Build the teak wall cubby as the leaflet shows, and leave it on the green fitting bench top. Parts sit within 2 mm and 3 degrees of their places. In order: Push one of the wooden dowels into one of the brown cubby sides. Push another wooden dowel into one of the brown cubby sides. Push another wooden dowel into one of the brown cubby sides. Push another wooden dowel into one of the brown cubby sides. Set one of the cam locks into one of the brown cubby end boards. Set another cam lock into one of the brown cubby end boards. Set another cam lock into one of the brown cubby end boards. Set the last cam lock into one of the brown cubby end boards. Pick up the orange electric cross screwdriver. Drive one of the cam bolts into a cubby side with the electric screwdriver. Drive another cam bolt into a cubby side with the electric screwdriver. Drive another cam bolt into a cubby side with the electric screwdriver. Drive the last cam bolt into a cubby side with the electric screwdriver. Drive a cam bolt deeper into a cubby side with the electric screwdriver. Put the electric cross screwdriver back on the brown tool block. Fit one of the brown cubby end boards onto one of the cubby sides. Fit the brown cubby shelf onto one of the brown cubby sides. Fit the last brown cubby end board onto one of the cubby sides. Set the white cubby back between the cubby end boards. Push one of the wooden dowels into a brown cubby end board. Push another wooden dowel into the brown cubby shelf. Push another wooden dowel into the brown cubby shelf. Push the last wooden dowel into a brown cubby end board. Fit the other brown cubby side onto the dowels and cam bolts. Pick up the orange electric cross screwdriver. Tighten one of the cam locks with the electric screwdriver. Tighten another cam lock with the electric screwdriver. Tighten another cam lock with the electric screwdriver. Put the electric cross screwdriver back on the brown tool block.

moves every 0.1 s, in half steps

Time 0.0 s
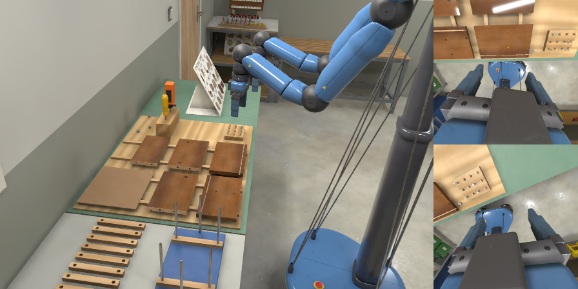C529 R554666685500600500535500594094e624625651 L526659599500600500535500594094e588625556

R500500500500500500460 L500500500500500500460
R508512497500500500460 L508510502498496508460
R519534497500500500460 L519524504497490521460
R534560497 L533544507496482537500
R547582495500500500460 L545558510494478552460
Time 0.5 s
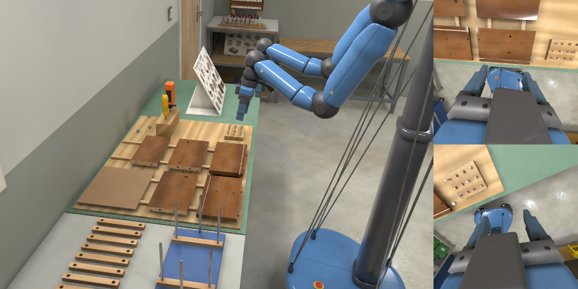C529 R559676685500600500535500594067e629628649 L530666601480598496524509597070e598629553

R550588493500500500460 L552566513499484563460
R546580493501500502464 L555568514506494566461
R534562494 L557570517513508563500
R523544494500500500500 L558570522518522560500
R512526497 L557570524523536549500
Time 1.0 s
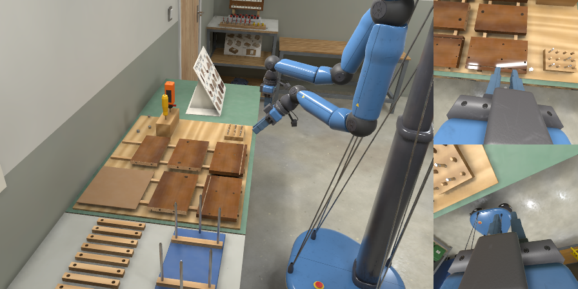C529 R569694683500600500535500594024e639632645 L546685606429570508522512597024e623635533

L561568527526548538500
L561562527524552525500
L558556526521552513500
L548544521516544506500
L533532514512532504500
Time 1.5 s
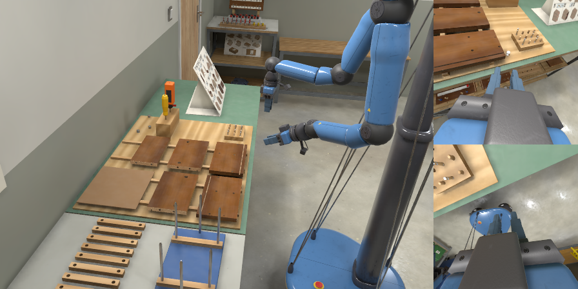C529 R569695683500600500535500594024e640632645 L561699612431551551560501580024e630634517

L519520507507518503500
hold
L500500500500502500500
hold
hold
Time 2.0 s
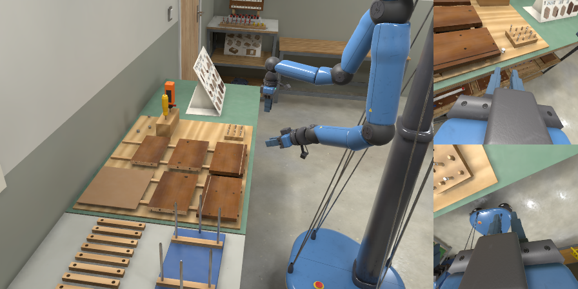C529 R569695683500600500535500594024e640632645 L562701613434550556565500576024e631634516

B502501503
B509502510
B517504519
B524506528
L491504501 B529508534
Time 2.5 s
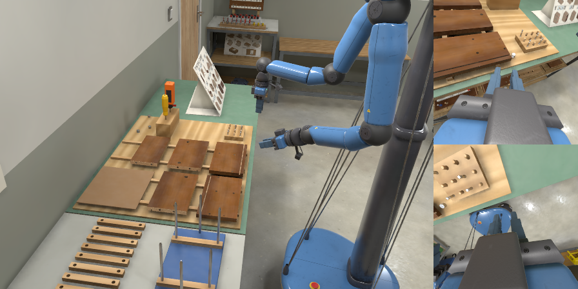C529 R555695677500600500528500596024e629632644 L552701607430550551559501580024e628634515

B533509536
B533509536
B529509534
R504498499 B523507529
B517505521
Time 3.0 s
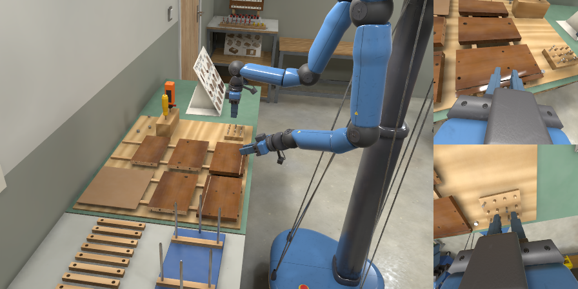C529 R525695664501600500516500599024e603632640 L531702594425550542549500587024e619634512

B510502512
hold
hold
hold
hold
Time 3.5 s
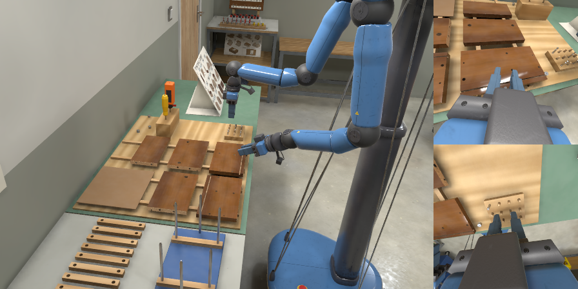C529 R523695663500600500515500599024e599632639 L531701593424550541548500588024e617634512

hold
hold
hold
hold
hold
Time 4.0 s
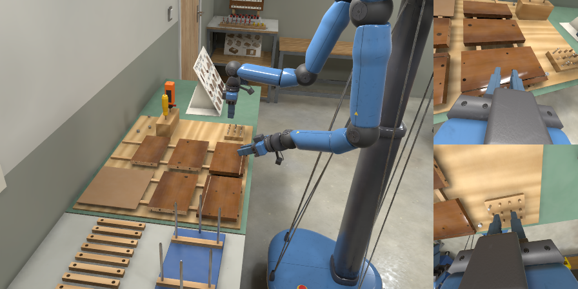C529 R523695662500600500515500599024e599632639 L530701592424550541548500588024e617634512

hold
hold
hold
hold
hold
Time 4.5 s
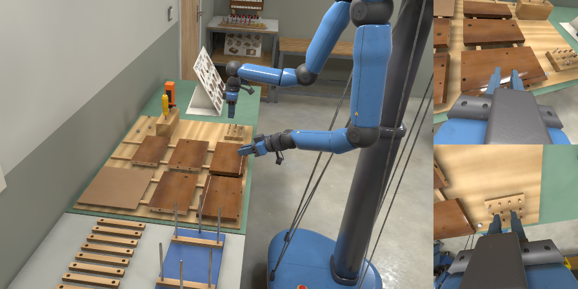C529 R523695662500600500515500599024e599632639 L530701592424550541548500588024e617634512

hold
hold
hold
hold
hold
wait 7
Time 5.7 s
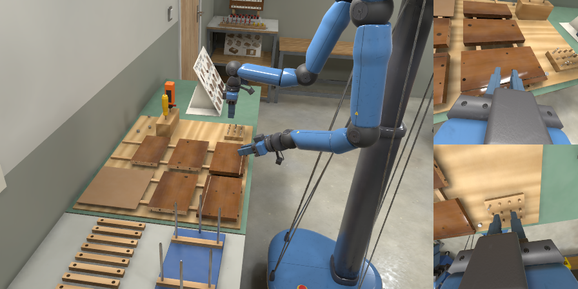C529 R523695662500600500515500599024e599632639 L530701592424550541548500588024e617634512

R517514511500500500494 L501516497
R536530522 L502532496
R549542527 L504532495
R553546529 L504526495
R549548527 L502520499
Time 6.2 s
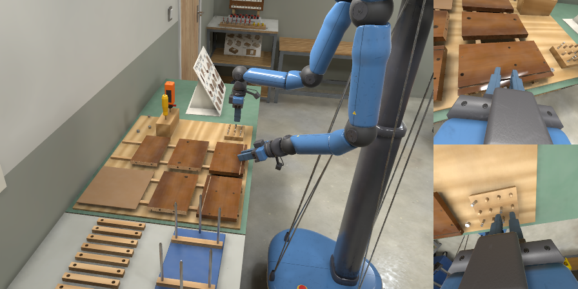C529 R532703668500600500515500599018e606633639 L531708591424550541548500588024e616634514

R537548523 L500516500
R522544514 L500514500
R506536506 L501518497
R500522500 L501524494
L503528493
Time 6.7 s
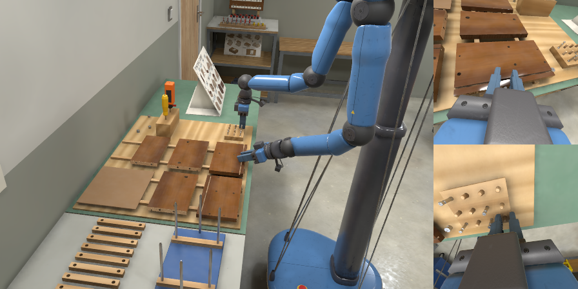C529 R538714671500600500515500599018e608634639 L530709592423548542548500588024e614634516

hold
L502530492
hold
hold
hold
hold
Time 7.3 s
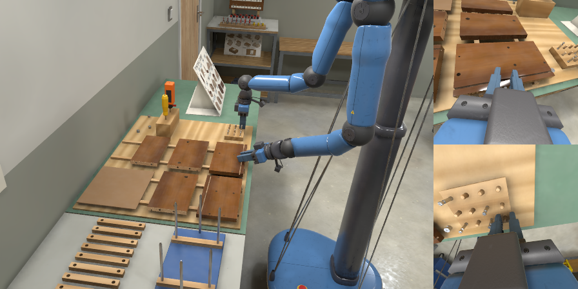C529 R538714671500600500515500599018e608634639 L530709592422547542548500588024e614634516

R494500502
R491502501
hold
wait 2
R497502499500500500482
hold
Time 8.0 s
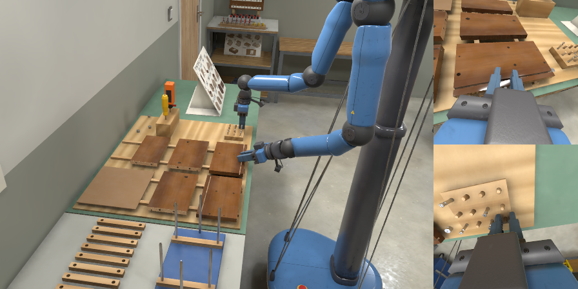C529 R538714671500600500515500599018e607634639 L530709592422547542548500588024e614634516

hold
hold
hold
hold
R497486502
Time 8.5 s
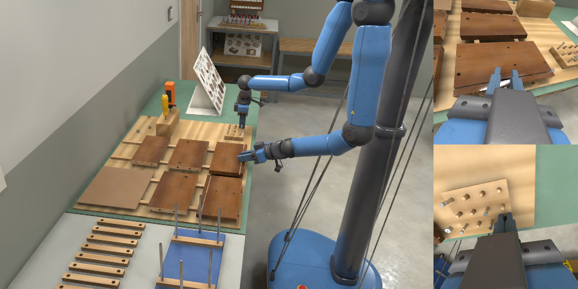C529 R538714671500600500515500599006e607634639 L530709592422547542548500588024e614634516

R497458502
R494432494
R491418479
R488422453
R478436413 L503530491
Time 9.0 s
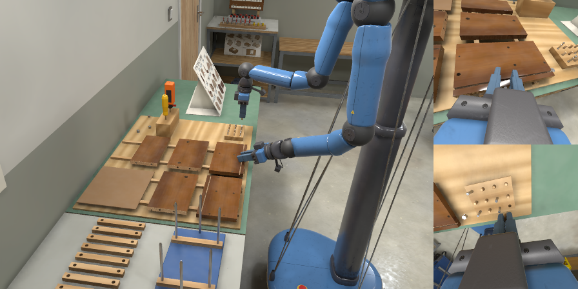C529 R537696666499600500515500599006e611634637 L530709593422547542548500588024e614634516

R469458386
R467488371
R468516372
R472540389
R477548412
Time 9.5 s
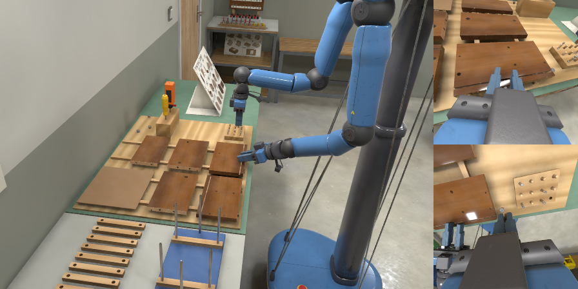C529 R530694634500600501515499599006e609634633 L530709592422547542548500588024e614634516

R482542437
R487528463
R492514484
hold
hold
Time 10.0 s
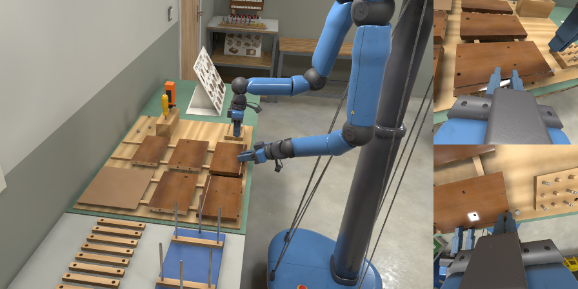C529 R528700625500600500515500599006e607634631 L530709592422547542548500588024e614634516

hold
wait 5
R503518501
R507532500
R507532500
R503526501
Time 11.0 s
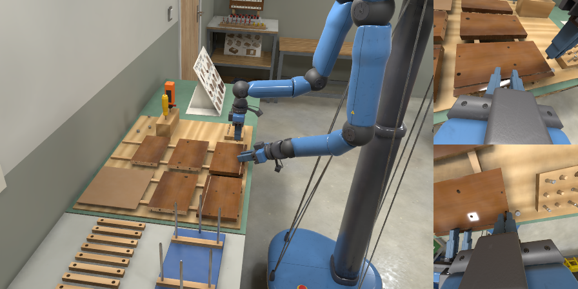C529 R529705625500600500515500599006e608634631 L530709592422547542548500588024e614634516

R500520500
R497516499
hold
hold
hold
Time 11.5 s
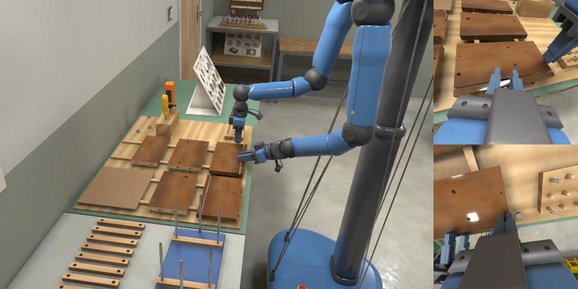C529 R530708625500600500515500599006e607634631 L530709592422547542548500588024e614634516

R497502502
hold
hold
hold
R496512501
R496520501
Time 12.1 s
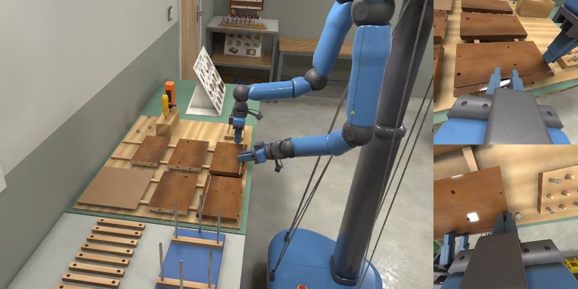C529 R530709625500600500515500599006e607634631 L530709592422547542548500588024e614634516

R497516499
hold
hold
hold
R498502501
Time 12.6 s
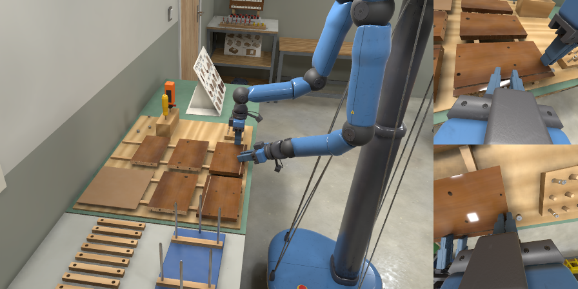C529 R530711625500600500515500599006e607634631 L530709593422547542548500588024e614634516

hold
hold
hold
R497502502
hold
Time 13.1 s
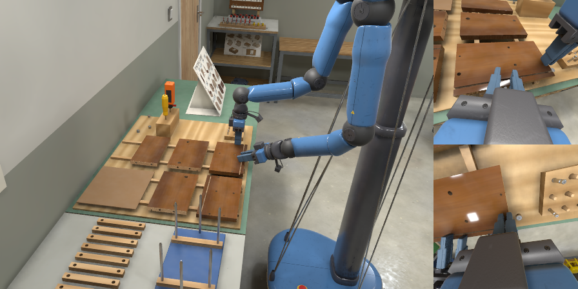C529 R530711625500600500515500599006e607634631 L530709592422547542548500588024e614634516

hold
hold
R496502501500500500512
hold
hold
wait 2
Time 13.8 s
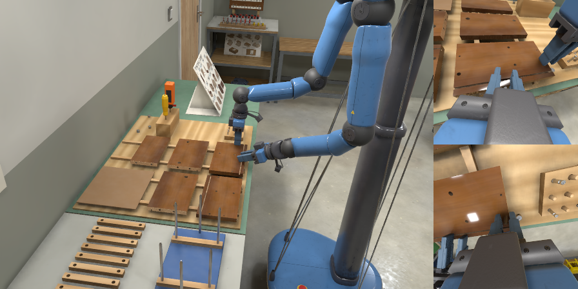C529 R529711625500600500515500599018e607634631 L530709592422547542548500588024e614634516

hold
R496500501
R496482501
R497462502
R498460516
R497468536
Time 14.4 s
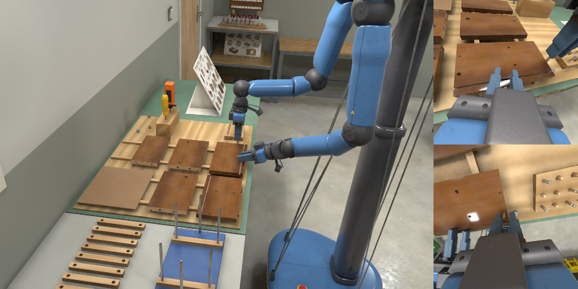C529 R529703627499600500515500599018e608634631 L530709592422547542548500588024e614634516

R496480570
R494490603
R492494621
R492496625
R494496617
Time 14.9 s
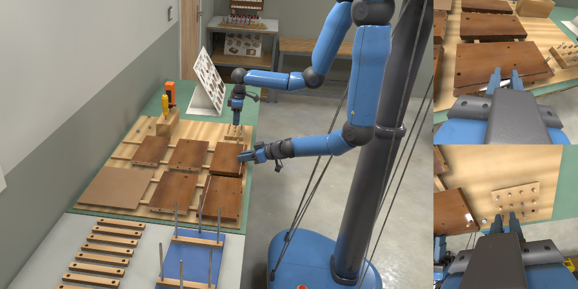C529 R528700656499600499515501599018e606634636 L530709592422547542548500588024e614634516

R495496604
R494496581
R495498557
R495500532
hold
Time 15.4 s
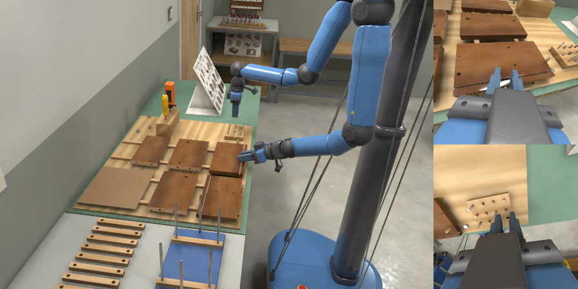C529 R528699673500600500515500599018e601632642 L530709592422547542548500588024e614634516

hold
hold
hold
hold
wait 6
R496504501
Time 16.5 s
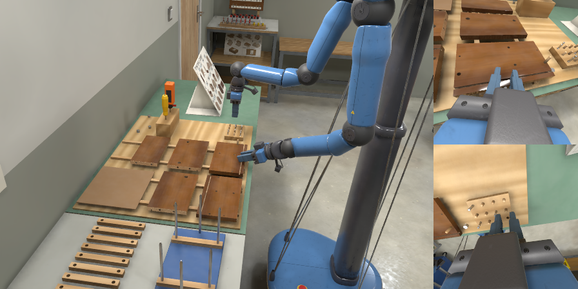C529 R528699673500600500515500599018e601632642 L530709592422547542548500588024e614634516

hold
hold
R502520499
R508540497
R508550497
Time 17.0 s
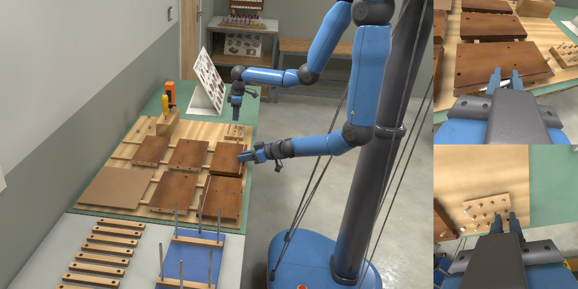C529 R529705672500600500515500599018e602632641 L530709592422547542548500588024e614634516

R504550499499500498500
R502544499
R497536499
R496520501
hold
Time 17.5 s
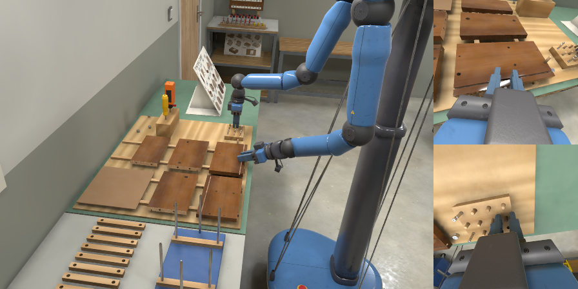C529 R530713672500600500515500599018e600632642 L530709592422547542548500588024e614634516

hold
hold
hold
R497502499502500499482
hold
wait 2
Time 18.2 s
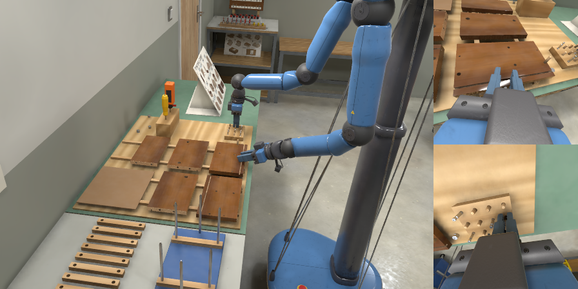C529 R530713672500600500515500599007e600632642 L530709592422547542548500588024e614634516

hold
hold
R496486501
R496460501
R497440495
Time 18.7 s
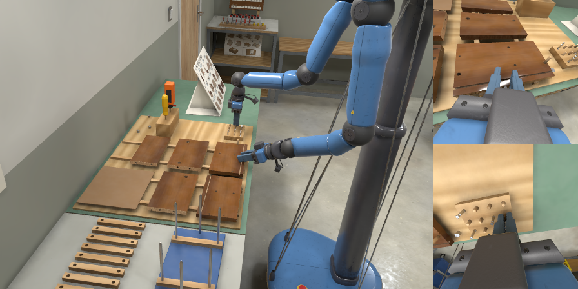C529 R530709672500600500515500599006e601632641 L530709592422547542548500588024e614634516

R497430485
R492434460
R488446424
R485462395
R482474380
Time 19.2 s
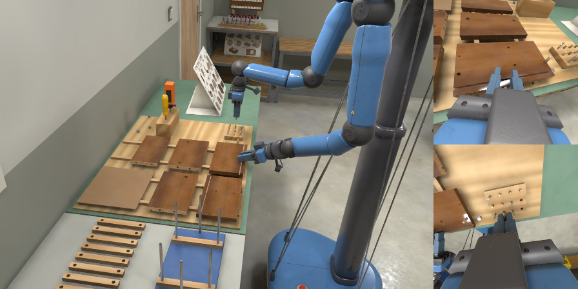C529 R529692656500600501515499599006e606633637 L530709592422547542548500588024e614634516

R482486375
R482498372497500499500
R483512374
R484526376
R483536384
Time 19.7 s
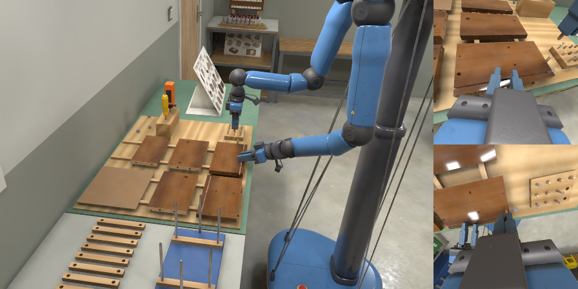C529 R525693622500600501515499599006e604633630 L530709592422547542548500588024e614634516

R483540399
R487538420
R491530443
R494520466
hold
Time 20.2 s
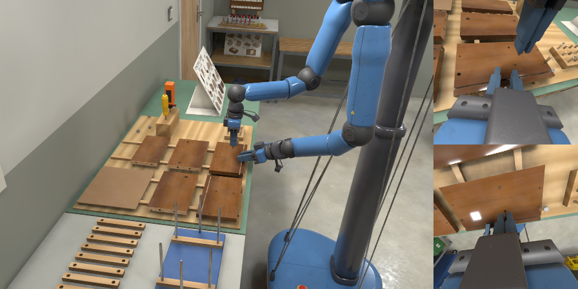C529 R523700603500600500515500599006e598632625 L530709592422547542548500588024e614634516

hold
hold
hold
hold
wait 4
R502518499
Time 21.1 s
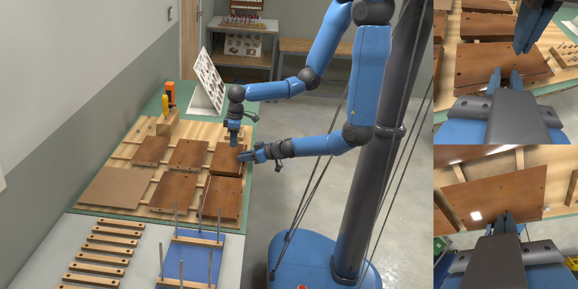C529 R523701602500600500515500599006e598632625 L530709592422547542548500588024e614634516

R508532497
R509532499
R503526501
R498520501
R497514499
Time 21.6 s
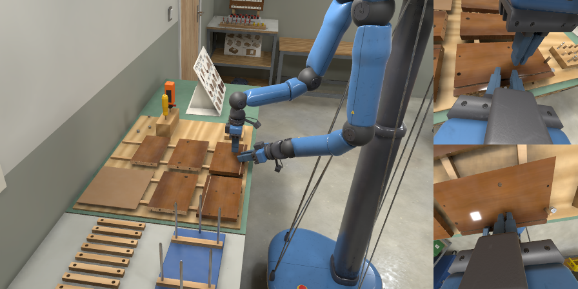C529 R525708602500600500515500599006e599632625 L530709592422547542548500588024e614634516

R496508501
hold
hold
hold
hold
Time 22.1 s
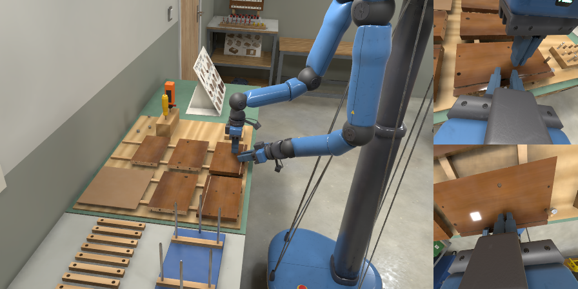C529 R525708602500600500515500599006e599632625 L530709592422547542548500588024e614634516

hold
R497514499
R497520499
R499518498
hold
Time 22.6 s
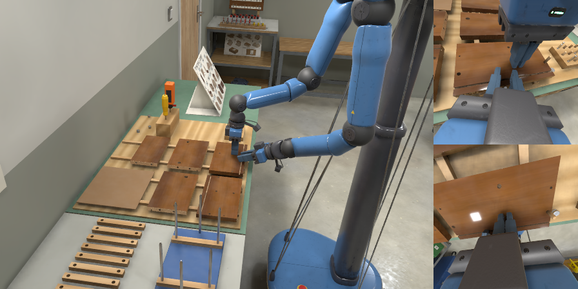C529 R525711602500600500515500599006e598631625 L530709592422547542548500588024e614634516

hold
R496502501
hold
hold
hold
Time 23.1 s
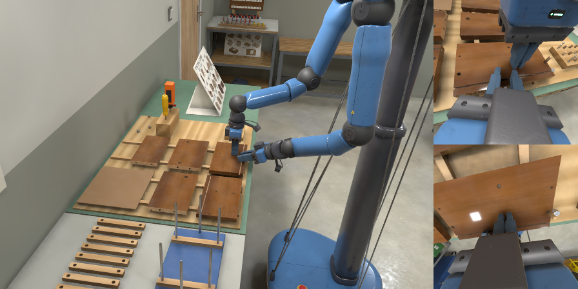C529 R525711602500600500515500599006e598631625 L530709592422547542548500588024e614634516

hold
R497504499500500500512
hold
hold
hold
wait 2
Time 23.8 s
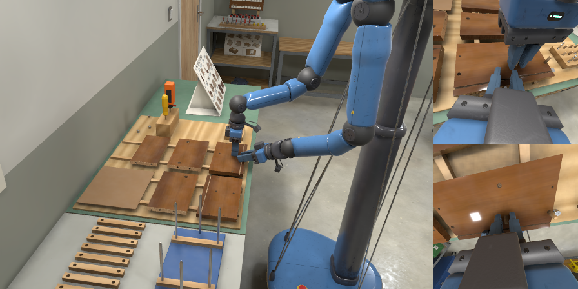C529 R525711602500600500515500599018e598632625 L530709592422547542548500588024e614634516

R496490501
R496468501
R497458509
R496464527
R493476555
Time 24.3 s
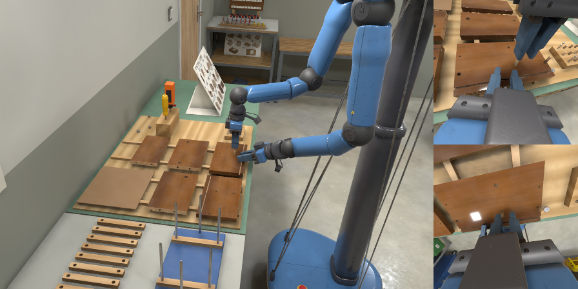C529 R525703606500600500515500599018e601632626 L530709592422547542548500588024e614634516

R492488585
R490496608
R489498620
R490498622
R490498622
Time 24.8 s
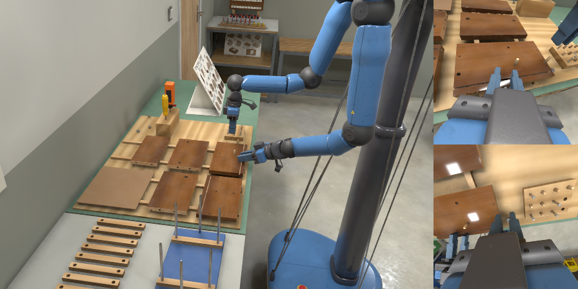C529 R523701637500600499515501599018e602633633 L530709592422547542548500588024e614634516

R488496623
R488496623
R490496615
R490498600
R491498580
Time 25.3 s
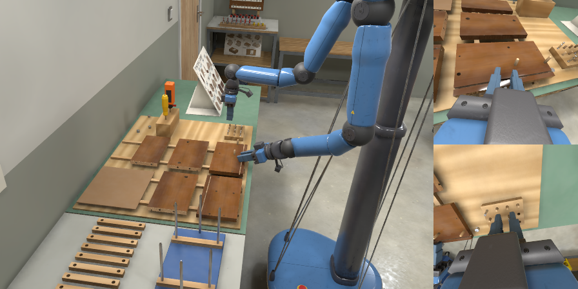C529 R521699665500600499515501599018e596631641 L530709592422547542548500588024e614634516

R491500559
R494502535
R496500515
hold
hold
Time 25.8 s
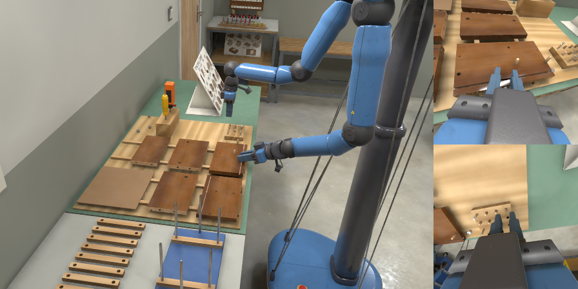C529 R521699674500600500515500599018e594630644 L530709592422547542548500588024e614634516

hold
hold
hold
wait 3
R500522500
R504542499
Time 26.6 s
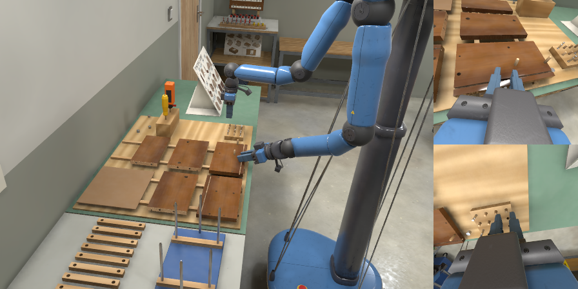C529 R521701673500600500515500599018e594630644 L530709592422547542548500588024e614634516

R506550498
R503550501
R500544500
R497534499
R496520501
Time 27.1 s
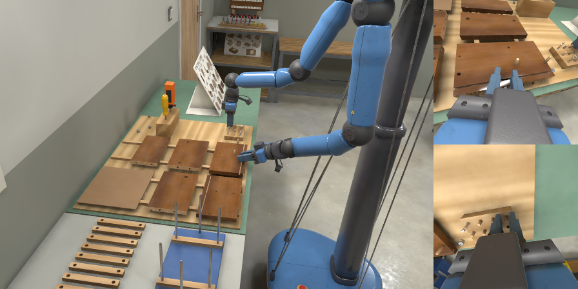C529 R523713673500600500515500599018e593629645 L530709592422547542548500588024e614634516

hold
hold
R497502499500500500482
hold
hold
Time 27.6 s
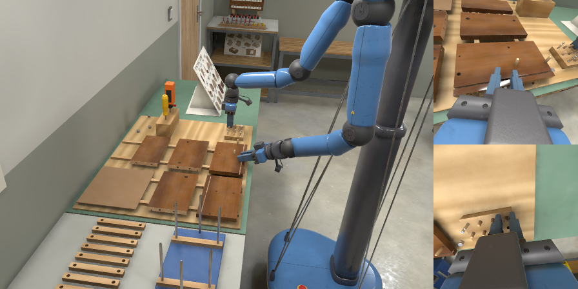C529 R523713673500600500515500599011e592629645 L530709592422547542548500588024e614634516

hold
hold
hold
R498496501
R497474502
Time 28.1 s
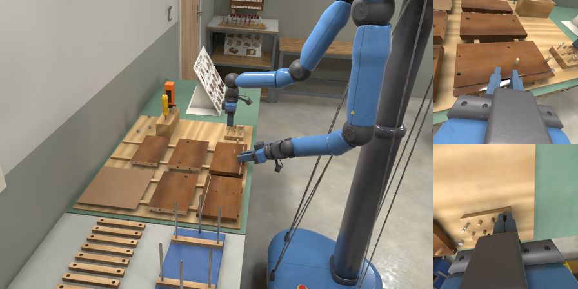C529 R523712673500600500515500599006e593629645 L530709592422547542548500588024e614634516

R497448499
R495432489
R492430474
R483440442
R475454409
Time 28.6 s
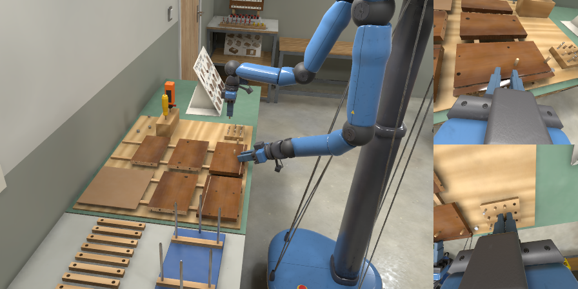C529 R521694664499600500515500599006e597631641 L530709592422547542548500588024e614634516

R468468387
R465480379499500498500
R465492376
R467506375
R467520378
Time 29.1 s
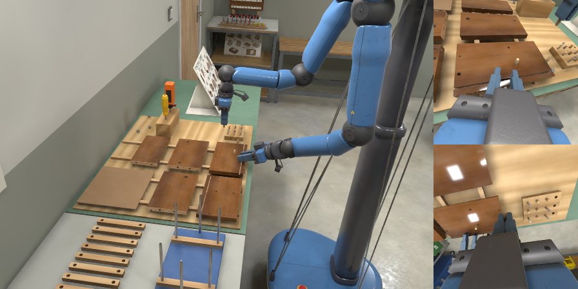C529 R513691630500600501515499599006e593630633 L530709592422547542548500588024e614634516

R467530382
R472538396
R474540411
R480534434
R486524457
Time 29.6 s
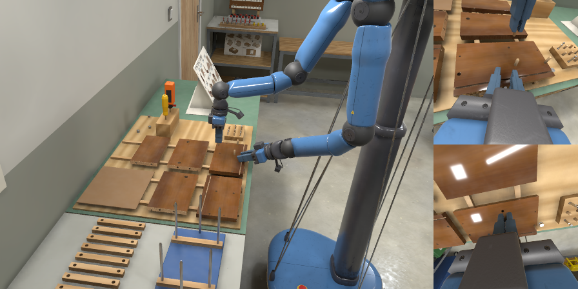C529 R507700606500600501515499599006e583626624 L530709592422547542548500588024e614634516

R491514479
hold
R498502501
hold
hold
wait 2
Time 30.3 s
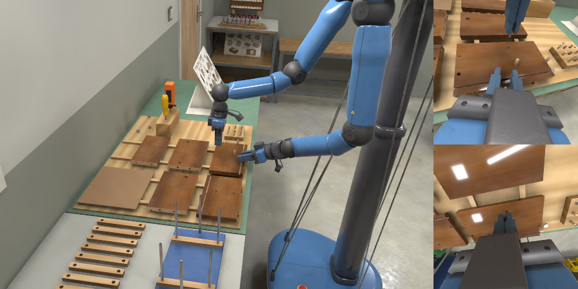C529 R507701605500600500515500599006e582625623 L530709592422547542548500588024e614634516

hold
hold
R503518501
R507532500
R507534500
R503526501
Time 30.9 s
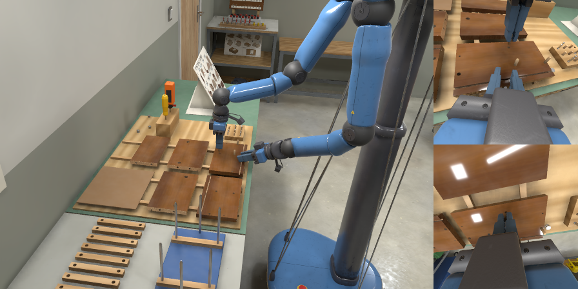C529 R509706605500600500515500599006e583625623 L530709592422547542548500588024e614634516

R499520498
R497514499
R496508501
hold
hold
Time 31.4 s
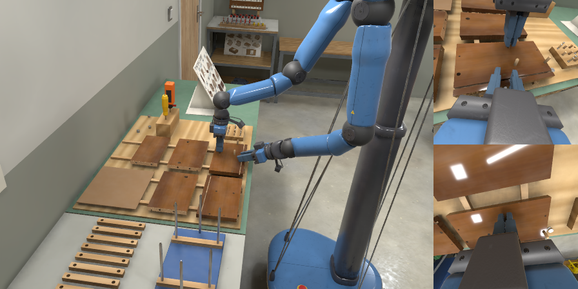C529 R509709605500600500515500599006e582625622 L530709592422547542548500588024e614634516

hold
hold
hold
hold
hold
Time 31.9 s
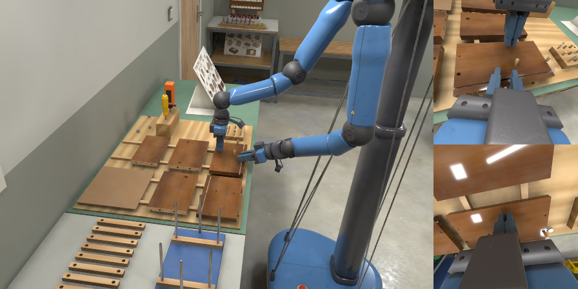C529 R509708605500600500515500599006e582625622 L530709592422547542548500588024e614634516

R499514498
R497522499
R497516499
R497508499
hold
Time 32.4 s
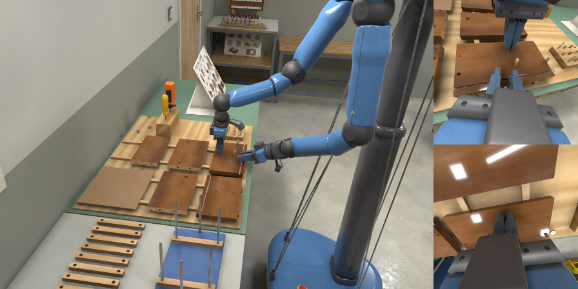C529 R509711605500600500515500599006e581624622 L530709592422547542548500588024e614634516

hold
hold
R496500501
hold
hold
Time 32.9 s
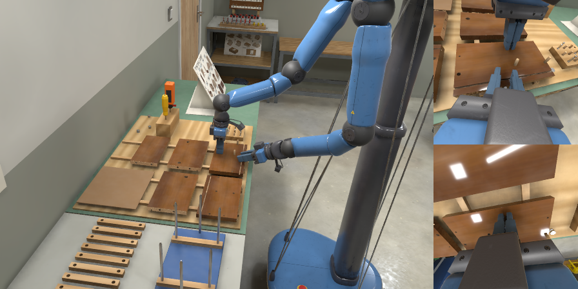C529 R509711605500600500515500599006e581624622 L530709592422547542548500588024e614634516

hold
hold
hold
hold
R497504499500500500512
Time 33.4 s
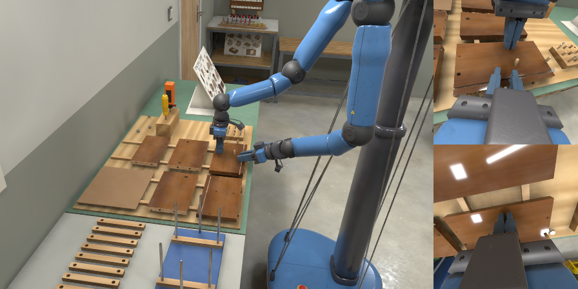C529 R509711605500600500515500599006e581624622 L530709592422547542548500588024e614634516

hold
hold
hold
hold
R498484501
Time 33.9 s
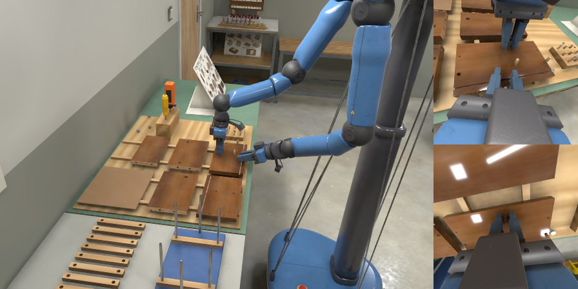C529 R509711604500600500515500599018e581624622 L530709592422547542548500588024e614634516

R497462502
R499458517
R503470537
R508482567
R515490601
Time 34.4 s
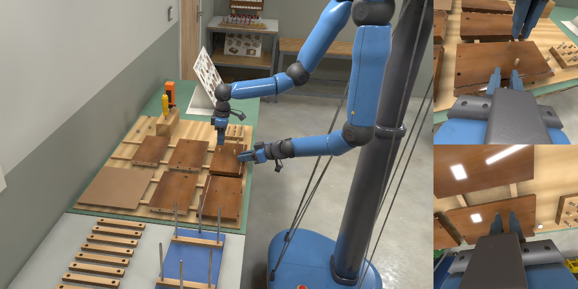C529 R510702612500600500515500599018e587628626 L530709592422547542548500588024e614634516

R518496620
R518496625
R520496626
R521496625
R516496614
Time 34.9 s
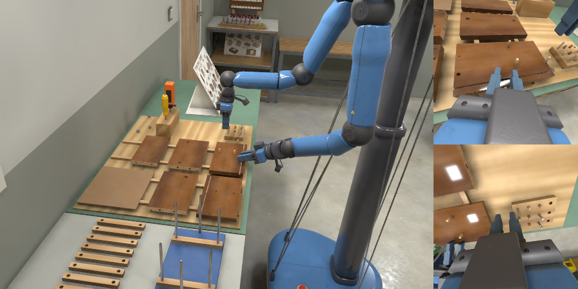C529 R516700647500600499515501599018e594631636 L530709592422547542548500588024e614634516

R513496602
R510498580
R507500558
R502500532
R496500512
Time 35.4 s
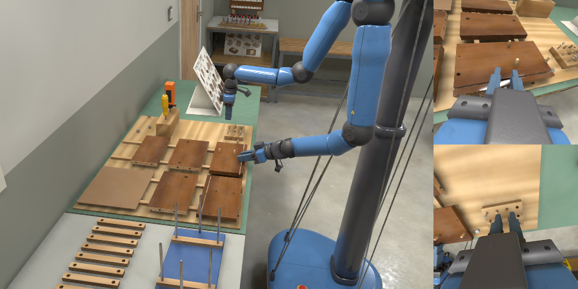C529 R520699666500600500515500599018e595630642 L530709592422547542548500588024e614634516

hold
hold
R497502499
hold
hold
hold
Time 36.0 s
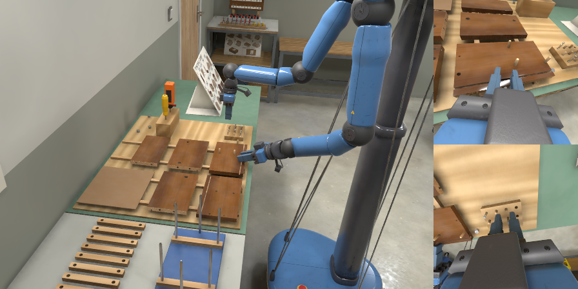C529 R520699666500600500515500599018e595630642 L530709592422547542548500588024e614634516

hold
R500522500
R504542499
R506552498
R504550499
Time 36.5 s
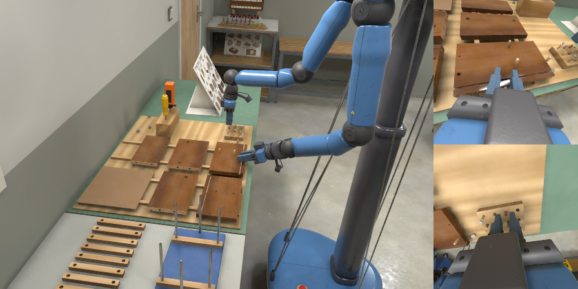C529 R521708666500600500515500599018e595630642 L530709592422547542548500588024e614634516

R500544500
R497534502
R496520501
hold
hold
hold
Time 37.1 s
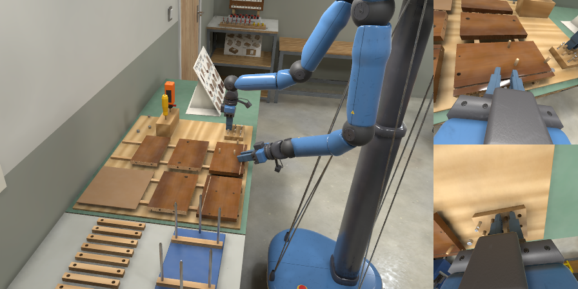C529 R521713666500600500515500599018e593630642 L530709592422547542548500588024e614634516

R498502501499500498482
hold
hold
hold
hold
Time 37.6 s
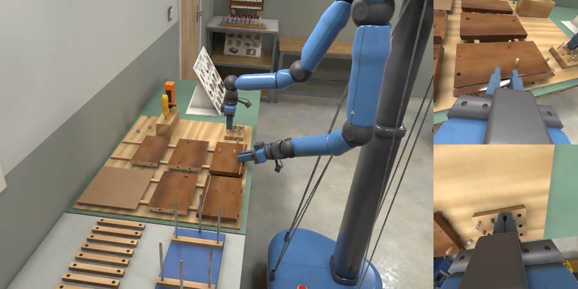C529 R522713666500600500515500599006e593629642 L530709592422547542548500588024e614634516

hold
R497488499
R497462499
R497442495
R497432488
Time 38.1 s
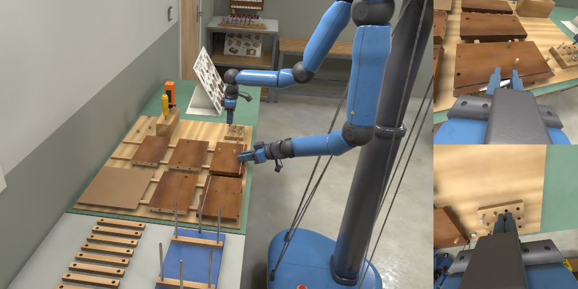C529 R522703665500600500515500599006e595630641 L530709592422547542548500588024e614634516

R496438462
R493454425
R493466399
R493474385
R491480379
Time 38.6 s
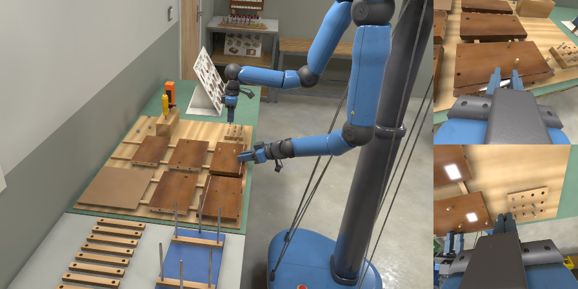C529 R521692641500600500515500599006e600632635 L530709592422547542548500588024e614634516

R492488376
R493494375
R492502373
R492510373
R490516374
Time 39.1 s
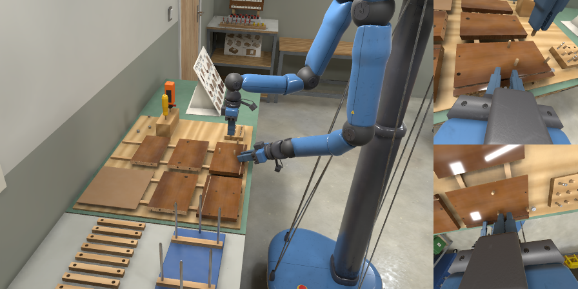C529 R520691606500600500515500599006e598631627 L530709592422547542548500588024e614634516

R492522376
R491528379
R492532387
R491534400
R493530421
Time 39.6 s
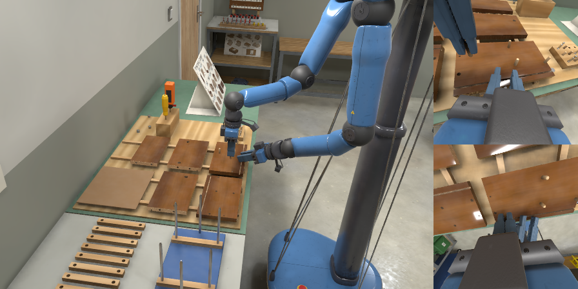C529 R519698578501600500515499599006e589627614 L530709592422547542548500588024e614634516

R493522442
R494514466
hold
R496502498
hold
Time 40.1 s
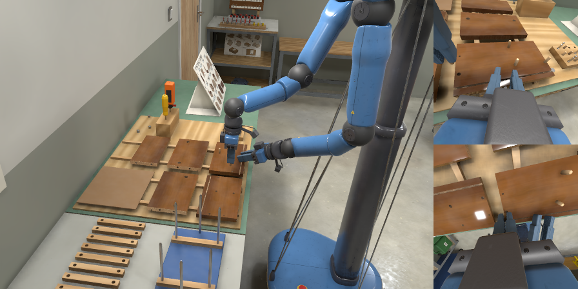C529 R519701569500600500515500599006e585624610 L530709592422547542548500588024e614634516

hold
hold
hold
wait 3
R503518501
R509534499
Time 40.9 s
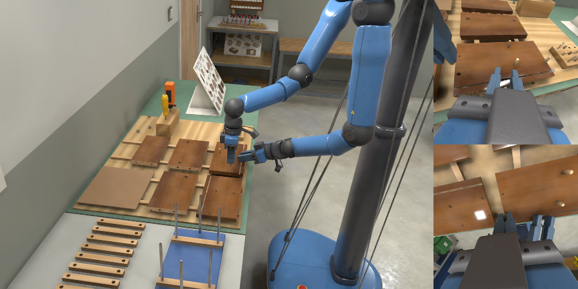C529 R520702569500600500515500599006e585624610 L530709592422547542548500588024e614634516

R507534500
R503524501
R500518500
R498516501
hold
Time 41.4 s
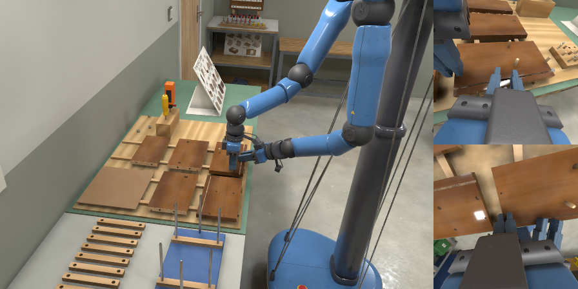C529 R521708569500600500515500599006e585623609 L530709592422547542548500588024e614634516

R497504499500500500500
R496502501
hold
hold
hold
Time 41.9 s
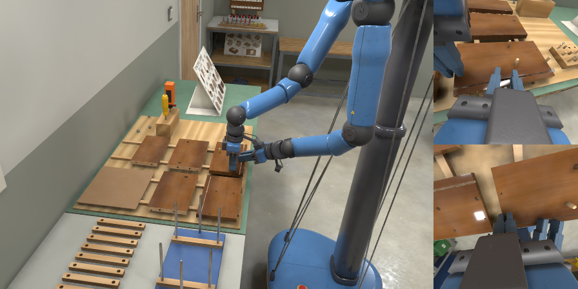C529 R521709569500600500515500599006e585624609 L530709592422547542548500588024e614634516

R496512501
R496520501
R498516501
hold
hold
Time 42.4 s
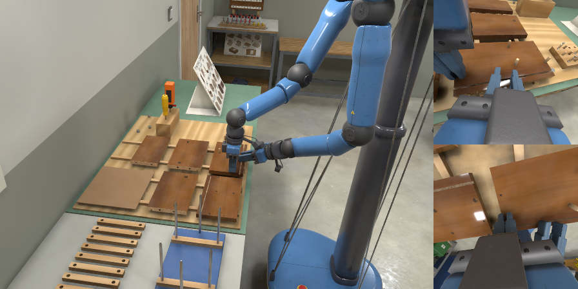C529 R521711569500600500515500599006e584623608 L530709592422547542548500588024e614634516

hold
hold
hold
R496504501
R496504501
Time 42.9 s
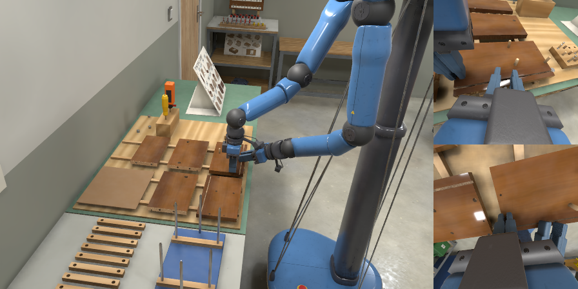C529 R521711569500600500515500599006e584623608 L530709592422547542548500588024e614634516

hold
hold
R498504501
hold
hold
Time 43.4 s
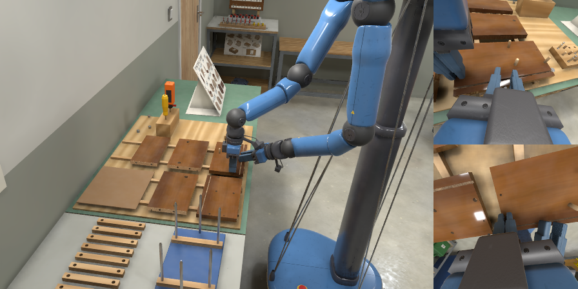C529 R521711569500600500515500599006e584623608 L530709592422547542548500588024e614634516

hold
hold
hold
hold
R497502502500500500512 L503500493497500495500
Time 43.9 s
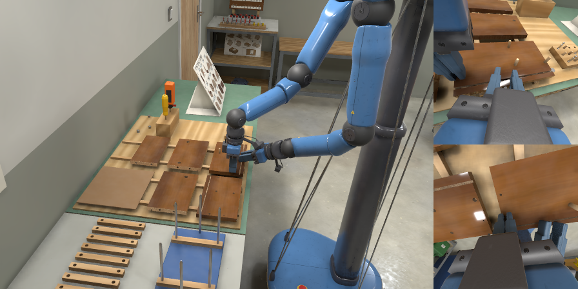C529 R522711569500600500515500599006e584623608 L531709592423547542548500588024e614634516

L502470496498500497500
L494446506500500500500
L498448504501500502500
L501468502
hold
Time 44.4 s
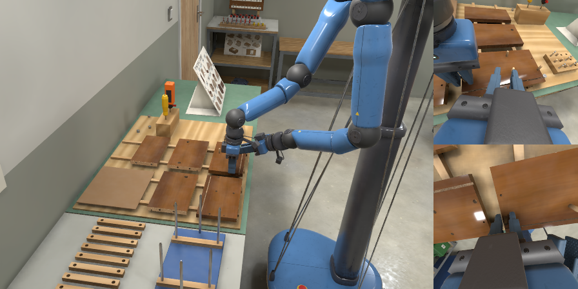C529 R521712570500600500515500599018e584623608 L530699592422547542548500588024e618633511

hold
R499498498 L500502500
R500482500
R500464500
R501462502
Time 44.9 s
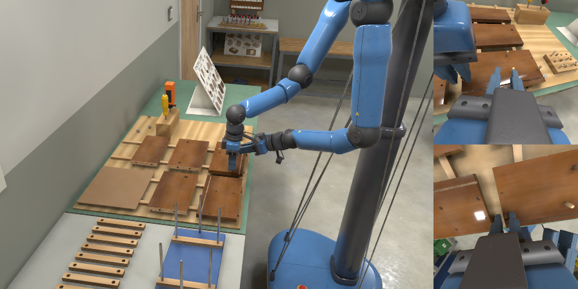C529 R521706569500600500515500599018e586624609 L530699592422547542548500588024e618633511

R501468502
R500480500
R500494500
hold
hold
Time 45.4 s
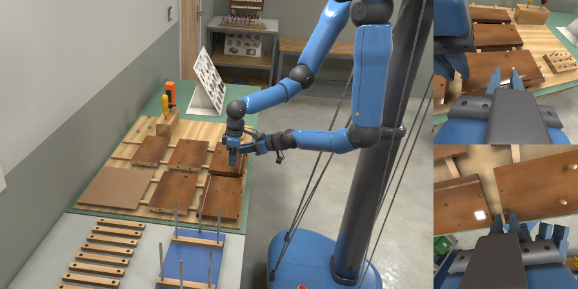C529 R521703570500600500515500599018e587625610 L530699592422547542548500588024e618633511

hold
hold
R503500501
R504498499
hold
hold
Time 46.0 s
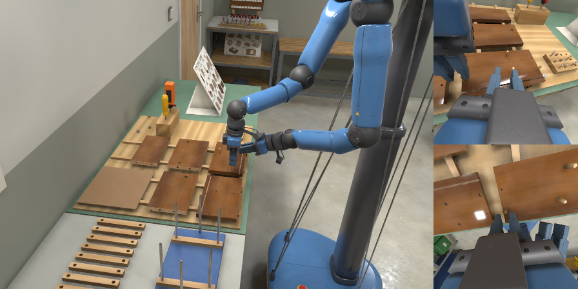C529 R521703569500600500515500599018e588625610 L530699592422547542548500588024e618633511

hold
B499498504
B498492512
B496485523
R502498503500500500500 B494478534
R503498505 B492472544
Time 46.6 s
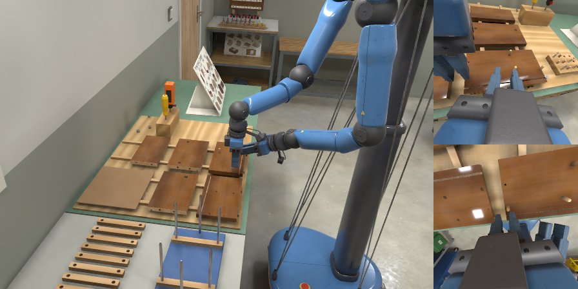C529 R524703567500600500508500600018e588625613 L532699590420547537542500591024e625633515

B490466553
B489462561
B489458567
B489455572
B489453575
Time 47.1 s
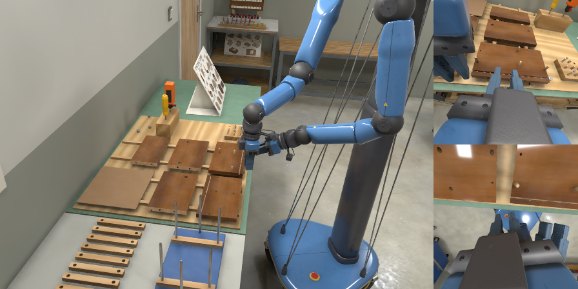C529 R538703562500600500484500599018e588625622 L539699587413547517519500598024e647633536

B488451577
B488451577
B488452576
B489455573
B489458568
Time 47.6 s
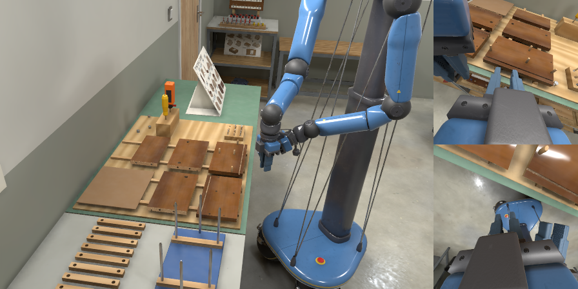C529 R554702561500600500456500590018e586625632 L549699585412547491490500599024e667633567

B490461562
B491466554
B492472545
B494478536
B495484525
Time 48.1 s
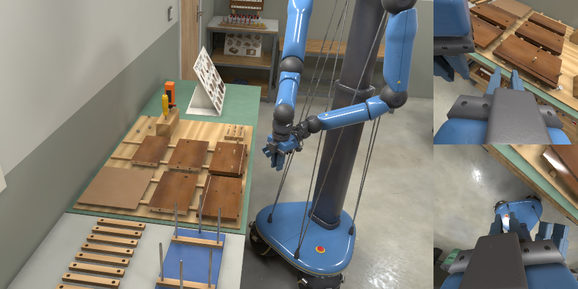C529 R565703563500600500440500580018e582625639 L555699585416547474471500596024e674633591

B497492514
hold
hold
hold
hold
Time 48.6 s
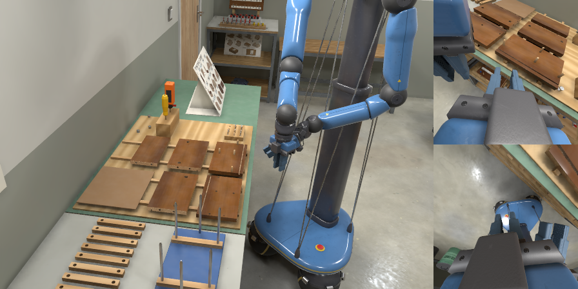C529 R567703563500600500438500578018e582625639 L556699585416547472468500595024e675633594

hold
hold
hold
R500506500e500508500 L500506500e500508500
R501516497e500516500 L502516499e500516500
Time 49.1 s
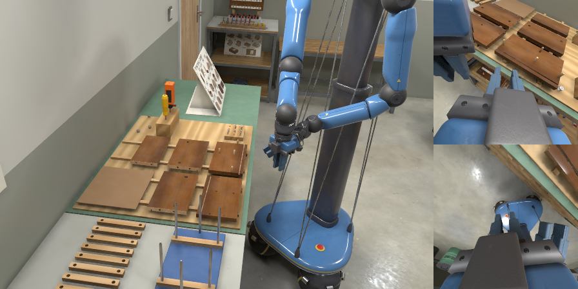C529 R566703563500600500438500578018e582626639 L556699585416547472468500595024e675634594

R502526499e500526500 L502526499e500526500
R500534500e500534500 L500534500e500534500
R498542501e500540500 L498542501e498540501
R498548501e499540498 L498548501e496542501
R500548500e501540497 L500548500e496542501
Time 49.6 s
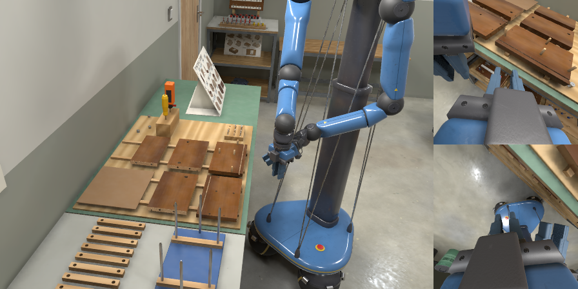C529 R566714563500600500438500578018e581635639 L556710585416547472468500595024e674643594

R500542500e500540500 L500542500e500540500
R502538499e500540500 L500540500e500540500
R500540500e500540500 L500540500e500540500
R501540502e500540500 L500540500e500540500
R500538500e500540500 L500538500e502540499
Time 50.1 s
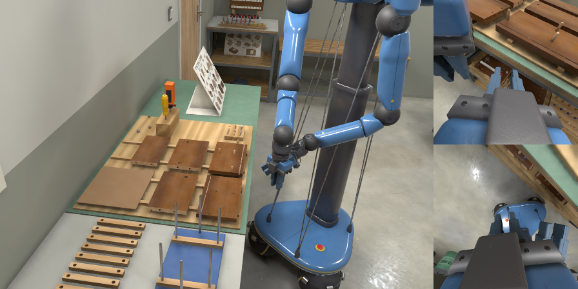C529 R567726563500600500438500578018e581646639 L556722585416547472468500595024e674655594

R500540500e500540500 L500540500e500540500
R500538500e500540500 L500538500e502540499
R500540500e500540500 L500540500e500540500
R500538500e500540500 L500540500e502540499
R500540500e500540500 L500540500e500540500
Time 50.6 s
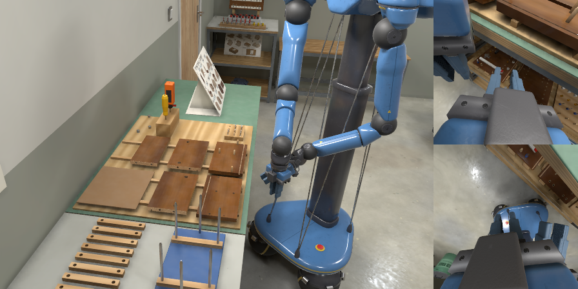C529 R567737563500600500438500578018e581657639 L556733585416547472468500595024e674666594

R500538500e500540500 L500538500e502540499
R500538500e500540500 L501538502e502540499
R500540500e500540500 L501540502e502540499
R501540502e500540500 L500540500e500540500
R500538500e501540502 L500538500e500540500
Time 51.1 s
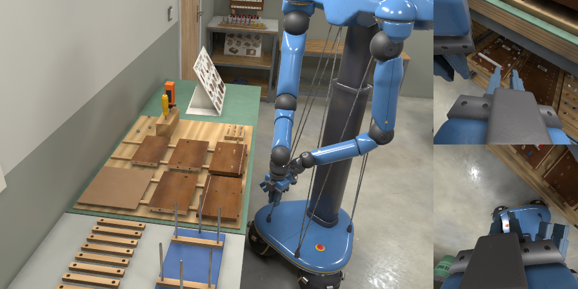C529 R567747563500600500438500578018e581668639 L556743585416547472468500595024e674677594

R500540500e500540500 L500538500e500540500
R500540500e500540500 L500540500e500540500
R500538500e500540500 L500540500e500540500
R500538500e500540500 L500540500e500540500
R500538500e501540502 L500536500e502540499
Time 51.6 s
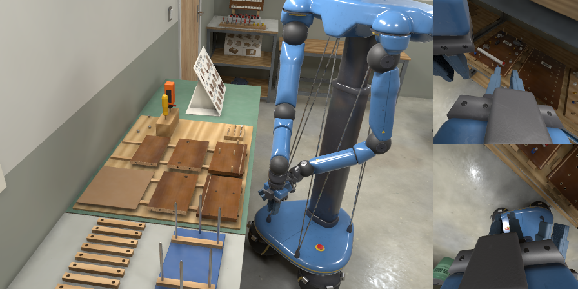C529 R567759563500600500438500578018e581680639 L556755585416547472468500595024e674688594

R500532500e501542502 L500532500e504540499
R500524500e501538504 L500524500e507536500
R501514502e499524503 L500514500e504522499
hold
hold
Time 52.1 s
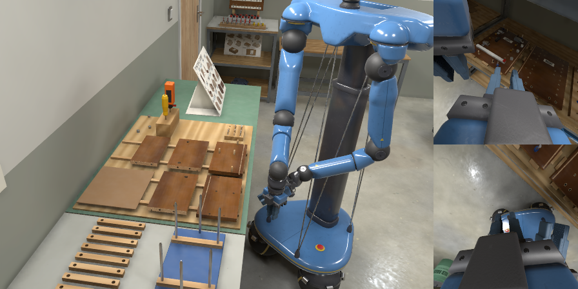C529 R567764563500600500438500578018e582687639 L556761585416547472468500595024e675696594

hold
R500502500
hold
R502498496498498501506
R512486485491492504500
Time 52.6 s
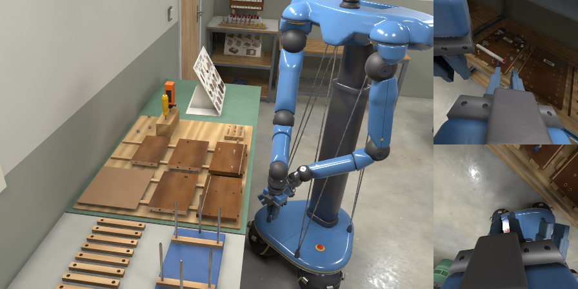C529 R567764563500600500437500578018e582687639 L556761585416547472468500595024e675695594

R517472472484488506500
R505456461481494503500
R484440451478502503500
R461420442474508501500
R448404433471512500500
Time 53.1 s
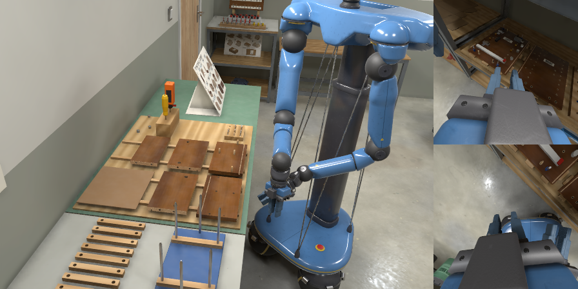C529 R565750551497598480435513575024e582688641 L556761585416547472468500595024e675695594

R443394437470514498500
R441390441468514499500
R439388449469514501500
R438386457469512501500
R433386468471514500500
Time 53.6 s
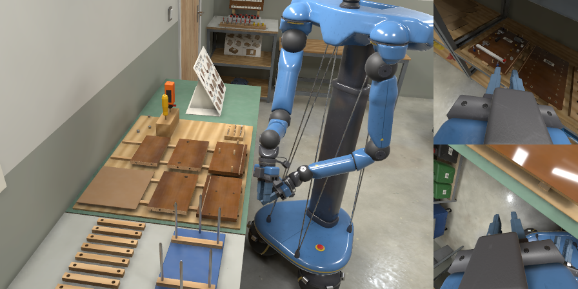C529 R548719535493588453445536576024e576685637 L556761585416547472468500595024e675695594

R428388478473516499500
R423388486476516499500
R419392494476516499500
R417394498476516499500
R414406505481514501500
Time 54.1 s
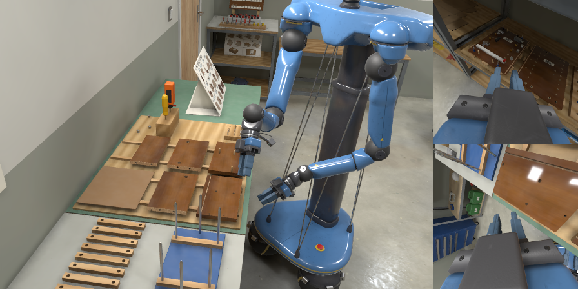C529 R527689532485575435457554572024e567681634 L556761585416547472468500595024e675695594

R401434518492510506500
R389466531499506510500
R380486544505504511500
R378494555511502512500
R381498563512502511500
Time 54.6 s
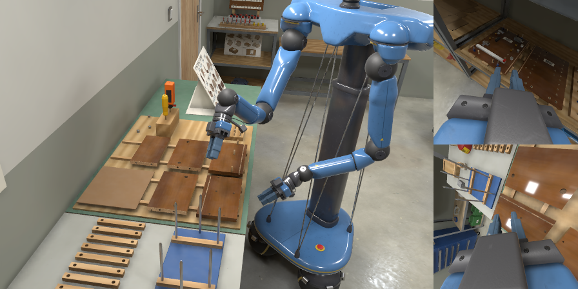C529 R496679541476573436457551575024e553675634 L556761585416547472468500595024e675695594

R384498568512502511500
R387496573512502511500
R391494578512500511500
R395494584511500509500
R399494589513500508500
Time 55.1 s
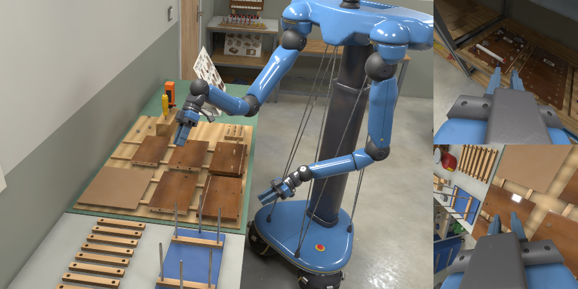C529 R465678562468577445453538580024e539670639 L556761585416547472468500595024e675695594

R404494593513500508500
R409492597513502508500
R414492601512502507500
R417490606511500505500
R424490609511498505500
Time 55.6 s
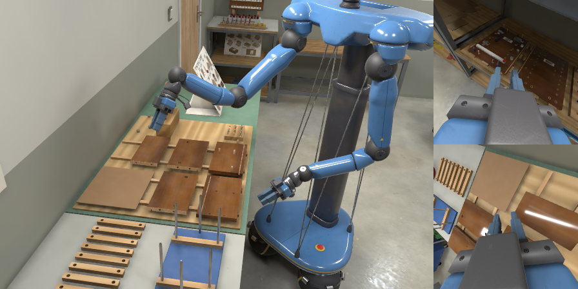C529 R439676589463580454451525583024e526663649 L556761585416547472468500595024e675695594

R429492613512500507500
R434490617513500506500
R444490607511500502500
R470494563506500501500
R492498520
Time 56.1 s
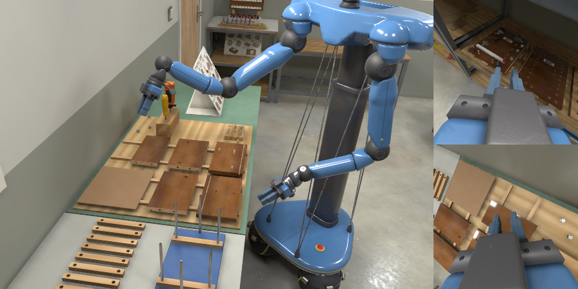C529 R423674617461583461449516585024e517657660 L556761585416547472468500595024e675695594

hold
L502500499
hold
hold
R486496533503500501500
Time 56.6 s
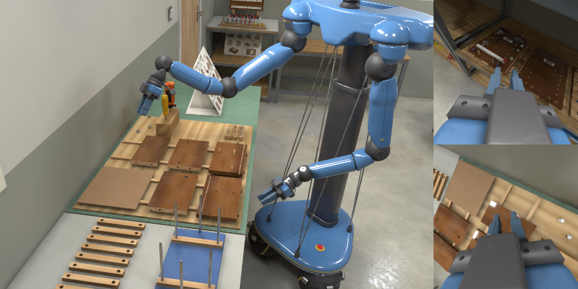C529 R423674617460583461449516585024e517657660 L556761585416547472468500595024e675695594

R466492585507500503500
R456488618509498503500
R459488629509498503500
R467488630508498502500
R472488631510498501500
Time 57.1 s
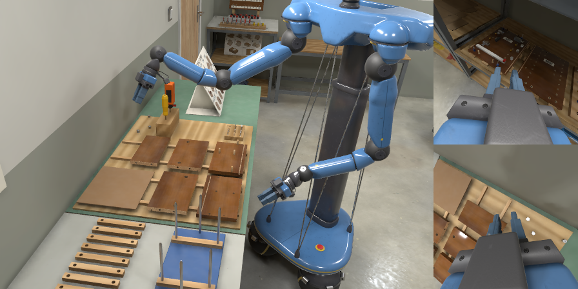C529 R413671647459585466448508585024e511652673 L556761585416547472468500595024e675695594

R479486630510498501500
R484486631510498501500
R490488632510498501500
R495488633510496501500
R501488624508496502500
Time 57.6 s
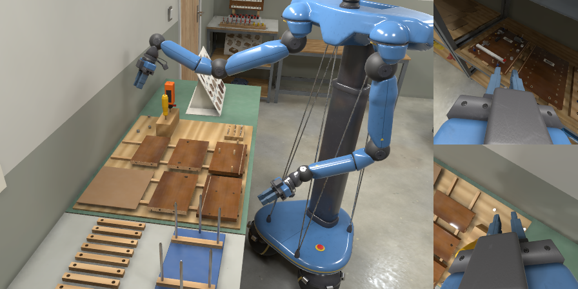C529 R409668680459587473446501584024e507644690 L556761585416547472468500595024e675695594

R506490609508498502500
R505496583507496500500
R506504552502494499500
R503520501496490498500
R498538446493484497500
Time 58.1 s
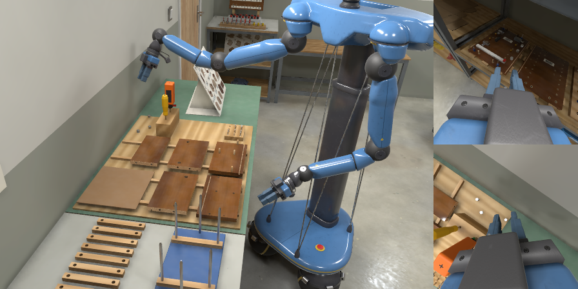C529 R410669701461588473440498580024e507640699 L556761585416547472468500595024e675695594

R496544418492482498500
R496542418489484498500
R499540445493492497500
R504540478498502497500
R513556520504516492500
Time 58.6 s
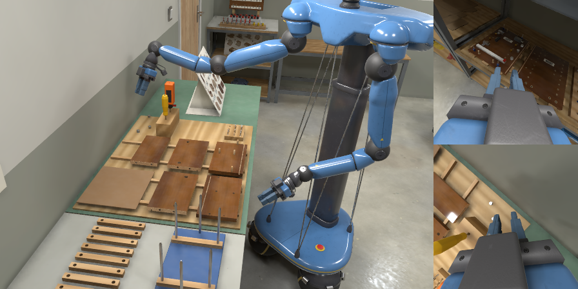C529 R410681685467587464433505574024e507643693 L556761585416547472468500595024e675695594

R524580554510530486500
R530586574513538487500
R532578577516538487500
R527560566514532488500
R521542549511522491500
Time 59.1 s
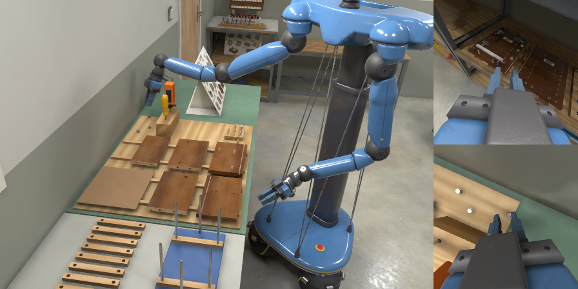C529 R417701703470594485459502591024e513653696 L556761585416547472468500595024e675695594

R513524527507512496500
hold
R501500502502502499500
hold
hold
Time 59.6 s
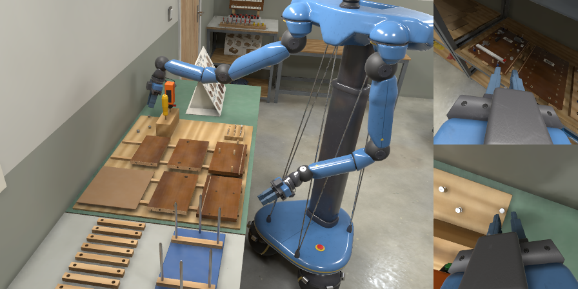C529 R419705706471595489465500594024e514654696 L556761585416547472468500595024e675695594

hold
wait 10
R496518491500498500500
R493536483500496500500
R492542481
R491538487498498501500
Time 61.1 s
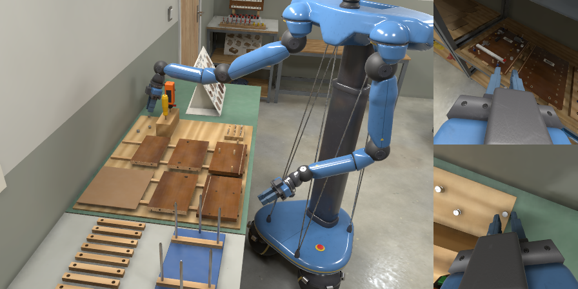C529 R417711703472595489463500593024e513653695 L556761585416547472468500595024e675695594

R492532491
R493524497
R496512501
hold
hold
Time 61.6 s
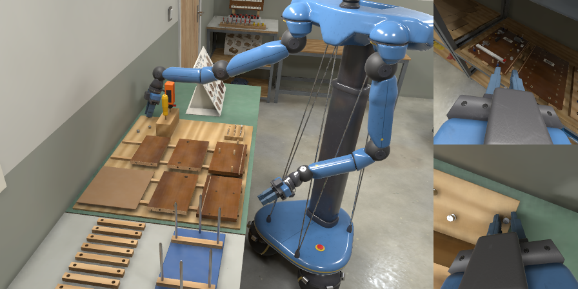C529 R416717702471595488463500593024e511649695 L556761585416547472468500595024e675695594

hold
hold
hold
R501500497
R501498497
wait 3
R500500500500500500476
hold
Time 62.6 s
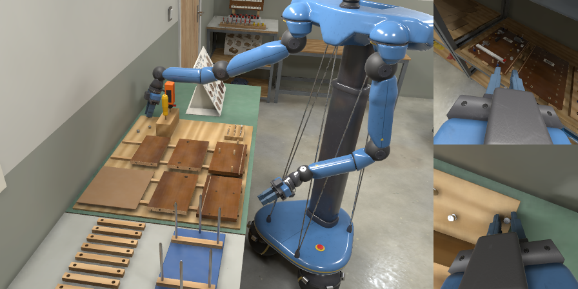C529 R416716702471595488463500593024e511649695 L556761585416547472468500595024e675695594

hold
hold
hold
hold
R502484499
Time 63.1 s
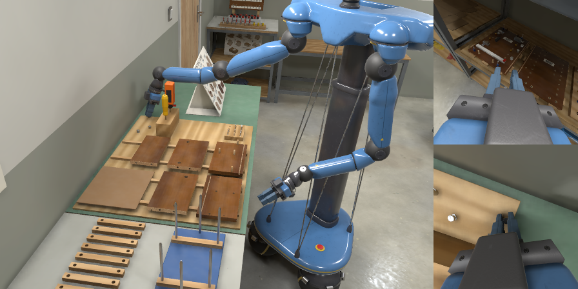C529 R416716702471595488463501593012e511649695 L556761585416547472468500595024e675695594

R502456499
R494434487500498500500
R484420465500494500500
R476410442500490500500
R469408425500486500500
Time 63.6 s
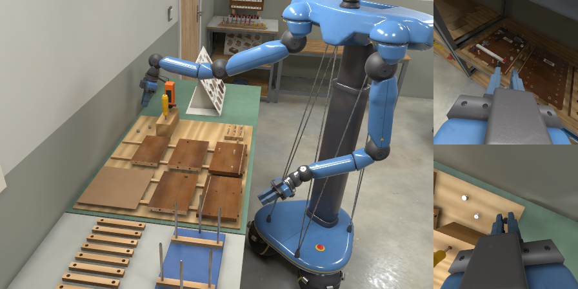C529 R412696693472595486458500591012e509646691 L556761585416547472468500595024e675695594

R472408411500484500500
R483412403499482498500
R505426396499482498500
R529446389500480500500
R553470388498478501500
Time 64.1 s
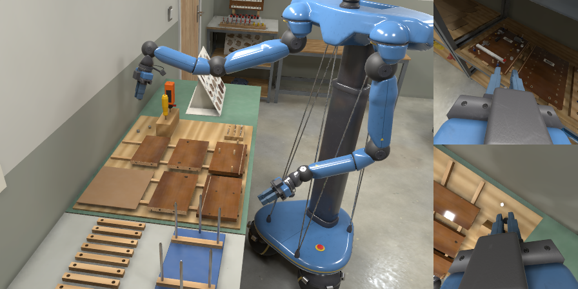C529 R413676664474595482442500581012e505639679 L556761585416547472468500595024e675695594

R573490393497478499500
R587510403499480498500
R595526412500482500500
R603540424499484498500
R607552433499486498500
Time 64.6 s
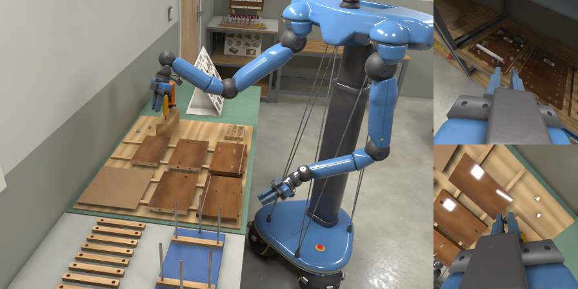C529 R438681640478595477429500570012e518662667 L556761585416547472468500595024e675695594

R606558443499488498500
R607564448499488498500
R601562454500488500500
R591556461502490499500
R574544467501492497500
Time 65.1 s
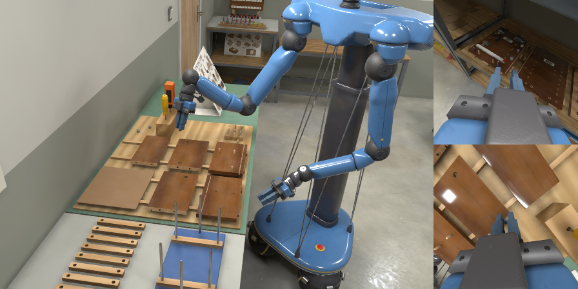C529 R465697627480595476422500563012e540681664 L556761585416547472468500595024e675695594

R554532476
R532520486500498500500
R512508497500498500500
R503502501
hold
hold
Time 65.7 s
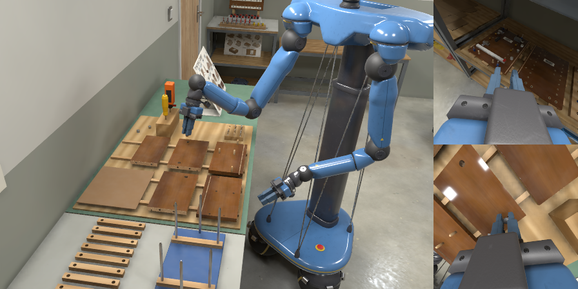C529 R471701624481595475421501561012e547685664 L556761585416547472468500595024e675695594

hold
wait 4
R503518505
R507536510500502500500
R507538510
R504530507
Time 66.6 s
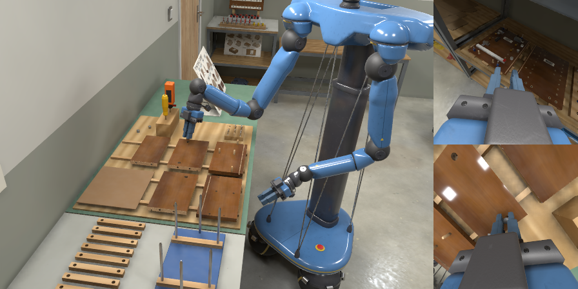C529 R472707626481595475421501562012e550687665 L556761585416547472468500595024e675695594

R502522503
R501514502
R500506500
hold
hold
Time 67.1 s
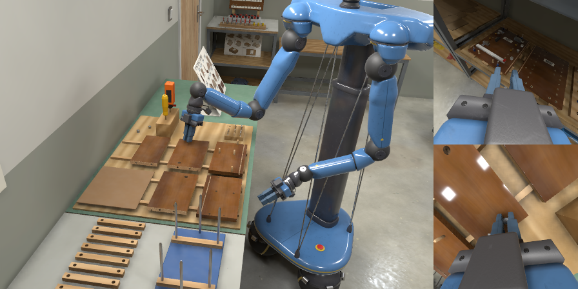C529 R472710626481595475422500562012e552688666 L556761585416547472468500595024e675695594

hold
hold
R500498500498500501510
R500500500498500501508
R500500500500500500500
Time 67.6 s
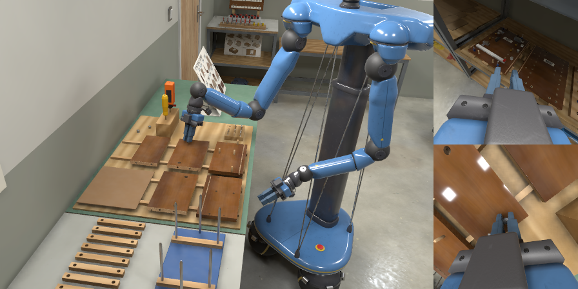C529 R472710626481595475422501562012e552688666 L556761585416547472468500595024e675695594

hold
hold
hold
R500496500
R502488499
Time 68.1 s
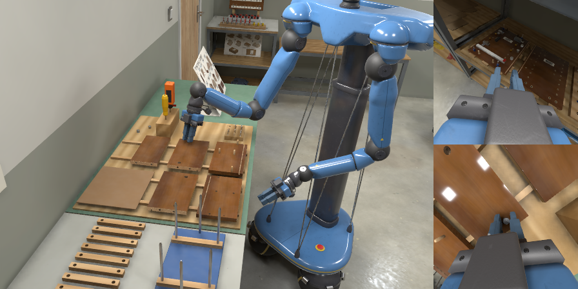C529 R472710626481595475422501562020e552688666 L556761585416547472468500595024e675695594

R502480496
R507486488
R511498481
R509508484
R504514495
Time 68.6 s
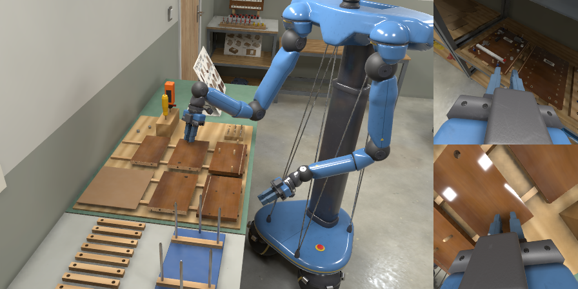C529 R474709623481595475422501562020e552688665 L556761585416547472468500595024e675695594

R502518499
R500518500
R500510500
hold
hold
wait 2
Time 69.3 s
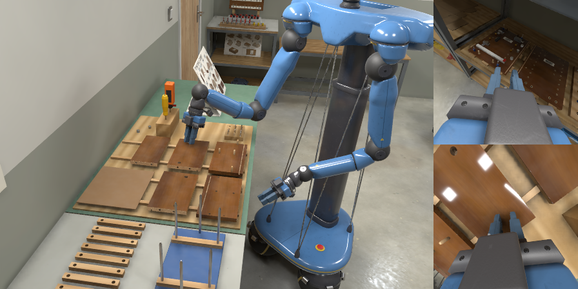C529 R474711623481595475422501562020e553688665 L556761585416547472468500595024e675695594

R500484500
R500464500
R500456500
R500462500
R500478500
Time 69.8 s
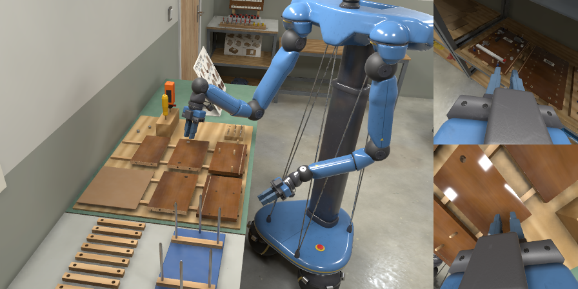C529 R474703623481595475422501562020e550687664 L556761585416547472468500595024e675695594

R500492500
hold
hold
B501501500
B504504500
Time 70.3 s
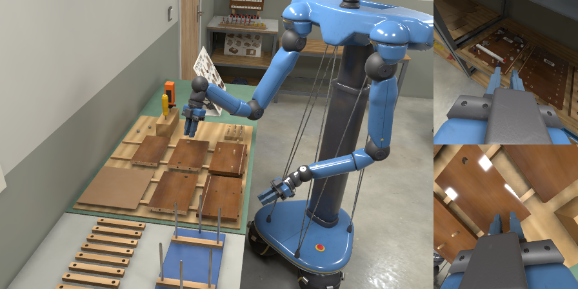C529 R474702623481595475422501562020e550686664 L556761585416547472468500595024e675695594

R500500500 B509509501
B516514501
R499502496500500500500 B523520502
B528525502
B532529502
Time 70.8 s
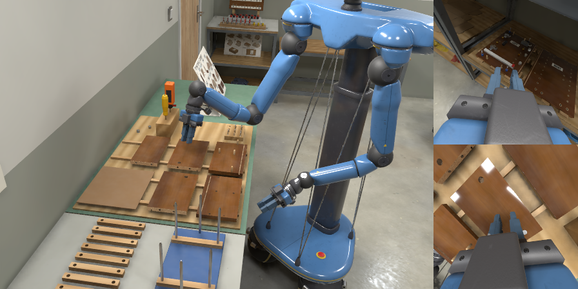C529 R472702607481595474421501562020e547686650 L554761569416547471468500595024e673695581

R501498497 B535531502
B536533503
B537533503
B536533502
R500500500 B535531502
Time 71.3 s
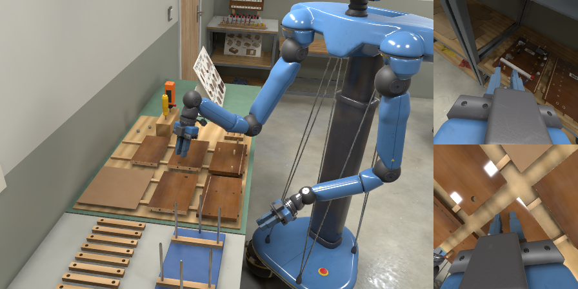C529 R468702578481595474421501561020e543686623 L550761541417547471467500594024e669695554

B532529502
B528525502
B522520502
B516515501
B510509501
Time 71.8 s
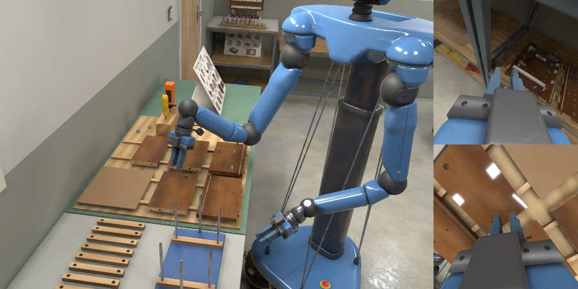C529 R465702559482595474420501560020e540686603 L548761523417547470466500594024e667695536

B504503500
hold
hold
hold
hold
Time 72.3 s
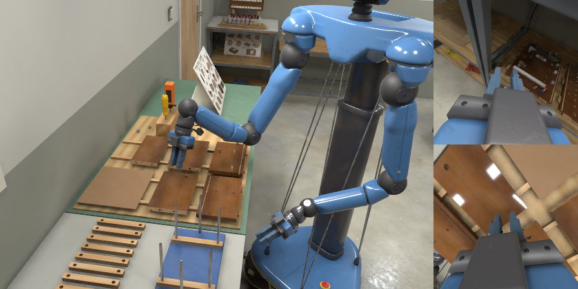C529 R465702560481595474420501560020e540686602 L548761524417547470466500594024e667695535

hold
R485500524500512500503 B500500500
R470502556501528502500
R454502586499544503500
R443502605501554504500
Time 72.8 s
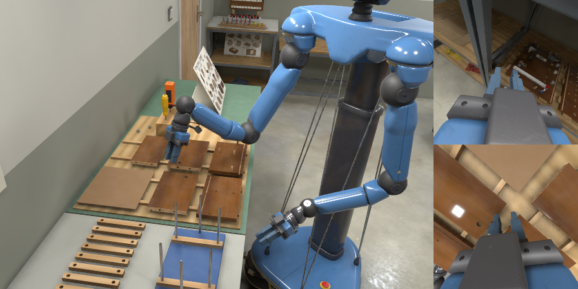C529 R457703574474594480438500578023e539687605 L548761523417547470466500594024e667695535

R439504613501558504500
R438504616502558506500
R438502616502556506500
R438502616501556509500
R439502618501556509500
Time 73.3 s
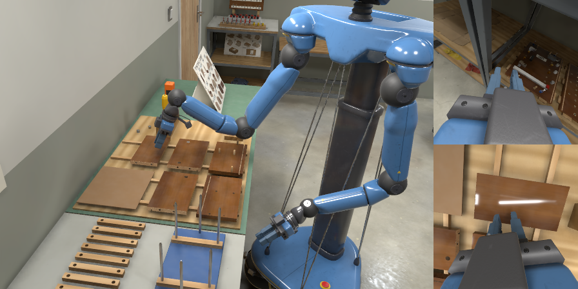C529 R440704606462593498487497599023e534685614 L548761523417547470466500594024e667695535

R439502618501556509500
R439502618502554511500
R439502618503552512500
R439502618503552512500
R442500615503550512500
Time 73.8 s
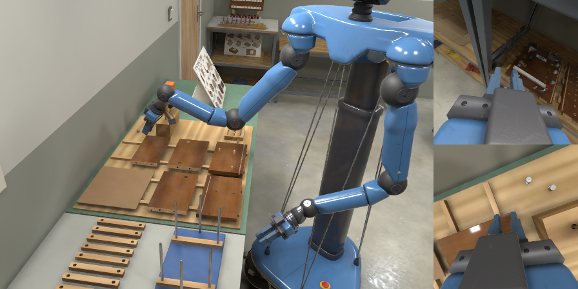C529 R423705638458589520538497593023e525679622 L548761523417547470466500594024e667695535

R449500604503544512500
R455500588502536511500
R465500567501528509500
R477498544502520506500
R489500519
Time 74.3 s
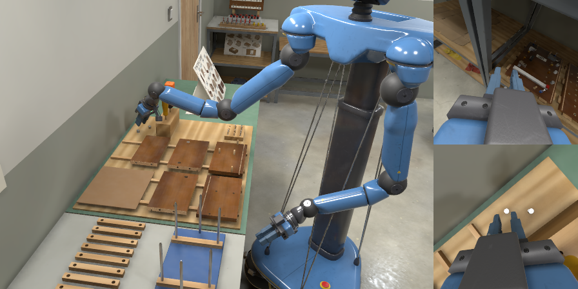C529 R413705658459585532562500579023e516671628 L548761523417547470466500594024e667695535

R496498505501502502500
hold
hold
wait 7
R499500503
hold
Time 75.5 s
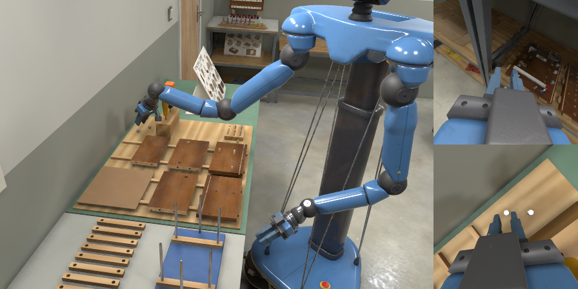C529 R413705658458585533562500579023e515670628 L548761523417547470466500594024e667695535

hold
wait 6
R495516503
R488532508
R486536512
R486534512500498500500
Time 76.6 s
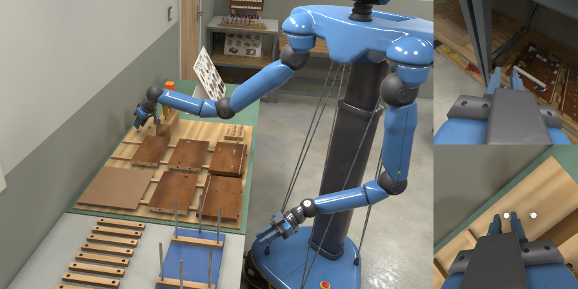C529 R411711659459585533562500579023e514669629 L548761523417547470466500594024e667695535

R488530511
R488522508
R493512504
hold
hold
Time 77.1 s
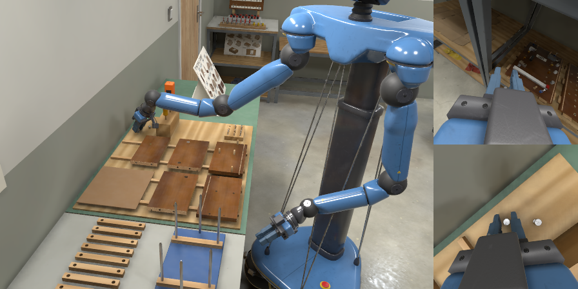C529 R409716661458585532561500579023e512667630 L548761523417547470466500594024e667695535

hold
R502498499500500500476
hold
R500500500
hold
hold
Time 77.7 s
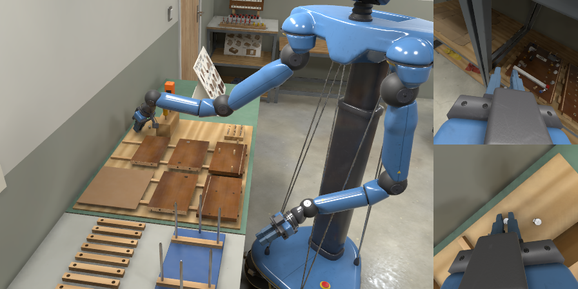C529 R409716661458585532561500579012e512667630 L548761523417547470466500594024e667695535

hold
R500486500
R500460500
R506446487499494498500
R515448466499484496500
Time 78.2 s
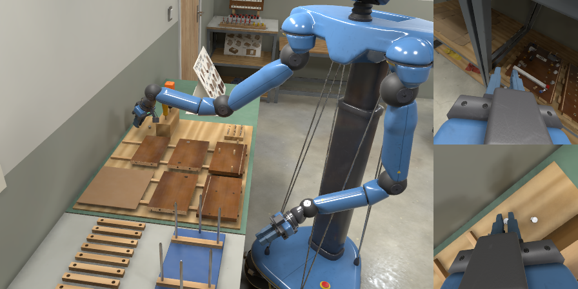C529 R410707659458585531558500581012e512667630 L548761523417547470466500594024e667695535

R529456435499468491500
R544464403497452485500
R552470383496442483500
R556472378496438483500
R556476376496436486500
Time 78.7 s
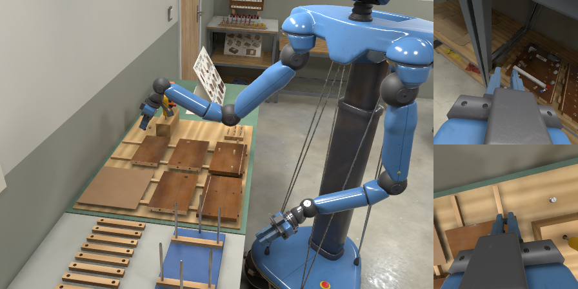C529 R423698631459591508513497599012e519675623 L548761523417547470466500594024e667695535

R558482377494434487500
R557486380495434489500
R557488380496434491500
R557490380496432493500
R555494381494432494500
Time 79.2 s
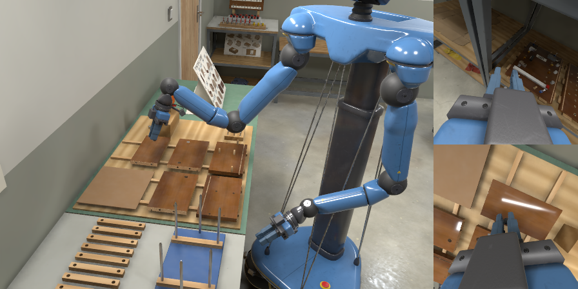C529 R438694598470594482451502587012e525679615 L548761523417547470466500594024e667695535

R555496384492434496500
R556498386492434498500
R557502387491432501500
R555504388491434504500
R554506390489434505500
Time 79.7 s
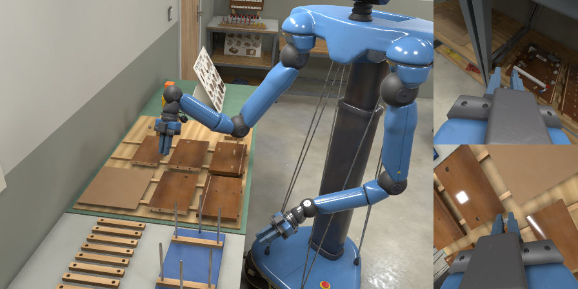C529 R454694567488592462409505541012e528680607 L548761523417547470466500594024e667695535

R555508391489434505500
R554512394489436505500
R554516397488436503500
R552516405488440503500
R545516417488446503500
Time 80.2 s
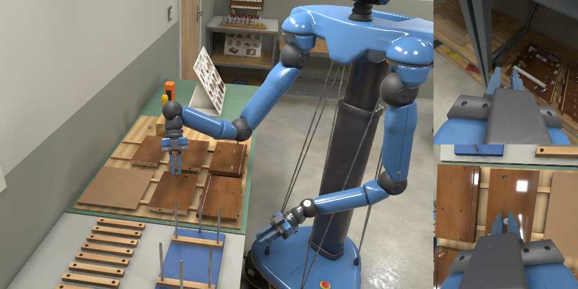C529 R469698539511587451402503482012e529679598 L548761523417547470466500594024e667695535

R538514434491456504500
R527508453494468502500
R514504471497480502500
R507502488498492501500
hold
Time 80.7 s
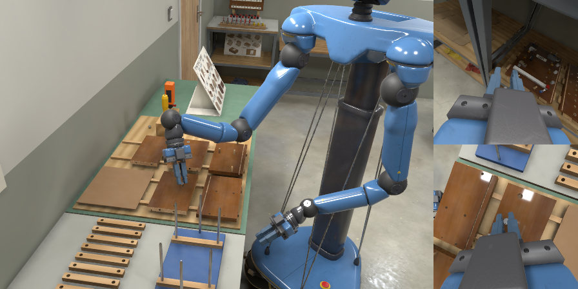C529 R474700530521585451408500461012e529677593 L548761523417547470466500594024e667695535

hold
hold
B497498500
B490492501
B481483501
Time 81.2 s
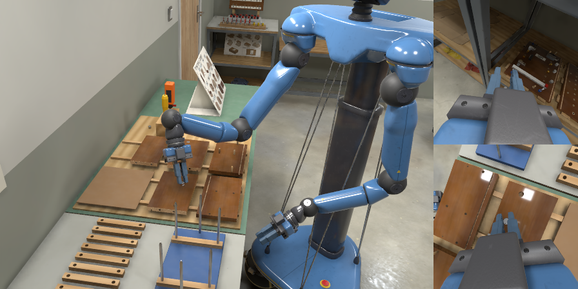C529 R475701532521585452408500461012e529677595 L548761526417547470466500594024e667695537

B473476502
B468473502
B468473502
B473477502
B482484501
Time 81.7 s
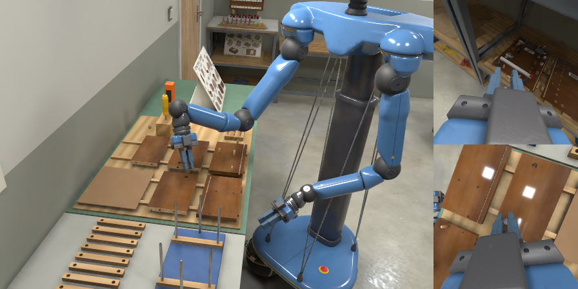C529 R479700554521585451408500461012e533677615 L553761548417547469465501594024e671695558

B493493501
hold
hold
hold
hold
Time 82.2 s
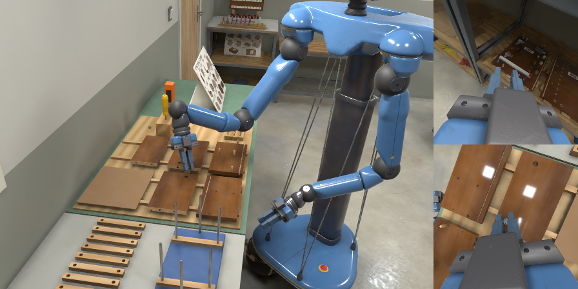C529 R478701553521585452408500460012e533677617 L552761547417547469465500594024e671695560

hold
hold
hold
hold
hold
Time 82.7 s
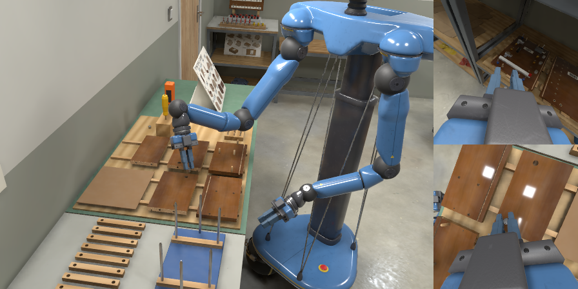C529 R479700554521585452408500460012e533677618 L552761548417547469465500594024e671695560

hold
hold
hold
hold
hold
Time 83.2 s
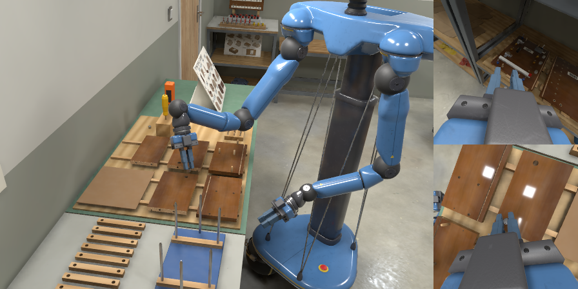C529 R479700554521585452408500460012e533677617 L552761548417547469465500594024e671695560

hold
hold
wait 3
R494518506500494500500
R489536509500490500500
R489536509500490500500
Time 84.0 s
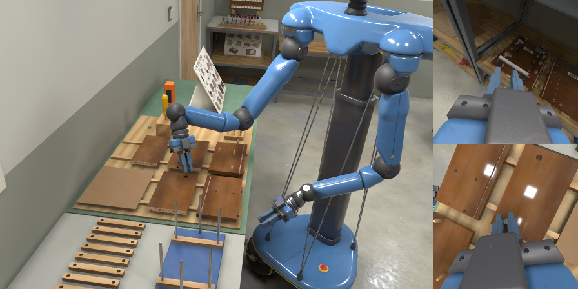C529 R477705555524585453410500456012e532677618 L552761548417547469465500594024e671695560

R493528507500494500500
R495522503
R498516501500498500500
R501508502
hold
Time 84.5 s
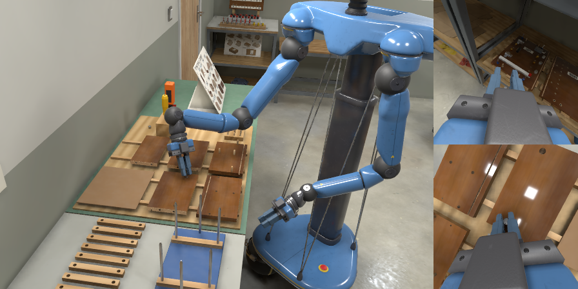C529 R476709556524585452411499453012e532676618 L553761548417547469465500594024e671695560

hold
hold
hold
R500506500
R499506498
hold
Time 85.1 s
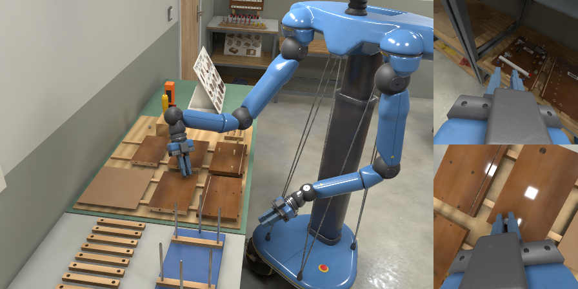C529 R476709556525585453412500453012e531676618 L553761548417547469465500594024e671695560

R502506499
R503506501
hold
R501506502
R498506501
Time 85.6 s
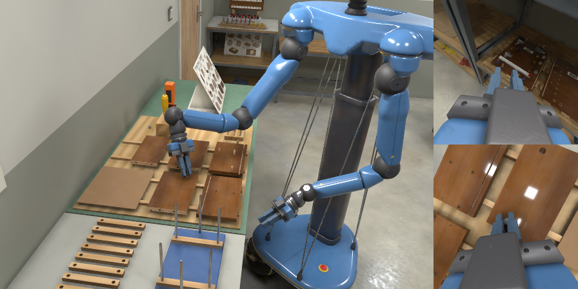C529 R476709556525585453412500453012e532677618 L553761548417547469465500594024e671695560

R500506500
R500508500
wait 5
R500506500
R497506499
hold
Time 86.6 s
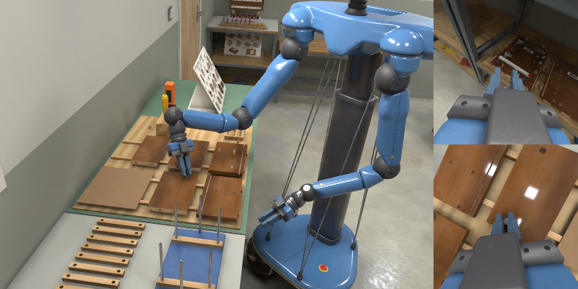C529 R476709556525585453412500453012e531676618 L553761548417547469465500594024e671695560

R498506497
R501506497
R503506498
R506506498
R507506500
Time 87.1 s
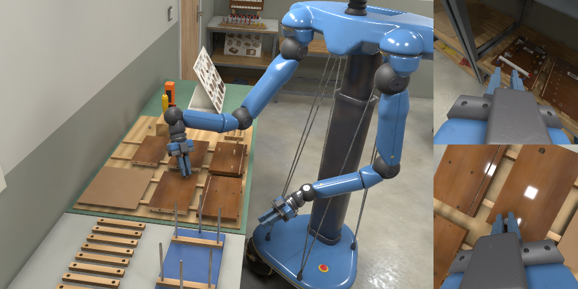C529 R476709556524585453411500454012e532676618 L552761548417547469465500594024e671695560

hold
R505506504
R503506505
R501506504
R498506504
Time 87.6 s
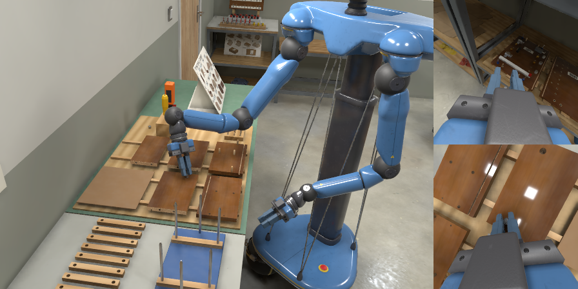C529 R476709556525584452412499453012e532677618 L553761548417547469465500594024e671695560

hold
R497504499
hold
R499506498
R502506499
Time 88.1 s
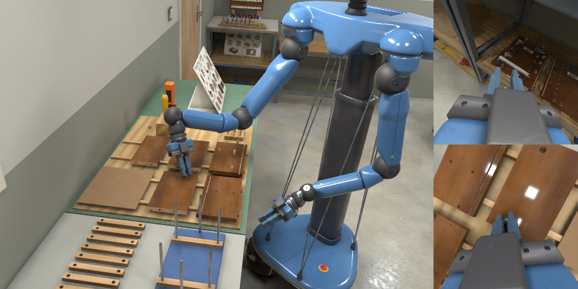C529 R476709556525585453412500453012e531676618 L553761548417547469465500594024e671695560

hold
hold
R502506499
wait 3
R502500499
R500494500501500502500
R500492500505500504500
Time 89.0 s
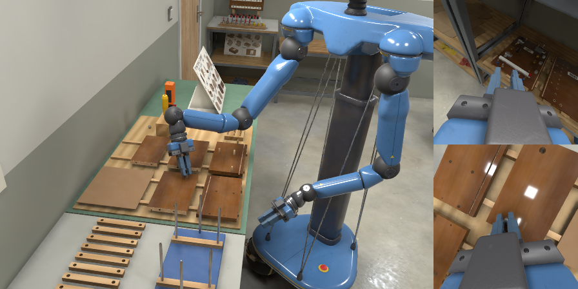C529 R476708556524585454411499453012e532677618 L552761548417547469465500594024e671695560

R500494500508500504500
R502496499509502503500
R502498499511502505500
R500500500509500506500
R500500500509500506500
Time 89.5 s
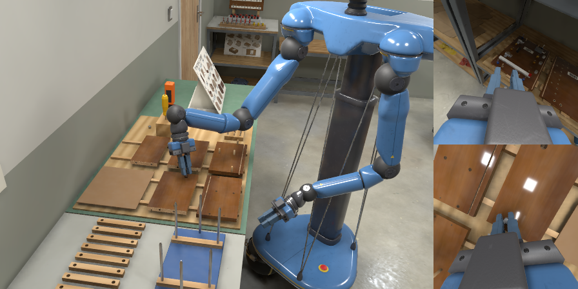C529 R476708556519590461411499454012e532676616 L552761548417547469465500594024e671695560

R500500500508500504500
R500500500508500504500
R501500502
hold
hold
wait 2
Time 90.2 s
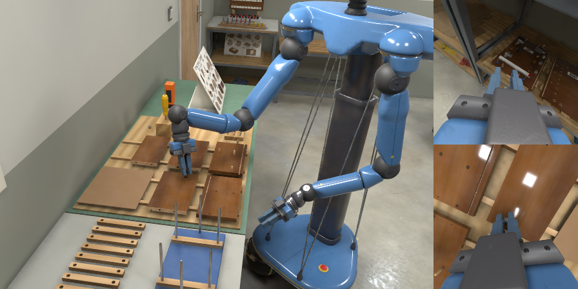C529 R476708556517592465411499454012e533676615 L552761548417547469465500594024e671695560

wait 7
R500504500502502499500
R502508499
R502510499
R501508502
R500506500
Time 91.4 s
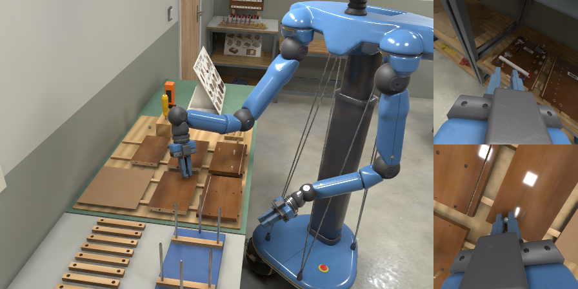C529 R476710556517592466411500455012e533676615 L552761548417547469465500594024e671695560

R500502500
hold
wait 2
R500500500500500500510
R500500500500500500508
hold
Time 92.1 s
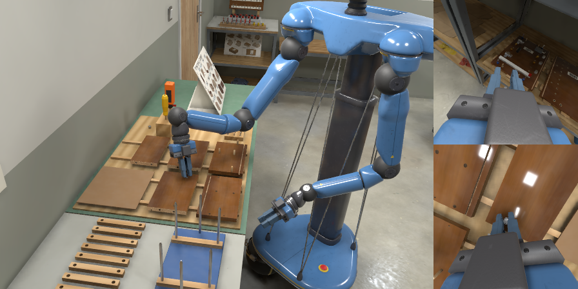C529 R476710556517592466411500455019e533676615 L552761548417547469465500594024e671695560

hold
R500498500
R500488500
R496478498
R489484491
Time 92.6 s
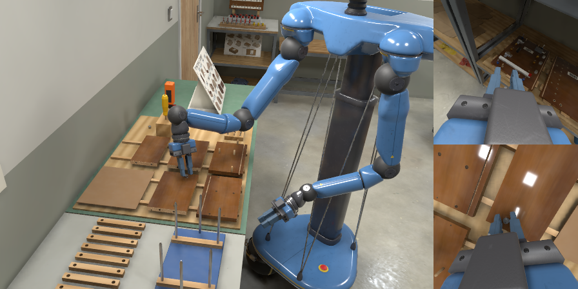C529 R476708556517592466411500455020e532676614 L552761548417547469465500594024e671695560

R483498485
R485508488
R495516496
R500516500
R500516500
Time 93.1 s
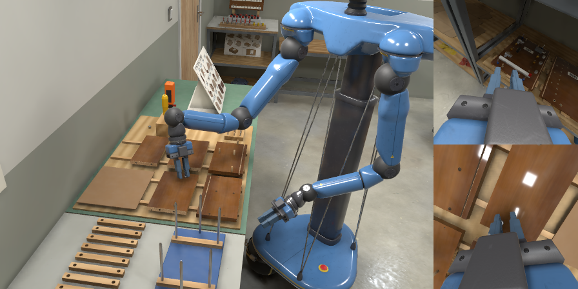C529 R473710553517592466411500455020e530674613 L552761548417547469465500594024e671695560

R500512500
hold
hold
hold
hold
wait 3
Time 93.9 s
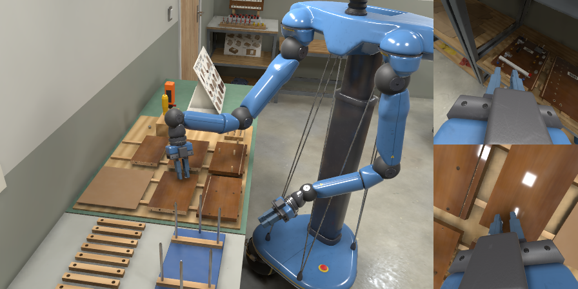C529 R473711553517592465411499455020e531674613 L553761548417547469465500594024e671695560

hold
hold
R500480500
R499456503
R491446516502504506500
R481450537502510513500
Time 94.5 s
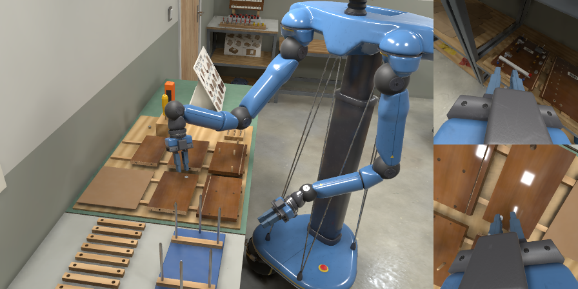C529 R472702556513593466410497457020e530673613 L552761548417547469465500594024e671695560

R466452568503518522500
R452452594506524530500
R445452609508524530500
R445454612511524531500
R444458614516524530500
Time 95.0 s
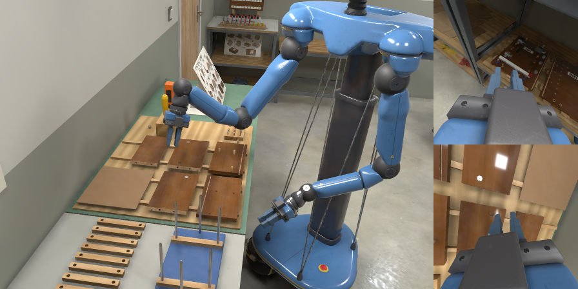C529 R458689583480594473407473476020e532678622 L552761548417547469465500594024e671695560

R446462618519522525500
R446464620526520521500
R447468622528520517500
R448474624531520511500
R448476624533520507500
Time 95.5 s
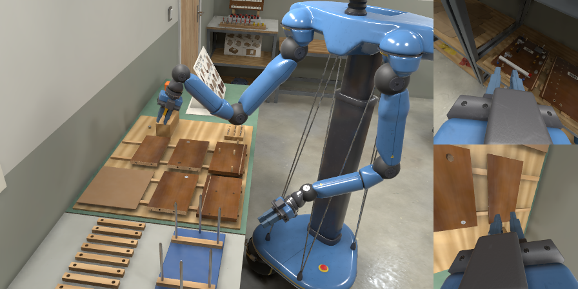C529 R444680616462593502408463486020e527676630 L552761548417547469465500594024e671695560

R451480624535520498500
R453484628535520491500
R455490627533520485500
R456494625532522479500
R460498620528526474500
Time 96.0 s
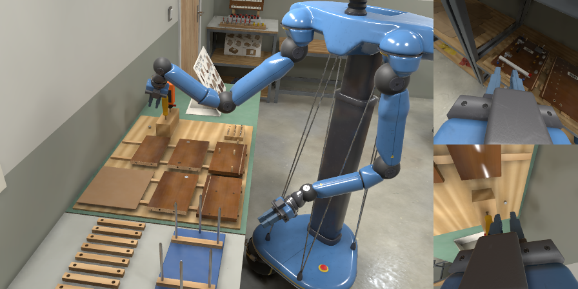C529 R431677651479591537402479496020e515665636 L552761548417547469465500594024e671695560

R463500614524526472500
R467502599521522474500
R473502583516520477500
R483502557511514483500
R490500536508508490500
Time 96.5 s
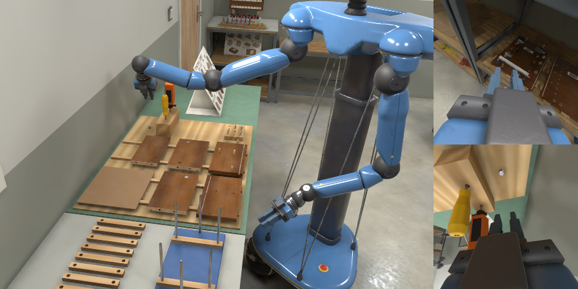C529 R424678673506586552401499513020e500643643 L552761548417547469465500594024e671695560

R496500515504504495500
R498498504
hold
hold
hold
B504503499
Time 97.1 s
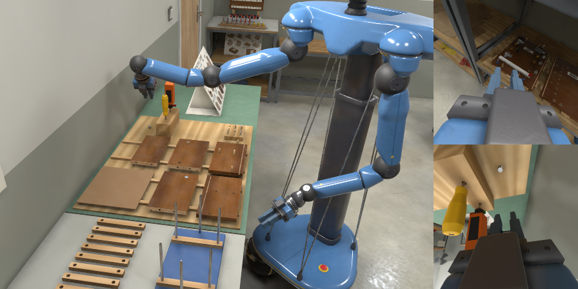C529 R424678675507585552401500514020e498639644 L552761548417547469465500594024e671695560

B512510498
B520517496
B524520495
B523518496
B516512498
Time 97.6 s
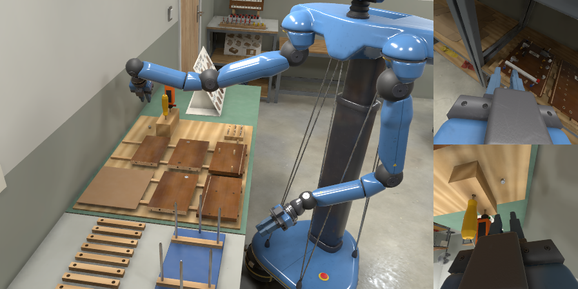C529 R422678662508585553401500515020e496639633 L549761534417547471467500594024e668695547

R502502506500500500500 B506505499
R503502512
hold
hold
hold
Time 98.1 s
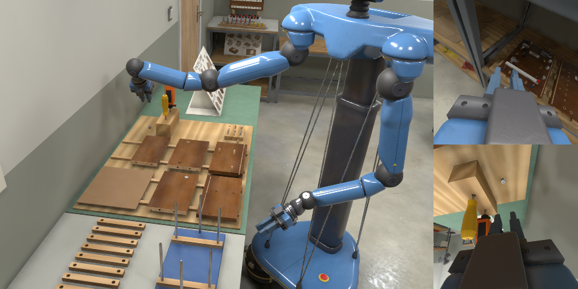C529 R422678664508585552401500515020e496639632 L549761535417547471467500594024e668695546

hold
hold
hold
R501498504
hold
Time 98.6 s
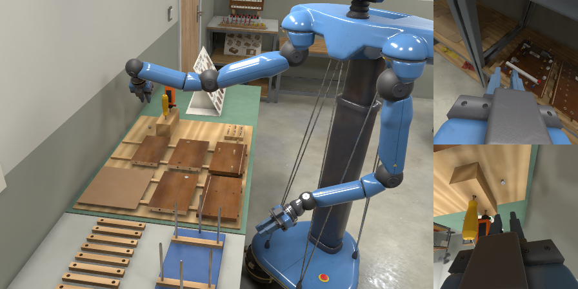C529 R422678663508585552401500515020e496639631 L549761535417547471467500594024e668695545

R502502499
R501510497e500510500 L500510500e500508500
R499522498e500522500 L500522500e500522500
R500534500e500534500 L500534500e500536500
R501546502e500542500 L500546500e497542499
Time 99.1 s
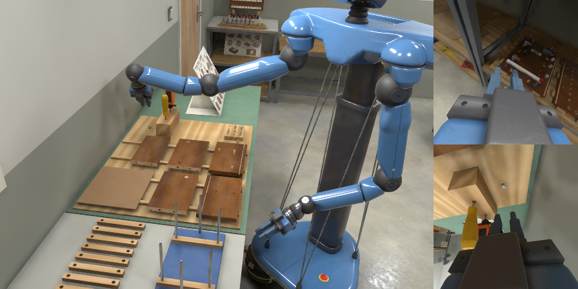C529 R422684663508585552401500515020e496644631 L549767535417547471467500594024e668700545

R500548500e500544500 L500550500e496542501
R500546500e500542500 L500546500e497542499
R500540500e500540500 L500540500e500540500
R500538500e500540500 L500538500e500540500
R500538500e500540500 L500540500e500540500
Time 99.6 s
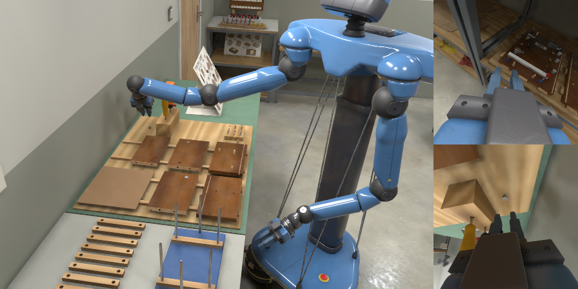C529 R422697663508585553401500515020e496656631 L549780535417547471467500594024e667711545

R500540500e500540500 L500540500e500540500
R500538500e500540500 L500538500e502540499
R502538499e500542500 L500540500e500540500
R502536499e500540500 L500536500e502540499
R500526500e498536501 L500524500e507538500
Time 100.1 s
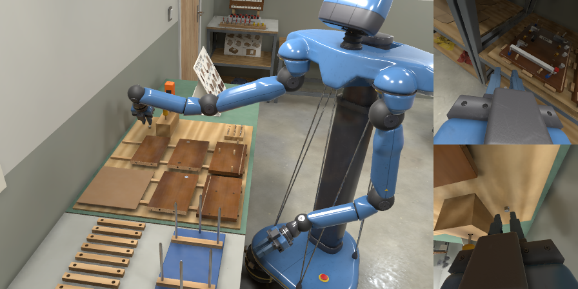C529 R422708663508585552401500515020e496667631 L549790535417547471467500594024e667723545

L502512499e507522500
R501500502
hold
L501500502
hold
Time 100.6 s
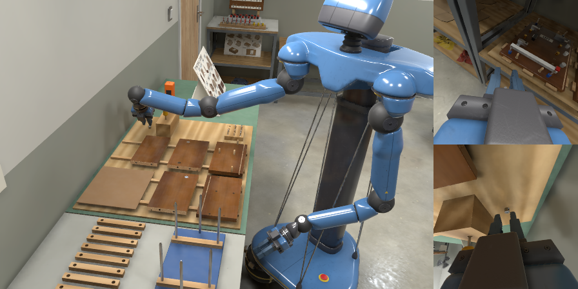C529 R422708663508585552401500515020e496670631 L549791535417547471467500594024e668725545

R500502500500500500503
hold
hold
hold
hold
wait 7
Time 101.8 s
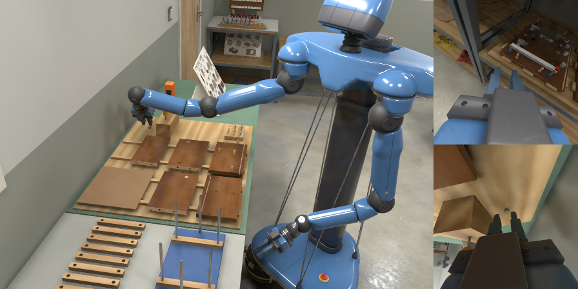C529 R422708663508585552401500515023e496670631 L549791535417547471467500594024e668725545

R502506518
R504514535500498500500
R505522540
R504526535
R503526527
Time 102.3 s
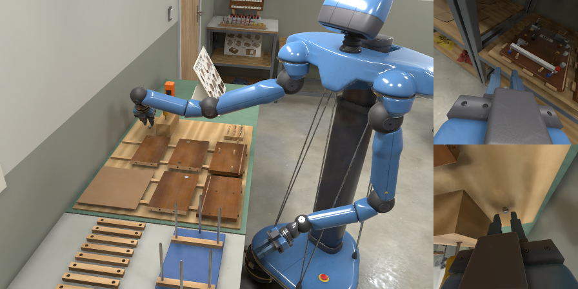C529 R423713671508585552401500514023e497672635 L549791535417547471467500594024e668725545

R502522518
R501512509
R501504502
hold
hold
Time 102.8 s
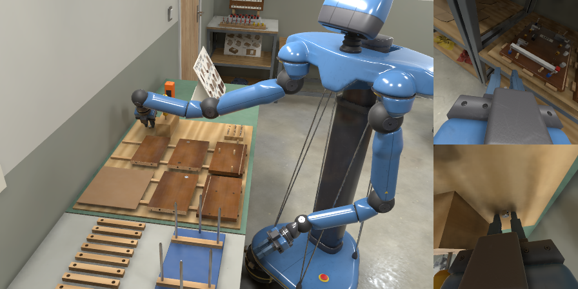C529 R423716673508585553401500514023e498673636 L549791535417547471467500594024e668725545

hold
hold
R500498500500500500477
hold
hold
R500500500
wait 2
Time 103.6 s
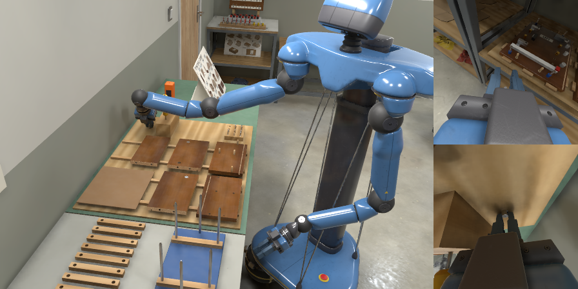C529 R423716673508585553401500514012e498673636 L549791535417547471467500594024e668725545

R500486500
R500458500
R497442485500496500500
R497446459500492500500
R493456425500486500500
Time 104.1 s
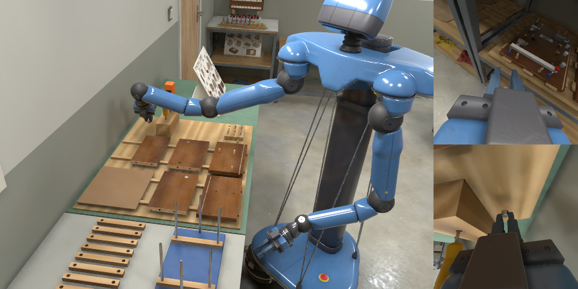C529 R422705669506585553401500511012e497672634 L549791535417547471467500594024e668725545

R487460394500480500500
R483462374502478499500
R484460369502476499500
R489464368500474500500
R496468368499474503500
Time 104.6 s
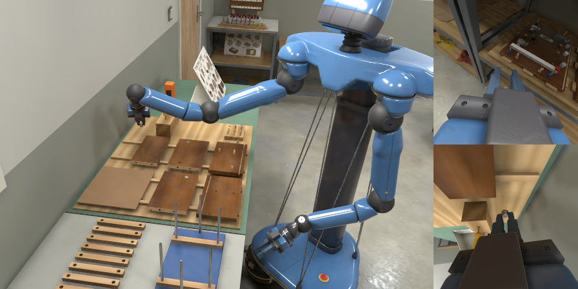C529 R419696639496584553400500492012e497669617 L549791535417547471467500594024e668725545

R505474367498474504500
R511480365499472506500
R516484366500470507500
R519486367500470507500
R525490368501472504500
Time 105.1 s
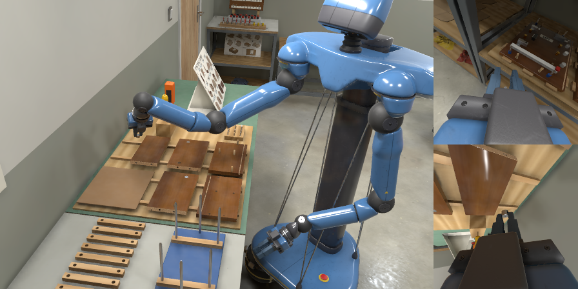C529 R422690602477584550406495465012e504673598 L549791535417547471467500594024e668725545

R532494368499472503500
R540498370498474501500
R550500373500474500500
R555504374500474500500
R559508376500476500500
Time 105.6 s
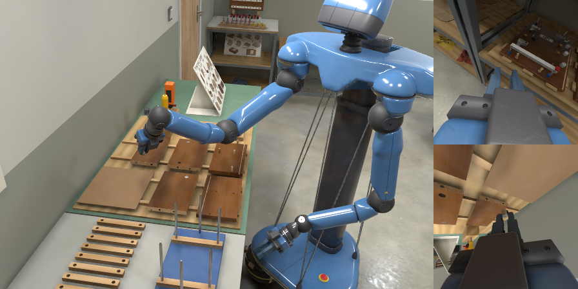C529 R434689562462583541420493440012e515674581 L549791535417547471467500594024e668725545

R564514380501476497500
R570520386502476496500
R576524391502478496500
R581528395501478494500
R581528402501480494500
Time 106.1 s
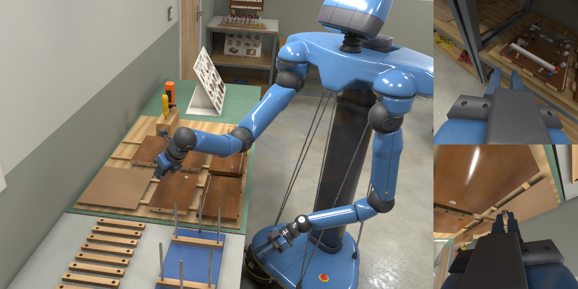C529 R455695531457584534435497424012e528676568 L549791535417547471467500594024e668725545

R575526414502482496500
R559522429502484496500
R542516448501488497500
R528510469499494498500
R512504489499498498500
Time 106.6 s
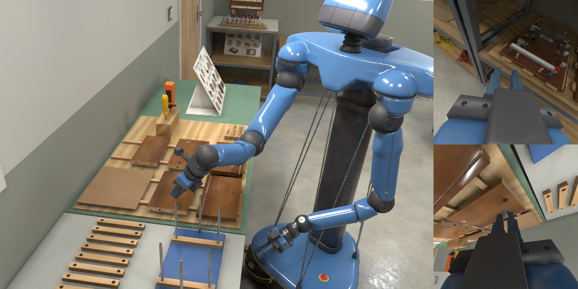C529 R469700513455584529445500417012e537675561 L549791535417547471467500594024e668725545

hold
hold
hold
hold
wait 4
R494518502
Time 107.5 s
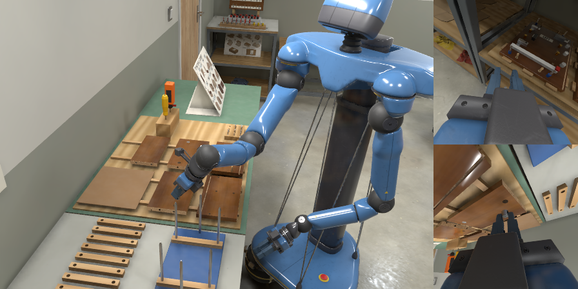C529 R470700513456585529445500416012e537675561 L549791535417547471467500594024e668725545

R488536503
R488538503
R492528503
R496520501500502500500
R498514501
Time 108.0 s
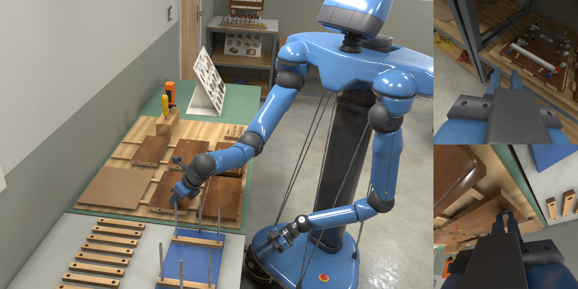C529 R467709514456585530444500417012e536676562 L549791535417547471467500594024e668725545

R500506500
hold
hold
hold
hold
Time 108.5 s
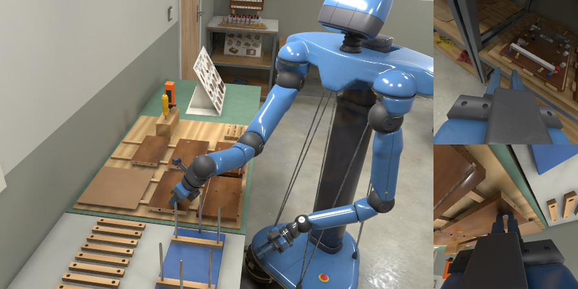C529 R467710514456585530444500417012e536676562 L549791535417547471467500594024e668725545

R500500500500500500510
R500500500500500500508
hold
hold
R501494502
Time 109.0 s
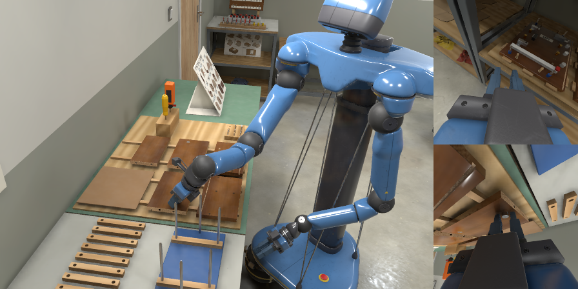C529 R467710514456585530444500417020e536676562 L549791535417547471467500594024e668725545

R502482503
R504480509
R508490519
R508504519
R504514509
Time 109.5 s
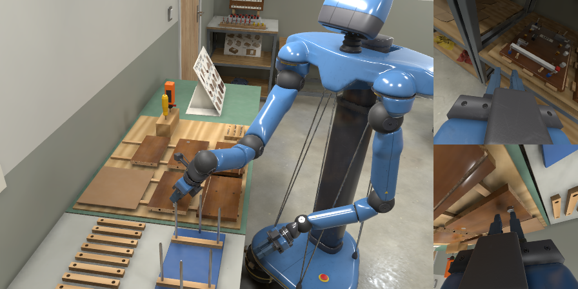C529 R469708517456585530444500417020e537680564 L549791535417547471467500594024e668725545

R501518504
R501518502
R501514502
hold
hold
hold
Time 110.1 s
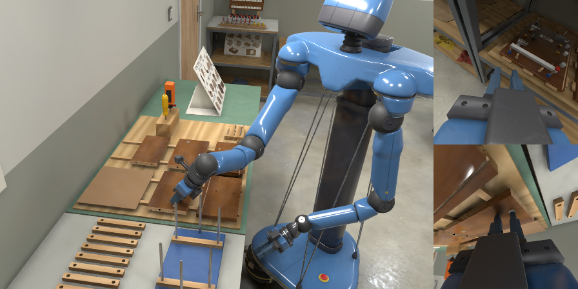C529 R469710518456585530444500417020e537681564 L549791535417547471467500594024e668725545

hold
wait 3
R500486500 L513500472500492500500
R500466500 L528500441500482500500
R499454498 L544500411500472500500
R500460500 L554498390500464500500
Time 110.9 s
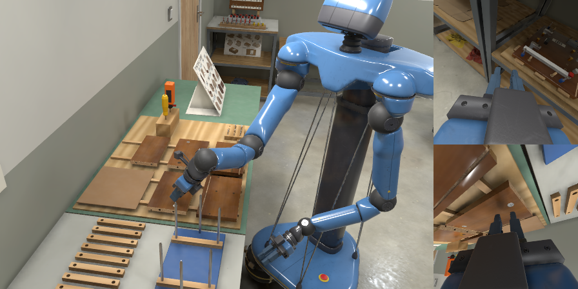C529 R469704517456585530445500417020e537679563 L554791523421547461455500590024e671725547

R500476500 L559498379500460500500
L562500377500458500500
L562500377498458501500
L561498380497460499500
L558498392499464498500
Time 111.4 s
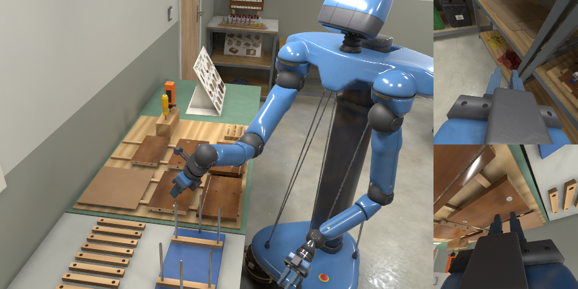C529 R469702517456585530444500417020e536678563 L571791490441547434426500567024e670724556

L549498407500468500500
L537498430500474500500
L527498451500482500500
L514500474
L504500492
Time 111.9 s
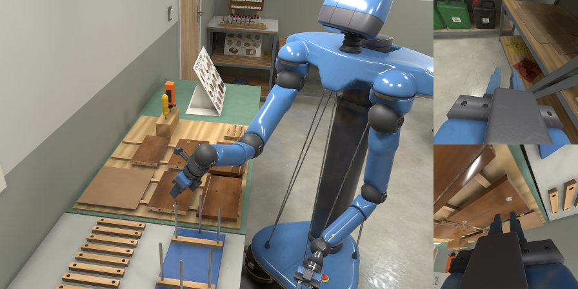C529 R469702517456585530444500417020e536678563 L580791473454547424414500551024e665725558

hold
hold
hold
R501494502 L500494500
R501486502e500488500 L500486500e499486498
R500476500e500474500 L500476500e498474497
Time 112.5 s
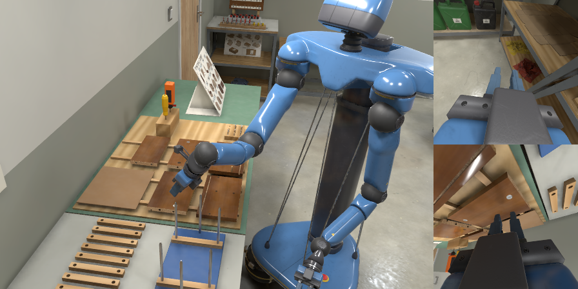C529 R469699517456585530444500417020e536677563 L580789473455547424414500551024e665724558

R500466500e500466500 L500466500e498464497
R500460500e500462500 L500460500e500462500
R500452500e499458498 L500452500e503460501
R500450500e499458498 L500450500e504460502
R501456502e500460500 L500456500e503460501
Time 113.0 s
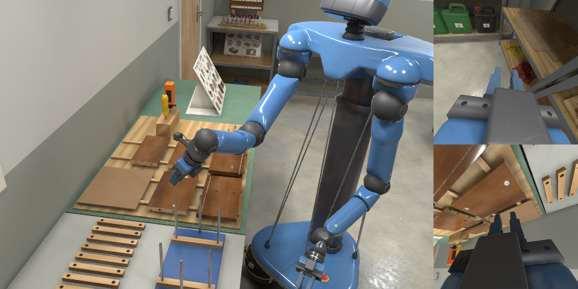C529 R469688517456585530445500417020e536666563 L580778473455547424414500551024e665714558

R501460502e500462500 L500460500e499460498
R500460500e500460500 L500460500e499460498
R500460500e500460500 L500458500e500460500
R500462500e500462500 L500462500e499460498
R500460500e500462500 L500460500e499460498
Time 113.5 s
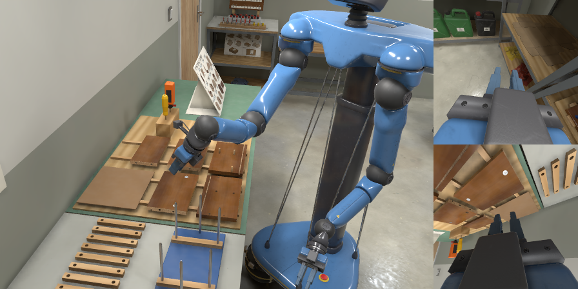C529 R469676517456585530444500417020e536655563 L580766473455547424414500551024e665703558

R500460500e500462500 L500460500e499460498
R501458502e500460500 L501460502e500460500
R501460502e500462500 L501460502e499460498
R500460500e500460500 L500458500e499460498
R500458500e500460500 L500458500e500460500
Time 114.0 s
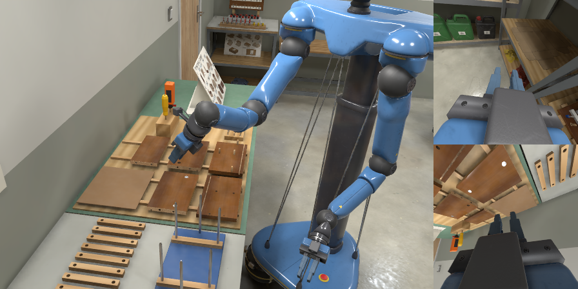C529 R469665517456585530444500417020e536644563 L580754473455547424414500551024e665691558

R500460500e500460500 L500460500e499460498
R500462500e500460500 L500462500e499460498
R500462500e500460500 L500460500e499460498
R500458500e500460500 L500458500e500460500
R500458500e500460500 L500458500e500460500
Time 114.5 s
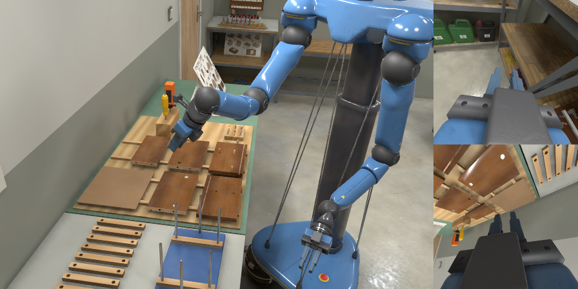C529 R469654517456585530444500417020e536632563 L580743473455547424414500551024e665680558

R501460502e500462500 L500460500e499460498
R501460502e500462500 L502460499e499460498
R500458500e500460500 L500460500e500460500
R500462500e500462500 L501464502e499460498
R500472500e501466502 L501472502e495462496
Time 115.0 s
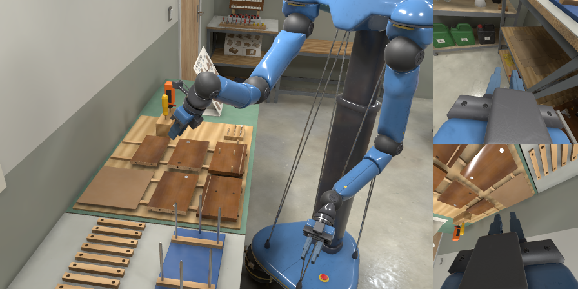C529 R469643517456585530444500417020e536621563 L581733473455547424414500551024e665669558

R500482500e501476502 L500480500e495472496
hold
R500498500
hold
hold
hold
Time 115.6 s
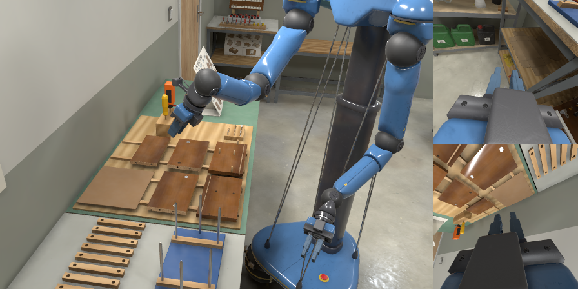C529 R469642517456585530444500417020e536618563 L580731473455547424414500551024e665666558

B499499497
B497493485
B493485467
B489478452
B486475446
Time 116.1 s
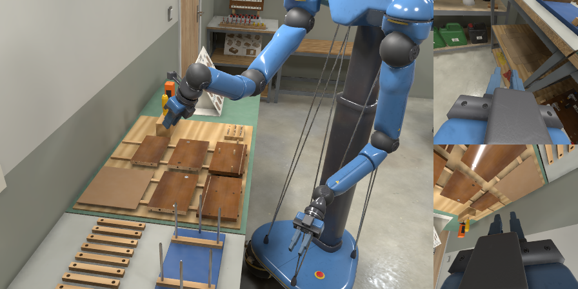C529 R461642537459584534437501422020e532618577 L568732483448547429419499559024e659665561

B487477451
B491483464
B496493482
hold
hold
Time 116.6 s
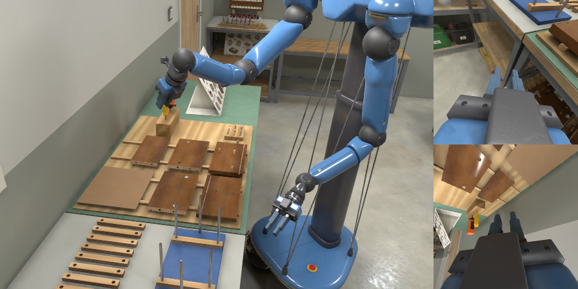C529 R453641568463585537429500430020e528618598 L554731501440547435426500567024e653665567

hold
hold
hold
hold
hold
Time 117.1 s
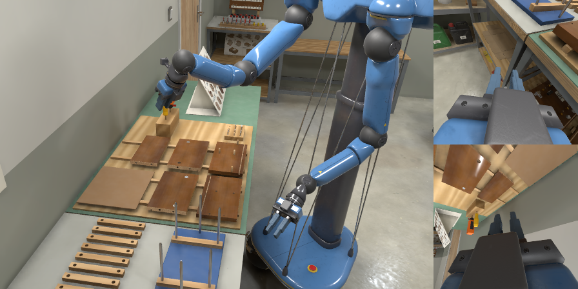C529 R453642567463585538429500430020e528618597 L554731500440547435426500567024e653665566

L502500496500498500500
hold
R500502500500500500503 L500500500
R508516519494504502500
R519534535486510504500
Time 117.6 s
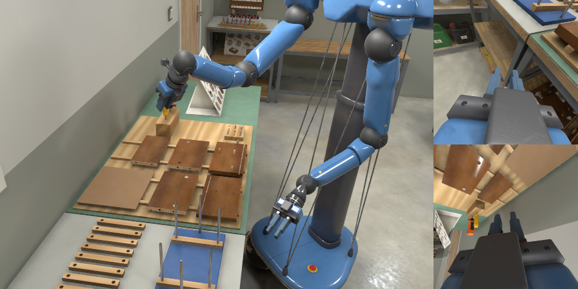C529 R454643567463585537428499430020e529621598 L554731499441547434426500567024e653665566

R534556554478514507500
R546574568472518509500
R556582576471522507500
R561580577474526505500
R567578575475526502500
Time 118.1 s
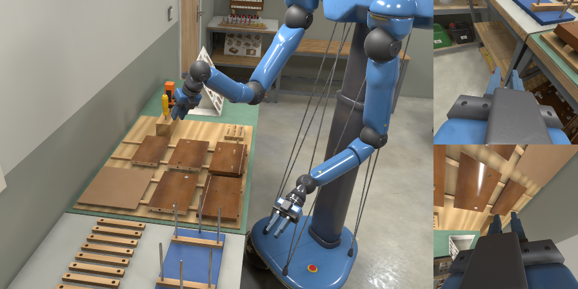C529 R467663585462590523417478448023e543648618 L554731500441547434426500567024e653665566

R573576574476526497500
R581572574478528493500
R586568570480528492500
R590562567482528491500
R595560566483528489500
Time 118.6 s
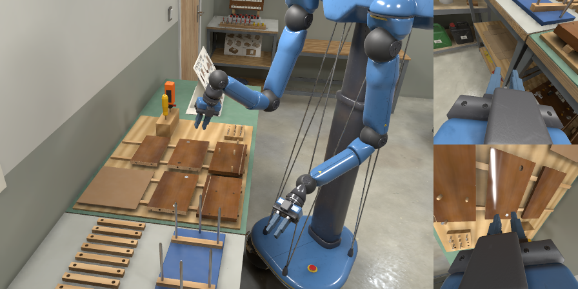C529 R489682605472595511406475476023e564664639 L554731500441547434426500567024e653665566

R600558563484528487500
R603554561484530484500
R605552557488530482500
R608550553489530481500
R600544546491528479500
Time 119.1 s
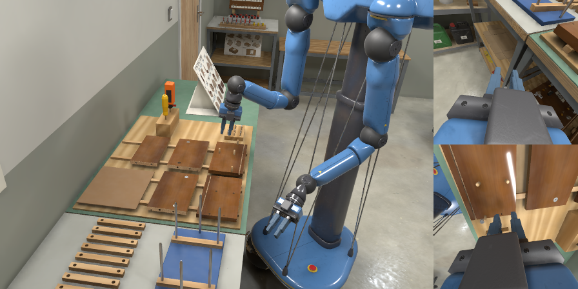C529 R518697622488599504401488507023e590667656 L554731500441547434426500567024e653665566

R590538538492524481500
R570530530496518486500
R549520523496512491500
R527510511498506494500
R509504503
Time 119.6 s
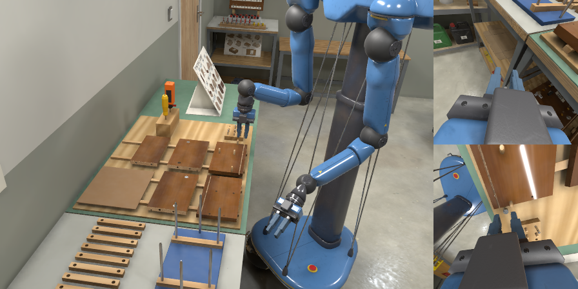C529 R535705629500600500402500522023e605665663 L554731500441547434426500567024e653665566

hold
hold
hold
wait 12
R499500503
hold
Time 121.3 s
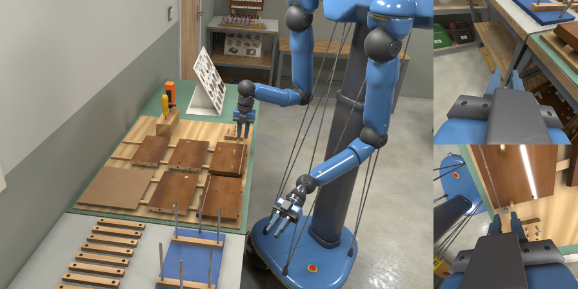C529 R535705630500600500402500522023e605665663 L554731500441547434426500567024e653665566

R500500500
hold
R500502500
R502518506500502500500
R504534509500504500500
R504542509
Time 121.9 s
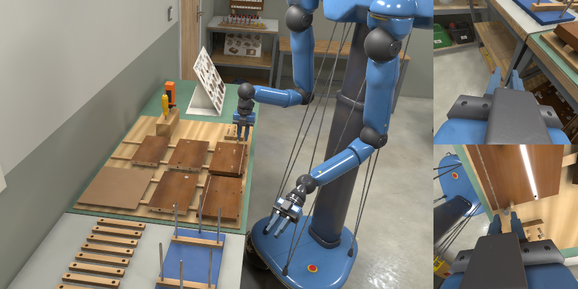C529 R535710631500600500403500524023e607664664 L554731500441547434426500567024e653665566

R503542508
R501536504
R500528500
R500516500
hold
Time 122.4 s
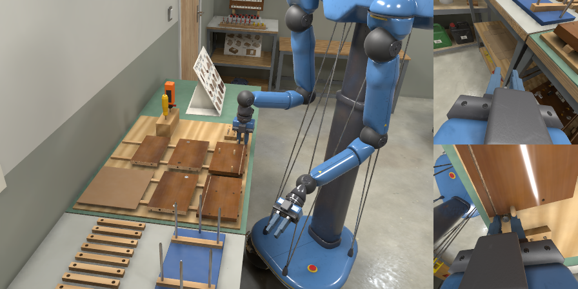C529 R536718632500600500403500524023e608664664 L554731500441547434426500567024e653665566

hold
R502498499500502500500
hold
R500500500
R500500500500500500477
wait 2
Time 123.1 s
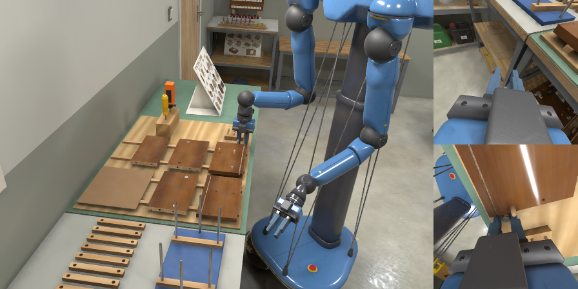C529 R536718632500600500403500525023e608664664 L554731500441547434426500567024e653665566

hold
hold
hold
R500496500
R500474500
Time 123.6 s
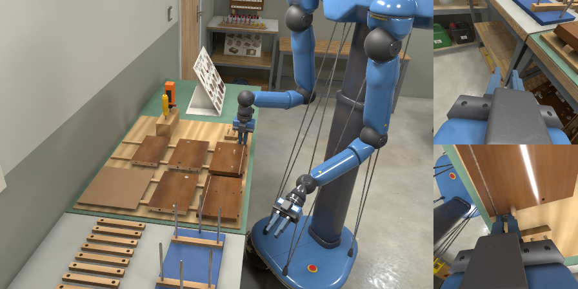C529 R536717632500600500403500525013e608664664 L554731500441547434426500567024e653665566

R496452498498500501500
R483446489498506501500
R464448476498512504500
R435450457496520508500
R412454441494528509500
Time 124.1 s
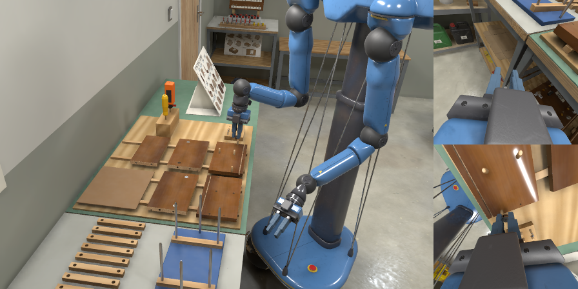C529 R525702624495600497407497536013e599666660 L554731500441547434426500567024e653665566

R401462431494532506500
R398468431493534504500
R398474431495534503500
R400482430497534499500
R400492430501534494500
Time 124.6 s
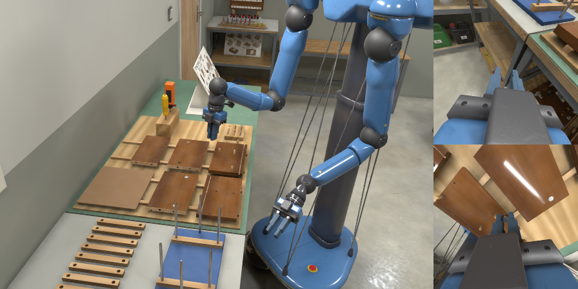C529 R497695605493600496423497564013e570666645 L554731500441547434426500567024e653665566

R401500431503534491500
R401510431503534491500
R403518435502534492500
R414522440499530496500
R427524448500524500500
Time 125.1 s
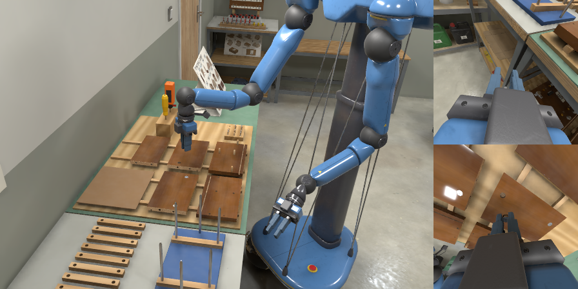C529 R472699587501600500446500584013e542652628 L554731500441547434426500567024e653665566

R444520463499518503500
R463514477498514501500
R483508489
hold
hold
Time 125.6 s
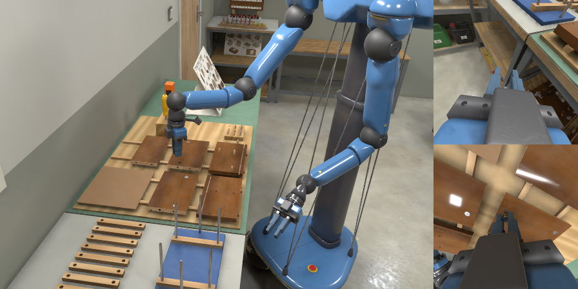C529 R465702582500600500453501588013e533644623 L554731500441547434426500567024e653665566

hold
R500500500
hold
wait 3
R504518502
R508536504
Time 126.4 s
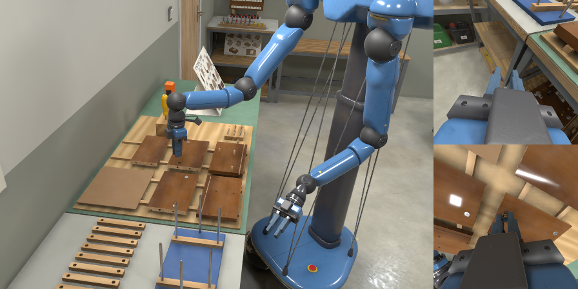C529 R465703582500600500453501588013e534644623 L554731500441547434426500567024e653665566

R509538503
R507530503
R504522502
R501514502
R500506500
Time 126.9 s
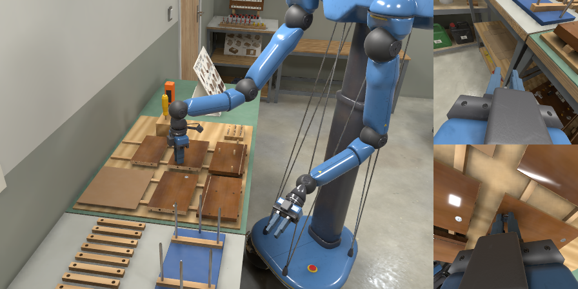C529 R467711583500600500453500588013e535646624 L554731500441547434426500567024e653665566

hold
hold
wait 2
R500500500500500500510
R500500500500500500507
hold
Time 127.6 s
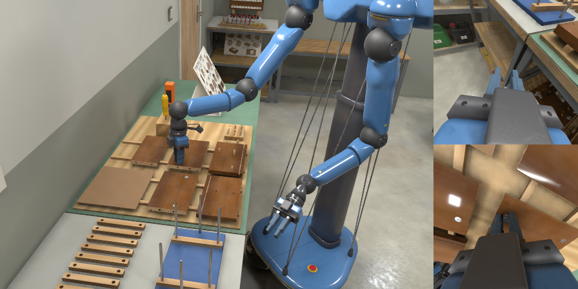C529 R466711583500600500453500588022e535645624 L554731500441547434426500567024e653665566

hold
hold
R500490500
R499480503
R494484513
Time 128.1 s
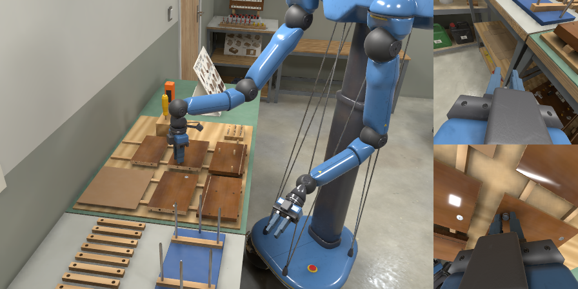C529 R466709583500600500453500588020e535646624 L554731500441547434426500567024e653665566

R490496521
R492508517
R497516507
R500518500
R500516500
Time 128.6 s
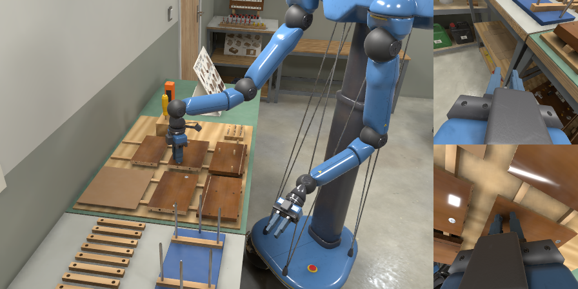C529 R465712586500600500453501588020e534646625 L554731500441547434426500567024e653665566

hold
hold
hold
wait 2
R500484500
R500464500
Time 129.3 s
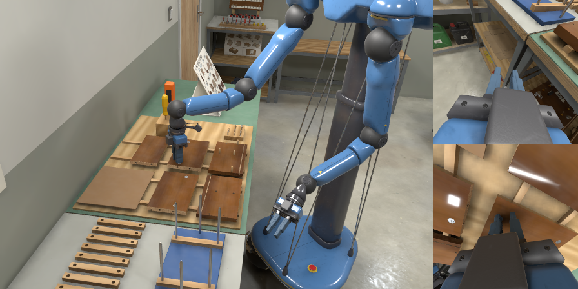C529 R465711586500600500453500588020e534646625 L554731500441547434426500567024e653666566

R500456500
R500464500
R500478500
hold
hold
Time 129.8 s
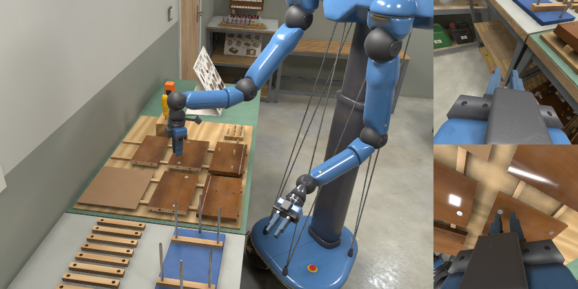C529 R465703586500600500453500588020e534646625 L554731500441547434426500567024e653665566

hold
R500496500 L500496500
R502482499e502484499 L500484500e500484500
R502466499e502468499 L500466500e500466500
R500454500e500458500 L500454500e501458502
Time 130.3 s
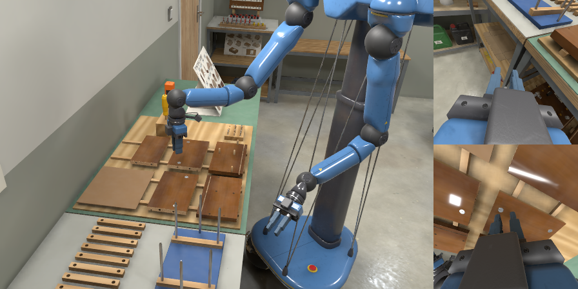C529 R465699586500600500453500588020e534642625 L554727500441547434426500567024e654662566

R501450502e500460500 L500450500e504458502
R501454502e500460500 L500452500e504458502
R501460502e500460500 L500460500e501460502
R500462500e500460500 L502462499e500460500
R500464500e500460500 L500462500e500460500
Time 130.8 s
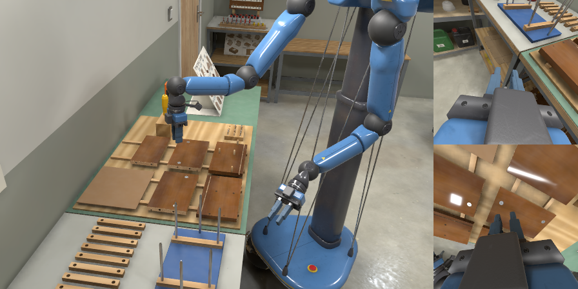C529 R465687586500600500453500588020e534631625 L554715500441547434426500567024e654651566

R500472500e500460500 L500472500e496460498
R500486500e502476499 L500486500e494476499
hold
hold
hold
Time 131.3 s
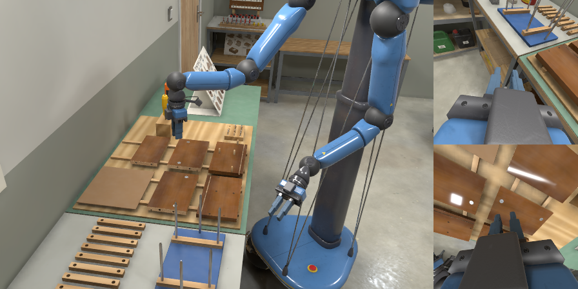C529 R465683586500600500453500588020e534626625 L554711500441547434426500567024e653645566

hold
R497484524500504500540
R493468550500510500540
R490454579501516502540
R486444598499518503535
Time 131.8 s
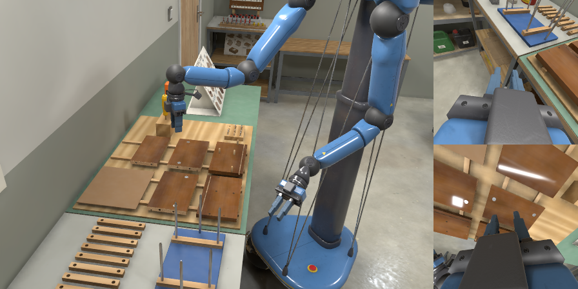C529 R463677596499600500460500591041e535628630 L554711500441547434426500567024e653645566

R483442608498520504500
R482444610499520506500
R482450613499520510500
R478456615499522513500
R481462619499522513500
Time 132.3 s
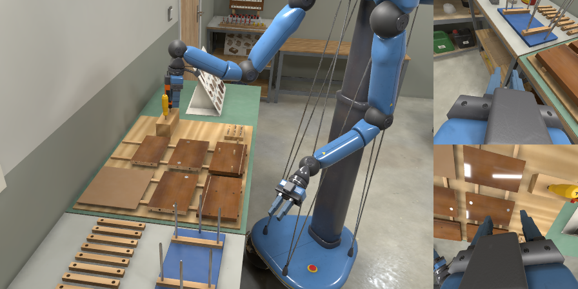C529 R458663627491600498478500598062e536632644 L554711500441547434426500567024e653645566

R479466620499522513500
R480472622500524507500
R481478623499524503500
R482486620501522497500
R485492618502522492500
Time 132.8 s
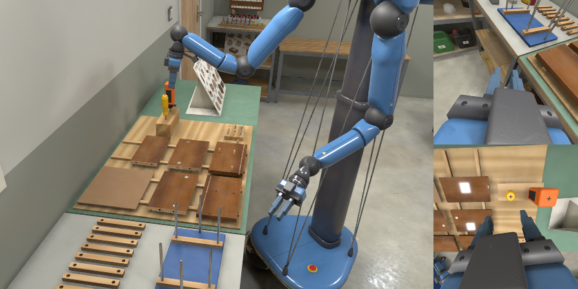C529 R453656657485599499498500600062e533631657 L554711500441547434426500567024e653645566

R488498609501520487500
R490502593500518486500
R492502570499514488500
R495500547499508491500
R498498523499504496500
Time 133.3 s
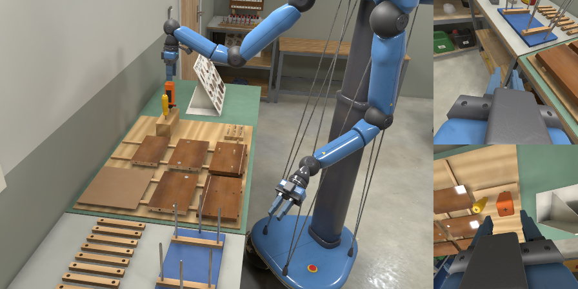C529 R450656683497600500514500599062e525623667 L554711500441547434426500567024e653645566

hold
hold
R502500499
hold
hold
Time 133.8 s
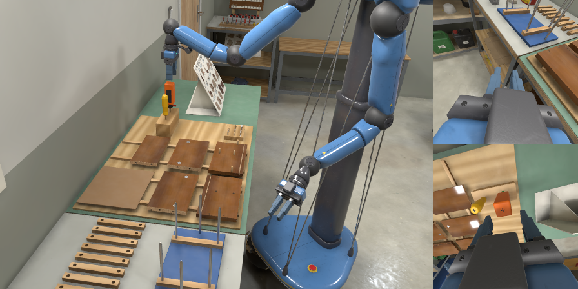C529 R450656684498600500516500599062e525623668 L554711500441547434426500567024e653645566

hold
hold
hold
R492518496501498497500
R484542491499498496500
R488568493
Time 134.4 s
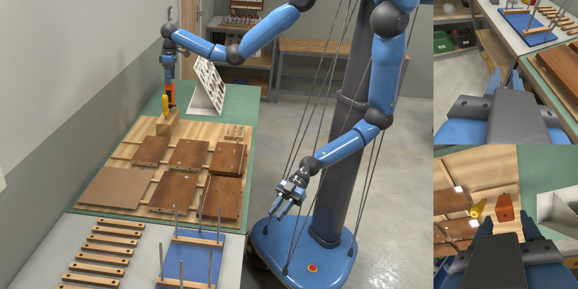C529 R448662683500600500515500599062e524622667 L554711500441547434426500567024e653645566

R496586498
R500586500
R502572499
R500552500
R500534500
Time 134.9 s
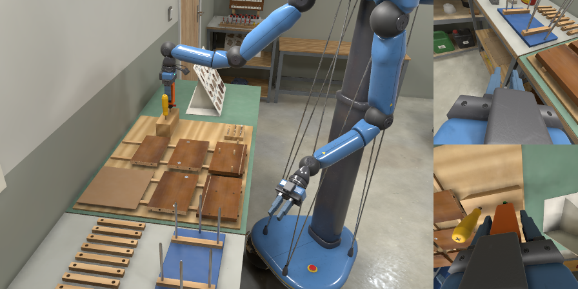C529 R447682683500600500515500599062e526623667 L554711500441547434426500567024e653645566

R500516500
hold
hold
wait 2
R500500500500500500460 L486490522502506499476
R500500500500500500460 L466478547501510497500
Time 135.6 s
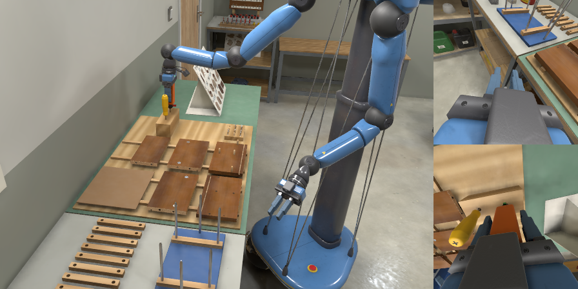C529 R447683683500600500515500599062e526624667 L553710502440547436427500568024e654645566

R500498500500500500460 L448466571501514497500
L436458588502520496500
R500500500500500500460 L430458600504522495500
R500500500500500500490 L427464604504522495500
R500500500500500500490 L426470605503524493500
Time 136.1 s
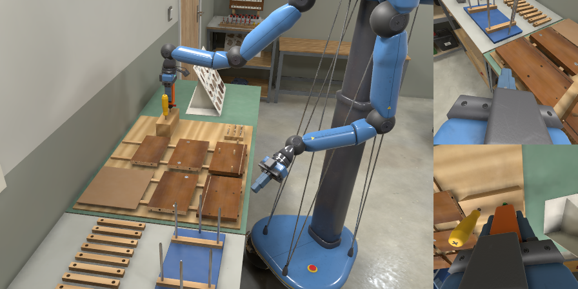C529 R447683683500600500515500599046e526624667 L535700526432551447440501580000e652646559

R500496500500500500490 L424476606503526493500
R500472500 L422482607504528492500
R500442500 L424488609504530492500
R502416499 L426494609506530494500
R499404498 L426500609506530494500
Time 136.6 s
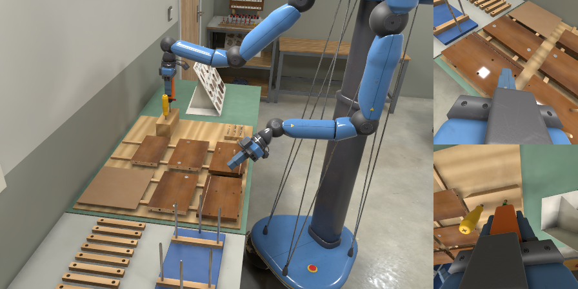C529 R447673683500600500515500599046e525623667 L514696556425557468462502593000e636647559

R487418487500494500500 L427506607504532492500
R469440472500488500500 L429512605504532492500
R444454448500478500500 L434518595504528492500
R427458426500468500500 L442518582503526493500
R433468403500460500500 L457514562502520496500
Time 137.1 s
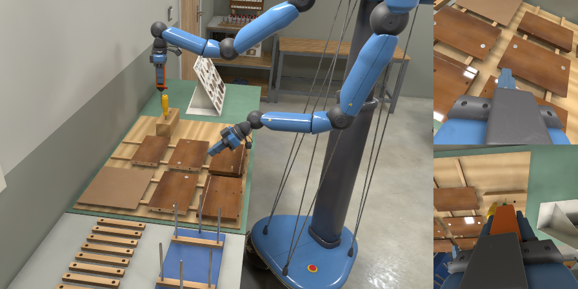C529 R436657673500600500498500600046e514612663 L496699583423563491489501599000e616645565

R454486391500454500500 L473508539503514498500
R488510385501452502500 L488504518
R519532388499454503500
R547552401498458501500
R561562416500464500500 L503498501
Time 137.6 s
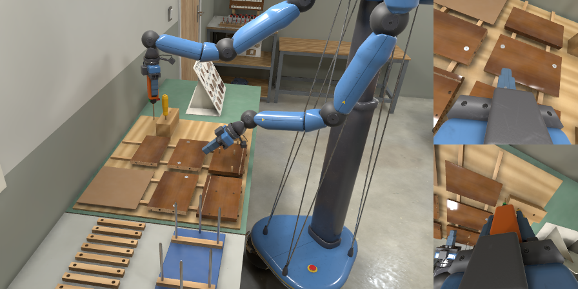C529 R435662643500600500456499590046e515613649 L492701588423564496495500600000e611643567

R564562433500472500500
R558554447500478500500
R547540462499484498500
R531526474499488498500
R516510487
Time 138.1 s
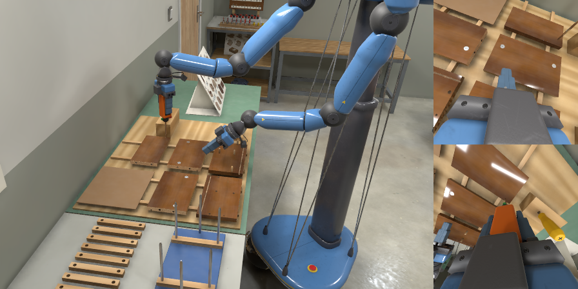C529 R449676629500600500439500579046e527625643 L492701588423564496495500600000e611643567

hold
hold
R501498502
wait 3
R503496501 L503498501
hold
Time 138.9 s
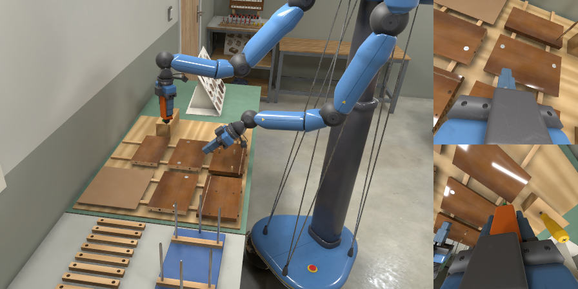C529 R449677629500600500439500579046e528626643 L492701588423564496495500600000e611644567

hold
hold
R502492499 L500494500
R502478499e502484499 L500482500e500482500
R500466500e503466501 L502468499e498464501
R500460500e500460500 L503462501e498458501
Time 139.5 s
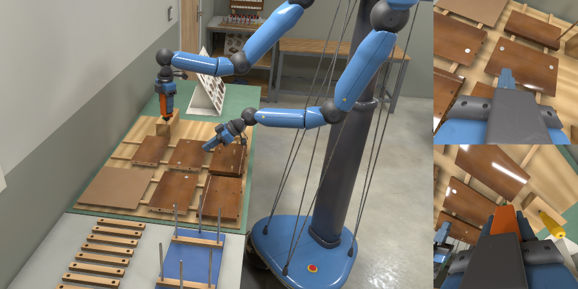C529 R449673629500600500439500579046e528622643 L492697588423564496495500600000e611640567

R503470501e503472501 L503472501e498470501
R502484499e503488501 Le498486501
L500496500
hold
hold
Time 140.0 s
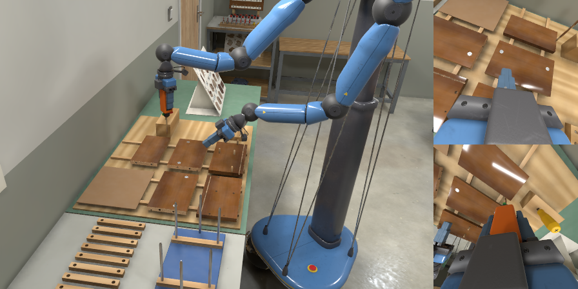C529 R450669629500600500439500579046e528618643 L492693589423564496495500600000e611636567

hold
hold
B499503496
B499510488
B499519479
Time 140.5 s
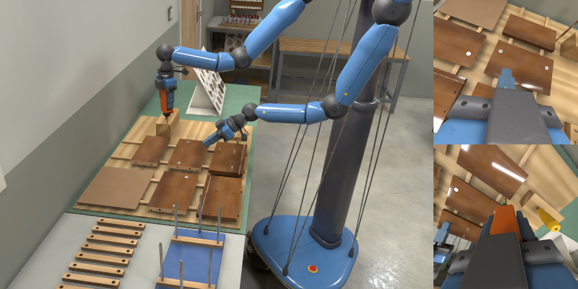C529 R450669630500600500440500580046e529618643 L493693590423564497497500600000e612636566

B498527472
R506494494501500502500 B498534465
B498540458
B498546452
B498551447
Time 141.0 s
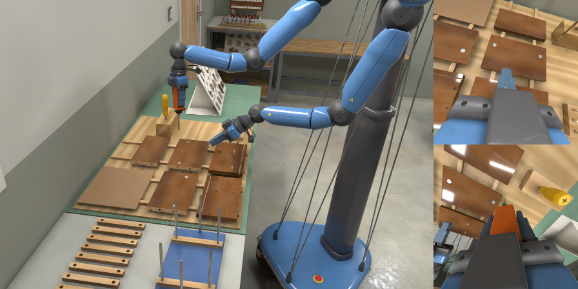C529 R464669638500600500452500588046e544618640 L500693592424564508511500599000e614636551

B498555442
L501500497 B498557438
B498560436
B498562435
B498563434
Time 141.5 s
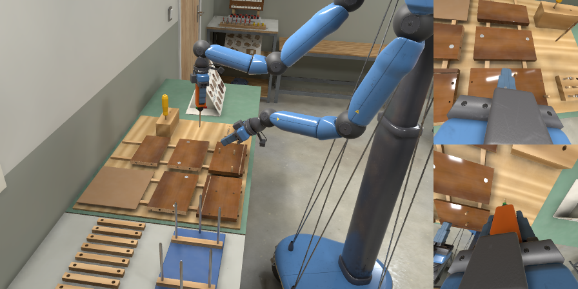C529 R489669648500600500474500597046e567618630 L512693594428564526534500594000e614636528

R499496498 B499562434
B499560436
B498557439
B498554442
B498550446
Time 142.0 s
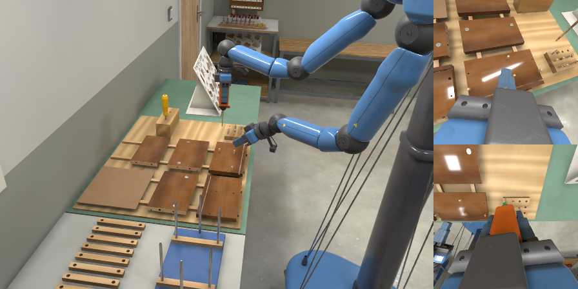C529 R515669651500600501499499600046e586618615 L525693593436564543556500583000e607636504

B498545452
B498539459
B498532465
B498525472
B499518480
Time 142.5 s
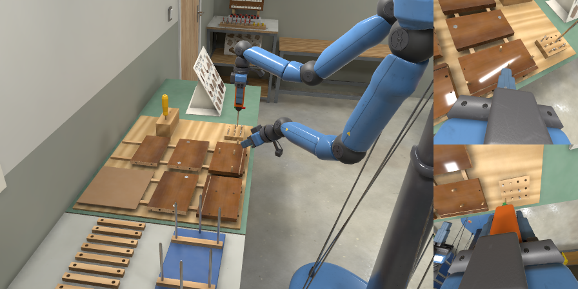C529 R531669650500600501514499599046e597618604 L532693591444564552568500574000e600636491

B499511489
hold
hold
hold
hold
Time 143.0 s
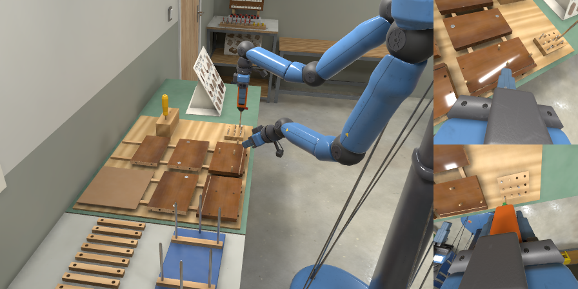C529 R533669650500600500516500599046e598618602 L533693591445564553569500572000e599636490

hold
hold
L492520496
L484542494
L484544494500498500500
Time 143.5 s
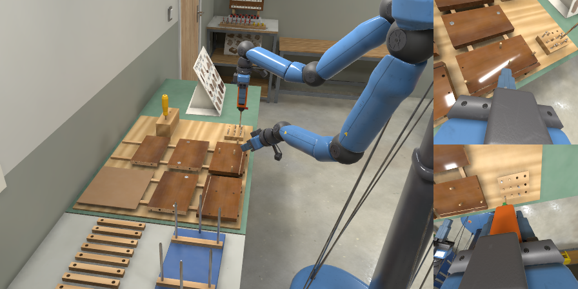C529 R533669649500600501516499599046e598618602 L532698590445564553569500572000e598635491

L486536497
L493522497
hold
hold
hold
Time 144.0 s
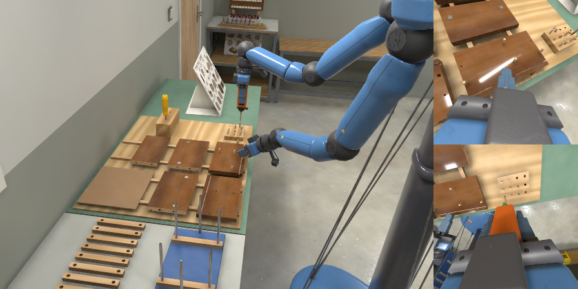C529 R533669650500600500516500599046e598618602 L530703590444564553569500573000e596634493

hold
hold
hold
hold
hold
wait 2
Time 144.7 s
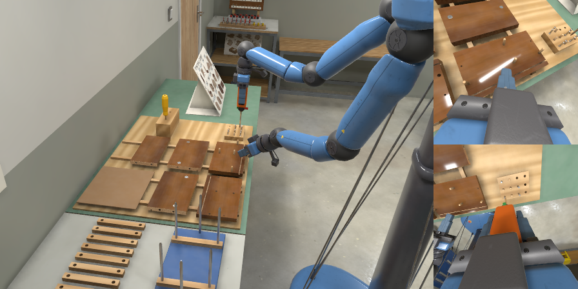C529 R533669650500600500516500599046e598618602 L530703590444564553569500573000e596634493

hold
hold
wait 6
R505508497499498498500
R510518493
R508520494497498499500
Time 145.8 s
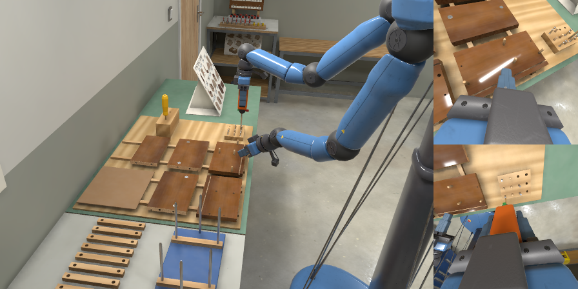C529 R535672649501600500515500599046e598619602 L530703590444564553569500573000e596634493

R503516498
hold
hold
R500502500
hold
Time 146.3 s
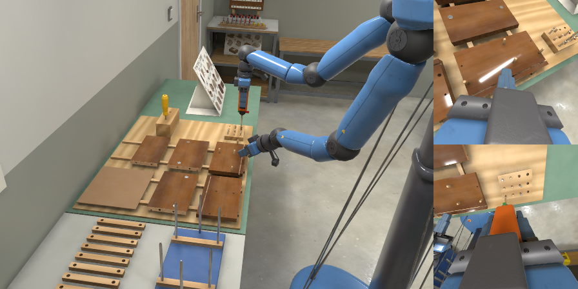C529 R535673649501600499514501599046e599619602 L530703590444564553569500573000e596634493

hold
hold
hold
hold
hold
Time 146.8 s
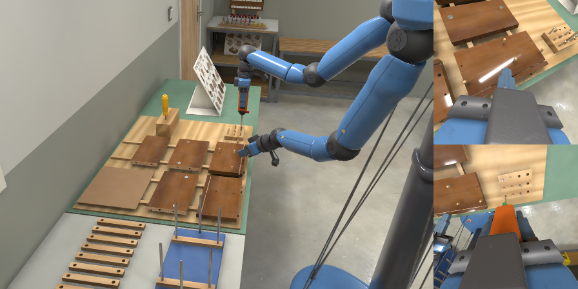C529 R535673649501600499514501599046e599619602 L530703590444564553569500573000e596634493

R500492500 L499514510
R500482500 L499526517
R498474501 L500526514
R499468498 L503522508
R499454496 L504518502
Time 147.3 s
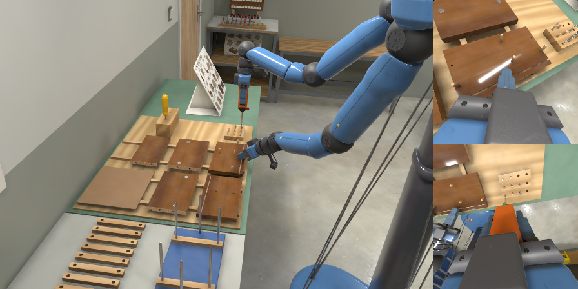C529 R535668649501600499514501599046e598619602 L530709593444564553569500573000e594632499

R497442488501500502500 L502514499
R485444460503500505500 L502516496
R473456427504500507500 L501520494
R462466403506500508500 L502526492
R453472390504500509500 L501530490
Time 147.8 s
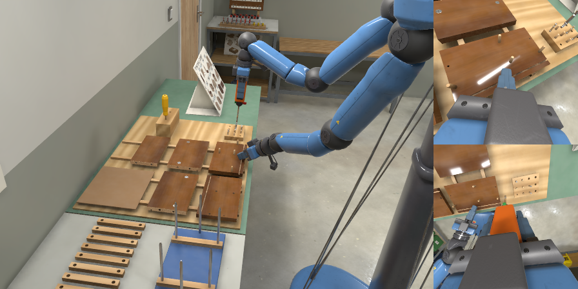C529 R530656634495600503514498599046e598622595 L530709594443562554569499573000e593630502

R448482383500500507500
R450492382498500504500
R452504381497500499500
R453514382496500493500
R454524384494500492500
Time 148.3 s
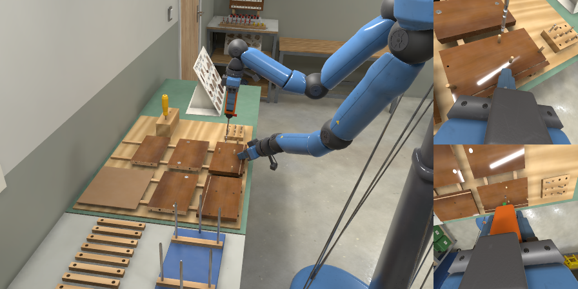C529 R516655597495600502514499599046e594623581 L530709594443561555569499572000e593630502

R453530387494500492500
R459536400497500492500
R465536415498500494500
R475530437
R481520460
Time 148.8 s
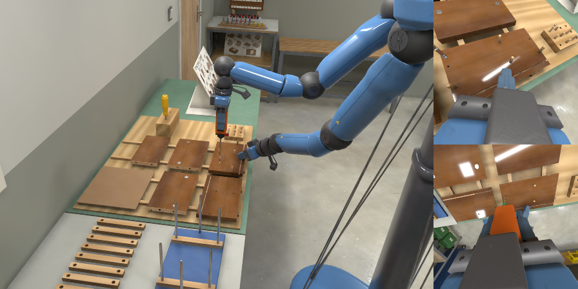C529 R508664573500600500515500599046e587618571 L530709594443561555569499572000e593630502

R488510482497500499500
hold
hold
hold
hold
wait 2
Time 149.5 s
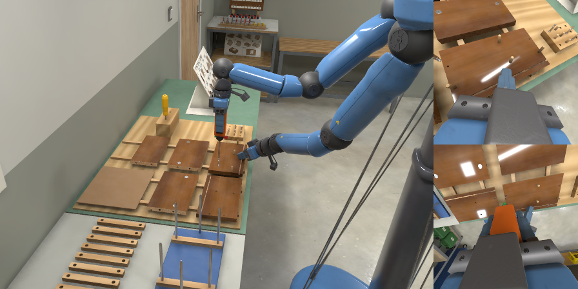C529 R507665571500600499515501599046e586618570 L530709594443561555569499572000e593630502

hold
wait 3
R493502504
R490504507
hold
hold
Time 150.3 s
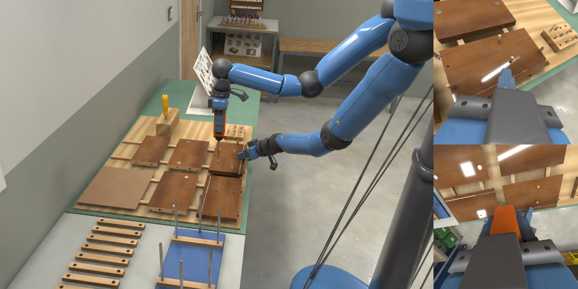C529 R507665572500600499515501599046e585617570 L530709594443561555569499572000e593630502

hold
hold
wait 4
R504512502
R510522501501498497500
R508524502
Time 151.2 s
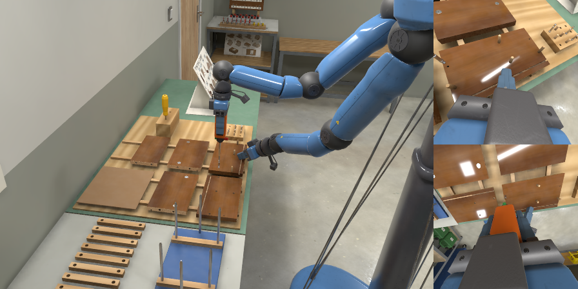C529 R508668572501600500514500599046e586618570 L530709594443561555569499572000e593630502

R501518502500500500500
R497510502
hold
hold
hold
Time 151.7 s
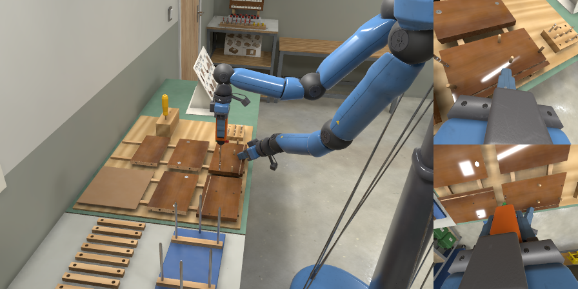C529 R509670572501600500514500599046e587619570 L530709594443561555569499572000e593630502

hold
hold
R498506504
R498508504
R497510502
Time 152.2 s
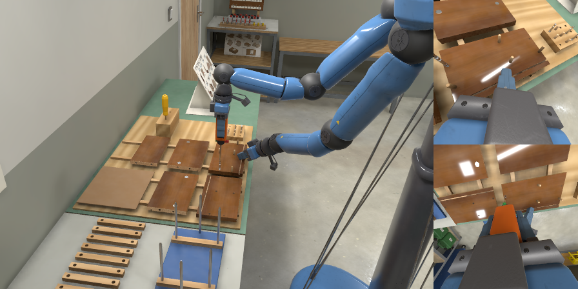C529 R509670572501600500514500599046e587619570 L530709594443561555569499572000e593630502

hold
R497512502
hold
R498514504
hold
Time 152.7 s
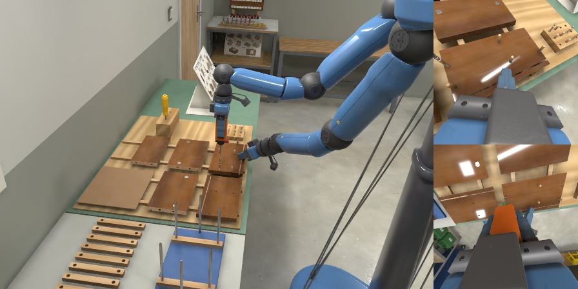C529 R509670571501600500514500599046e587619570 L530709594443561555569499572000e593630502

R498516504
hold
hold
hold
hold
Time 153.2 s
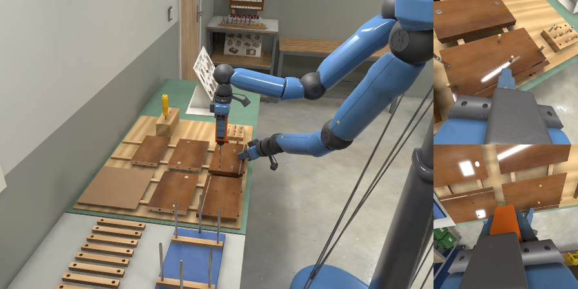C529 R509670571501600500513500599046e587619570 L530709594443561555569499572000e593630502

hold
hold
R498518504
R498520504
R498524504
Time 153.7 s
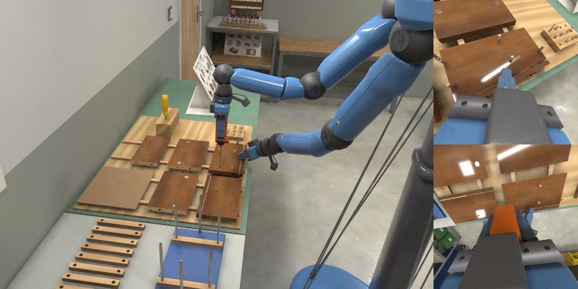C529 R509670571501600500513500599046e587619570 L530709594443561555569499573000e593630502

R498526504
R498528504
R498528504
R498528504
R498530504
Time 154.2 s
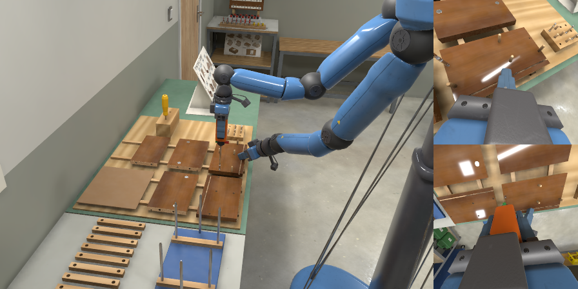C529 R509671571501600500513500599046e587618570 L530709594443561555569499573000e593630502

L498530489494498494500
R498530504
hold
R498530504
R499530503
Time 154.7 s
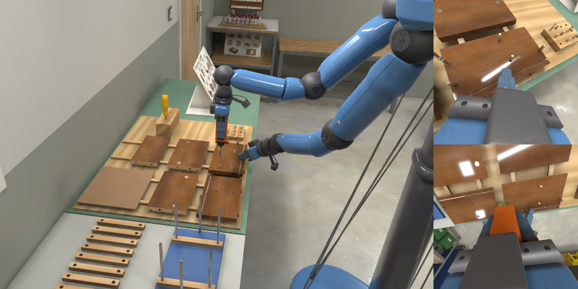C529 R509671571500600500513500599046e587619570 L530709594443562554569499573000e593630502

R499530503
R499530503
R499530503
hold
L494530492
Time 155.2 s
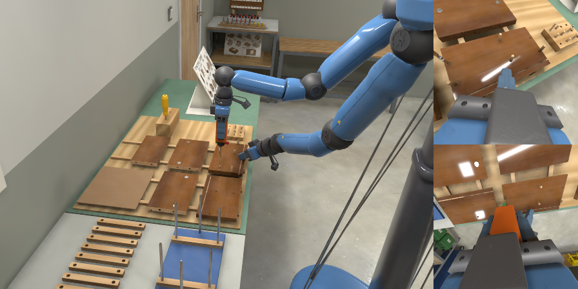C529 R509672571500600501513499599046e587619569 L531709594443562554568499573000e593630502

R498516504
R498506504
R498504504
hold
hold
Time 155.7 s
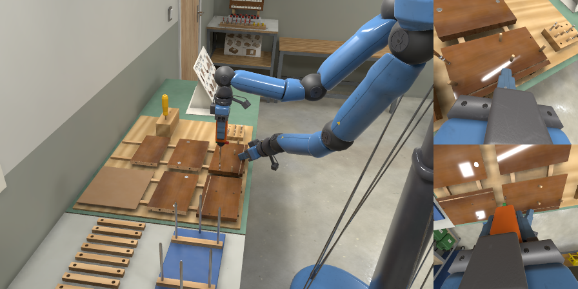C529 R509672572500600501514499599046e588620569 L531709594443562554568499573000e593631502

R497504502
hold
hold
R497482502499500498500
R497460507
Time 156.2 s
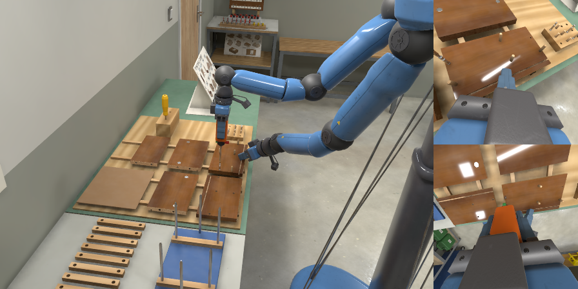C529 R509670571499600501514499599046e588620569 L531709594443562554568499573000e593631502

R501462526
R507480553500500500500
R518498589
R527506616
R531510629
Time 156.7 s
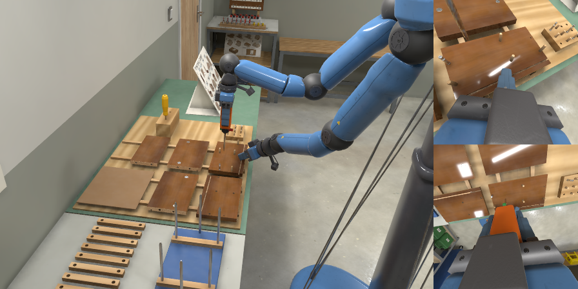C529 R514665589499600501514500599046e591621576 L531709594443562554568499573000e593630502

R530510631
R531510633501500497500
R531510633
R530510631
R530510631499500498500
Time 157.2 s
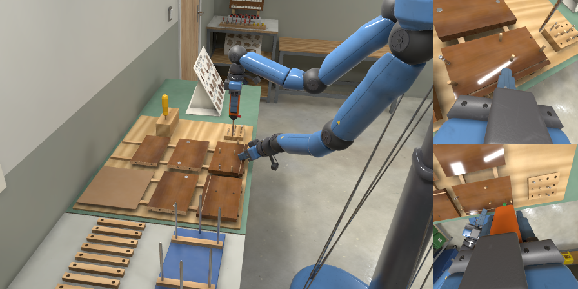C529 R524667624500600500514500599046e595621591 L531709594443562554568499573000e593630502

R530508631
R529508630
R527508619
R521508604
R515506579
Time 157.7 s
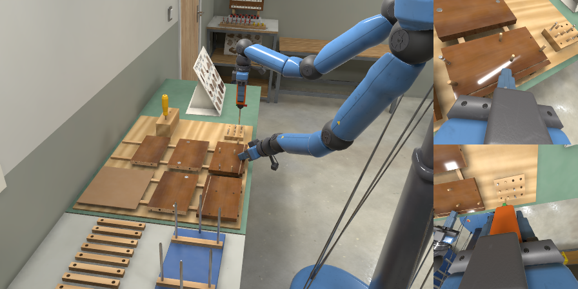C529 R533668657501600499514500599046e594613608 L531709594443562554568500573000e593630502

R508504555
R500502529
hold
hold
R495504503
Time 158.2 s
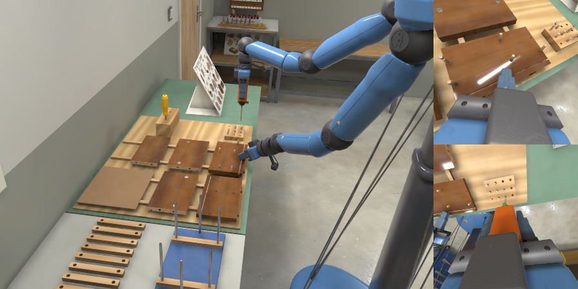C529 R535668664501600500514500599046e594610612 L530709594443562554568499573000e593630502

hold
hold
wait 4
R493504504
R492506506
hold
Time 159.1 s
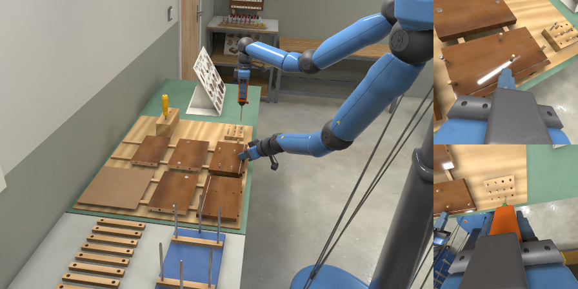C529 R535669664501600500514500599046e594609612 L530709594443562554568499573000e593630502

hold
hold
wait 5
R499512503
R506522501
R506524501498502501500
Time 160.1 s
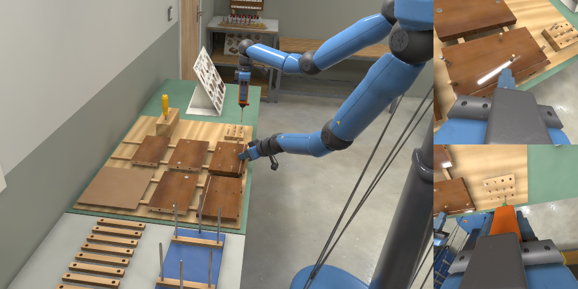C529 R536671664500600500514500599046e595610612 L530709594443562554568499573000e593630502

R499520503
R498518504
R495516503
hold
hold
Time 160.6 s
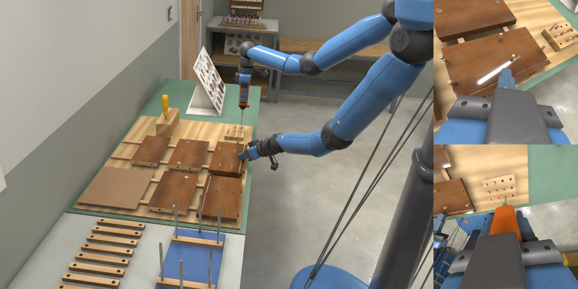C529 R536673664499600500515500599046e595611612 L530709594443562554568499573000e593630502

hold
hold
hold
hold
hold
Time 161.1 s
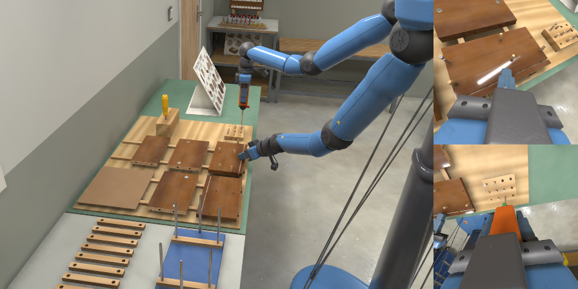C529 R536674664500600500515500599046e595611612 L530709594443562554568499573000e593630502

hold
hold
R497500502499500498500
R497488502
R494478506
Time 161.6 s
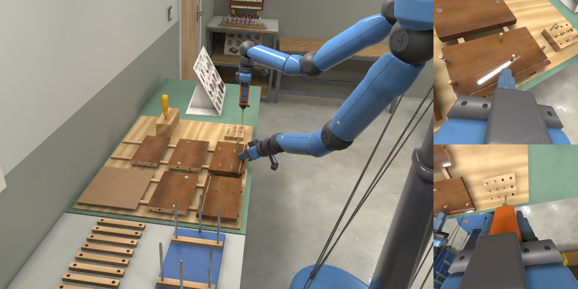C529 R537672663500600499514501599046e596611611 L530709594443562554568499573000e593630502

R493472504
R491462501
R486456493
R471472467
R453494437
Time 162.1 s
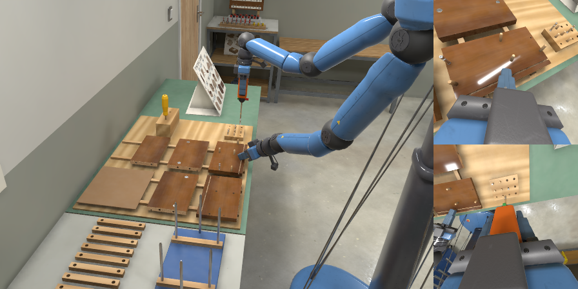C529 R533663658500600499515501599046e594611610 L530709594443562554568500573000e593630502

R440510410
R433514396
R435516399
R442514414
R456510438
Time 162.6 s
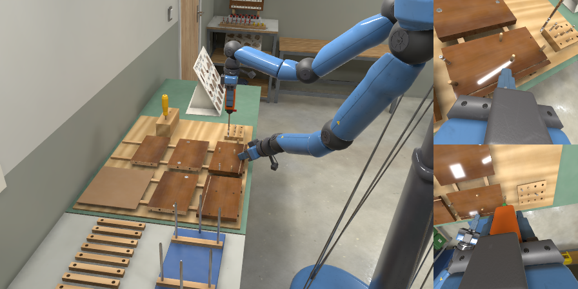C529 R518665631501600500514500599046e589614597 L530709594443562554568499573000e593630502

R469508458
R482506481
hold
hold
hold
hold
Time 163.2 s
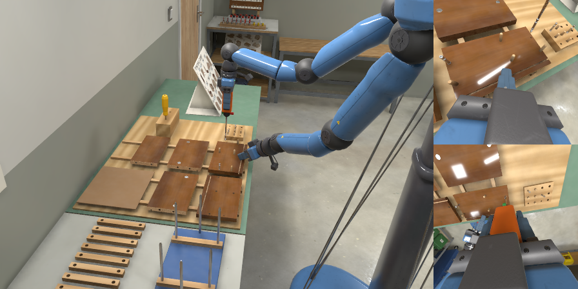C529 R515666627500600499515501599046e587613594 L530709594443562554568499573000e593630502

hold
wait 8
R502514506
R508524509
R507524507
R502518506
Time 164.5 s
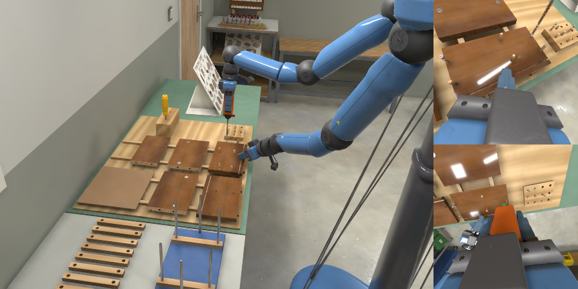C529 R517669628500600499514501599046e589615594 L530709594443562554568499573000e593630502

R498512504
hold
hold
hold
R493506504
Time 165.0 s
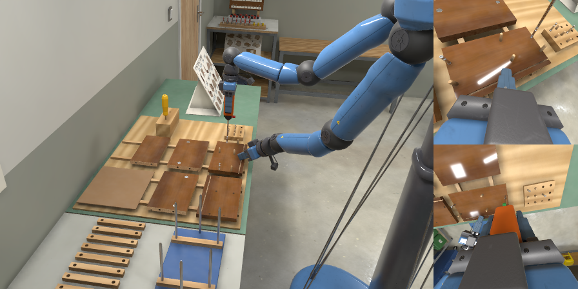C529 R518670628500600499514501599046e589615594 L530709594443562554568499573000e593630502

hold
hold
hold
hold
R498508504
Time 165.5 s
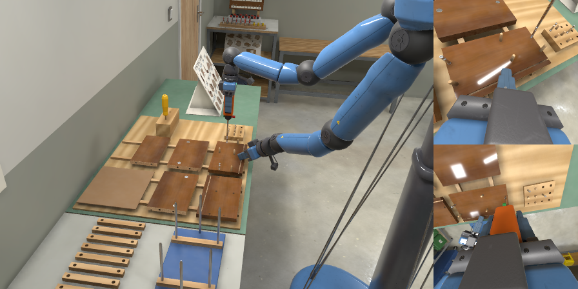C529 R517670628500600499514501599046e589615594 L530709594443562554568499573000e593630502

R498512504
hold
R495514503
hold
R495516503
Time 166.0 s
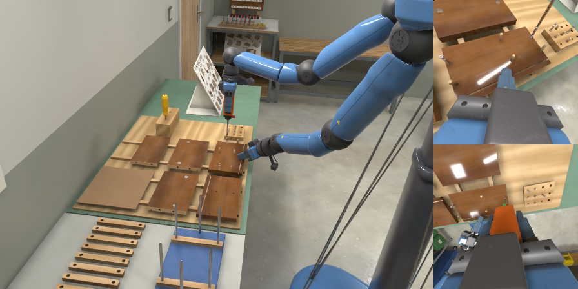C529 R517670628500600500514500599046e589615595 L530709594443562554568499573000e593630502

hold
hold
R497518502500500500500
hold
hold
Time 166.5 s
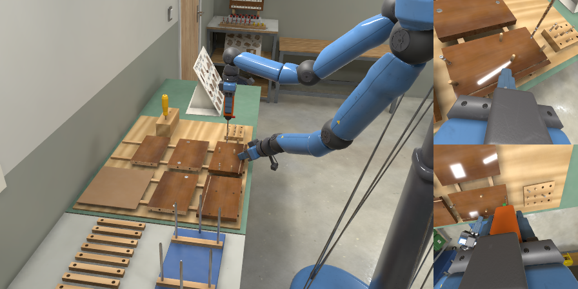C529 R517670628500600500514500599046e589615594 L530709594443562554568499573000e593630502

hold
hold
hold
hold
R496520505
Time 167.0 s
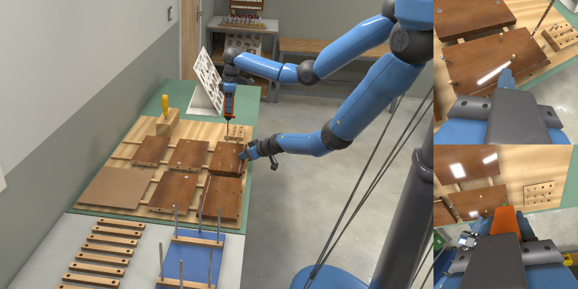C529 R518671628500600500514500599046e589615594 L530709594443562554568499573000e593630502

R496524505
R498526504
R497528502
R497530502
hold
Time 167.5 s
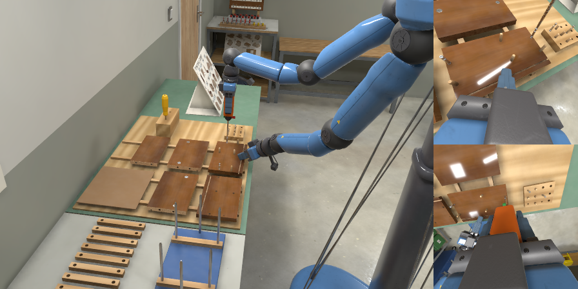C529 R518671628500600500513500599046e589615594 L530709594443562554569499573000e592630503

R498530504
R498532504
hold
R498532504
R498532504
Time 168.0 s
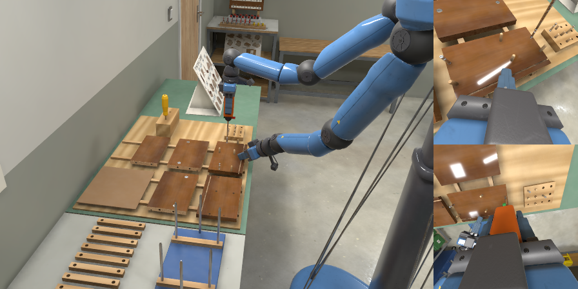C529 R518672628500600500513500599046e589615595 L530709594443562554569499573000e592630503

R498532504
R497532502
R497532502
R498534504
hold
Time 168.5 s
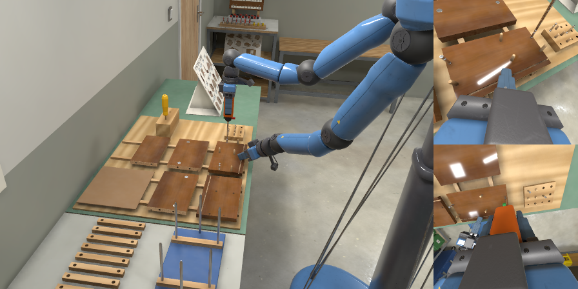C529 R518672628500600500513500599046e589615594 L530709594443562554569499573000e592630503

hold
hold
R497520502
R497510502
R495506503
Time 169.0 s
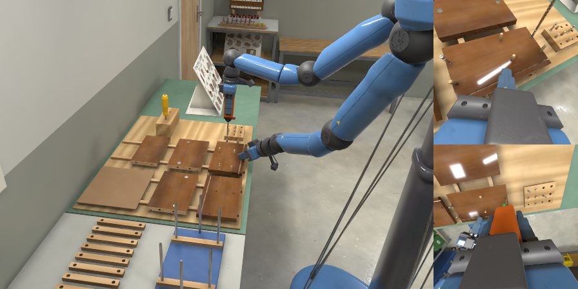C529 R518672628500600500513500599046e589616594 L530709594443562554568499573000e593630502

hold
hold
hold
hold
R495482503 L497508492496500498500
R496462508 L498486494
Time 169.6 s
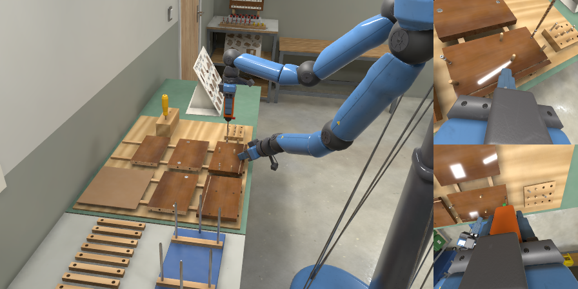C529 R518671628500600500514500599046e589616594 L530709593443562554568500573000e593631501

R502464528500498500500 L497468492499500498500
R512480550 L497460481500498500500
R527496583500500500500 L496478440493498497500
R534506612 L490492403488498493500
R533512618 L484502379487498492500
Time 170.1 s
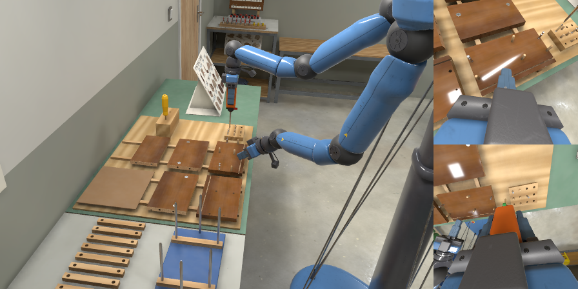C529 R521667643501600499513501599046e589610604 L529703584444566550568501574000e598637487

R525512606 L481504371490500492500
R519508579 L479504367496502493500
R514504553 L478502366499506496500
R508500526 L480500369504508499500
L483498377508508504500
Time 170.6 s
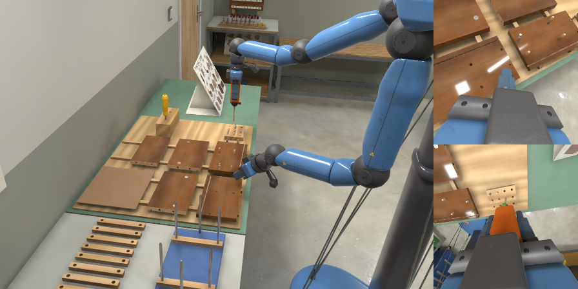C529 R526670666501600499513501599046e587600616 L523704545451571550570500571000e611640466

L485498395508508509500
R502498499500502500500 L485498416507506510500
L487500441506504508500
L492502462503502505500
L497500481502502503500
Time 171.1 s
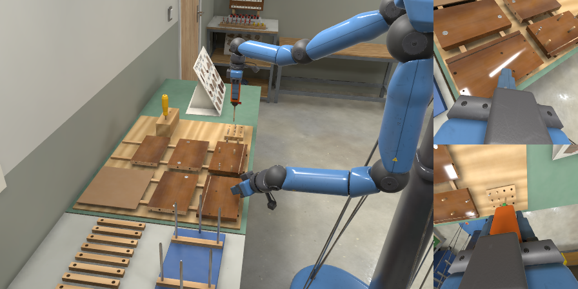C529 R527670666500600499514501599046e587600615 L520703524449565557574500567000e620639462

hold
hold
hold
hold
hold
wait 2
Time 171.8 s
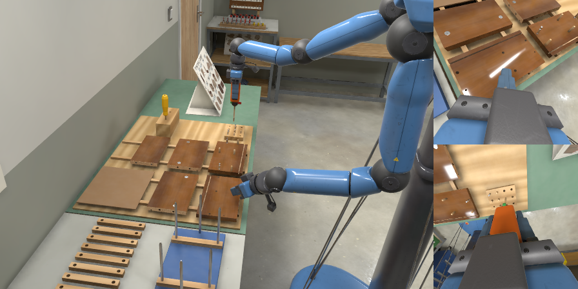C529 R526670666500600499514501599046e587600615 L520703524449564557574500567000e620639462

hold
hold
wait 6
R508500497
R514506496
R514510496
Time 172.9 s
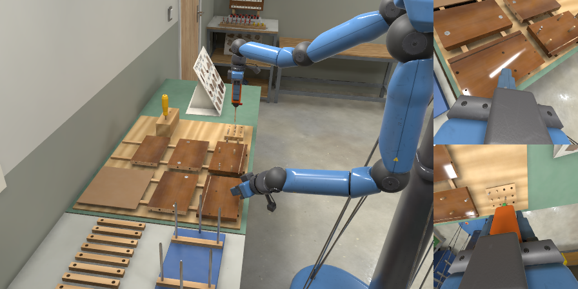C529 R528672665500600499514501599046e589603615 L520703524449564557574500567000e620639462

R511510495
R505510497
R502510499
R502506499
R502506499
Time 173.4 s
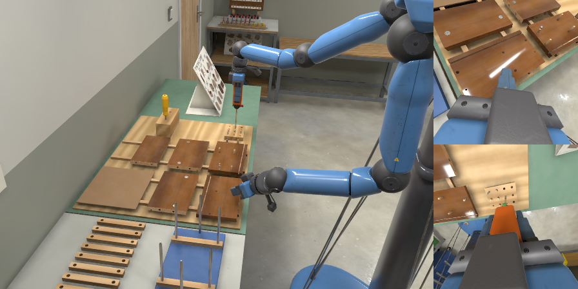C529 R529673665500600500514500599046e590604614 L520703523449564557574500567000e620639462

hold
hold
hold
hold
L500500500
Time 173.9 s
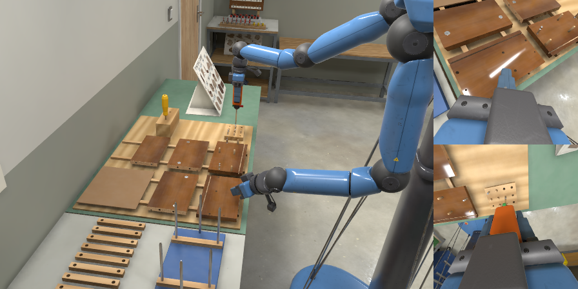C529 R529674665500600500514500599046e590604614 L520703524449564557574500567000e620639462

hold
hold
hold
hold
R502502499500500500500
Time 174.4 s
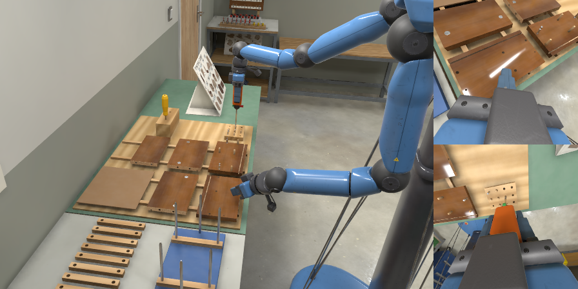C529 R529674665500600500514500599046e590604614 L520703524449564557574500567000e620639462

R502500499 L500504500
R500490500 L500518500
R500480500 L500528500
R498472501 L500526500
R499466498 L502520499
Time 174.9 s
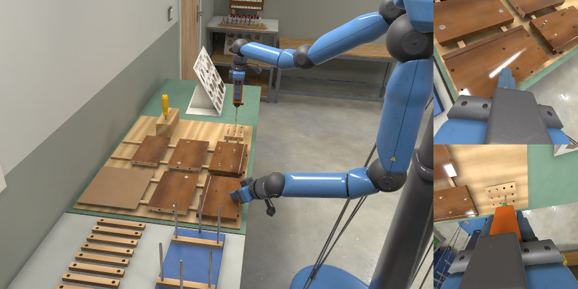C529 R529670665500600499514500599046e590605614 L519709524449564557574500567000e618639463

R499452496 L502518499
R499444484 L502518499
R494452456 L505524497498500497500
R490464425 L507530496
R486472396500500500500
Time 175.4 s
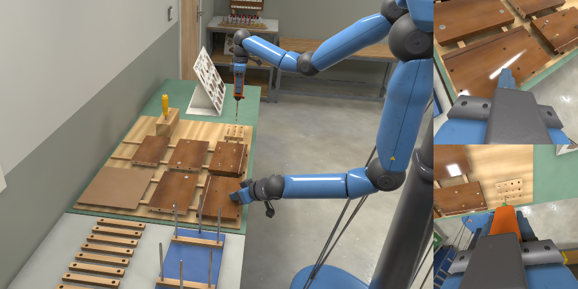C529 R529658653500600500514500599046e592610608 L519709524447562558574501567000e617639463

R479474379501500502500 L507532496497500495500
R478480373502500506500
R478486373503500508500
R479492372502500511500
R479498372502500511500
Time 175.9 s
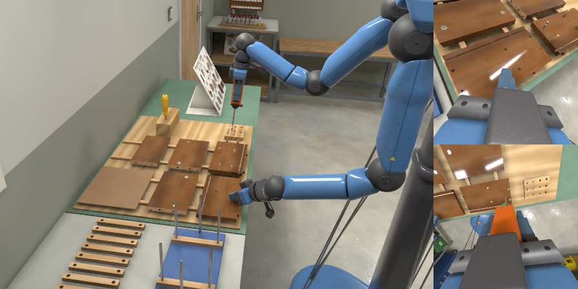C529 R524653618492600503515498599046e597623589 L518709524446562558574501568000e617640463

R479504372500498507500
R478510370
R479516372497500499500
R480520374495500496500
R482526375496500493500
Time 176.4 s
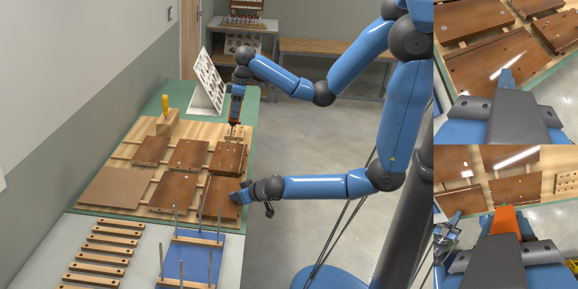C529 R521657583491600501514500599046e600627574 L518709524446562558574501568000e617640463

R483532381496500491500
R485532395498500489500
R489528411499500491500
R490520435498500494500
R491512458498500494500
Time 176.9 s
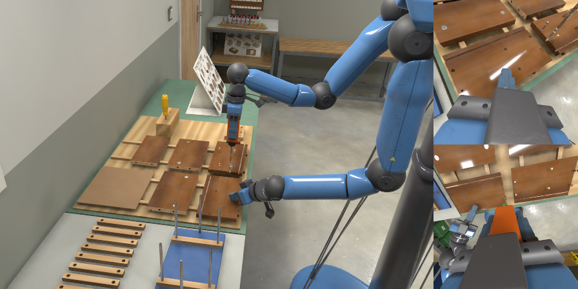C529 R519665558499600500514500599046e596625564 L518709524446562558574501568000e617640463

R495506482
R495502496
hold
hold
hold
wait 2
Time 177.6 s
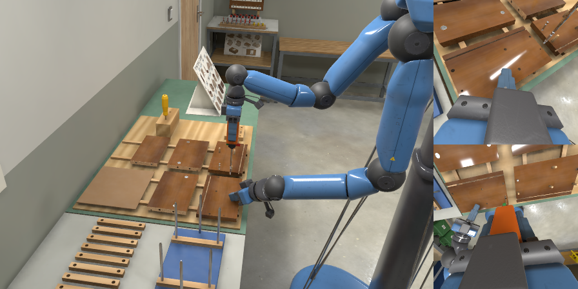C529 R518665557500600500514500599046e595625564 L518709524446562558574501568000e617640463

hold
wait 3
R497498499
R498496497
R498498497
hold
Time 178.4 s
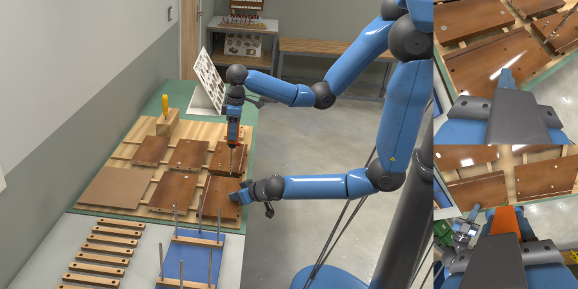C529 R519665556500600500514500599046e596625563 L518709524446562558574501568000e617640463

hold
hold
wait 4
R498514501
R501528502498500501500
R499530503
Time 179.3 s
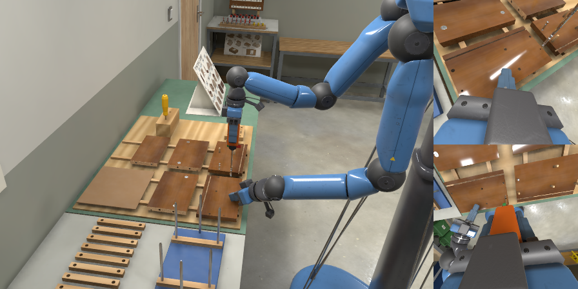C529 R519668557500600500514500599046e597626564 L518709524446562558574501568000e617640463

R497520502
R496508501
hold
hold
hold
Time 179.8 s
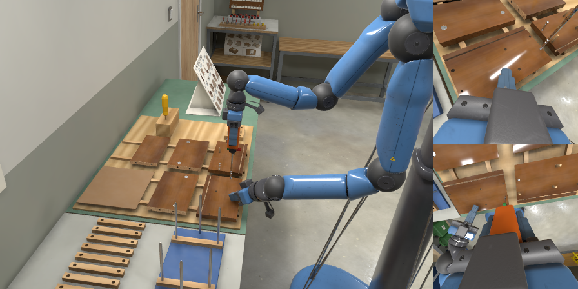C529 R519670557499600499514501599046e598626564 L518709524446562558574501568000e617640463

hold
R496506501
R496508501
R497510499
hold
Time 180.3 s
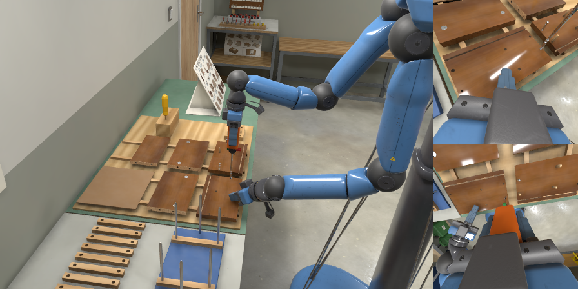C529 R519670557499600499514501599046e598626564 L518709524446562558574501568000e617640463

R498512501
hold
R496514501
hold
R496514501
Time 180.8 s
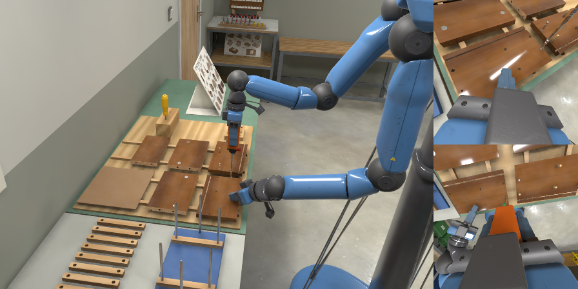C529 R519670557499600500514500599046e597626564 L518709524446562558574501568000e617640463

R496516501
hold
hold
R496514501
hold
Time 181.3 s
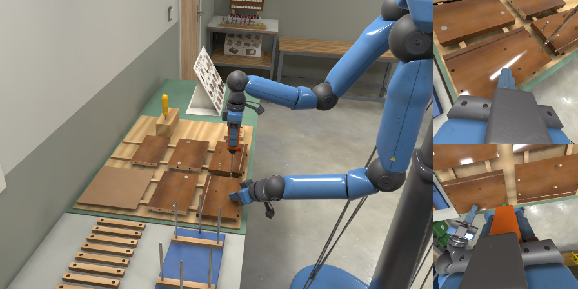C529 R520671557500600500514500599046e597626564 L518709524446562558574501568000e617640463

hold
R496516501
R496520501
R497524499
R497526499
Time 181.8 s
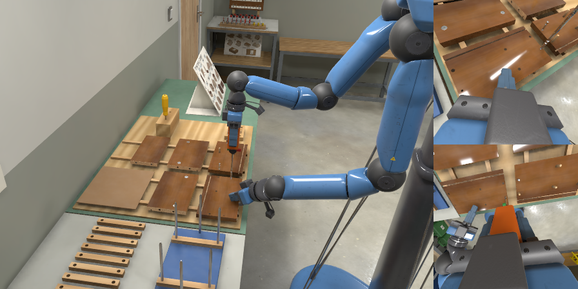C529 R520671557500600500513500599046e597626564 L518709524446561558574501568000e617640463

hold
R496528501
hold
R498528501
R498530501
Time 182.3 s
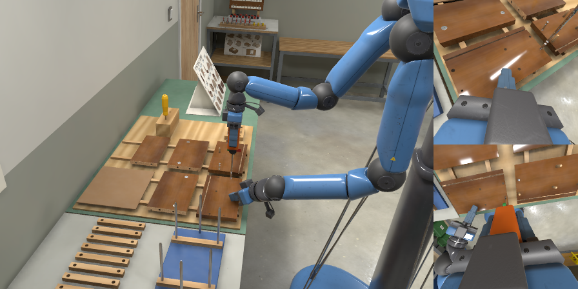C529 R520671557500600500513500599046e597626564 L518709524446561558574501568000e617640463

hold
R496530501
hold
R497530499
R498530501
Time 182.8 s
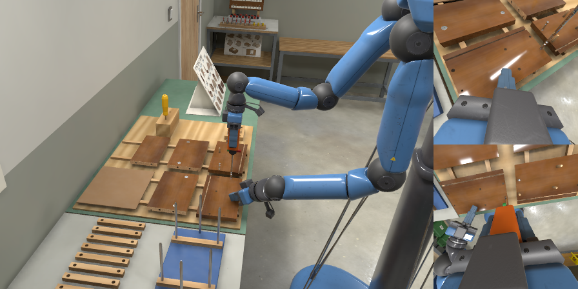C529 R520672557500600500513500599046e597626564 L518709524446561558574501568000e617640463

R498530501
R498530501
hold
hold
R496516501
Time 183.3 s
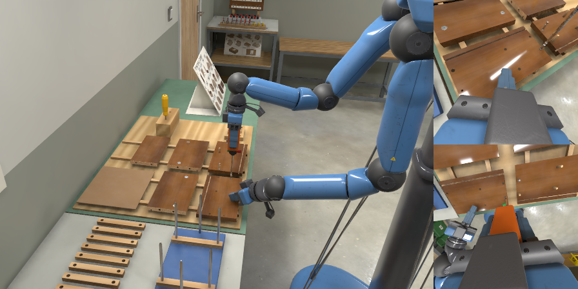C529 R520672557499600500512500599046e598626564 L518709524446561558574501568000e617640463

R496506501
R496504501
hold
hold
hold
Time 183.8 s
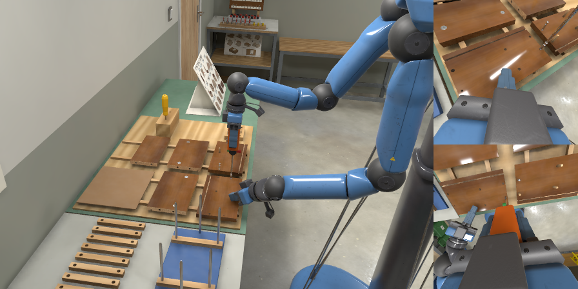C529 R520672557499600500514500599046e598626564 L518709524446562558574501568000e617640463

hold
R496480501
R496458505500500500500
R494454528499500503500
R493462555501500504500
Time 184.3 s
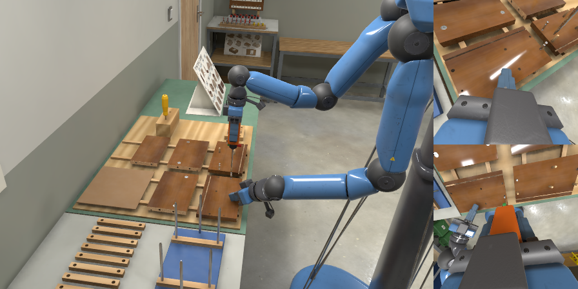C529 R520665559498600500514501599046e598626565 L518709524446562558574501568000e617640463

R492468589501500504500
R491470619501500504500
R491476631
R492484633
R495494633502500496500
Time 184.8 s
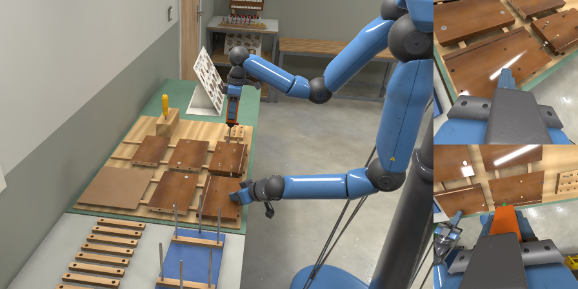C529 R519658590495600499514501599046e595624577 L518709524446562558574501568000e617640463

R494500631501500494500
R494508631501500494500
R494516631
R495526629501500497500
R495534626
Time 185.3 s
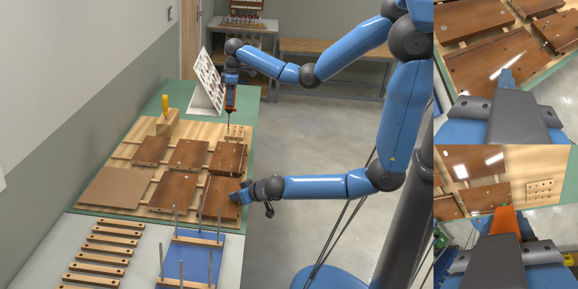C529 R518661627499600499514501599046e589616594 L518709524446562558574501568000e617640463

R495536614
R493534598502502499500
R493526572
R492518546
R493510522
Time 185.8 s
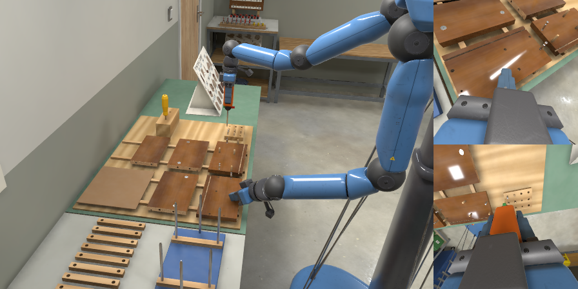C529 R518669651500600499515501599046e584603608 L518709524446562558574501568000e617640463

R496502505
hold
hold
R494500499
hold
hold
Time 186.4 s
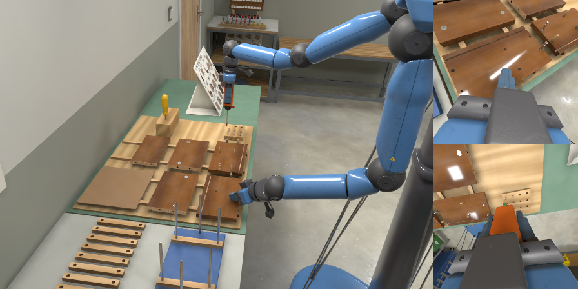C529 R518669651500600500515500599046e584602608 L518709524446562558574501568000e617640463

hold
hold
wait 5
R503512498
R509524496
R506524498
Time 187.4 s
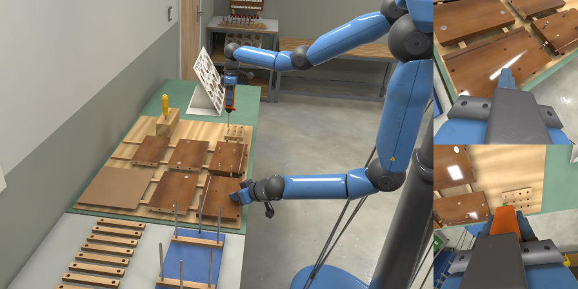C529 R520673651500600500515500599046e585604607 L518709524446562558574501568000e617640463

R498518501
R496512501
hold
hold
hold
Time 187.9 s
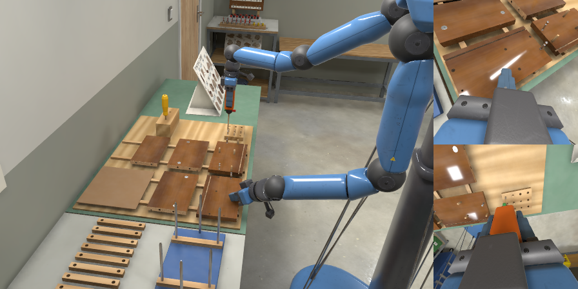C529 R519674651499600500515500599046e585604608 L518709524446562558574501568000e617640463

hold
hold
hold
hold
hold
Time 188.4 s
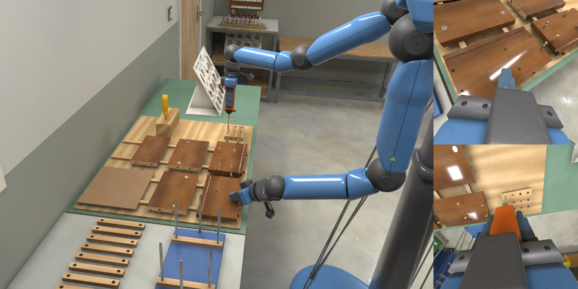C529 R519674651499600500514500599046e585604608 L518709524446562558574501568000e617640463

R497496499
R497486499
R496476501
R494468499
R494456494
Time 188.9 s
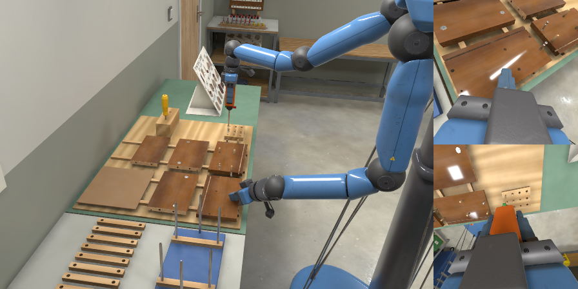C529 R520668651500600500515500599046e586605607 L518709524446562558574501568000e617640463

R491446482
R489454447
R489470411
R488478385
R485478370500498500500
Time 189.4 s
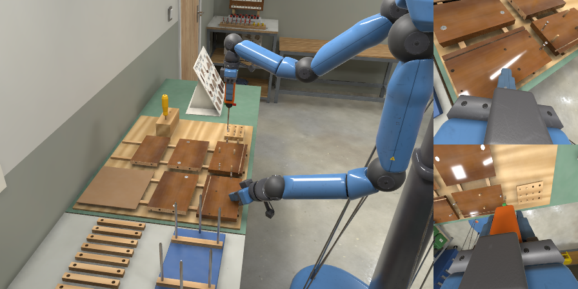C529 R518657630499600500514500599046e588613597 L518709524446562558574501568000e617640463

R485482363
R485486363499500503500
R484490364499500506500
R484494364499500506500
R484498364499500506500
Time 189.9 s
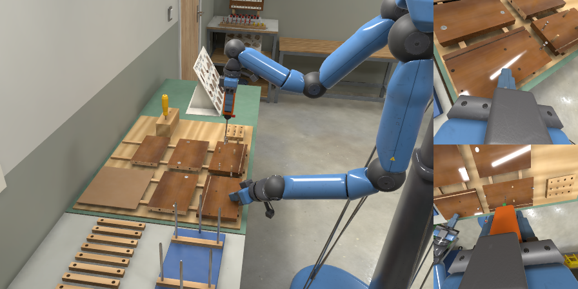C529 R515654592495600500514500599046e591621579 L518709524446562558574501568000e617640463

R485502363499500506500
R485504363498500501500
R485506363499500496500
R485510363498500494500
R487514365498500494500
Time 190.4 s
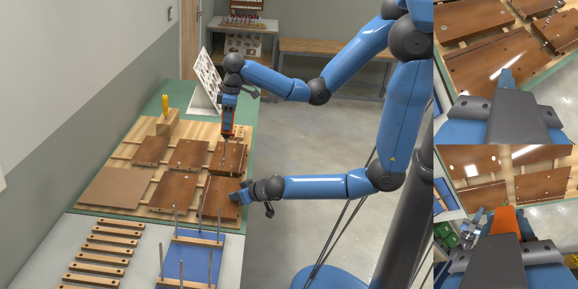C529 R513656554496600500514500599046e591622564 L518709524446562558574501568000e617640463

R487516365498500494500
R487518365498500494500
R486524367
R485528370
R488528381
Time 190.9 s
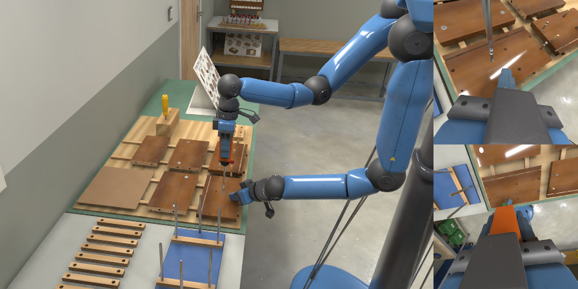C529 R511662517500600500514500599046e585614547 L518709524446562558574501568000e617640463

R488526395
R490520420
R492512448
R492506474
hold
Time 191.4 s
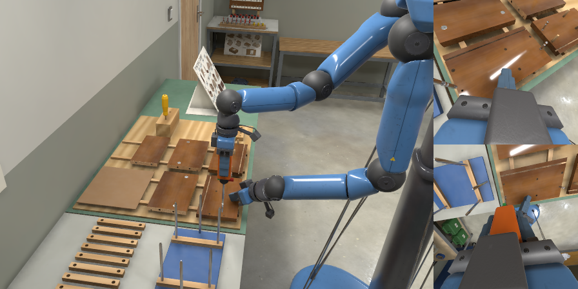C529 R510666501499600500514500599046e581606537 L518709524446562558574501568000e617640463

hold
R495500503
hold
hold
hold
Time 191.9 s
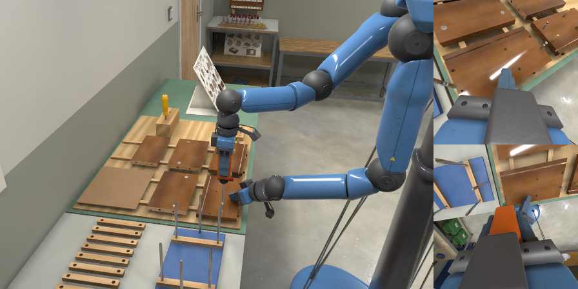C529 R510666501499600500514501599046e581606537 L518709524446562558574501568000e617640463

hold
hold
hold
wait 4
R503512501
R507522500
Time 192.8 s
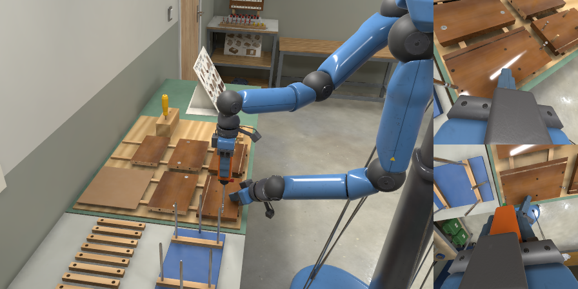C529 R511668501499600500514500599046e582606537 L518709524446562558574501568000e617640463

R504524499
R498518501
hold
R496504501
hold
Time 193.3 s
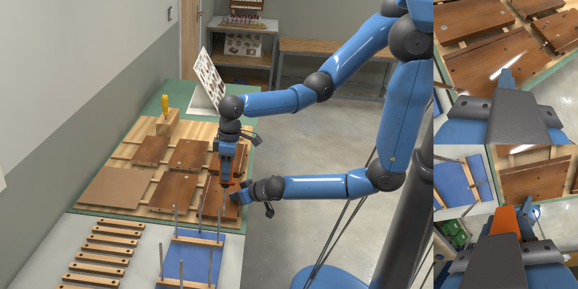C529 R511670501499600500514501599046e583607537 L518709524446562558574501568000e617640463

hold
hold
R497506499
R497510499
hold
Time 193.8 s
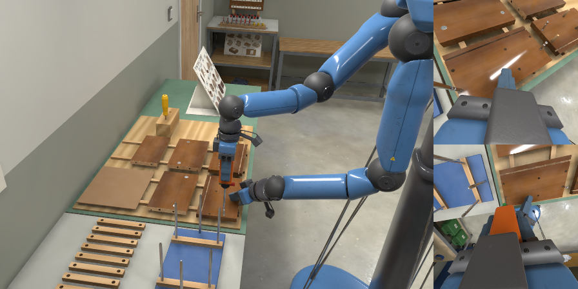C529 R511670501499600499514501599046e583607537 L518709524446562558574501568000e617640463

R497512502501500497500
hold
R497514502
hold
R497516502
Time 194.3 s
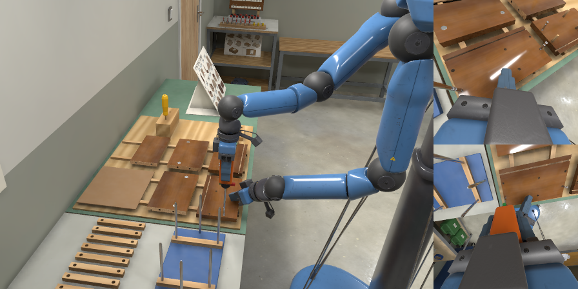C529 R511670501500600500513500599046e582607537 L518709524446562558574501568000e617640463

hold
hold
R496516501500502500500
hold
hold
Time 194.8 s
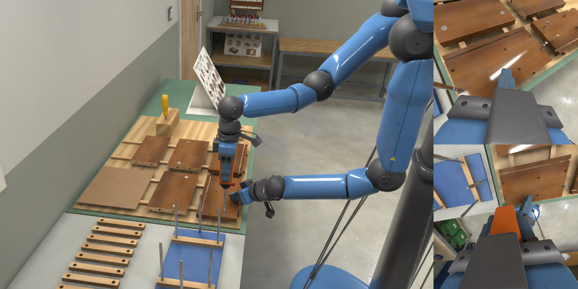C529 R511671501500600500514500599046e582606536 L518709524446562558574501568000e617640463

hold
hold
R497518502
R498522501
R498524501
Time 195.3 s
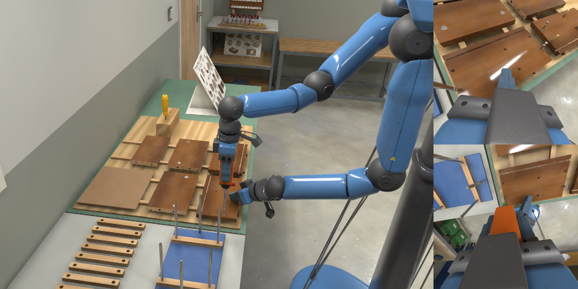C529 R511671501500600500514500599046e582606536 L518709524446562558574501568000e617640463

R498528501
hold
R497530502
hold
R497530502
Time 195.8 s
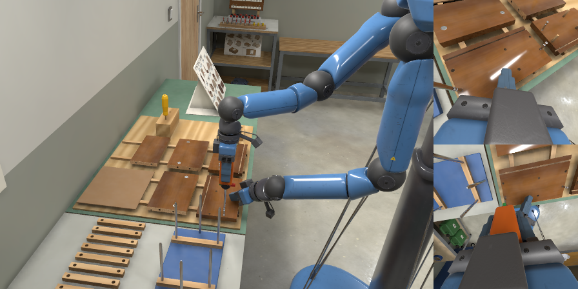C529 R511671501500600500513500599046e582606536 L519709524446561557574501568000e617640463

R498530501
R498532501
hold
R498532501
R498532501
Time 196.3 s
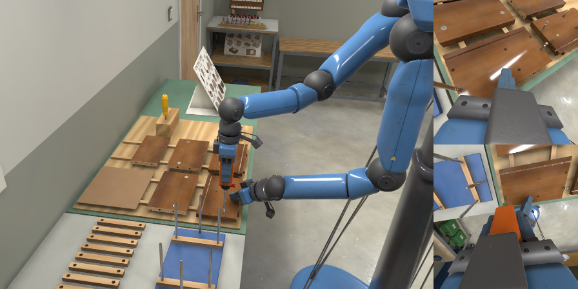C529 R511672501499600501513499599046e582606536 L519709524446562557574501568000e617640463

R498532501
R498532501
R498532501
hold
hold
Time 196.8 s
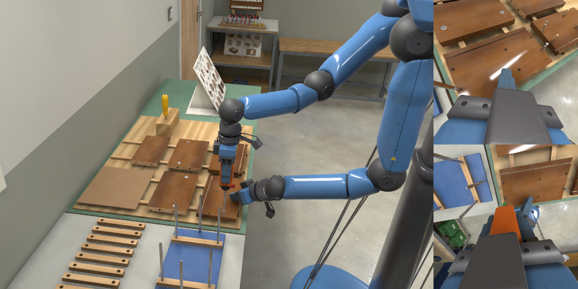C529 R511672501499600501512499599046e582606536 L519709524446562558574501568000e617640463

R497518502
R497508502
R497506502
hold
hold
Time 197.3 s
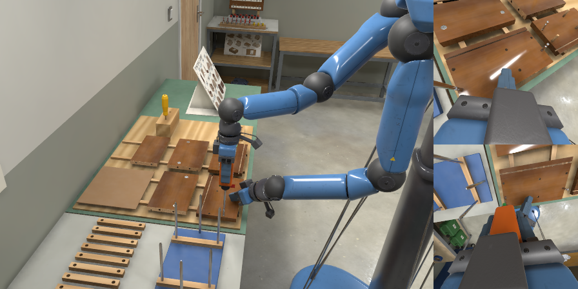C529 R511672501499600500514500599046e583607537 L519709524447562558574501568000e617640463

hold
hold
hold
L504504499497502495500
L503478501498500497500
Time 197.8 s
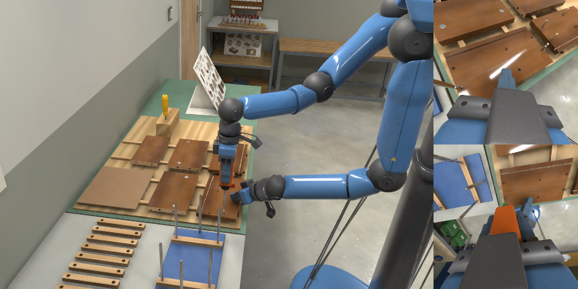C529 R511672501500600500514500599046e583607537 L520709524448563557574500567000e618640463

L499456510
R500500500 L502448525499498498500
R501480502 L508454552494496494500
R502464503 L515462579492496491500
R498462518501500502500 L517468604491496489500
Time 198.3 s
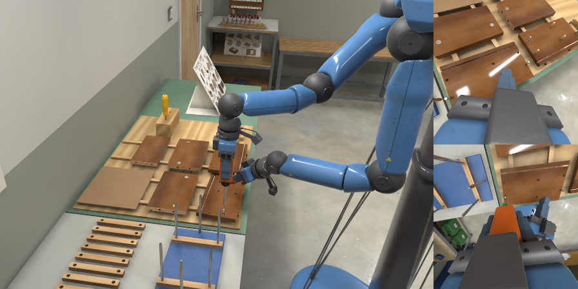C529 R511667502500600500514500599046e583608537 L521696538449568553572500569000e617640462

R496474537 L520476616492494491500
R493488569 L520488624494492494500
R495498600 L518500625497494499500
R494504617 L520512626502496503500
R495504621 L521524621505496504500
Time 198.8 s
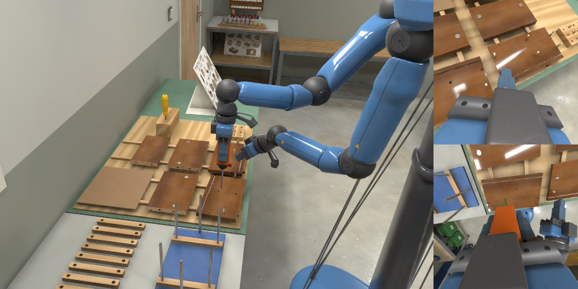C529 R509666526499600500514500599046e586615548 L526696572447570548568501573000e603639477

R493504623499500498500 L518534610506498506500
R493504620 L515538594509500506500
R492504618 L510540565508502504500
R493504615 L507538539507502503500
R495502604 L503534515
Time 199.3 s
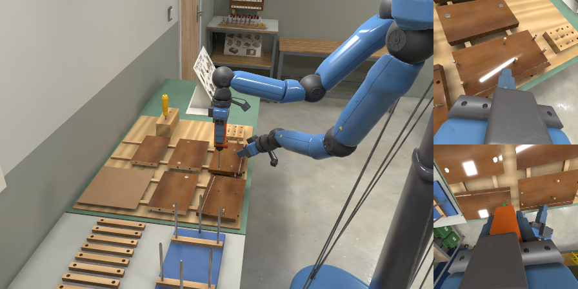C529 R507667559500600499514501599046e586618563 L529706592444564552568500573000e595633496

R497500589 L501528502
R497500567 L501524497
R497498545 L502518499
R497498521 L501516497
L501522494
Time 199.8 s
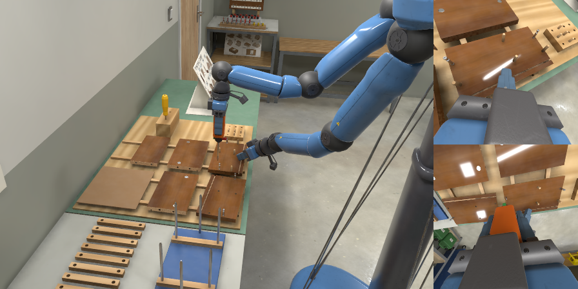C529 R506668572500600500514500599046e586617570 L529709593444563553568500573000e593631500

R500500500 L502526492
R498500501 L502530489
hold
L501532487
hold
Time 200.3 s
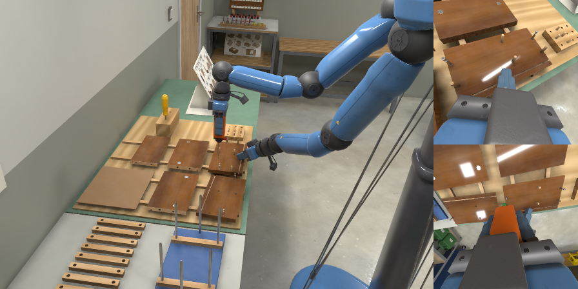C529 R507668572500600500514500599046e586618570 L529709594443562554569499573000e593630502

hold
hold
hold
hold
hold
hold
hold
hold
R496500505
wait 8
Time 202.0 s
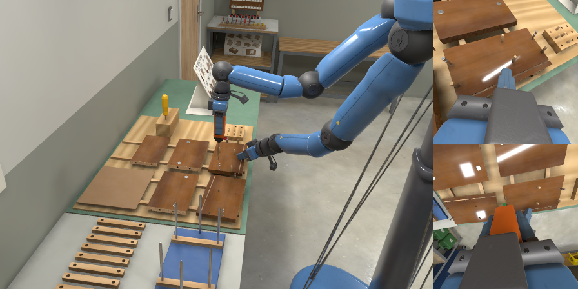C529 R507667572500600500514500599046e586618570 L529709594443562554569499573000e593630502

R504514502
R508524502
R507526503
R499520503
R497514502
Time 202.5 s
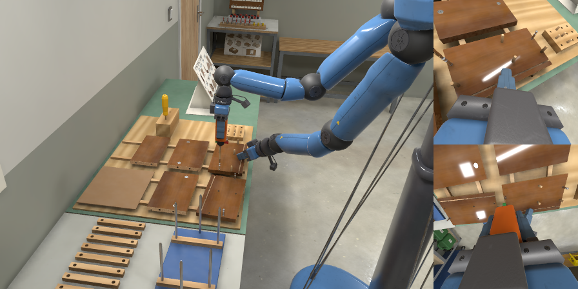C529 R508672572500600500514500599046e588619570 L529709593443562554569499573000e593630502

hold
hold
hold
hold
hold
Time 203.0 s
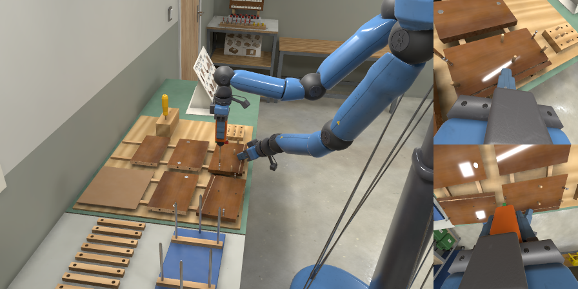C529 R508672572500600500514500599046e587619570 L529709593443562554569499573000e593630502

hold
hold
hold
hold
hold
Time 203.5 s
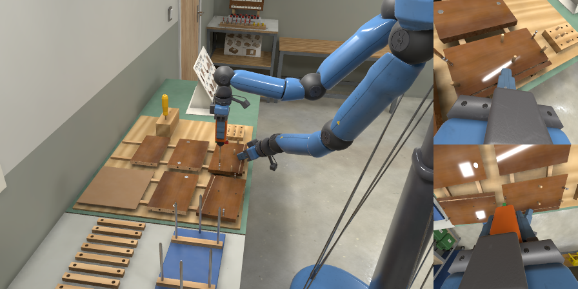C529 R508672572500600500514500599046e587619570 L529709593443562554569499573000e593630502

hold
R498514504
R498518504
R498522504
R498524504
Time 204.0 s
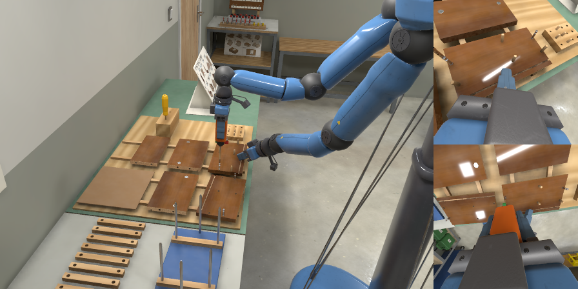C529 R508672572499600500513500599046e587619570 L530709593443562554569499573000e593630502

R498526504
R498528504
R499530503
hold
R499532503
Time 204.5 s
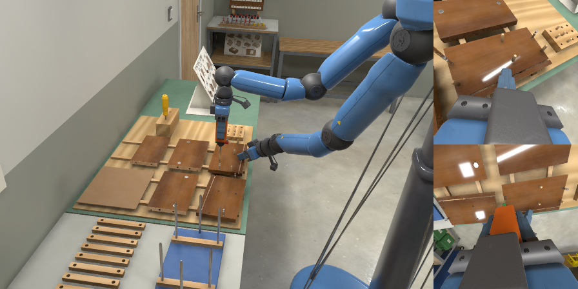C529 R509672572499600501513499599046e588619570 L530709593443562554569499573000e592630502

hold
R498532504
R498530504
R498518504
R498508504
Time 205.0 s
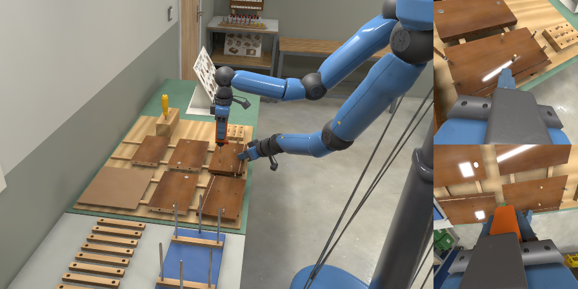C529 R509672572499600501513499599046e588619570 L530709593443562554569500573000e593631502

R495506503
hold
hold
hold
hold
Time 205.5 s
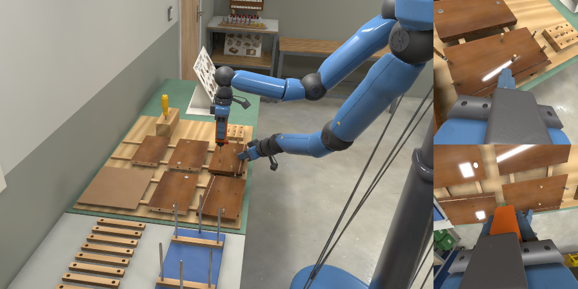C529 R509672572499600501514500599046e588619570 L530709593443562554569499573000e593631501

hold
hold
hold
hold
hold
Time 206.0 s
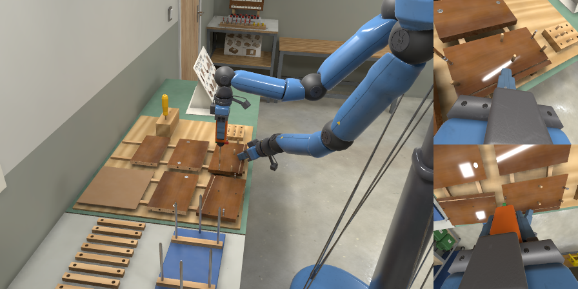C529 R509672572499600501514500599046e588619570 L530709593443562554569499573000e593631501

R497484502 L496508491495498496500
R497462507 L497484492496498498500
R506460523500502500500 L499462503500500500500
R518470541501506502500 L504452507503502501500
R536482572500512500500 L506470501
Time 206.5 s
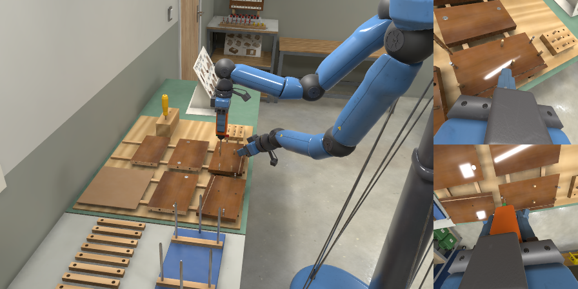C529 R509666577499600500516500599046e589621572 L529703593444563554569499573000e595633496

R547490603500516500500 L504490499501500502500
R550498618500518500500
R551500623502518499500
R551500623502518499500
R550500618500520500500 L499500498
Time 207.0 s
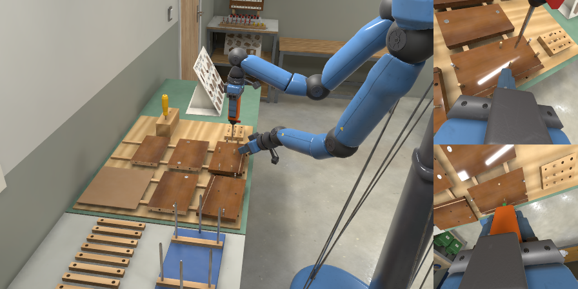C529 R523665609500600500532500595046e597624584 L530702594443562554569499573000e596633496

R552496617500520500500
R553494619502518499500
R551496620502518499500
R551498620500518500500
R551498620500518500500
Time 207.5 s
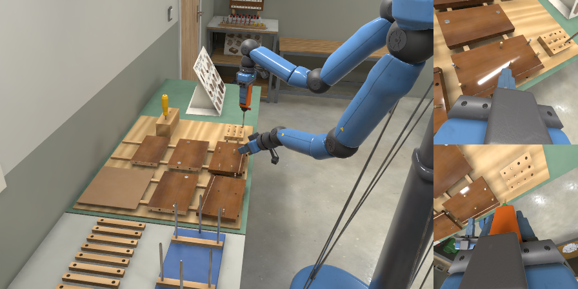C529 R537664642500600499549501587046e602623598 L530702593443562554569499573000e596634495

R550496621500520500500
R551496620500520500500
R552496617502518499500
R547496606502516499500
R539494591502514499500
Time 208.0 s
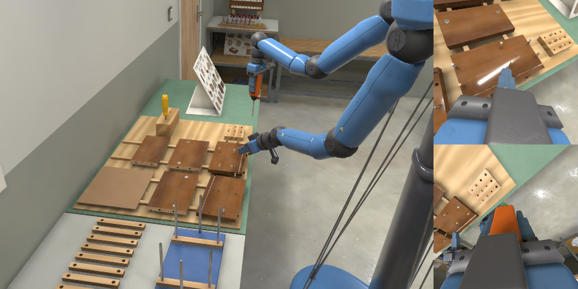C529 R551664675500600499564501577046e603614615 L530702593443562554569499573000e596634495

R529494569500512500500
R518496545500508500500
R507496522
R502496506
hold
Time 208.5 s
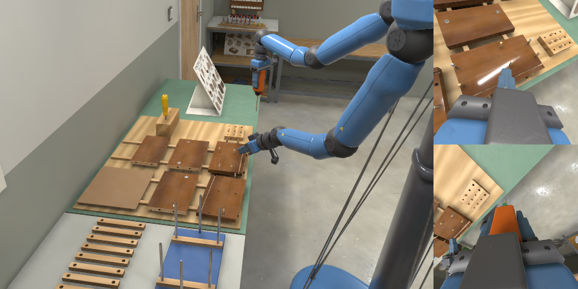C529 R555664686501600499568501573046e603608623 L530702593443562554569499573000e596634496

hold
hold
hold
R502496496
R504494495
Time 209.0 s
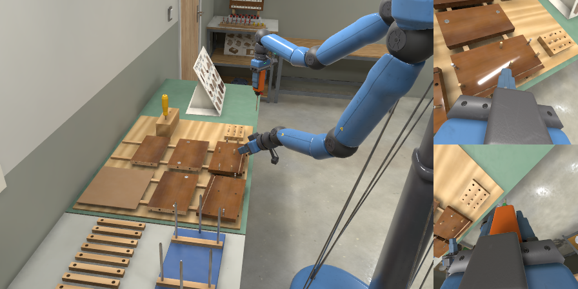C529 R556664686500600499568501573046e604608623 L530702593443562554569499573000e596634496

hold
hold
hold
B501498502
B503491509
B506481519
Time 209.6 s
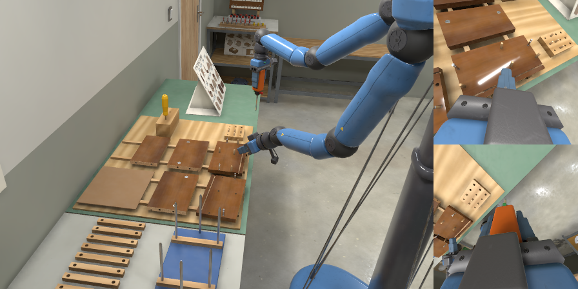C529 R555663686500600499568500574046e603609624 L529702593443562554568499573000e596634497

B510471530
R500504507500500500500 B515462540
B518455548
B520448555
B522444560
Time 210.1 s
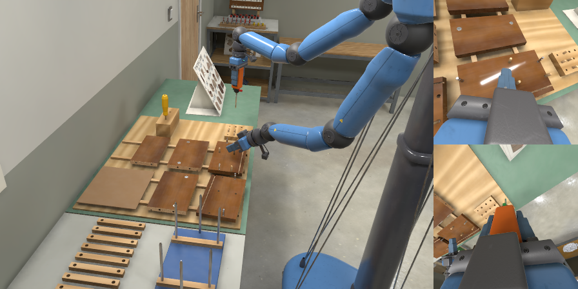C529 R526664692500600499555500584046e584609638 L516702597435562544555499583000e597634512

B525441564
B525440566
B525440566
B524442564
B523445560
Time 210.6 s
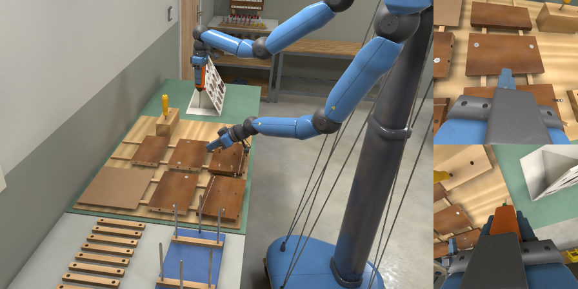C529 R479664692501600499532500595046e549609654 L494702597426562526533499595000e594634535

B520450555
B517456547
B514464539
B510473530
B506483520
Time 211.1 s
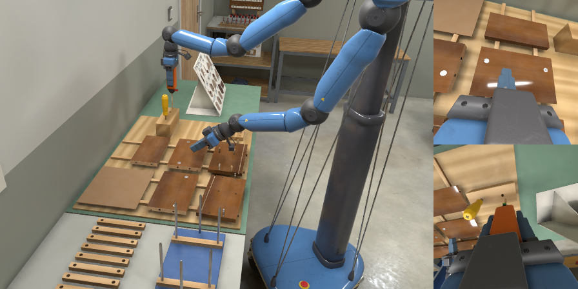C529 R448664685501600499515500599046e524609659 L478702594423562513516499599000e588634550

B502492509
hold
hold
hold
hold
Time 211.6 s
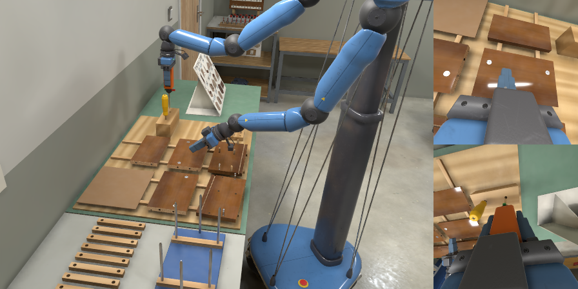C529 R447663683501600500514500599046e522609659 L478702593422562512514499599000e588634551

hold
hold
hold
hold
hold
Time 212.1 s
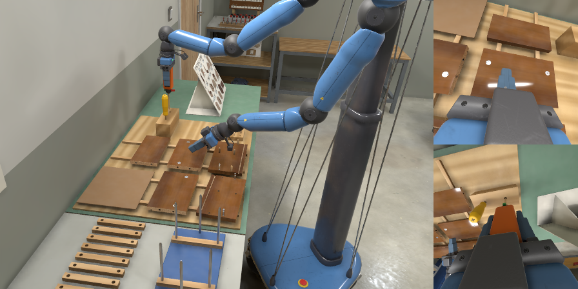C529 R446664684501600499514500599046e522609659 L478702593422562512514499599000e588634551

hold
hold
hold
hold
hold
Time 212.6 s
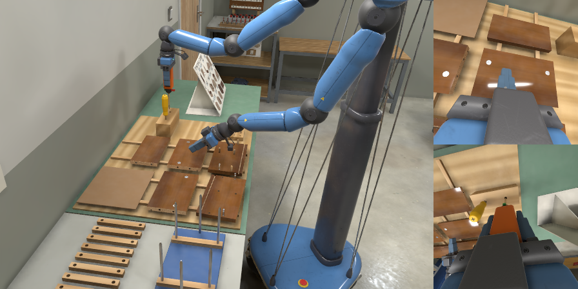C529 R446664684501600500514500599046e522609659 L478702593422562512514499599000e588634551

R503496498
hold
hold
R502496499
hold
hold
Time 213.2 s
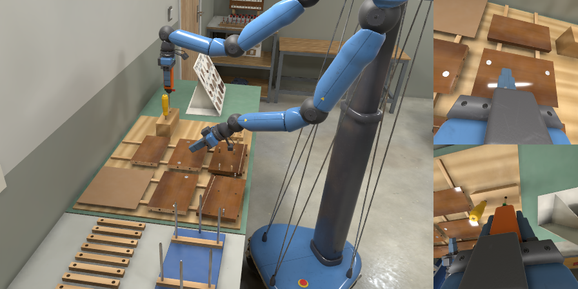C529 R446664684501600500514500599046e522609659 L478702593422562512514499599000e588634551

hold
hold
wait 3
R504508499
R507518500501502502500
R507520500
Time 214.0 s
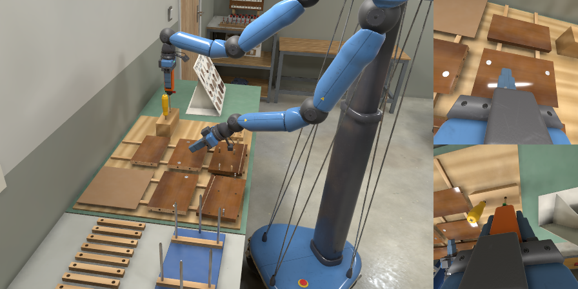C529 R447667684500600500515500599046e523610659 L478702593422562512514499599000e588634551

R502512499
R502510499
R502508499
R500504500
R500500500
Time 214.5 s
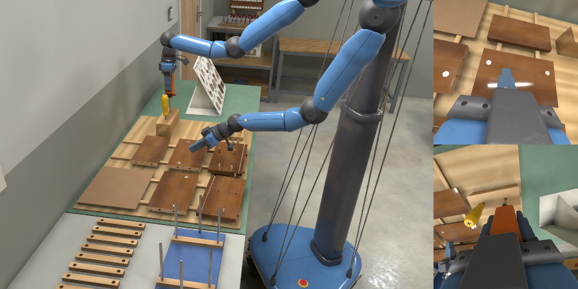C529 R447670684500600500515500599046e524611659 L478702593422562512514499599000e588634551

hold
hold
hold
R502516499
R502536499
R502546499
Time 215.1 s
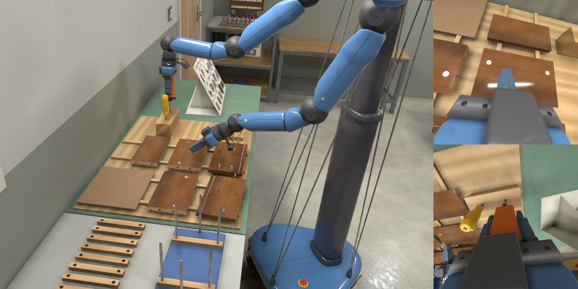C529 R447674683500600500515500599046e524611659 L478702593422562512514499599000e588634551

R500546500
R502538499
R502524499
R502510499
hold
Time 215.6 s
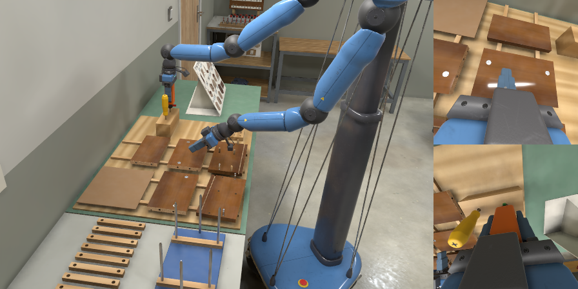C529 R447684683500600500515500599046e522609659 L478702593422562512514499599000e588634551

hold
R503498501500500500516 L496482472500494500500
L487466441500488500500
L480458410500482500500
L474460385500478500500
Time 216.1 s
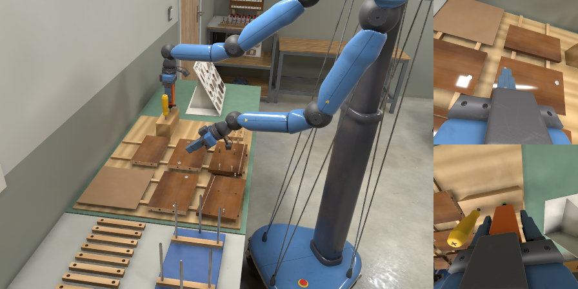C529 R448684684500600500515500599062e522609659 L474695578422562504504499600000e591635547

L469478371500476500500
L468502370500474500500
L473526384498476501500
R498496501 L478538402498480501500
R500470500 L485536428500484500500
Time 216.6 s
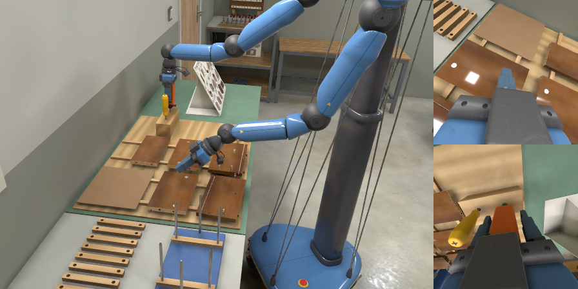C529 R448683684500600500515500599062e522609659 L468698549422562488485499599000e587635541

R500440500 L491526453500490500500
R502414499 L496512476
R502400499 L500502493500498500500
R502412496499498498500
R504436488497494499500
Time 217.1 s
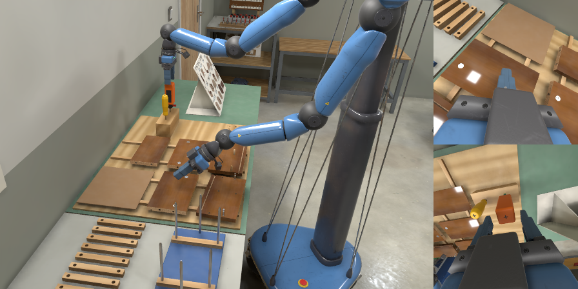C529 R448660683500600500514500599062e523611659 L467702542423562485480499598000e584634540

R509468460498484501500
R514496428498472501500
R520514400498460504500
R524520381498452504500
R525526375498448504500
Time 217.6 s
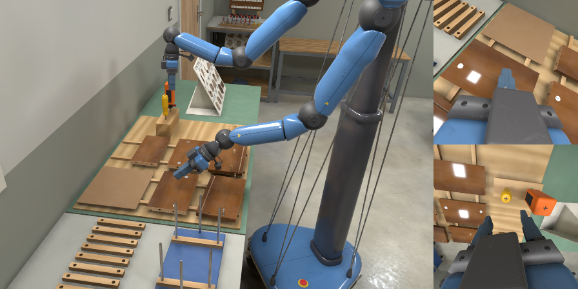C529 R452661658497600498479502598062e530619649 L466702542423562485480499598000e584634540

R525532375495448503500
R525538380495450503500
R524542381496452505500
R524546381496454505500
R525548382495454503500
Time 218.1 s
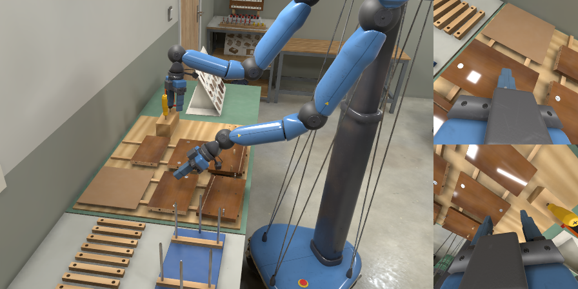C529 R459672625495600492437503577062e540627636 L466702542423562485480499598000e584634540

R524552385495454503500
R523554386496456505500
R524558388494456506500
R525564390493456504500
R522566392495460503500
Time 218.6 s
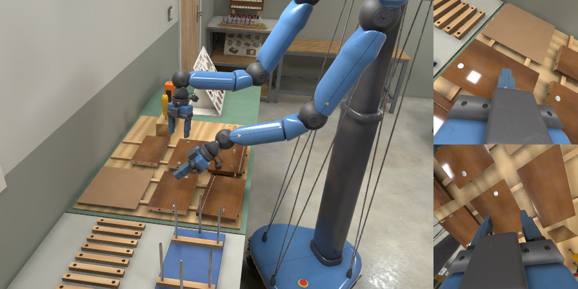C529 R466689593496599486410503544062e545628626 L466702542423562485480499598000e584634540

R519566396496462505500
R519562406496464505500
R516554420496468505500
R513542441497476502500
R508526461498486501500
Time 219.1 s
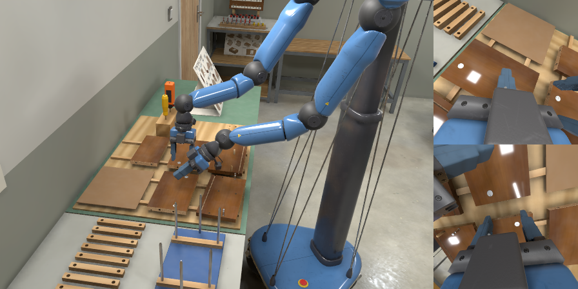C529 R471704571498599483401501516062e542624616 L466702542423562485480499598000e584634540

R504512481498494501500
hold
hold
hold
hold
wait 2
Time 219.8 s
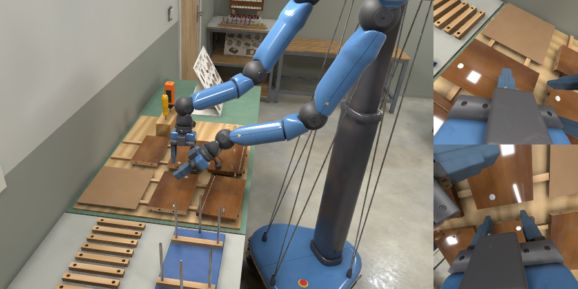C529 R471705570498598483401500515062e541624615 L466702542423562485480499598000e584634540

hold
hold
hold
hold
L501500497
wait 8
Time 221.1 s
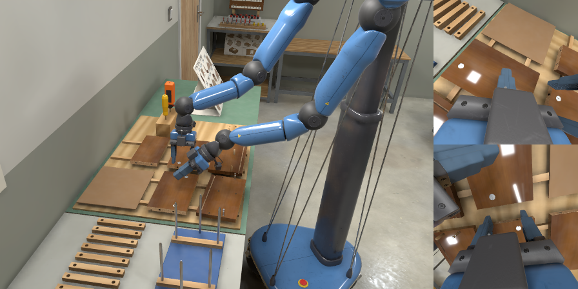C529 R471705570498598483401500515062e541624615 L466702542423562485480499598000e584634540

R500518500
R501538502501498502500
R501544502
R499538503500500500500
R503524512
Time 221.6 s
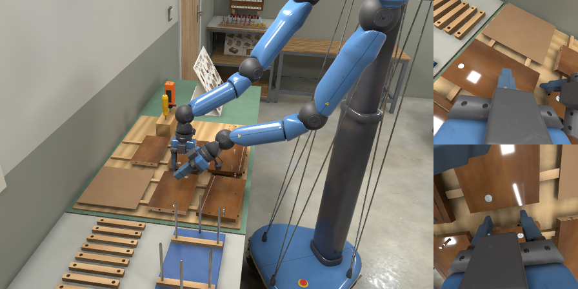C529 R471714571498599483401500514062e537620613 L466702542423562485480499598000e584634540

R504510521
R506502527
R504500528
R504500528
R504496524
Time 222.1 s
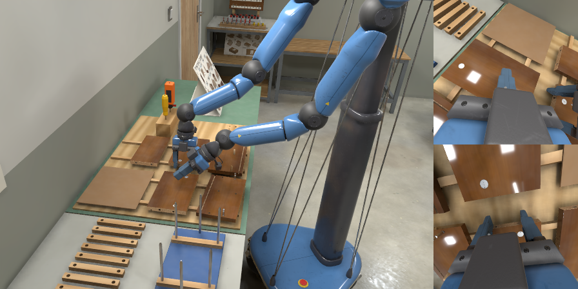C529 R472714577497598483401500514062e540624617 L467702542423562485480499598000e584634540

R502476511
R500456500
R498448494
R500456493
R502474496
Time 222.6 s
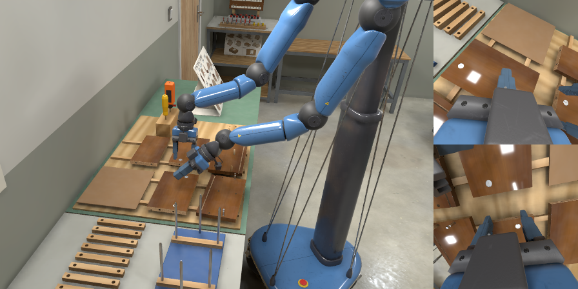C529 R472704577497598483401500514062e544627619 L466702542423562485480499598000e584634540

R502492499
hold
hold
hold
hold
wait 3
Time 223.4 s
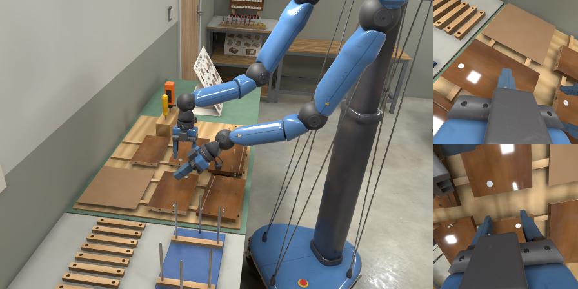C529 R472704577497598483401500514062e545627619 L466702542423562485480499598000e584634540

R503494515494510492484 L500492522494508492500
R508490533487522484500 L502482547488520479500
R514484550482536476500 L503474573486534468500
R518478563478544471500 L506470592484548462500
R519476569475546466500 L505466598488558465500
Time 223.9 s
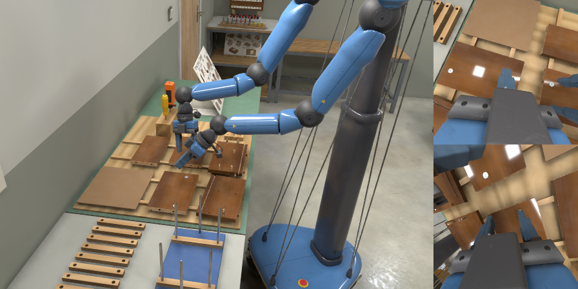C529 R475700587508595470409519537047e546629627 L467697556436576495505511599000e581632543

R518476570474548465500 L505466593494564470500
R517476568473548467500 L505470583501566476500
R515474569472546468500 L505470579505568482500
R513472570467544469500 L505472569508564487500
R515472572466544470500 L505476557509556492500
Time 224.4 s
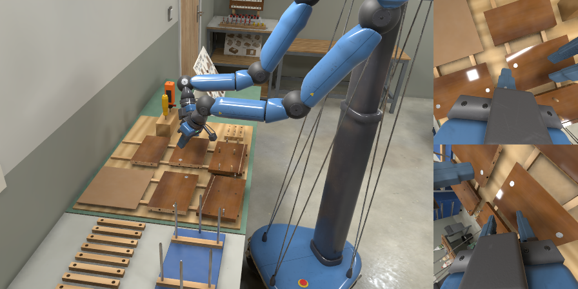C529 R479693607515578439444557560046e549631640 L468688580460587528564504577000e569625546

R513470573466544470500 L503482544508542497500
R512468576464544471500 L503488529506530498500
R512468579462542475500 L503494515
R511468577459540479500
R509470571461536481500 L502500499500500500500
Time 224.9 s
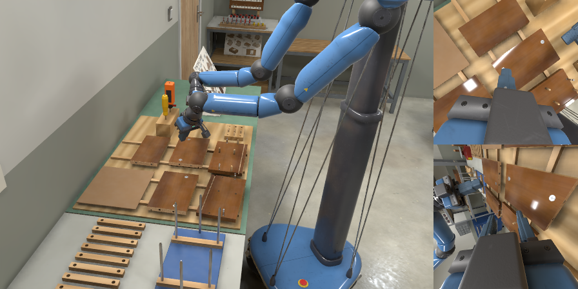C529 R482684628501548412486587548046e553632652 L469685587470586540580500560000e564622546

R506474563467530483500
R503480548475524488500
R503486534483516492500 L500500500
R503492515492508496500
R501498504
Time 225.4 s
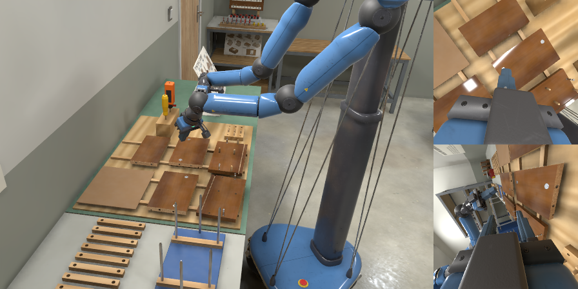C529 R483679640486529405504596529046e555632658 L469685587470586540580500560000e564622546

hold
hold
L500500500
R500508500e498508501 L500508500e500510500
R500524500e498526501 L500524500e500526500
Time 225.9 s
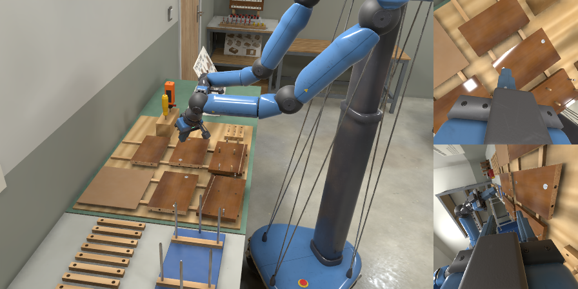C529 R483681640486530405504596529046e555632658 L469687587470586540580500560000e564622546

R500540500e498538501 L500540500e500538500
R499550498e495540503 L500550500e498540501
R499548498e495538503 L500548500e498540501
R500542500e498538501 L500542500e500540500
R501538502e500540500 L500536500e500540500
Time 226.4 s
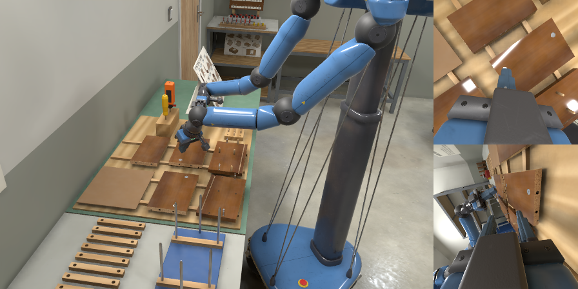C529 R483694640486529405504596529046e554643658 L469700587470586540580500560000e564633546

R503530501e503542498 L502530499e502542499
R502514499e505532497 Le503532498
L500502500
hold
hold
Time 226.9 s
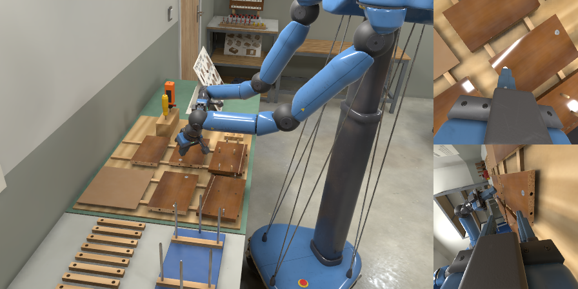C529 R483697640486530405504596529046e555649658 L469703587470586540580500560000e564639546

hold
hold
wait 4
R500502500497500499500 L504520495
R498504501 L506538491500502500500
L506538491
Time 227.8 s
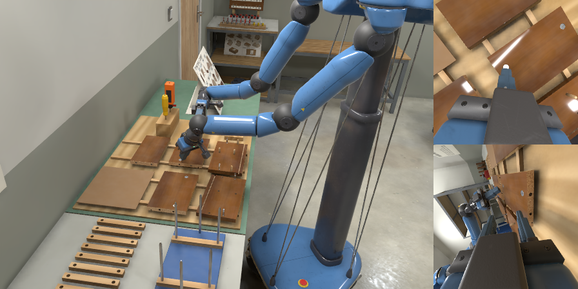C529 R483697640486528405504596528046e554649658 L470708586470586540580500559000e564639546

L503528493
L501524494
L501524497
L502532496
L502540496
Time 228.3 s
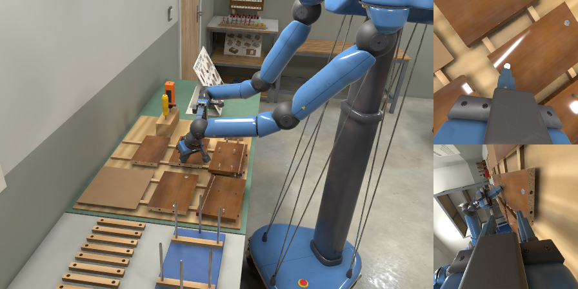C529 R484697640486528405504596528046e554648658 L470710585469585541580501559000e562637546

L502542496
hold
hold
hold
hold
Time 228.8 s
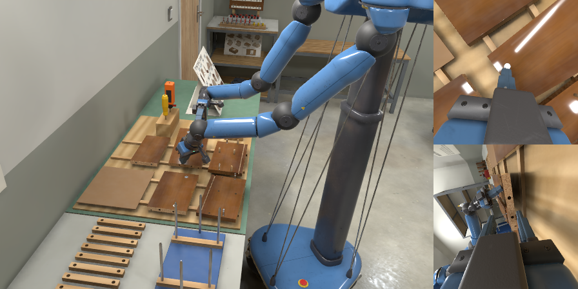C529 R484697640486528405504596528046e554648658 L469711584469586541580501560000e562637546

hold
hold
hold
hold
hold
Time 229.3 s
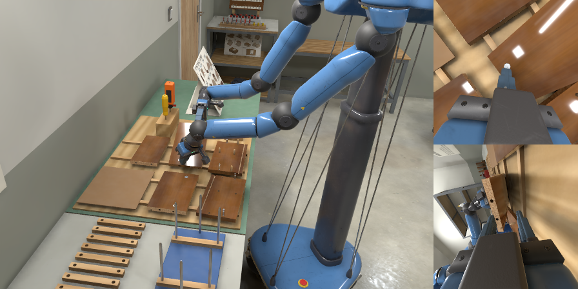C529 R484697640486529405504596528046e554648658 L469711584469586541580501560000e561637546

hold
hold
R491506501
R489508502 L504532507
R488508503
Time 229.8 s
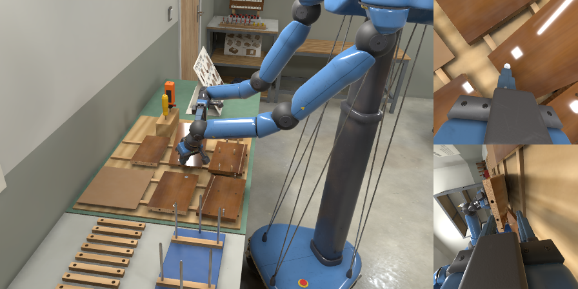C529 R483697640486528405504596528046e553648659 L469711584469586540580501560000e561637546

hold
hold
hold
hold
hold
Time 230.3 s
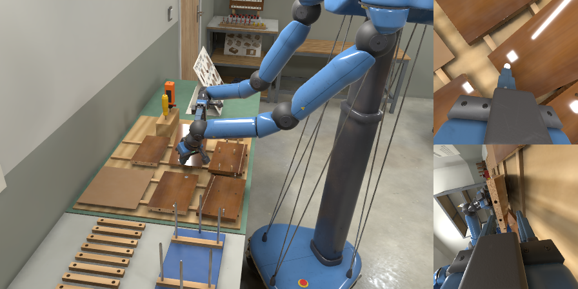C529 R483698640486528405504596528046e552648659 L469711584469586541580501560000e562637546

hold
hold
hold
hold
hold
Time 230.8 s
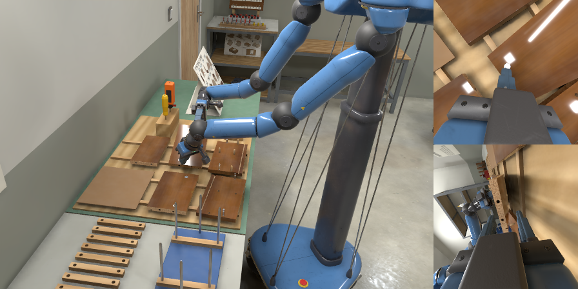C529 R483698640486528405504596528046e552648659 L469711584469586541580501560000e562637546

R493496493504500499500
R491488482511500498500
R491492475509500496500
R490500471505500497500
R488510465503500498500
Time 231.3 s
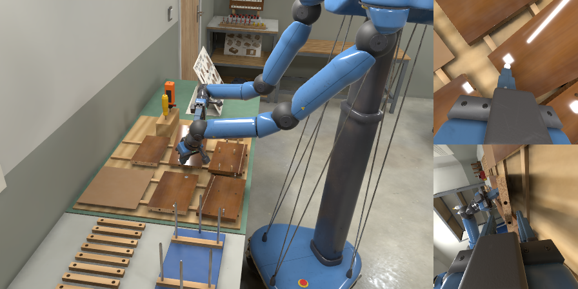C529 R482695634487535407505594535046e556650654 L469711584469586541580501560000e561637546

R487520456
R486528442
R484530436
R484526443
R486520457
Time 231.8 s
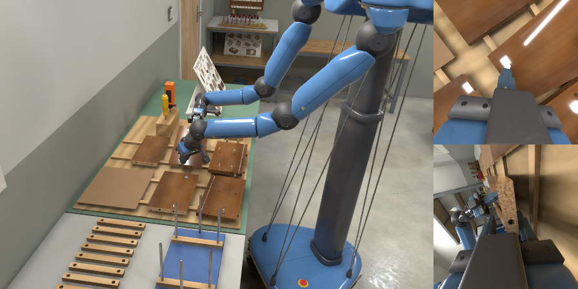C529 R480701619487535407505594535046e557651649 L469711584469586541580501560000e562637546

R489516469
R491514479
R493510490
hold
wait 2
R494504502500500500460
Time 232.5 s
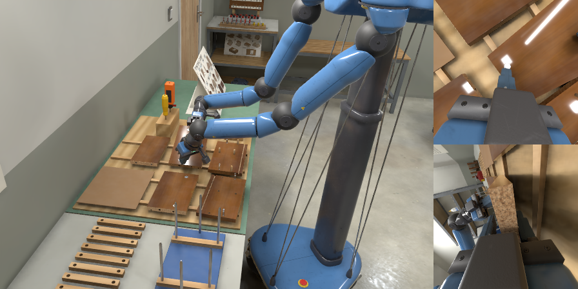C529 R479703615487535407505594535046e557651648 L469711584469586541580501560000e562637546

R493504500500500500460
R493504500499500498460
R494504502499500498460
R494504502500500500471
hold
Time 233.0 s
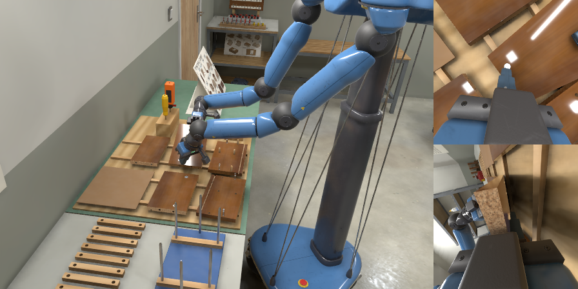C529 R479703614487535407505594535020e557651648 L469711584469586541580501560000e562637546

hold
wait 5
R494486502 L508504497
R497464502 L510474486
R501438504 L509436474500498500500
R515426504 L515414466499492503500
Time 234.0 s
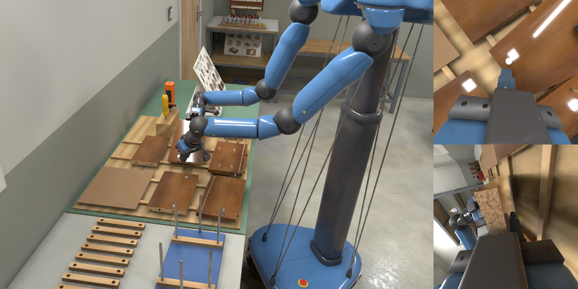C529 R478696615487536408506593536020e561653647 L470705581470586540580500560000e567642544

R521434503497500499500 L534438458497476502500
R518452502 L549472448496456501500
R508476502 L558492442497442502500
L563498436499434506500
R497500499 L566500434501430509500
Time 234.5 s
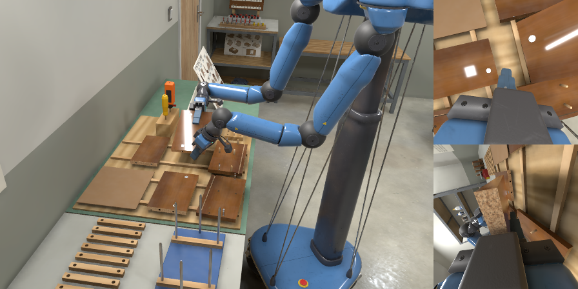C529 R482686616487536407506593535020e565654646 L484696566454586521548504588000e589653540

L566498434504432514500
L563496439507438517500
L555496446507446517500
L543498459506460516500
R500498500498500501500 L528500474505474511500
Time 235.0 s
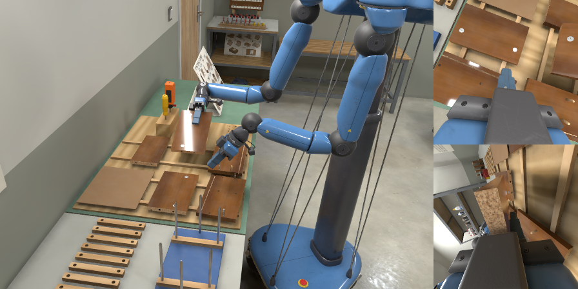C529 R482686616487536407506593535020e565654646 L499695551437578496496501600000e614657536

L513500487503486505500
hold
R501500502
hold
hold
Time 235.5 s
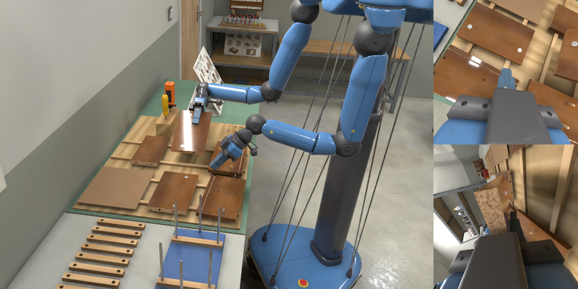C529 R482686616487535407506594535020e565654646 L501695549436576494490500599000e616657535

hold
R502496499
R505494497
R508494497
hold
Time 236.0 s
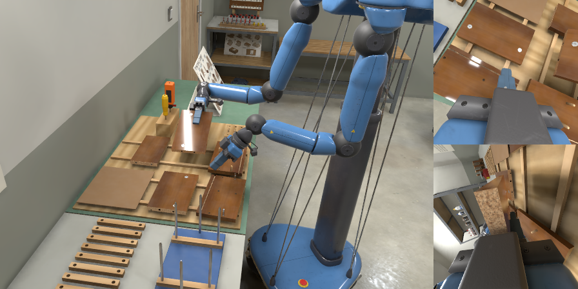C529 R483685615487535407506594535020e566654645 L501695549436576494490500599000e616657535

hold
hold
B498501498
B492503489
B483505474
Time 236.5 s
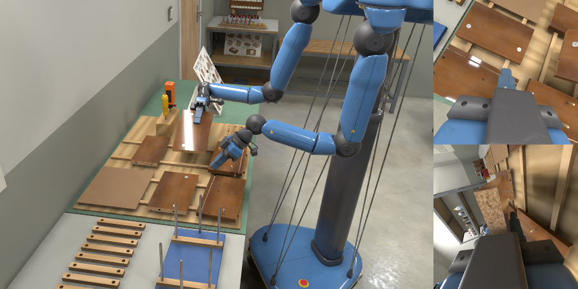C529 R484686617486535408507594535020e568654646 L501695551436577495491500600000e617657535

B473507459
B464510447
B458512438
B456513433
B456514432
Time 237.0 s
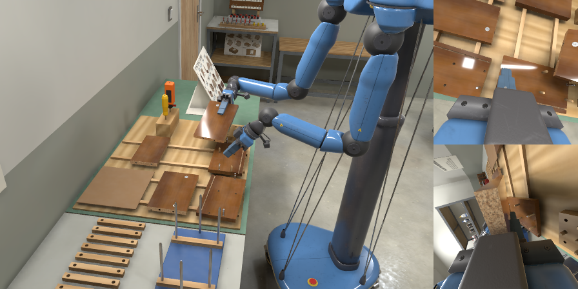C529 R513685644467535412513594532020e601654655 L516695576436576508512500599000e625657536

B458513436
L498502497500500500500 B463511443
B471509454
B480506468
B490503484
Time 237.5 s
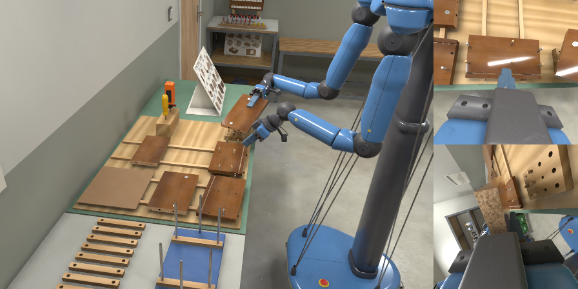C529 R546685663450535421519594529020e633654656 L535694595438576520531500595000e634657535

hold
hold
hold
R500498500
hold
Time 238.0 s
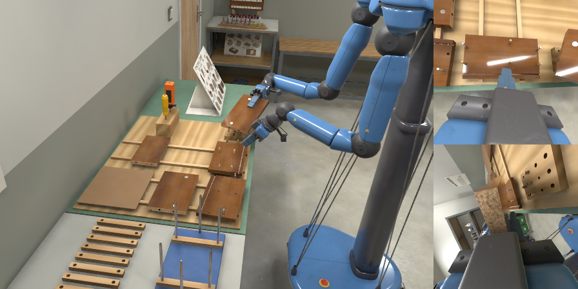C529 R545686664450535421520594529020e634654657 L534695596439577521532500595000e634657535

hold
hold
hold
hold
R498496497500500500500 L497504499
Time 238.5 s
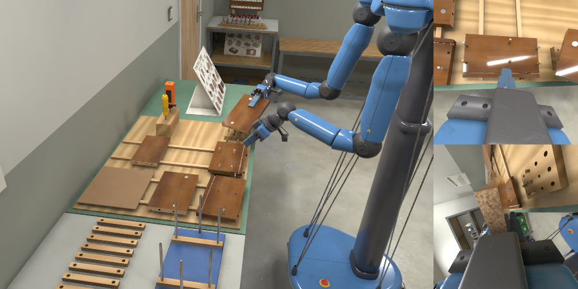C529 R546685664450535421520594529020e634654656 L535695596439576521532500595000e634657535

R484486477504494495500 L491520501
R467472455509488489500 L483538504
R446458430515484483500 L479544502500498500500
R432450413519480478500 L481538501
R428446406520478477500 L490524499
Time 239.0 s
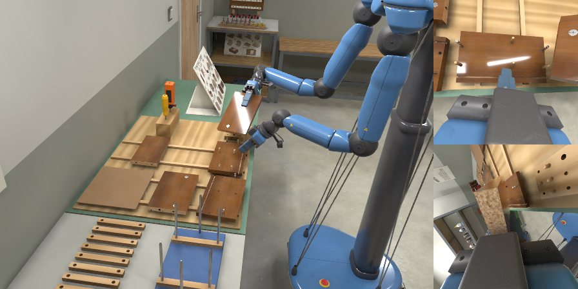C529 R537679652462548421527587541020e624652656 L531703597439576520531500595000e631657538

R431446404522478476500
R438450400528478477500
R443454394532478479500
R450462389534480482500
R455466386537480483500
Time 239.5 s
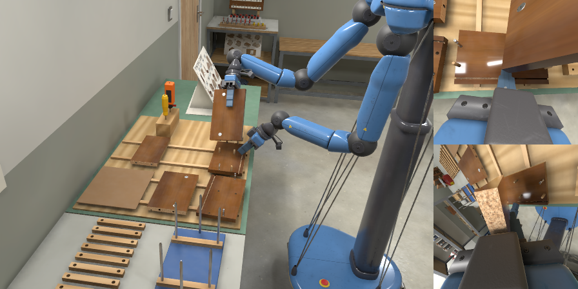C529 R517666620495577436533562572020e597640648 L530705597439576520531500595000e631657538

R463474383542482487500
R472480382546484493500
R488492378548484499500
R503502378547486505500
R515514389543490510500
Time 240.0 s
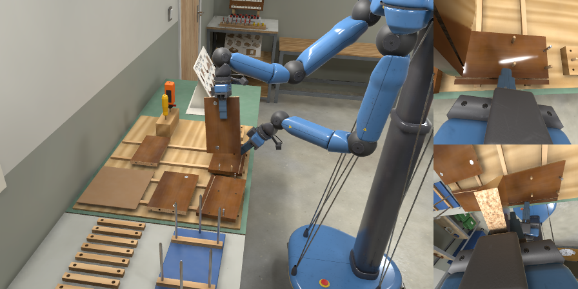C529 R512663587507597477522521595020e583624622 L530705597439576520531500595000e631657538

R523518405535492513500 L501498502
R521516431524494511500
R516510456517496508500
R508506480
R502500496503498501500
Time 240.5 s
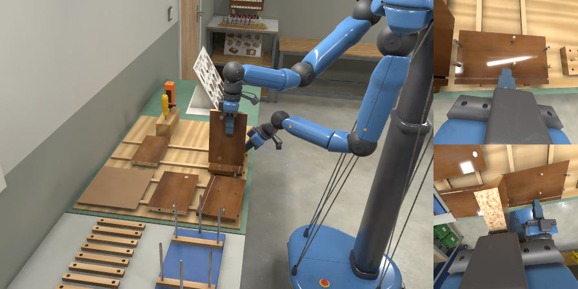C529 R516667570500600499517501599020e586621607 L530705597439576520531500595000e631657538

hold
hold
R502498499
hold
hold
hold
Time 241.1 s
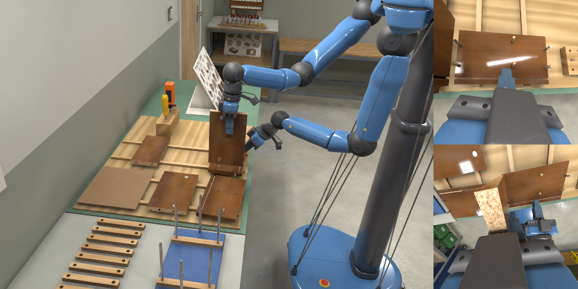C529 R516667570500600500516500599020e586621607 L530705597439576520531500595000e631657538

hold
hold
hold
R501496502 L501498502
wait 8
R500498507500502500500 L502514503
R499500510 L504528507
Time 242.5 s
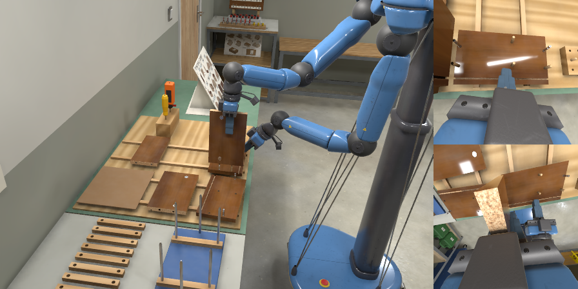C529 R516667570500600500517500599020e586621608 L530706597439577520531500595000e631657538

R502500506 L503528505
L501522502
L500520500
R500498500 L503524498499500498500
L503526498
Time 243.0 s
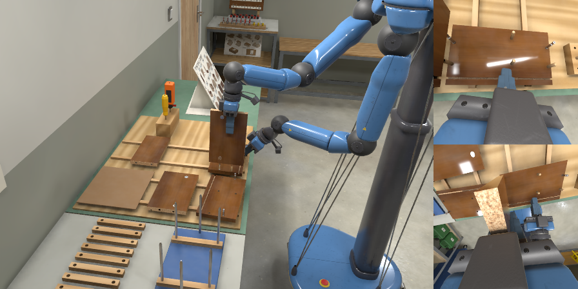C529 R517667571500600500517500599020e586621608 L530710598437575520531500595000e630657538

hold
hold
hold
hold
hold
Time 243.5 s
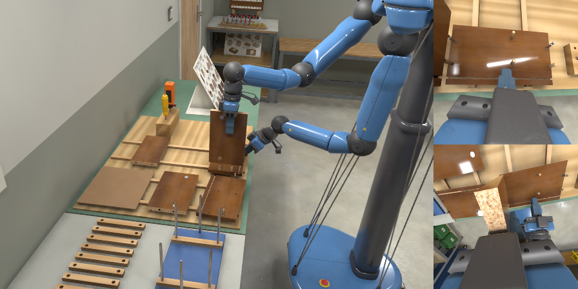C529 R517668571500600500517500599020e586622608 L530710598437575520531500595000e630657538

hold
R494500502
R492500503
R494500502
hold
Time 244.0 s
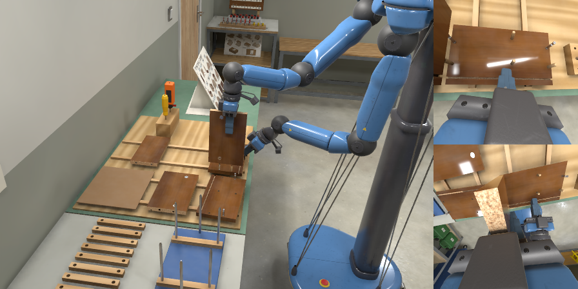C529 R516668571500600500517500599020e586621608 L530710598437575520530500595000e630657538

hold
R496506501
R496514501
R496516501501500502500
R498514501
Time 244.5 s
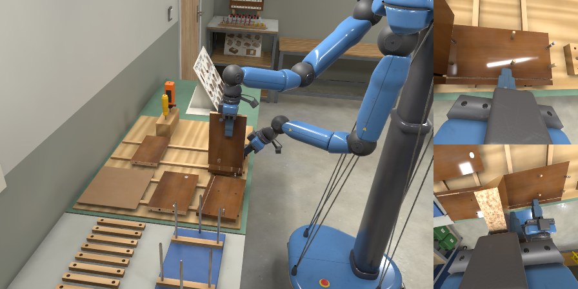C529 R516671571499600500517500599020e586621608 L530710598437575520530500595000e630657538

hold
hold
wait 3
R496512501
R496522501
R497528502
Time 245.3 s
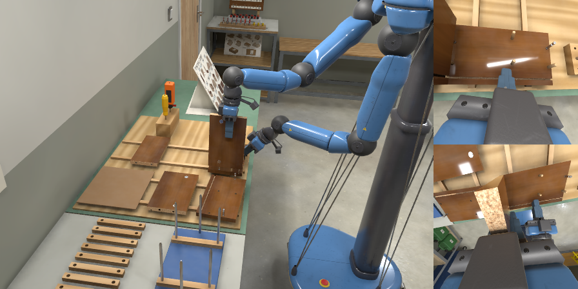C529 R516672571499600500517500599020e586621608 L530710598437575520530500595000e630657538

R497536502
R497542502
R497542502
R498538501
hold
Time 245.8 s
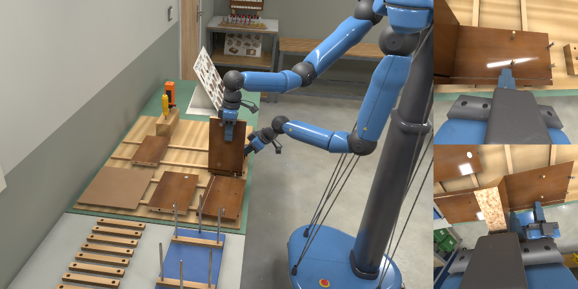C529 R516675571498600501517500599020e586621608 L530710598436575520530501595000e630657539

hold
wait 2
R498538501
R498542501
R498546501
R499550503
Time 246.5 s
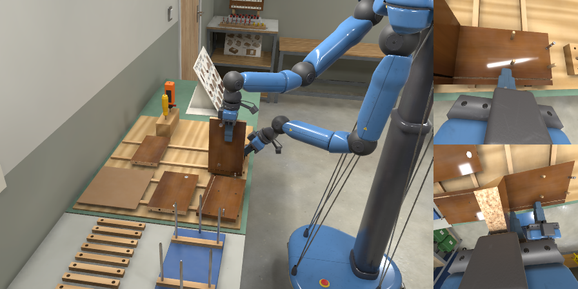C529 R516676571499600501517500599020e586621608 L530710598436575520530501595000e630657539

hold
hold
R498546501
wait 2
R499546503499500498500
hold
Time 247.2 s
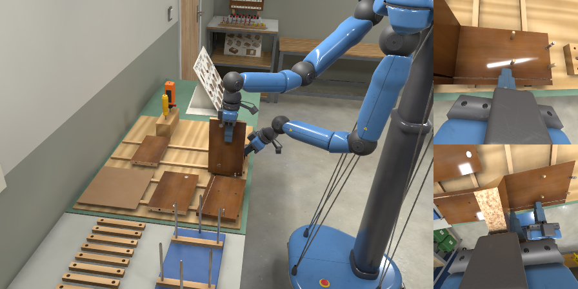C529 R516676571499600500517500599020e586621608 L530710598436575520530501595000e630657539

hold
hold
hold
L511504495
L523480492499500496500
L534456489500500500500
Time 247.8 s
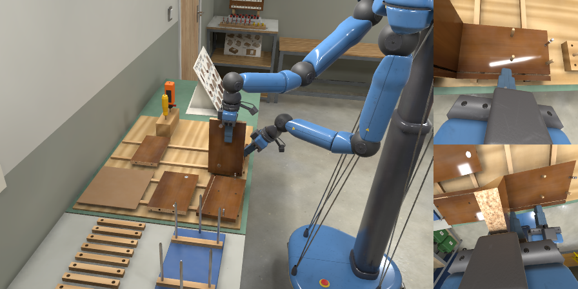C529 R516677571499600501518499598020e586621607 L535706597437575519530501595000e632657537

R501540504 L539442491501500502500
R499518506 L550450488
R499490506 L557462488
R499454506498500501500 L551472490
R498420511501504504500 L538478492
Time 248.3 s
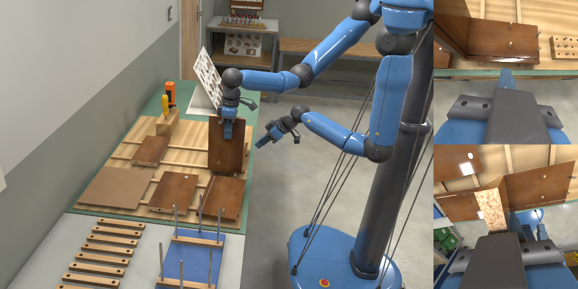C529 R515671572499600499518501598020e587623609 L548695594437575520530500595000e642657528

R503412534496518512500 L524488496
R511422563492532520500 L511496498
R512432590488542525500 L503500501
R510436604486548529500
R508440613483552528500
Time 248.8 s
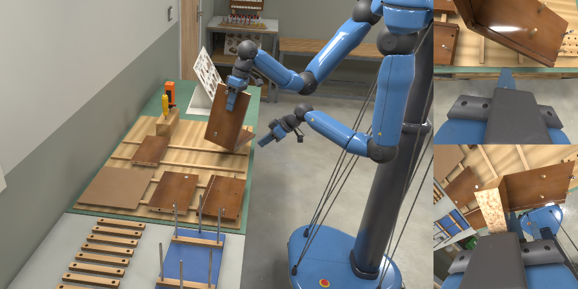C529 R517651593476597490550521584020e595635620 L550694594437575520530500595000e644656526

R510440616483556528500
R513446621483558526500
R516454624486558522500
R516462629486558519500
R516468631486558514500
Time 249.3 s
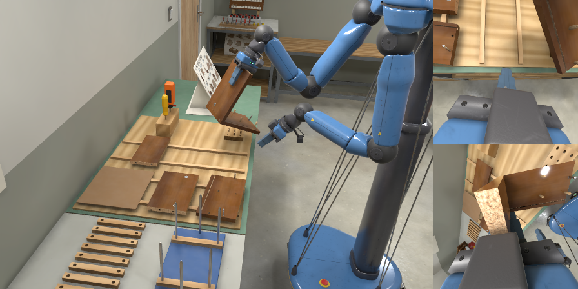C529 R521639627452588495579545542020e604644635 L550694594437575520530500595000e644656526

R517476633484558513500
R517482633485558510500
R520490634486560507500
R522496634484560506500
R524502633485558503500
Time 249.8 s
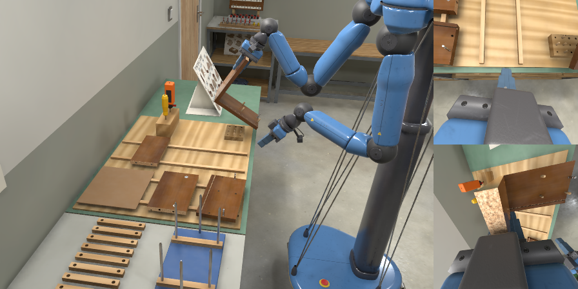C529 R526637664448585509584553486020e609647648 L550694594437575520530500595000e644656526

R523508631484558498500
R525514630483558497500
R526520629482558495500
R527528626482558491500
R526532625481558489500
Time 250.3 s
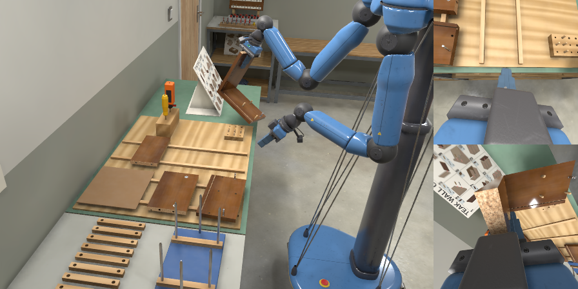C529 R532644699462591519564540435020e609645661 L550694594437575520530501595000e644656526

R526538622481558489500
R527544619479556487500
R526552615478554486500
R525556609477554484500
R524562604479552483500
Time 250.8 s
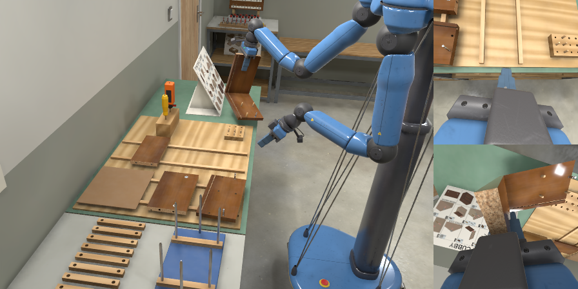C529 R538658729482597515528519406020e605637676 L550694594437575520530501595000e644656526

R525564601479550483500
R521560589480546484500
R518548574481540486500
R513532552486528490500
R508516530491516494500
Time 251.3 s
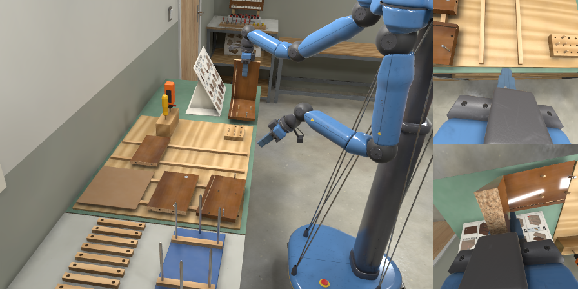C529 R544675753499600502488502401020e600622693 L550694594437575520530501595000e644656526

R505504511493508497500
hold
R501492497
hold
R501494497
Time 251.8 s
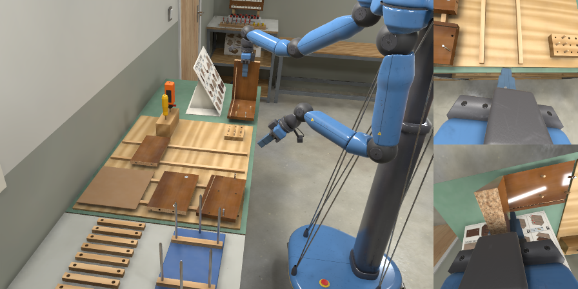C529 R544675754500600501486501401020e599619695 L550694594437575520530501595000e644656526

hold
hold
hold
R501494497496500501500
hold
R502492499497500499500
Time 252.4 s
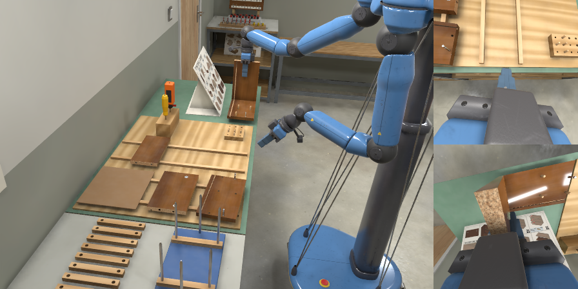C529 R544676754500600500486500401020e599618696 L550694594437575520530501595000e644656526

hold
hold
hold
R502492496
R504492495
R506492494 L503500498
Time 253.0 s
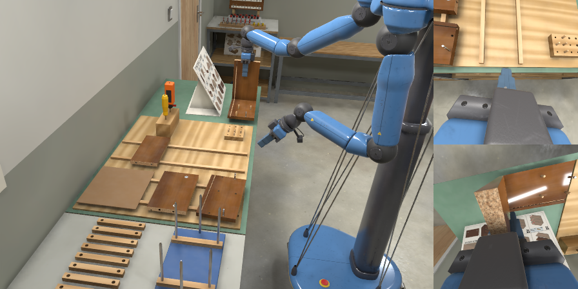C529 R544675754500600500486500401020e599619695 L550694594437575520530501595000e644656526

hold
hold
L501498497
hold
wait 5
R502510499497500499500
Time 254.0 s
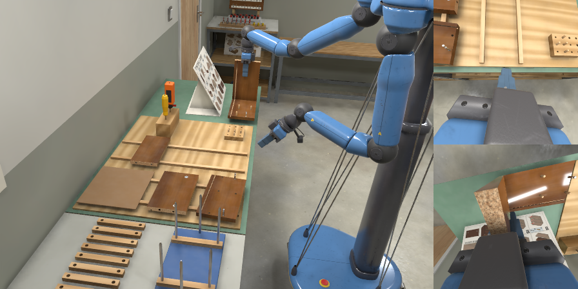C529 R545675754500600500486500401020e599619695 L550694594437575520530501595000e644656526

R502526499
R503526498
R502516496
R502506496
hold
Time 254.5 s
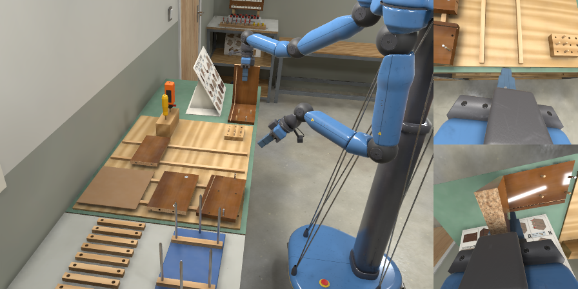C529 R545681754501600500486500401020e599619695 L550694594437575520530501595000e644656526

R503496498497500499500
hold
hold
R501498497500500500520 L472494490499498498540
L439486481501494497540
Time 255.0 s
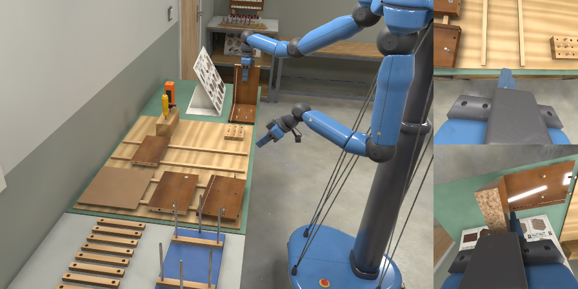C529 R545682753501600500486500401020e599619695 L546693592437575519529501596000e643656527

L409480472499488496540
L387476465498486494540
R500500500 L377474460499486491540
L374474459499486491528
L375474461499484491500
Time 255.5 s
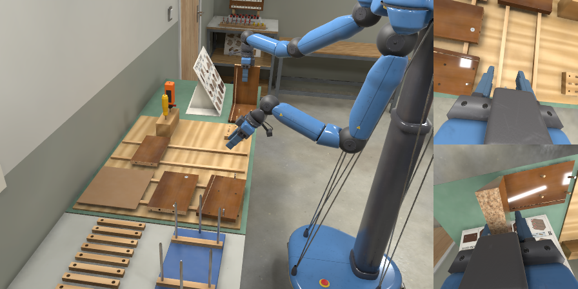C529 R545682753501600499486500401040e599618696 L514687582441580511517499599050e623656541

R500494500 L377472460500484493500
R502468499 L377472460498486494500
R502436499 L378472461497486492500
R502406499 L378472461499484491500
R501390497 L378474461500484493500
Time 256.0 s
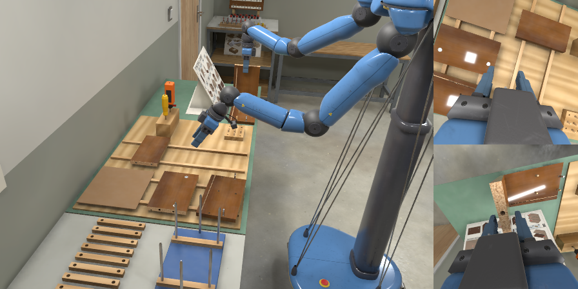C529 R545666753501600500486500401040e599618696 L479680571447584502502499600050e590644548

R496402491501494504500 L388476466499486496500
R493426478501484509500 L403478471499488496500
R489464455503470515500 L430482477499492496500
R480492434504456521500 L452486486499494498500
R477508419505444526500 L477494494
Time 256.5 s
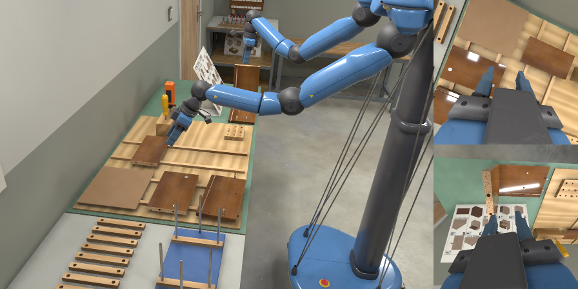C529 R542653744489599501508502400040e601624691 L459675564450587497494500600050e567625549

R477510412504440528500 L494498499500500500500
R475510406502440528500
R475510401501438526500
R475510399498436523500
R475512399494436521500
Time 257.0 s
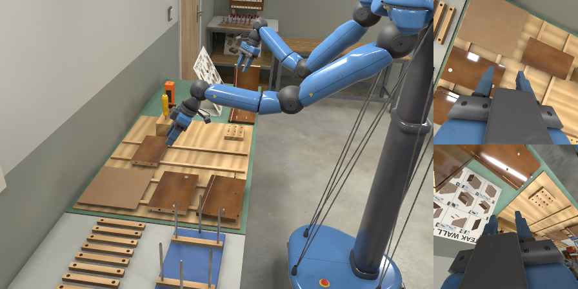C529 R535656715466593488565514425040e608638678 L458675564450587497494500600050e566624549

R476512396493436522500
R477510393493436522500
R478510392493436522500
R481510392492438520500
R481510392490438521500
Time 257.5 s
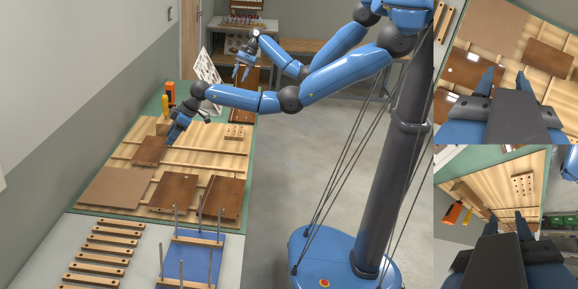C529 R529659685464584459593527474040e610643669 L458675564450587497494500600050e566624549

R481510392490438521500
R482508394488438522500
R484508393487438523500
R484508393488438525500
R484508393486440526500
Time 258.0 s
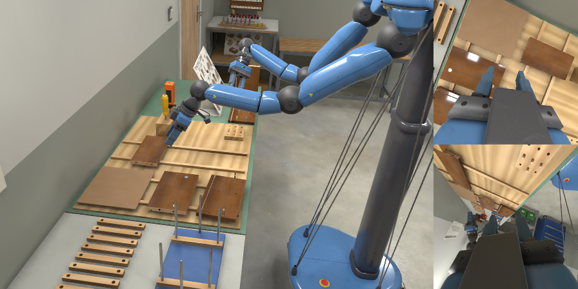C529 R524662655479571433584548525040e606643663 L458675564450587497494500600050e566624549

R484508393484444530500
R483508391482446534500
R482508390481448539500
R482506390479452541500
R482508387477456544500
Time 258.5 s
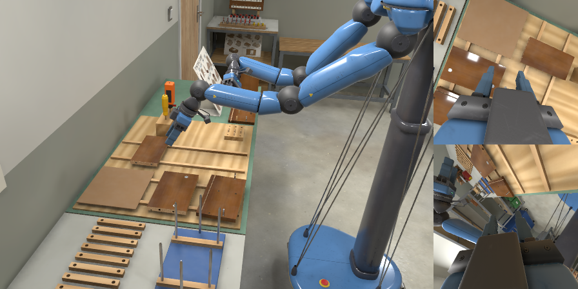C529 R519664624496553415543578546040e600640655 L458675564450587497494500600050e566624549

R480508388475460546500
R483506396476466543500
R485504409478472539500
R488504431484480530500
R491502453489488519500 L500498500
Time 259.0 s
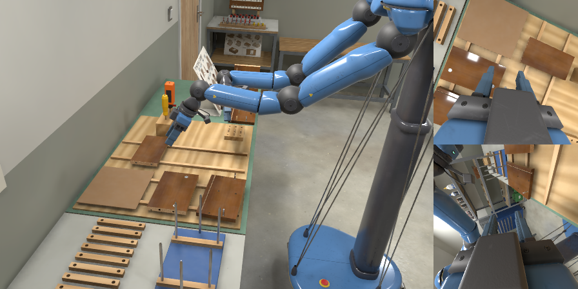C529 R515666600506535406501594535040e591635648 L458675564450587497494500600050e566624549

R497502478495494511500
R499500496
hold
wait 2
R500500500
R499502503 L500500500
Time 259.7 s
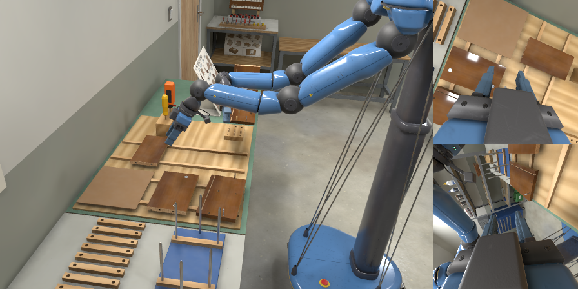C529 R515666598506534406498594534040e590634647 L458675564450587497494500600050e566624549

hold
hold
hold
hold
B503500498
B508501495
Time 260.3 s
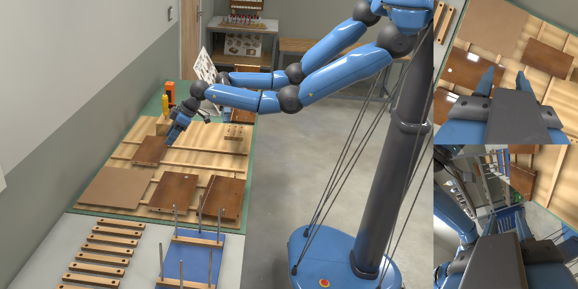C529 R514666599506534406498594534040e590634647 L458675565450587497494500600050e565624550

B513501492
B516501490
B520501488
B523502486
R500500500 B525502484
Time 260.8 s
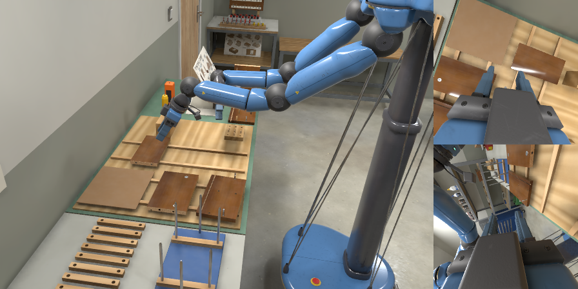C529 R505666606502534406500594534040e583634651 L447675574450587499498500600050e554624554

B526502483
B528502482
B529502481
L498500501 B529502481
B529502481
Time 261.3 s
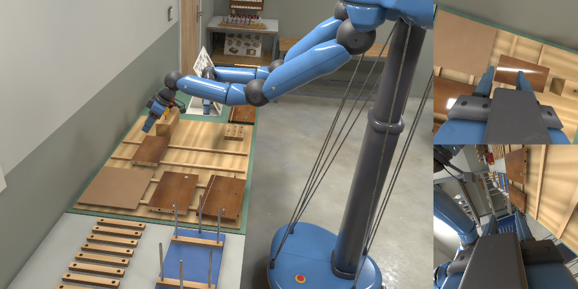C529 R492666618495534406502594534040e572634657 L432675590450587503505500600050e537624564

B529502482
B527502483
B525502484
B522502486
B519501488
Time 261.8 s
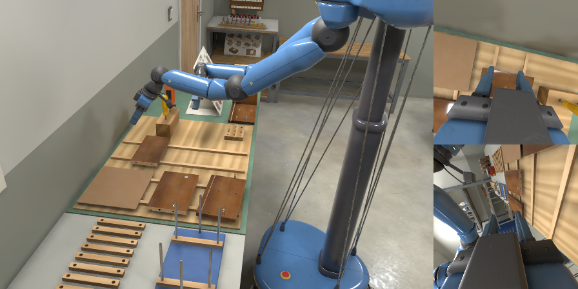C529 R479666630489534407504594534040e562634664 L418675607450587506511500599050e521623573

B515501490
B512501492
B508501495
B504500497
hold
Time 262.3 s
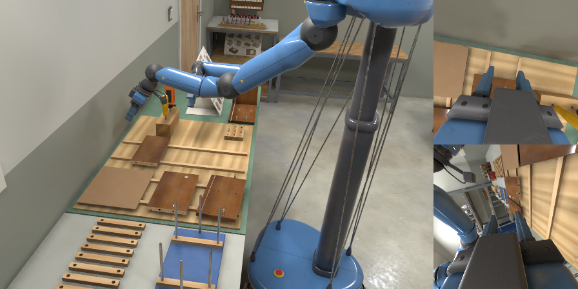C529 R475667635487534407505594534040e559634667 L412675613451587507514500599050e515623577

hold
hold
hold
hold
hold
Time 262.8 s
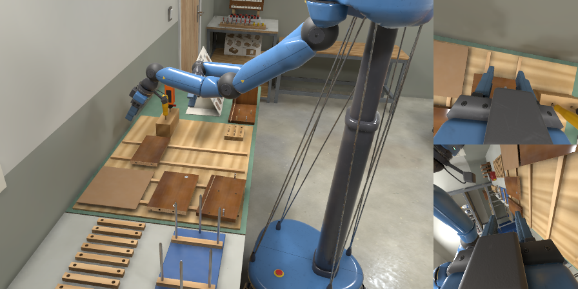C529 R475666635487534407505594534040e559634667 L413675613450587507514500599050e515623577

R500504500 L500504500
R502514499e500516500 L502514499e500516500
R502528499e500532500 L502528499e500532500
R500542500e500540500 L500542500e500540500
R498550501e498538501 L498550501e500540500
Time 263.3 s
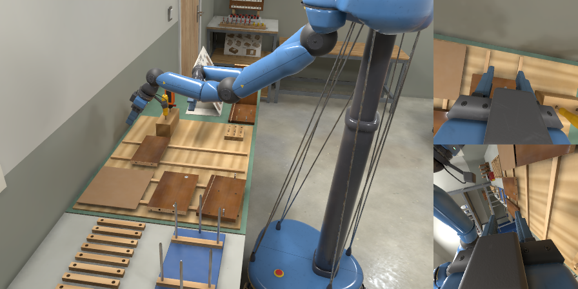C529 R475673635487534407505594534040e559639667 L413681613450587507514500599050e515629577

R500550500e498538501 L498550501e500540500
R500542500e500540500 L500542500e500540500
R502536499e500542500 L502536499e500542500
R502536499e500542500 L502534499e500542500
R502538499e500542500 L502538499e500542500
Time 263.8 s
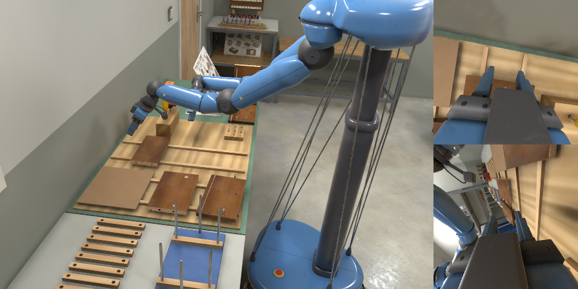C529 R475685635487534407505594534040e558651668 L413694613450587507514500599050e515640577

R500540500e500542500 L500540500e500542500
R500542500e500542500 L500542500e500542500
R500540500e500542500 L500540500e500542500
R500530500e502542499 L500532500e500542500
R501516502e503532501 L503516501e500530500
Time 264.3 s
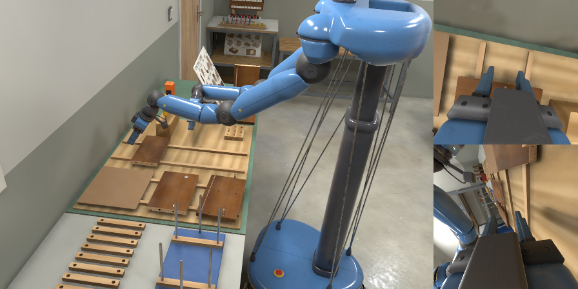C529 R475696635487534407505594534040e558662667 L413705613450587507514500599050e515652577

hold
R502500499 L500498500
hold
hold
hold
R500500500500500500506
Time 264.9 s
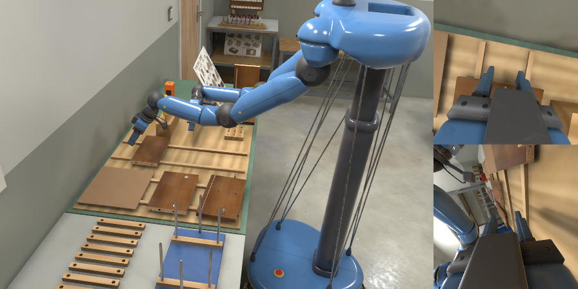C529 R475696635487534407505594534040e559664667 L413705613450587507514500599050e515653577

hold
hold
hold
hold
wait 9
L501520502
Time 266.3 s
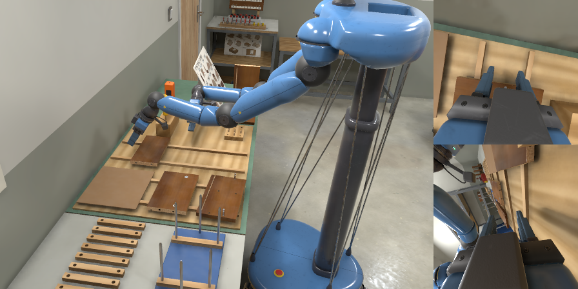C529 R475696635487534407505594534046e559664667 L413705614450587507514500599050e515653577

L501538502
L507538500
L511524498
L517514496
L522502497
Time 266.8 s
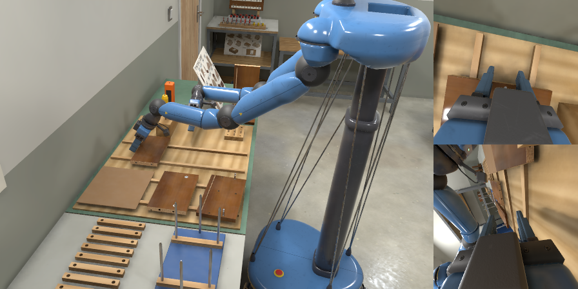C529 R475696635487534407505594534046e559664667 L415713613450587507514500599050e517656577

L538498496
L555500492
L565502490
L570502489
L572506488
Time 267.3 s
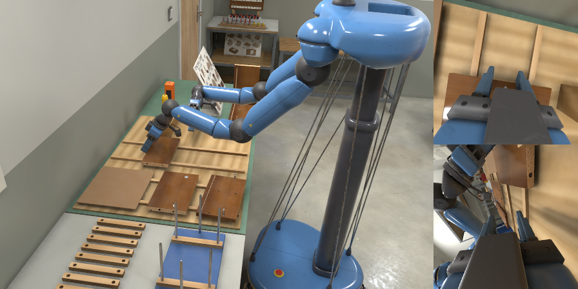C529 R475696635487534407505594534046e559664667 L429712612450586507514500599050e530668573

L572506488
L570506489
L570506489
L561506491
L548506492
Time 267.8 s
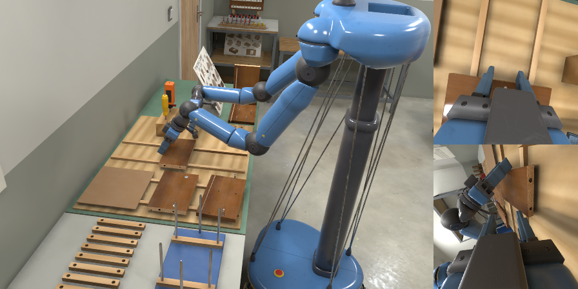C529 R475696635487534407505594534046e559664667 L447712609450586507514500599050e545678567

L527504497
hold
hold
hold
R499500498 L496478501500502500460
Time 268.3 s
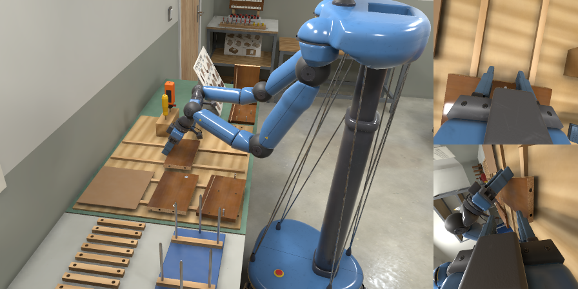C529 R475696635487534407505594534046e559664667 L450713608450587507514500599050e548679567

L492458498499504498460
R499500498498500501500 L496456491498510497460
L504468481498522494500
L514484467498538489466
L524494453497552488500
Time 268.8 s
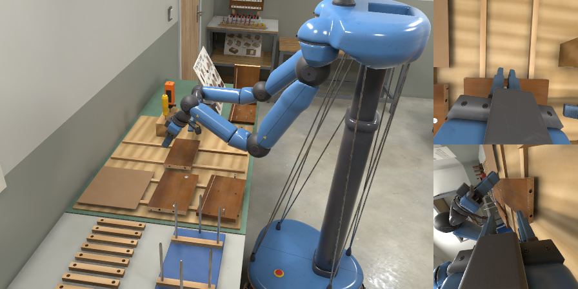C529 R475697635487533407505594533046e558664667 L451704604457589514532500595010e545679565

R502498499 L527498446499560491500
L527498446501562494500
L526498449502562499500
L525496452505560504500
L522496457507554507500
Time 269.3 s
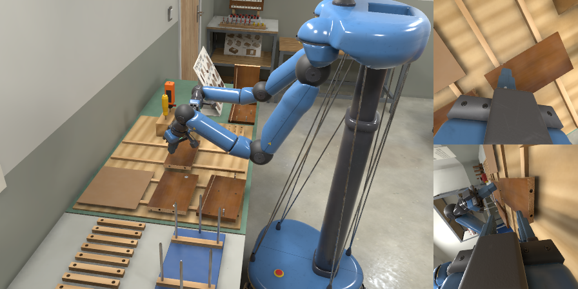C529 R475696635487533407505594533046e558664667 L457704591473590533575498566000e546680555

L518498462507546507500
L513498472506534506500
L509498482505524504500
hold
L502500499
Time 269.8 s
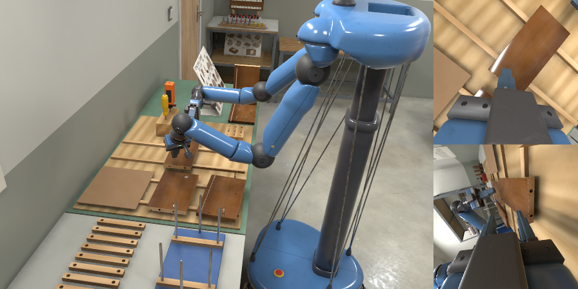C529 R475697635487533407505594533046e559664667 L461703583482586547593500537000e547681551

hold
hold
hold
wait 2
L500498500500502500500
hold
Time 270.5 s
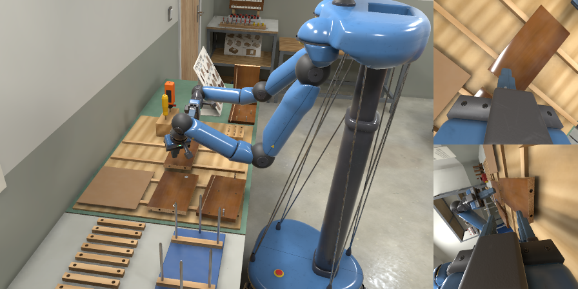C529 R475697635487533407505594533046e558664667 L461703583482587547593500537000e546681551

hold
L502500499
hold
L502502499
R500502500 L503518493
R500504500497500499500 L507536488498498501500
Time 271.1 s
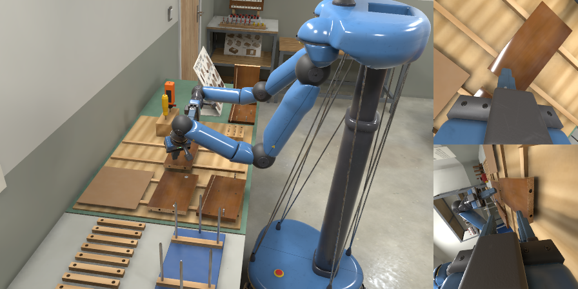C529 R475697635487533407505594533046e558664667 L462706582482587547593500537000e547681551

L505536489
R500500500 L503528493
L502524496
L502524499
L502528499
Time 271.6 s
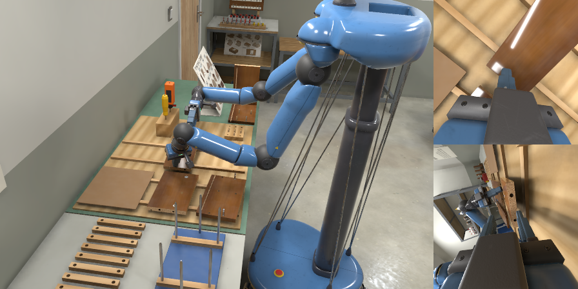C529 R475697635487532406505595532046e558663668 L462712581481587546593501537000e550682550

L503526501
L501518502
hold
L502518503
hold
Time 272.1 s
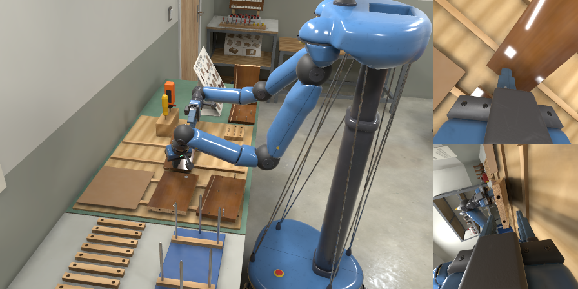C529 R475697635487532406505595532046e558663668 L462713580480587546593501537000e551682550

L502518503
hold
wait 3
R496504501
hold
R496502501
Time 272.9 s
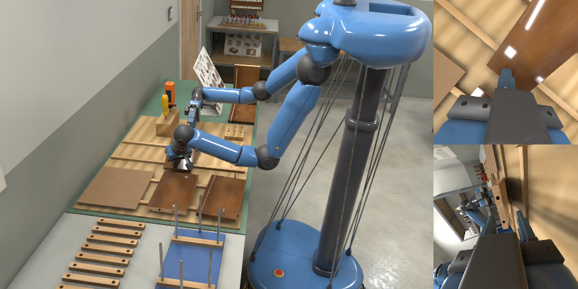C529 R475697635487532406505595532046e558663668 L462713580480587546593501537000e551682550

R496500501
hold
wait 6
R494498484504500499500
R494496470509500499500
R493504461
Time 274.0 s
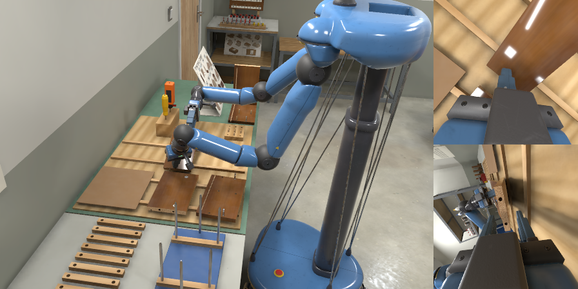C529 R475696632487535407505594535046e558664666 L462713580480587546593501537000e551682550

R490514456
R488524443
R486528432
R488528436
R490522449
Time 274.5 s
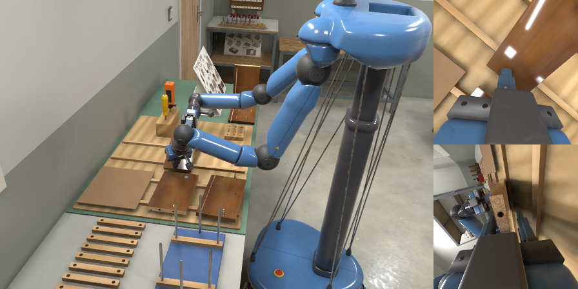C529 R472702616487536408505593535046e557664659 L462713580480587546593501537000e551682550

R493516464
R493512476
R495506489
hold
hold
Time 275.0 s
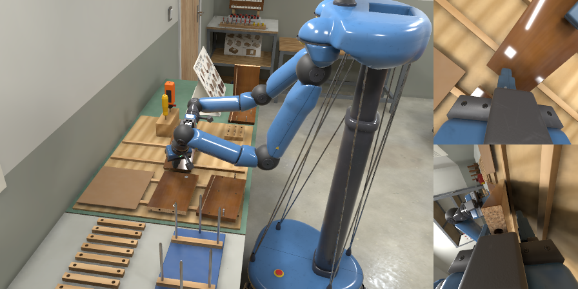C529 R471704610487536408505593535046e556664656 L462713580480587546593501537000e551682550

hold
R497502499502500499460
R497502499502500499460
R497502499499500498460
hold
R497502502500500500500
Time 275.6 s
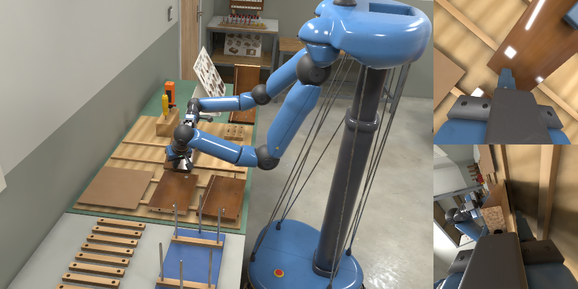C529 R471704610487536408506593535035e556663656 L462713580480586546593501537000e551682550

R497502502500500500465
hold
hold
hold
hold
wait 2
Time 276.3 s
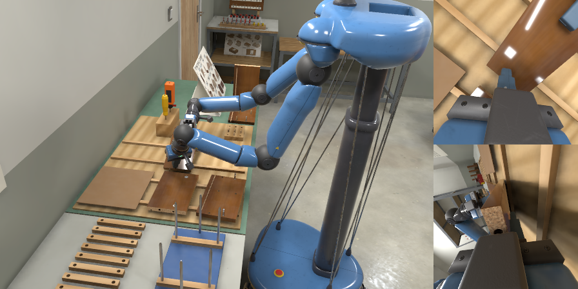C529 R471704610487536408505593536020e556663656 L462713580480586546593501537000e551682550

R497486499 L504496495
R497470499 L507474488
R498460501 L505448482500500500500
R503466501 L507434478501500502500
R503478501 L508442480
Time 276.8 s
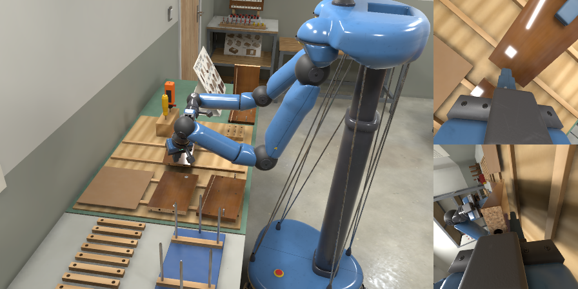C529 R471698610487536408506593536020e557665656 L463702576480586546593501538000e549682549

L506460487
R500498500 L501480494498500501500
L499494498
hold
hold
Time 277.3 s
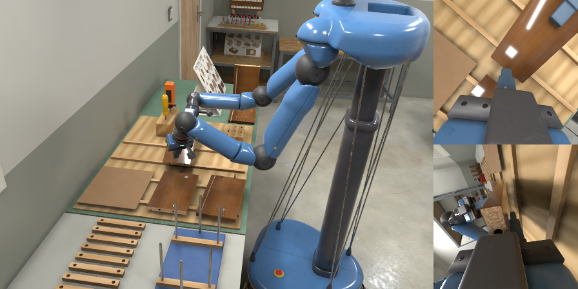C529 R471697610487536408506593536020e558665656 L464698575480587546593502538000e548681549

hold
hold
R502496499
R504496499
hold
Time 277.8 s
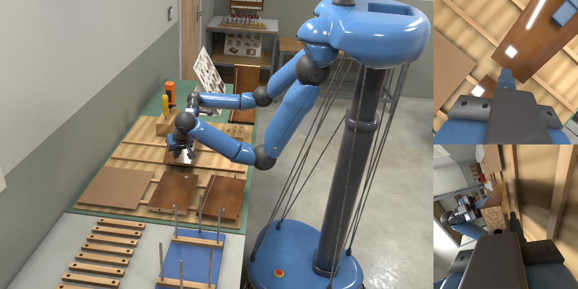C529 R471697610487536408506593536020e558665656 L464698575480587546593502538000e548681548

hold
hold
B495500497
B484499491
B471498484
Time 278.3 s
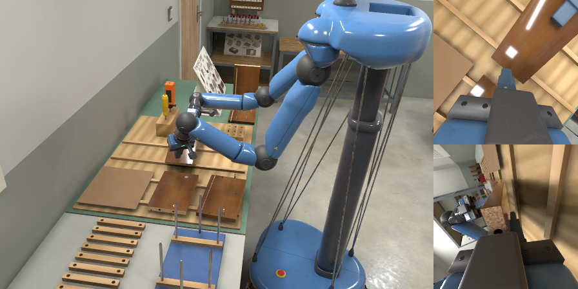C529 R475698612486536408507593536020e562665656 L466699577481587546593501536000e550681548

B458498478
L512490499501500502500 B449498472
B442497468
L503498498 B440497466
B441498467
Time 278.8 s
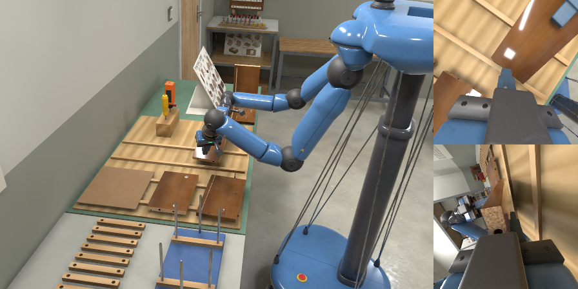C529 R508697618475536410510593535020e596666653 L496698584486587548597502525000e573681547

B446499469
B453498473
B463498479
B475499486
B488500493
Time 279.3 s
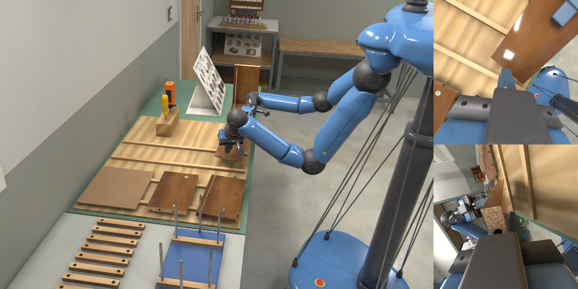C529 R531696620467536413513593534020e624666646 L516698587490586549599502517000e591681543

hold
hold
hold
hold
hold
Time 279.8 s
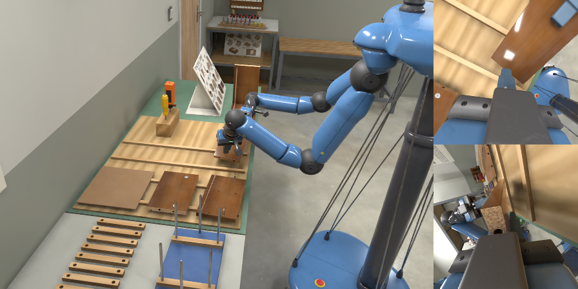C529 R530697620468536413513593534020e624666646 L514699587491587549599501517000e591681543

hold
hold
hold
hold
R504480521508498502500
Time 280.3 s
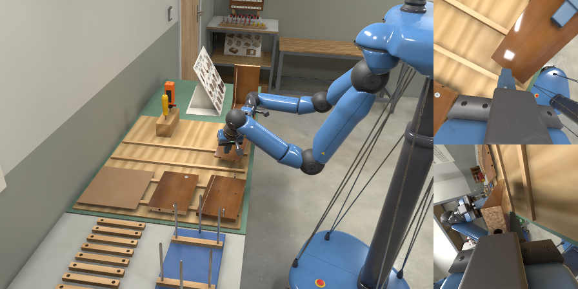C529 R530697620468537413513593535020e625666646 L515699587490587549599501517000e592681543

R510458544517496503500
R512438569526496502500
R515426587533496502500
R515420598537496504500
R517424604539496505500
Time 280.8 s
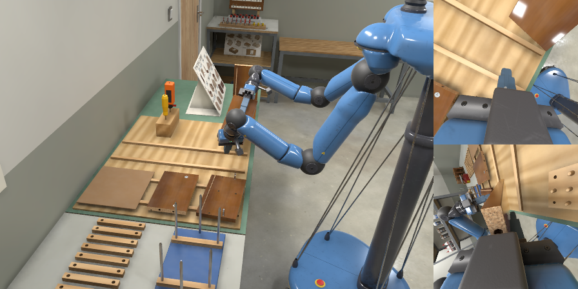C529 R534679643469561427509579561020e623662653 L515698587490587549599501517000e592681543

R515432613543500507500
R516440617544504509500
R517450623546506508500
R517460630549506505500
R518474635552506502500
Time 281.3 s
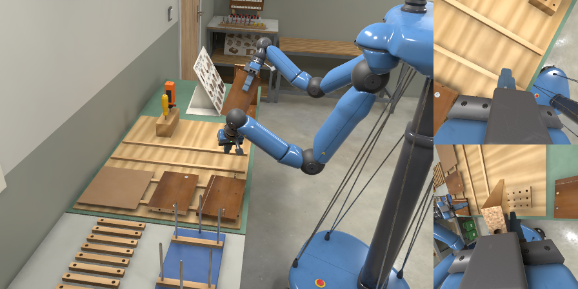C529 R538666676463584461509545589020e620655663 L515698587490587549599501517000e592681543

R521488635552504494500
R523504636545502482500
R527518631538500470500
R526526615529498461500
R524528597521498459500
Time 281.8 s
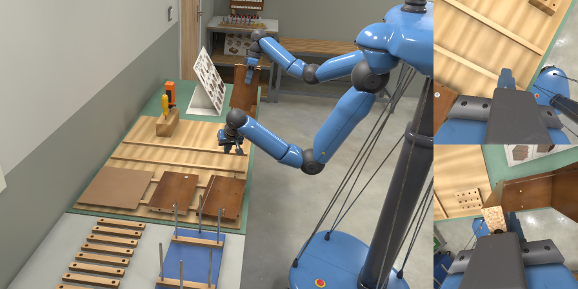C529 R544670711487599494514508599020e615642671 L515698587490587549599501517000e592681543

R519520569513498469500
R514512543508498480500
R506504520
hold
R502498499502500499500
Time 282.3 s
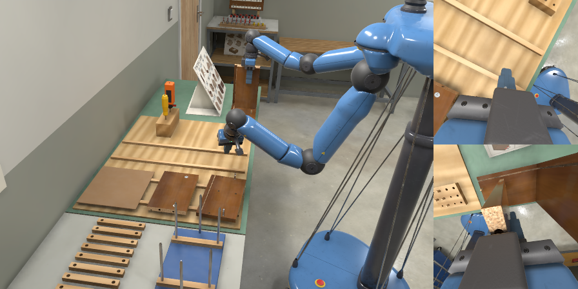C529 R547672719500600499514501599020e611631675 L515698587490587549599501517000e592681543

hold
hold
hold
hold
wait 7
R502506503
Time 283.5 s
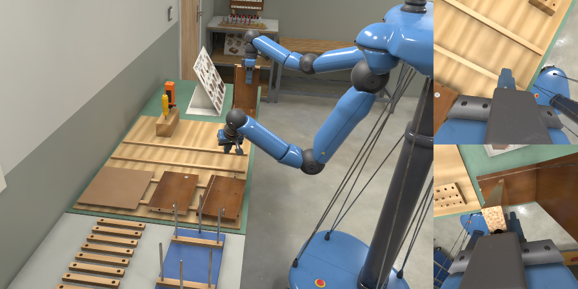C529 R547672719500600500514500599020e611631675 L515698587490587549599501517000e592681543

R503514505
R505518504
R501514502
R500506500
hold
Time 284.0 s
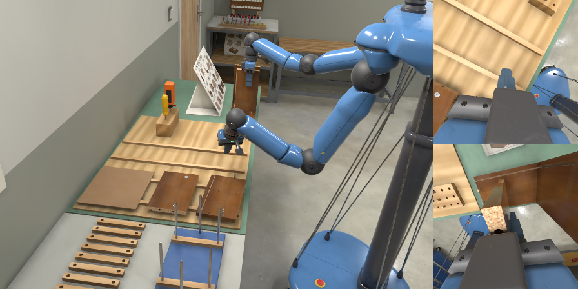C529 R547676720500600499514500599020e612632675 L515698587490587549599501517000e592681543

hold
hold
hold
R502510499
R502520499
R500528500
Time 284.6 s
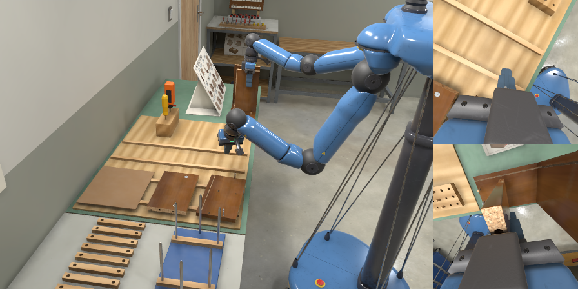C529 R547677720500600500514500599020e612633675 L515698587490586549599502517000e592681543

R500538500
R501546502
R501552502
R501548502
hold
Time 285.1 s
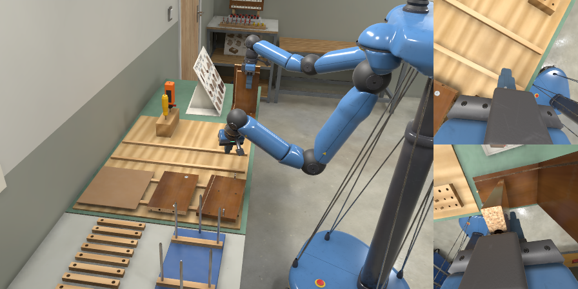C529 R547679720499600500514500599020e612632675 L516698586490586550599502517000e592681543

hold
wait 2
R501552502
R501558502
R501556502
hold
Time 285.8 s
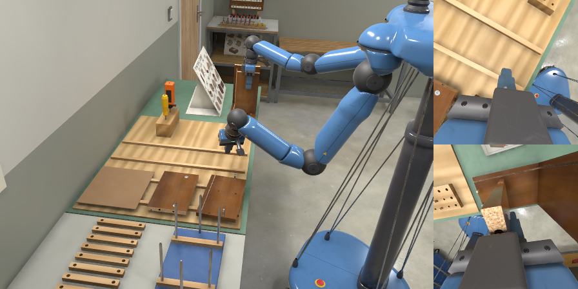C529 R547680720500600500514500599020e612632675 L516698586490586550599502517000e592681543

hold
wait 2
R512558499
R516560499
R498560501
R483560504
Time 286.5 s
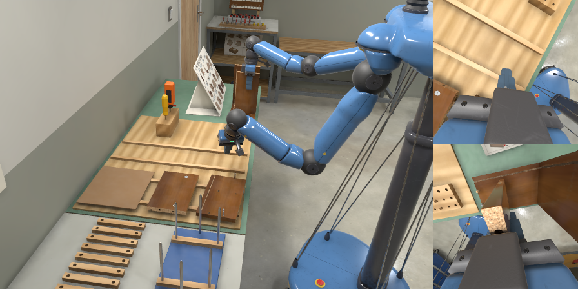C529 R547680720500600500514500599020e612632675 L515698586490586550599502517000e592681543

R498558501
R516558499
R502556503
R485556503
R500556500
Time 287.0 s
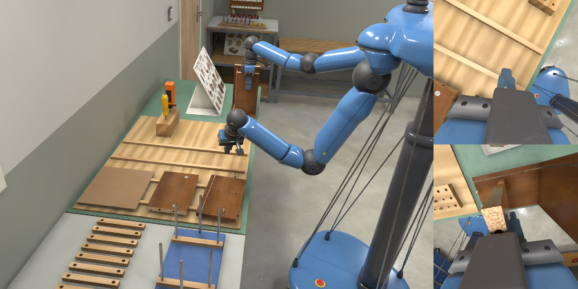C529 R547681720501600500514500599020e611630676 L516698586490586550599502517000e591681543

R517556501
R502556503
R485556503
R500554500
R516554499
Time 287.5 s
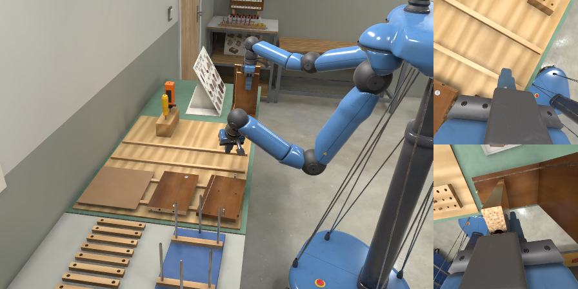C529 R547681720500600500514500599020e611631675 L516698586490586550599502517000e592681543

R501554502
R485554503
R500554500
R517554501
R502552503
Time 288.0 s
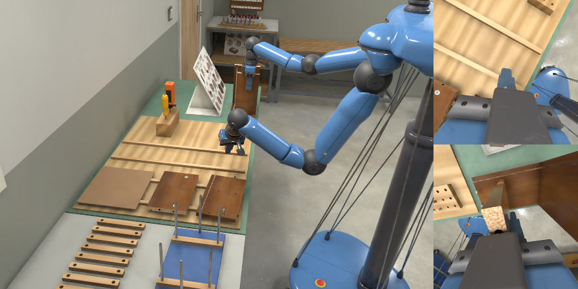C529 R547681720499600501514500599020e612634675 L516698586490586550599502517000e592681543

R485554503
R500552500
R516552499
R501552502
R483552504
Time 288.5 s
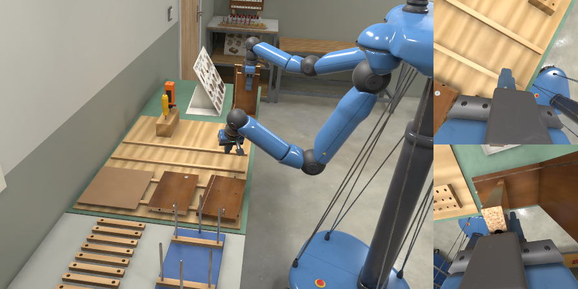C529 R547682720500600500514500599020e612633675 L515698587490586549599502517000e592681543

R489552502
R501552502
R504552502
hold
hold
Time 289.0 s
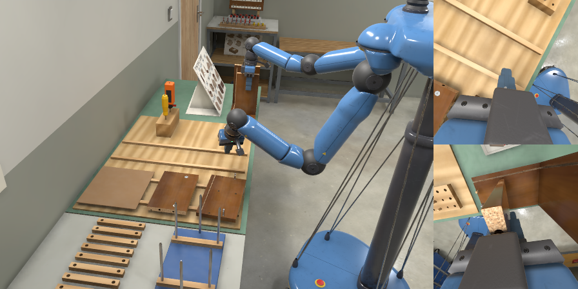C529 R547682720500600500514500599020e612632675 L515698586490586550599502517000e591681543

hold
hold
hold
R501558502
R501562502
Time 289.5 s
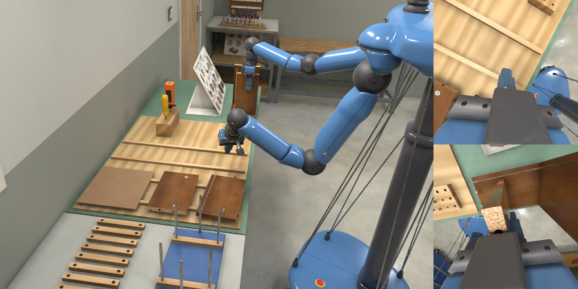C529 R547682720500600500514500599020e612632675 L516698586490586550599502517000e592681543

R501564502
hold
hold
hold
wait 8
L491508511
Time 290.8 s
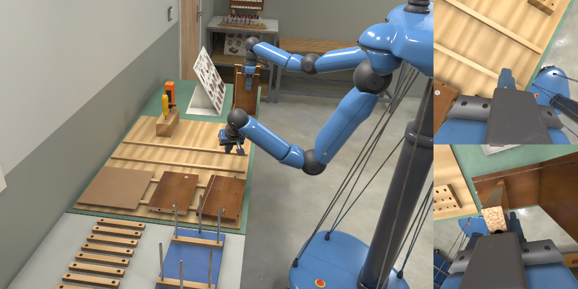C529 R547682720500600500514500599020e612632675 L516698586490586550599502517000e592681543

L489508512
L488510515
hold
hold
hold
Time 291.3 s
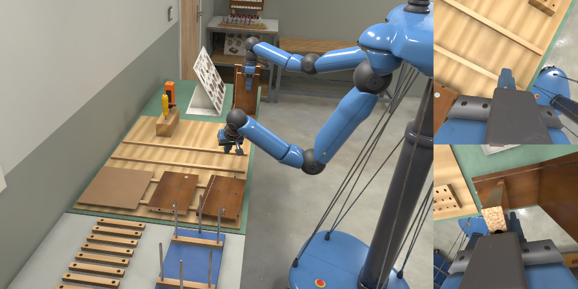C529 R547682720500600500514500599020e612632675 L515698587490586550599502517000e591681544

R501554502499500498520 L486508507495486496500
R501544502 L479510504493470493500
R500530500 L473510503492456491500
R500514500500500500500 L471512500490444492500
R502504499 L470510498490438492500
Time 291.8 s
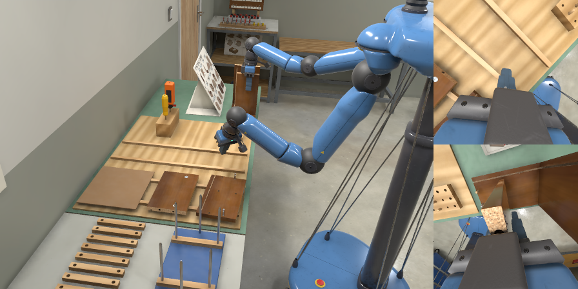C529 R547682720500600500514500599034e612634675 L510700587481590540588498547000e591681545

R502494499 L472508494492436496500
R502492499 L471508493494436499500
R502490499 L472508490497436502500
R502472499 L472506490499436506500
R500444500501500502500 L474506493501438509500
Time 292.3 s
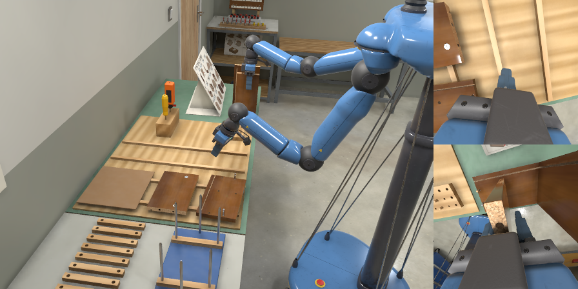C529 R547678720500600500514500599040e612634675 L502702585463591518545500589000e592681548

R497414502507500510500 L475506495503444512500
R494396502511500517500 L477506494503452512500
R493408493512500526500 L484504494504464509500
R490432478508500530500 L489502495503476508500
R485472445495498532500 L494502499501488504500
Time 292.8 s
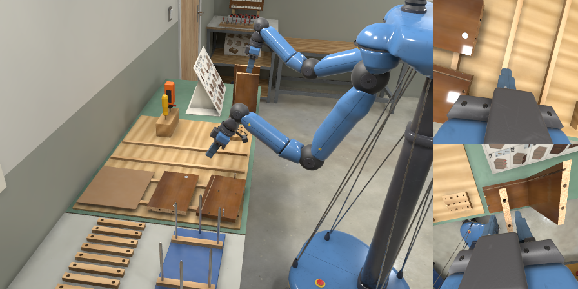C529 R545655718481598509515494599040e614637674 L496703584451587503506500600000e593681550

R482502411479496533500
R481524385463494532500
R482536372453494524500
R485548370447496514500 L502500499
R487554372442496507500
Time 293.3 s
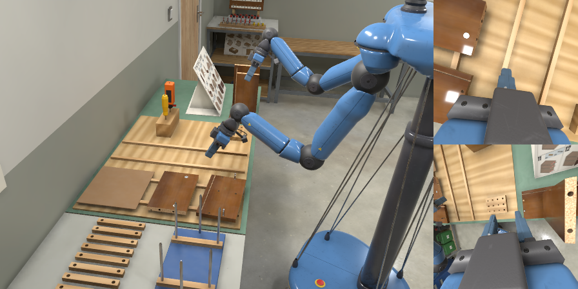C529 R541661688458588476509530595040e621654666 L496703584450587502504500600000e593681551

R486558375443498505500
R487564379442502503500
R487568384442506503500
R488570388445510503500
R489574394447510500500
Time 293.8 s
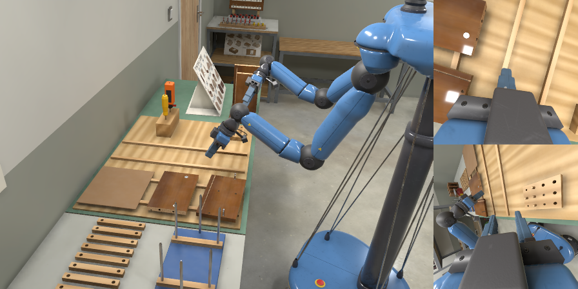C529 R537678655454562437510574566040e631667655 L496704584450587502504500600000e593681551

R489576401448510498500
R490572413455512497500
R492564426461512495500
R493548447469508497500
R496534465480506499500
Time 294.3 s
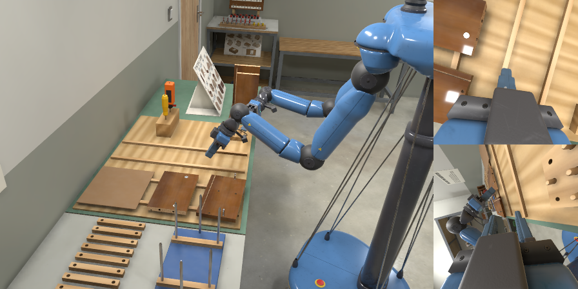C529 R535695633449535422516593532040e638674647 L496704584450587502504500600000e593681551

R499518481490504499500
R500506493
hold
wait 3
L502498499
L504498495
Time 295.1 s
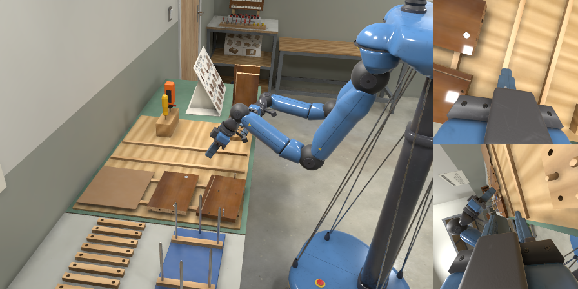C529 R534697631448532421517595527040e639675646 L496703584450587502504500600000e593681551

L506496494
R498500501 L504496495
hold
L502500499
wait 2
B501500501
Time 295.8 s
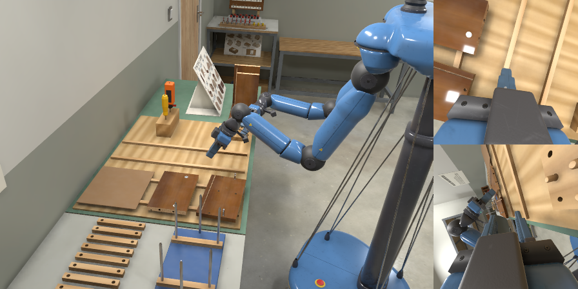C529 R534697631448532421517595527040e639675646 L497703583450587502504500600000e594681550

B504502506
B509505514
B515508522
B521511529
B525514535
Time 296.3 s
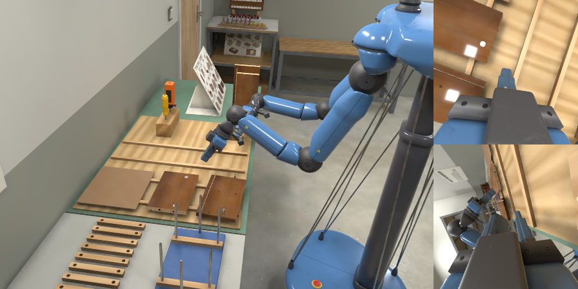C529 R524697623452532418515595528040e627675644 L490703572450586499498500600000e589681546

R497502499 B528516540
B530517544
B531518547
B532518548
B531518547
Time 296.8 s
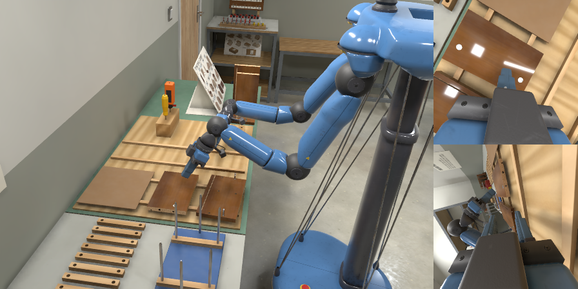C529 R498697597467532411510595530040e596675636 L473703542451587490481500598000e575681533

B530518546
B528517543
B526514537
B522511531
B517509525
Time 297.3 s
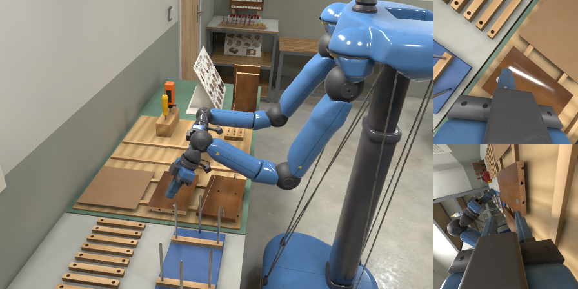C529 R478697571481532407506595532040e570675624 L462703512453587483466500594000e565681519

B512507518
B506504510
hold
hold
hold
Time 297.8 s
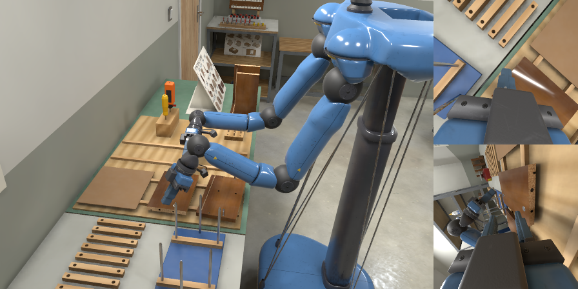C529 R475697564485532407505595532040e564675621 L461703505454587482463500593000e563681515

hold
hold
hold
hold
hold
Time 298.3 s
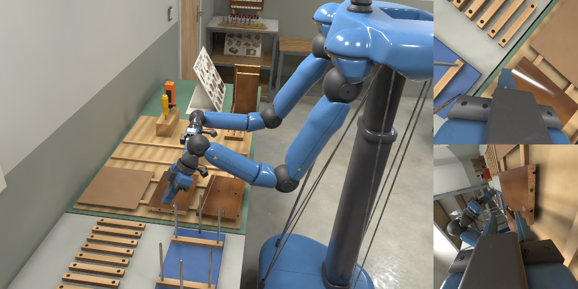C529 R475697564485532407505595532040e564675621 L461703505454587481463500593000e563681515

hold
R500500500500500500506
R500500500
hold
hold
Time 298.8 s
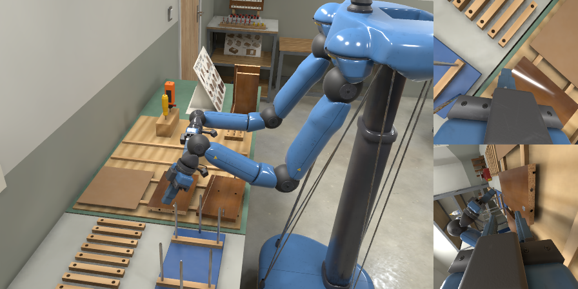C529 R475697564485532407505595532045e564675621 L461703505454587481463500593000e563681515

hold
hold
hold
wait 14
R492498506 L497518507
R485498510 L496536512
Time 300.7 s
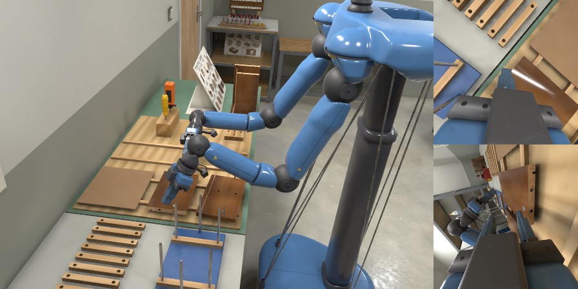C529 R474697565485532407504595532046e563674621 L461705506453587481463500593000e563682516

R488500508 L497536509
L498528504
L498524501
L500522500
L500528500
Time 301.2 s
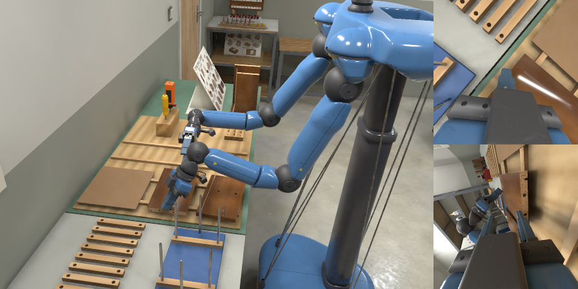C529 R473697566485532407504595532046e562673621 L460711507453586481463500593000e565682516

L501530502
L502524503
hold
hold
hold
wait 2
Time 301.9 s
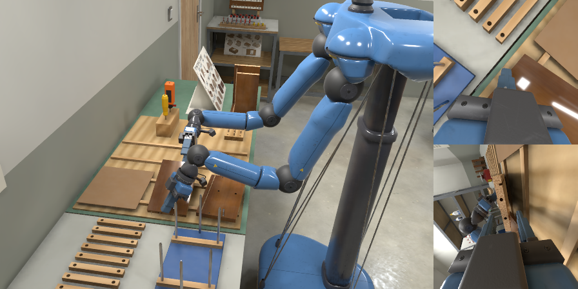C529 R473697566485532407504595532046e562674621 L460713506452586480462500593000e565682516

hold
L502518503502502496500
hold
R493504500
hold
hold
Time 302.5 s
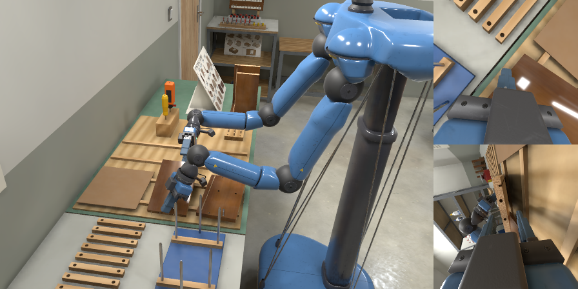C529 R473697566485532407504595532046e561673621 L460713506452586481463500593000e565682516

hold
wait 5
R494502484502500499500
R491504468503498498500
R489510459
R489516455
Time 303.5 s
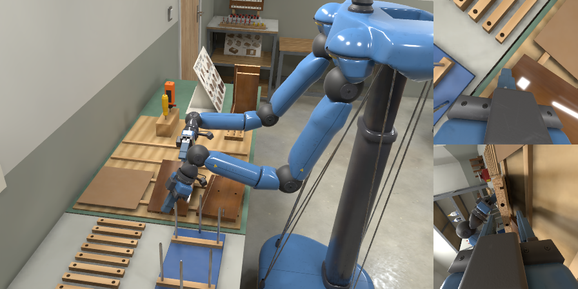C529 R471699559486534407505594533046e559672619 L460713506452586481463500593000e565682516

R488522443
R487526434
R488524438
R489518452
R492514467
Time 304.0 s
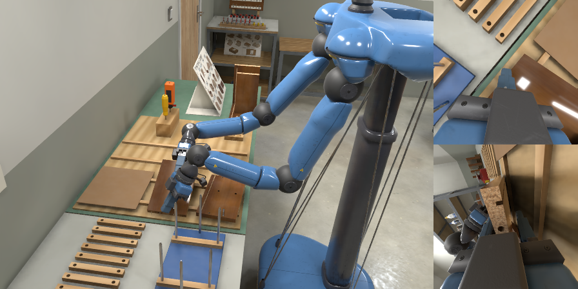C529 R469704543486534407505594533046e554668612 L460713506452586481463500593000e565682516

R494510477
R497506488
hold
R497502499
hold
R498502501500500500460
R498502501500500500460
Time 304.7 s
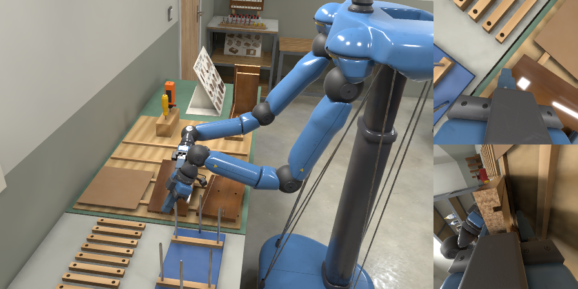C529 R469705541486534407505594533046e553667611 L460713506452586481463500593000e565682516

R496502501500500500460
hold
R498500501502500499460
R498502501502500499471
hold
hold
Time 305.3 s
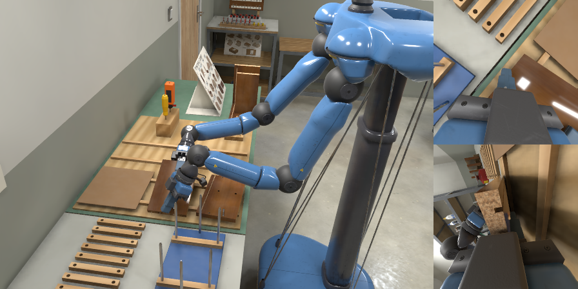C529 R469705541486534407505594534020e553666611 L460713506452586481463500593000e565682516

hold
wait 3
R498482501 L503496498
R500462500 L507472488501500497500
R504436499496502501500 L507436478
R515426497 L511414473499500503500
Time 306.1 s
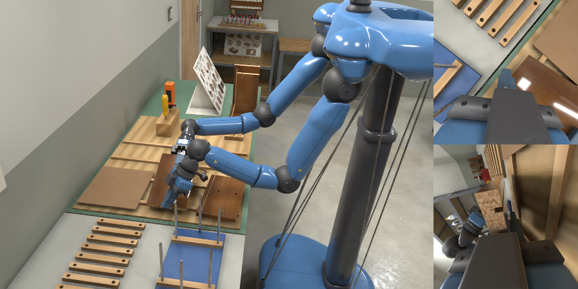C529 R468698541485535408506594535020e555669611 L461707504453586481463500593000e564682515

R519434497 L517412479
R517452496 L520426487
R509474499 L514446493
L508464497
L504482499
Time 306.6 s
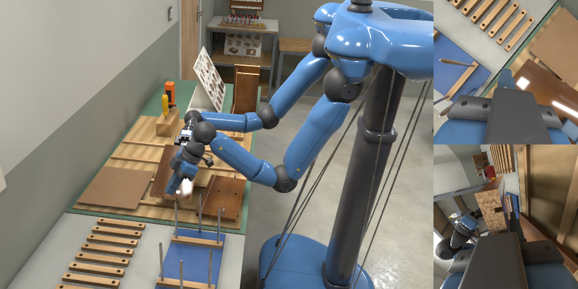C529 R472688541485534407506594534020e559671611 L465688501452586481463500593000e561681514

hold
hold
R502498499498500501500
hold
B499500499
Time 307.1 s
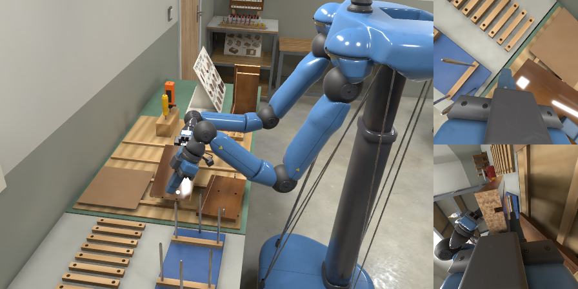C529 R472688541485534407505594534020e559671611 L465688501452586481463500593000e561681514

B495503492
B486507477
R504496499498500501500 B476513461
B468517449
B462520440
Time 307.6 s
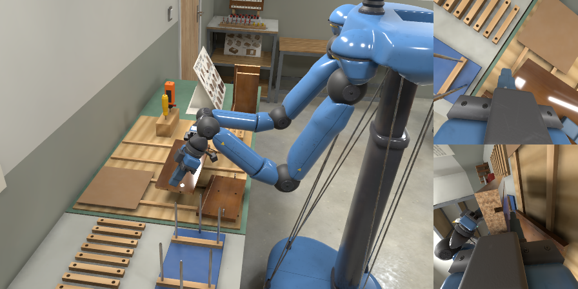C529 R480688553473534410510594532020e572671611 L468688514450586488476500597000e564681514

B459522433
B459524432
B462523435
B466520442
B472515452
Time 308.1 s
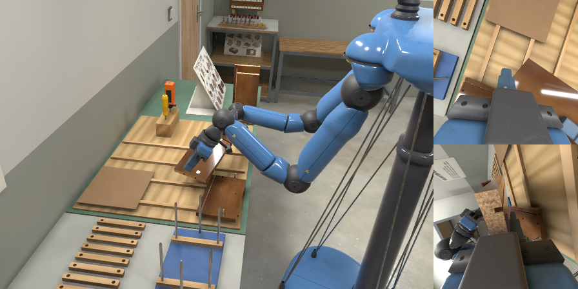C529 R500688571452534419517594529020e604671606 L479688536448586500500500600000e572681514

B480510466
B490505482
hold
hold
hold
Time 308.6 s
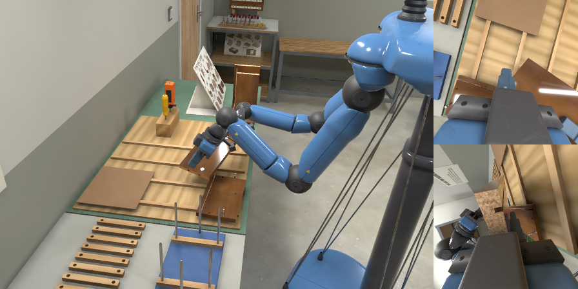C529 R503688575448534421519594528020e612671603 L481688541449586502505500600000e574681514

hold
hold
hold
hold
hold
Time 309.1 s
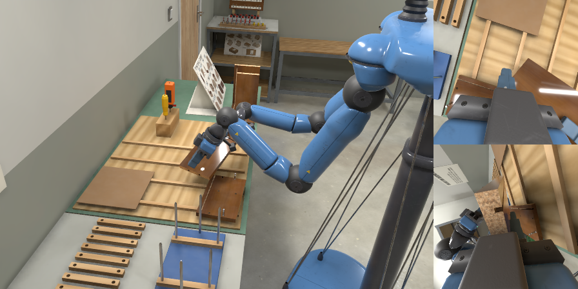C529 R504688574448534421518594528020e612671603 L481688541448586503504500600000e574681514

hold
hold
R498486526508498502500
R492474553517498503500
R485462582524496503500
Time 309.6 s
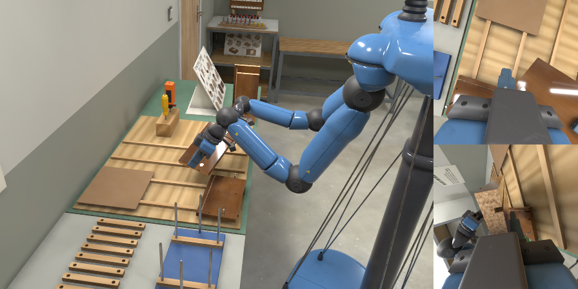C529 R502685582449541424517591537020e610669606 L481688541448586503505500600000e574681514

R483456605531494503500
R484450617537494504500
R487452617537494502500
R493454620538494499500
R503460623539494498500
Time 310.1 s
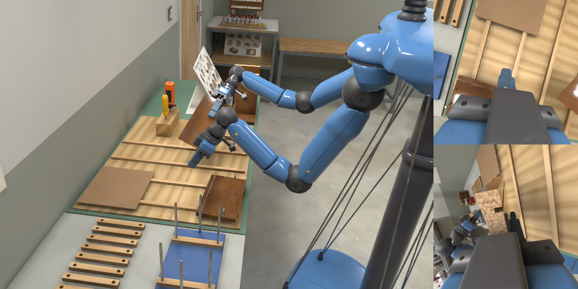C529 R499673615454565440514572568020e598655619 L481688541449586503505500600000e574681514

R513466624538492496500
R521470625539492493500
R530476627538492492500
R538482626535492488500
R548486622535494484500
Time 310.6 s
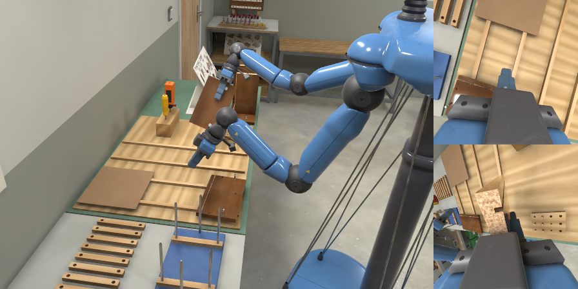C529 R506666650465586464513542590020e593640631 L481688541449586503505500600000e574681514

R556492619534494482500
R563500616532494479500
R573506613529496478500
R580514605526496478500
R586520596520496477500
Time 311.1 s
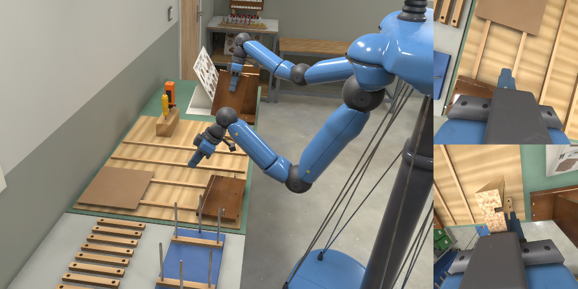C529 R525668681486598489514513598020e595633641 L481688541449586503505500600000e574681514

R580518584519498478500
R571516570517500482500
R553514551512500485500
R537510533508498490500
R517504515504498495500
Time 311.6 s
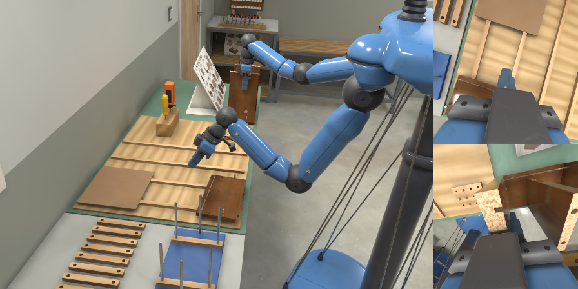C529 R540672696499600500514501599020e599633646 L481688541449586502505500600000e574681514

hold
R502496499
hold
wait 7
R503494498
hold
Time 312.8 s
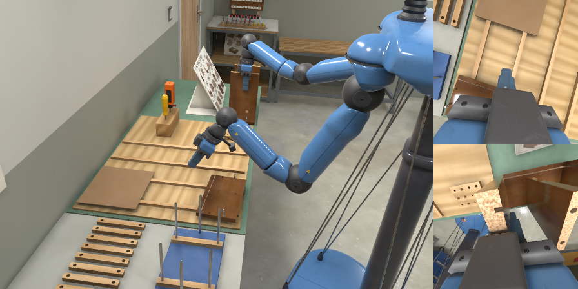C529 R541672697500600500514500599020e600634646 L481688541449586502505500600000e574681514

hold
R501496497
hold
hold
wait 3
R502504503502502499500
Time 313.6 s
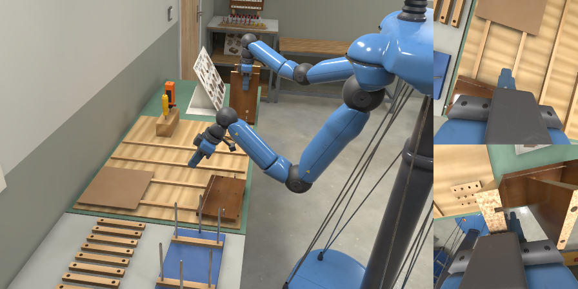C529 R541672696500600500514500599020e600634646 L481688541449586502505500600000e574681514

R502512506
R501512504
R501508502
R500508500
R502508499
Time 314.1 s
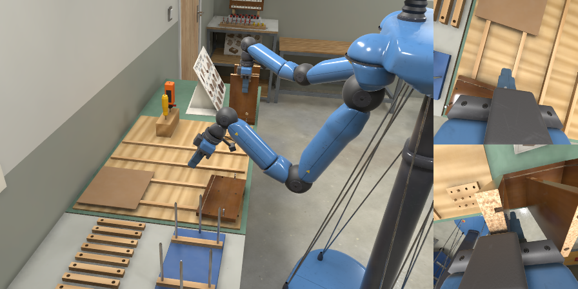C529 R541676697501600500514500599020e600634646 L481688541449586502505500600000e574681514

hold
hold
hold
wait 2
R500510500
R500522500
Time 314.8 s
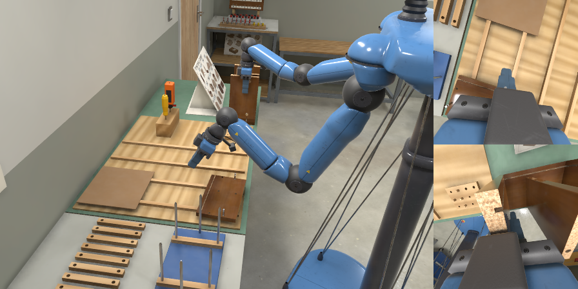C529 R541677697500600500514500599020e600634646 L481688541448586503505500600000e574681514

R500528500
R500534500
R500540500
R500542500
R500536500
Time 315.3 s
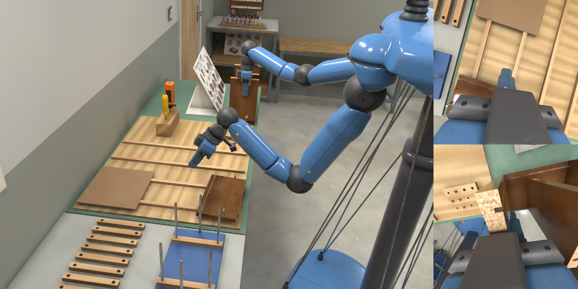C529 R541680697500600501514499599020e600635646 L481688540448586503505499600000e574681514

R500534500
hold
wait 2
R500538500
R500544500
R500546500
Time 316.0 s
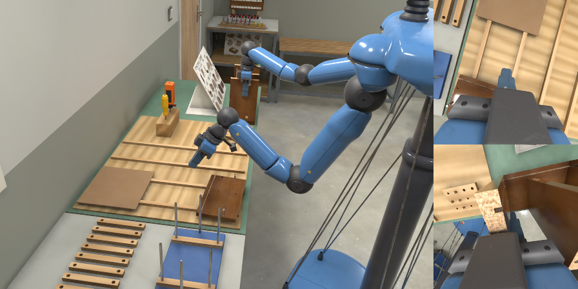C529 R541681697499600501514499599020e600635646 L482688540448586503505499600000e574681514

R500548500
R500548500
hold
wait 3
R500552500
R500558500
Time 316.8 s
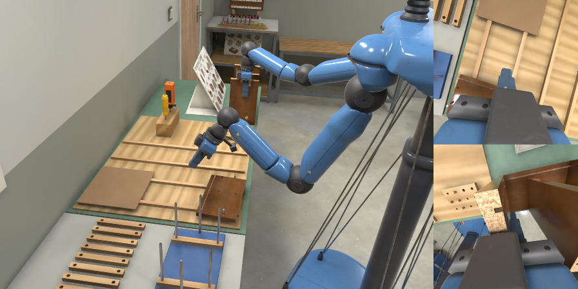C529 R541682697499600501514499599020e600635646 L482688540448585503505499600000e574681514

R500558500
hold
hold
hold
hold
R500544500499502498520 L488510539499508498500
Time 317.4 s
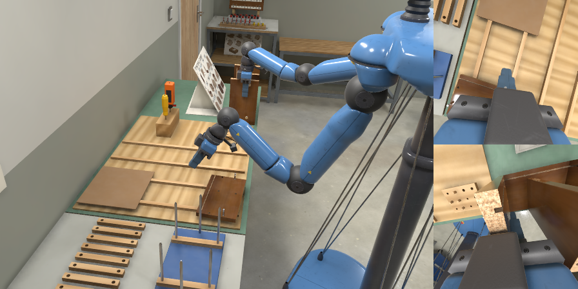C529 R541682697500600501514499599020e600634646 L482688540448585503505499600000e574681514

R502528499 L481518573499516498500
R502510499500500500500 L476522605499524498500
R502496499 L476524622499530498500
R501494497 L480524617499530498500
R501488497 L484518602500528500500
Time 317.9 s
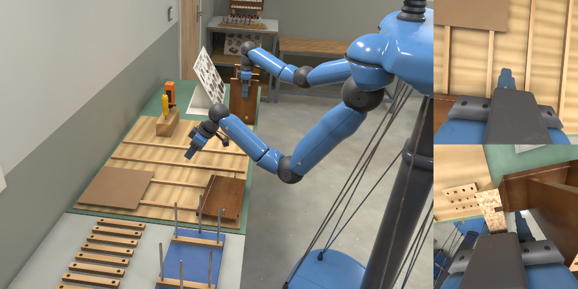C529 R541681697500600501514500599040e601637645 L476694567452587513527501596000e567676523

R501464497 L489514577502522499500
R500436500504500502500 L492510553502514499500
R497406502512500511500 L496506527
R494390502518500524500 L498502508501502502500
R490408492517500532500
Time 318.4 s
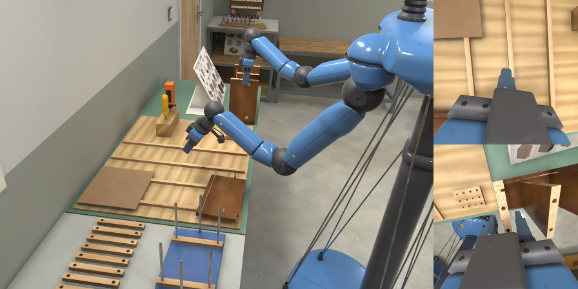C529 R540665697493600507514494599040e601637645 L473696580454587519537500593000e564673528

R483440475509500535500
R468484445488498539500
R455520415467496544500
R452544400453500546500
R452554395447504543500
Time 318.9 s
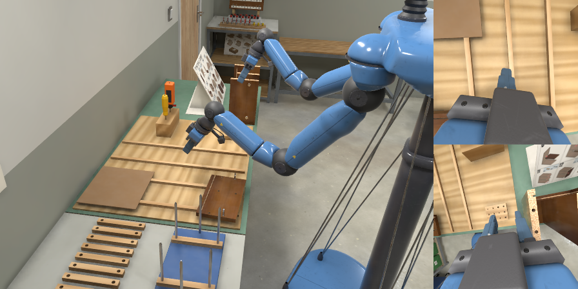C529 R531659680454588494514515598040e608651640 L474696580453586519538500593000e564673528

R454560399445510539500
R456564402442514536500
R459570407439518531500
R461576413438522527500
R463582419438526522500
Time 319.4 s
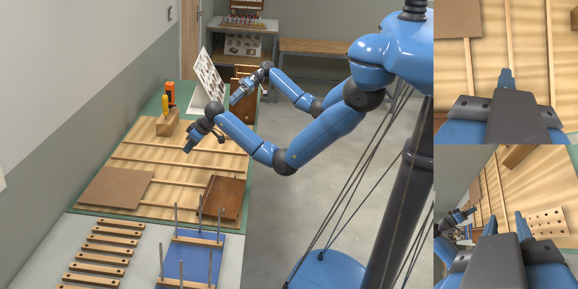C529 R519676654426557463514567573040e620669627 L474696580453586519538500593000e564673528

R466584424438526519500
R470582433445526515500
R475576445452524511500
R482560459461518507500
R488542472473512503500
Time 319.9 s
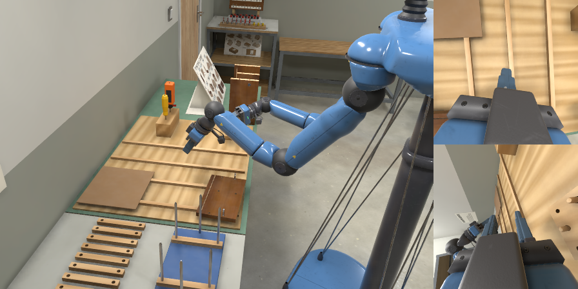C529 R512696638413528460516594530040e629677616 L474696580453586519538500593000e564673528

R493522486487506502500
hold
hold
hold
B501500502
B504501506
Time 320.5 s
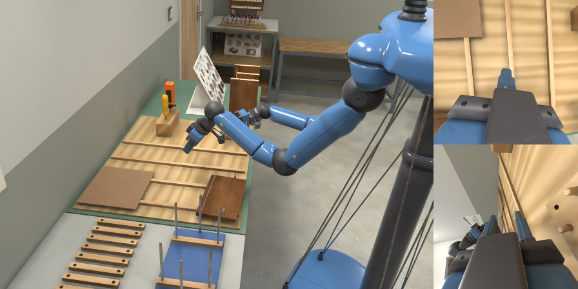C529 R511699636411525461516596524040e629678615 L474696580453586519538500593000e564673528

B510502513
B515504520
B520505526
B524506531
B527506535
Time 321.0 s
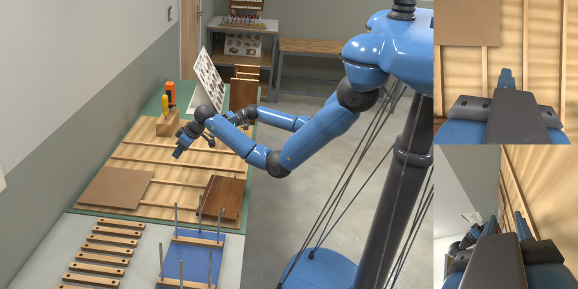C529 R494699626415525454514596525040e614678615 L462696567452586515530500595000e556673523

B529507538
B530507541
B531508543
B532508544
B532508542
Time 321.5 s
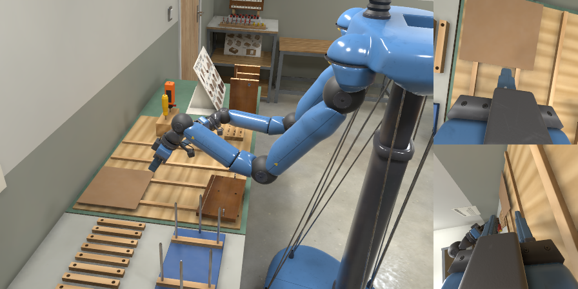C529 R465699605423525441510596527040e585678613 L442696542450586507514500599000e543673513

B530508540
B527507537
B524506534
B521505529
B517504523
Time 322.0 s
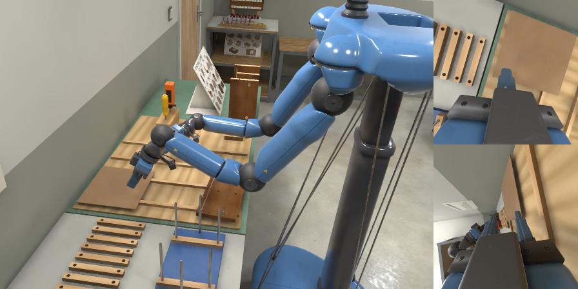C529 R442699583432525431506596528040e560678608 L429696517450586500500500600000e532673503

B513503517
B508502510
hold
hold
hold
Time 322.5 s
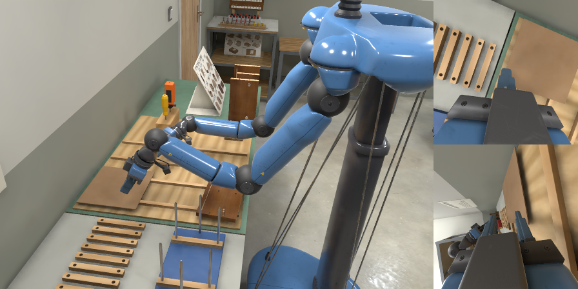C529 R437699577435525428505596528040e554678606 L426696511450586499497500600000e530673500

hold
hold
hold
hold
hold
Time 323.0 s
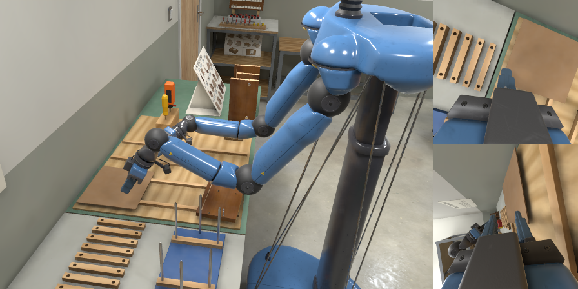C529 R437699577435525428505596528040e554678606 L426696511450586499497500600000e530673500

hold
R500498500500500500490 L489520505
R500500500 L477542508
L475546509
L478538507500502500500
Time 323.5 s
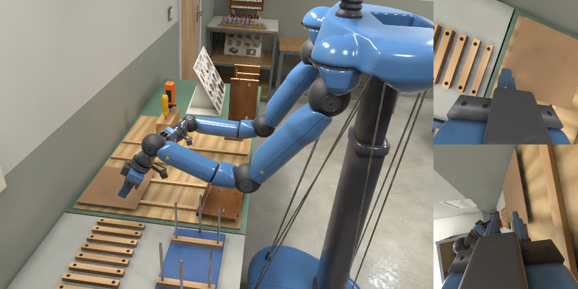C529 R437699577435525428505596528030e554678606 L422703513450587499497500600000e528672501

L489520505
L498504501
hold
hold
L500500500
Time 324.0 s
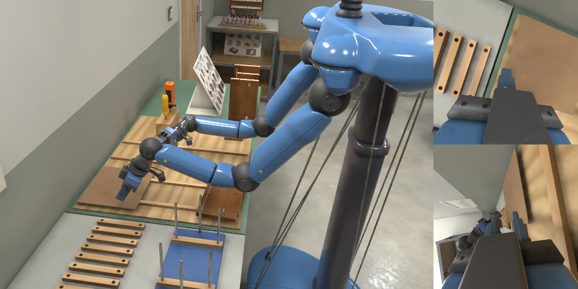C529 R437699577435525428505596528030e554678606 L421706513450586499498500600000e527671501

hold
hold
hold
hold
R492500503498500501500 L506516498
R484502506497500502500 L511532495500498500500
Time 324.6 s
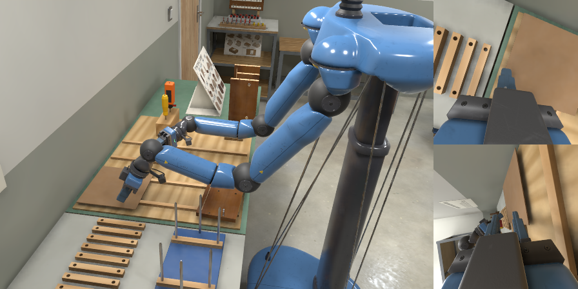C529 R436699578435524428504596528030e553677606 L421709513450587499498500600000e528672501

R486502504 L510534493
L508528494
L505524497
L501520497
L501520497
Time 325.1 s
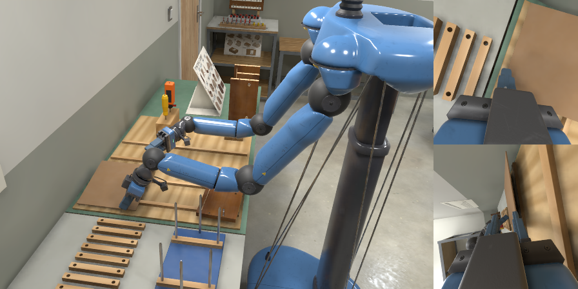C529 R435700578434523428504596527030e552676606 L423715512449586499497500600000e531673500

R500500500 L501520497
L501514497
hold
hold
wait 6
R497502499500498500500
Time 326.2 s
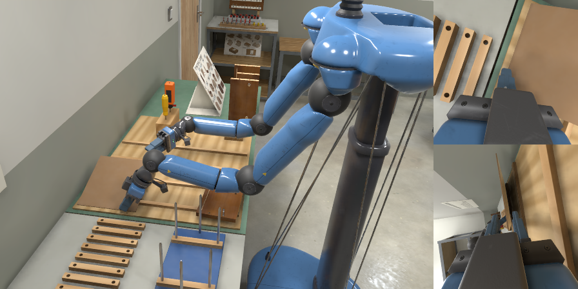C529 R435700578435523428504596527030e552676606 L423716512449586499497500600000e531674500

R494504499
hold
hold
R500500500
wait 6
R488502486500502500500
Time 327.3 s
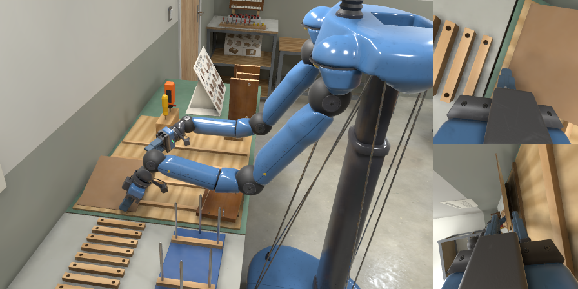C529 R435700578435523427504596527030e551676607 L423716512449586499497500600000e531674500

R476504471502502499500
R466508463
R459514457
R452518450
R449518445
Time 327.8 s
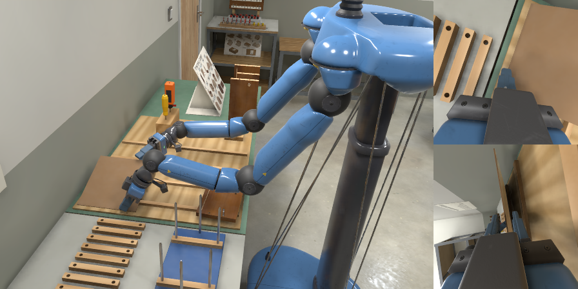C529 R427702569435523428504596527030e541670603 L423716512449586499497500600000e531674500

R457516454
R470512470
R479508480
R487504487
R493504493
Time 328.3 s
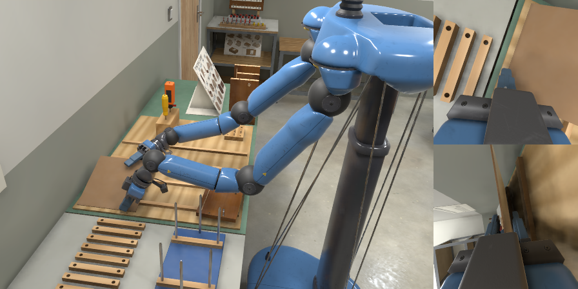C529 R418705559435524428504596528030e530661600 L423716512449586499497500600000e531674500

hold
hold
hold
R498500501500500500470
hold
hold
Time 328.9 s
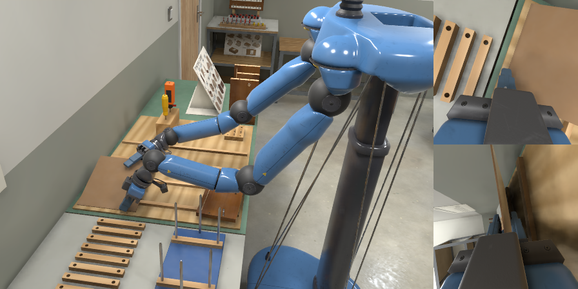C529 R417705559435523428504596528018e529660600 L423716512449586499497500600000e531674500

R500502500
hold
hold
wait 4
L504480499
R500500500500500500500 L509450499
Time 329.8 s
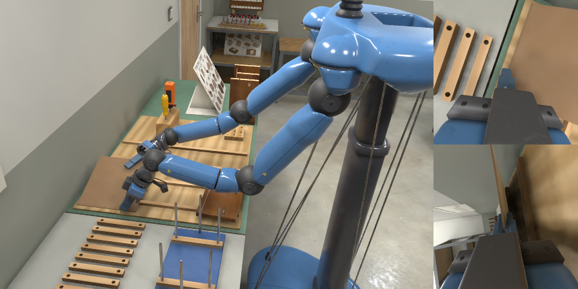C529 R417706559435524428504596528007e529660600 L423715511450586499497500600000e531674500

L510424501501498502500
R500498500 L514418507507496503500
L521432524518488502500
L527452544531480503500
L538462564544474504500
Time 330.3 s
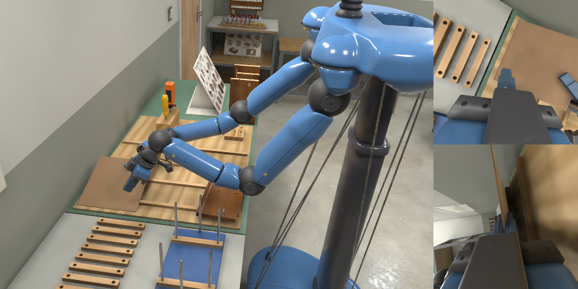C529 R417706559435524428504596528007e529660600 L428697517447585506488486598000e533675500

R500496500 L550458575553470503500
R500482500 L557446570558470504500
R502460499 L558432565559472506500
R506430491503496505500 L562424553559474506500
R511404483506488508500 L568422541560474503500
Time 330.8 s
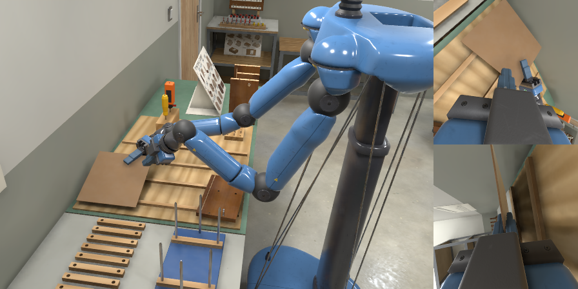C529 R417697558435525428503595530007e534664599 L443681535438571533466438571000e546681500

R515382476509482511500 L574422528561476498500
R517370472512480514500 L577422518560480493500
R518366469513478516500 L578422513558482490500
R518364466513476516500 L578428508554486491500
R518364466514476514500 L564446503542492491500
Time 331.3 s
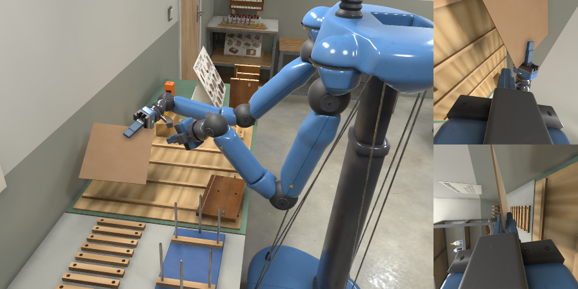C529 R422663550447527420485590540007e532662598 L464660540433551554452415521000e560685496

R518366469514478514500 L549468494531494489500
R518368469513478516500 L539500469524494482500
R519370468513476516500 L536526442521492474500
R520370462516474516500 L537530425523488470500
R523370458518472519500 L532522414523482470500
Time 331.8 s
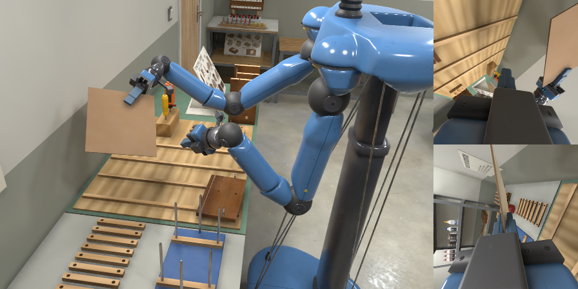C529 R427626541462533414463580547007e519647595 L476660529438549561435424495000e570687492

R528374455521468520500 L506506397524470472500
R530378451522466522500 L478492385524458474500
R530380448524464525500 L467484375523452477500
R531384446525462527500 L470480369524452479500
R538392438529458529500 L478476370529452478500
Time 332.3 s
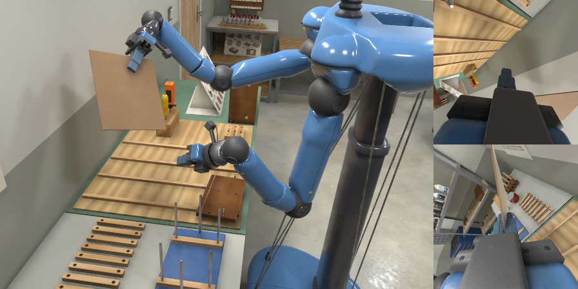C529 R435593528483547413432557545007e506617587 L473658498429551549430446453000e567686488

R544408430533454531500 L487472376534452479500
R545436427534454533500 L494468384539452479500
R544468425534454533500 L501466393542456479500
R544512425536454532500 L507470406540462481500
R543552428534454530500 L510474421535466484500
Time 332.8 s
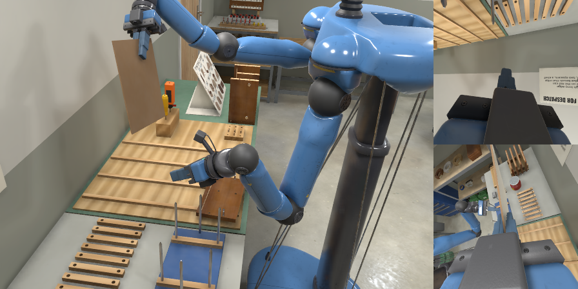C529 R448581508501572431404520520007e508586569 L473650467421550536451484414000e558683476

R538578434529460526500 L508480440526474488500
R529582447524468522500 L507486459517482493500
R520568462517478515500 L504492481508490497500
R515546476511486509500
R508522490506492506500 L501498502500500500500
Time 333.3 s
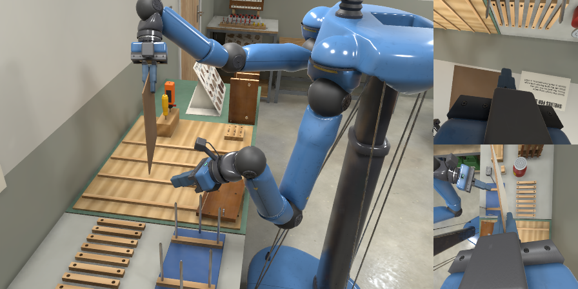C529 R455600494503586448400501495007e514592556 L474647457419550532464500407000e556682471

hold
R501498502
hold
hold
B500498500
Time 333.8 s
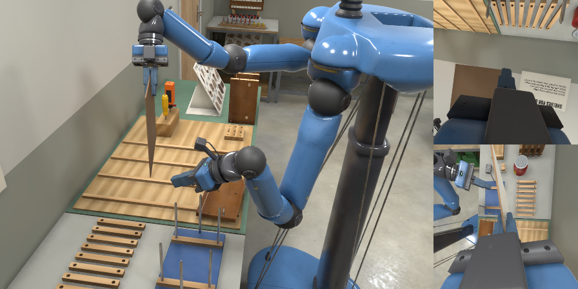C529 R455601494503586449400500494007e514592556 L474647457419550532463500407000e556682471

B499493499
B498488498
R503496508500500500500 B497483498
R503494508 B497479497
B496474496
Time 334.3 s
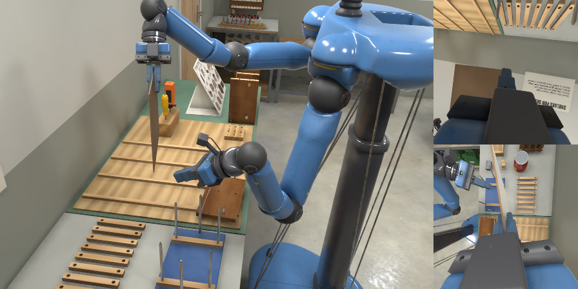C529 R457601502503586450400500494007e516591563 L476647465420550533463500407000e558682479

B496470496
B495466496
R502498503 B494462495
B493458494
B493454493
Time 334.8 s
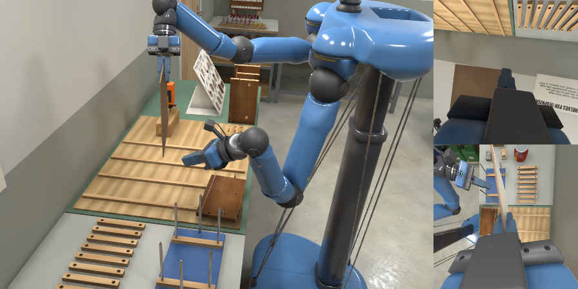C529 R462601523502586450400500496007e522592584 L480647486420550534461501408000e562682498

B493450493
B492447493
B491445493
B491442492
B491440491
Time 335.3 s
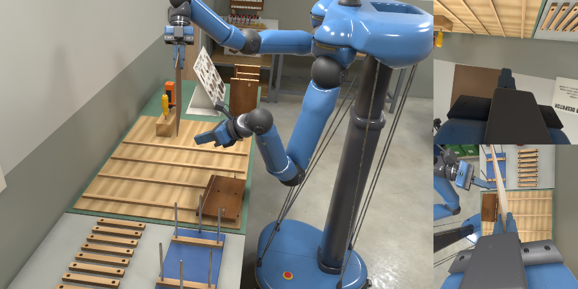C529 R471601556501586449400500499007e533592615 L488647519421550536458500409000e570682529

L501498502 B490437491
B490436491
B490434491
B490433491
B490432491
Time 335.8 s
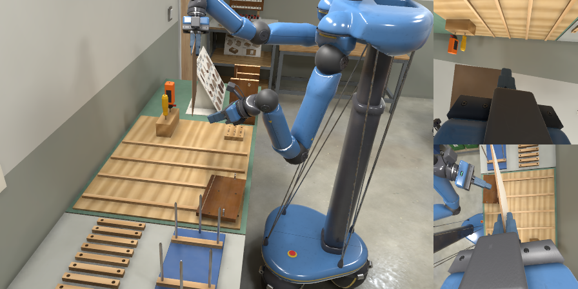C529 R483601596499586449400500503007e546592652 L498647558423550539455500411000e581682565

B489432491
B489432490
B489432490
B490433491
B490434491
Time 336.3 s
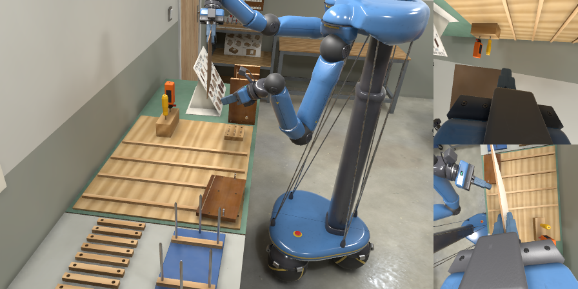C529 R497600637497586449400500506007e562592691 L511647599424550542452500412000e593682602

B490435491
B490436491
B491438492
B491440492
B491443492
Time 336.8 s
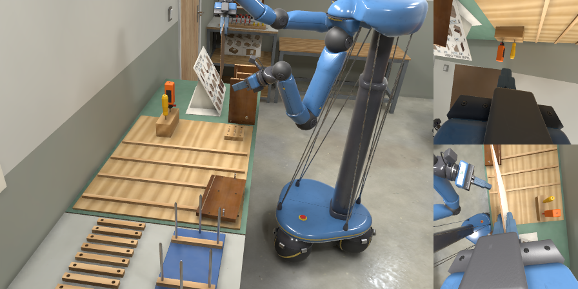C529 R511600675495586449400500509007e578592726 L523647636425550544449500414000e606682636

B491446492
B492449493
B493452493
B493455494
B494459494
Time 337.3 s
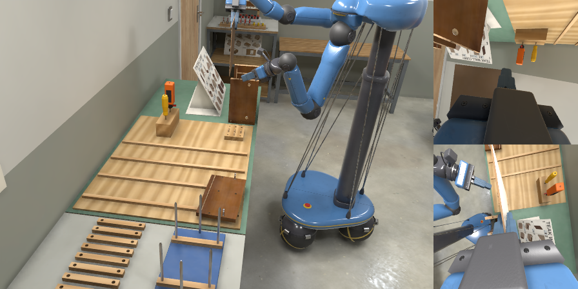C529 R523600704494586450401500512007e592592754 L534647665427550546447500415000e617682663

B495463495
B495468496
B495472496
B496476496
B497480497
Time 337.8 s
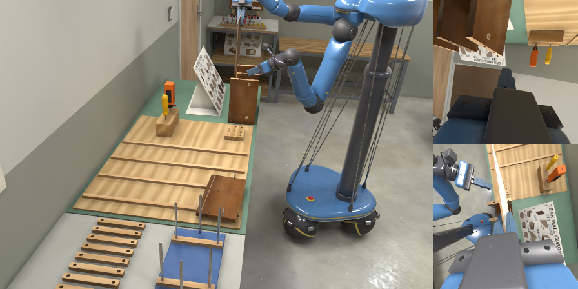C529 R531600722493586450401500514007e601592771 L542647683428550547445500416000e625682680

B498485498
B499490499
hold
hold
hold
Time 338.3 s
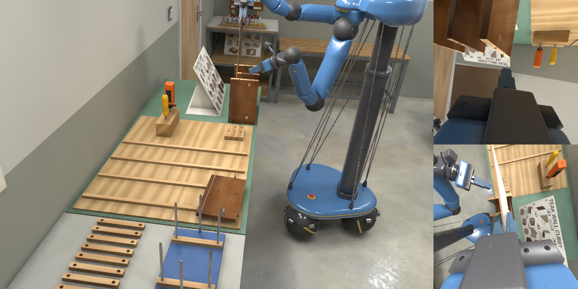C529 R533600727493586450401500514007e603592775 L544647688428550548445500416000e627682684

hold
hold
hold
R502518511
R501540516
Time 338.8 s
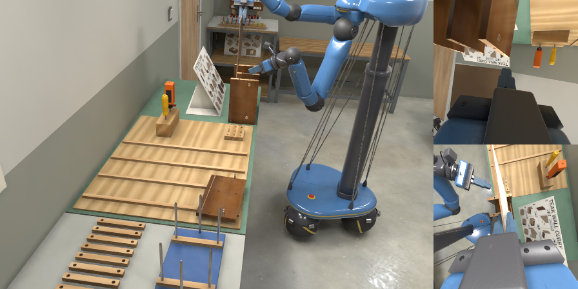C529 R533602727492586450401500514007e603594775 L544647687428550548445500417000e626682684

R499546517500498500500
R500536514
R501520509
hold
R503498501
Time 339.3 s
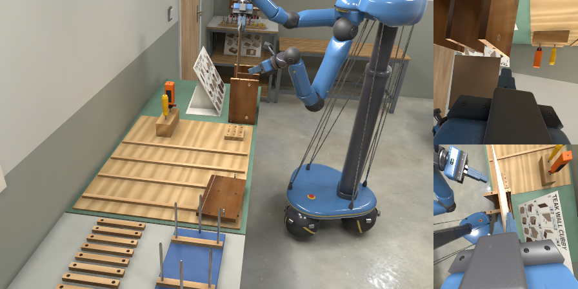C529 R533610731493586450401500513007e602602777 L543647687428550548445500417000e626682684

hold
hold
hold
hold
hold
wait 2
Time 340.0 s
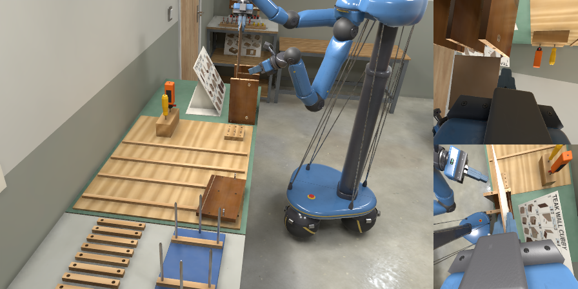C529 R533610731493586450401500513007e602603777 L544647687428550548445500417000e627682684

hold
R503496501
hold
hold
R502498499
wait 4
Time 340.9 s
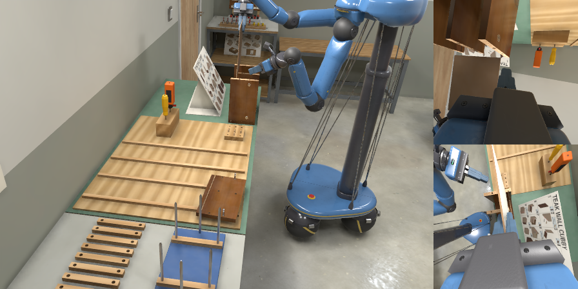C529 R533610730493586450401500513007e602603777 L543647687428550548445500417000e627682684

hold
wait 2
R492502496
R484504494
R482504495
R485506496500500500500
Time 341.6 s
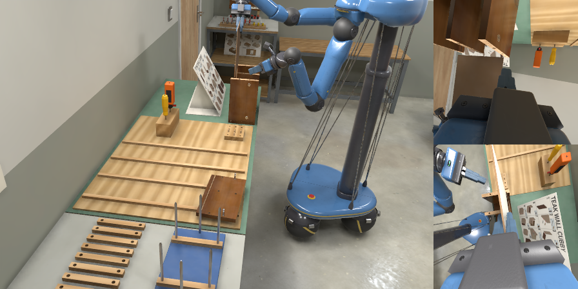C529 R530611729493586450401500513007e602599777 L543647687428550548445500416000e627682684

R491508497
R499508498
hold
hold
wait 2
R501500502
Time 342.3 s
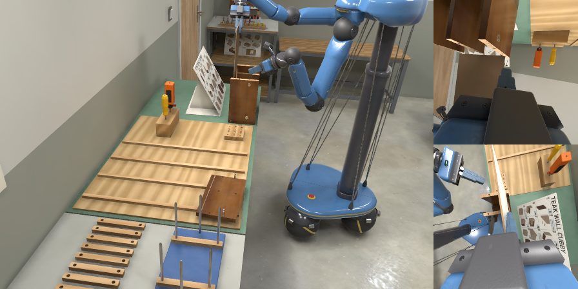C529 R529613729493586450401500513007e602598777 L543647687428550548445500416000e627682684

hold
hold
hold
R502504499
R502508499498500501500
R500510500
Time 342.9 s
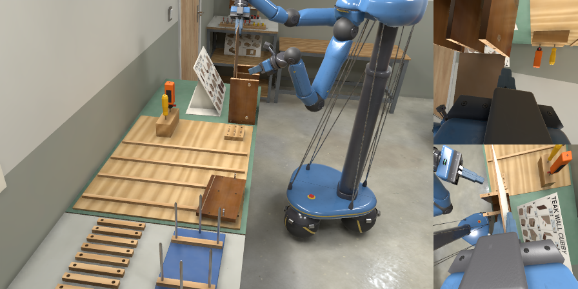C529 R529614729493586450401500513007e602600777 L544647687428550548445500417000e627682684

R501508502
hold
hold
hold
R500498500
hold
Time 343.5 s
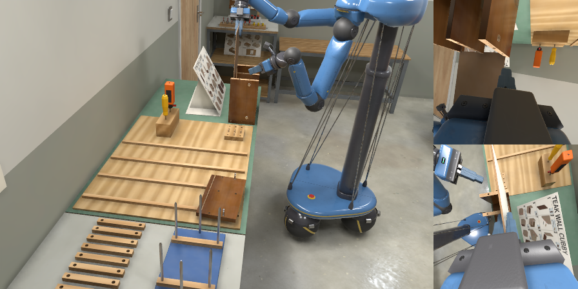C529 R529615729493586449401500513007e602601777 L544647687428550548445500416000e627682684

hold
hold
R502508506496500501500
R502520511493500500500
R502534511
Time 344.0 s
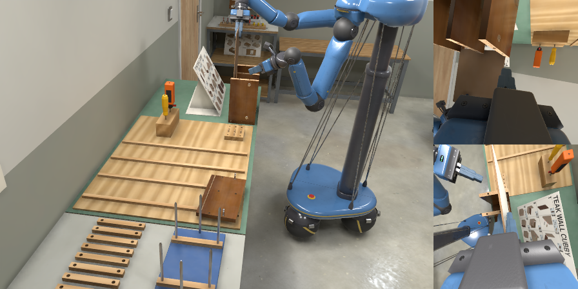C529 R530618730493584447401500513007e602605778 L544647687428550548445500417000e627682684

R502546506497500499500
R501554502
R503556501
R503556501
R502556499
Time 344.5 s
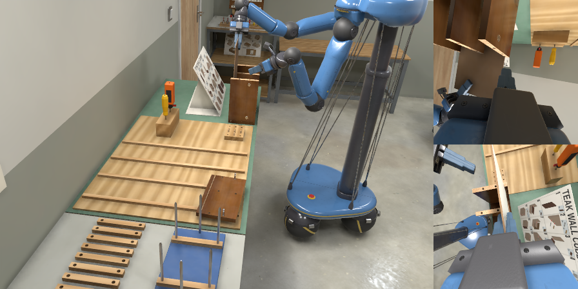C529 R530634731493584446401500513007e604617780 L543647687428550548445500416000e627682684

R502556499
R503558501
R503558501
R503556501
R502556499
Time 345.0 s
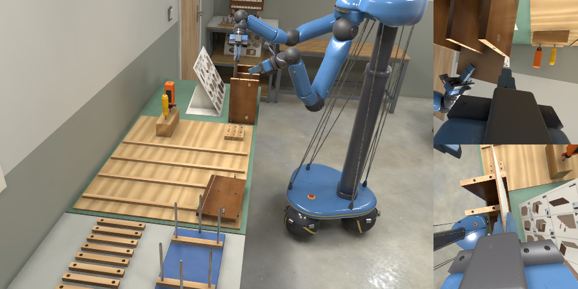C529 R530648731492584446401500514007e607627780 L543647687428550548445500417000e626682684

R503558501
R503556501
R503556501
R502554499
R502550499
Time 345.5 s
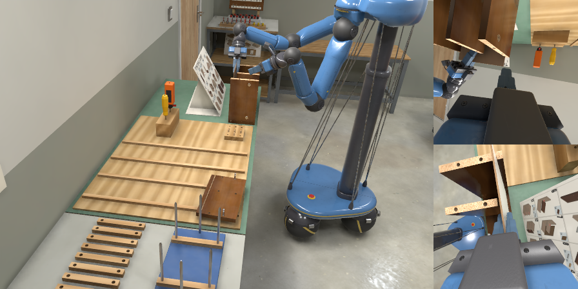C529 R530666731493584446401500513007e610634781 L543647687428550548445500416000e627682684

R503536501
R503526501
R502520499
R502514499
R503506501
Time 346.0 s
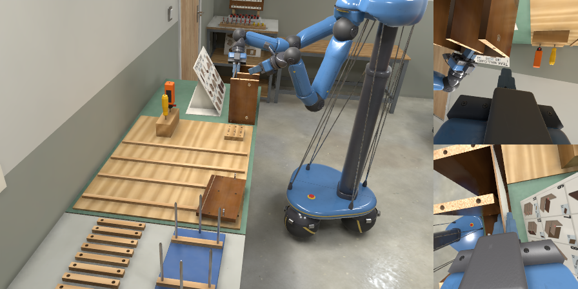C529 R530672731493584446401500513007e611636781 L544647687428550548445500417000e627682684

hold
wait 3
R502502499500500500513
R502500499
hold
R504496502
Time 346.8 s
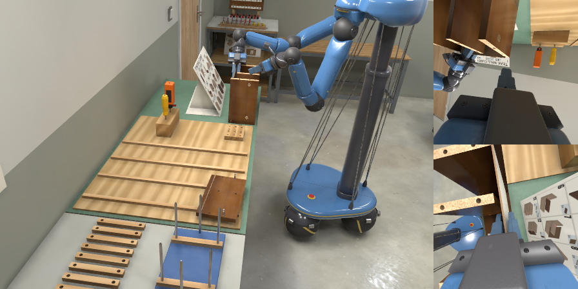C529 R530672731493584446401500513019e611636781 L543647687428550548445500417000e627682684

R504476514
R504454528
R505438540
R506432544
R506442537
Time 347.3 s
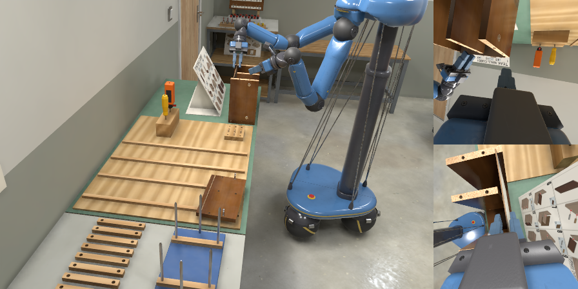C529 R531658740492584446401500514020e610636785 L544647687428550548445500417000e627682684

R505460526
R502480513
hold
hold
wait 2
R502496499 L500496500
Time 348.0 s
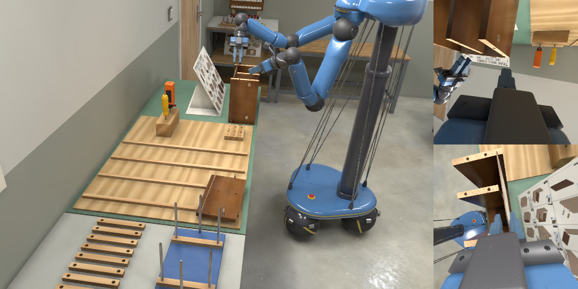C529 R531654742493584446401500513020e609635787 L544647687428550548445500417000e627682684

R502486499e500490500 L500488500e500488500
R500474500e500476500 L500476500e501474502
R500464500e500464500 L503464501e501464502
R501456502e500458500 L503454501e496458498
R503448501e498456501 L502448499e492456496
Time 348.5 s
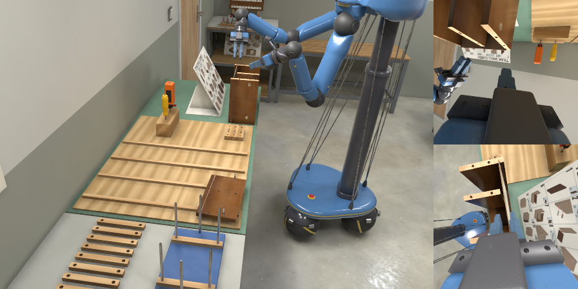C529 R531646742493584446401500513020e609627786 L544639687428550548445500416000e626675683

R500452500e500458500 L500454500e496458498
R500460500e500460500 L500460500e500460500
R500462500e500462500 L500460500e501460502
R500460500e500460500 L500460500e500460500
R502458499e500460500 L501458502e500460500
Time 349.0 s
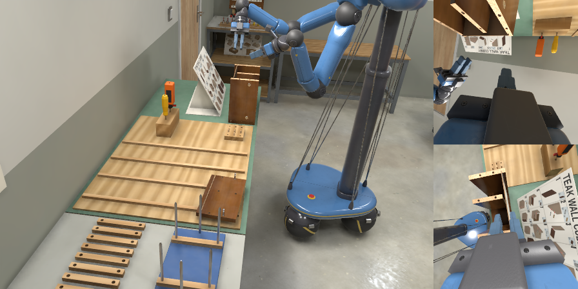C529 R531634742493584446401500513020e609616786 L543627687428550548445500416000e625663683

R502458499e500460500 L501458502e500460500
R500460500e500462500 L502460499e500460500
R500462500e500462500 L502462499e503462501
R501460502e501462502 L500462500e501460502
R501462502e501462502 L500462500e501460502
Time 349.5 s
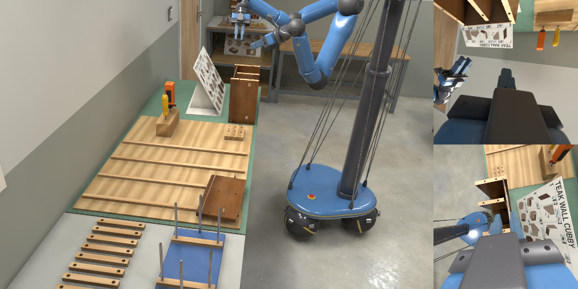C529 R532623742493584446401500513020e609605786 L544616687428550548445500416000e625652683

R500462500e500462500 L500460500e500460500
R500462500e500462500 L500462500e501462502
R502468499e503466501 L501468502e508464504
R502480499e503476501 L501480502e512472507
hold
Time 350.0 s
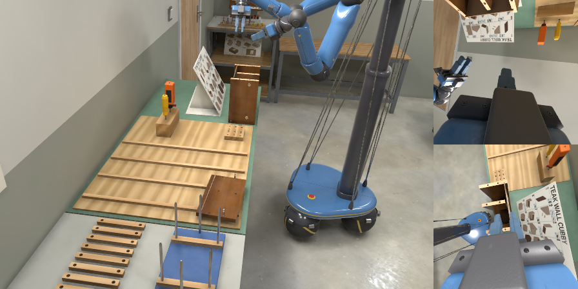C529 R532614742493584446401500513020e609595786 L544607687428550548445500417000e626642684

hold
hold
L499498498
hold
B500501500
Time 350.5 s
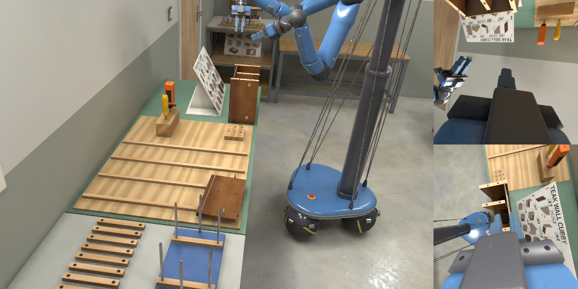C529 R531614742493584446401500513020e609595786 L543607687428550548445500417000e627642684

B501506501
B501513502
R498500497 B502521503
B502528503
B503535504
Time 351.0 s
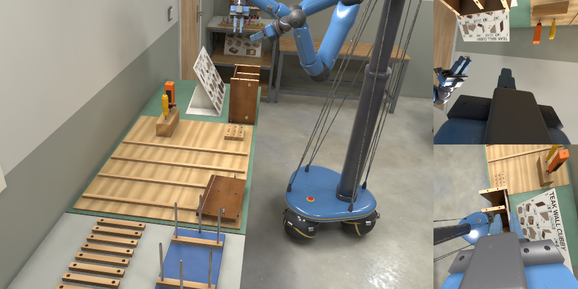C529 R528614734493584446401500513020e605595778 L541607679427550547446500416000e623642676

B504541505
B504546506
B504550507
B504552507
B505553507
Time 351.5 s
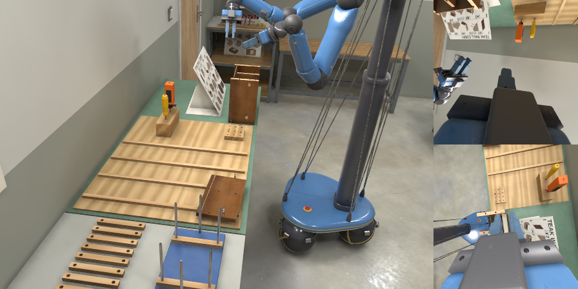C529 R517614706494584446401500510020e593595753 L531607651426550545448500415000e614642651

B505554507
B505554507
B504553507
B504550506
B504546506
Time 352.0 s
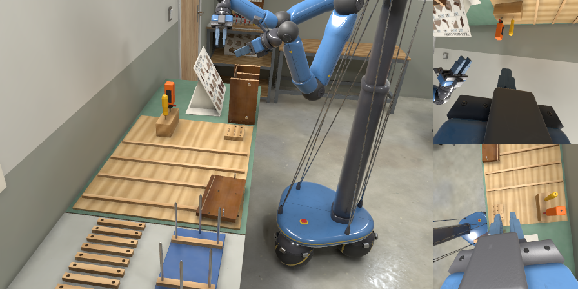C529 R505614674496584446400500508020e580595723 L521607620425550544450501413000e604642622

B504541505
B503535505
B502528504
B502521503
B501514501
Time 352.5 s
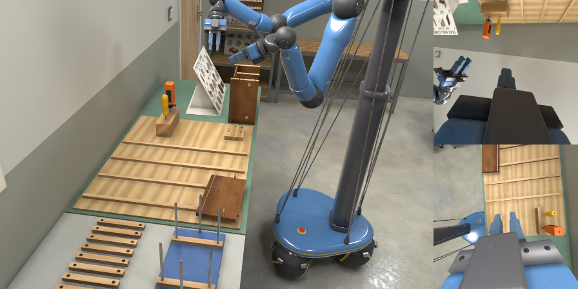C529 R499614654497584446400500506020e573595705 L515607600424550542451501413000e598642604

hold
hold
hold
hold
hold
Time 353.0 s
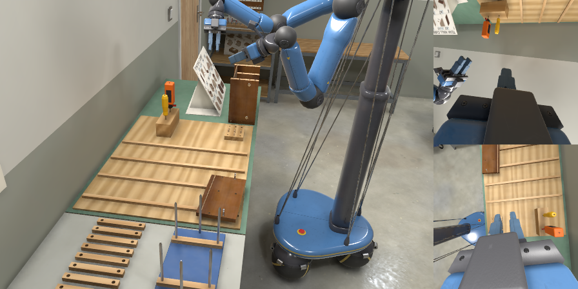C529 R499614654497584446400500506020e573595704 L515607600424550542451500413000e598642603

hold
R508526494503510498497
R519556497504522495500
R532584498506532494500
R540604499507540493500
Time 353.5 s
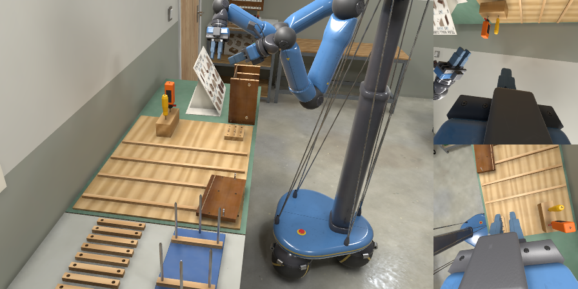C529 R502625653492586449402503521017e579606703 L515607599424550542451500413000e598642602

R544614497507544493500
R543616496506544494500
R542618494507542496500
R543618496505540497500
R543616496504538499500
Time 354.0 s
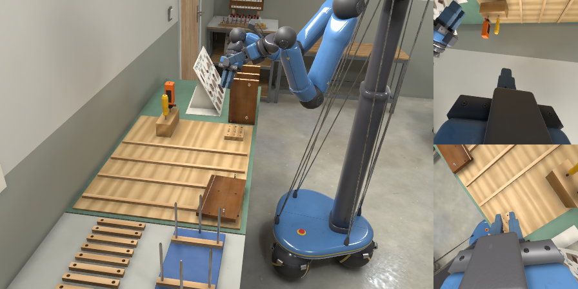C529 R514658652478589461419505558017e599627703 L515607599424550542451500413000e598642602

R544616497504536502500
R543614496502534503500
R541610497502532503500
R538600496501528504500
R533588495501524504500
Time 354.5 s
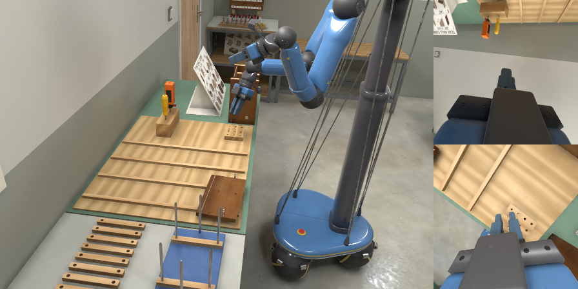C529 R526689651464589472441502581017e617638705 L515607600424550542451500413000e598642602

R525566498501518504500
R516542499501510504500
R509520499
R504506499500502500500
hold
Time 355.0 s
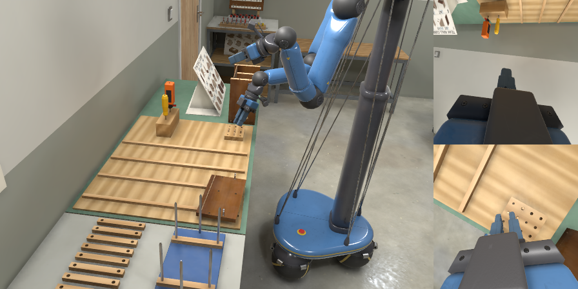C529 R530700650460588476449500586017e622640705 L515607600424550542451500413000e598642602

hold
hold
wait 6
R499500503
hold
R501500502
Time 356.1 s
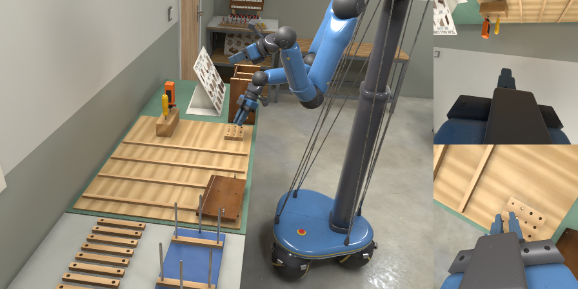C529 R529700651460588476449500586017e622640705 L515607600424550542451500413000e598642602

hold
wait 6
R492514498
R482530495
R482540495
R488540496
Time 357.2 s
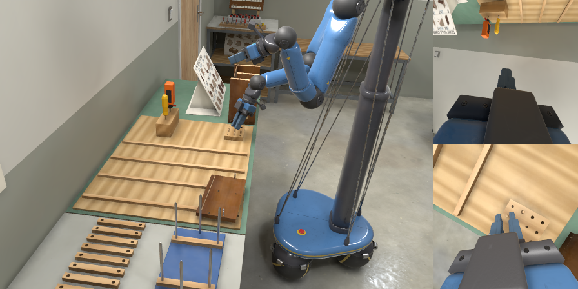C529 R527705650460588476449500586017e618638703 L515607600424550542451500413000e598642602

R494536499
R497528499
R502516499
hold
hold
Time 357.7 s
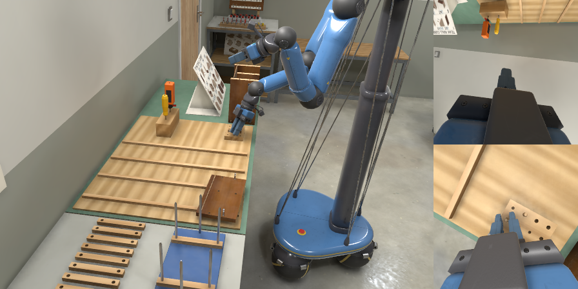C529 R526712649460588476449500586017e616637702 L515607600424550542451500413000e598642602

hold
R500500500500500500483
hold
hold
hold
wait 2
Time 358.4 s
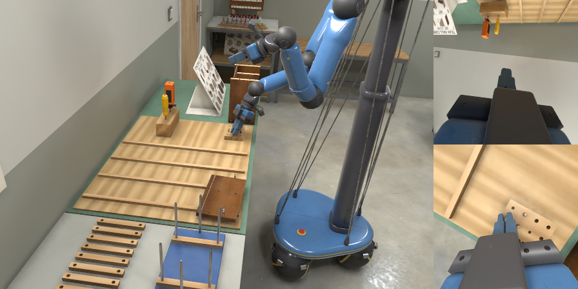C529 R526712649460588476449500586006e616637702 L515607600424550542451500413000e598642602

R500494500
R500468500
R501438504500502500500
R503414519500504500500
R504402538500506500500
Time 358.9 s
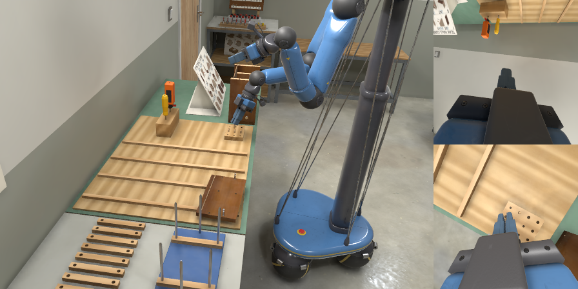C529 R526696652459588477451500587006e619639704 L515607599424550542451500413000e598642602

R505400564500512500500
R506402588500518500500
R507402597500520500500
R508402598502520499500
R508404598502520499500
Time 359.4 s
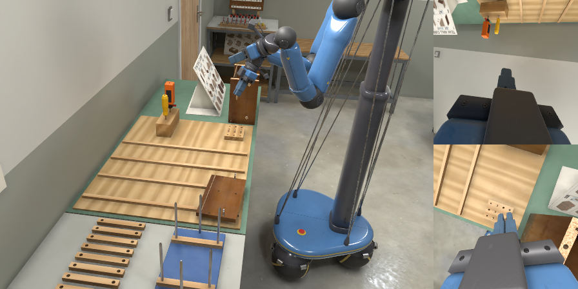C529 R528669676456588484466500594006e625642713 L515607600424550542451500413000e598642602

R507404597502518499500
R507412589502518499500
R506422578500516500500
R504440560500512500500
R501460540502508499500
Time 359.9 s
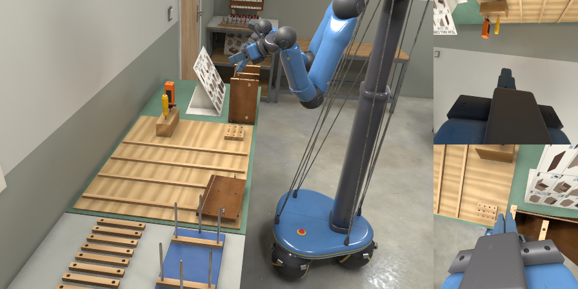C529 R530648697454588490479500598006e622642717 L515607600424550542451500413000e598642602

R500480522
R499494506500502500500
hold
hold
hold
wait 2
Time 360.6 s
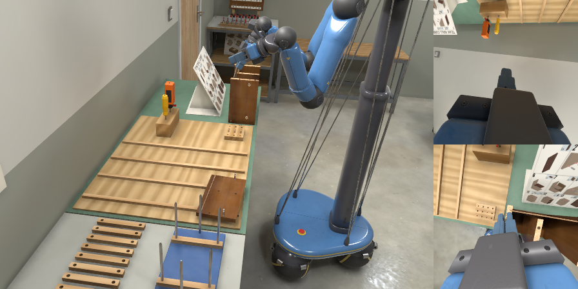C529 R530647698454588491480500598006e621641717 L515607600424550542451500413000e598642602

hold
hold
R506516501
R510534501
R510534501
R507526500
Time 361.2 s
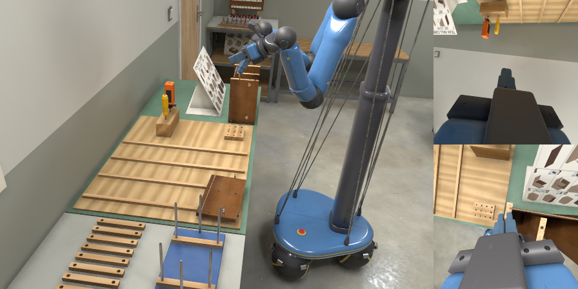C529 R531653698454588491480500598006e625643718 L515607600424550542451500413000e598642602

R504520499
R502514499
R500508500
hold
hold
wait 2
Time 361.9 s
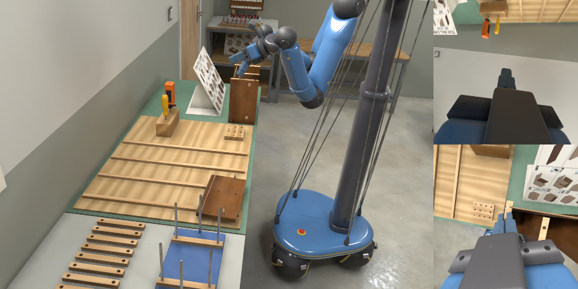C529 R532655698454588491480500598006e627643718 L515607600424550542451500413000e598642602

R500514500
R500522500
hold
R501516502
hold
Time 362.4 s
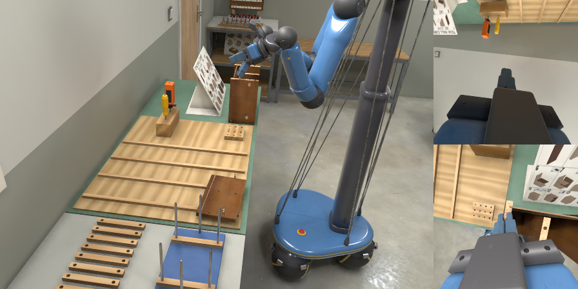C529 R532656698453588491480500598006e628644718 L515607599424550542451500413000e598642602

hold
hold
hold
R498500501500500500500
hold
hold
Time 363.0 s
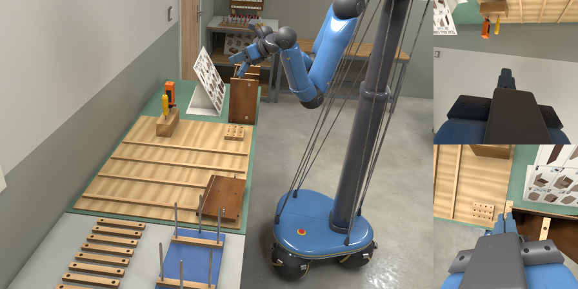C529 R532656698452587490480500598006e628644718 L515607599424550542451500413000e598642602

hold
hold
R500500500
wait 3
R500500500500500500512
hold
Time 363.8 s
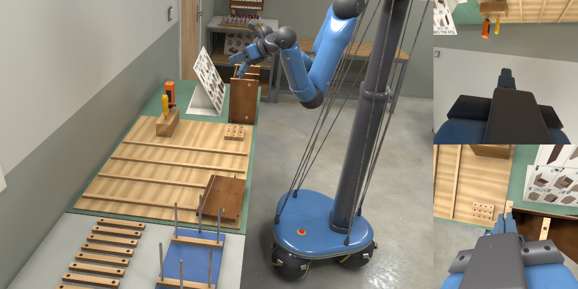C529 R532656698453588490480500598006e628644718 L515607600424550542451500413000e598642602

hold
hold
hold
hold
R500496500
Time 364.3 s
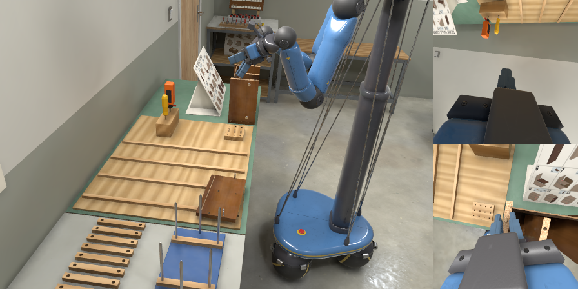C529 R532656698453588490480500598018e628644718 L515607600424550542451500413000e598642602

R501484502
R503474501
R505480489501500497500
R507496478
R505512482
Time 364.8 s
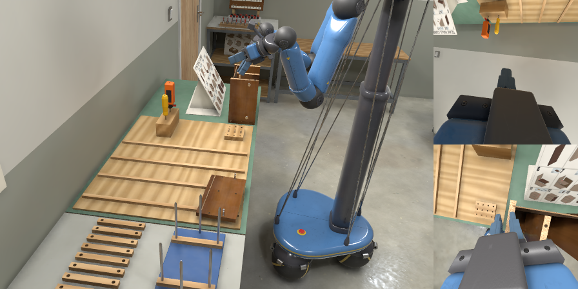C529 R533653696454588491480500598018e626643717 L515607600424550542451500413000e598642602

R501526494
R500532500
R503542501
R500550500
R500552500
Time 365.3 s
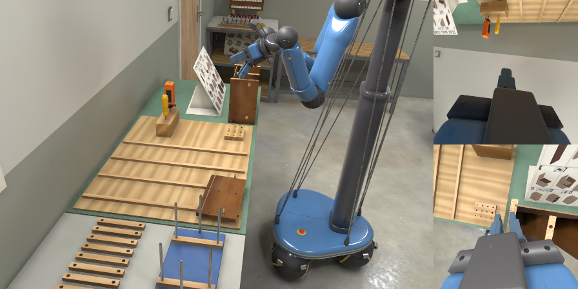C529 R533657695451586491481499598018e629644718 L516607599424550542451500413000e598642603

R498548501
hold
R498544501
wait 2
R499516503499498491500
R501490502498500494500
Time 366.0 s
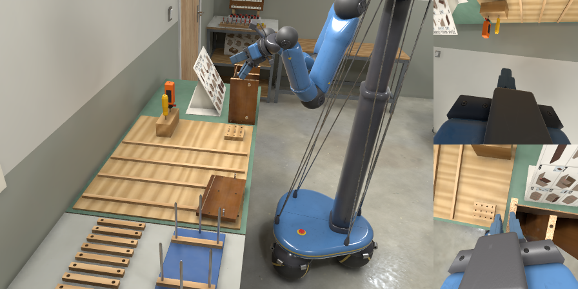C529 R534658695451587492480498598018e630644718 L516607599424550542451500413000e598642602

R494460499498500501500
R497444492499498503500
R498468475501494502500
R493506454500490500500
R484546433499486498500
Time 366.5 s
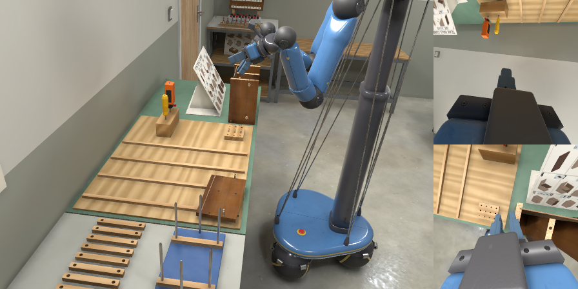C529 R532651690451587490476498597018e625643715 L515607600424550542451500413000e598642602

R478578423501482497500
R478598423501482497500
R479606430499486498500
R485610438499488498500
R489608445499488498500
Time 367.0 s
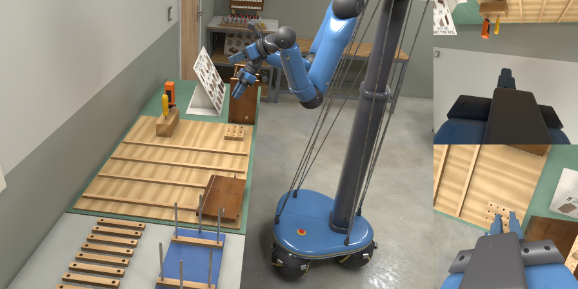C529 R526677670455588484463499593018e624642711 L514607600424550542451500413000e598642602

R491600453499490498500
R492588462497492499500
R493566471497494499500
R495546482500496500500
R497522492
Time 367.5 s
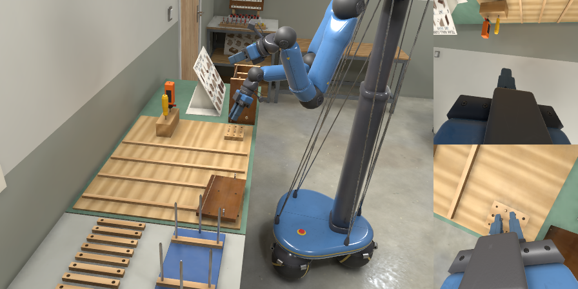C529 R524698661458588480456500590018e620640708 L515607600424550542451500413000e598642602

R501506497
hold
hold
hold
hold
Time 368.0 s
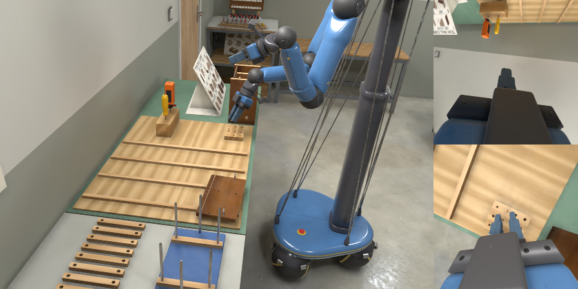C529 R524699660458588480456500590018e620640708 L515607600424550542451500413000e598642602

hold
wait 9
R499500498
hold
hold
hold
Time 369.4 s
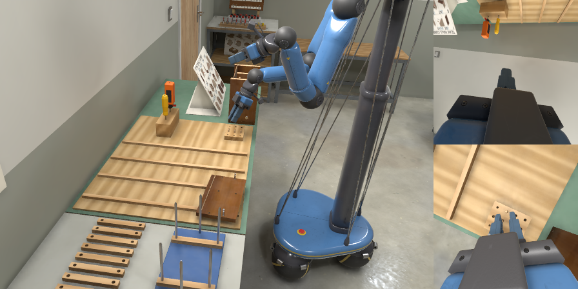C529 R524699660458588480456500590018e620640707 L515607600424550542451500413000e598642602

R491514497
R482530491
R481538489
R484542491499498498500
R491538497
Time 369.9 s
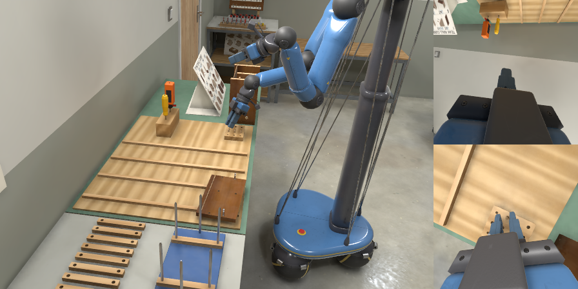C529 R520708658458588479456500590018e614636705 L515607600424550542451500413000e598642602

R497530499
hold
R503504501
hold
hold
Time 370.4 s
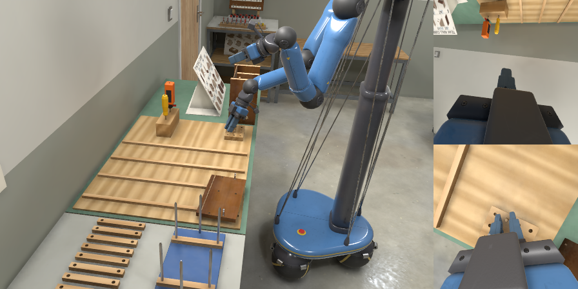C529 R520712658458588479456500590018e612635704 L515607600424550542451500413000e598642602

R500498500500500500482
hold
R500500500
hold
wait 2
R500494500
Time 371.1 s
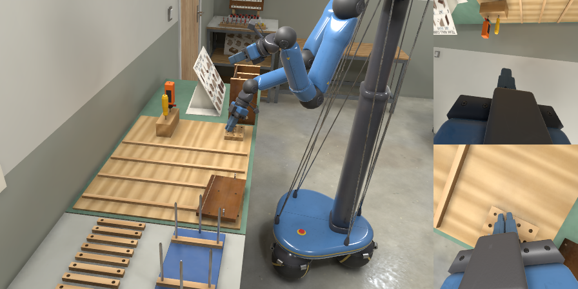C529 R519711658458589479455500590006e612635704 L515607600424550542451500413000e598642602

R500472500
R501444502
R505414511500504500500
R511392524500506500500
R522388540500508500500
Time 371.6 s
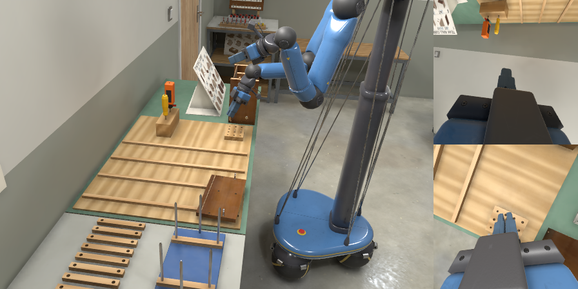C529 R521690661458588480458500591006e618639707 L515607599424550542451500413000e598642602

R528390553500510500500
R531394561500512500500
R533396567500514500500
R536400572502514499500
R538408578502514499500
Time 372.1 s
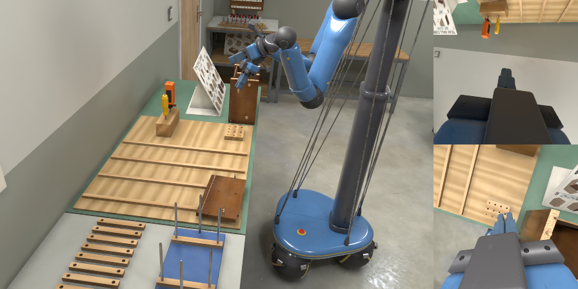C529 R530664677455588485468500595006e625642713 L515607600424550542451500413000e598642602

R542416585500516500500
R547426591502520499500
R551440601502520499500
R553458604502520499500
R549482599500520500500
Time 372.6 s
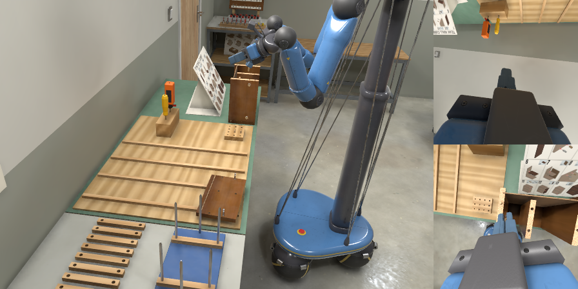C529 R544645706453588493486501599006e631645719 L515607600424550542451500413000e598642602

R544502588500518500500
R534510566502514499500
R523510545502510499500
R510506522
R502502506
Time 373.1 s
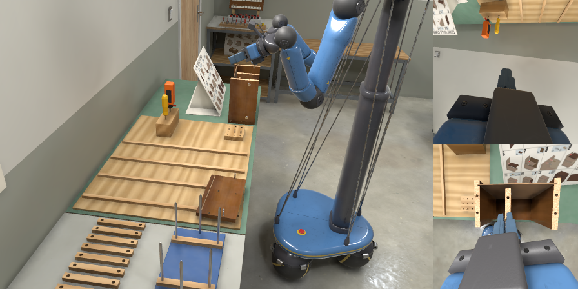C529 R551647719453588498496500600006e640646723 L515607600424550542451500413000e598642602

hold
hold
hold
hold
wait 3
R504516499
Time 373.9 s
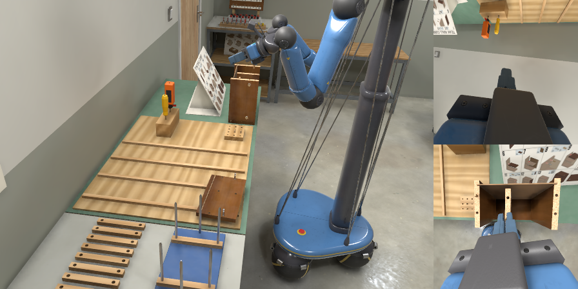C529 R551647719453588498496500600006e640646723 L515607600424550542451500413000e598642602

R509534499500502500500
R509534499
R504526499
R502520499
R500514500
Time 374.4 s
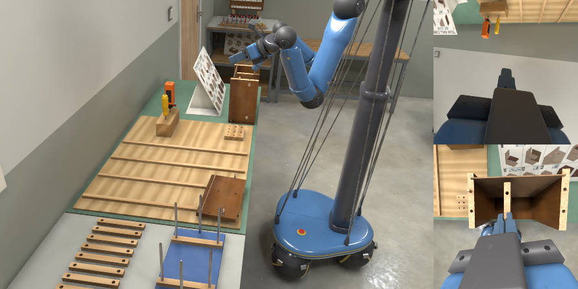C529 R552655719453588498496500600006e646647723 L515607600424550542451500413000e598642602

hold
R498504501
hold
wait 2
R498514501
R498522501
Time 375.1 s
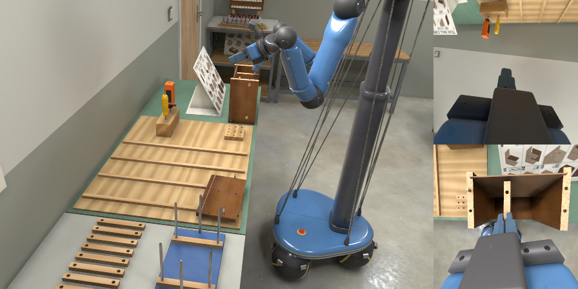C529 R552656719452588498496500600006e647647723 L515607599424550542451500413000e598642602

R500520500
hold
hold
hold
hold
hold
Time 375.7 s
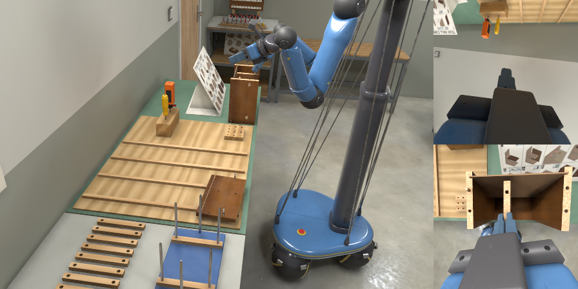C529 R552657719452588498497500600006e648647723 L515607599424550542451500413000e598642602

R498500501500500500500
hold
hold
hold
R500500500
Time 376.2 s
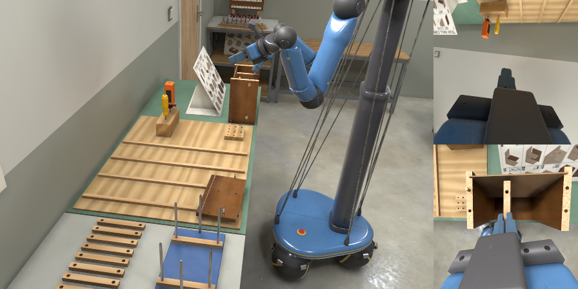C529 R552657719452588498496500600006e648647723 L515607599424550542451500413000e598642602

hold
hold
hold
R500500500
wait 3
R500500500500500500512
hold
hold
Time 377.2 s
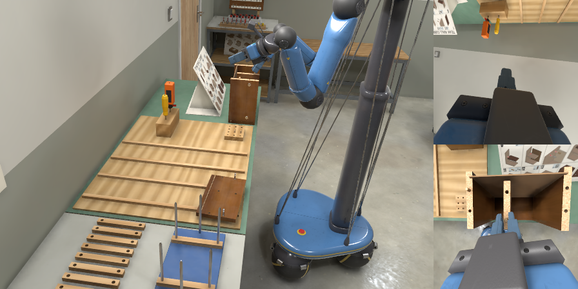C529 R552657719452588498497500600018e649647723 L515607600424550542451500413000e598642602

hold
R500498500
R500488500499500498500
R500478500
R502478492
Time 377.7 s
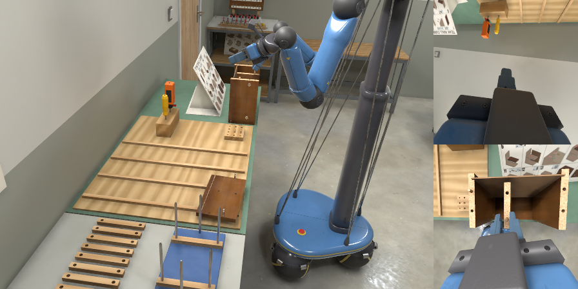C529 R552654719452588498497501600018e647647723 L515607600424550542451500413000e598642602

R503484483
R503498483
R502512489502500499500
R501522494
R501526497
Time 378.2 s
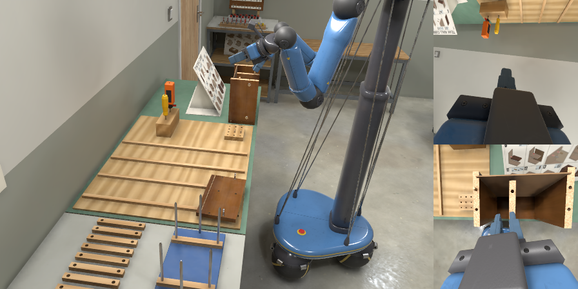C529 R553655715452588499497500600018e647647723 L515607599424550542451500413000e598642602

R500534500499500498500
R500542500
R498546501
R498550501
R498546501
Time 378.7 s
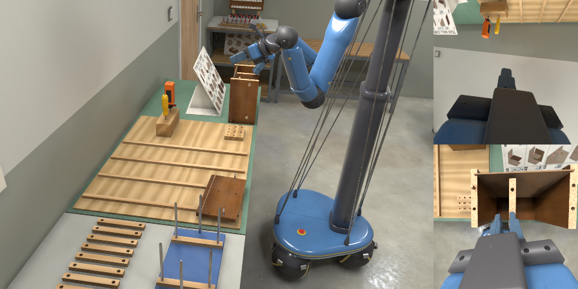C529 R553658715450586500497499600018e650647723 L516607599424550542451500413000e598642603

hold
hold
hold
hold
R498512501497500492500
R497484499497500495500
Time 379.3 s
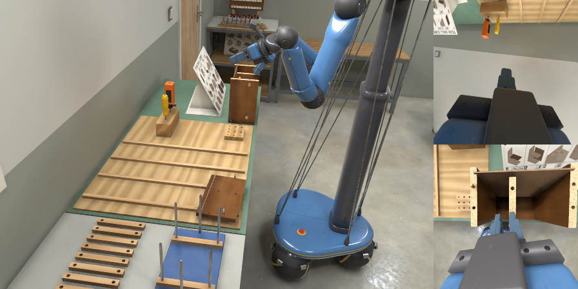C529 R554658715451587500497498600018e650647723 L516607599424550542451500413000e598642602

R492452496498498501500
R494436484499496503500
R485450452501490502500
R473474420500482500500
R461508399499476498500
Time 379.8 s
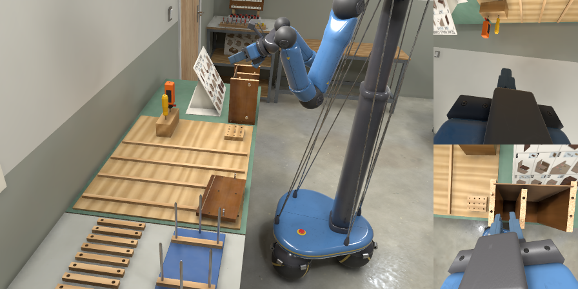C529 R549647705450587496489498599018e639646721 L515607600424550542451500413000e598642602

R454538391501474497500
R456564397501474497500
R462584407498476497500
R468596416496480498500
R473602424497482499500
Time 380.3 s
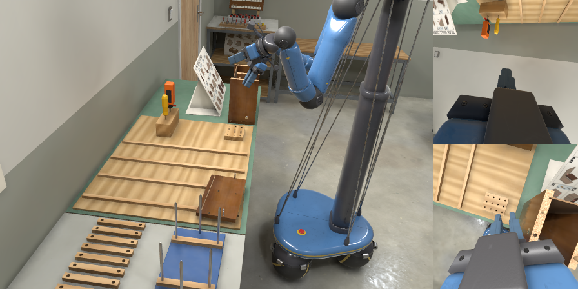C529 R538665678455588485467499594018e632645715 L515607600424550542451500413000e598642602

R476608432498484501500
R476610439500486500500
R479604447499488498500
R483590456497490499500
R489570469498492501500
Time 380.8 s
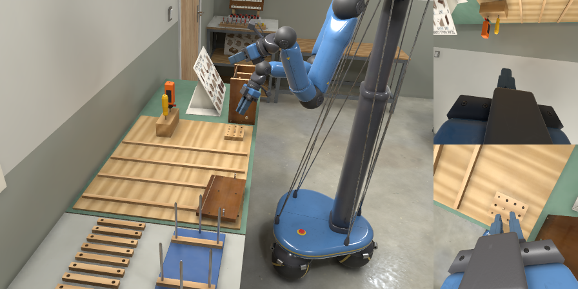C529 R532693662458589479456500590018e628643711 L515607599424550542451500413000e598642602

R491548479
R496524491500498500500
R501506497
hold
hold
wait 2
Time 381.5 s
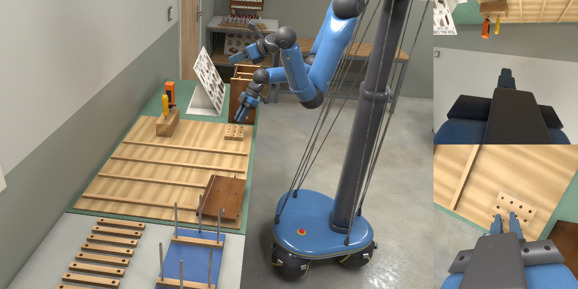C529 R531699659459588478454500589018e626642709 L515607600424550542451500413000e598642602

hold
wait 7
R491516497
R481532493
R481540493
R486540493
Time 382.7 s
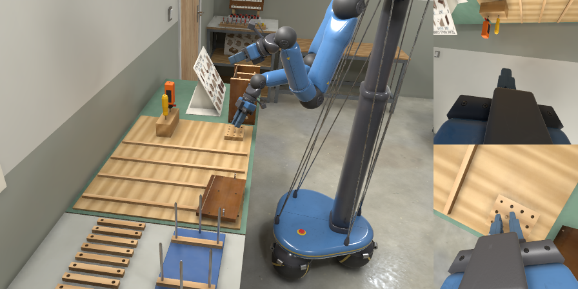C529 R527706657459588478454500589018e622640707 L515607600424550542451500413000e598642602

R493538497
R499528498
R503516501
hold
hold
hold
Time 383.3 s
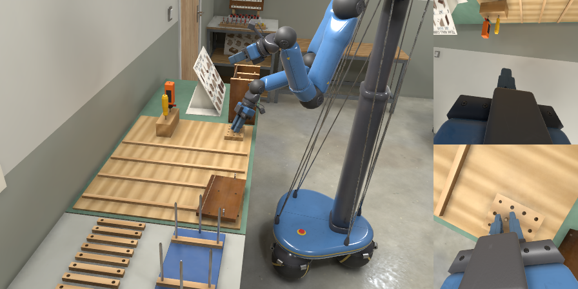C529 R527712657458588478454500589018e620639706 L515607600424550542451500413000e598642602

R500500500500500500482
hold
hold
hold
hold
hold
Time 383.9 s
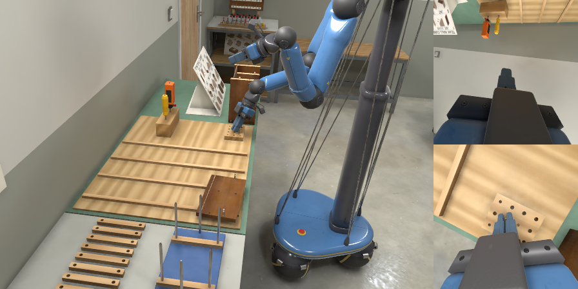C529 R527712657458588478454500589006e620639706 L515607600424550542451500413000e598642602

R500494500
R500468500
R499436503
R502402513500502500500
R503378527500504500500
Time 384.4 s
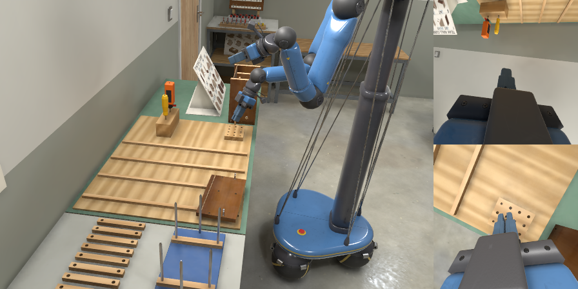C529 R527698658458588478454500589006e622641708 L515607599424550542451500413000e598642602

R505372540500508500500
R504372550500512500500
R506374556500512500500
R507376560501512497500
R508380569501516497500
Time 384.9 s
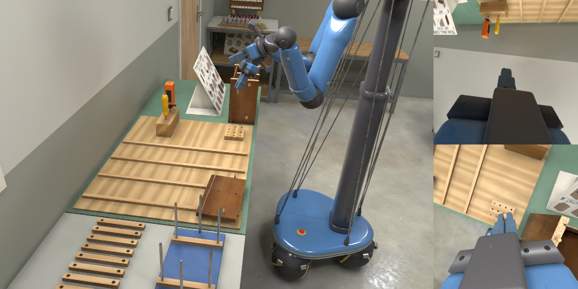C529 R529660674456588483464501593006e623641711 L515607600424550542451500413000e598642602

R509386578500518500500
R508396591501520502500
R510410604501522502500
R512442615499524503500
R512478619499526503500
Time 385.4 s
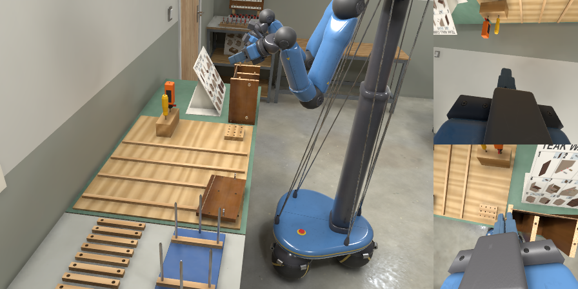C529 R532637701452587491483501599006e618640716 L515607599424550542451500413000e598642602

R514518611502524499500
R513544595502520496500
R508546569501516497500
R505536547501510497500
R503520522502506499500
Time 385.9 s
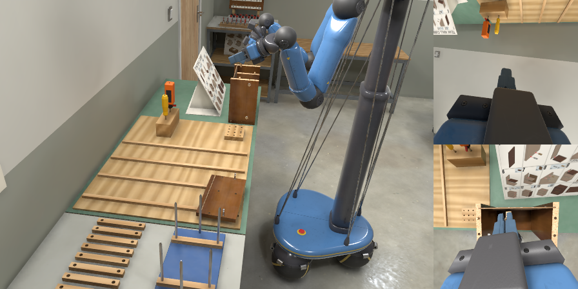C529 R534647721453588499498501600006e625643723 L515607600424550542451500413000e598642602

hold
R502500499500500500500
hold
hold
hold
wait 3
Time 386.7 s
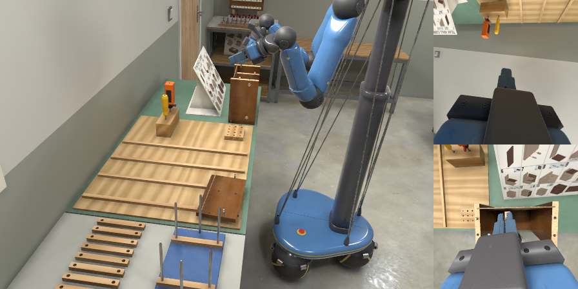C529 R534647721453588499499500600006e626643723 L515607600424550542451500413000e598642602

R504516499
R509532499
R509534499
R507526500
R504520499
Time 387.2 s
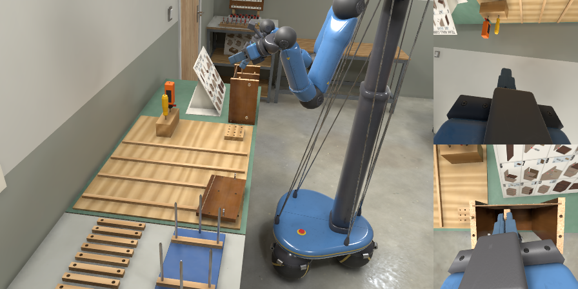C529 R536654721453588499499500600006e631645723 L515607600424550542451500413000e598642602

R500514500
hold
hold
hold
hold
hold
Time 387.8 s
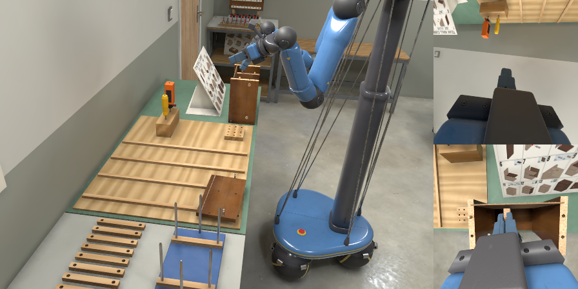C529 R536655721453588499498500600006e632645723 L515607599424550542451500413000e598642602

hold
R500514500
R500522500
R500520500
hold
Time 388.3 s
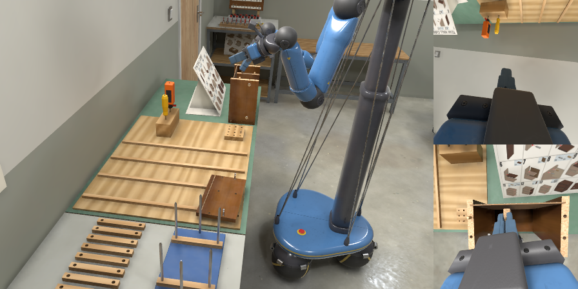C529 R536656721451587499499500600006e634645723 L515607599424550542451500413000e598642602

hold
hold
hold
hold
R498500501500500500500
hold
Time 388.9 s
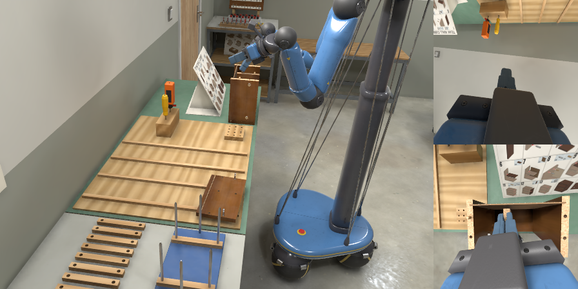C529 R536657721452587499499500600006e634645723 L515607599424550542451500413000e598642602

hold
hold
R500500500500500500512
hold
hold
hold
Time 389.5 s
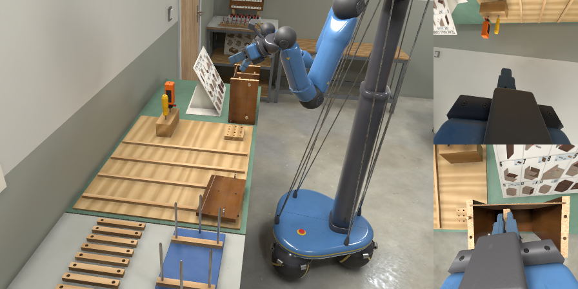C529 R536657721452588499499500600016e634645723 L515607600424550542451500413000e598642602

hold
R500492500
R500480500
R503476493
R502482484501500497500
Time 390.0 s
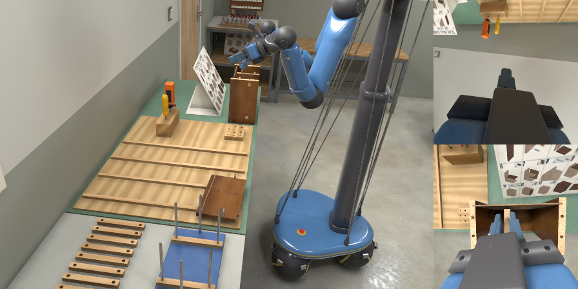C529 R536653721452587499499500600018e632645723 L515607600424550542451500413000e598642602

R502496482
R501510487
R501522494
R502526499
R503532501
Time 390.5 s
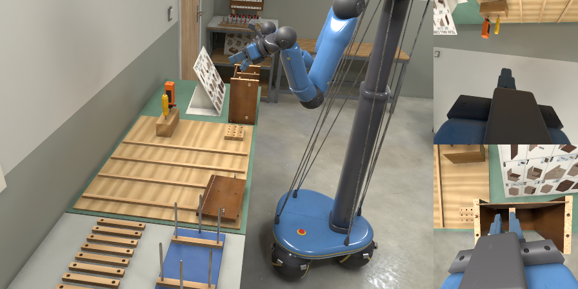C529 R536654718452588500499500600018e633645722 L515607599424550542451500413000e598642602

R500542500
R498546501
R498550501498500494500
R498548501
hold
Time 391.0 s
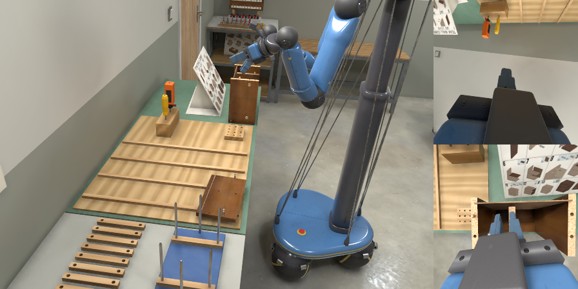C529 R537657718450586501499498600018e635645722 L516607599424550542451500413000e598642603

hold
hold
hold
R498514501497500492500
R497486499497500495500
R492452496498498501500
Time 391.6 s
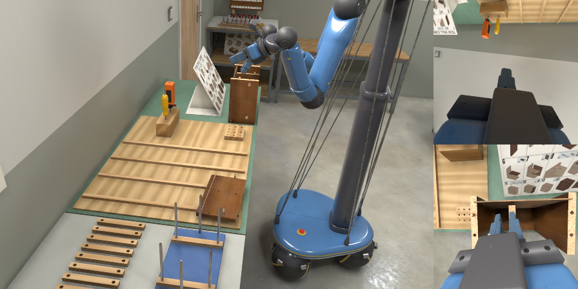C529 R537657717451587501499498600018e634646722 L515607599424550542451500413000e598642602

R500434486499496503500
R505448451501488502500
R507474416500478500500
R504508394499474498500
R502540384501472497500
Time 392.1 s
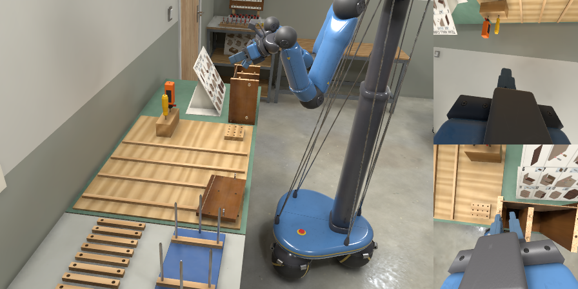C529 R537647701451587494485498599018e629644718 L515607599424550542451500413000e598642602

R500566389501472497500
R501584401498474497500
R503596411496478498500
R504604420497480499500
R504608427499482498500
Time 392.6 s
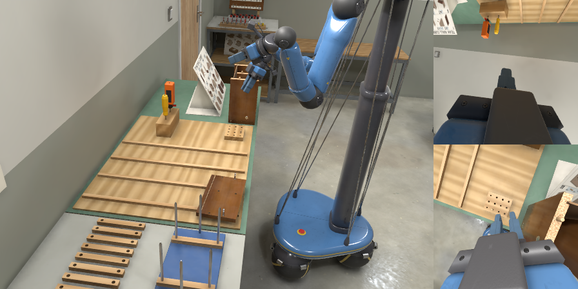C529 R538671674456588483463499593018e633645715 L515607600424550542451500413000e598642602

R504610435499484498500
R501604444498486501500
R501592454498488501500
R499568467499492498500
R500546478499494498500
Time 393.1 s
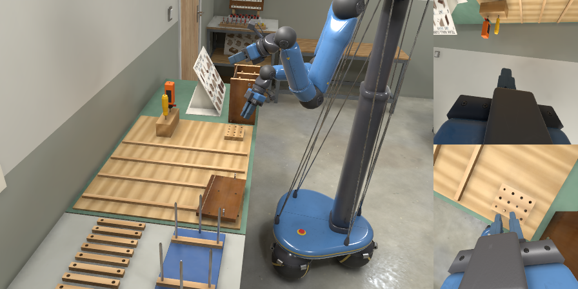C529 R538696659459588478452500588018e632644712 L515607599424550542451500413000e598642602

R501524490
hold
hold
hold
hold
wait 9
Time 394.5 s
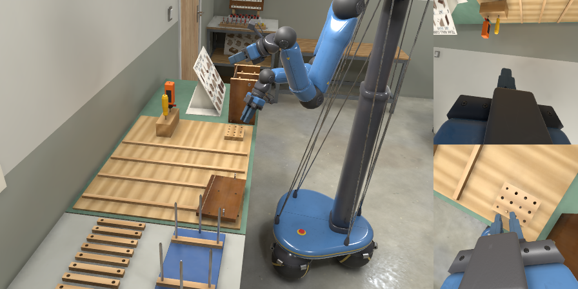C529 R538699658460588477451500587018e631644712 L515607600424550542451500413000e598642602

R491514494
R483530489
R483540489501500502500
R487544492
R492538496
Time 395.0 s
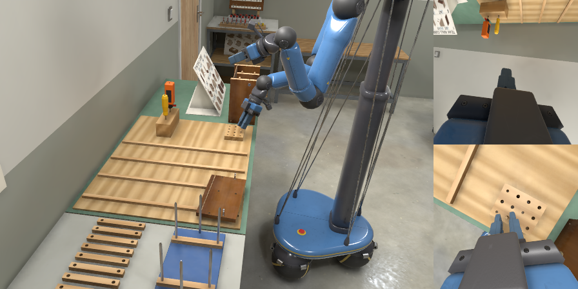C529 R535707656459588477451500587018e627642709 L515607599424550542451500413000e598642602

R497530499
R501516502
hold
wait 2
R500498500500500500482
hold
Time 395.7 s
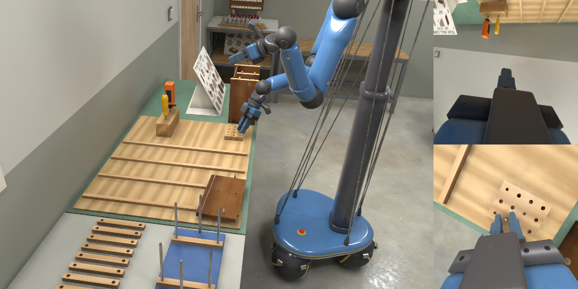C529 R535712656459588477451500587018e626642709 L515607600424550542451500413000e598642602

R500500500
hold
hold
hold
R500494500
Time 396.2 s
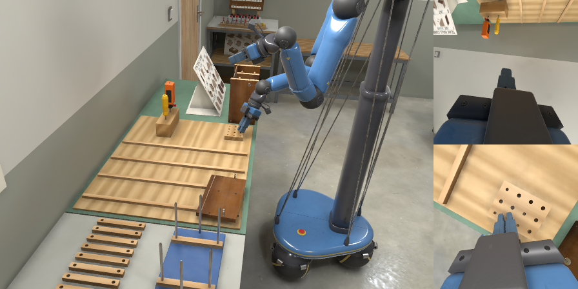C529 R535712656459588477451500587006e626642709 L515607600424550542451500413000e598642602

R500470500
R501440502
R500410514500504500500
R502390532500508500500
R501384552500512500500
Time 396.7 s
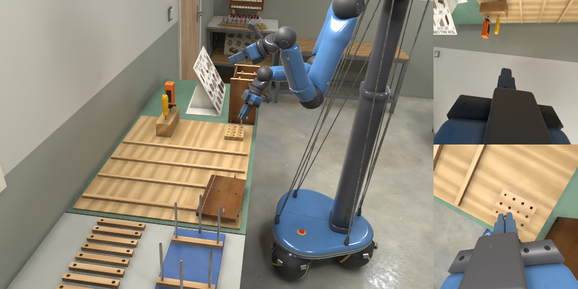C529 R535693659458588478453500588006e629643711 L515607599424550542451500413000e598642602

R501386567500516500500
R502390575499518498500
R502390578502518499500
R500394582502518499500
R501400588502520499500
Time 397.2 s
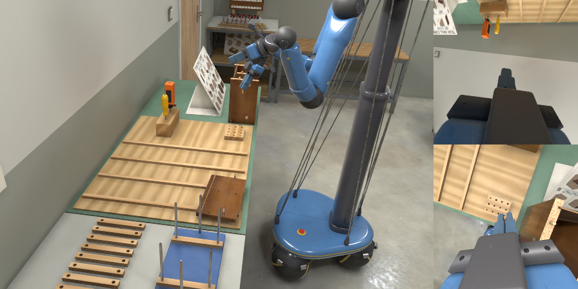C529 R535662679455588484467500595006e629644715 L515607600424550542451500413000e598642602

R502408597500524500500
R502416604500526500500
R502424614501526502500
R502434621501528502500
R502454629501530504500
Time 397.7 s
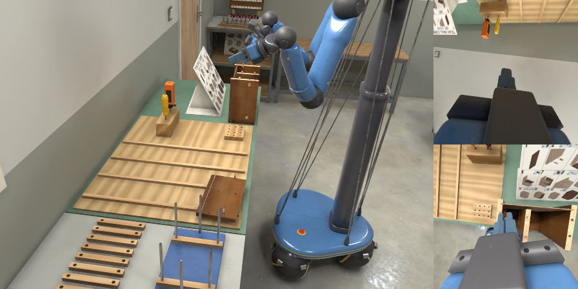C529 R536640709452587495490500600006e623642720 L515607600424550542451500413000e598642602

R502472633501530504500
R505498634501532502500
R505522629502532499500
R504538618501528497500
R503544599499522496500
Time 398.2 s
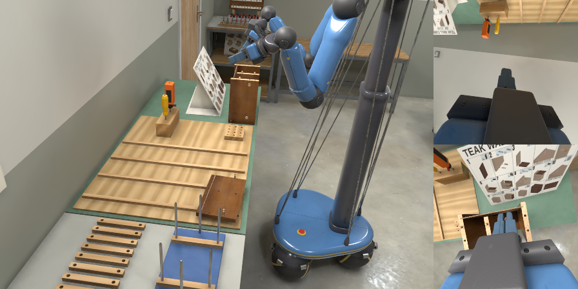C529 R537641743451587508518501598006e624643728 L515607600424550542451500413000e598642602

R503538573499518496500
R503528548501512497500
R502514525502506499500
R501504509
hold
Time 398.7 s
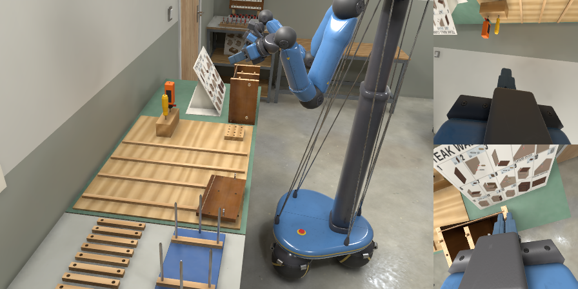C529 R537647755454588513527500596006e626643731 L515607600424550542451500413000e598642602

hold
hold
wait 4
R505516497
R511534495
R509534496
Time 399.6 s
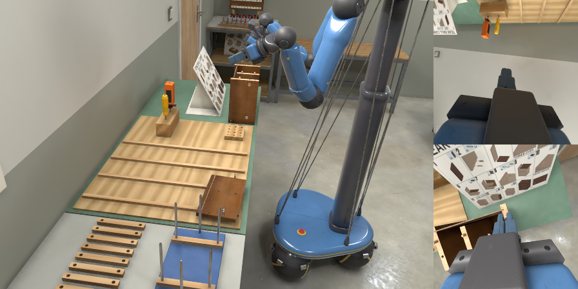C529 R539652754455588513527500596006e629644730 L515607600424550542451500413000e598642602

R506526498
R504520499
R502514499
hold
hold
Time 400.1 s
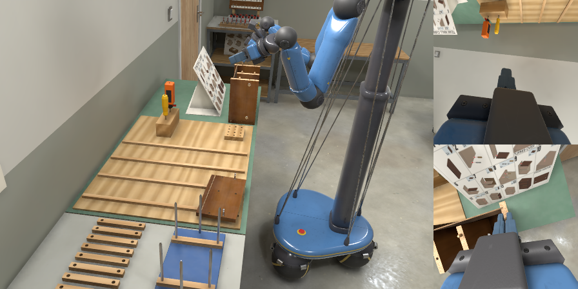C529 R539654754453588513527500596006e632645729 L515607599424550542451500413000e598642602

hold
hold
R498510501
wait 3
R497508499
hold
R500508500
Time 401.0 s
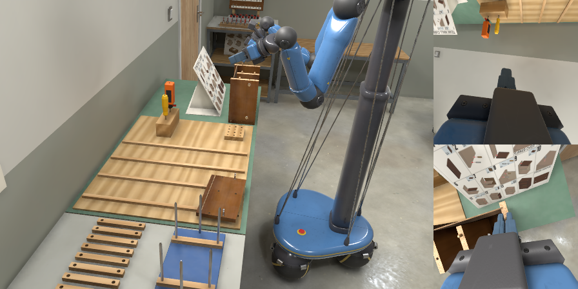C529 R539654754454588513527500596006e632645729 L515607599424550542451500413000e598642602

R501508502
hold
R499508503
R497508502
R498510501
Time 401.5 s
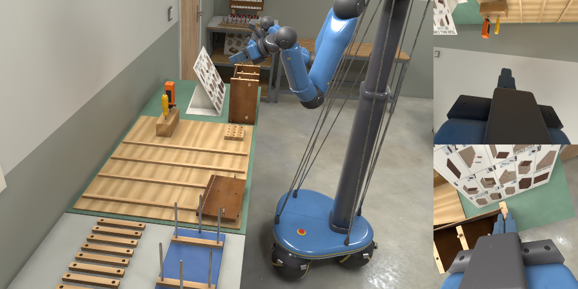C529 R539654754454588513527500596006e632645729 L515607599424550542451500413000e598642602

hold
hold
hold
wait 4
R496508501
hold
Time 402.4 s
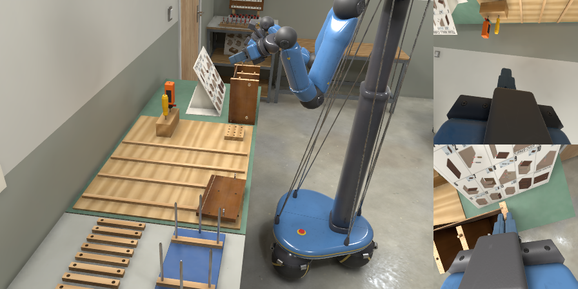C529 R539654754454588513527500596006e632645729 L515607599424550542451500413000e598642602

R497508499
R501508497
hold
R503508498
R504508499
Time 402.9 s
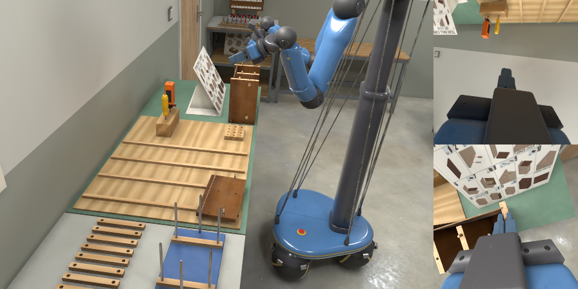C529 R539654754454588513527500596006e632645729 L515607600424550542451500413000e598642602

R504508502
R501508504
R499506506
R497506507
R496506505
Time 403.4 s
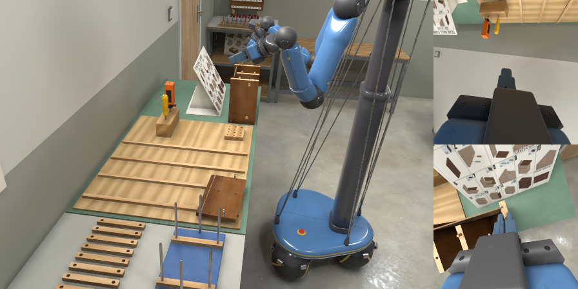C529 R540655754454588513527500596006e632645729 L515607599424550542451500413000e598642602

R494506502
hold
R496508501
R497508499
R500510500
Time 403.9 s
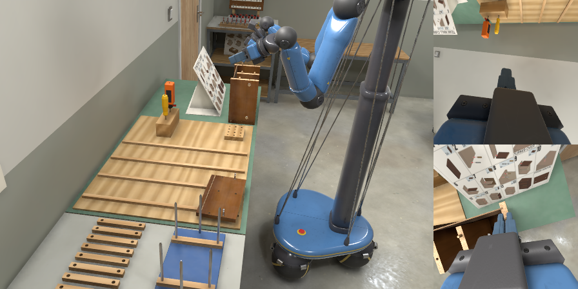C529 R539654754454588513527500596006e632645729 L515607599424550542451500413000e598642602

hold
hold
hold
hold
hold
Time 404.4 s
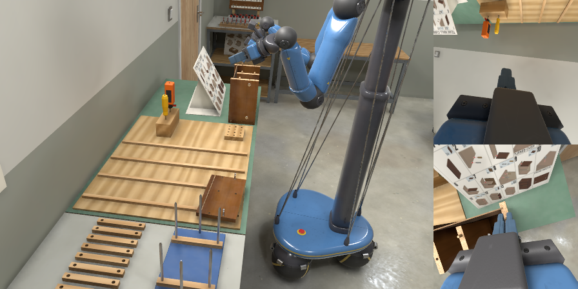C529 R539654754453588513527500596006e632645729 L515607599424550542451500413000e598642602

hold
R500502500
R502494499
R502494499502500496500
R502498499503500493500
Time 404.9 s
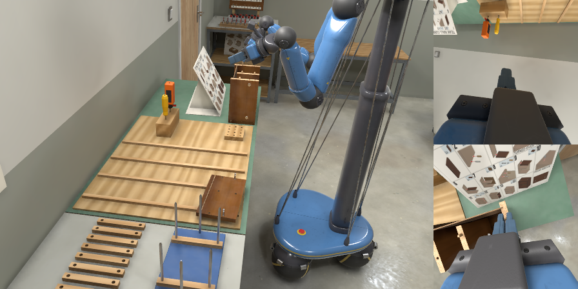C529 R539654754456589514527498596006e631645729 L515607600424550542451500413000e598642602

R502506499
R502510499
R503508501
hold
R500502500
hold
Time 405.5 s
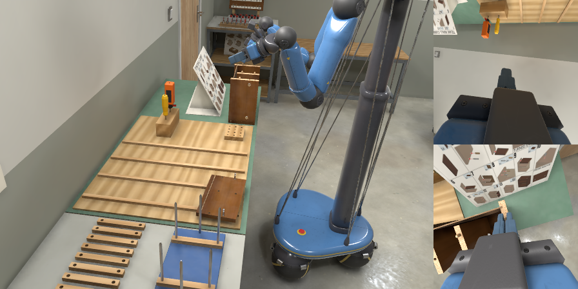C529 R540655754457589514527498596006e631645729 L515607600424550542451500413000e598642602

hold
R500512500
R500520500
R500516500
R500514500
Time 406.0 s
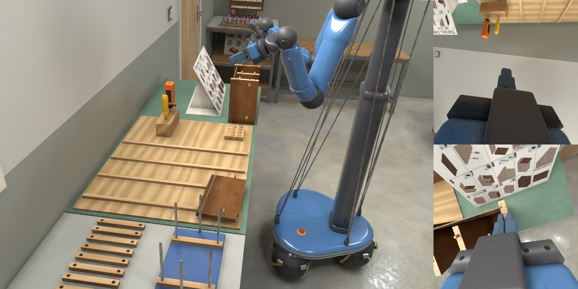C529 R540657754456589514527498596006e632645729 L515607599424550542451500413000e598642602

hold
hold
hold
hold
R498500501500500500500
hold
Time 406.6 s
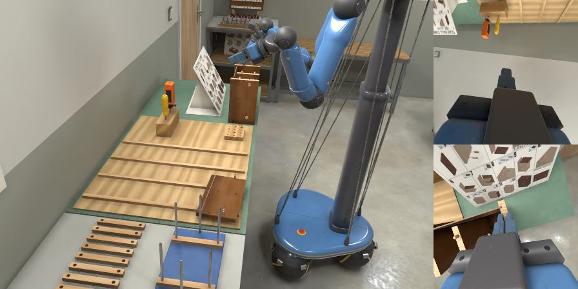C529 R540657754456589514527498596006e632645729 L515607599424550542451500413000e598642602

hold
hold
hold
R500500500500500500500
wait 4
R500500500500500500512
hold
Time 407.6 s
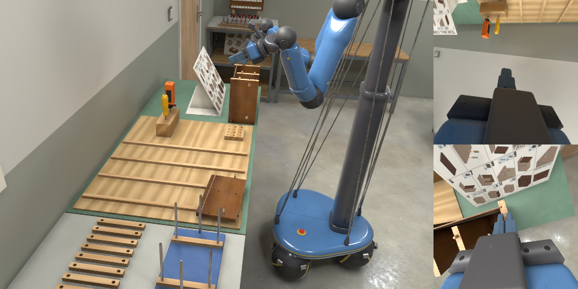C529 R540657754456589514527498596006e632645729 L515607600424550542451500413000e598642602

hold
hold
hold
hold
R500492500
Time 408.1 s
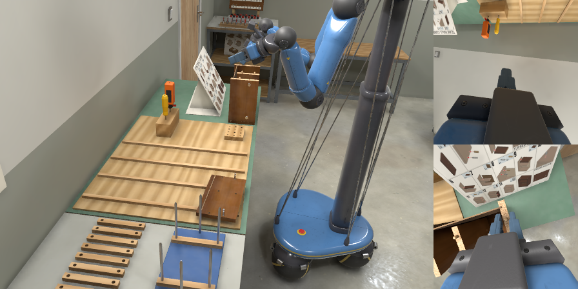C529 R539657754456589514527498596018e632645729 L515607600424550542451500413000e598642602

R502480499
R502474503
R503478512
R504490517
R503506515
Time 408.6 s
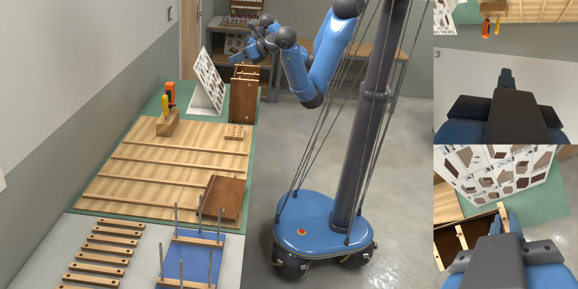C529 R540652756456589514527498596018e630644730 L515607599424550542451500413000e598642602

R502518511
R502524503
R503530501
R501540502
R499546503
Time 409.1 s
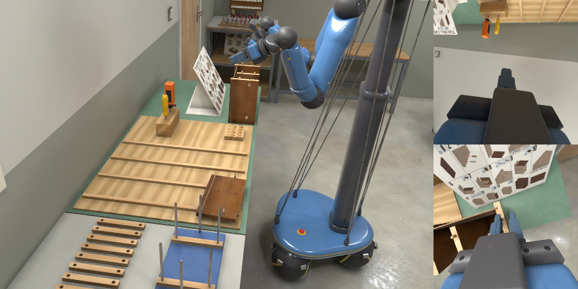C529 R540656757454588514527499596018e633645730 L516607599424550542451500413000e598642602

R499550503
R499550503
hold
R498544504
hold
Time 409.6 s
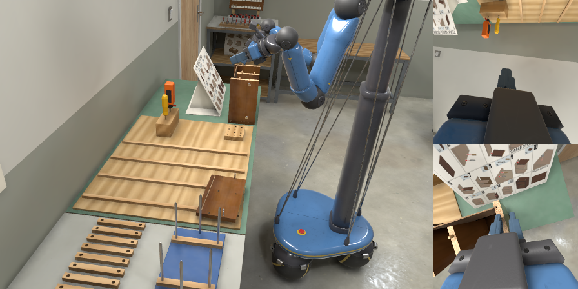C529 R541657757453587514527499596018e635645729 L516607599424550542451500413000e598642603

hold
hold
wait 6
R492540506
L488504508
L485504510
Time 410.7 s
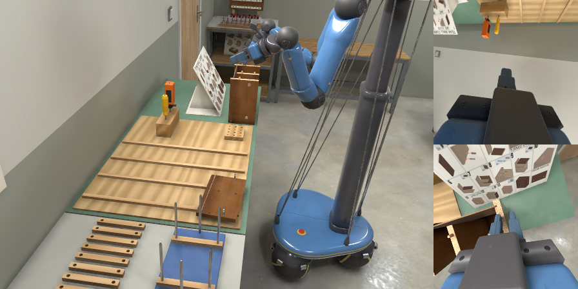C529 R541658757453587514527499596018e635645729 L516607599424549542451500413000e598642602

L483504511
L482504509
L484504508
hold
hold
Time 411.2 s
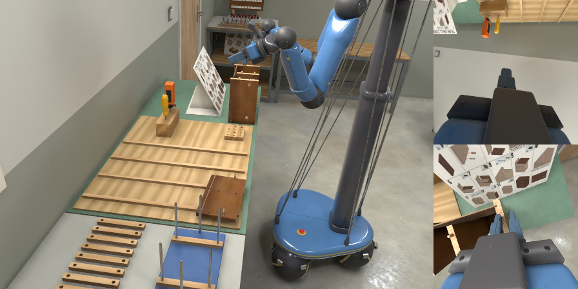C529 R541658757453587514527499596018e635645729 L515607600424549542451500413000e597642603

hold
R493510504 L490504507499500498536
R494478502501500497500
R488432493502500506500
R496396476502500513500
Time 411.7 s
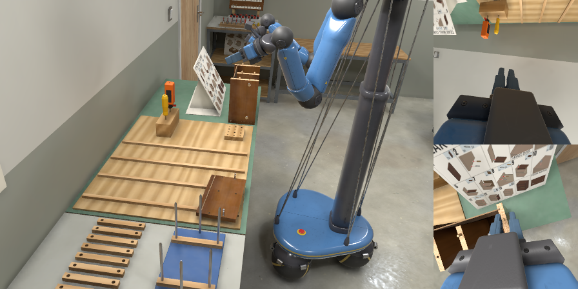C529 R539648756452587514527500596018e632645730 L512608601425551542451500413016e597642603

R496384455503496519500
R492384438503494522500
R485384431502494525500
R478390428501494523500
R475408416501492519500 L497502502
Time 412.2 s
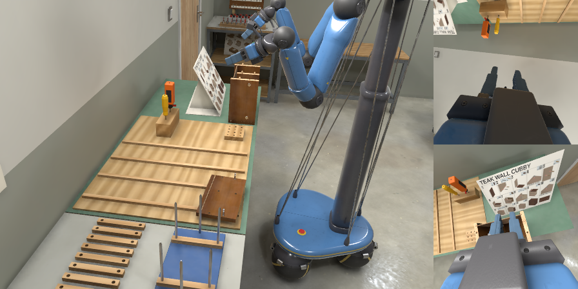C529 R536617738434574512521503598018e620641727 L514607600424550542451500413036e597642603

R475432401500490514500
R478470387498488504500
R481508378496488493500
R484548386498488482500
R487578398499490474500
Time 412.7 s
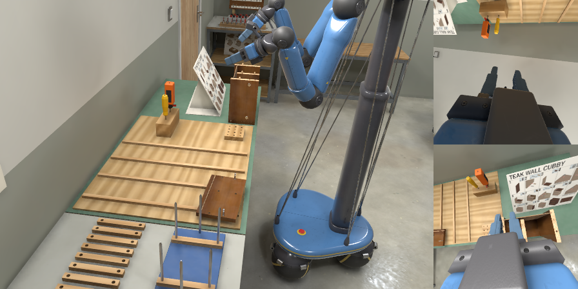C529 R531617707437577505511503599018e612637715 L514607600424550542451500413036e597642603

R490600413499492469500
R490610425501494468500
R492614433502494474500
R493616440501492483500
R496620447498492489500
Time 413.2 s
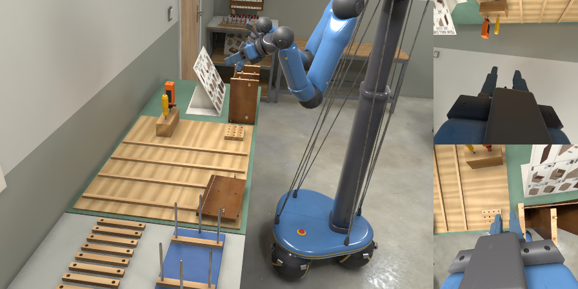C529 R528648687456590502505500600018e616638710 L513607600425550542451500413036e597642603

R496624455499494496500
R494624458499494498500
R493626461499494498500
R492624460500494500500
R492622462498494501500
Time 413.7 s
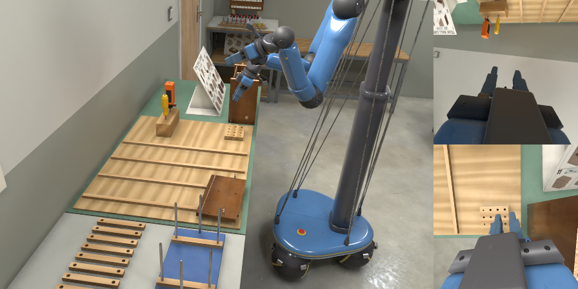C529 R527682675458591501500499600018e622641709 L513607600425550542451500413036e597642603

R494612466498496501500
R494596470500496500500
R496572476
R497550485498498501500
R498526494498498501500
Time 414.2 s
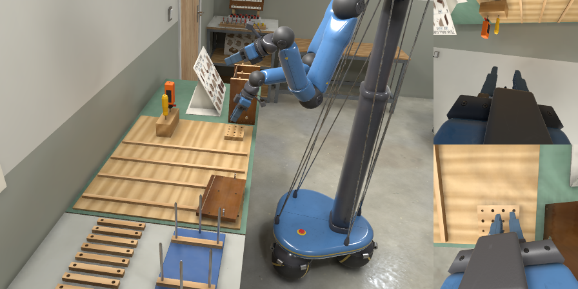C529 R525703668458591499497500600018e620639706 L513607600425550542451500413036e597642603

hold
hold
hold
hold
L502498499
L505498497
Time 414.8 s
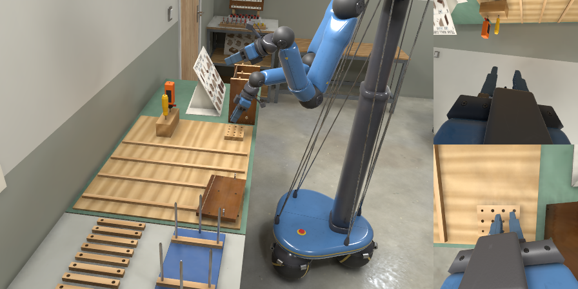C529 R525703668458591499497500600018e620639706 L513607600425550542451500413036e597642603

L507498496
L508498497
hold
L502500499
hold
hold
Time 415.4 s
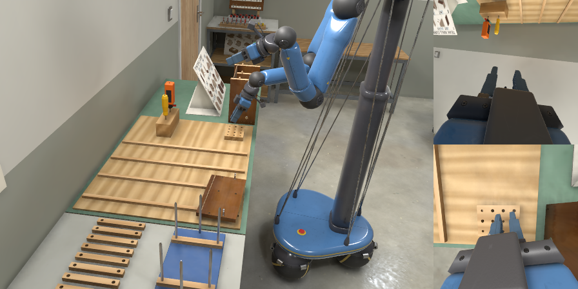C529 R525703668458591499497500600018e620639706 L515607600425550542451500413036e598642602

B500501501
B502506505
B505516512
B507528520
B510538527
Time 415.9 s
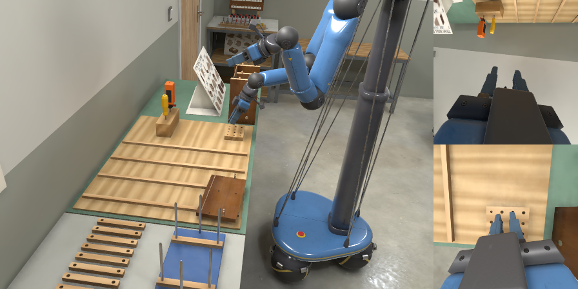C529 R523703659458590497493501600018e615639699 L515606591423550539455499411036e597642595

B512546533
B513553538
B514557541
B514558542
B514557542
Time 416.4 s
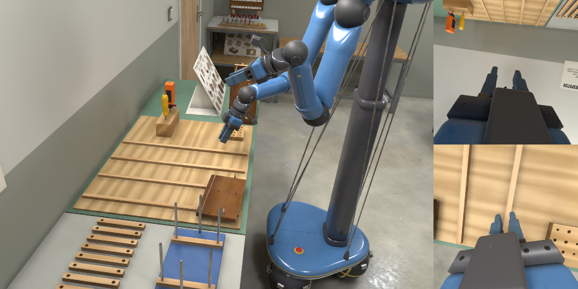C529 R510703611459591491479500598018e597639666 L512607542418550528468500405036e593642560

B513556541
B513552539
B511546534
B510538528
B508528521
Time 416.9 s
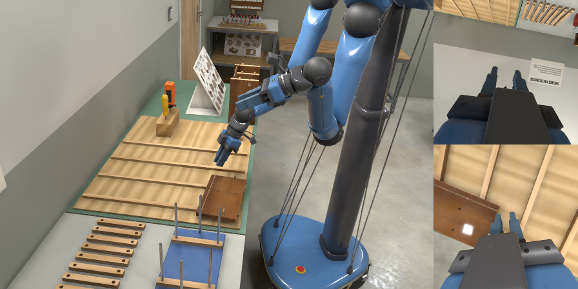C529 R506703566460591486466499594018e584639633 L518608497415550517481501402036e596642527

B505518514
hold
hold
hold
hold
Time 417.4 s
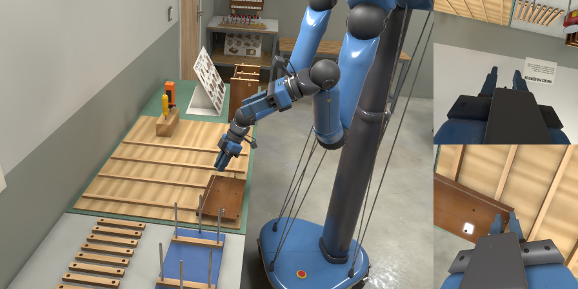C529 R507703560461591485463500593018e583639627 L520607492415550514484500401036e597642522

hold
hold
hold
hold
hold
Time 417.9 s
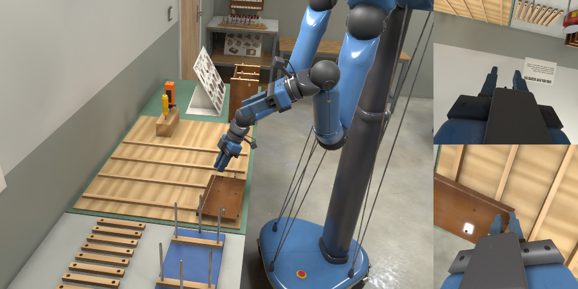C529 R506703559461591485463500593018e582639627 L519607490415550514484501401036e597642522

hold
R501500502500500500482 L504524509510502501500
L506556513523504502500
L509586521534504504500
L512604528541506504500
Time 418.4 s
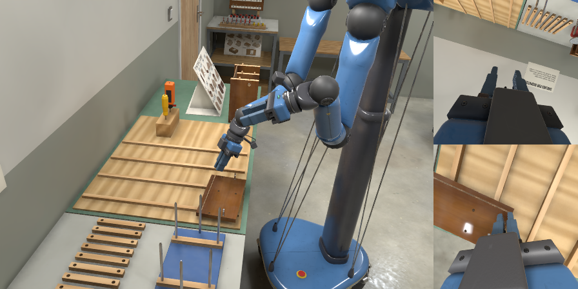C529 R506703559461591485463500593003e583639627 L520618494414546524481515403036e603645530

R500498500 L514612532545508503500
L514614532545506503500
L514616532545504503500
L513616530547502502500
L512614526547496502500
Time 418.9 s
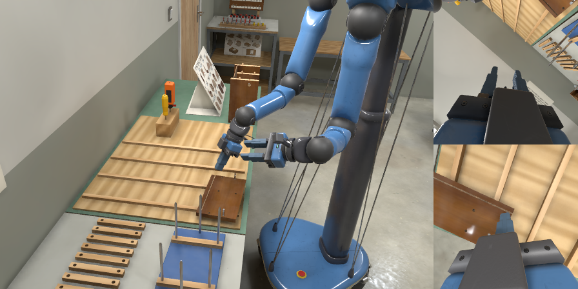C529 R506703559461591485463500593000e582639627 L524650503415527545475555420036e613647545

L511614524546490501500
L511616524545482499500
L512616521545478496500
L512616521547476495500
L511614519544476494500
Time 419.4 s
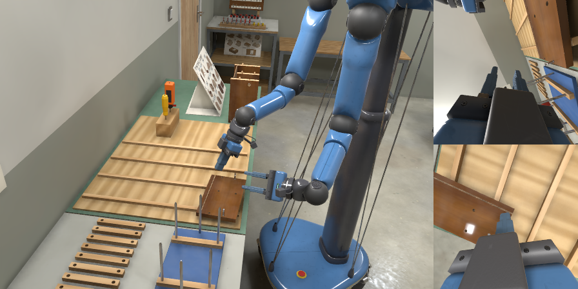C529 R506703559461591485463500593000e582639627 L527682509408508537487585449036e617647552

L509604518540478495500
L507588514534480494500
L507568510526484495500
L504546507518490498500
L503524505509496499500
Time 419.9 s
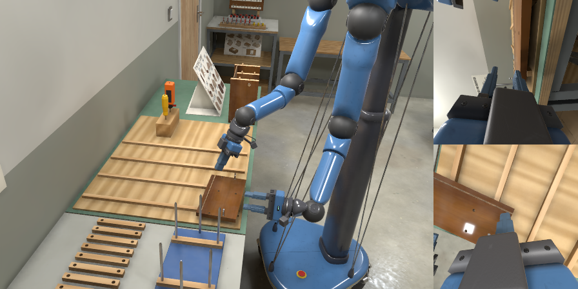C529 R506703559461591485463500593000e582639627 L529704512403502523496597475036e615647548

hold
hold
hold
hold
hold
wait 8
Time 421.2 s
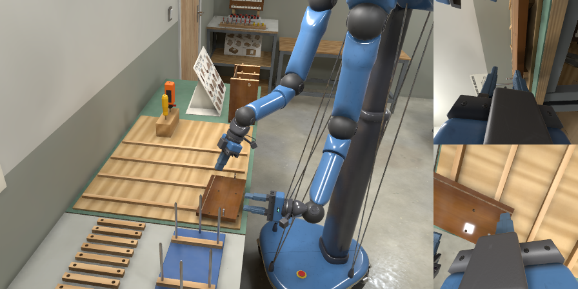C529 R506703559461591485463500593000e582639627 L529705513403502523496597476036e615647548

R502520503 L505500497500498500500
R502538506 L507500493
R502536506 L507498496500498500500
R501528504
R499524503 L500500500
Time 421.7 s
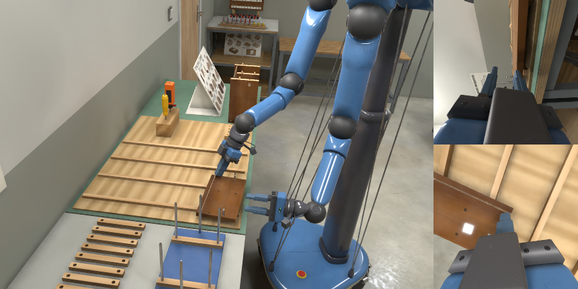C529 R507711560461591485463500593000e582639627 L530705512402502521497597476036e615647549

R501520502
R501524502
R500524500
R499500498500500500510
R496504498500500500505
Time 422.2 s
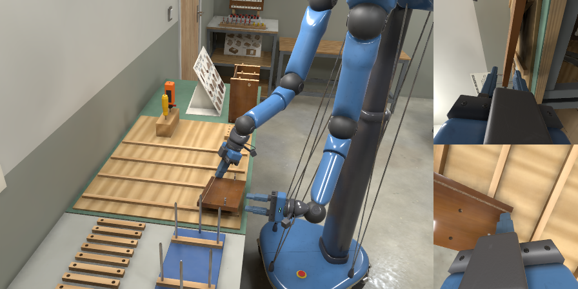C529 R507713561460591485463500593000e582639627 L530705512402502521496597476036e615647548

hold
hold
hold
R500504500
R500502500
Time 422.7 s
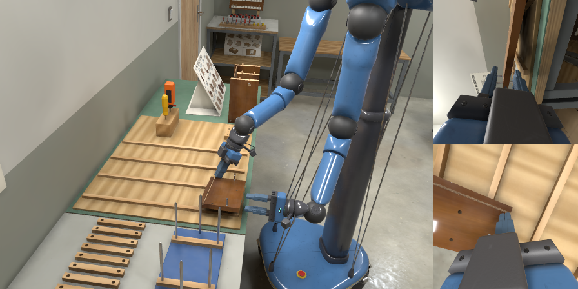C529 R506713561460591485463500593000e582639627 L530705512402502521496597476036e615647548

R500500500
R501500502
R501500502
R501502502
R501502502
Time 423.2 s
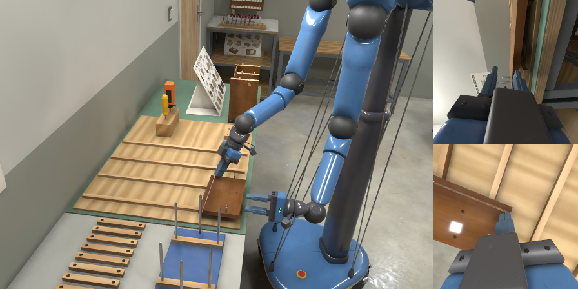C529 R506711560460590484463500593000e582639627 L530705511402502521496597476036e615647548

R502502503
hold
hold
R502510503
R502514503
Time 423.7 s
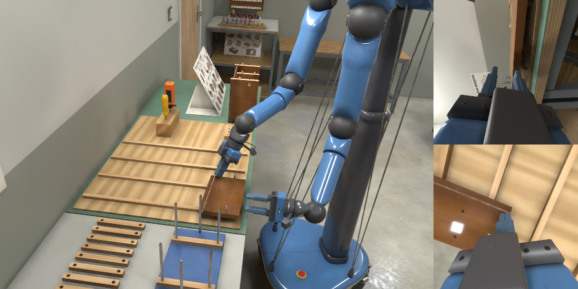C529 R507712560460590484463500593000e582639627 L530705512402502521496597476036e615647548

R502516503
R501516502
R501512502
hold
hold
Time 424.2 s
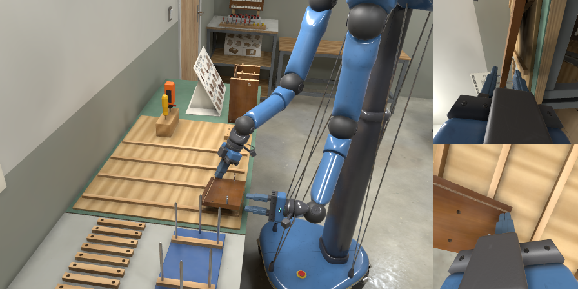C529 R507713561460590484463500593000e582639627 L530705512402502521496597476036e615647548

hold
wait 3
L491502504501496502500
L479504509501492502500
L466506511
L456504510
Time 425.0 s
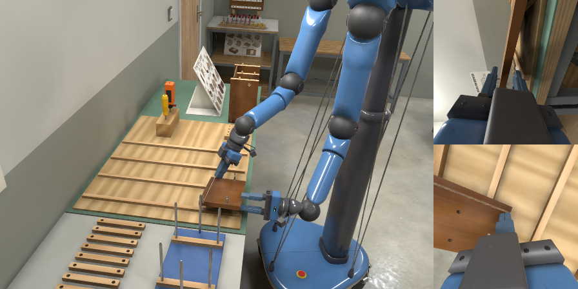C529 R507713561460590484463500593000e582639627 L525706514402501518496597476036e615647548

L442500510
L433500511
L438502512
L451502509
L466500506
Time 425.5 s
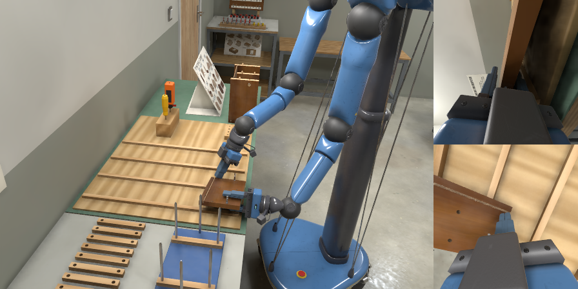C529 R507713561460590484463500593000e582639627 L509706516402501518496597476036e608647542

L476500504
L488500501
hold
hold
L500500500500500500464
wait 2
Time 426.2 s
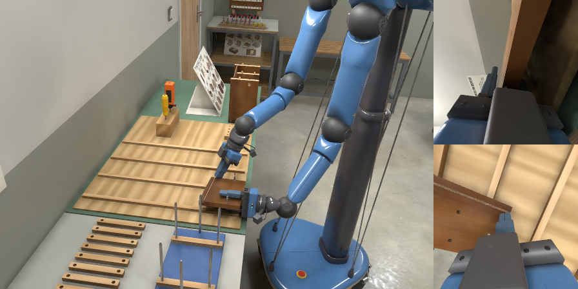C529 R507713561460590484463500593000e582639627 L507706517402501518496597476036e607647541

hold
hold
hold
hold
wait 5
R505482511
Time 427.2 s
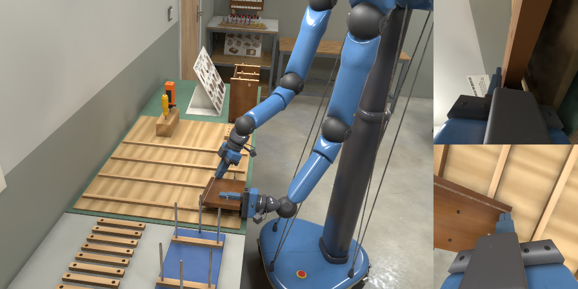C529 R507713561460591485463500593000e582639627 L507706517402501518496597476021e607647541

R511456524 L500498500
R514424536 L500484500
R518402548500498500500 L500466500
R519394554494490499500 L501446502496500501500
R519394554489482498500 L501430509488502501500
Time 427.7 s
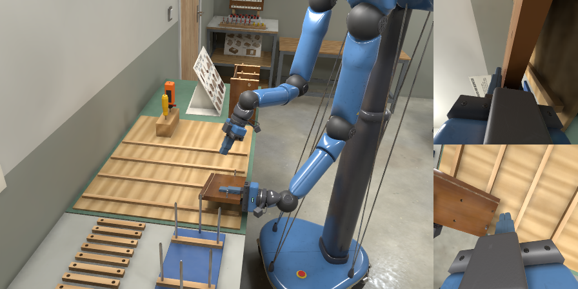C529 R511690573462590480458503591000e590644638 L507698517402502518497596472021e612647545

R518394555484474498500 L499418524469508504500
R513394556483470499500 L498410540448514506500
R512392554482464505500 L497406545440516507500
R512392554483460511500 L497404545436516509500
R512394554486458519500 L498410544437516511500
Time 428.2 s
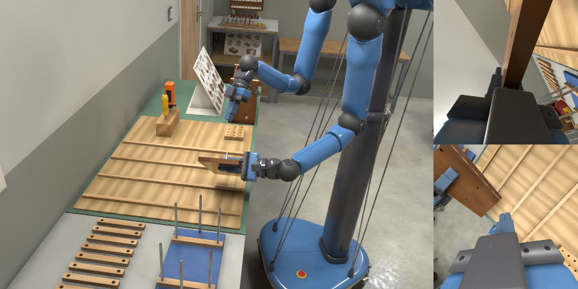C529 R515660588468583455431513571000e596646648 L506674528405511528487568428021e625646555

R511394553487458523500 L498416544437516511500
R511404548488460525500 L497424543437516513500
R509418542491464526500 L497432543439516517500
R507438532494474521500 L497440543439516517500
R503458519497482514500 L497444543437514518500
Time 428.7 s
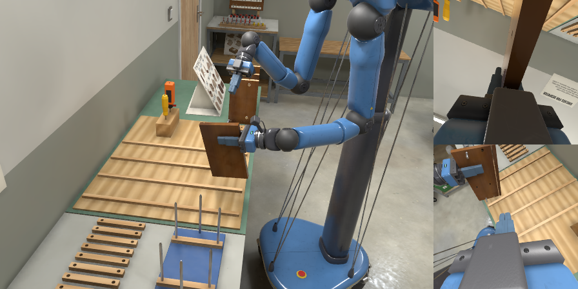C529 R517638599469572438411501545000e596647652 L506655540407518533469512406021e632645556

R502478511497490507500 L497448543440514521500
L499452542440514521500
L499458542439512524500
R502500499 L498462544438512527500
L498468544441512527500
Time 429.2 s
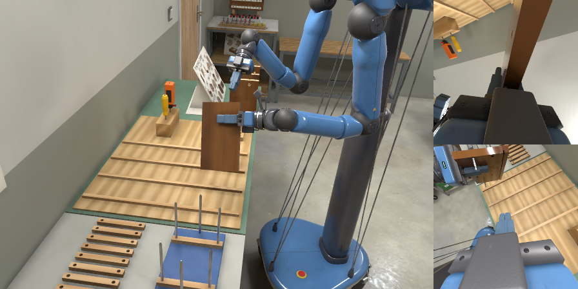C529 R518637600470571436410500543000e595646652 L505644552407517532463450422021e636644553

L497472543441512527500
L496476541440510528500
L497484543441508530500
L497492543443506533500
L499496542444506535500
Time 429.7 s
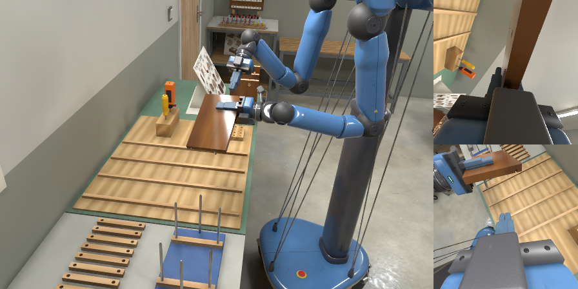C529 R518637600470571436410500543000e595646652 L503640564406508532480408465021e638644548

L499500539446506531500
L499500534453504527500
L499498527466504521500
L501498519477502516500
L501500509487500509500
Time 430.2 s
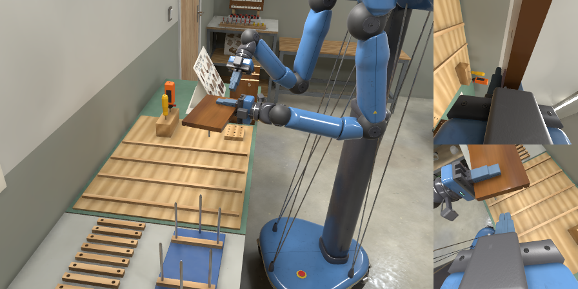C529 R518637600470571436410500543000e595646652 L503640571406500533499400499021e638644545

hold
hold
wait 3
L501496502
hold
L501496502
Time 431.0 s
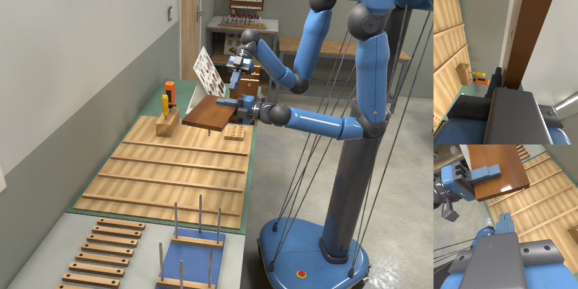C529 R518637600470571436410500543000e595646652 L503640571406500533499400499021e638644545

hold
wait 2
B499498500
B498495500
B497492501
B497489502
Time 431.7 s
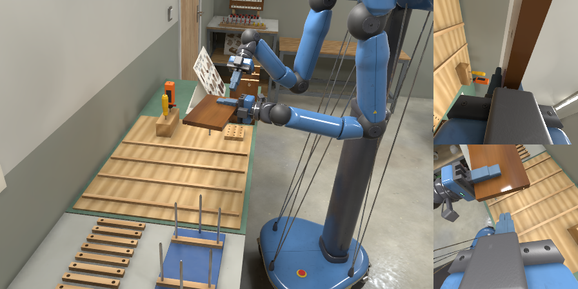C529 R518637601470571436410500543000e596646654 L504640573406500533499400499021e639644547

B496486503
B494483503
B493480503
L501496502 B492477503
B491475504
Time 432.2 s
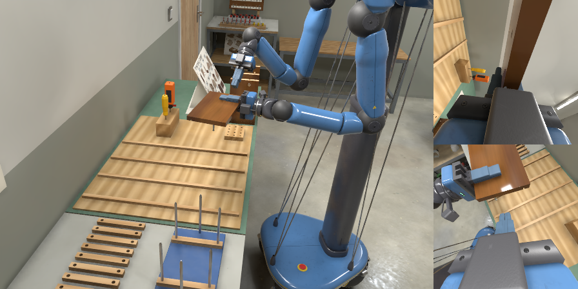C529 R521637610470571436409500542000e598646663 L507640582405500532499400499021e642644557

L502496503497500502500 B490472505
B489469505
L501498502 B489467505
B488465506
B487462506
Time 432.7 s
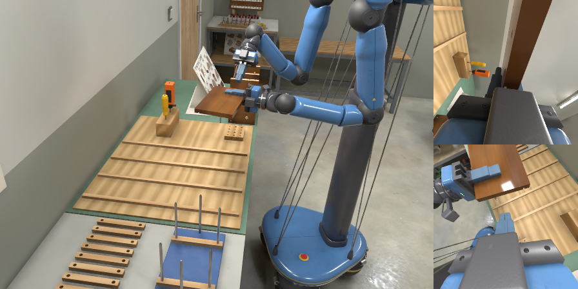C529 R526637626472571435408500540000e601646680 L512640597405500530500400500021e648644575

B486459506
B486458507
B485456507
B484455507
B484453508
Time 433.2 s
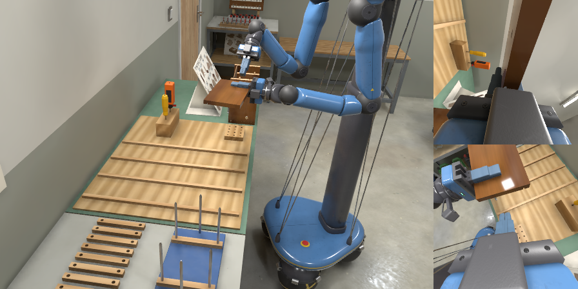C529 R531637648473571435407500538000e606646704 L519640618404500528500400500021e655644600

B484452508
B484451508
B483450508
B483449508
B482449508
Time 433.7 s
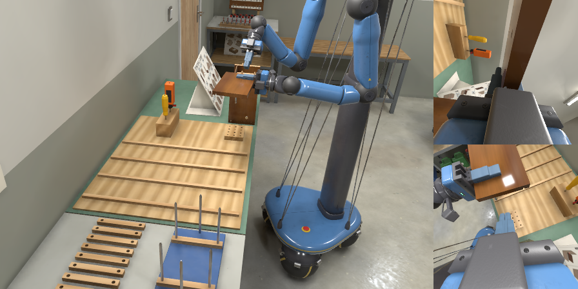C529 R537637673475571434406500535000e610646731 L525640643403500525500400500021e662644629

B482449508
B482448508
B483448508
B483448509
B483449508
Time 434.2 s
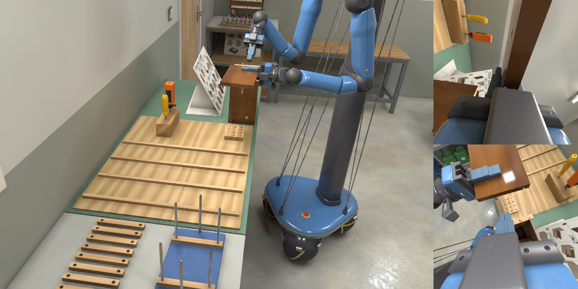C529 R543637699478571433405500532000e613646760 L532640669402500521500400500021e669644659

B483450508
B483451508
B483451508
B484452507
B484454507
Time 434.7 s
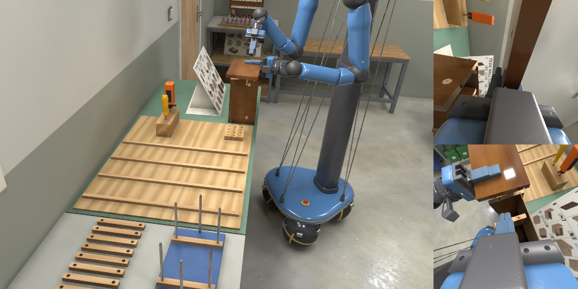C529 R547637722479571432404500529000e616646788 L537640692402500519500400500021e675644689

B485456507
B485457507
B486459507
B487462507
B488464506
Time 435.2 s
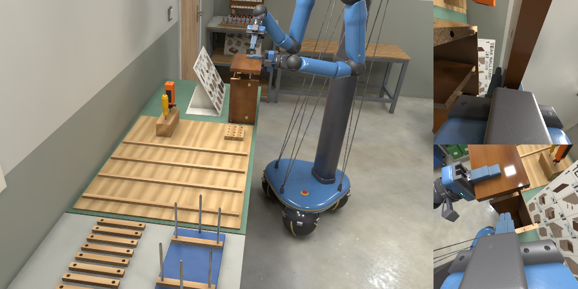C529 R550637746481571432404500526000e618646811 L541640716401500516500400500021e679644714

B488465505
B489468505
B490471505
B491473504
B491476504
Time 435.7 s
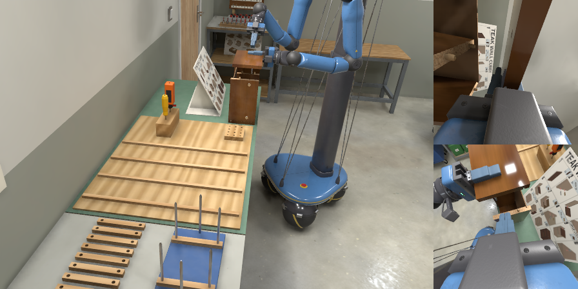C529 R552637763483571431403500524000e618646828 L544640732401500514500400500021e681644732

B493479504
B494482503
B495485502
B495488502
B497491501
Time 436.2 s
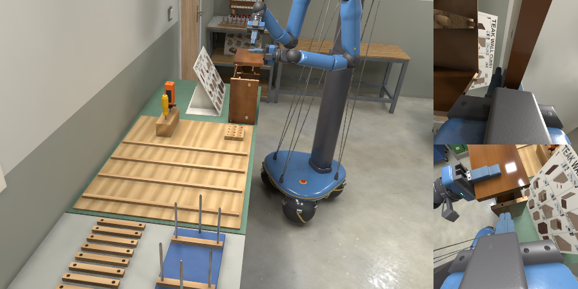C529 R553637771483571431403500523000e618646838 L545640740401500513500400500021e683644742

B498494501
hold
hold
hold
hold
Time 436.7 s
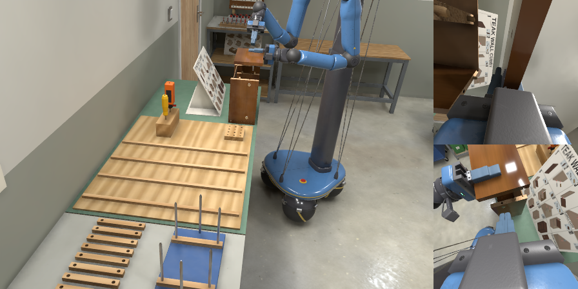C529 R553637772484571431403500523000e619646839 L545640741401500513500400500021e683644744

hold
hold
hold
L495522503
L490544507
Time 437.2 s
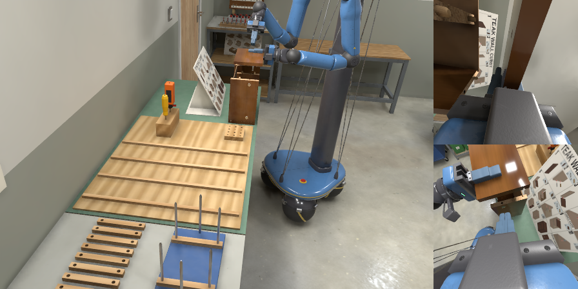C529 R554637773484571431403500523000e618646839 L545642742401500513500400500021e683644744

L488544508500502500500
L490534507
L495518503
hold
hold
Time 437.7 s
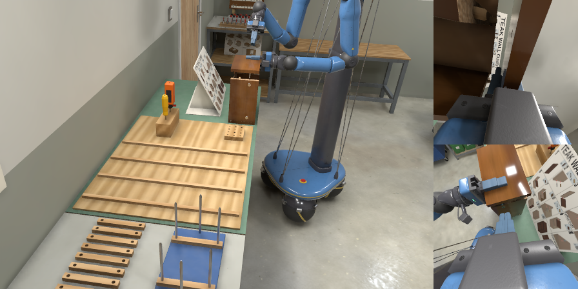C529 R553637773484571431403500523000e618646839 L543650743401500514500400500021e680645743

hold
hold
hold
L500498500
hold
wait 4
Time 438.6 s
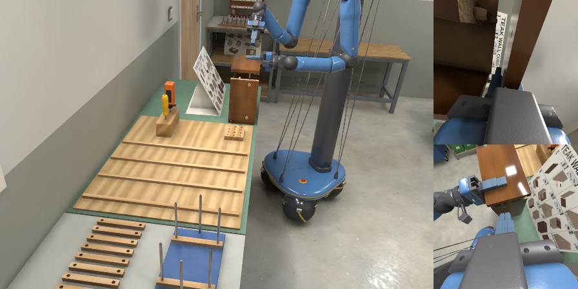C529 R553637773484571431403500523000e618646839 L543650743401500514500400500021e680645743

hold
hold
L501498490
L501500483499498503500
L498504487
L499506496
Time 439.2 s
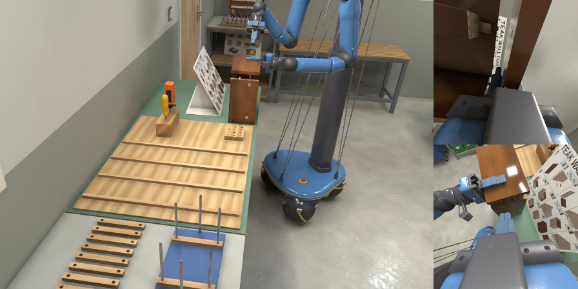C529 R553637773484571431403500523000e618646839 L542651740401499513501400499021e680645744

L500506500
L501508502
L501508502
L502506499
L502504499
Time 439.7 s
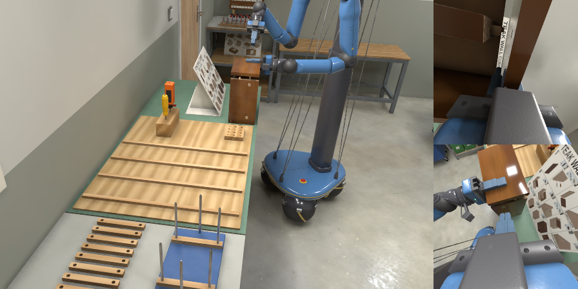C529 R553637773484571431403500523000e618646839 L542653741401500513500400500021e680645744

hold
hold
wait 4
R495502474503502498500 L502502499
R488508446507504496500 L502508499
R479512415510506493500 L502510499
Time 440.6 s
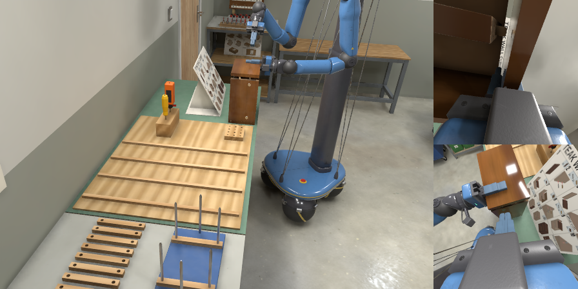C529 R552638767484573433403501525000e615646837 L543655741401499513501400500021e679645744

R473516395512510489500 L502508499
R472516386515510490500 L502506499
R471516385515510490500 L502504499
R471514385514508493500 L502506499
R471514385515508497500 L502508499
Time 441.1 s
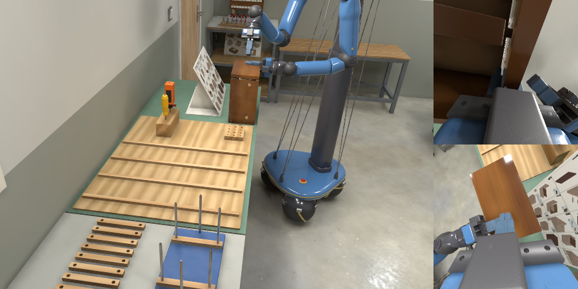C529 R544642736486583445406506533000e600637816 L543656741401499513501400500021e679645744

R470516383516508499500 L502508499
R469516386516506499500
R471514399514504500500
R474512414511504502500
R481508436508504502500
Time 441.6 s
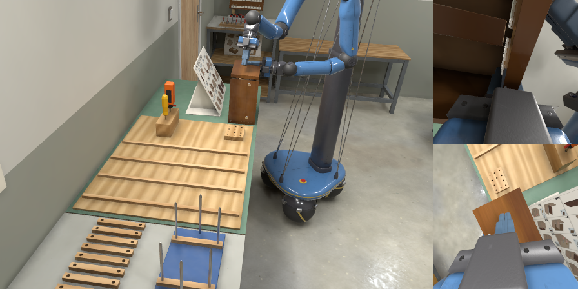C529 R537647707484590459408501539000e591620793 L543656741401499513501400500021e679645744

R487504456506502501500
R490502478
hold
hold
R500500500
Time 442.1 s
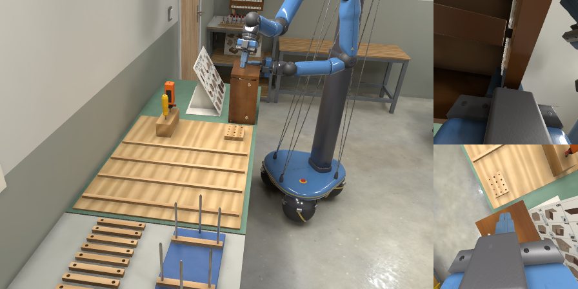C529 R536647702483590461408500539000e590615788 L543656741401499513501400500021e679645744

hold
hold
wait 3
R496500498
hold
hold
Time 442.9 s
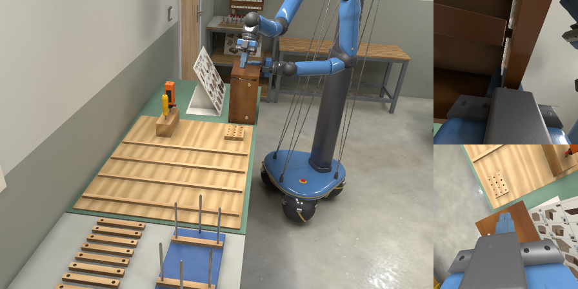C529 R535647701483590461408500539000e590615788 L543656741401499513501400500021e679645744

hold
R501516497502502499500 L502510499
R499530496 L502512499
R499532496 L501514497
R499526498 L501516497
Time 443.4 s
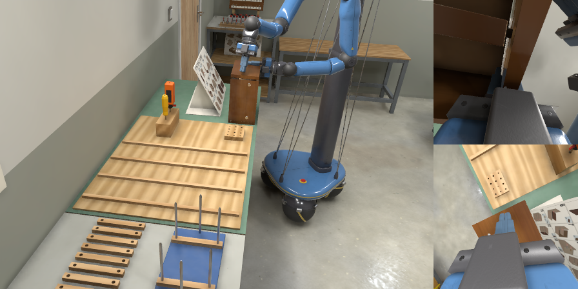C529 R536653701483591462408500540000e590615788 L543657741401498513502400500021e679645744

R498524501 L501518497
R497522499 L501518497
R497530499 L501520497
R497538499 L501522497
R497546499 L501522497
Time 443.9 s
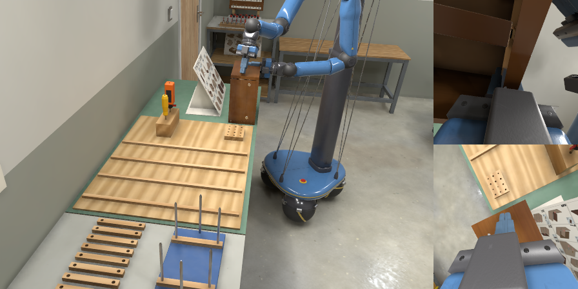C529 R536654701482590461408499540000e590615788 L543657741401499513501400500021e678645744

R497550499 L501524497
R497552499 L501524497
L501526497
L501528497
R497550499504500495500 L501528497
L501528497
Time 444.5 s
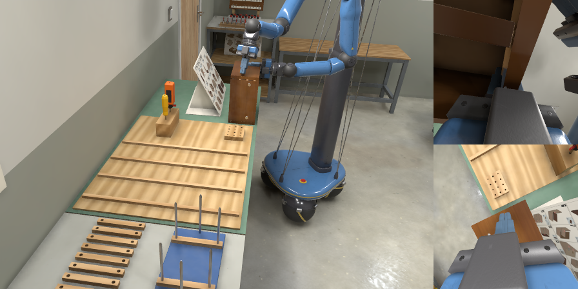C529 R536654701482590460408499540000e590616788 L543658741401499513501400500021e678645744

hold
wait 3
R496554498 L501532497
R496560498 L501534497
hold
hold
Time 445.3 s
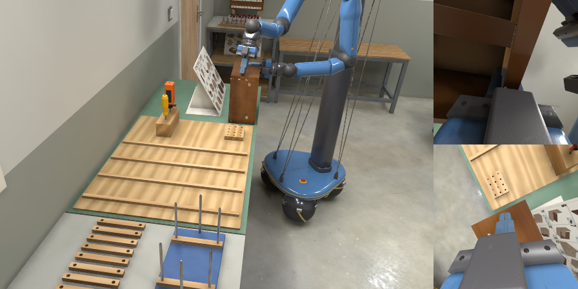C529 R536655701481590460408499540000e590616788 L543658741401499513501400500021e677645744

R496560498
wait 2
R496538498 L501524497
R496516498 L502516496
R496490498 L502508496
R497464499 L501500497
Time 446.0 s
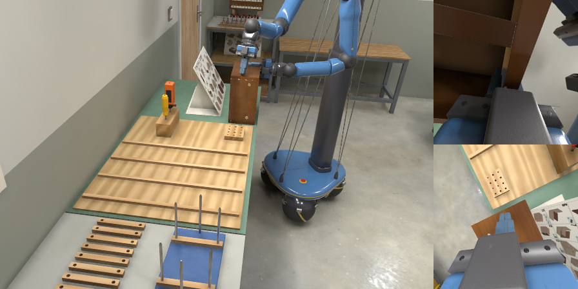C529 R535654701483591462408500540000e590616788 L543658741401499513501400500021e679645744

R499446498 L502498499
R503454501
R503476501
hold
R500500500
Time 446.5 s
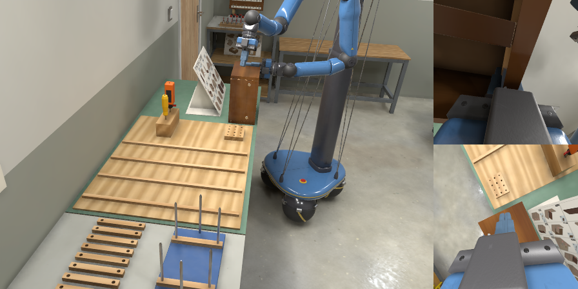C529 R535645701483591462408500540000e589613787 L543658741401499513501400500021e679645744

hold
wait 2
R503502501
R506502501
R504502499
hold
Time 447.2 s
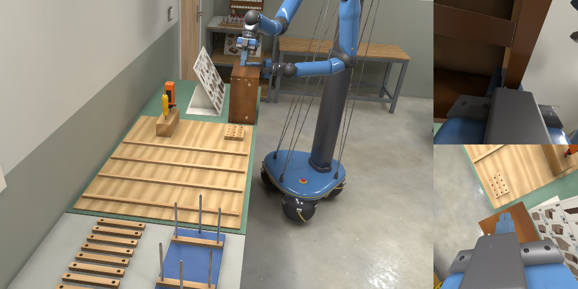C529 R536645701483591462408500540000e589614787 L543658741401499513501400500021e679645744

L501498497
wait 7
L502498499498500501500
hold
hold
hold
R489500527502506499540 L502500499500500500520
R476500557502516496540
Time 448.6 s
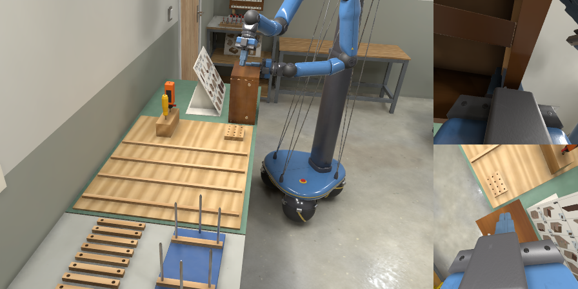C529 R535645703483591462409500542000e589614788 L543658741401499513501400500021e679645744

R461502589503524493540
R451502610504528492540
R447502619506532491539
R446500620506534491500
R446500620506534491500
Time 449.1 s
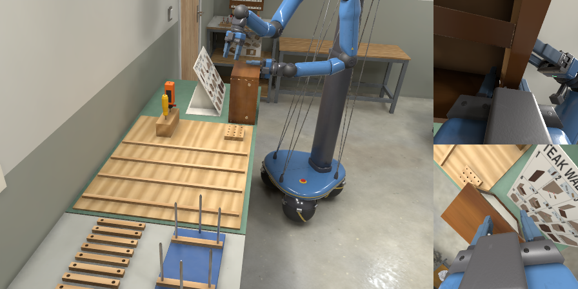C529 R520646735480594472426505567062e585622801 L543658740401499513501400500041e679645744

R447502622506532491500 L504500499
R447502622506532491500 L526500495502500499500
R447502622508534490500 L551500490
R449500621506532491500 L574500489
R450498620506532491500 L586498488
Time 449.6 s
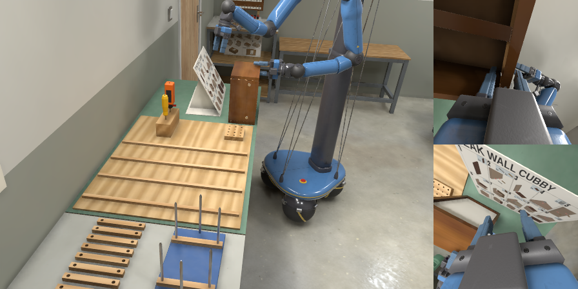C529 R505646769482597483451506587062e579625814 L556658738401500513500400499041e688642747

R449500621507532493500 L573490490
R449500621507534493500 L549478491499498503500
R449502621506534491500 L523450494498500511500
R448502617506532491500 L502420496495500518500
R452502604507528493500 L494408499493500519500
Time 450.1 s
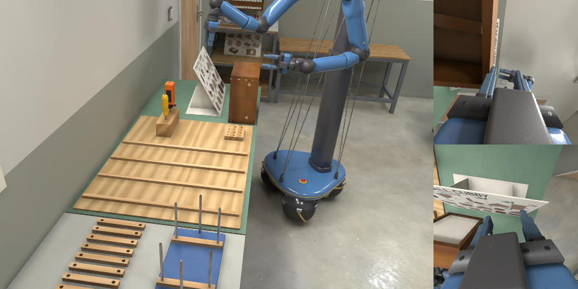C529 R491646802486599494481504598062e570622825 L564645737401491513509400502041e698638754

R460500592506524494500 L494410499493500519500
R472498569504518495500 L497428499496500515500
R482498548503514498500 L499450498498500511500
R491498523 L502474499
R499500506500502500500 L502492499499500503500
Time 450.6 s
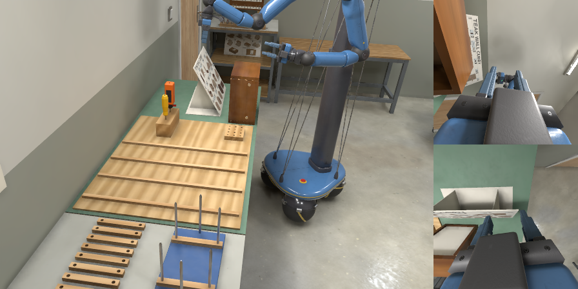C529 R485646816489599498494502600062e564618832 L564631737403482513519402505041e697638753

R500500500
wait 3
L500500500
R500498500
hold
hold
L500500500
hold
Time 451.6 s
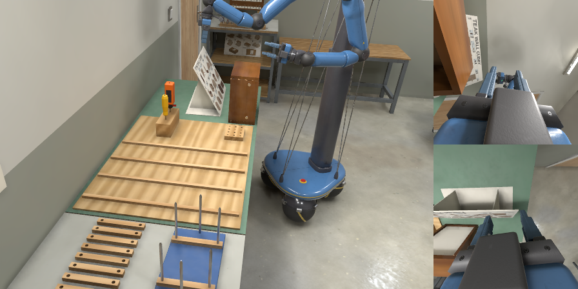C529 R485646816489599498494502600062e564618832 L564631736403482513519402505041e697638753

B501501500
L500500500 B502505499
B505511498
B508518496
B510524495
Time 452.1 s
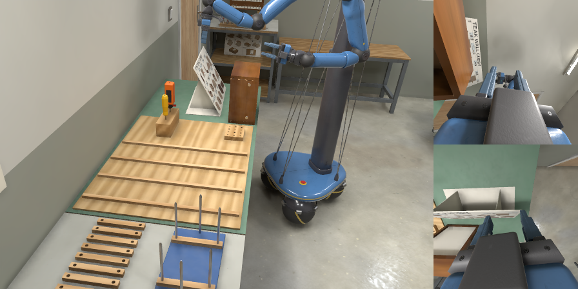C529 R484646812489599497495502600062e563618828 L562631732403482514519402506041e696638748

B512529495
B515534494
B517539493
B519543492
R499500498 B521547491
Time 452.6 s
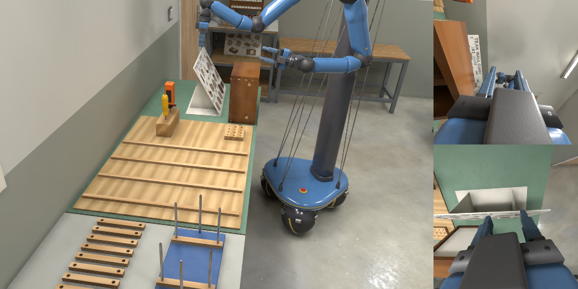C529 R481646794489599498497502600062e561618809 L557631712403481517520402505041e692638726

B523551490
B524555489
B526558489
B527560489
B528562488
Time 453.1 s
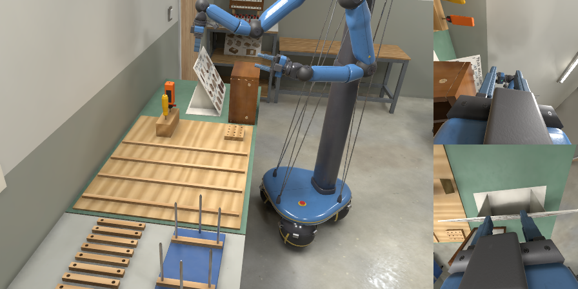C529 R476646767489599498502502600062e556618780 L548631681404481521520402504041e683638692

B529564487
B529565487
B529565488
B529565488
B529565488
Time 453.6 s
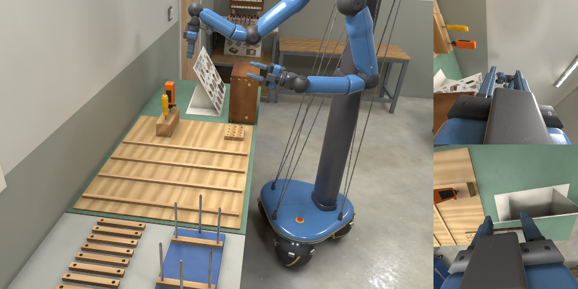C529 R469646740489599499506502600062e549618746 L538631651405481525520402503041e672638652

B528564488
B528562488
B527560488
B526557489
B524554490
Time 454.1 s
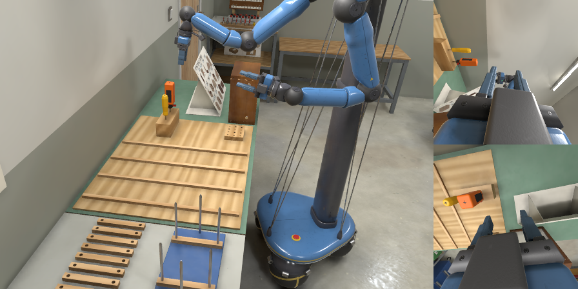C529 R460646709489599500511502599062e541618714 L524631617406482530520402502041e659638615

B522550490
B520546491
B519542492
B517538493
B514533493
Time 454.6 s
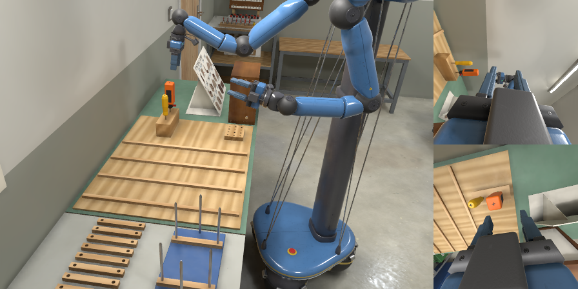C529 R453646690489599500514502599062e534618691 L514631596407481533520402501041e649638588

B512528495
B510522496
B507516497
B504510498
B502505499
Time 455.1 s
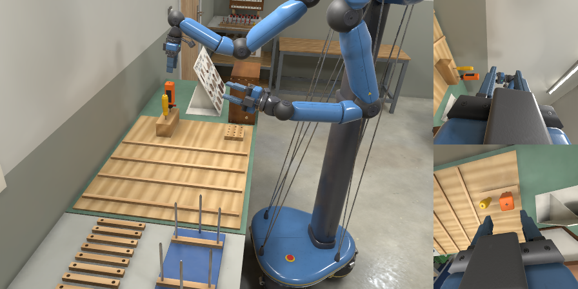C529 R450646682489599500515502599062e531618681 L510631587408482534520402501041e644638576

hold
hold
hold
hold
hold
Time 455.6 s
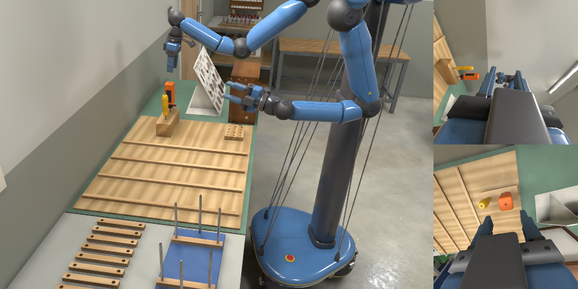C529 R450646683489599500516502599062e531618681 L511631588408482534520402501041e644638576

R490522492500498493500
R482546488500498486500
R482546488500498486500
R486536493501498487500
R492518496
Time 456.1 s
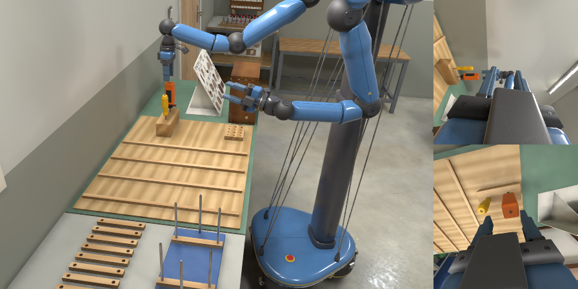C529 R446656680500600500514500599062e526611680 L510631588408482534520402501041e644638576

R499504498
hold
hold
hold
hold
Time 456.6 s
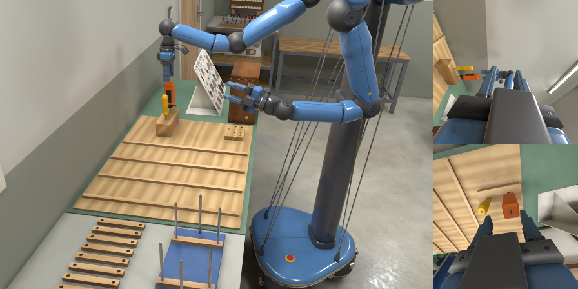C529 R447656680500600500514500599062e525611680 L511631588408481534520402501041e644638576

hold
hold
hold
hold
hold
hold
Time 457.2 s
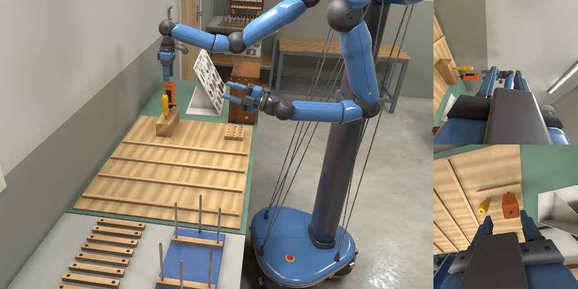C529 R447656680500600500514500599062e525611680 L511631588408482534520402501041e644638576

hold
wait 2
R503516512499500498500
R507536522
R507564517
R502584506
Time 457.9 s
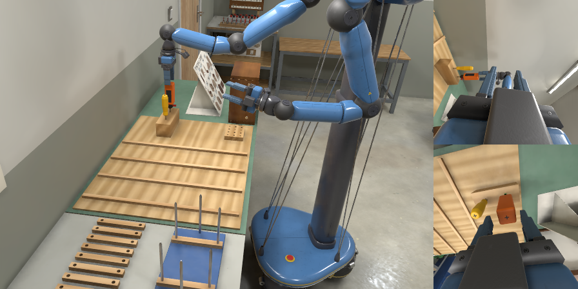C529 R447664683501600500514500599062e527613681 L511631588408481534520402501041e644638576

R500586500
R500574500
R500556500
R500536500
R500516500
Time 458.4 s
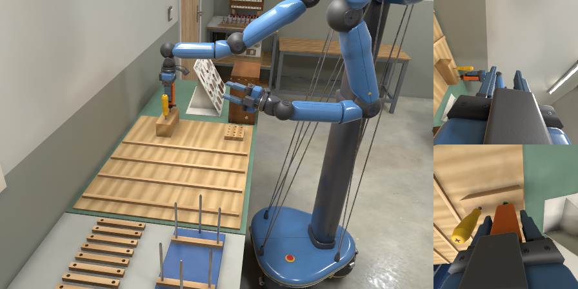C529 R447683683501600500514500599062e526612681 L510631588408482534520402501041e644638576

R500504500
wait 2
R500500500500500500460
R500500500500500500460
R500500500500500500460
hold
R503498501500500500460
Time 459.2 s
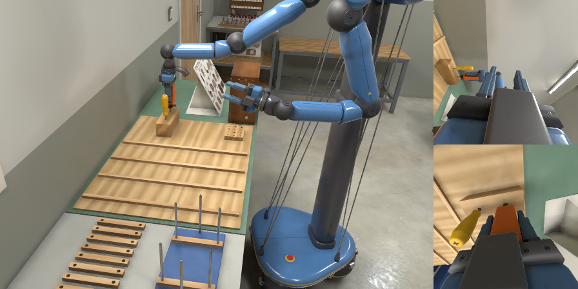C529 R447683683501600500514500599047e526612681 L511631588408482534520402501041e644638576

R502498499498500501460
R501498497498500501490
R501498497500500500490
R501480497500500500490
R501448497
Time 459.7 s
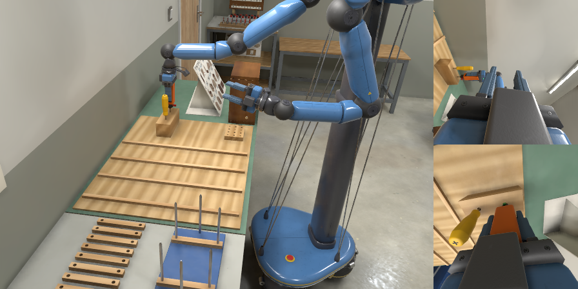C529 R447682683500600501514499599046e527613681 L510631588408482534520402501041e644638576

R501412497498500501500
R502384499498500504500
R507378500499500513500
R516392502499500524500
R523402502501500531500
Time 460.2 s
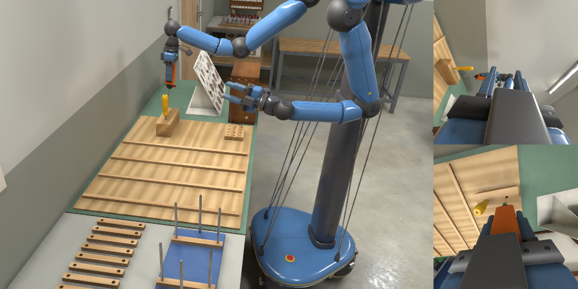C529 R449655683490600500514501599046e532618681 L510631588408482534520402501041e644638576

R524400503502500535500
R525394505501500538500
R522408504501500533500
R517432501499500524500
R509460499500500514500
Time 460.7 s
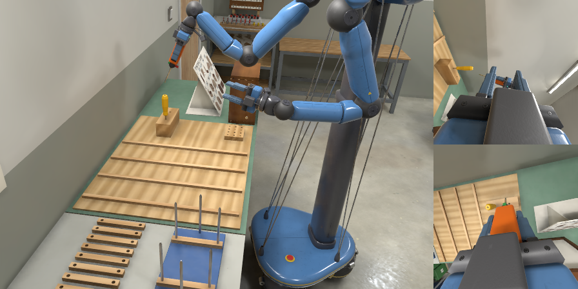C529 R455631684461592500513505599046e540627681 L511631588408481534520402501041e644638576

R503484501
hold
hold
hold
hold
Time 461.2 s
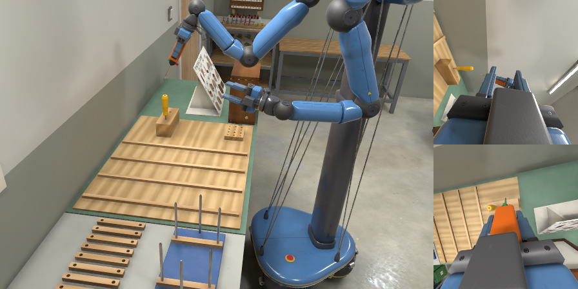C529 R455629684459591501513505599046e541627681 L510631588408482534520402501041e644638576

hold
R503494501
hold
hold
R500498500
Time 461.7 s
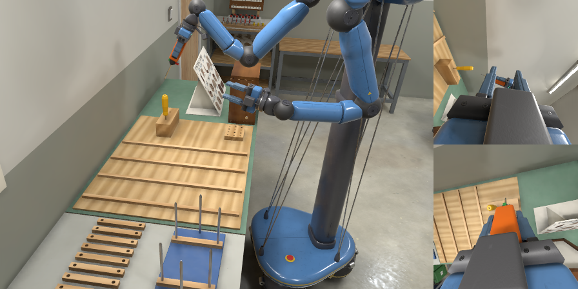C529 R455629684459591501513505599046e541627681 L510631588408482534520402501041e644638576

B499499500
B498496501
B497493501
B496490502
B495487502
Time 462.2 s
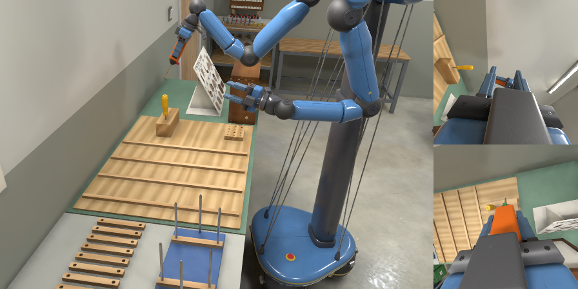C529 R456629686459591501512505599046e541627684 L512631590408482534520402501041e646638579

B494484503
B493481503
B491478504
B490475504
B489473505
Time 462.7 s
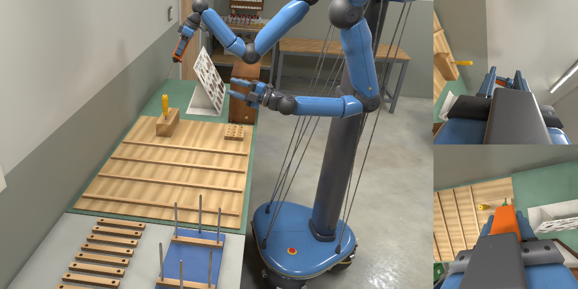C529 R459629695459591500511505599046e544627694 L516631600407482532520402501041e650638590

B488471505
B487468506
B486465506
B486463506
B485461507
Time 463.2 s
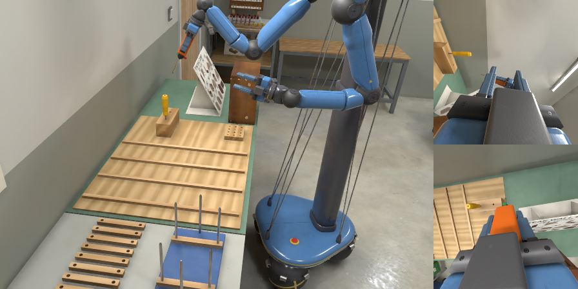C529 R463629710459591499509505599046e549627711 L522631616407482530520402502041e657638610

B484459507
B483458507
B482456508
B482454508
B481453508
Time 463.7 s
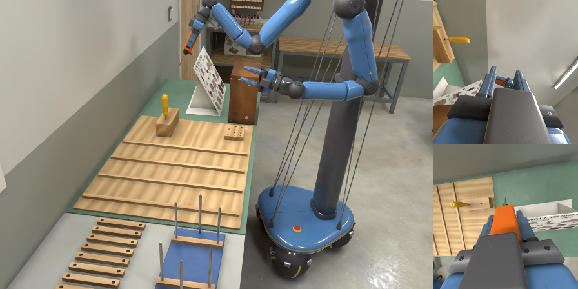C529 R468629728459591498506505600046e554627734 L530631636406482528520402502041e665638635

B481452508
B481451509
B481451509
B480451509
B480450509
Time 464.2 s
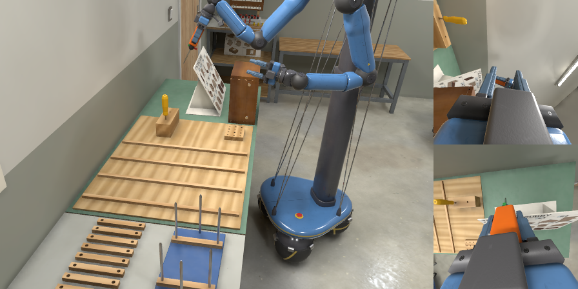C529 R475629753459591496503505600046e560627759 L539631663405482524520402503041e674638665

B480450509
B480450509
B481450508
B481450508
B481452508
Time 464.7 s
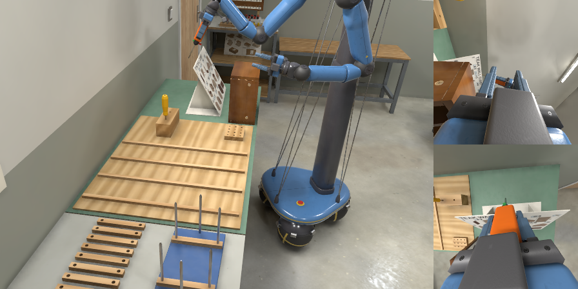C529 R479629777459591495499505600046e564627786 L547631689404482521520402504041e681638695

B481453509
B481453509
B482454508
B483456507
B483458507
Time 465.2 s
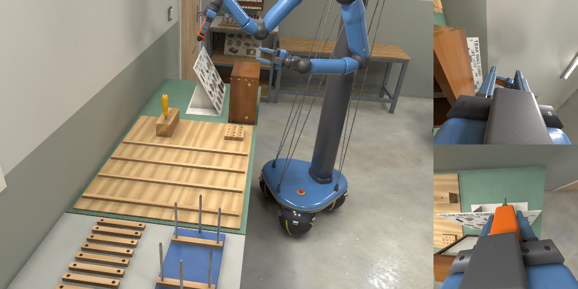C529 R483629796459591494496505600046e568627810 L553631711403481518520402504041e688638723

B484460507
B485462507
B486464507
B486466506
B487468505
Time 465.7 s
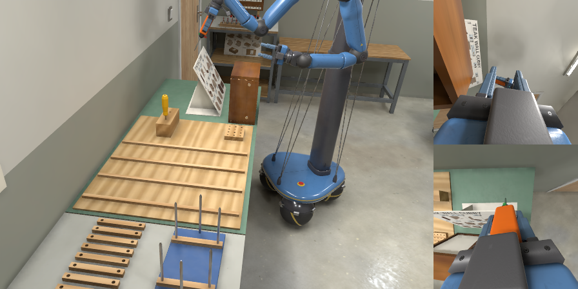C529 R486629816459591493493505600046e570627830 L559631732403482516519402505041e692638746

B488470505
B489473505
B490476504
B492479504
B493482503
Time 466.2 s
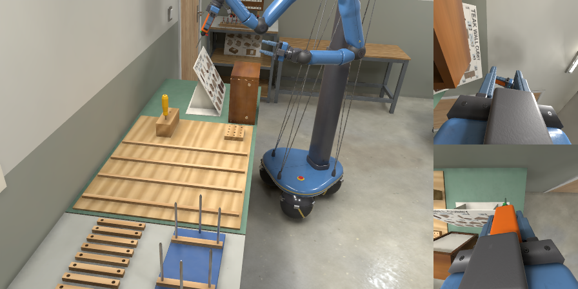C529 R487629829460591492492505600046e571627844 L562631747403482514519402505041e695638762

B494485503
B495488502
B496490502
B497493501
hold
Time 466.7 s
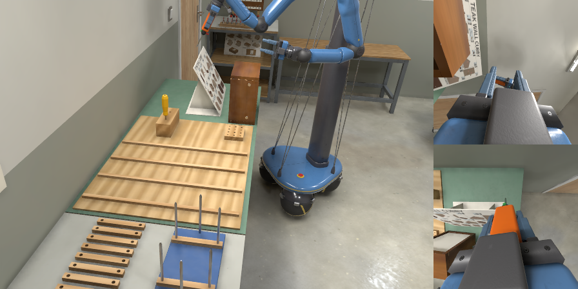C529 R488629834460591492491505599046e572627850 L563631752403482513519402506041e696638769

hold
hold
hold
hold
hold
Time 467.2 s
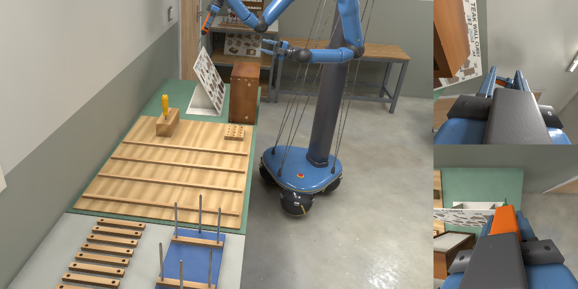C529 R488629834460591492491505599046e572627850 L563631752403482513519402505041e696638769

R506494501497500499500 L499496503
R518482491486500500500 L484478506501508504500
R533466478469502501500 L469464511502518511500
R549450465453502502500 L457478519504530509500
R563440458442502500500 L451502528505538504500
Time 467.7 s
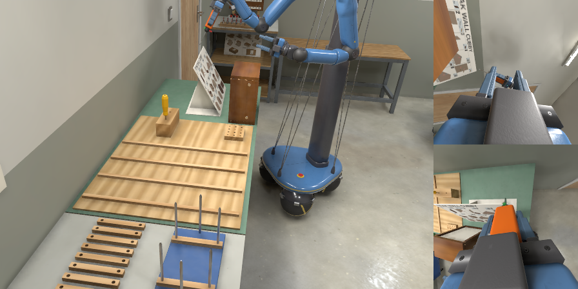C529 R495622829459587473492526596046e574629853 L557626755406476526525403501041e687642768

R573446454437504492500 L452514529502542499500
R575462454438506479500 L459510525496538501500
R576486459444506467500 L470474513481528511500
R574508463452504457500 L477434501464518522500
R572524464458502448500 L484410494453508527500
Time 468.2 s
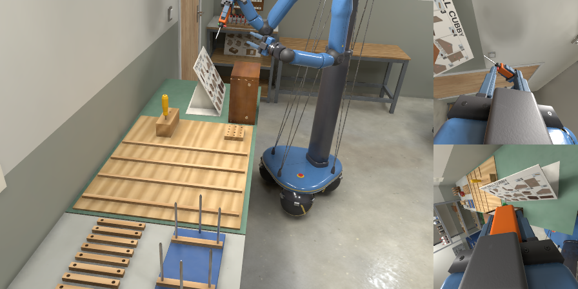C529 R515616818474569433509571570046e583635859 L546621760420476555533406506041e665647760

R570536465462504443500 L489400488445502529500
R570552465464506442500 L494402484443500531500
R569568466467508443500 L499408481442498529500
R569582466471510442500 L502416477441494527500
R568594469474512440500 L505422475443492526500
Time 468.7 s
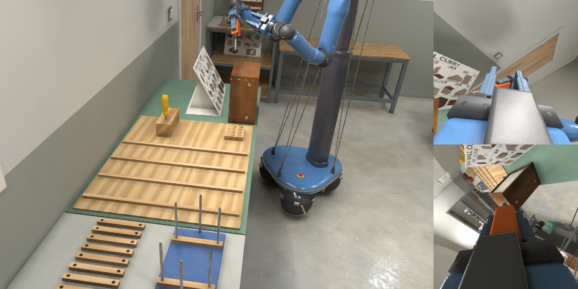C529 R533632808502550414554572543046e601643860 L544596755425489565554434552041e647646750

R565602471477514443500 L508434473450490522500
R559606473479516447500 L508450473455488516500
R553610474481520453500 L508480466470490506500
R545612477481522457500 L509516456487494494500
R540614481482522462500 L510560447504496481500
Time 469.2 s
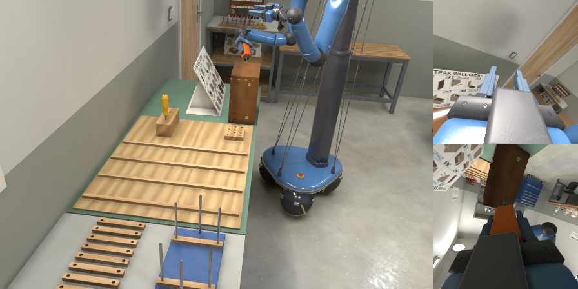C529 R549662801506528404589543518046e625647861 L546588746420504560554462575041e638644742

R535618481484522465500 L513594441519496471500
R534618482487522466500 L520612441529496468500
R532614483487522466500 L531614446534496468500
R530606484488522467500 L540612452535496469500
R526592488489518473500 L547610459537496473500
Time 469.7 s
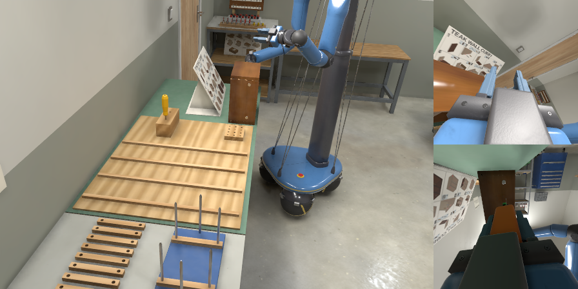C529 R558695796492514401599512494046e632647861 L554617730420511559536430562041e649646748

R519568492492514481500 L554610466541496475500
R513544494496510486500 L559604473542494477500
R508524497 L554592481540494478500
R503506501499500498500 L543582486539494479500
L528580488541492475500
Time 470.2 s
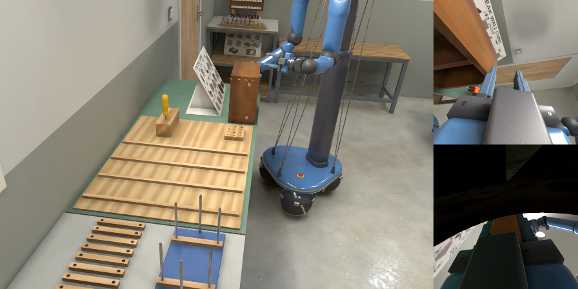C529 R561706794486512402599500486046e630647861 L568644723419505558516406530041e658647757

L514576488543488474500
L492556477535476484500
L473534463523460492500
L467516455514454496500
L471508452507454500500
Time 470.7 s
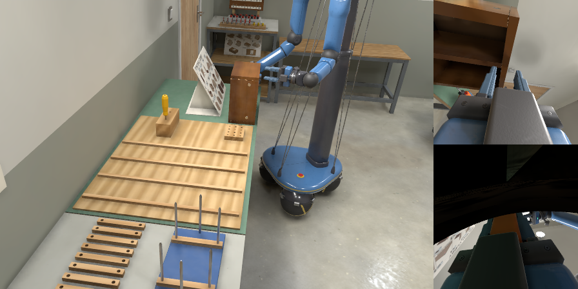C529 R561706794486511402599500486046e629647861 L565658715406501535500400502041e661647762

L481502460503460501500
L488498472502472499500
L494498484500486500500
L498500494
hold
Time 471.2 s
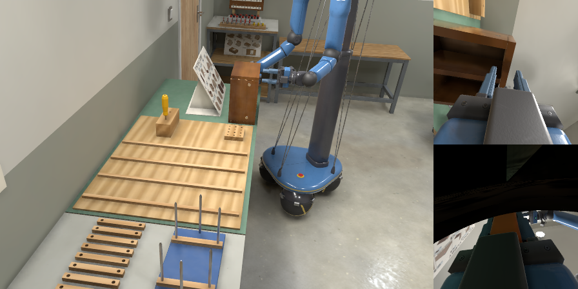C529 R561706794486511402599500486046e629647861 L562658708401500514500400500041e664647766

hold
hold
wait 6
R501498497
hold
R499498498
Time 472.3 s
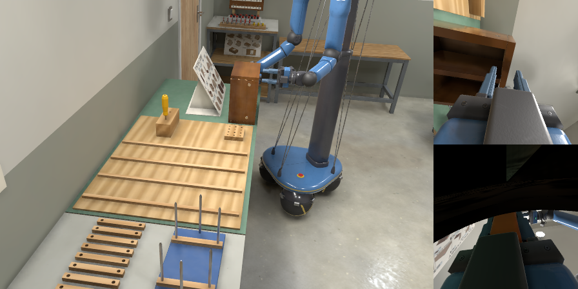C529 R561706794486511402599500486046e629647861 L562658708401500514500400500041e664647766

hold
hold
hold
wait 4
L484498491
L465498487501498502500
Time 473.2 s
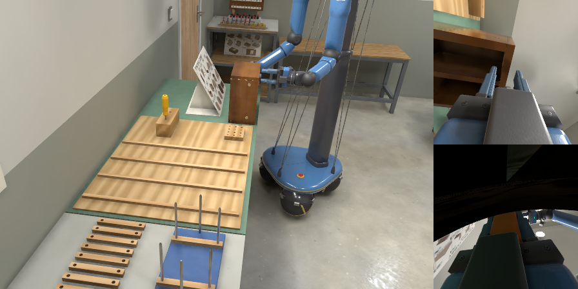C529 R561706794486511402599500486046e629647861 L559658707401500514500400500041e663647765

R500500500 L443500495
L428500505
L430500511
L440500511
L457498507
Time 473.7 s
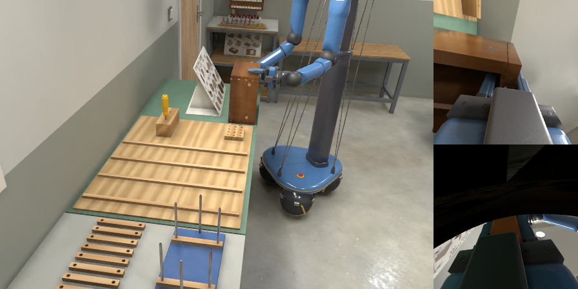C529 R561706794486511402599500486046e629647861 L542658709401499514501400500041e658647756

L472498504
hold
L498498501
hold
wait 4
L501498497
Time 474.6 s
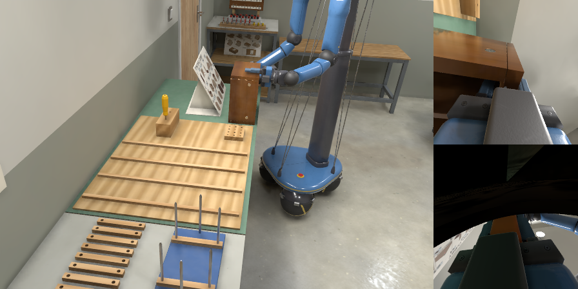C529 R561706794486511402599500486046e629647861 L539658709401499514501400500041e656647755

hold
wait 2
L501500502500500500460
L501502502
hold
L502502499
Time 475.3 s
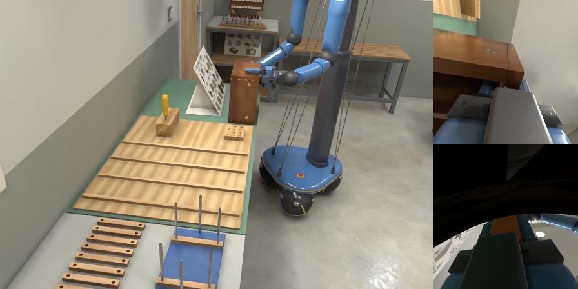C529 R561706794486511402599500486046e629647861 L539659709401499514501400500041e656647755

L502502499
hold
hold
hold
hold
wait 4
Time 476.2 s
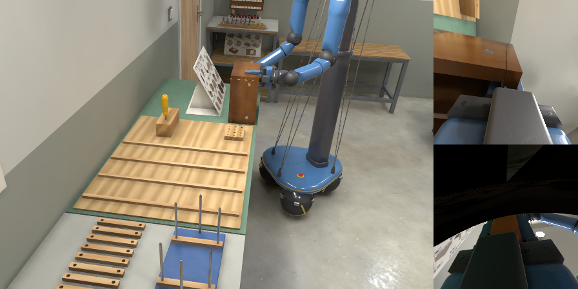C529 R561706794486511402599500486046e629647861 L540658709401499514501400500021e656647755

R493500486
R487504473
R486504471
R489502476
R494502480
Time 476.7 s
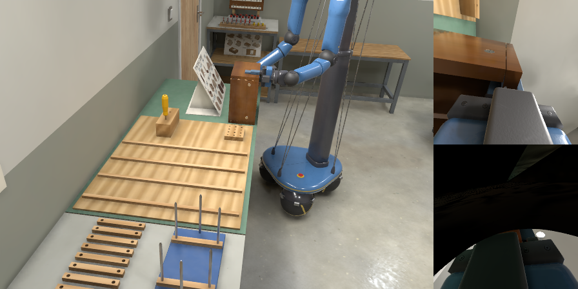C529 R558707788486511402599500486046e625647860 L540658709401499514501400500021e656647755

R498502482
R498500482
R496500476
hold
R496500483
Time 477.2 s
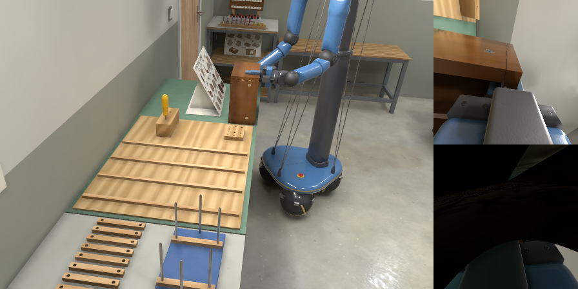C529 R558707786485511402599500485046e623647859 L540658708401499513501400500021e655647754

hold
hold
hold
hold
hold
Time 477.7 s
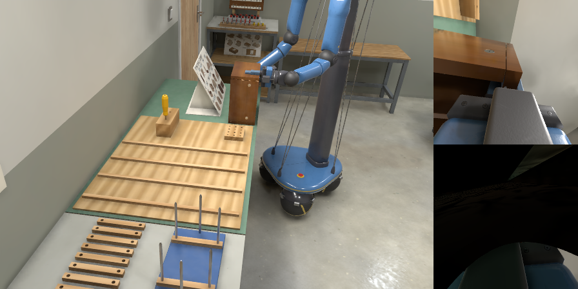C529 R558707786486511402599501486046e623647859 L540658708401499513501400500021e655647754

hold
hold
R501498502
R507496517
R517492525
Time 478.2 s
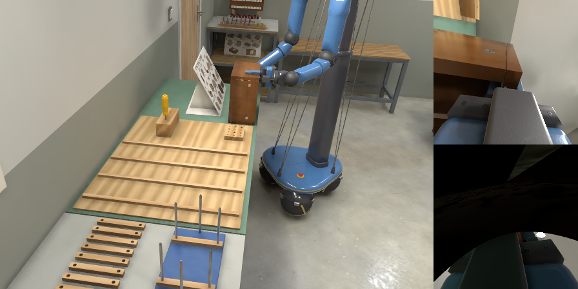C529 R559707788486512402599500486046e624647860 L540658707401499513501400500021e655647754

R523490523
R516494513
R506496506
hold
hold
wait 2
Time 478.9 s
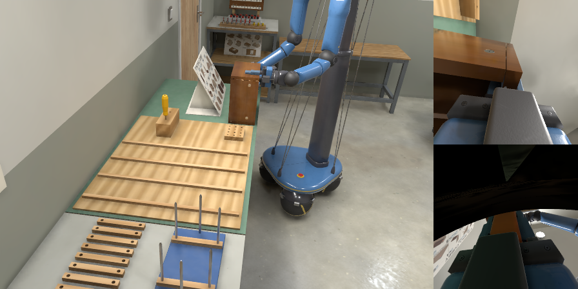C529 R561706790486511402599500486046e629647861 L540658707401499513501400500021e655647754

hold
hold
hold
R499500503
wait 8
R513472516
R527442530497500499500
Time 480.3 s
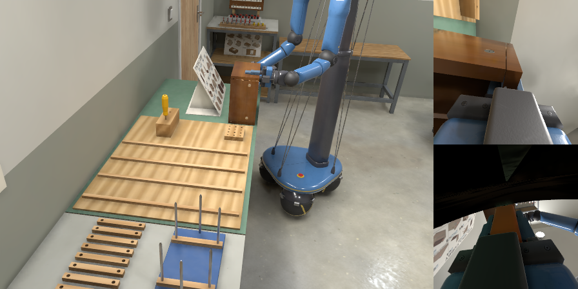C529 R562704792486512402599500486046e632647861 L540658707401499513501400500021e655647754

R542416542496500501500
R548394547494500502500
R544382545494500502500
R534380537493500500500
R511392517493500500500
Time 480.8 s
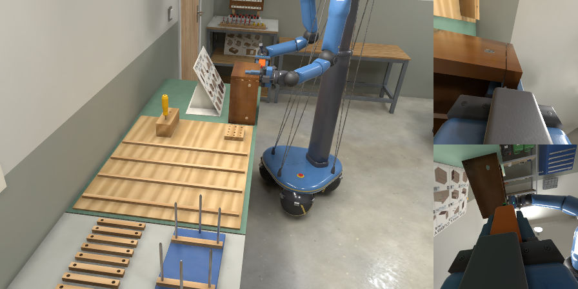C529 R574676803486508401599500486046e657643860 L540658707401499513501400500021e655647754

R484414491493500500500
R456448467493500500500
R439478452494500502500
R443494454
R457500468
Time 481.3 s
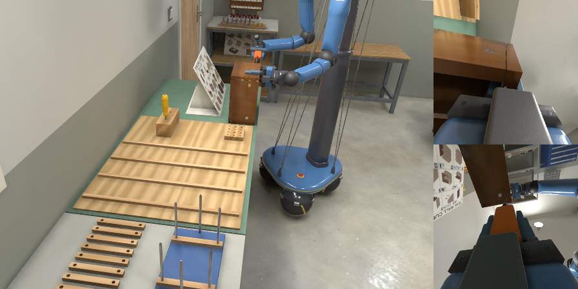C529 R563663794486504401599500486046e649645864 L540658707401499513501400500021e655647754

R477500484
R492500496
hold
hold
hold
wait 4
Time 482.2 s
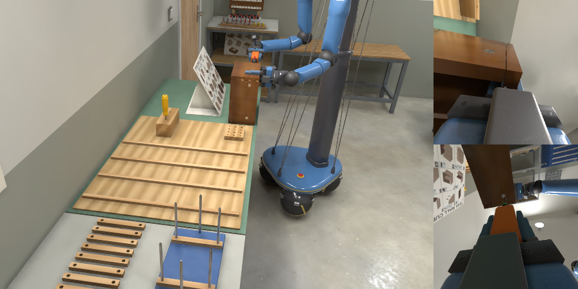C529 R560664792486504401599500486046e646645864 L540658707401499513501400500021e655647754

R490502492497498499500
R483506482
R484506479500498500500
R491502482
R494500484
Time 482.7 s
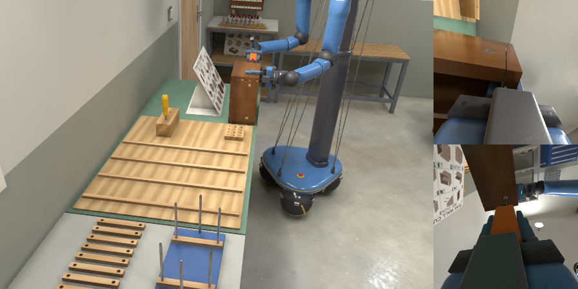C529 R557665787487503401599500487046e641646864 L540658707401499513501400500021e655647754

R498500487
R497500485
R496500479
R496498479
hold
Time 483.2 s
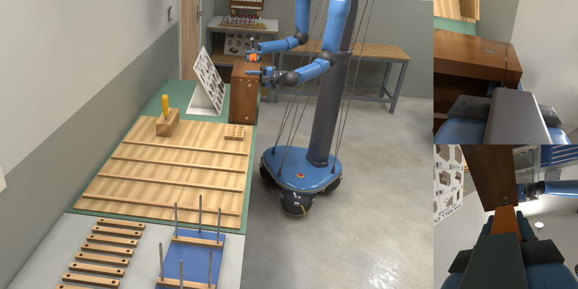C529 R557665786487503401599500487046e640646864 L540658707401499513501400500021e655647754

hold
hold
hold
hold
hold
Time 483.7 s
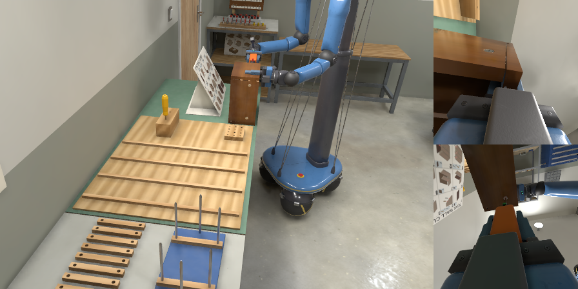C529 R557665786487503401599501487046e640646864 L540658707401500513501400501021e655647754

hold
hold
R502498499
R504498514
R516494521
R524492522
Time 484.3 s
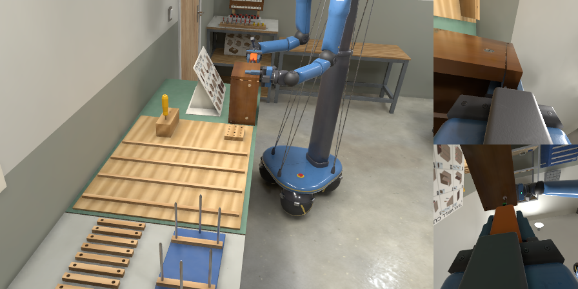C529 R559664788487503401599500487046e643646864 L540658708401500513501400500021e655647754

R516494516
hold
hold
hold
hold
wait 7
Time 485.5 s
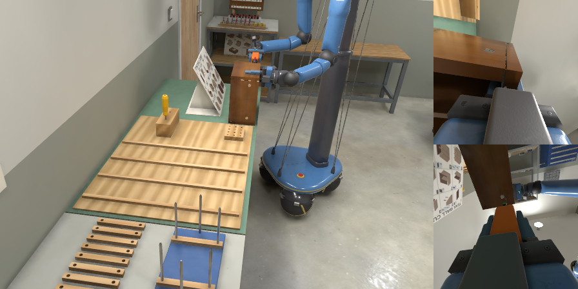C529 R561664790487503401599500487046e645646864 L540658708401500513501400500021e655647754

R504498528 L502480513491500501500
R508500555 L502454518479500504500
R509498561 L498430501466500506500
R512496550 L496418476458500509500
R511498527 L496422455457502512500
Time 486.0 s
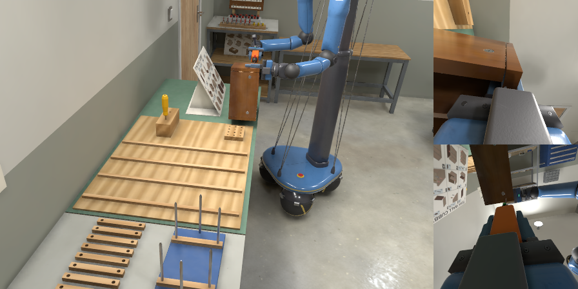C529 R562664802487503401599499487046e648645861 L539648708401502514501403524021e656647755

L494438444460502512500
R503498501 L494460458462500511500
L499474488463500510500
L507488532468502509500
L514496568468502509500
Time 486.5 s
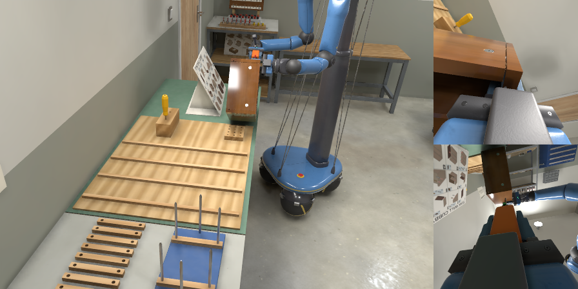C529 R562664802487504401599499487046e648645861 L538641700401501515508420559021e652647750

L517504587470502508500
L518506589470500508500
L519512586470500508500
L518518584468502507500
L514524582469504504500
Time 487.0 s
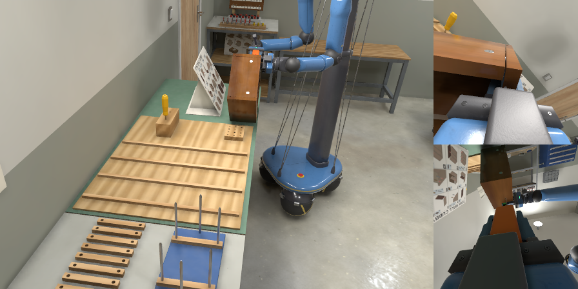C529 R562664803487503401599500487046e648645861 L541645722401499514511439579021e665647762

L514528582468504502500
L515536579468504502500
L514540575468504502500
L512542569471502503500
L511542560472502502500
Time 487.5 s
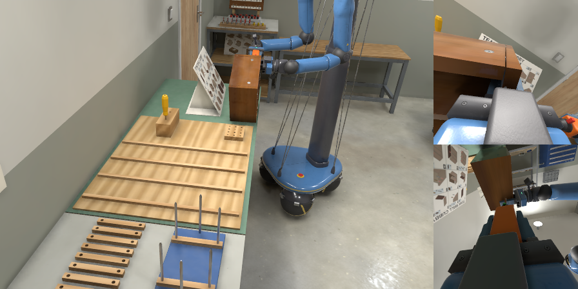C529 R562664803487503401599500487046e648645861 L545655745401498514514468594021e677645764

L508538548477504501500
L507532536482504498500
L504526528484502498500
L503522522488500501500
L502520518490500499500
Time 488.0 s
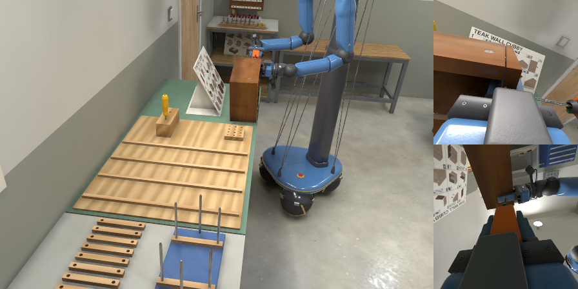C529 R562664803487503401599500487046e648645861 L546663754401499515515483597021e681644762

L504518517490502499500
L503518515492502498500
L502518513492502498500
L502518513492500498500
L502520513492500498500
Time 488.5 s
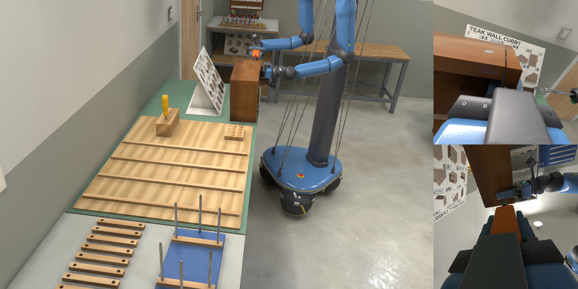C529 R563664803487503401599500487046e648645861 L547668759401499515516491598021e681644760

L501520512492500498500
L501520512493500497500
L502518511493500497500
L502518511493500497500
L501516509
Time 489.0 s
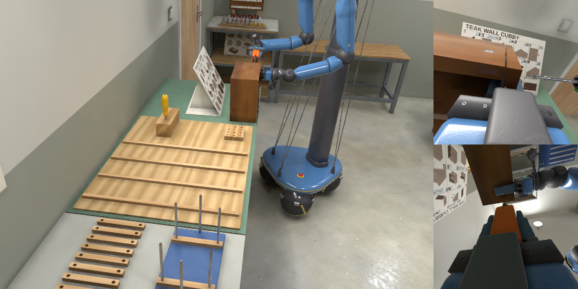C529 R562664803487503401599500487046e648645861 L548672762401499516516499599021e680644759

L500514507496500498500
hold
hold
hold
L497506502
hold
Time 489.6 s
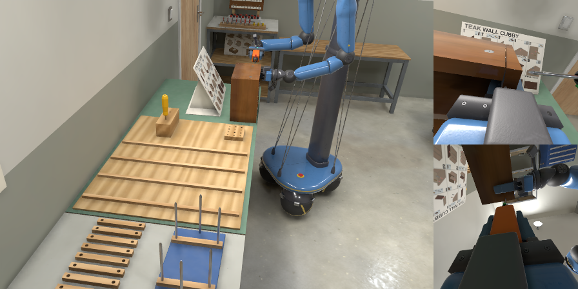C529 R563664803487503401599500487046e648645861 L548674763401499515515500599021e680644758

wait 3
R497498499
hold
R497500499
hold
hold
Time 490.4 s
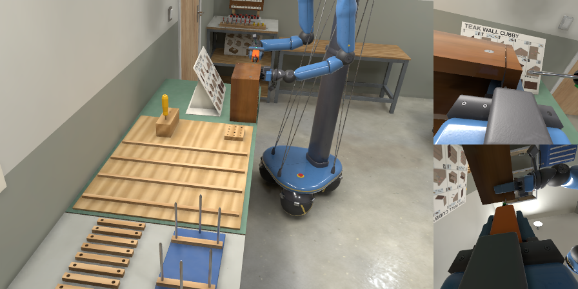C529 R562664802487503401599500487046e648645861 L548674763401499515515500599021e680644758

L500494500500500500500
hold
hold
hold
hold
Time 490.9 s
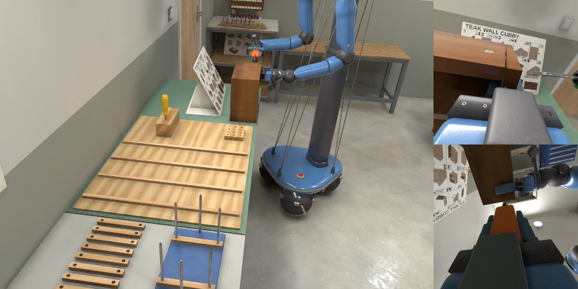C529 R562664803487503401599500487046e648645861 L548673762401498515515500599021e681644758

L503494501500500500500
hold
hold
hold
L501496502
R503486493501496504500 L501500502499500498520
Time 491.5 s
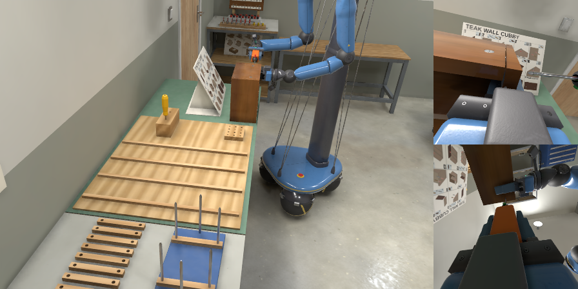C529 R562664802487503401599500487046e648645861 L548673762401498515515499599021e681644758

R502462482508490512500
R499434467513482520500
R498406453519474528500
R498390446522468533500
R498386446523468535500
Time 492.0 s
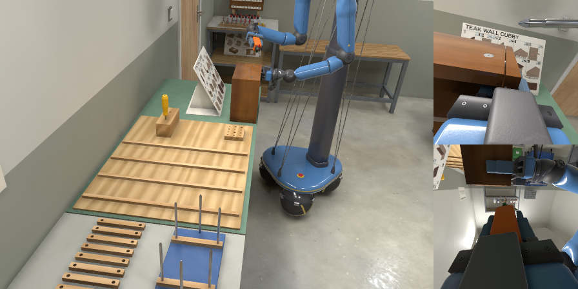C529 R562641791507519402596524512046e637647862 L548673762401498515515500599041e681644758

R497388445522468536500
R495388443521468539500 L500502500500500500500
R494392437519466543500 L513504498499502498500
R492398431514464546500 L538510496498502497500
R490406425510464551500 L562512492
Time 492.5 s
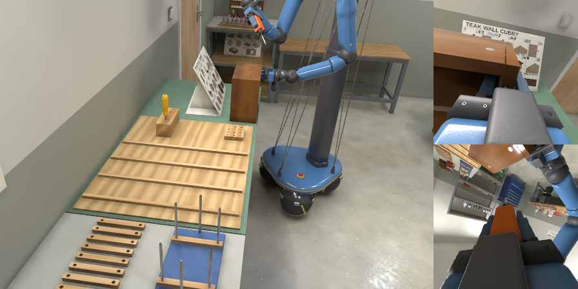C529 R560613773524543413570554547046e603643850 L554675762401500516516501599041e684644759

R488416421505464554500 L580506487
R488428421503464555500 L582502489
R489442423503464555500 L564498491
R487456427505466557500 L540498495
R484474429506470559500 L518500498
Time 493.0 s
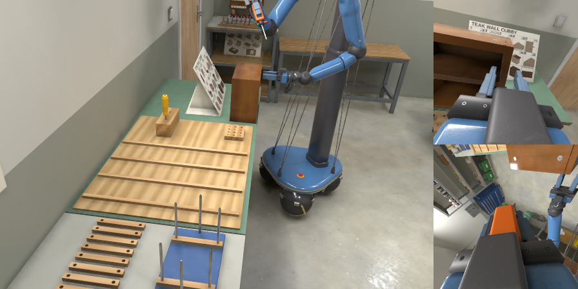C529 R557597751524561425514575565046e582626827 L570675760401500516516501599041e697638765

R482488430506472559500
R482496430506472559500
R483506432511470555500
R484522433517466551500
R485538438527462544500
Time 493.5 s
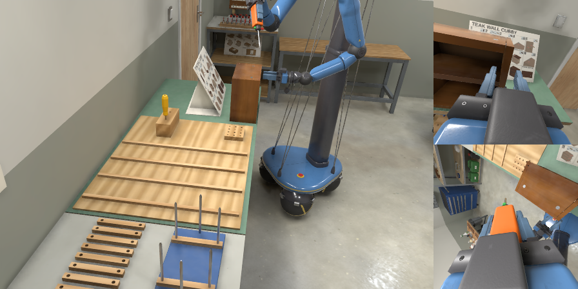C529 R552599732509578438456559568046e581615809 L570675759401500516516501599041e697638766

R488542453527468530500
R493526478514484514500
hold
hold
hold
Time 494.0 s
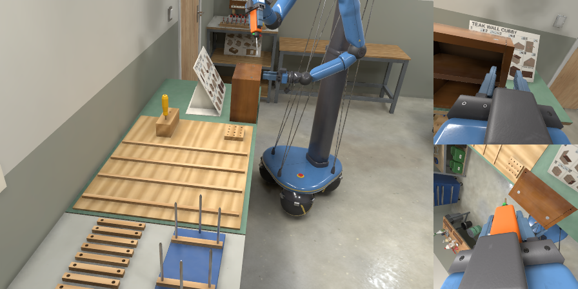C529 R551604727507585447443547567046e583610803 L570675759401500516516501599041e697638766

hold
hold
hold
R502500499
hold
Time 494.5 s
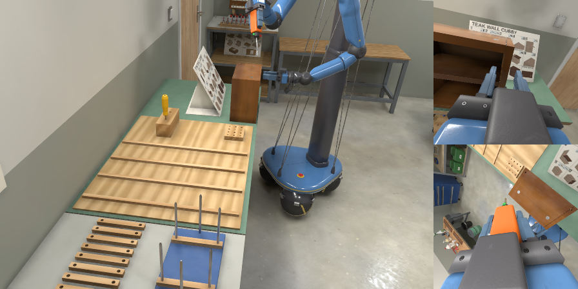C529 R551604727507585447443547568046e583610803 L570675759401500516516501599041e697638766

hold
hold
hold
hold
hold
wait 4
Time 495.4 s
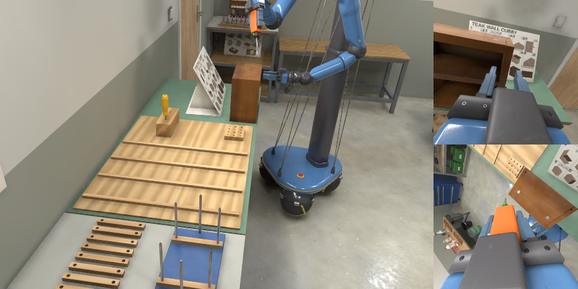C529 R551604727507585447443547568046e583610803 L570675759401500516516501599041e697638766

hold
L499500503
hold
hold
hold
R498514487510492508500
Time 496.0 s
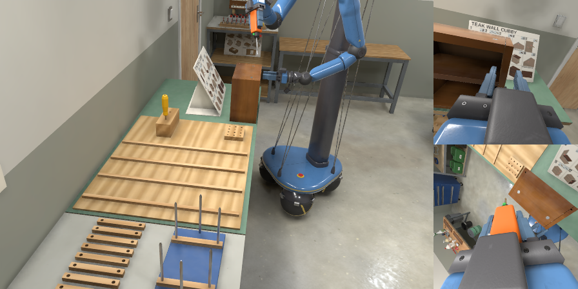C529 R551604727507585447443547568046e583610803 L570675760401500516516501599041e697638765

R494534473519482518500
R491550461531474525500
R490558456539466527500
R491552461543466522500
R493540471540470517500
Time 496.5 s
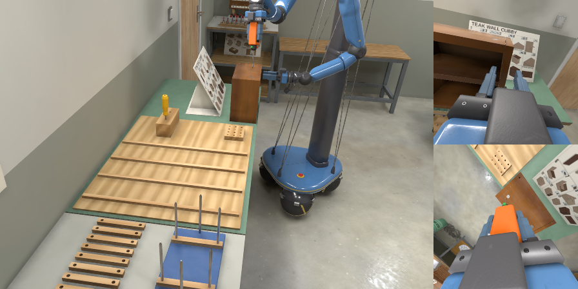C529 R549618717500597476421514559046e586598792 L570675760401500516516501599041e697638765

R496526483529476512500
R497514492519484507500 L501498502
R499504498509492503500
R500498500
hold
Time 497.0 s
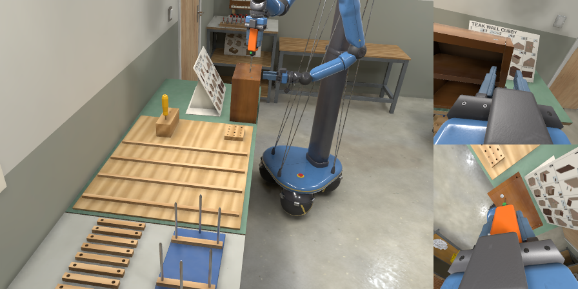C529 R548623715496600493413500549046e587588786 L570675760401500516516501599041e697638765

hold
hold
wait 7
R501496502
hold
hold
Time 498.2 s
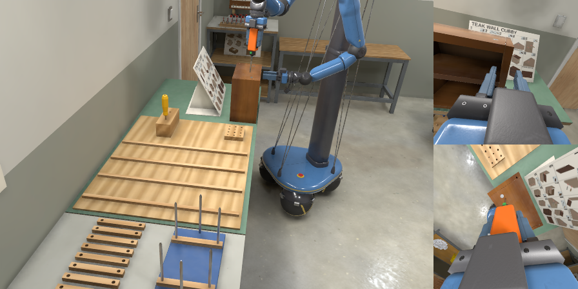C529 R548622715496600492413500549046e587588786 L570675760401500516516501599041e697638765

R507506493
R514516486
R513518487
R507516493
R503514498
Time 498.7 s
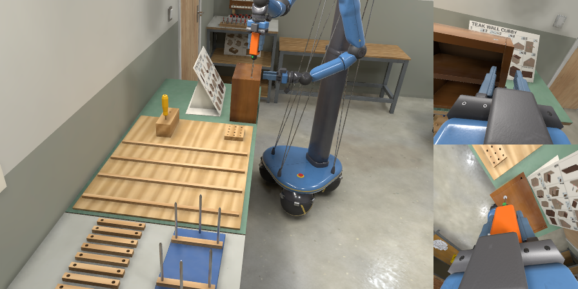C529 R550627712496600493413500549046e589588785 L570675759401500516516501599041e697638765

R502514499
R500514500
R500520500
R499522498
hold
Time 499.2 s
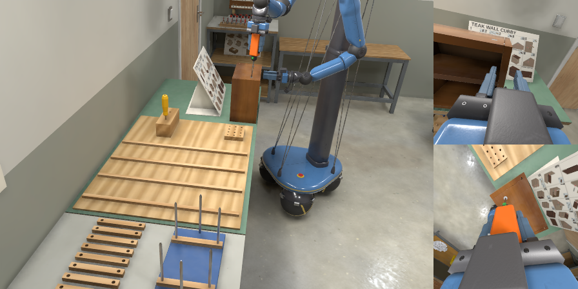C529 R550628712495600492413500549046e589588785 L570675760401500516516501599041e697638765

hold
R500518500502500499500
R500518500
hold
hold
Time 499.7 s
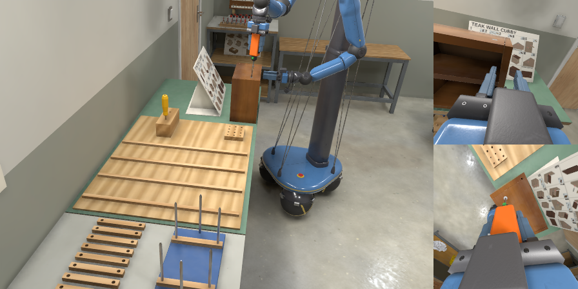C529 R550628712495600492413499549046e589588785 L570675760401500516516501599041e697638765

hold
hold
R498502501
R496486505
R491476511
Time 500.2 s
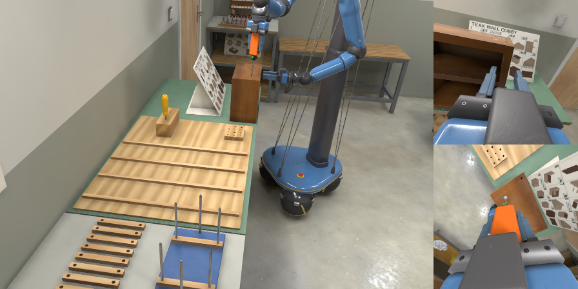C529 R550627712496600492413500549046e589589785 L570675759401500516516500599041e697638765

R488472518
R493480514
hold
R501496502
hold
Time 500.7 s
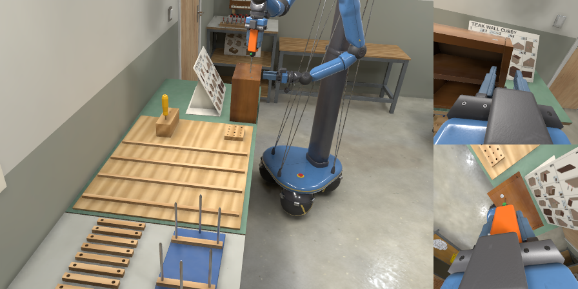C529 R548624715496600493413500549046e588588786 L570675760401500516516501599041e697638765

hold
hold
hold
hold
hold
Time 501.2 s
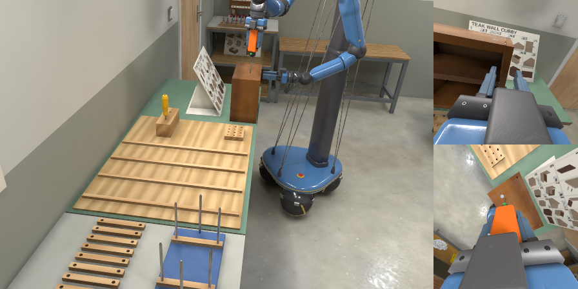C529 R548624714496600493413500549046e588588786 L570675760401500516516501599041e697638765

hold
hold
hold
hold
hold
R489492502
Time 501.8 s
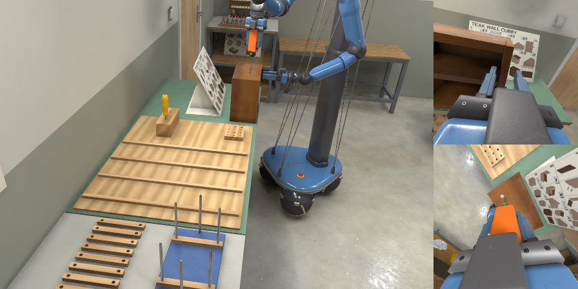C529 R548624714496600493413500549046e588588786 L570675760401500516516501599041e697638765

R481490503500498500500
R485492503
R496496501
hold
hold
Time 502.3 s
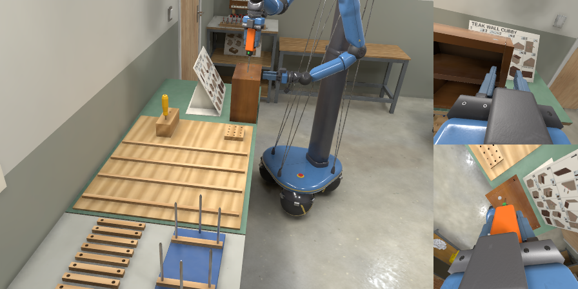C529 R545623715496600493413500549046e586586786 L570675760401500516516501599041e697638765

hold
hold
B499498500
B495491500
B490481500
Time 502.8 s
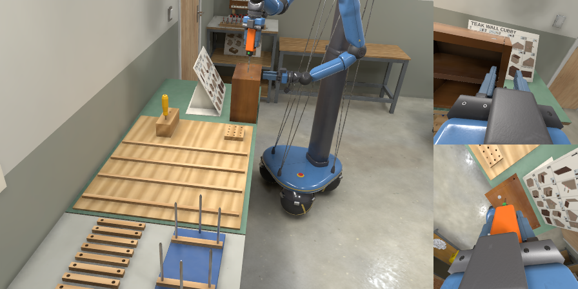C529 R545623715496600493413500549046e586586787 L570676761401500516516500599041e698638767

B485472500
B481465500
B478460500
B476457500
B477458500
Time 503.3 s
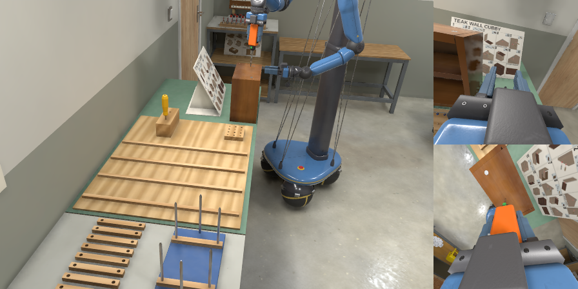C529 R551622741496600492413500549046e591586809 L576675786401500516516501599041e703638789

B478461500
B481465500
B484471500
B489480500
B494489499
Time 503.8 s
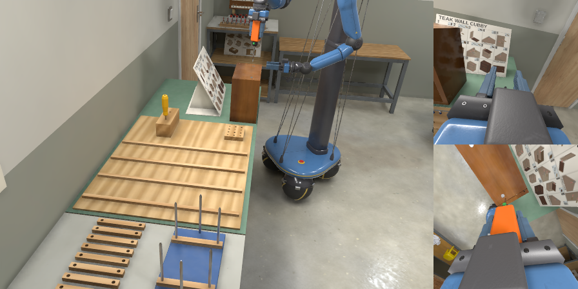C529 R556622760496600492413500549046e596586829 L580675804401500516516501599041e707638809

hold
hold
hold
hold
hold
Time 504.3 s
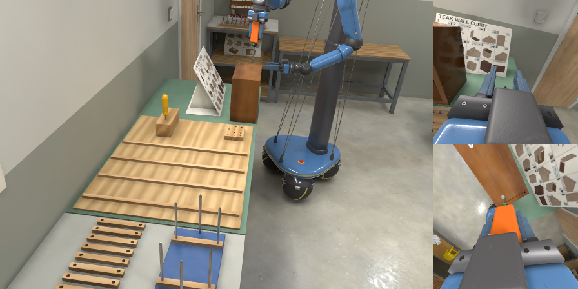C529 R555623758496600493413500549046e596586830 L580676803401500516516500599041e707638809

hold
hold
hold
hold
hold
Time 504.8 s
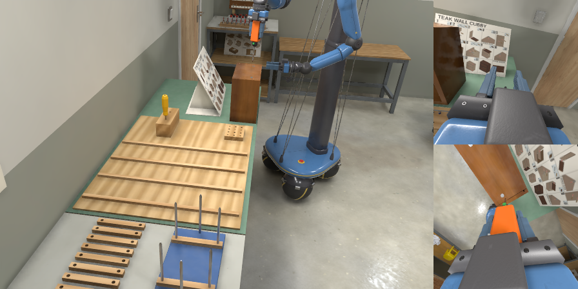C529 R555623759496600493413500549046e596586830 L580675804401500516516501599041e707638810

hold
hold
hold
hold
hold
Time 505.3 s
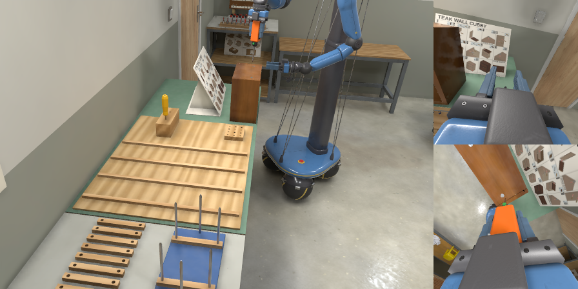C529 R555623759496600493413500549046e596586830 L580675804401500516516501599041e707638810

hold
hold
hold
hold
hold
hold
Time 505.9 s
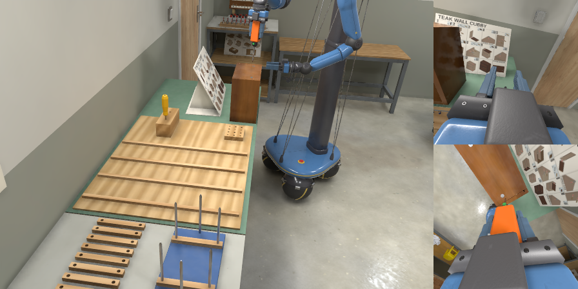C529 R555623759496600493413500549046e596586830 L580675804401500516516501599041e707638810

hold
R507506493
R514516486
R513518487
R507514493
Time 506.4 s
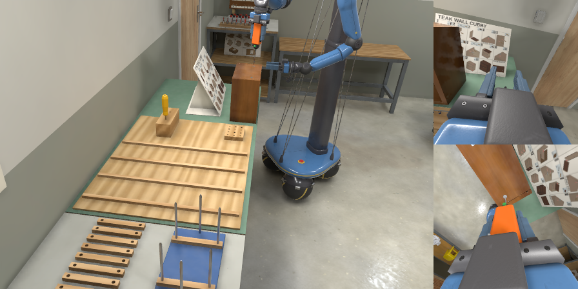C529 R557626757496600493413500549046e597586829 L580675804401500516516501599041e707638810

R502512499
R500512500
R498514501
R498520501
R497522499
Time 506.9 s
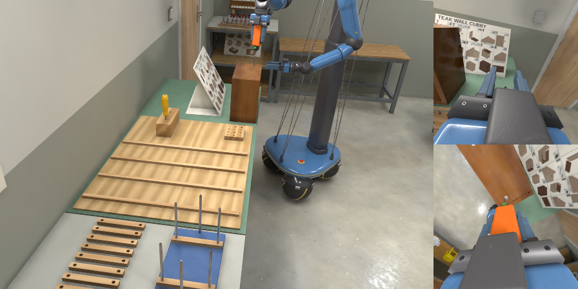C529 R557627756495600491413500549046e597586829 L580675804401500516516501599041e707638810

hold
hold
hold
hold
hold
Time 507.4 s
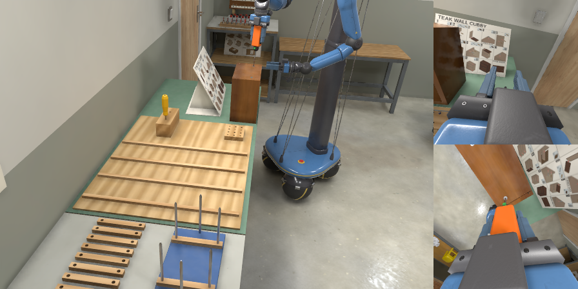C529 R557628756495600492413499549046e597586829 L580675804401500516516501599041e707638810

hold
hold
hold
R501500502
R499484506
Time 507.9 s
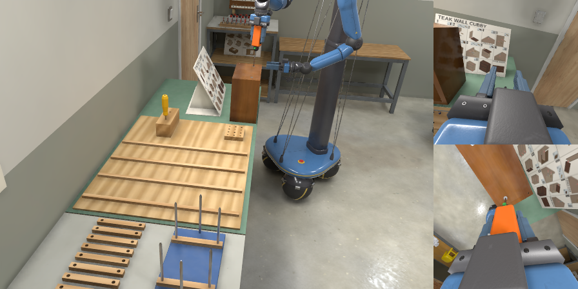C529 R557628756495600492413499548046e598586829 L580675804401500516516501599041e707638810

R493474512
R489472517
R492480513
hold
R501496502
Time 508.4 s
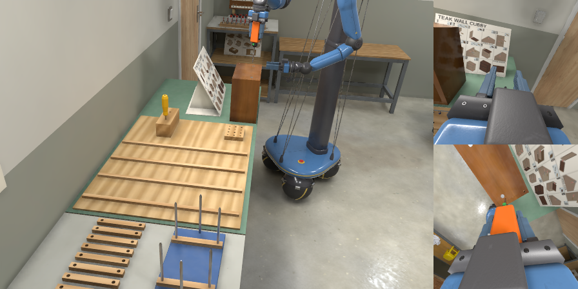C529 R555624759496600493413500549046e596586830 L580675804401500516516501599041e707638810

hold
hold
hold
hold
hold
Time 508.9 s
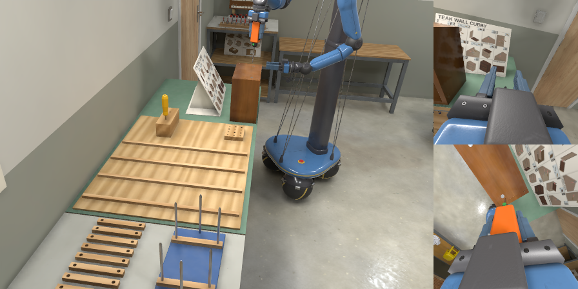C529 R555624759496600493413500549046e596586830 L580675804401500516516501599041e707638810

hold
hold
R501498502
hold
hold
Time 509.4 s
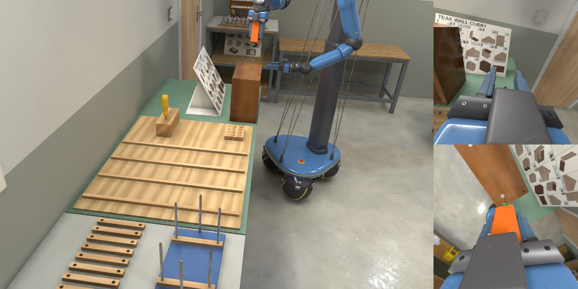C529 R555624759496600493413500549046e596587830 L580675804401500516516501599041e707638810

hold
hold
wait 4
L494466499498500508500
L487430499497500517500
L483406497496500519500
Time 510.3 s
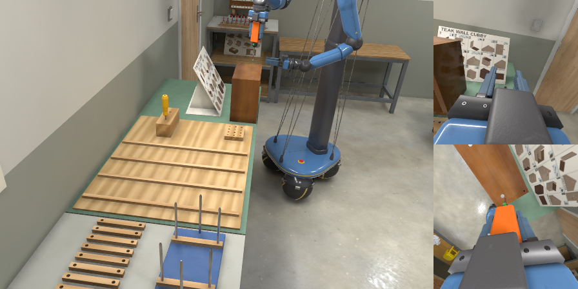C529 R555624759496600493413500549046e596587830 L578665804402492516516503599041e708638810

L483396497496500522500
L486412497496500519500
L490438499497500514500
L494468499
L499490498499500503500
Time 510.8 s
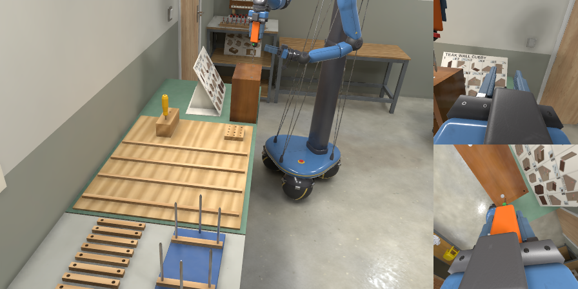C529 R555624759496600493413500549046e596587830 L575648803403481516515508599041e707638809

hold
L501500502
hold
hold
B501502500
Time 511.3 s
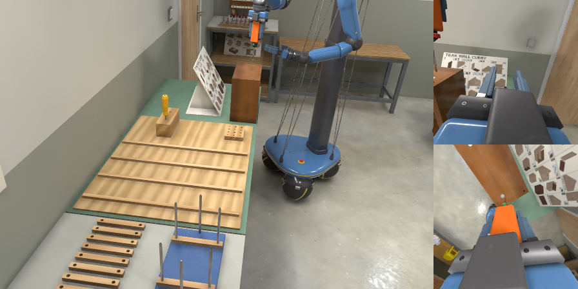C529 R555624759496600493413500549046e596587830 L575648803403481516515508599041e707638809

B502506499
B505511498
B507517498
B509521497
B510525496
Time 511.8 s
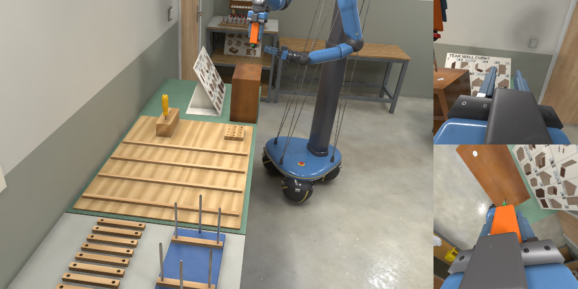C529 R553624751496600493413500550046e595587823 L573648795403481517516508598041e706638802

B512529496
B514534496
B515538495
B517541494
B518544494
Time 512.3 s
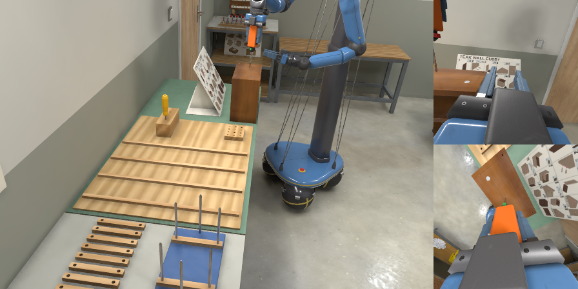C529 R549623732495600493414500551046e592587804 L570648775404481519518508598041e703638780

R501498497 B520548494
B521552493
B523555492
B524557492
B525559492
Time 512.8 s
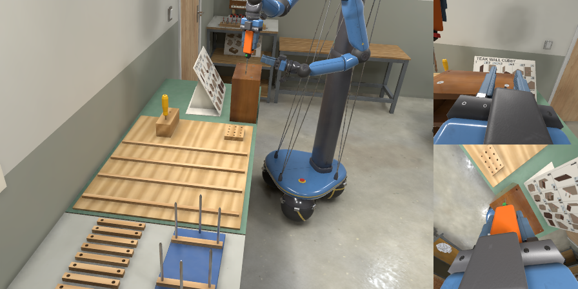C529 R542623706495600493415500553046e586587775 L564648749404481521520508598041e696638748

B525561492
B526563491
B527565491
B528566491
B528567491
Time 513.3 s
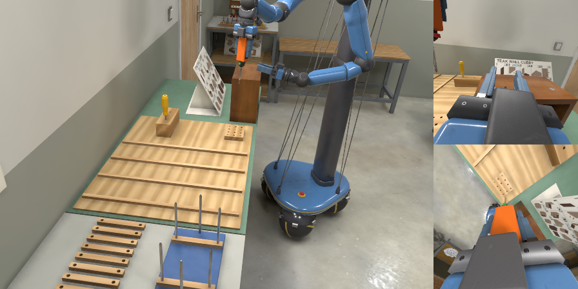C529 R532623673495600493417500556046e579587740 L556648715405481525523508597041e688638709

B528567491
B528567491
B528567491
B528567490
B527567490
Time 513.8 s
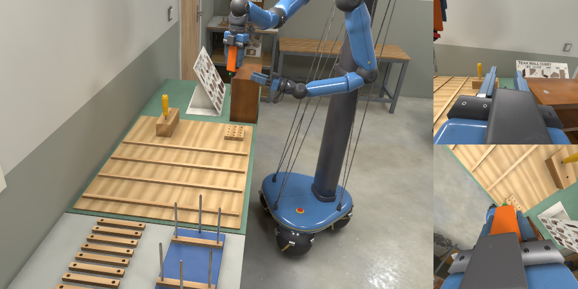C529 R519624634495600493420500559046e569587703 L544648675406481528527508596041e677638669

B527565491
B526564492
B526562492
B525561492
B524558492
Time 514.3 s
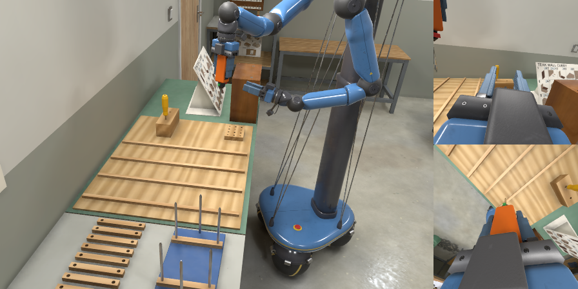C529 R507624601495600493421500562046e559587669 L533648642407481531530508595041e666638631

B523555492
B522552492
B521550493
B519547494
B518543494
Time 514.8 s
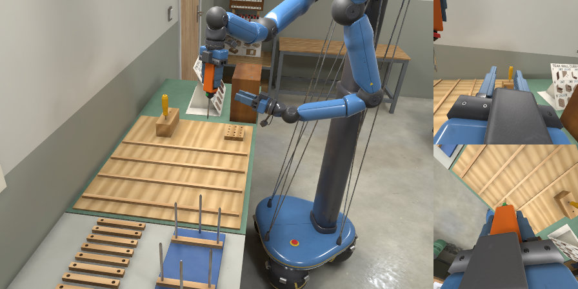C529 R496624576495600494423500564046e550587641 L524648615408481534533508594041e656638600

B516539495
B514535495
B512531496
B511527496
B510522497
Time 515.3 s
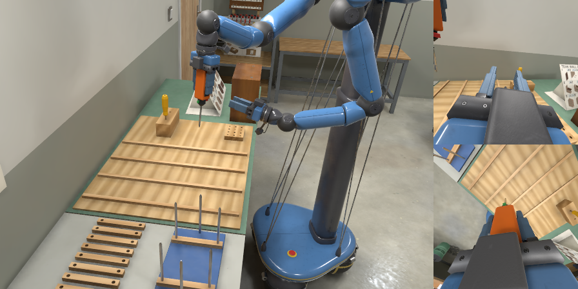C529 R489624560494600494424500565046e544587623 L517648599409480536535508593041e649638580

B508518497
B505513498
B503509499
hold
hold
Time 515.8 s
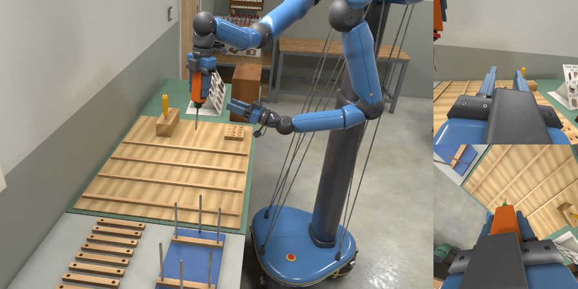C529 R487624555494600494425500566046e542587617 L515648594409481536535508593041e646638573

hold
hold
hold
hold
hold
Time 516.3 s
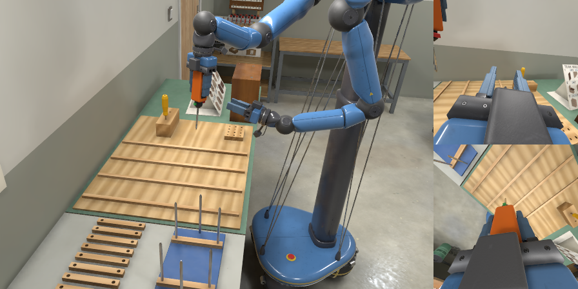C529 R487624556494600494425500566046e542587617 L516648595409481536535508593041e646638574

hold
hold
hold
R503502519497504502500
R505508540493508507500
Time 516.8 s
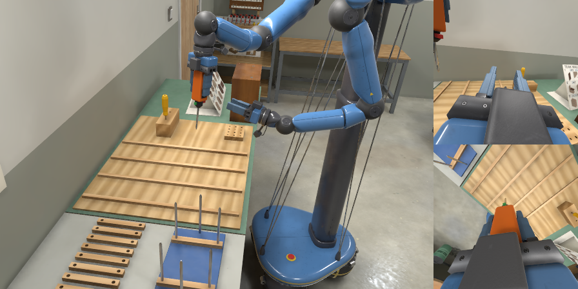C529 R488624558493599492426500567046e542590618 L516648594409481536535508593041e646638574

R508514559488510511500
R511514574486512512500
R513516585486516514500
R513520599482518517500
R513526614481520518500
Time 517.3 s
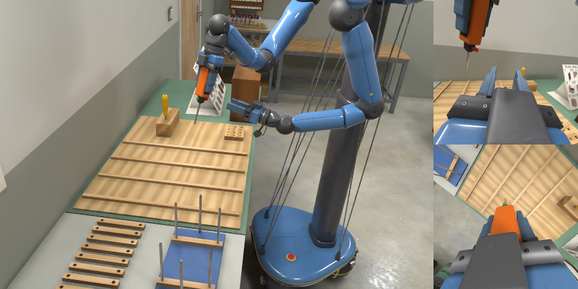C529 R490630581477595479436502577046e550618635 L516648595409481536535508593041e646638574

R506528624484524516500
R498530626489526512500
R489532628494526506500
R482534628498526501500
R475536628502528496500
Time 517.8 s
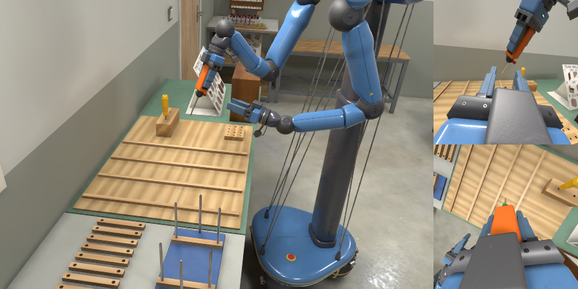C529 R488639616465591479456504590046e561636658 L516648595409481536535508593041e646638574

R467536628503528493500
R459536626505528489500
R451538622506528487500
R444538617506528484500
R439536613505528482500
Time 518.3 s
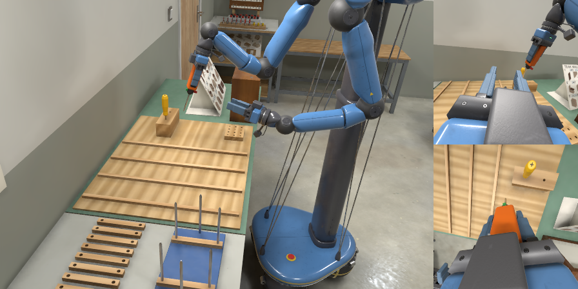C529 R477649647472595490479504598046e558637670 L516648595409481536535508593041e646638574

R430534607504528481500
R421532598506526479500
R417530589504524478500
R418528579502524477500
R425524567501520480500
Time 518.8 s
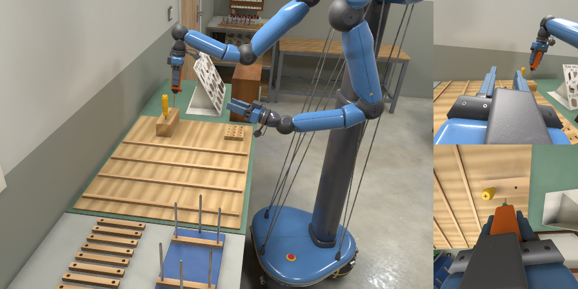C529 R454660675494600498506503600046e538624678 L516648595409481536535508593041e646638574

R432518557502516484500
R451510542502514489500
R470504527500510493500
R484500513501504497500
hold
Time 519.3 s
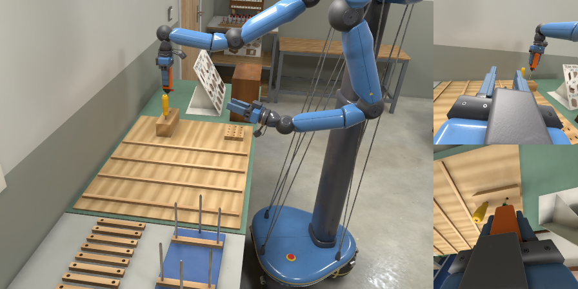C529 R444663683502600499515501599046e524607682 L516648595409481536535508593041e646638574

hold
hold
hold
hold
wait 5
R499496498
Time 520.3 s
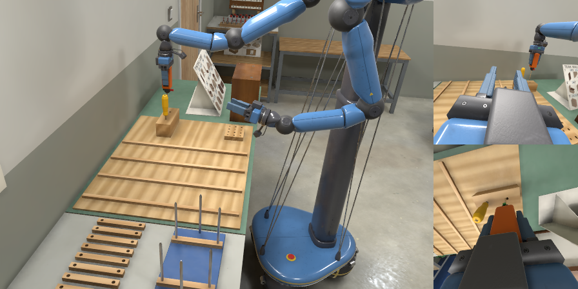C529 R444663683502600499515501599046e524607682 L516648595409481536535508593041e646638574

hold
hold
hold
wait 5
R513508501
R522520504500498500500
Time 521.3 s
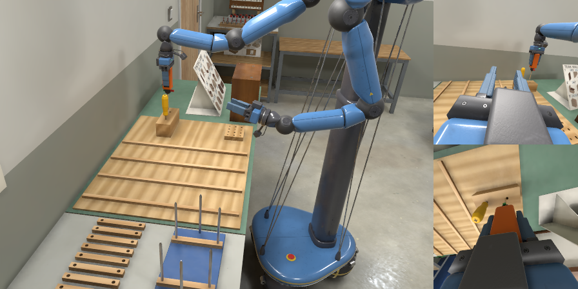C529 R446665683502600499515501599046e524608682 L515648595409481536535508593041e646638574

R518520505
R507514503
R503512501
R502512499
hold
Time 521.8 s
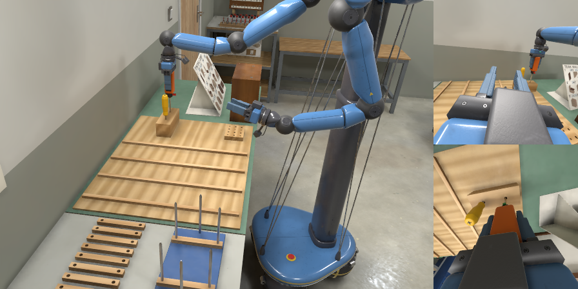C529 R447669684502600499514501599046e527611683 L516648595409481536535508593041e646638574

hold
hold
hold
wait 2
R500516500
R500536500
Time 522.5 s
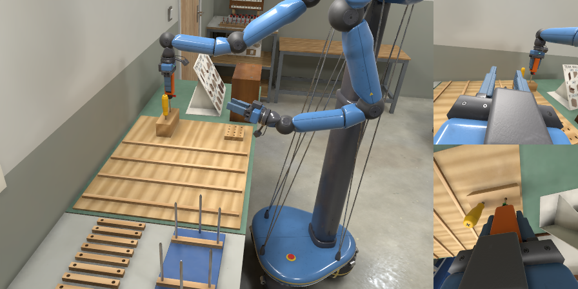C529 R447672684502600499514501599046e526611682 L516648595409481536535508593041e646638574

R502548499
R502548499
R502540499
R502524499
R502510499
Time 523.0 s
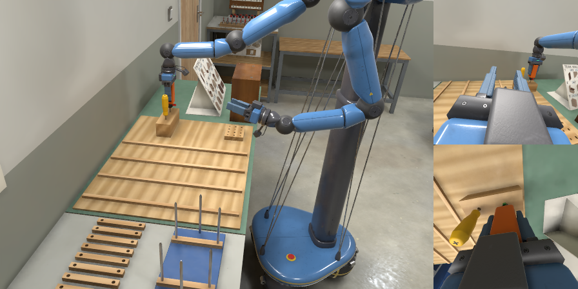C529 R447683684502600499514500599046e525610682 L515648595409481536535508593041e646638574

hold
hold
R502498499500500500516
hold
hold
hold
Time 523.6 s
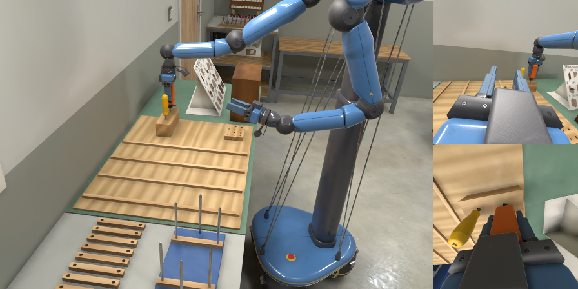C529 R447684684501600500514500599046e525610682 L516648595409481536535508593041e646638574

hold
hold
hold
hold
R500494500
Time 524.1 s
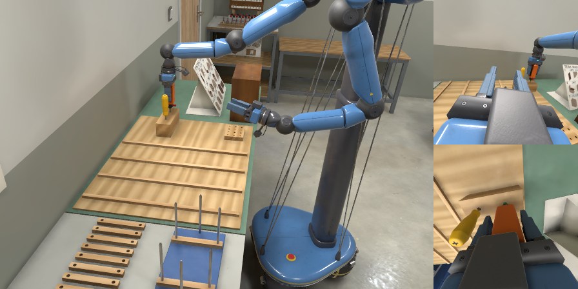C529 R447683683502600499514500599062e525609682 L516648595409481536535508593041e646638574

R500466500
R502432499
R502406499
R503396501
R501412502
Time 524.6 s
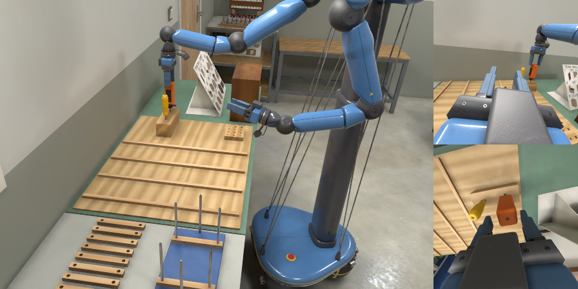C529 R448662683501600499514501599062e527612682 L516648595409480536535508593041e646638574

R500440500
R500470500
hold
hold
hold
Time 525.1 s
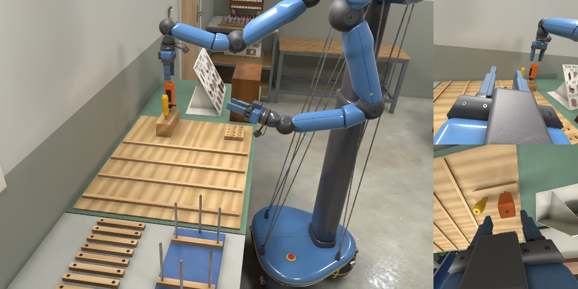C529 R447656684502600499514500599062e526610682 L516648595409481536535508593041e646638574

hold
hold
hold
hold
hold
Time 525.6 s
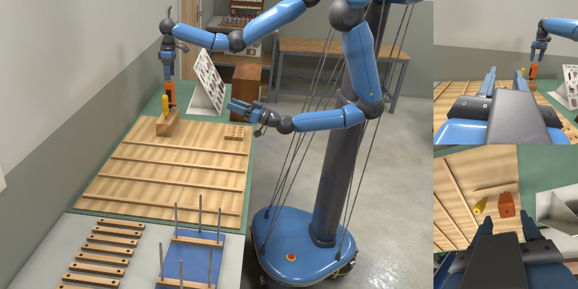C529 R447656684502600499514500599062e526610682 L516648595409481536535508593041e646638574

done
